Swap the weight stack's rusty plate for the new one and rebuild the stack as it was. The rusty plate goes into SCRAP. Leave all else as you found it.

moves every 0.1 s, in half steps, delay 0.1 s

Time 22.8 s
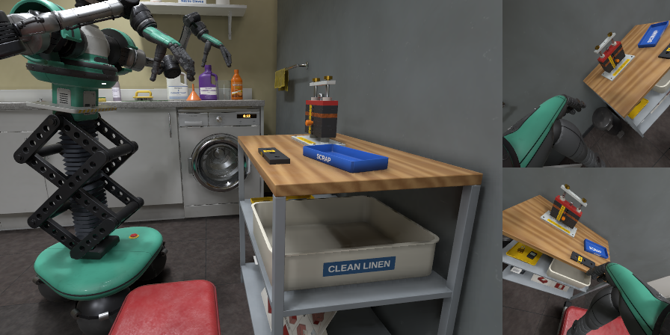C514 R442483474500600500600500492096t515488623i521606624m504606625r487607622l472604602e357464422 L460462597500600500400500509096t515512623i521394624m504394625r488393622l472396602e393458658

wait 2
Li501500500r500511501l500502501
Li502500500m501500500r500542494l502524507
Lm502500500r502564467l506554496
Li502500500r503553448l507562468
Lr502525453l504539454
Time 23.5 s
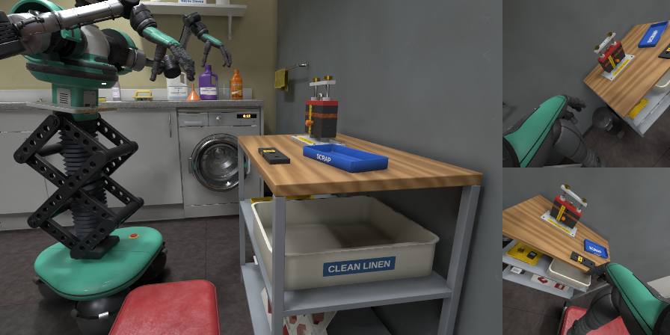C514 R442483474500600500600500492096t515488623i521606624m504606625r487607622l472604602e357464422 L460462597500600500400500509096t515512623i523395624m505394625r488435615l474421609e393458658

Lr501504475l502513465
Ll501500485
Lr500499497l501500497
Lr500500498l501500498
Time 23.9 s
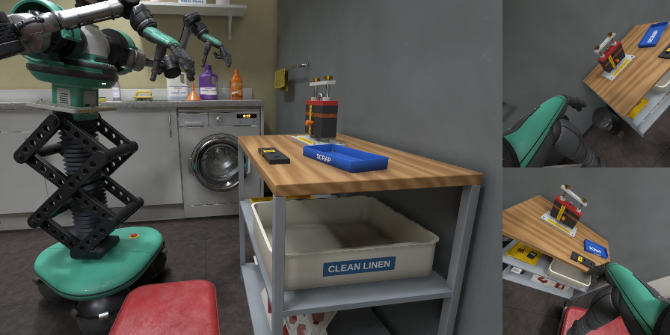C514 R442483474500600500600500492096t515488623i521606624m504606625r487607622l472604602e357464422 L460462597500600500400500509096t515512623i524395624m506394625r490460568l479461564e393458658

Ri501500500r500489501l500498501 Lr500500499l500500498
Ri502500500m501500500r500458494l502476507
Rm502500500r502436467l506446496 Ll500500498
Rm502500500r503448447l507438468
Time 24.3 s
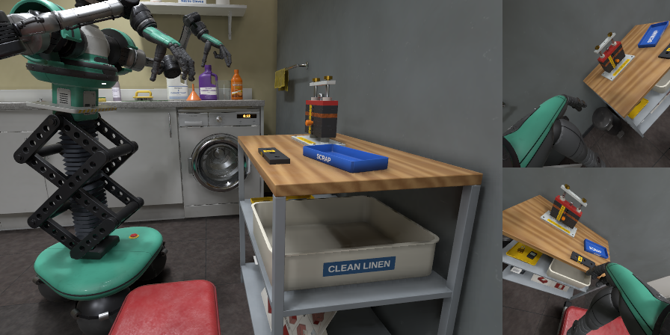C514 R442483474500600500600500492096t515488623i522605624m504606625r487579621l473591608e357464422 L460462597500600500400500509096t515512623i524395624m506394625r490460566l479461561e393458658

Ri501500500r502476454l504461454
Rr501496475l502487462 Ll500500499
Rr500500493l500501484
Rl501500495
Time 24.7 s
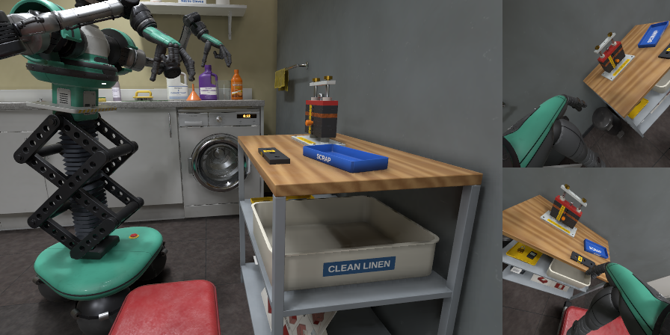C514 R442483474500600500600500492096t515488623i524605624m506606625r490540569l478539563e357464422 L460462597500600500400500509096t515512623i524395624m506394625r490460566l479461560e393458658

R500500503r500500498
R501500510506500500500l500500498
R502500521514500498500
R504498539523500499500l500500499e503500500
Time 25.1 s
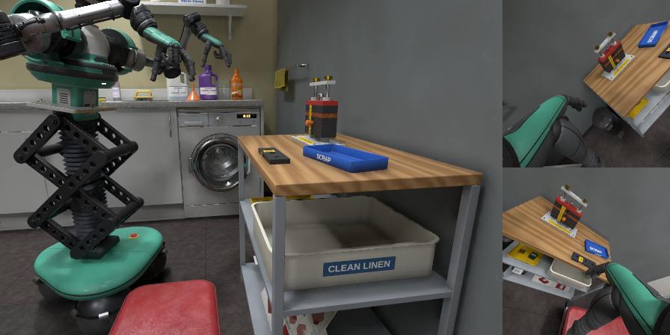C514 R442483475500600503600500492096t515488623i524605624m506606625r490540566l478539560e357464423 L460462597500600500400500509096t515512623i524395624m506394625r490460566l478461560e393458658

R505496556534500500500e507498502
R505490571545500501500e508502504
R504484586555500503500e510506505
R502474598566502507500e510506505
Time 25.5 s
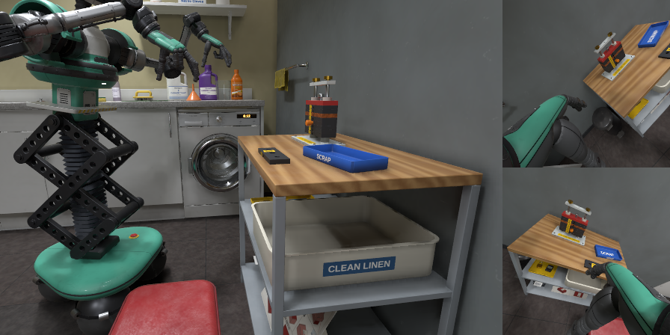C514 R443482488500596527600502492096t515488623i524605624m506606625r490540566l478539560e358465423 L460462597500600500400500509096t515512623i524395624m506394625r490460566l478461560e393458658

R499460608577506511500e510506505
R496444610588508517500e511508507
R496426610597510525500e514508507
R497406602605512534500e514508507
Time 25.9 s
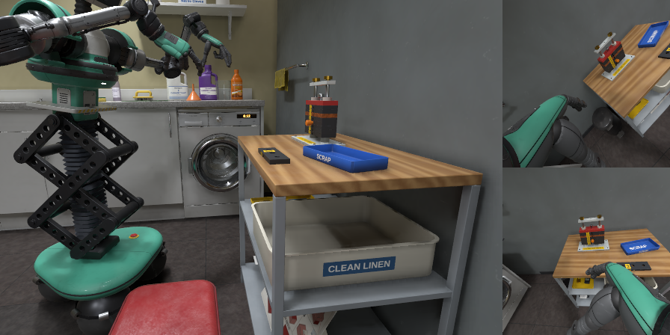C514 R442472511494568573598516493096t515488623i524605624m506606625r490540566l478539560e360466424 L460462597500600500400500509096t515512623i524395624m506394625r490460566l478461560e393458658

R501388588611514545500e518508509
R508374569616514554500e519510510
R520368543622514564500e519510510
R536366514627514573500e517510511
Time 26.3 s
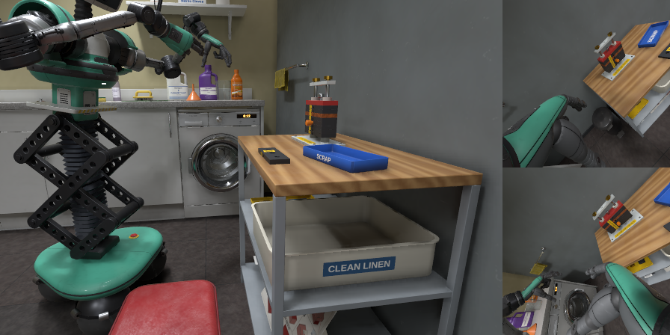C514 R443447529491497600588547509096t515488623i524605624m506606625r490540566l478539560e364468426 L460462597500600500400500509096t515512623i524395624m506394625r490460566l478461560e393458658

R554378486631514583500e519510513
R570398459631512591500e522510513
R588428436634510597500e523510515
R599462422635510598500e524510516
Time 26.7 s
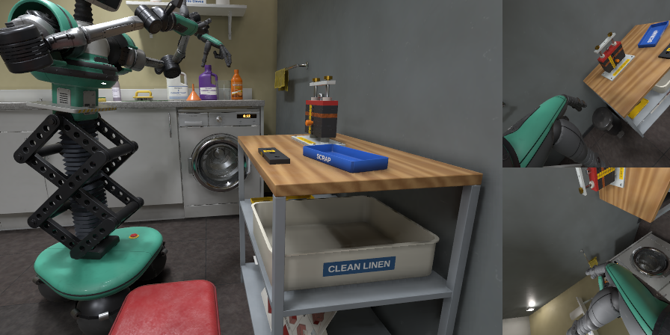C514 R455421523525424561556562555096t515488623i524605624m506606625r490540566l478539560e368469428 L460462597500600500400500509096t515512623i524395624m506394625r490460566l478461560e393458658

R599492419633508599500e527504516
R587516427628506596500e529496515
R569524445617506589500e533486514
R547526468605506581500e534474513
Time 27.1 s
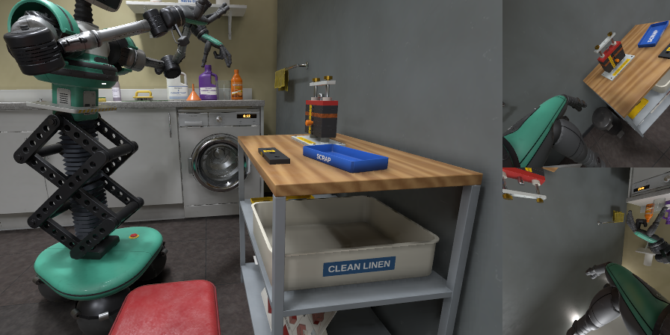C514 R476421506577438490529520594096t515488623i524605624m506606625r490540566l478539560e373470431 L460462597500600500400500509096t515512623i524395624m506394625r490460566l478461560e393458658

R525530492594506578500e536466512
R508534506584506575500e534460513
R496546517576508575500e533462514
R491560521572510576500e531466515
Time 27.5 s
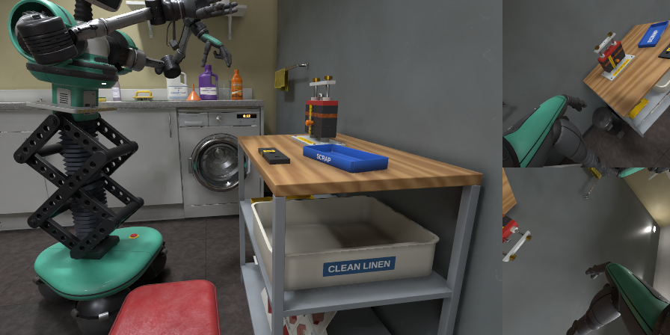C514 R482430503594501465534476591096t515488623i524605624m506606625r490540566l478539560e380464434 L460462597500600500400500509096t515512623i524395624m506394625r490460566l478461560e393458658

R491568521567514577500e532470520
R494572521567516577500e533476524
R495570522566520575500e533482527 L500498500
R495570525563522575500e533488530
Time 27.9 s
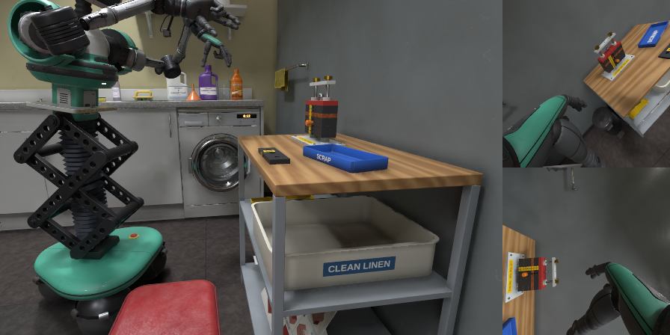C514 R479446508573562472559462571096t515488623i524605624m506606625r490540566l478539560e387458438 L460462597500600500400500509096t515512623i524395624m506394625r490460566l478461560e393458658

R490558529558524572500e531490531
R485548531553524566500e527492529
R480538532545522559500e523496528
R479530531537520553500e521494524
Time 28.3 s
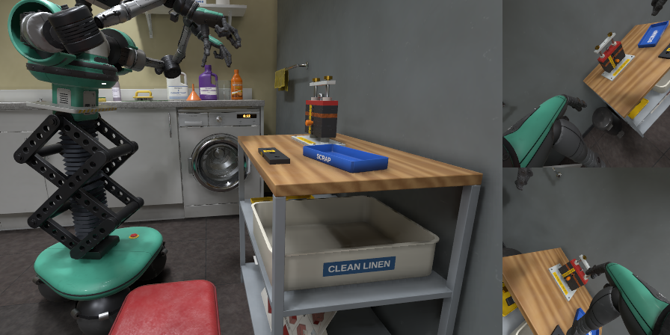C514 R475459514532595494585474545096t515488623i524605624m506606625r490540566l478539560e393456444 L460462597500600500400500509096t515512623i524395624m506394625r490460566l478461560e393458658

R479520528530516545500e518494521
R482512523524514538500e514496517
R484506519519510529500e512496514
R488504513512508521500e508496509
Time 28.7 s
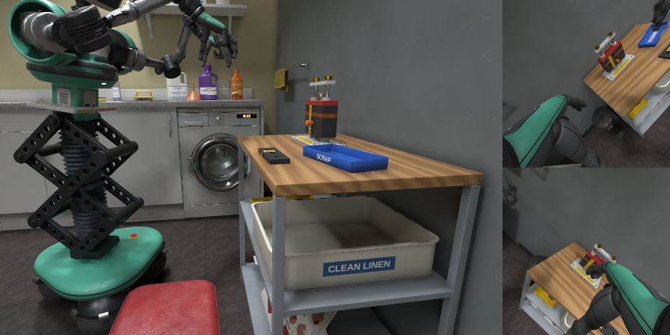C514 R470463520503599512595494532096t515488623i524605624m506606625r490540566l478539560e396455448 L460462597500600500400500509096t515512623i524395624m506394625r490460566l478461560e393458658

R491504508507504512500
R495500504502502506500
hold
hold
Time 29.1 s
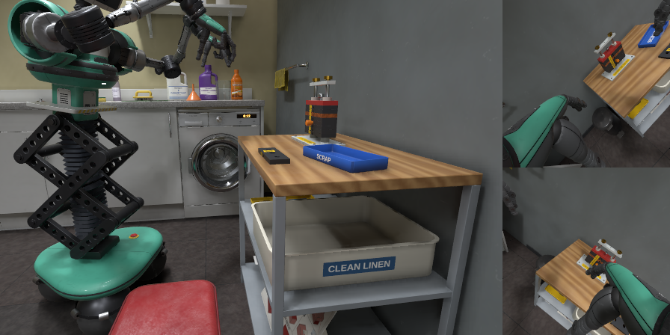C514 R469463522495599516596500529096t515488623i524605624m506606625r490540566l478539560e397455449 L460462597500600500400500509096t515512623i524395624m506394625r490460566l478461560e393458658

R500500500500500500500
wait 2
B503498501
B507494503
R502500499 B513490505
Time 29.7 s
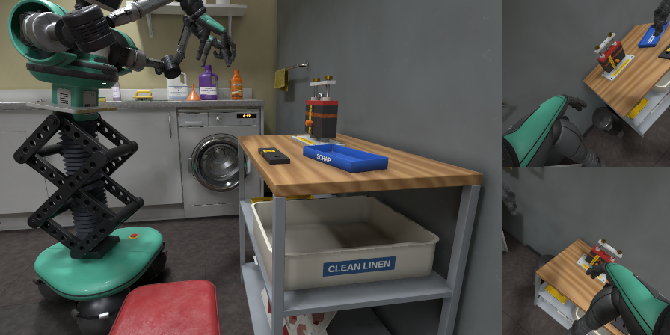C514 R469463522495599516596500529096t515488623i524605624m506606625r490540566l478539560e398455449 L460462597500600500400500509096t515512623i524395624m506394625r490460566l478461560e393458658

B517486507
B521483508
B525480510
B529477512
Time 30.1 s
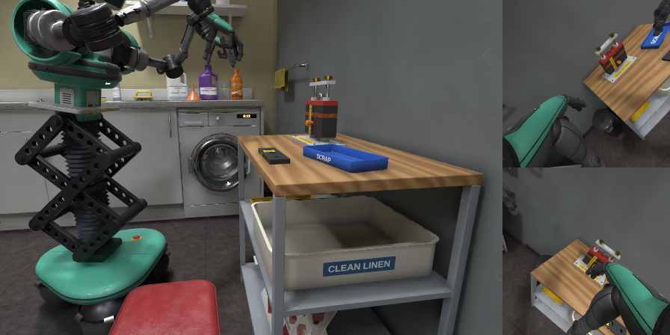C514 R476463518495599516595500531096t515488623i524605624m506606625r490540566l478539560e405455445 L466462593500600500400500507096t515512623i524395624m506394625r490460566l478461560e397458654

B532475514
B535472515
B538470515
B541468516
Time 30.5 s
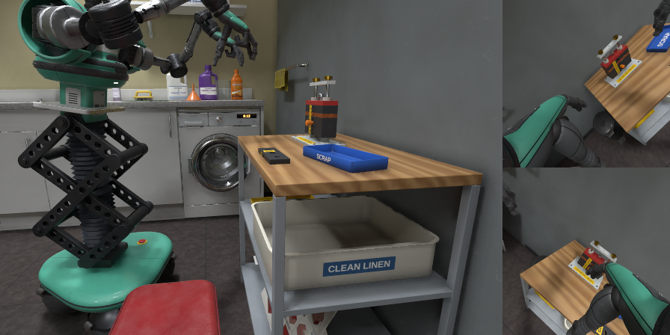C514 R489463513494599516594500535096t515488623i524605624m506606625r490540566l478539560e420455437 L476462587500600500400500503096t515512623i524395624m506394625r490460566l478461560e404458645

B542467517
B543466518
B544465518
B545465518
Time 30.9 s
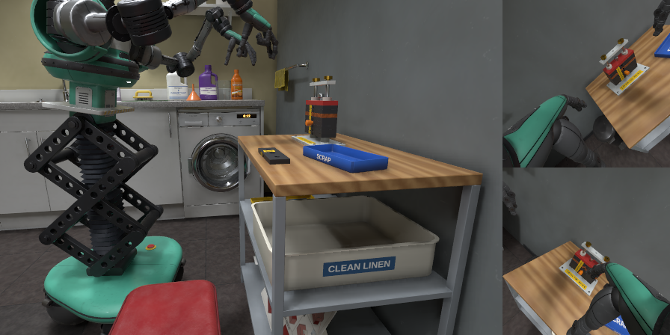C514 R507463505493599516592500539096t515488623i524605624m506606625r490540566l478539560e441455427 L490462579500600500400500499096t515512623i524395624m506394625r490460566l478461560e415458634

B545465518
B544466517
B542467517
B540468516
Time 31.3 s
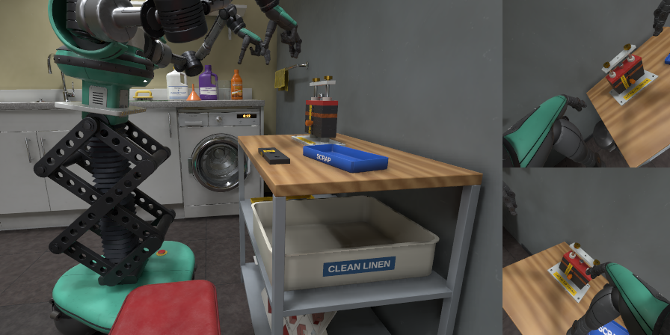C514 R525463499492599515590500544096t515488623i524605624m506606625r490540566l478539560e463455418 L505462572500600500400500494096t515512623i524395624m506394625r490460566l478461560e427458623

B538469516
B536471515
B533474514
B530477512
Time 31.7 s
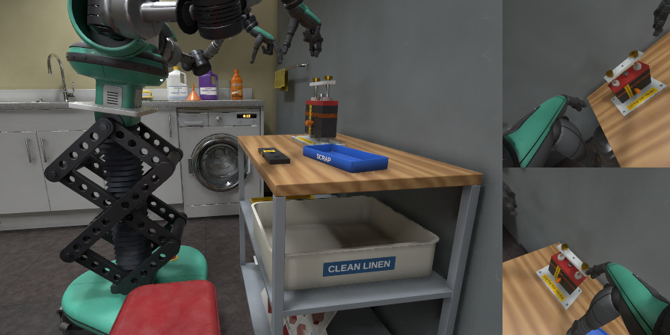C514 R541463494492599515588500548096t515488623i524605624m506606625r490540566l478539560e483455410 L518462566500600501401500489096t515512623i524395624m506394625r490460566l478461560e438458614

B526480510
B522483508
B517486507
B513489505
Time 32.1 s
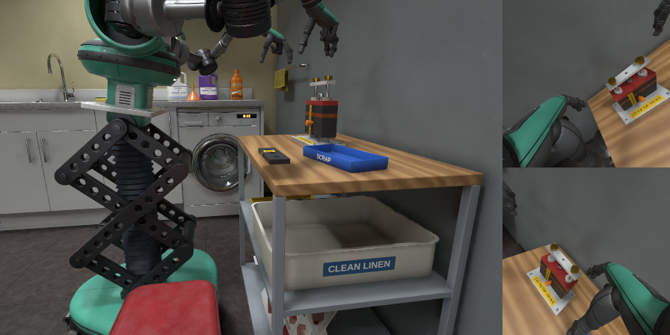C514 R552464492491598515587500550096t515488623i524605624m506606625r490540566l478539560e498455406 L527462563500600500401500487096t515512623i524395624m506394625r490460566l478461560e447458608

B508493504
hold
hold
hold
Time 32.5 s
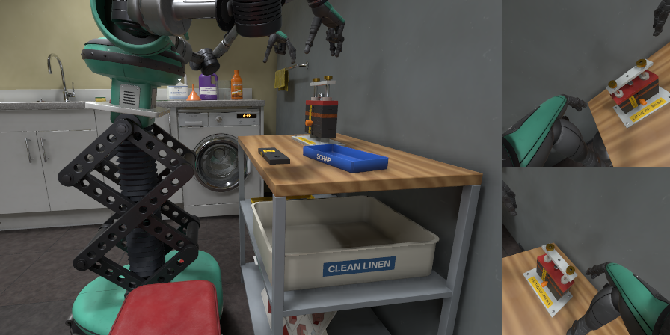C514 R555464491491598515586500551096t515488623i524605624m506606625r490540566l478539560e503455404 L529462562500600501401500486096t515512623i524395624m506394625r490460566l478461560e449458606

hold
hold
hold
R505486509t500505501i500492501m500495500 L511482491500504500500t500495501i500508501m500505500
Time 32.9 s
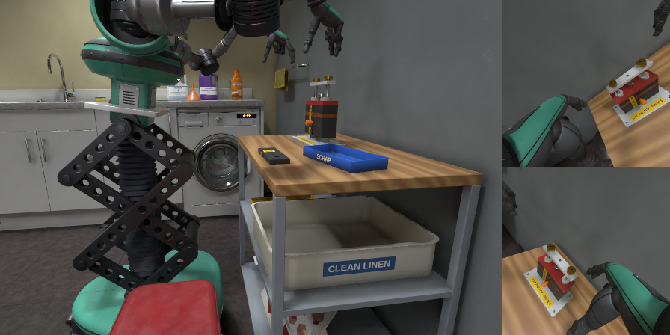C514 R555463491491599515586500551096t515488623i524605624m506606625r490540566l478539560e502455404 L529462562500600500401500486096t515512623i524395624m506394625r490460566l478461560e449458606

R511472522t500510501i500486501m500489500 L526468481497508500500t500490501i500514501m500511500
R523474543t500511501i500486501m500488500 L557472462492516499500t500489501i500514501m500512500
R535496557t500513500i500489500m500488500 L584494448489524499500t500487500i500511500m500512500
R540518566t500512500i500489500m500488500 L602520438486532499500t500488500i500511500m500512500
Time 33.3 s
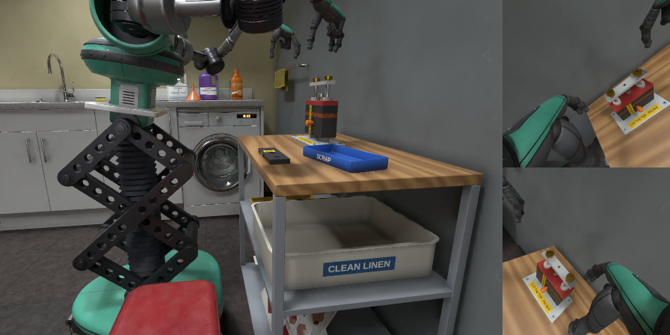C514 R558459497491599515586500551080t515498624i524591626m506595625r490540566l478539560e504452409 L536458557500600497400499493080t515502624i524409626m506405625r490460566l478461560e456457602

R539534564t500513500i500489500m500488500 L605540435484536500500t500487500i500511500m500512500
R532548557t500514500i500489500m500488500 L599558440484534500500t500486500i500511500m500512500
R524556547t500512500i500489500m500488500 L585566449486530499500t500488500i500511500m500512500
R517554533t500510500i500495500m500490500 L561568464490520498500t500490500i500505500m500510500
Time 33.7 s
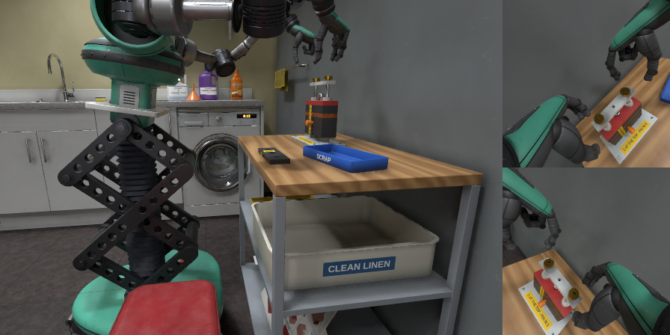C514 R565467509491599514586501551050t515514624i524578626m506581625r490540566l478539560e507453421 L556466545497599487401499517050t515486624i524422626m506419625r490460566l478461560e469461591

R510546521t500502500i500496500m500495500 L536558478493512498500t500498500i500504500m500505500
R504526507t500502500m500497500 L516534491t500498500m500503500
Rt500503499i500496499m500497499 L505512496499502498500t500497499i500504499m500503499r500500499
Rt501519496i499490498m500490497r500501498l501500498 Lt501481496i499510498m500510497r500499498l501499498
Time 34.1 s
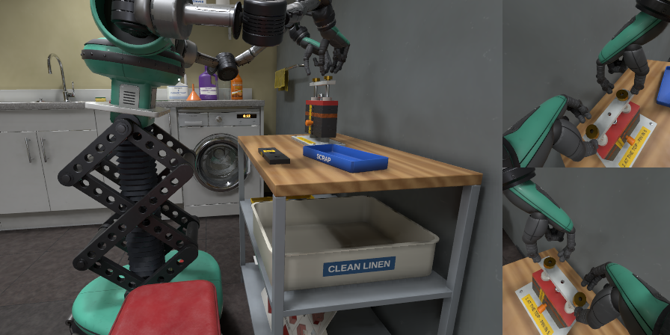C514 R567475513491599515586500551038t515520624i524572626m506573625r490540566l478539560e507456425 L563475540496599483403500524038t515480624i524428626m506427625r490460566l478461560e473465586

Rt500502500i500499500m500499500r500501500l501500500 Lt500498500i500501500m500501500r500499500l501500500
Rt500497501i500503501m500502501 Lt500503501i500497501m500498501r500500501
Rr500500501l500500501 Lr500500501l500500501
hold
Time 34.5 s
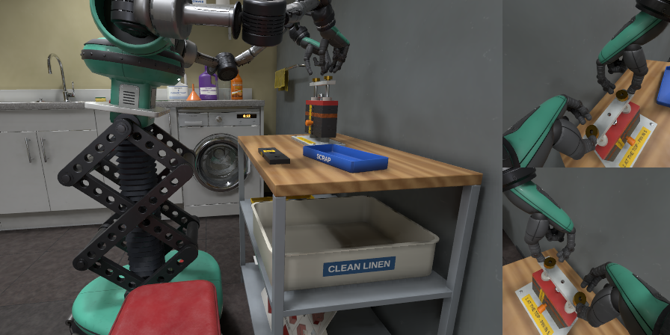C514 R567475512491599515586500551032t515524624i523571626m506571625r490541566l479539559e507456425 L563475540496599484403500525032t515476624i524429626m506429625r490460566l479461560e473465586

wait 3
R498498501 L498498501
hold
hold
R500498500
hold
hold
R499512498 L501510502
R500522497 L504522502
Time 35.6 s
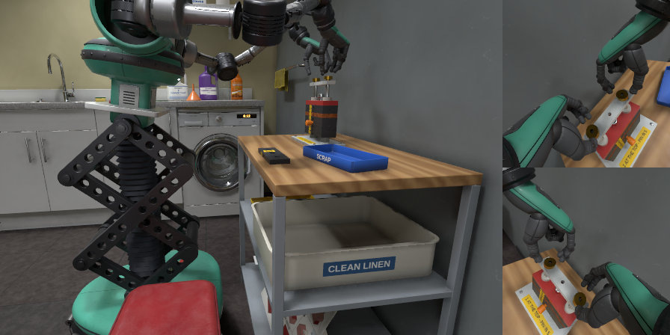C514 R567474513491599515586500551035t515522624i523572626m506572625r490540566l479539560e507456425 L563475540496599484403500525035t515478624i524428626m506428625r490460566l479461560e473465586

R503530497 L504530502
R498526504 L504526507
R480518535e500502516 L511516541
R472506557e503494531 L521506559
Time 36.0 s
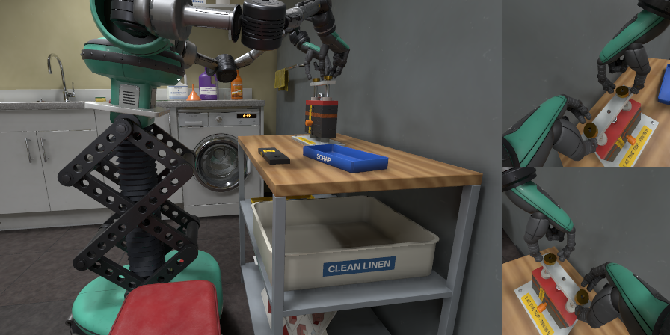C514 R567479512491599515586500551035t515522624i523572626m506572625r490540566l479539560e507459424 L563480541496599484403500525035t515478624i524428626m506428625r490460566l479461560e472467586

R532498510e502488521 L526500481e520488480
R595500433e502488496 L517500384
R576498394 L480496373
R505498412t490508499 L443498438t508492500
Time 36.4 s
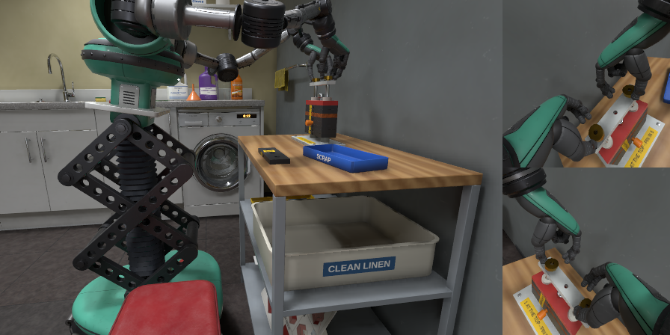C514 R571480516491598514586501551043t524514625i523572626m506572625r490540566l479539560e507457428 L567481540496599483403500524043t507486624i524428626m506428625r490460566l479461560e475466583

R424500506t493512499 L449500564t503493500
R384500595t498503500 L478500647t501498500
R427498622t500501500 L528498636
R498498585t501499500i501493499 L561502556i499504499
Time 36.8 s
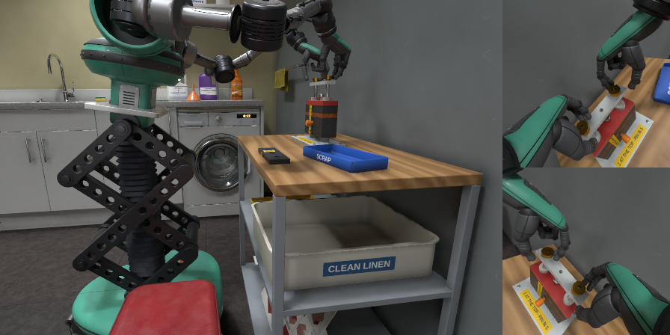C514 R565480511492599515587499550040t514522624i523578626m505575626r490540566l479539560e506460421 L560480542497599484403501525039t515478625i525424626m506423626r490460566l479461560e469468590

R581498484 L553498426
R615498400e501482483 L522498346
R571500377 L468498362
R501498408t490505500 L429498434e474516525
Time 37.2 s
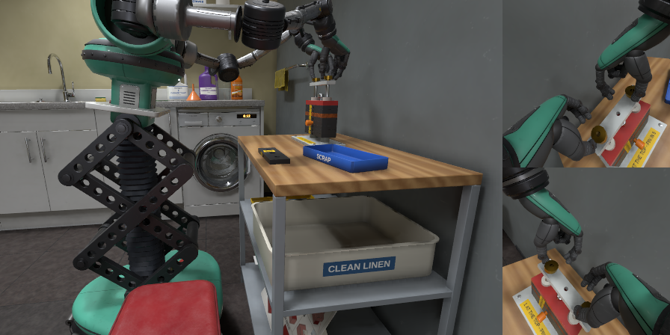C514 R572480516490598515586501551040t527516625i524571625m506572625r490540566l479539560e507457429 L568481540496599484403500524042t502485623i524428625m506428625r490460566l479461560e475466583

R421500493t488515499 L438502557t509490500e439510567
R380500581500498500500t497504499 L468500642t502497500
R422498615t499501500 L522500638t500499500
R493498597 L561500569m499510498
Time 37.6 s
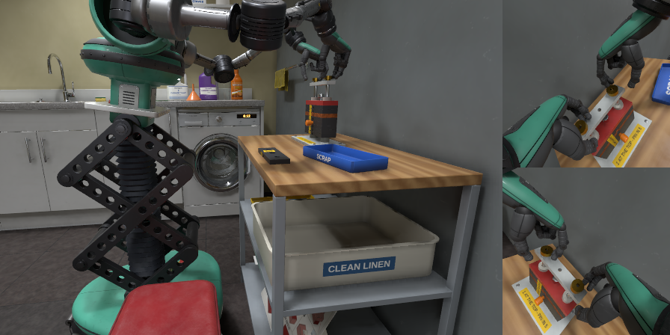C514 R564480509493599515587499549041t514522624i523583626m506574626r490540566l479539560e506460419 L559480540497599484403501526041t516478624i525425626m507419627r490460566l479461560e468468590

R575498508i499495499m501489498 L560496441i499507499
R620496419i499499500m501498500 L535496353i500501500m501500500
R578500382e499496449 L479498361
R503500404t491503499i500501500m500501500 L434500430m500499500
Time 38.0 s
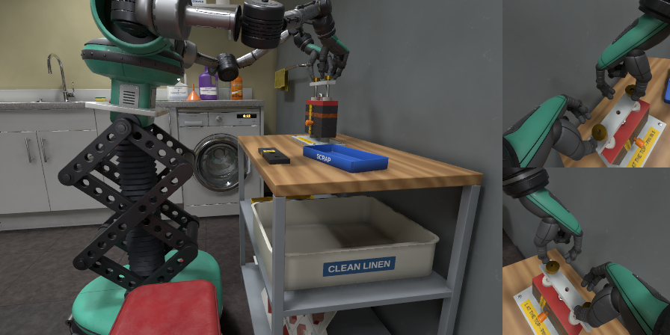C514 R571480517491598514586501552037t524519625i524571625m506571625r490540566l479539560e507457430 L568480540496599483403500524041t505485624i524428625m506428625r490460566l479461560e475466583

R422508485t485509499 L434504555t509489500e437514568
R377502578 L462500642t502497500e433494575
R419498615t499500500 L520496638e476484531
R492498596t501499500i501488499 L562500568t499501500m499510498
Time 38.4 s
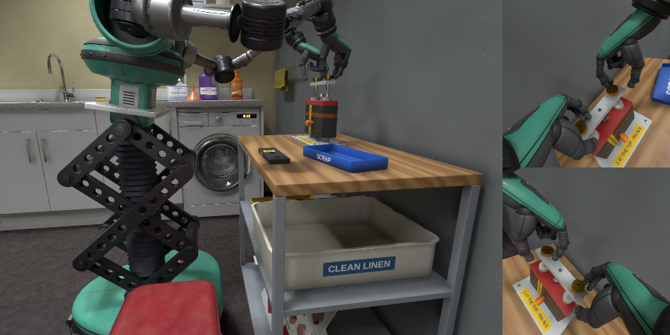C514 R564480509492598515587499549041t514522624i523583626m506574626r490540566l479539560e506459420 L559480541497599484403501525041t516478625i525425626m508418627r490460566l479461560e468468591

R576498506m501489498 L563496441i498508499
R622496418i500499500m500497499 L537498354i499502500m500501500
R579500383m500499500 L479500361
R501500405m500501500 L432498432t511493500
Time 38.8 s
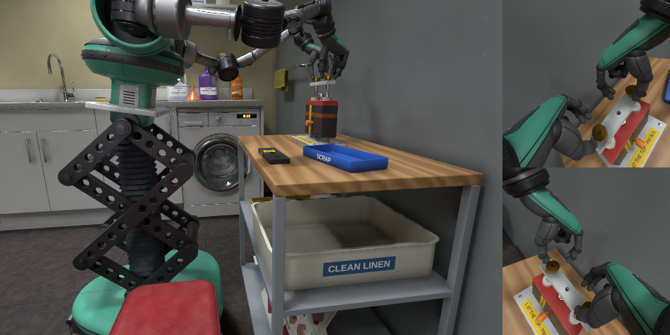C514 R571480517490598514586501552038t524518625i524571625m506571625r490540566l479539560e507457430 L568480540496599483403500524042t505485624i523429625m506428625r490460566l479461560e475465583

R422508485t487509500e491520440 L433502557t509488500e437514568
R379502576t496503500e498510494 L462500642t502497500e433498575
R421496614t499501500 L520496638
R492498596i501488499 L562502568m498510498
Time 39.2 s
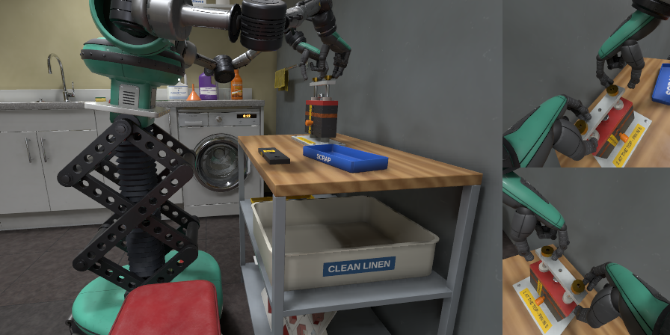C514 R564480509492599515587499549042t516522624i523583626m505574625r490540566l479539560e506459420 L559480541497599484403501526041t516478624i524425626m508418627r490460566l479461560e468468591

R578496505m501489499 L562496443i499507499
R622496418i500499500m500497500 L537498354
R580496380m500499500 L479496361
R501496405m500501500 L432496432i500499500
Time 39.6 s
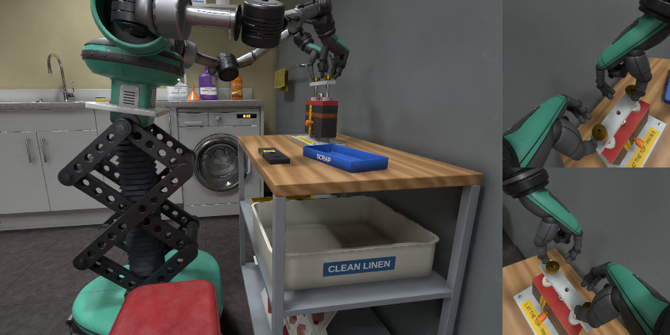C514 R572479517490598514586501552038t524519625i524571625m506571625r490540566l479539560e507457430 L568480540496599483403500524042t505485624i523429625m506428625r490460566l479461560e475465583

R422508485t487509499e491520440 L434506558t508489500e436514570
R373514573t496503500e495518488 L455512642t502497500
R396510585t499501500 L477508634t500499500
R439508552i501488499 L485508575m499511498
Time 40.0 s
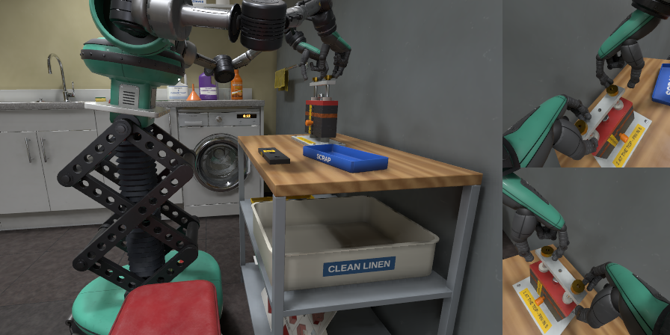C514 R564480509493599516587499549042t515522624i523583626m506574626r490540566l479539560e506459419 L559480540497599483403501525042t516478625i524424626m507418627r490460566l479461560e468468591

Rt501499500i500494499m501482497 Li498516499
Ri500499500m501491498 Li500506500
Rm500498500 Li500501500m500499500
Rm500501501 Lm500499500
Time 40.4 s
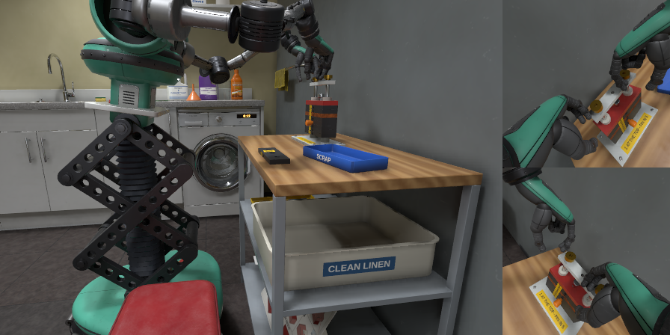C514 R556480516492599515586499551034t515522624i524571625m506570625r490540566l479539560e506460422 L556481551496599483403501525034t515478625i524429625m506429625r490460566l479461560e464468594

R501500502m500503501
R501498502 L503500503
R502500499 L503500500
hold
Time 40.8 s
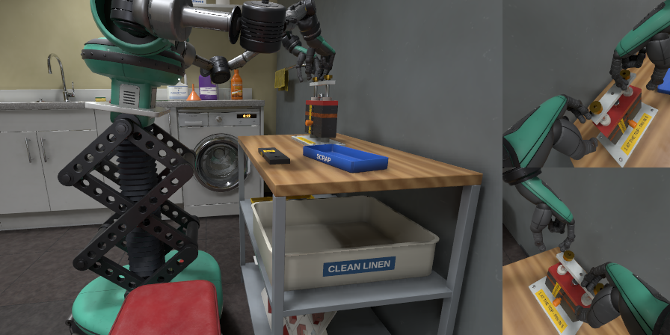C514 R557481516491599515586500551035t515521624i524572625m506572625r490540566l479539560e506460422 L557481551496599483403500525035t515478625i524428625m506428625r490460566l479461560e464468594

hold
hold
L500500500
R501498502 L503500500
R519492523 L534494503
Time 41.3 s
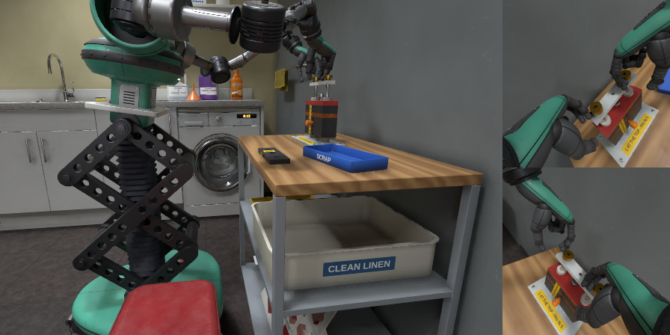C514 R557481515491599515586500551036t515521624i524572625m506572625r490540566l479539560e506461422 L557482550496599483403500525035t515478625i524428625m506428625r490460566l479461560e464468594

R546486548 L572486502
R590494508 L576492441
R626506435 L548508365
R589504391 L486506360
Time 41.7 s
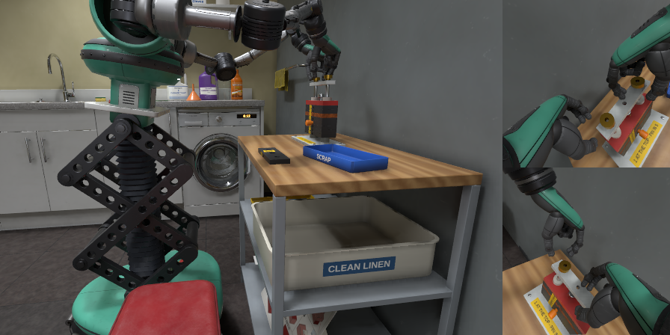C514 R565479521491599514586500552036t515521624i524572625m506572625r490540566l479539560e507458430 L568480548496598483403500525035t515478625i524428625m506428625r490460566l479461560e473465586

R516492395t490506499 L434490412
R440498454t482515500e492516428 L425494514t526489503e445516562
R385510550t489512499e496516480 L457506620t509494500
R410508607t497503500e505502540 L513506643t501499500
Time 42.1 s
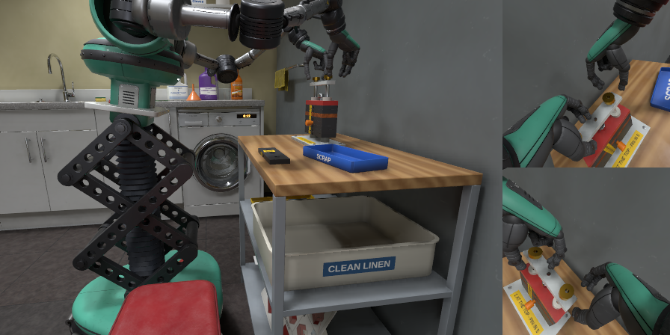C514 R571479505492598515586500550038t517519624i524572625m506572625r490540566l479539560e506459420 L560480532496599484403501525037t515480625i524428625m506428625r490460566l479461560e472468586

R476494612t498500500 L560496593m499506499
R557494536i500492499m501489498 L563494473i498507499
R619500433i500498500 L543502365t499500500i500501500
R589504383m500499500 L491504350
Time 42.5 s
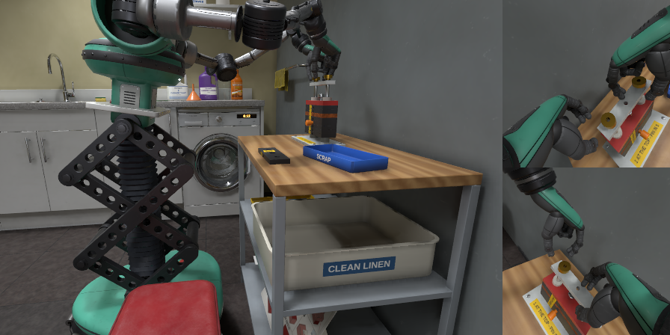C514 R565479522491599514586500551035t515522624i524572625m506573625r490540566l479539560e508457430 L568480549496598482403500525036t516478625i524428625m506428625r490460566l479461560e473465586

R516496392i500501500 L443492414
R445504465e492516438 L439496530t517482501
R394518573t488505500e497518500 L469508634t504495499
R416506615t498501500e504500549 L512504644t500499500
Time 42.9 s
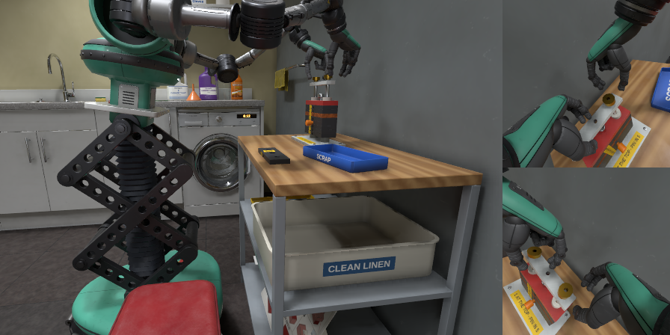C514 R571479505491598516587500550036t517521624i524572625m506572625r490540566l479539560e506459421 L561480532496599484403500525036t515479625i524428626m506428625r490460566l479461560e473468585

R477494590 L544494580
R558492491i500498500 L546492456
R608504401 L528504353
R583506375 L488506353e524508467
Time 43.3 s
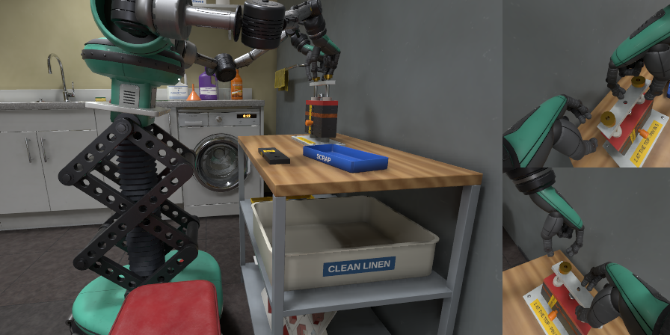C514 R565479521491599514586500551036t514522624i524572625m506572625r490540566l479539560e507457430 L567480549496598482403500525035t515478625i524428626m506428625r490460566l479461560e472466586

R520494409 L451492421
R440496509t497506499 L452496548t505492499
R391504597t500502500e500508516 L468506645
R416506621 L510504646t500499500
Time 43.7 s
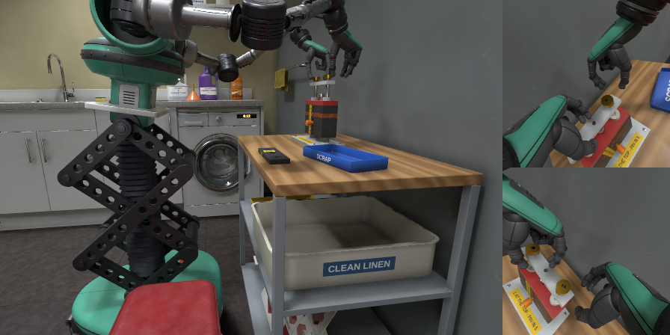C514 R572479504491598516586500551036t515521624i524572625m506572625r490540566l479539560e506459420 L561480532496599484403500525036t515479625i524428626m506428625r490460566l479461560e473467585

R482494584 L545494575t500501500
R562496487 L550494450i499504499
R609504403 L531506354
R581506379 L488506356
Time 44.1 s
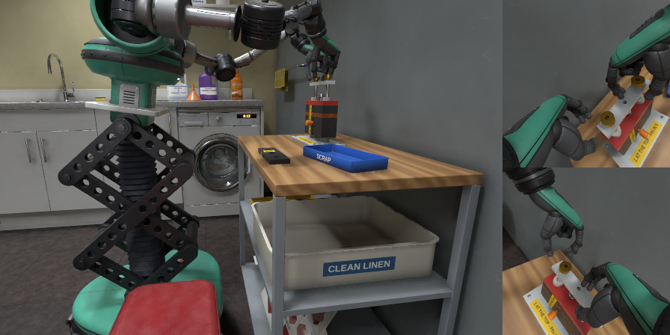C514 R565479521491599514586500551035t515522624i524572625m506572625r490540566l479539560e507458430 L567480549496598483403500525036t515478624i524428625m506428625r490460566l479461560e472465587

R519494411 L450492422t508493500
R441498508t496506499e496510467 L452498546t506491500e456506553
R394506595t499501500e502508514 L471504642t501497500
R416504621 L509502644
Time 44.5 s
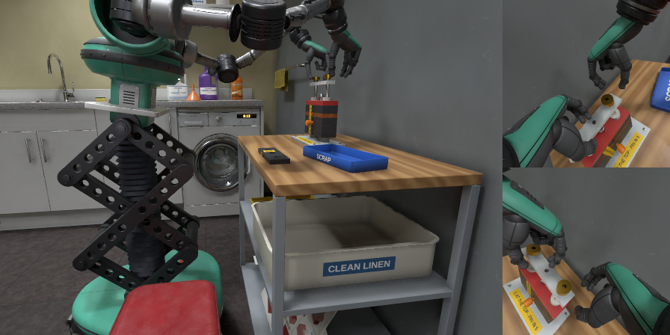C514 R571479504491598516586500551035t515521624i524572625m506572625r490540566l479539560e506459420 L561480532496599484403500525036t515479624i524428625m506428625r490460566l479461560e473468585

R482494584 L545494575t499500500
R562494487 L551492449
R609506403 L533506357
R569508408 L498508386
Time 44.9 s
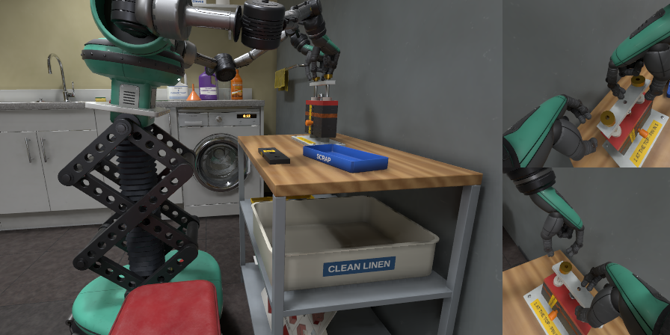C514 R565479521491599514586500551036t515521625i524572625m506572625r490540566l479539560e507458430 L567480549496598483403500524035t515478624i524428625m506428625r490460566l479461560e472465587

R489498475t495508499 L473494486t508494500
R449494527 L476494552t506489500
R467494526t500501500 L484496543t502497500
L495498512
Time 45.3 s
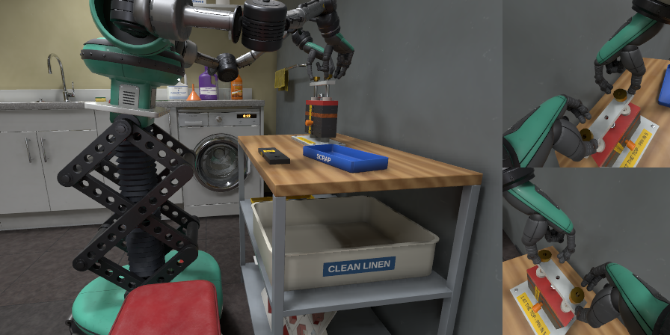C514 R569479511491598515586500551036t515521625i524572625m506572625r490540566l479539560e507459424 L564480539496599484403500525037t516480624i524428625m506428625r490460566l479461560e473467585

Lt499500500
R500500494 L502498496t499501500
hold
hold
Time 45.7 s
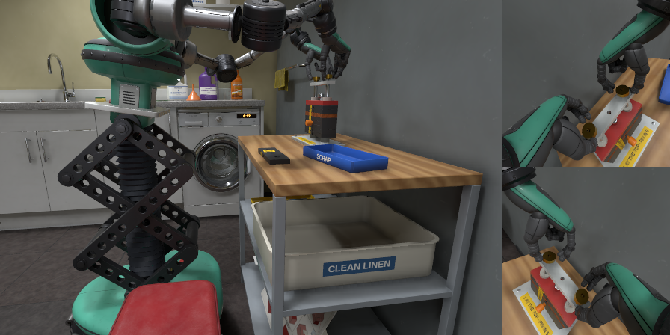C514 R568479512491598515586500551036t515521625i524572625m506572625r490540566l479539560e507459424 L564480540496599484403500525035t515478624i524428625m506428625r490460566l479461560e472467586

hold
hold
hold
hold
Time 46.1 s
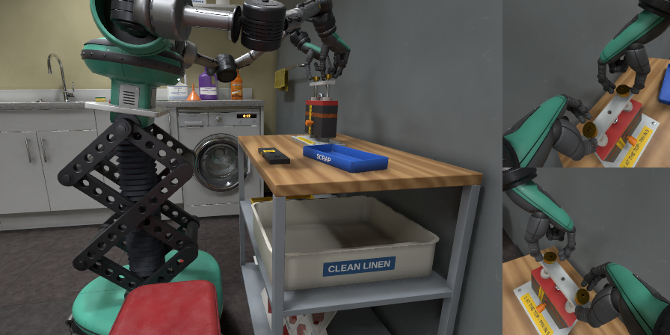C514 R568479512491599515586500551036t515521625i524572625m506572625r490540566l479539560e507459424 L564480541496599483403500525035t515479624i524428625m506428625r490460566l479461560e472467586

hold
R496498501 L496498501
R496496501 L494496500
hold
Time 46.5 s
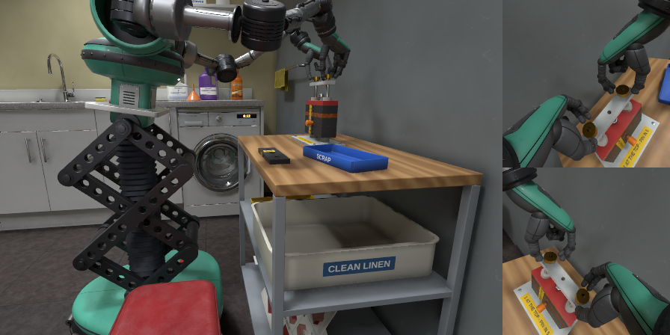C514 R567479512491599515586500551036t515521625i524572625m506572625r490540566l479539560e507459424 L564480540496599484403500525035t515479624i524428625m506428625r490460566l479461560e472467586

L497498500
hold
R498500501
Rt500502500i500499500m500499500 L500500500t500499500m500501500
R499500498t500506500i500495500m500495500 L501502502t500495500i500504500m500505500
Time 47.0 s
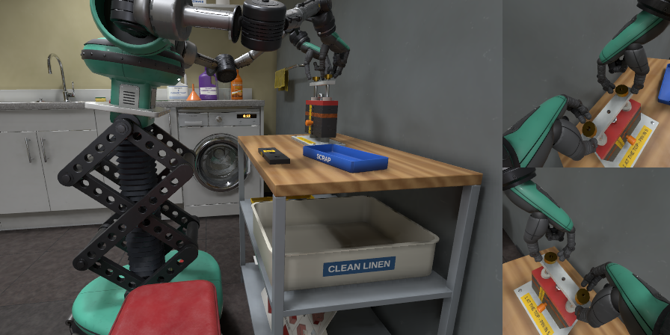C514 R567479512491599515586500551036t515521625i524572625m506572625r490540566l479539560e507459424 L563480540496599483403500525035t515479624i524428625m506428625r490460566l479461560e472467587

R500502497m500495500 Lm500505500
Rt500506500i500495500m500495500 L500502503t500495500m500505500
Rt500505500i500495500m500495500 Lt500495500i500504500m500505500
Rt500501500i500498500m500495500 Lt500501500m500505500
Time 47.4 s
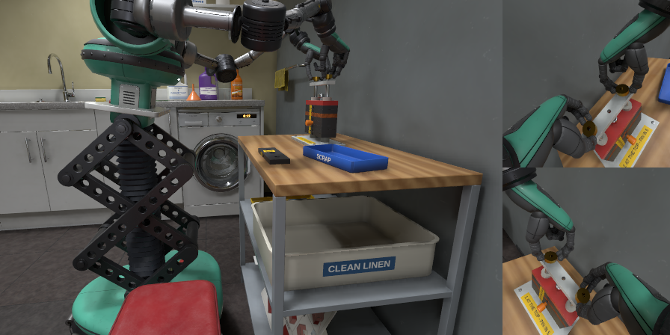C514 R567479512491599515586500551025t515527625i524567625m506567625r490540566l479539560e507459424 L563480541496599484403500525026t515474625i524432625m506434625r490460566l479461560e472467587

Rt500502499m500499499 Lt500501500i500504501m500505500
Rt501507498i499497499m500498499r500500499l500500499 Lt500495499i499500500m500501499
Rt501512497i499495499m500497498r500500497l500500497 Lt501489497i500501499m500502498r500500498l500500498
R499500498t501514496i499494498m500495498l501500497 Lt501488497r500500497
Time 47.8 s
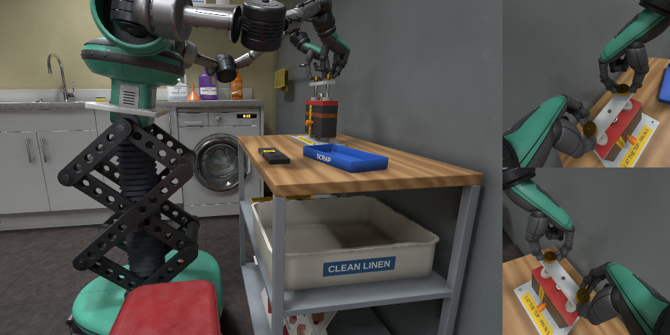C514 R567479512491599515586500551023t515527625i524566626m506565625r490540566l479539559e507459424 L563480541496599484403500525024t515474625i523434626m506436626r490460566l479461560e472467587

Rr500500497 Li500504499m500504499l501500497
R500498500i499493498m500494498r500500497l501501497 Li499505499r500500497
R500496500t501512497 L502496499t501490498m500505499r500500497l501499497
R500494500r500500497 L500494497
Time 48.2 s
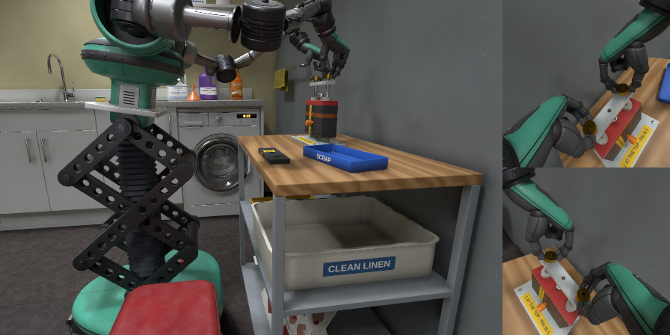C514 R567479512491599515586500551022t515529624i524566625m506565625r490540562l479540555e507459424 L563480541496599484403500525022t515472624i524433625m506436625r490460562l479461557e472467587

R500494500r500500497l500500498 L499492498t501489498r500500497l500500498
R500494500 Lt501487497i500505499l500500498
Rr500501497l500500498 L500496500m500505498r500499497l500500498
Ll500499498
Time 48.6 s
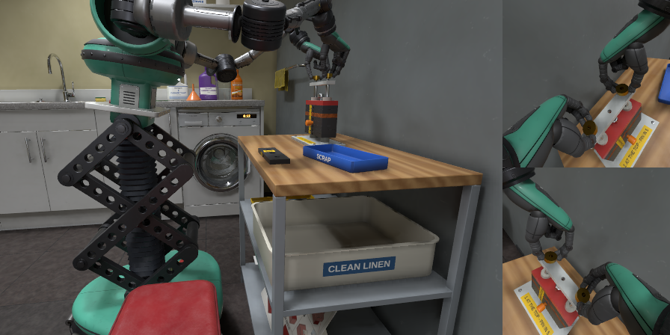C514 R567478512491599515586500551022t515529624i524566625m507565625r490540559l479540553e507459424 L563479541496599484403500525022t515472624i524434625m506436625r490460559l479460554e472467587

Lr500499498l500499498
Rr499501499l500501499
R499494498 L499494498t502488497r499499498l500499499
R500480497e502484499 L500480500
R502468487r500502499l500501499 L499468508
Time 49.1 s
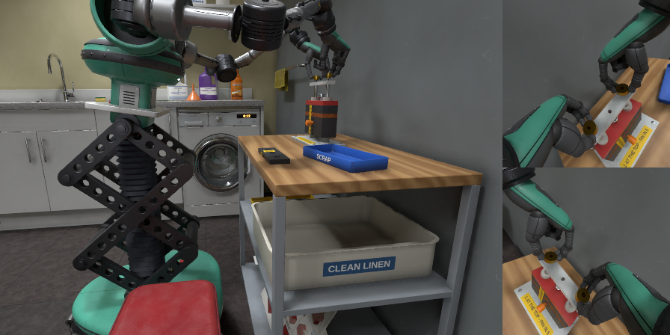C514 R567478512491599515586500551022t515529624i524566625m507565625r490542557l478541552e507459424 L563479541496599484403500525021t515471624i524434625m507437625r490459557l478459552e472467587

R510470463 L498470535
R518492438 L499494564
R525534421 L501534588
R525574421 L499576595e459522535
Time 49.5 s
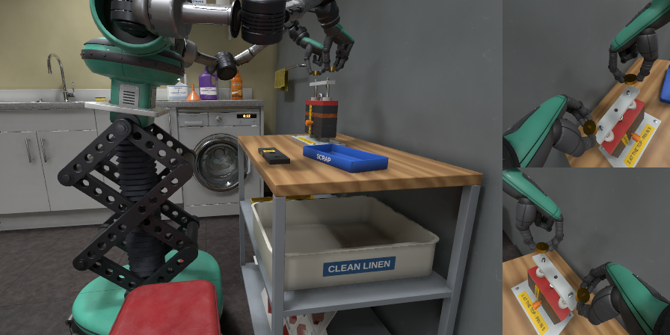C514 R569474506491599515586500551022t515529624i524566625m507565625r490543556l478542551e507456420 L563474547496599484403500525021t516471624i524434625m507437625r490458556l478458551e471464588

R522606429 L498606593
R518612443 L497614583
R514620454e478546464 L498622572i498506498r500499500
R512624461e477542472 L499624567
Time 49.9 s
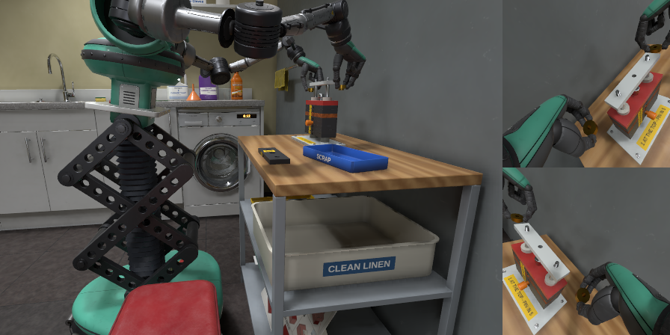C514 R574492492491598515586500551022t515529624i524566625m507565625r490543556l478542551e503466410 L563493565496599483403500525021t516471624i524434625m507437625r490458556l478458551e463470594

R510628465 L498630559
R508628469 L498628554
R506624476 L498624544
R506610485 L499606533
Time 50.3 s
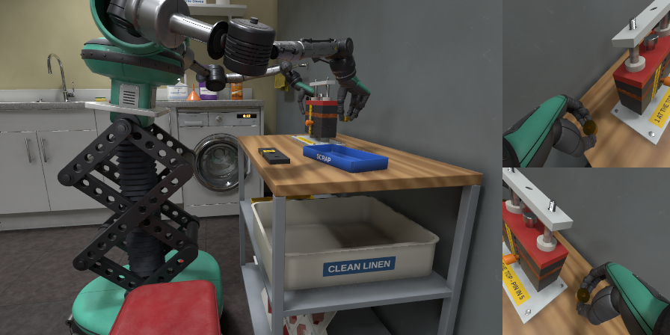C514 R576517485491598515586500551022t515529624i524566625m507565625r490543556l478542551e498475406 L563518577496598483403500525021t516471624i523434625m507437625r490457556l478458551e459478593

R502580493 L500578518
R500554497 L500550506
R499532498 L498532501
R499522498 L498520501
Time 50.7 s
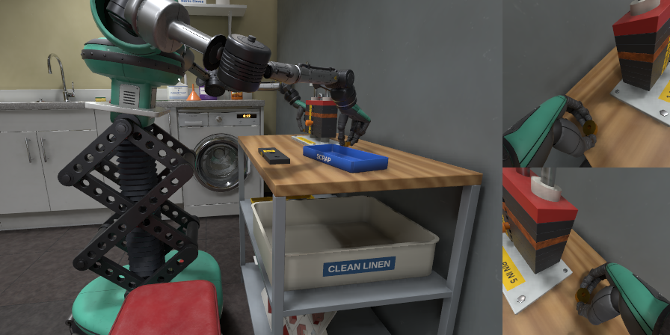C514 R577535483491598515586500551022t515529624i524566625m507565625r490543556l478542551e496481408 L563535582496598483403500525021t516471624i523434625m507437625r490457556l478458551e459483590

R500510500 L500510500
hold
hold
hold
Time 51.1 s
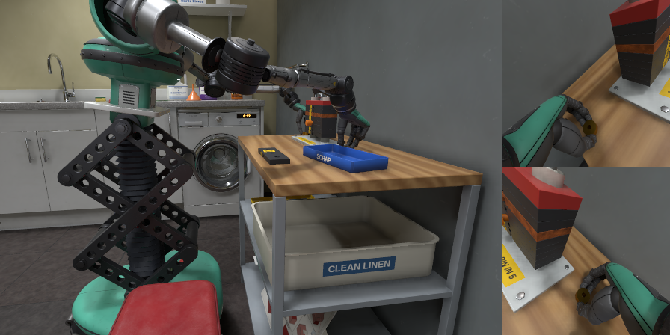C514 R577537483491598515586500551022t515529624i524566625m507564625r490543556l478542551e495482409 L563538582496599483403500525021t516471624i523434625m507437625r490457556l478458551e460484589

Rt501508498i500496499m500497499 Lt500492498i500504499m500503499
R500500500t500502500i500499500m500499500 L500500500t500498500i500501500m500501500
Rt500499500i500501500m500501500 Lt500501500i500499500m500499500
R500498500t500499500i500502500m500502500 L500498500t500502500i500498500m500498500
Rt500498500i500502500m500502500 Lt500502500i500498500m500498500
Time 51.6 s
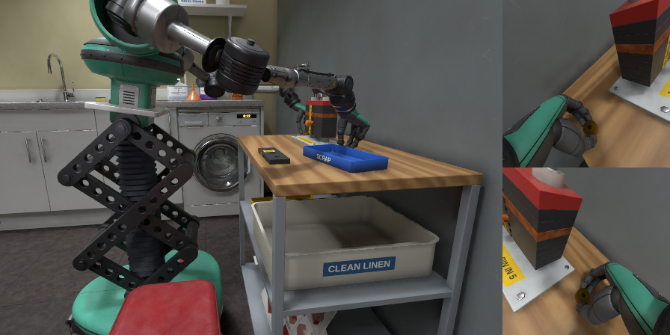C514 R577537483491598515586500551024t515527625i524566625m507565625r490543556l478542551e495482409 L563538582496599483403500525023t516473625i523433625m507436625r490457556l478458551e460484589

R500492500t500498500i500503500m500503500 L500492500t500502500i500497500m500497500
R500476500t500493500i500506500m500507500r500499502l500499501 L500476500t500506500i500493500m500491500r500501502l500501501
R500454500t500488500i500512500m500512500r500500504l501498505 L499454498t500512500i500488500m500486500r500501504l500500503
R498434504500502500500i500510500m500511500r500499504l500499504e510472487 L499428490502498499500t499511500l500501504e492476522
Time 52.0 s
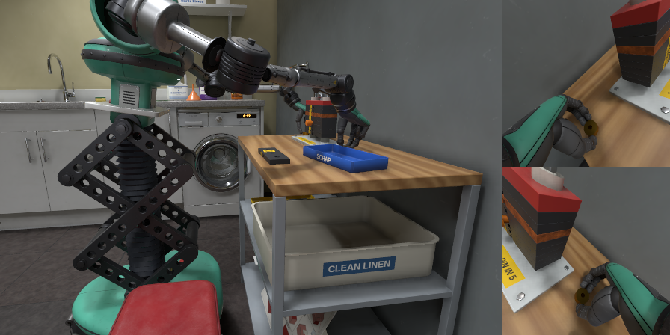C514 R577536483491598515586500551030t515524625i524570625m507569625r490543556l478542551e496482408 L563536582496599483403500525030t516475625i523429625m507432625r490458556l478458551e459483590

R496416508499504498500r500497504l501498504 L497410481502496499500i500495500m500493500r500501506l501503504e492470525
R493400514499504498500r500497504l500499504 L497394469502494499500m500497500l501502504e495468522
R490390519499506498500r500500503l501499504 L498384460501494502500r500501505l501501504e500468516
R488384523497508500500r500501503l500501503 L498380454501492502500r500500502
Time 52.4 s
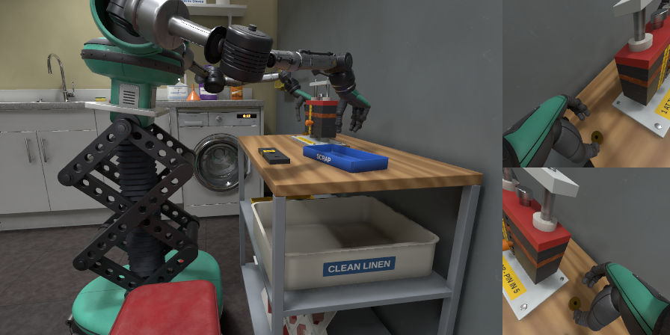C514 R577520484492599515587499549051t515514625i524580625m507580625r490540562l478539556e498476406 L563520579497599484403501522051t515486625i524420625m507421625r490459563l478461556e458478594

R489384527497510500500r500500502l501500502 L499382449503490500500r500500502
R489382533497510500500r500500502 L498384444503490500500l500500501
R485386538497510500500 L498388439503490500500
R482388547497510500500r500500501 L499392430502490499500
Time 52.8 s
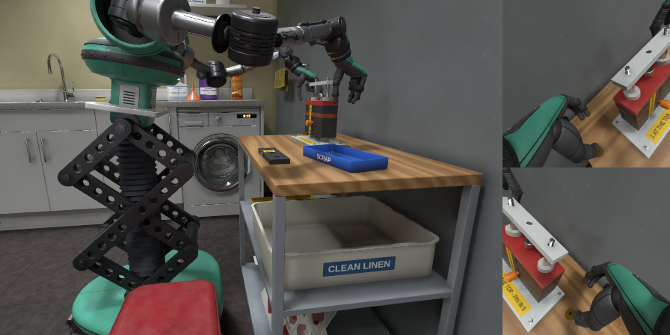C514 R574498489494599514590500543051t515514624i524580625m507580625r490541565l479539559e501468408 L562497569498599486401500516052t515487625i524420625m507420625r490460566l479461559e460472596

R480396554497510500500e523446546 L500400422503490500500
R478416563497508500500 L500422416503492500500
R477442569499506498500 L502448415
R481482561499504498500 L501488433500496500500
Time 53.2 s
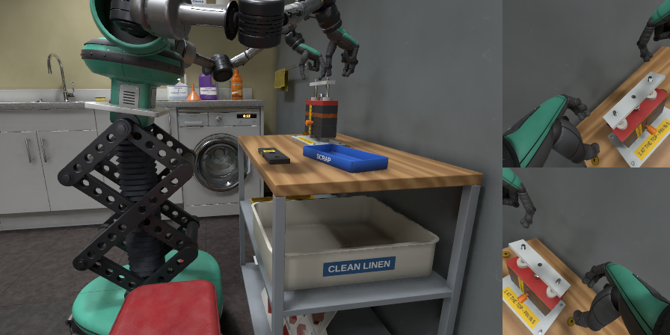C514 R571477499495599512593500537051t515514624i524580625m507580625r490541566l479539560e506458417 L562477554499599488400500509052t515487625i524420625m507420625r490459566l478461560e468465591

R486512543 L502512456
R494518521 L500520479
R496508508
hold
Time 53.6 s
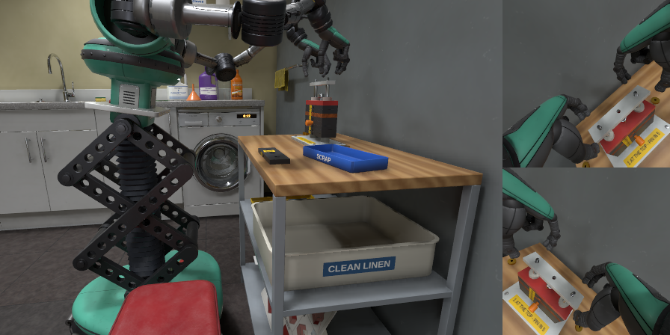C514 R568477509496599511593500536051t515514624i524580625m507580625r490541566l479539560e507457423 L563477544499599488400500507052t515487625i524420625m507420625r490459566l478461560e471466588

hold
hold
hold
R500514500t500505500i500495500m500495500 L500514500t500495500i500505500m500505500
R500530500 L500530500
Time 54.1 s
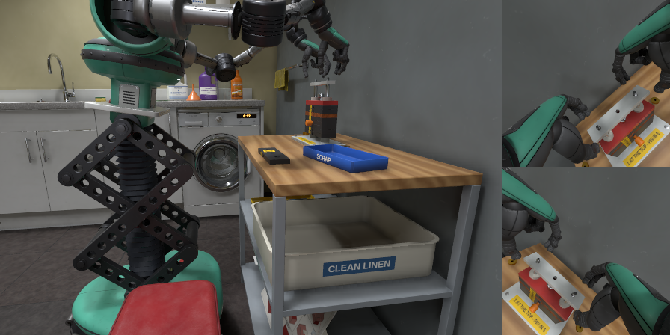C514 R568477509496599511593500536051t515514624i524580625m507580625r490541566l479539560e507457423 L563477544500599488400500507052t515487625i524420625m507420625r490459566l478461560e471466588

R500540500t500505500i500495500m500495500 L499538498t500495500i500505500m500505500e491510508
R498536501t500504500i500495500m500495500 L499534498t500495500i500505500m500505500
R498522501t500504500i500495500m500495500 L500522500t500496500i500504500m500505500
Rt500504500i500495500m500495500 Lt500496500i500504500m500505500
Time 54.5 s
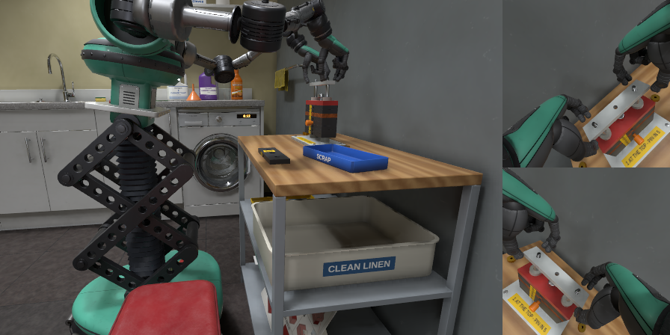C514 R568483509496599511593500536040t515519625i524574625m507574625r490541566l479539560e506461423 L563484544499599488400500507040t515481625i524426625m507426625r490459566l478461560e469468589

Rt500505500i500499500m500495500 Lt500495500i500504500m500505500
Rt500505500m500495500 Lt500495500i500504500m500505500
Rt500505500i500501500m500495500 Lt500495500i500499500m500505500
Rt500503499i499497499m500499499 Lt500500499i500499500m500505500
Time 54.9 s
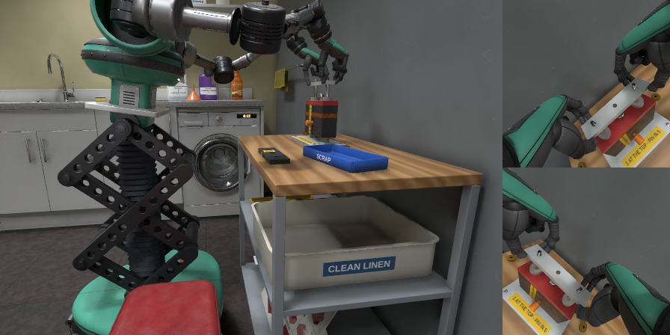C514 R568484509496599512593500536032t515524625i524572626m507568625r490541566l479539560e506461422 L563485544500599488400500507031t515477625i524430625m507432625r490459566l478461560e469468589

Rt501511497i499492499m499495498r500500498l500501498 Lt500494498i500503499m500502499
Rt502519495i499489498m499491497r500500497l500500497 Lt501485497i499508499m499505498r500500498l501500498
Rt502521494i499489498m499490496l501500497 Lt502477494i499511498m499508496r500500497
Rt502522493i499489497m500490496r500500497l501500497 Lt502476493m499509496l501499497
Rm500490496r500500497 Li499512497m500510496r500500497l501500497
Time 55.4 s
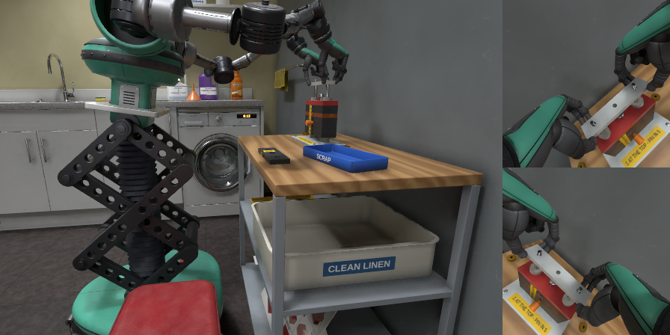C514 R568484509496599511593500536028t515526624i524570625m506567625r490541563l479539557e506461422 L563485544500599488400500507028t515475624i523430625m506434625r490459564l479461558e469469589

Rt501521494l500500498 Lr500500497
Rr500500497l500500498 Ll500500498
R497492500 L499492498r500500497l500500498
R497480500r500501497l500501498 L499480498
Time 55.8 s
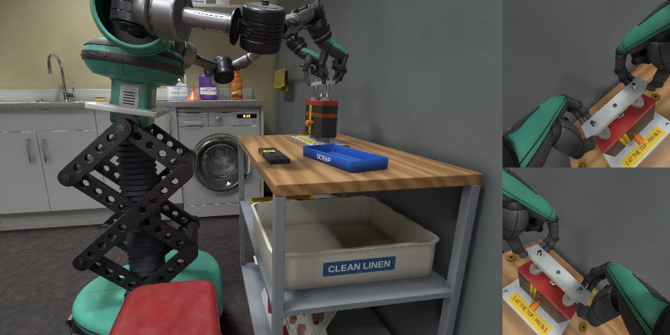C514 R568484509496599511594500535028t516526624i524570625m506566625r490540560l479539554e506461422 L563485544500599488400500507027t515474624i524431625m506434625r490460561l479461555e469469589

R497466500500500500500 L499466498r500499497l500499498
R497454500 L497454500
R493452495t500521494r499501498l500501499e503472500 L490450495
R486450486500498500500 L481452484r500499498l500499498
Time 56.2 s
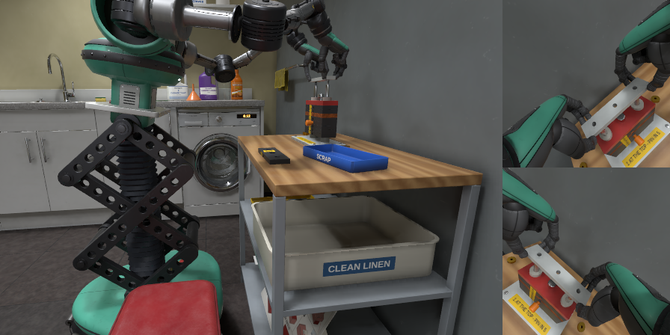C514 R568479509496599511594500535028t516526624i524570625m506567625r490541557l479540553e507459423 L563480544500599488400500507027t516475624i524431625m507434625r490459558l479460553e470467589

R467466467500496500500 L460470465502496499500
R448498447500492500500 L438500445501492502500
R439534434500488500500 L424534431501490502500t501478493r499499499l500499500
R438562429500486500500 L421560428500488500500
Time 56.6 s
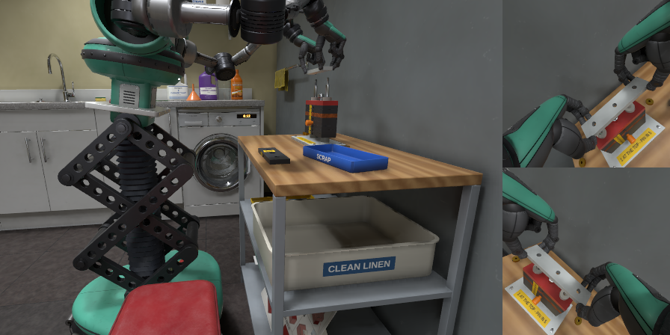C514 R562474503496599511593499537028t515526624i524570625m506567625r490542556l478541552e506457416 L556475538500599488400501504027t516475624i524431625m507434625r490458556l478459551e470465589

R443580436500482500500 L425582433500484500500
R449592443498480501500 L427592438501482502500
R456598448500480503500e451536426 L431598443501482502500
R459600451500482503500e450530432 L436600446500482500500
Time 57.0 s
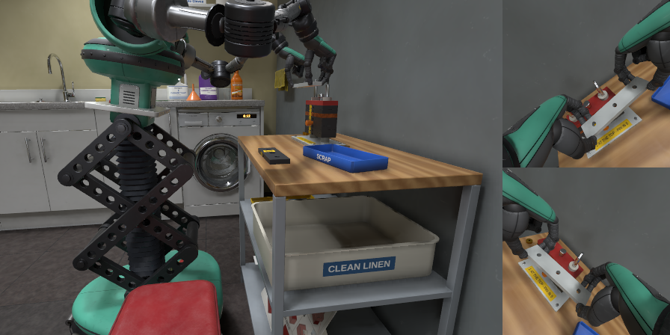C514 R551488490495599511588499547028t515526624i524570625m506567625r490542556l478541552e498467399 L541489525502599488400501494027t516475624i524431625m507434625r490457556l478458551e465474590

R464604454500482500500e448528439 L442606450498482501500e483546486
R467608457500482500500e450526450 L446608451500484503500e485548482
R471610462500482500500 L450610456501484502500e483548477
R470612465500484500500 L454614461501486502500e481552474
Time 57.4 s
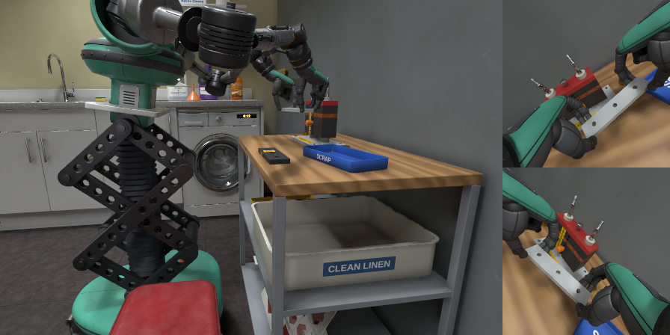C514 R544509481494599510582499558028t515526624i524570625m506567625r490542556l478541552e488473387 L529510514503599488402501481027t516474624i524431625m507434625r490457556l478458551e461484588

R476604471500488500500 L463606468500490500500e479546478
R485588479500492500500 L475590479500494500500t500478494r500499500e481534484
R494564490 L487566490e485522489
R499542496 L496544498e490512495
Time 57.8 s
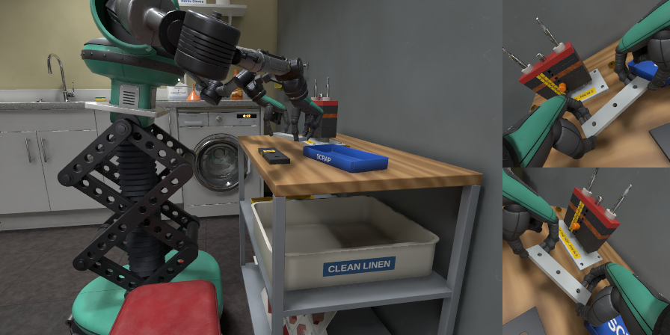C514 R539530476492599510576500565028t516526624i524570625m506567625r490542556l478541552e481477382 L522531508504599488403500474027t516475624i524431625m507434625r490457556l478458551e458493583

R499526498 L498528501e493506498
R500520500 L500520503e496504498
R500514500 L500512503e497502500
L500510503501500502500e500502500
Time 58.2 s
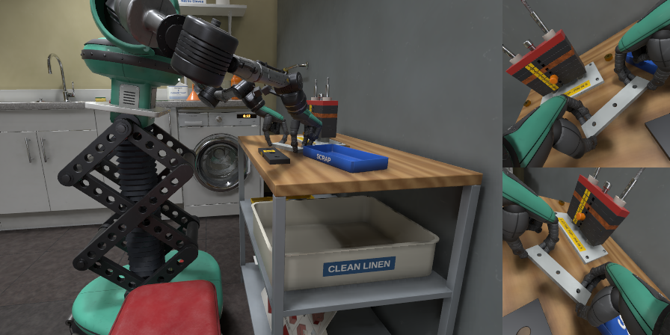C514 R539537475492599510576500565028t516526624i524570625m506567625r490542556l478541552e480479382 L521538507504599488404501473027t516475625i524431625m507434625r490457556l478458551e456495582

Rt499521494i499489498r500501500l500501499 Le500502500
hold
hold
R500498500500500500500
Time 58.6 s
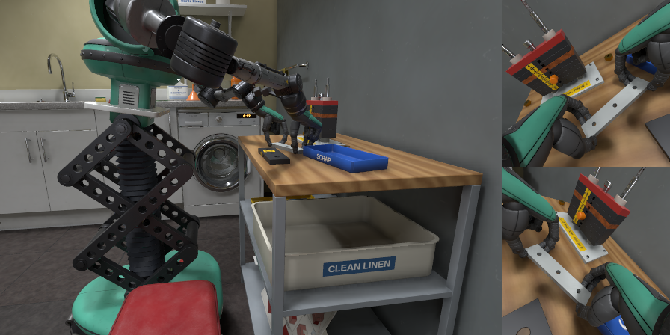C514 R539538475493599510576499565028t515526624i524570625m506566625r490543556l478542551e480480382 L521538507504599488404501473027t515475625i524431625m507434625r490457556l478458551e456495582

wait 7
R500500500t499515496i499492498m500493498 Lt500484496i499508498m500506498
Rt499504499i500498499m500498499 Lt500495499i500502499m500502499
R500502500t500499500i500501500m500501500 L500508503t500501500i500499500m500499500
R500502500498500501500t500499500i500502500m500502500 Lt500502500i500499500m500499500
Rt500499500i500502500m500502500 L500506503t500503500i500499500m500498500
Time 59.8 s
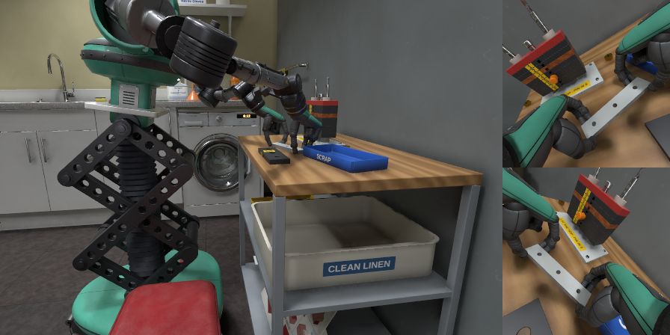C514 R539538475493599510576499565030t516524624i524572625m506567625r490543556l478542551e480480382 L521538507504599488404500473029t515475624i524429625m507433624r490457556l478458551e456495582

R500500500t500498500i500502500m500503500 L500502503t500503500i500498500m500497500
Rt500493500i500506500m500508501r500499502l500499501 L498484504t500508500i500494500m500493501r500501502l500501501
R502494499t499491500i500505500m500511501l500498504 L501462504t499515500i500489500m500485501r500502503l501502503
R500476500t499494500i500503500m500511501r500498506l501497504 L508430506502500499500t500517500i500485500m500482501r501503505l501502506
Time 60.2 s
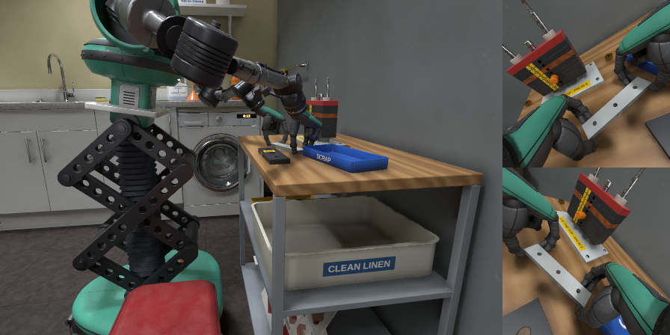C514 R539538475493599509576500565039t516520624i524576625m506571625r490542557l478541551e480480382 L521536507503599489404500473039t515480624i524425625m507428625r490457557l478459552e456495582

R498456504499498498500t500498500r500499504l501499505 L517412511506502500500t500517500i500483500m500482500r500501506l500501504
R498440523491488492500m499500500 L527396516507504502500t500510500i500490500r500500504l500500502e540460501
R498436544483476483500m500497500r500500502l500500503 L538388523511506504500r500499503l500500502e548450498
R496444564477466475500m500497500r500500502 L549386527512508505500r500500502e552446493
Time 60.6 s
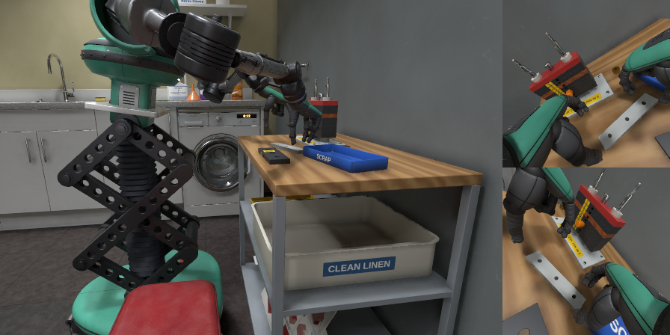C514 R538529477496600505573500568047t515516624i524577625m506579625r490541562l478540557e481478382 L525519510503600492403501475075t515498624i524408626m507408625r490459563l478460556e461490583

R494456570473462468500r500500502l500500502 L559392529514508504500r500500502e551446489
R492468572473460465500r500500502 L567400530514508504500l501500501e548444486
R494474568476458462500r500500502l501500501 L575408531515508503500r500501501l501500501e547442481
R496480564478458461500r500500502 L588422533515508503500r500501501e543444477
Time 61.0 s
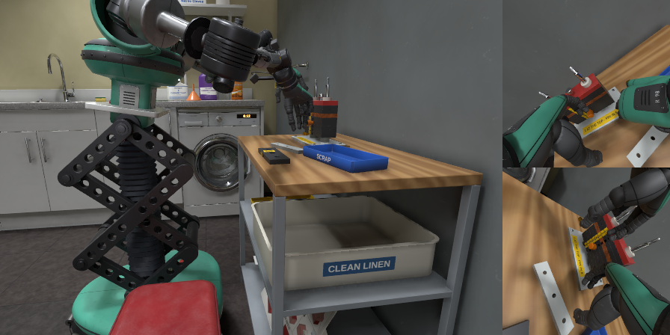C514 R538521490518598489553500585046t515516624i524577625m506577625r490541564l478540559e490477392 L537498516500600502402500480076t515499624i524408626m507408625r490459565l478460558e471479581

R496484561481458459500 L599442534514508501500l500501501e539450475
R498486562485458458500 L604474533511506501500e531462471
R498488562488458458500 L600504531510506499500e525476471
R500490562492460457500 L573526522507504499500
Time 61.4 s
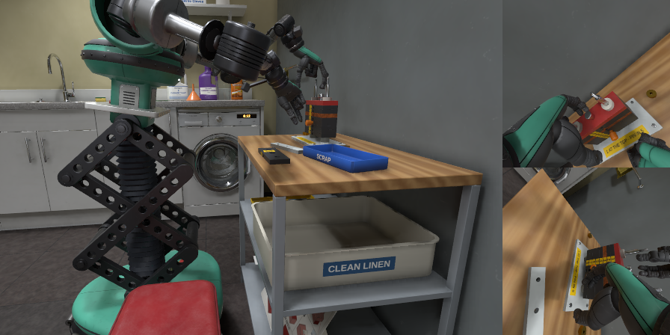C514 R539517503549586487526500597046t515516624i524577625m506577625r490541566l479539559e495476401 L556489523498599511401500485076t515499624i524408626m507408625r490460566l478461559e479469576

R503494563494460455500 L546536514504502499500
R510496568498460457500 L521528506
R517500570501462460500 L507514502
R525508557501470467500
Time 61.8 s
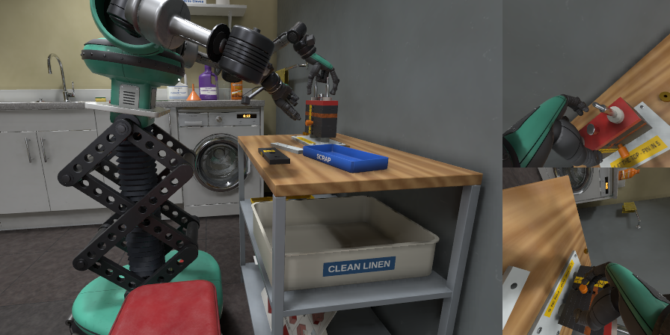C514 R541515517573568501498500600046t515516624i524577625m506577625r490541566l479539559e498477407 L565494526498599514401500487076t515499624i524408626m507408625r490460566l478461559e481468572

R531514540502478477500
R521512519501488489500
hold
R500500500
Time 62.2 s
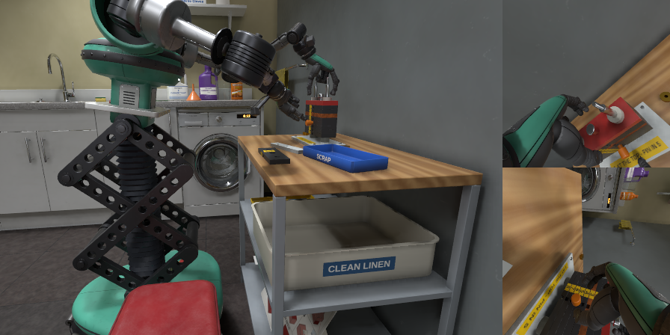C514 R546517524581557512485501599046t515516624i524577625m506577625r490541566l479539559e498479412 L565494526498599514401500487076t515499624i524408626m507408625r490460566l478461559e481469572

hold
hold
hold
R513508500t500505500i500495500m500495500 L500516500t500495500i500504500m500505500
R524516501501500502500 L499532498
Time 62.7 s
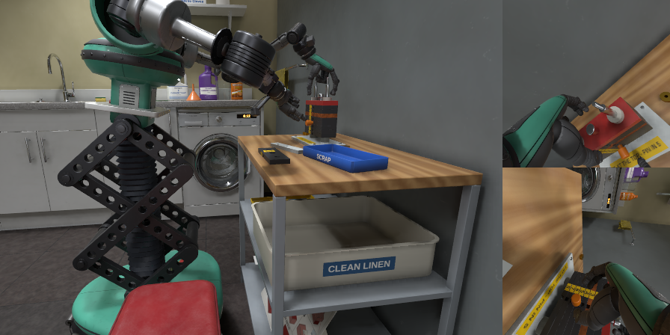C514 R546517524581557512485501599046t515516624i524577625m506577625r490541566l479539559e498479412 L565494526499599514401500487076t515499624i524408626m507408625r490460566l478461559e481469572

R531522503t500505500i500495500m500495500 L499544498t500495500i500504500m500505500
R530522501t500504500i500495500m500495500e505496509 L502540499t500495500i500504500m500505500
R520514502t500504500i500495500m500495500 L500526500t500495500i500504500m500505500
Rt500504500i500495500m500495500 Lt500495500i500504500m500505500
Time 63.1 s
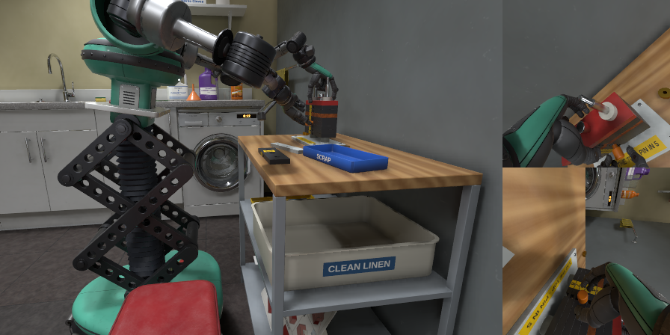C514 R552521524581558512485500599033t515522625i524571625m506570625r490541566l479539559e499479413 L565502525498599514401500487063t515492624i524413626m507414625r490460566l478461559e480472572

Rt500505500i500495500m500495500 Lt500496500i500504500m500505500
Rt499505500i500495500m500495500 Lt500496500i500505500m500505500
R499500498t499505500i500495500m500495500 Lt500496500i500505500m500505500
Rt500505500i500495500m500495500 Lt500501500i500505500m500499500
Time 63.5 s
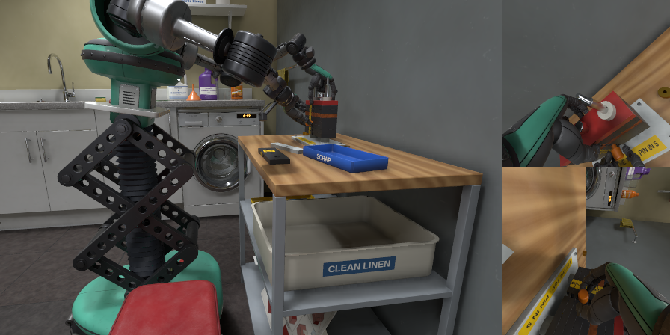C514 R553521525581558512485500599022t515527625i524564625m506564625r490541566l479539559e499479414 L565503525499599514401500487054t515488624i524418626m507419625r490460566l478461559e480472572

Rt500505500i500494500m500499500 Lt500497500i500501500m500501500
Rt500505500i500499500 Lt500490499i499504499m499505499r500499498l501499498
Rt500503499i499497499m500497499 Lt501483498i499507499m499508498r500500497
Rt501509497i499494498m500493497r500500498l500500499 Lt501483498i499508499m500509498l501500497
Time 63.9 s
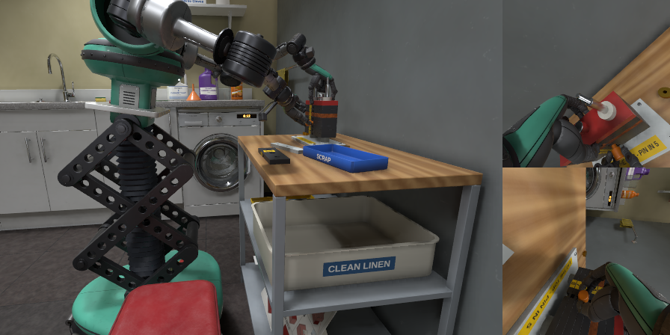C514 R552521525581558512485500599017t515531625i524562626m506564626r490541566l479539559e499479414 L565503525499599514401500487052t515487624i524419625m506419625r490460565l479461558e480472572

Rt502514495i498491497m500490496r500500497l500500497 Lt501482497i499510499m500510498r500500497l500500498
R497500500t502514495i499491497l501500497 Lr500500497l500500498
R485498497t502516495i498490497m499490496r500500497 Lr500500497l501500498
R472498495r500500497l501501498 Lr500500497l501499498
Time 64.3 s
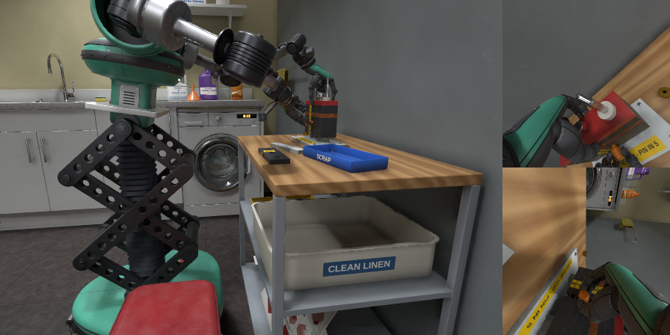C514 R552522525581558512485500599015t515532624i524561626m507563625r490541563l479539557e499479414 L565503525498599514401500487051t515486624i524420625m506420625r490460561l479460556e480472572

R464498494i498491497l501500498
R461500494r500500497l500500498 Lr500499497l500500498
R461500494l500500498 Ll500500498
R464500494
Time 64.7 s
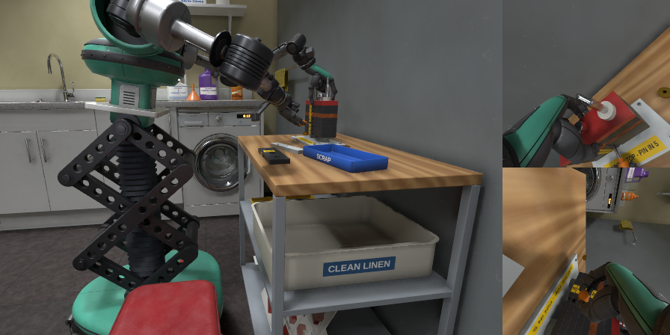C514 R545522523581558512485500599014t515532624i524560625m506562625r490540560l479540554e498481411 L565503525498599514401500487051t515486624i524420625m506420625r490460558l479460553e480472572

R476498497i499492497r500501497l500501498
Lr499499499l500499499
hold
hold
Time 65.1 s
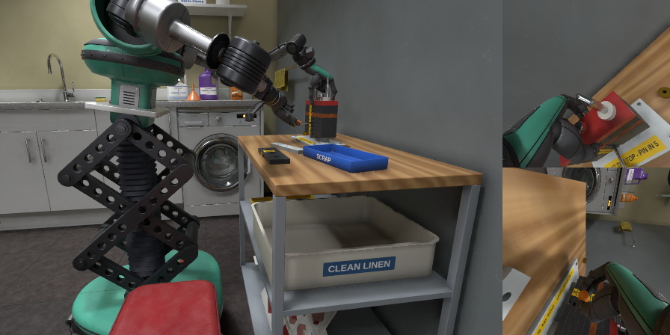C514 R541521523581558512485500599014t515532624i524560625m506562625r490541557l478541552e496482410 L565503525499599514401500487051t515486624i524420625m506420625r490459557l479459552e480472572

Rt501516495r500501499l500501499 Lr500499499l500499499
Lt501478497i499511499m500512498
Lt502466491i499518497m499518495r500499500
Lt503461488i498521496m499520494
Lt503459488i498521496m499521494r500499500
Li498522496
hold
L500498500
L500494500
L500490500
L500486500
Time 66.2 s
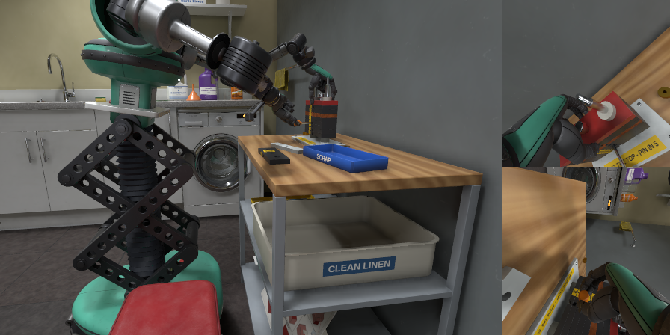C514 R541521523581558512485500599014t515532624i524560625m506562625r490542556l478542551e496482410 L565503525498599514401500487050t515486624i524421625m506421625r490457556l478458551e480472572

L499482498
L499482498
L499482498
hold
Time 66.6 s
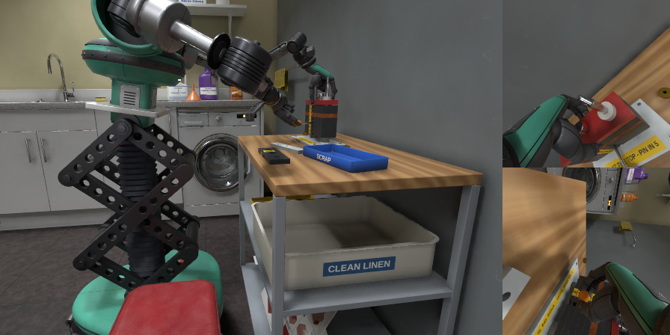C514 R542522523581558512485500599014t515532624i524560625m506562625r490542556l478542551e496482410 L565502525498599514401500486050t515486625i524421626m506421625r490457556l478458551e480472572

hold
hold
hold
Rt500517494m500492497r499501500
L497488500
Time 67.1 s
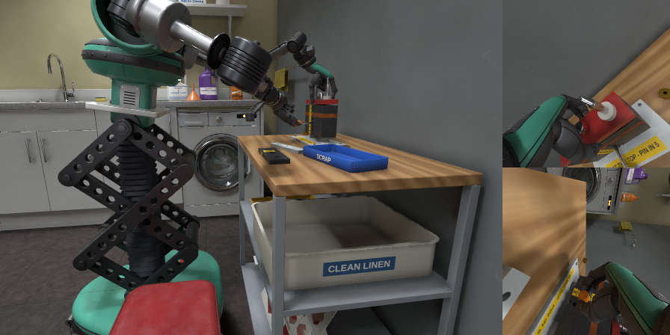C514 R542522523581558512485500599014t515532624i524560625m506562625r490542556l478542551e496482410 L565501525498599514401500487050t515486625i524421626m506421625r490457556l478458551e480472572

L496484498
L496480498
L497476497
L499468498
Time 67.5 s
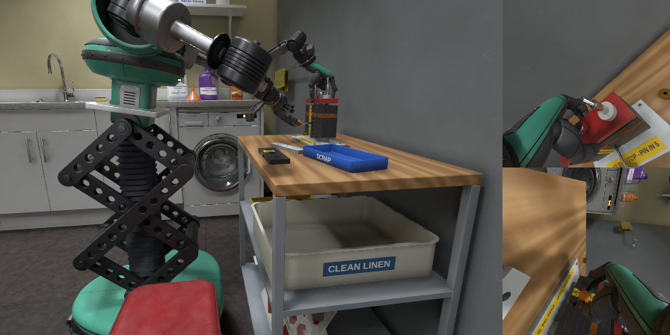C514 R542522523581558512485500599014t514532624i524560625m506562625r490543556l478542551e496482410 L565500525498599514401500487050t515486625i524421626m506421625r490457556l478458551e480472572

L499468498
L497472500
L496480498
L496478498
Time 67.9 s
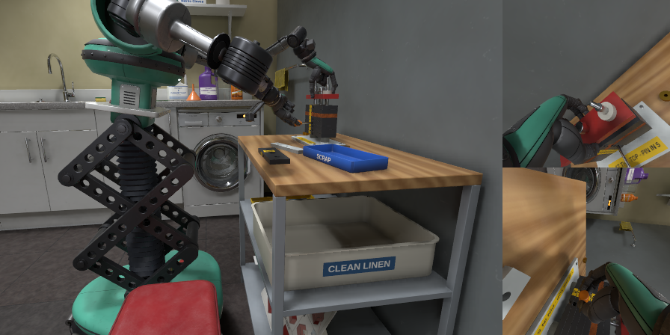C514 R542522523581558512485500599014t514532624i524560625m506562625r490543556l478542551e496482410 L565497525498599514401500487050t515486625i524421626m506421625r490457556l478458551e481470572

L497476497
L496476498
L497478500
L497478500
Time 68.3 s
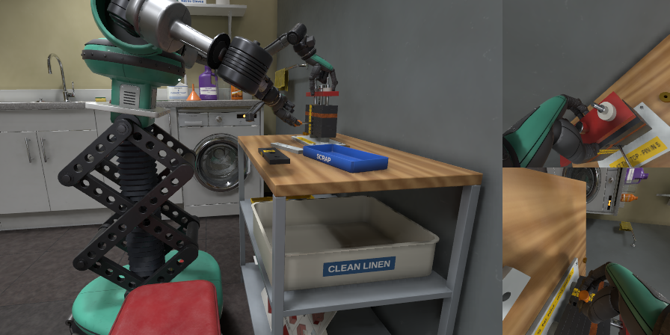C514 R542522523581558512485500599014t514532624i524560625m506562625r490543556l478542551e496482410 L565494525498599514401500487050t515486625i524421626m506421625r490457556l478458551e481469572

L499476498
L497476497
L496476498
L496478498
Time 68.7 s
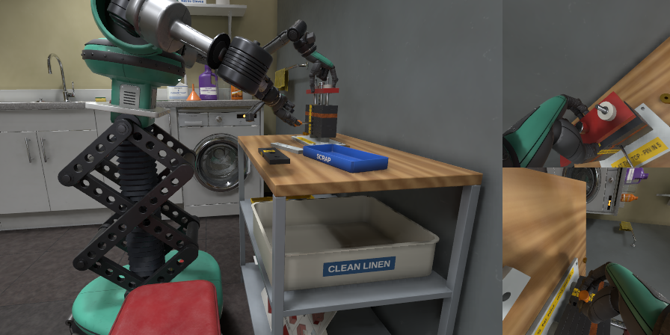C514 R542522523581558512485500599014t514532624i524560625m506562625r490543556l478542551e496482410 L565492525498599514401500486050t515486625i524421626m506421625r490457556l478458551e482468571

L497476500
L499478498
L497478500
Rt502516494 L496478498
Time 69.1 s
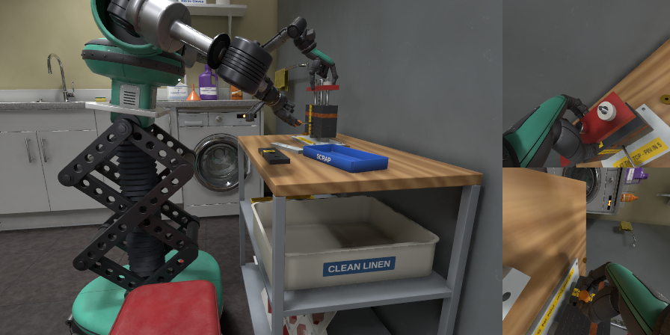C514 R542522523581558512485500599014t514532624i524560625m506562625r490543556l478542551e496482410 L565489525498599514401500487050t515486625i524421626m506421625r490457556l478458551e482467571

L496476498
L497476497
L499476498e503486500
L499476498e503486500
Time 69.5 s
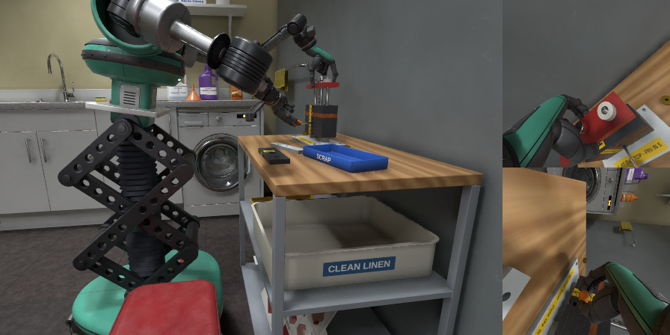C514 R542522523581558512485500599014t515532624i524560625m506562625r490543556l478542551e496482410 L565487525498599514401500487050t515486625i524421626m506421625r490457556l478458551e483466571

L497476500e501488502
L496478498e502494499
L496476498e503492497
L497476497e503490497
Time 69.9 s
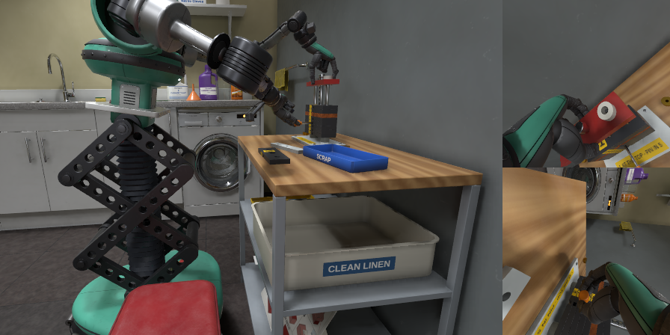C514 R542522523581558512485500599014t515532624i524560625m506562625r490543556l478542551e496482410 L565484525498599514401500487050t515486625i524421626m506421625r490457556l478458551e483464571

L496476498e503488500
L496478498e503490500
L496478498e502492499
L499476498e502492496
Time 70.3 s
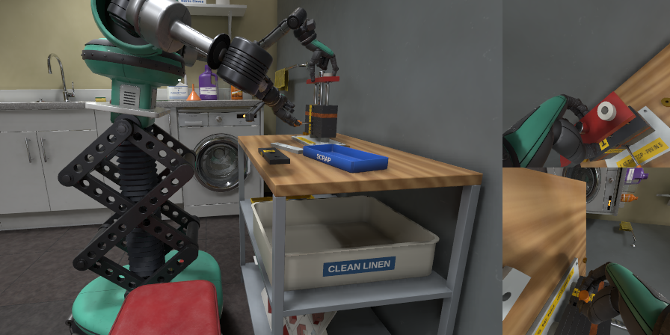C514 R542522523581558512485500599014t515532624i524560625m506562625r490543556l478542551e496482410 L565482525498599514401500486050t515486625i524421626m506421625r490457556l478458551e483463571

L499476498e502490499
L496476498e502492499
R502498499 L496476498e502492499
R506496500 L496476498e502490499
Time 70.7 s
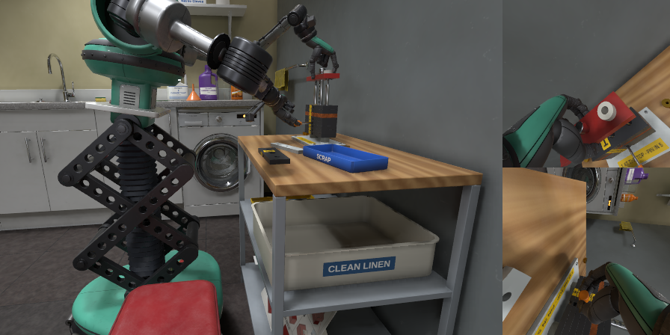C514 R542522523581558512485500599014t515532624i524560625m506562625r490543556l478542551e496482410 L565479525498599514401500486050t515486625i524421626m506421625r490457556l478458551e484462571

R506498500 L497478500e502490499
R506498500 L497478500e502490499
R506498500 L499476498t502459487m500520494e502490499
R506498500 L497478497e502490499
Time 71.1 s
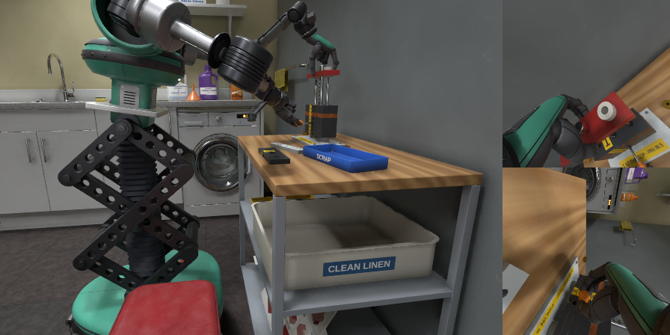C514 R543522523581558512485500599014t515532624i524560625m506562625r490543556l478542551e497482410 L565477525498599514401500487050t515486625i524421626m506421625r490457556l478458551e484461570

R506498500 L496476498
R506496500 L496476498
R503498500 L497476500
R500498500 L499478498
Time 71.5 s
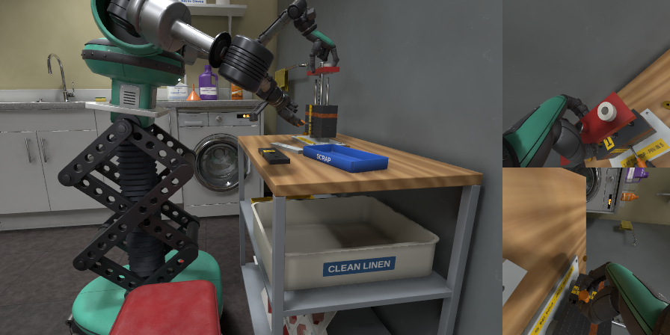C514 R545522523581558512485500599014t515532624i524560625m506562625r490543556l478542551e497481411 L565474525498599514401500486050t514486624i524421626m507421626r490457556l478458551e485459570

hold
hold
hold
hold
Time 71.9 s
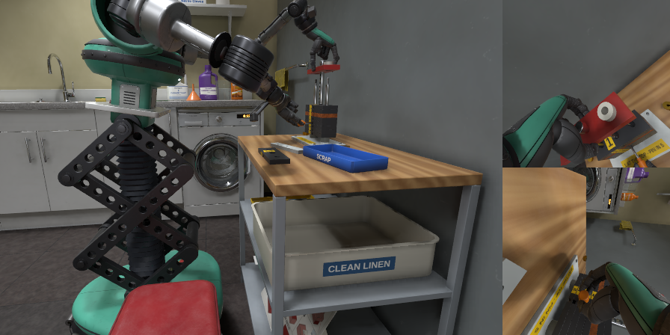C514 R545522523581558512485500599014t515532624i524560625m506562625r490543556l478542551e497481411 L565473525498599514401500486050t514486624i524421626m507421626r490457556l478458551e485459569

hold
L495488497
R497496497
L495486497
L496488498t504459487
hold
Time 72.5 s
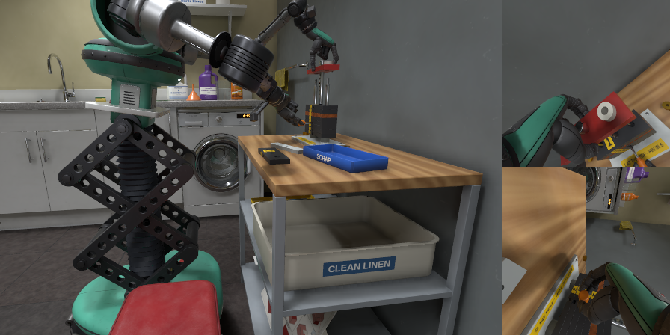C514 R545521523581558512485500599014t515532624i524560625m506562625r490543556l478542551e497481411 L565473525498599514401500486050t514486624i524421626m507421626r490457556l478458551e485459569

hold
Rt501508498i499495499m500496499 L496478498t506445475i497529492m499529489
Rt499500500i500499500m500499500 L496468498t507441472i497532491m499531488
R496496498t500499500i500501500m500501500 L496460498t508439469i496535489m498534486
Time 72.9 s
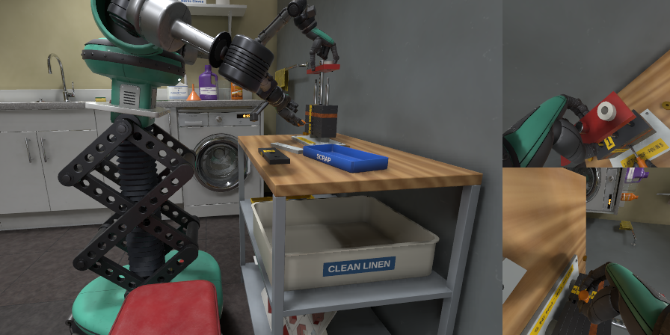C514 R545522523581558512485500599015t515532624i524560625m506562625r490543556l478542551e497481411 L565473525498599514401500486049t515485624i524421626m507421626r490457556l478458551e485458569

Rt500499500i500502500m500502500 L496462498
Rt501499500i500503500m500503500 L491458502497502500500t508439468i496535489
R494496500t500498500i500503500m500503500 L482456507494504500500
R477484498t500492500i500509500m500508500r500499502l500499503 L455464527487506498500
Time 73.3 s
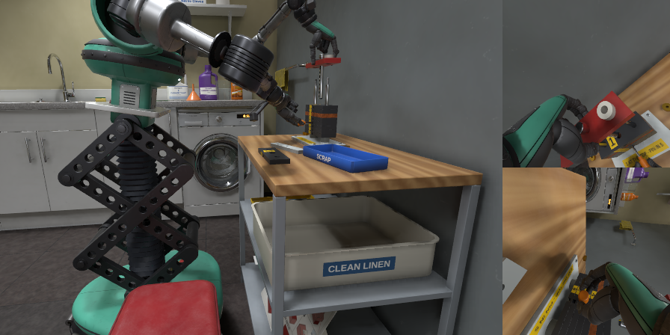C514 R545521523581558512485500599019t514529624i524563626m506564626r490543556l478542551e497481411 L565467525498599513401500487049t516486625i521422626m505423626r490457556l478458551e486456569

R462470495501502502500t500486500i500514500m500513500r500498506 L428480548476510497500
R463452497499510508500t501482500i500518500m500517500r500499505l501498506 L420510570466514497500e425558603
R479438500497522515500t501481500i500519500m500518500r500499503l500499503 L430534575462518498500e406566603
R503426503498534525500t500485500i500515500m500514500r500500502l500500503 L444552573460520499500e399564588
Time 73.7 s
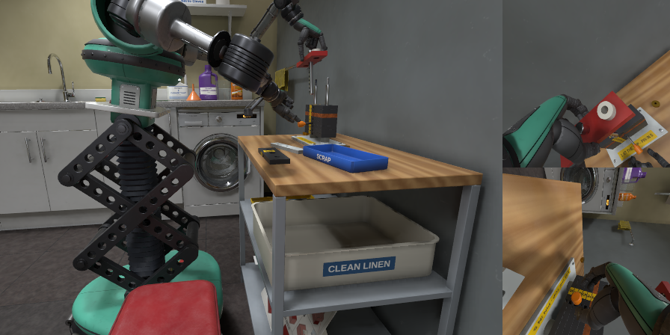C514 R540517522580560510488499599045t515517624i524576626m506577626r490541561l478540554e497480409 L554464532501600499400501493049t516486625i522422626m505423626r490457556l478458551e477462582

R520426502500544534500r500500502l500500502 L457558567459520501500e399558572
R531428500505548537500r500500502 L469562563459518504500e403550556
R534438497508550538500r500500502 L475564560459518504500e413542539
R543434495511552535500r500500502l501500501 L475574558460520508500e424538525
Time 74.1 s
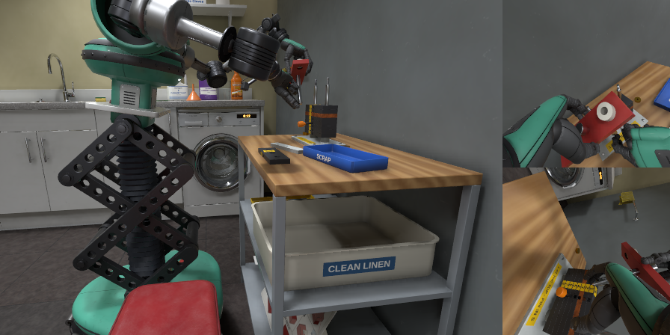C514 R541505522565576491514500599072t515502624i524591626m509588626r490541563l478540558e502475418 L545476545500596472400502506049t515486625i522422625m505423625r490457556l478458551e457474597

R540448492513552537500m498502499l501500501 L479584559461520509500t504465477i499526490m500523490e438538513
R543454492517550535500 L488600557459520511500t503482489i498525490m500508500e457540502
R545460491519550531500r500499501l500499501 L494602555461518509500t496528516i503494503m501483513r500503510l501503509
R530474493514532520500m501500500 L497570537474512506500t496523515i504500501m501486512
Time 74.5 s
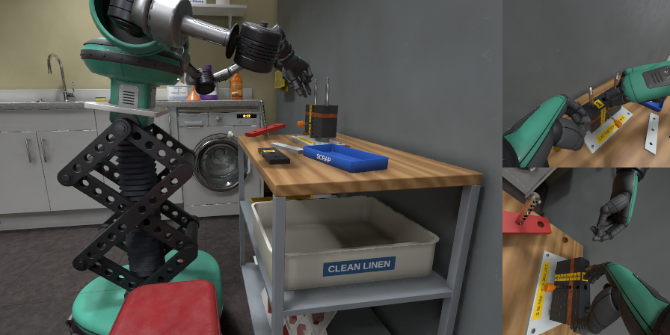C514 R548494520538590480547500588074t515502624i524591626m506591625r490541565l479540559e504470427 L541491556490584447402501519000t519439609i520437624m505457613r490457556l478458551e445481600

R510488497506514508500 Lt495520513i500502501m501491509
Lt498505504m501501502
Lt500498501i500504500m500504500
L499500498t500496500i500505500m500505500
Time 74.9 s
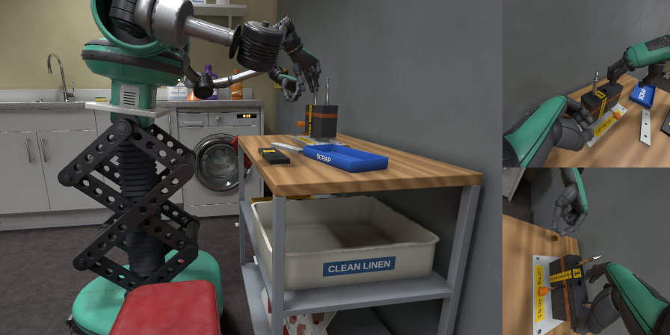C514 R552491519527594481560499580074t515502624i524591626m507591625r490540566l478539560e505469430 L541500560485577438403501524004t515461624i523438626m506445625r490460566l479461560e444485599

Li500505500
Li500505500
L500498500i500506500
Li500506500
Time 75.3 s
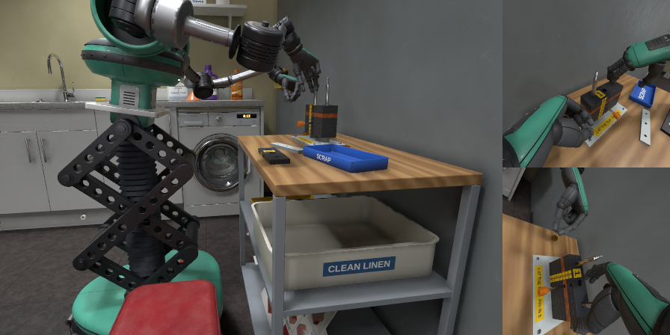C514 R552491519527594480560499580074t515502624i524591626m507591625r490540566l478539560e505470430 L540500560485578439403500524000t515458624i524444626m506449626r490460566l479461560e443485599

Lt501486494i499507497m500508496r500500499l500500499
Lt505464480i496516491m498518489r500500497l500500498
Lt505462478i495517490m498519488l501500497
Lt503471485i496512494m498514491r500500497
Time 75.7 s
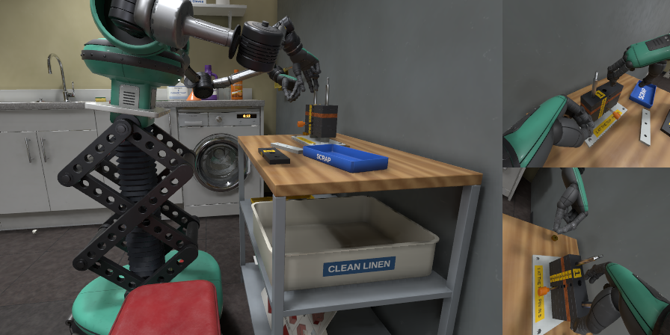C514 R552491519527594480560499580074t515502624i524591626m507591625r490540566l478539560e505470430 L540500560485578439403500524000t516455623i524449625m507451625r490460565l479461559e444485599

Lt501483492i496507497m498508496r500500497l501499497
Lt500492496i498503499m499504498r500500497
Lt500501500i500501500m501499501r500500497l500500498
Lt500504501i501500500m502496502r500500497l500500498
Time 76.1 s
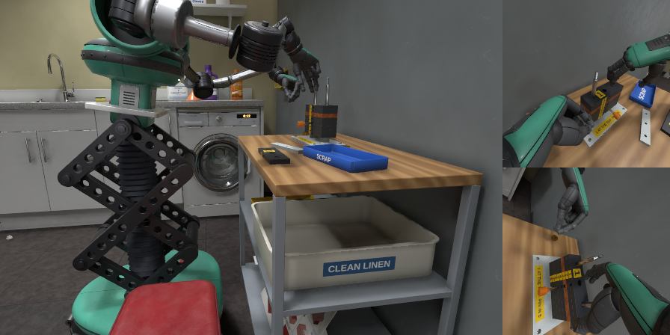C514 R552491519527594480560499580074t515502624i524591626m507591625r490540566l478539560e505470430 L541500560485578439403500524000t515450622i524446625m503454623r490460561l479460555e444485599

Lt499503500r500499498l500500498
Ll500499499
Lr500499500l500499500
L496500511503498500500t498507502i500497501m500494502r499499501l500500501
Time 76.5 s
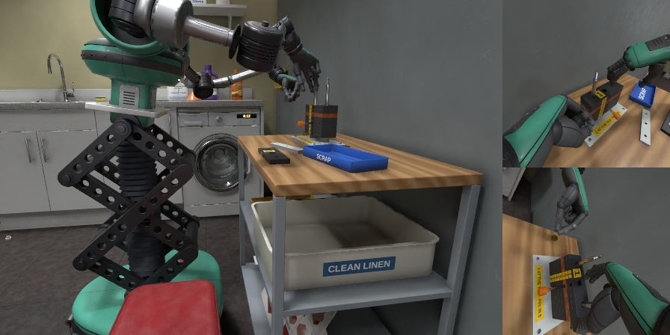C514 R552491519527594480560499580074t515502624i524591626m507591625r490540566l478539560e505470430 L541500560485578439403500524000t516453622i525445626m505452624r490459559l479460553e444485599

L493502529507494502500t498524503i501483502m500476504r500500502l500501503
L489504559514486504500t498541502i501469501m500463503r499499504l500501503
L484506584522480508500t499540500i502468499m500464500r500500504
L480508603528478508500t500526499i498478498m501476498r500500504l500500502
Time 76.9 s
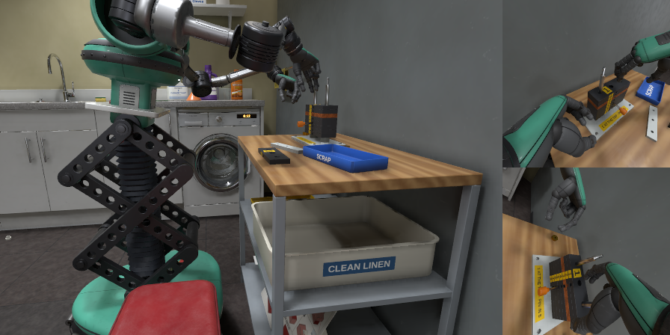C514 R552491519527594481560499580074t515502624i524591626m507591625r490540566l478539560e505470430 L539501568487581443402497518041t514481625i526424628m505425628r490459562l478461556e441483601

L478510610531476508500t500511499m501489498r500500502
L479510612531476508500r500500502l500500502
L479510612529474510500i499500500
L479510612529476510500r500501501l501500502
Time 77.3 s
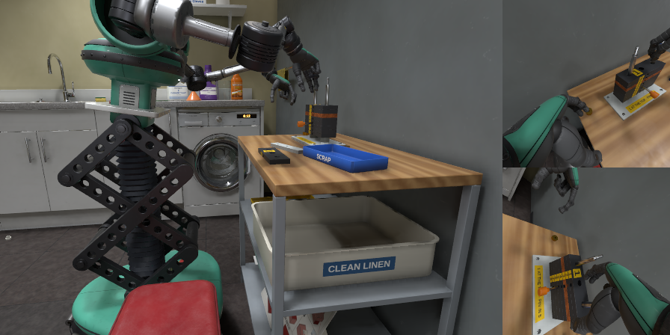C514 R552491519527594481560499580074t515502624i524591626m507591625r490540566l478539560e505470430 L535503590490590458401489500075t514498624i524408626m506409626r490459565l478461558e435476606

L479512612531476508500t501499501m501501500r500501501
L479512612531476508500
L479512612531474508500
L481510608531474508500
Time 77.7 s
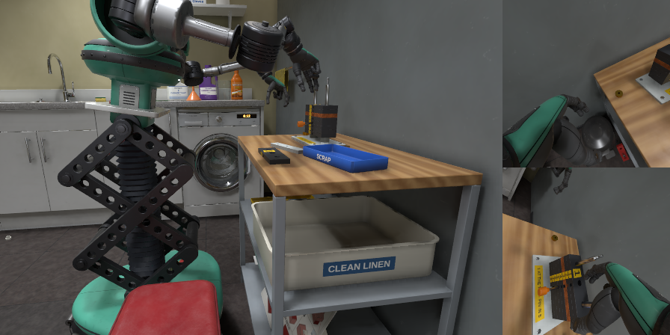C514 R552491519527594481560499580074t515502624i524591626m507591625r490540566l478539560e505470430 L531506613490596476403485481073t515497625i524409626m507409626r490460566l479461560e431471609

L483510604528476508500
L484510587524480506500
L489508564518486506500
L493504538511492504500
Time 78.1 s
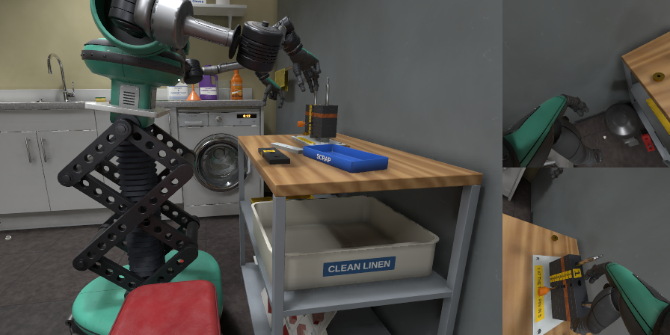C514 R552491519527594480560499580074t515502624i524591626m507591625r490540566l478539560e505470430 L528508633488599491408486464073t515497625i524409626m507409626r490460566l479461560e430468610

hold
hold
hold
hold
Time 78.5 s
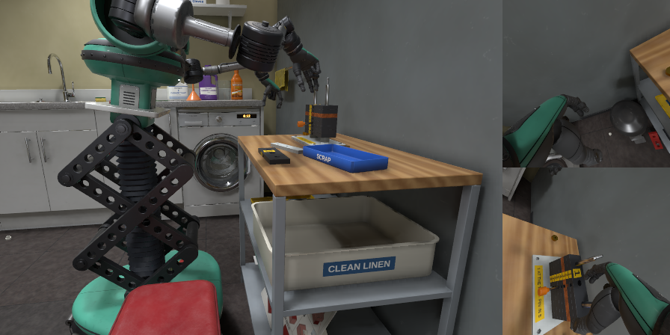C514 R552491519527594480560499580074t515502624i524591626m507591625r490540566l478539560e505469430 L527509637487599494409486461073t515497625i524409626m507409626r490460566l479461560e430468610

hold
hold
L502500499
L503502500
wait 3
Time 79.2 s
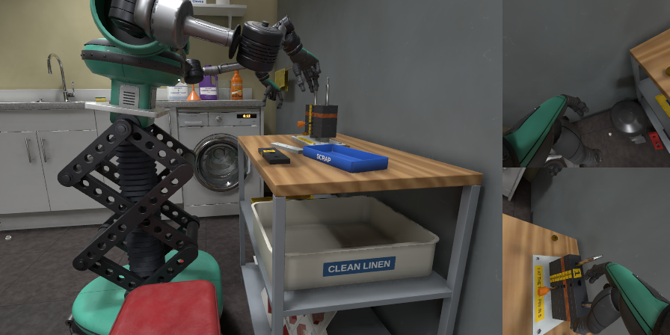C514 R552491519527594480560499580074t515502624i524591626m507591625r490540566l478539560e505469430 L528509637487599494409486461073t515497625i524409626m507409626r490460566l479461560e431468610

hold
Le502510496
Le506524492
L499500498e511536485
L499502498e514542483
Le516542479
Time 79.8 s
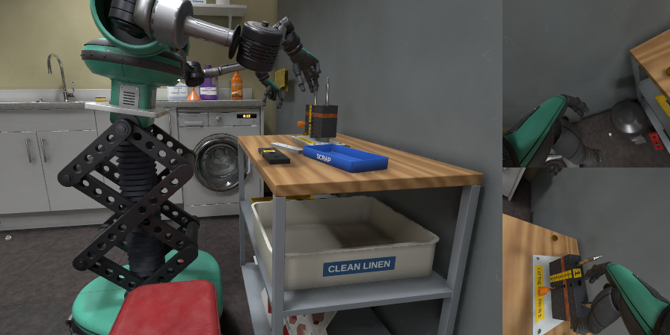C514 R552491519527594480560499580074t515502624i524591626m507591625r490540566l478539560e505470430 L528509637487599494409486461073t515497625i524409626m507409626r490460566l479461560e432472608

R499498498 L496504498e514542480
R492488494 L483508496502506499500e491528489
R483478489 L465518493502512496500
R471460478 L441528489502520493500
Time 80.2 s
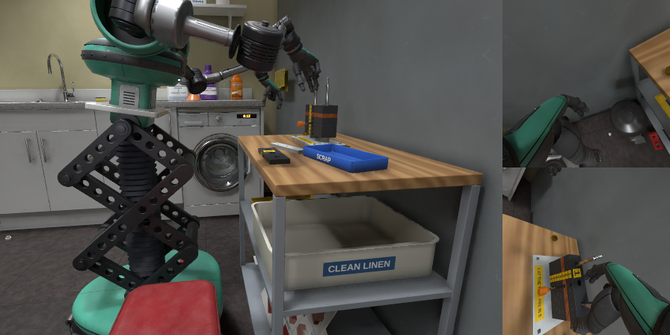C514 R551490519527594480560499580074t515502624i524591626m507591625r490540566l478539560e505469430 L527510636488599494409486462073t515497625i524409626m507409626r490460566l479461560e433480605

R459450467501502502500 L419540485501528492500
R453446448503508503500 L405550481501534489500e391536482
R450450435504514505500 L398552481501536489500e395552463
R456462420507520505500 L395558481501538489500
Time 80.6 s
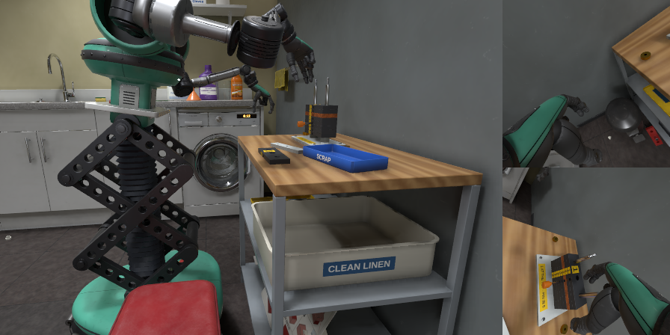C514 R544482513526595481561499579074t515502624i524591626m507591625r490540566l478539560e505468424 L513517634493600497403493479073t515497625i524409626m507409626r490460566l479461560e415484604

R461474413508526506500 L395558481501538489500
R467486408509530508500 L400564480500538487500
R469490408511530509500 L408570478498538488500
R469494408512530508500 L421582478498538488500
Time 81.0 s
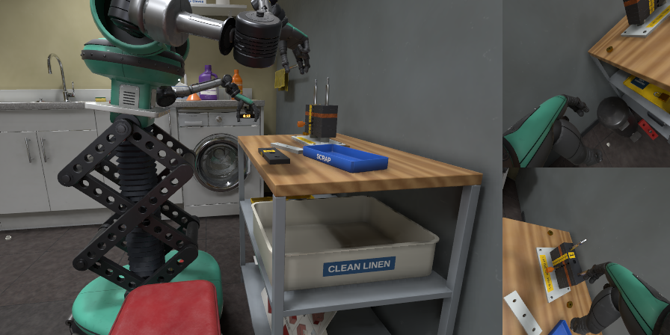C514 R536476496520596483573497568074t515502624i524591626m507591625r490540566l478539560e503469412 L493528630502600499400502504073t515497625i524409626m507409626r490460566l479461560e397494593

R471494407509530508500 L434592477497536490500
R471494407509532508500e467498426 L447602477495536488500
R472492408511532509500e460476416 L459610477495536488500
R471494410511532509500e452474412 L472616476495536488500
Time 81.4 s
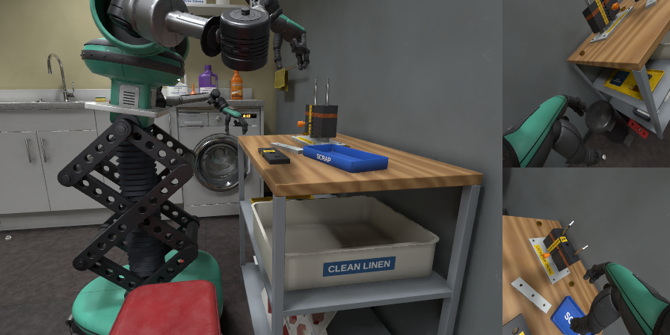C514 R530475478513598488586496551074t515502624i524591626m507591625r490540566l478539560e496471398 L479545626510599496405510529073t515497625i524409626m507409626r490460566l479461560e390500584

R469492408511530509500 L481618477494536490500
R469494408509530508500 L485620476494534490500
R471494410511530507500 L488620476495534488500
R474494417509528508500 L489612478495532488500
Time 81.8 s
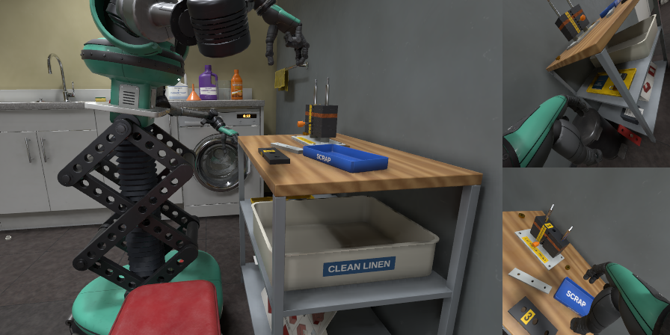C514 R524473460505600493595497532074t515502624i524591626m507591625r490540566l478539560e485466381 L475569621515598488416519550073t515497625i524409626m507409626r490460566l479461560e397504582

R476494428508524506500 L489602481497530490500
R483496446505518506500 L490578485496522493500
R487498463504512505500 L491554489499514496500
R495498481 L495526497500508500500
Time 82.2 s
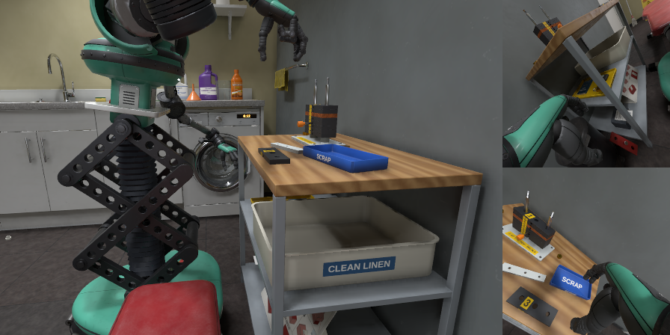C514 R519472446501600499599499516074t515502624i524591626m507591625r490540566l478539560e471461369 L473589617520596481429527565073t515497625i524409626m507409626r490460566l479461560e413506585

L497510500
R500500500500500500500
R500500500
hold
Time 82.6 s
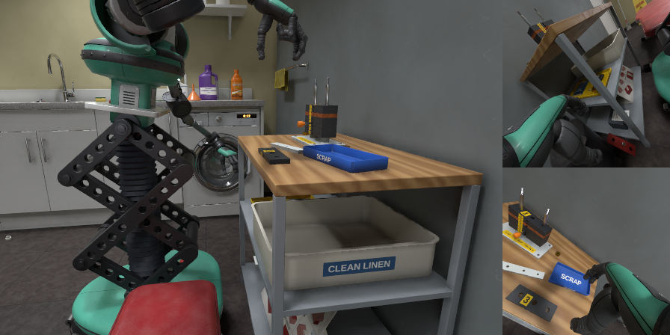C514 R518472444500600500599500513074t515502624i524591626m507591625r490540566l478539560e468460367 L472592617519596481431527567073t515497625i524409626m507409626r490460566l479461560e418506586

hold
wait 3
R501500502
hold
hold
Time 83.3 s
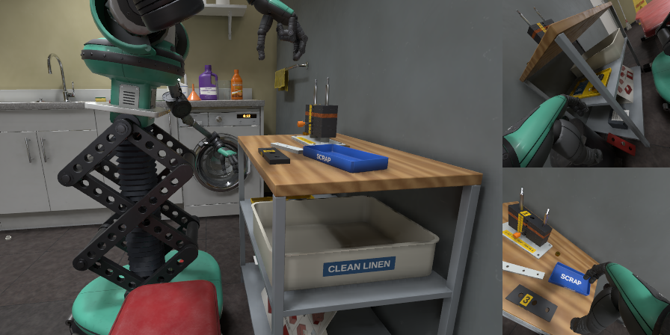C514 R518472444500600500599500513074t515502624i524591626m507591625r490540566l478539560e468460367 L472593617519596481431527567073t515497625i524409626m507409626r490460566l479461560e418506586

hold
R500500500
B498503498
B495506496
B491509493
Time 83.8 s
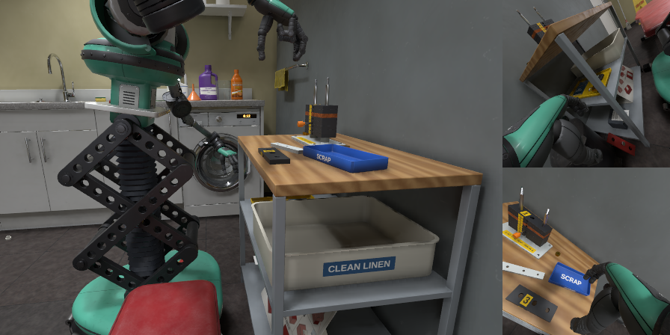C514 R518473444500600500599500513074t515502624i524591626m507591625r490540566l478539560e468460367 L472592617519596481431527568073t515497625i524409626m507409626r490460566l479461560e418506586

B489512491
B486515489
B484518486
B481521484
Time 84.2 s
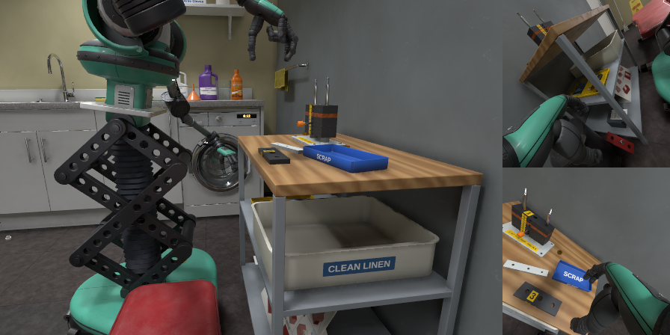C514 R511472446500600500599500510074t515502624i524591626m507591625r490540566l478539560e461460370 L470592620519596480433527569073t515497625i524409626m507409626r490460566l479461560e415506590

B479524482
B477527481
B475529478
B472532476
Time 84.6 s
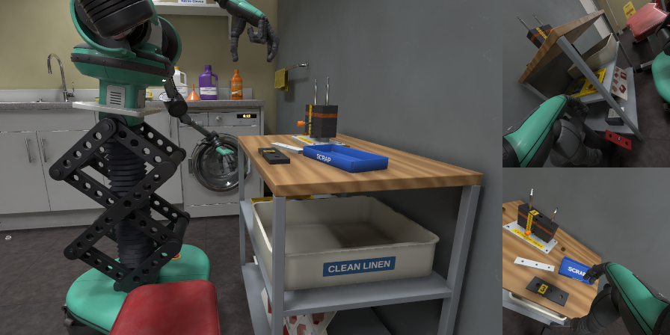C514 R500472449500600500600500505074t515502624i524591626m507591625r490540566l478539560e446460375 L467592625518596479437527573073t515497625i524409626m507409626r490460566l479461560e411506598

B470534474
B468537473
B467538472
B465540471
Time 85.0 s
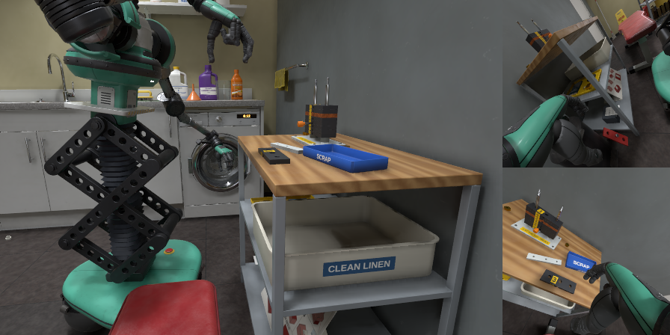C514 R483472455500600500600500498074t515502624i524591626m507591625r490540566l478539560e425460385 L464592633516596478442527577073t515497625i524409626m507409626r490460566l479461560e406506609

B464542469
B463544468
B462545467
B461545466
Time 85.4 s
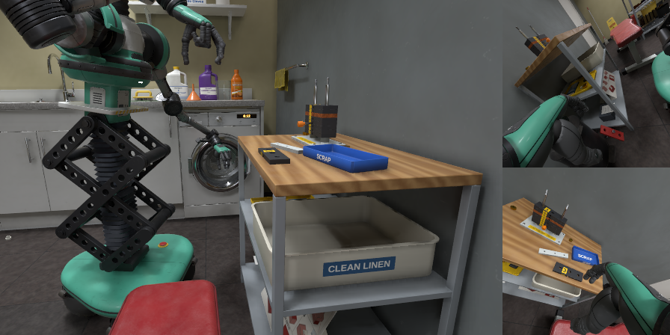C514 R464472464500600500599500490074t515502624i524591626m507591625r490540566l478539560e400460399 L460592643514596477449527582073t515497625i524409626m507409626r490460566l479461560e400506624

B460546465
B460547465
B460547466
B460547465
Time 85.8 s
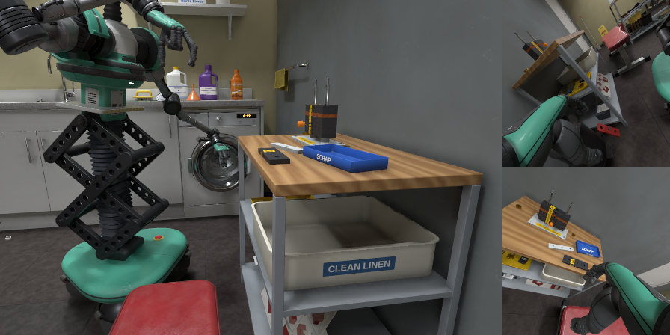C514 R443472475500600500598500480074t515502624i524591626m507591625r490540566l478539560e374460417 L457592654512596476457527586073t515497625i524409626m507409626r490460566l479461560e396506640

B459547465
B460547465
B460547466
B461546467
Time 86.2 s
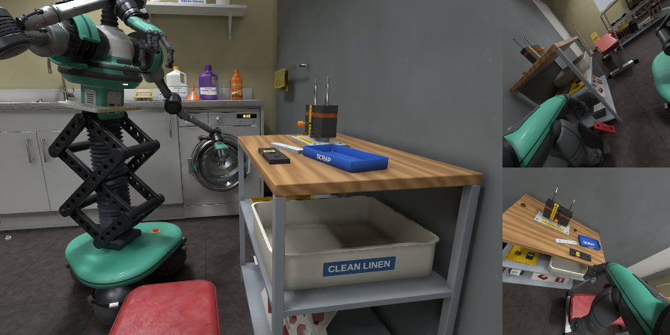C514 R424472489500600500596500471074t515502624i524591626m507591625r490540566l478539560e350460437 L455592665510596475466527590073t515497625i524409626m507409626r490460566l479461560e392506658

B462545467
B463543468
B464541469
B465540471
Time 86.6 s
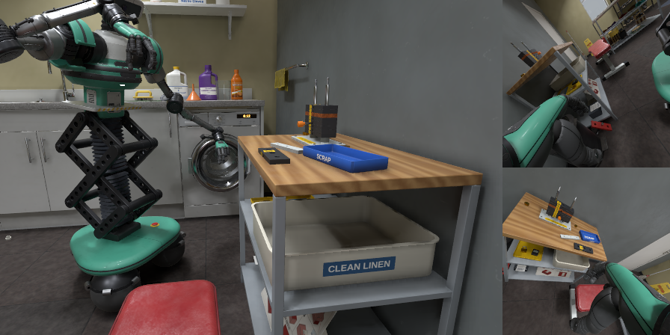C514 R407472504500600500593500462074t515502624i524591626m507591625r490540566l478539560e328460459 L454593676507596474474527593073t515497625i524409626m507409626r490460566l479461560e391506675

B467538472
B469536473
B471534475
B472532476
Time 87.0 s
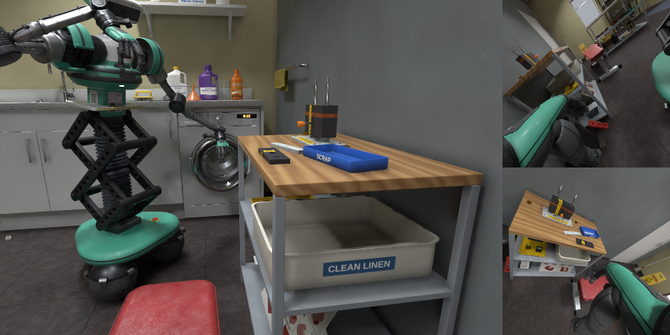C514 R394472517500600500589500455074t515502624i524591626m507591625r490540566l478539560e311460479 L454593686505596473481527594073t515497625i524409626m507409626r490460566l479461560e391506689

B474529478
B477526480
B479524483
B481521485
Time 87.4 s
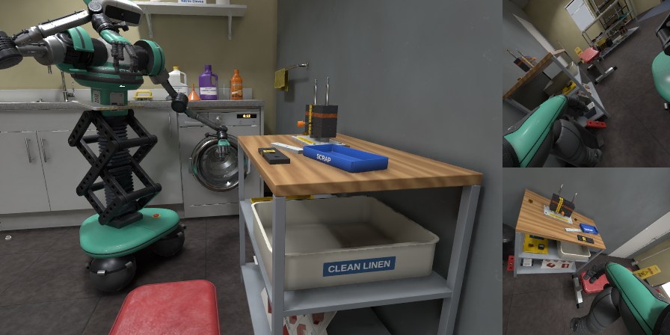C514 R384472528500600500586500450074t515502624i524591626m507591625r490540566l478539560e299460496 L454592693504596473487527595073t515497625i524409626m507409626r490460566l479461560e392506701

B484518487
B487515489
B490512491
B492508493
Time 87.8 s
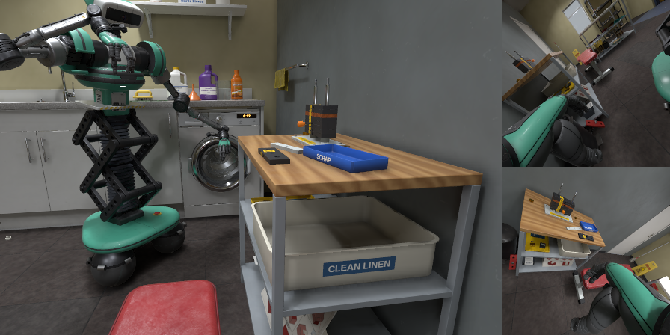C514 R379472536500600500585500447074t515502624i524591626m507591625r490540566l478539560e292460507 L455593698503596473490527596073t515497625i524409626m507409626r490460566l479461560e393506708

B495505495
hold
hold
hold
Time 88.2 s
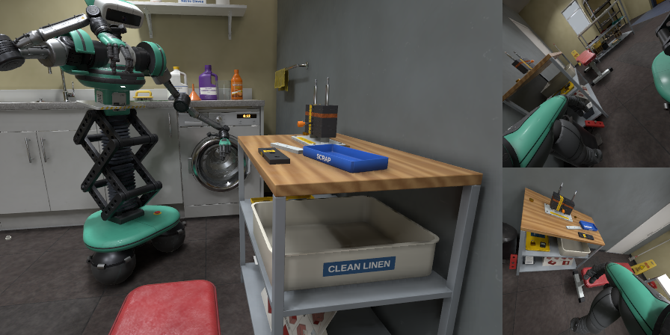C514 R377472537500600500584500446074t515502624i524591626m507591625r490540566l478539560e290460511 L455592699502596473491527596073t515497625i524409626m507409626r490460566l479461560e393506710

hold
hold
hold
R500502500 L500502500
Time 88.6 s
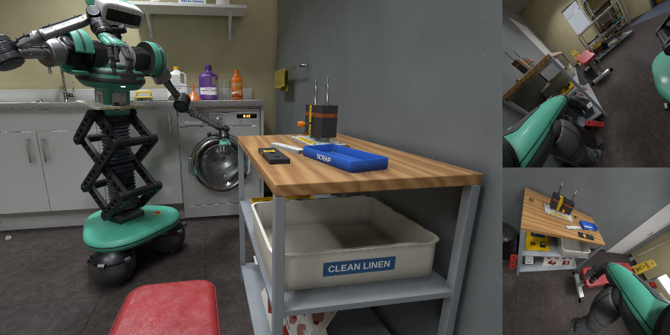C514 R378472537500600500584500446074t515502624i524591626m507591625r490540566l478539560e290460511 L455592698502596473491527596073t515497625i524409626m507409626r490460566l479461560e393506710

R502512499e504516499 L498512501e499514498
R502526499e507532496 L498524501e497530497
R502538499501500502500e518556493 L497538500501500502500e492548496
R506552495503500503500e520564493 L500546500e496552495
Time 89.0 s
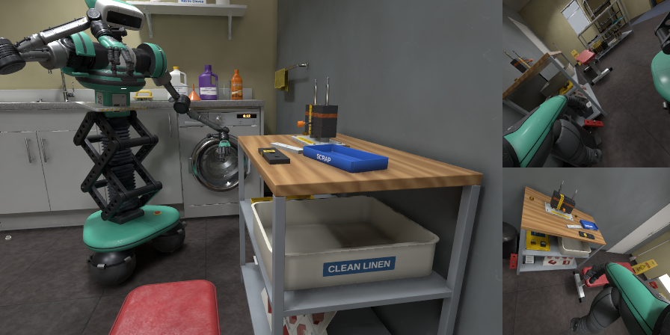C514 R378476537500600500584500446074t515502624i524591626m507591625r490540566l478539560e290463510 L454596699502596473491527596073t515497625i524409626m507409626r490460566l479461560e393508710

R510576494504500507500e515568493 L498556501e505554493
R512584493504500507500e510562494 L498556501e506554492
R510580494504500507500e510558494 L500548500e500554494
R510568494504500505500e512554493 L498542501500500500500e493554501
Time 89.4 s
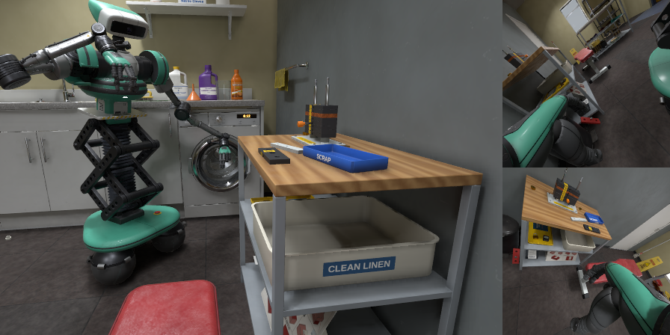C514 R380491536495600503584505446074t515502624i524591626m507591625r490540566l478539560e293475509 L454607699502596474491526596073t515497625i524409626m507409626r490460566l479461560e394518708

R510568494505500506500e512556493 L500540503e491554502
R510574494505500506500e512558493 L498544501e494556500
R509576495504500507500e512558493 L500544500e494556500
R508572494504500507500e514558491 L500542500e490556501
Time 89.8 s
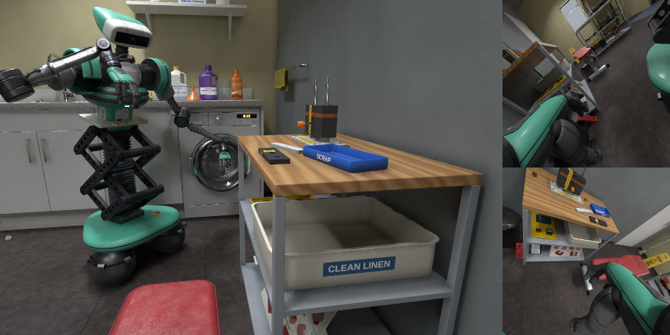C514 R382506535491599506584511446074t515502624i524591626m507591625r490540566l478539560e295487508 L454616699501596474491526596073t515497625i524409626m507409626r490460566l479461560e392529708

R508574494504500507500e514562491 L500542500e492556499
R509576495505500506500e514562491 L500542500e492556499
R509580495505500509500e514564491 L500542500e494556500
R508580494505500509500e514562491 L500542500e494556500
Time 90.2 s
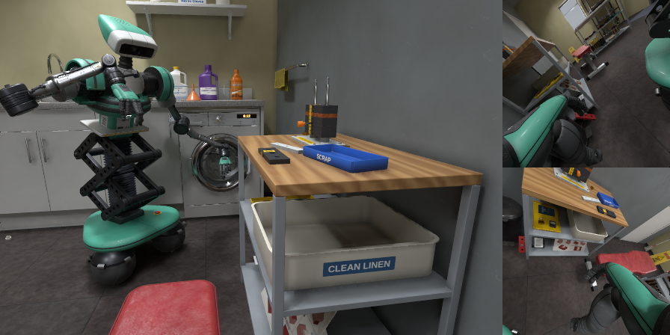C514 R383521534486599509583516446074t515502624i524591626m507591625r490540566l478539560e298499506 L454624699501596474491526596073t515497625i524409626m507409626r490460566l479461560e391540708

R509582495505500509500e514564491 L501542502500500500500e494556500
R507586496505500509500e512566493 L500544500e494556500
R507586496505500509500e512566493 L500542500e493556498
R506584495506500508500e512566493 L502540499e495556497
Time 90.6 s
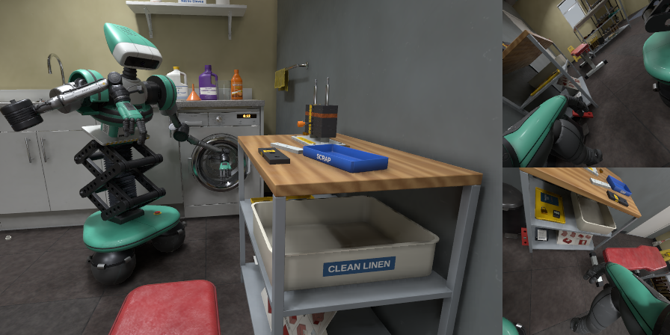C514 R385538533480597512582524447074t515502624i524591626m507591625r490540566l478539560e301511505 L454633699501597474491526596073t515497625i524409626m507409626r490460566l479461560e389551708

R506582495506500508500e514566491 L502540499e493556498
R505578496505500509500e515566490 L502536499e492556499
R503564497504500507500e519562489 L503528500499500498500e487554500
R502540499e514544491 L504514499e492540499
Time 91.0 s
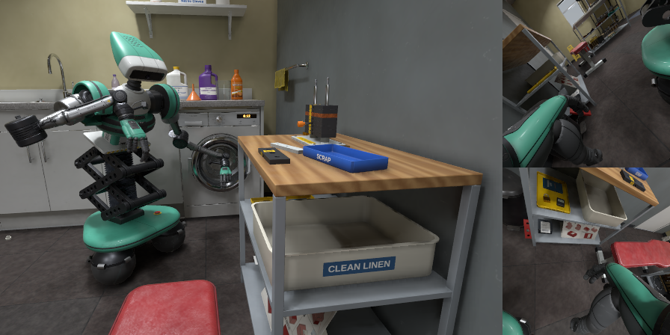C514 R386554532474595516580530448074t515502624i524591626m507591625r490540566l478539560e304525503 L454641699501597474491526596073t515497625i524409626m507409626r490460566l479461560e388562707

R500518500501500502500 L503504497
L503496497499500498500
hold
hold
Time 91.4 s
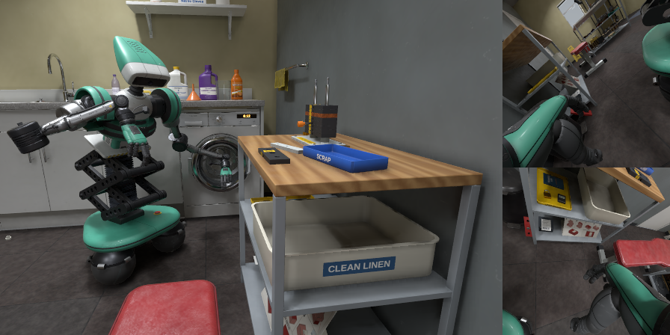C514 R386557532473595517580531448074t515502624i524591626m507591625r490540566l478539560e305530502 L455641698502596473492527596073t515497625i524409626m507409626r490460566l479461560e386568707

hold
hold
R500500500 L498502501
L500508503503496500500
L502516506506492500500
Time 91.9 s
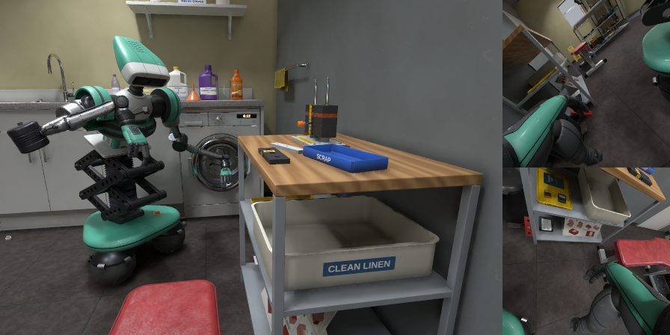C514 R386557532473595517580532449074t515502624i524591626m507591625r490540566l478539560e305530502 L455642699502596473491527596073t515497625i524409626m507409626r490460566l479461560e387568707

L504526507510488502500
L506536510515484503500
L509546516520478502500
L508554522523474502500
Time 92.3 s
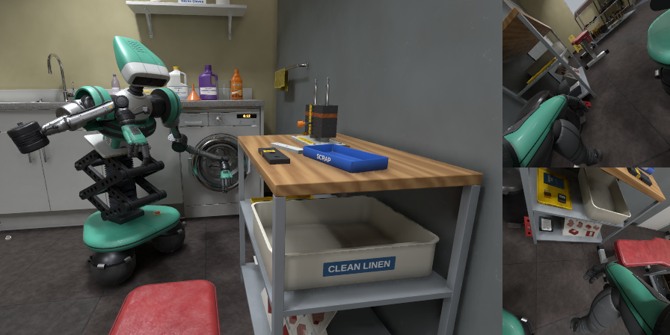C514 R386557532473595517580532449074t515502624i524591626m507591625r490540566l478539560e305530502 L456647701503598481482519596073t515497625i524409626m507409626r490460566l479461560e386568706

L508562528527470501500
L507566533531466500500
L505568540534462497500
L503568544536460496500
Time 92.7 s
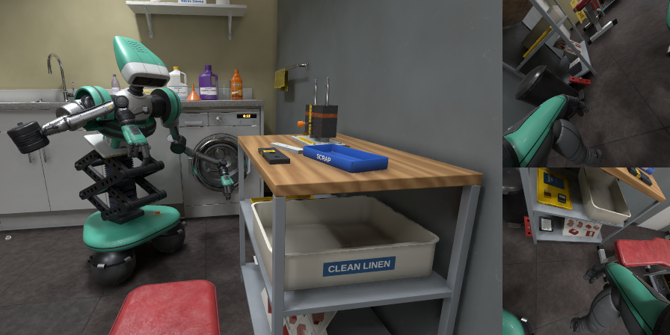C514 R386557532473595517580532449074t515502624i524591626m507591625r490540566l478539560e305530502 L458660707505600500461502592073t515497625i524409626m507409626r490460566l479461560e384570704

L503566550538460492500
L501562554539460488500
L500556555543460482500
L500546552544462478500e477512472
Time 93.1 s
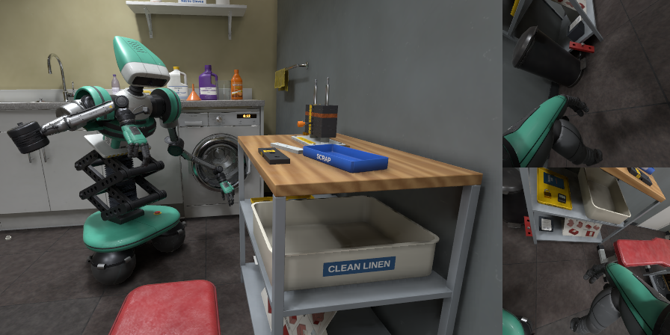C514 R386557532473595517580532449074t515502624i524591626m507591625r490540566l478539560e305530502 L459673718507596527437483576073t515497625i524409626m507409626r490460566l479461560e382573699

L499532548543464474500e477512472
L499520543541468468500e478512471
L500508534539472462500e477514467
L500496528542480460500
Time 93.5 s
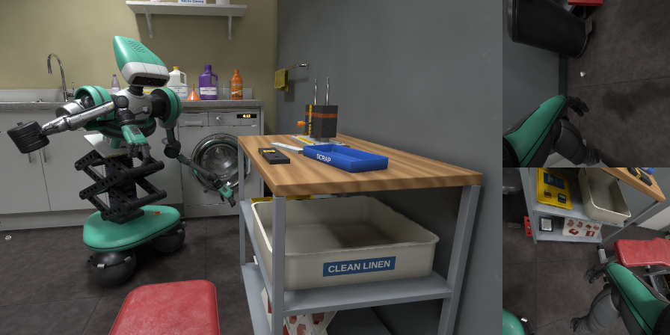C514 R386557532473595517580532449074t515502624i524591626m507591625r490540566l478539560e305530502 L459678729514583554418479553073t515497625i524409626m507409626r490460566l479461560e378575694

L497486531549496462500
L491480533558514467500e497506484
L489478527563532473500e506502492
L493478498559546477500e511504491
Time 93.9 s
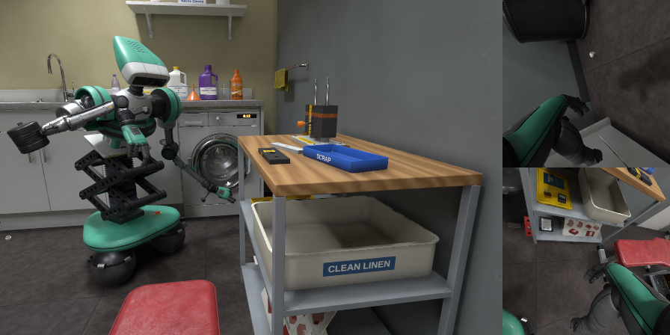C514 R386557532473595517580532449074t515502624i524591626m507591625r490540566l478539560e305530502 L459674736532554578413484547073t515497625i524409626m507409626r490460566l479461560e375577689

L494478474550554479500e510502497
L490484445539560481500e510502497
L483492420529564481500e512502498
L474498404518568485500e512502498
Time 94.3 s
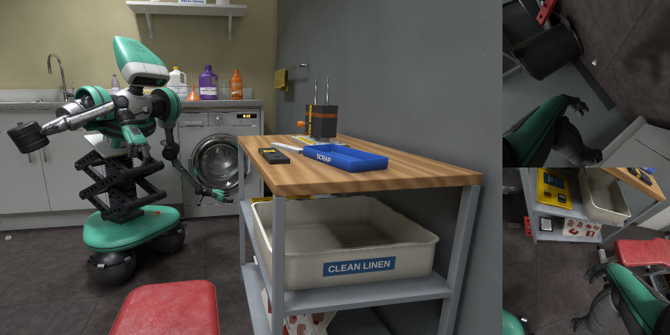C514 R386557532473595517580532449074t515502624i524591626m507591625r490540566l478539560e305530502 L459669729567522571433477570073t515497625i524409626m507409626r490460566l479461560e377578688

L460502397510568487500e512502498
L449504394501566492500e510500499
L441504396495560494500e510500499
L435502401490556498500e510500499
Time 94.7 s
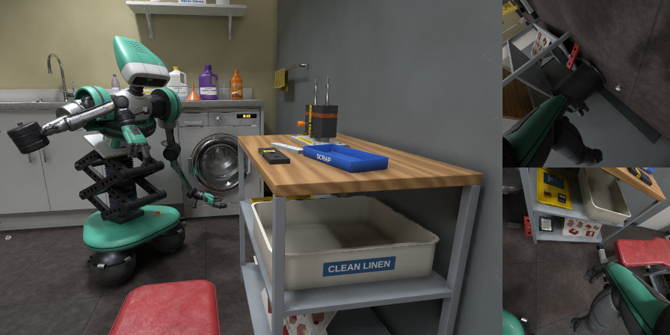C514 R386557532473595517580532449074t515502624i524591626m507591625r490540566l478539560e305531502 L451670707593513535468477592073t515497625i524409626m507409626r490460566l479461560e378578687

L431500412486550499500e510500499
L434498425486544502500e508500501
L440496438486538502500e507502499
L447494450487532503500e507500499
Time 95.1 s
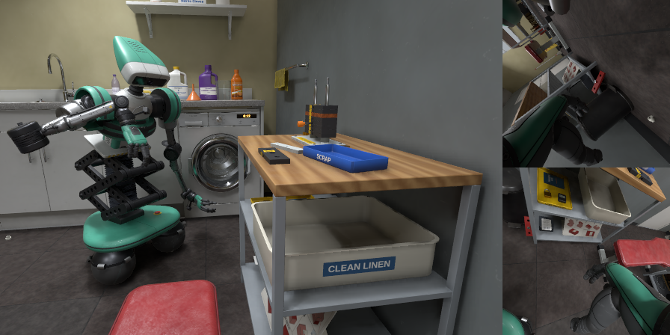C514 R386558532473595517580532449074t515502624i524591626m507591625r490540566l478539560e305530502 L438670688599514502500485599073t515497625i524409626m507409626r490460566l479461560e379578687

L459496464490524503500e506500500
L472494476493516501500e504500502
L484496487496508501500e503500500
Le502500499
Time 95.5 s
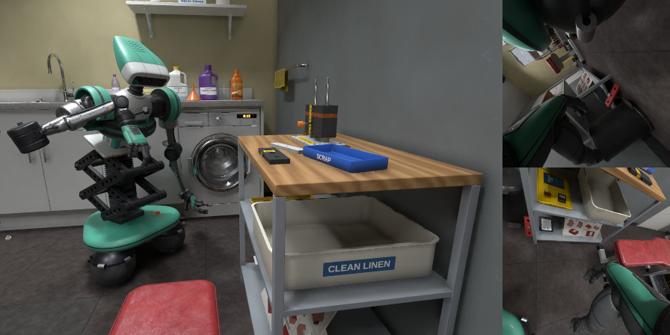C514 R386558532473595517580532449074t515502624i524591626m507591625r490540566l478539560e305530502 L430670681598516486515492599073t515497625i524409626m507409626r490460566l479461560e380578687

Le500500500
Le501502502
Le501502502
Le500502500
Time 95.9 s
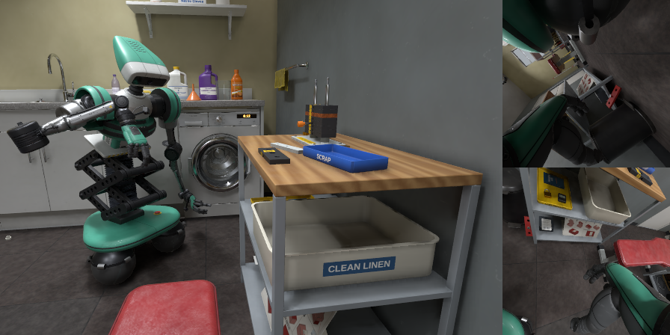C514 R386558532473595517580532449074t515502624i524591626m507591625r490540566l478539560e305530502 L429670681598516486515493599073t515497625i524409626m507409626r490460566l479461560e380578687

Le500502500
hold
R509498492497500497500
R523498478494500490500
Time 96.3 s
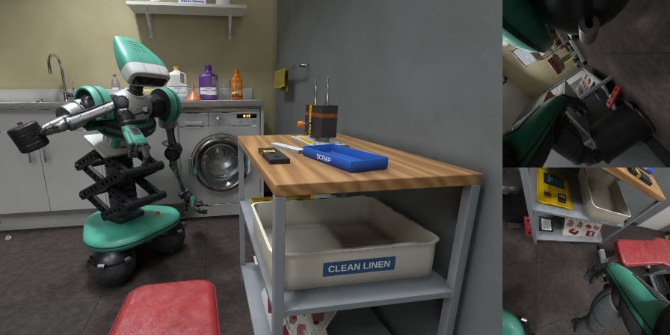C514 R386558532473595517580532449074t515502624i524591626m507591625r490540566l478539560e305530502 L430670681598516486515493599073t515497625i524409626m507409626r490460566l479461560e381578687

R546498458489498481500
R563500441484498474500
R567516433481492469500
R557540431482486466500
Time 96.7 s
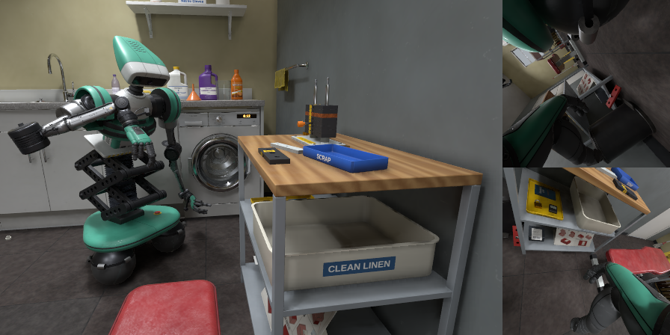C514 R396558523486599509583517447074t515502624i524591626m507591625r490540566l478539560e306531502 L430670681598516486515493599073t515497625i524409626m507409626r490460566l479461560e380578687

R526574444485478473500
R493600461492472481500
R468618480495468488500
R456620488497466490500
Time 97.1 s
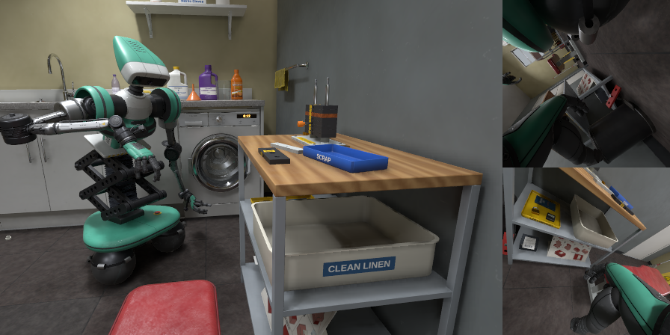C514 R400573512501600500592499461074t515502624i524591626m507591625r490540566l478539560e295523504 L430670681598516486515493599073t515497625i524409626m507409626r490460566l479461560e380578687

R450622493499464493500
R445620494500462494500
R438610498499460496500
R435594500499458496500
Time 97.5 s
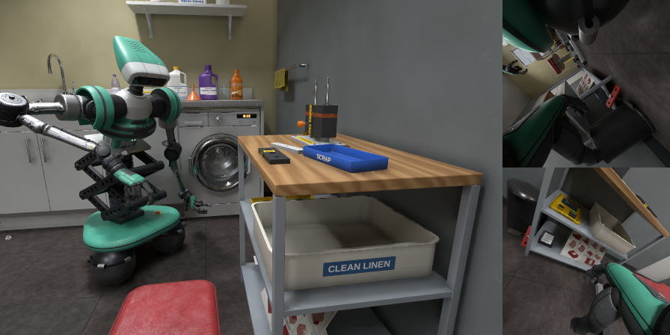C514 R391597511506600500599494485074t515502624i524591626m507591625r490540566l478539560e292507504 L430670681598516486515493599073t515497625i524409626m507409626r490460566l479461560e380578687

R430578504500458497500
R431568506500458497500
R431556508499458498500
R431546511500458500500e548468483
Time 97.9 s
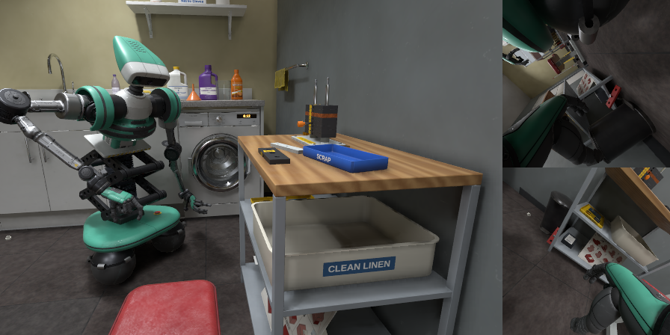C514 R377613511508600501599492514074t515502624i524591626m507591625r490540566l478539560e294504503 L430669681598516486515493599073t515497625i524409626m507409626r490460566l479461560e380578687

R431536514502458499500e551470483
R429532515502458499500e548480486
R428530517500458500500
R426528515501458502500
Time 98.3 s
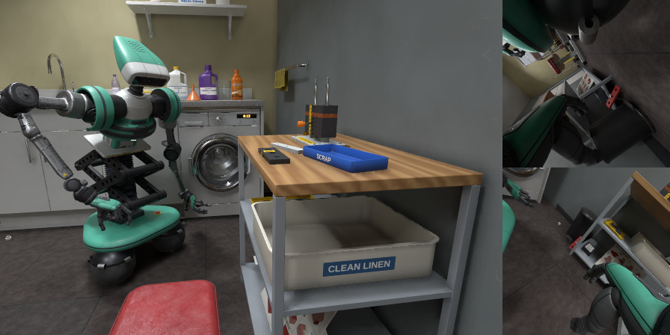C514 R363620514508600503591491541074t515502624i524591626m507591625r490540566l478539560e302499500 L430670681598516486515493599073t515497625i524409626m507409626r490460566l479461560e379578687

R428526517501458502500
R429526515501458502500
R429524515500460500500
R434524514500462500500
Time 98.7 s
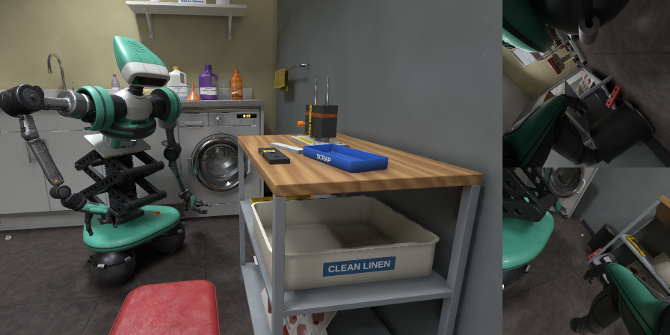C514 R349626517507600506575491566074t515502624i524591626m507591625r490540566l478539560e307499499 L430670681598516486515493599073t515497625i524409626m507409626r490460566l479461560e379578687

R445520512500470500500
R461514509501476502500
R477506504
R491502502498494501500
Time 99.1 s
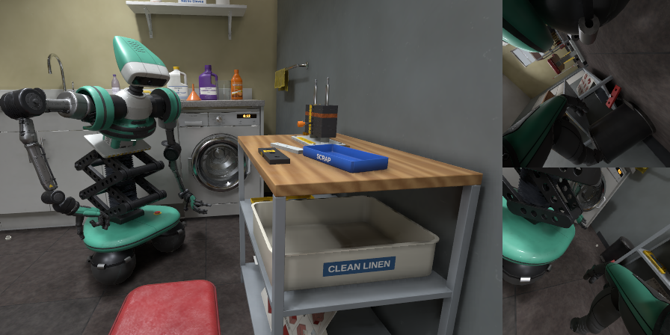C514 R338629519506600507560491579074t515502624i524591626m507591625r490540566l478539560e309502498 L430670681598516486515493599073t515497625i524409626m507409626r490460566l479461560e379578687

hold
hold
hold
B501501500
B504504500
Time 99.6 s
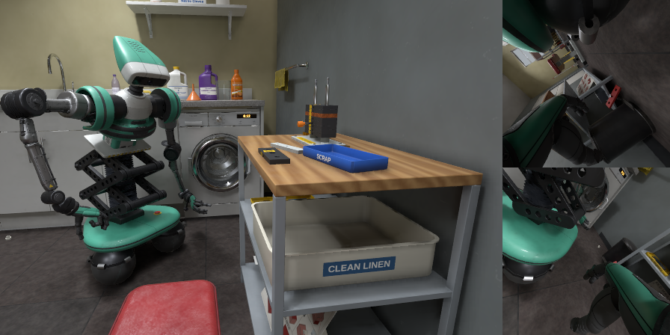C514 R338630519505600507559492580074t515502624i524591626m507591625r490540566l478539560e310502498 L430670681598516486515493599073t515497625i524409626m507409626r490460566l479461560e379578687

B509511500
B515519499
B521527499
B527533499
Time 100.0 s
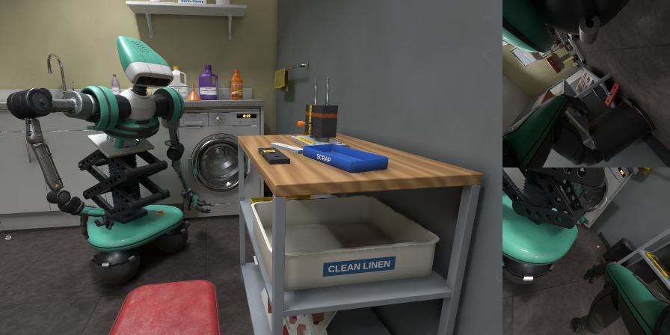C514 R344630522505600507560491580074t515502624i524591626m507591625r490540566l478539560e314502500 L436669683598516486515492599073t515497625i524409626m507409626r490460566l479461560e384578688

B532539499
B536544498
B540549498
B543553498
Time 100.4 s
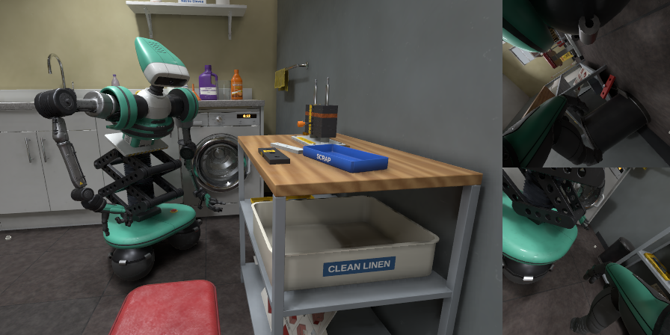C514 R363630528505600507560491580074t515502624i524591626m507591625r490540566l478539560e332502506 L455669689598516486516492598073t515497625i524409626m507409626r490460566l479461560e402578694

B546556498
B547558498
B548559498
B548560498
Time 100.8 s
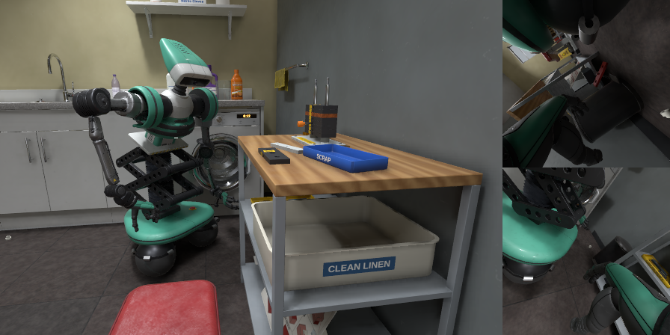C514 R390630537505600507560492579074t515502624i524591626m507591625r490540566l478539560e358502515 L483670697598516485516493598073t515497625i524409626m507409626r490460566l479461560e429578703

B547559498
B546557498
B543553499
R499500498 B540549499
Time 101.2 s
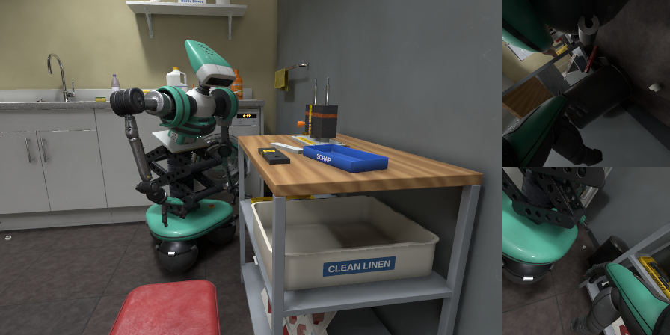C514 R417629547505600506561492579074t515502624i524591626m507591625r490540566l478539560e385502524 L512670706597516484517493598073t515497625i524409626m507409626r490460566l479461560e458578712

B536545499
B533540498
B528534499
B522527499
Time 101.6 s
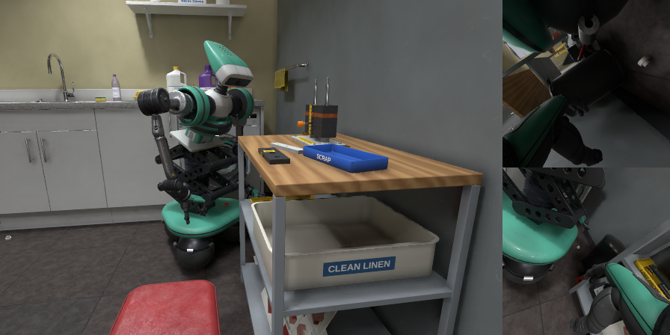C514 R438630553505600506561492579074t515502624i524591626m507591625r490540566l478539560e408502532 L533670713597516484517493598073t515497625i524409626m507409626r490460566l479461560e481578719

B516519499
B510512499
hold
hold
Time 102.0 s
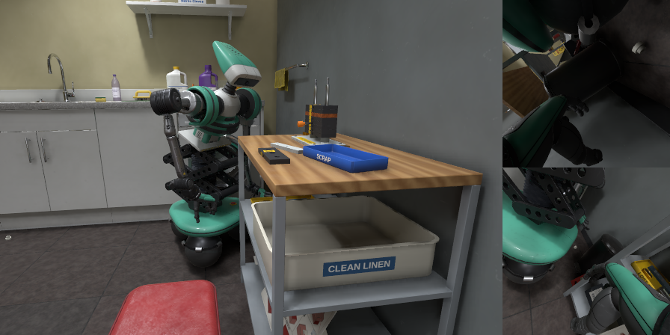C514 R447630556505600506561492579074t515502624i524591626m507591625r490540566l478539560e418502535 L542670715597516484518493598073t515497625i524409626m507409626r490460566l479461560e492578722

hold
hold
hold
hold
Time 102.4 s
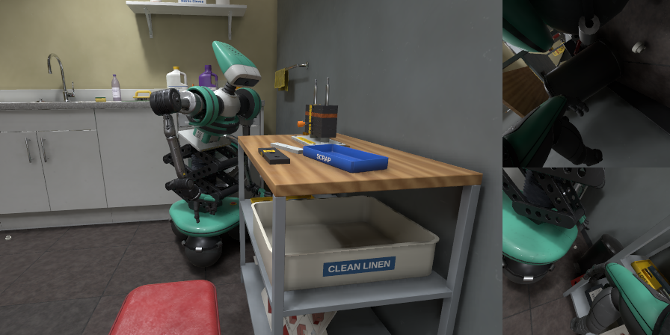C514 R447630556505600506561492579074t515502624i524591626m507591625r490540566l478539560e418502535 L542670715597516484517493598073t515497625i524409626m507409626r490460566l479461560e492578722

hold
L509500489503506497500
L523502478508512494500
L540502464515522490500
L549502453518526487500
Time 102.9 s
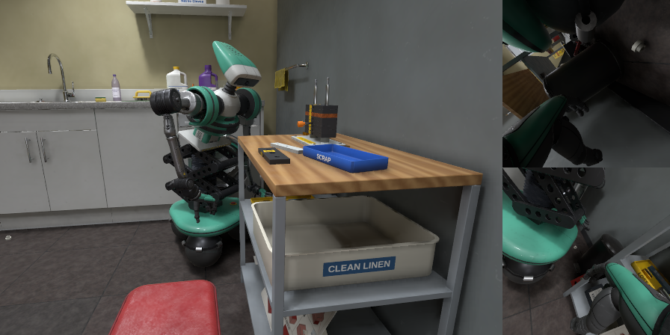C514 R447630556505600506561492579074t515502624i524591626m507591625r490540566l478539560e418502535 L544670713597515481521490597073t515497625i524409626m507409626r490460566l479461560e493578722

L553502448518530485500
L556502448520530483500
L552500451521530482500
L550498450521530482500
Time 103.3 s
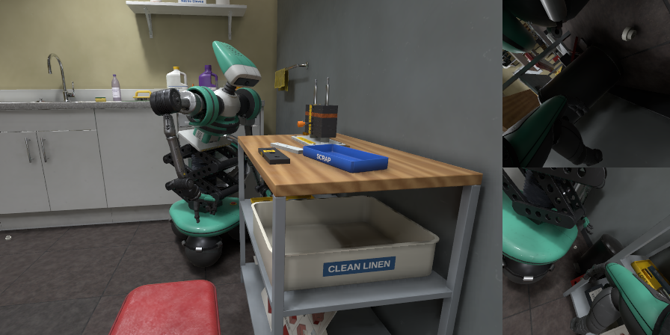C514 R447630556505600506561492579074t515502624i524591626m507591625r490540566l478539560e418502535 L554670703593508464537475589073t515497625i524409626m507409626r490460566l479461560e498579721

L549496453520530480500
L548496454520528480500
L546496456519528479500
L545494457519528479500
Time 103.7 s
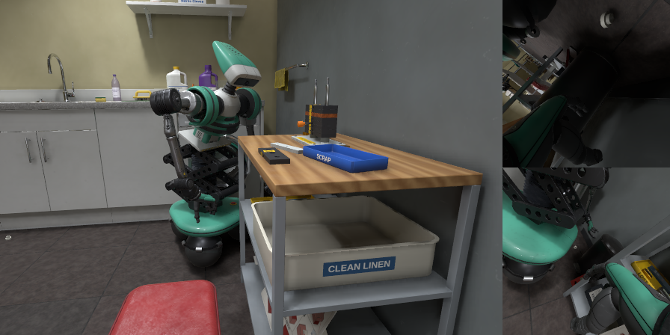C514 R447630556505600506561492579074t515502624i524591626m507591625r490540566l478539560e418502535 L563669692585503447549457576073t515497625i524409626m507409626r490460566l479461560e504579720

L545492460520526478500
L542492460520526478500
L542490462519526476500
L541490465518524477500
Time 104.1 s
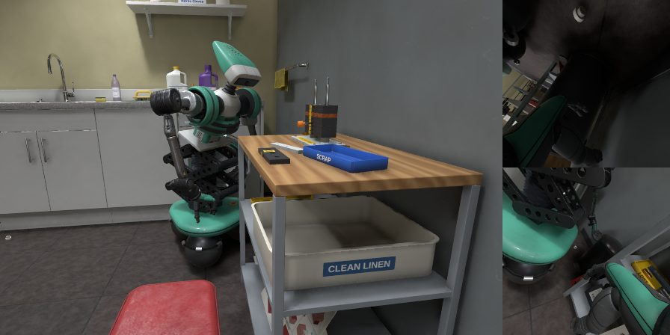C514 R447630556505600506561492579074t515502624i524591626m507591625r490540566l478539560e418502535 L571668683573498432553440559073t515497625i524409626m507409626r490460566l479461560e509578718

L532492473516518481500
L523494481510514487500
L511498491506508492500
L506498495
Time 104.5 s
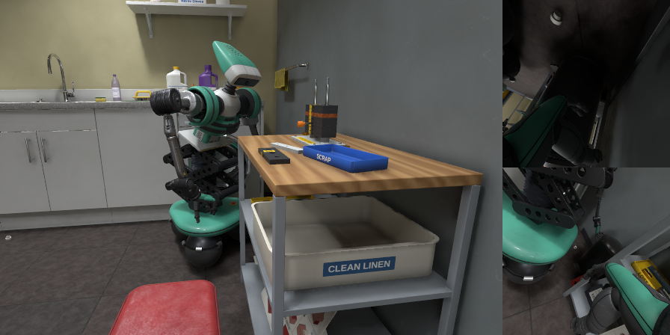C514 R447630556505600506561492579074t515502624i524591626m507591625r490540566l478539560e418502535 L577666677563497422552427545073t515497625i524409626m507409626r490460566l479461560e514578717

hold
hold
hold
L491504502503506497500
L484510503508512494500
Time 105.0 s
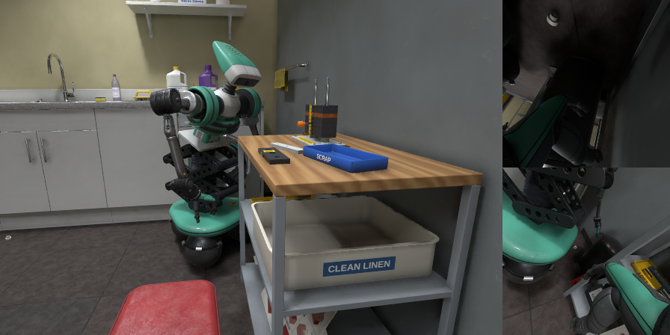C514 R447630556505600506561492579074t515502624i524591626m507591625r490540566l478539560e418502535 L578666677562497422551426543073t515497625i524409626m507409626r490460566l479461560e514577717

L474516503514520488500
L467520501517526486500
L464520501518530485500
L464522501520532483500
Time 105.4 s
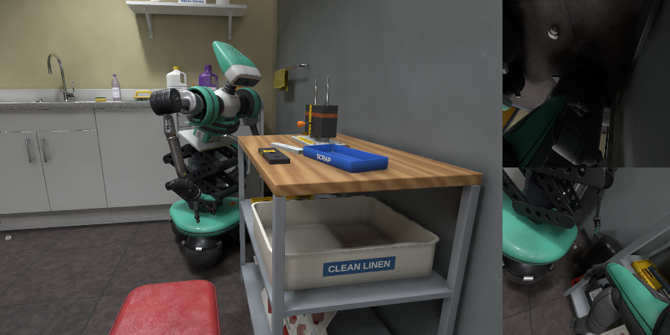C514 R447630556505600506561492579074t515502624i524591626m507591625r490540566l478539560e418502535 L573669677552499414550419531073t515497625i524409626m507409626r490460566l479461560e514577718

L463522503520532483500
L463522503520532483500
L464522501520532483500
L464522501520532483500
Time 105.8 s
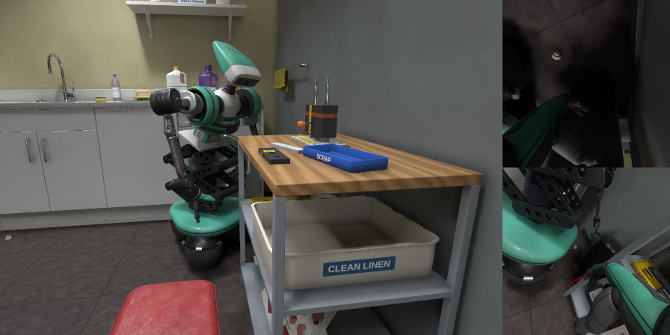C514 R447630556505600506561492579074t515502624i524591626m507591625r490540566l478539560e418502535 L565674677532507406545411509073t515497625i524409626m507409626r490460566l479461560e513577719

L463522500519530482500e478502508
L463522500519530482500e475502508
L463522500520530483500
L466520500520532483500
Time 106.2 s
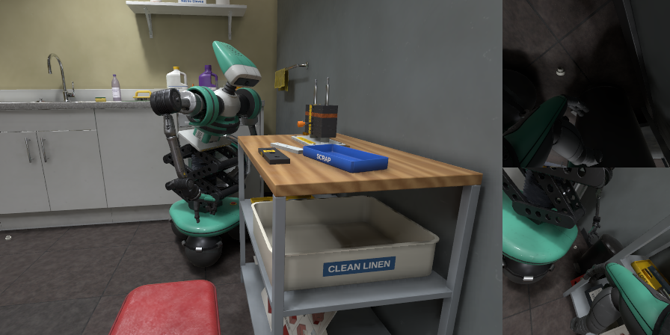C514 R447630556505600506561492579074t515502624i524591626m507591625r490540566l478539560e418502535 L557679677513516402533406489073t515497625i524409626m507409626r490460566l479461560e509577721

L463520500520532483500
L462520498520530483500
L462522498520530483500
L465522498520530483500
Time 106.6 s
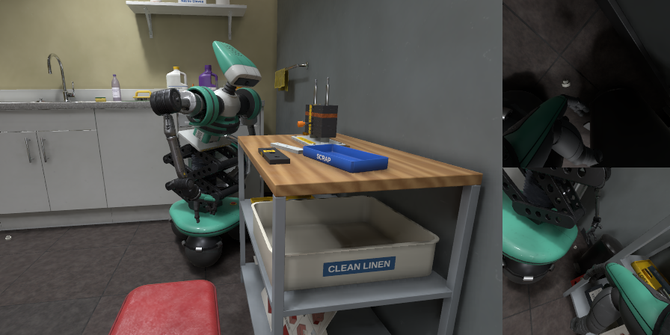C514 R447630556505600506561492579074t515502624i524591626m507591625r490540566l478539560e418502535 L549684676495529405517406470073t515497625i524409626m507409626r490460566l479461560e506577724

L465520498521532482500
L462520498521532482500
L462520498520532483500
L463522497519530482500
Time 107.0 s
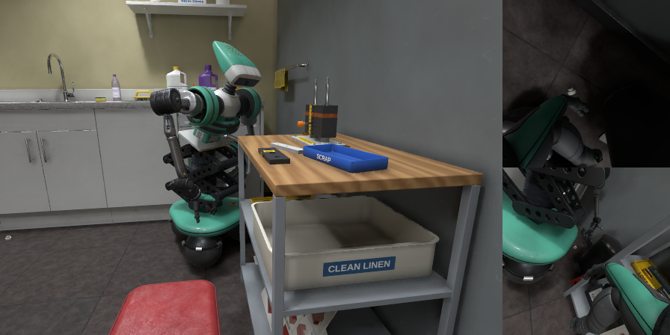C514 R447630556505600506561492579074t515502624i524591626m507591625r490540566l478539560e418502535 L541688676479544413498411455073t515497625i524409626m507409626r490460566l479461560e503576727

L462522498520530483500e484502500
L461520497520530483500
L461520497520530483500
L462520495518530485500
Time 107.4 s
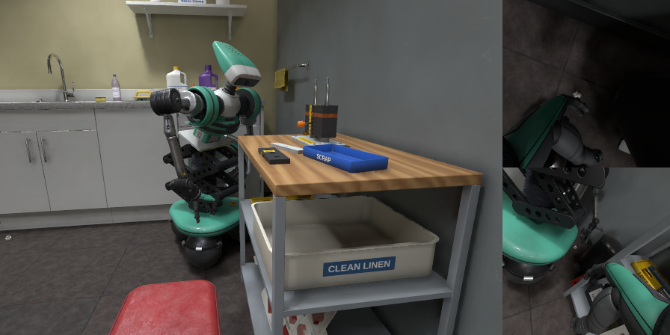C514 R447630556505600506561492579074t515502624i524591626m507591625r490540566l478539560e418502535 L533693676468558425477418447073t515497625i524409626m507409626r490460566l479461560e501576727

L468516496515524487500
L479512497511518491500
L487506500506510495500
hold
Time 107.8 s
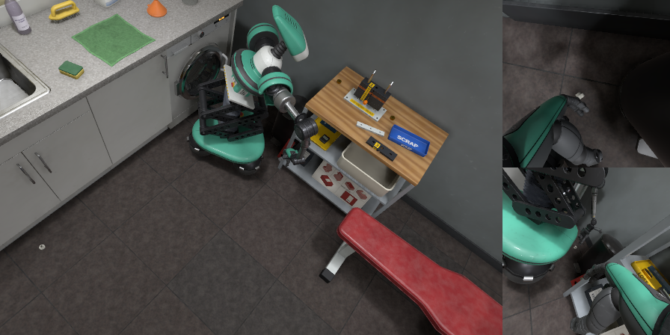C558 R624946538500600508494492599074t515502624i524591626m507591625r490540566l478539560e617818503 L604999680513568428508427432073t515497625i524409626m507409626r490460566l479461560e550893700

hold
hold
Lt500496500i497492500m497506500r500505504l502505502
L500500500i498484497m497519500r500501510
Li500475492m497516502r499496514l502505502
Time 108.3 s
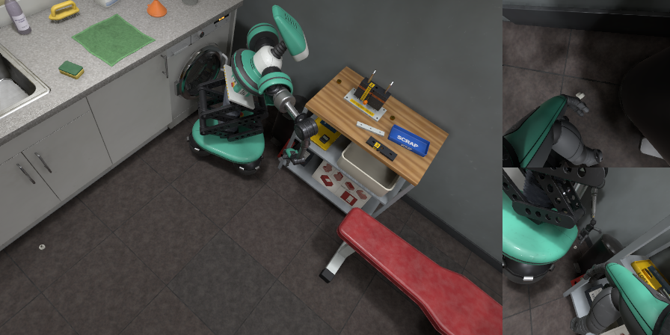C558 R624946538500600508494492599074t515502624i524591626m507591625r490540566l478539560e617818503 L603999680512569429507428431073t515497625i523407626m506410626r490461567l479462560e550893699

Li502477491m500524494r498495514l501502501
Li502478489m501523491r499493514
Li502482488m501523490r499491514
Li501488490m501520487r500489513
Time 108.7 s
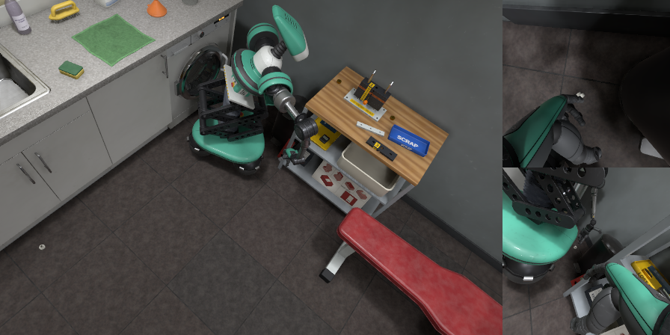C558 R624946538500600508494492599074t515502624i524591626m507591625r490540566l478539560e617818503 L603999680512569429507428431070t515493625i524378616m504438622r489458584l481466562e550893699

Li501492494m501517487r499487512
Lr500485511
Lr499484510
Lr499482508
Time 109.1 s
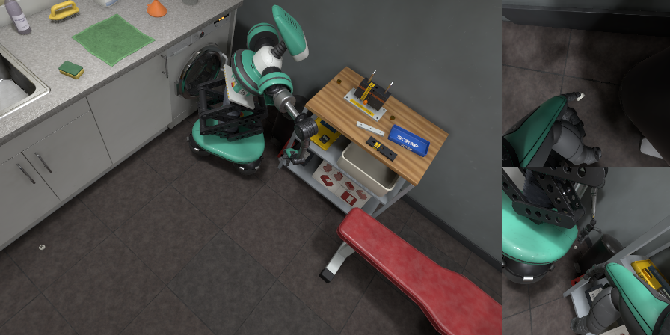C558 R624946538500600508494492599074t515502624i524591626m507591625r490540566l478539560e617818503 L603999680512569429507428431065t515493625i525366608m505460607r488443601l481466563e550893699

Lr499481506
Lr499480505
Li499507506r501510504
Lr501503505
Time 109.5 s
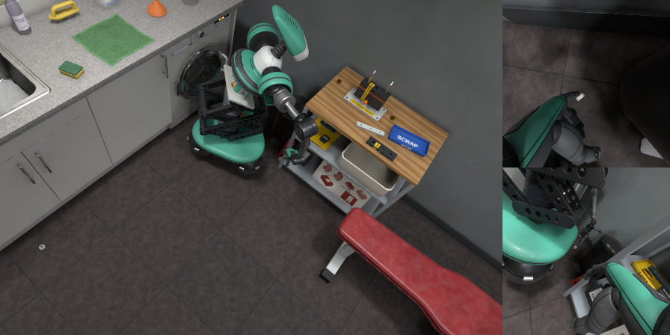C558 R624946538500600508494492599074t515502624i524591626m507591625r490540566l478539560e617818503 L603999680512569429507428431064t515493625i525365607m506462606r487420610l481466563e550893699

Lr501497505
Lr499477502
Lr498477500
Lr498476498
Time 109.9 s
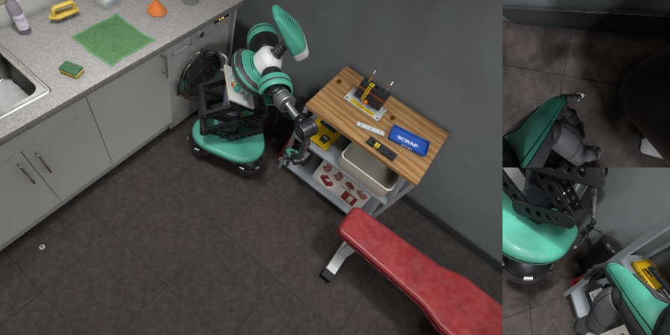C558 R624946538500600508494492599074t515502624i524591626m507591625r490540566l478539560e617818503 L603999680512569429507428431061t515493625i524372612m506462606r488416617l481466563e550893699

Lr498481497
Lr499485497
Lr499488498
Lr500491499
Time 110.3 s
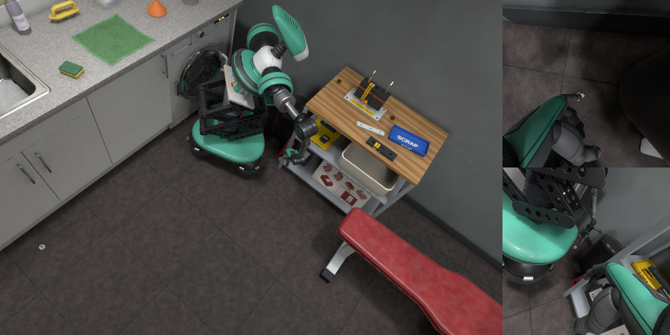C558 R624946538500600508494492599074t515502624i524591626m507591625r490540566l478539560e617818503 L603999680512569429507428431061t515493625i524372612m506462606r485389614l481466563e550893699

Lr500492499
Lr500492498
Lr499492498
Lr500497501
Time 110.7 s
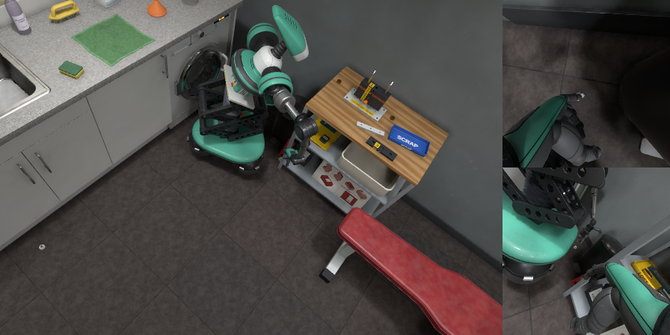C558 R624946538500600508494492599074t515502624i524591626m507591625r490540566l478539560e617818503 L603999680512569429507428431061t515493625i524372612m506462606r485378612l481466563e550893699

Lr499493497
Lr499492496
Lr499491495
hold
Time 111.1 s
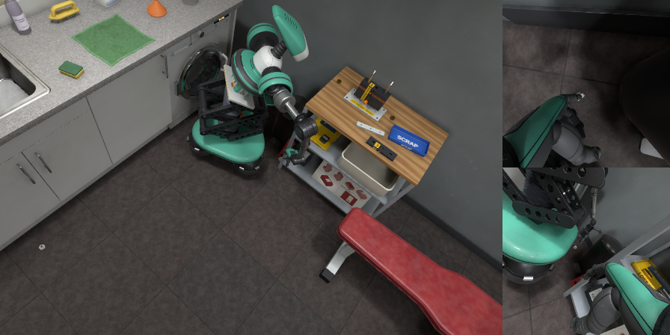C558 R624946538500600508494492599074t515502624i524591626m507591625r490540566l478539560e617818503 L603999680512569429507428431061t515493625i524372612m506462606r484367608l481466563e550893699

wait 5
Li499504503r499492491
hold
hold
hold
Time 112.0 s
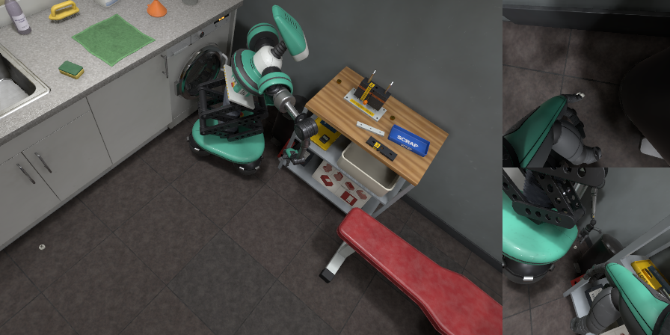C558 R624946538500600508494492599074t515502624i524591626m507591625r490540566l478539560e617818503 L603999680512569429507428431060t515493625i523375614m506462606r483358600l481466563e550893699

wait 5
L498500500
L492500498 B504500500
L484500498 B508500500
L478500497 B512500500
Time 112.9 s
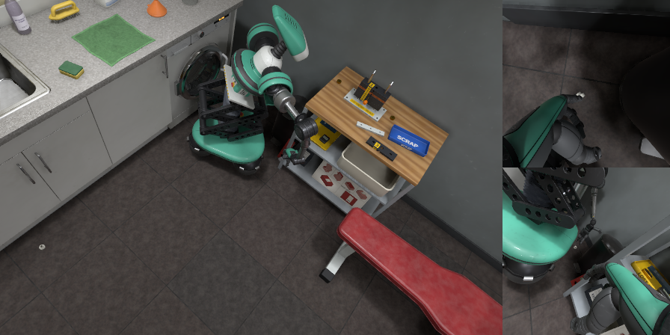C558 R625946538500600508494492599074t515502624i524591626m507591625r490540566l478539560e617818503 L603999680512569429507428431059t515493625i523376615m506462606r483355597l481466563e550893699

L476500497 B512500500
L478498497 B511500500
L482498498 B509500500
hold
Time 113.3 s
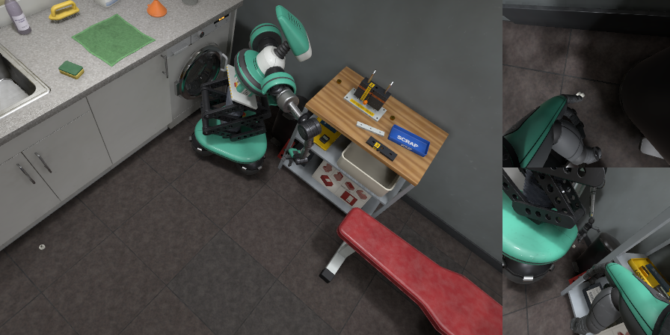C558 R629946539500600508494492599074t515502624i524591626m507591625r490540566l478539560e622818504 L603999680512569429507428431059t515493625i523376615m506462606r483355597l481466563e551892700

L496500500
hold
hold
hold
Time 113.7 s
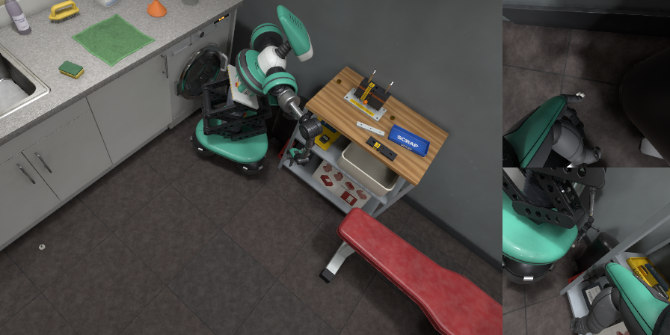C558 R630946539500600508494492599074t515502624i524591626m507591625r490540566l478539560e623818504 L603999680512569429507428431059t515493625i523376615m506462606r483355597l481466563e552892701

L500500500500498500500
L506506502500488500500
L510514506502476500500
L516520508502468502500
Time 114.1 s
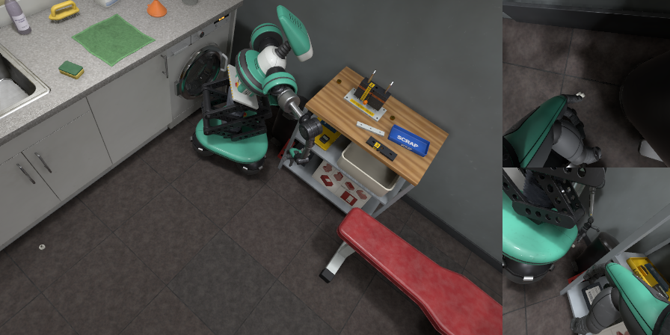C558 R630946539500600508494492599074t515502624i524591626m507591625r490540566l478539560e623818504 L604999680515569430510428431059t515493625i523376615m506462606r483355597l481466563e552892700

L518522508504464502500
L520522509504462502500
L518522506504460502500
L520522509504460502500
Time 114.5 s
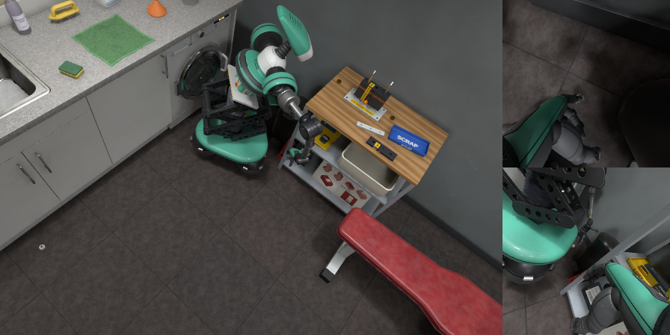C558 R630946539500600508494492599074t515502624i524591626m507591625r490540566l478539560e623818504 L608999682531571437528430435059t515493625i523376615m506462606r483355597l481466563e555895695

L520522507504462502500
L518520506502466500500e534508483
L514516504502470500500e532506493
L508510506502482500500e520502499
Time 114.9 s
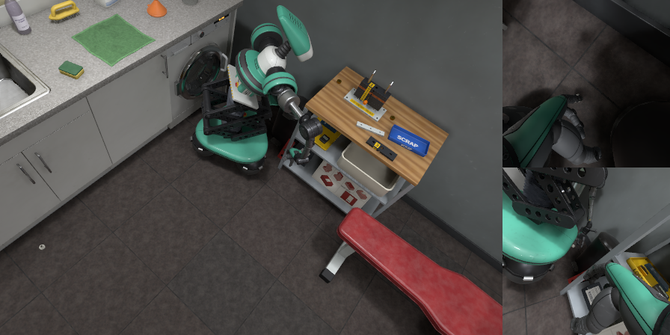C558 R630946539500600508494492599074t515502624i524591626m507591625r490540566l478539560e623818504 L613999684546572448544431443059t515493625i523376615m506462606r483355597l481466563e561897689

hold
hold
hold
hold
L500500500
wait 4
Li500497498
hold
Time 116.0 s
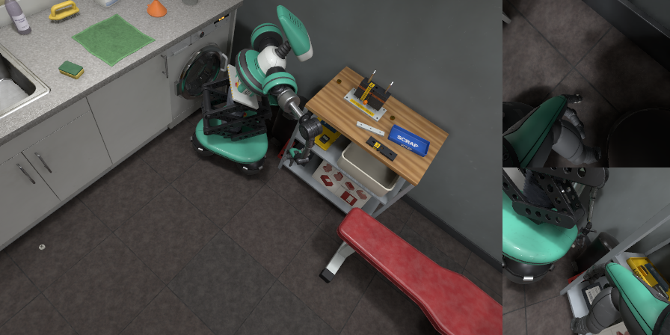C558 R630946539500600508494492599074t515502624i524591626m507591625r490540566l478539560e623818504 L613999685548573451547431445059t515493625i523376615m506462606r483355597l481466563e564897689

hold
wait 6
L500500498500502500500i501498499
L500500496500506500500
L500502492500512500500e508500510
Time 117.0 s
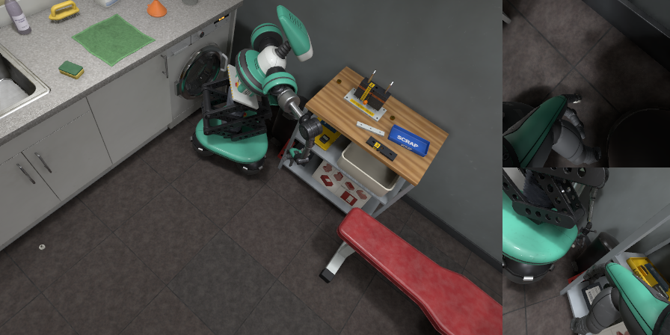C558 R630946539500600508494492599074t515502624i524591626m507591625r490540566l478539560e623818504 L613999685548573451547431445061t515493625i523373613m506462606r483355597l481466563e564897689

L498502492500514500500i500498499e510498514
L498504494500512500500e512500510
L500504492498510500500
L500508494500508500500i500501501
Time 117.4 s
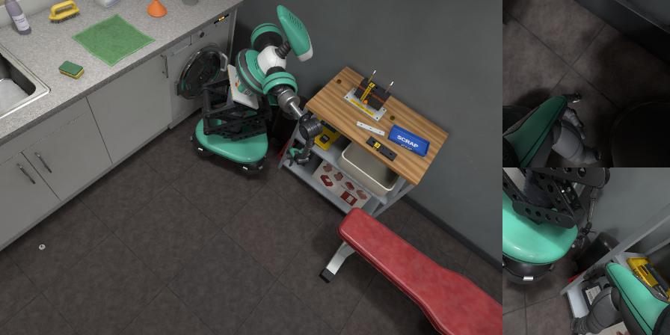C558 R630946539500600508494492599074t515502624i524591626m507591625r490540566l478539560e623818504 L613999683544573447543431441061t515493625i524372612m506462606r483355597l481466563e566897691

L500508496500506500500
L500510498
L500510498i500499500
L500510498
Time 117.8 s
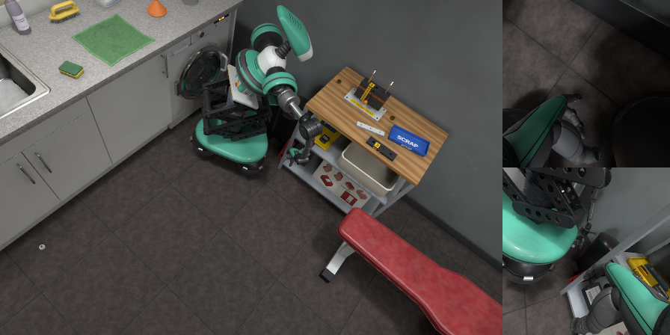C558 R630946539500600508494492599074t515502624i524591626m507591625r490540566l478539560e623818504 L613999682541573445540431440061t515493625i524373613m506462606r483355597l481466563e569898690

L498510500
L500510502i500498499
L500512500
hold
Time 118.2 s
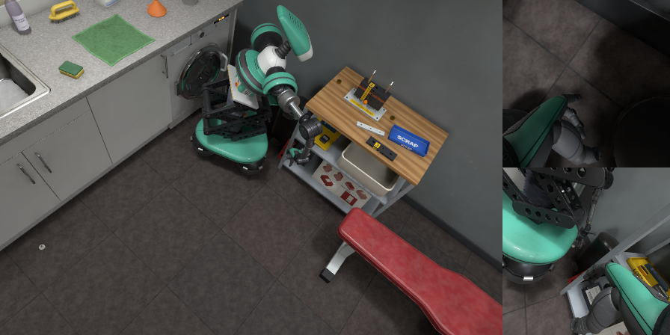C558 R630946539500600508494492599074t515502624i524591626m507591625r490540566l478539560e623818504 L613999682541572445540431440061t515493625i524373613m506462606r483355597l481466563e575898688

Li500501501
hold
hold
Li499500500
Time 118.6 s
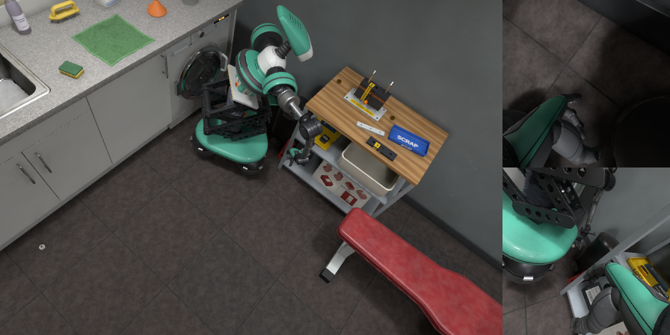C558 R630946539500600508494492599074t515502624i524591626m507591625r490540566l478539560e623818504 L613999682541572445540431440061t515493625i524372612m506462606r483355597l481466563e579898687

Li500499500
hold
Li500499499
hold
L500500500r500504504
Lr501504504
Li500498499r501504504
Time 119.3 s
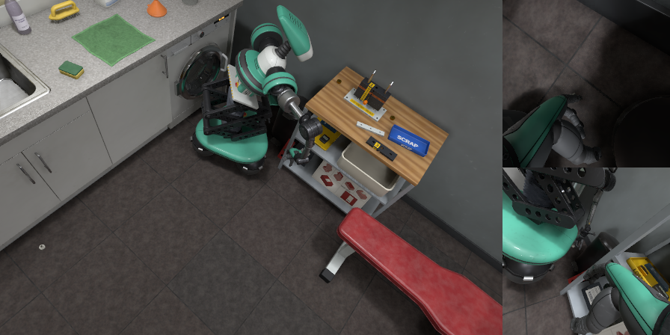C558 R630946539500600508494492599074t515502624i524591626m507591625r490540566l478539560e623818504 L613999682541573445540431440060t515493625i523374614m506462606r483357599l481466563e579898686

Lr501503503
hold
Lr500502503
Lr500502503
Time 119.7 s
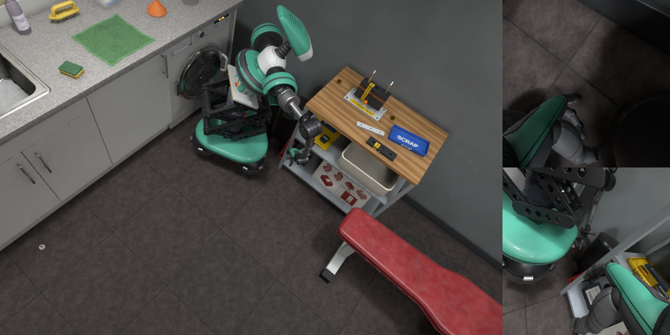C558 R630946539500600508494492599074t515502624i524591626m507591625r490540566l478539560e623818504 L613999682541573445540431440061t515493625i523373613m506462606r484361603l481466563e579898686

Li500501500r500503503
hold
Lr501501501
Li500502502r501501500
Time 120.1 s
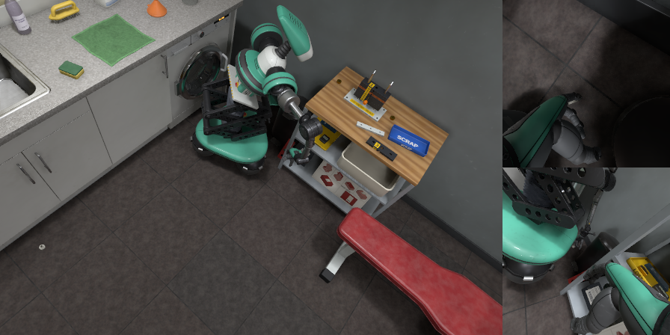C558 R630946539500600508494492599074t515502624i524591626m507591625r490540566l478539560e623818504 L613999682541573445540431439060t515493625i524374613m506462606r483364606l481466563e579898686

Lr502500500
Lr502499499
Li499499500r502499499
Lr501500500
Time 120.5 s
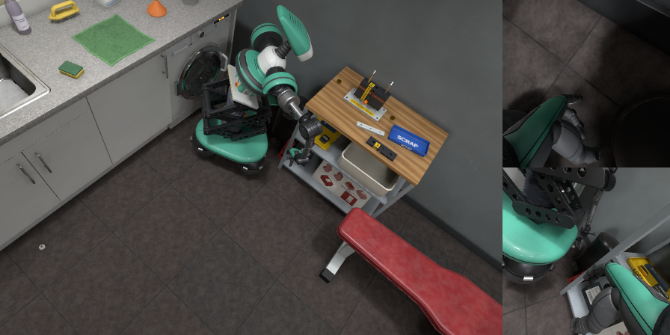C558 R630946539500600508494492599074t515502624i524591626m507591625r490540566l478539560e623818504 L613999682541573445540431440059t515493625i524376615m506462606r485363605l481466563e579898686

Lr499501501
Li499499500r499504503
Li498505503r500505504
hold
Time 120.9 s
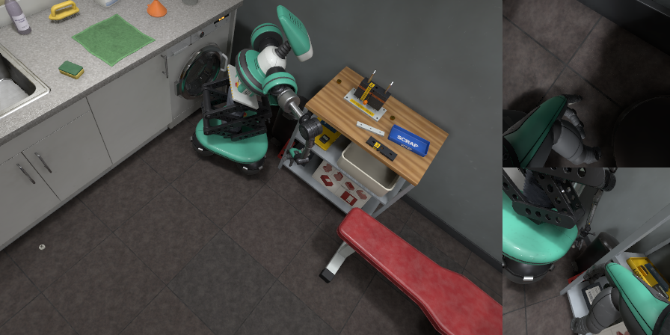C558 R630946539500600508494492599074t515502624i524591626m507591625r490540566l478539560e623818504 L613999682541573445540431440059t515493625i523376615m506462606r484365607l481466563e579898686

Li498503502r501500501
Li499499499r501499499
Li500497498
Lr500501500
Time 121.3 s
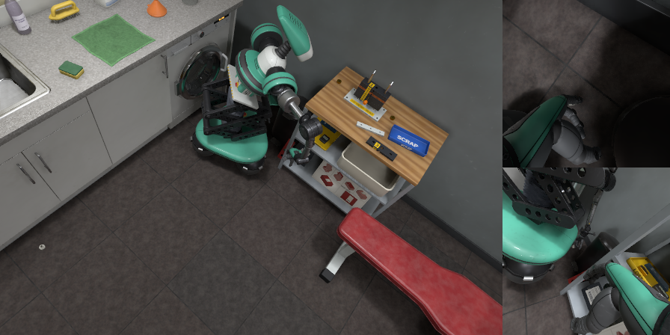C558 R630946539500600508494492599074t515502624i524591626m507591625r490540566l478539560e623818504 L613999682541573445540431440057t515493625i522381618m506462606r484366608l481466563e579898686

Li499500500r500502502
Li499502501r500503502
Lr500503502
Li499501501
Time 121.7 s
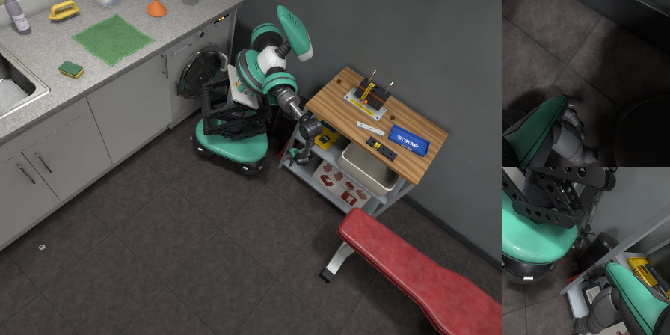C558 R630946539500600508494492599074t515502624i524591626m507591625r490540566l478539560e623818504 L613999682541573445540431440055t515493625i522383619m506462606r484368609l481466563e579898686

Li499500500r500502501
Lr500502502
hold
Lr501501501
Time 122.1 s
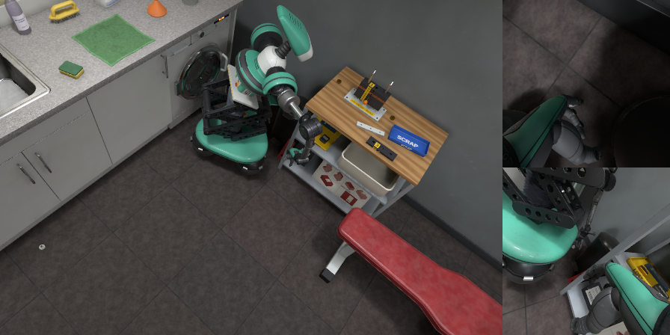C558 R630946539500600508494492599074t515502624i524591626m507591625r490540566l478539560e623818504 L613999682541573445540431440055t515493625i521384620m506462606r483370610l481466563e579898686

L502498502r501500500
L504494504500500498500e485498520
L502490502e471498531
L496488498i499500500e465498531
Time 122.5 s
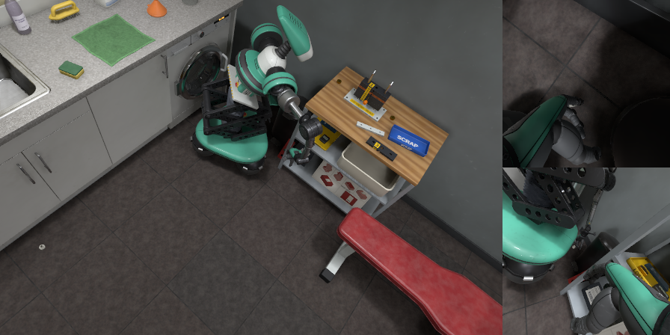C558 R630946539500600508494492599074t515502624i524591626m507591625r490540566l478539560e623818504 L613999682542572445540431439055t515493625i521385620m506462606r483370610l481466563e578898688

L498484498
L502478502r501500500
L502472506
L504470506
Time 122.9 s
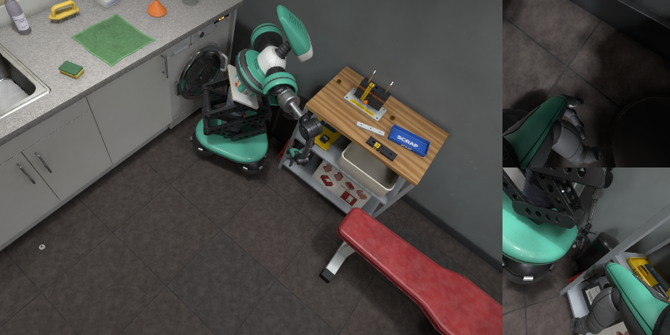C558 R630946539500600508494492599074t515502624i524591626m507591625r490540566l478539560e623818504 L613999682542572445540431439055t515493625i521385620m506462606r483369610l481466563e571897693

L504470506
L506472504
L504476506
L502484502
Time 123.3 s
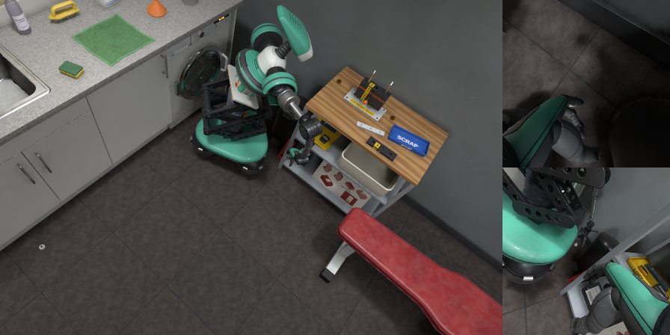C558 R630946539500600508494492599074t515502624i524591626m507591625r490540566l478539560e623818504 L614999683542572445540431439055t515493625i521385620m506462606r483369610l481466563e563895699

L500494500
hold
hold
hold
L500480502e487490520
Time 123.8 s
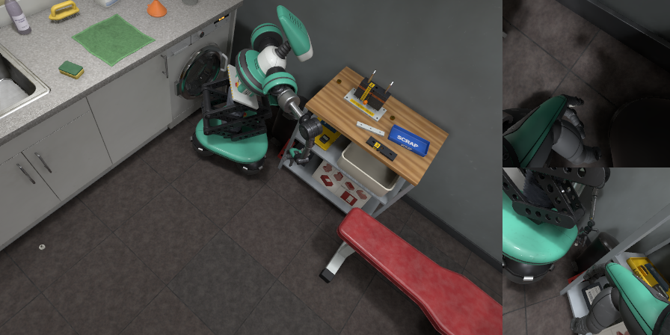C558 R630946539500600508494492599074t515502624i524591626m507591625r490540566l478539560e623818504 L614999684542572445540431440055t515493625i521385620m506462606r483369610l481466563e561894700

L500456504e467480537
L498424508e445466555
L498402508498500500500e436456560
L500384510e438446566
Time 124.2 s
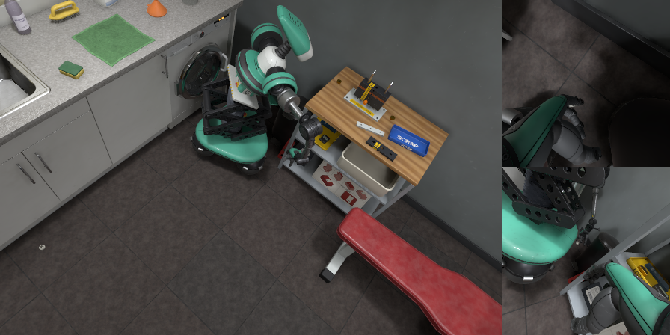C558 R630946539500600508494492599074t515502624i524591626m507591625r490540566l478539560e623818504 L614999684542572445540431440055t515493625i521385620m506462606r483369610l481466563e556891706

L500378510496500498500e446440567
L500376512
L500376512
L504376510496500500500
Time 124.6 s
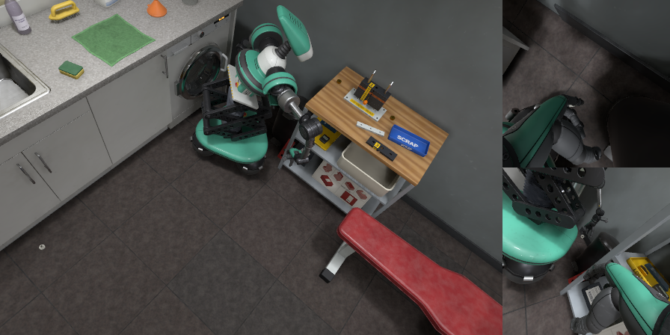C558 R630946539500600508494492599074t515502624i524591626m507591625r490540566l478539560e623818504 L613988686542572444540430440055t515493625i521385620m506462606r483369610l481466563e544879719

L506376508496498498500
L516376504492498498500
L526378499490498496500
L540384493486498496500
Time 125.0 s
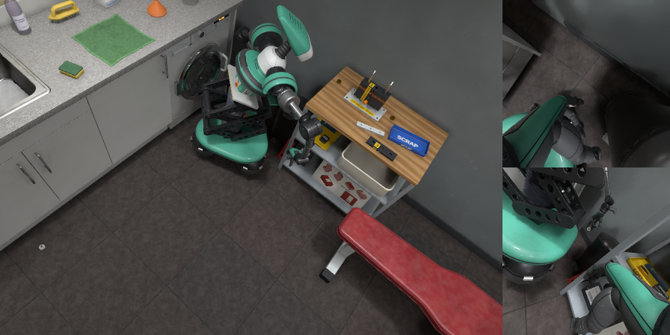C558 R630946539500600508494492599074t515502624i524591626m507591625r490540566l478539560e623818504 L614963688543570443540429443055t515493625i521385620m506462606r483369610l481466563e541865732

L552390485484498496500
L567396482482496496500
L575402478480496493500
L579408474476494493500
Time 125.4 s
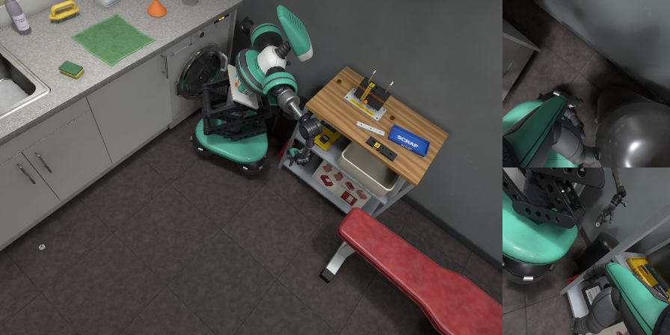C558 R630946539500600508494492599074t515502624i524591626m507591625r490540566l478539560e623818504 L623941685545563437539423450055t515493625i521385620m506462606r483369610l481466563e546855740

L579410470474494491500e526512503
L575406470474494491500e524518499
L569404468474494491500
L563400466474494493500
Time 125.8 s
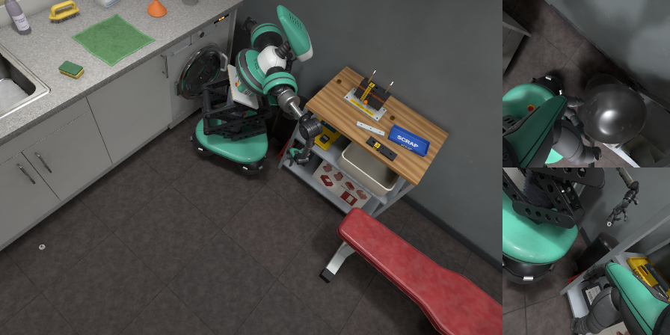C558 R630946539500600508494492599074t515502624i524591626m507591625r490540566l478539560e623818504 L639923679551551430538414465055t515493625i521385620m506462606r483369610l481466563e551856741

L557398466472494493500
L551396465472494491500
L545394463472494491500
L541394461472494491500
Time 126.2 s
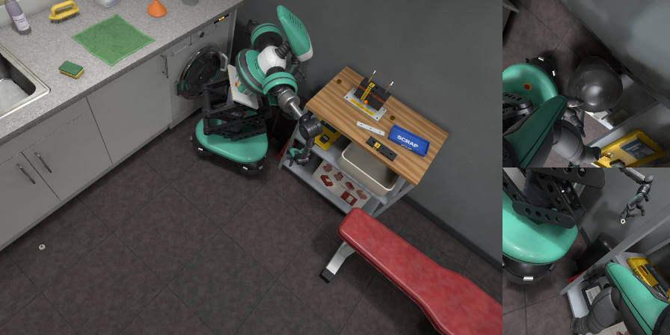C558 R630946539500600508494492599074t515502624i524591626m507591625r490540566l478539560e623818504 L651902673556535425535408483055t515493625i521385620m506462606r483369610l481466563e557859741

L541392463470494491500
L541392463470492491500
L539392463470492491500
L539394461470494491500e552530483
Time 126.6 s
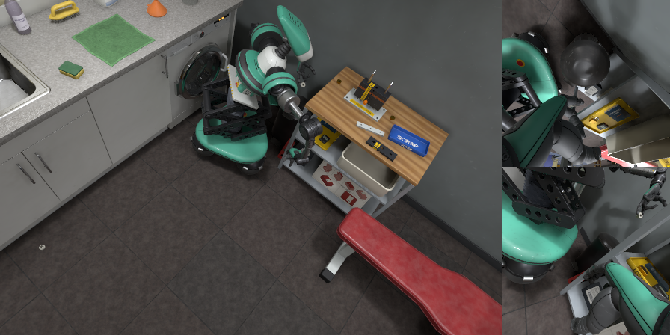C558 R630946539500600508494492599074t515502624i524591626m507591625r490540566l478539560e623818504 L659880665561517423530405502055t515493625i521385620m506462606r483369610l481466563e564863740

L539394461470494491500e561530480
L539392461472494491500e569526480
L539390461474494491500e573516480
L537390461474494493500e579510478
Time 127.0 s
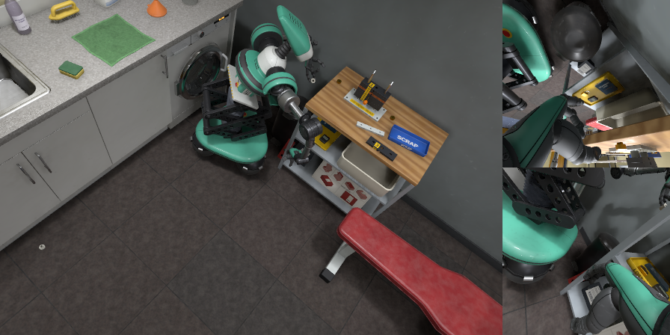C558 R630946539500600508494492599074t515502624i524591626m507591625r490540566l478539560e623818504 L667858657565499424525406522055t515493625i521385620m506462606r483369610l481466563e576869737

L535390461474494493500
L533392459476494493500
L535396453480496493500
L544420435484496496500
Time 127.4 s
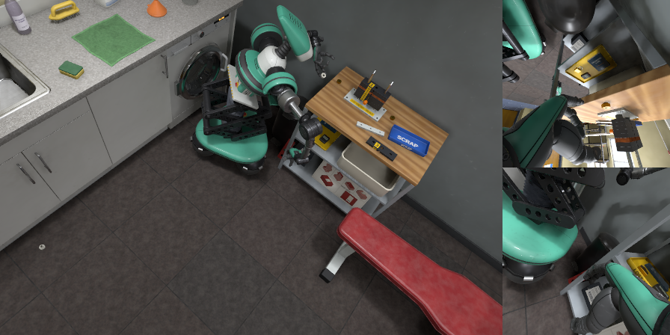C558 R630946539500600508494492599074t515502624i524591626m507591625r490540566l478539560e623818504 L675836650568484428519410539055t515493625i521385620m506462606r483369610l481466563e593869732

L554454419488498496500
L560496412492498498500
L558524418
L544532435
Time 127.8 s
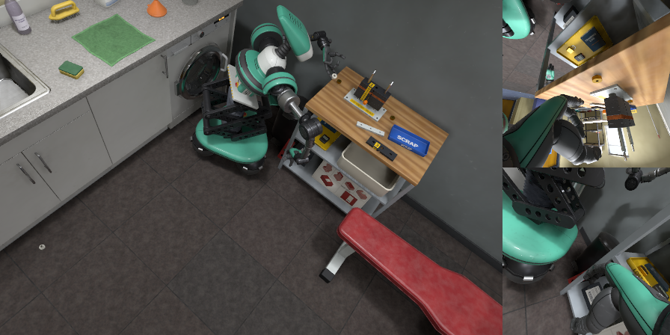C558 R630946539500600508494492599074t515502624i524591626m507591625r490540566l478539560e623818504 L685825635569476431516413547055t515493625i521385620m506462606r483369610l481466563e611867723

L529526455
L515516478
hold
hold
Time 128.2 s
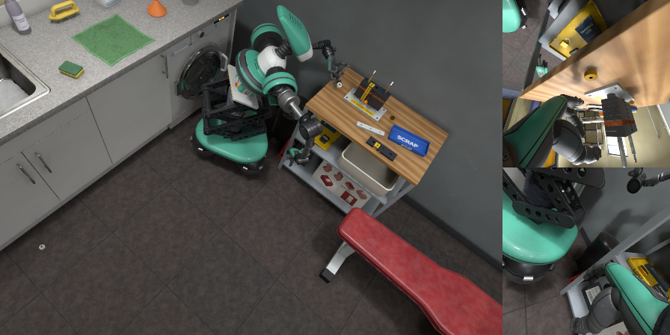C558 R630946539500600508494492599074t515502624i524591626m507591625r490540566l478539560e623818504 L692830625569476432516413547055t515493625i521385620m506462606r483369610l481466563e617869716

Li500499500
hold
hold
L500498500r500502501
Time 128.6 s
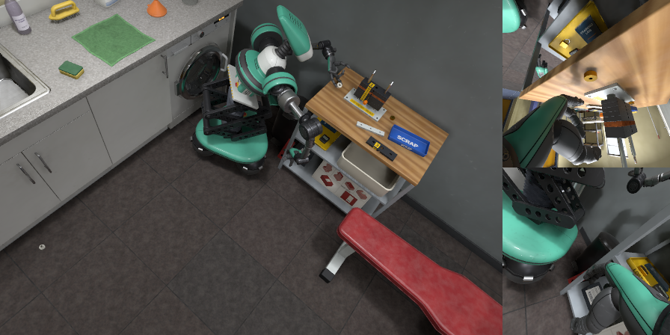C558 R630946539500600508494492599074t515502624i524591626m507591625r490540566l478539560e623818504 L692830625569476432516413547054t515493625i521386621m506462606r483369610l481466563e616869716

Lr500503502
L498504500r500503502
L498518504496500498500
L496530508490500496500i499498499r501500500
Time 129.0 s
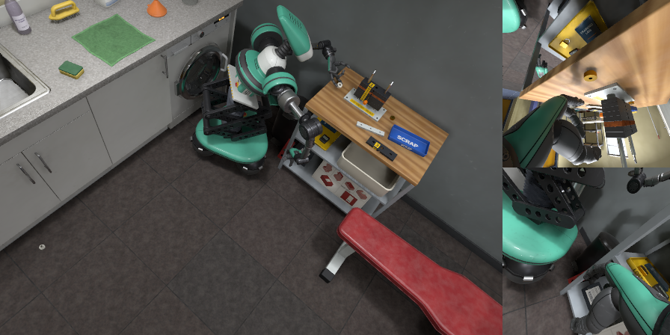C558 R630946539500600508494492599074t515502624i524591626m507591625r490540566l478539560e623818504 L692830625569476432516413547054t515493625i521386621m506462606r483371611l481466563e616869716

L494534510488500496500
L494532508488500496500
L496526506i499500500
L498520504496500498500i499501501r501500500
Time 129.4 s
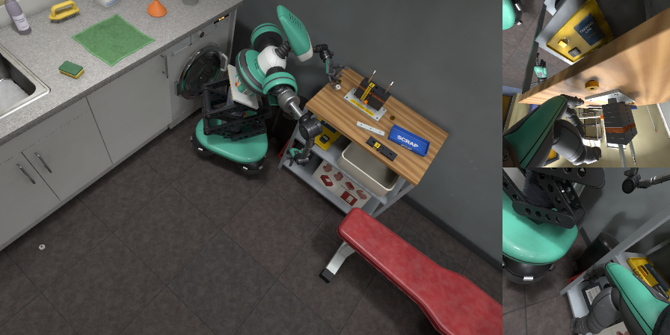C558 R630946539500600508494492599074t515502624i524591626m507591625r490540566l478539560e623818504 L691836627568469434514416553055t515493625i521385620m506462606r483371611l481466563e609874717

L500514502
L500510500e492510494
Lr501500500
hold
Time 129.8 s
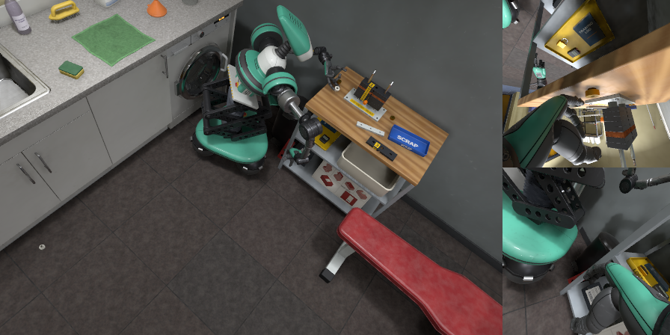C558 R630946539500600508494492599074t515502624i524591626m507591625r490540566l478539560e623818504 L691840627568467434513417555054t515493625i521387621m506462606r483371611l481466563e606877717

hold
hold
hold
Li500502501r499495496
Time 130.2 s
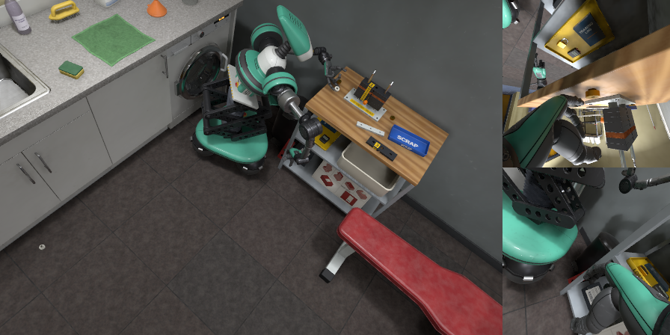C558 R630946539500600508494492599074t515502624i524591626m507591625r490540566l478539560e623818504 L691840627568467434513417555054t515493625i521387621m506462606r483370611l481466563e606877716

Lr498495496
hold
Lr500496497
Lr501498498
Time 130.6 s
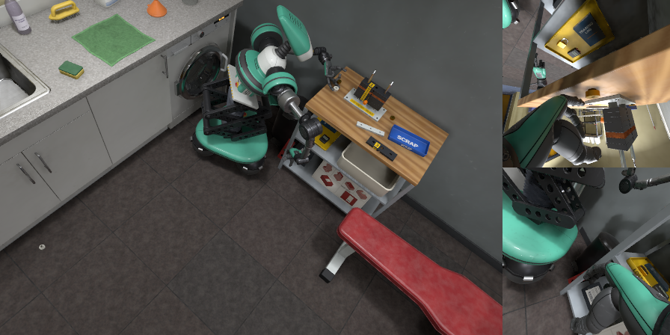C558 R630946539500600508494492599074t515502624i524591626m507591625r490540566l478539560e623818504 L691840627568468434513417555053t515493625i521389622m506462606r481366607l481466563e606877716

Li501500500r502498499
hold
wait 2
L496498506
L490496514
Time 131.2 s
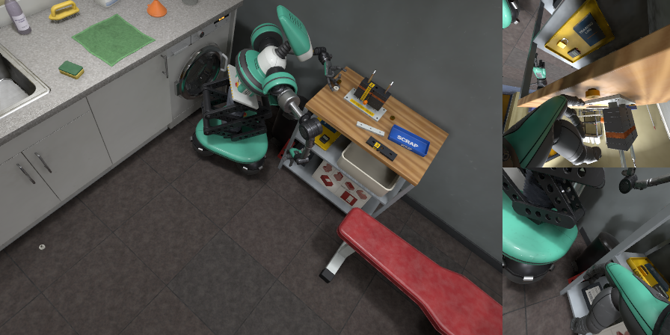C558 R630946539500600508494492599074t515502624i524591626m507591625r490540566l478539560e623818504 L691840627568468434513417555053t515493625i522389622m506462606r483363606l481466563e606877716

L487494520
L485492522
L481484532
L473478541502500500500
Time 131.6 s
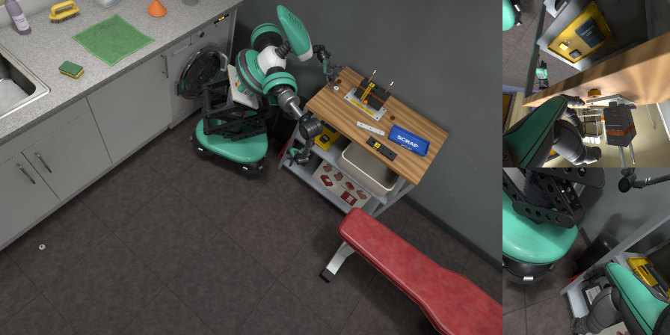C558 R630946539500600508494492599074t515502624i524591626m507591625r490540566l478539560e623818504 L688839631568468434513417554053t515493625i522389622m506462606r483363606l481466563e604877719

L462472557510500502500
L452478571518502504500
L442494582526504509500
L434520586532506509500
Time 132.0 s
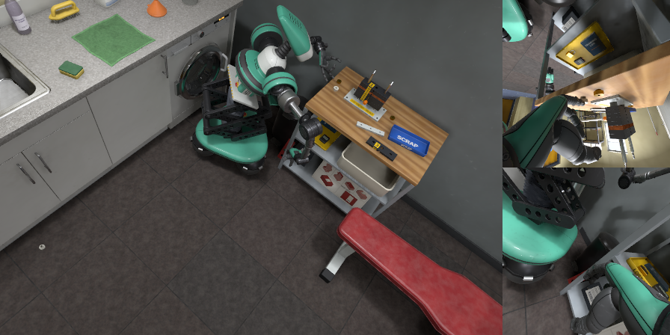C558 R630946539500600508494492599074t515502624i524591626m507591625r490540566l478539560e623818504 L680835643568475431515413547053t515493625i522389622m506462606r483363606l481466563e598872728

L438554574534506509500
L446584559532508509500
L455604549530508509500e415484526
L455610545528508509500e417486518
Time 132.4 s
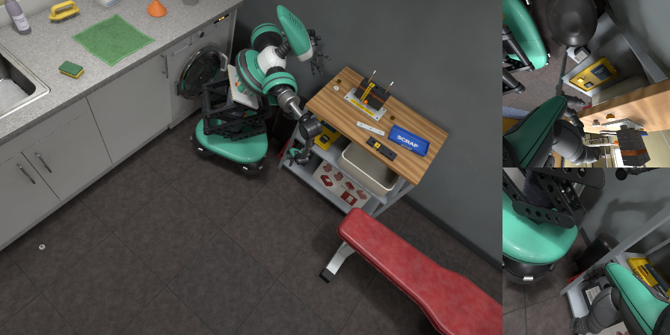C558 R630946539500600508494492599074t515502624i524591626m507591625r490540566l478539560e623818504 L668848656566495425523406526053t515493625i522389622m506462606r483363606l481466563e583864739

L457610541528506507500
L457610541528506507500
L457610541528506507500
L457608541528506509500
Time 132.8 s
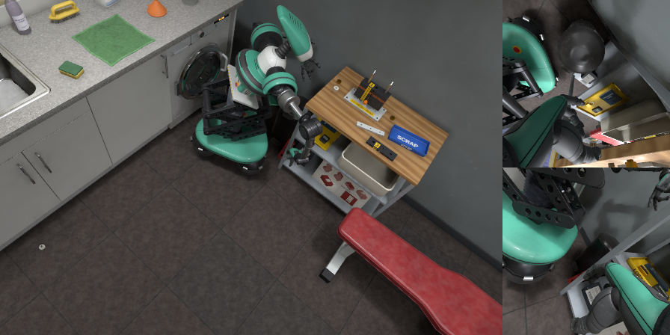C558 R630946539500600508494492599074t515502624i524591626m507591625r490540566l478539560e623818504 L660870665562512422528404507053t515493625i522389622m506462606r483363606l481466563e567861742

L459600537528506509500
L463590533524506509500
L471570525518504506500
L479548519514502504500
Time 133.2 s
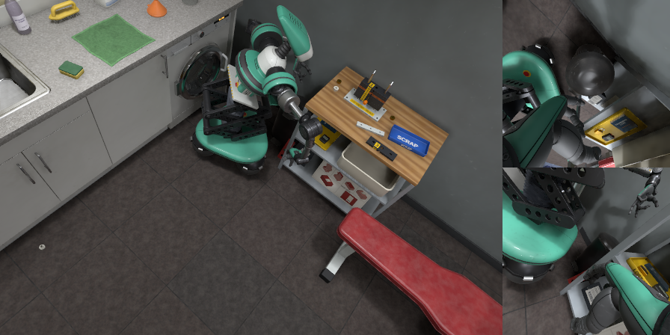C558 R630946539500600508494492599074t515502624i524591626m507591625r490540566l478539560e623818504 L652890672557528423533406490053t515493625i522389622m506462606r483363606l481466563e557857742

L490524510
hold
L500500500
hold
hold
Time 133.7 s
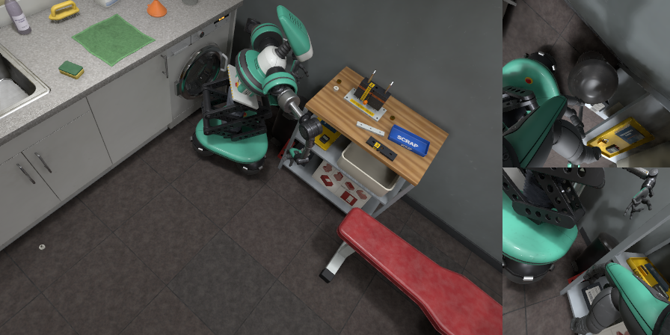C558 R630946539500600508494492599074t515502624i524591626m507591625r490540566l478539560e623818504 L650895674557532424534407486053t515493625i522389622m506462606r483363606l481466563e555856742

L500498498
L500498492496498500500
L503498480488494502500e502504498
L503496468478488505500e504500500
L503492456468482511500e508496504
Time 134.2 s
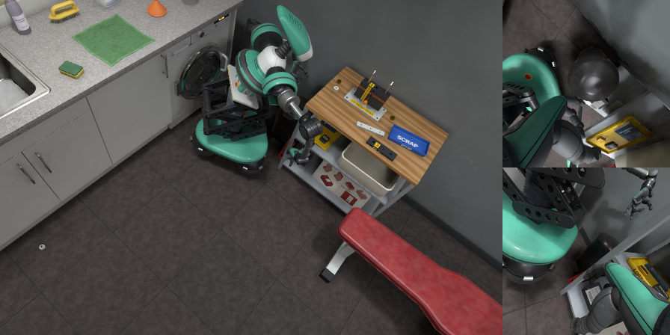C558 R630946539500600508494492599074t515502624i524591626m507591625r490540566l478539560e623818504 L650894671559529424535407492053t515493625i522389622m506462606r483363606l481466563e555857742

L503492448460476515500e510494506
L504492442451472521500e514492508
L504490442445464527500e514488508
L503492444439458534500e514486508
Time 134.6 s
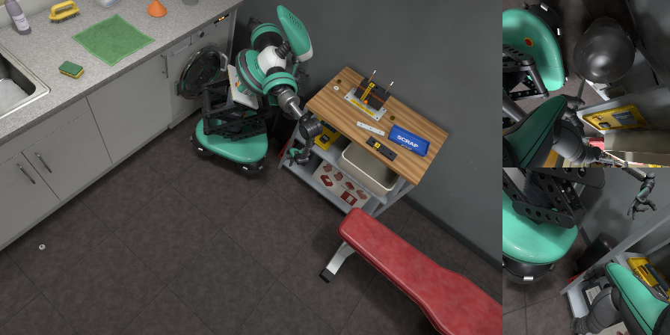C558 R630946539500600508494492599074t515502624i524591626m507591625r490540566l478539560e623818504 L651892661569515429544414525053t515493625i522389622m506462606r483363606l481466563e558856743

L503496452435450542500e514484508
L507504466433444550500e516482510
L506516482430438558500e514482510
L506530502432432564500e514480510
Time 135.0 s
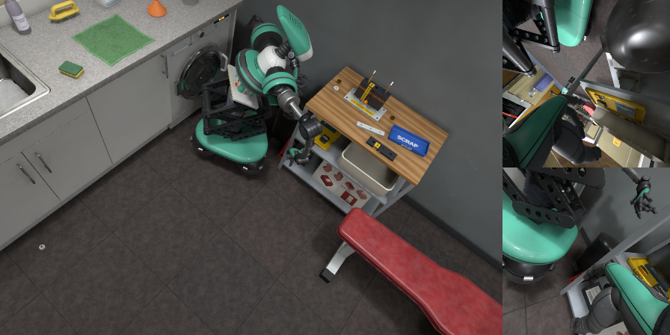C558 R630946539500600508494492599074t515502624i524591626m507591625r490540566l478539560e623818504 L653892653587513452548451573053t515493625i522389622m506462606r483363606l481466563e561853745

L503546520434424568500e510478510
L497560538440420570500e510478508
L488572558446416569500e508476508
L474586575452412567500e506476508
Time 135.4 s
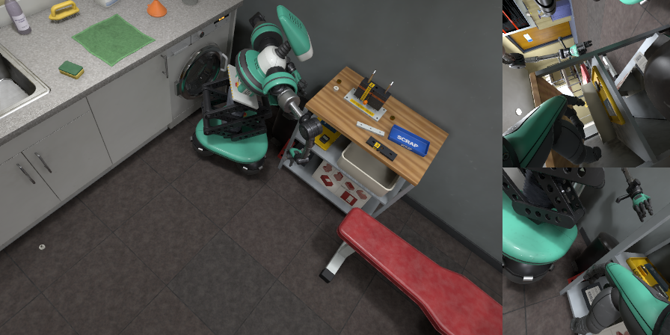C558 R631946539500600508493492599074t515502624i524591626m507591625r490540566l478539560e623818504 L654903659589543488511505599053t515493625i522389622m506462606r483363606l481466563e563848747

L462590589460410561500e504474508
L447590597469410555500e502474506
L435584602477412549500e502474506
L427576604485416542500e500476506
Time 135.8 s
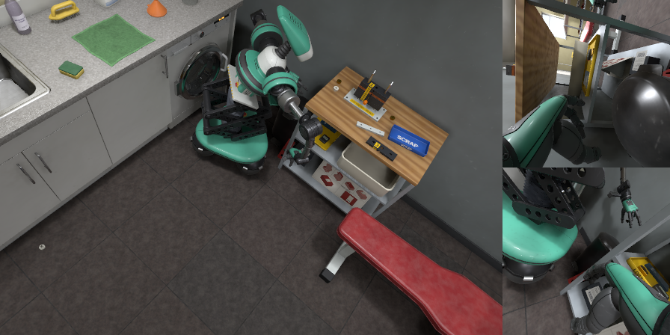C558 R631946539500600508494492599074t515502624i524591626m507591625r490540566l478539560e623818504 L644922678560577520446522581053t515493625i522389622m506462606r483363606l481466563e564844748

L421566598491424536500e498482504
L424550590497432528500e498482504
L426538576501442522500
L438526562504454516500
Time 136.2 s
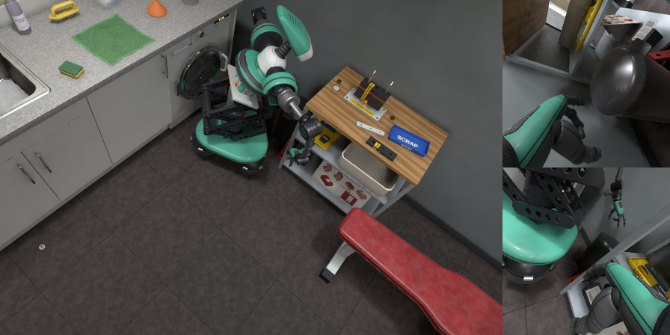C558 R630946539500600508494492599074t515502624i524591626m507591625r490540566l478539560e623818504 L628935698525590537410508542053t515493625i522389622m506462606r483363606l481466563e564839749

L449518547504466512500
L469508531504480508500
L486502514502490504500
L496500502
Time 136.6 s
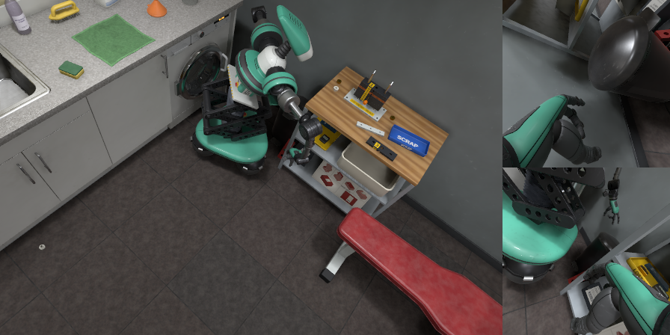C558 R630946539500600508494492599074t515502624i524591626m507591625r490540566l478539560e623818504 L618939707510590542403500522053t515493625i522389622m506462606r483363606l481466563e563837750

hold
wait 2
Lt500503500i498501501m500501497r500502502
Lt500509500i497503501m500501489r501529514l500499500
Lt500515499i495505501m500500481r504572508l499498499
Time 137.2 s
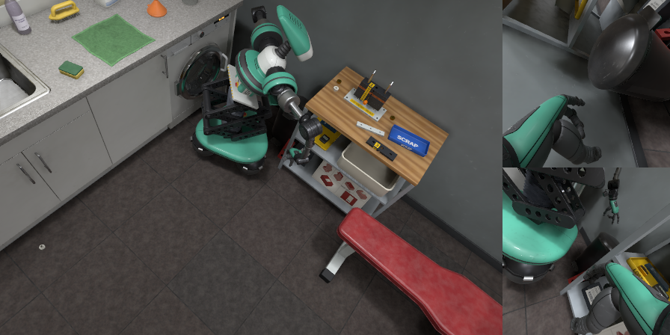C558 R630946539500600508494492599074t515502624i524591626m507591625r490540566l478539560e623818504 L618939707509590542402500522053t515493625i521388622m506462605r483363606l481466563e563837750

Lt500516498i496504501m501496477r506591471l498496498
Lt500511498i497501500m501494481r505566448l498496498
Lr503527457l499497498
Li499497499m500497495
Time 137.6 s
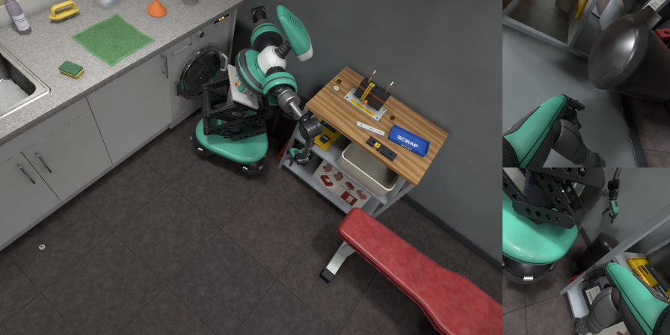C558 R630946539500600508494492599074t515502624i524591626m507591625r490540566l478539560e623818504 L618939707509590542402500522067t515510623i516397625m506460579r489457588l479463561e563837750

hold
Lr500500498
Lr500500498 B500500499
Lr500500498 B499497492
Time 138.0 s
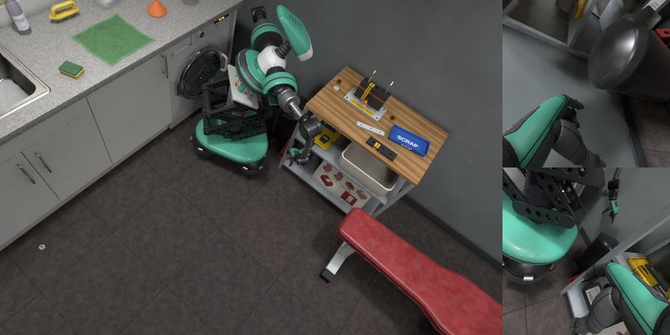C558 R630946539500600508494492599074t515502624i524591626m507591625r490540566l478539560e623818504 L618939707509590542402500522071t515512623i515395624m506457574r490460571l479461559e563837750

Lr500500498 B496492479
Lr500500498 B493485463
L498496498502500500500r500500498 B490479448
B489474437
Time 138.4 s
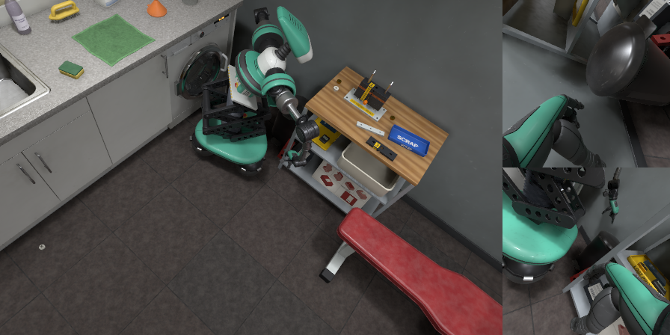C558 R625946532500600508499492600074t515502624i524591626m507591625r490540566l478539560e616818498 L622939700512590542404500527071t515512623i515394624m506457574r490460568l479461559e569837746

B487472428
Lr500499499 B486470423
L500500500 B485470421
B485470423
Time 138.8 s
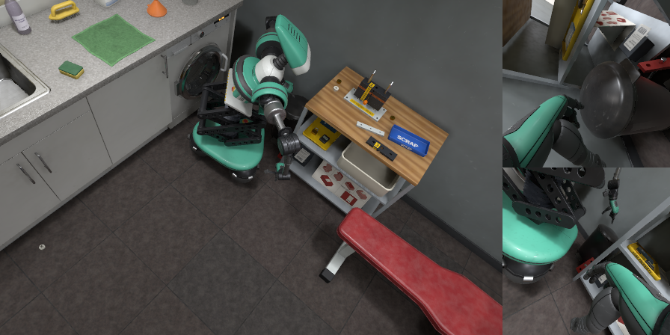C558 R604946506501600508518492598074t515502624i524591626m507591625r490540566l478539560e588818475 L632939672519590539411500545071t515512623i515394624m506457574r490460567l479461559e589837727

B486472429
B489476438
B491481451
B494486465
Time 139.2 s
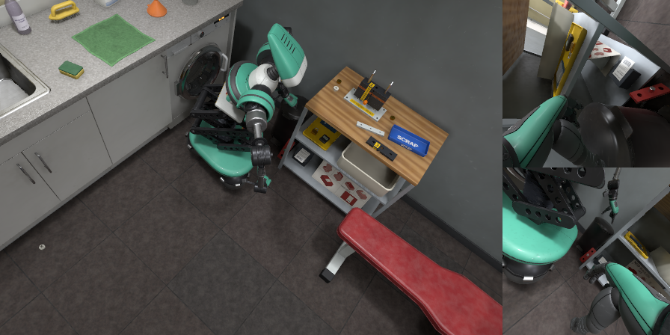C558 R576946485503600508537491593074t515502624i524591626m507591625r490540566l478539560e555818457 L637938642527590535421500561071t515512623i515394624m506457574r490460566l479461559e605837704

B497492481
hold
hold
hold
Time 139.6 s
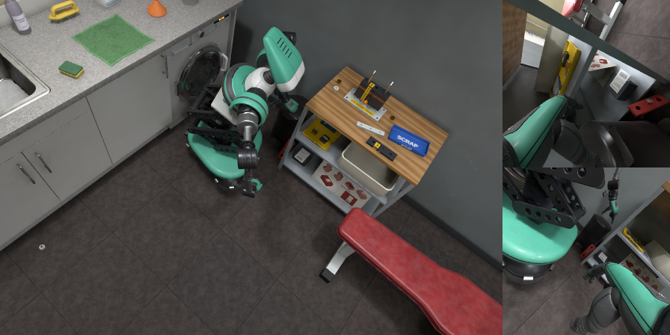C558 R566946479504600508543491590074t515502624i524591626m507591625r490540566l478539560e543818453 L637938632529590533425500567071t515512623i515394624m506457574r490460566l479461559e610837696

hold
hold
hold
hold
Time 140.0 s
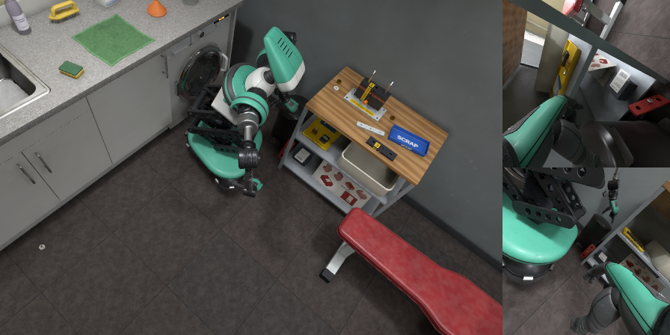C558 R567946479504600507543492590074t515502624i524591626m507591625r490540566l478539560e543818453 L638939632529590533425500567071t515512623i515394624m506457574r490460566l479461559e610837696

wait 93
L496512488t500490501i500505501
L493526474i500510502
L489550456498498502500t500491501i500508501
L491568448t500493500i500507500
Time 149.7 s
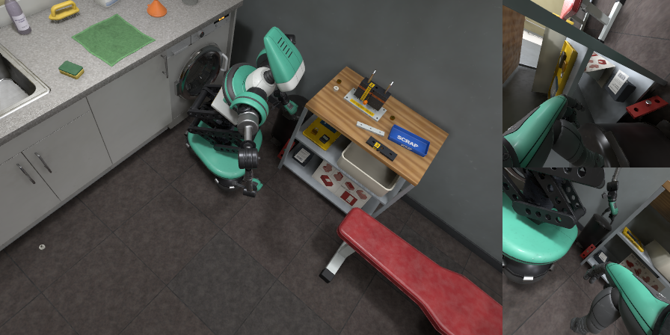C558 R567946479504600507543492590074t515502624i524591626m507591625r490540566l478539560e543818453 L637942629529590533425500566059t515503624i515402625m506457574r490460566l479461559e610841695

L495588448496498502500i500505500
L501600456t500496501i500503501
L505610466t500499500i500502500
L511612474e489578448
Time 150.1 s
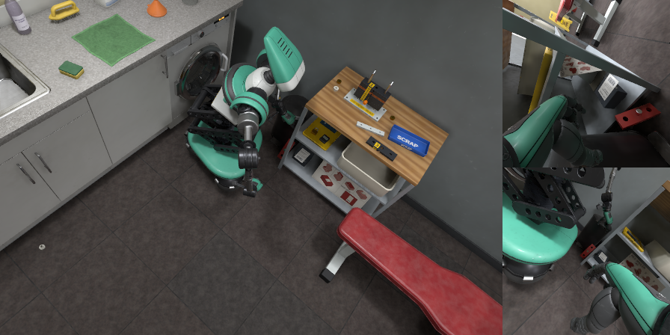C558 R567946479504600507543492590074t515502624i524591626m507591625r490540566l478539560e543818453 L636960619528591532425500566051t515498624i515407626m506457574r490460566l479461559e607861689

L518612484e494570444
L526610489e496564442
L534610495
L542606499
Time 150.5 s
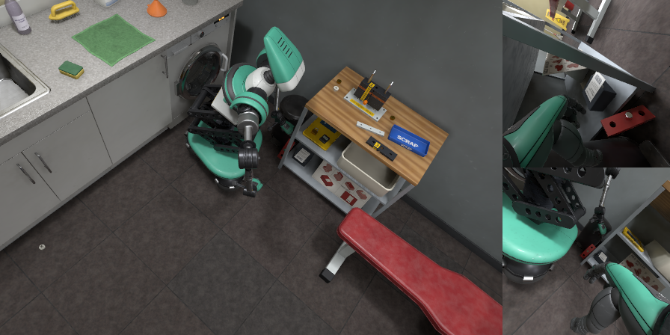C558 R567946479504600507543492590074t515502624i524591626m507591625r490540566l478539560e543818453 L640983616528591531425500566050t516498624i515408625m506457574r490460566l479461559e605876678

L546596507
L546582509
L538562509
L526542507
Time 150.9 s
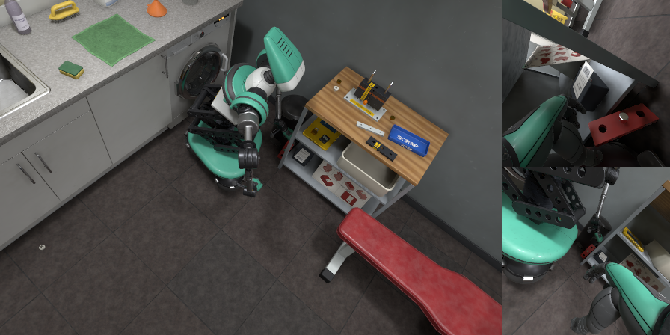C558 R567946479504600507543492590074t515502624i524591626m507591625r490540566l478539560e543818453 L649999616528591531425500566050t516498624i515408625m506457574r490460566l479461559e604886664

L512520504
L504506502
hold
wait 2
L504510504
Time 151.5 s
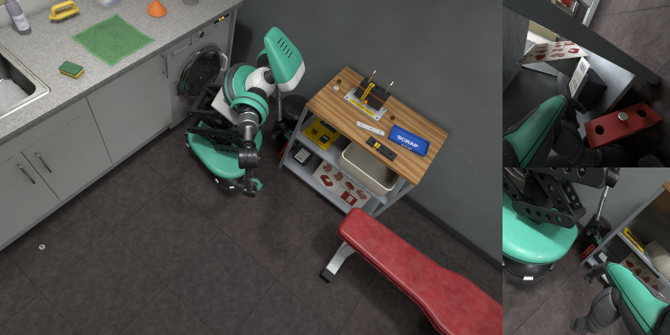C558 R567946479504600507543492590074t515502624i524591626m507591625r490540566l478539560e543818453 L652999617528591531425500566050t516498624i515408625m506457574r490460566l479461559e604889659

L508522508
L510530510
L510532510
L508532510
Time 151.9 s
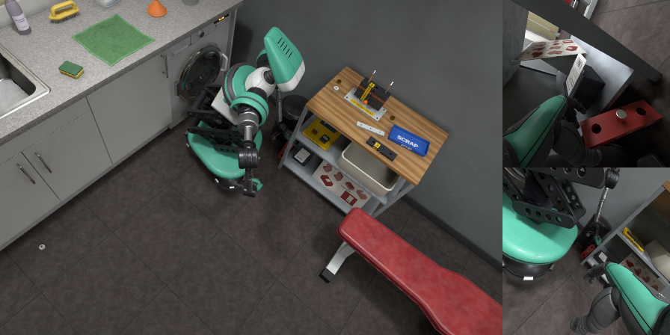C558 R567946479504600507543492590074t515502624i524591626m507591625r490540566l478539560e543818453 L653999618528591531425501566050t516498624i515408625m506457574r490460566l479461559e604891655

L508526508
L504514504
L502504502
hold
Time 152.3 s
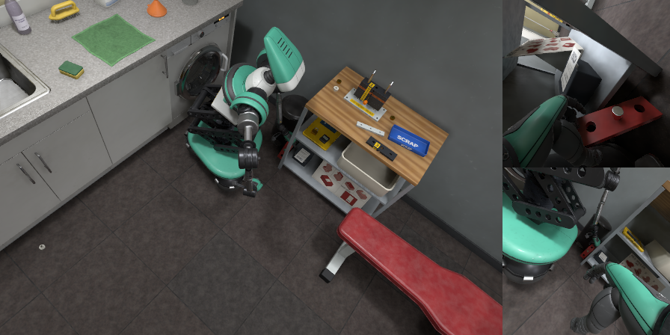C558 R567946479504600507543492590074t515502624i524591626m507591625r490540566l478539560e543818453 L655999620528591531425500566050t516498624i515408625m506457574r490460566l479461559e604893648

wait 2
Lt500494500i500506500
hold
Lt500494500i500506500
Lt500495500i500506500
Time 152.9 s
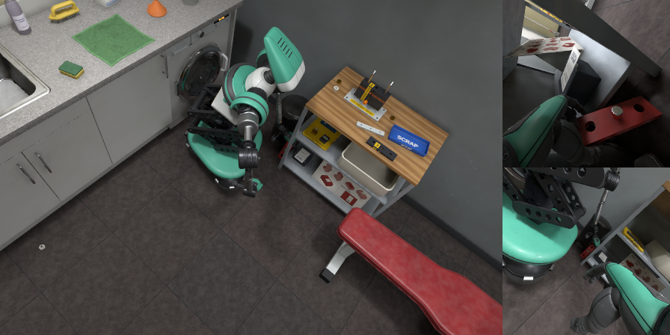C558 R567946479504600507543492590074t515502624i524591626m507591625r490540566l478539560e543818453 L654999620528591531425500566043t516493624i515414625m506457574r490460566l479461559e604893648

Lt500495500i500506500
Lt500495500i500505500
Li500501500
Lt500496500
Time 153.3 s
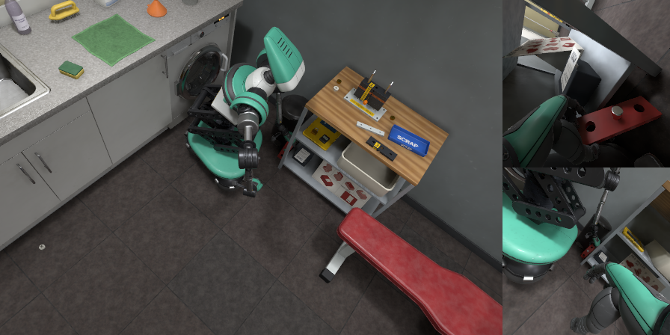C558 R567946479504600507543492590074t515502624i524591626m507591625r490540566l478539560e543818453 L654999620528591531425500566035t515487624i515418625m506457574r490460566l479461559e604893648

Lt500491499i500511499m500500499
Lt502467493i503534492m500500497r500500497l500499498
Lt505448480i507552478
Lt507443474i509556472m500500497r500500497l501500497
Lt507441471i510557469m500500497r500500497l501500498
Lt507443472m500500497r500500497l501499498
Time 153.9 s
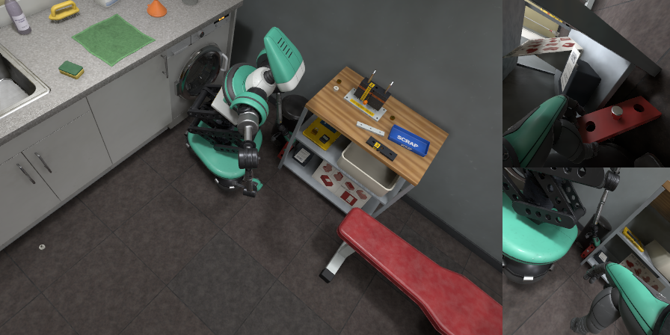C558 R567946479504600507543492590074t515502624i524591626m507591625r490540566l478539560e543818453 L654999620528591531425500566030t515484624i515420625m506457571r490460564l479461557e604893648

Lt507448474i510562469m500500497r500500497l500500498
Lt507452476i510566469m500500497r500500497l500500498
hold
Lm500500497r500499497l500499498
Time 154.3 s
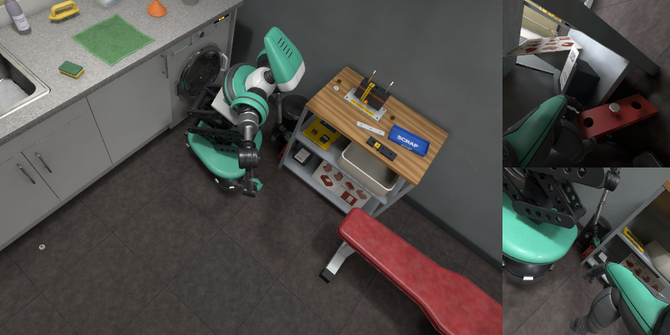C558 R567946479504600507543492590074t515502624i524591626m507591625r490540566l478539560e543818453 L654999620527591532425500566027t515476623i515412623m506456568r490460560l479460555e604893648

hold
Lm500500497l500499498
Lm500499498r499499498
hold
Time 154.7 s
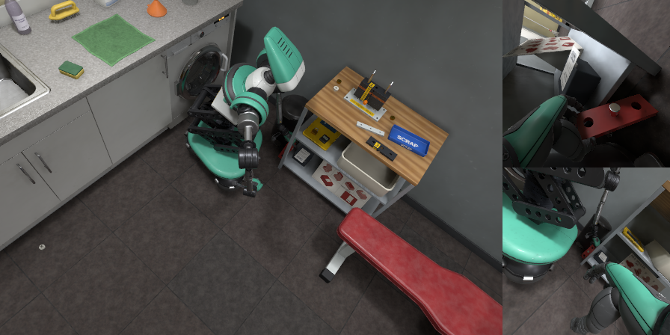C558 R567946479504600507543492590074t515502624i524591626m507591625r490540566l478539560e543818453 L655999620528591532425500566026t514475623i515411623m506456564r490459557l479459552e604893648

hold
Lm500499499r500498499l500499499
hold
hold
Lt509453474i511571468
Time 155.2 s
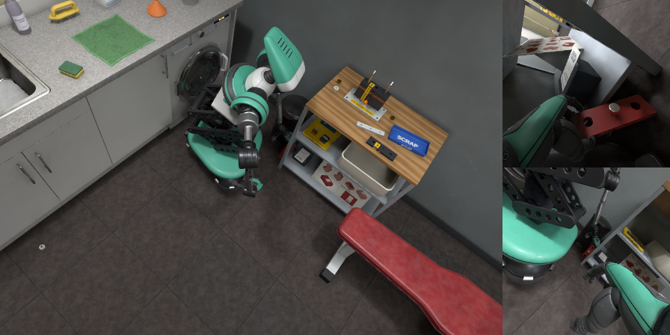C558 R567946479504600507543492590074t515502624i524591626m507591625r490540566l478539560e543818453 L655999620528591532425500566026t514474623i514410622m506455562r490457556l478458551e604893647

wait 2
L492494496
L486490494
L482488492
L482488492
L482484492
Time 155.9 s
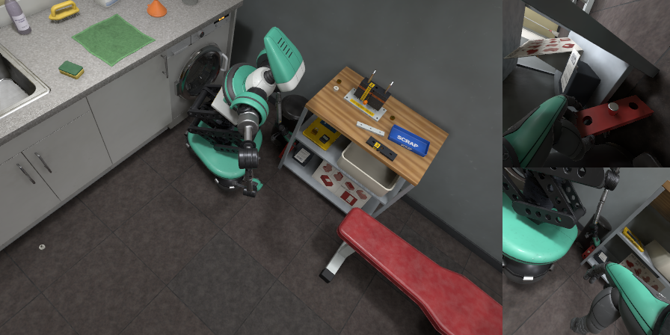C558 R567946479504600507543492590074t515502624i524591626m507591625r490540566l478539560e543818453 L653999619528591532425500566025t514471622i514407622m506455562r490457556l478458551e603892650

L482482492
L482478494
L484476492e503488528
L486472492e503486528
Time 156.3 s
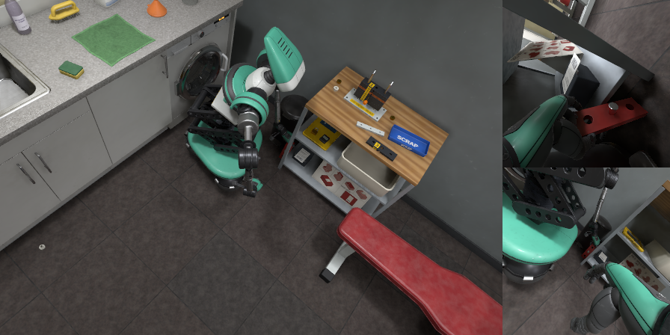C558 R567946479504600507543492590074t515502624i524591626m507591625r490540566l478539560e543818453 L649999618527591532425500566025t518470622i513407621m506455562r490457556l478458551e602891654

L486470492
L484462492
L484464492498500500500t502457474i513575468
L492474494
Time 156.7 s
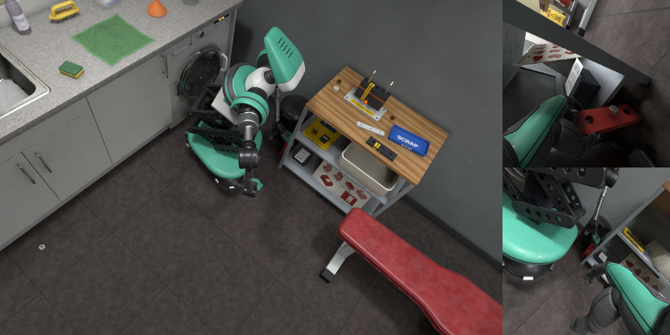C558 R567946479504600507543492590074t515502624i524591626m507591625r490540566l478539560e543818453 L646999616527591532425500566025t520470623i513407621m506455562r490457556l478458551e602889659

L496486496
hold
hold
hold
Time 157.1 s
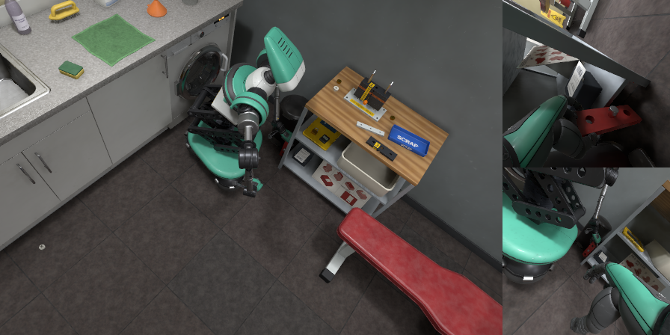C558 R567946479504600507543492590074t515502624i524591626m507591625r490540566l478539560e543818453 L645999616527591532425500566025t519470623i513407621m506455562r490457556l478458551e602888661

Lt501457474i511575467
hold
hold
L498490500502500496500
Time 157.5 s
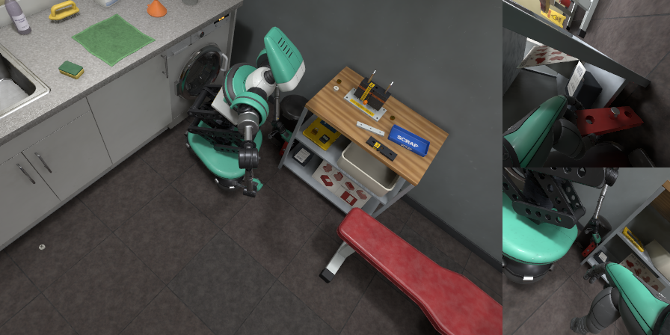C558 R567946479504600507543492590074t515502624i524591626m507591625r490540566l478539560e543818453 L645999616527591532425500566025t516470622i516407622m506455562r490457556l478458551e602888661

L496488500508500492500
L494486498510500490500
L492486498510500488500
L494486500510500488500
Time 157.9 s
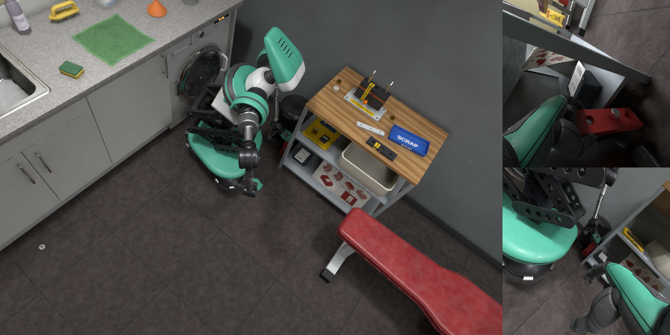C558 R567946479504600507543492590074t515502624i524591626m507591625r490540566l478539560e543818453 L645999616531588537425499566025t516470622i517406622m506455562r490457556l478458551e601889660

L494486500512500488500
L496486500512500488500
L494488500510500490500
hold
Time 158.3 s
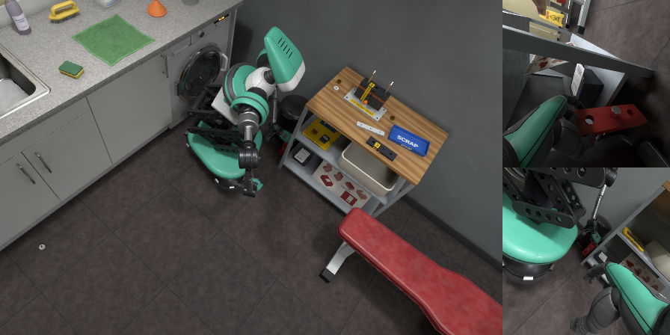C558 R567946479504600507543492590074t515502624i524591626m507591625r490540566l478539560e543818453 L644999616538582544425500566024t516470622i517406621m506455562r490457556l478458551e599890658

L498492500
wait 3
L494484494500502498500t505459476i507575470
L486474488500504498500t504460477i507574471
L480466481500504498500t504461478i507574472
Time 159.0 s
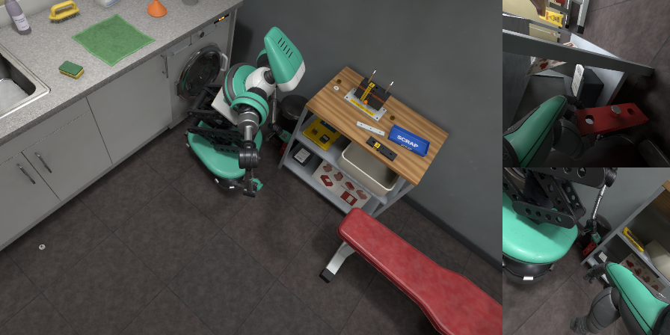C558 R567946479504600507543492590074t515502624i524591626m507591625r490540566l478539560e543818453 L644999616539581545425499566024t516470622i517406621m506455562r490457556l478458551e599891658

L480464481500506498500t504461479i507573474
L480458483498506498500t503462479
L478452485498508500500i507572474
L474440487500508500500t502462480e507478536
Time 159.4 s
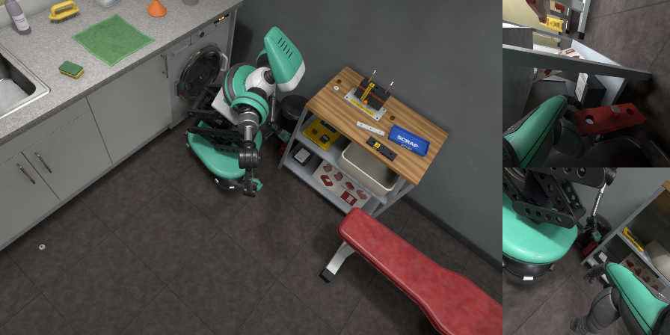C558 R567946479504600507543492590074t515502624i524591626m507591625r490540566l478539560e543818453 L640995613541580543428500569025t517470622i516406621m506455562r490457556l478458551e598889662

L472428489500508498500
L472420491498508498500
L472416493498508498500
L474412495500510500500
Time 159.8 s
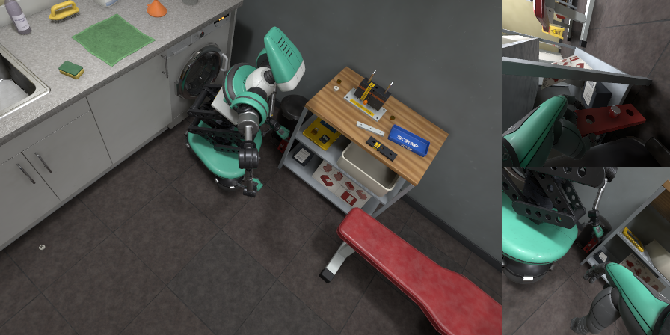C558 R567946479504600507543492590074t515502624i524591626m507591625r490540566l478539560e543818453 L635983611543580541432500573025t517470622i517406621m506455562r490457556l478458551e599883671

L476410497500510498500
L480418499500508498500
L484430498498506498500e513468528
L490448498498504500500
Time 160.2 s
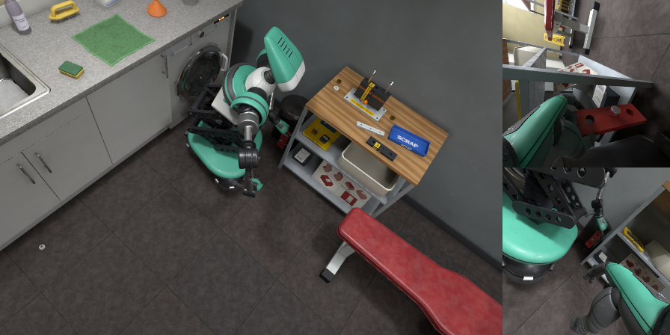C558 R567946479504600507543492590074t515502624i524591626m507591625r490540566l478539560e543818453 L631967611546580538436499577025t517470622i517406622m506455562r490457556l478458551e600876679

L492462498498504500500
hold
L496488500
hold
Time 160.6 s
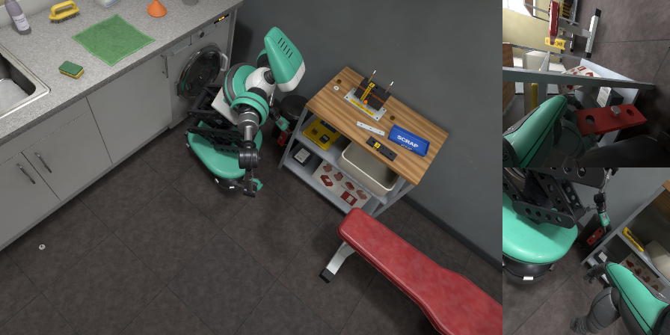C558 R567946479504600507543492590074t515502624i524591626m507591625r490540566l478539560e543818453 L629960611547581537439500579025t517470622i517406622m506455562r490457556l478458551e602872683

hold
hold
R500496500 L500488498
R502486500e486490502 L500480496e484488504
R502472500500500498500e474480503 L502466496498500496500e470476505
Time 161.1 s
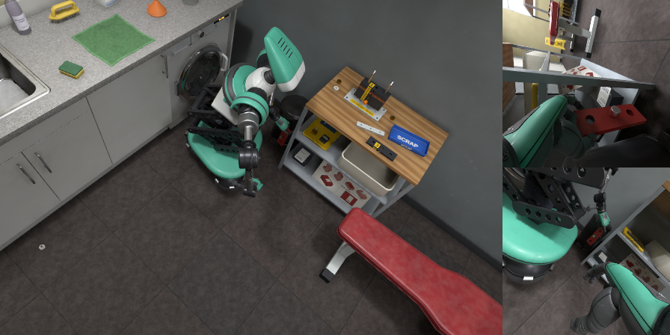C558 R567946479504600507543492590074t515502624i524591626m507591625r490540566l478539560e543818453 L629960611547581537439499579025t517470622i517406622m506455562r490457556l478458551e602872683

R502458498e466468505 L502452498e460462503
R498452500e468460507 L500444498e462452505
R500442498498500498500e470452507 L500438500e464446505
R500442500e472450507 L498436498e466446505
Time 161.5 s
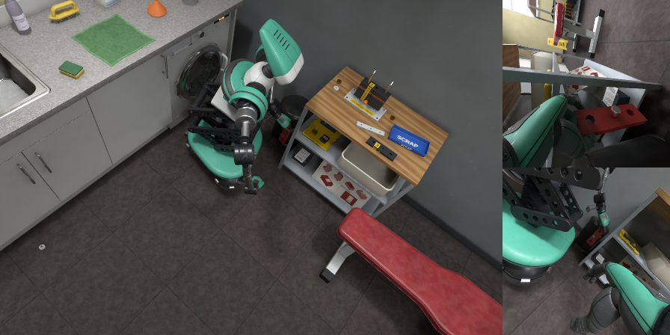C558 R568937479505600507543491590074t515502624i524591626m507591625r490540566l478539560e538812454 L630951611548580536439501579025t517470622i517406622m506455562r490457556l478458551e595865683

R500448500e478454507 L498442500498500498500e470450503
R498454500e484460508 L498448500e472454501
R498458500e490462506 L498452498e474456499
R500456500e494460506 L498450498e476454499
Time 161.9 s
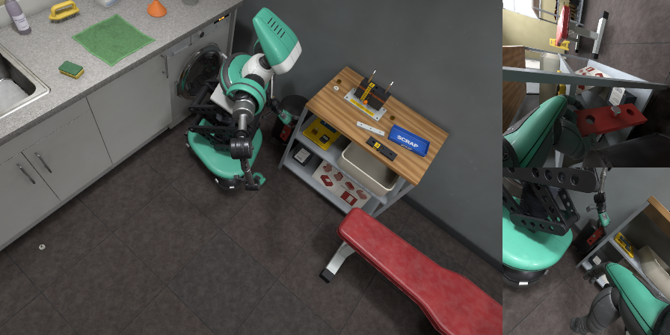C558 R568927479505600507542492590074t515502624i524591626m507591625r490540566l478539560e533803455 L630941611548580536439501579025t517470622i517406622m506455562r490457556l478458551e589856684

R500458502e498460506 L498450500e476454497
R498454502e504456508 L496450498e476454499
R498456502e518454508 L498450498e476456497
R502452500e526446509 L496450498t503462479i507572475e476454499
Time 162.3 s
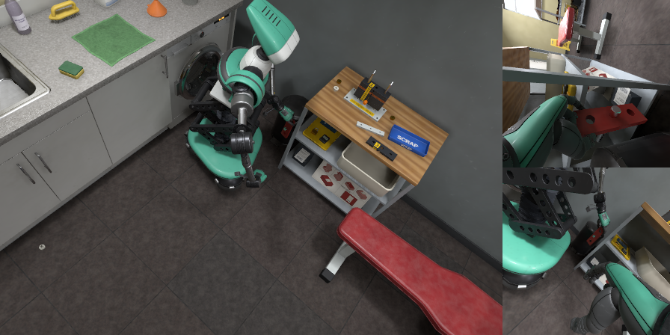C558 R568918479505600507543492590074t515502624i524591626m507591625r490540566l478539560e532795457 L631932611548580536439501579025t517470622i517406622m506455562r490457556l478458551e584847683

R506446498500500496500e518444508 L496450500e476454499
R508438494498500494500e502440508 L496450500e476454499
R510436494498500494500e490440508 L496452500e476456497
R512432494496500494500e486440508 L496450500500500500500e474456497
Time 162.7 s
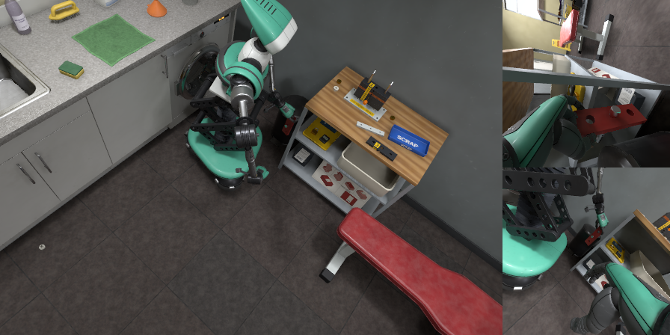C558 R569907478508600506542491590074t515502624i524591626m507591625r490540566l478539560e535783458 L630924611548580536439501579025t517470622i516406622m506455562r490457556l478458551e580838682

R512434496498500492500e484440508 L496450500e474456497
R510432496498500492500e484440508 L496450500e472456497
R510434496498500494500e484442508 L496452500498500500500e470458497
R508440496496500494500e488446506 L494456498498500502500e468462493
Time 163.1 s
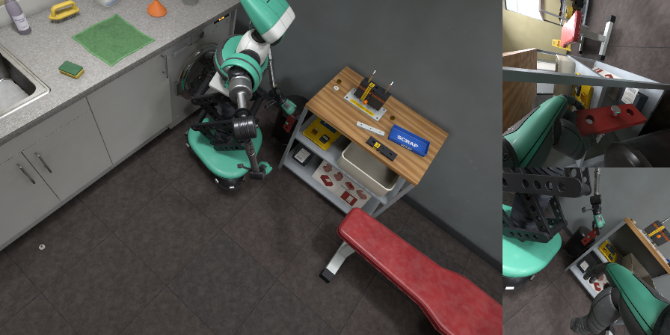C558 R572894477513599504542491590074t515502624i524591626m507591625r490540566l478539560e532772460 L630915611548580536439501579025t517470622i516406622m506455562r490457556l478458551e575830681

R504458498e494460506 L494466498e468468491
R502474498e498478504 L494478500e470484489
Re500492502 Le478496493
L496494500
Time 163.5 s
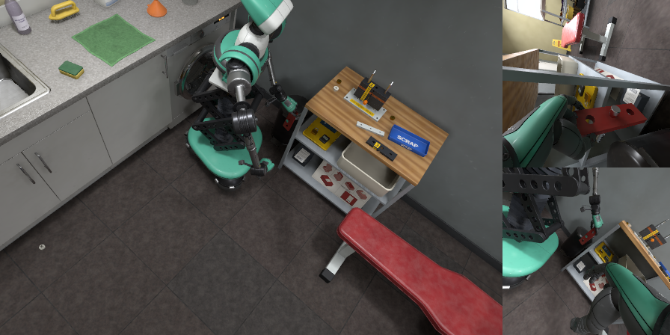C558 R573886477515599503542491590074t515502624i524591626m507591625r490540566l478539560e531763461 L629911611547580536439500579025t517470622i516406622m506455562r490457556l478458551e568824679

R502498500
hold
hold
R498500488496504500500 L502480506
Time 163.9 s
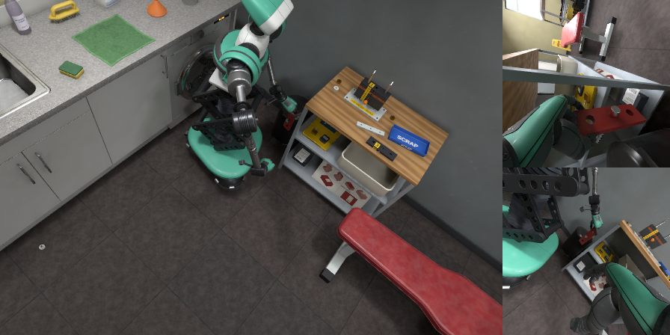C558 R573886477515599503542491590074t515502624i524591626m507591625r490540566l478539560e531763461 L629911611547580536439500579025t517470622i516406622m506455562r490457556l478458551e568824679

R497502474490506500500 L508468514500502500500
R497504458484510500500 L515450526
R495506448480514501500 L519438535498504498500
R496510438476518501500 L527422547498504498500
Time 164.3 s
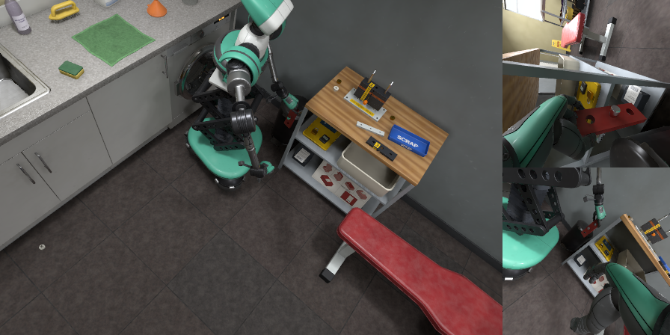C558 R573887471515599495546498589074t515502624i524591626m507591625r490540566l478539560e529763461 L631906615547580536440500580025t517470622i516406622m506455562r490457556l478458551e569821683

R494510436474518503500 L531410555498506498500
R490506434474518503500 L534402561500506498500
R486504434474518503500 L534400559500506498500
R482504433474518505500 L534398557500506498500
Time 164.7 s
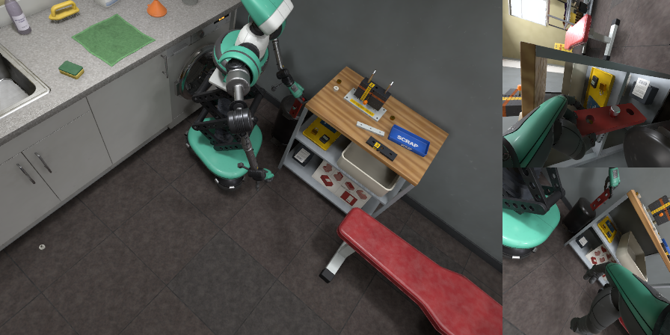C558 R571889457510597477557514581074t515502624i524591626m507591625r490540566l478539560e526762460 L637890626549580534443500582025t517470622i516406622m506455562r490457556l478458551e575806696

R482504433474518505500 L533394555500508498500
R478500433474518505500 L531392551498508498500
R474500435474518507500 L531390545498510498500
R472498437476518509500 L529388537500510498500e583298468
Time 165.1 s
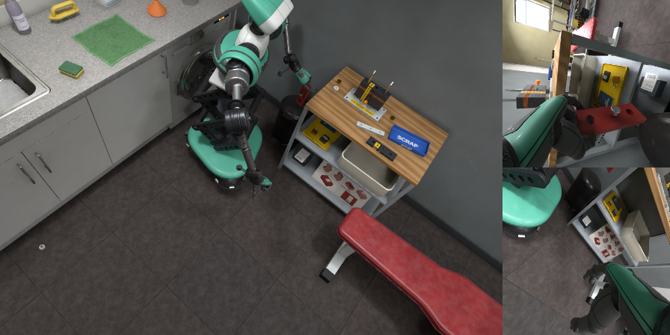C558 R567889443503591459565529570074t515502624i524591626m507591625r490540566l478539560e523761460 L644871637551581531448501585025t517470622i516406622m506455562r490457556l478458551e587779704

R470496439476518509500 L529386535500512498500e551306451
R466494439476518509500 L527384537500510498500
R462492441476518509500 L523382535500512498500
R458492443478518511500 L521382533500512498500
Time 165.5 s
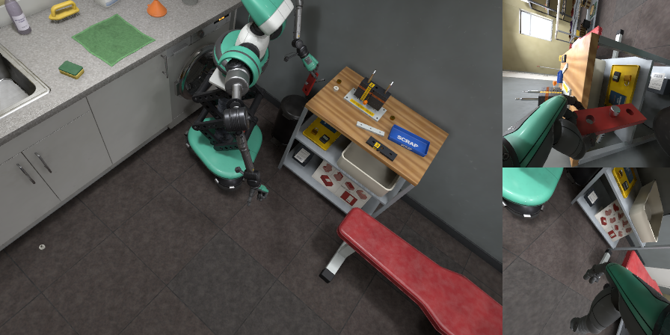C558 R560888431490583445571544555074t515502624i524591626m507591625r490540566l478539560e522760460 L649850644553581526455500590025t517470622i516406622m506455562r490457556l478458551e598742697

R455488447478518511500 L521382531500512498500
R453488449478518513500 L523384521500516498500
R453488453478518513500 L524388511500522498500
R451486455480518513500 L524400497500528498500
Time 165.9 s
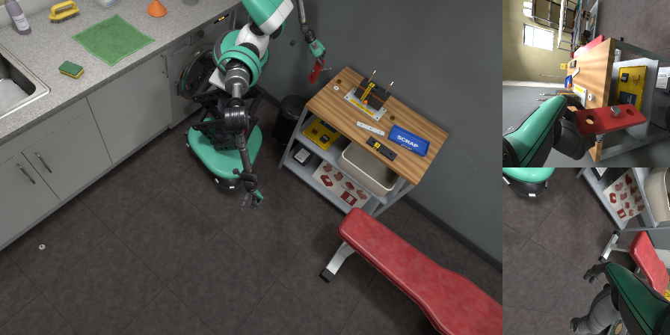C558 R551886420476573435572558538074t515502624i524591626m507591625r490540566l478539560e522759461 L654829648556580520465500594025t517470622i516406622m506455562r490457556l478458551e583722693

R447484459480520513500 L524414487500530500500
R445482461482520516500 L523430473498532500500
R445482463482520518500 L523438465498534498500
R443482464482520518500 L521448459498536498500
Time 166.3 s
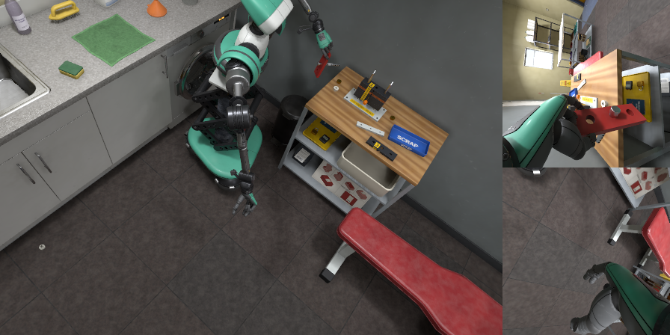C558 R540882411461561431570569520074t515502624i524591626m507591625r490540566l478539560e524757461 L658815645558581509486500599025t517470622i516406622m506455562r490457556l478458551e567733703

R441480468482520518500 L521452457498534498500
R439478474483520520500 L521456451498534500500
R437478478485520520500 L523460447498534500500
R438478482485520520500e516498502 L526468441498534500500
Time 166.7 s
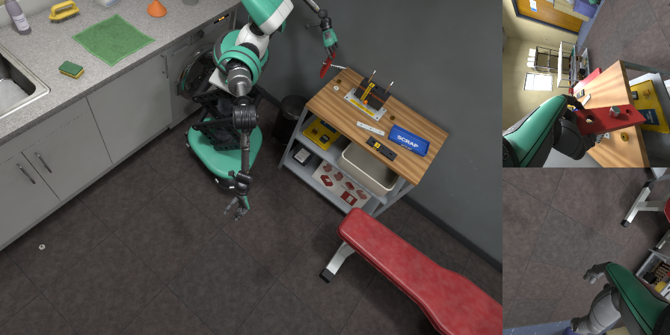C558 R528878405444546431562578502074t515502624i524591626m507591625r490540566l478539560e530756461 L663807636559581494510500599025t517470622i516406622m506455562r490457556l478458551e571745707

R438476484485520520500e496500500 L530476435498534500500t501462479
R436476490487520520500e480502497 L534484425498534500500
R436476494489520522500e468502497 L538492417498532500500
R436474498489520522500e464504497 L540502409500532500500
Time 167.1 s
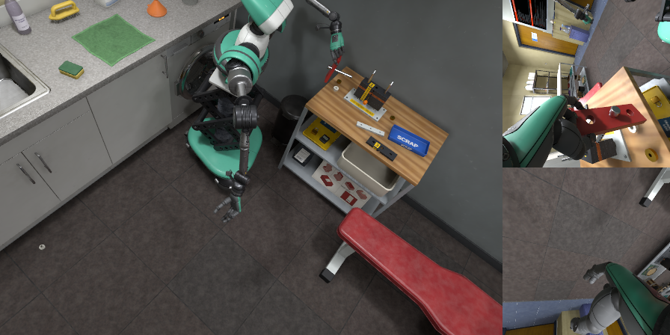C558 R515873403430531436550586487074t515502624i524591626m507591625r490540566l478539560e530756461 L670805622556581480534500594025t516470622i516406622m506455562r490457556l478458551e587757706

R438474500489520522500e460508497 L543506405500532500500
R440472502491520522500e462508499 L540508409498528498500e592574426
R440474508491522522500e466510499 L534510419498522500500e576552428
R444472510493520522500e472508499 L530512437500516498500e556534439
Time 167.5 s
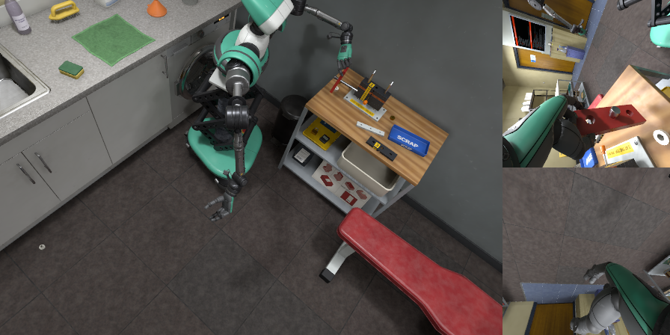C558 R502867404418516445534591476074t515502624i524591626m507591625r490540566l478539560e522757461 L679808604550581470552499585025t516470622i516406622m506455562r490457556l478458551e607776694

R448472515493520522500e482506500 L525516453500510500500e541526449
R458478511496516518500 L521516469e527516465
R468484509496512512500 L515512478498500500500
R482492506498506506500 L506502490
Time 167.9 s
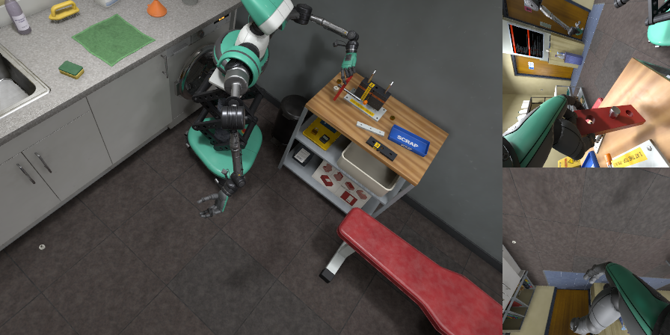C558 R493861406410503455518593469074t515502624i524591626m507591625r490540566l478539560e519758461 L685813594548581467558499582025t516470622i516406622m506455562r490457556l478458551e616782683

L498496498
hold
hold
hold
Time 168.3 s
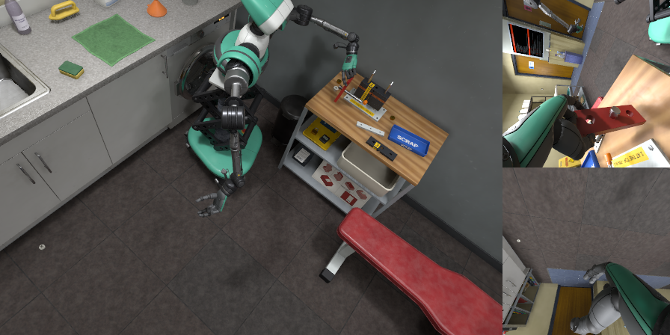C558 R491861407410501457516593468074t515502624i524591626m507591625r490540566l478539560e519758461 L686814593549581467557499582025t516470622i516406622m506455562r490457556l478458551e617783682

hold
hold
hold
R496500500
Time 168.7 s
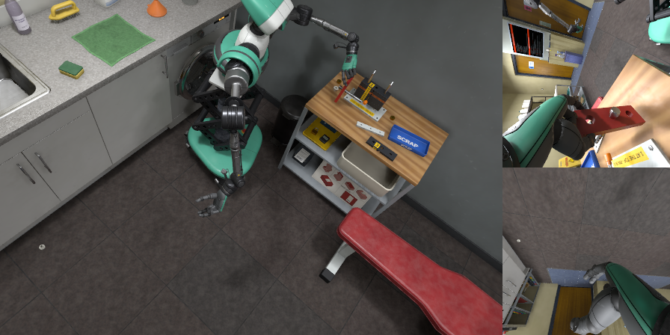C558 R491861407410501457516593468074t515502624i524591626m507591625r490540566l478539560e519758461 L686814593549581467557499582025t516470622i516406622m506455562r490457556l478458551e617783682

R494500500 L496488502
L496488502498500502500
hold
hold
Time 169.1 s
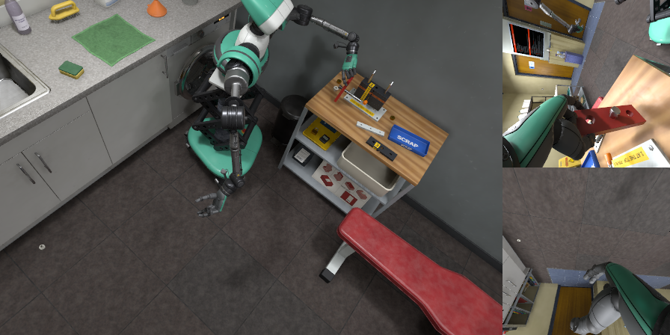C558 R491861407410501457516593468074t515502624i524591626m507591625r490540566l478539560e519758461 L686813594548581467557500582025t516470622i516406622m506455562r490457556l478458551e617782682

L496502500
L496512500
L494516502
L496510502
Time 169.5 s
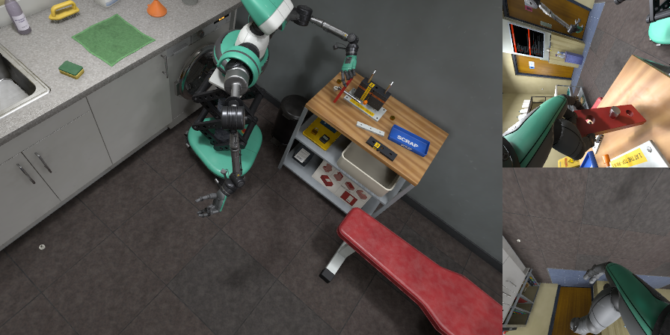C558 R491861407410501457516593468074t515502624i524591626m507591625r490540566l478539560e519758461 L686816593548581466557500582025t516470622i516406622m506455562r490457556l478458551e617783682

L498506500
L502504496500500500500
L512502488502500502500
L520498483502500504500
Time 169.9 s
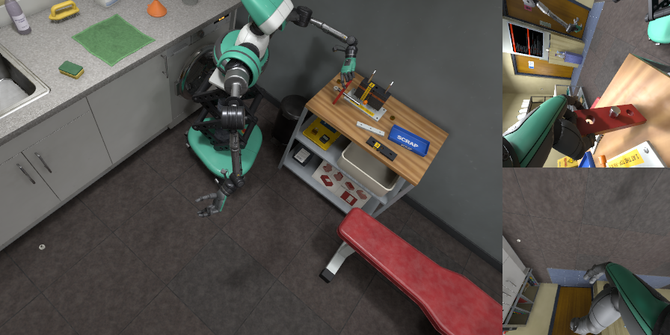C558 R491861407410501457516593468074t515502624i524591626m507591625r490540566l478539560e519758461 L686819593548581467557500582025t516470622i516406622m506455562r490457556l478458551e617784681

L527498479502500504500
L527500479502500504500
L527502477502500504500
L527508477502500504500
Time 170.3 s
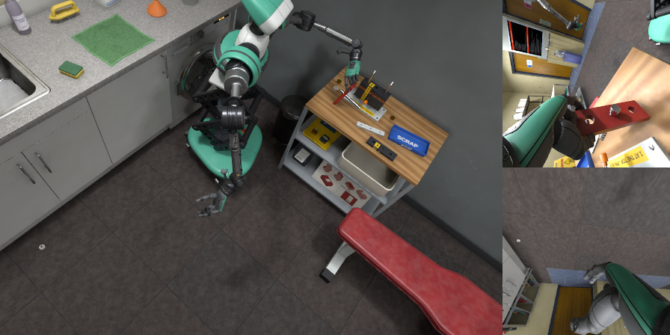C558 R491861407410501457516593468074t515502624i524591626m507591625r490540566l478539560e519758461 L692820589546583468557500582025t515470622i516406622m506455562r490457556l478458551e621785674

L525510479502500504500
L522512483502500504500
L518510484
L514512488502500502500
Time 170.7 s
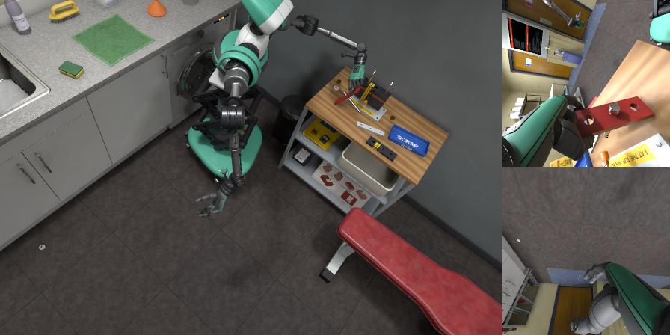C558 R491861407410501457516593468074t515502624i524591626m507591625r490540566l478539560e519758461 L698822585543585469557500582025t513470622i515406622m506455562r490457556l478458551e626786666

L510510490t507462479
L506510492504500502500
L502508496
hold
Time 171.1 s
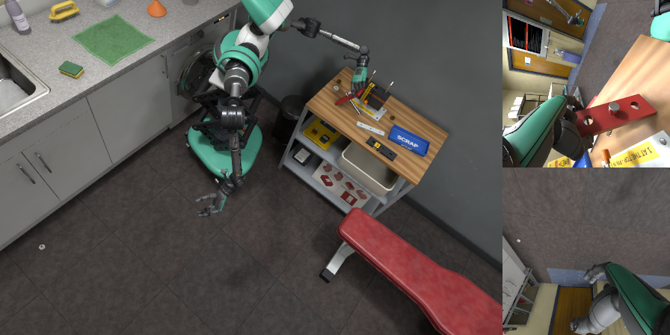C558 R491861407410501457516593468074t515502624i524591626m507591625r490540566l478539560e519758461 L701823582542586470557500582025t512470622i515406622m506455562r490457556l478458551e628786660

hold
L494506502500500500500
hold
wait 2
L500506500t510461479
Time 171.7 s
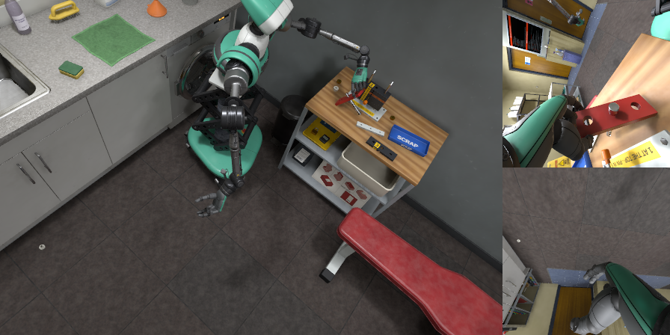C558 R491861407410501457516593468074t515502624i524591626m507591625r490540566l478539560e519758461 L701823582543585470557500582025t511470622i515406622m506455562r490457556l478458551e628786659

L504508498
L506508494
L504506494
L506506494
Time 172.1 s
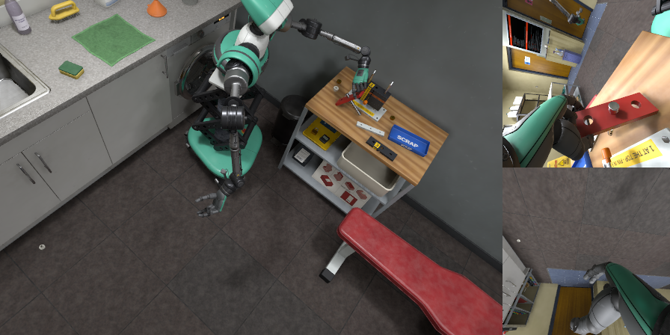C558 R491861407410501457516593468074t515502624i524591626m507591625r490540566l478539560e519758461 L703824581542586470557500582025t513470622i515406622m506455562r490457556l478458551e629785657

L504504494
L502502496
hold
hold
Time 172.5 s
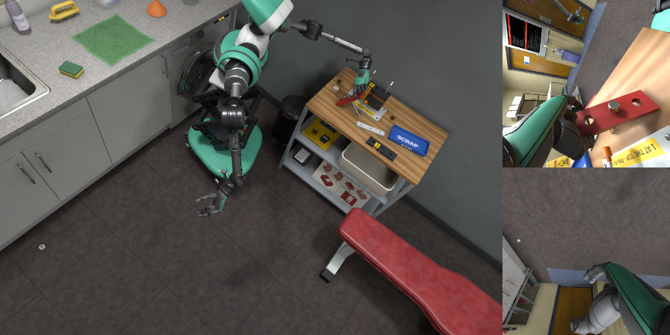C558 R491861407410501457516593468074t515502624i524591626m507591625r490540566l478539560e519758461 L704825580542586471557500582025t514470622i516406622m506455562r490457556l478458551e630785655

hold
hold
hold
Lt499504500i502539498
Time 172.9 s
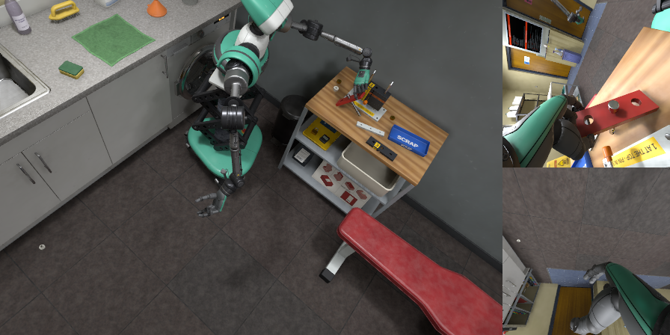C558 R491861407410501457516593468074t515502624i524591626m507591625r490540566l478539560e519758461 L704825580542586471557500582025t514470622i515406622m506455562r490457556l478458551e630785654

Lt496522501i499498501
Lt496523501i500490500
L496500504t495512499i501478497
L498506502502500500500t498505500i503481497
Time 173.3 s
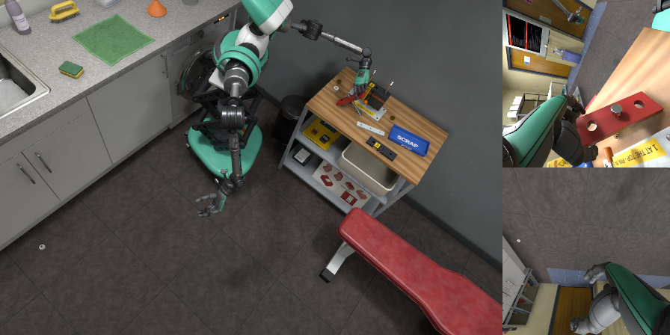C558 R491861407410501457516593468074t515502624i524591626m507591625r490540566l478539560e519758461 L704824580543586470557500582047t511492624i515405623m506455562r490457556l478458551e630785655

Li504495501
Lt501496501i504502503
Li503503503
Li502499500
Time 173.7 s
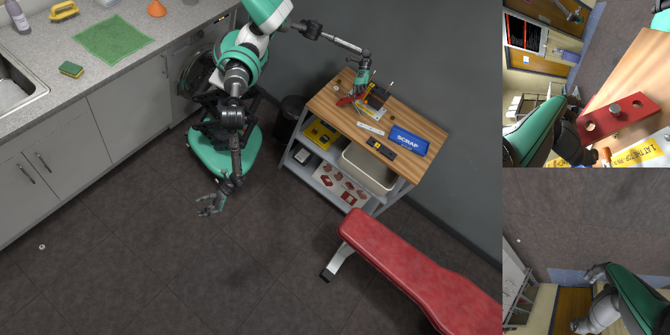C558 R491861407410501457516593468074t515502624i524591626m507591625r490540566l478539560e519758461 L704825580542586471557499582053t510493624i519396624m506455562r490457556l478458551e630785655

Li502495499
Li501494498
Li501496499
hold
hold
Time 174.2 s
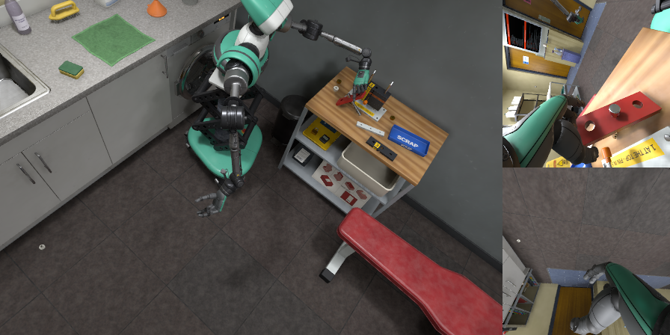C558 R491861407410501457516593468074t515502624i524591626m507591625r490540566l478539560e519758461 L704825580542586471557499582054t511491624i521390622m506455562r490457556l478458551e630785655

hold
L502502500
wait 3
L494486506
L490472512
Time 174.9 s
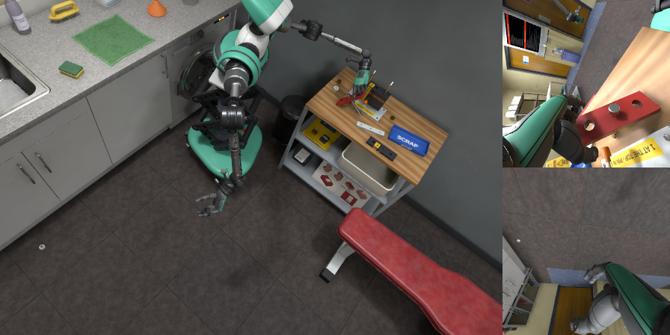C558 R491861407410501457516593468074t515502624i524591626m507591625r490540566l478539560e519758461 L704826580542586471557499582054t511491624i521390622m506455562r490457556l478458551e630785654

L484462518
L479460519
L473460519
L467460519
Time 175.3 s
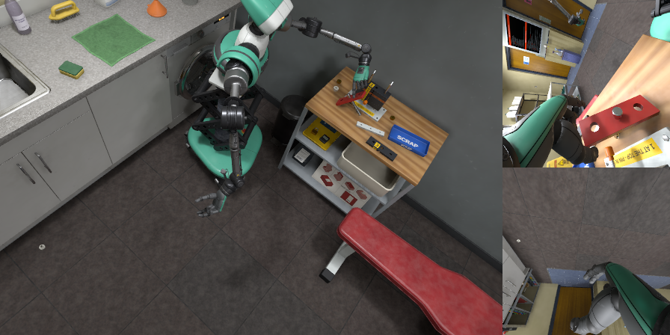C558 R491861407410501457516593468074t515502624i524591626m507591625r490540566l478539560e519758461 L701819583543586471557499582054t511491624i521390622m506455562r490457556l478458551e628784660

L449456523
L433452526
L419448530
L415446530
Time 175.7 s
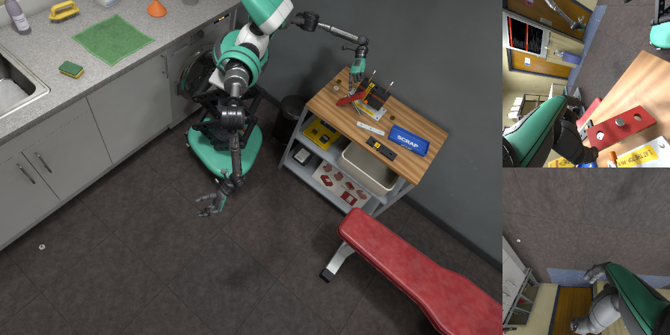C558 R491861407410501457516593468074t515502624i524591626m507591625r490540566l478539560e519758461 L692811587543586471557499582054t511491624i521390622m506455562r490457556l478458551e624782670

L417448530
L425456526
L443464520
L462476513
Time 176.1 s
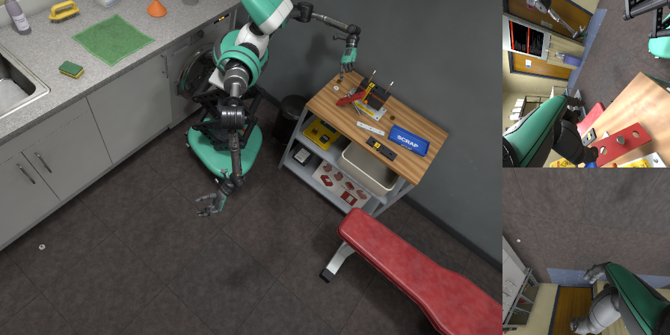C558 R491861407410501457516593468074t515502624i524591626m507591625r490540566l478539560e519758461 L675801593543586471557499582054t511491624i521390622m506455562r490457556l478458551e617778684

L480486507
hold
hold
hold
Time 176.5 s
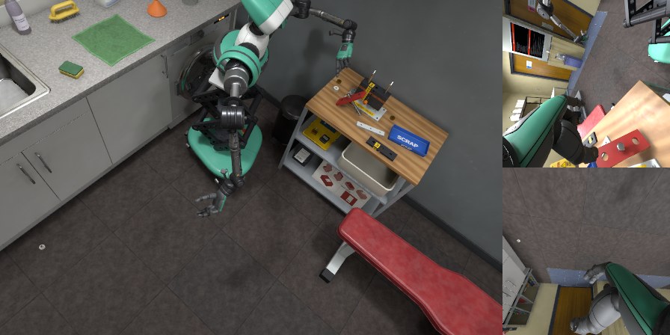C558 R491861407410501457516593468074t515502624i524591626m507591625r490540566l478539560e519758461 L670798595543586471557499582054t511491624i521390622m506455562r490457556l478458551e614776687

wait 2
L500500500
R502500502500502498500
R502500504498506496500
R504500506498510494500
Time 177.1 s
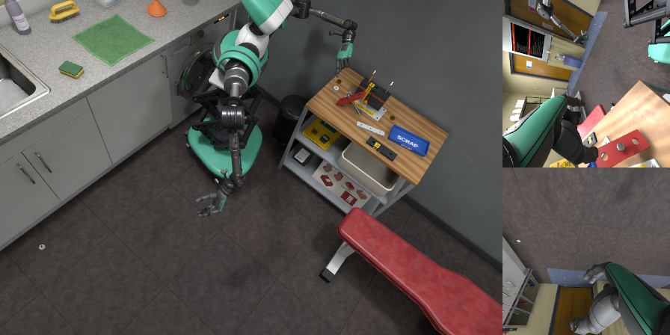C558 R491861407409502458517593468074t515502624i524591626m507591625r490540566l478539560e519758461 L670798595542586471557499582054t511491624i521390622m506455562r490457556l478458551e614776687

R506500510498512490500e484498500
R510502514498516488500e478498499
R512504518498518486500e476498501
R515508520500522484500e478502503 Le502498500
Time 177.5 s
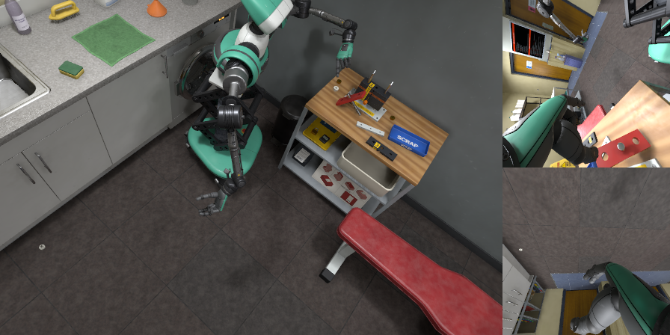C558 R492861410406507466520592465074t515502624i524591626m507591625r490540566l478539560e516757461 L670798595542586471557499582054t511491624i521390622m506455562r490457556l478458551e614775687

R523508523501524480500e476500505
R529512531501528478500e474502505
R537512535503528476500e474504505 L500496500498500498500
R545516539505530474500e472510505
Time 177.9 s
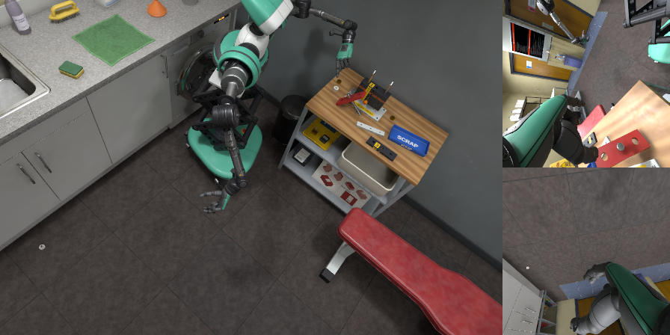C558 R497864416404521483526588461074t515502624i524591626m507591625r490540566l478539560e511758461 L670798595542586471557499582054t511491624i521390622m506455562r490457556l478458551e614775687

R555518543507532472500e472516507
R569518548511532470500e474518505
R581518552513532468500e474522505 Le500496500
R593514554515530466500e478526505 Le502506498
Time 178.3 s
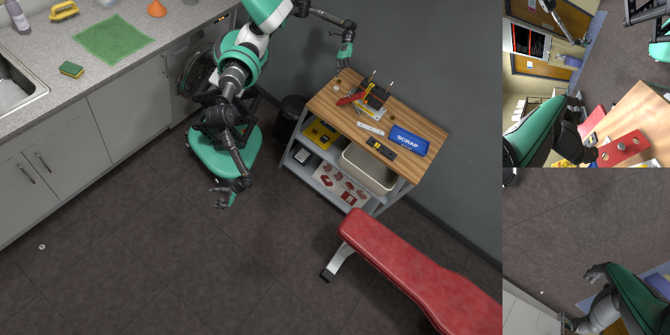C558 R509869426408539505535585460074t515502624i524591626m507591625r490540566l478539560e506760462 L670797595543585471557499582054t511491624i521390622m506455562r490457556l478458551e614775688

R606510559519530464500e482530504
R620500561523528463500
R632490566525526463500
R642480568527522463500
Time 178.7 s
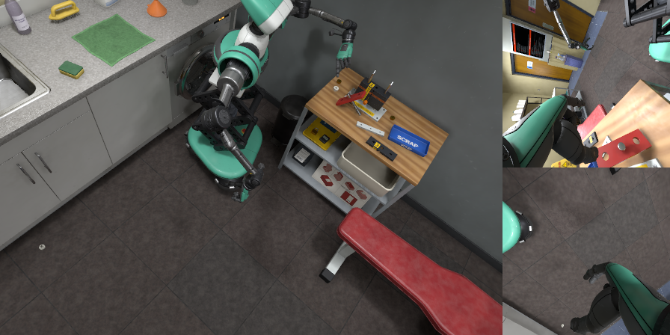C558 R532871438424558528547580463074t515502624i524591626m507591625r490540566l478539560e502766463 L670797595543585471557499582054t511491624i521390622m506455562r490457556l478458551e614775687

R648466570529518463500e508540502
R654452572531514461500e518532498
R656434572531510461500e526528497
R654418574531506463500e530524497
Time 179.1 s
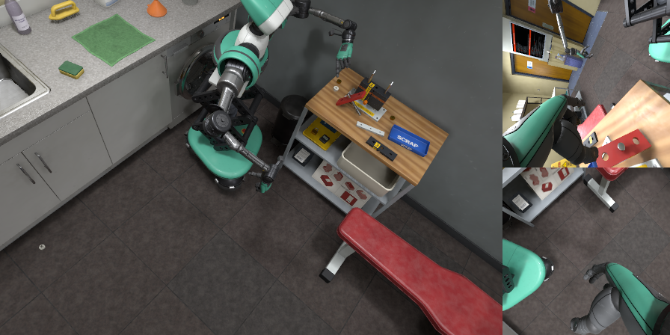C558 R563864453444567549563572472074t515502624i524591626m507591625r490540566l478539560e504773463 L670798595543585471557499582054t511491624i521390622m506455562r490457556l478458551e614776687

R650404572531502463500e540524495
R646392570527500465500e544518495
R640380568523500465500e548514495
R630368566521500467500e550504495
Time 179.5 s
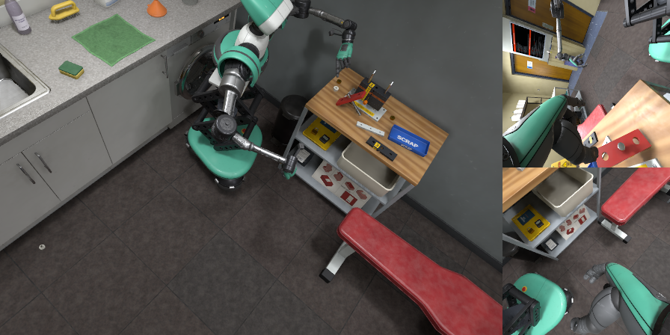C558 R593844468461568562579559485074t515502624i524591626m507591625r490540566l478539560e511778462 L670798595543585471557499582054t511491624i521390622m506455562r490457556l478458551e614776687

R618362565519500468500e552498495
R604358567517498470500e554490495
R588356568515496472500e550488497
R574356568515494476500e550484499
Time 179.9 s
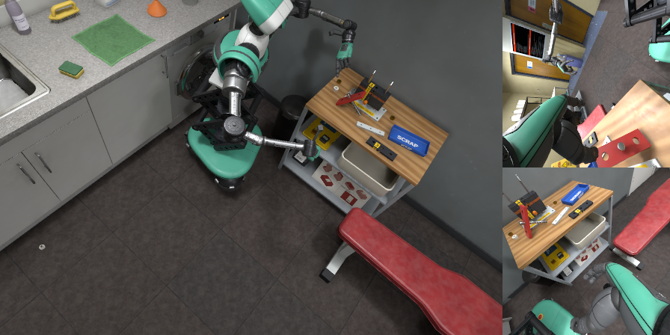C558 R617816482475567570590542492074t515502624i524591626m507591625r490540566l478539560e522778462 L670798595543585471557499582054t511491624i521390622m506455562r490457556l478458551e614776687

R558360566513492478500e548476499
R546366565511490480500e544470499
R534372563508490482500e538468501
R524382563506490484500e536470503
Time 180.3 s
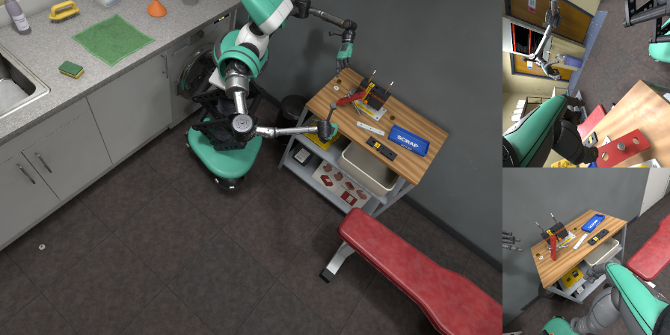C558 R628789495480565574596529501074t515502624i524591626m507591625r490540566l478539560e531774461 L670798595543585471557499582054t511491624i521390622m506455562r490457556l478458551e614775687

R514390556504492486500e530468503
R507406554504492488500e526470503
R503416548504492490500e520470503
R499426542502492490500
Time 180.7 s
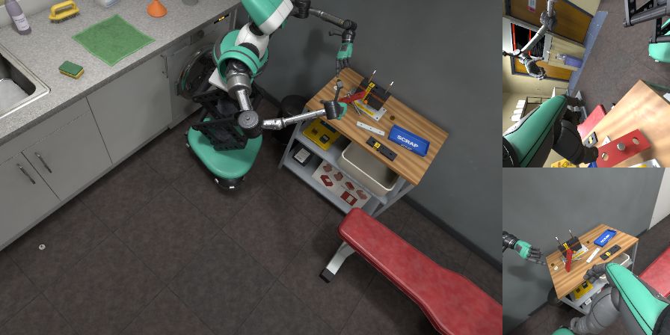C558 R631768507481564574598520507074t515502624i524591626m507591625r490540566l478539560e538767462 L670798595543585471557499582054t511491624i521390622m506455562r490457556l478458551e614776687

R497438536502494492500
R495450530500494494500
R495464522e506482502
R498474514500498498500
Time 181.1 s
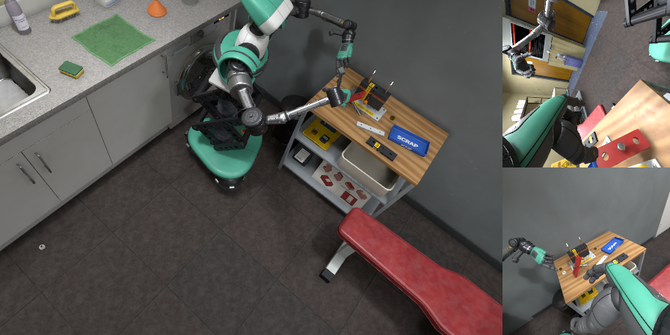C558 R631756513481565574598515512074t515502624i524591626m507591625r490540566l478539560e542763463 L670798595543585471557499582054t511491624i521390622m506455562r490457556l478458551e614776687

R498486508
hold
hold
hold
hold
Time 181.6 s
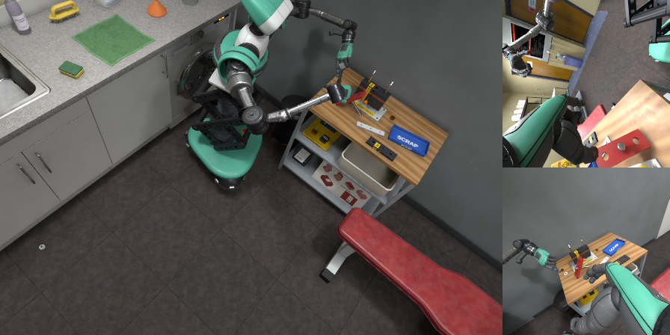C558 R630754515481565574598515512074t515502624i524591626m507591625r490540566l478539560e542761463 L670798595543585471557499582054t511491624i521390622m506455562r490457556l478458551e614776687

hold
R502498500
hold
hold
R500500500
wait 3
B500496502
B500490505
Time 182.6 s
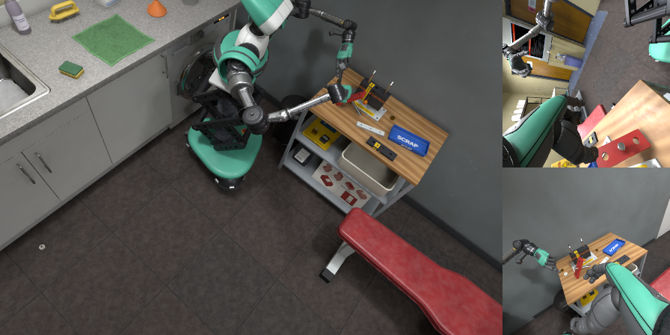C558 R631754515481565574598515512074t515502624i524591626m507591625r490540566l478539560e543761463 L670798595543585471557499582054t511491624i521390622m506455562r490457556l478458551e614776687

B500482510
B500475513
B499468516
B499462519
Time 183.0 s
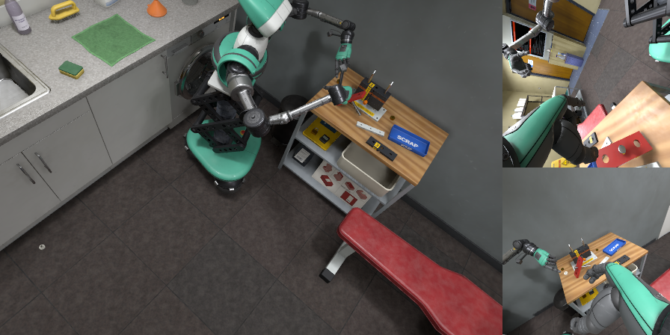C558 R630754512479565573598515514074t515502624i524591626m507591625r490540566l478539560e543761458 L668798593544585472555500583054t511491624i521390622m506455562r490457556l478458551e609776684

B500457523
B500451526
B500446528
B500442530
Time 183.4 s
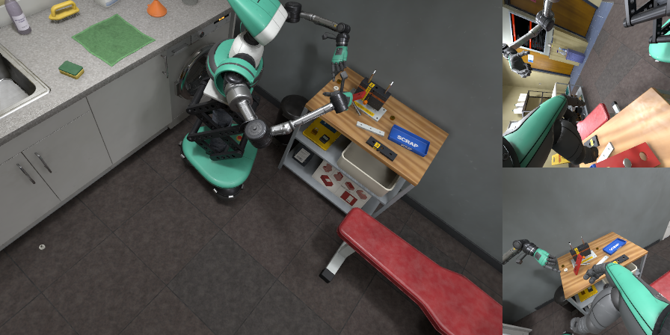C558 R629754503475565572597515520074t515502624i524591626m507591625r490540566l478539560e545761443 L662798586545585474550500586054t511491624i521390622m506455562r490457556l478458551e598776673

B501438533
B501435534
B501432536
B500431536
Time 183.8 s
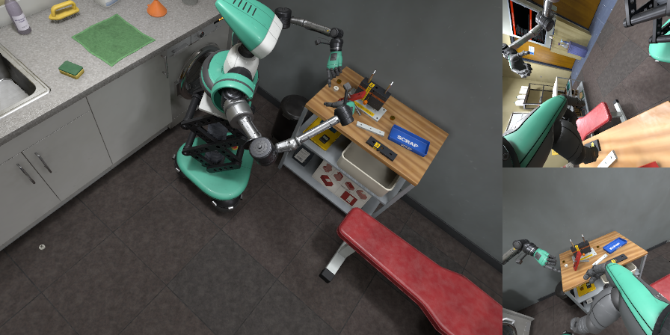C558 R628754489469565569595515529074t515502624i524591626m507591625r490540566l478539560e550761422 L653798574547585478542499591054t511491624i521390622m506455562r490457556l478458551e582776656

B500430537
B500429537
B501429537
B501430537
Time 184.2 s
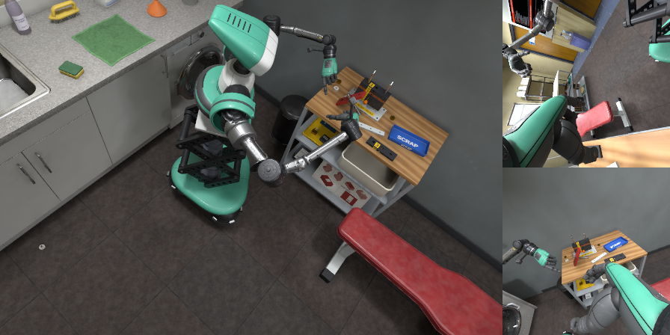C558 R629754473462565566591515538074t515502624i524591626m507591625r490540566l478539560e558761399 L645797560549585483533499594054t511491624i521390622m506455562r490457556l478458551e566776634

B501433535
B501435534
B500438532
B500442531
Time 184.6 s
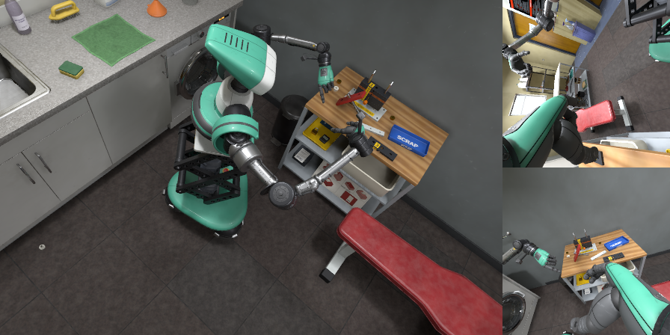C558 R631754457455565562587515547074t515502624i524591626m507591625r490540566l478539560e568761377 L639798546551585488523499597054t511491624i521390622m506455562r490457556l478458551e553776612

B500446528
B500451526
B500457523
B500463520
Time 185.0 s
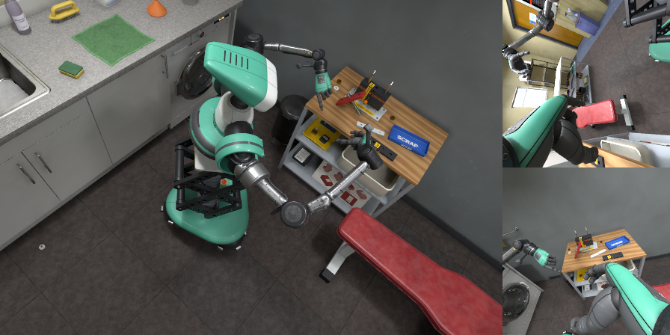C558 R634754445451565558583515554074t515502624i524591626m507591625r490540566l478539560e578761360 L635797534551585493516499599054t511491624i521390622m506455562r490457556l478458551e543776593

B500469516
B499475513
B499482509
B500489506
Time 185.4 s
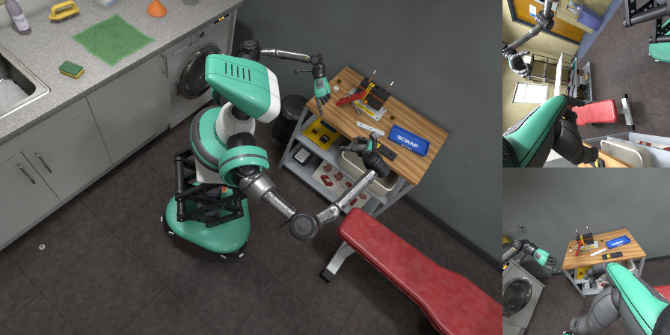C558 R636754438448565555580515558074t515502624i524591626m507591625r490540566l478539560e584761351 L633798527552585495511499599054t511491624i521390622m506455562r490457556l478458551e538776582

B500496503
B497499502
B492499504
B486497507
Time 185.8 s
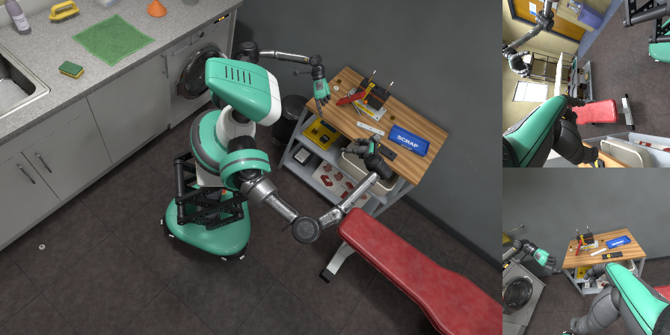C558 R637754437447565555579515559074t515502624i524591626m507591625r490540566l478539560e585761349 L632798526552586496510499600054t511491624i521390622m506455562r490457556l478458551e537776579

B481496511
B476495514
B471495517
B466494519
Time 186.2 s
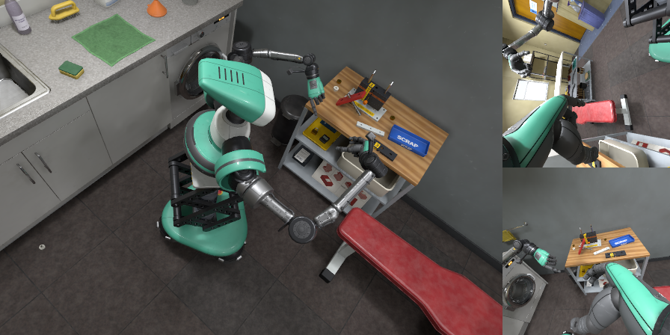C558 R630754438446565553578515561074t515502624i524591626m507591625r490540566l478539560e581761348 L623798527552585497507499600054t511491624i521390622m506455562r490457556l478458551e527776577

B461493522
B456491525
B452490528
B448489530
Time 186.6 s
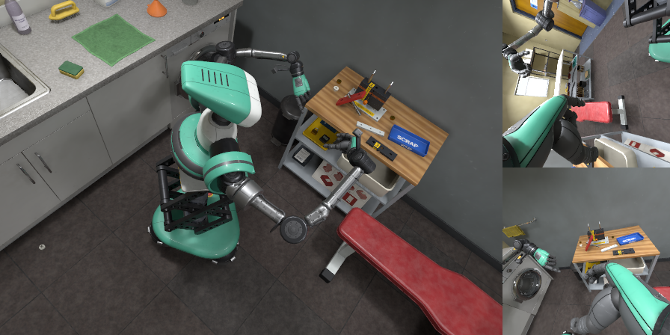C558 R617754440443565550574515566074t515502624i524591626m507591625r490540566l478539560e573761348 L604798529552586500501499600054t511491624i521390622m506455562r490457556l478458551e505776573

B444488533
B440487535
B437487537
B434486538
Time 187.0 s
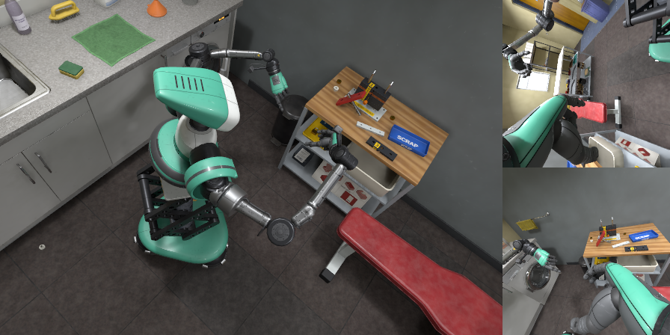C558 R597754441438565545568515572074t515502624i524591626m507591625r490540566l478539560e562761345 L576798528552586505492499600054t511491624i521390622m506455562r490457556l478458551e474776564

B431485539
B428484541
B426484543
B424484544
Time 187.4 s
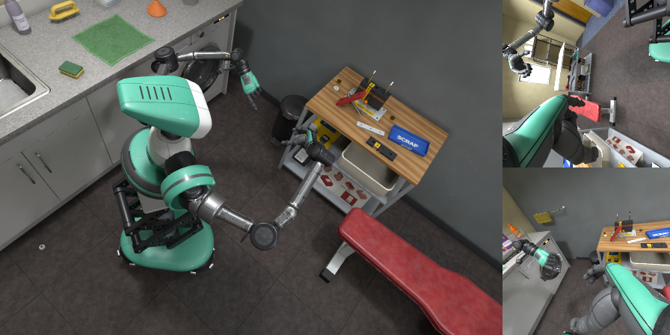C558 R572754440434565538560515579074t515502624i524591626m507591625r490540566l478539560e547761341 L542798524551585510481499598054t511491624i521390622m506455562r490457556l478458551e436776548

B423483545
B421483545
B420483546
B420483546
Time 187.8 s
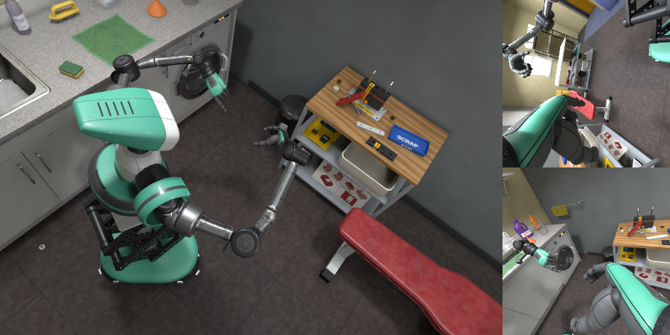C558 R543754436430565529549515586074t515502624i524591626m507591625r490540566l478539560e532761334 L504798516549585516469500595054t511491624i521390622m506455562r490457556l478458551e396776527

B420482547
B421482546
B421483546
B422483545
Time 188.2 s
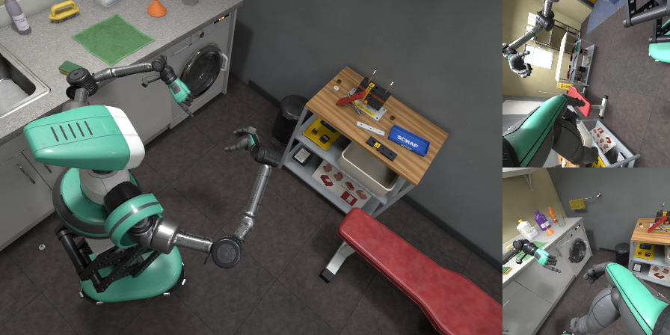C558 R515754428427565520538515591074t515502624i524591626m507591625r490540566l478539560e516761326 L465798502547585523457499590054t511491624i521390622m506455562r490457556l478458551e357776499

B423483545
B425483543
B427484542
B429485541
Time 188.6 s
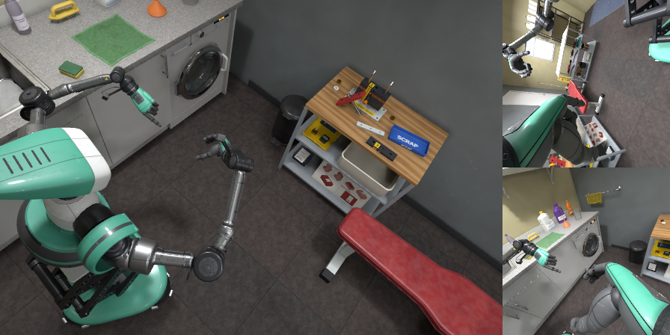C558 R489754416425565511526515595074t515502624i524591626m507591625r490540566l478539560e503761315 L430798484544585528446499584054t511491624i521390622m506455562r490457556l478458551e323776467

B432486540
B435486538
B438487535
B441488533
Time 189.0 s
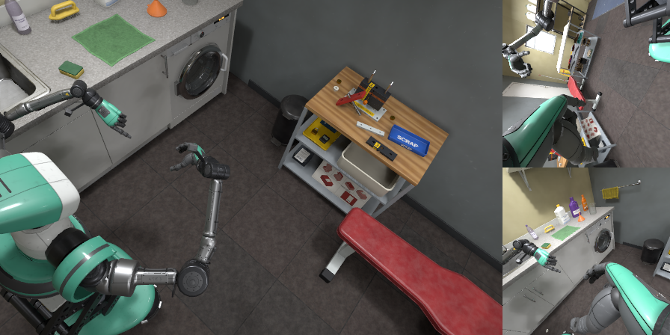C558 R467754404424565502516515598074t515502624i524591626m507591625r490540566l478539560e492761305 L401798464540585533437499578054t511491624i521390622m506455562r490457556l478458551e297776436

B445489531
B449490530
B454491527
B459492524
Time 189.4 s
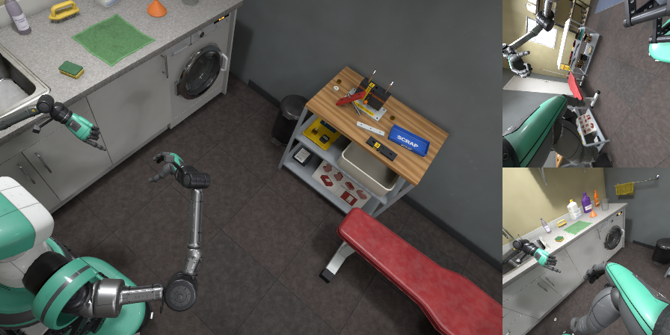C558 R450754391424565496507515599074t515502624i524591626m507591625r490540566l478539560e484761295 L380797446537585537431499572054t511491624i521390622m506455562r490457556l478458551e278776408

B463492521
B468493519
B473495516
B478496512
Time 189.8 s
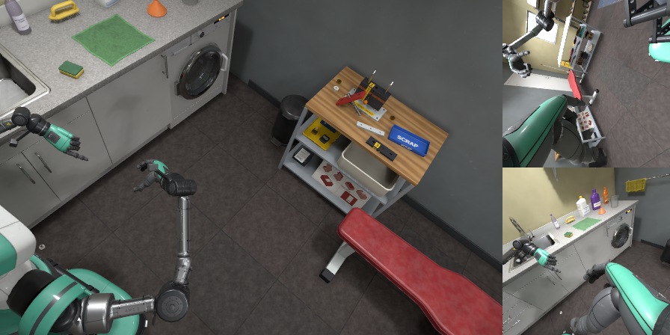C558 R440754382425565491501515599074t515502624i524591626m507591625r490540566l478539560e480761288 L366798432535585539426499568054t511491624i521390622m506455562r490457556l478458551e267776389

B483497509
B488498507
hold
hold
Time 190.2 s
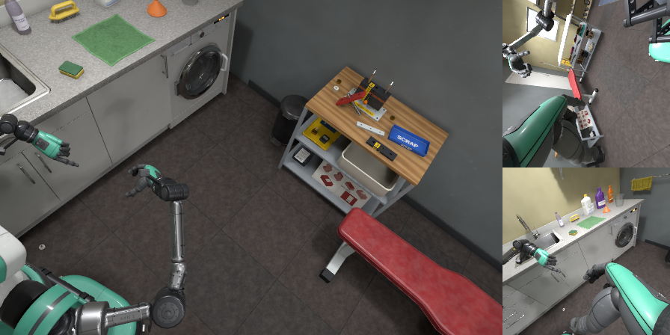C558 R435754378425565489498515599074t515502624i524591626m507591625r490540566l478539560e477761285 L359797425534585540424499565054t511491624i521390622m506455562r490457556l478458551e262776379

hold
hold
hold
hold
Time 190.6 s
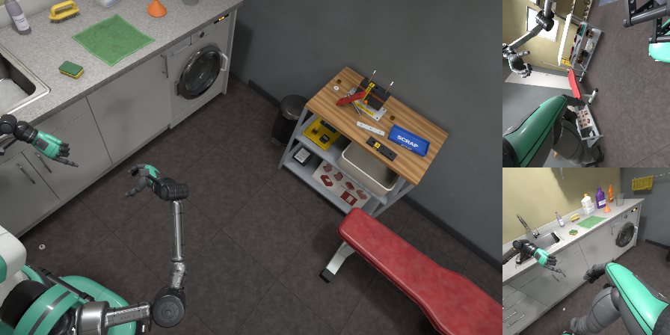C558 R435754378425565489498515599074t515502624i524591626m507591625r490540566l478539560e477761285 L359798426533585540424499565054t511491624i521390622m506455562r490457556l478458551e261776379

hold
L504504500498500498500
L514510502496500494500
L526520505490498488500
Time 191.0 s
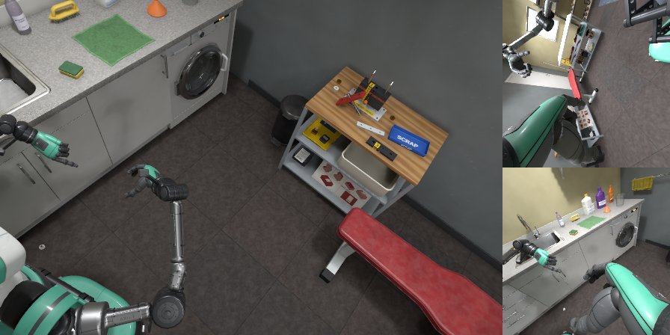C558 R435754378425565489498515599074t515502624i524591626m507591625r490540566l478539560e477761285 L359798425534585540424500565054t511491624i521390622m506455562r490457556l478458551e261776379

L538530507484496482500
L550544509481492475500e522542505
L558558514477488469500e526556503
L562572516471482467500e530566497
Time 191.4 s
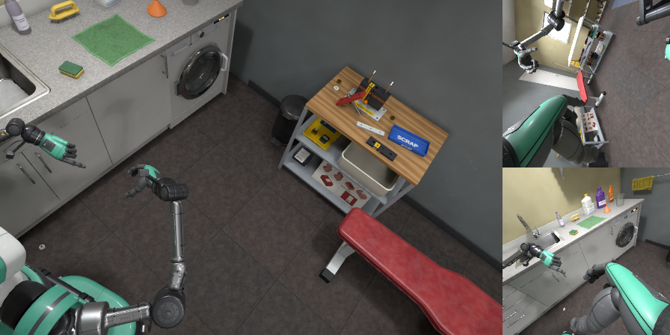C558 R435754378425565489498515599074t515502624i524591626m507591625r490540566l478539560e477761285 L367803426543584532423515563054t511491624i521390622m506455562r490457556l478458551e265781380

L561588520467476465500
L557604524463466463500
L547626527457456463500
L533632533447444463500
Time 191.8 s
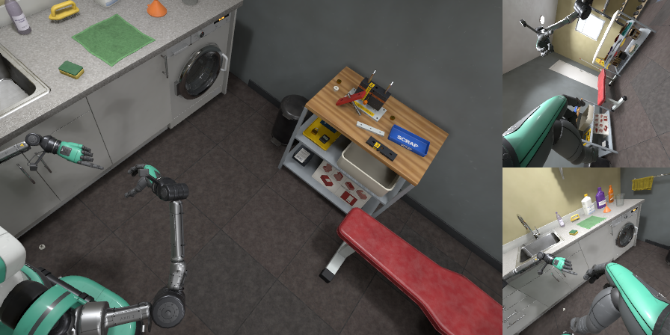C558 R435754378425565489498515599074t515502624i524591626m507591625r490540566l478539560e477761285 L380820430558579522422545543054t511491624i521390622m506455562r490457556l478458551e271795379

L511640538437432464500
L483662538431422468500
L449692529425414474500
L415708518413404476500
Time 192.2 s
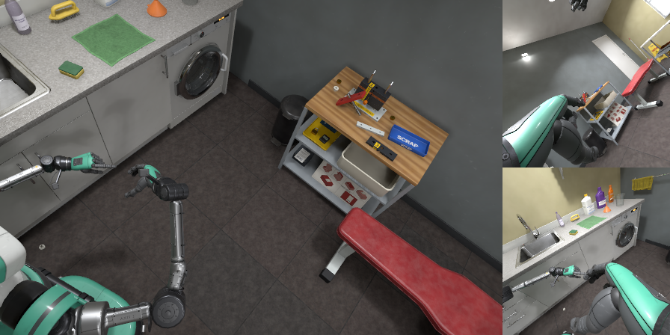C558 R435754378425565489498515599074t515502624i524591626m507591625r490540566l478539560e477761285 L383847437567572518430570485054t511491624i521390622m506455562r490457556l478458551e277813369

L384704513397388467500
L370690505387376459500
L369684476383372453500
L376682435385378453500e545548393
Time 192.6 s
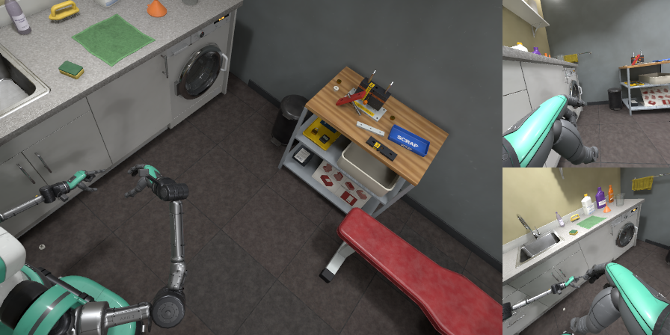C558 R435754378425565489498515599074t515502624i524591626m507591625r490540566l478539560e477761285 L364886440569569519484540410054t511491624i521390622m506455562r490457556l478458551e282829348

L385686389387386457500e547538395
L402674351393398463500e545526401
L424652332403410467500e540516411
L447622329415424472500e536508423
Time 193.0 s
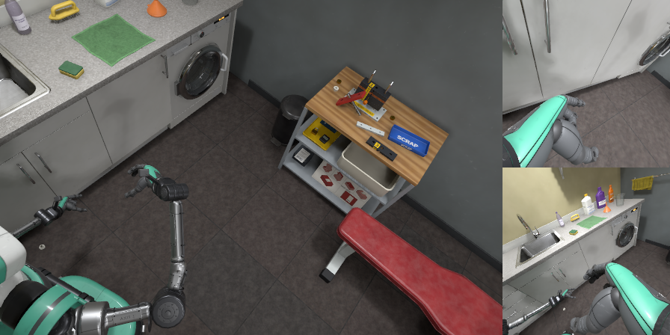C558 R435754378425565489498515599074t515502624i524591626m507591625r490540566l478539560e477761285 L341922422573564523556463426054t511491624i521390622m506455562r490457556l478458551e290836329

L466592343429438476500e530504437
L479564371445452481500e523500453
L490540408462466487500
L495520448478482493500
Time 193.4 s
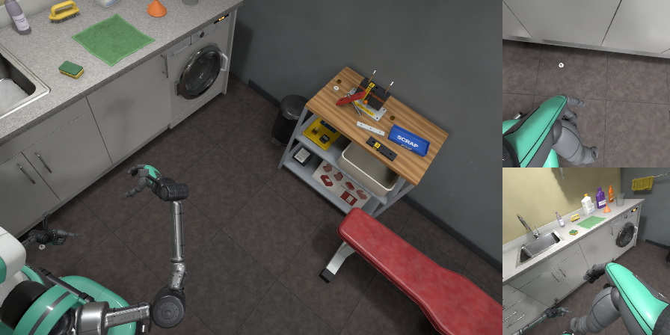C558 R435754378425565489498515599074t515502624i524591626m507591625r490540566l478539560e477761285 L332942391574563523567428484054t511491624i521390622m506455562r490457556l478458551e295837315

L499506480
hold
L500498502500500500500
hold
hold
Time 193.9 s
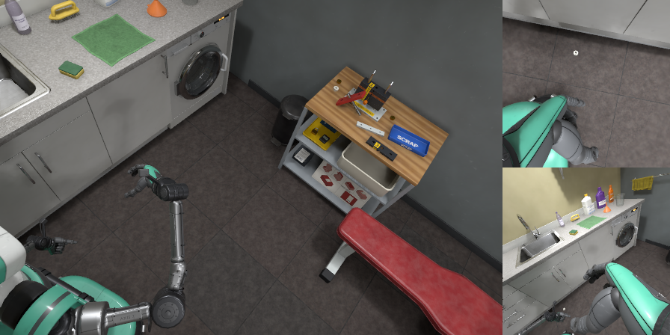C558 R435754378425565489498515599074t515502624i524591626m507591625r490540566l478539560e477761285 L332945384574563523566425497054t511491624i521390622m506455562r490457556l478458551e297837313

hold
L500500502
hold
L500500502
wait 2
Lt500502500i501497499m500502501r500502501l501501502
Li501493497m499502507r500502509l502503505
Lm499500510r499501509
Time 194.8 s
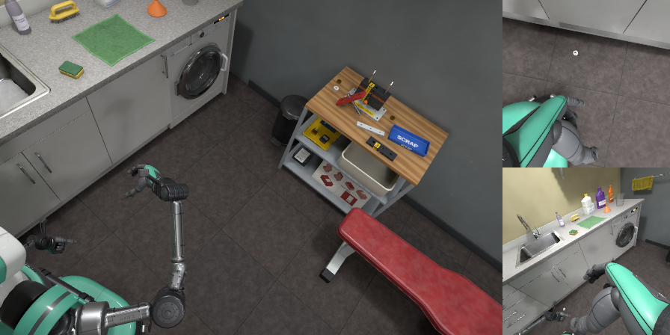C558 R435754378425565489498515599074t515502624i524591626m507591625r490540566l478539560e477761285 L332945384574563523566425497054t511491624i522390622m506455563r490457556l478458551e297837313

Lm500500510r499500510l502503505
Lm500501508r498499511l502503504
Lm500503506r499498511l502503504
Lm500503505r499497511l502503504
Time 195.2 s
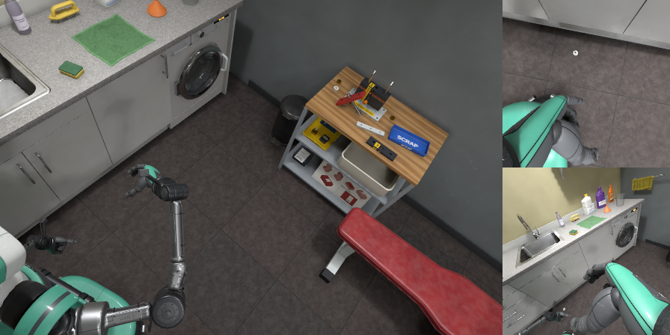C558 R435754378425565489498515599074t515502624i524591626m507591625r490540566l478539560e477761285 L332945384574563523566425497058t511493624i522384620m506457574r489459568l480463558e297837313

Lm500503505r500495511l502502503
Lm500503506r500494511
Lm500502506r500493511
Lm500502506r500492511
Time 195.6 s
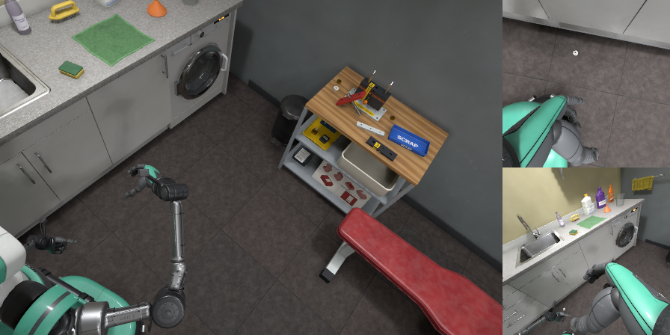C558 R435754378425565489498515599074t515502624i524591626m507591625r490540566l478539560e477761285 L332945384574563523566425497056t511493624i522384620m506461581r489454582l482466562e297837313

Lm500501506r500490510
Lm500501506r500489510
Lm500501506r499488509
R500504500 L500502500m500501506r499487508
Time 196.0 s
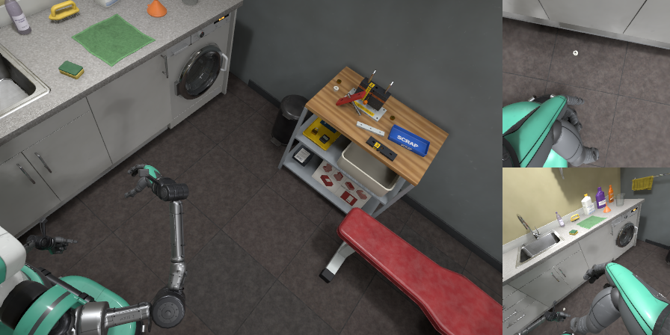C558 R435754378425565489498515599074t515502624i524591626m507591625r490540566l478539560e477761285 L332945384574563523566425497055t511493624i522384620m506463589r488443596l482466562e297837313

R500512502e502526510 L498510498m500500506r499485507e486510506
R502526502e504548516 L498524498m500500506r499485506e476522509
R502540504498500500500e505568522 L496538496m500500506r499484504e470536511
R502548504e505574520 L498546500498500500500m500500506r499483503e474542513
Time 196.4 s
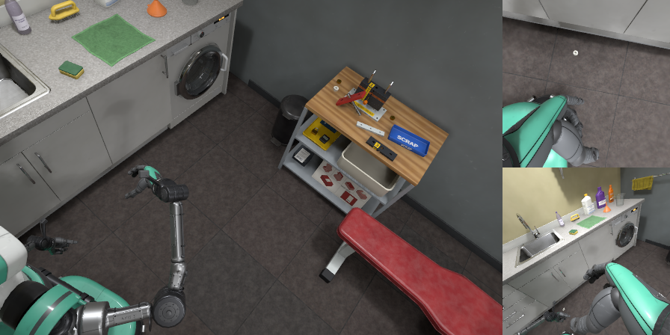C558 R435756378425565489498515599074t515502624i524591626m507591625r490540566l478539560e477766286 L331947384574563523566425497054t511493624i522384620m506463597r487425606l482466562e294839314

R500556502e507580520 L496554498m500499506r499482501e478546517
R500558500498500502500e508578516 L498556500r499482500e481548520
R500552500e508572516 L498552500r499485500e482546514
R500550502e508568516 L500548500500500502500r499489500e484546512
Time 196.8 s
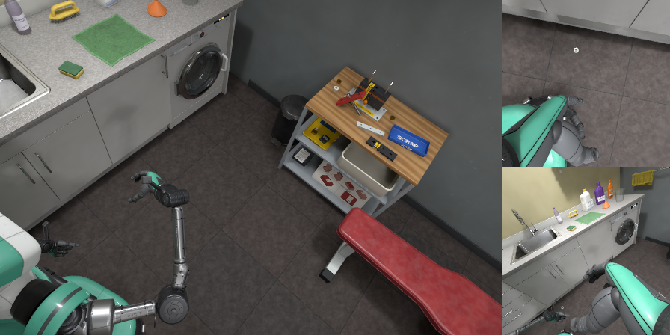C558 R435768379425565488498516599074t515502624i524591626m507591625r490540566l478539560e479781290 L331958383574564522566425498055t511493624i522384620m506463604r486404609l482466562e290847318

R500544502e508564516 L500544498r499492501e486546504
R498544500e508564518 L500544498r500493501e490546502
R500544500e508566518 L500546498r500493501e494548500
R500544500e508566518 L500544500r500493500e496548498
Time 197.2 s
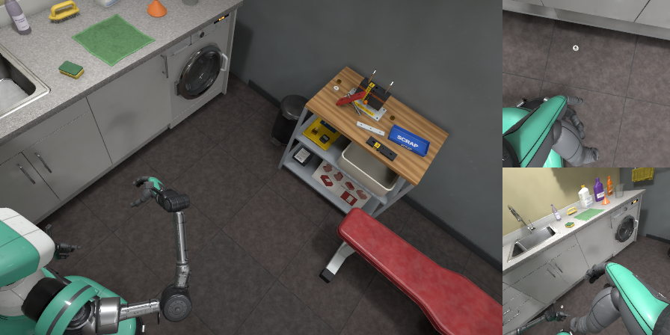C558 R435777379424564488498516599074t515502624i524591626m507591625r490540566l478539560e480794293 L331968383573564522566425498055t511493624i522384620m506462605r485391609l482466562e287857319

R500544500e510564518 L498544500r499493500e496548498
R498542500e510564518 L498544500r499493500e496548498
R498544498e509564520 L500544500r499493499e496548498
R500542498e509566522 L500542502r500493499e496548498
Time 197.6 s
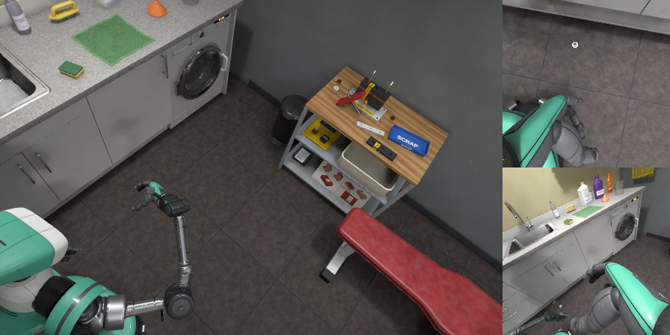C558 R435787379424564488498516599074t515502624i524591626m507591625r490540566l478539560e482807296 L331977382573564522566425498055t511493624i522384620m506462605r484381610l482466562e287866319

R500544500e509566522 L500544502r500493498e496548498
R500542500e509566524 L500544502r500494498e496548498
R498544498e509568524 L502544502r499494498e496548500
R498540496e509566526 L502542502r499494498e496546498
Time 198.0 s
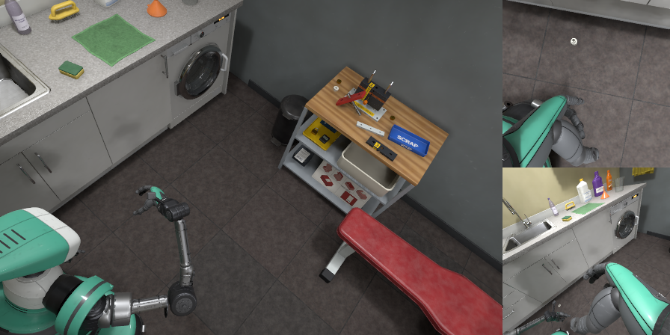C558 R435796379424564488498516599074t515502624i524591626m507591625r490540566l478539560e484821300 L331986383573564522566425498055t511493624i522384620m506462605r484373608l482466562e286876318

R498536496e509564530 L502538504502500498500r499494498e496546498
R498524496502498500500e509558536 L502528504r500494497e492542494
R496514496e505542532 L502516506r500494496e492530494
R496500496502500498500e501522520 L502504506502500498500r500494496
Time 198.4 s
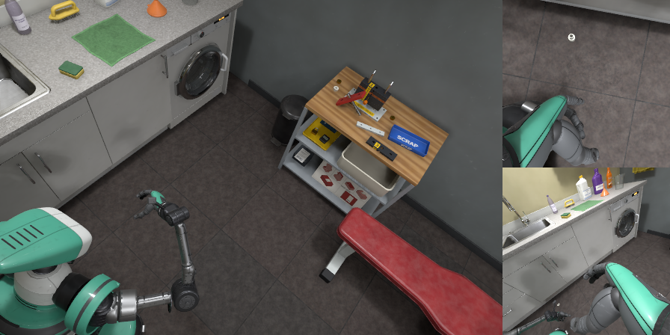C558 R435803378424564488498516599074t515502624i524591626m507591625r490540566l478539560e486833306 L331994383574564523566425498055t511493624i522384620m506462605r483365605l482466562e285885318

Lr499494496
Lr499495496
Lr500497497
R502506502 Lr500498498
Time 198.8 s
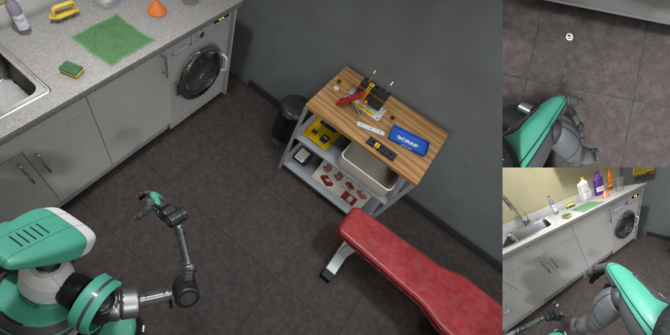C558 R434802378425565489498515599074t515502624i524591626m507591625r490540566l478539560e486836309 L332994384574563523565424497055t511493624i522384620m506462605r482357599l482466562e284887317

hold
Lt501493500i502491494m499488511r502513512
Li503492495m499485513r503517515
Li502492495m499484512r503518515
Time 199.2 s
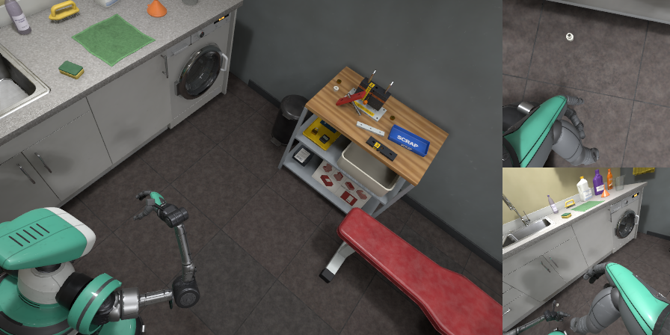C558 R435803378425565489498515599074t515502624i524591626m507591625r490540566l478539560e486836309 L332994384574563523565424497055t511492624i523383619m505461607r483357600l482466562e284887317

Li501492495m500482510r501520512
Li501492494m500481509r500521510
R500500500 Li501492494m500480507r500521509
Li501492494m500479505r501522506
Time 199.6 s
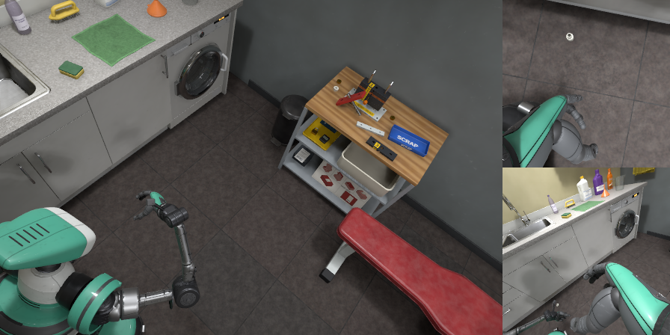C558 R435803378425565489498515599074t515502624i524591626m507591625r490540566l478539560e486836309 L332994384574563523565424497066t512486624i525374614m505437623r485384619l482466562e284887318

Li501492494m500478503r501522504
Li501492494m500478501r501520502
Li501493493m500479499r501515500
Li501493493m499481497r501511499
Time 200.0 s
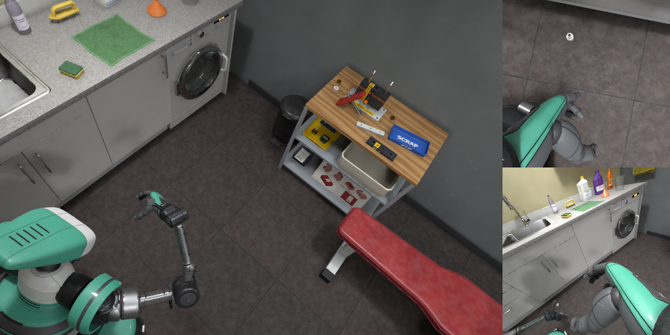C558 R435803378425565489498515599074t515502624i524591626m507591625r490540566l478539560e486836309 L332994384574563523565424497083t512486624i526366608m505410628r486411625l482466562e284887318

Li501493493m499486497r501508498
Li501493493r501506497
Li501494493m500497499r500505497
Li500496495
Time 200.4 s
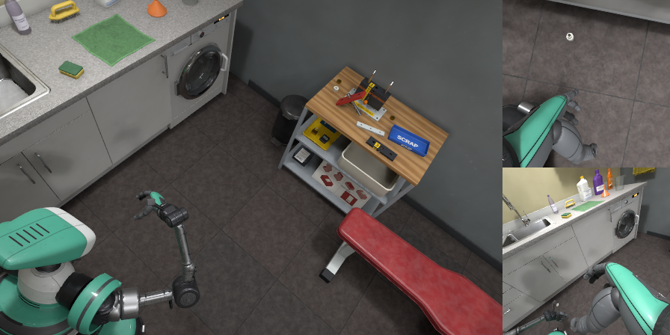C558 R435803378425565489498515599074t515502624i524591626m507591625r490540566l478539560e486836309 L332994384574563523565424497096t512486624i527359601m504391625r487423623l482466562e284887318

hold
L500502498
hold
Li500498497
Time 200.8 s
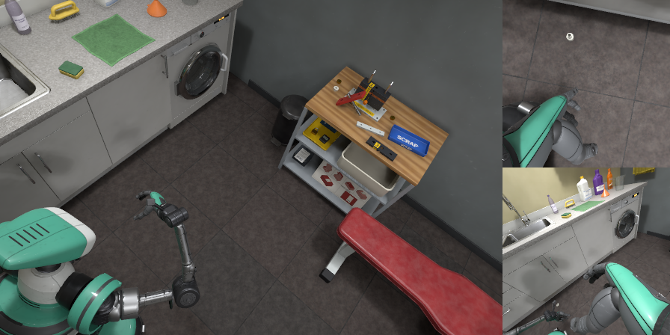C558 R435803378425565489498515599074t515502624i524591626m507591625r490540566l478539560e486836309 L332994384574563523565424497096t512486624i527357598m504390625r487426621l482466562e284887318

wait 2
L494512494498504504500t499501500i500498498
L488528484496508510500
L481550473492512514500
L477564465490514518500t500501500i500499498
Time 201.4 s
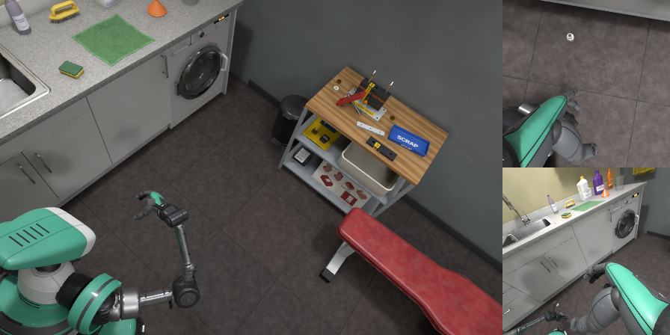C558 R435803378425565489498515599074t515502624i524591626m507591625r490540566l478539560e486836309 L331997383573565521567426496096t511486624i527356597m504390625r487426621l482466562e285888318

L475570463489518520500i500499498
L475570461489518520500t500501500
L475570463489518520500i500501501
L477568463489516520500e533522541
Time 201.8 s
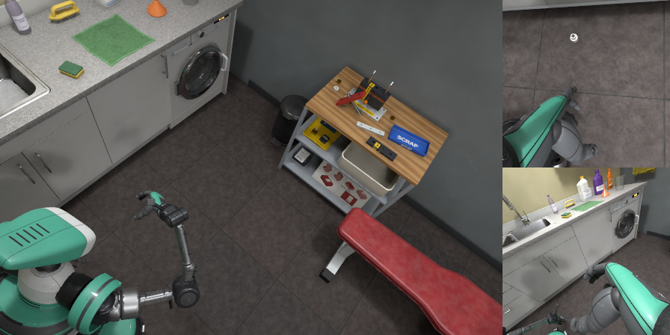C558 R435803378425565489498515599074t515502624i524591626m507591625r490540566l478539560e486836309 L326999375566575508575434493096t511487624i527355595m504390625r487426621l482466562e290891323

L481554469492514516500e523518543
L483538480494510512500e513512538
L490520490
hold
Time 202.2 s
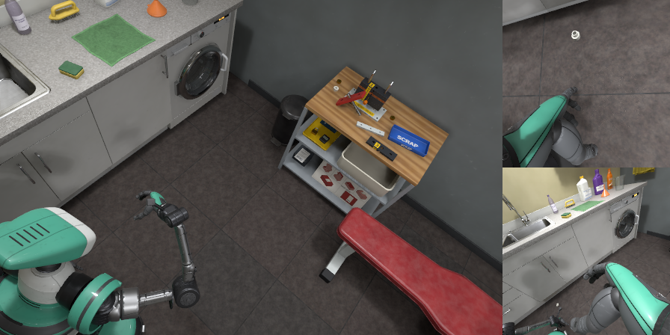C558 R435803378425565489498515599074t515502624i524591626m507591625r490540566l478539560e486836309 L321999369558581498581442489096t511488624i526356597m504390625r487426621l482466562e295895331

hold
hold
hold
B501503500
B502512500
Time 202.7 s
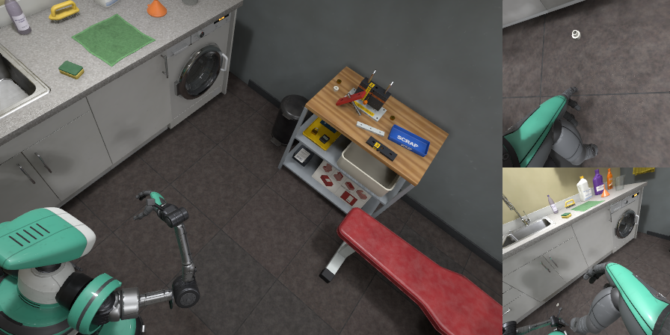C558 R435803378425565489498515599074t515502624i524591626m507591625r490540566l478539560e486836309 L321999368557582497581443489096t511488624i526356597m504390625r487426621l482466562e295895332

B504527500
B505541500
B507553500
B508561500
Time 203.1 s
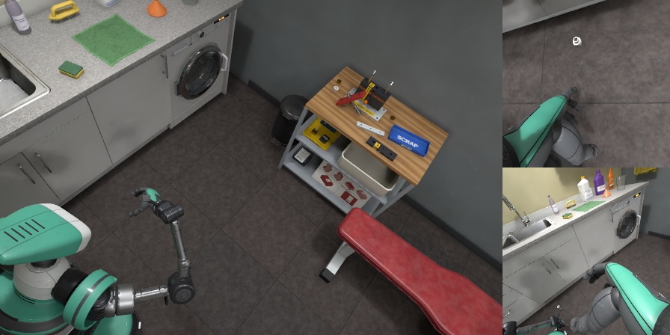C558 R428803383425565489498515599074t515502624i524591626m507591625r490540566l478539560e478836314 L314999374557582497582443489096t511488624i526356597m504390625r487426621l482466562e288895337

B509566499
B508567499
B508564500
B507559500
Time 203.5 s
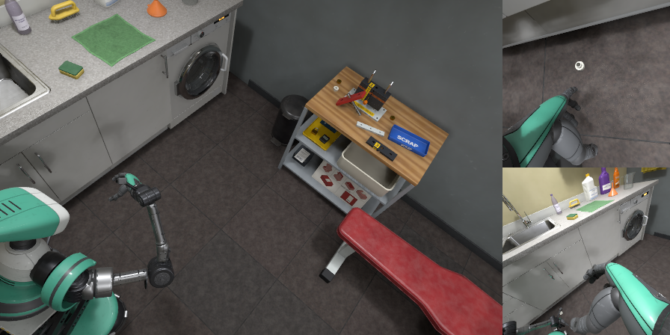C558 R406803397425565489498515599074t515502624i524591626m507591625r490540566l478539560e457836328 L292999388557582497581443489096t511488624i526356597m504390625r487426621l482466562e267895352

B507550500
B505538500
B503524500
B501510500
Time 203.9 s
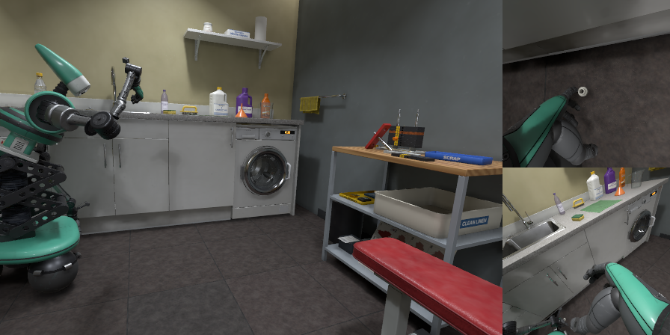C511 R330492639428565525544515588074t515502624i524591626m507591625r490540566l478539560e343525554 L225712683549582470567443452096t511488624i526356597m504390625r487426621l482466562e185584663

hold
hold
hold
hold
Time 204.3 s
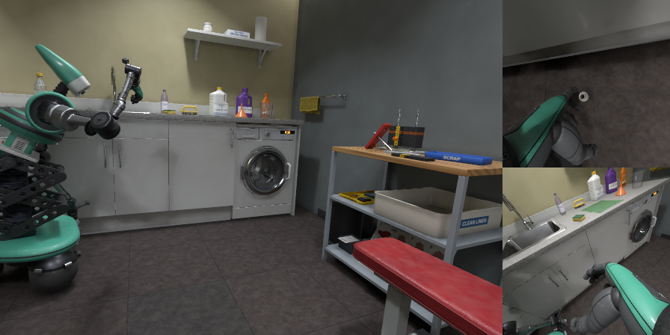C511 R329492640428565525544515588074t515502624i524591626m507591625r490540566l478539560e342525556 L224712685549582471567443452096t511488624i526356597m504390625r487426621l482466562e184584665

hold
hold
L501500502
L500504509492498497500
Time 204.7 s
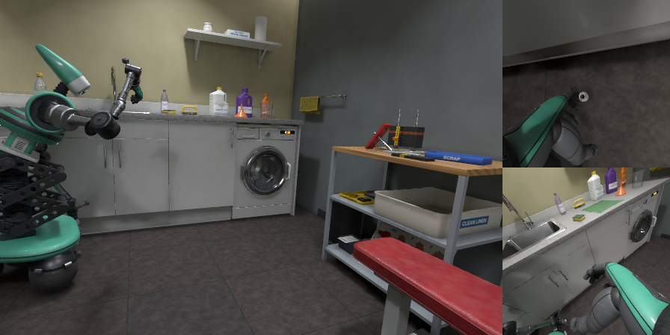C511 R329492640428565525544515588074t515502624i524591626m507591625r490540566l478539560e342525556 L224712685549582471567443452096t511488624i526356597m504390625r487426621l482466562e184584665

L502508517484496495500
L499512521481496494500
L501514520483496493500
L498514514488496495500
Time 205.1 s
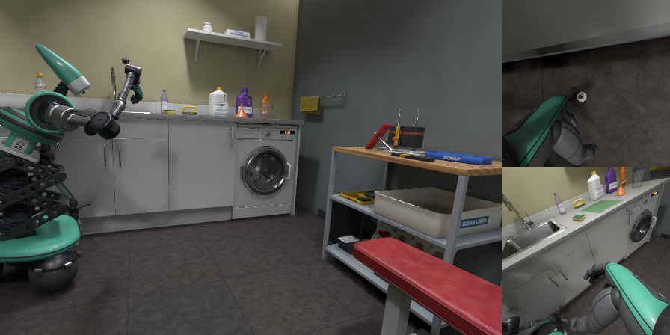C511 R329492641428565525544515588074t515502624i524591626m507591625r490540566l478539560e342525556 L224714687553577464566436460096t511488624i526357597m504390625r487426621l482466562e187584671

L501512511
L499514503
L501514502
L499514498498500501500
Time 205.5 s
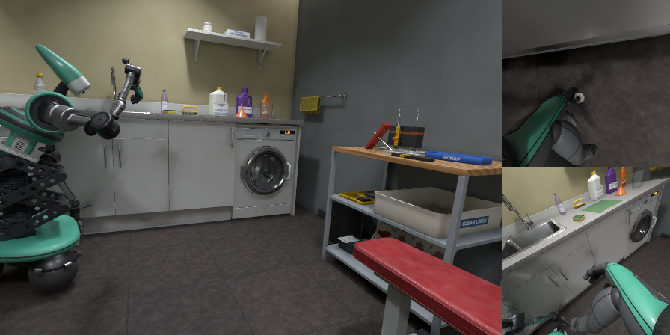C511 R329492640428565525544515588074t515502624i524591626m507591625r490540566l478539560e342525556 L224717689555575462565434463096t511488624i526357597m504390625r487426621l482466562e193585675

L501512497
hold
hold
hold
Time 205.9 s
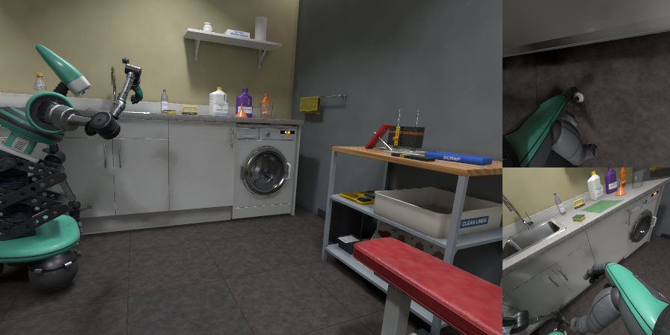C511 R329492641428565525544515588074t515502624i524591626m507591625r490540566l478539560e342525556 L224719689554575461565434464096t511488624i526357597m504390625r487426621l482466562e200586676

L500500500
hold
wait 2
Li499501502m500494499
hold
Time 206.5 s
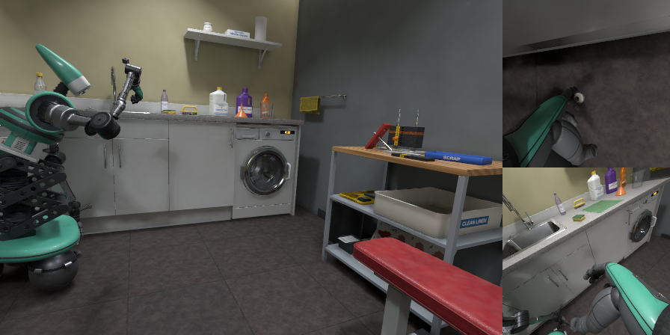C511 R329492641428565525544515588074t515502624i524591626m507591625r490540566l478539560e342525556 L224719689554575461565434464096t511488624i526357597m504390625r487426621l482466562e200586676

Li499502502m500494498
Li499504504m500494498
Li499504504
Li500502502
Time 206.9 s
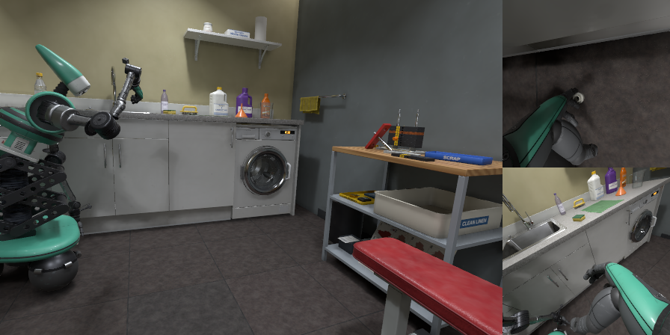C511 R329492641428565525544515588074t515502624i524591626m507591625r490540566l478539560e342525556 L224719689554575461565434464096t511488624i525359600m504383623r487426621l482466562e200586676

Li500502502m500498500
Lm501497499
Lm501497499
Lm502495498
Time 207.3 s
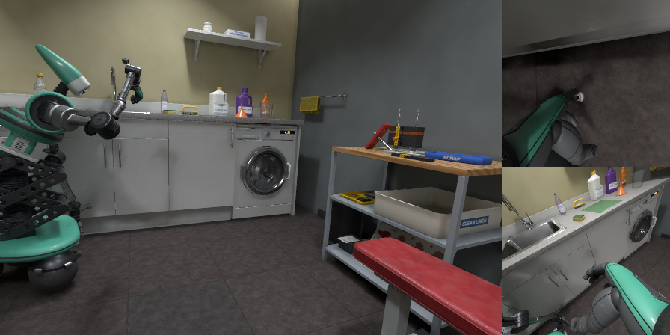C511 R329492640428565525544515588074t515502624i524591626m507591625r490540566l478539560e342525556 L224719689554575462565434464096t511488624i525361602m504380623r487426621l482466562e200586676

Lm502495498
Lm502495498
Li499502502m502495498
hold
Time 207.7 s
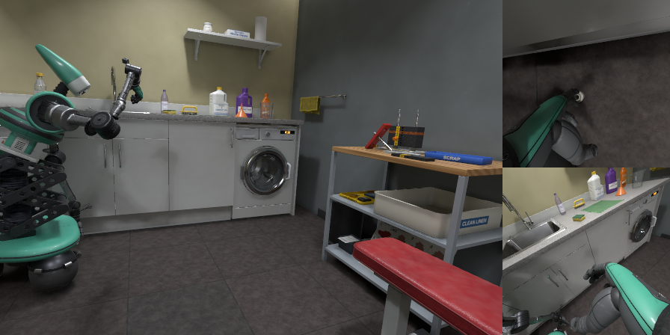C511 R329492640428565525544515588074t515502624i524591626m507591625r490540566l478539560e342525556 L224719689554575462565434463096t511488624i527361602m504378622r487426621l482466562e200586676

hold
Li498502502
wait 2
L500500500
L500502500
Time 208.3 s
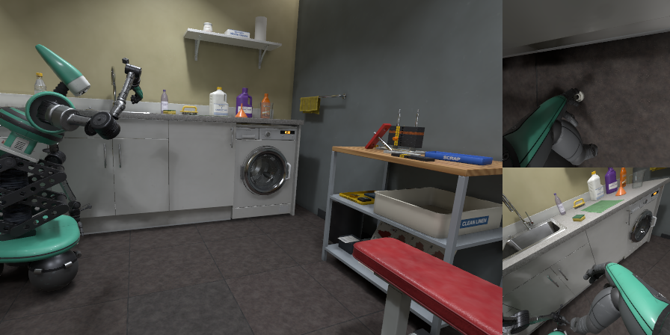C511 R329492640428565525544515588074t515502624i524591626m507591625r490540566l478539560e342525556 L224719689554575462566434463096t511488624i527361601m504378622r487426621l482466562e201586676

hold
L502502499
Lm502498499
L500498500
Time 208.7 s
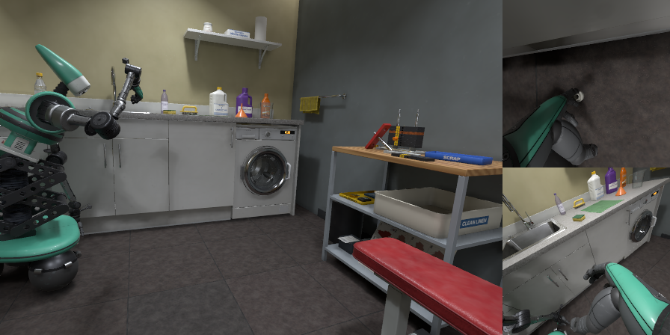C511 R329492640428565525544515588074t515502624i524591626m507591625r490540566l478539560e342525556 L224719690554575462566434463096t511488624i527360601m504378622r487426621l482466562e203586677

L500492500
L500486500
L499484498
L498482501
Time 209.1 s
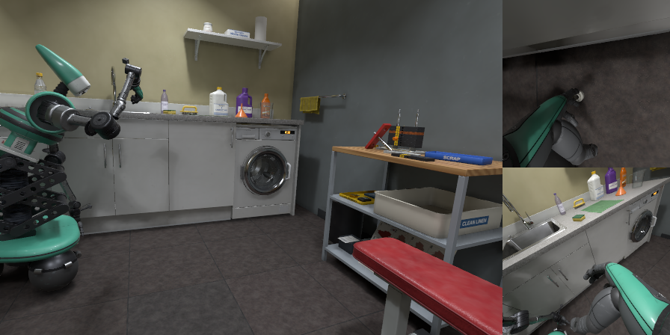C511 R329492641428565525544515588074t515502624i524591626m507591625r490540566l478539560e342525556 L224718689554575462566434463096t511488624i527361602m504378622r487426621l482466562e199586676

L498482501i499501501m501498499
L501476502m501498499e453490499
L501468502e444486499
L500462500m502498499e443484497
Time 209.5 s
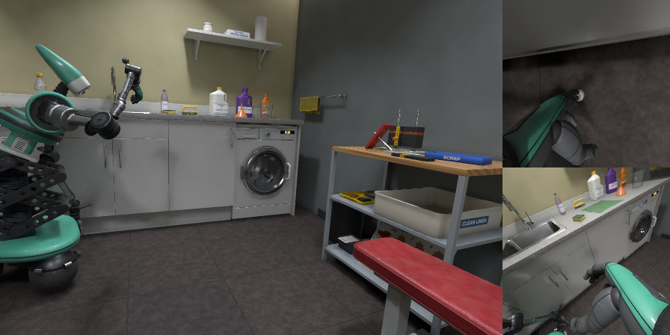C511 R329492640428565525544515588074t515502624i524591626m507591625r490540566l478539560e342525556 L224715689554575462565434464096t511488624i526362602m505377622r487426621l482466562e190585675

L500464500e453484494
L500474500e470488497
Le487494500
hold
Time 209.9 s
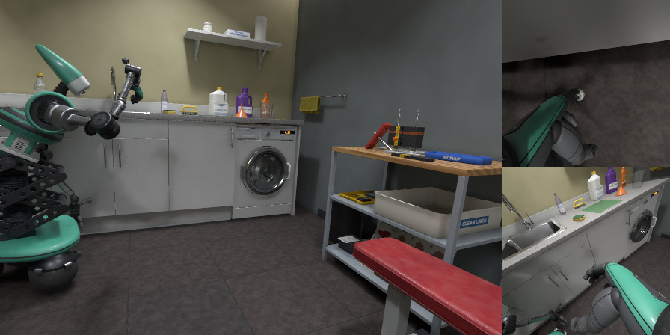C511 R329492640428565525544515588074t515502624i524591626m507591625r490540566l478539560e342525556 L224708689554575461565434464096t511488624i526361602m506377622r487426621l482466562e181582674

hold
hold
R504504505t500506500i499496499m500495500 L522494496499502494500
R512510512i499490499 L546488493497504490500
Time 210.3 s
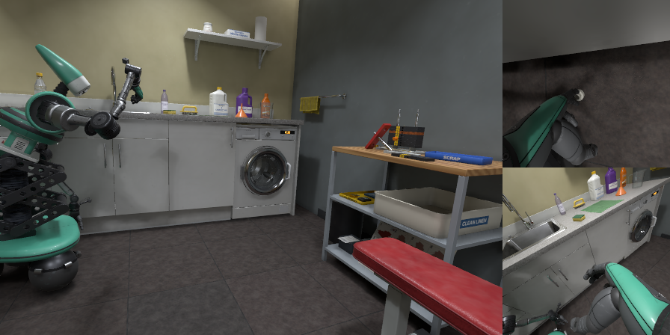C511 R329492641428565525544515588074t515502624i524591626m507591625r490540566l478539560e342525556 L224708689554574461565433464096t511488624i526361602m506377622r487426621l482466562e180581674

R523518520t500506500i500496500m500495500 L568484489496506487500m502498499
R530522525t500505500i500494500m500495500 L573482489495506485500
R535528530t500505500m500495500 L581476487494508483500
R537530531t500501500i500499500m499500500 L586470485495508480500
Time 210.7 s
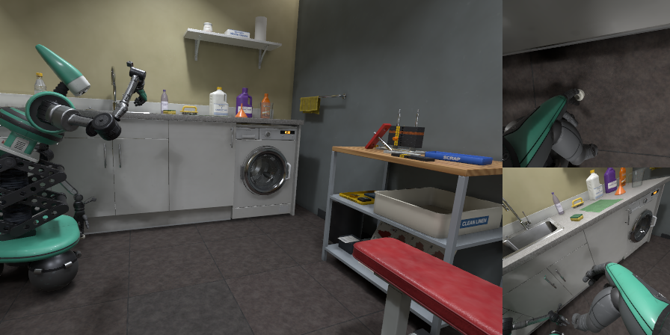C511 R334495645428565525544515588060t515509624i524583625m507585625r490540566l478539560e342526558 L237704687560568457557426463096t511488624i526361602m506377622r487426621l482466562e182582674

R538530532t501516499i500493500m499493499r500500499l501501499 L595464485495510480500
R539530534t500502500i500499500m500498500r500500501l501500500 L599460485494510478500
R539530534t501514498i500492499m500492499r500500499l501500499 L603454487495512476500
R539532534t500494500i500503500m500501501r500500501l500500501 L606448488496512473500e520504514
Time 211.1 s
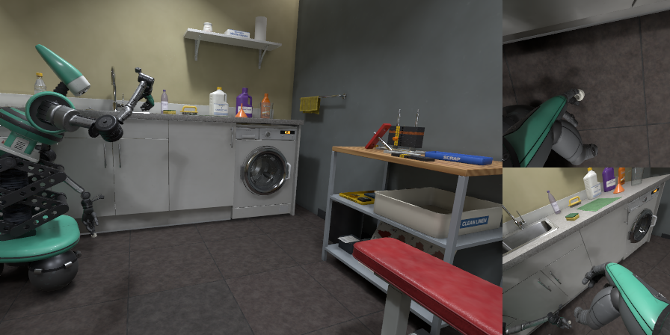C511 R342502651428565525544515588046t515518624i524579625m506580625r490540566l479539559e343528562 L256696684565557450544418463096t511488624i526361602m506377622r487426621l482466562e186583674

R539532534 L607440487495512471500
R539530534 L609434491497514470500
R541530533 L608428489497514470500
R540530532 L607420492498516468500i499502502
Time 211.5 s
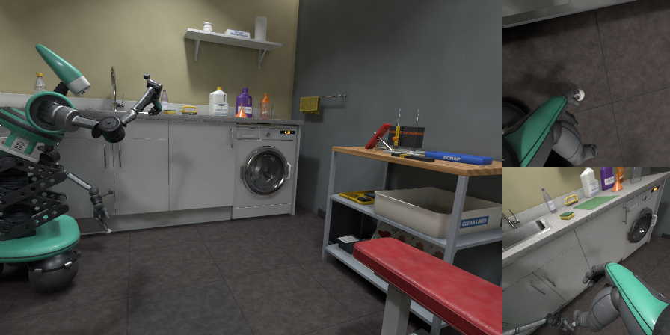C511 R349508658428565525544515588052t515514624i524581625m506580625r490540566l479539560e343529567 L278684681570543443524411462096t511488624i526361602m506377622r487426621l482466562e190584677

R538532532 L605414491498516468500
R539530534 L602408495499516467500
R539532534499502503500 L600400495500516464500
R536536533499504507500 L594396496502518463500
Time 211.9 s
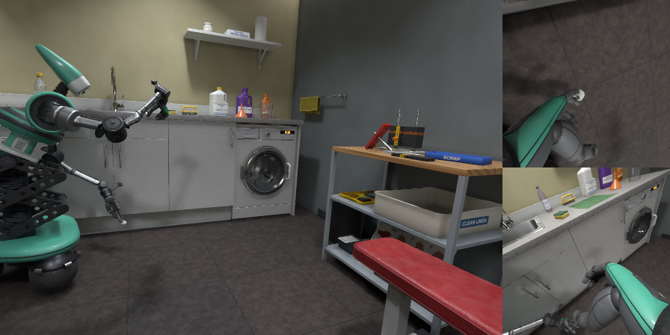C511 R358514665428565525544515589053t515513624i524581625m506580625r490540566l479539560e343530574 L299666679571526435499408462096t511488624i527361602m506377622r487426621l482466562e195585679

R530538530497508513500 L589390496504518462500e523498520
R526536525497510517500 L583388497507518463500
R519532520496512520500 L575384499506516462500
R512530516497512521500 L569380500506516462500
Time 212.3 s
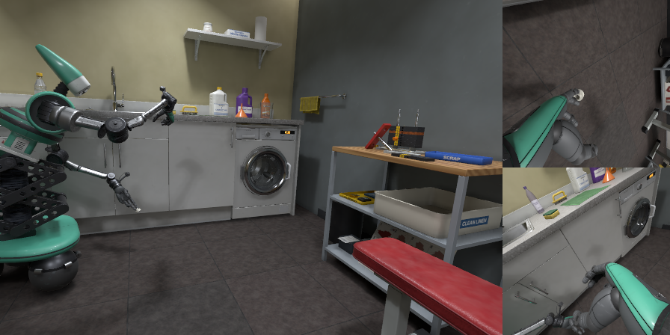C511 R363521671423558527546521586053t515513624i524581625m506580625r490540566l479539560e343530579 L316643678567511427471413461096t511488624i527361602m506377622r487426621l482466562e200585682

R506526513495512522500 L561378501507516461500
R504522509495512522500 L555378502510516462500
R501520506495512522500 L547378499510516462500
R497520504495512522500 L540378500512516461500
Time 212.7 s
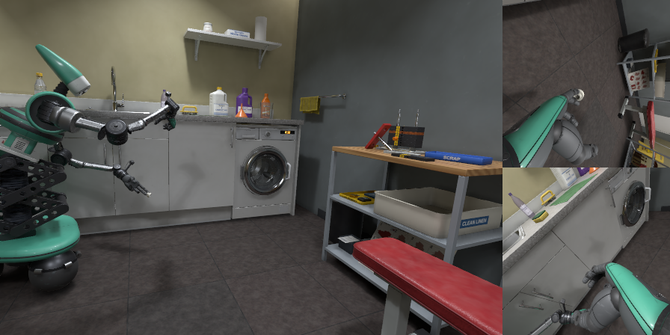C511 R365526674418547532549531581053t515513624i524581625m506580625r490540566l479539560e342533581 L328619678560499420446426461096t511488624i527361602m506377622r487426621l482466562e204584685

R497518504495512522500 L531378500512516461500
R496518502497512521500 L525380501513514463500
R495518503497512521500e497514486 L520384499513514463500
R494518501495512522500 L513388500514514464500
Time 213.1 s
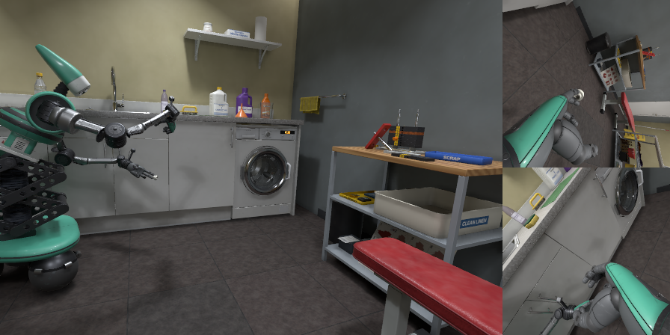C511 R364530675414535538550541576053t515513624i524581625m506580625r490540566l479539560e341537579 L333595678550492414425446462096t511488624i527361602m506377622r487426621l482466562e208584687

R496514500494510521500 L506392499514512464500
R494512501495508518500 L502396499515512466500
R496510502498508514500 L497400499515510466500
R496506502498506510500 L495406498514510469500
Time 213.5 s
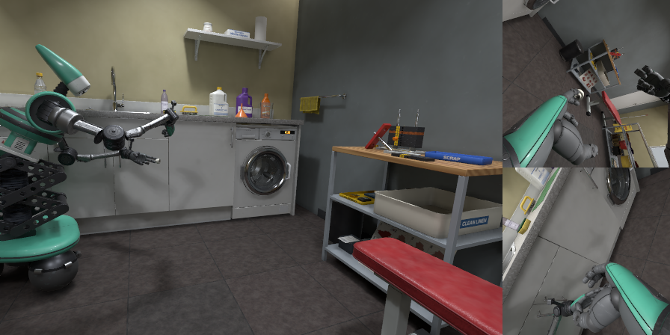C511 R363532675413524543549551571053t515513624i524581625m506580625r490540566l479539560e340539577 L334574677540491409411470465096t511488624i527361602m506377622r487426621l482466562e212583689

R497504499 L490414498514510469500m501497499
L487418497513510471500
L486426498513508471500
R500498500 L486430498512506474500m501498499
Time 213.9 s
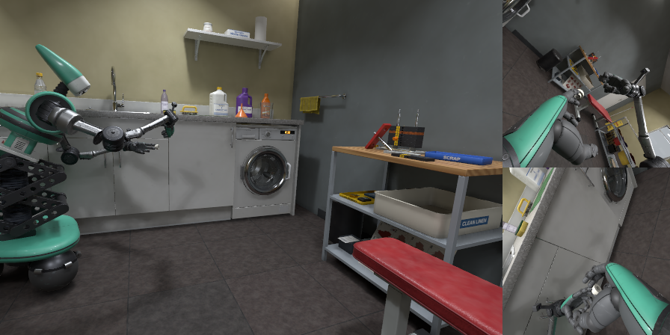C511 R363533675413522544549553570053t515513624i524581625m506580625r490540566l479539560e340541576 L332557677532492406405492469096t511488624i527361602m506376622r487426621l482466562e215582691

L485438496511506477500
L485444496510506480500
L485452496509506482500
L486460498508504485500
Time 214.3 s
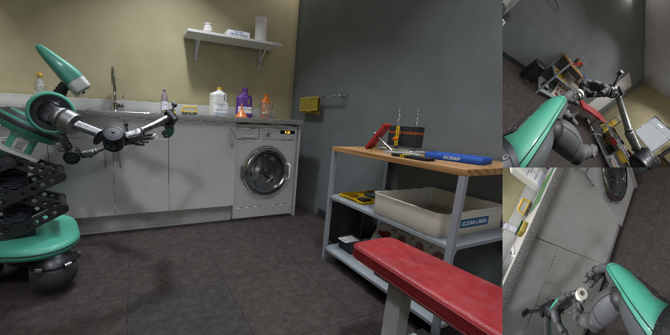C511 R363533675413522544549553570053t515513624i524581625m506580625r490540566l479539560e340541576 L329545676527495404404510473096t511488624i527361602m506376622r487426621l482466562e217581692

L490476498505502491500
L496490500502500495500
L500498500
hold
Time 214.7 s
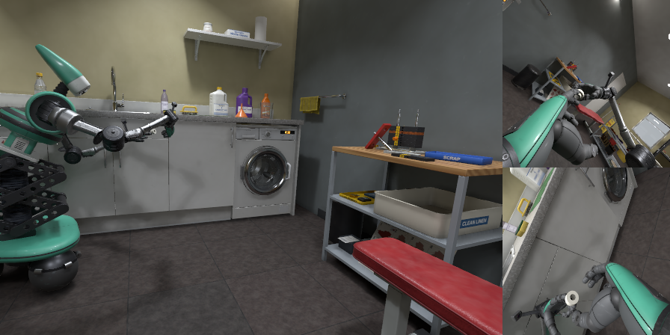C511 R363533675413522544549553570053t515513624i524581625m506580625r490540566l479539560e340541576 L327541676526497403405516474096t511488624i527361602m506376622r487426621l482466562e218581692

Lm501499499
hold
hold
Li499501501m501498499
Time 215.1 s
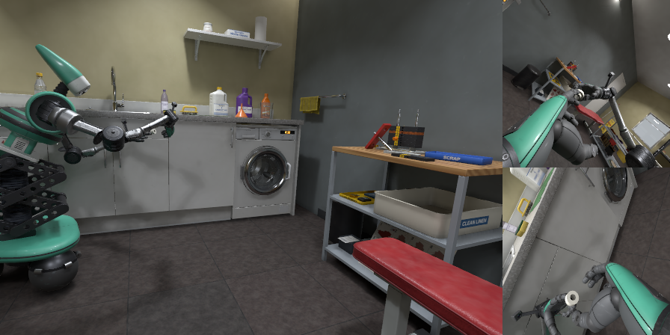C511 R363533675413522544549553570053t515513624i524581625m506580625r490540566l479539560e340541576 L327541676526496403405516474096t511488624i527361602m506377622r487426621l482466562e218581692

R498500501501500502500
R489504510500496504500
R480508519499492507500
R473510527498488510500
R470510526498490510500
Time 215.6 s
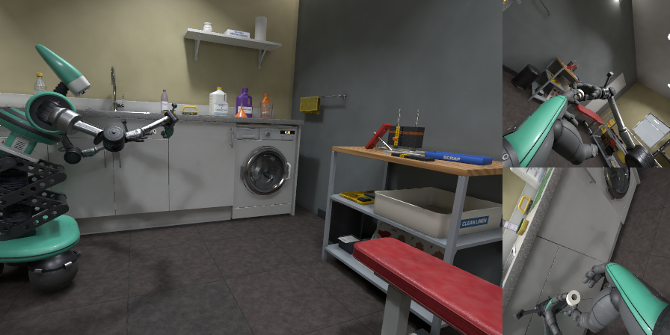C511 R361534677411520542545554571053t515513624i524581625m506580625r490540566l479539560e340541578 L327541676526496403405516474096t511488624i527361602m506377622r487426621l482466562e218581692

R470508521
R473506513499498503500
R478504509
R479504508
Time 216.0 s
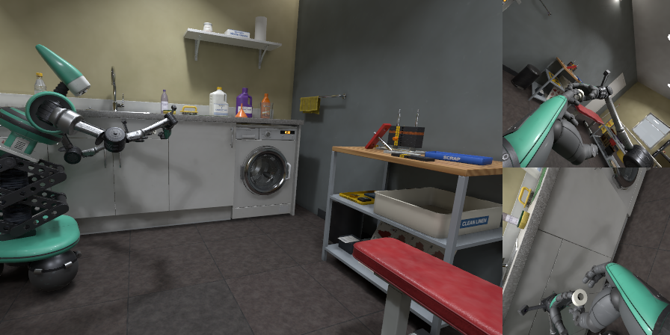C511 R355535681409516537539557572053t515513624i524581625m506580625r490540566l479539560e339542582 L327541676526496403405516474096t511488624i527361602m506377622r487426621l482466562e218581692

R487502506
hold
hold
hold
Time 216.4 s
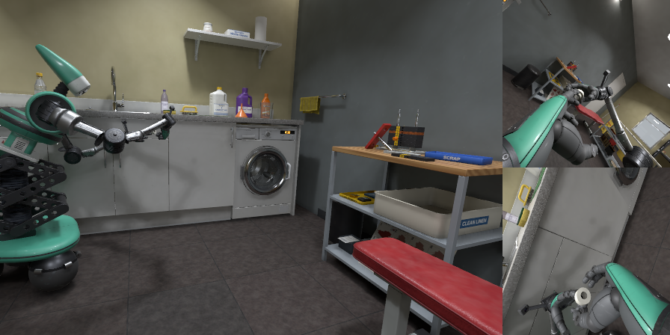C511 R352536682409516537539557572053t515513624i524581625m506580625r490540566l479539560e338544581 L327541676526496403405516474096t511488624i527361602m506377622r487426621l482466562e218581692

hold
R499498498t500506500i500495500m500495500
Li498501501
Ri500495500m500495500
Rt500504500i500495500m500495500
Rt500503500i500495500m500495500
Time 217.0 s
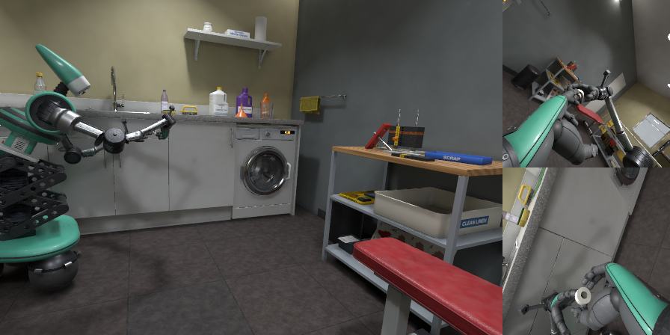C511 R352536682409516537539557572042t515518624i524576625m506575625r490540566l479539560e338544581 L327541676526496403405516474096t511488624i526361602m506377622r487426621l482466562e218581692

Rt500503500i500495500m500495500 Li499501502
Rt500503500i500496500m500495500
Rt500503500i500496500m500495500
Rt500503500i500496500m500495500
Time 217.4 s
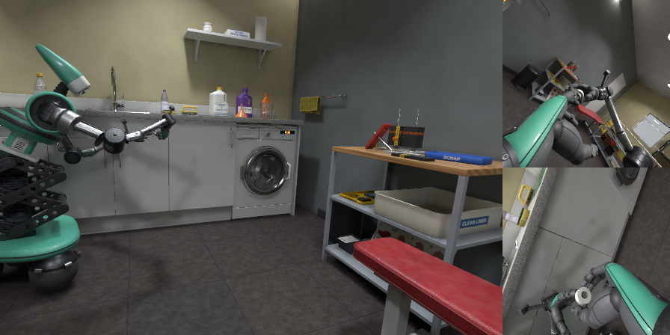C511 R352536682409516537539557572033t515522624i524570625m506569626r490540566l479539560e338544581 L327541676526496403405516474096t511488624i526361602m506377622r487426621l482466562e218581692

Rt500503500i500496500m500495500
Rt499504500i500496500m500494500
Ri500496500m500500499 Li499502502
R497498499t500499500i500495500
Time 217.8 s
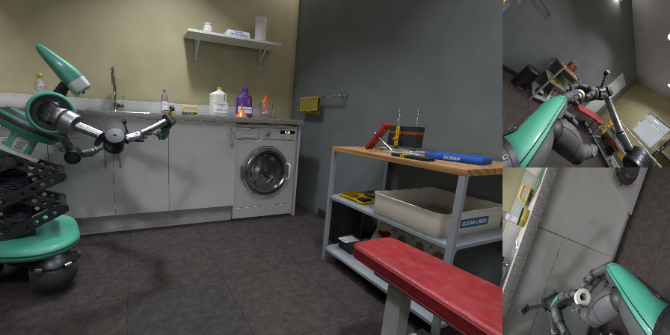C511 R352536682409516537539557572026t515524624i524566625m506565626r490540566l479539560e338544581 L327541676526496403405516474096t511488624i526361602m506377622r487426621l482466562e218581692

Rt500503500i500499500m500497499r500500499l500500499
Rt501508499i499498499m500493499r500500497l500500497 Li499501501
Rt501507499i499499499m500495499l501500497
Rt501507498i499498499r500500497
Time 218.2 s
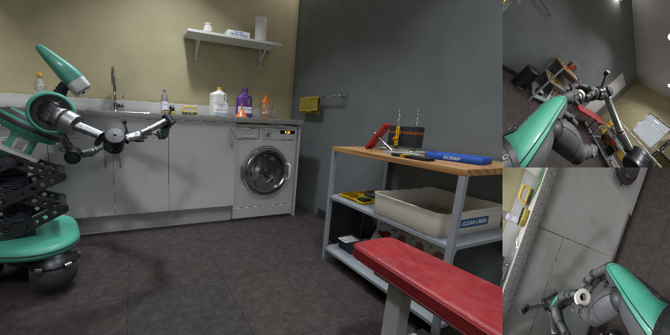C511 R352536682409516537539557572025t515524625i524565625m506564626r490540565l478539558e338544581 L327541676526496403405516474096t511488624i527361603m506377622r487426621l482466562e218581692

Ri500497499r500500497l501501497
Rt500507498
Rm500495498r500500497 Li498501501
Rr500501497l500500498
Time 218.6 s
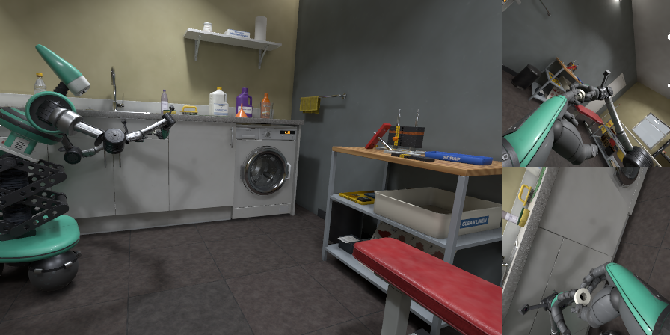C511 R352536682409516537539557572025t516525624i524565625m506564625r490540561l479540555e338544581 L327541676526496403405516474096t511488624i527361603m506377622r487426621l482466562e218581692

Rl500500498 Li501498497m498506502
Rt500508499r500501498l500501498 Li501498498
Rr500501498l500501498 Li502498497m498505502
Ri499496499 Li501497496
Rr500501498 Li499498498
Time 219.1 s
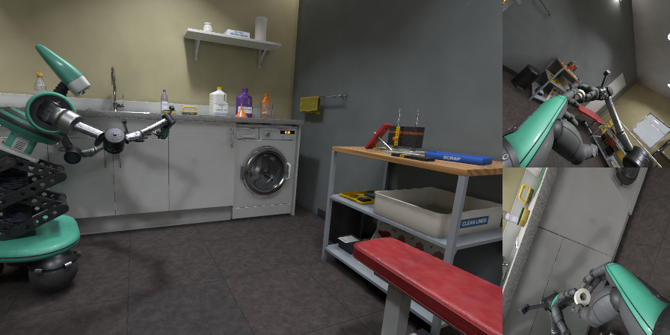C511 R352536682409516537539557572025t515525624i524565625m506564625r490541558l478541553e338544581 L327541676526496403405516474096t511488624i528359600m504382623r487426621l482466562e218581692

Rt500509498l500501499 Li499498498
Rm500495498r500501499 Li499498498
Rr500501499 Li499498498
hold
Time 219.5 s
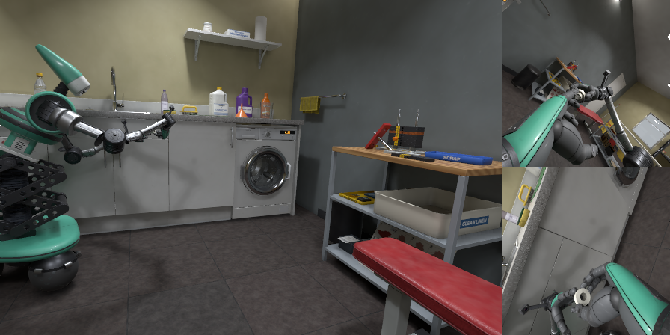C511 R352536682409516537539557572025t515525624i523565625m506564625r490543556l478542551e338544581 L327541676526496403405516474096t511488624i527357598m504382624r487426621l482466562e218581692

hold
R515494495 Li500498498
R530490490
R538482482499498494500
R530480474498496487500 Li500499498
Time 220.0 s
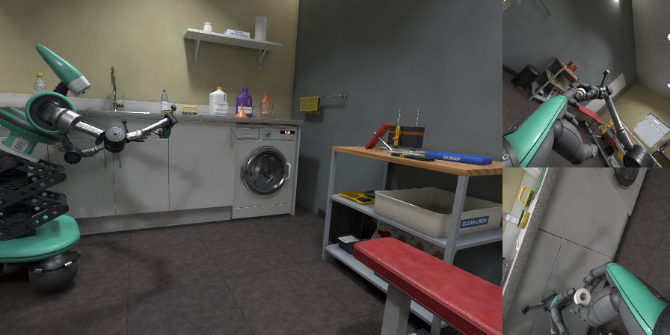C511 R356535681409516537539557572025t515525624i523565625m506564625r490543556l478542551e339542582 L327541676526496403405516474096t511488624i526356596m504382624r487426621l482466562e218581692

R511476463498494479500
R492478457497494470500
R479476452496492464500 Li500501501
R472478451495490462500
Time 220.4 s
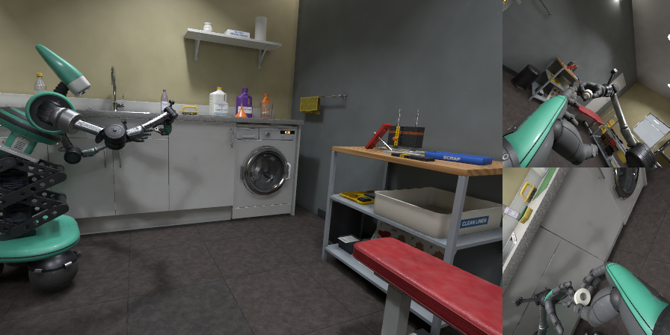C511 R358531673411531533545551573025t515525624i523565625m506564625r490543556l478542551e341539579 L327541676526496403405516474096t511488624i526355595m504382624r487426621l482466562e218581692

R467478451497490462500t500510498m500494498e505484446
R465480452497490462500
R465478452497490462500
R465480452495490462500
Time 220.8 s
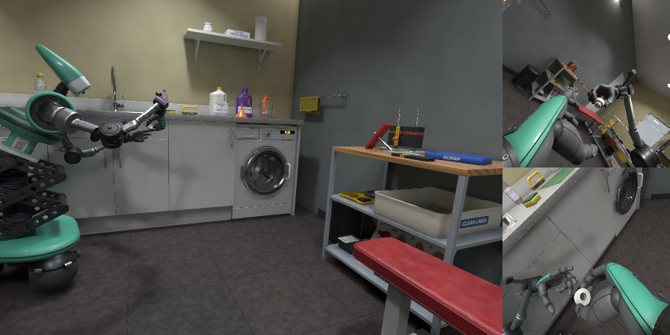C511 R352528663421555527553540575024t515525624i523565625m506564625r490543556l478542551e342536568 L327541676526496403405516474096t511488624i526356596m504382624r487426621l482466562e218581692

R467480451495490462500
R467480451495490462500
R465480451495490462500
R465480451495490462500
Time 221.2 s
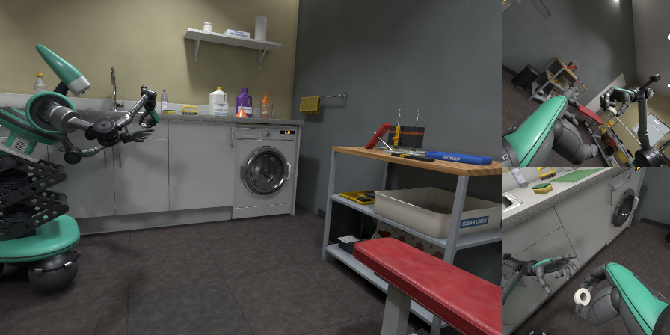C511 R346525654436574520557527577024t515525624i523565625m506564625r490543556l478542551e341533559 L327541676526496403405516474096t511488624i526356596m504382624r487426621l482466562e218581692

R465480452495490462500
R465480452495490462500
R464482453495490462500
R464482453498490463500
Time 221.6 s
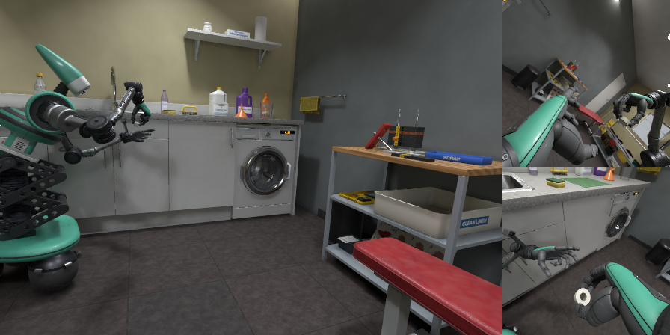C511 R340522644457589514558515580024t515525624i523565625m506564625r490543556l478542551e340529551 L327541676526496403405516474096t511488624i526356596m504382624r487426621l482466562e218581692

R465482452496490464500
R467484456495492467500
R474488466496492473500
R481492476497494481500
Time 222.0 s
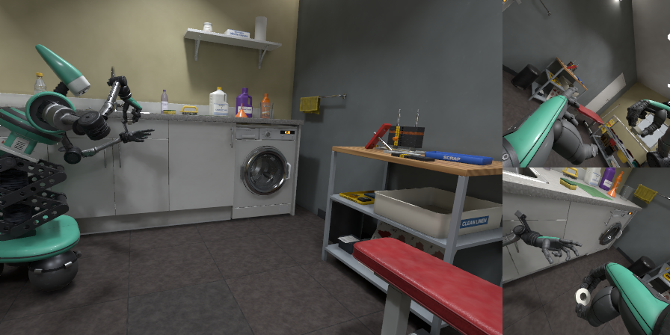C511 R334519634480597510555503583024t515525624i523565625m506564625r490543556l478542551e337524543 L327541676526496403405516474096t511488624i526356596m504382624r487426621l482466562e218581692

R491496487
hold
hold
hold
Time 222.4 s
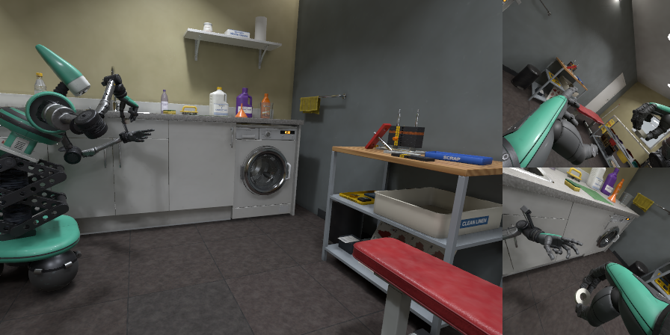C511 R333519632485599509553500585024t515525624i523565625m506564625r490543556l478542551e336523540 L327541676526496403405516474096t511488624i526356596m504382624r487426621l482466562e218581692

R497494499e498492496 L499494498
R497484499502500499500e496486497 L497484499e499482503
R496468497e492474497 L497470499e497466499
R496458497501500497500e487462497 L497456499501500497500e499450494
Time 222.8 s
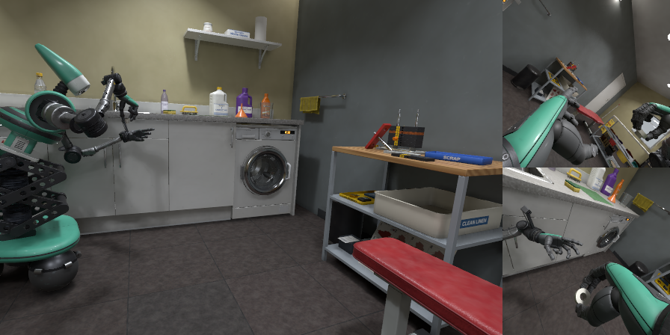C511 R333517632486598510553500585024t515525624i523565625m506564625r490543556l478542551e336522539 L327539676526496403405516474096t511488624i526356596m504382624r487426621l482466562e218580692

R496448497e486452498 L498448496e501440488
R499442498e487450502 L496440497e501434488
R500440500e487448502 L497442499e501434488
R500448500502500499500e485450496 L500448500e501434488
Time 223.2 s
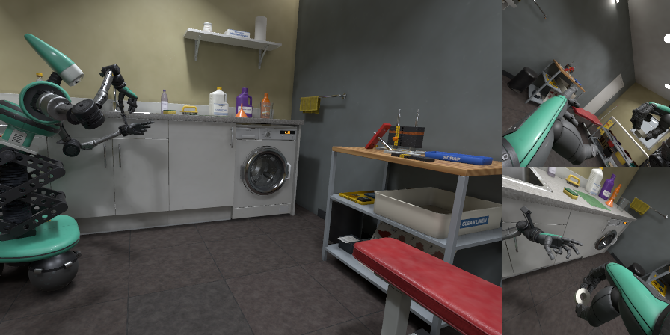C511 R332506631486599510553499585024t515525624i523565625m506564625r490543556l478542551e334513540 L327528676525496403405518474096t511488624i526356596m504382624r487426621l482466562e218569691

R498454501e483450493 L500454500e500436487
R497456499e483450493 L500456500e500436487
R500454500e485448496 L500454500e500436487
R500458500e484450495 L500458500e498438487
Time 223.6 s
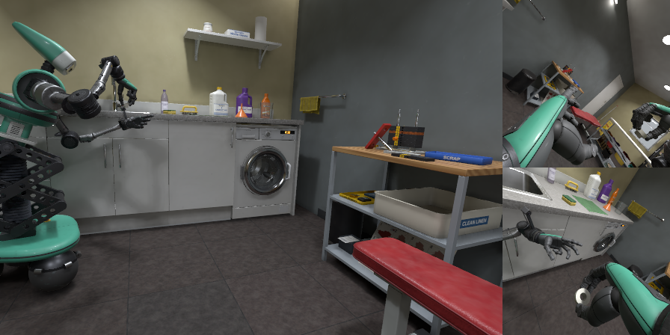C511 R332496631487599511553498585024t515525624i523565625m506564625r490543556l478542551e330503539 L327518676525496403405517474096t511488624i526356596m504382624r487426621l482466562e218556688

R500458500e485450496 L500458500e498438487
R500456500e485450496 L500458500e500438487
R500454500e486450498 L499454498e501438488
R502456499e486452498 L499456498e501440488
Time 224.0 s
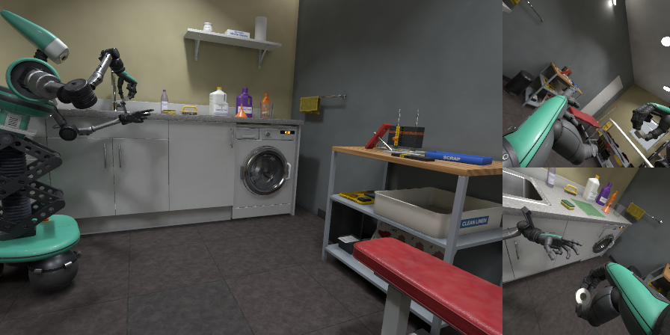C511 R332487632487599510553498585024t515525624i523565625m506564625r490543556l478542551e327493538 L327509676525496403405517474096t511488624i526356596m504382624r487426621l482466562e218543686

R500458500e487454500 L500458500e501440488
R501460502e486452498 L500460500e503440487
R501456502498500501500e487452500 L500458500e503440487
R502458499e487454500 L500460500e503440487
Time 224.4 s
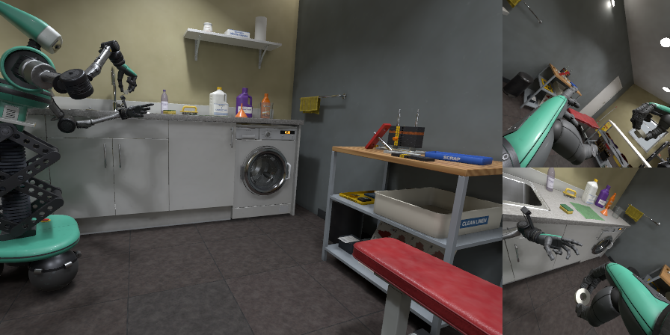C511 R332479632487599510553498585024t515525624i523565625m506564625r490543556l478542551e325484538 L327501676525496403405517474096t511488624i526356596m504382624r487426621l482466562e218531683

R500456500e487456502 L500458500501500502500e503440487
R500462500e487458500 L500462500e503442487
R503468501e486460498 L500468500e504444485
R503480501e487472497 L500480500498500501500e504456485
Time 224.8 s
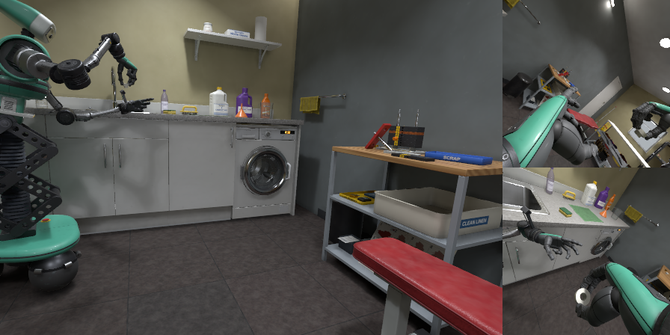C511 R333471632486599510553499585024t515525624i523565625m506564625r490543556l478542551e322474538 L327493676525497403405517474096t511488624i526356596m504382624r487426621l482466562e218519681

R501492502 L500492500e504476489
hold
R501500502498500501500 L501502502
hold
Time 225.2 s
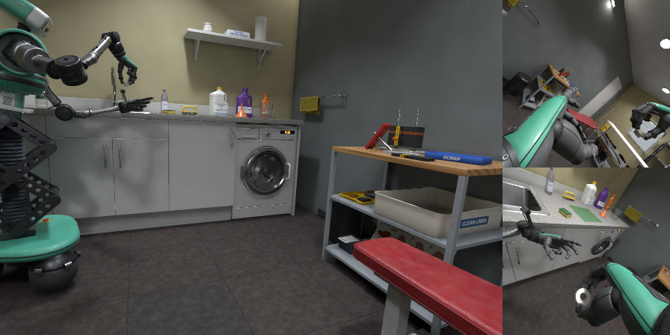C511 R333470632486599509553500585024t515525624i523565625m506564625r490543556l478542551e320471537 L327492676525496403405516474096t511488624i526356596m504382624r487426621l482466562e219514678

hold
hold
hold
R499498498 B501499500
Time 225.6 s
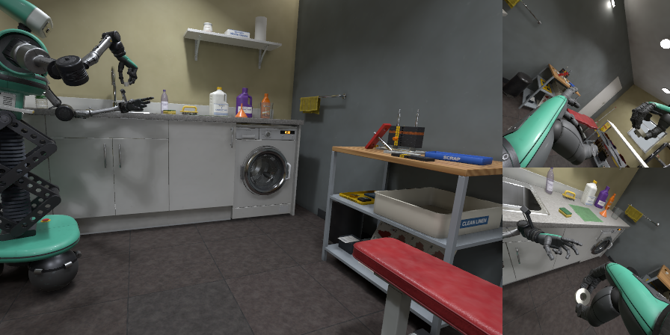C511 R333469632486599509553500585024t515525624i523565625m506564625r490543556l478542551e321471538 L327492676525496403405516474096t511488624i526356596m504382624r487426621l482466562e219514678

B503498500
B505496499
B507494499
B509493499
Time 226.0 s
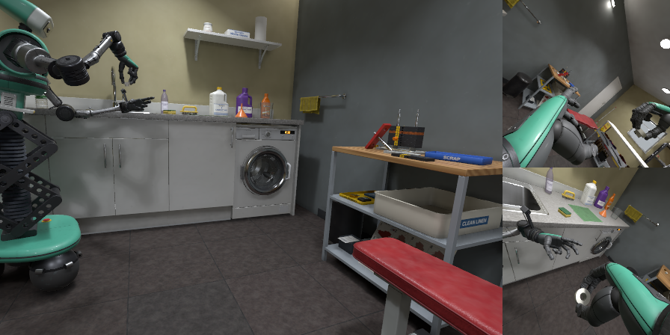C511 R334469632486599509553500585024t515525624i523565625m506564625r490543556l478542551e322471538 L329492676525496403405516474096t511488624i526356596m504382624r487426621l482466562e220514678

Ri500497500m500493498 L502498499 B511492499
B513491498
B514489498
B516487498
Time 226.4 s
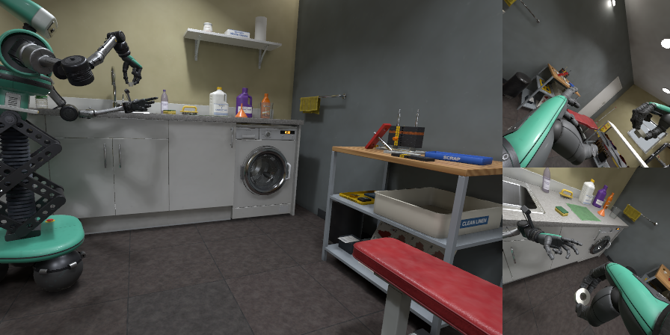C511 R340469631486599509554500584024t515525624i524565626m506564626r490543556l478542551e327471537 L335492675525496403405516475096t511488624i526356596m504382624r487426621l482466562e226514678

B518486498
B520485497
B521484497
B523482497
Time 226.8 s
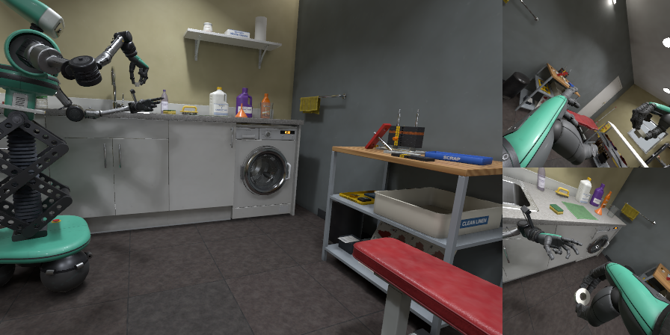C511 R350469630486599509554500584024t515525624i524565626m506564626r490543556l478542551e335471536 L345491674524496403404516475096t511488624i526356596m504382624r487426621l482466562e235514678

B525481497
B527479496
B528478496
B529477496
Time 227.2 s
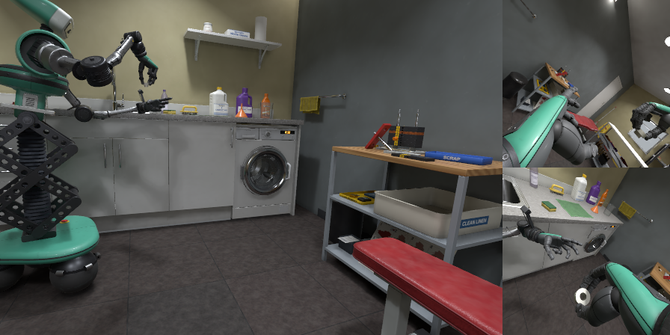C511 R363469628486599509555500583024t515525624i524565626m506564626r490543556l478542551e347471535 L358491672523496403404516476096t511488624i526356596m504382624r487426621l482466562e248514677

B531476496
B532475495
B534474495
B535473495
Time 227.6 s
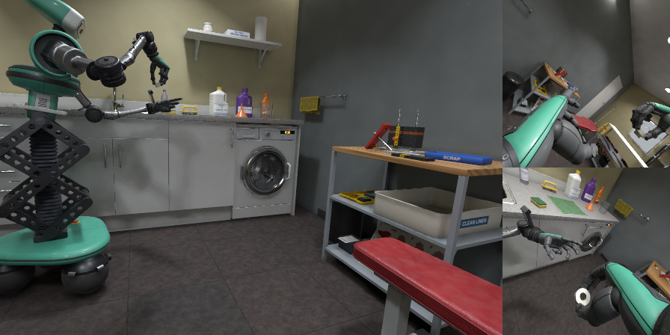C511 R379469626486599509556500583024t515525624i524565626m506564626r490543556l478542551e362471532 L375491670522496403404516478096t511488624i526356596m504382624r487426621l482466562e264514676

B537472496
B538471495
B539470495
B540469494
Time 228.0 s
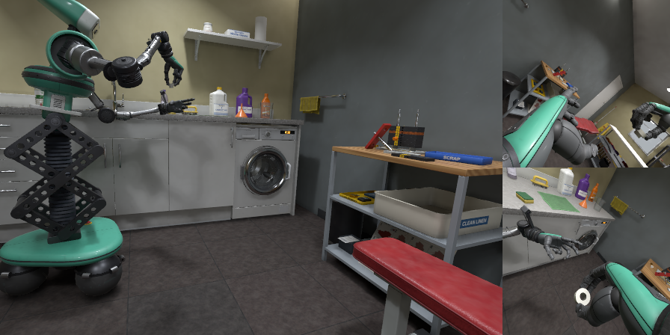C511 R398469623486599510557500582024t515525624i524565626m506564626r490543556l478542551e379471530 L394491667521496402404516479096t511488624i526356596m504382624r487426621l482466562e283514675

B541468495
B542467494
B542467494
B543466494
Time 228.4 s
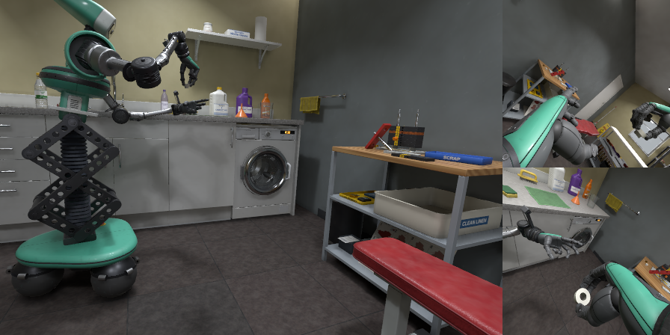C511 R419469619486599510559500581024t515525624i524565626m506564626r490543556l478542551e398471526 L416491663519496402403516480096t511488624i526356596m504382624r487426621l482466562e305514673

B544466494
B546465494
B546465494
B547464494
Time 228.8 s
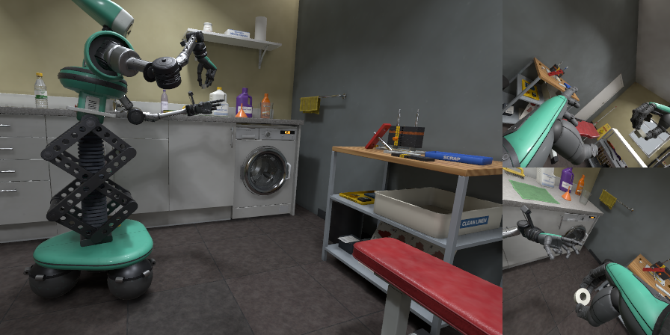C511 R442469615487599510560500580024t515525624i524565626m506564626r490543556l478542551e419471522 L439491659518496402403516482096t511488624i526356596m504382624r487426621l482466562e329514670

Rt501509498m500493497 B546463494
B547463493
B547463494
B548463493
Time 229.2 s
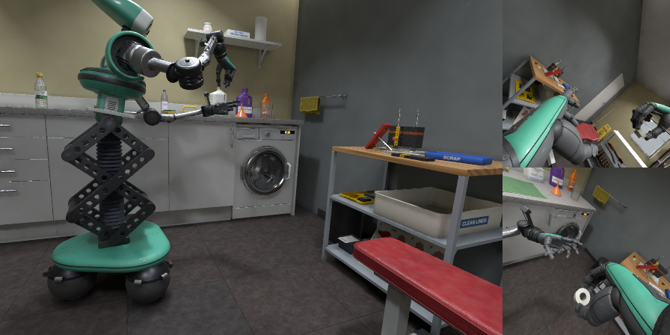C511 R466469609487599510561500579024t516525624i524565626m506564625r490543556l478542551e442471518 L464491654516496401403516484096t511488624i526356596m504382624r487426621l482466562e353514667

B548463494
B548463493
B548463494
B548462493
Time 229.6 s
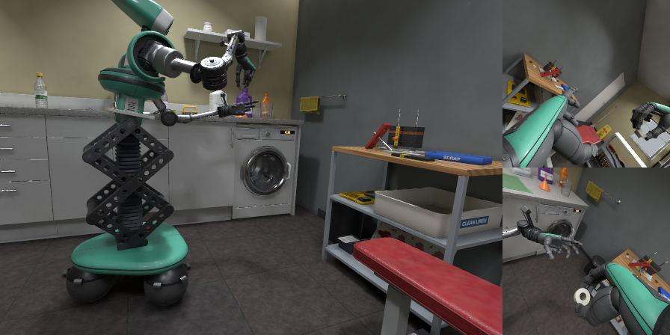C511 R490469604487599510563500578024t516525624i524565626m506564625r490543556l478542551e464471513 L489492648514496401402516485096t511488624i526356596m504382624r487426621l482466562e379514664

B548463494
B548463494
B548463494
B547463493
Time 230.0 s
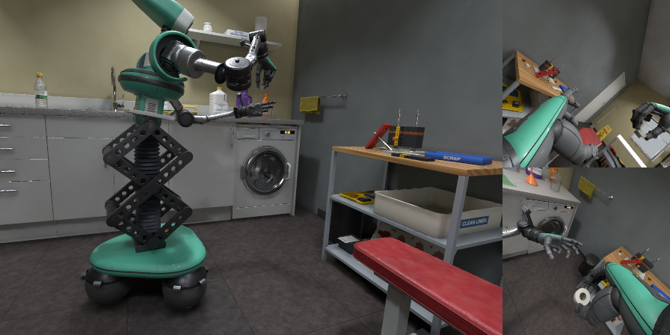C511 R514469598487599511564500577024t516525624i524565626m506564625r490543556l478542551e487471507 L514491643512496401402516487096t511488624i526356596m504382624r487426621l482466562e404514660

B546464493
B546464494
B546465494
B545465494
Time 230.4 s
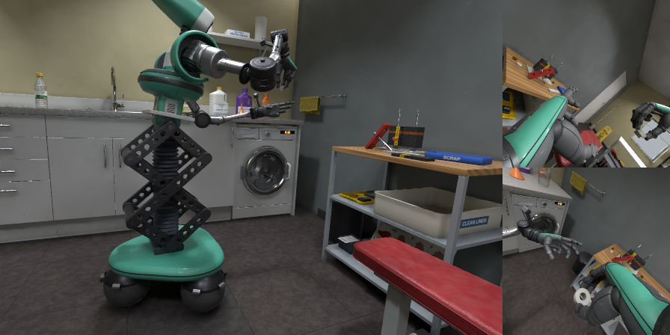C511 R538469592487599511565500576024t516525624i524565626m506564625r490543556l478542551e509471501 L539491636511496401402516489096t511488624i526356596m504382624r487426621l482466562e429514655

B544466494
B543466494
B543467494
B542468494
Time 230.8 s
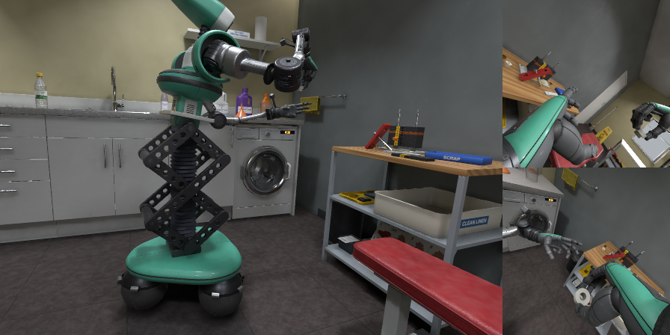C511 R560469585487599511567500575024t516525624i524565626m506564625r490543556l478542551e530471495 L562491630509496400402516491096t511488624i526356596m504382624r487426621l482466562e452514651

B541469495
B539469495
B538470495
B537471495
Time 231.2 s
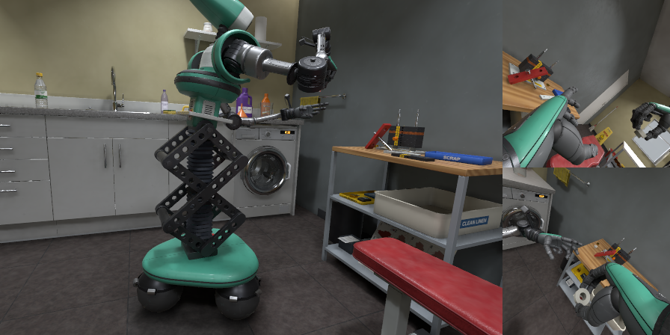C511 R580469580487599511568500574024t516525624i524565626m506564625r490543556l478542551e549471490 L582492624508496400402516492096t511488624i526356596m504382624r487426621l482466562e474514646

B536472495
Rt499509498i500497499 B535473495
B534474495
B532475496
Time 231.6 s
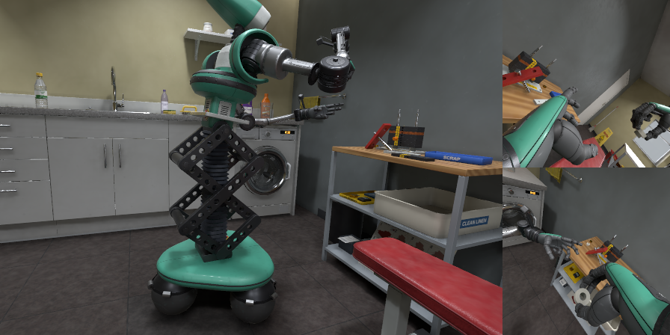C511 R598469574488599512569500573024t516525624i524565626m506564625r490543556l478542551e566471484 L601492618506496400402516493096t511488624i526356596m504382624r487426621l482466562e493514642

B530476496
B529478496
B528479496
B526480497
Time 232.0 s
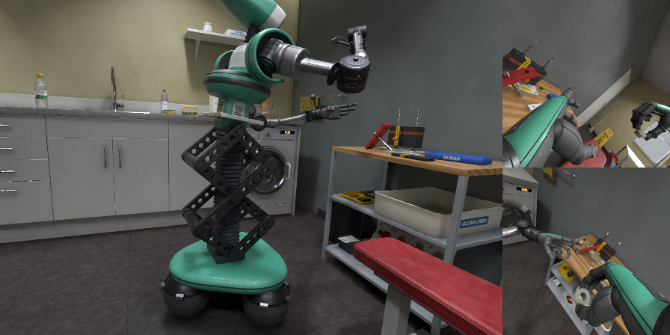C511 R613469569488599512570500572024t516525624i524565625m506564625r490543556l478542551e580471480 L616491613505496400401516495096t511488624i526356596m504382624r487426621l482466562e509514638

B524481497
B523482497
B521484497
B519485497
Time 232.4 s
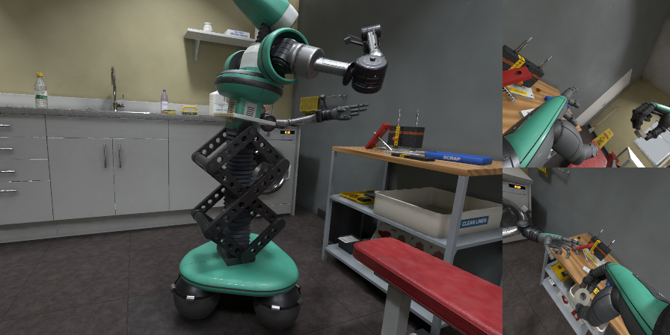C511 R625469565488599512570500571024t516525624i524565625m506564625r490543556l478542551e591471476 L629491609504496400401516495096t511488624i526356596m504382624r487426621l482466562e522514635

B517487498
B516488498
B514489498
B512490498
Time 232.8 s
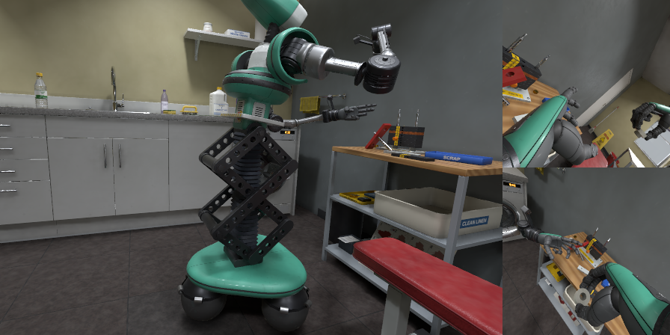C511 R633469562488599512571500571024t516525624i524565625m506564625r490543556l478542551e599471473 L637491606503496400401516496096t511488624i526356596m504382624r487426621l482466562e531514632

B510492499
B508494499
B506496499
B505497499
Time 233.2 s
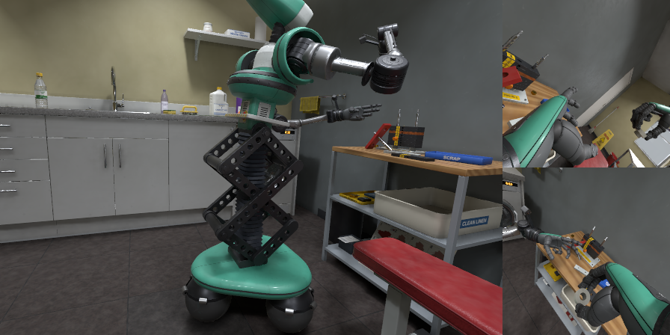C511 R638469560488599512571500570024t516525624i524565625m506564625r490543556l478542551e604471471 L642492604503496400401516496096t511488624i526356596m504382624r487426621l482466562e537514631

hold
hold
hold
hold
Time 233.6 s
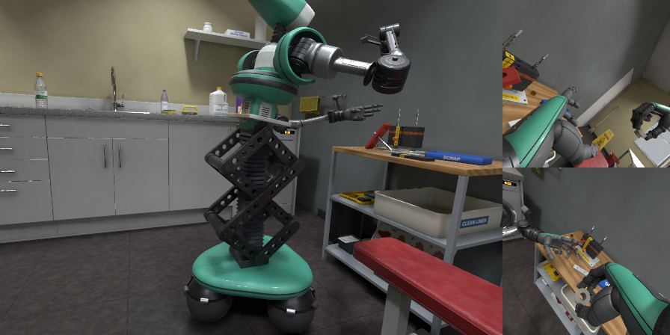C511 R639469560488599512571500570024t516525624i524565625m506564625r490543556l478542551e606471471 L643492604503496400401516496096t511488624i526356596m504382624r487426621l482466562e538514631

Lt500501501i500501502
Lt501506501i500509510m500502500r500504499
Lt502512501i499518517m501505501r501518489l500499500
Lt503520499i498532524m502509502r502531470l499498499
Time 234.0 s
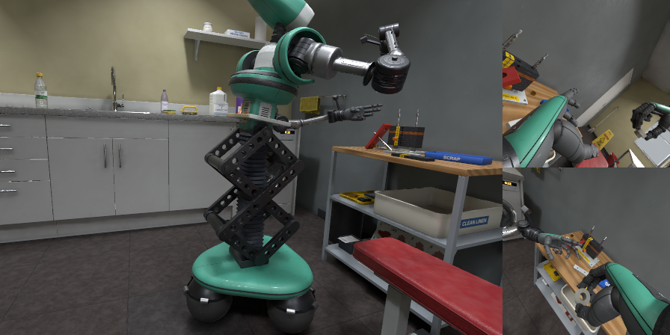C511 R639469560488599512571500570024t516525624i524565625m506564625r490543556l478542551e606471471 L643491604503496400401516496096t511491625i526361602m504383624r487428620l482466562e538514631

Lt504516498i498524516m502509501r503528453l497496498
Lt503511498i499515509r502516460
Lt501506498i499509504r501503475
Lt500503499i499507503r500500491l499499500
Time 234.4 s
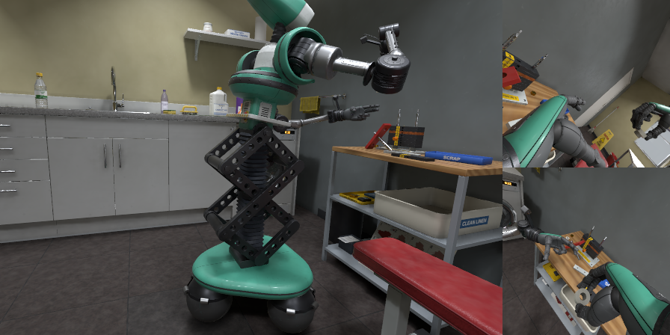C511 R639469560488599512571500570024t516525624i524565625m506564625r490543556l478542551e606471471 L643491604503496400401516496096t515510624i524388622m506393625r490460573l480462560e538514631

Lr500499496
Li500502501r500500498
L500496500504502498500
L498486501513504498500
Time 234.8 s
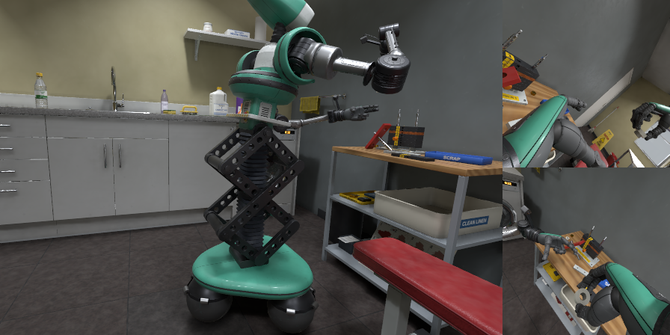C511 R639469560488599512571500570024t516525624i524565625m506564625r490543556l478542551e606471471 L643491604503496400401516496096t515512623i524394624m506393625r490460567l479461560e538514631

L495470504527508496500e511476541
L494456510543510492500e515460566
L489450519558512492500e520442586
L484448530570510492500e516426597
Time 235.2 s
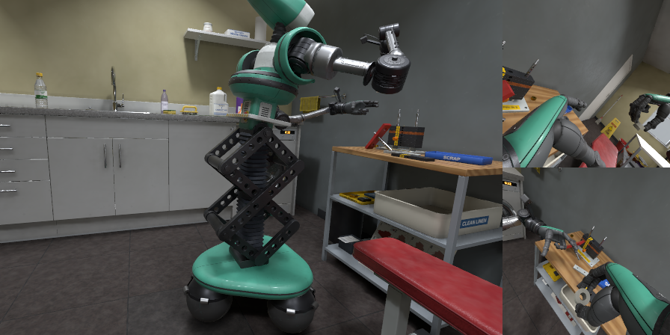C511 R639469560488599512571500570024t516525624i524565625m506564625r490543556l478542551e606471471 L642486605498518402402520506096t515512623i524394624m506393625r490460566l479461560e540509638

L479450548578508495500e509408605
L474452570583502497500e499394607
L470456593585494501500e484386604
Rt501509498i499497499m499493497 L463458612581486502500e468384594
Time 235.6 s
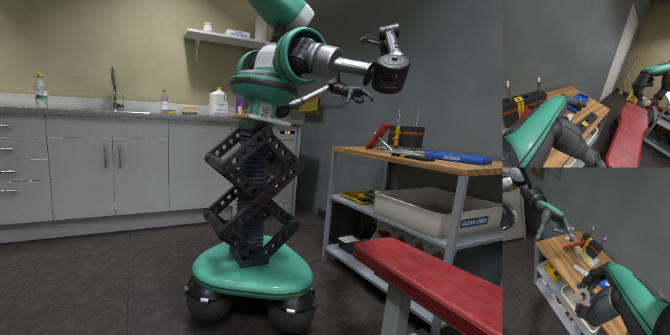C511 R639469560488599512571500570024t516525624i524565625m506564625r490543556l478542551e606471471 L638479616495566425403515520096t515512623i524394624m506393625r490460566l479461560e542492658

L458458623574480506500e456388579
L454458625563478507500e449400563
L453460617552476506500e448416548
L455464600542478504500e451434535
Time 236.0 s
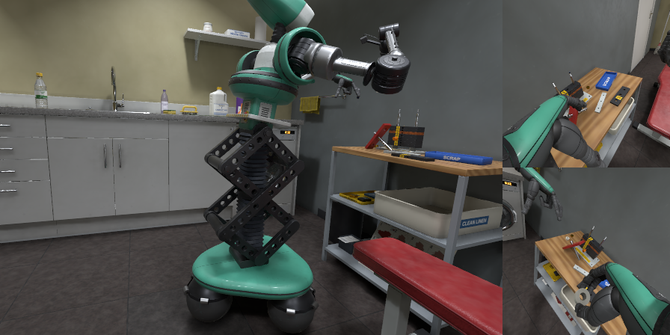C511 R639469560488599512571500570024t517525624i524565625m506563625r490543556l478542551e606471471 L630473642499593464401503511096t515512623i524394624m506393625r490460566l479461560e534471674

L464472576531482505500e462450523
L476482547520488504500e475470512
L490490520
L497498504
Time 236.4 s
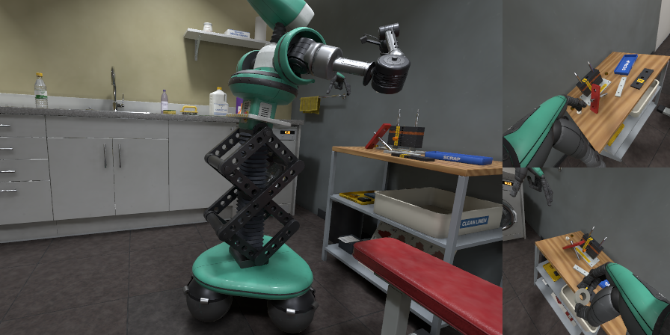C511 R639469560488599512571500570024t517525624i524565625m506563625r490543556l478542551e606471471 L623468656500598483400500499096t515512623i524394624m506393625r490460566l479461560e526460680

Rt499509498
hold
hold
B501500500
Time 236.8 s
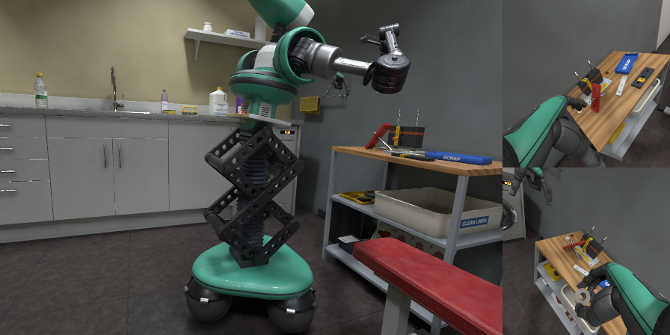C511 R639469560488599512571500570024t516525624i524565625m505563625r490543556l478542551e606471471 L623468657500599483400500499096t515512623i524394624m506393625r490460566l479461560e526460680

B504499500
L500500500 B509498500
B514496500
B519495500
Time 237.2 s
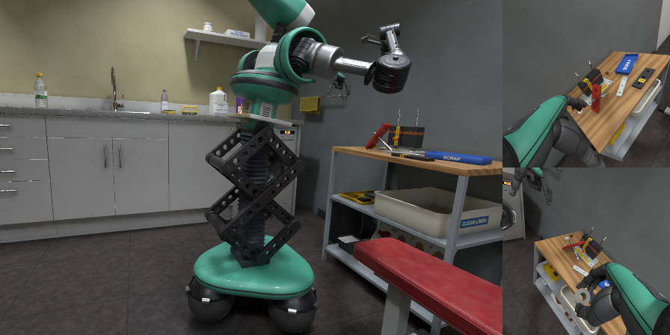C511 R640469560488599512571500570024t516525624i524565625m505563625r490543556l478542551e607471471 L625468657500599483400500499096t515512623i524394624m506393625r490460566l479461560e527460680

B524494501
B529493501
B533492501
B536491500
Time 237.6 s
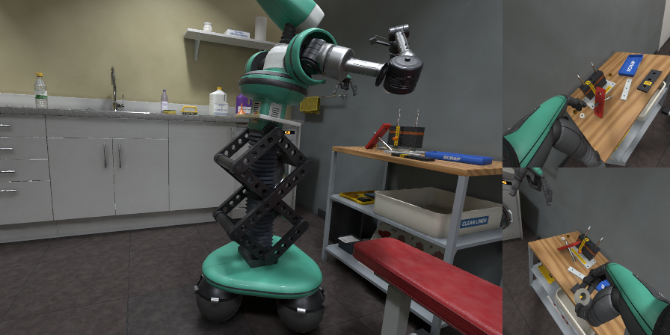C511 R651469562488599512571500571024t516525624i524565625m505563625r490543556l478542551e616471473 L635468659500599483400500499096t515512623i524394624m506393625r490460566l479461560e536460681

B539490501
Rt498509498 B541489501
B543489501
B543489501
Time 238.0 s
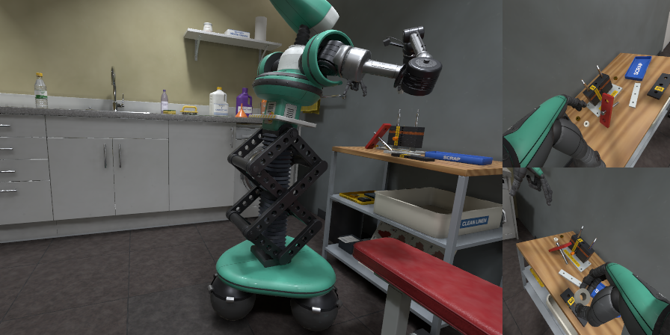C511 R667469564488599512571500571024t515525624i524565625m505563625r490543556l478542551e632471475 L651468661500599483400500499096t515512623i524394624m506393625r490460566l479461560e551460684

B544489501
B543489501
B542490501
B539490501
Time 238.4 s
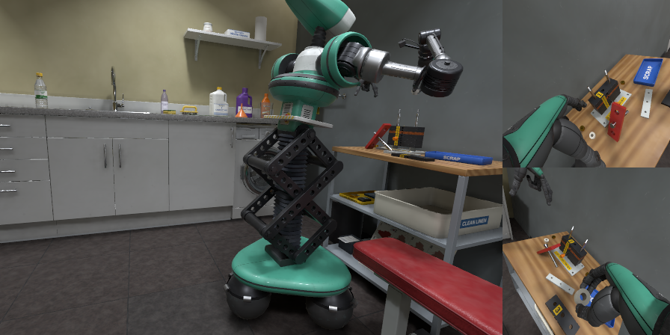C511 R685469568488599512571500571024t515525624i524565625m505563625r490543556l478542551e650471478 L669468664500599483400500499096t515512623i524394624m506393625r490460566l479461560e569460686

B536491501
B533491500
B530493500
B526493500
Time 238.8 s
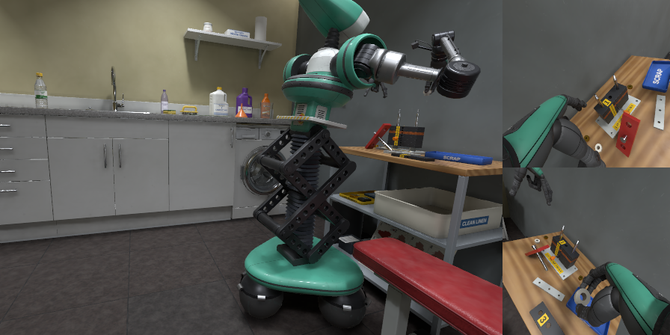C511 R699469570488599512570500571024t515525624i524565625m505563625r490543556l478542551e665471481 L683468667500599483400500499096t515512623i524394624m506393625r490460566l479461560e583460689

B520495501
B515496501
B510498500
hold
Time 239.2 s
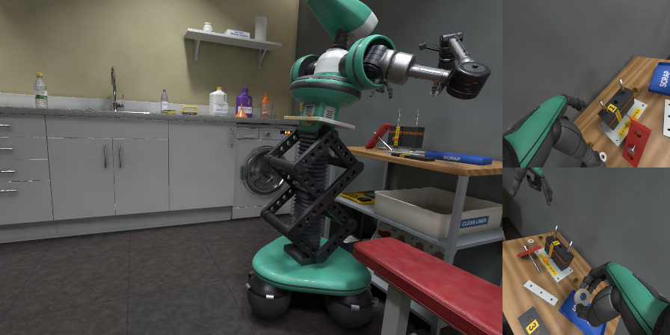C511 R707469572488599512570500571024t515525624i524565625m505563625r490543556l478542551e674471482 L691468668500599483400500498096t515512623i524394624m506393625r490460566l479461560e592460690

hold
hold
hold
hold
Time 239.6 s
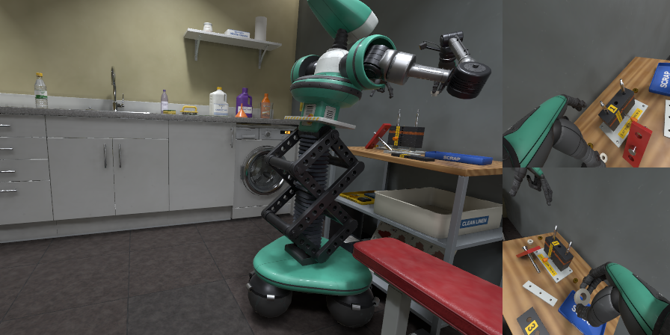C511 R707469572488599512570500571024t515525624i524565625m505563625r490543556l478542551e675471482 L691468668500599483400500499096t515512623i524394624m506393625r490460566l479461560e594460690

hold
R522514509 L517514503500498500500t500492501i500505501m500506500
R546532517 L532530502498492501500i500510501m500512500
R572560525498500501500t501509498 L549558496496484500500i500512501m500513501
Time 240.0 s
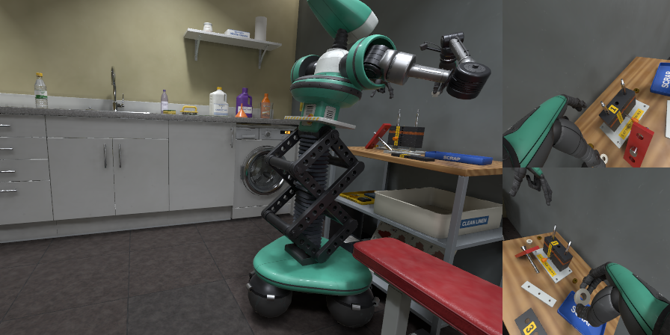C511 R710471573488599512570500571024t515525624i524565625m505563625r490543556l478542551e676471483 L693470669500599483400500498096t515509623i524397625m506396625r490460566l479461560e594460690

R587584528496500502500 L559578489495476498500t500496501i500505500m500506500
R593600530495500503500 L564594480495470498500i500504500m500504500
R592604528495500503500 L562598476495466498500
R592604528496500502500 L554600474494466496500t500501500i500501500l500500499
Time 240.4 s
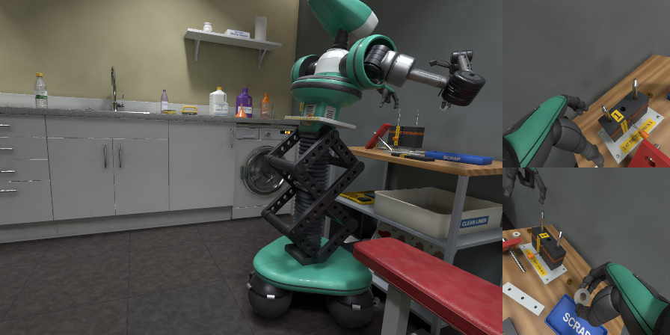C511 R727487578486599509570504571024t516525624i524565625m505563625r490543556l478542551e678476490 L705485666504598479402500481081t515502626i524406626m506407625r490460566l479461560e599465687

R592606528496502502500 L546596475494472496500t500504499i500501500
R592606528495502503500 L531580482496480497500t500498499
R590608529495502503500 L517558489499488498500e507514492
R589608528496500502500 L505530497e499506498
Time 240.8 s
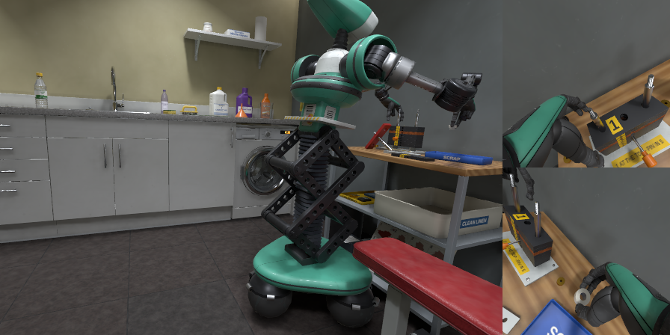C511 R745508584482598506570509571024t516525624i524565625m505563625r490543556l478542551e680481502 L713503662509597477407500464080t515503625i524408625m506408625r490460566l479461559e604473683

R584608526496500500500 L500510500m500501500e498502501
R570602521 Lt500498500m501500500
R554596518
R529574510499502498500
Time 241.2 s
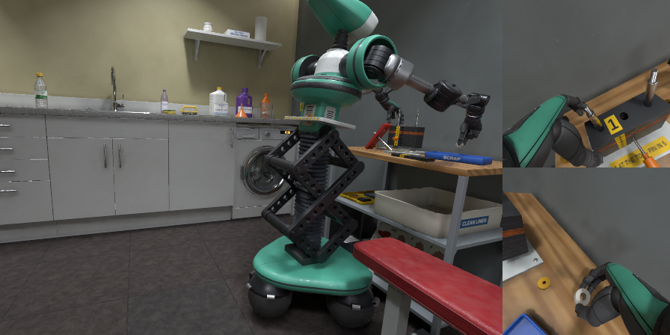C511 R760530589480598503569512571024t516525624i524565625m505563625r490543556l478542551e683480522 L714506661510597477407501463077t515500624i524408625m507408625r490460566l479461559e604474683

R511552504t499509498m501494497
R504530500 Lm499500500
R502522499
R501512502
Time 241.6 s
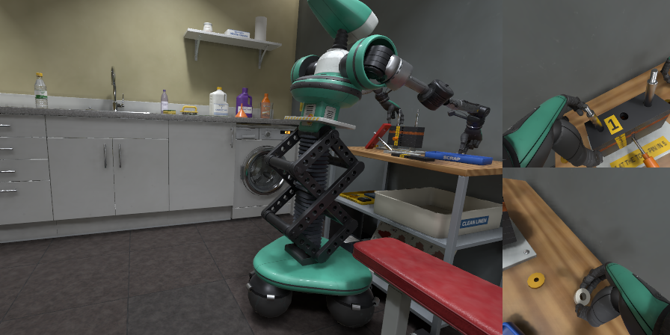C511 R763540589481598503570512571024t516525624i524565625m507563625r490543556l478542551e682478532 L713505661510597477407501463076t515499624i524408625m507408625r490460566l479461559e604474683

hold
hold
hold
R499498498t500507499m499496499
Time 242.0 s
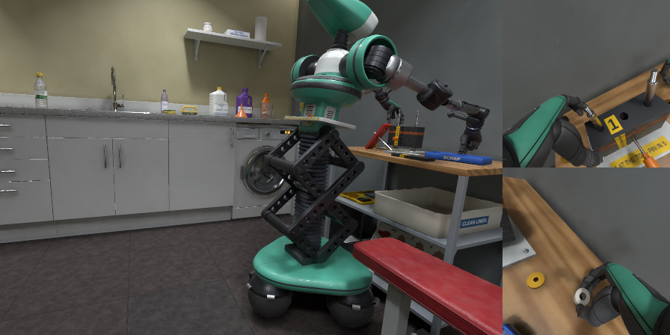C511 R763541590481598503570511571024t515525624i524565625m507563624r490543556l478542551e682478533 L713505661510597477407501463076t515499624i524408625m506408625r490460566l479461559e604474683

Rt500503500i500499500m500498500
R500496500t500499500i500501500m500501500
R500496500t500499500
R500494500t500498500i500502500m500502500
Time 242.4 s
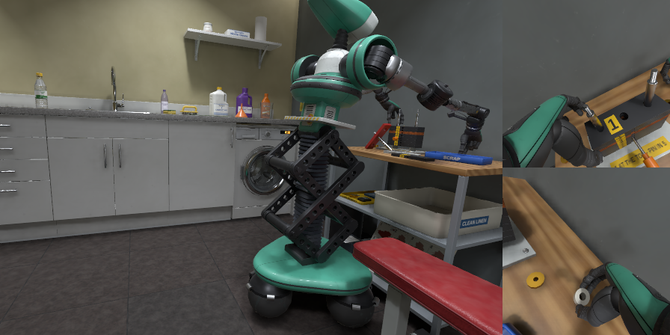C511 R763540590481598503570511570026t515524625i524566625m507564625r490543556l478542551e682478532 L714505661510597477407501463076t515499624i524408625m506408625r490460566l479461559e604474683

R500492500t500498500i500503500m500502500
R500476500t500495500i500506500m500506500r500500501l500500501
R496456502t500490500i500511500m500513500r500500503l501498503
R486432513502504499500t500486500i500515500m500518500r500499504l501497504
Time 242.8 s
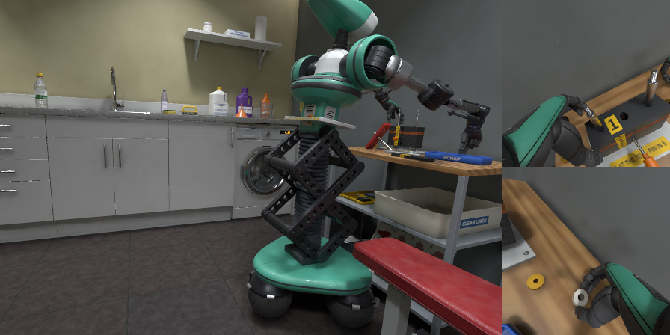C511 R763537590481598503570511570034t514520625i524570625m507568625r490543556l478542551e682478532 L714506661510597477407501463076t515499624i524408625m506408625r490460566l479461559e604474683

R473418527504508500500t500483500i500518500m500520501r500498507l500499503e503504452
R455408544506516499500t501486500i500515500m500516500r500499504l500499502e501504453
R442406555509520500500t501492500r499501503l500500502e501504462
R432408567511526499500r500500502
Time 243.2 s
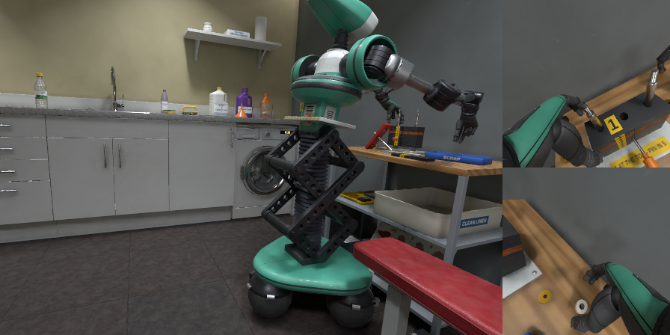C511 R757521596482598507575509565073t515503625i524590626m507590625r490541563l478540555e683479523 L714505661510597477407501463076t515499624i524408625m506408625r490460566l479461559e604474683

R428416571511528499500r500500502l500500502
R422426578511528499500
R420438582511526499500r500499501l500500502
R417458585510524497500r500499501
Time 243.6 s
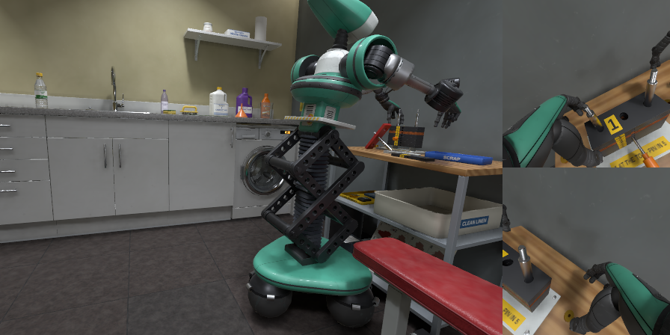C511 R742505610486598517586503550076t515501625i524592625m507592625r490541565l478540557e683480520 L714505661510597477407501463076t515499624i524408625m506408625r490460566l479461559e604474683

R421476583508520498500
R438504564504514500500r500500501l501500501
R462522541503508501500
R484524517
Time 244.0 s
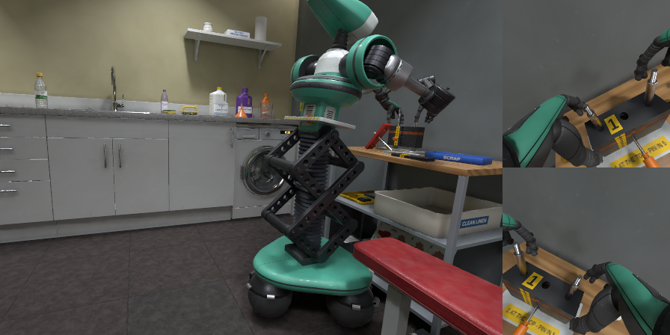C511 R729502625490597523592500539076t515501625i524592625m507592625r490540566l479540559e681482527 L713505661510597477407501463076t515499624i524408625m506408625r490460566l479461559e604474683

R495510504
hold
hold
hold
R502518499t500504500i500495500m500495500e499502494 L500518500t500494500i500504500m500505500
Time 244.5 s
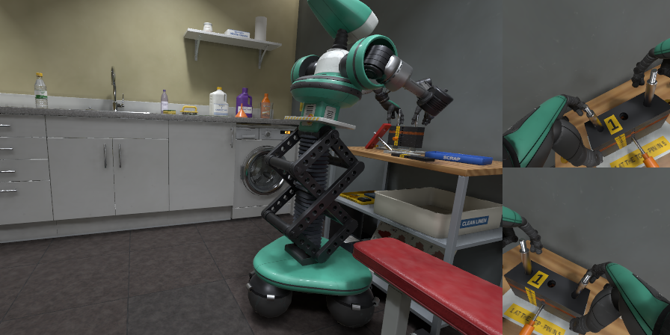C511 R727504626490597524592500538076t515501625i524592625m507592625r490540566l479540559e680484528 L713505661510597477407501463076t515499624i524408625m506408625r490460566l479461559e604474683

R502536499e496508491 L501536497
R502548499i500495500m500495500 L501548497498500501500t500494500i500504500m500505500
R502542499t500503500i500495500m500495500 L503542496t500495500i500505500m500505500
R502528499t499503500i500495500m500495500 L502528499t500495500m500505500
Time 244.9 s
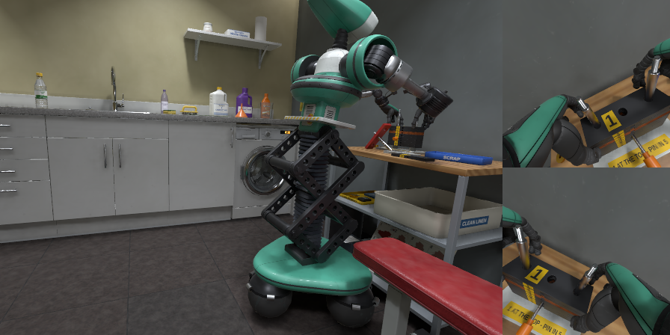C511 R728511626490597524592500538068t516505625i524587625m507587625r490540566l479540559e680485528 L714512661510597476407500463066t515493624i524412625m506413625r490460566l479461559e604476682

Rt499504500i500495500m500495500 Lt500495500i500505500m500505500
Ri500495500m500495500 Lt500495500i500505500m500505500
Rt500504500i500495500m500495500 Lt499500500i500505500m500505500
Ri500499500m500495500 Lt500501500i500505500m500505500
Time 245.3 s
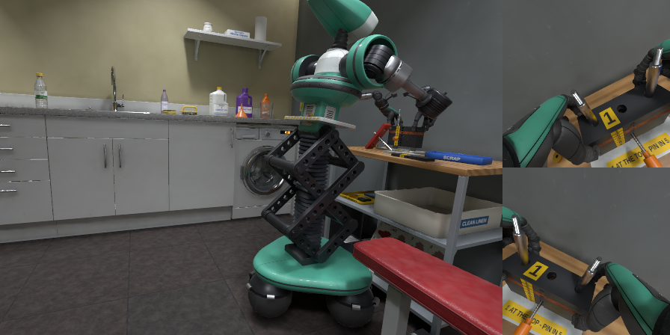C511 R728514626490597524592500538058t515508625i524581625m507581625r490540566l479540559e679487527 L714515661509597476407500463056t515489624i524418625m506419625r490460566l479461559e604477682

Rt500504500i500501500m500501500 Li500505500m500505500
Rt500504500 Li500505500m500499500
Rt500506500i499496500m500496500 L497500499i500502500
Rt502525496i499486498m499486497r500500498l500500498 Lt501481498i499508499m500508498r500500499
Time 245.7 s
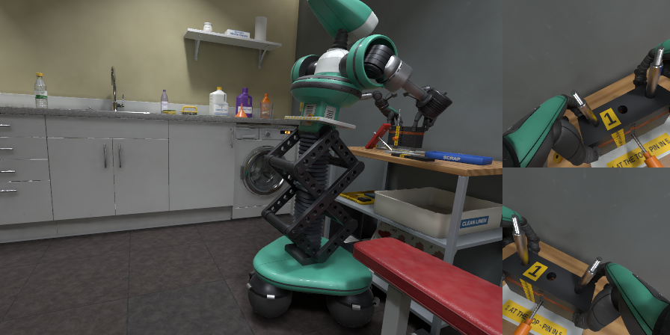C511 R728514626490597524592500538055t515511625i524581626m507581625r490540566l479540559e679487527 L714515661510597476407500463055t515491624i524422626m506421625r490460566l479461559e604477682

Rt504541489i498477496m499478494r500500497 Lt502463492i499517496m500518495r500500497l501500498
Rt505546484i498476494m499477492l501500497 Lt504451485i498525494m500524492
Rt505548483i498474494m499475492r500500497 Li498525493r500500497l501499497
Rr500500497l501500498 Lt504452484i497526493m499525492r500500497
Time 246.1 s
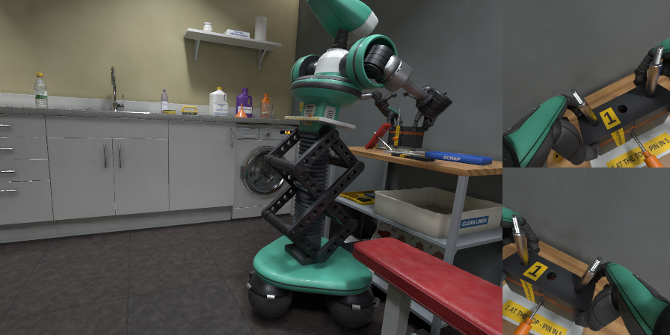C511 R728514626490597524592500538049t515514625i524578625m506578625r490540563l479540557e679487527 L714515661510597476407500463050t515488624i524423625m507423625r490460564l479461557e603477682

Rl500500498 Lr500500497l501500497
Rr500500497l500500498 Lr500500497l500500498
R500494500 L500492500
R500482500m499474491r500500497l500501498 L500482500r500499497l500500498
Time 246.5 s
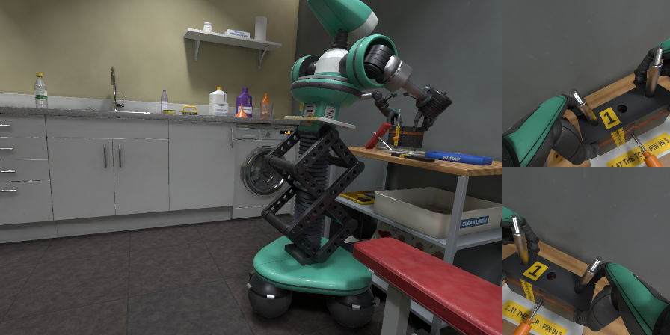C511 R728514626490597524592500538049t515514625i524578625m506578625r490540560l479540554e679487527 L714515661509597476407500463049t515488624i523423625m506423625r490460560l479461554e603477682

R500462500 L500462500
R500434500 L499434498
R496410497m499475491r500501498l500501498 L496408497t505451483m499524491r499499498l500499499
R496392497 L496392497
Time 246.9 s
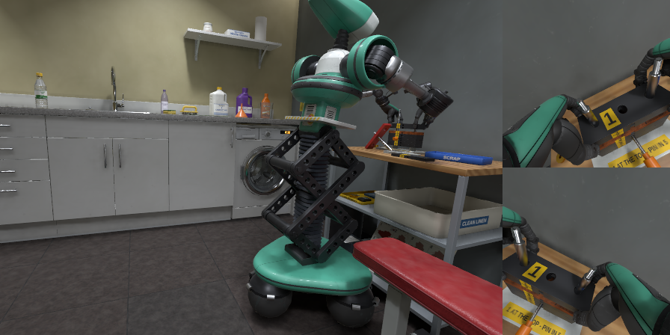C511 R728508627489597523592501538049t514513625i524577625m506577625r490540558l479541553e680485528 L714509661509597476407500463049t515488625i523424625m506424626r490459558l479461553e604476682

R496394497 L496396497
R497400499t505549482r499501499 L497400499r500499499l500499499
R496408497e512458512 L495408498e514462502
R495406498e512454512 L495406498e514460502
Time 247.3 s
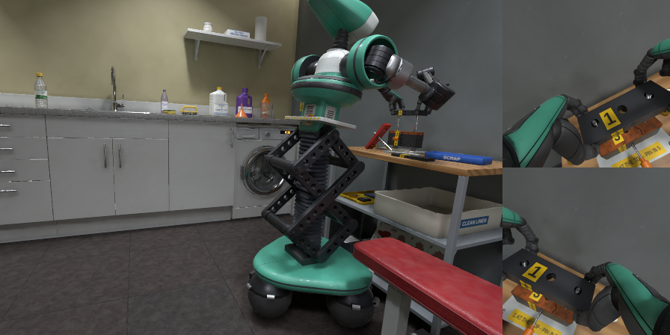C511 R728489626490597523592500538049t514513625i524577626m506578625r490541556l478541551e683478531 L714490661509597477407500463049t515488624i523424625m505424625r490458556l478459552e607469683

R476418492t506548482r500502500e511466504 L476418492e498468505
R446440484e505488491 L446438486e473484518
R410472480e499514476 L411472481e438500533
R382502478e494532470 L383502479e406510540
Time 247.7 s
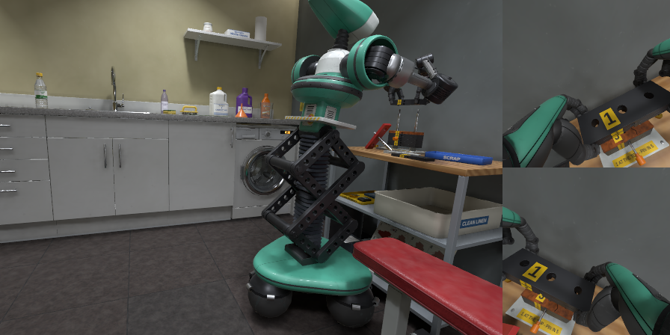C511 R722477625490597524592500538049t514513625i524577626m506578625r490543556l478541551e684472532 L708477659510597477407500463049t515488624i523424625m505424625r490458556l478459551e606464684

R369530482e488546470 L368530485e382512540
R367550487e484550477 L368550489e367504534
R374568493e481552485 L374566497
R384578499e478552491 L385578505
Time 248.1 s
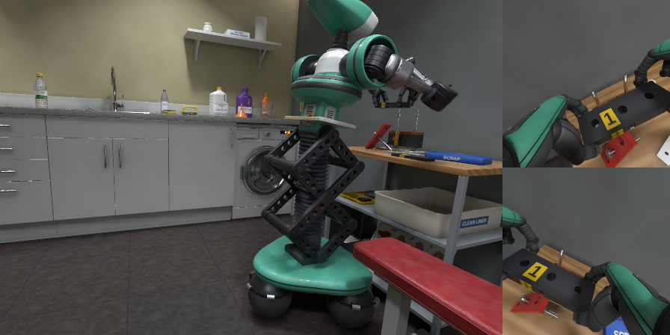C511 R698484622491597524592499538049t515513625i524577626m506578625r490543556l478541551e682480526 L683485657510597477407501463049t515488624i523424625m505424625r490458556l478459551e585465692

R394588507e474554497 L395588513500500500500
R402596514e470552503 L404598523
R415606522e468552507 L414608529
R429612528e467548510 L428614535
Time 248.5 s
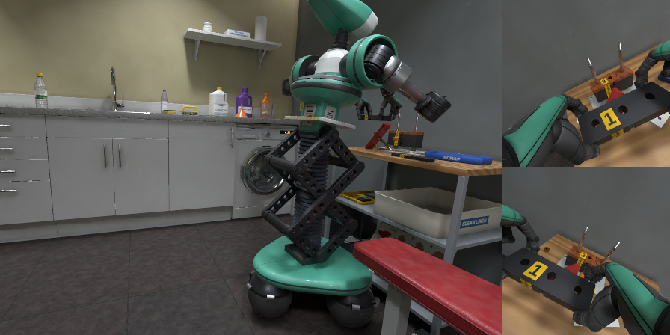C511 R677503624491597524593499538049t515513625i524578626m506577625r490543556l478541551e677490525 L664504659510597476407501464049t514488624i523424625m506424625r490458556l478459551e558460693

R446618531e467546510 L443620539501498502500
R462622532e468542507 L459626540
R477614525e470536503 L474616533
R488594512e478526495 L486596522
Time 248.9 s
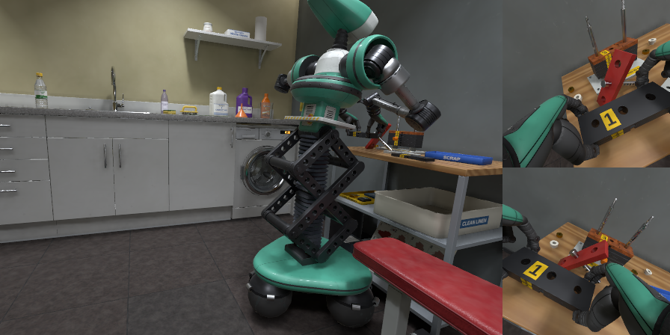C511 R667528631490597524592500538049t516513625i524578626m506578625r490543556l478541551e670500527 L654529666509597476407500463049t514488624i523424625m506424626r490458556l478459551e548455691

R496564502e485516492 L492566511
R500538496e492510493 L495542504
R502520495t502548482i497474493e495506494 L497524504
R500518496e497504495 L497518504
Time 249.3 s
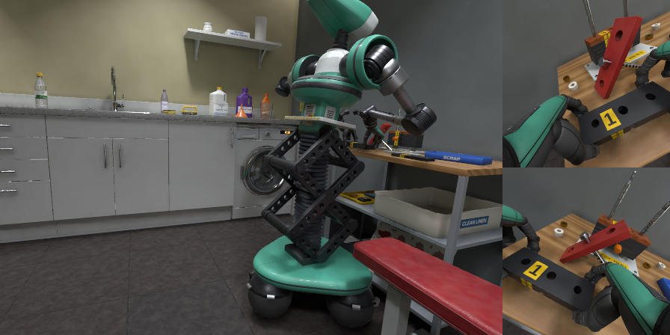C511 R666541632490597524592500538049t516513625i524578626m506577625r490543556l478541551e667504527 L653542667509597476407500463049t514488624i523424625m506424626r490458556l478459551e550460691

R500512496e498502496 L497512504
Re500502496 L495510504
hold
hold
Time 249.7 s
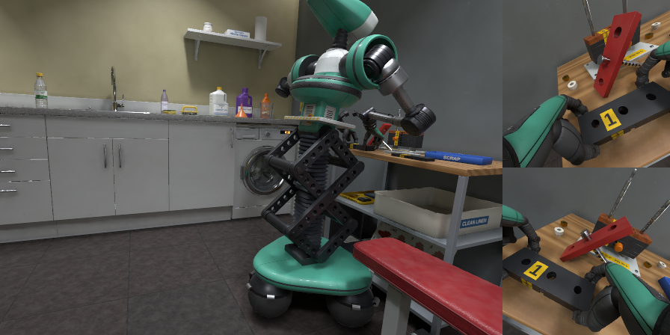C511 R666542632492596525592498538049t516513625i524578626m506577625r490543556l478541551e666504527 L653543667511597476407501463049t514489624i523425625m506424625r490458556l478459551e551461691

R501512497t500526495i499487498m500487497 L495514504t503473495i499512498m500512497
R501510497t500501500i500500501m500500501 L495512504t500499500i500499500m500500501
Rt500499500i500501500m500501500 L495510504t500501500m500499501
R501508497t500499500i500502500m500502501 Li500498500m499498501
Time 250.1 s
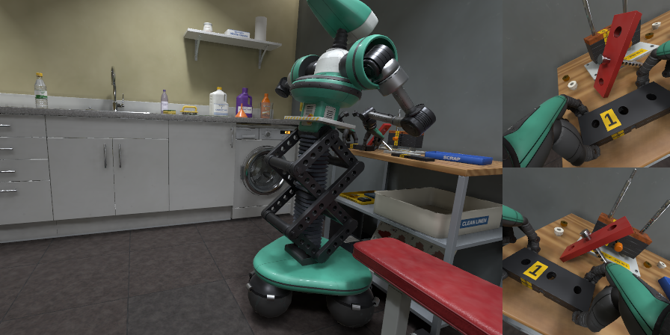C511 R666542632492596525592498538052t516511625i524579626m507578625r490543556l478541551e666505527 L653543667511597477407502463052t514491624i523424625m506425624r490458556l478459551e551461691

Rt500499499i500502499m500503500 L497508504t500500499i500498500m499497501
R503502496t500499500i500503500m500504501 L496504502t500500499i500497500m499495501
R504482498t499493499i500508500m500511501r500498503l500500502 L496484502t500504500i500492500m500488501r500500503l500500502
R507458496t499490500i500512500m499518501r500499503l500499503 L499460503t501507500i500487500m500481500r500501504l500501503
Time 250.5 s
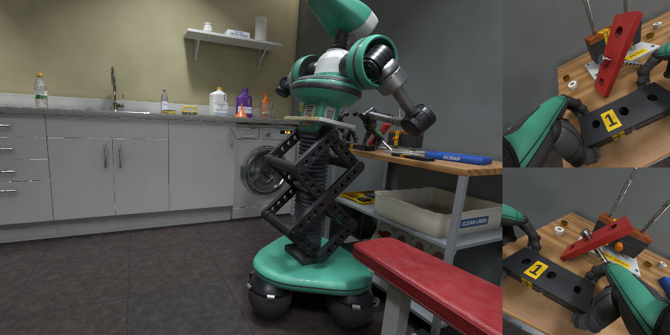C511 R666542632491597524592499538057t516509624i524582626m507580624r490543556l478541551e666505526 L653543667510597476407501463057t514493624i523421625m506422625r490458556l478459551e551461691

R521432483i500511500r500498506l501498506e524476490 L512436501t501507501i500487500m500483500r500502508l501502506
R543422465t500496500i500506500m500506500e532466471 L526424498t501503500i500492500m500493500r500501506
R570420448i500501500m500498500l500500503 L549424496m501500500l500500503
R591426440t500501500r500500502l500500502 L567430496t500499500r500500502l500500502
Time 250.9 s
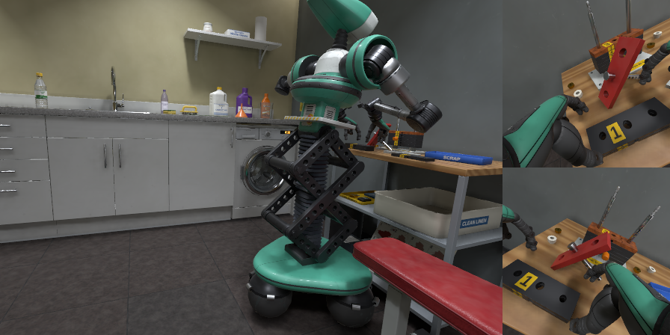C511 R672529628490597524592500538079t515500624i524594626m506596625r490541562l479539557e670501524 L656530668510597476407500463079t515500624i523408626m506405625r490460564l479461557e550458691

R604434440r500500502l500500502 L582440495t500499500m500502500r500500502l500500502
R611438445r500500502l501499502 L590442494
R617442456r500500502l500500501e525454456 L603446492
R621446470l500500501 L611448490e609542495
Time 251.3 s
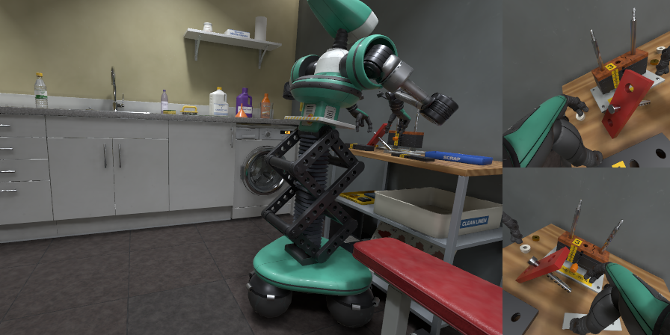C511 R693516616490597524592500538077t515501624i524593626m506593625r490541565l479539559e675493513 L673518667509597476407500463077t515499624i523408626m506408625r490460566l478461559e561465692

R622452489r500499501 L622452485e623534487
R619460511 L627456482e629524477
R608474538 L628470480500500500500
R592490560 L621484479
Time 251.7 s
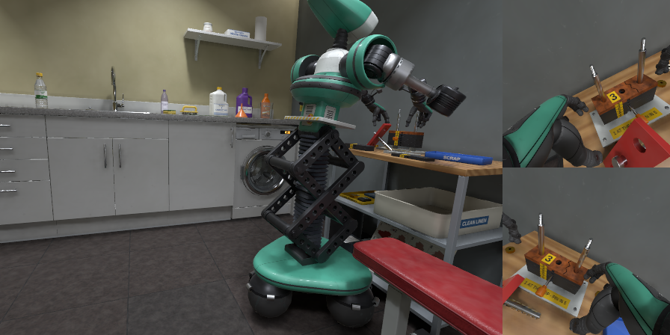C511 R716507615489597523592501539077t515501624i524593626m506593625r490540566l478539560e680485512 L697509664509597476407500463076t515499624i523408626m506408625r490460566l478461559e585473690

R562514559 L590510483
R534530546 L555528489
R510526524 L522526496
R501510511 L506510499
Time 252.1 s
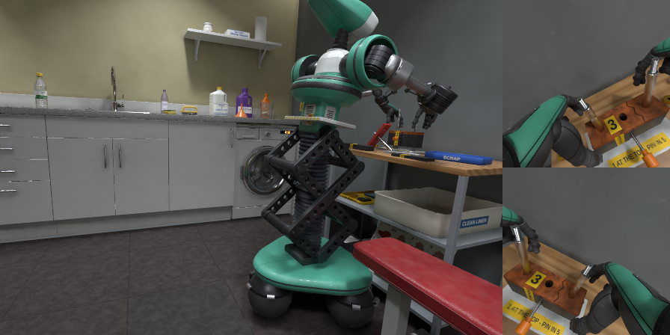C511 R728510626489597523592501539077t515501624i524593626m506593625r490540566l478539560e682482525 L714511661508597476407499463076t515499624i523408626m506408625r490460566l478461559e603475683

hold
hold
hold
hold
R498512501t500506500i500497500m500495500 L498512501t500494500i500504500m500505500
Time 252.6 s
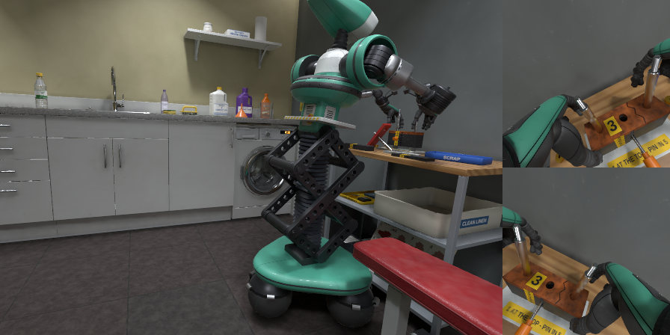C511 R728511626490597524592500538077t515501624i524593626m506593625r490540566l478539560e681483526 L714512661509597477407500463076t515499624i523408626m506408625r490460566l478461559e604476682

R498526501 L498524501
R498534501t500506500i500497500m500495500 L498534501t500494500i500504500m500505500
R500530500t500505500i500497500m500495500 L500530500t500495500i500504500m500505500
R500518500t500505500i500497500m500495500 L498520501t500495500i500504500m500505500
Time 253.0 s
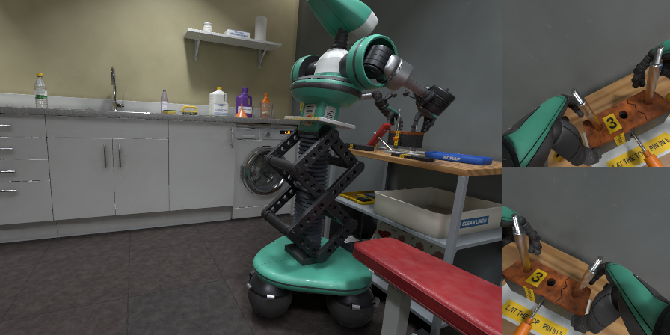C511 R728515626490597524592500538068t515506624i524590626m506588625r490540566l478539560e680484526 L714516661509597477407500463067t515494624i523411626m506412625r490460566l478461559e603477682

Rt500505500i500497500m500495500 Lt500495500i500504500m500505500
Rt500505500i500496500m500495500 Lt500495500i500504500m500505500
Rt500504500m500495500 Lt500501500i500504500m500505500
Rt500504500i500496500m500495500 Lt500501500i500504500m500505500
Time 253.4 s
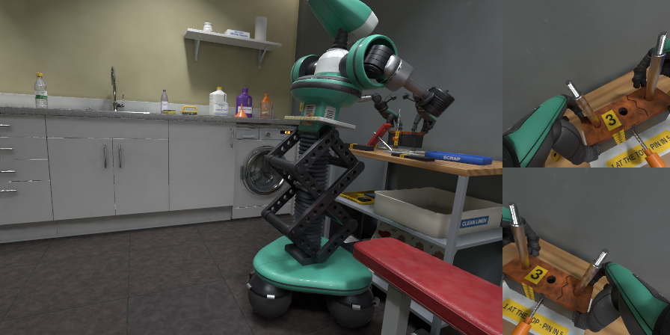C511 R728517626490597524592500538058t515512624i524586626m506582625r490540566l478539560e680485526 L713518661509597477407500463057t515489624i523416626m506418625r490460566l478461559e603478682

Rt500499500i500496500m501500500 Li500505500m501500500
Ri500496500m500501500 Li500505500m500499500
Ri500495500 L499500498i500505500
Ri500495500 Lt500492500i500503500m500505499
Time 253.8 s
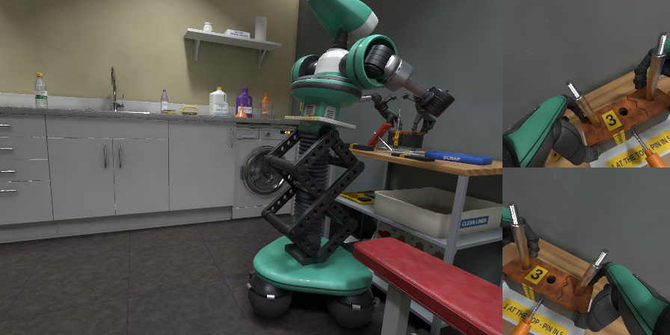C511 R728517626490597524592500538055t515511624i524581626m506581626r490540566l478539560e680485526 L714518661509597477407500463055t515490624i523421626m506420626r490460566l478461559e603478682

Rt500502500i500500499m500499499 Lt501477497i499510498m500512497r500500498l501500498
Rt500516499i499494499m500492498r500500499l501500499 Lt502465492i499516496m500517495r500500497
Rt502530495i499487498m500486497r500500497l501500497 Lt503462491i499519496m499518495l501500497
Rt503538490i498481497m500482495 Lt503462490i499520496m499519495r500500497
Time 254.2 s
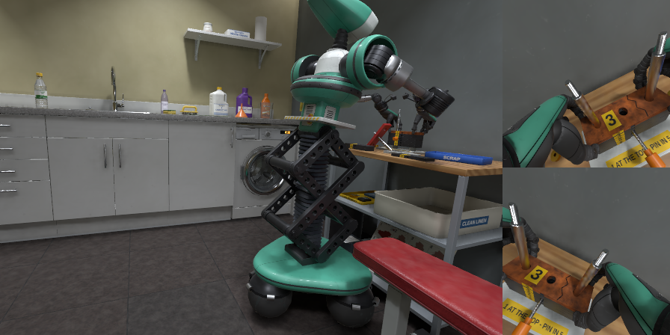C511 R728517627490597524592500538052t515513624i524580625m506580625r490540565l479539559e680485526 L714518661509597477407500463050t515487624i523422625m507422625r490460564l479461558e603478682

Rr500500497 Lr500500497l500500498
Rt503538489i498480496m499481495r500500497l500500498 Ll500500498
Rl500500498 Lr500500497l500499498
Rr500500497l501501498
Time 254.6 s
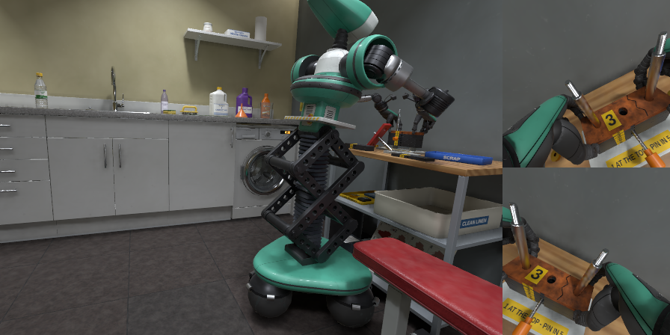C511 R728517626490597524592500538050t515515624i523579625m506579625r490540562l479539556e680485526 L714518661509597477407500463050t515487624i524422625m506422625r490460561l479461555e603478682

Rr500500497l501501498 L499498498r500499497l500499498
hold
Rr500501497l500500498
Li498521496r500499498l500499498
hold
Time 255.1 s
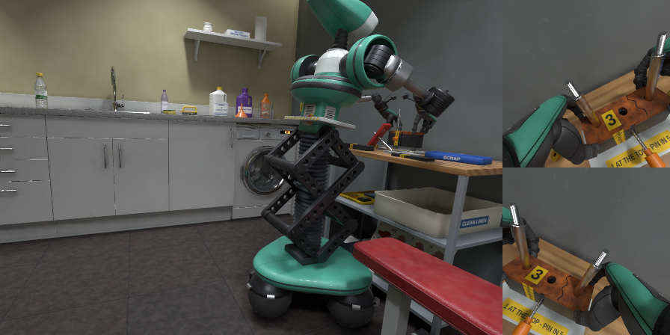C511 R728517627490597524592500539050t515515624i523579625m506579625r491540558l479540553e680485526 L713518661509597477407500463050t515487624i524422625m506422625r490459558l479459553e603478682

Rr499501499l500501499
R499494498 L499492498r499499499
R499484498 L499482498
R500462500r500502499l500501499 L499460498499500498500
R500436500e513472503 L499434498
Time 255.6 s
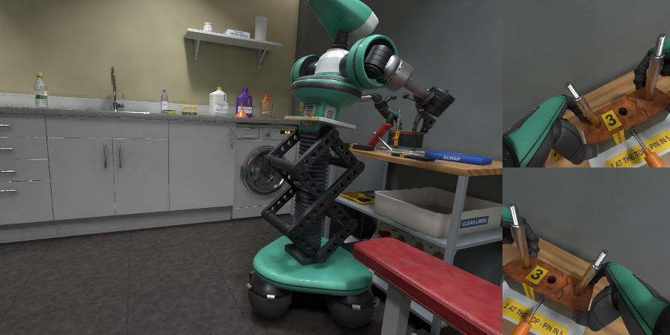C511 R728516626490597523592501538050t515515624i523579625m506579625r490541557l479541552e680485526 L714517661509597477407500463050t515487624i523422625m506422625r490458556l478458551e603478682

R497416499e515464504 L499416498e508466507
R499408498e514462506 L499408498
R499406498e512462512 L498406496
R499408498e512462512 L496408497
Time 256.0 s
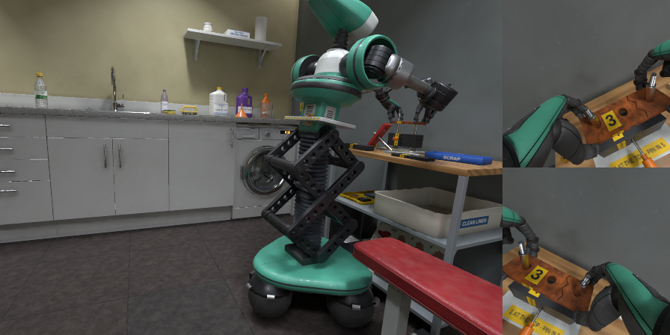C511 R728501627490597524592500538050t515514625i523579625m506579625r490543556l478542551e683479527 L714502661510597476407500463050t515487624i523422625m506422625r490458556l478458551e604473683

R497408499e511460513 L496410497
R497410499e510460515 L498410496
R496412491e508462507 L497414488
R492424475e509470491 L491424473
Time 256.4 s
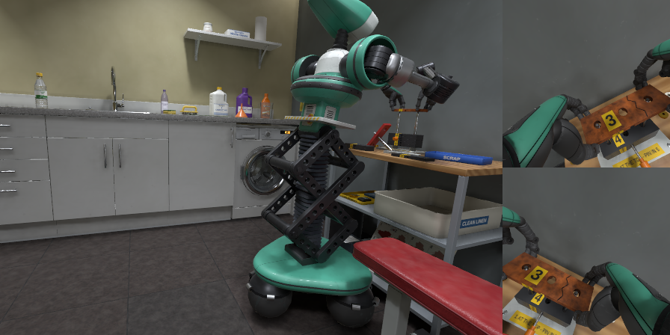C511 R728484626490597524592500538050t514514624i523579625m506579625r490543556l478542551e685472529 L714485661510597477407501463050t515487624i523422625m506422625r490458556l478458551e607466683

R489446445500498500500e507488459 L485446443500498500500
R486474407500496500500e502510419 L481474402500496500500
R489506378500494500500e494528387 L482506373500496500500
R497528366500492500500e483534375 L488530361500494500500
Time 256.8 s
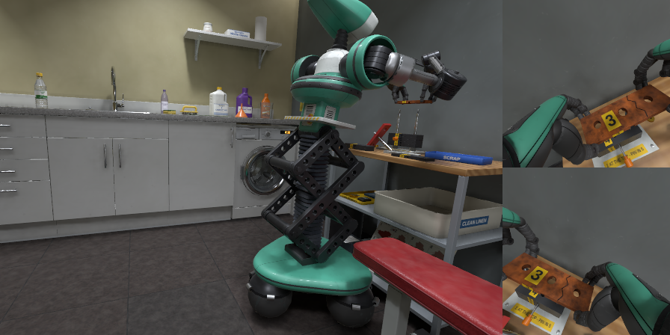C511 R726476614490597523592500540050t514514624i523579625m506579625r490543556l478542551e686469522 L711477648511597477408501461050t515487624i523422625m506422625r490458556l478458551e610462682

R505546369500492500500e470532375 L495548362500492500500
R512556374500492500500e460526377 L500556369500492500500
R517564380500490500500e453520385 L507564374500492500500
R523570384501490502500e449514396 L512572378500492500500
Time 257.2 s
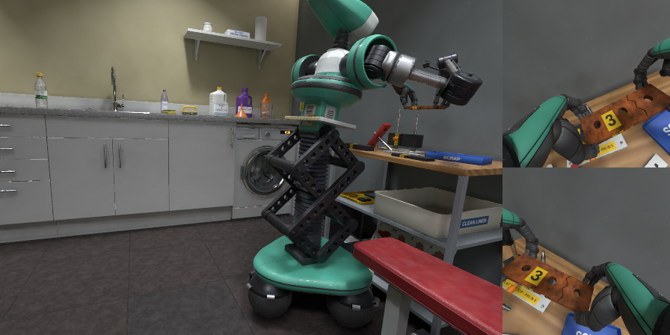C511 R728486588489597523590499544050t514514624i523579625m506579625r490543556l478542551e681475498 L710487622512597478410501456050t515487624i523422625m506422625r490458556l478458551e618466675

R532576388500490500500e448506407 L520576381500492500500
R537580393498490501500e451500422 L524580386498492501500
R539584398498492501500t506538489e457498439 L529584392500492500500
R544586403500492500500e462500454 L533588399500492500500
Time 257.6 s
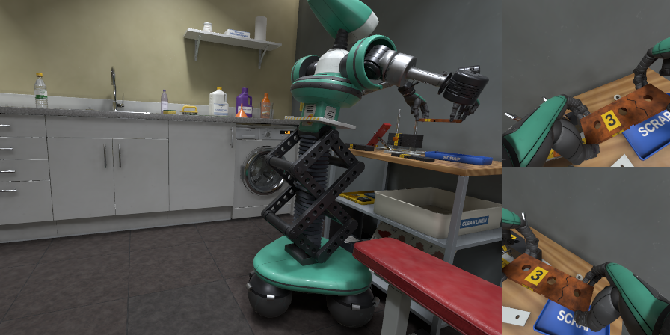C511 R735502567487597522586500551050t514514624i523579625m506579625r490543556l478542551e671477479 L715502599513597478413500450050t515487624i523422625m506422625r490458556l478458551e629472662

R545592411500492500500e472502469 L537594406500494500500
R549594418500494500500e482512486 L540598414500494500500
R543588434500496500500e490518498 L535592431e522512418
R532576456499498498500 L526576454499496498500e515504439
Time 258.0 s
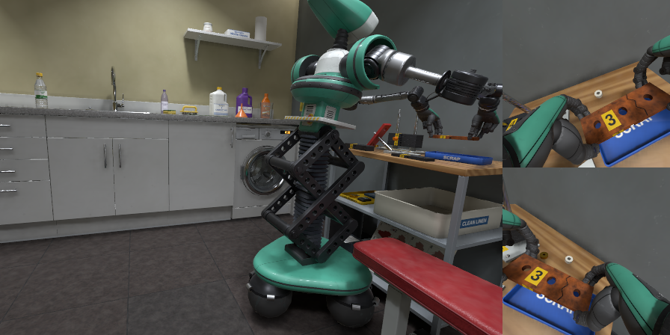C511 R744521549485596522584501555050t514514625i523579625m506579625r490543556l478542551e665478472 L723522580513597479416500446050t515487624i523422625m506422625r490458556l478458551e636478643

R517548476 L516548479e507502465
R505520491
L499502503
hold
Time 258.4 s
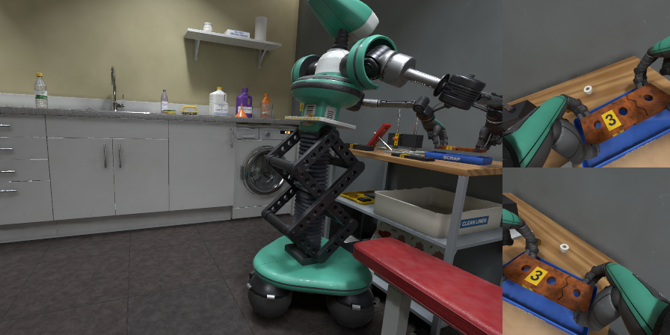C511 R748530544485597521583500556050t514514625i523579625m506579625r490543556l478542551e664481473 L726531575514597479416500445050t515487624i523422625m506422625r490458556l478458551e638479634

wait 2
L498496501
hold
R498492501
L496494502
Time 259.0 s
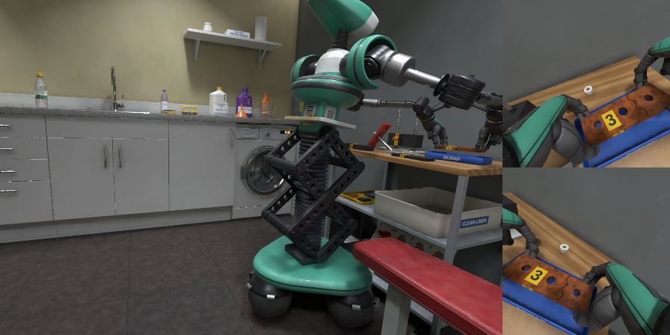C511 R748530545486597521583500556050t515514625i523579625m506579625r490543556l478542551e664481473 L726531575514597479416500445050t515487624i523422625m506422625r490458556l478458551e638479634

R498492501
hold
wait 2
R496506495 L495508503
R492520493 L493522504
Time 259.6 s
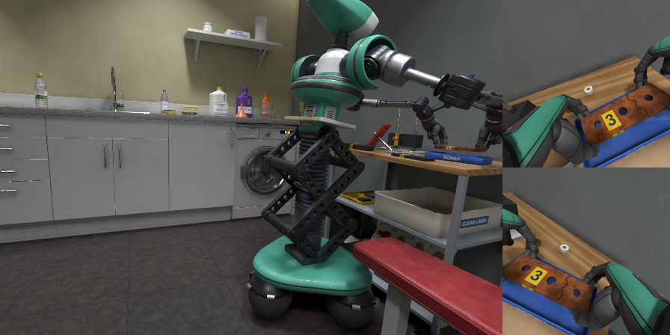C511 R748530545486597521583500556050t515514625i523579625m506579625r490543556l478542551e664481473 L726531576514597479416500445050t515487624i523422625m506422625r490458556l478458551e638479634

R492532493 L493534504
R495534494 L495536504
R498534496 L495534504
R498528496 L496530506
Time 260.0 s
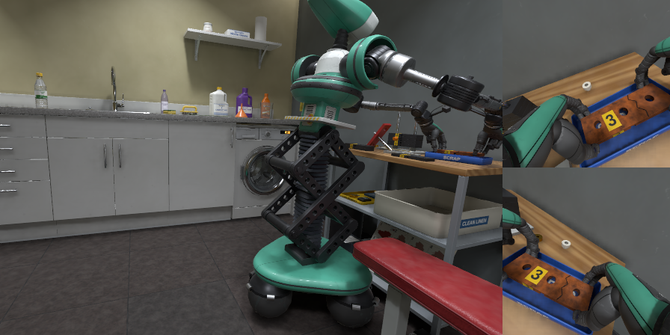C511 R746536544486597521583500556050t516514625i523579625m506579625r490543556l478542551e663482473 L725537576514597478416500446050t515487624i524423625m506422625r490458556l478458551e637482634

R499520498 L497524504
R500514496 L497518504
R501506497
hold
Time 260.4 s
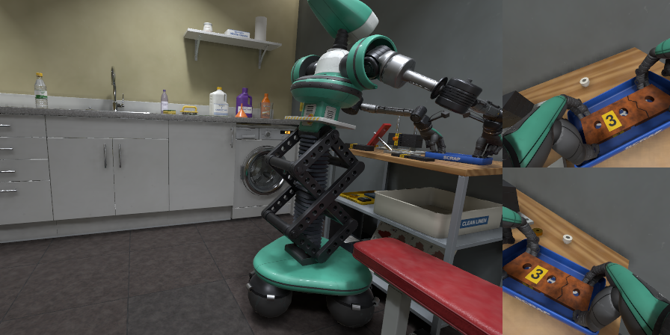C511 R746541544486597521583500556050t516514625i523579625m506579625r490543556l478542551e663484474 L725542576515597479416501446050t515487624i524423625m506422625r490458556l478458551e636484633

hold
hold
R500502496
hold
R501504497
Lt504462490i498520496r500499500
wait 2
R498502496t501520497i499490499m500490498 L497510504t502480497i499510499m500510498
R498500496t501500500i500499500m500499500 Lt499500500i500501500m500501500r500501500
R498498496t500499500i500501500m500501500 L497508504t500501500i500499500m500499500
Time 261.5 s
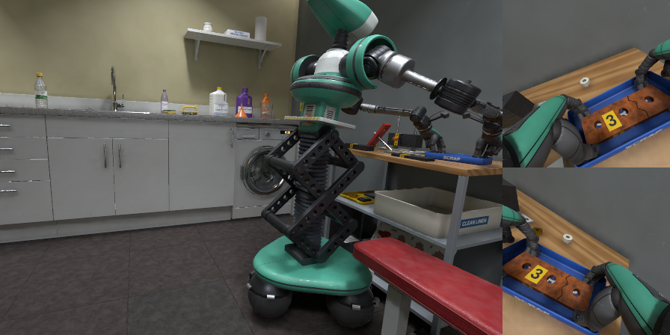C511 R746542544486597522583499556050t516514625i524579625m506579625r490543556l478542551e663485474 L725542576515597479416502446050t515487624i524423626m507422625r490457556l478458551e636484633

R499496498t500499500i500502500m500502500 L499506503t500501500i500498500m499498501
Rt499499500i500502500m500502500 L497504504t500501500i500497500m499496501
R500494500t500498500i500503500m500502500 L497500504t500502500i500497500m499495501
R500478500t499491499i500507500m500507500r500499504l500499503 L497484504t500507499i500492500m499488500r500500503l500501503e504488507
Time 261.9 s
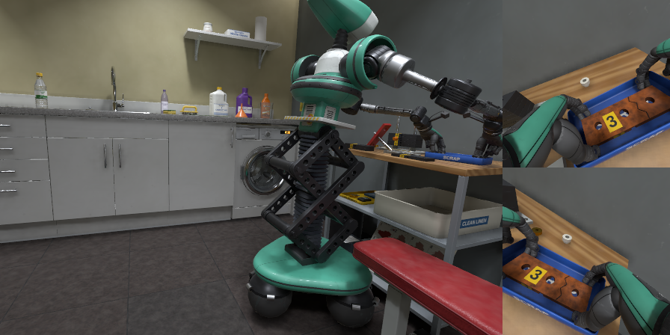C511 R746541544486597521583500555055t517512625i524581625m507581625r490543556l478542551e663485474 L725542576515597479416501445053t515490625i524421626m507423625r490458556l478458551e636484633

R497458499t499492499i500506500 L496462502t500506499i500494500m499487500r500501504e506480513
R491444500t498495499i500502500r500498507l501498506 L488442503500502500500m499487499r500503505l501502506
R480446501m500501500l500499503 L473438504t500501500m500493500r500501506
R452448506500504500500t499502500m500498500r500500503l500500503 L440446509500508500500t500498500m500503500l500500503
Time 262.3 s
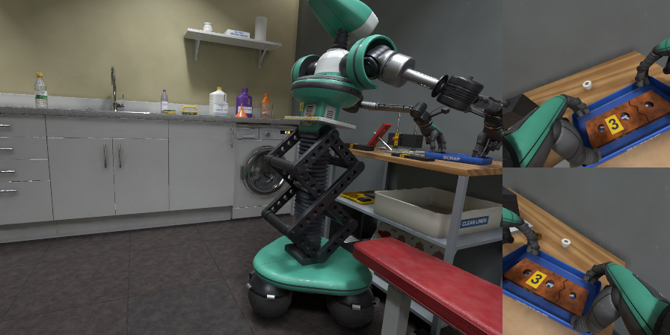C511 R746535544486597521583500555068t516505624i524587625m507587625r490542560l478541554e663482472 L724536576514597479416501445068t515495624i524414626m506410625r490459560l478460554e637481635

R421458507500508500500t500503500r500500502l500500502 L409462514500512500500t500497500r500499503l500500502e474498579
R392472511500512500500r500500502 L387480520500514500500m500505500r500500502l500500502e463504587
R376484512501514502500 L384494519501516502500r500500502e457508581
R370500512501514502500r500500502l500500501 L391510518501516502500e456514569
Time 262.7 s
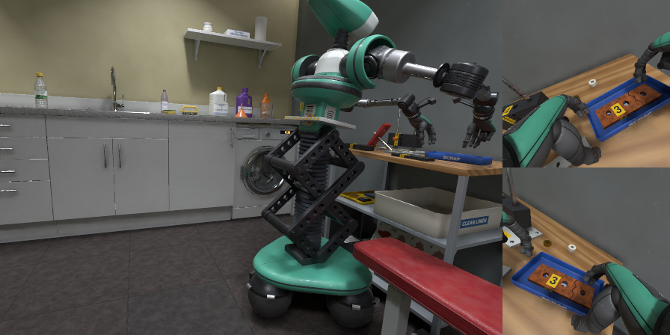C511 R733526545488597522586499551064t515507624i524586625m507586625r490541564l478540558e657472463 L708527579514597478413502451065t515493624i524414626m506413625r490460565l478460558e633481649

R371514514501514502500r500499501 L401520517501516502500e456514560
R378528515501514502500 L412530516499512503500e458514550
R388538513501512502500l501499501 L424538513499510503500
R418542509501508502500 L446542509
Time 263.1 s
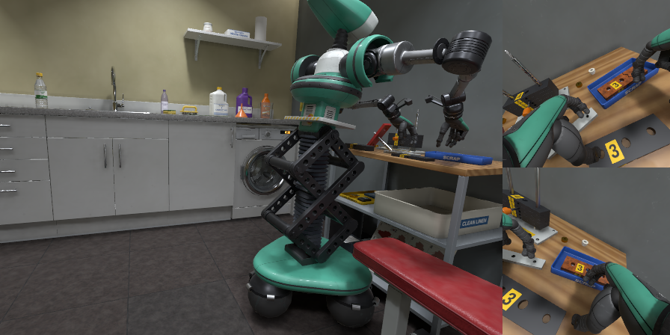C511 R707528547490597523591499542063t515507624i524586625m507586625r490540566l478540559e650456455 L688530582512597477408501460064t515493624i524414626m506414625r490460566l478461559e624483662

R449540505501504502500 L470538506501504502500
R479526502 L487524502
R493512499
L500500500
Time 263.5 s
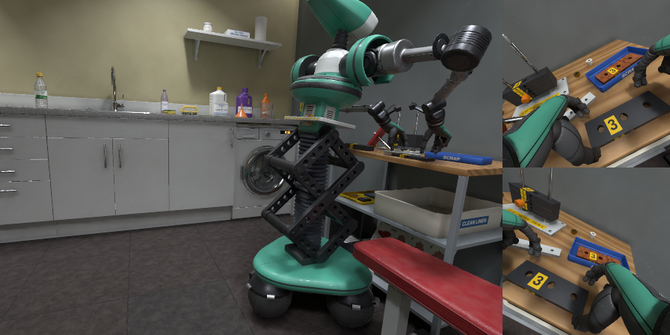C511 R695536549491597524592500538063t515507624i524586625m507586625r490540566l479539560e649455454 L680537584510597476407500463064t515493624i524414626m506414625r490460566l478461559e619486665

hold
hold
L500500500
R503500501
R503502501 L502502499
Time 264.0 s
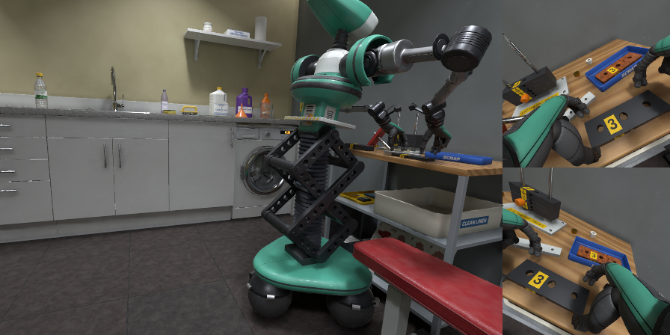C511 R695536549490597524592500538063t515507624i524586625m507586625r490540566l479539560e649455454 L680537584510597476407500463064t515493624i524414626m506414625r490460566l478461559e619486665

R502502499
R502502499500502500500
hold
hold
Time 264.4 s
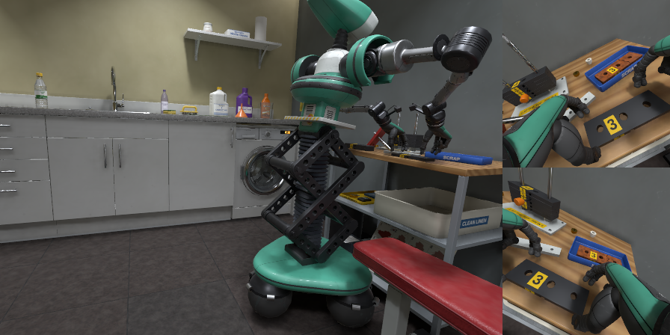C511 R696536548490597524592500538063t515507624i524586625m507586625r490540566l479539560e649455455 L681538584510597476407500463064t515493624i524414626m506414625r490460566l478461559e619487665

hold
R500512500 L500510500
R501524502 L500520500
R503534501 L500528500
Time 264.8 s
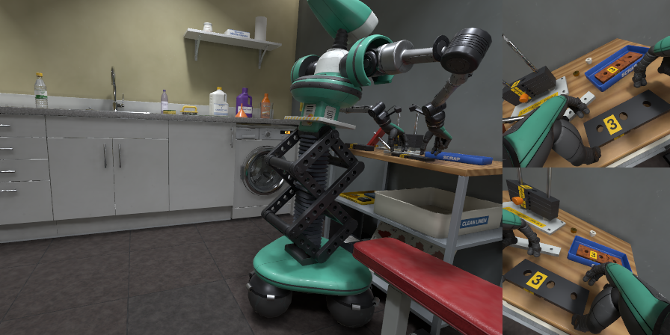C511 R696538549491597524593500538063t515507624i524586625m507586625r490540566l479539560e649456455 L681539584509597477407500463064t515493624i524414626m506414625r490460566l478461559e619487665

R504532503 L500524500
R501520502 L500516500
hold
hold
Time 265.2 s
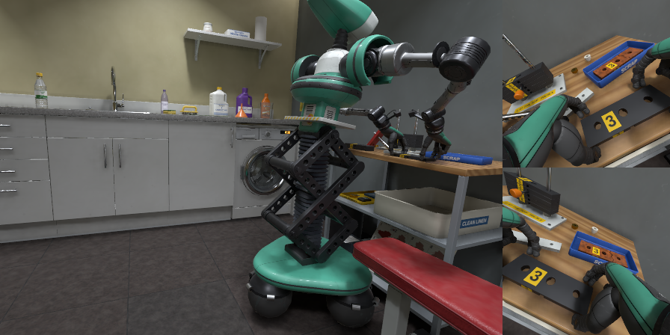C511 R696543549491597524593500538063t515507624i524586625m507585625r490540566l479539560e649461455 L681543584510597477407500463064t515493624i524414626m506414625r490460566l478461559e618489664

hold
R500502500t500504500i500497500m500497500 Lt500496501i500501500m500503501
R500504500t500507500i500495500m500495500 L500504500t500494501i500504500m500505501
Ri500495500 Lt500495500
Rt500501500i500495500 Lt500501500i500504500m500505500
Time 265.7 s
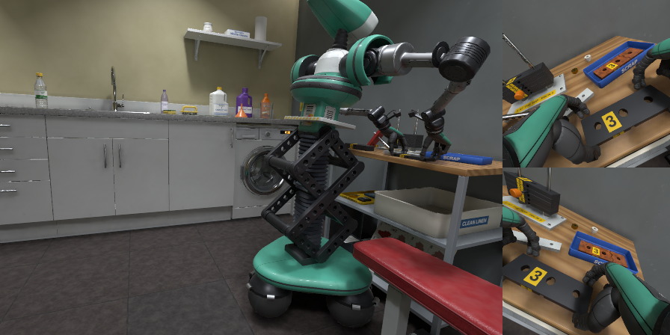C511 R697543549491597524593499538058t515510624i524582625m507584625r490540566l479539560e649461455 L681543584510597477407501463060t515491625i524416626m506415625r490460566l478461559e618489664

Ri500495500m499495500 Li500505500m500505500
Ri500499500 Lm500505500
Ri500501500 Li500505500m500505500
Ri500501500m500495501 Li500506500m500505500
Li500501500m500505500
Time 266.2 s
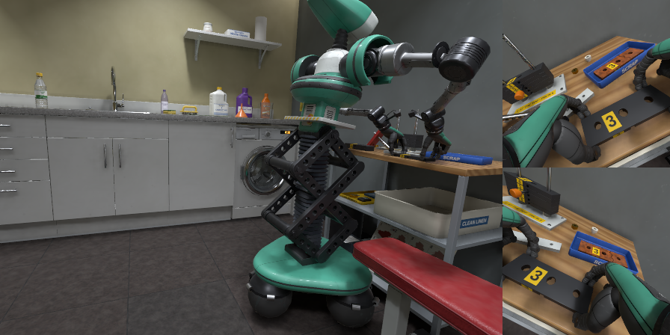C511 R697543549491597524593499538056t515510624i524580625m507582625r490540566l479539560e649462455 L681543584511597477407501463057t515491625i524421626m507417625r490460566l478461559e618489664

Lm499505500
Rm499495500 Lm499505500
R497504499m499495500 L496504497498500501500
Lm500505500
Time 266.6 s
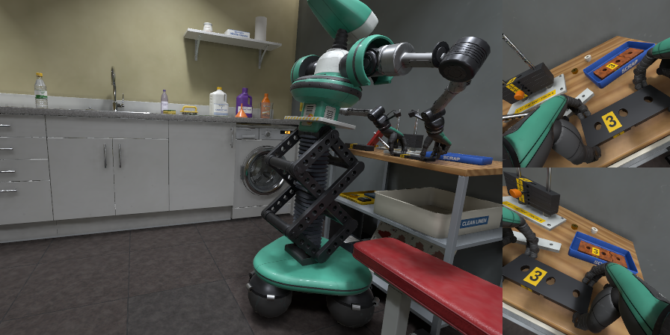C511 R697542549491597524593499538055t515510624i524581625m507580625r490540566l479539560e649461455 L681543584510597477407501463056t515492625i524422626m506421625r490460566l478461559e618489664

Rt501514499i499494499m499494498r500501499l500500499 Lm500505500
Rt502529496i499487498m499487497r500500497l500500497
Rt503539491i498481497m499482495 Lt500494500i499504499m500502500
Rr500500497 Lt501480498i499511498m499509498r500500498l501500498
Rt503537490i498480497m499479495r500500497l501501498 Lt502466494i498517497m499515496r500500497
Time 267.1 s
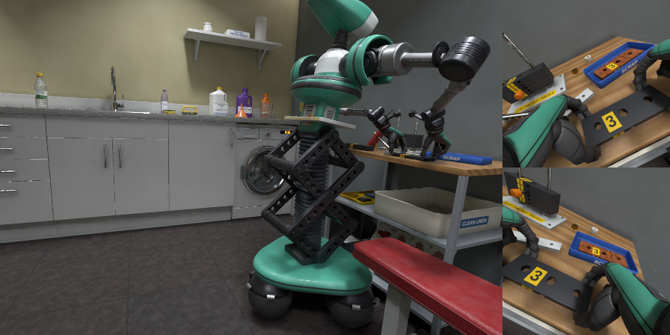C511 R696543549491597524593499538050t515514624i524579625m506579625r490540563l479539557e649461455 L681543584511597476407501463054t515492625i524422626m507422625r490460566l478461559e618489664

Ri499480496r500500497l501501498 Lt503463492i498519496m499518495l501500497
Rr500500497l501501498 Lt503462490i498522495m499520494r500500497
Rr500500497l500500498 Lr500500497l500500498
Ll500500498
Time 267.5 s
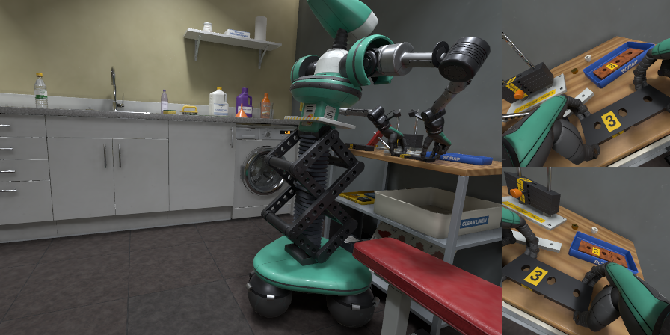C511 R697543549491597524593499538050t515514624i524579625m506579625r490540560l479540555e649461455 L681543584511597476407501463050t515488625i524423625m506423625r490460563l479460556e618489664

Rm500480494r500501498l500500498 Lr500500497l500500498
hold
Lr500499497l500499498
Rr499501499l500501499
R498502501 L498502501
R498492501 L498492501r500499498l500499498e505490502
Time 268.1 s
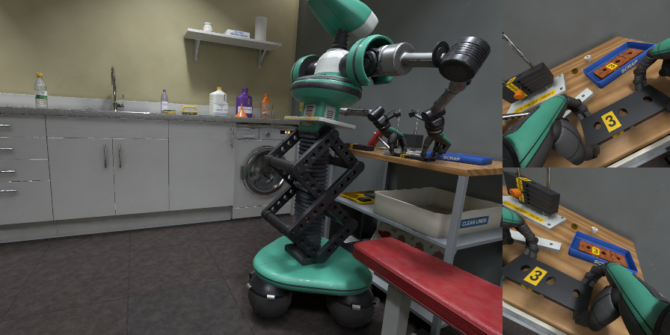C511 R697543549491597524593499538050t515514624i524578625m507579625r490541557l479541552e649461455 L681543584511597476407501463050t515488624i524423625m506423625r490459558l479459553e618489664

R499478503r500501499l500501499 L498478501
R506452513 L505452511
R511426528 L511424526r499499499
R520402550 L520404550e493448539
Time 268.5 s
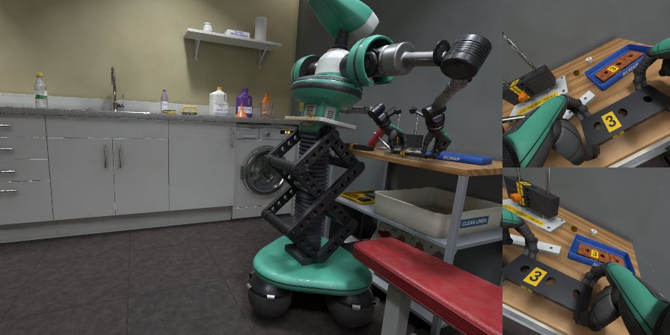C511 R697537550490597524593500537050t515514625i524578625m507579625r490542556l478542551e650460455 L682537585510597476407501463050t515489624i524424625m506424625r490458556l478459551e619487665

R528392571 L528392571e486438549
R535390585e547586550 L536388587e477434553
R536396592e564592576 L536392592e471440550
R537396593e574578597 L540396594e470442544
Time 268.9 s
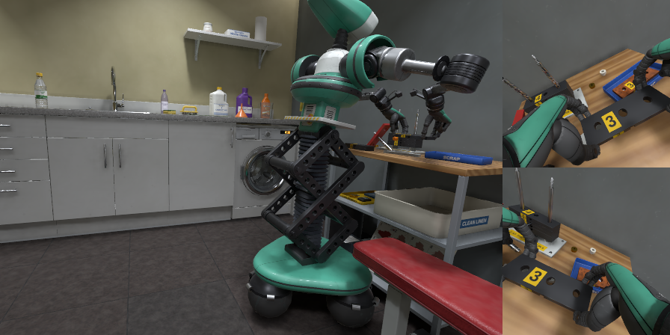C511 R703517564490597524593500538050t515514625i524578625m507579625r490542556l478542551e655470460 L687518599510597476407501463050t515489624i524424625m506424625r490458556l478459551e616476674

R538400595e580560612 L538400595e469448537
R537404598502500499500e580536621 L539404597e471452532
R539406601e575512626 L540406600e473456527
R539410603e570490628 L541410602e477460520
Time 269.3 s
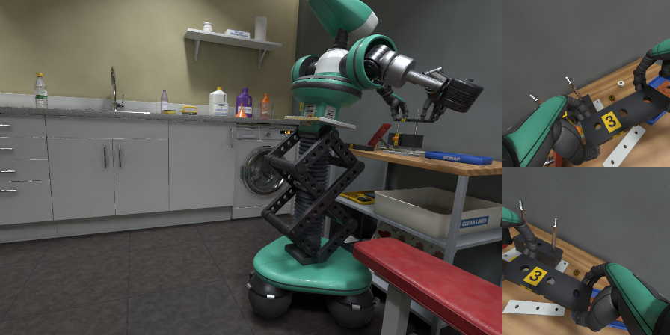C511 R711498583490597524593501538050t515514625i524578625m507579625r490542556l478542551e670482482 L695499618510597477407501463050t515489624i524424625m506424625r490458556l478459551e610466682

R543412606 L540414605e481464516
R544420608 L542422609e487468511
R544426612 L544428612e494472505
R545444614 L547444613e501478502
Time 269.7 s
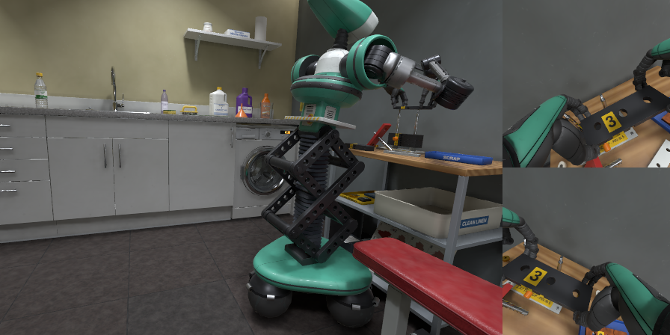C511 R719482605489597523592501538050t515514625i524578625m507579625r490542556l478542551e682478508 L705483639510597477407500463050t515489624i524424625m506425625r490458556l478459551e606458685

R546464611 L545464609e504486498
R535496585 L535496585500500500500
R524516553 L522516554
R511522522 L508520521
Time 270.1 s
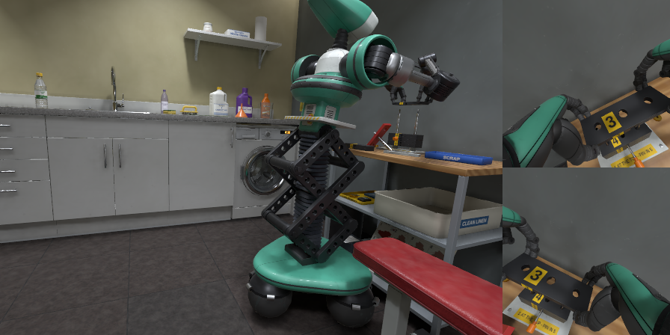C511 R727478625489597523592501538050t515514625i524578625m507578625r490542556l478542551e685469530 L713479660509597476407500463050t514489624i524425625m506424625r490458556l478459551e606455685

hold
hold
L496496495
hold
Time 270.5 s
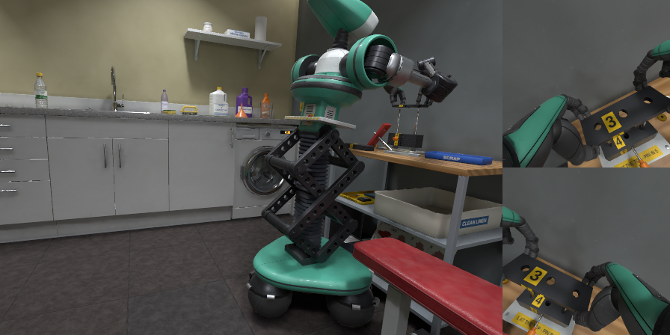C511 R728480627490597524593500538050t515514625i524578625m507578625r490542556l478542551e685470532 L714481661510597477407500463050t514489624i524424625m506425625r490458556l478459551e606457685

Rt503538489i498481496m499481495r500501499
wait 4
R496494497 L496494497
L496492497
hold
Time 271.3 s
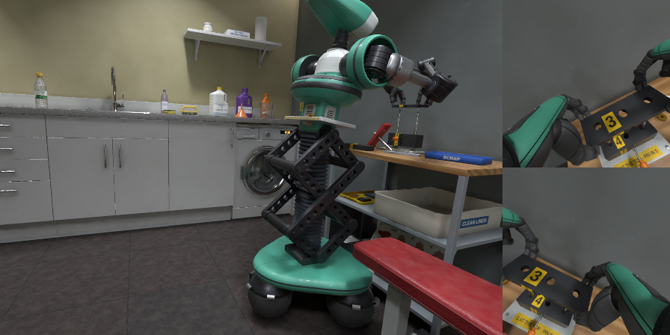C511 R728480627490597524593500538050t515514625i524578625m507579625r490543556l478542551e685470532 L714481661510597477407500463050t515489624i524424625m506425625r490458556l478459551e606457685

R497494499
hold
R497494499 L496496497
hold
R497496499 L497498499
R496500500499500498500 L498502501499502498500
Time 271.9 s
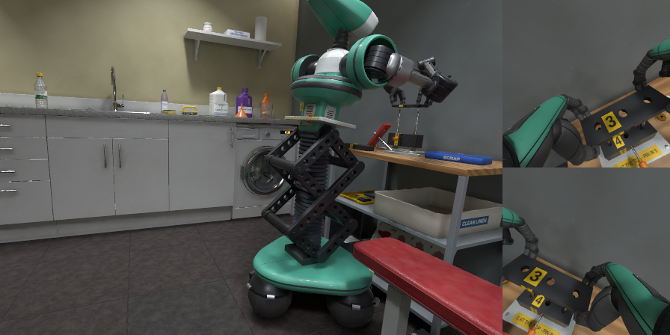C511 R728480626490597524593500538050t514514624i524578625m507579625r490543556l478542551e685470532 L713481661510597477407500462050t515489624i523424625m506425625r490458556l478459551e606457685

R496504500498502496500 L500506500
R496504500 L500508500497504499500
R497504499 L500506500t502461490r500499500
R497506499 L498506501
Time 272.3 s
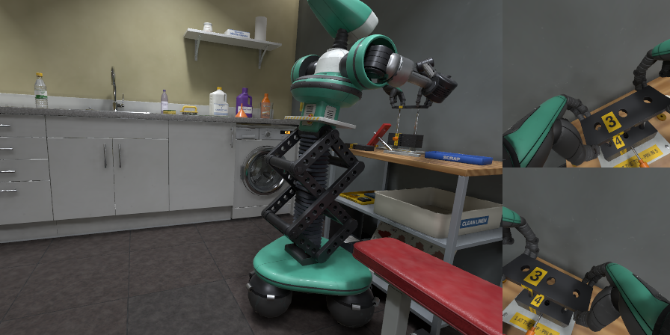C511 R728482627492597523593499537050t515514624i524578625m507579625r490543556l478542551e684471532 L714483661510596476407501464050t515489624i523424625m506425625r490458556l478459551e606458685

R497508499 L497506499
R497506499 L497508499
R497506499 L497508499
R497506499 L497506499
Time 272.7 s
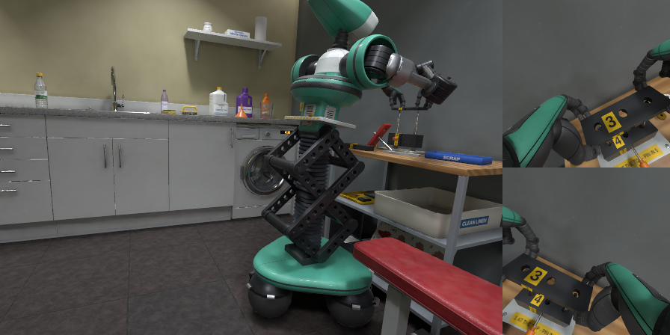C511 R728484627492597523593499537050t515514625i524578625m507579625r490543556l478542551e684472531 L714485661510596475407501464050t514489624i523424625m506425625r490457556l478459551e605459685

R497508499 L497506499
R499506498 L497506499
R497506499 L497508499
R497506499 L497506499
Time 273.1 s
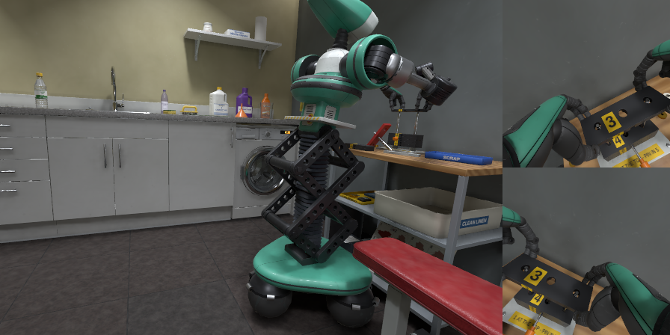C511 R728486627492597523593499537050t515514625i524578625m507579625r490543556l478542551e684473531 L714488661510596475407501464050t514489624i523424625m506425625r490457556l478459551e605460685

R497506499 L497506499
R497506499 L497506499
R497506499 L497508499
R497506499 L497506499
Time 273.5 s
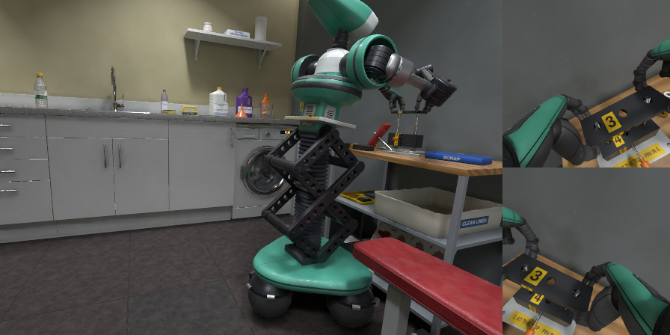C511 R728489627492597523593499537050t515514625i524578625m507579625r490543556l478542551e684475531 L714490661510596475407501464050t514489624i523424625m506425625r490457556l478459551e605461685

R497504499 L497504499
hold
hold
hold
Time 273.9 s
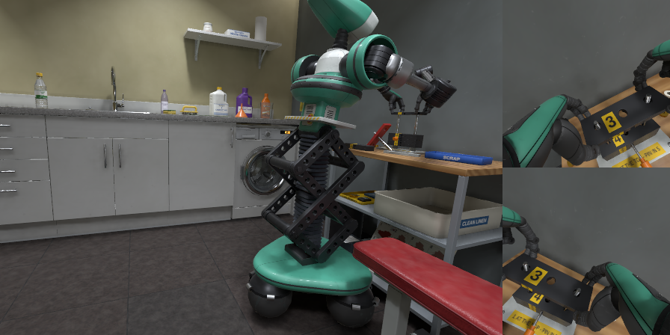C511 R728490627492597523593499537050t515514625i524578625m507579625r490543556l478542551e683475530 L714491661510596475407501464050t514489624i523424625m506425625r490457556l478459551e605462685

R497516499 L497518499
R497542499 L497542499
R497566499 L497566499e492520502
R497570499 L498568501e492520502
R497572499 L498570501e493524499
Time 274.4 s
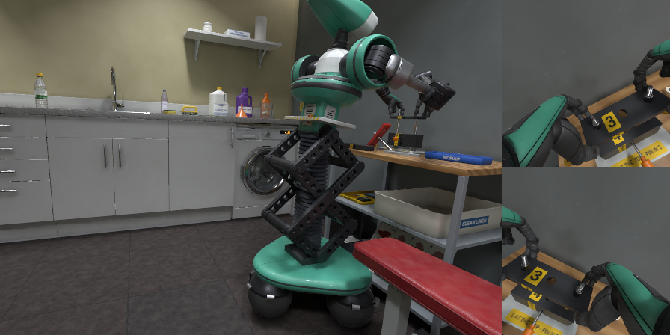C511 R728498627492597523593499537050t515514624i524578625m507579626r490543556l478542551e682479529 L714499661510596475407501464050t514489624i523424625m506425625r490457556l478459551e604464685

R497568499 L498568501e496526495
R499556498 L498558501e497520495
R499542498 L498544501e498516496
R499530498 L498528501e499510498
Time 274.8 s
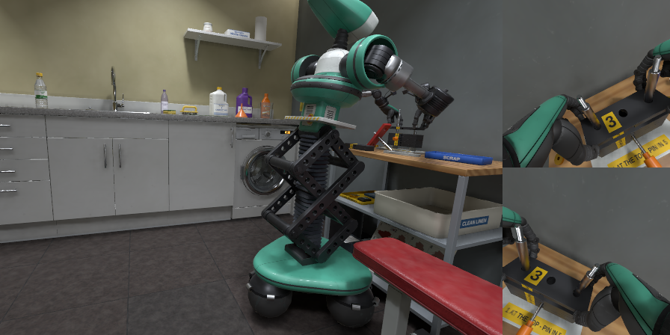C511 R728512627492597523593499537050t515514624i524578625m507579626r490543556l478542551e680485527 L714513661510596475407501464050t514489624i524424625m506425625r490457556l478459551e603469685

R498522501 L498520501
R498508501 L498508501
R497500499
hold
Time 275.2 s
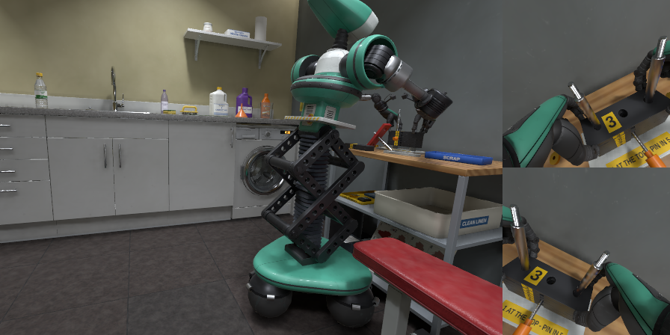C511 R728517627492597523593499537050t515514624i524578625m507579626r490543556l478542551e679487527 L714518661511596475407501464050t514489624i524425625m506425625r490457556l478459551e603471684

hold
R500502500t501520497i499490499m500490498 L498504501500500500500t501480497i499510498m500509498
Rt499500500i500500501m500499500 L498502501t500499500i500500501m500501500
R498500501t500499500i500501500m500501500 L498500501t500501500i500499500m500499500
R498498501t500499500i500502500m500502500 Lt500501500i500498500m500498500
Rt500499500m500502500 L500498500t500501500m500498500
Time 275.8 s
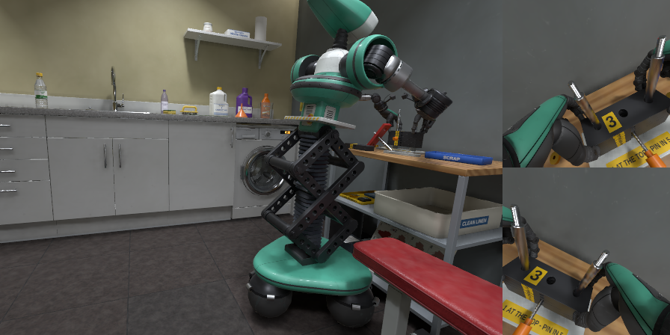C511 R728517627492597523593499537053t515512625i524580626m507580626r490543556l478542551e679487527 L714518661511596475407501464053t515491624i524423626m506423625r490457556l478459551e603471685

R500492500t500498500i500502500m500502500 L500492500t500502500i500497500m500498500
R500472500t500492500i500508500m500507500r500499504l500499503 L499472498t500505500i500492500m500492500r500502503l500500502
R499450498t500489500i500513500m500512500r500499503 L497450499t500508500i500487500m500487501r500501503l500501503
R491440487i500510500m500509500r500498507l501498506e513476489 L489440501t500506500i500488500m500488501r500502506l501502506
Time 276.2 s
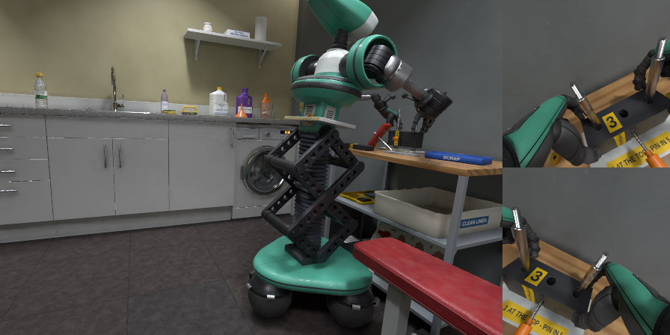C511 R728515627492597523593499537059t515509625i524583626m507583626r490543556l478542551e679486527 L714517661510596475407501464059t515494624i524419626m506420625r490457557l478459551e603470685

R481444469t500496500i500504500r500499504l500499503 L477444503t500503500m500493500r500500504
R449466445l500500503 L444462508r500501503l500500503
R416490432500502500500r500500502l500500502 L409480514t500499500r500500502l500500502
R386518445 L379506517501502502500m500499500r500500502l500500502
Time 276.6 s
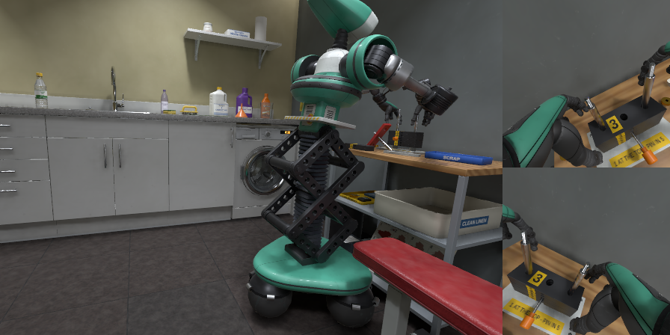C511 R723505621492597524593499537077t515501625i524593626m507592626r490541562l478540556e681484521 L709506662511596475407501464077t515500624i524408626m506408625r490459562l478460557e598467687

R371534469499502503500r500500502e478534455 L367526516r500500502e375480530
R367550501r500500502l500500501e478536486 L369544515501502502500r500500502
R371554523e478538513 L376554514l501500501
R376560543e476542541 L383558511r500501501
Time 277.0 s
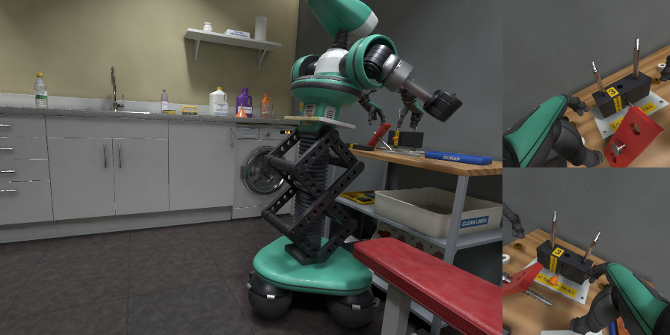C511 R700510614492597524594499535077t515501625i524593626m507592626r490541564l478540558e677491511 L684510665510597476406502465076t515499624i524408626m506408625r490459565l478461559e575463693

R383560553501500502500r500499501l501499501e474542555 L389562510501502502500r500501501
R390564561e470542566 L399568507
R400562565501502502500e467536570 L410572506
R426560554 L433566504499502503500
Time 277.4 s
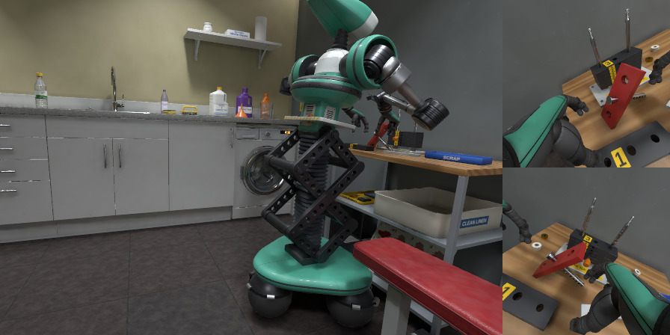C511 R676522624492597524594499535077t515501625i524593626m507592626r490540566l479539559e671499521 L662522667510597477406501466076t515499624i524408626m506408625r490460566l479461559e554458692

R452548539 L457556503
R478532518 L480534501
L493514499
L500500500
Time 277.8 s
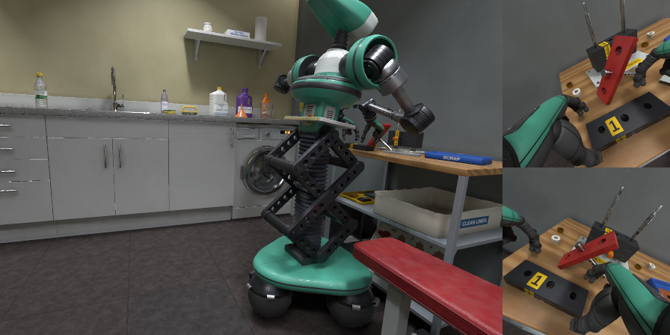C511 R665532632491597524594500534077t515501625i524592626m507592626r490540566l479539560e666504530 L652533668509597476406500466076t515499624i524408626m506408625r490460566l479461559e548456690

hold
hold
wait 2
R500500500 L503500501
R503500501 L504500503
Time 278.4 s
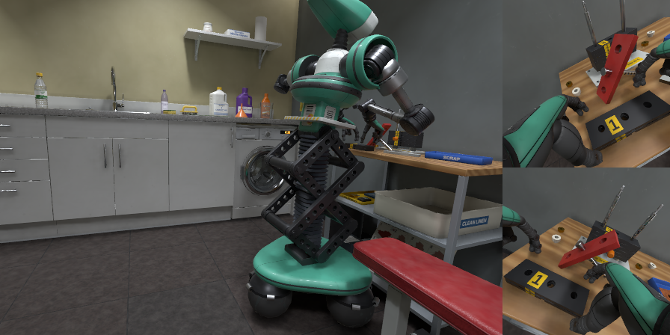C511 R665533632491597524594500534077t515501625i524593626m507592626r490540566l479539560e666504529 L652533668509597476406500466076t515499624i524408626m506408625r490460566l479461559e548456690

hold
hold
hold
R500512500t500504500i500497500m499496500 L499512498t500495500i500504500m500505500
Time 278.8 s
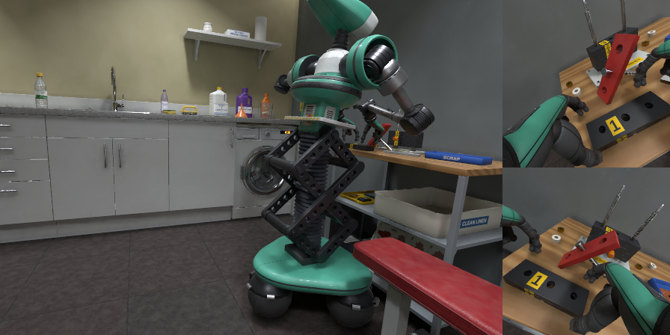C511 R665533632491597524594500534077t515501625i524593626m507592626r490540566l479539560e666504529 L653533668509597476406500466076t515499624i524408626m506408625r490460566l479461559e548456691

R501524502 L501524497
R503534501m500495500 L501534497t500495500m500505500
R503534501t500504500i500497500m500495500 L501532497t500495500i500504500m500505500
R503532501i500497500m500495500 L499532498t500495500m500505500
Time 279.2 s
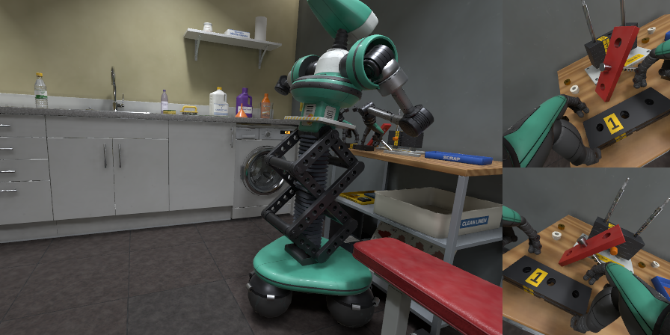C511 R666537632491597524594500534069t515504625i524590626m506588626r490540566l479539560e665505529 L653538668509597476406500466067t515494624i524411626m506413625r490460566l479461559e550457691

R501530502498498501500t500504500m500495500 L499530498t500495500i500504500m500505500
R501518502t500503500i500497500m500495500 Lt500501500i500504500m500505500
R500508500500500500500t500503500i500497500m500494500 L500508500t500501500i500504500m500505500
Rt500503500i500497500m500495500 L500502500i500504500m500505500
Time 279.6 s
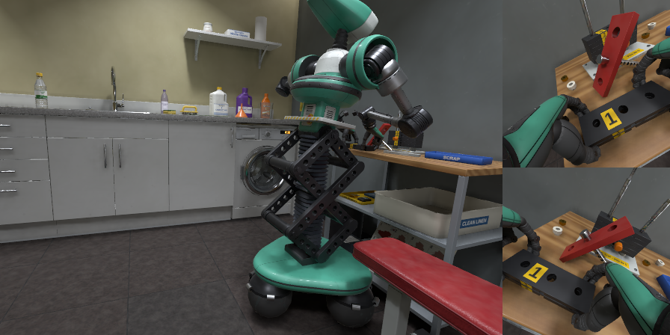C511 R666542633491597524594500535061t515508625i524586626m506582626r490540566l479539560e664506528 L653543667509597476406500466060t515492624i524416626m506419625r490460566l479461559e551460691

Rt500499500i500497500m500495500 Li500505500m500505500
Ri500496500m500494500 Li500505500m500505500
Ri500496500 Li500505500m500505500
Ri500496500m500495500 Li500506500m500505500
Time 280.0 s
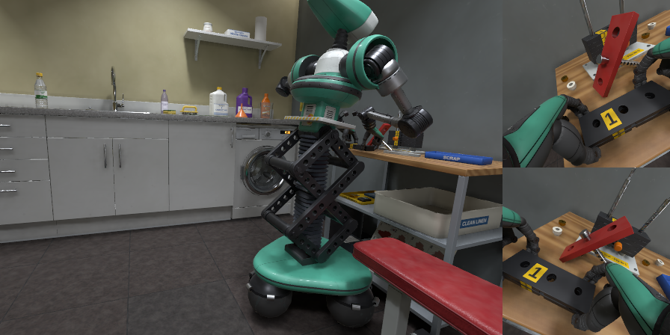C511 R666542633491597524594500535057t515508625i524582626m507578626r490540566l479539560e664506528 L653543667509597476406501466056t515493624i524422626m506423625r490460566l479461559e551460691

Ri500495500m499494500 Li500506500m500505500
Ri500495500m499499500 Lt501490500i500505499m500504499
Ri500494500 Lt502470496i499512497m499512496r500500498l500500498
Rt500508500i500495499m500495499 Lt504454488i498520494m499519492r500500497
Rt501528496i499487497m499486496r500501498l500500498 Lt504451486i497523494m499522492l501500497
Rt503544489i498479494m499478492r500500497 Lt504450484i497525493m499524491r500500497
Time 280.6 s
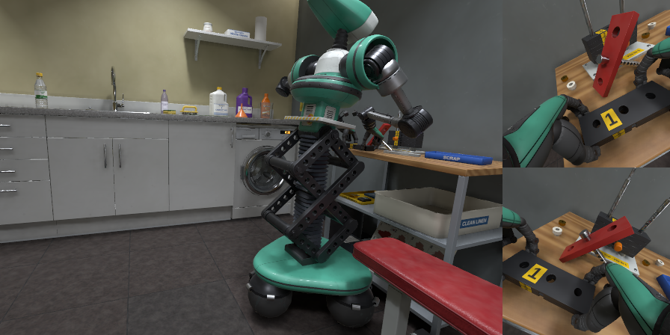C511 R666542633491597524594500535054t515508625i524576626m507577625r490540566l479539560e664506528 L653543667509597476406500466050t515490624i524425625m506425625r490460564l479461558e551460691

Rt504547486i497476494m499476492l501500497 Lr500500497l501499498
Rt504548485i497474493m499474491r500500497 Li498526492l500500498
Rr500500497l501501497 Lr500500497l500500498
hold
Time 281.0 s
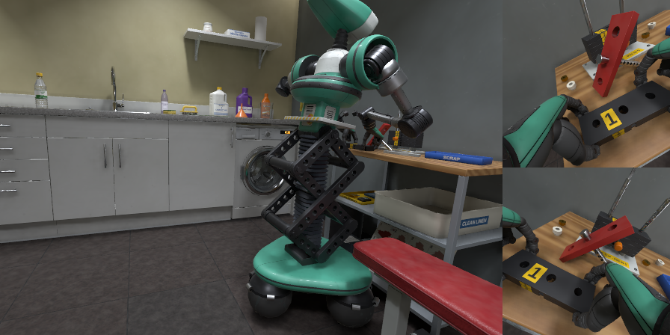C511 R666542633491597524594500535049t515511625i523576625m507576625r490540563l479539557e664506528 L653543667509597476406500466049t515489624i524425625m506425625r490460561l479460555e551460691

R499496498r500500497l500500498 L500496500i497526493r500499497l500499498
R499488498t504548484l500500498 L500486500
R499468498r500500497l500500498e511488504 L502468499
R500442496e516482505 L500440496m499525491r500499498l500499498
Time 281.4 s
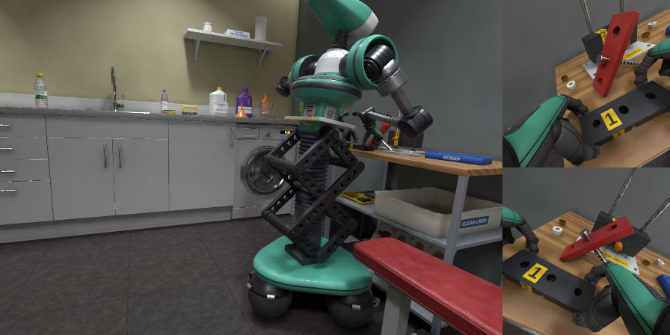C511 R666542633491597524594500535049t515511625i523575625m507576625r491540560l479540554e664506528 L653543667508597476406499466049t515489624i524425626m507425625r490460558l478459553e551460691

R505408487e523474502 L505408487
R511380472r499501499l500501499e528470498 L510380475499498498500
R524366466e533464495 L523368469t505451484r499499499
R539368465500498500500e535460494 L534368465
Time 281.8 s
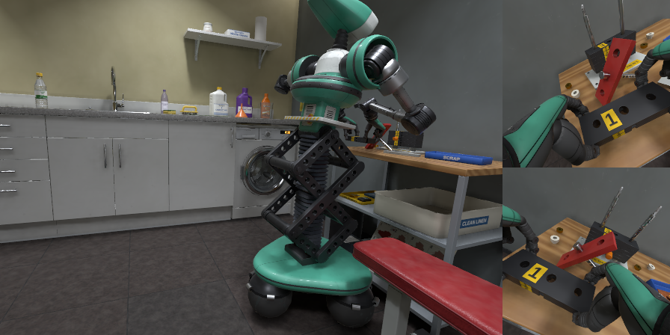C511 R667528631491597524594500535049t515511625i523575625m507575625r490540558l479540552e668502529 L654529665509597476406500466049t514489624i524425626m507425625r490459556l478458551e548455691

R552378470r500501499l500501499e535456494 L549378469500500500500
R565384475500498500500e535452494 L565382473500498500500
R577390480e534450497 L574388479
R586396485500498500500r500502499e533450499 L582394482
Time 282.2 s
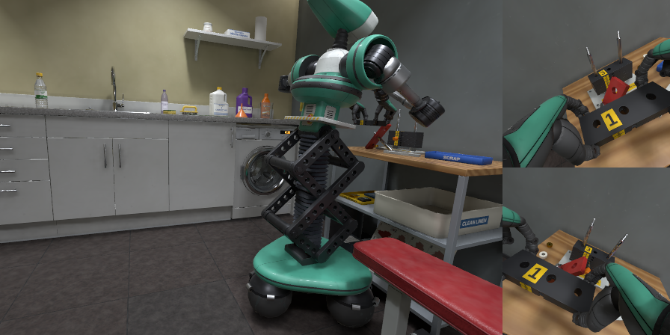C511 R677505625491597524593500536049t515511625i523575625m507575625r490541557l478541551e675494528 L663505660509597476406500465049t514490624i524426626m507425625r490458556l478458551e555456692

R593402490e530448503 L590402489
R599410494502498499500e527448505 L597410493499498498500
R605418500e524448508 L604418498
R609428504e520448514 L608428503e616490481
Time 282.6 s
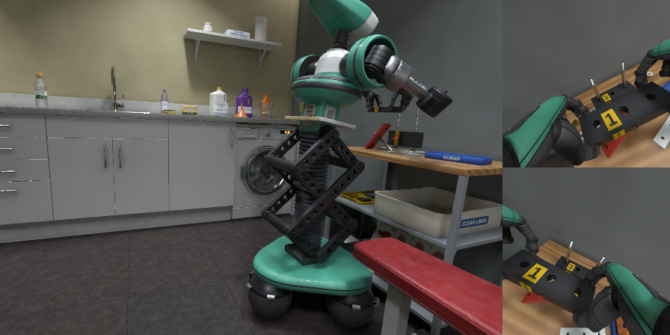C511 R695487623490597523593501537049t515511625i523575625m507575625r490543556l478542551e680484528 L681487658509597476407500464049t514489624i524425626m507425625r490458556l478458551e576459694

R614440509e516450519 L611442508e611484472
R613456513e511454523 L613458512e605484464
R597480512501498497500e506468522 L597482512e585492465
R570508510e500488513 L570508510e556502473
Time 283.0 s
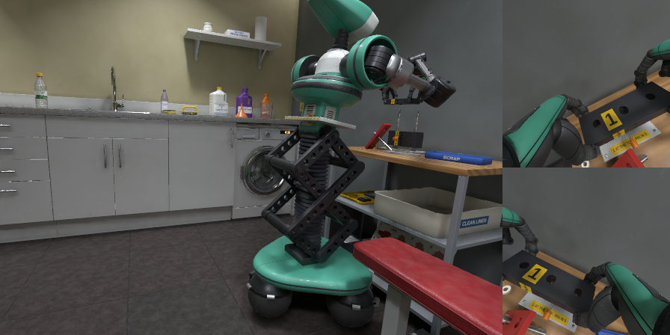C511 R718476625490597523593501538049t514511625i523575625m507575625r490543556l478542551e684474532 L703477659509597476407499463049t515489625i524425626m507425625r490458556l478458551e599457689

R537518507e497502504 L537518507e526506485
R510510502e497504499 Le508504494
Re499502498 L497496499501500497500
hold
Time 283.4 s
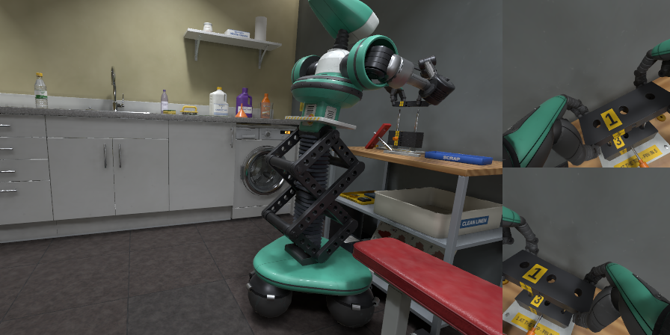C511 R729479627490597523592501538049t514511625i523575625m506575625r490543556l478542551e684473534 L714480661509597476407500463049t515489625i523425626m507425625r490458556l478458551e607457685

hold
hold
hold
R496490497
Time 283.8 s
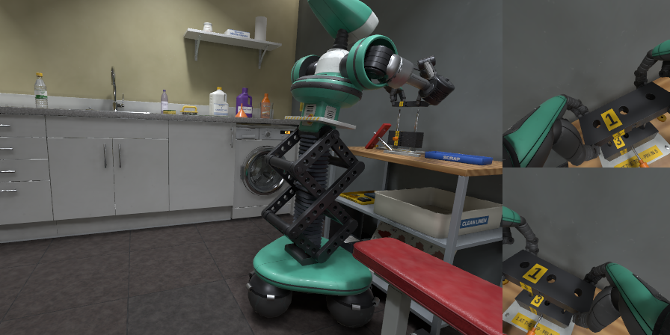C511 R728479627490597524592500538049t514511625i523575625m506575625r490543556l478542551e684473534 L714480661510597477407500463049t514490624i523425626m507425625r490458556l478458551e607458685

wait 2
R496492497 L496492497
R497496499 L497496499
R496500500 L496500500
R496500500 L496502500
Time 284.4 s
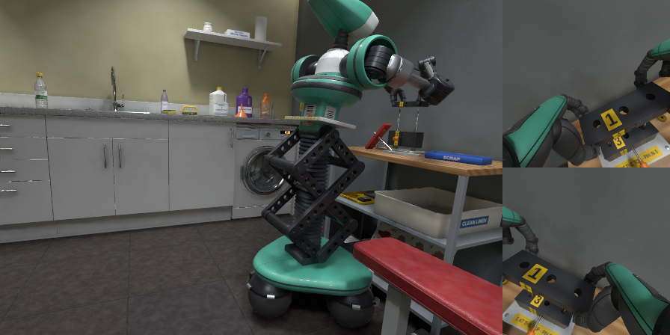C511 R729480627490597524592500538049t514511625i523575625m506575625r490543556l478542551e684473534 L714480661510597477407500463049t515490625i523425626m507425625r490458556l478458551e607458685

R496500500 L496502500497500499500
R497500499 L496502500
R496502500497500499500 L496502500
R496502497 L496502497t506451484r500499500
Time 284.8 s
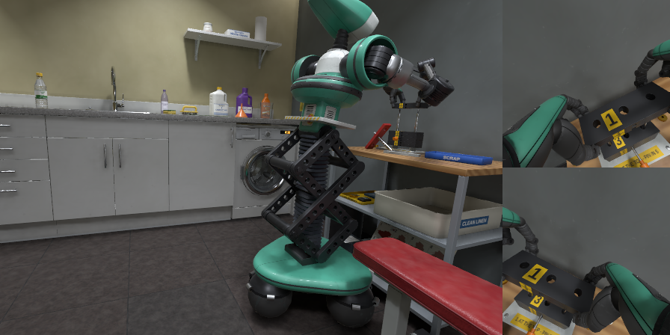C511 R729482627490597524592500538049t514511625i523575625m506575625r490543556l478542551e683474534 L714483662510596476407500463049t514490624i523425626m507425625r490458556l478458551e606459685

R496500497500500500500 L496502497
R496502495 L496502497
R495502498 L496502497
R495502498 L495502498
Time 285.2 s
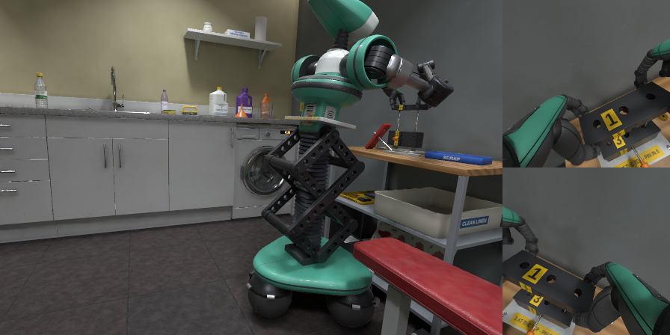C511 R729484627490597523592500538049t514511625i523575625m506575625r490543556l478542551e683475534 L714485662510596476407500463049t515490625i524425626m507425625r490457556l478458551e606460685

R495500498 L495502498
R496500497 L495500498
R496502497 L496500497
R496502497 L496500497
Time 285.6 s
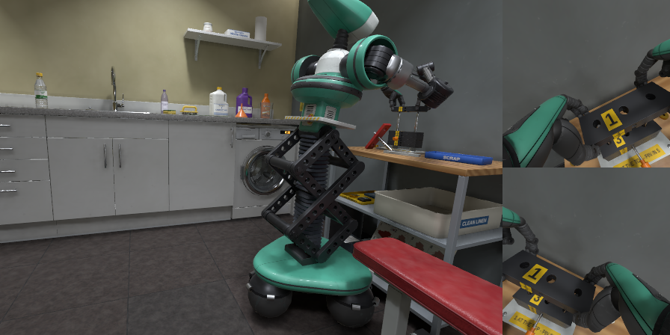C511 R729486627490597523592500538049t514511625i523575625m506575625r490543556l478542551e683476534 L714487662510596475407500463049t515490625i524425626m507425625r490457556l478458551e606461685

R496502495 L496502497
R496500497 L496502497
R495500498 L495502498
R495502498 L495502498
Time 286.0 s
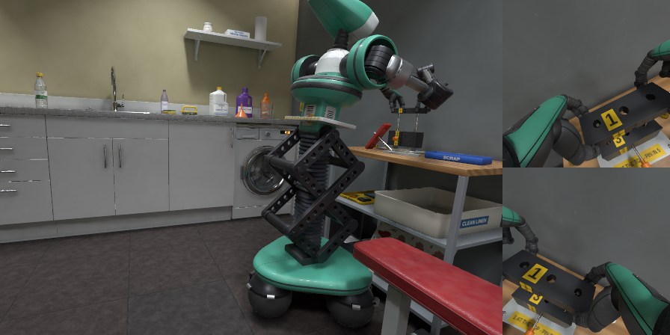C511 R729488627490597523592500538049t514511625i523575625m506575625r490543556l478542551e682477533 L714489662510596475407500463049t515490625i524425626m507425625r490457556l478458551e605462685

R495500498 L496502497
hold
hold
hold
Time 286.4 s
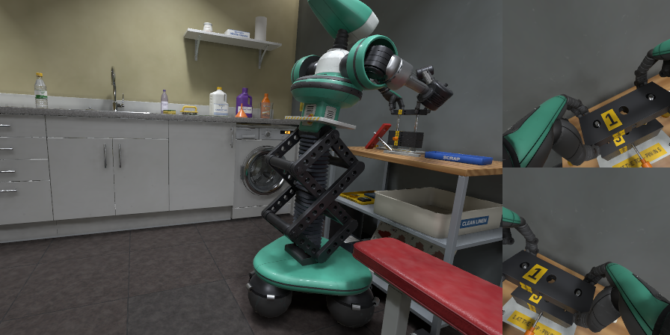C511 R729490627490597523592500538049t514511625i523575625m506575625r490543556l478542551e682478533 L714491662510596475407500463049t515490625i524426626m507426625r490457556l478458551e605463685

R496512497 L495510498
R496534497 L495534498e494510501
R496556497 L496556497e494518501
R497558499e491526487 L497560499e493520499
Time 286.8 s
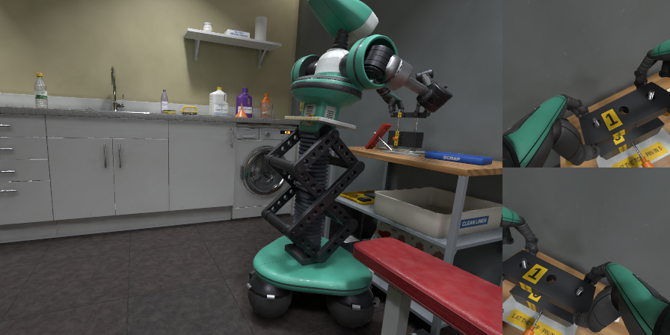C511 R728495627490597523592500538049t514511625i523575625m506575625r490543556l478542551e681480532 L714497662510596475407500463049t515490625i524426626m507426625r490457556l478458551e604464685

R495562498e491526487 L497560499e495524498
R495554498e490522489 L496556500e495520498
R496542497e492518493 L496542500e498516496
R497528499t506548483i499475493m499474489e494512496 L497528499e499510498
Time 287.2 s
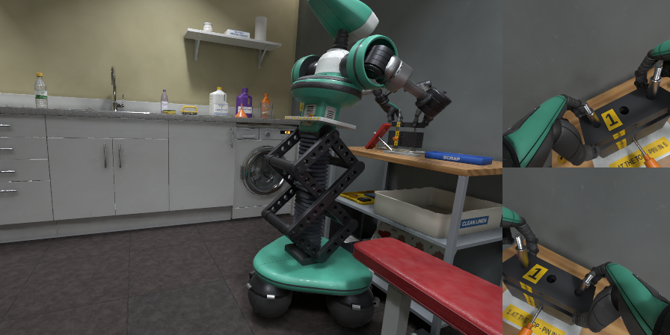C511 R728509627490597523592500538049t514511625i523575625m506575625r490543556l478542551e680485530 L714510662510596475407500463049t515490625i524426626m507426625r490457556l478458551e603468685

R497516499e496508497 L497516499e501506497
R496512497e496506497 L497512499e501506497
R496504497e497504499 L497504499e501504497
Le502502499
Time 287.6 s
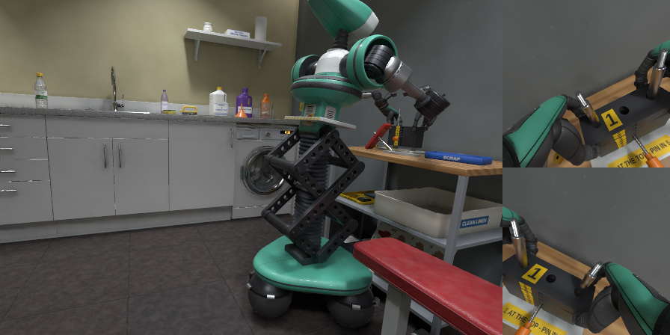C511 R729513627491597523593500538049t515511624i524575625m507575625r490543556l478542551e678488529 L714514662510596475407500463049t515490625i524426626m507426625r490457556l478458551e603470685

hold
hold
hold
R498504501t502526496i499488498m499486496 L499506498t503473495i499513497m499513496
R498502501t499500500i500499500m500499500 L500504500t499500500i500501500m500501500
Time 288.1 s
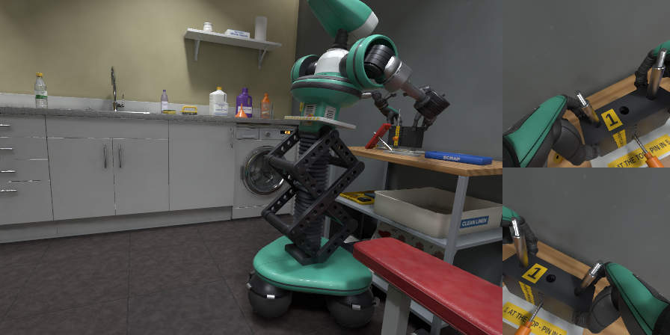C511 R728513627491597523592500538049t515511624i524575625m507575625r490543556l478542551e678488529 L714514662510596475407500463049t515490625i524426626m507426625r490457556l478458551e603471684

Rt500499500i500501500m500501500 Lt500501500i500499500m500499500
R498500501t500499500i500502500m500501500 L500502500t500501500i500498500m500498500
Rt501499500i500502500m500502500 L497500499t501500500i500497500m500498500
R497492499t501498500i500502500m500502500 L497492499t500501500i500497500m500497500
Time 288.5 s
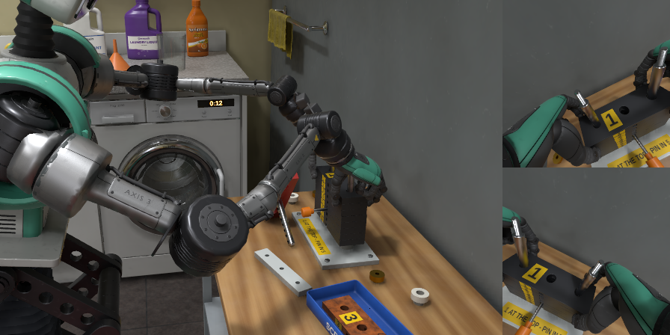C522 R557623507495597525598500519055t515508624i525577626m507577626r490543556l478542551e489597421 L550624544505596474402500482055t515494624i524424626m507424625r490457556l478458551e446580588

R497474500t500496500i500507500m500508500r500499504l500500502 L497474500t500503500i500493500m500492500r500500503l501502502
R499454498499498498500t500494500i499512500m500512500l500499503 L500454500t500505500i500488500m500487500r500501504l501503503
R500440493496494498500t500492500i499514500m500514500r500498507l501498506 L496440501t500507500i500486500m500485500l500502505
R497438487492486496500t500495500 L488440504496498498500t500505500m500490500r500502506l500501504
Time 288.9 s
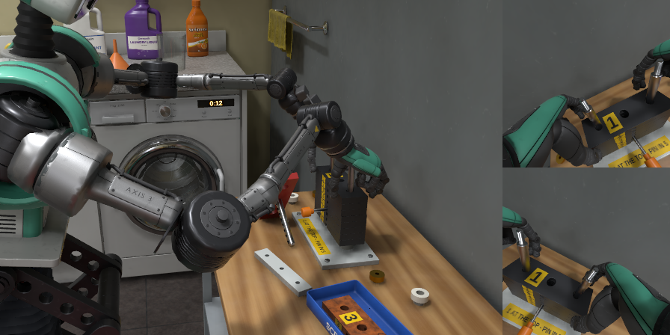C522 R557617507496597524598499520069t515503624i524587626m507587626r490542559l478541553e490596421 L550618544505596474402500482068t515497624i524414626m507414626r490458559l479461554e446579588

R491444472485474491500r500500503l500500503e511470471 L470456510490498497500t500502500
R480456457482460486500r500500502l500500502 L455474517486496498500r500501505l501500502
R471470452478450481500t500501500r500500502l500500502 L443492518480496497500r500500502l501500502e438496540
R465480454479448479500m499500500 L439506516476496495500r500500502e428498540
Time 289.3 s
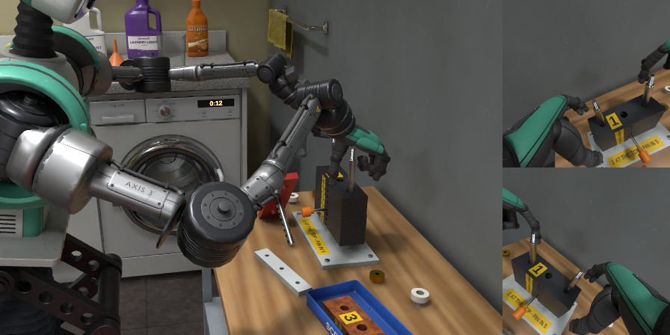C522 R555607501499599514592496540079t515499624i524593626m507594626r490541564l478540558e492591417 L544611546507594467402501480078t515500624i524407626m507407626r490460565l478461557e441577592

R460492460479448476500r500500502 L437520516474494495500l500500502
R458498464482448473500r500499501l500499501 L438528515472494494500
R451508469484446472500 L436538512470494493500
R448512472488446471500 L436546506468494492500
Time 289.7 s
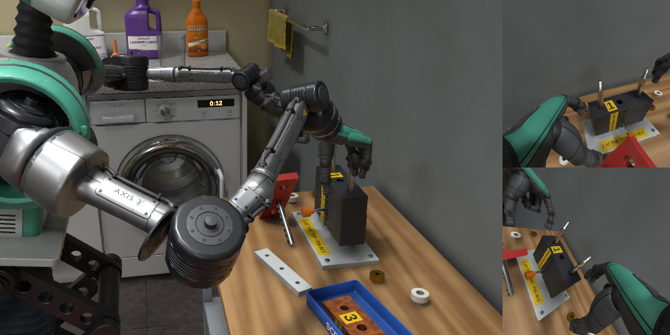C522 R547606492514599502570489571079t515500624i524594626m506594626r490540566l478539559e489590404 L531615548513586451403501476078t515500624i524407626m507407626r490460566l478461559e426577600

R442524477491448472500 L437556500468492492500
R445532481494452472500 L442562494470494490500
R456538488496462478500 L456560486477496493500
R470538493499472486500 L475552481484498495500
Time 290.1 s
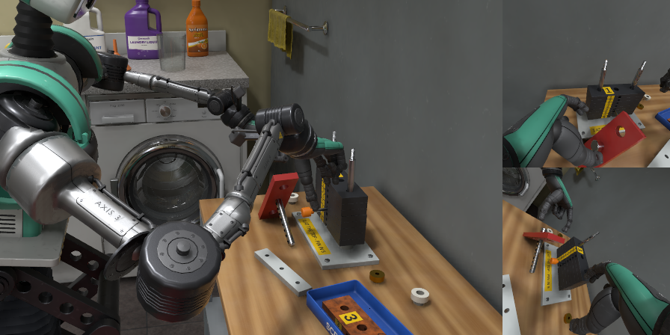C522 R537611488533594504538483591079t515500624i524594626m506594626r490540566l478539560e482593391 L520625547520573435404501471078t515500624i524407626m507407626r490460566l478461560e410577604

R485528497500484493500 L491530485
hold
R500500500 L499500498
hold
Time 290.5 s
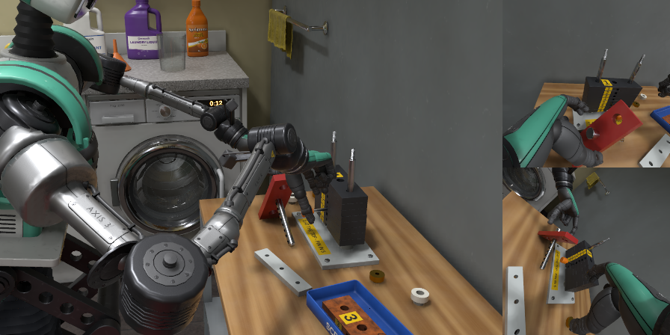C522 R535615488537593507528481594079t515500624i524594626m506594626r490540566l478539560e478594386 L518630545522569431404501470078t515500624i524407626m507407626r490460566l478461560e408578604

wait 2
L501510489t500497500i500501500m499503500
L503520478t500495500i500503500m499505500
L504528472t500495500m500505500
L503526475500498500500t500495500i500503500m500505500
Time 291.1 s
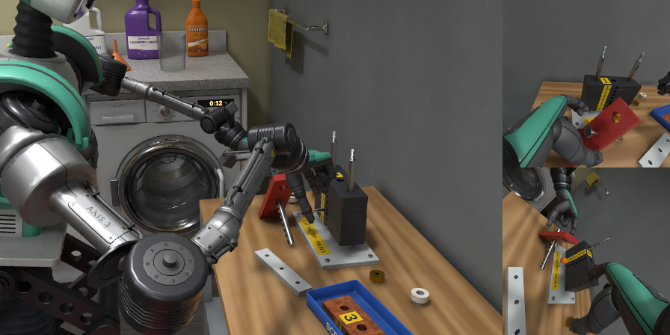C522 R535615488537593507529481594079t515500624i524594626m506594626r490540566l478539560e478594386 L518632542522570431404501471074t515498624i524408626m506409626r490460566l478461560e409580603

L502518483t500495500i500503500m500505500
Lt500495500i500503500m500505500
Lt500495500i500503500m500505500
Lt500496500i500503500m500505500
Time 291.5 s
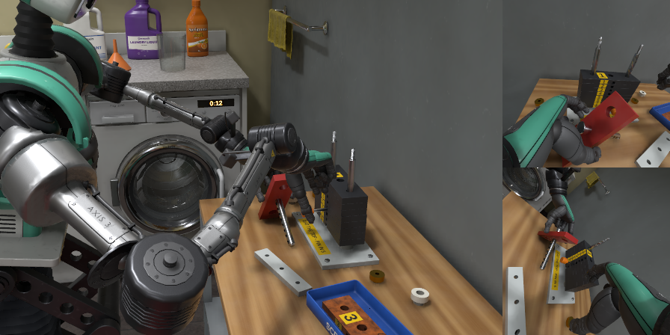C522 R535615488537593507529481594079t515500624i524594626m506594626r490540566l478539560e478594386 L518636539522569432405501470063t515492624i524412626m506415626r490460566l478461560e411583602

Lt500496500i500503500m500505500
Lt500501500i500504500m500505500
Lm500505500
Li500504500m500501500
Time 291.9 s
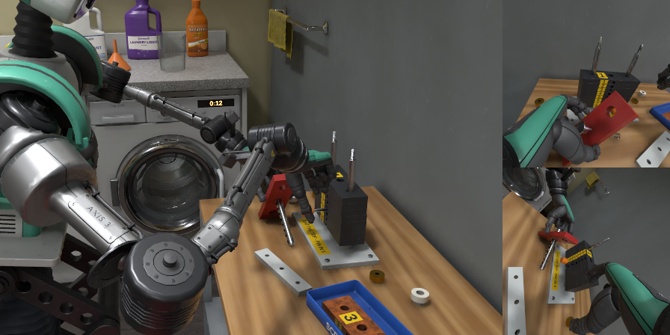C522 R535615488537593507529481594079t515500624i524594626m506594626r490540566l478539560e478594386 L518636539522569432405501470057t515490624i524416626m506421626r490460566l478461560e411583602

Li500504500
Li500504500
L499498498i500505500
Li500505500
Lt500498500i500501499m500501499
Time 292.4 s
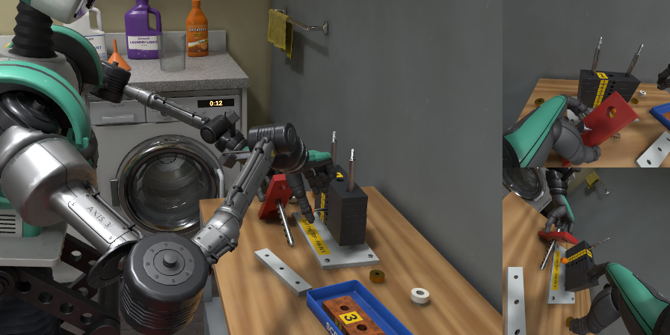C522 R535615488537593507529481594079t515500624i524594626m506594626r490540566l478539560e478594386 L518636539522570432405501470055t515491624i524422626m506421626r490460566l478461560e411583602

Lt501475497i499512498m500512497r500500498l501499499
Lt504453486i498523494m499523492r500500497l501500497
Lt506440474i497532490m499530488
Lr500500497l501500497
Lt507441473i497534489m499532487r500500497l501499497
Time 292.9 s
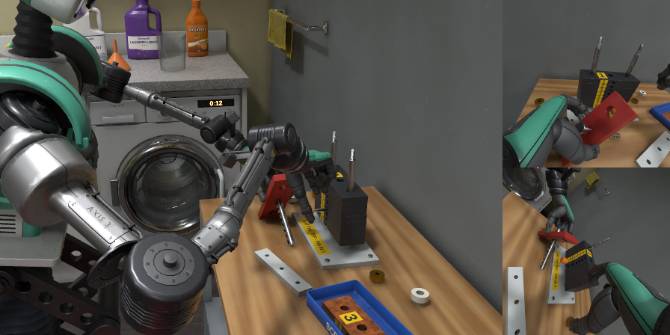C522 R535615488537593507529481594079t515500624i524594626m506594626r490540566l478539560e478594386 L518636539522570432405501470049t515487624i524423625m506423625r490460564l479461557e411583602

hold
L500490500r500500497l500500498
L499480498l500500498
L496464498t507441472r500499497l500500498
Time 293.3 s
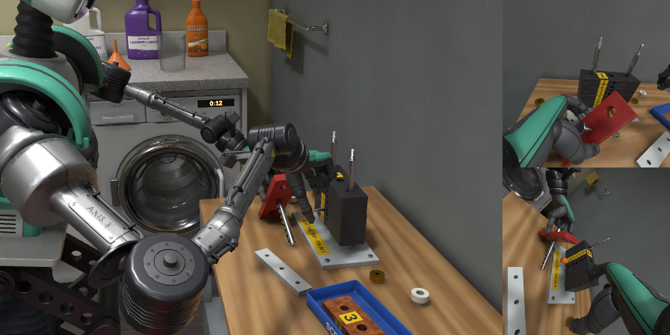C522 R535615488537593507529481594079t515500624i524594626m506594626r490540566l478539560e478594386 L518636539522570432405500470049t515487625i525423625m505423625r490460561l479460554e411583602

L492448496
L471442489504502499500
L447438480512502503500t513440472r500499498l500499499
L440422468520504507500
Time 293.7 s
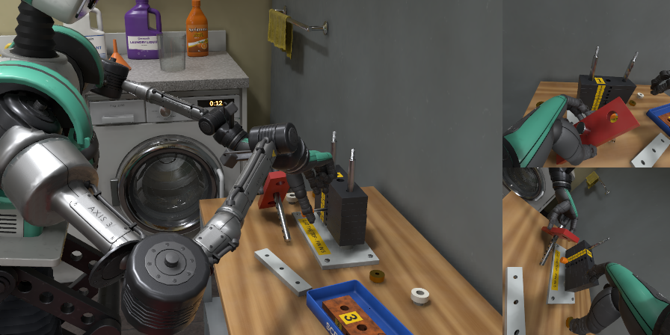C522 R535615488537593507529482594079t515500624i524594626m506594626r490540566l478539560e478594386 L516629538522571433405500470049t509488624i526425625m504423625r490459558l479460552e409580603

L456402458529504508500t515439471
L494388456534506509500e555490496
L530384460539506511500t516439471r499499499l500499499e603504484
L558388468540506512500e637506468
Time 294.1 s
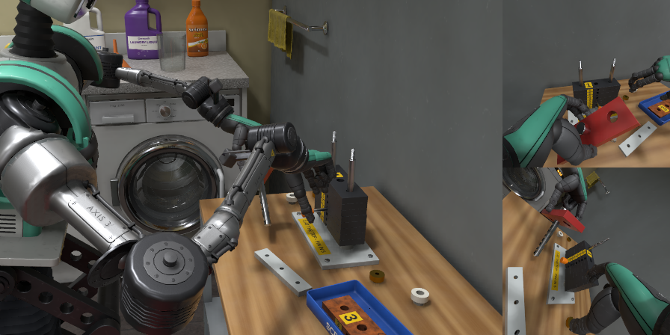C522 R534615488537593507529481594079t515500624i524594626m506594626r490540566l478539560e478594386 L508614532516583446404501472049t510488624i526425625m504424625r490458557l478459552e409575604

L568398473541506514500e647494452
L575406476543506513500e643478440
L579412478543506510500e634460428
L586416477542506508500e622446419
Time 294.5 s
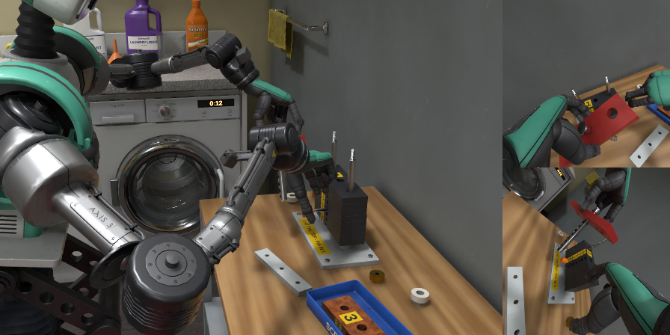C522 R535615488537593507529482594079t515500624i524594626m506594626r490540566l478539560e479594386 L521596528507596472403500476049t516489625i526425625m504425625r490458556l478458551e437575596

L595422480542506508500e609436409
L605430482540506507500i494533488m501528487r500499500e596434401
L607444486538504506500e579438396
L588478490528502504500e552462420
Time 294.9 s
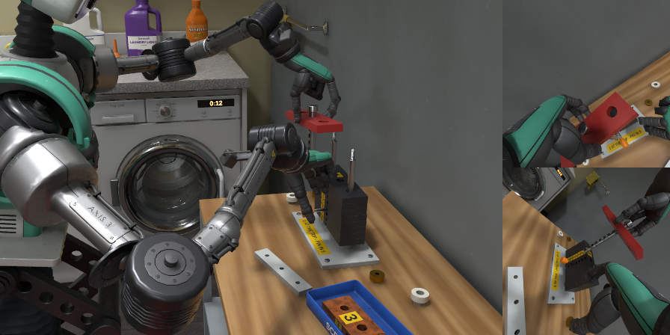C522 R535615488537593507529482594079t515500624i524594626m506594626r490540566l478539560e478594386 L539583525500600500402500481049t518489625i525425625m505426625r490458556l478458551e459563578

L558506493518502501500e530486447
L527514499t501439471i500533489m499527488e510500480
Le502500493
Lt498439471i501533489
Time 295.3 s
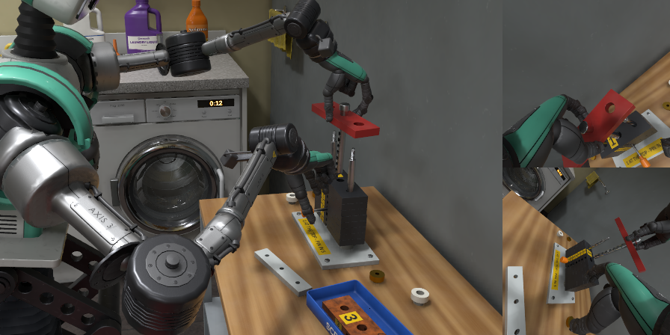C522 R535615488537593507529481594079t515500624i524594626m506594626r490540566l478539560e478594386 L553583524497599515402500482048t524488625i519424625m506427625r490457556l478458551e467559565

hold
Lt496439471
hold
hold
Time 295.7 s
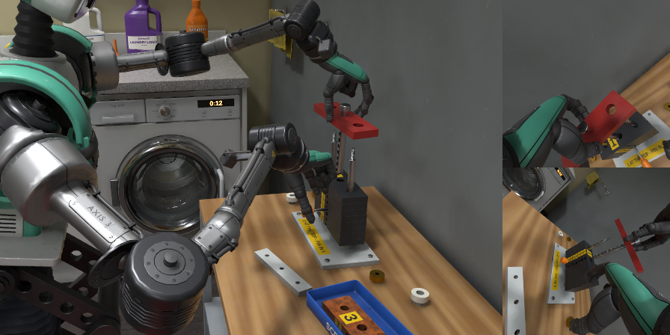C522 R535615488537593507529481594079t515500624i524594626m506594626r490540566l478539560e478594386 L553583524498599514402500482048t521488625i521424625m505426625r490457556l478458551e467559566

L497490500
hold
hold
R497498500
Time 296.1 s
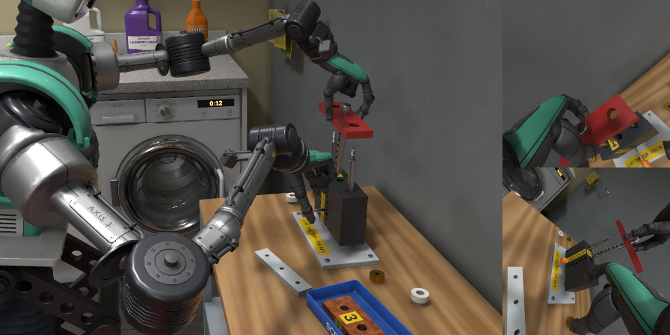C522 R535615488537593507529481594079t515500624i524594626m506594626r490540566l478539560e478594386 L553583524498599514402500482049t514488624i522424625m506424625r490457556l478458551e467559566

hold
L493488498
hold
hold
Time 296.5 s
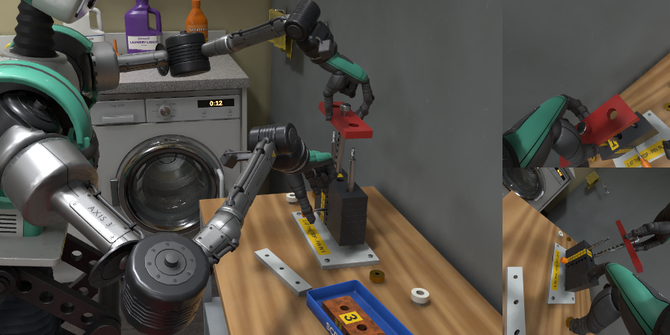C522 R535615488537593507529482594079t515500624i524594626m506594626r490540566l478539560e478594386 L553583524498599514402500482049t513488624i522424625m506424625r490457556l478458551e467559566

hold
L497494500496500498500
L497498500493498498500t505444477i499529491m499528489
L497502500492498496500t504448480i499527492m499526490
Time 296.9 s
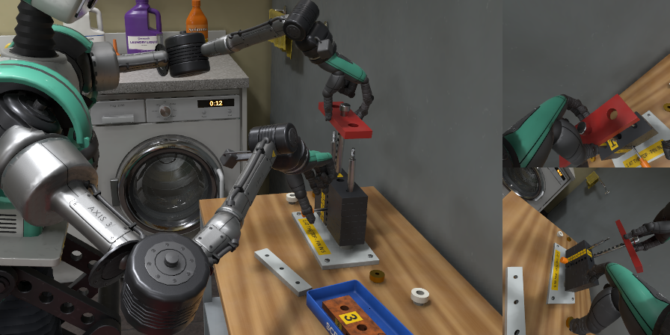C522 R535615488537593507529481594079t515500624i524594626m506594626r490540566l478539560e478594386 L553584524498599513402501482049t513488624i522424625m506424625r490457556l478458551e467559566

L497500500492500496500t504451483i499525493m500524491
L497496500495500496500t504453484i498524493m499523491
Lt505454485i498523494m499523492
Lt505455486i497522494m498522492
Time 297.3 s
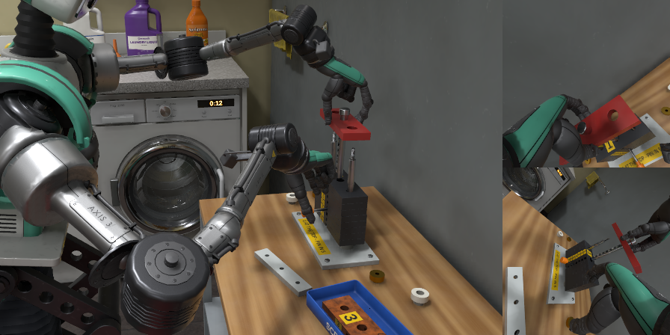C522 R535615488537593507529481594079t515500624i524594626m506594626r490540566l478539560e478594386 L553585524501600508402502481049t512488624i524425625m507423626r490457556l478458551e465562568

Lt505456486
Lt506456487
hold
Lt506457488i498521495m498521493
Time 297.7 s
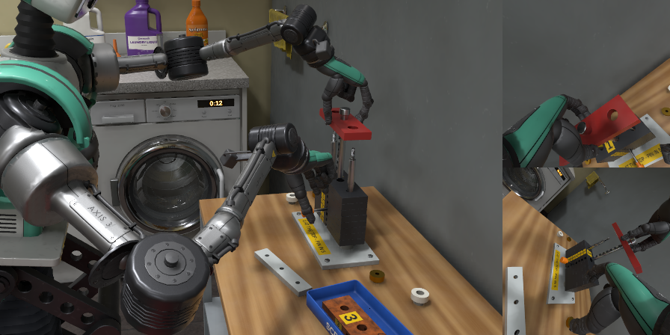C522 R535615488537593507529481594079t515500624i524594626m506594626r490540566l478539560e478594386 L553585524501600508402502481049t513488624i523424625m507424626r490457556l478458551e465562568

hold
hold
L497492500499498498500
L498496501500494497500
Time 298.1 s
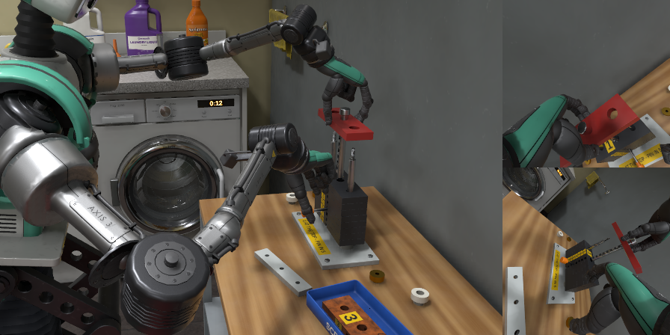C522 R535615488537593507529481594079t515500624i524594626m506594626r490540566l478539560e478594386 L553585524501600508402502481050t514489624i523424626m506424626r490457556l478458551e466562568

L500500503500492497500
L500500500
L499500498
L496500498
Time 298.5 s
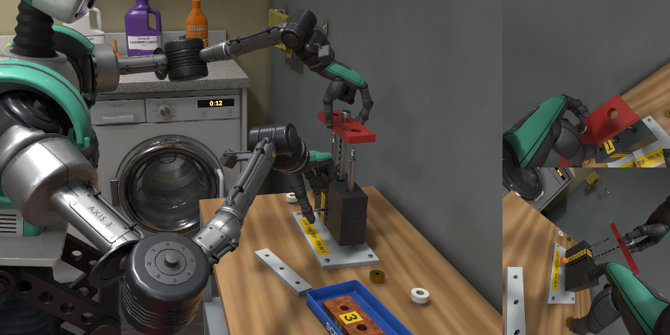C522 R535615488537593507529481594079t515500624i524594626m506594626r490540566l478539560e478594386 L554587525502600508403504477050t514489624i523424626m506424626r490457556l478458551e466563568

L494502499
L494502499
L497502500
L499500498
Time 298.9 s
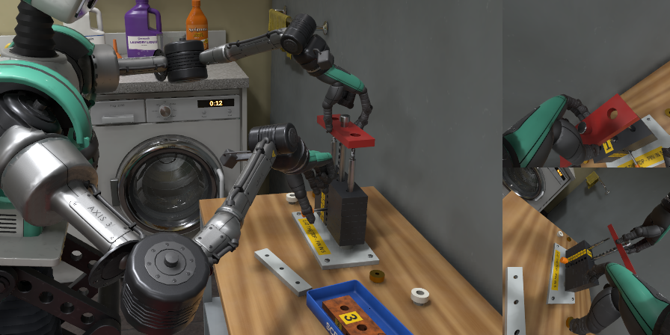C522 R535615488537593507529481594079t515500624i524594626m506594626r490540566l478539560e478594386 L553590525502600508403504477050t514489624i523424626m506424626r490457556l478458551e465564569

L496502498
L496500498
L496502498
L497500500
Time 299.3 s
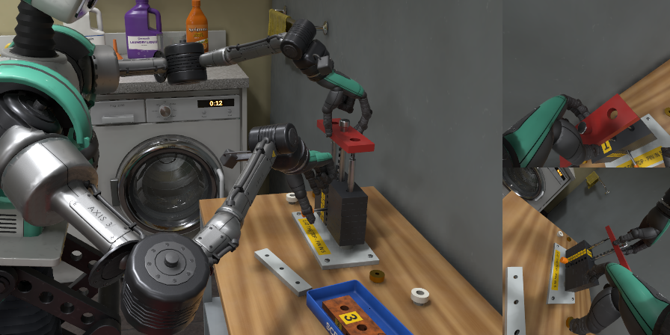C522 R535615488537593507529481594079t515500624i524594626m506594626r490540566l478539560e478594386 L554592525502600508403504477050t514489624i523424626m506424626r490457556l478458551e465565569

L496502498e498500504
L497500500e498498504
L497500500e496498505
L497500500
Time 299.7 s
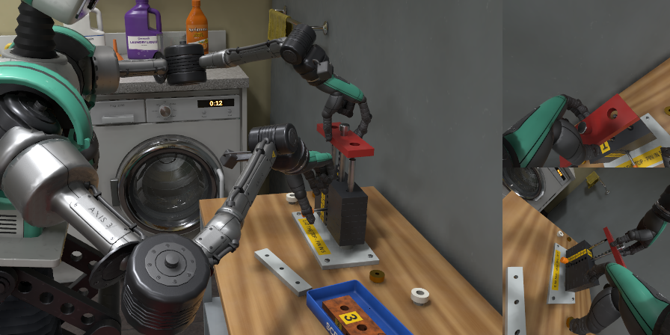C522 R535616488537593507529482594079t515500624i524594626m506594626r490540566l478539560e478594386 L554594525502600508403504478050t514489624i523424626m506424626r490457556l478458551e465566569

L496502498
L496502498
L497500500
L497500500
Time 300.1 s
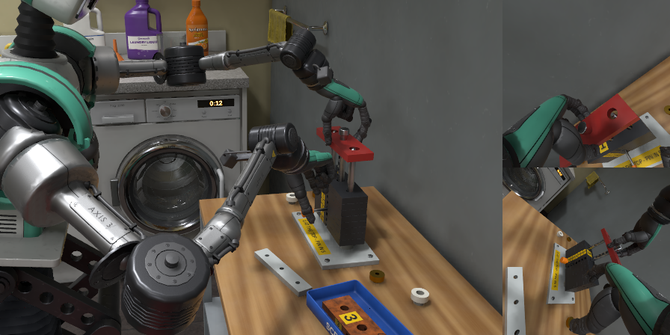C522 R535615488537593507529481594079t515500624i524594626m506594626r490540566l478539560e478594386 L553597524502600508403503477050t514489624i523424626m506424626r490457556l478458551e465566570

L497500500
L496502498
L497500500
L497500500
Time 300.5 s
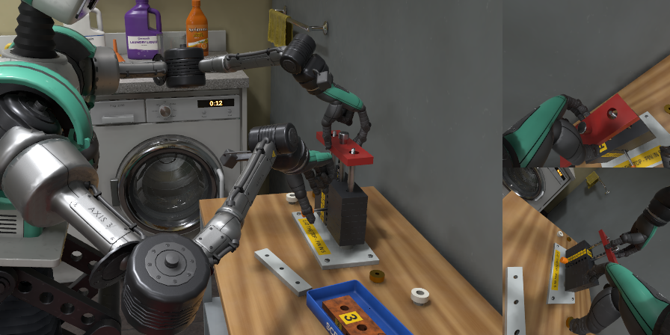C522 R535615488537593507529481594079t515500624i524594626m506594626r490540566l478539560e478594386 L553599525502600508403503477050t514489624i523424626m506424626r490457556l478458551e464568570

L497500500
L496502498
L496500498
hold
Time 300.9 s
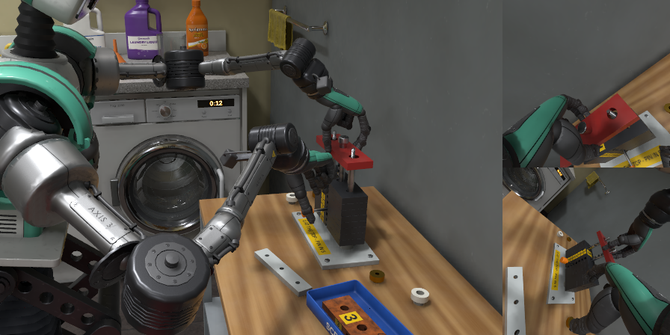C522 R535615488537593507529481594079t515500624i524594626m506594626r490540566l478539560e478594386 L553601525502600508403503477050t514489624i523424626m506424626r490457556l478458551e464569570

hold
hold
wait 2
R490508520497496492500t500507500i500496500m500495500 L497486500500506500500
R480518543492490486500t500512500i500490500m500489500 L496484498500512500500t505458488i499521495m499521492
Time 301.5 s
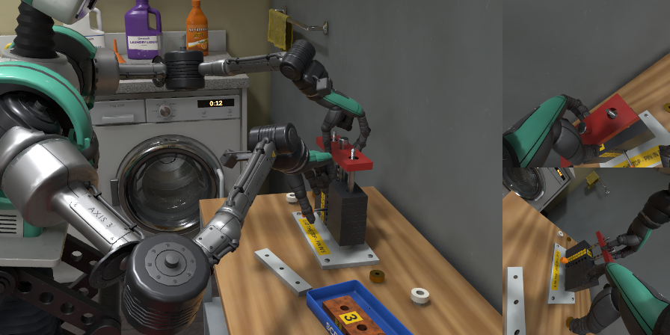C522 R535615488537593507529481594079t515500624i524594626m506594626r490540566l478539560e478594386 L553602525502600508403503477050t514489624i523424626m506424626r490457556l478458551e464569570

R467526566485480474500t500513500i500489500m500488500 L497484500
R460528576481472462500t500511500i500489500m500488500e515516546
R457532578480466455500t500504500i500496500m500495500e513518546
R460534576483466452500t500503500i500496500m500496500e508520544
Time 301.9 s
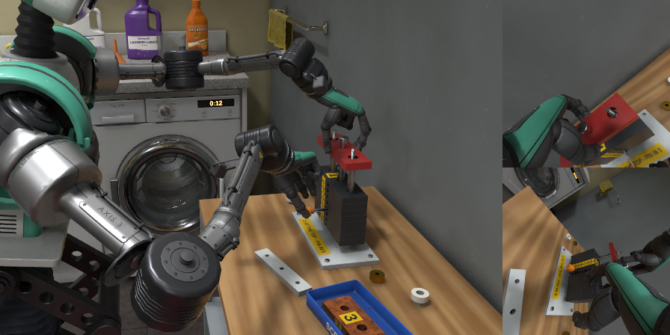C522 R531620499551586504514487598054t515513624i524582626m506581626r490540566l478539560e481598393 L553601525502600508402503483050t516489625i523424626m506424625r490457556l478458551e464569571

R467540576486466453500t500502500m500497499
R476542574489468453500t501518497i499490498m500490497r500501498l501501498
R493544560494474462500t500502500i500498500m500498500r499500500l501500500
R507538542496482475500t499498500m500502501r500500501
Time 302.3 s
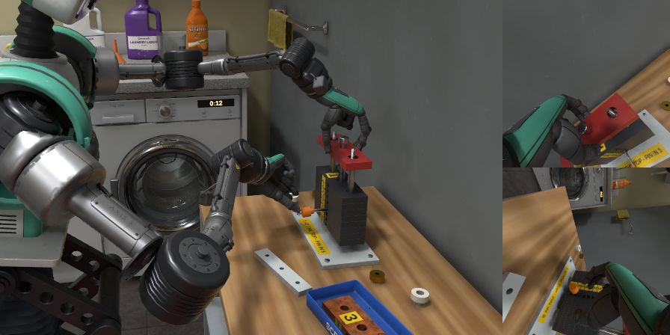C522 R525627515574566511489497599042t516519624i523577625m506575625r490540565l479539559e482602402 L553601525502600508402503483050t516489625i523424626m506424625r490457556l478458551e464569571

R511522521499492486500l500500501 Lt502457488m499520493
hold
hold
R498498497 L496488498
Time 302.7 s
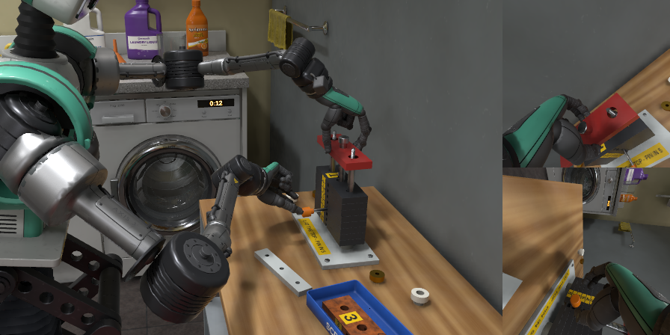C522 R527632521581557516481500598045t515517624i524577626m506577626r490540566l479539560e481605406 L554601525502600508402503483050t516489625i523424626m506424625r490457556l478458551e464569571

hold
hold
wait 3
R494496499
Lt501457488
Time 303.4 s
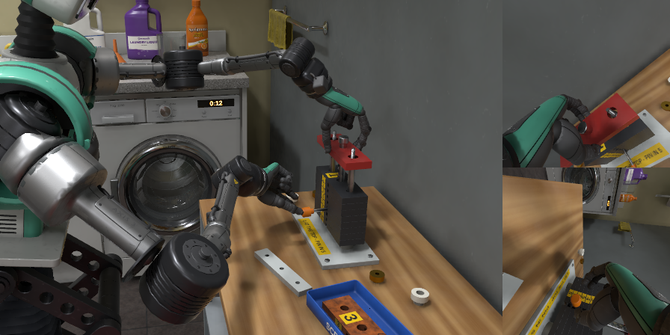C522 R527632521581557516481500598045t515517624i524577626m506577626r490540566l479539560e481605406 L553601525502600508402503483050t516489625i523424626m506424625r490457556l478458551e464569571

hold
R497496500
hold
hold
R510506500t500505501i500494500m500495500
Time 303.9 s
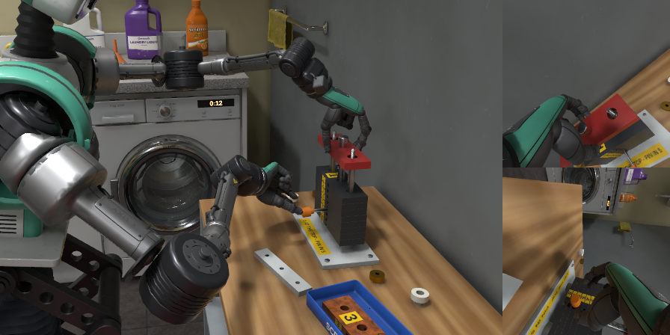C522 R527632521581557516481500598045t515517624i524577626m506577626r490540566l479539560e481605406 L553601525502600508402503483050t514489624i523424626m506424625r490457556l478458551e464569571

R523516500500500497500
R530522500501500494500t500505500i500494500m500494500
R527520499502500493500t500506500i500494500m500494500
R516512498501500494500t500506500i500494500m500495500
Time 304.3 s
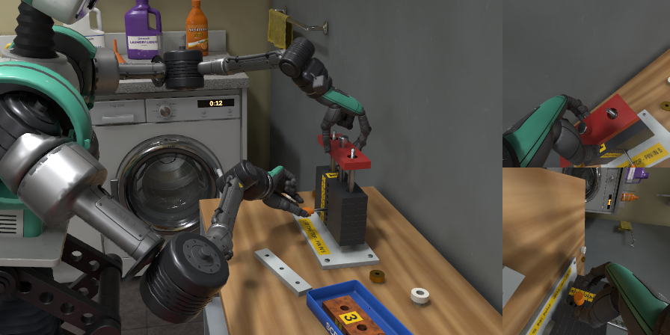C522 R531635521582556516481500598035t515521625i524571626m506572626r490540566l479539560e481605407 L553601525502600508402503483050t514489624i523424626m506424625r490457556l478458551e464569571

Ri500494500m500494500
Rt500505500i500494500m500494500
Rt500506500i500494500m500494500
Ri500494500m500494500
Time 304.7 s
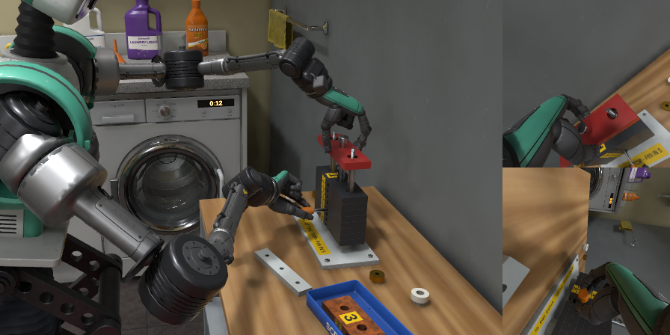C522 R533637521583554516481500598022t515527625i524564626m506565626r490540566l479539560e481606407 L553601525502600508402503483050t514489624i523424626m506424625r490457556l478458551e464569571

Rt500501500i500493500m500494500
Rt501506499i500497499m500498499r500500499
Rt501513496i499495498m500496497r500500497l500500498
Rt502521493i498494497m500494496
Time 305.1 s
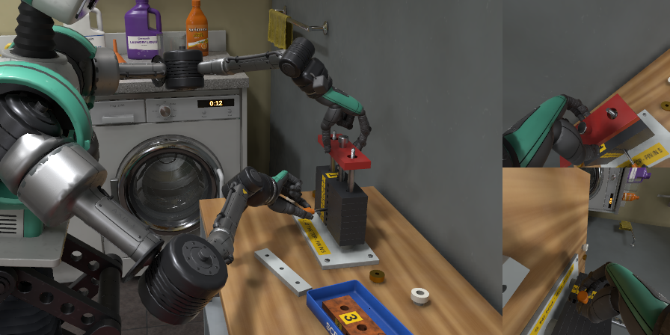C522 R533637521583554516481500598017t515528625i524559626m506561626r490540566l479539560e481606407 L553601525502600508402503483050t514489624i523424626m506424625r490457556l478458551e464569571

Ri498492497m500492496r500500497l501500497
R492496499500500503500i498490496m500490496r500500497
R484494499499500506500i498489496r500500497l501501497
R480492500499500508500r500500497
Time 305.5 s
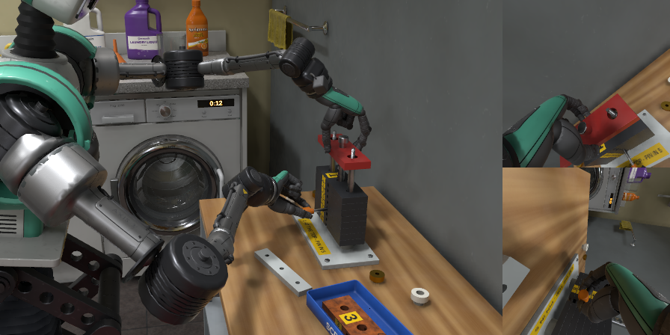C522 R533637521583554516481500598014t515532624i524560626m506562625r490540563l479539557e481606407 L553601525502600508402503483050t514489624i523424626m506424625r490457556l478458551e464569571

R480492500498500507500r500500497l500500498
R486494498i499490497l500500498
Rr500501497l500500498
R497498500501500502500 Lt504457488
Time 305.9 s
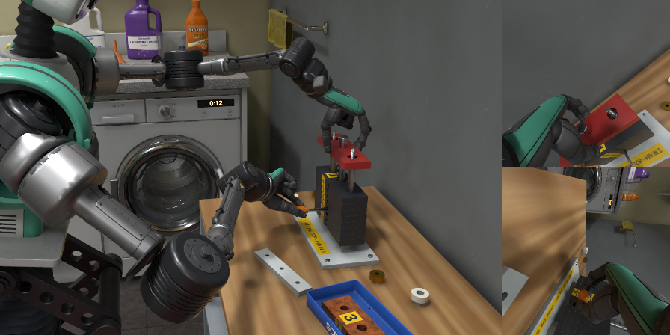C522 R530636521580558515481501598014t515531624i524560626m507561625r491540559l479540554e482605407 L553601525502600508402503483050t514489624i523424626m506424625r490457556l478458551e464569571

Rl500501498
hold
Rr499501499 L497492500
L497496500
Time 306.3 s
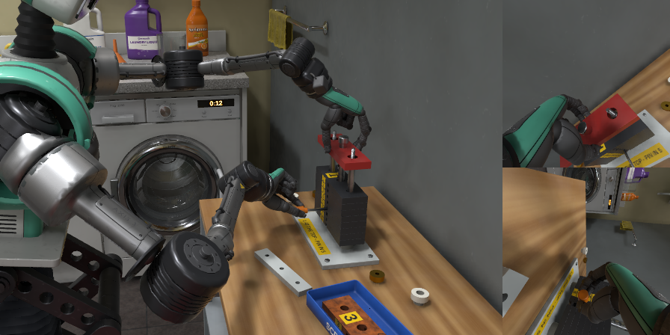C522 R530636521580559515481500598014t515531624i525560626m507561625r491541557l479541552e482605407 L553601525502600508402503483050t515489625i523424626m506424625r490457556l478458551e464569571

L496502498
Rt502518494r500502499l500501499 L496502498
L496502498
L497502500
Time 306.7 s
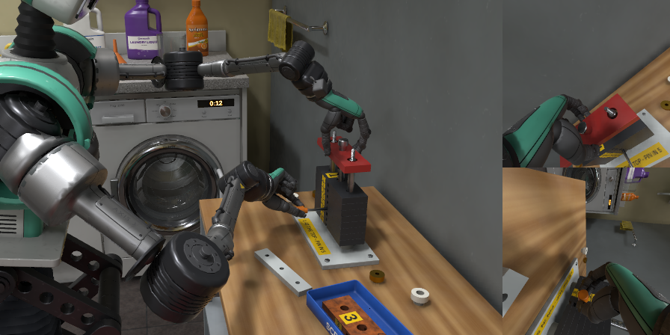C522 R530636521580559515481500598014t515531624i525560626m507561625r490542556l478541551e481605407 L553603524502600508402503483050t515489625i523424626m506424625r490457556l478458551e463570571

L497504500
L497502500
L497502500
L496500498
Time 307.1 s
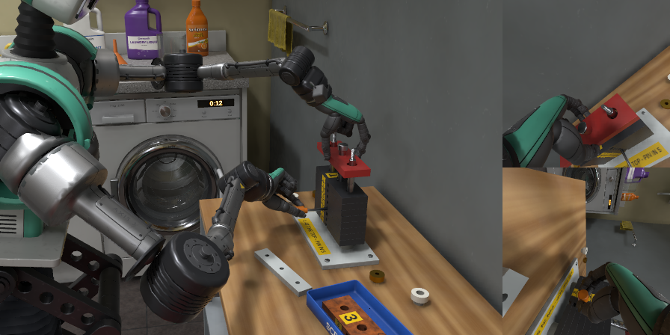C522 R530636521580559515481500598014t515531624i525560626m507561625r490543556l478542550e481605407 L553605525502600508402503483050t515489625i523424626m506424625r490457556l478458551e463571571

L497502500
L499502498
L497502500
L496502498
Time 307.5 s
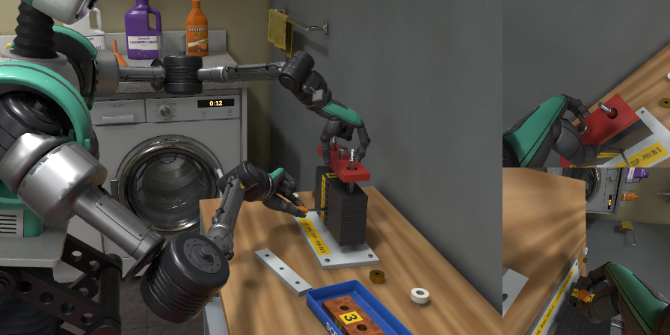C522 R530636521580559515481500598014t515531624i525560626m507561625r490543556l478542550e481605407 L553608525502600508402503483050t515489625i523424626m506424625r490457556l478458551e463572571

L496502498
L497502500
L499500498
L497500500e498498501
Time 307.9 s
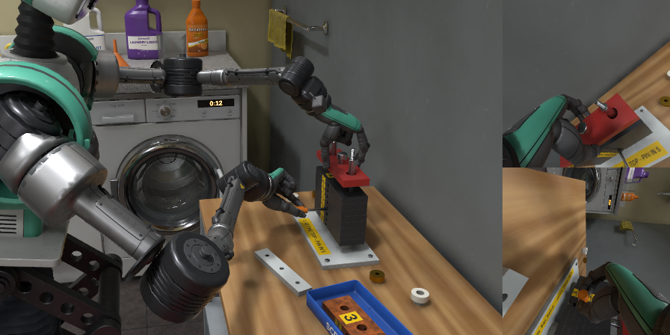C522 R530636521580559515481500598014t515531624i525560626m507561625r490543556l478542550e481605407 L553610525502600508402503483050t515489625i523424626m506424625r490457556l478458551e463573571

L496502498e498498501
L497502500e498500501
L497502500e498502501
L499502498e498502501
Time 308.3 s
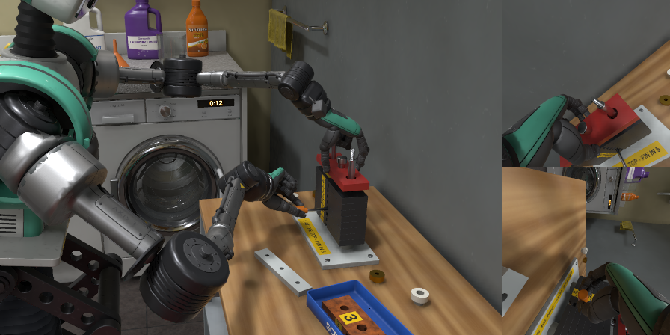C522 R530636521580559515481500598014t515531624i525560626m507561625r490543556l478542550e481605407 L553613525502600508402503483050t515489625i523424626m506424625r490457556l478458551e463574571

L496502498e498502501
L496502498e498502501
L497502500e498502501
L499502498e500502500
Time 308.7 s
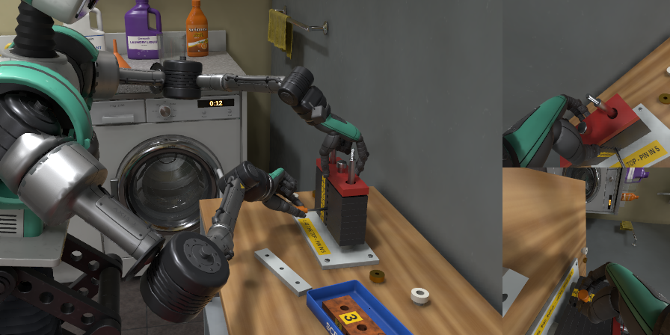C522 R530636521580559515481500598014t515531624i525560626m507561625r490543556l478542550e481605407 L553615524502600508402503483050t515489625i523424626m506424625r490457556l478458551e462575572

Le500502500
L496498498
hold
hold
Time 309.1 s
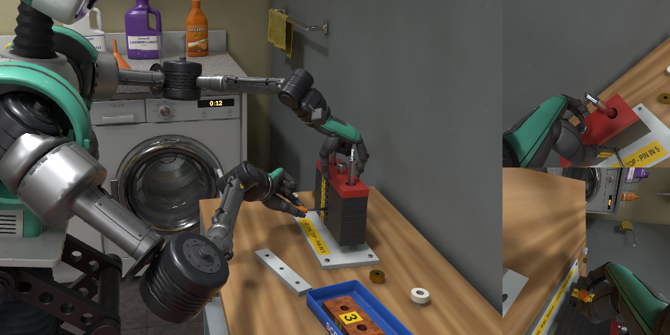C522 R530636521580559515481500598014t515531624i525560626m507561625r490543556l478542550e482605407 L553616524502600508402504483050t515489624i523424626m506424625r490457556l478458551e462576571

R500498500
R506498501
R510498503
R511498501
R511498501
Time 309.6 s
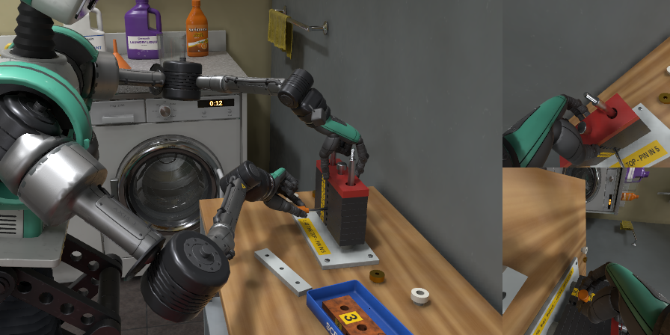C522 R531636521580559515481500598014t515531624i525560626m507561625r490543556l478542550e482605407 L553616524502600508402503483050t515489624i523424626m506424625r490457556l478458551e462576571

R511498501
R511498501
R511498501
R511498501t503518494i497489496
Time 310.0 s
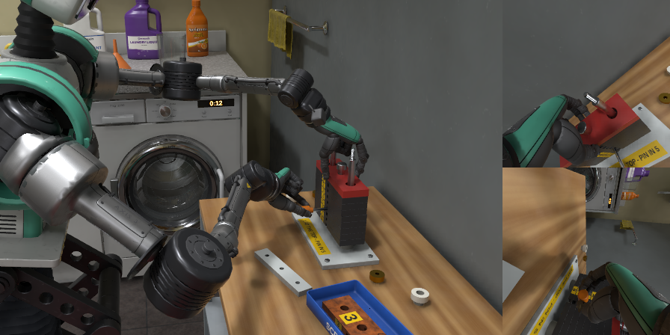C522 R533636521580559515481500598014t515531624i525560626m507561625r490543556l478542550e483604408 L553616524502600508402503483050t515489624i523424626m506424625r490457556l478458551e462576571

R511498501
R510498503
R510498503
R511500501
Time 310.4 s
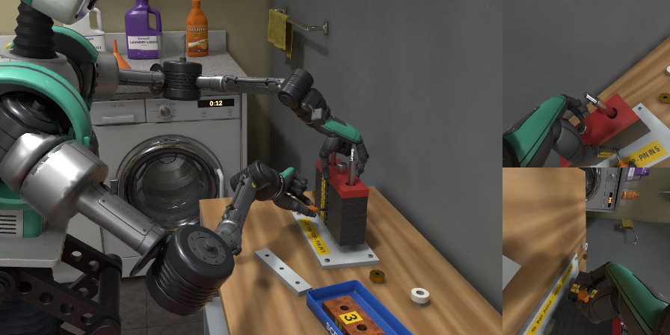C522 R536636522580559515481500598014t516531624i524560626m507561625r490543556l478542550e483603409 L553616524502600508402503483050t515489624i523424626m506424625r490457556l478458551e462576571

R511498501
R511498501
R511498501
R511500501t501518495m499492497
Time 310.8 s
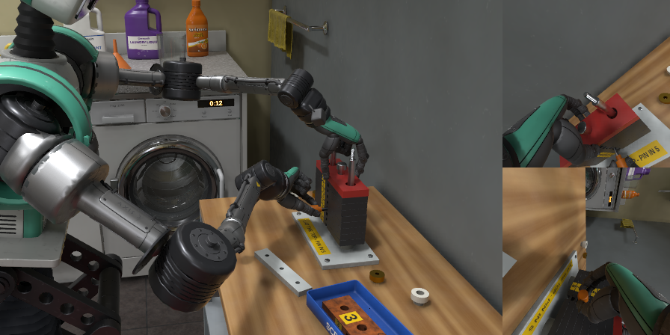C522 R538636522580558515481500598014t516531624i524560626m507561625r490543556l478542550e484603410 L553616524502600508402503483050t515489624i523424626m506424625r490457556l478458551e462576571

R511500501
R511500501
R511498501
R508498501
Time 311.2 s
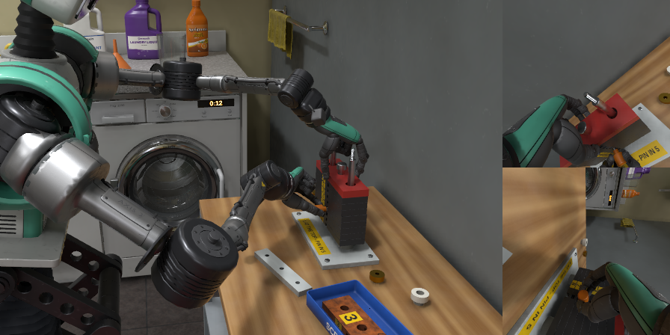C522 R541636523580559515481500598014t515531625i523560626m506561625r490543556l478542550e485602411 L553616524502600508402503483050t515489624i523424626m506424625r490457556l478458551e462576571

hold
hold
hold
R500500500 L500492500
hold
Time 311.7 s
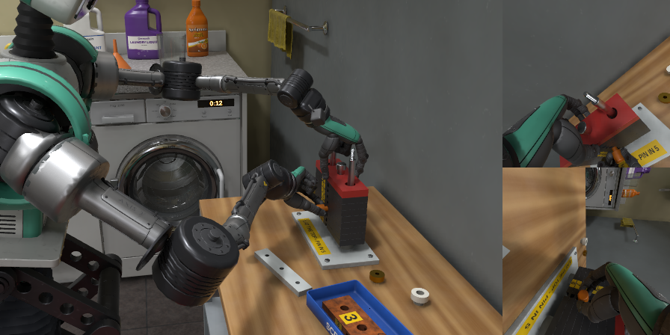C522 R541636523580559515481500598014t516531625i523560626m506561625r490543556l478542550e485602411 L553616524502600508402503483050t515489624i523424626m506424625r490457556l478458551e462576571

hold
hold
R500498500 L499490498
hold
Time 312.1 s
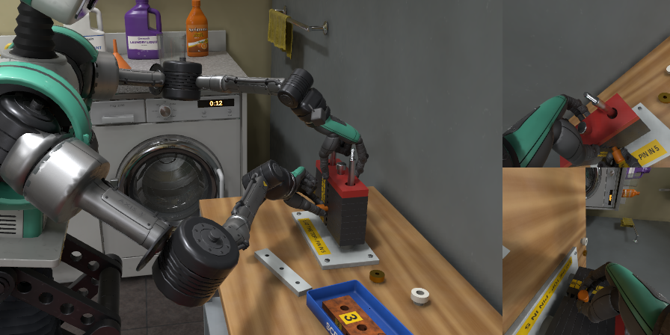C522 R541636523580558515481500598014t516531625i523560626m506561625r490543556l478542550e485602411 L553616524502600508402503483050t515489624i523424626m506424625r490457556l478458551e462576571

hold
Rt500518494
R497498500
hold
hold
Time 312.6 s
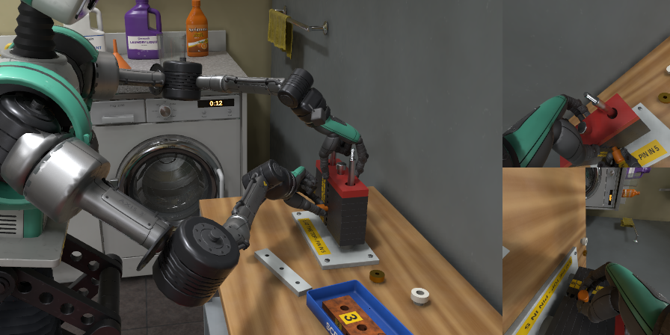C522 R541636523580559515481500598014t515531625i523560626m506561625r490543556l478542550e485602411 L553616524502600508402503483050t515489624i523424626m506424625r490457556l478458551e462576571

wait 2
Rt500510497i499494498m500495498 L497500500t501475496i500511498m500512497
Rt500501500i500499500m500499500 L497502500t500498500i500501500m500501500
Rt500499500i500501500m500501500 L497504500t500501500i500499500m500499500
Rt500499500i500502500m500502500 Lt500501500i500498500m500498500
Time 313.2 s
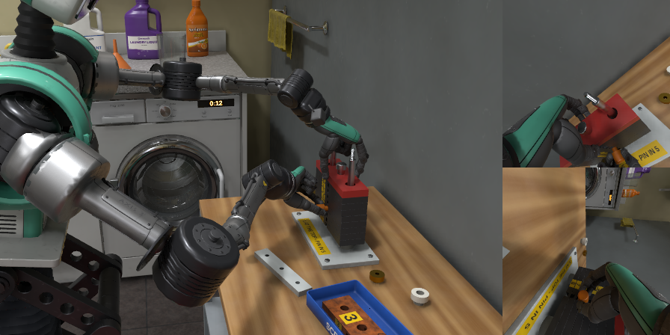C522 R541636523580558515481500598016t515530625i523560626m506561626r490543556l478542550e485602411 L553616524502600508402504483051t515490625i524424626m506424626r490457556l478458551e462576572

Rt500499500i500502500m500502500 Lt500501500i500498500m500498500
Rt500498500i500503500m500503500 Lt500502500i500498500m500498500
Rt500493500i500509500m500507500r500499502l500499501 Lt501505500i500493500m500493500r500501502l500501501
R500498500t500489499i500513499m500512499r500498506l501498505 Lt500503500i500493500m500493500r500500504l501502505
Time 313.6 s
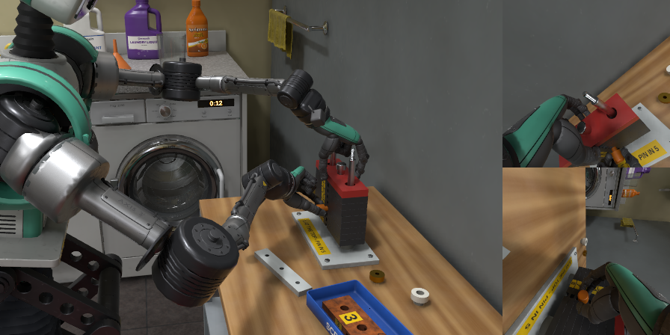C522 R541636523580559515481500598020t515528625i524563626m506564626r490543556l478542550e485602411 L553617524502600508402504483056t515492624i524421626m506421626r490457556l478458551e462576572

Rt500486499i500515499m500515499r500498504l500498504 Lt500500499r500501504l500501504
Rt500490500m500511500r500497504l501498506 Lt500498500r500502506l500501503
Ri500506500r500498504 Lt500497500r500502505l501502503
Rl501500504 Lr500500503l501502503
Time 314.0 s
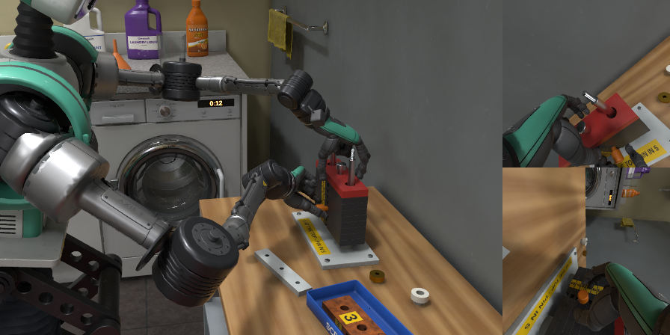C522 R541636523580559515481500598048t515515624i524578625m506579625r490541561l478539555e485602411 L553617524502600508402503483064t515494624i524415626m506415626r490458561l478460555e462576572

Rl500500502 Lr500500502l501501503
Rr500500502 Lr500500502
Rl500500501
Rr500501501 L500498500l500499501
R502500499r500501501
R503500500 L500496500
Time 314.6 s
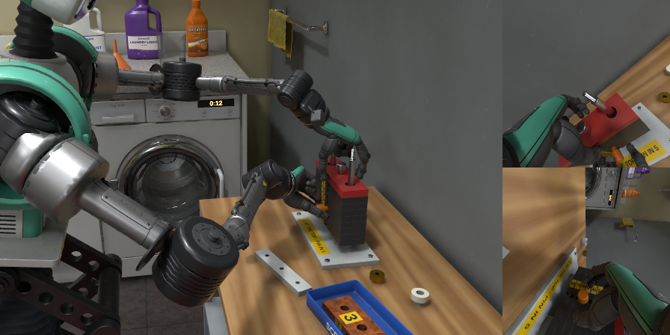C522 R541636523580558515481500598052t515513625i524580625m506580625r490539565l479539559e485602411 L553617524502600508402503483063t515492624i524414626m506414626r490459566l479462559e462576572

R504500499
L500496500
R493494498 L500488500
R476482495 L500468500
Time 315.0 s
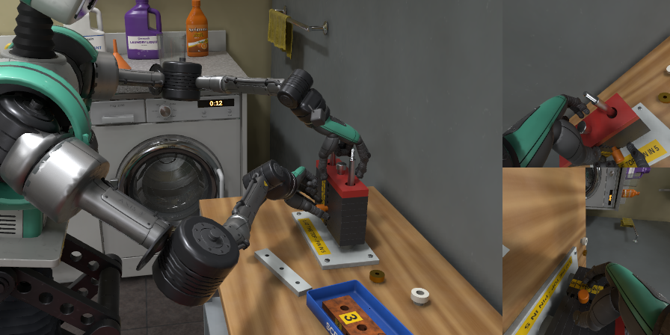C522 R541636523580559515481500598052t515513625i524580625m506580625r490540566l479539560e485602411 L553616524502600508402503483063t515492624i524414626m506414626r490459566l478461559e462576572

R461472489500502500500 L498444504499502498500
R463468481499508506500 L493424518494502499500
R470472465499516511500 L487428543492504499500
R481476442499524521500 L482458575486506498500
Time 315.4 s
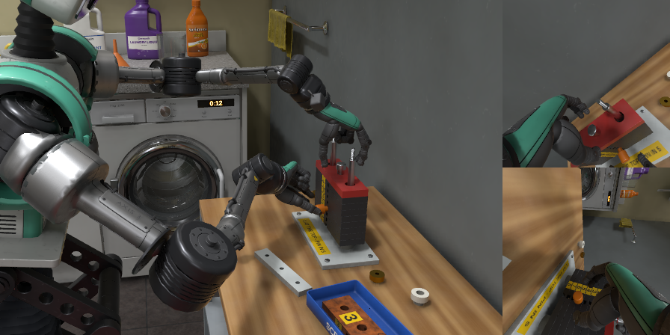C522 R536631521579559514483500598052t515513625i524580625m506581625r490540566l479539560e484602408 L553607526502600507401504483063t515492624i524414626m506414626r490459566l478461559e462573573

R495484421498534530500 L475500599482506499500e436506574
R511488413500542536500 L470530609479508499500
R525494415500548540500 L468546600479508499500
R538496421504550542500 L471554588480508500500
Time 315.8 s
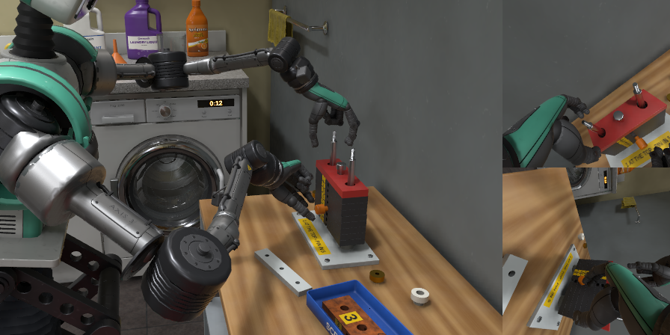C522 R534628506569573498504499600052t515513625i524580625m506581625r490540566l479539560e483601401 L548604542504600495401503487063t515492624i524414626m506414626r490459566l478461559e451573586

R545498427509550541500 L475552572482506499500
R550500434513548540500 L476550564483506501500
R554502439516548538500 L476550554484506499500
R557500443520548535500 L477546548487506500500
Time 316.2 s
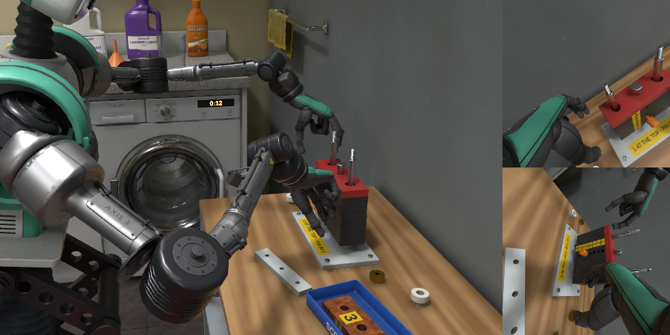C522 R541629491542589484537500593052t515513625i524580625m506581625r490540566l479539560e483599399 L543615557503598482400502492063t515492624i524414626m506414626r490459566l478461559e438578594

R561502445521550534500e504492499 L476544541487504500500
R563504447524550532500e504492499 L478540537488504501500
R567504449528548529500 L479540531490504500500
R568508450531548527500 L479540529493504500500
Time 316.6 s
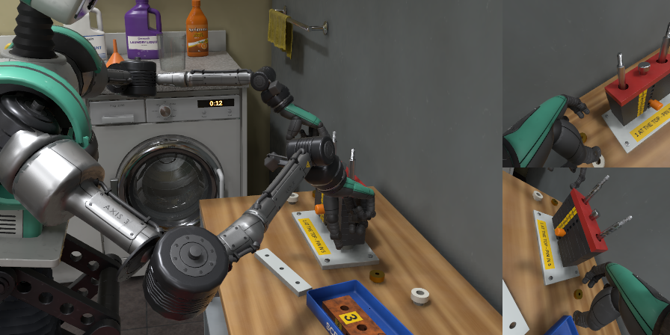C522 R552630480513598488566500575052t515513625i524580625m506580625r490540566l479539560e483598398 L538623565502596473400501495063t515492624i524414626m506414626r490459566l478461559e430581597

R571510451534548524500 L479540521493502500500
R573514451534548522500 L477538520493502500500
R581520451535548519500 L477542515493502500500
R586530451537548515500 L477546513493504500500e481504505
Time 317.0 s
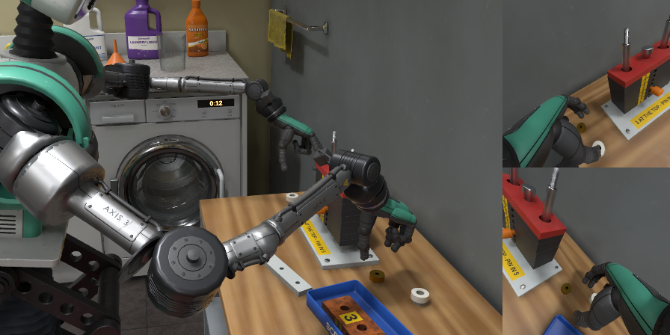C522 R565632471495599510587500550052t515513625i524580625m506580625r490540566l479539560e483599400 L534631570501595468400501497063t515492624i524414626m506414626r490459566l478461559e426582599

R581540458533542510500 L480550507493502500500
R562550470525532506500 L484548502496502501500
R538546484514520502500 L490540500497502500500
R515528493507510500500
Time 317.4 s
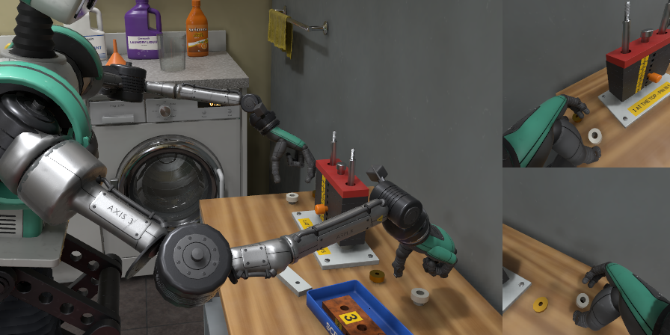C522 R581639464491594534597501523052t515513625i524580625m506580625r490540566l479539560e485599405 L530641572501593464400500499063t515492624i524414626m506414626r490459566l478461559e423584599

L500504500
hold
L499500498
hold
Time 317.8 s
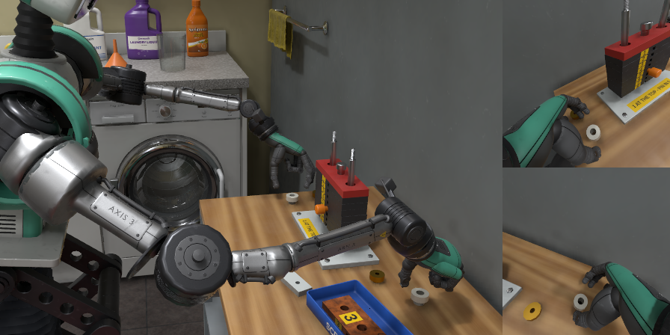C522 R583643463493592537598500519052t515513625i524580625m506580625r490540566l479539560e484600406 L530643572501593463400501499063t515492624i524414626m506414626r490459566l478461559e422585599

hold
R500498500
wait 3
R500500500
R503500500 L503500500
hold
hold
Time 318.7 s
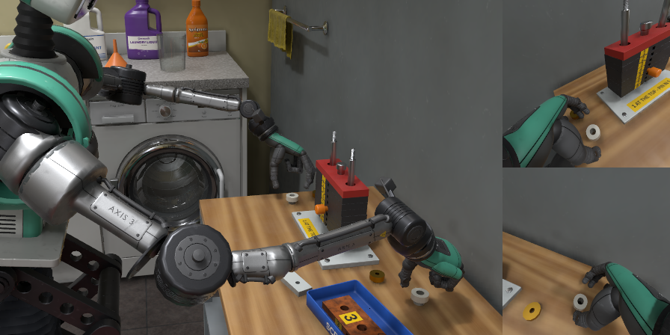C522 R583643463493593537598500519052t515513625i524580625m506580625r490540566l479539560e485600406 L530644572501593463400501499063t515492624i524414626m506414626r490459566l478461559e422585599

hold
R498514501t500502500i500498500m500498500 L500514500t500498500i500501500m500502500
R498528501t500505500i500495500m500495500 L503530500t500495500i500504500m500505500
R498538501 L504540499t500495500
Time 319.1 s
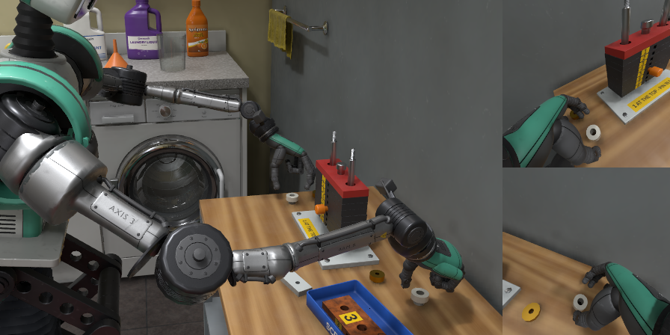C522 R583644464493593537598500519051t515514625i524579625m506580625r490540566l479539560e485600407 L530645572501593463400501500062t515491624i524415626m506415626r490459566l478461559e423586599

R500534500t500505500i500495500m500495500 L504534499t500495500i500504500m500505500
R500522500t500505500i500495500m500495500 L502522499t500496500i500505500m500506500
Rt500505500i500495500m500495500 Lt500496500i500505500m500506500
Rt500505500i500495500m500495500 Lt500496500i500505500m500506500
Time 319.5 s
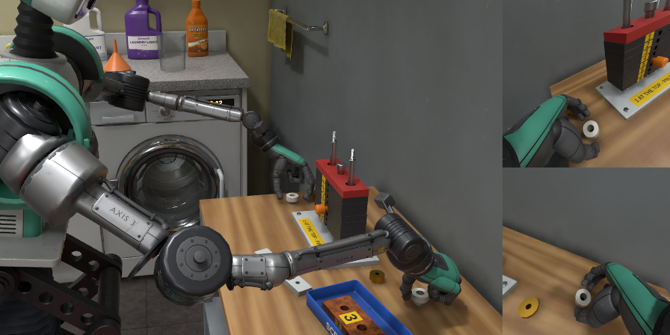C522 R583650464493593537598500519038t515520625i524573625m506573625r490540566l479539560e484602409 L531651571501593463400501500049t515486624i524421626m506422626r490459566l478461559e424588597

Rt500505500i500495500m500495500 Lt500496500i500506500m500506500
Rt500506500i500495500m500495500 Lt500496500i500506500m500506500
Rt500506499i500495500m500495500 Lt500496500i500506500m500506500
R499500498t500503500i500495500m500495500 Lt500496500i500506500m500506500
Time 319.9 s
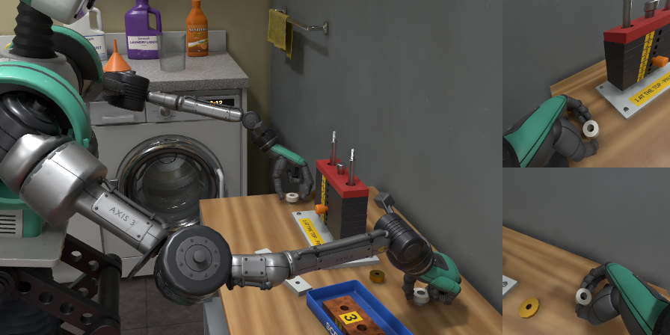C522 R583650464493593537598500519027t515525625i524567625m506567626r490540566l479539560e484602409 L531651571501593463400501499038t515481624i524428626m506430626r490459566l478461559e424589597

Rt500504499i500499500m500499499 Lt500496500i500506500m500506500
Rt501509498i499498499m500497498r500500499l500500499 Lt500496500i500506500m500506500
Rt501514496i499497498m500496497r500500497l501500497 Lt500495500i500506500m500506500
Rt501514496i499495498m500494498 Lt499495500i500506500m500506500
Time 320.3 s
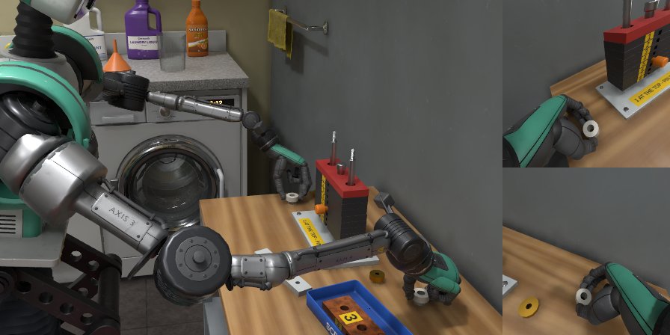C522 R583650464493593537598500519025t515527625i524566625m506567625r490540565l479539559e484602409 L531651571501593463400501499026t515477624i524434626m506437626r490459566l478461559e424589597

Ri499494499m500493498r500500497 Lt499500500i500501500m500506500
Ri499493499r500500497l501500497 Lt500495499i500503499m500502499
Lt501489497i499505498m500503497r500500498l501500498
Rr500500497 Lt501486497i499506498m500503497r500500497
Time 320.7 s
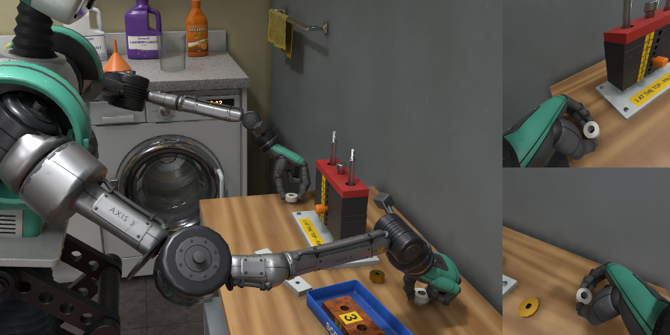C522 R583650464493593537598500519024t515528624i523566626m506567625r490540561l479539556e484602409 L531651571501593463400501499024t515477625i524437626m506440626r490459566l478461559e424588597

Rt500512497r500500497l500500498 Lt501490498i499505499l501500497
Li499505498r500500497
R500492500 L500492500t501490498i499506498r500500497l501500498
R500478500r499501498l500501498 L500478500l500500498
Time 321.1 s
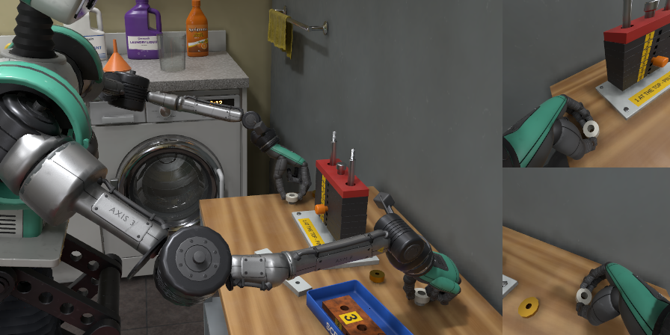C522 R583650464493593537598500519024t515528624i523566625m506567625r491540559l479539553e484602409 L531651571501593463400501499023t515476624i524436626m506439625r490460562l479461556e424589597

R498456504 L503454498r500500497l500500498
R493436513500498500500 L505430491t501489498l500500498
R484416525500496500500 L511406481r500499497l500499498
R478400537500494500500r500502499l500501499 L516388472m500505498r500499497l500499498
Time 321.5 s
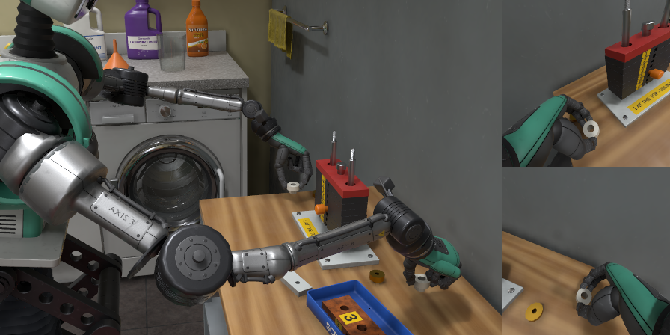C522 R582641465493593537598500520024t515528624i523566625m506567625r490541557l479540552e484601407 L532641570501593463400501499023t515476624i524436625m506439625r490460559l479461553e424586598

R473392546500494500500e515472493 L520380467e521464504
R470390553500492500500e518468501 L522380463t502488497i499507498r500499498l500499499
R467392558500492500500e520468510 L524386459t502487497l500499499
R464394565501490502500e523470520 L526390455498500501500r500499499
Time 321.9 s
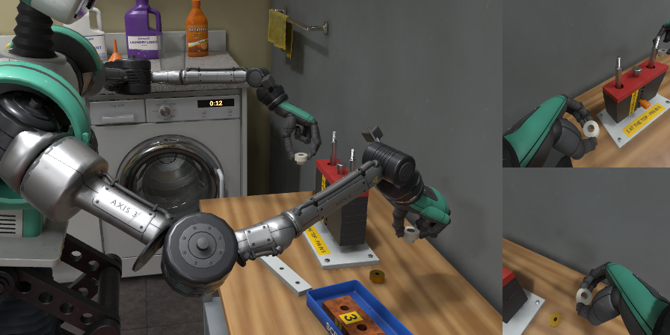C522 R577620474492593536597499524024t515528624i523566625m506567625r490542556l478541551e487596405 L536618564501593464400501499023t515476624i524436625m506439625r490458557l478459552e427579599

R464396568501490502500e524468527 L527396454r499498499
R461400570501490502500e523466533 L529402452l500499500
R457404576500490500500 L531410448
R454412581500492500500 L533420444
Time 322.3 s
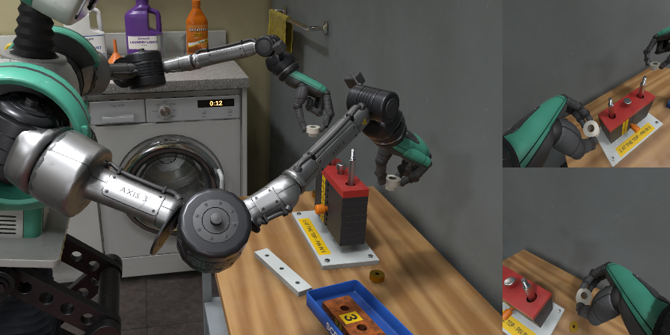C522 R569600488489593536595500530024t515528624i523566625m506567625r490542556l478541551e491590410 L541598555501593463400500499023t516475624i524436625m506439625r490457556l478458551e436575596

R453428587500492500500 L533438442
R451446591501494502500 L535460440
R455474580501494502500 L530488447
R468504557 L522512463
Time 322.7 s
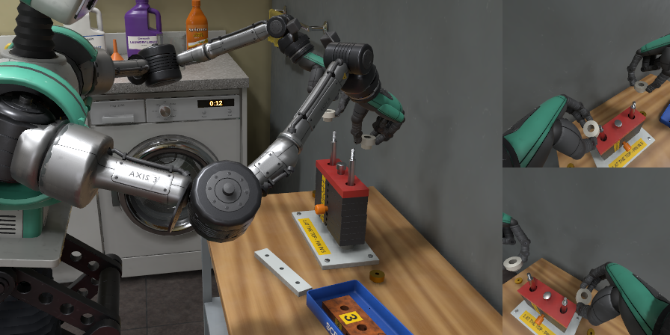C522 R559586505487592536594500534024t515528624i523566625m506567625r490542556l478541551e495584420 L548587543500593463400500499023t516475624i524436625m506439625r489457556l478458551e447570590

R483522531 L513520480
R493516513 L505512491
hold
hold
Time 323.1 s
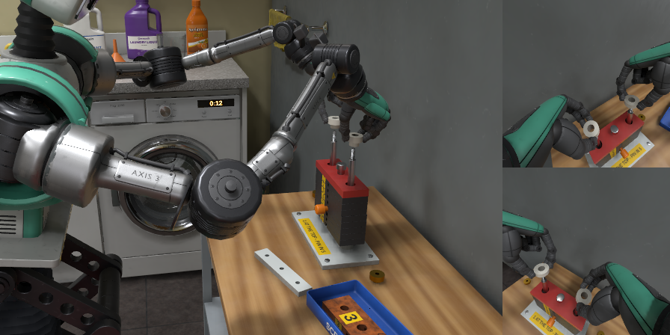C522 R556589511486592536593500536024t515528624i523566625m506567625r490542556l478541551e494585424 L551590540500593463400500499023t516475624i524436625m506439625r489457556l478458551e450571587

hold
L498500501
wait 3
R496502498498500494500 L498506501
R493506498497500490500 L497512502503500500500
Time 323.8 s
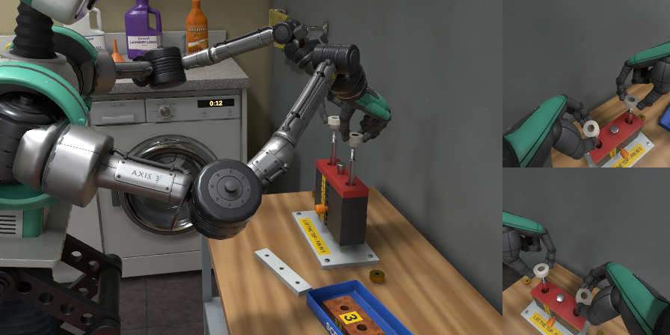C522 R556589511486592536593500536024t515528624i523566625m506567625r490542556l478541551e494585424 L550590540501593463400500499023t516475624i524436625m506439625r489457556l478458551e450571587

R493516498 L500522503
R497524500498500497500 L500524500
R500530500 L500530500
R500528500 L498528501e494506505
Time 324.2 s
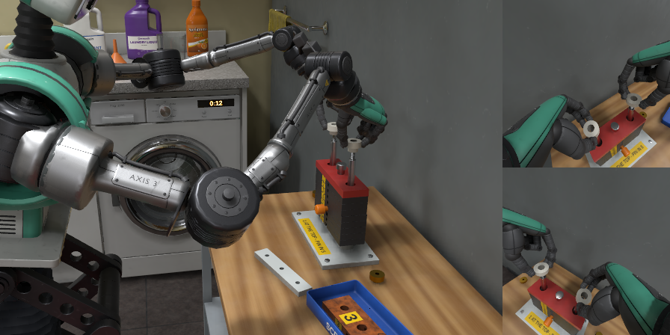C522 R555593511491594534593496536024t515528624i523566625m506567625r490542556l478541551e494587423 L550594540501593464400500499023t516475624i524436625m506439625r489457556l478458551e450573587

R499518498 L498520501e495502504
hold
hold
hold
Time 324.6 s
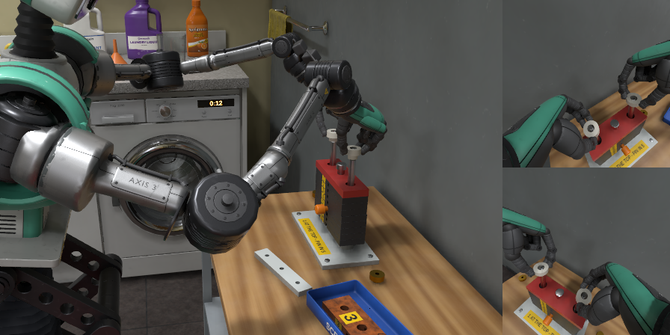C522 R555596511491594534593496536024t515528624i523566625m506567625r490542556l478541551e493589422 L550597540500593464400500499023t516475624i524436625m506439625r489457556l478458551e449573588

R500500500
hold
hold
L500498500
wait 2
Rt500511498r500501500l500501500
L502498499
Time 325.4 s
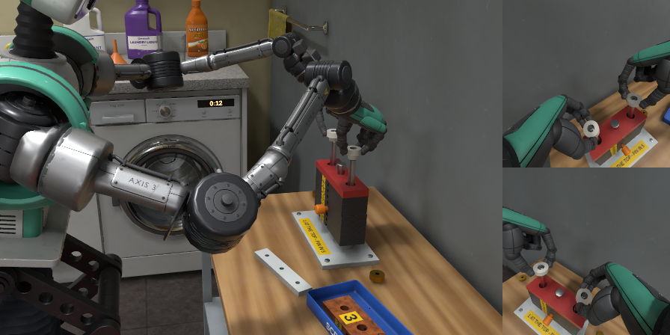C522 R555596511491594534593496536024t515527624i523566625m506567625r490542556l478541551e493589422 L550597540500593464400500499023t516475624i524436625m506439625r489457556l478458551e449573587

R501498502 L503498498
hold
R500502500 L500502500
R497506500 L500506500
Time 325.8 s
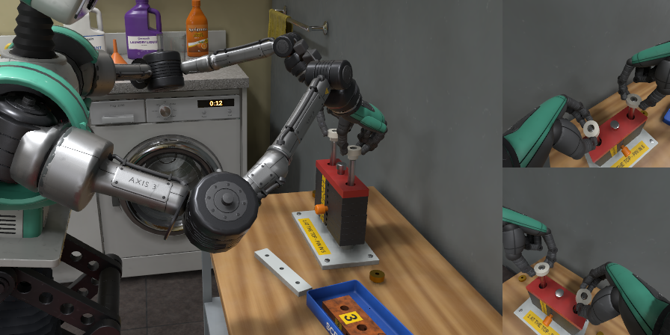C522 R556596511491594534593496536024t515527625i523565625m506566625r490543556l478542551e493589422 L551597540500593464400500499023t516475624i524436625m506439625r489457556l478458551e449573587

R499510498 L500510500
R500510500 L499510498
R500512500 L500510500
R500510500 L500510500
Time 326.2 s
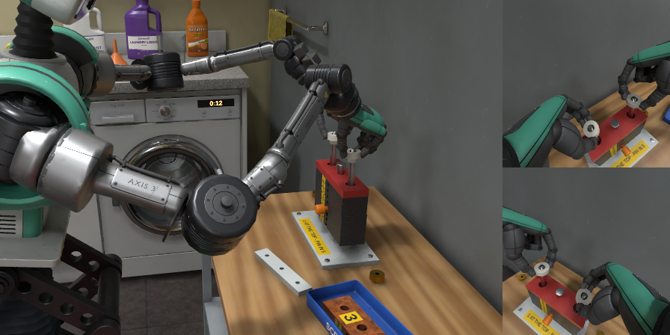C522 R556598511491594534593496536024t515527625i523565625m506566625r490543556l478542551e493590422 L551599540500593464400500499022t516475624i524436625m506440625r489457556l478458551e449574587

R500508500
hold
L500500500
hold
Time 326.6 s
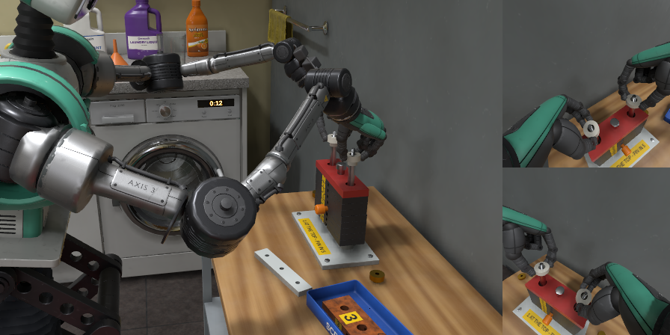C522 R556599511491594534593496536024t515527625i523565625m506566625r490543556l478542551e492591422 L551600540500593464400500499022t516475624i524436625m506440625r489457556l478458551e449575587

Rt501512497
R500502500 L500502500
R500512500 L500514500
R500526500 L500526500
R499534498 L500536500
R500536500e494512489 L500536500
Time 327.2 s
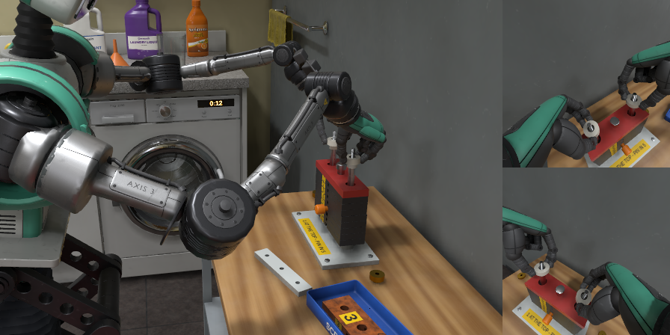C522 R556601511491594534593496536024t515527625i523565625m506566625r490543556l478542551e492592421 L551603540500593464400500499022t516475624i524436625m506440625r489457556l478458551e449576587

R500534500 L500536500
R500530500 L500532500
R499520498 L500520500
hold
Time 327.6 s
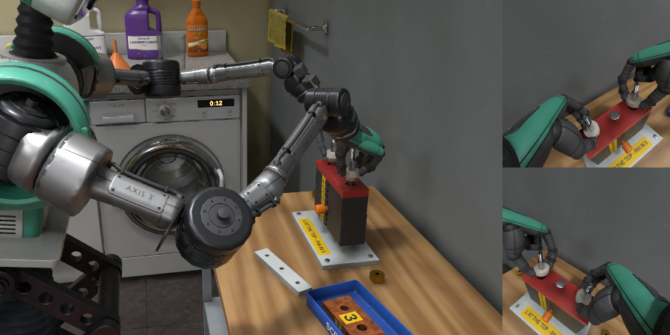C522 R556608511491594534593496536024t515527625i523565625m506566625r490543556l478542551e491594420 L551610540500593464400500499022t516476624i524437625m506440625r489457556l478458551e448579587

R500500500
hold
hold
hold
L498498501
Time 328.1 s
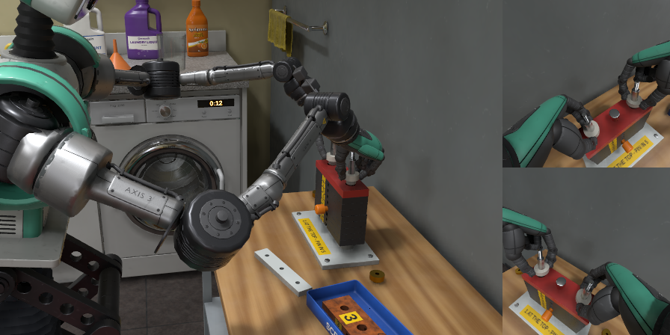C522 R556610511491594534593496536024t515527625i523565625m506566625r490543556l478542551e490595420 L551611540500593464400500499022t516475624i524436625m506440625r489457556l478458551e448579587

R500500500 L497500502
R500504500 L498502501
R499508498 L498506501t501487497m500504499
R499508498 L500506500
R500508500 L500506500
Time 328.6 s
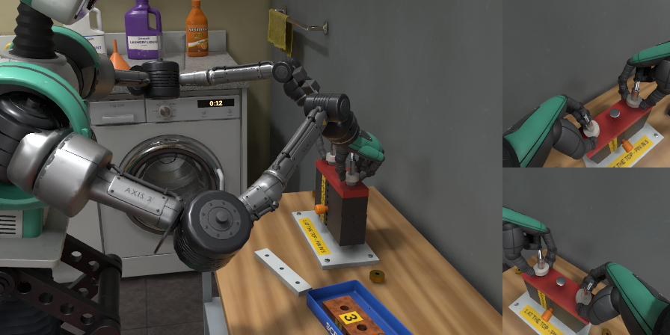C522 R556610511491594534593496536024t515527625i523565625m506566625r490543556l478542551e490595420 L551612540500593464400500499022t516475624i524436625m506440625r489457556l478458551e447579587

R500500500 L500500500
R500498500
hold
hold
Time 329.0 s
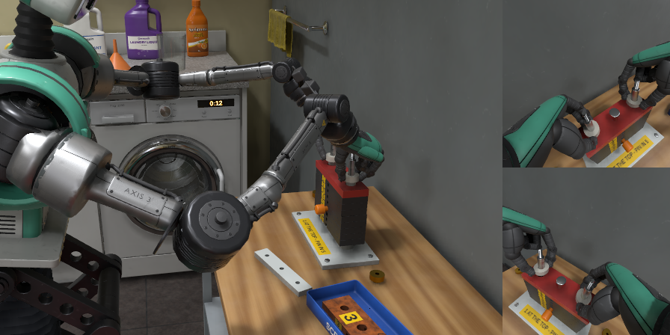C522 R556610511491594534593496536024t515527625i523565625m506566625r490543556l478542551e490595420 L551612540501593464400500499022t516475624i524436625m507440626r489457556l478458551e447579587

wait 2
R500500500 Lt500491498i499505499m500503499
R500502500 Lt500498500i500501500m500501500
R500506500 L498498501t500501500i500499500m500499500
R500508500 Lt500502500i500499500m500498500
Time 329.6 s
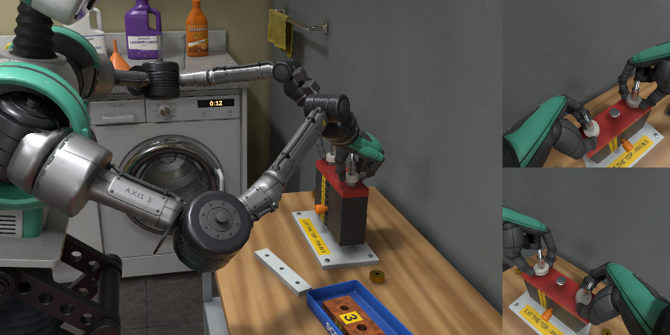C522 R556610511491594534593496536024t515527625i523565625m506566625r490543556l478542551e490595420 L551612540501593464400500499023t516476624i524436626m507439626r489457556l478458551e447579587

R500500500 L500500500t500502500i500498500m500498500
Lt500503500i500498500m500497500
Lt500506500i500492500m500491500r500501502l500501501
Lt499505500m500488500r501504504l501502505
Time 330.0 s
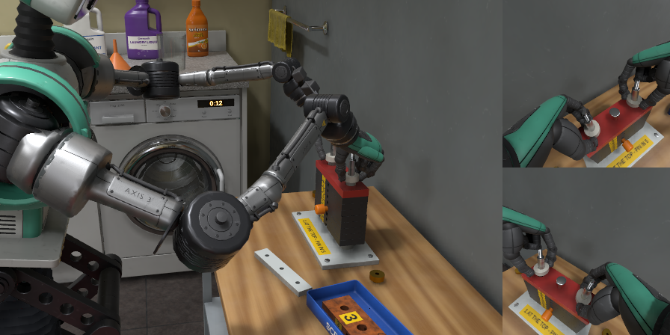C522 R556610511491594534593496536024t515527625i523565625m506566625r490543556l478542551e490595420 L550612540500593464400500499028t516478625i524433626m507437626r489457556l478458551e447579587

Lt499502500r500501504l500501503
Lr500501507l501502505
Lt499498500i499500500m500500499r500500505l500500503
R500500500500500503500 L498498501502498499500t500504500i499495500m500496500r500501505
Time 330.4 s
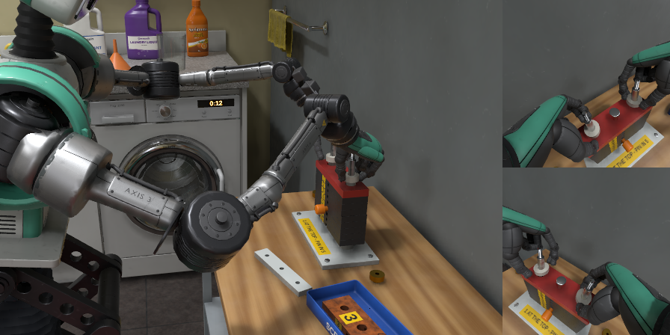C522 R556610511491594534593496536024t515527625i523565625m506566625r490543556l478542551e490595420 L550612540500593464400500499041t515482625i524426626m507425626r490459561l478460555e447579587

R500498500498500507500 L498498504503494500500t500510500i499490500m500490500r500500502l500500502
L498496504506492501500t500515500i500485500m500484500r500500502
L498496504506492501500r500500501
L495496504506492501500i500493499l501500501
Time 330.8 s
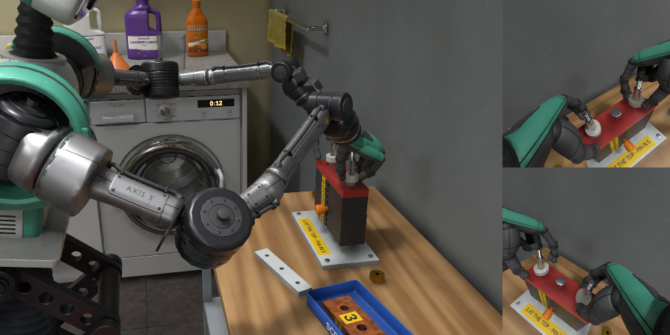C522 R556610511488594533593499536024t515527625i523565625m506566625r490543556l478542551e491594421 L550611541502594466400500496058t515490625i523417626m507416626r490459565l478460558e447579588

L495498504504490499500
L495496504504490499500
L496498505506492501500l500501501
L496496505506492501500
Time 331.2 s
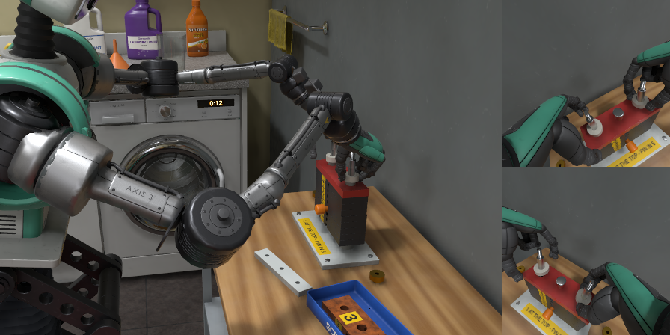C522 R556610511488594533593499536024t515527625i523565625m506566625r490543556l478542551e491594421 L550611542504595469401501490072t515497625i523410625m507410625r490460566l479460559e446578588

L498498504506492501500
L496496505506490501500
L495496504506492501500
L497504502503494500500
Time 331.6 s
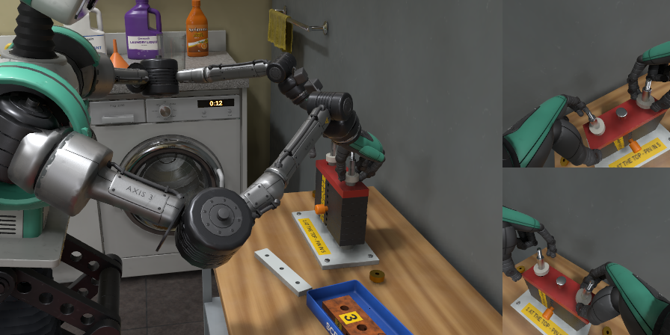C522 R556610511488594533593499536024t515527625i523565625m506566625r490543556l478542551e491594421 L549611543505596473401501484072t515497625i523410625m507410625r490460566l478461560e446578589

L498516501502496499500
L498528501
L500532500
L500526500
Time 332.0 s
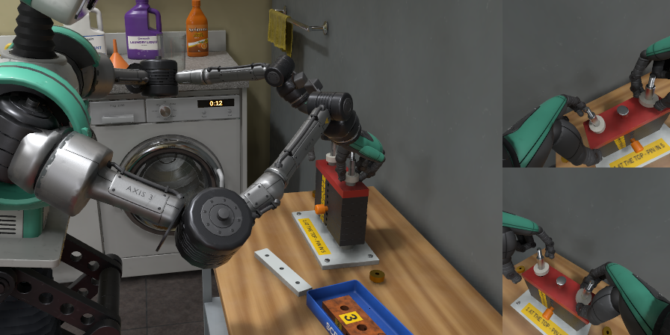C522 R556610511488594533593499536024t515527625i523565625m506566625r490543556l478542551e491594421 L549613543506597475402501481072t515497625i523410625m507410625r490460566l478461560e446578589

hold
hold
hold
Lt500497500i500505500m500504500
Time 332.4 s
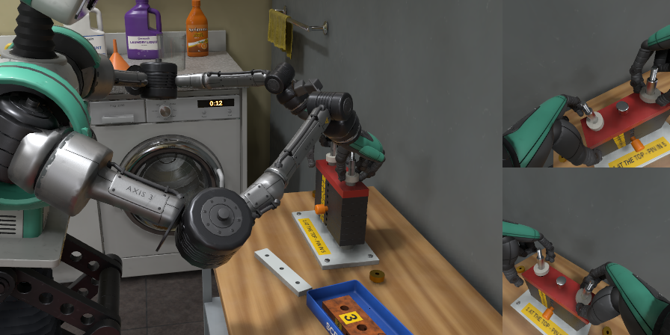C522 R556610511488594533593499536024t515527625i523565625m506566625r490543556l478542551e491594421 L549616543506597475402501481072t515497625i523410625m507410625r490460566l478461560e446580589

Lt500496500i500506500m500505500
Lt500496500i500506500m500505500
Lt500496500i500506500m500505500
Lt500496500i500506500m500505500
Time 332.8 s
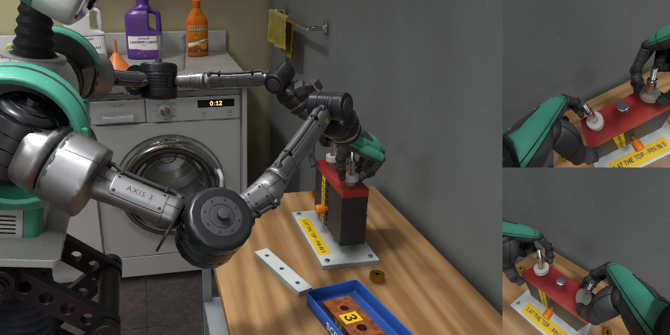C522 R556610511488594533593499536024t515527625i523565625m506566625r490543556l478542551e491594421 L549616543506597475402501481063t515493625i523416625m507414625r490460566l478461560e446580589

Lt500496500i500505500m500505500
Lt500496500i500505500m500505500
Lt500501500i500505500m500505500
Lt500501500i500499500m500505500
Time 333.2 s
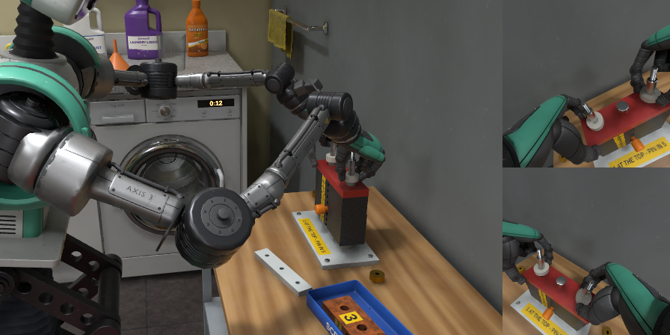C522 R556610511488594533593499536024t515527625i523565625m506566625r490543556l478542551e491594421 L549616543506597475402501481054t515490625i523421625m507420625r490460566l478461560e446580589

Lt500499500i501500500m500501500
Lt500493500i500502500m500501499r500500499l501500499
Lt500488500i500506500m500504499r500500497l501500497
Lt501486499i499507499m499507498
Lr500500497
Lt501486498i499508499m500508498r500500497l501499497
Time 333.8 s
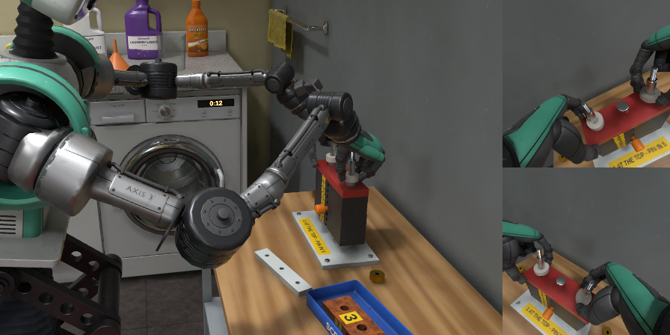C522 R556610511488594533593499536024t515527625i523565625m506566625r490543556l478542551e491594421 L549616543506597475402501481052t515489625i524422625m507422625r490460564l479461558e446580589

hold
Lr500500497
R500502500 Lr500500497l500500498
R500504500
R500506500 Lr500499497l500500498
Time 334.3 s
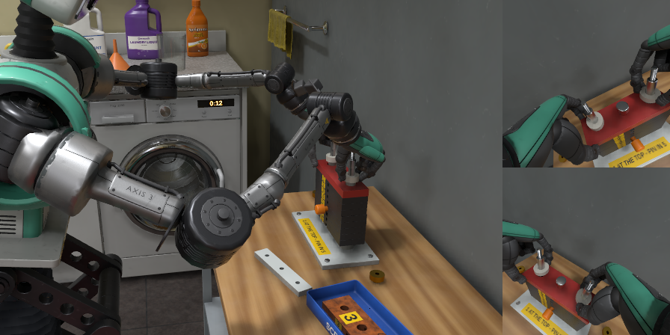C522 R556611511488594533593499536024t515527625i523565625m506566625r490543556l478542551e491594421 L549617543506597475402501481051t515489624i524422625m507422625r490460559l479460554e446580589

R500504500
R500504500
R500504500 Lr500499499l500499499
hold
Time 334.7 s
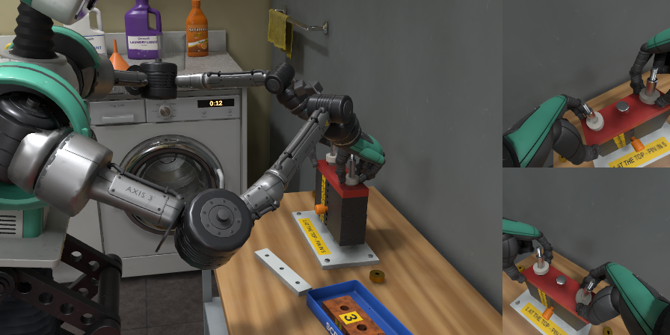C522 R556612511488594533593499536024t515527625i523565625m506566625r490543556l478542551e490595421 L549617543506597475402501481051t515489624i524422625m507422625r490459557l479460552e446580589

hold
Lt500487499r499499499l500499499
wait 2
Rt500508498i500496499m500496499 Lt500483498i499509499m499509498r500499500
Rt500502500i500499500m500499500 Lt501482498
R500500500t500499500i500501500m500501500
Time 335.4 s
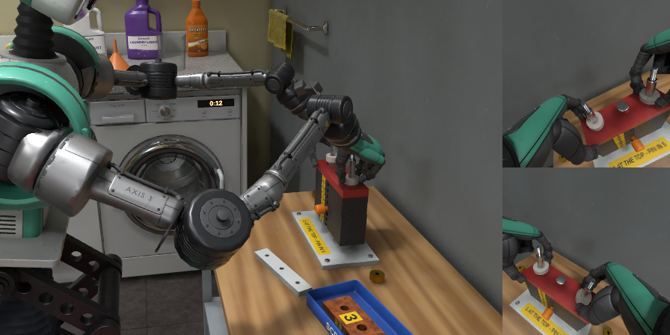C522 R556612511488594533593499536024t515526625i524565625m506566625r490543556l478542551e490595421 L549617543506597475402501481051t515489624i524423625m506423625r490457556l478458551e446580589

Rt500499500i500502500m500502500
Rt500499500i500503500m500503500 Li500510499
Rt500498500i500503500m500503500
Rt500494500i500507500m500508501r500499502l500499501
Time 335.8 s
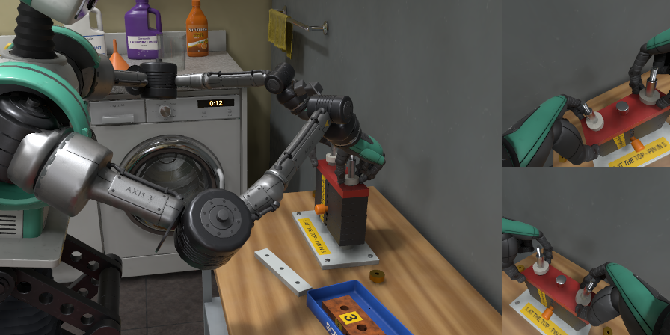C522 R556612511488594533593499536028t515524625i524568626m506567625r490543556l478542551e490595421 L549616543506597475402501481051t515489624i524423625m506423625r490457556l478458551e446580589

Rt500491500i500510500m500514501r500500504l501497503
Rm500515501r500499505l500499504
Rm500512500r500499503l501498504
Rm500502500r500497504l501499506
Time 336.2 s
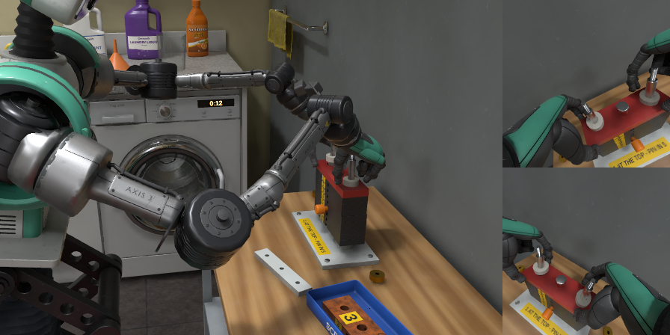C522 R556612511488594533593499536048t515516625i524577626m506581626r490542560l478540554e490595421 L549617543506597475402501481051t515489624i524423626m506423625r490457556l478458551e446580589

Rm500496500r500498504l501499504
Rr500499504l500500503
Rm500496500
R499496498r500500502l500500501 L501500502501502502500
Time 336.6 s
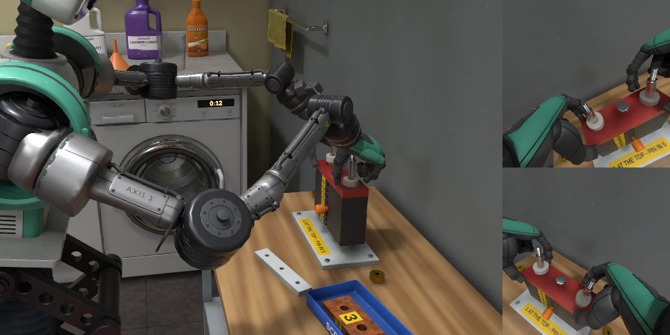C522 R556612511488594533593499536049t515515625i524578626m506579626r490540565l479539559e490595421 L549616543506597475402501481051t515489624i524423626m506423625r490457556l478458551e446580589

hold
hold
L503498500500502500500
hold
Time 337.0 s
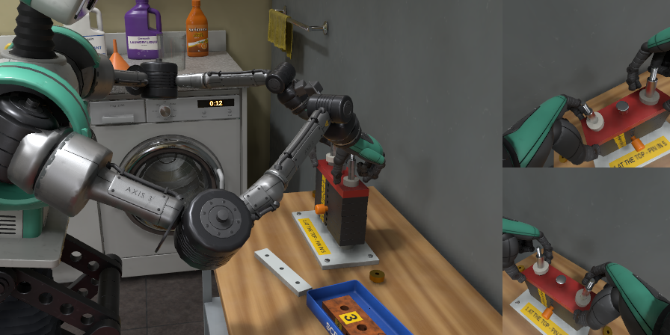C522 R556611511488594533593499536048t515515625i524578626m506578626r490540566l479539560e490595421 L549617543505597475402501482051t516489624i524423626m506423625r490457556l478458551e446580588

hold
L503500500500502500500
Lt499481498m500508499
hold
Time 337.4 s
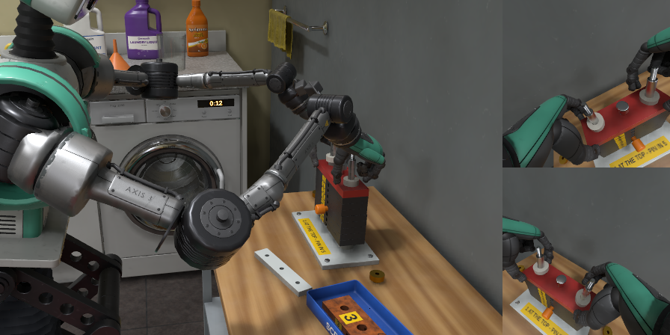C522 R556611511488594533593499536048t515515625i524578626m506578626r490540566l479539560e490595421 L550617544505597475401501483051t516489624i524423626m506423625r490457556l478458551e446580588

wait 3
R498498501t500499500i500502500m500502500 L500498500t499487499i499505499m500505499
Lt500497500i500501500m500501500
R500496500 L500496500t500501500i500499500m500499500
R500496500 Lt500501500i500499500m500498500
R500496500 L500494500t500501500i500498500m500498500
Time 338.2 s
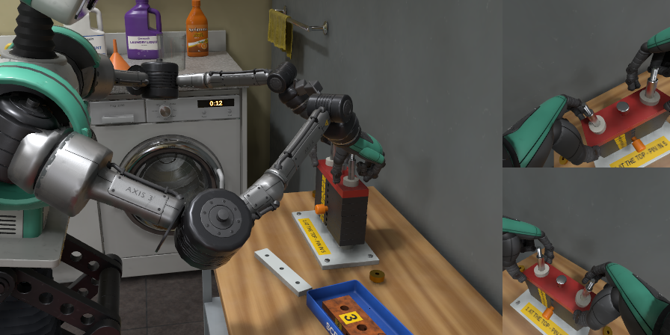C522 R556611511488594533593499536051t515514625i524580626m506580626r490540566l479539560e490595421 L550616544505597475401501483054t515492625i524422626m506423626r490457556l478458551e446580588

R500494500 L500492500t500502500i500497500m500497500
R500474500 L499472498t500504500i500492500m500493500r500501502l500501501
R500456497 L494452502i500493500r500502504l501503503
R504450482499498498500 L475438514t500501500i500496500r500501503l501502505
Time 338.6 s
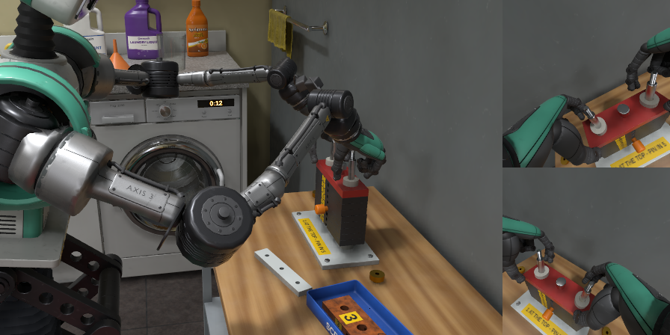C522 R556608511488594533593499536051t515514625i524580626m506580626r490540566l479539560e491594421 L550613544505597475401501483062t515494625i524417626m506417626r490458557l478459551e447579588

R504460459497494500500 L450442523501498502500t500497500r500501506e463472534
R494488434494490499500 L418472515503496500500r500501505l500500502
R480518415492486496500 L398508492506494501500r500501505l500499503
R463550410489482496500 L396546459507492502500r500500502
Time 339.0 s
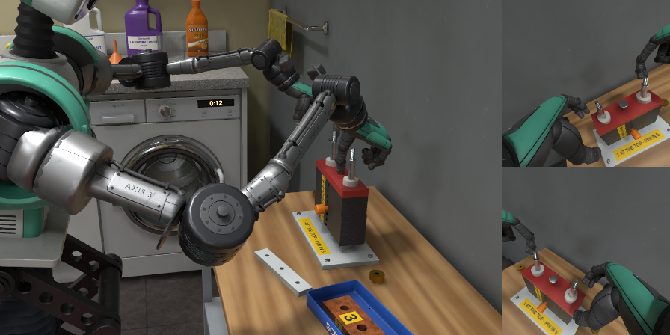C522 R556603502487595530592500540051t515514625i524580626m506580626r490540566l479539560e492591417 L538605547506597477402501481063t515493625i524415626m506415626r490460563l478461556e440574594

R450566415488478494500 L408564429508492504500r500500502l500500503
R441580427488476494500 L424580407508492504500
R438584436488476494500 L438584399508492504500
R439588446488476494500e450520428 L447586395508492504500l501500501e543542464
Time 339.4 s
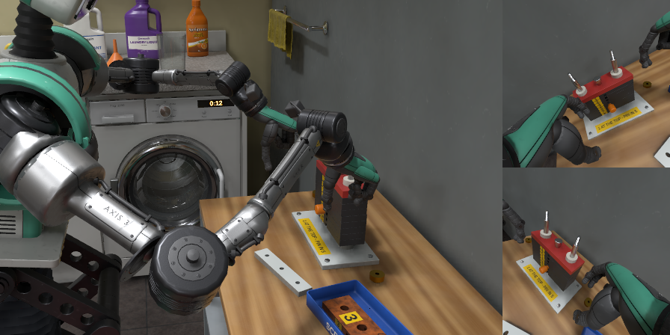C522 R546616485489597521585499553051t515514625i524580626m506580626r490540566l479539560e484598400 L521617533506598482403501475063t515492625i524415626m506415626r490460566l478461559e433578597

R438588452488478494500e450514432 L454586394508492504500e552546453
R440592458490480493500e449512441 L464588397507492502500e555554440
R443592465491484495500 L470590402506494501500e548558435
R458580474495488496500 L480582425504496502500e533550444
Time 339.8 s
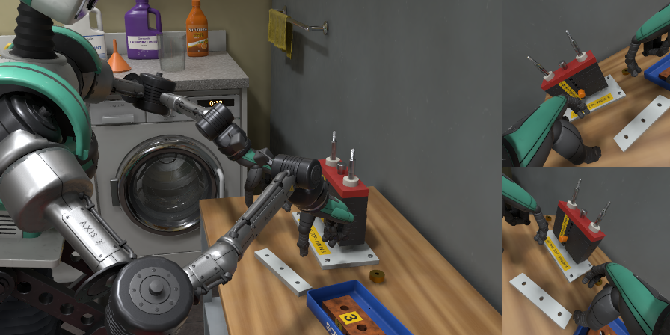C522 R534634475491599512576499565051t515514625i524580626m506580626r490540566l479539560e473602386 L512635513505599487405501470063t515492625i524415626m506415626r490460566l479461560e442588588

R472564486496492498500 L486568453e520536460
R486538495 L494542479501498502500
hold
R502498499
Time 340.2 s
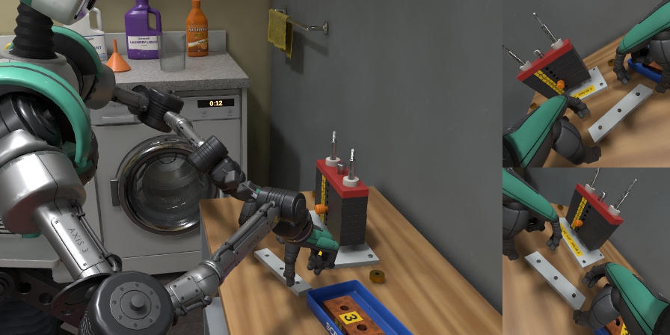C522 R529646473492599509573500568051t515514625i524580626m506580626r490540566l479539560e467604381 L510646504504599489405501468063t515492625i524415626m506415626r490460566l479461560e447596579

hold
hold
hold
R500514500t500503500i500497500m500497500 L500512500500502500500t500498500i500502500m500503500
R497526500500502500500t500505500i500495500m500495500 L499524498t500496500i500504500m500505500
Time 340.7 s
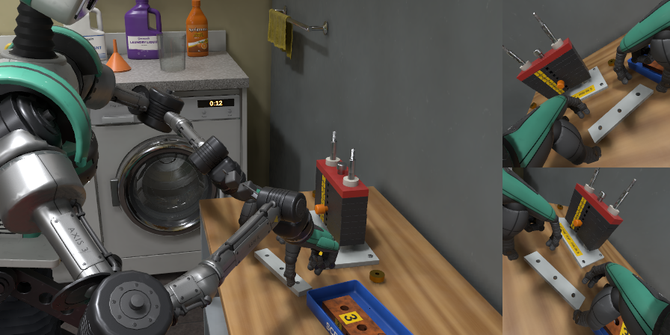C522 R529645472492599509573500568051t515514625i524580626m506580626r490540566l479539560e467604381 L510646504504599489405501468063t515492625i524415626m506415626r490460566l479461560e447596579

R496536498500504500500i500495500m500495500 L499532498500504500500t500496500i500504500m500505500
R498532497t500505500i500495500m500495500 L500528497t499496500i500505500m500505500
R499522498t500505500i500494500m500495500 L500520500t499496500i500505500m500506500
Rt500505500i500494500m500494500 Lt500496500i500505500m500506500
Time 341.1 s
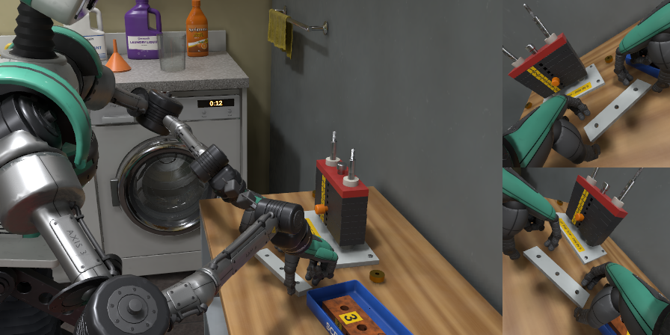C522 R529651472492599509574500567041t515519625i524574626m506574626r490540566l479539560e466606381 L510651504504599489404500470054t515488625i524419626m506420626r490460566l479461560e446598579

Rt500505500i500494500m500495500 L500500500500502500500t500496500i500505500m500506500
Rt500506500i500500499m500495500 Lt500496500i500506500m500506500
Rt500501500m500495500 Lt500496500i500506500m500506500
Rt500501499m500495500 Lt500495500i500506500m500506500
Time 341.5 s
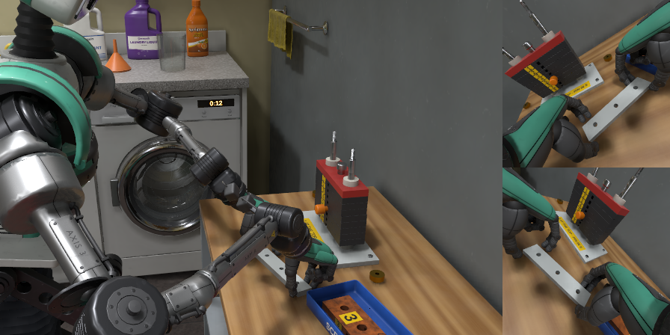C522 R529652472493599509574499567031t515523625i524570626m506569625r490540566l479539560e466606382 L510652504504599489404501471043t515484625i524426626m506427626r490460566l479461560e446598579

Rt500506499i500498500m500498500 Lt500495500i500506500m500506500
Rt501516496i499494499m500495498r500501498l500500498 Lt500495500i500506500m500506500
Rt502523494i499490499m500492497r500500497l501500497 Lt500495500i500502500m500506500
Rt502524493i499489498m500490496 Lt500500499m500506500
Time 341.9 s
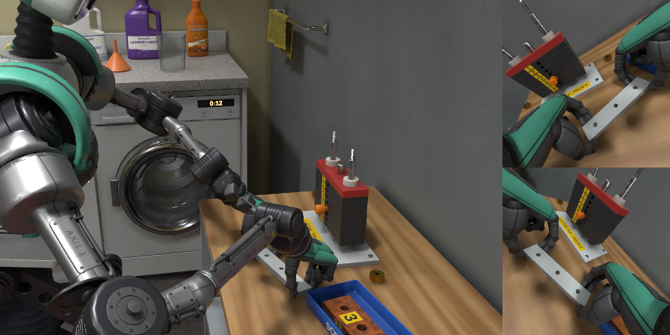C522 R529652472493599509574499567029t515525625i524571625m506567626r490540566l479539559e466606382 L510652504504599489404501471032t515479625i524432626m506434626r490460566l479461560e446598579

Rr500500497l501501497 Lt500498499i499503499m500501499
Rr500500497 Lt500489498i499507498m500504498r500500499l500500499
Rl500500498 Lt501480496i499510498m499506497r500500497l500500497
Rr500500497l500500498 Lt502474494i499512497m499509496
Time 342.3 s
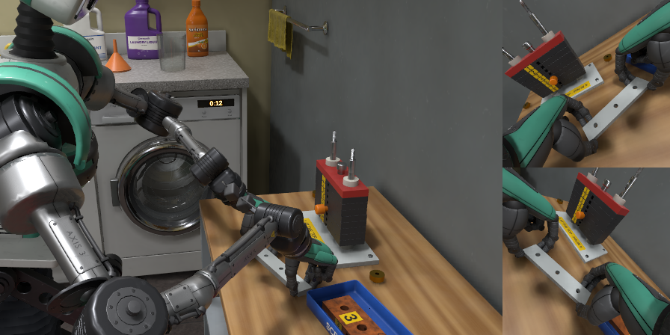C522 R529652472493599509574499567028t515526625i524571625m507567625r490540562l479540555e466606381 L510652504504599489404501471030t515480624i524433626m507437625r490460566l479461559e446598579

Lt501476494r500500497
Rr500500497l500501498 Li498513496m500510496r500500497l501499498
Ll501499498
R500500500500500500500 Lr500500497l501499498
Rm499490496r499501498l500501498 L500498500r500500497l500500498
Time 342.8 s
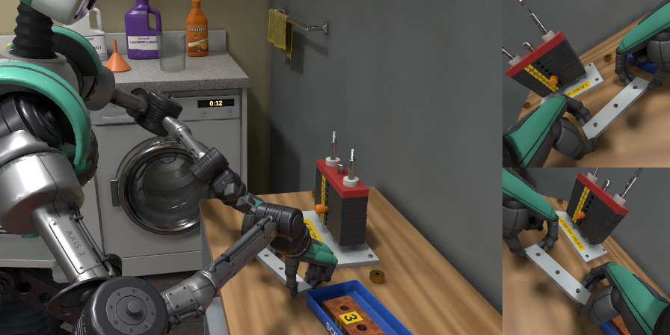C522 R528652472492599509574500567028t516526625i524571625m507567625r491540558l479540553e466606381 L510652504504599489404500471028t515478625i524434626m507437625r490460561l479460555e446598579

R500490500 L499488498
R500474500 L500472500r500499497l500500498
R504446505500502500500t501522493r500502499 L505446506
R507422512500504500500 L511424514499504498500e508464517
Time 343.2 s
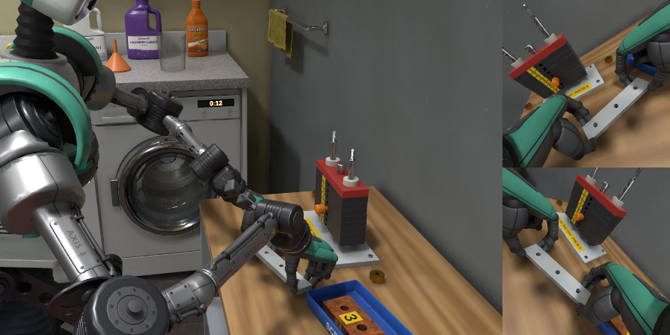C522 R529650472492599509575500567028t516526625i524571625m506567625r490541556l478541551e466606381 L510649504504599489404500471028t515478625i524434626m507437625r490459558l479460553e446597579

R515400523500506500500 L522400526499508498500r499499499l500499499e507450525
R523390533500510500500 L534388537500510500500e504442528
R528384539500512500500 L543384546500514500500e499442528
R530386542500514500500 L549388551500516500500m499509496r500499499l500499499e498444527
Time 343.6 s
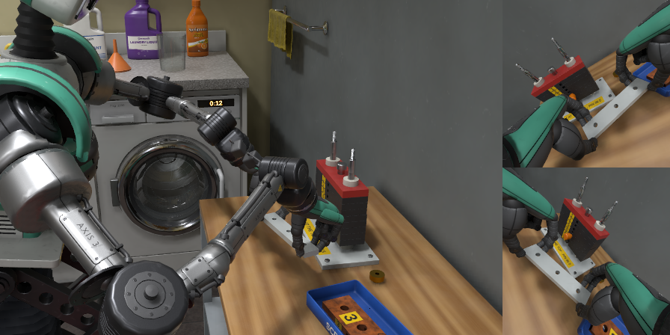C522 R532630477493599510578500562028t515526625i524571625m506567625r490542556l478541551e472603385 L515630509504599489403501476028t515478625i524434626m507437625r490458557l478459552e447589583

R530390545500516500500 L550390552500518500500e497448522
R532392548500518500500 L554390554500518500500e498450517
R535396552500518500500 L557394557500518500500e500454513
R537400552500516500500 L558400559499516498500e505458506
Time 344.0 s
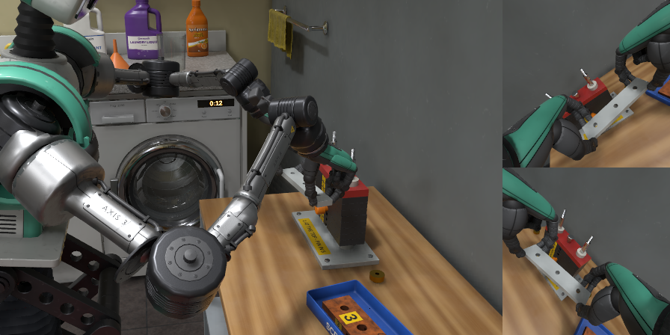C522 R538609486494599511585500553028t515526625i524571625m506567625r490542556l478541551e483597397 L526609520502599489401500488028t515478625i524433626m506437625r490458556l478458551e447578588

R544406557500516500500 L563406563499516498500
R547412562500514500500 L567412567499516498500
R554432567499512498500 L571432569500514500500
R556454566500510497500 L570454568502510499500
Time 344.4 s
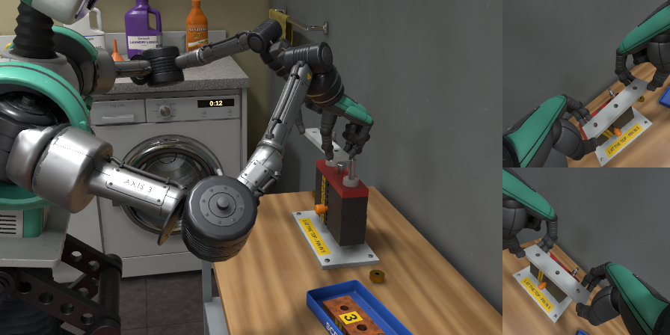C522 R547591498494599511590500544028t515526625i524571625m506567625r490542556l478541551e493587413 L539591533501599488400500498028t515478625i524433626m506437625r490458556l478458551e449571588

R547488552500508497500 L556488553502508499500
R533514533 L536514533
R515518513 L515520513
hold
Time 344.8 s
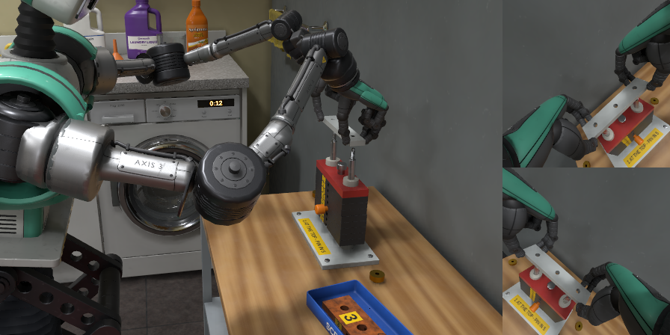C522 R556590507495599511592500540027t515526625i524571625m506567625r490542556l478541551e496580426 L549590543500599488400500503028t515478625i524433626m506437625r490458556l478458551e453569585

hold
Lt500477494r500499500
Ri498489497
hold
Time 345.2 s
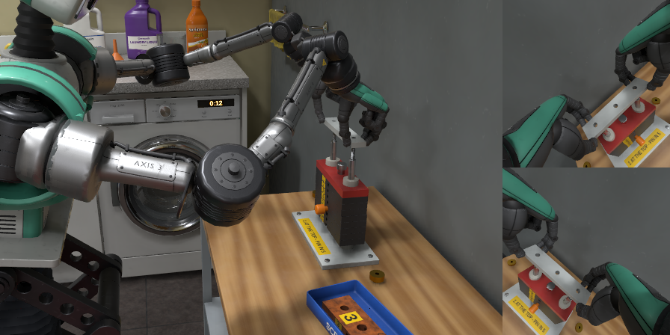C522 R556590507496599511592499540027t515526625i524571625m506567625r490542556l478541551e496580427 L549590543500599489400501502028t515478625i524433626m506437625r490457556l478458551e453569585

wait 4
R497498500
L497496500
L497496500500502500500
hold
hold
hold
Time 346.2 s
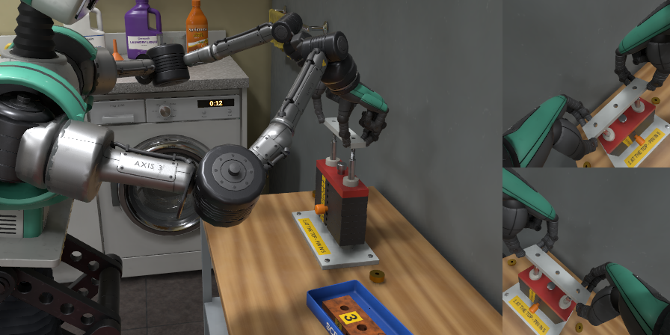C522 R556590507496599511592499540027t515526625i523570625m506567625r490542556l478541551e496580427 L549590543500599489400501503028t515478625i524433626m506437625r490457556l478458551e452569585

R499500498498502501500 L500502500498502501500
R499504498 L502506499t499477494m500509497
R500506500498502501500 L503508500498502501500
R502506499498502501500 L502508499
R499506498 L500508500
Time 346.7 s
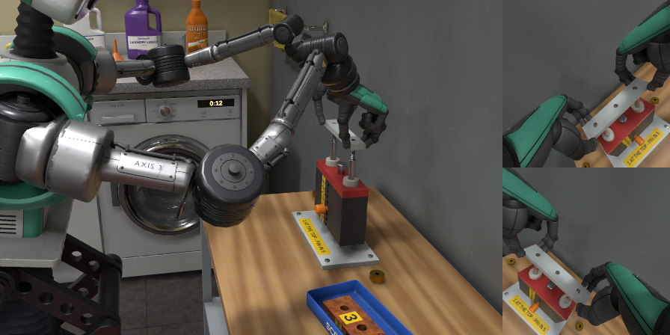C522 R556591507495599510592500539027t515526625i523570625m506567625r490542556l478541551e496581427 L550592543499599488400500503028t515478625i524433626m506437625r490457556l478458551e453570585

R499508498 L497510500500502500500
R497510500 L497508500
R500510500 L497508500
R499510498 L499508498
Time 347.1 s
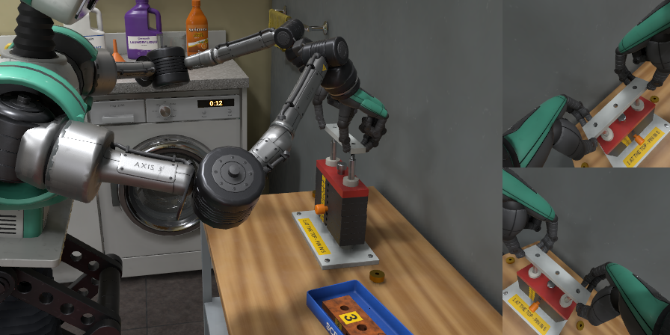C522 R556593507495599510593501538027t515526625i523570625m506567625r490542556l478541551e495582427 L550594543499599488400500504028t515478625i524433626m506437625r490457556l478458551e453571585

R499510498 L497510500
R499508498 L497508500
R500508500 L498508501
R500508500 L500508500
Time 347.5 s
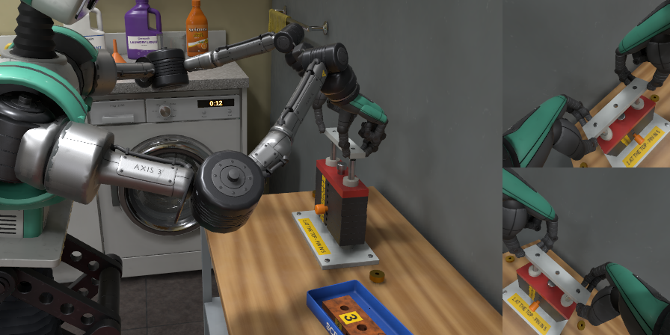C522 R556596507495599510593501538027t515526625i523570625m506567625r490542556l478541551e495583426 L550596542499599488400500504028t515478625i524433626m506437625r490457556l478458551e452572585

R499510498 L497510500
R499508498 L497510500
R497508500 L497508500e498496504
hold
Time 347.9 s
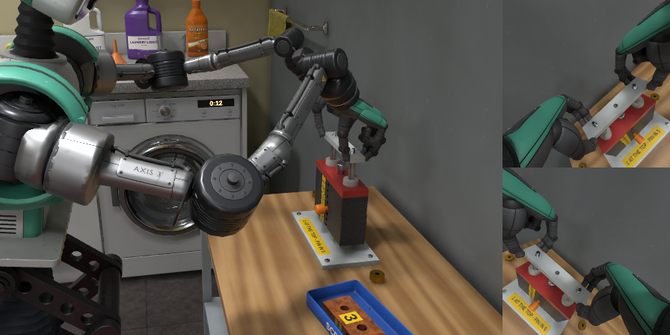C522 R556598507495599510593501538027t515526624i523570625m506567625r490542556l478541551e495584426 L550599542499599488400500504028t515478625i524433626m506437625r490457556l478458551e452573585

hold
R500502500
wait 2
Rt500511498i500494499m500495499 L500504500t499488497i500506498m500505498
R500500500t499500500i500500501m500500501 L500502500t500501500i500501500m500501500
Rt500499500i500501500m500501500 L500500500i500499500m500499500
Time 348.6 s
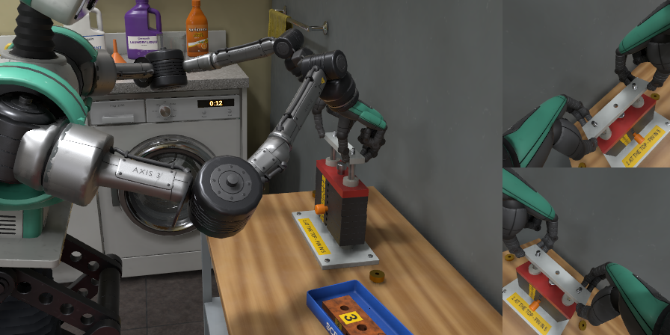C522 R556598507495599510593500538028t515526625i523570625m506567625r490542556l478541551e495585426 L550599542499599488400500504028t515478625i524433625m507437625r490457556l478458551e452572585

R500498500t500499500i500502500m500502500 Lt500501500i500498500m500498500
Rt500499499i500502499m500502499 L499498498t500501500i500498500m500498500
R500492500t500498500i500503500m500503500 L497492500t500502500i500497500m500497500
R498476501t500490500i500508500m500509500r500500503l500500502 L498476501t500508500i500492500m500488500r500502503l501502502
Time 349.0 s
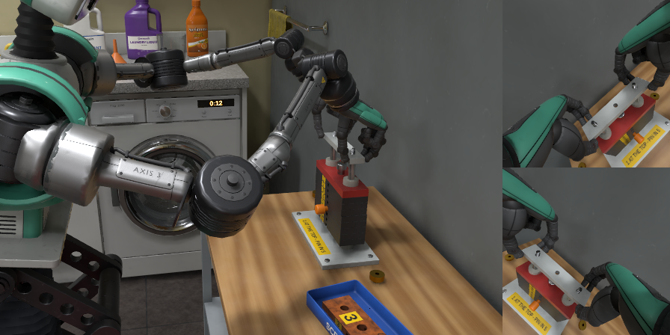C522 R556598507495599510593501538033t515523625i523573625m506569625r490542556l478541551e495584426 L550599542499599488400500504033t515480625i524430626m507434626r490457556l478458551e452572585

R500458497r500499504l500499503 L500458503i500491500m500487500r500503504l500501503
R505454484t500493500i500504500r500498507l501498506e507474492 L498452517t500503500r500502506l501502506
R512466463501498502500t500498500i501500500l500499504e505480476 L495462536499502498500l500501503
R520502444503496500500i500499500m500501500r500500504 L496500564498504501500r500500503l501502503
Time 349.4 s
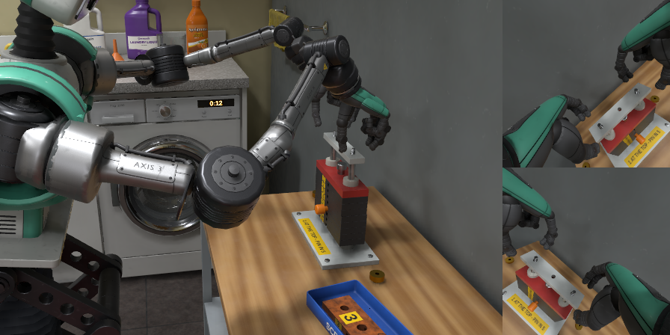C522 R557591505495599510593501538049t515514625i523580625m506578625r490541561l479540555e496581426 L550592545499599487400500505050t515486625i524422626m507421626r490460561l479460555e452570585

R526538435503494500500i500499500r500500502l500500502 L496536581498506501500r500500502l500501503
R527578436503492500500r500500502 L496574586497506500500r500500502
R523594445503490500500r500500502 L496592581497508500500r500500502
R517606454503488500500r500500502l500500502 L496606574497510500500r500500502l500500501
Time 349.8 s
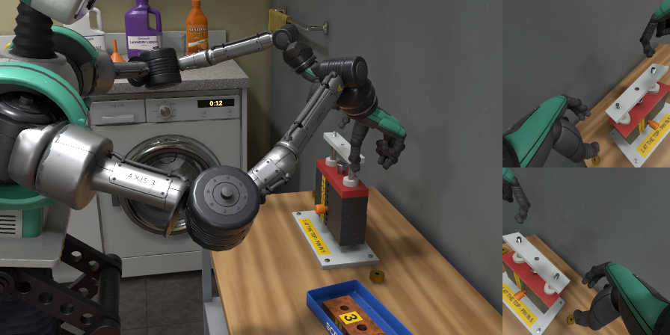C522 R562600493494599512591500542049t515514625i524579625m506579625r490541565l478540558e494585417 L549601560499599486400500509049t515485625i524421626m507421626r490460564l478461559e447572589

R516608458503488500500 L497608565499510498500
R513614465504488502500 L495614559499510498500e482534503
R512614470504488502500 L497614552497508500500
R511614474503490500500l501499500 L498614547497508500500
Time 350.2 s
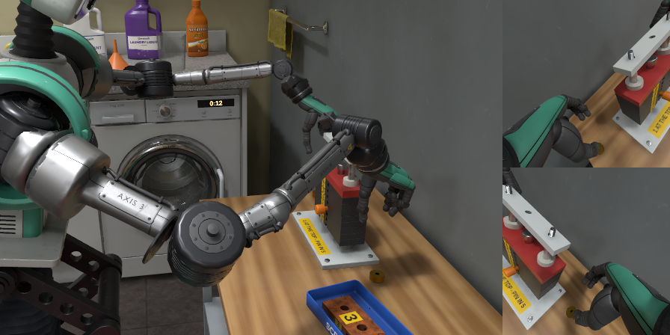C522 R565622486492599513587500550049t515514625i524579625m506579625r490541566l478540559e489595410 L548622572498599485401500516049t515485625i524421626m507421626r490460566l478461559e442580591

R509608478503492500500 L498610540499506498500
R505588484 L496590528500504500500
R502562493502498499500 L498566517500502500500
R500532497 L499534508
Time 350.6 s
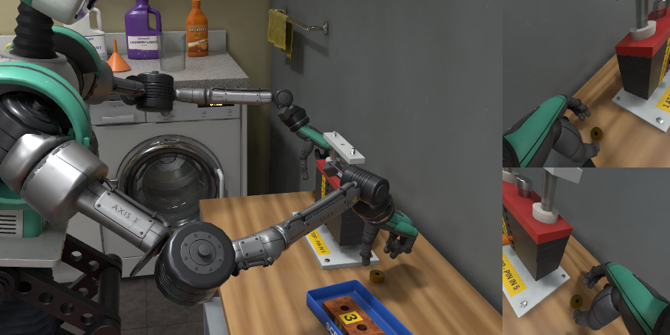C522 R566642482491598515584500554049t515514625i524579625m506579625r490541566l479539559e485601409 L548642580497599483402500520049t515485625i524421626m507421626r490460566l478461559e443587588

hold
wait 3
R500500500
hold
L502498499
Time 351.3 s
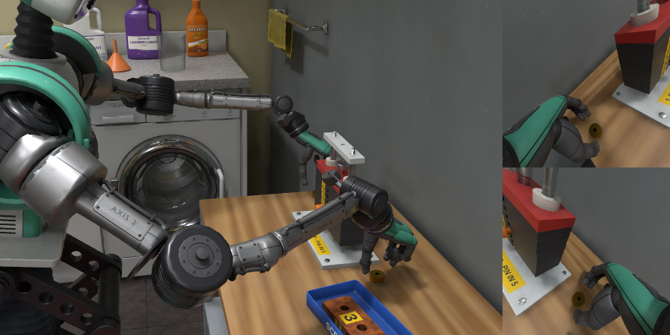C522 R567645482491599515584499554049t515514625i524579625m506579625r490541566l479539559e484603409 L548646580497599483402500520049t515485625i524421626m507421626r490460566l478461559e443589587

L503498500
hold
hold
hold
R500512500t500505500i500495500m500495500 L502512499t500495500i500506500m500506500
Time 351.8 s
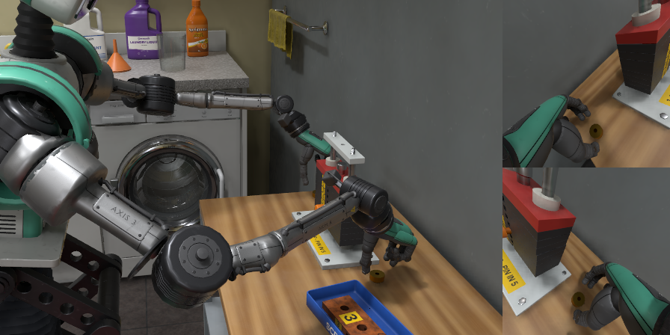C522 R567645482491599515584499554049t515514625i524579625m506579625r490541566l479539559e484603409 L548645580497599483402500520049t515485625i524421626m507421626r490460566l478461559e444589586

R500526500 L503526498
R500536500t500506500i500495500m500495500 L503536498t500495500i500506500m500506500
R501534502t500505500i500495500m500495500e500504503 L504532499t500495500i500506500m500506500
R498520501t500505500i500495500m500495500 L503520500t500495500i500506500m500506500
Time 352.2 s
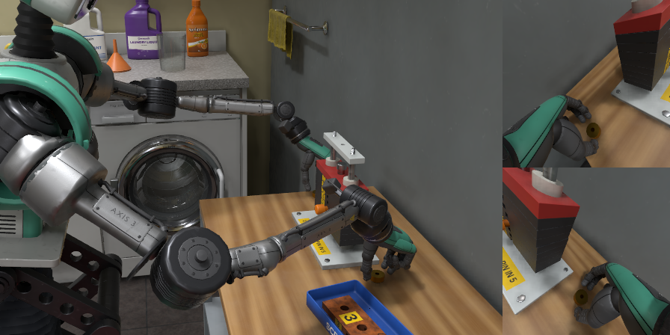C522 R567650482491599515584499554039t515520625i524573625m506573625r490541566l479539559e483604410 L549650580497599483402500520038t516480625i524427626m507427626r490460566l478461559e445590585

R500506500t500505500i500495500m500495500 Lt499495500i500507500m500506500
Rt500506499i500495500m500495500 Lt499495500i500507500m500506500
Rt500506499i500495500m500495500 Lt500494500i500507500m500506500
Rt500505500i500495500m500495500 Lt500494500i500507500m500506500
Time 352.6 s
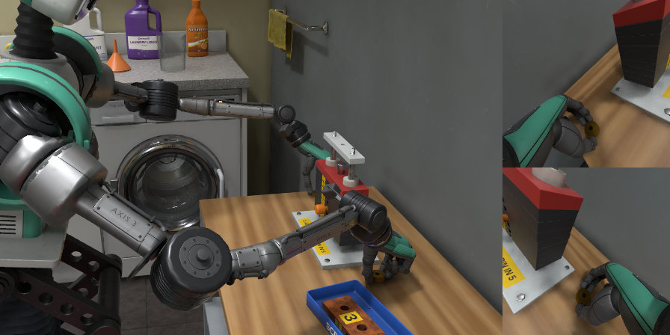C522 R567652482491599515584499554026t515526625i524567625m506567625r490541566l479539559e483604410 L549652580497599483402501520025t515475625i524435626m507435626r490460566l478461559e446591584

Rt500499500i500499500m500495500 Lt500499499i499501499m500506499
Rt500501500i500499500m500499500 Li499501499m500506499
Rt501506498i500497499m500498499r500500499 Lm500506500
Rt501512497i499495498m500497498r500500497l500500498 Lt501494499i500505499m499500500
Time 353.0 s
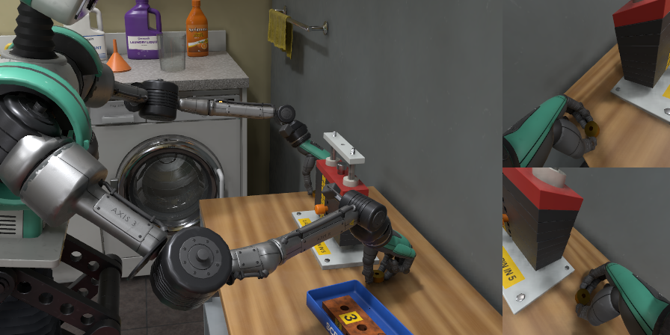C522 R567652482491599515584499554025t515525625i524566626m506564626r490541566l479539559e483604410 L549652580497599483402501520022t514476625i524436626m507441625r490460566l478461559e446591584

Rt501514496i499494498m500496498l501500497 Lt501488498i499506499m499501499r500500499l501500499
Rt501512497m500495498r500500497 Lt501486498i499506499m500501498r500500497l501499497
Ri499493498r500500497l501501497 Lt501488498m500503498
Rr500500497 Lt501490498i499508498r500500497
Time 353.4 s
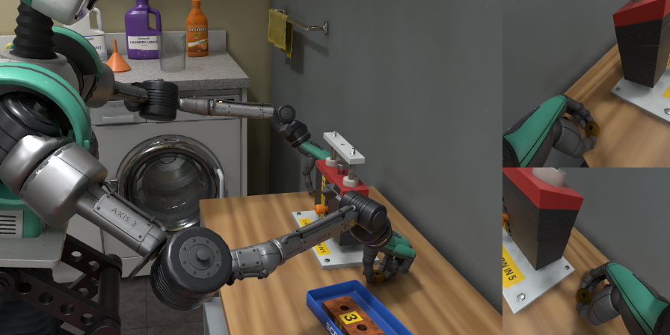C522 R567652482491599515584499554022t515528624i524565625m506564625r490540563l479539557e483604410 L549652580497599483402501520020t514473625i524436626m506441625r490460564l479461557e446591584

Rr500500497l500500498 Lm500504498r500500497l500500498
Rr500500497l500500498 Ll500500498
Lt502489497r500500497l500500498
Rr500501497l500501498 Lr500500497l500499498
R499490498 L499492498l500499498
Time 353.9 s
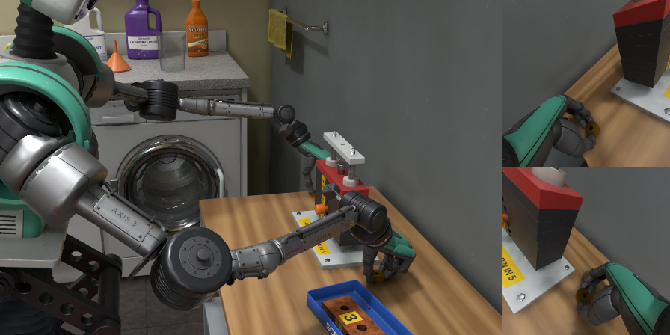C522 R567652482491599515584499554022t515528624i524565625m506564625r491540559l479539553e483604410 L549652580497599483402501520020t514473625i525437626m507441625r490460560l479460555e446591584

R499476498 L499478498i498508497r500499498l500499498
R498454501r499501499l500501499 L499450496t502488497r500499498l500499498
R496434505 L499420486e490468523
R495410509 L499394473t502487497m499504498r499499499e489458526
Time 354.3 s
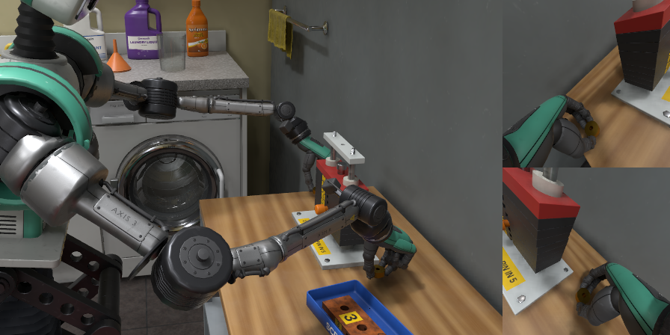C522 R567648482491599515584499554022t515528624i524565625m506564625r490541557l479540552e484603409 L549648580497599483402500520019t514473624i524437626m507441625r490459557l478459552e445590585

R493392513i499493499r500501499l500501499 L499380463t502486497i499509498m499505498e494456522
R489382519 L500376454r499498499e499458516
R488378524 L500374447
R488378530 L501376442i498510497
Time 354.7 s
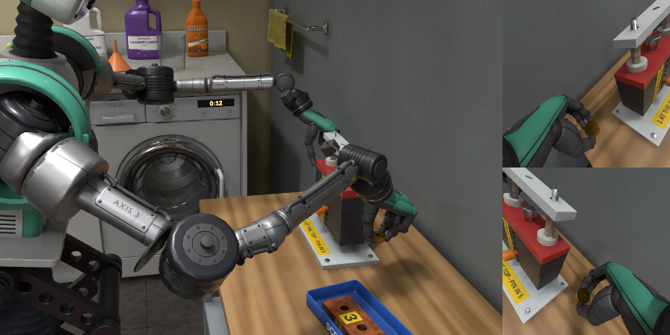C522 R565628484492599515584499554022t515528624i524565626m506564625r490542556l478542551e487597408 L549626573497599484402501520019t514473624i525437626m506441625r490458556l478458551e443582590

R485378537 L500378437
R483380543 L500384432
R479380554 L500388422
R474394565 L503404415500502500500e534458479
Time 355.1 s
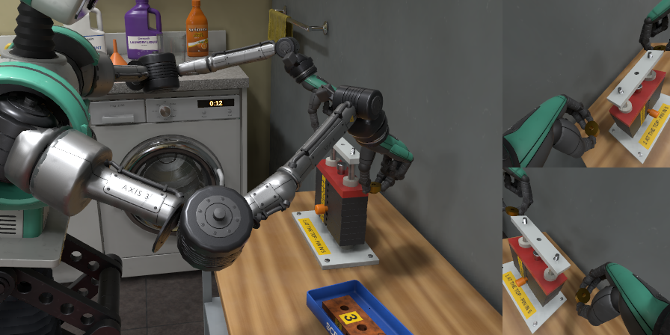C522 R562604491492599515584499554022t515528624i524565626m506564625r490543556l478542551e492589413 L549602561497599484402501519019t514473625i524437626m506442625r489457556l478458551e447574589

R471416580 L504428406
R472454579 L503464415
R479492564500498500500 L503500438
R488516537 L503520468
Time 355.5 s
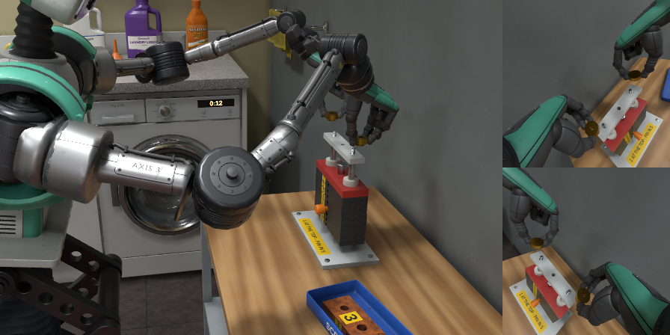C522 R557587506491599514584499554022t515528624i524565626m506564625r490543556l478542551e496579425 L550587544497599484402501520019t514473625i524437626m506442625r489457556l478458551e453568585

R495514516 L502516486
hold
hold
Lm500503499
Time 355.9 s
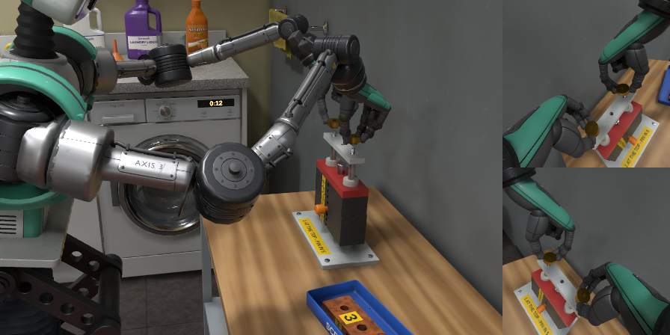C522 R556590511491599514584499555022t515528624i524565626m506564625r490543556l478542551e496580428 L550590539497599484402500520019t514473625i524437626m506442625r489457556l478458551e454569583

hold
hold
hold
hold
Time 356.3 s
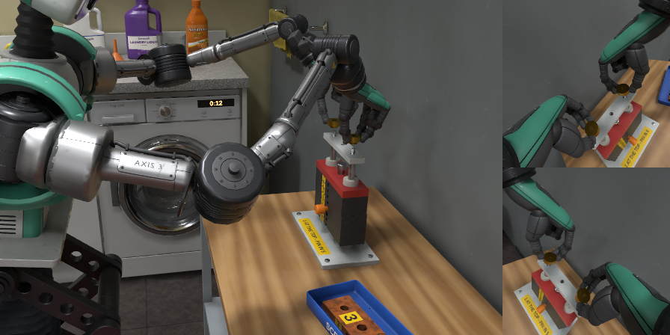C522 R556590511491599514584499555022t515528624i524565626m506564625r490543556l478542551e496580428 L550590539497599484402501520019t514473625i524437626m506441625r489457556l478458551e454569583

hold
R499502498501500502500 L501502502497500500500
R500506497504500502500e500502490 L502506503496500501500
R502510499 L504508505496500501500
R502508499504500499500 L502508503496500501500
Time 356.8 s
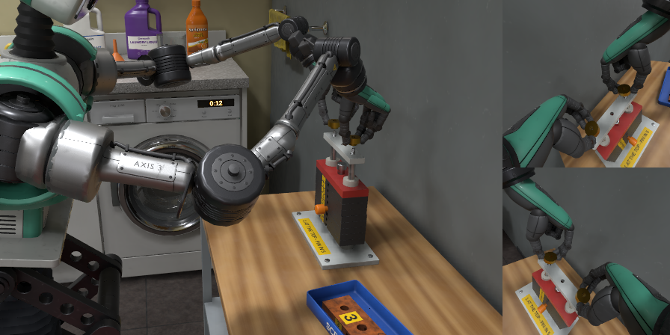C522 R556591510490598516584499555022t515528624i524565626m506564625r490543556l478542551e496580427 L551591540497598482402501520019t514473625i524437626m506441625r489457556l478458551e454570584

R500508500 L501508502
R499508498503500500500 L498510501
R500510500 L500508500
R500510500 L500508500
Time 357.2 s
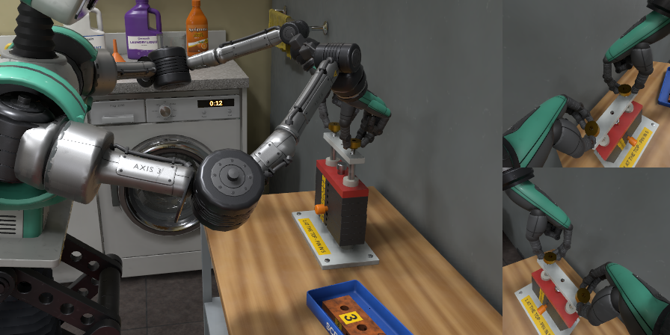C522 R556592510490598518584498555022t515528624i524565626m506564625r490543556l478542551e495582426 L551593540497598480402501520019t514473625i524437626m506441625r489457556l478458551e454571584

R500510500 L500508500
R500508500 L500508500
L498506501
R500502500
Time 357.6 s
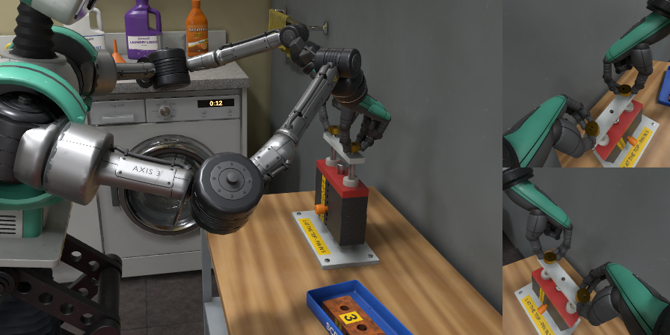C522 R556594510490598518584498555022t515528624i524565626m506564625r490543556l478542551e495583425 L551594540497598480402501520019t514473625i524437626m506442625r489457556l478458551e453572584

L500504500498500501500
hold
L500502500
Rt500506499i500497499m500498499 Lt501493499i499505499m500501500
Rt501500500i500500501m500499500 Lt500501500i500501500m500501500
R500500500t500499500i500501500m500501500 L500500500i500499500m500499500
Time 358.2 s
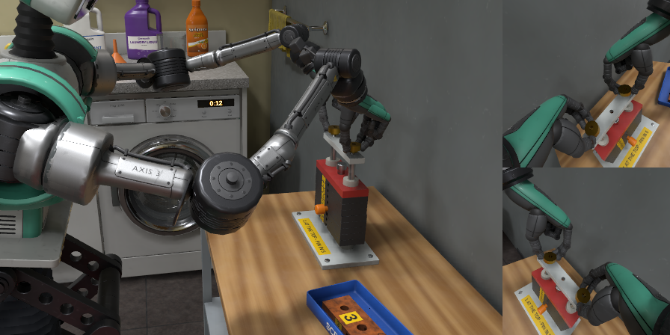C522 R556594510490598518584498555023t515527624i524565626m506564625r490543556l478542551e495583425 L551594540497598480402501520020t514474625i525436626m506442625r489457556l478458551e453572584

R500498500t500498500i500502500m500502500 Lt500501500i500498500m500498500
R508496481497500500500t500498500i500502499m500503500 L492498476503500500500t500502500i500498500m500497500
R525494448494500499500t500497500i500503500m500503500 L479496433506500498500t500503500i500497500m500497500
R526494475493500498500t500496500i500506500m500506500r500500503l500499503 L499496450508500497500t501508499i499492499m500489500r500501504l501502502
R507496562t500497500r500499504 L548496526t501505499i499493499m501492498r500501503l501502503
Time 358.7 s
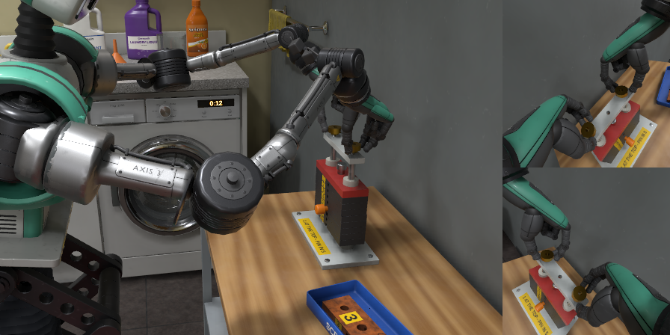C522 R558594507490598516583499555028t515525624i524569626m506567625r490543556l478542551e495582424 L550594536497598481402501520027t514476625i525434626m505434626r489457556l478458551e454572583

R476498629i500503499r500498507l501498506 L572496601t501501500m501492500r500502507l501502506
R439500597l500499504 L522500607t500497500i500499500r500500504e491488512
R428504515t508511500i500499500r500500504l500500503 L460502563t492481500m500500501r500499504l500500503
R467504402t502504500r500500502l500500502e495540395 L413502456t498492499m500501500r500500502l500500502
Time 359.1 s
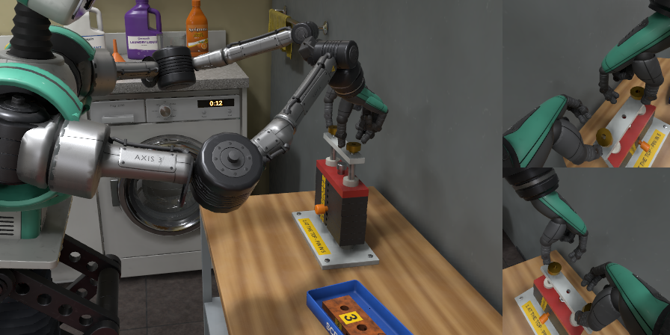C522 R554593520491599514583500555039t513518624i524573625m506572625r490541562l478540556e495579435 L557594545497599483402501520043t516485625i524427625m506427625r490459562l479461556e457570580

R520498349r500500502e495522385 L415498373t500498500l500500502
R569496389 L476496370r500501501
R581500474i497492499m498486498r500500502l500500501 L538500425i500512499r500501501
R533494588i498491499 L584496537i500504499m500508498
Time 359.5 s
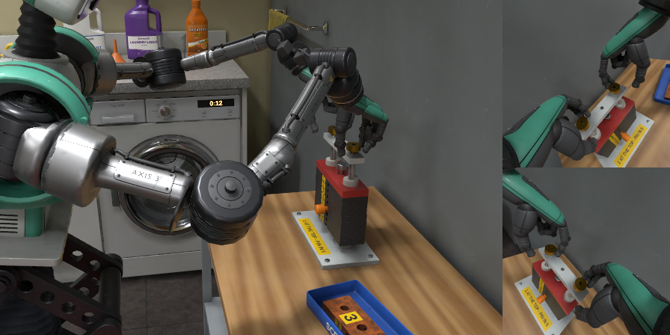C522 R556594502491599514583499555040t515522624i526579626m507575626r490541565l478540558e495584419 L545595533498599483402502519040t515478624i524425626m506421626r490459564l478461559e451572586

R479500650i499498499m500499500 L583498621i500501500m500502500r500501501
R429502615m500501500l501499501 L523502629
R415502530i500501500m500501500 L460502586t486494499m500499500r500500501e452504552
R461508416t505508500 L419510486t479488500e441512558
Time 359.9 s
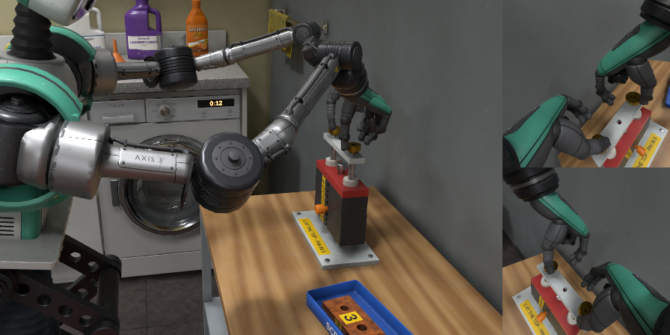C522 R555593519491599515583500555041t511515625i523571625m506572625r490541566l478540559e495579434 L557593542497598483402501520045t535488624i524428625m506429625r490460565l478461559e458570579

R518504355t501502500 L418506386t493497499e468510530
R570498384 L470498369t498499500
R584500461m497486498 L531498416t500501500
R537494578i498491499m499495499 L575494523i500504499m501510499
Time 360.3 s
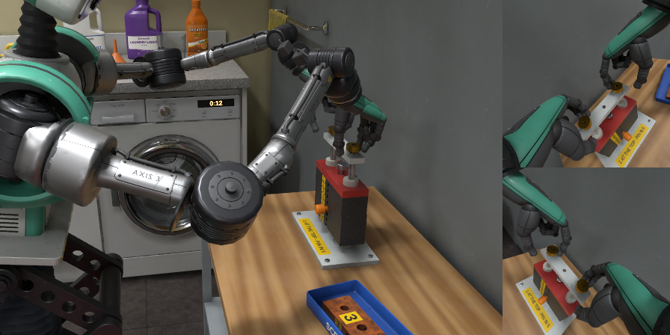C522 R556595503491599514583499555041t515522625i526580626m507576626r490541566l479539560e495585420 L546595535498599483402502519041t514478624i524425626m505420626r490460566l478461559e451572586

R482498647m500499500e502464607 L583498615m500502500
R433502622i500499500e496496554 L531504632
R415500540 L468502593t490495500i500499500
R457506424t505508499i500501500 L421508492t483488500
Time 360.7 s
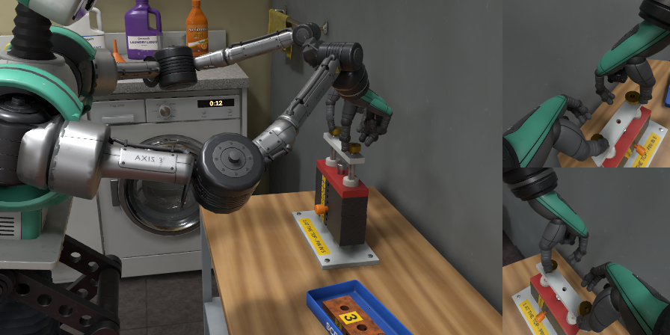C522 R555593519491599514583499555042t511514625i524571625m506572625r490541566l479539560e495579434 L557593542497598483402501520045t532489624i524429625m506428625r490460566l478461559e458570579

R512502355t501502500 L412504389t495496499
R565498377 L463498367t498499500e510502490
R585500453m497487497 L526498409i501511499e546488457
R541494567i498489499 L573494512m501511498
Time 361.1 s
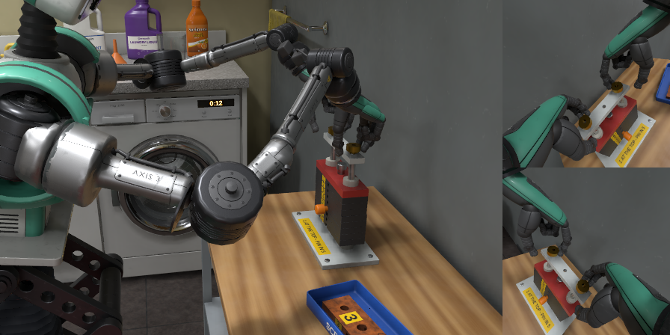C522 R556595504492599514583499555042t515522625i526581626m507576626r490541566l479539560e495584420 L545595535498599483402501519041t515477624i524424626m505419627r490460566l478461559e451572586

R488498645i500497500m500499500 L587498610i500501500m500502500
R436502627i500499500 L538502635
R412500550i500501500 L473504599
R452506434t506509499e496540412 L424506506t484488500
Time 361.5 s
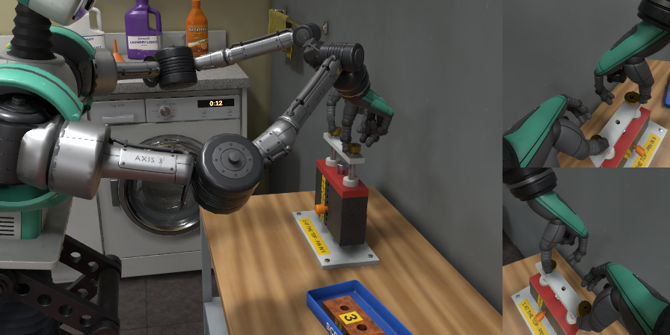C522 R556593518491599514583500555043t510513625i524571625m506572625r490541566l479539560e495579434 L558594541497598483402501521046t534490624i524428625m506428625r490460566l478461559e458570579

R507504358t501502499e493528379 L410506395t494496499
R561498373 L458498366t499499500
R585500443m497488497 L520498401
R547496555i497488499 L568496500i500505500m501511498
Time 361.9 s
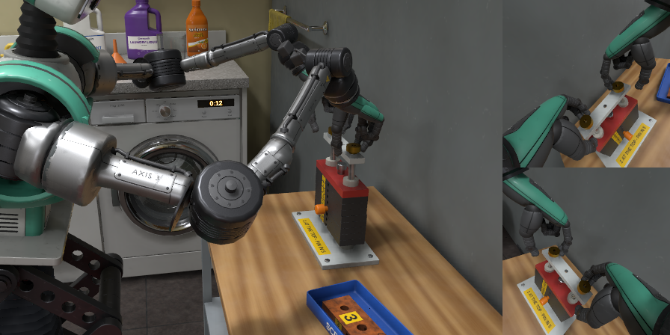C522 R555595504492599514583499556043t515522624i526582626m507577627r490541566l479539560e495584419 L546595536499599483402502519042t515478624i524424626m505418627r490460566l478461559e451572586

R498498642i499497500 L591496602i500501500m501502499
R474500641 L570502620
R482500582i500501500 L534504577t491497499
Rt509517500 Lt480488500
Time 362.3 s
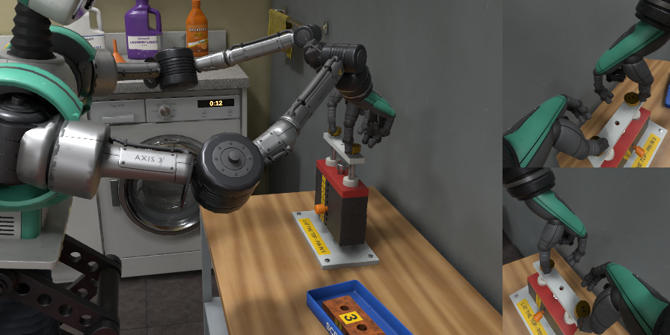C522 R558594518490599514583500555049t508507624i523571625m506571625r490541566l479539560e495578435 L559594539497598482402501521047t538490624i524428625m506428625r490460566l478461559e460570577

Rt502506500 Lt483480499
Rt500501500 Lt492492499
Lt496499500
R495494496 Lt499502500
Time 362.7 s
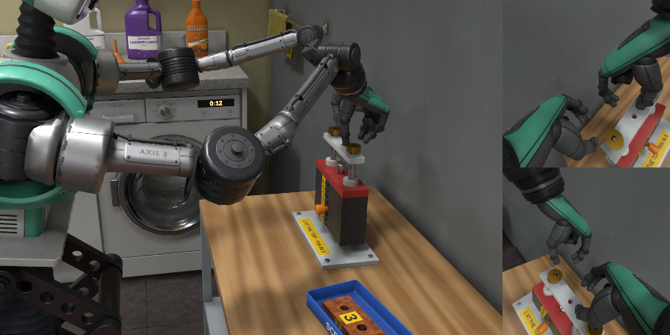C522 R559595523491599514583500555034t516523624i523572625m506571625r490541566l479539560e495577438 L561596546497599483402501520033t516476624i524428625m507428625r490460566l478461559e459570577

R496494498 L494494499
R498498497 L496496498t501501500
R498498497
L500498497
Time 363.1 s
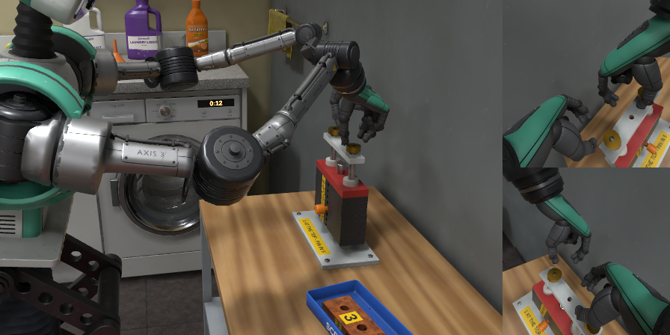C522 R558594522491599514584499555035t515522624i523572625m506571625r490541566l479539560e495577437 L560594545498599483402501520035t514478624i524428625m507428625r490460566l478461559e459570578

L499498498
hold
R500500500
R490500497 L492500503
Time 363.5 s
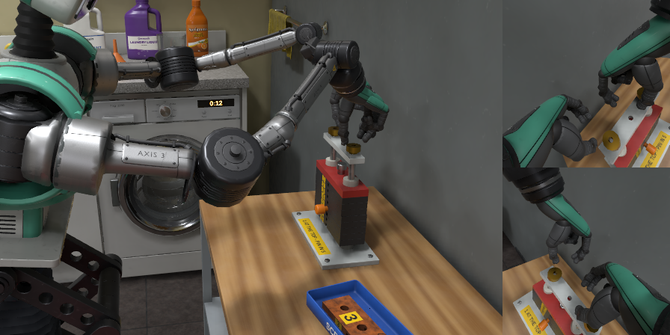C522 R558594522491599514584499555035t515522624i523572625m506571625r490541566l479539560e495578437 L560594545498599483402501520035t514478624i524428625m507428625r490460566l478461559e459570578

R456500488 L465500520e470502536
R434500463 L435498517
R469500400e497536401 L414498447
R529498357e496516392 L422500376
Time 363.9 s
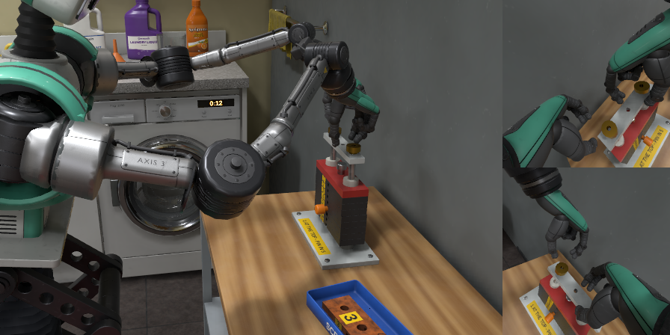C522 R551594519492599514583499555035t515522624i523572625m506571625r490541566l479539560e495582432 L554594547498599483402501520035t514478624i524428625m507428625r490460566l478461559e454570583

R575498394 L478502373
R581504468m498487498 L535504430
R526500586i499494500m500497500 L577496544m500504500
R466498647m500500501 L571500629
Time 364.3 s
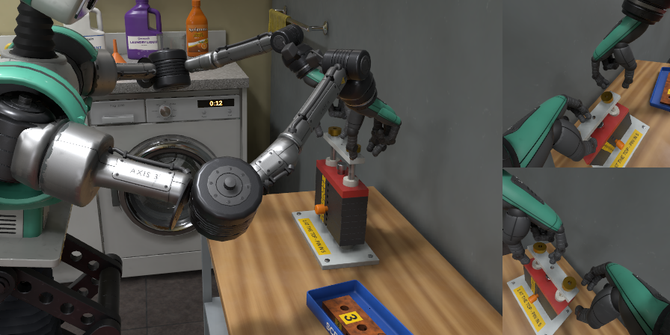C522 R561594502491598515583499555036t515522624i524573625m506572625r490541566l479539560e495582422 L549594528498599484402501520036t515478624i524428625m507427625r490460566l478461559e455572582

R422498612m500501500 L518500632
R421500525t510509501 L462502579t491496500
R479506410t504505500 L429510466t489493500e454512545
R536502354t501501500 L431502374t495498500e481506517
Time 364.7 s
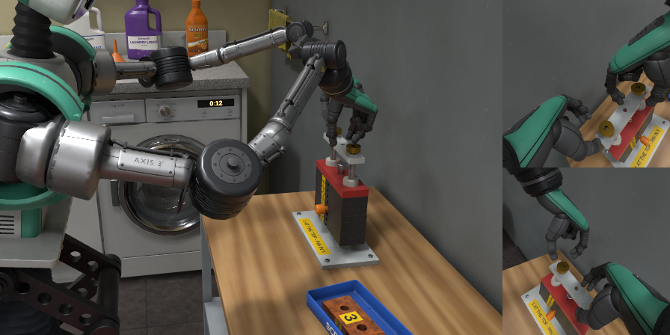C522 R550594519492599514583499555036t514520624i524572626m506572625r490541566l479539560e495582431 L553594547498598483402501519037t519480624i524428625m507428625r490460566l478461559e454571583

R576498389 L477498369t496499500
R577500469m499489498 L531498428
R523496589m500497500 L574496547m500503499
R468500648m500499500e501474597 L571500632
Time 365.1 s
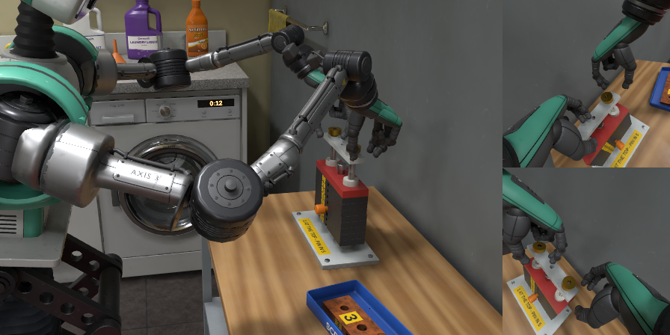C522 R561594501491598515583499555036t515521624i524573626m506572625r490541566l479539560e495582422 L549594528498599484402501520036t515478624i524428625m507428626r490460566l478461559e455572582

R425500613m500501500e497502545 L519502634
R423498521t507510500e496526472 L462502579t486497500
R478504409t502505500 L428510465t484492499
R536500354t500501500 L430500372t496498499e481508517
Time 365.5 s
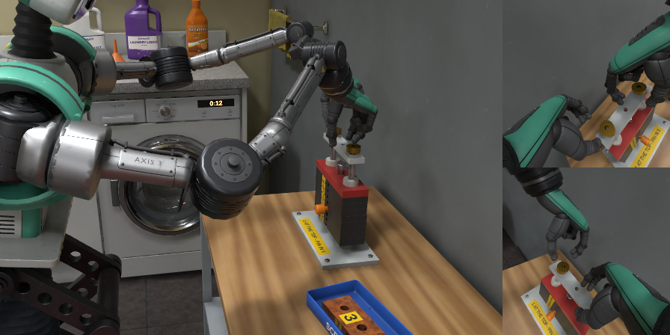C522 R550594519492599514583499555037t515520624i524572626m506572625r490541566l479539560e495582431 L553595548497598483402501519037t518480625i524428625m507428625r490460566l478461559e454571583

R576496389 L477496369t499499500
R578500468m498488498 L531496428
R524496587m500497500 L572496548
R468500648 L571502632
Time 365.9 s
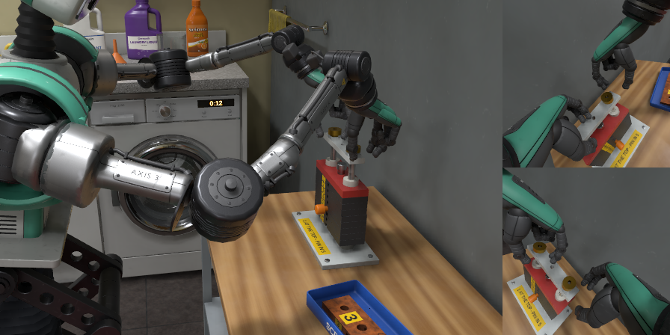C522 R560594501491598515583499555036t515522624i524573626m506573625r490541566l479539560e495582422 L549594528498599484402501520036t514478624i524428625m506427625r490460566l478461559e455572582

R424502611 L519502634
R423498521t508510500 L462502579t486496500
R479504407500502500500t503505500e497532407 L426510466t484492499e454512545
R536500354t501501500e496516392 L428502374t496498499e481508517
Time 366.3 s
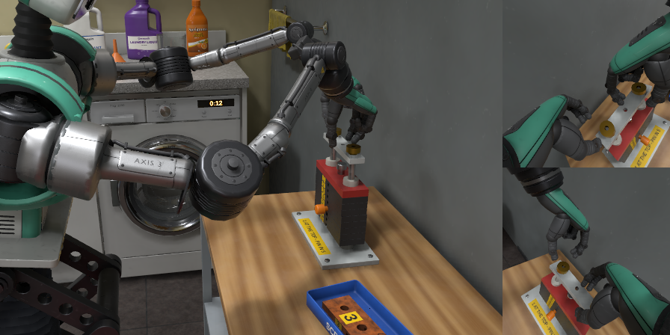C522 R550594519492599514583499555036t514520624i524572626m506572625r490541566l479539560e495582431 L553595547497598483402501519037t518480625i524428625m506428625r490460566l478461559e454571583

R576498389 L477498369t499500500e520500480
R578500468m497487497 L531498428i500506499e543494457
R525494585m499497499 L573494545i500501500
R468500646 L570500630
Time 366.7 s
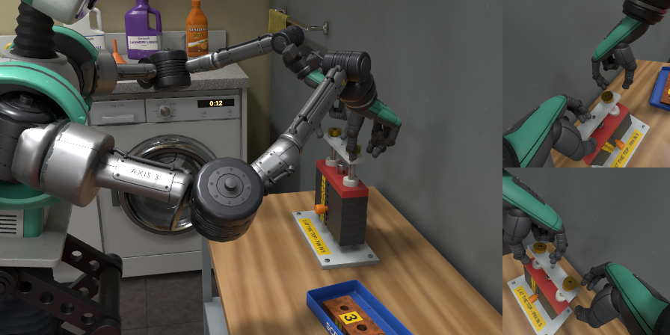C522 R560594502491598515583499555036t515522624i524573626m506572625r490541566l479539560e495582422 L549595528498599484402501520036t515478624i524428625m506427625r490460566l478461559e455572582

R426502610m500501500 L519502634
R423498524t510508500 L462502579t491496500
R479504410 L427504478t480493501
R536502356 L428504376t491497499e479512519
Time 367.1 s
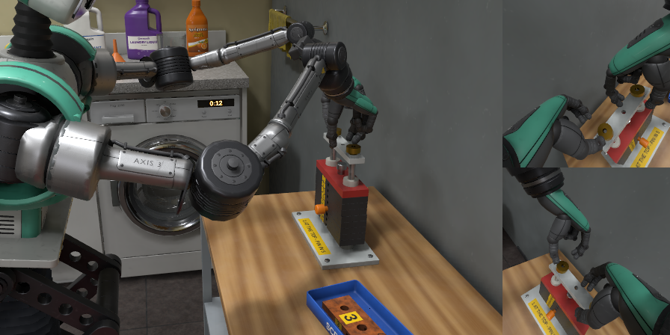C522 R550594519491599514583499555037t515520624i524572626m506572625r490541566l479539560e495582431 L554594547498599483402501519038t522481625i524428625m506428625r490460566l478461559e454571583

R577498390 L479498370t495499500e521498481
R583498464i497498499m499487498 L530498424i500507499
R529496574i496492499m500495499 L572496541
R477500634499496498500i499499500m500499500e502470592 L570500618498496501500
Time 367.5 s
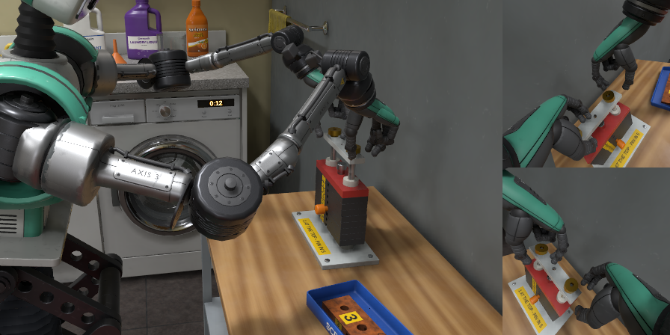C522 R560594503491598515583499555036t515522624i524573626m506573625r490541566l479539560e495583423 L549595529498599484402501520036t515479625i524428625m506427625r490460566l478461559e455572582

R458500580499472498500 L513500593497470500500
R469496486500450497500 L457498523502448499500t490498499i500499500
R490500445502458499500t505508500 L449506489502456499500t480494499
R499500466t501502500 L475510487t483499499
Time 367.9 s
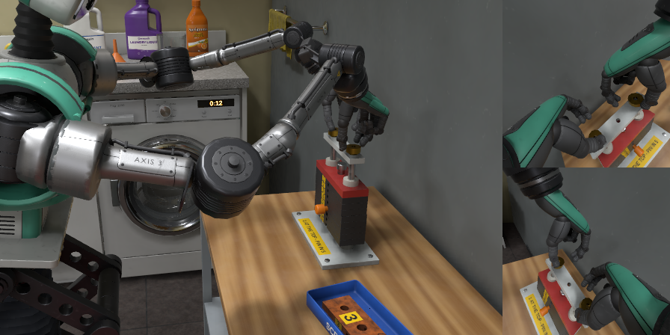C522 R555594514489599512573499568037t514520624i523572626m506572625r490541566l479539560e495580430 L553593540501598482400501502035t527478624i524428625m506428625r490460566l478461559e455571582

R503500490 L495502496t494500500
Lt500501500
Lt503501501
hold
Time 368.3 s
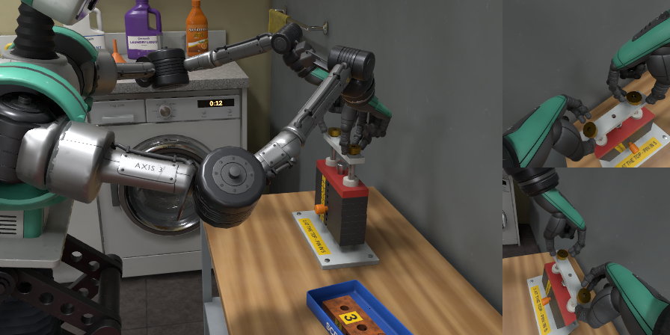C522 R555594511488599512567499575035t516522624i523572626m506572625r490541566l479539560e496581427 L550595539502598482400501494035t512478624i524428625m506428625r490460566l478461559e452571585

hold
R503502500 L501502502
R504504502498500501500 L502504503
L501504504
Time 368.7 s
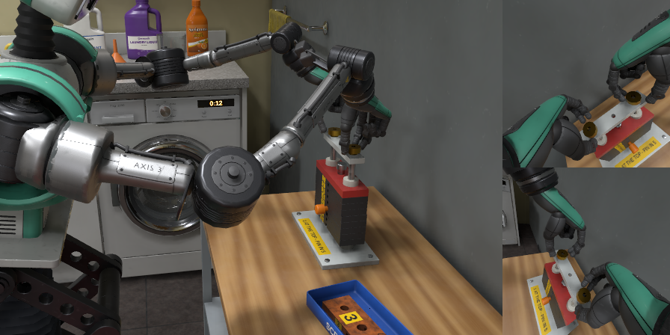C522 R555594510488598512567499574035t516522624i523572626m506572625r490541566l479539560e496581427 L550595539502598482400501494036t515478625i524428625m506428625r490460566l478461559e452571585

hold
hold
hold
R502500499500502500500t499502500i500496500m500497500 L498500501500504500500t500496500i500503500m500503500
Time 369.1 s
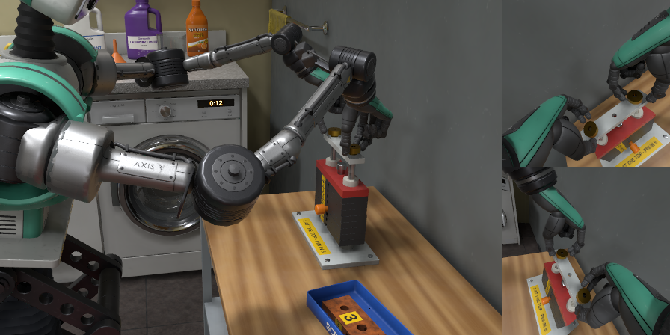C522 R555595511487599512567500575035t516522624i523572626m506572625r490541566l479539560e496581427 L550595539502598482400501494036t515478625i524428625m506428625r490460566l478461559e452572585

R503500498500506500500t499504500i500494500m500495500 L501500504500506500500t500494500i500504500m500505500
R502500496500508500500 L501500504500508500500i500504500
R500500497499510498500t500504500i500494500m500495500 L500500503502508499500t500499500i500504500m500505500
R500500497500510500500t500503500i500499499m500495500 L500500500500508500500i500504500m500505500
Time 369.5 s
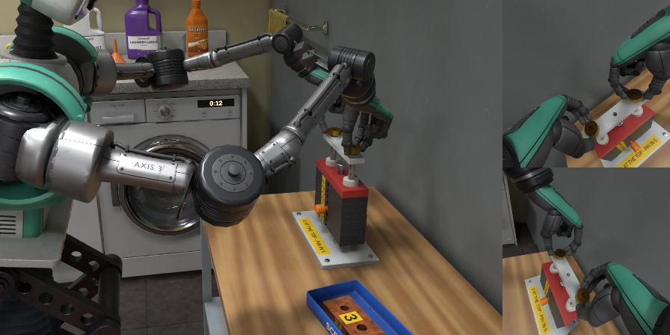C522 R556595510488599512569500572028t515525624i524568626m506567625r490541566l479539560e496581427 L550595540501598482400501498028t515475625i524432625m506433625r490460566l478461559e452572585

R499500498500510500500t500503500i500499499m501500500 L499500498500510500500i500504500m500505500
R498500497500520500500t500504500 L500500497500520500500t500501500i500499500m500505500
R498500497500530500500t500504499i500494499m500497499r500500499 L502498499502532499500m500505500
R498500497500538500500t501511497i499490498m499491497r500500497l500500498 L502498499500538500500t501495499i499503499m500501499e508494494
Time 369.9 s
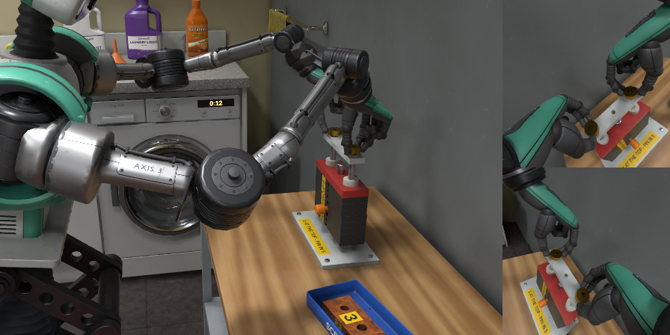C522 R556595510490599513577499564025t515528624i524568625m507567625r490541566l479539560e495582426 L550596540500598483400501509025t515475625i524433625m506438625r490460566l478461559e452572585

R497500500500538500500t502519494i498486497m499488496 L502498499500538500500t501487497i499507499m500504498r500500498l501500498
R497498500502538499500t502517495m499492497r500500497l501500497 L500498497500538500500t502482495i499510498m499506497r500500497
R496498498500538500500t504517495r500500497l501501497 L500498497500538500500i499508498l501500497
R496500498500538500500t505518494i498488496m500492497r500500497 L500498497500538500500r500500497
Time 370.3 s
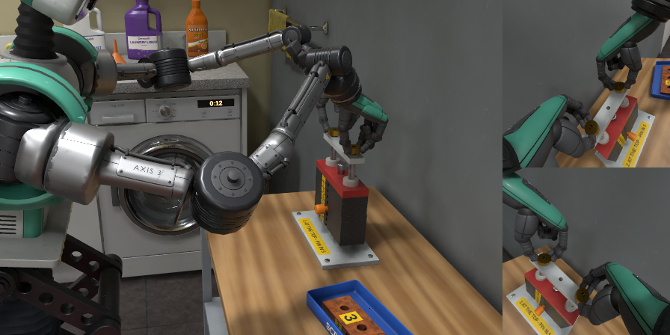C522 R556595510494598516591499541019t512530624i524565626m506563625r490541563l479539557e495583426 L551596540495599484406501535019t516472624i524434625m506440624r490460564l479461558e454572583

R496500498500538500500t507519494i498487496r500500497l500500498 L500498497502538499500t500485496i499509498m500505498r500500497l501500498
R496500498500538500500t508520494m500491497r500500497l500500498 L499498496502540499500t499482495i499511497m500506498l501500498
R496498498500536500500t509519494i497487496m499490496l500500498 L499498496500538500500t498480494i499512497r500500497l500500498
R497498500500524500500r500501497l500501498 L499498496500524500500t498479493i498514496m500507497l500500498
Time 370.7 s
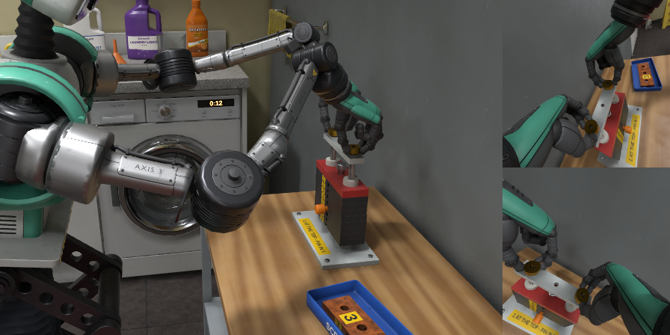C522 R556595510498598517599499517018t511531623i525565625m506563625r490541560l479540554e495583428 L551596540491599486418501558018t518471624i524434625m505442624r490460561l479461555e458571579

L498498497500510500500t497479493r500499497l500500498
Rt510519493i497486495m500493497l500501498 Lm501506497l500499498
Rt511519493r499501498 Lr500499498
hold
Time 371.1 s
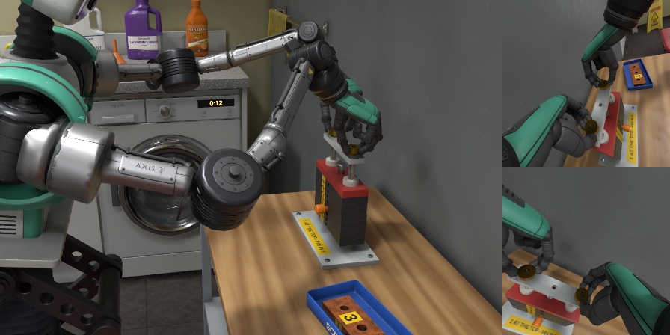C522 R556595510499598517600499509017t510531623i525565626m505561624r490541557l479541552e495583429 L551596540490599486423501564018t518471624i523434625m506442624r490459558l479460552e460571577

R497498500t506510498i498493498m500497499r500501500 Lt498489497i500507498m500503499
Rt500500501i500500501m500500501r501499501l500500501 L496496495t499500500i499500500m499500500r500500501l500501501
R497496500t500499500i500501500m500501500 Lt500501500i500499500m499499500
Rt500498500i500501500m500502500 L498496497t500501500i500498500m500498500
R498496501i500502499m500502499 L497496500t500501500i500498500m500498500
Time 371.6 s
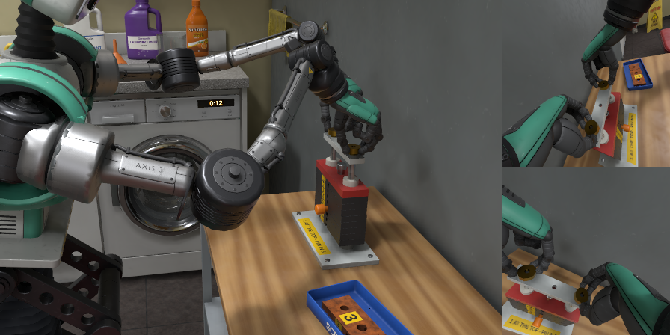C522 R556595510500598517600499509020t510530624i525567626m505562625r491541557l478541552e495583429 L551595540490599486423501564021t517473625i523433626m505441625r490459558l478460553e460571577

R498494501t501497500i499502500m500503500 L497494500t500502500i500497500m500498500
R498484501t502491500i499508499m500511500r499500503l500500502 L497484500t499508500i500492500m500487500r500500502l501500502
R497466500t503486501i499512500m501518500r499499504 L497468500t498513500i500488500m501479500r500500504l501501502
R494450495500498500500t503482501i499515500m501521500l501498505e507470500 L492450503500494500500t498516500i500484500m501476500l501500505
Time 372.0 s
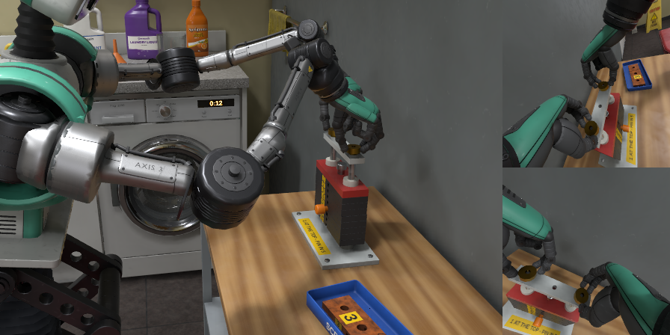C522 R555594510499598517600499509027t511526623i525570626m505567625r491541558l478541552e495582430 L551594540490599486423501564029t517476625i523429626m505436625r490459559l478461553e460570577

R487442487500496500500t503483501i499515500m501517501r500501504 L479440509500486500500t499516500i500485500m501482500r500500504
R476446475497490500500r500501504l500500503 L457440520502472499500t499510500i501491500
R462456464497484500500l500500502 L434452528502458499500m500497500l500500502
R450466455497480500500i500501500r500500502l500500502 L418464535502448499500r500500502e415494580
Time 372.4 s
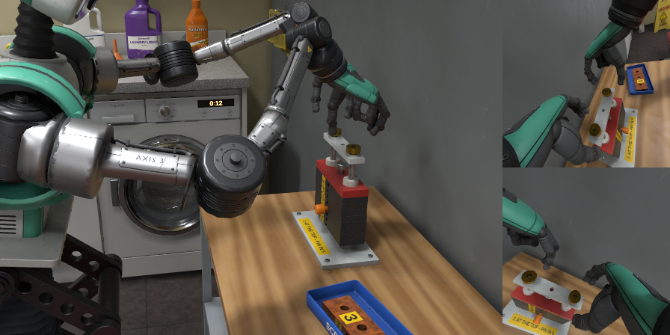C522 R553584508499599517599499512067t514506625i524588626m506589625r490541563l479539557e496577428 L547584541492599486417501556068t515494625i523411626m506411625r490459564l479461558e457567581

R445476449497478500500 L413474534503442500500
R441480442497474500500r500499501 L414482533503444500500
R434484434496472501500r500499501 L418486531501450502500r500501501
R437488435496476501500 L429490529501462502500
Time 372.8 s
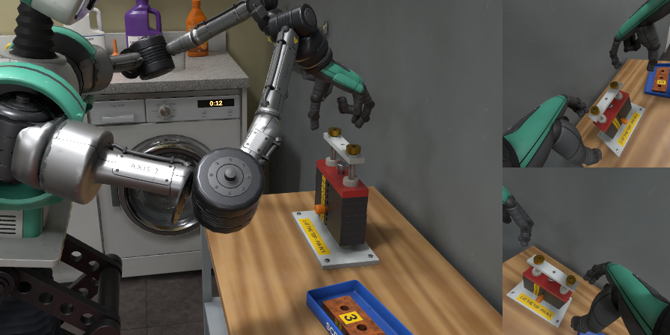C522 R543578498498599515596498527070t515504624i523589625m506590626r490541565l478539559e496580418 L531578548499599486402502522070t515496625i524411626m506411625r490459565l479461559e439566595

R449490446498482501500 L447492523501476502500
R468494464498490501500 L471496515
R485498484 L489498506498498501500
R496500495 L498500501
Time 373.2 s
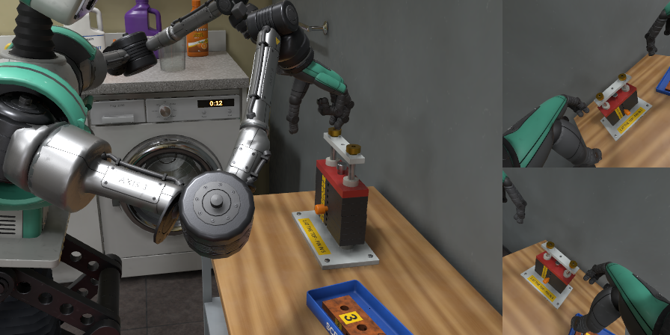C522 R532576487496599513592498539070t515504624i523589625m506590626r490540566l478539559e493583407 L520577553501599487400502503070t515496625i524411626m506411625r490460566l479461559e429565600

hold
hold
hold
hold
hold
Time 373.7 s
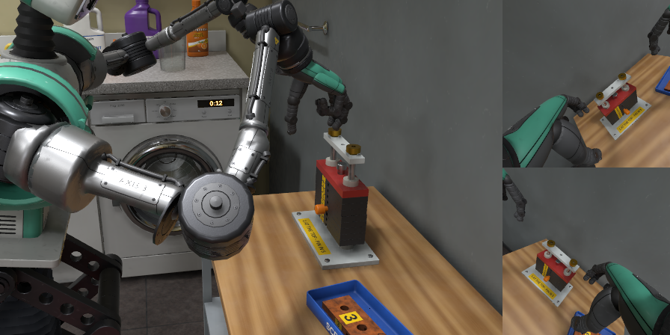C522 R532576486496599513592499539070t515504624i523589625m506590626r490540566l478539559e493583407 L520577553501599486400501503070t515496625i524411626m506411625r490460566l479461559e429565601

R500500503
L501500502
hold
hold
hold
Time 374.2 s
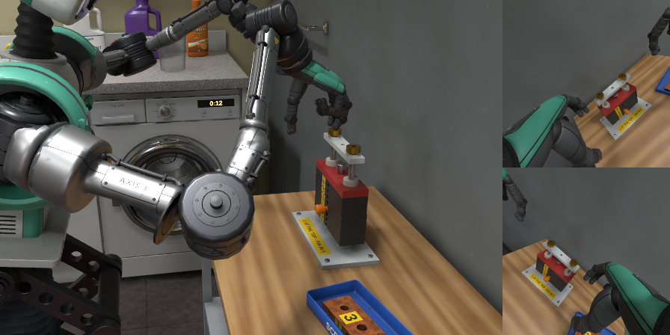C522 R532576487496599513592499539070t515504624i523589625m506590626r490540566l478539559e493583407 L520577553501599486400501503070t515496625i524411626m506411625r490460566l479461559e429565601

hold
hold
hold
hold
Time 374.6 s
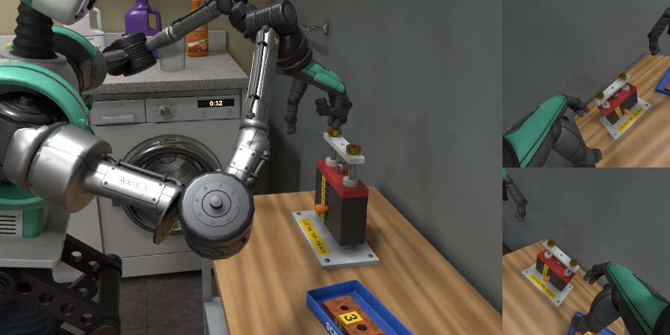C522 R532576487496599513592499539070t515504624i523589625m506590626r490540566l478539559e493583407 L520577553501599486400501503070t515496625i524411626m506411625r490460566l479461559e429565601

hold
hold
hold
hold
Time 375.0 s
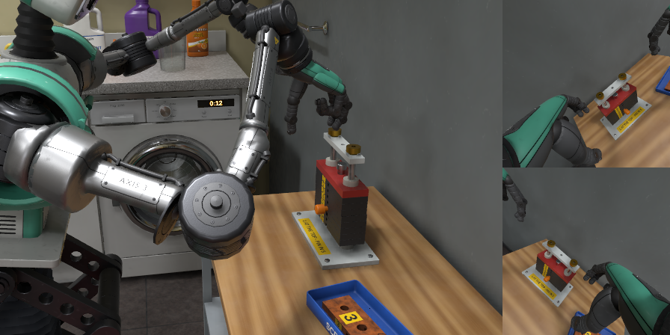C522 R532576487496599513592499539070t515504624i523589625m506590626r490540566l478539559e493583407 L520577553501599486400501503070t515496625i524411626m506411625r490460566l479461559e429565601

done
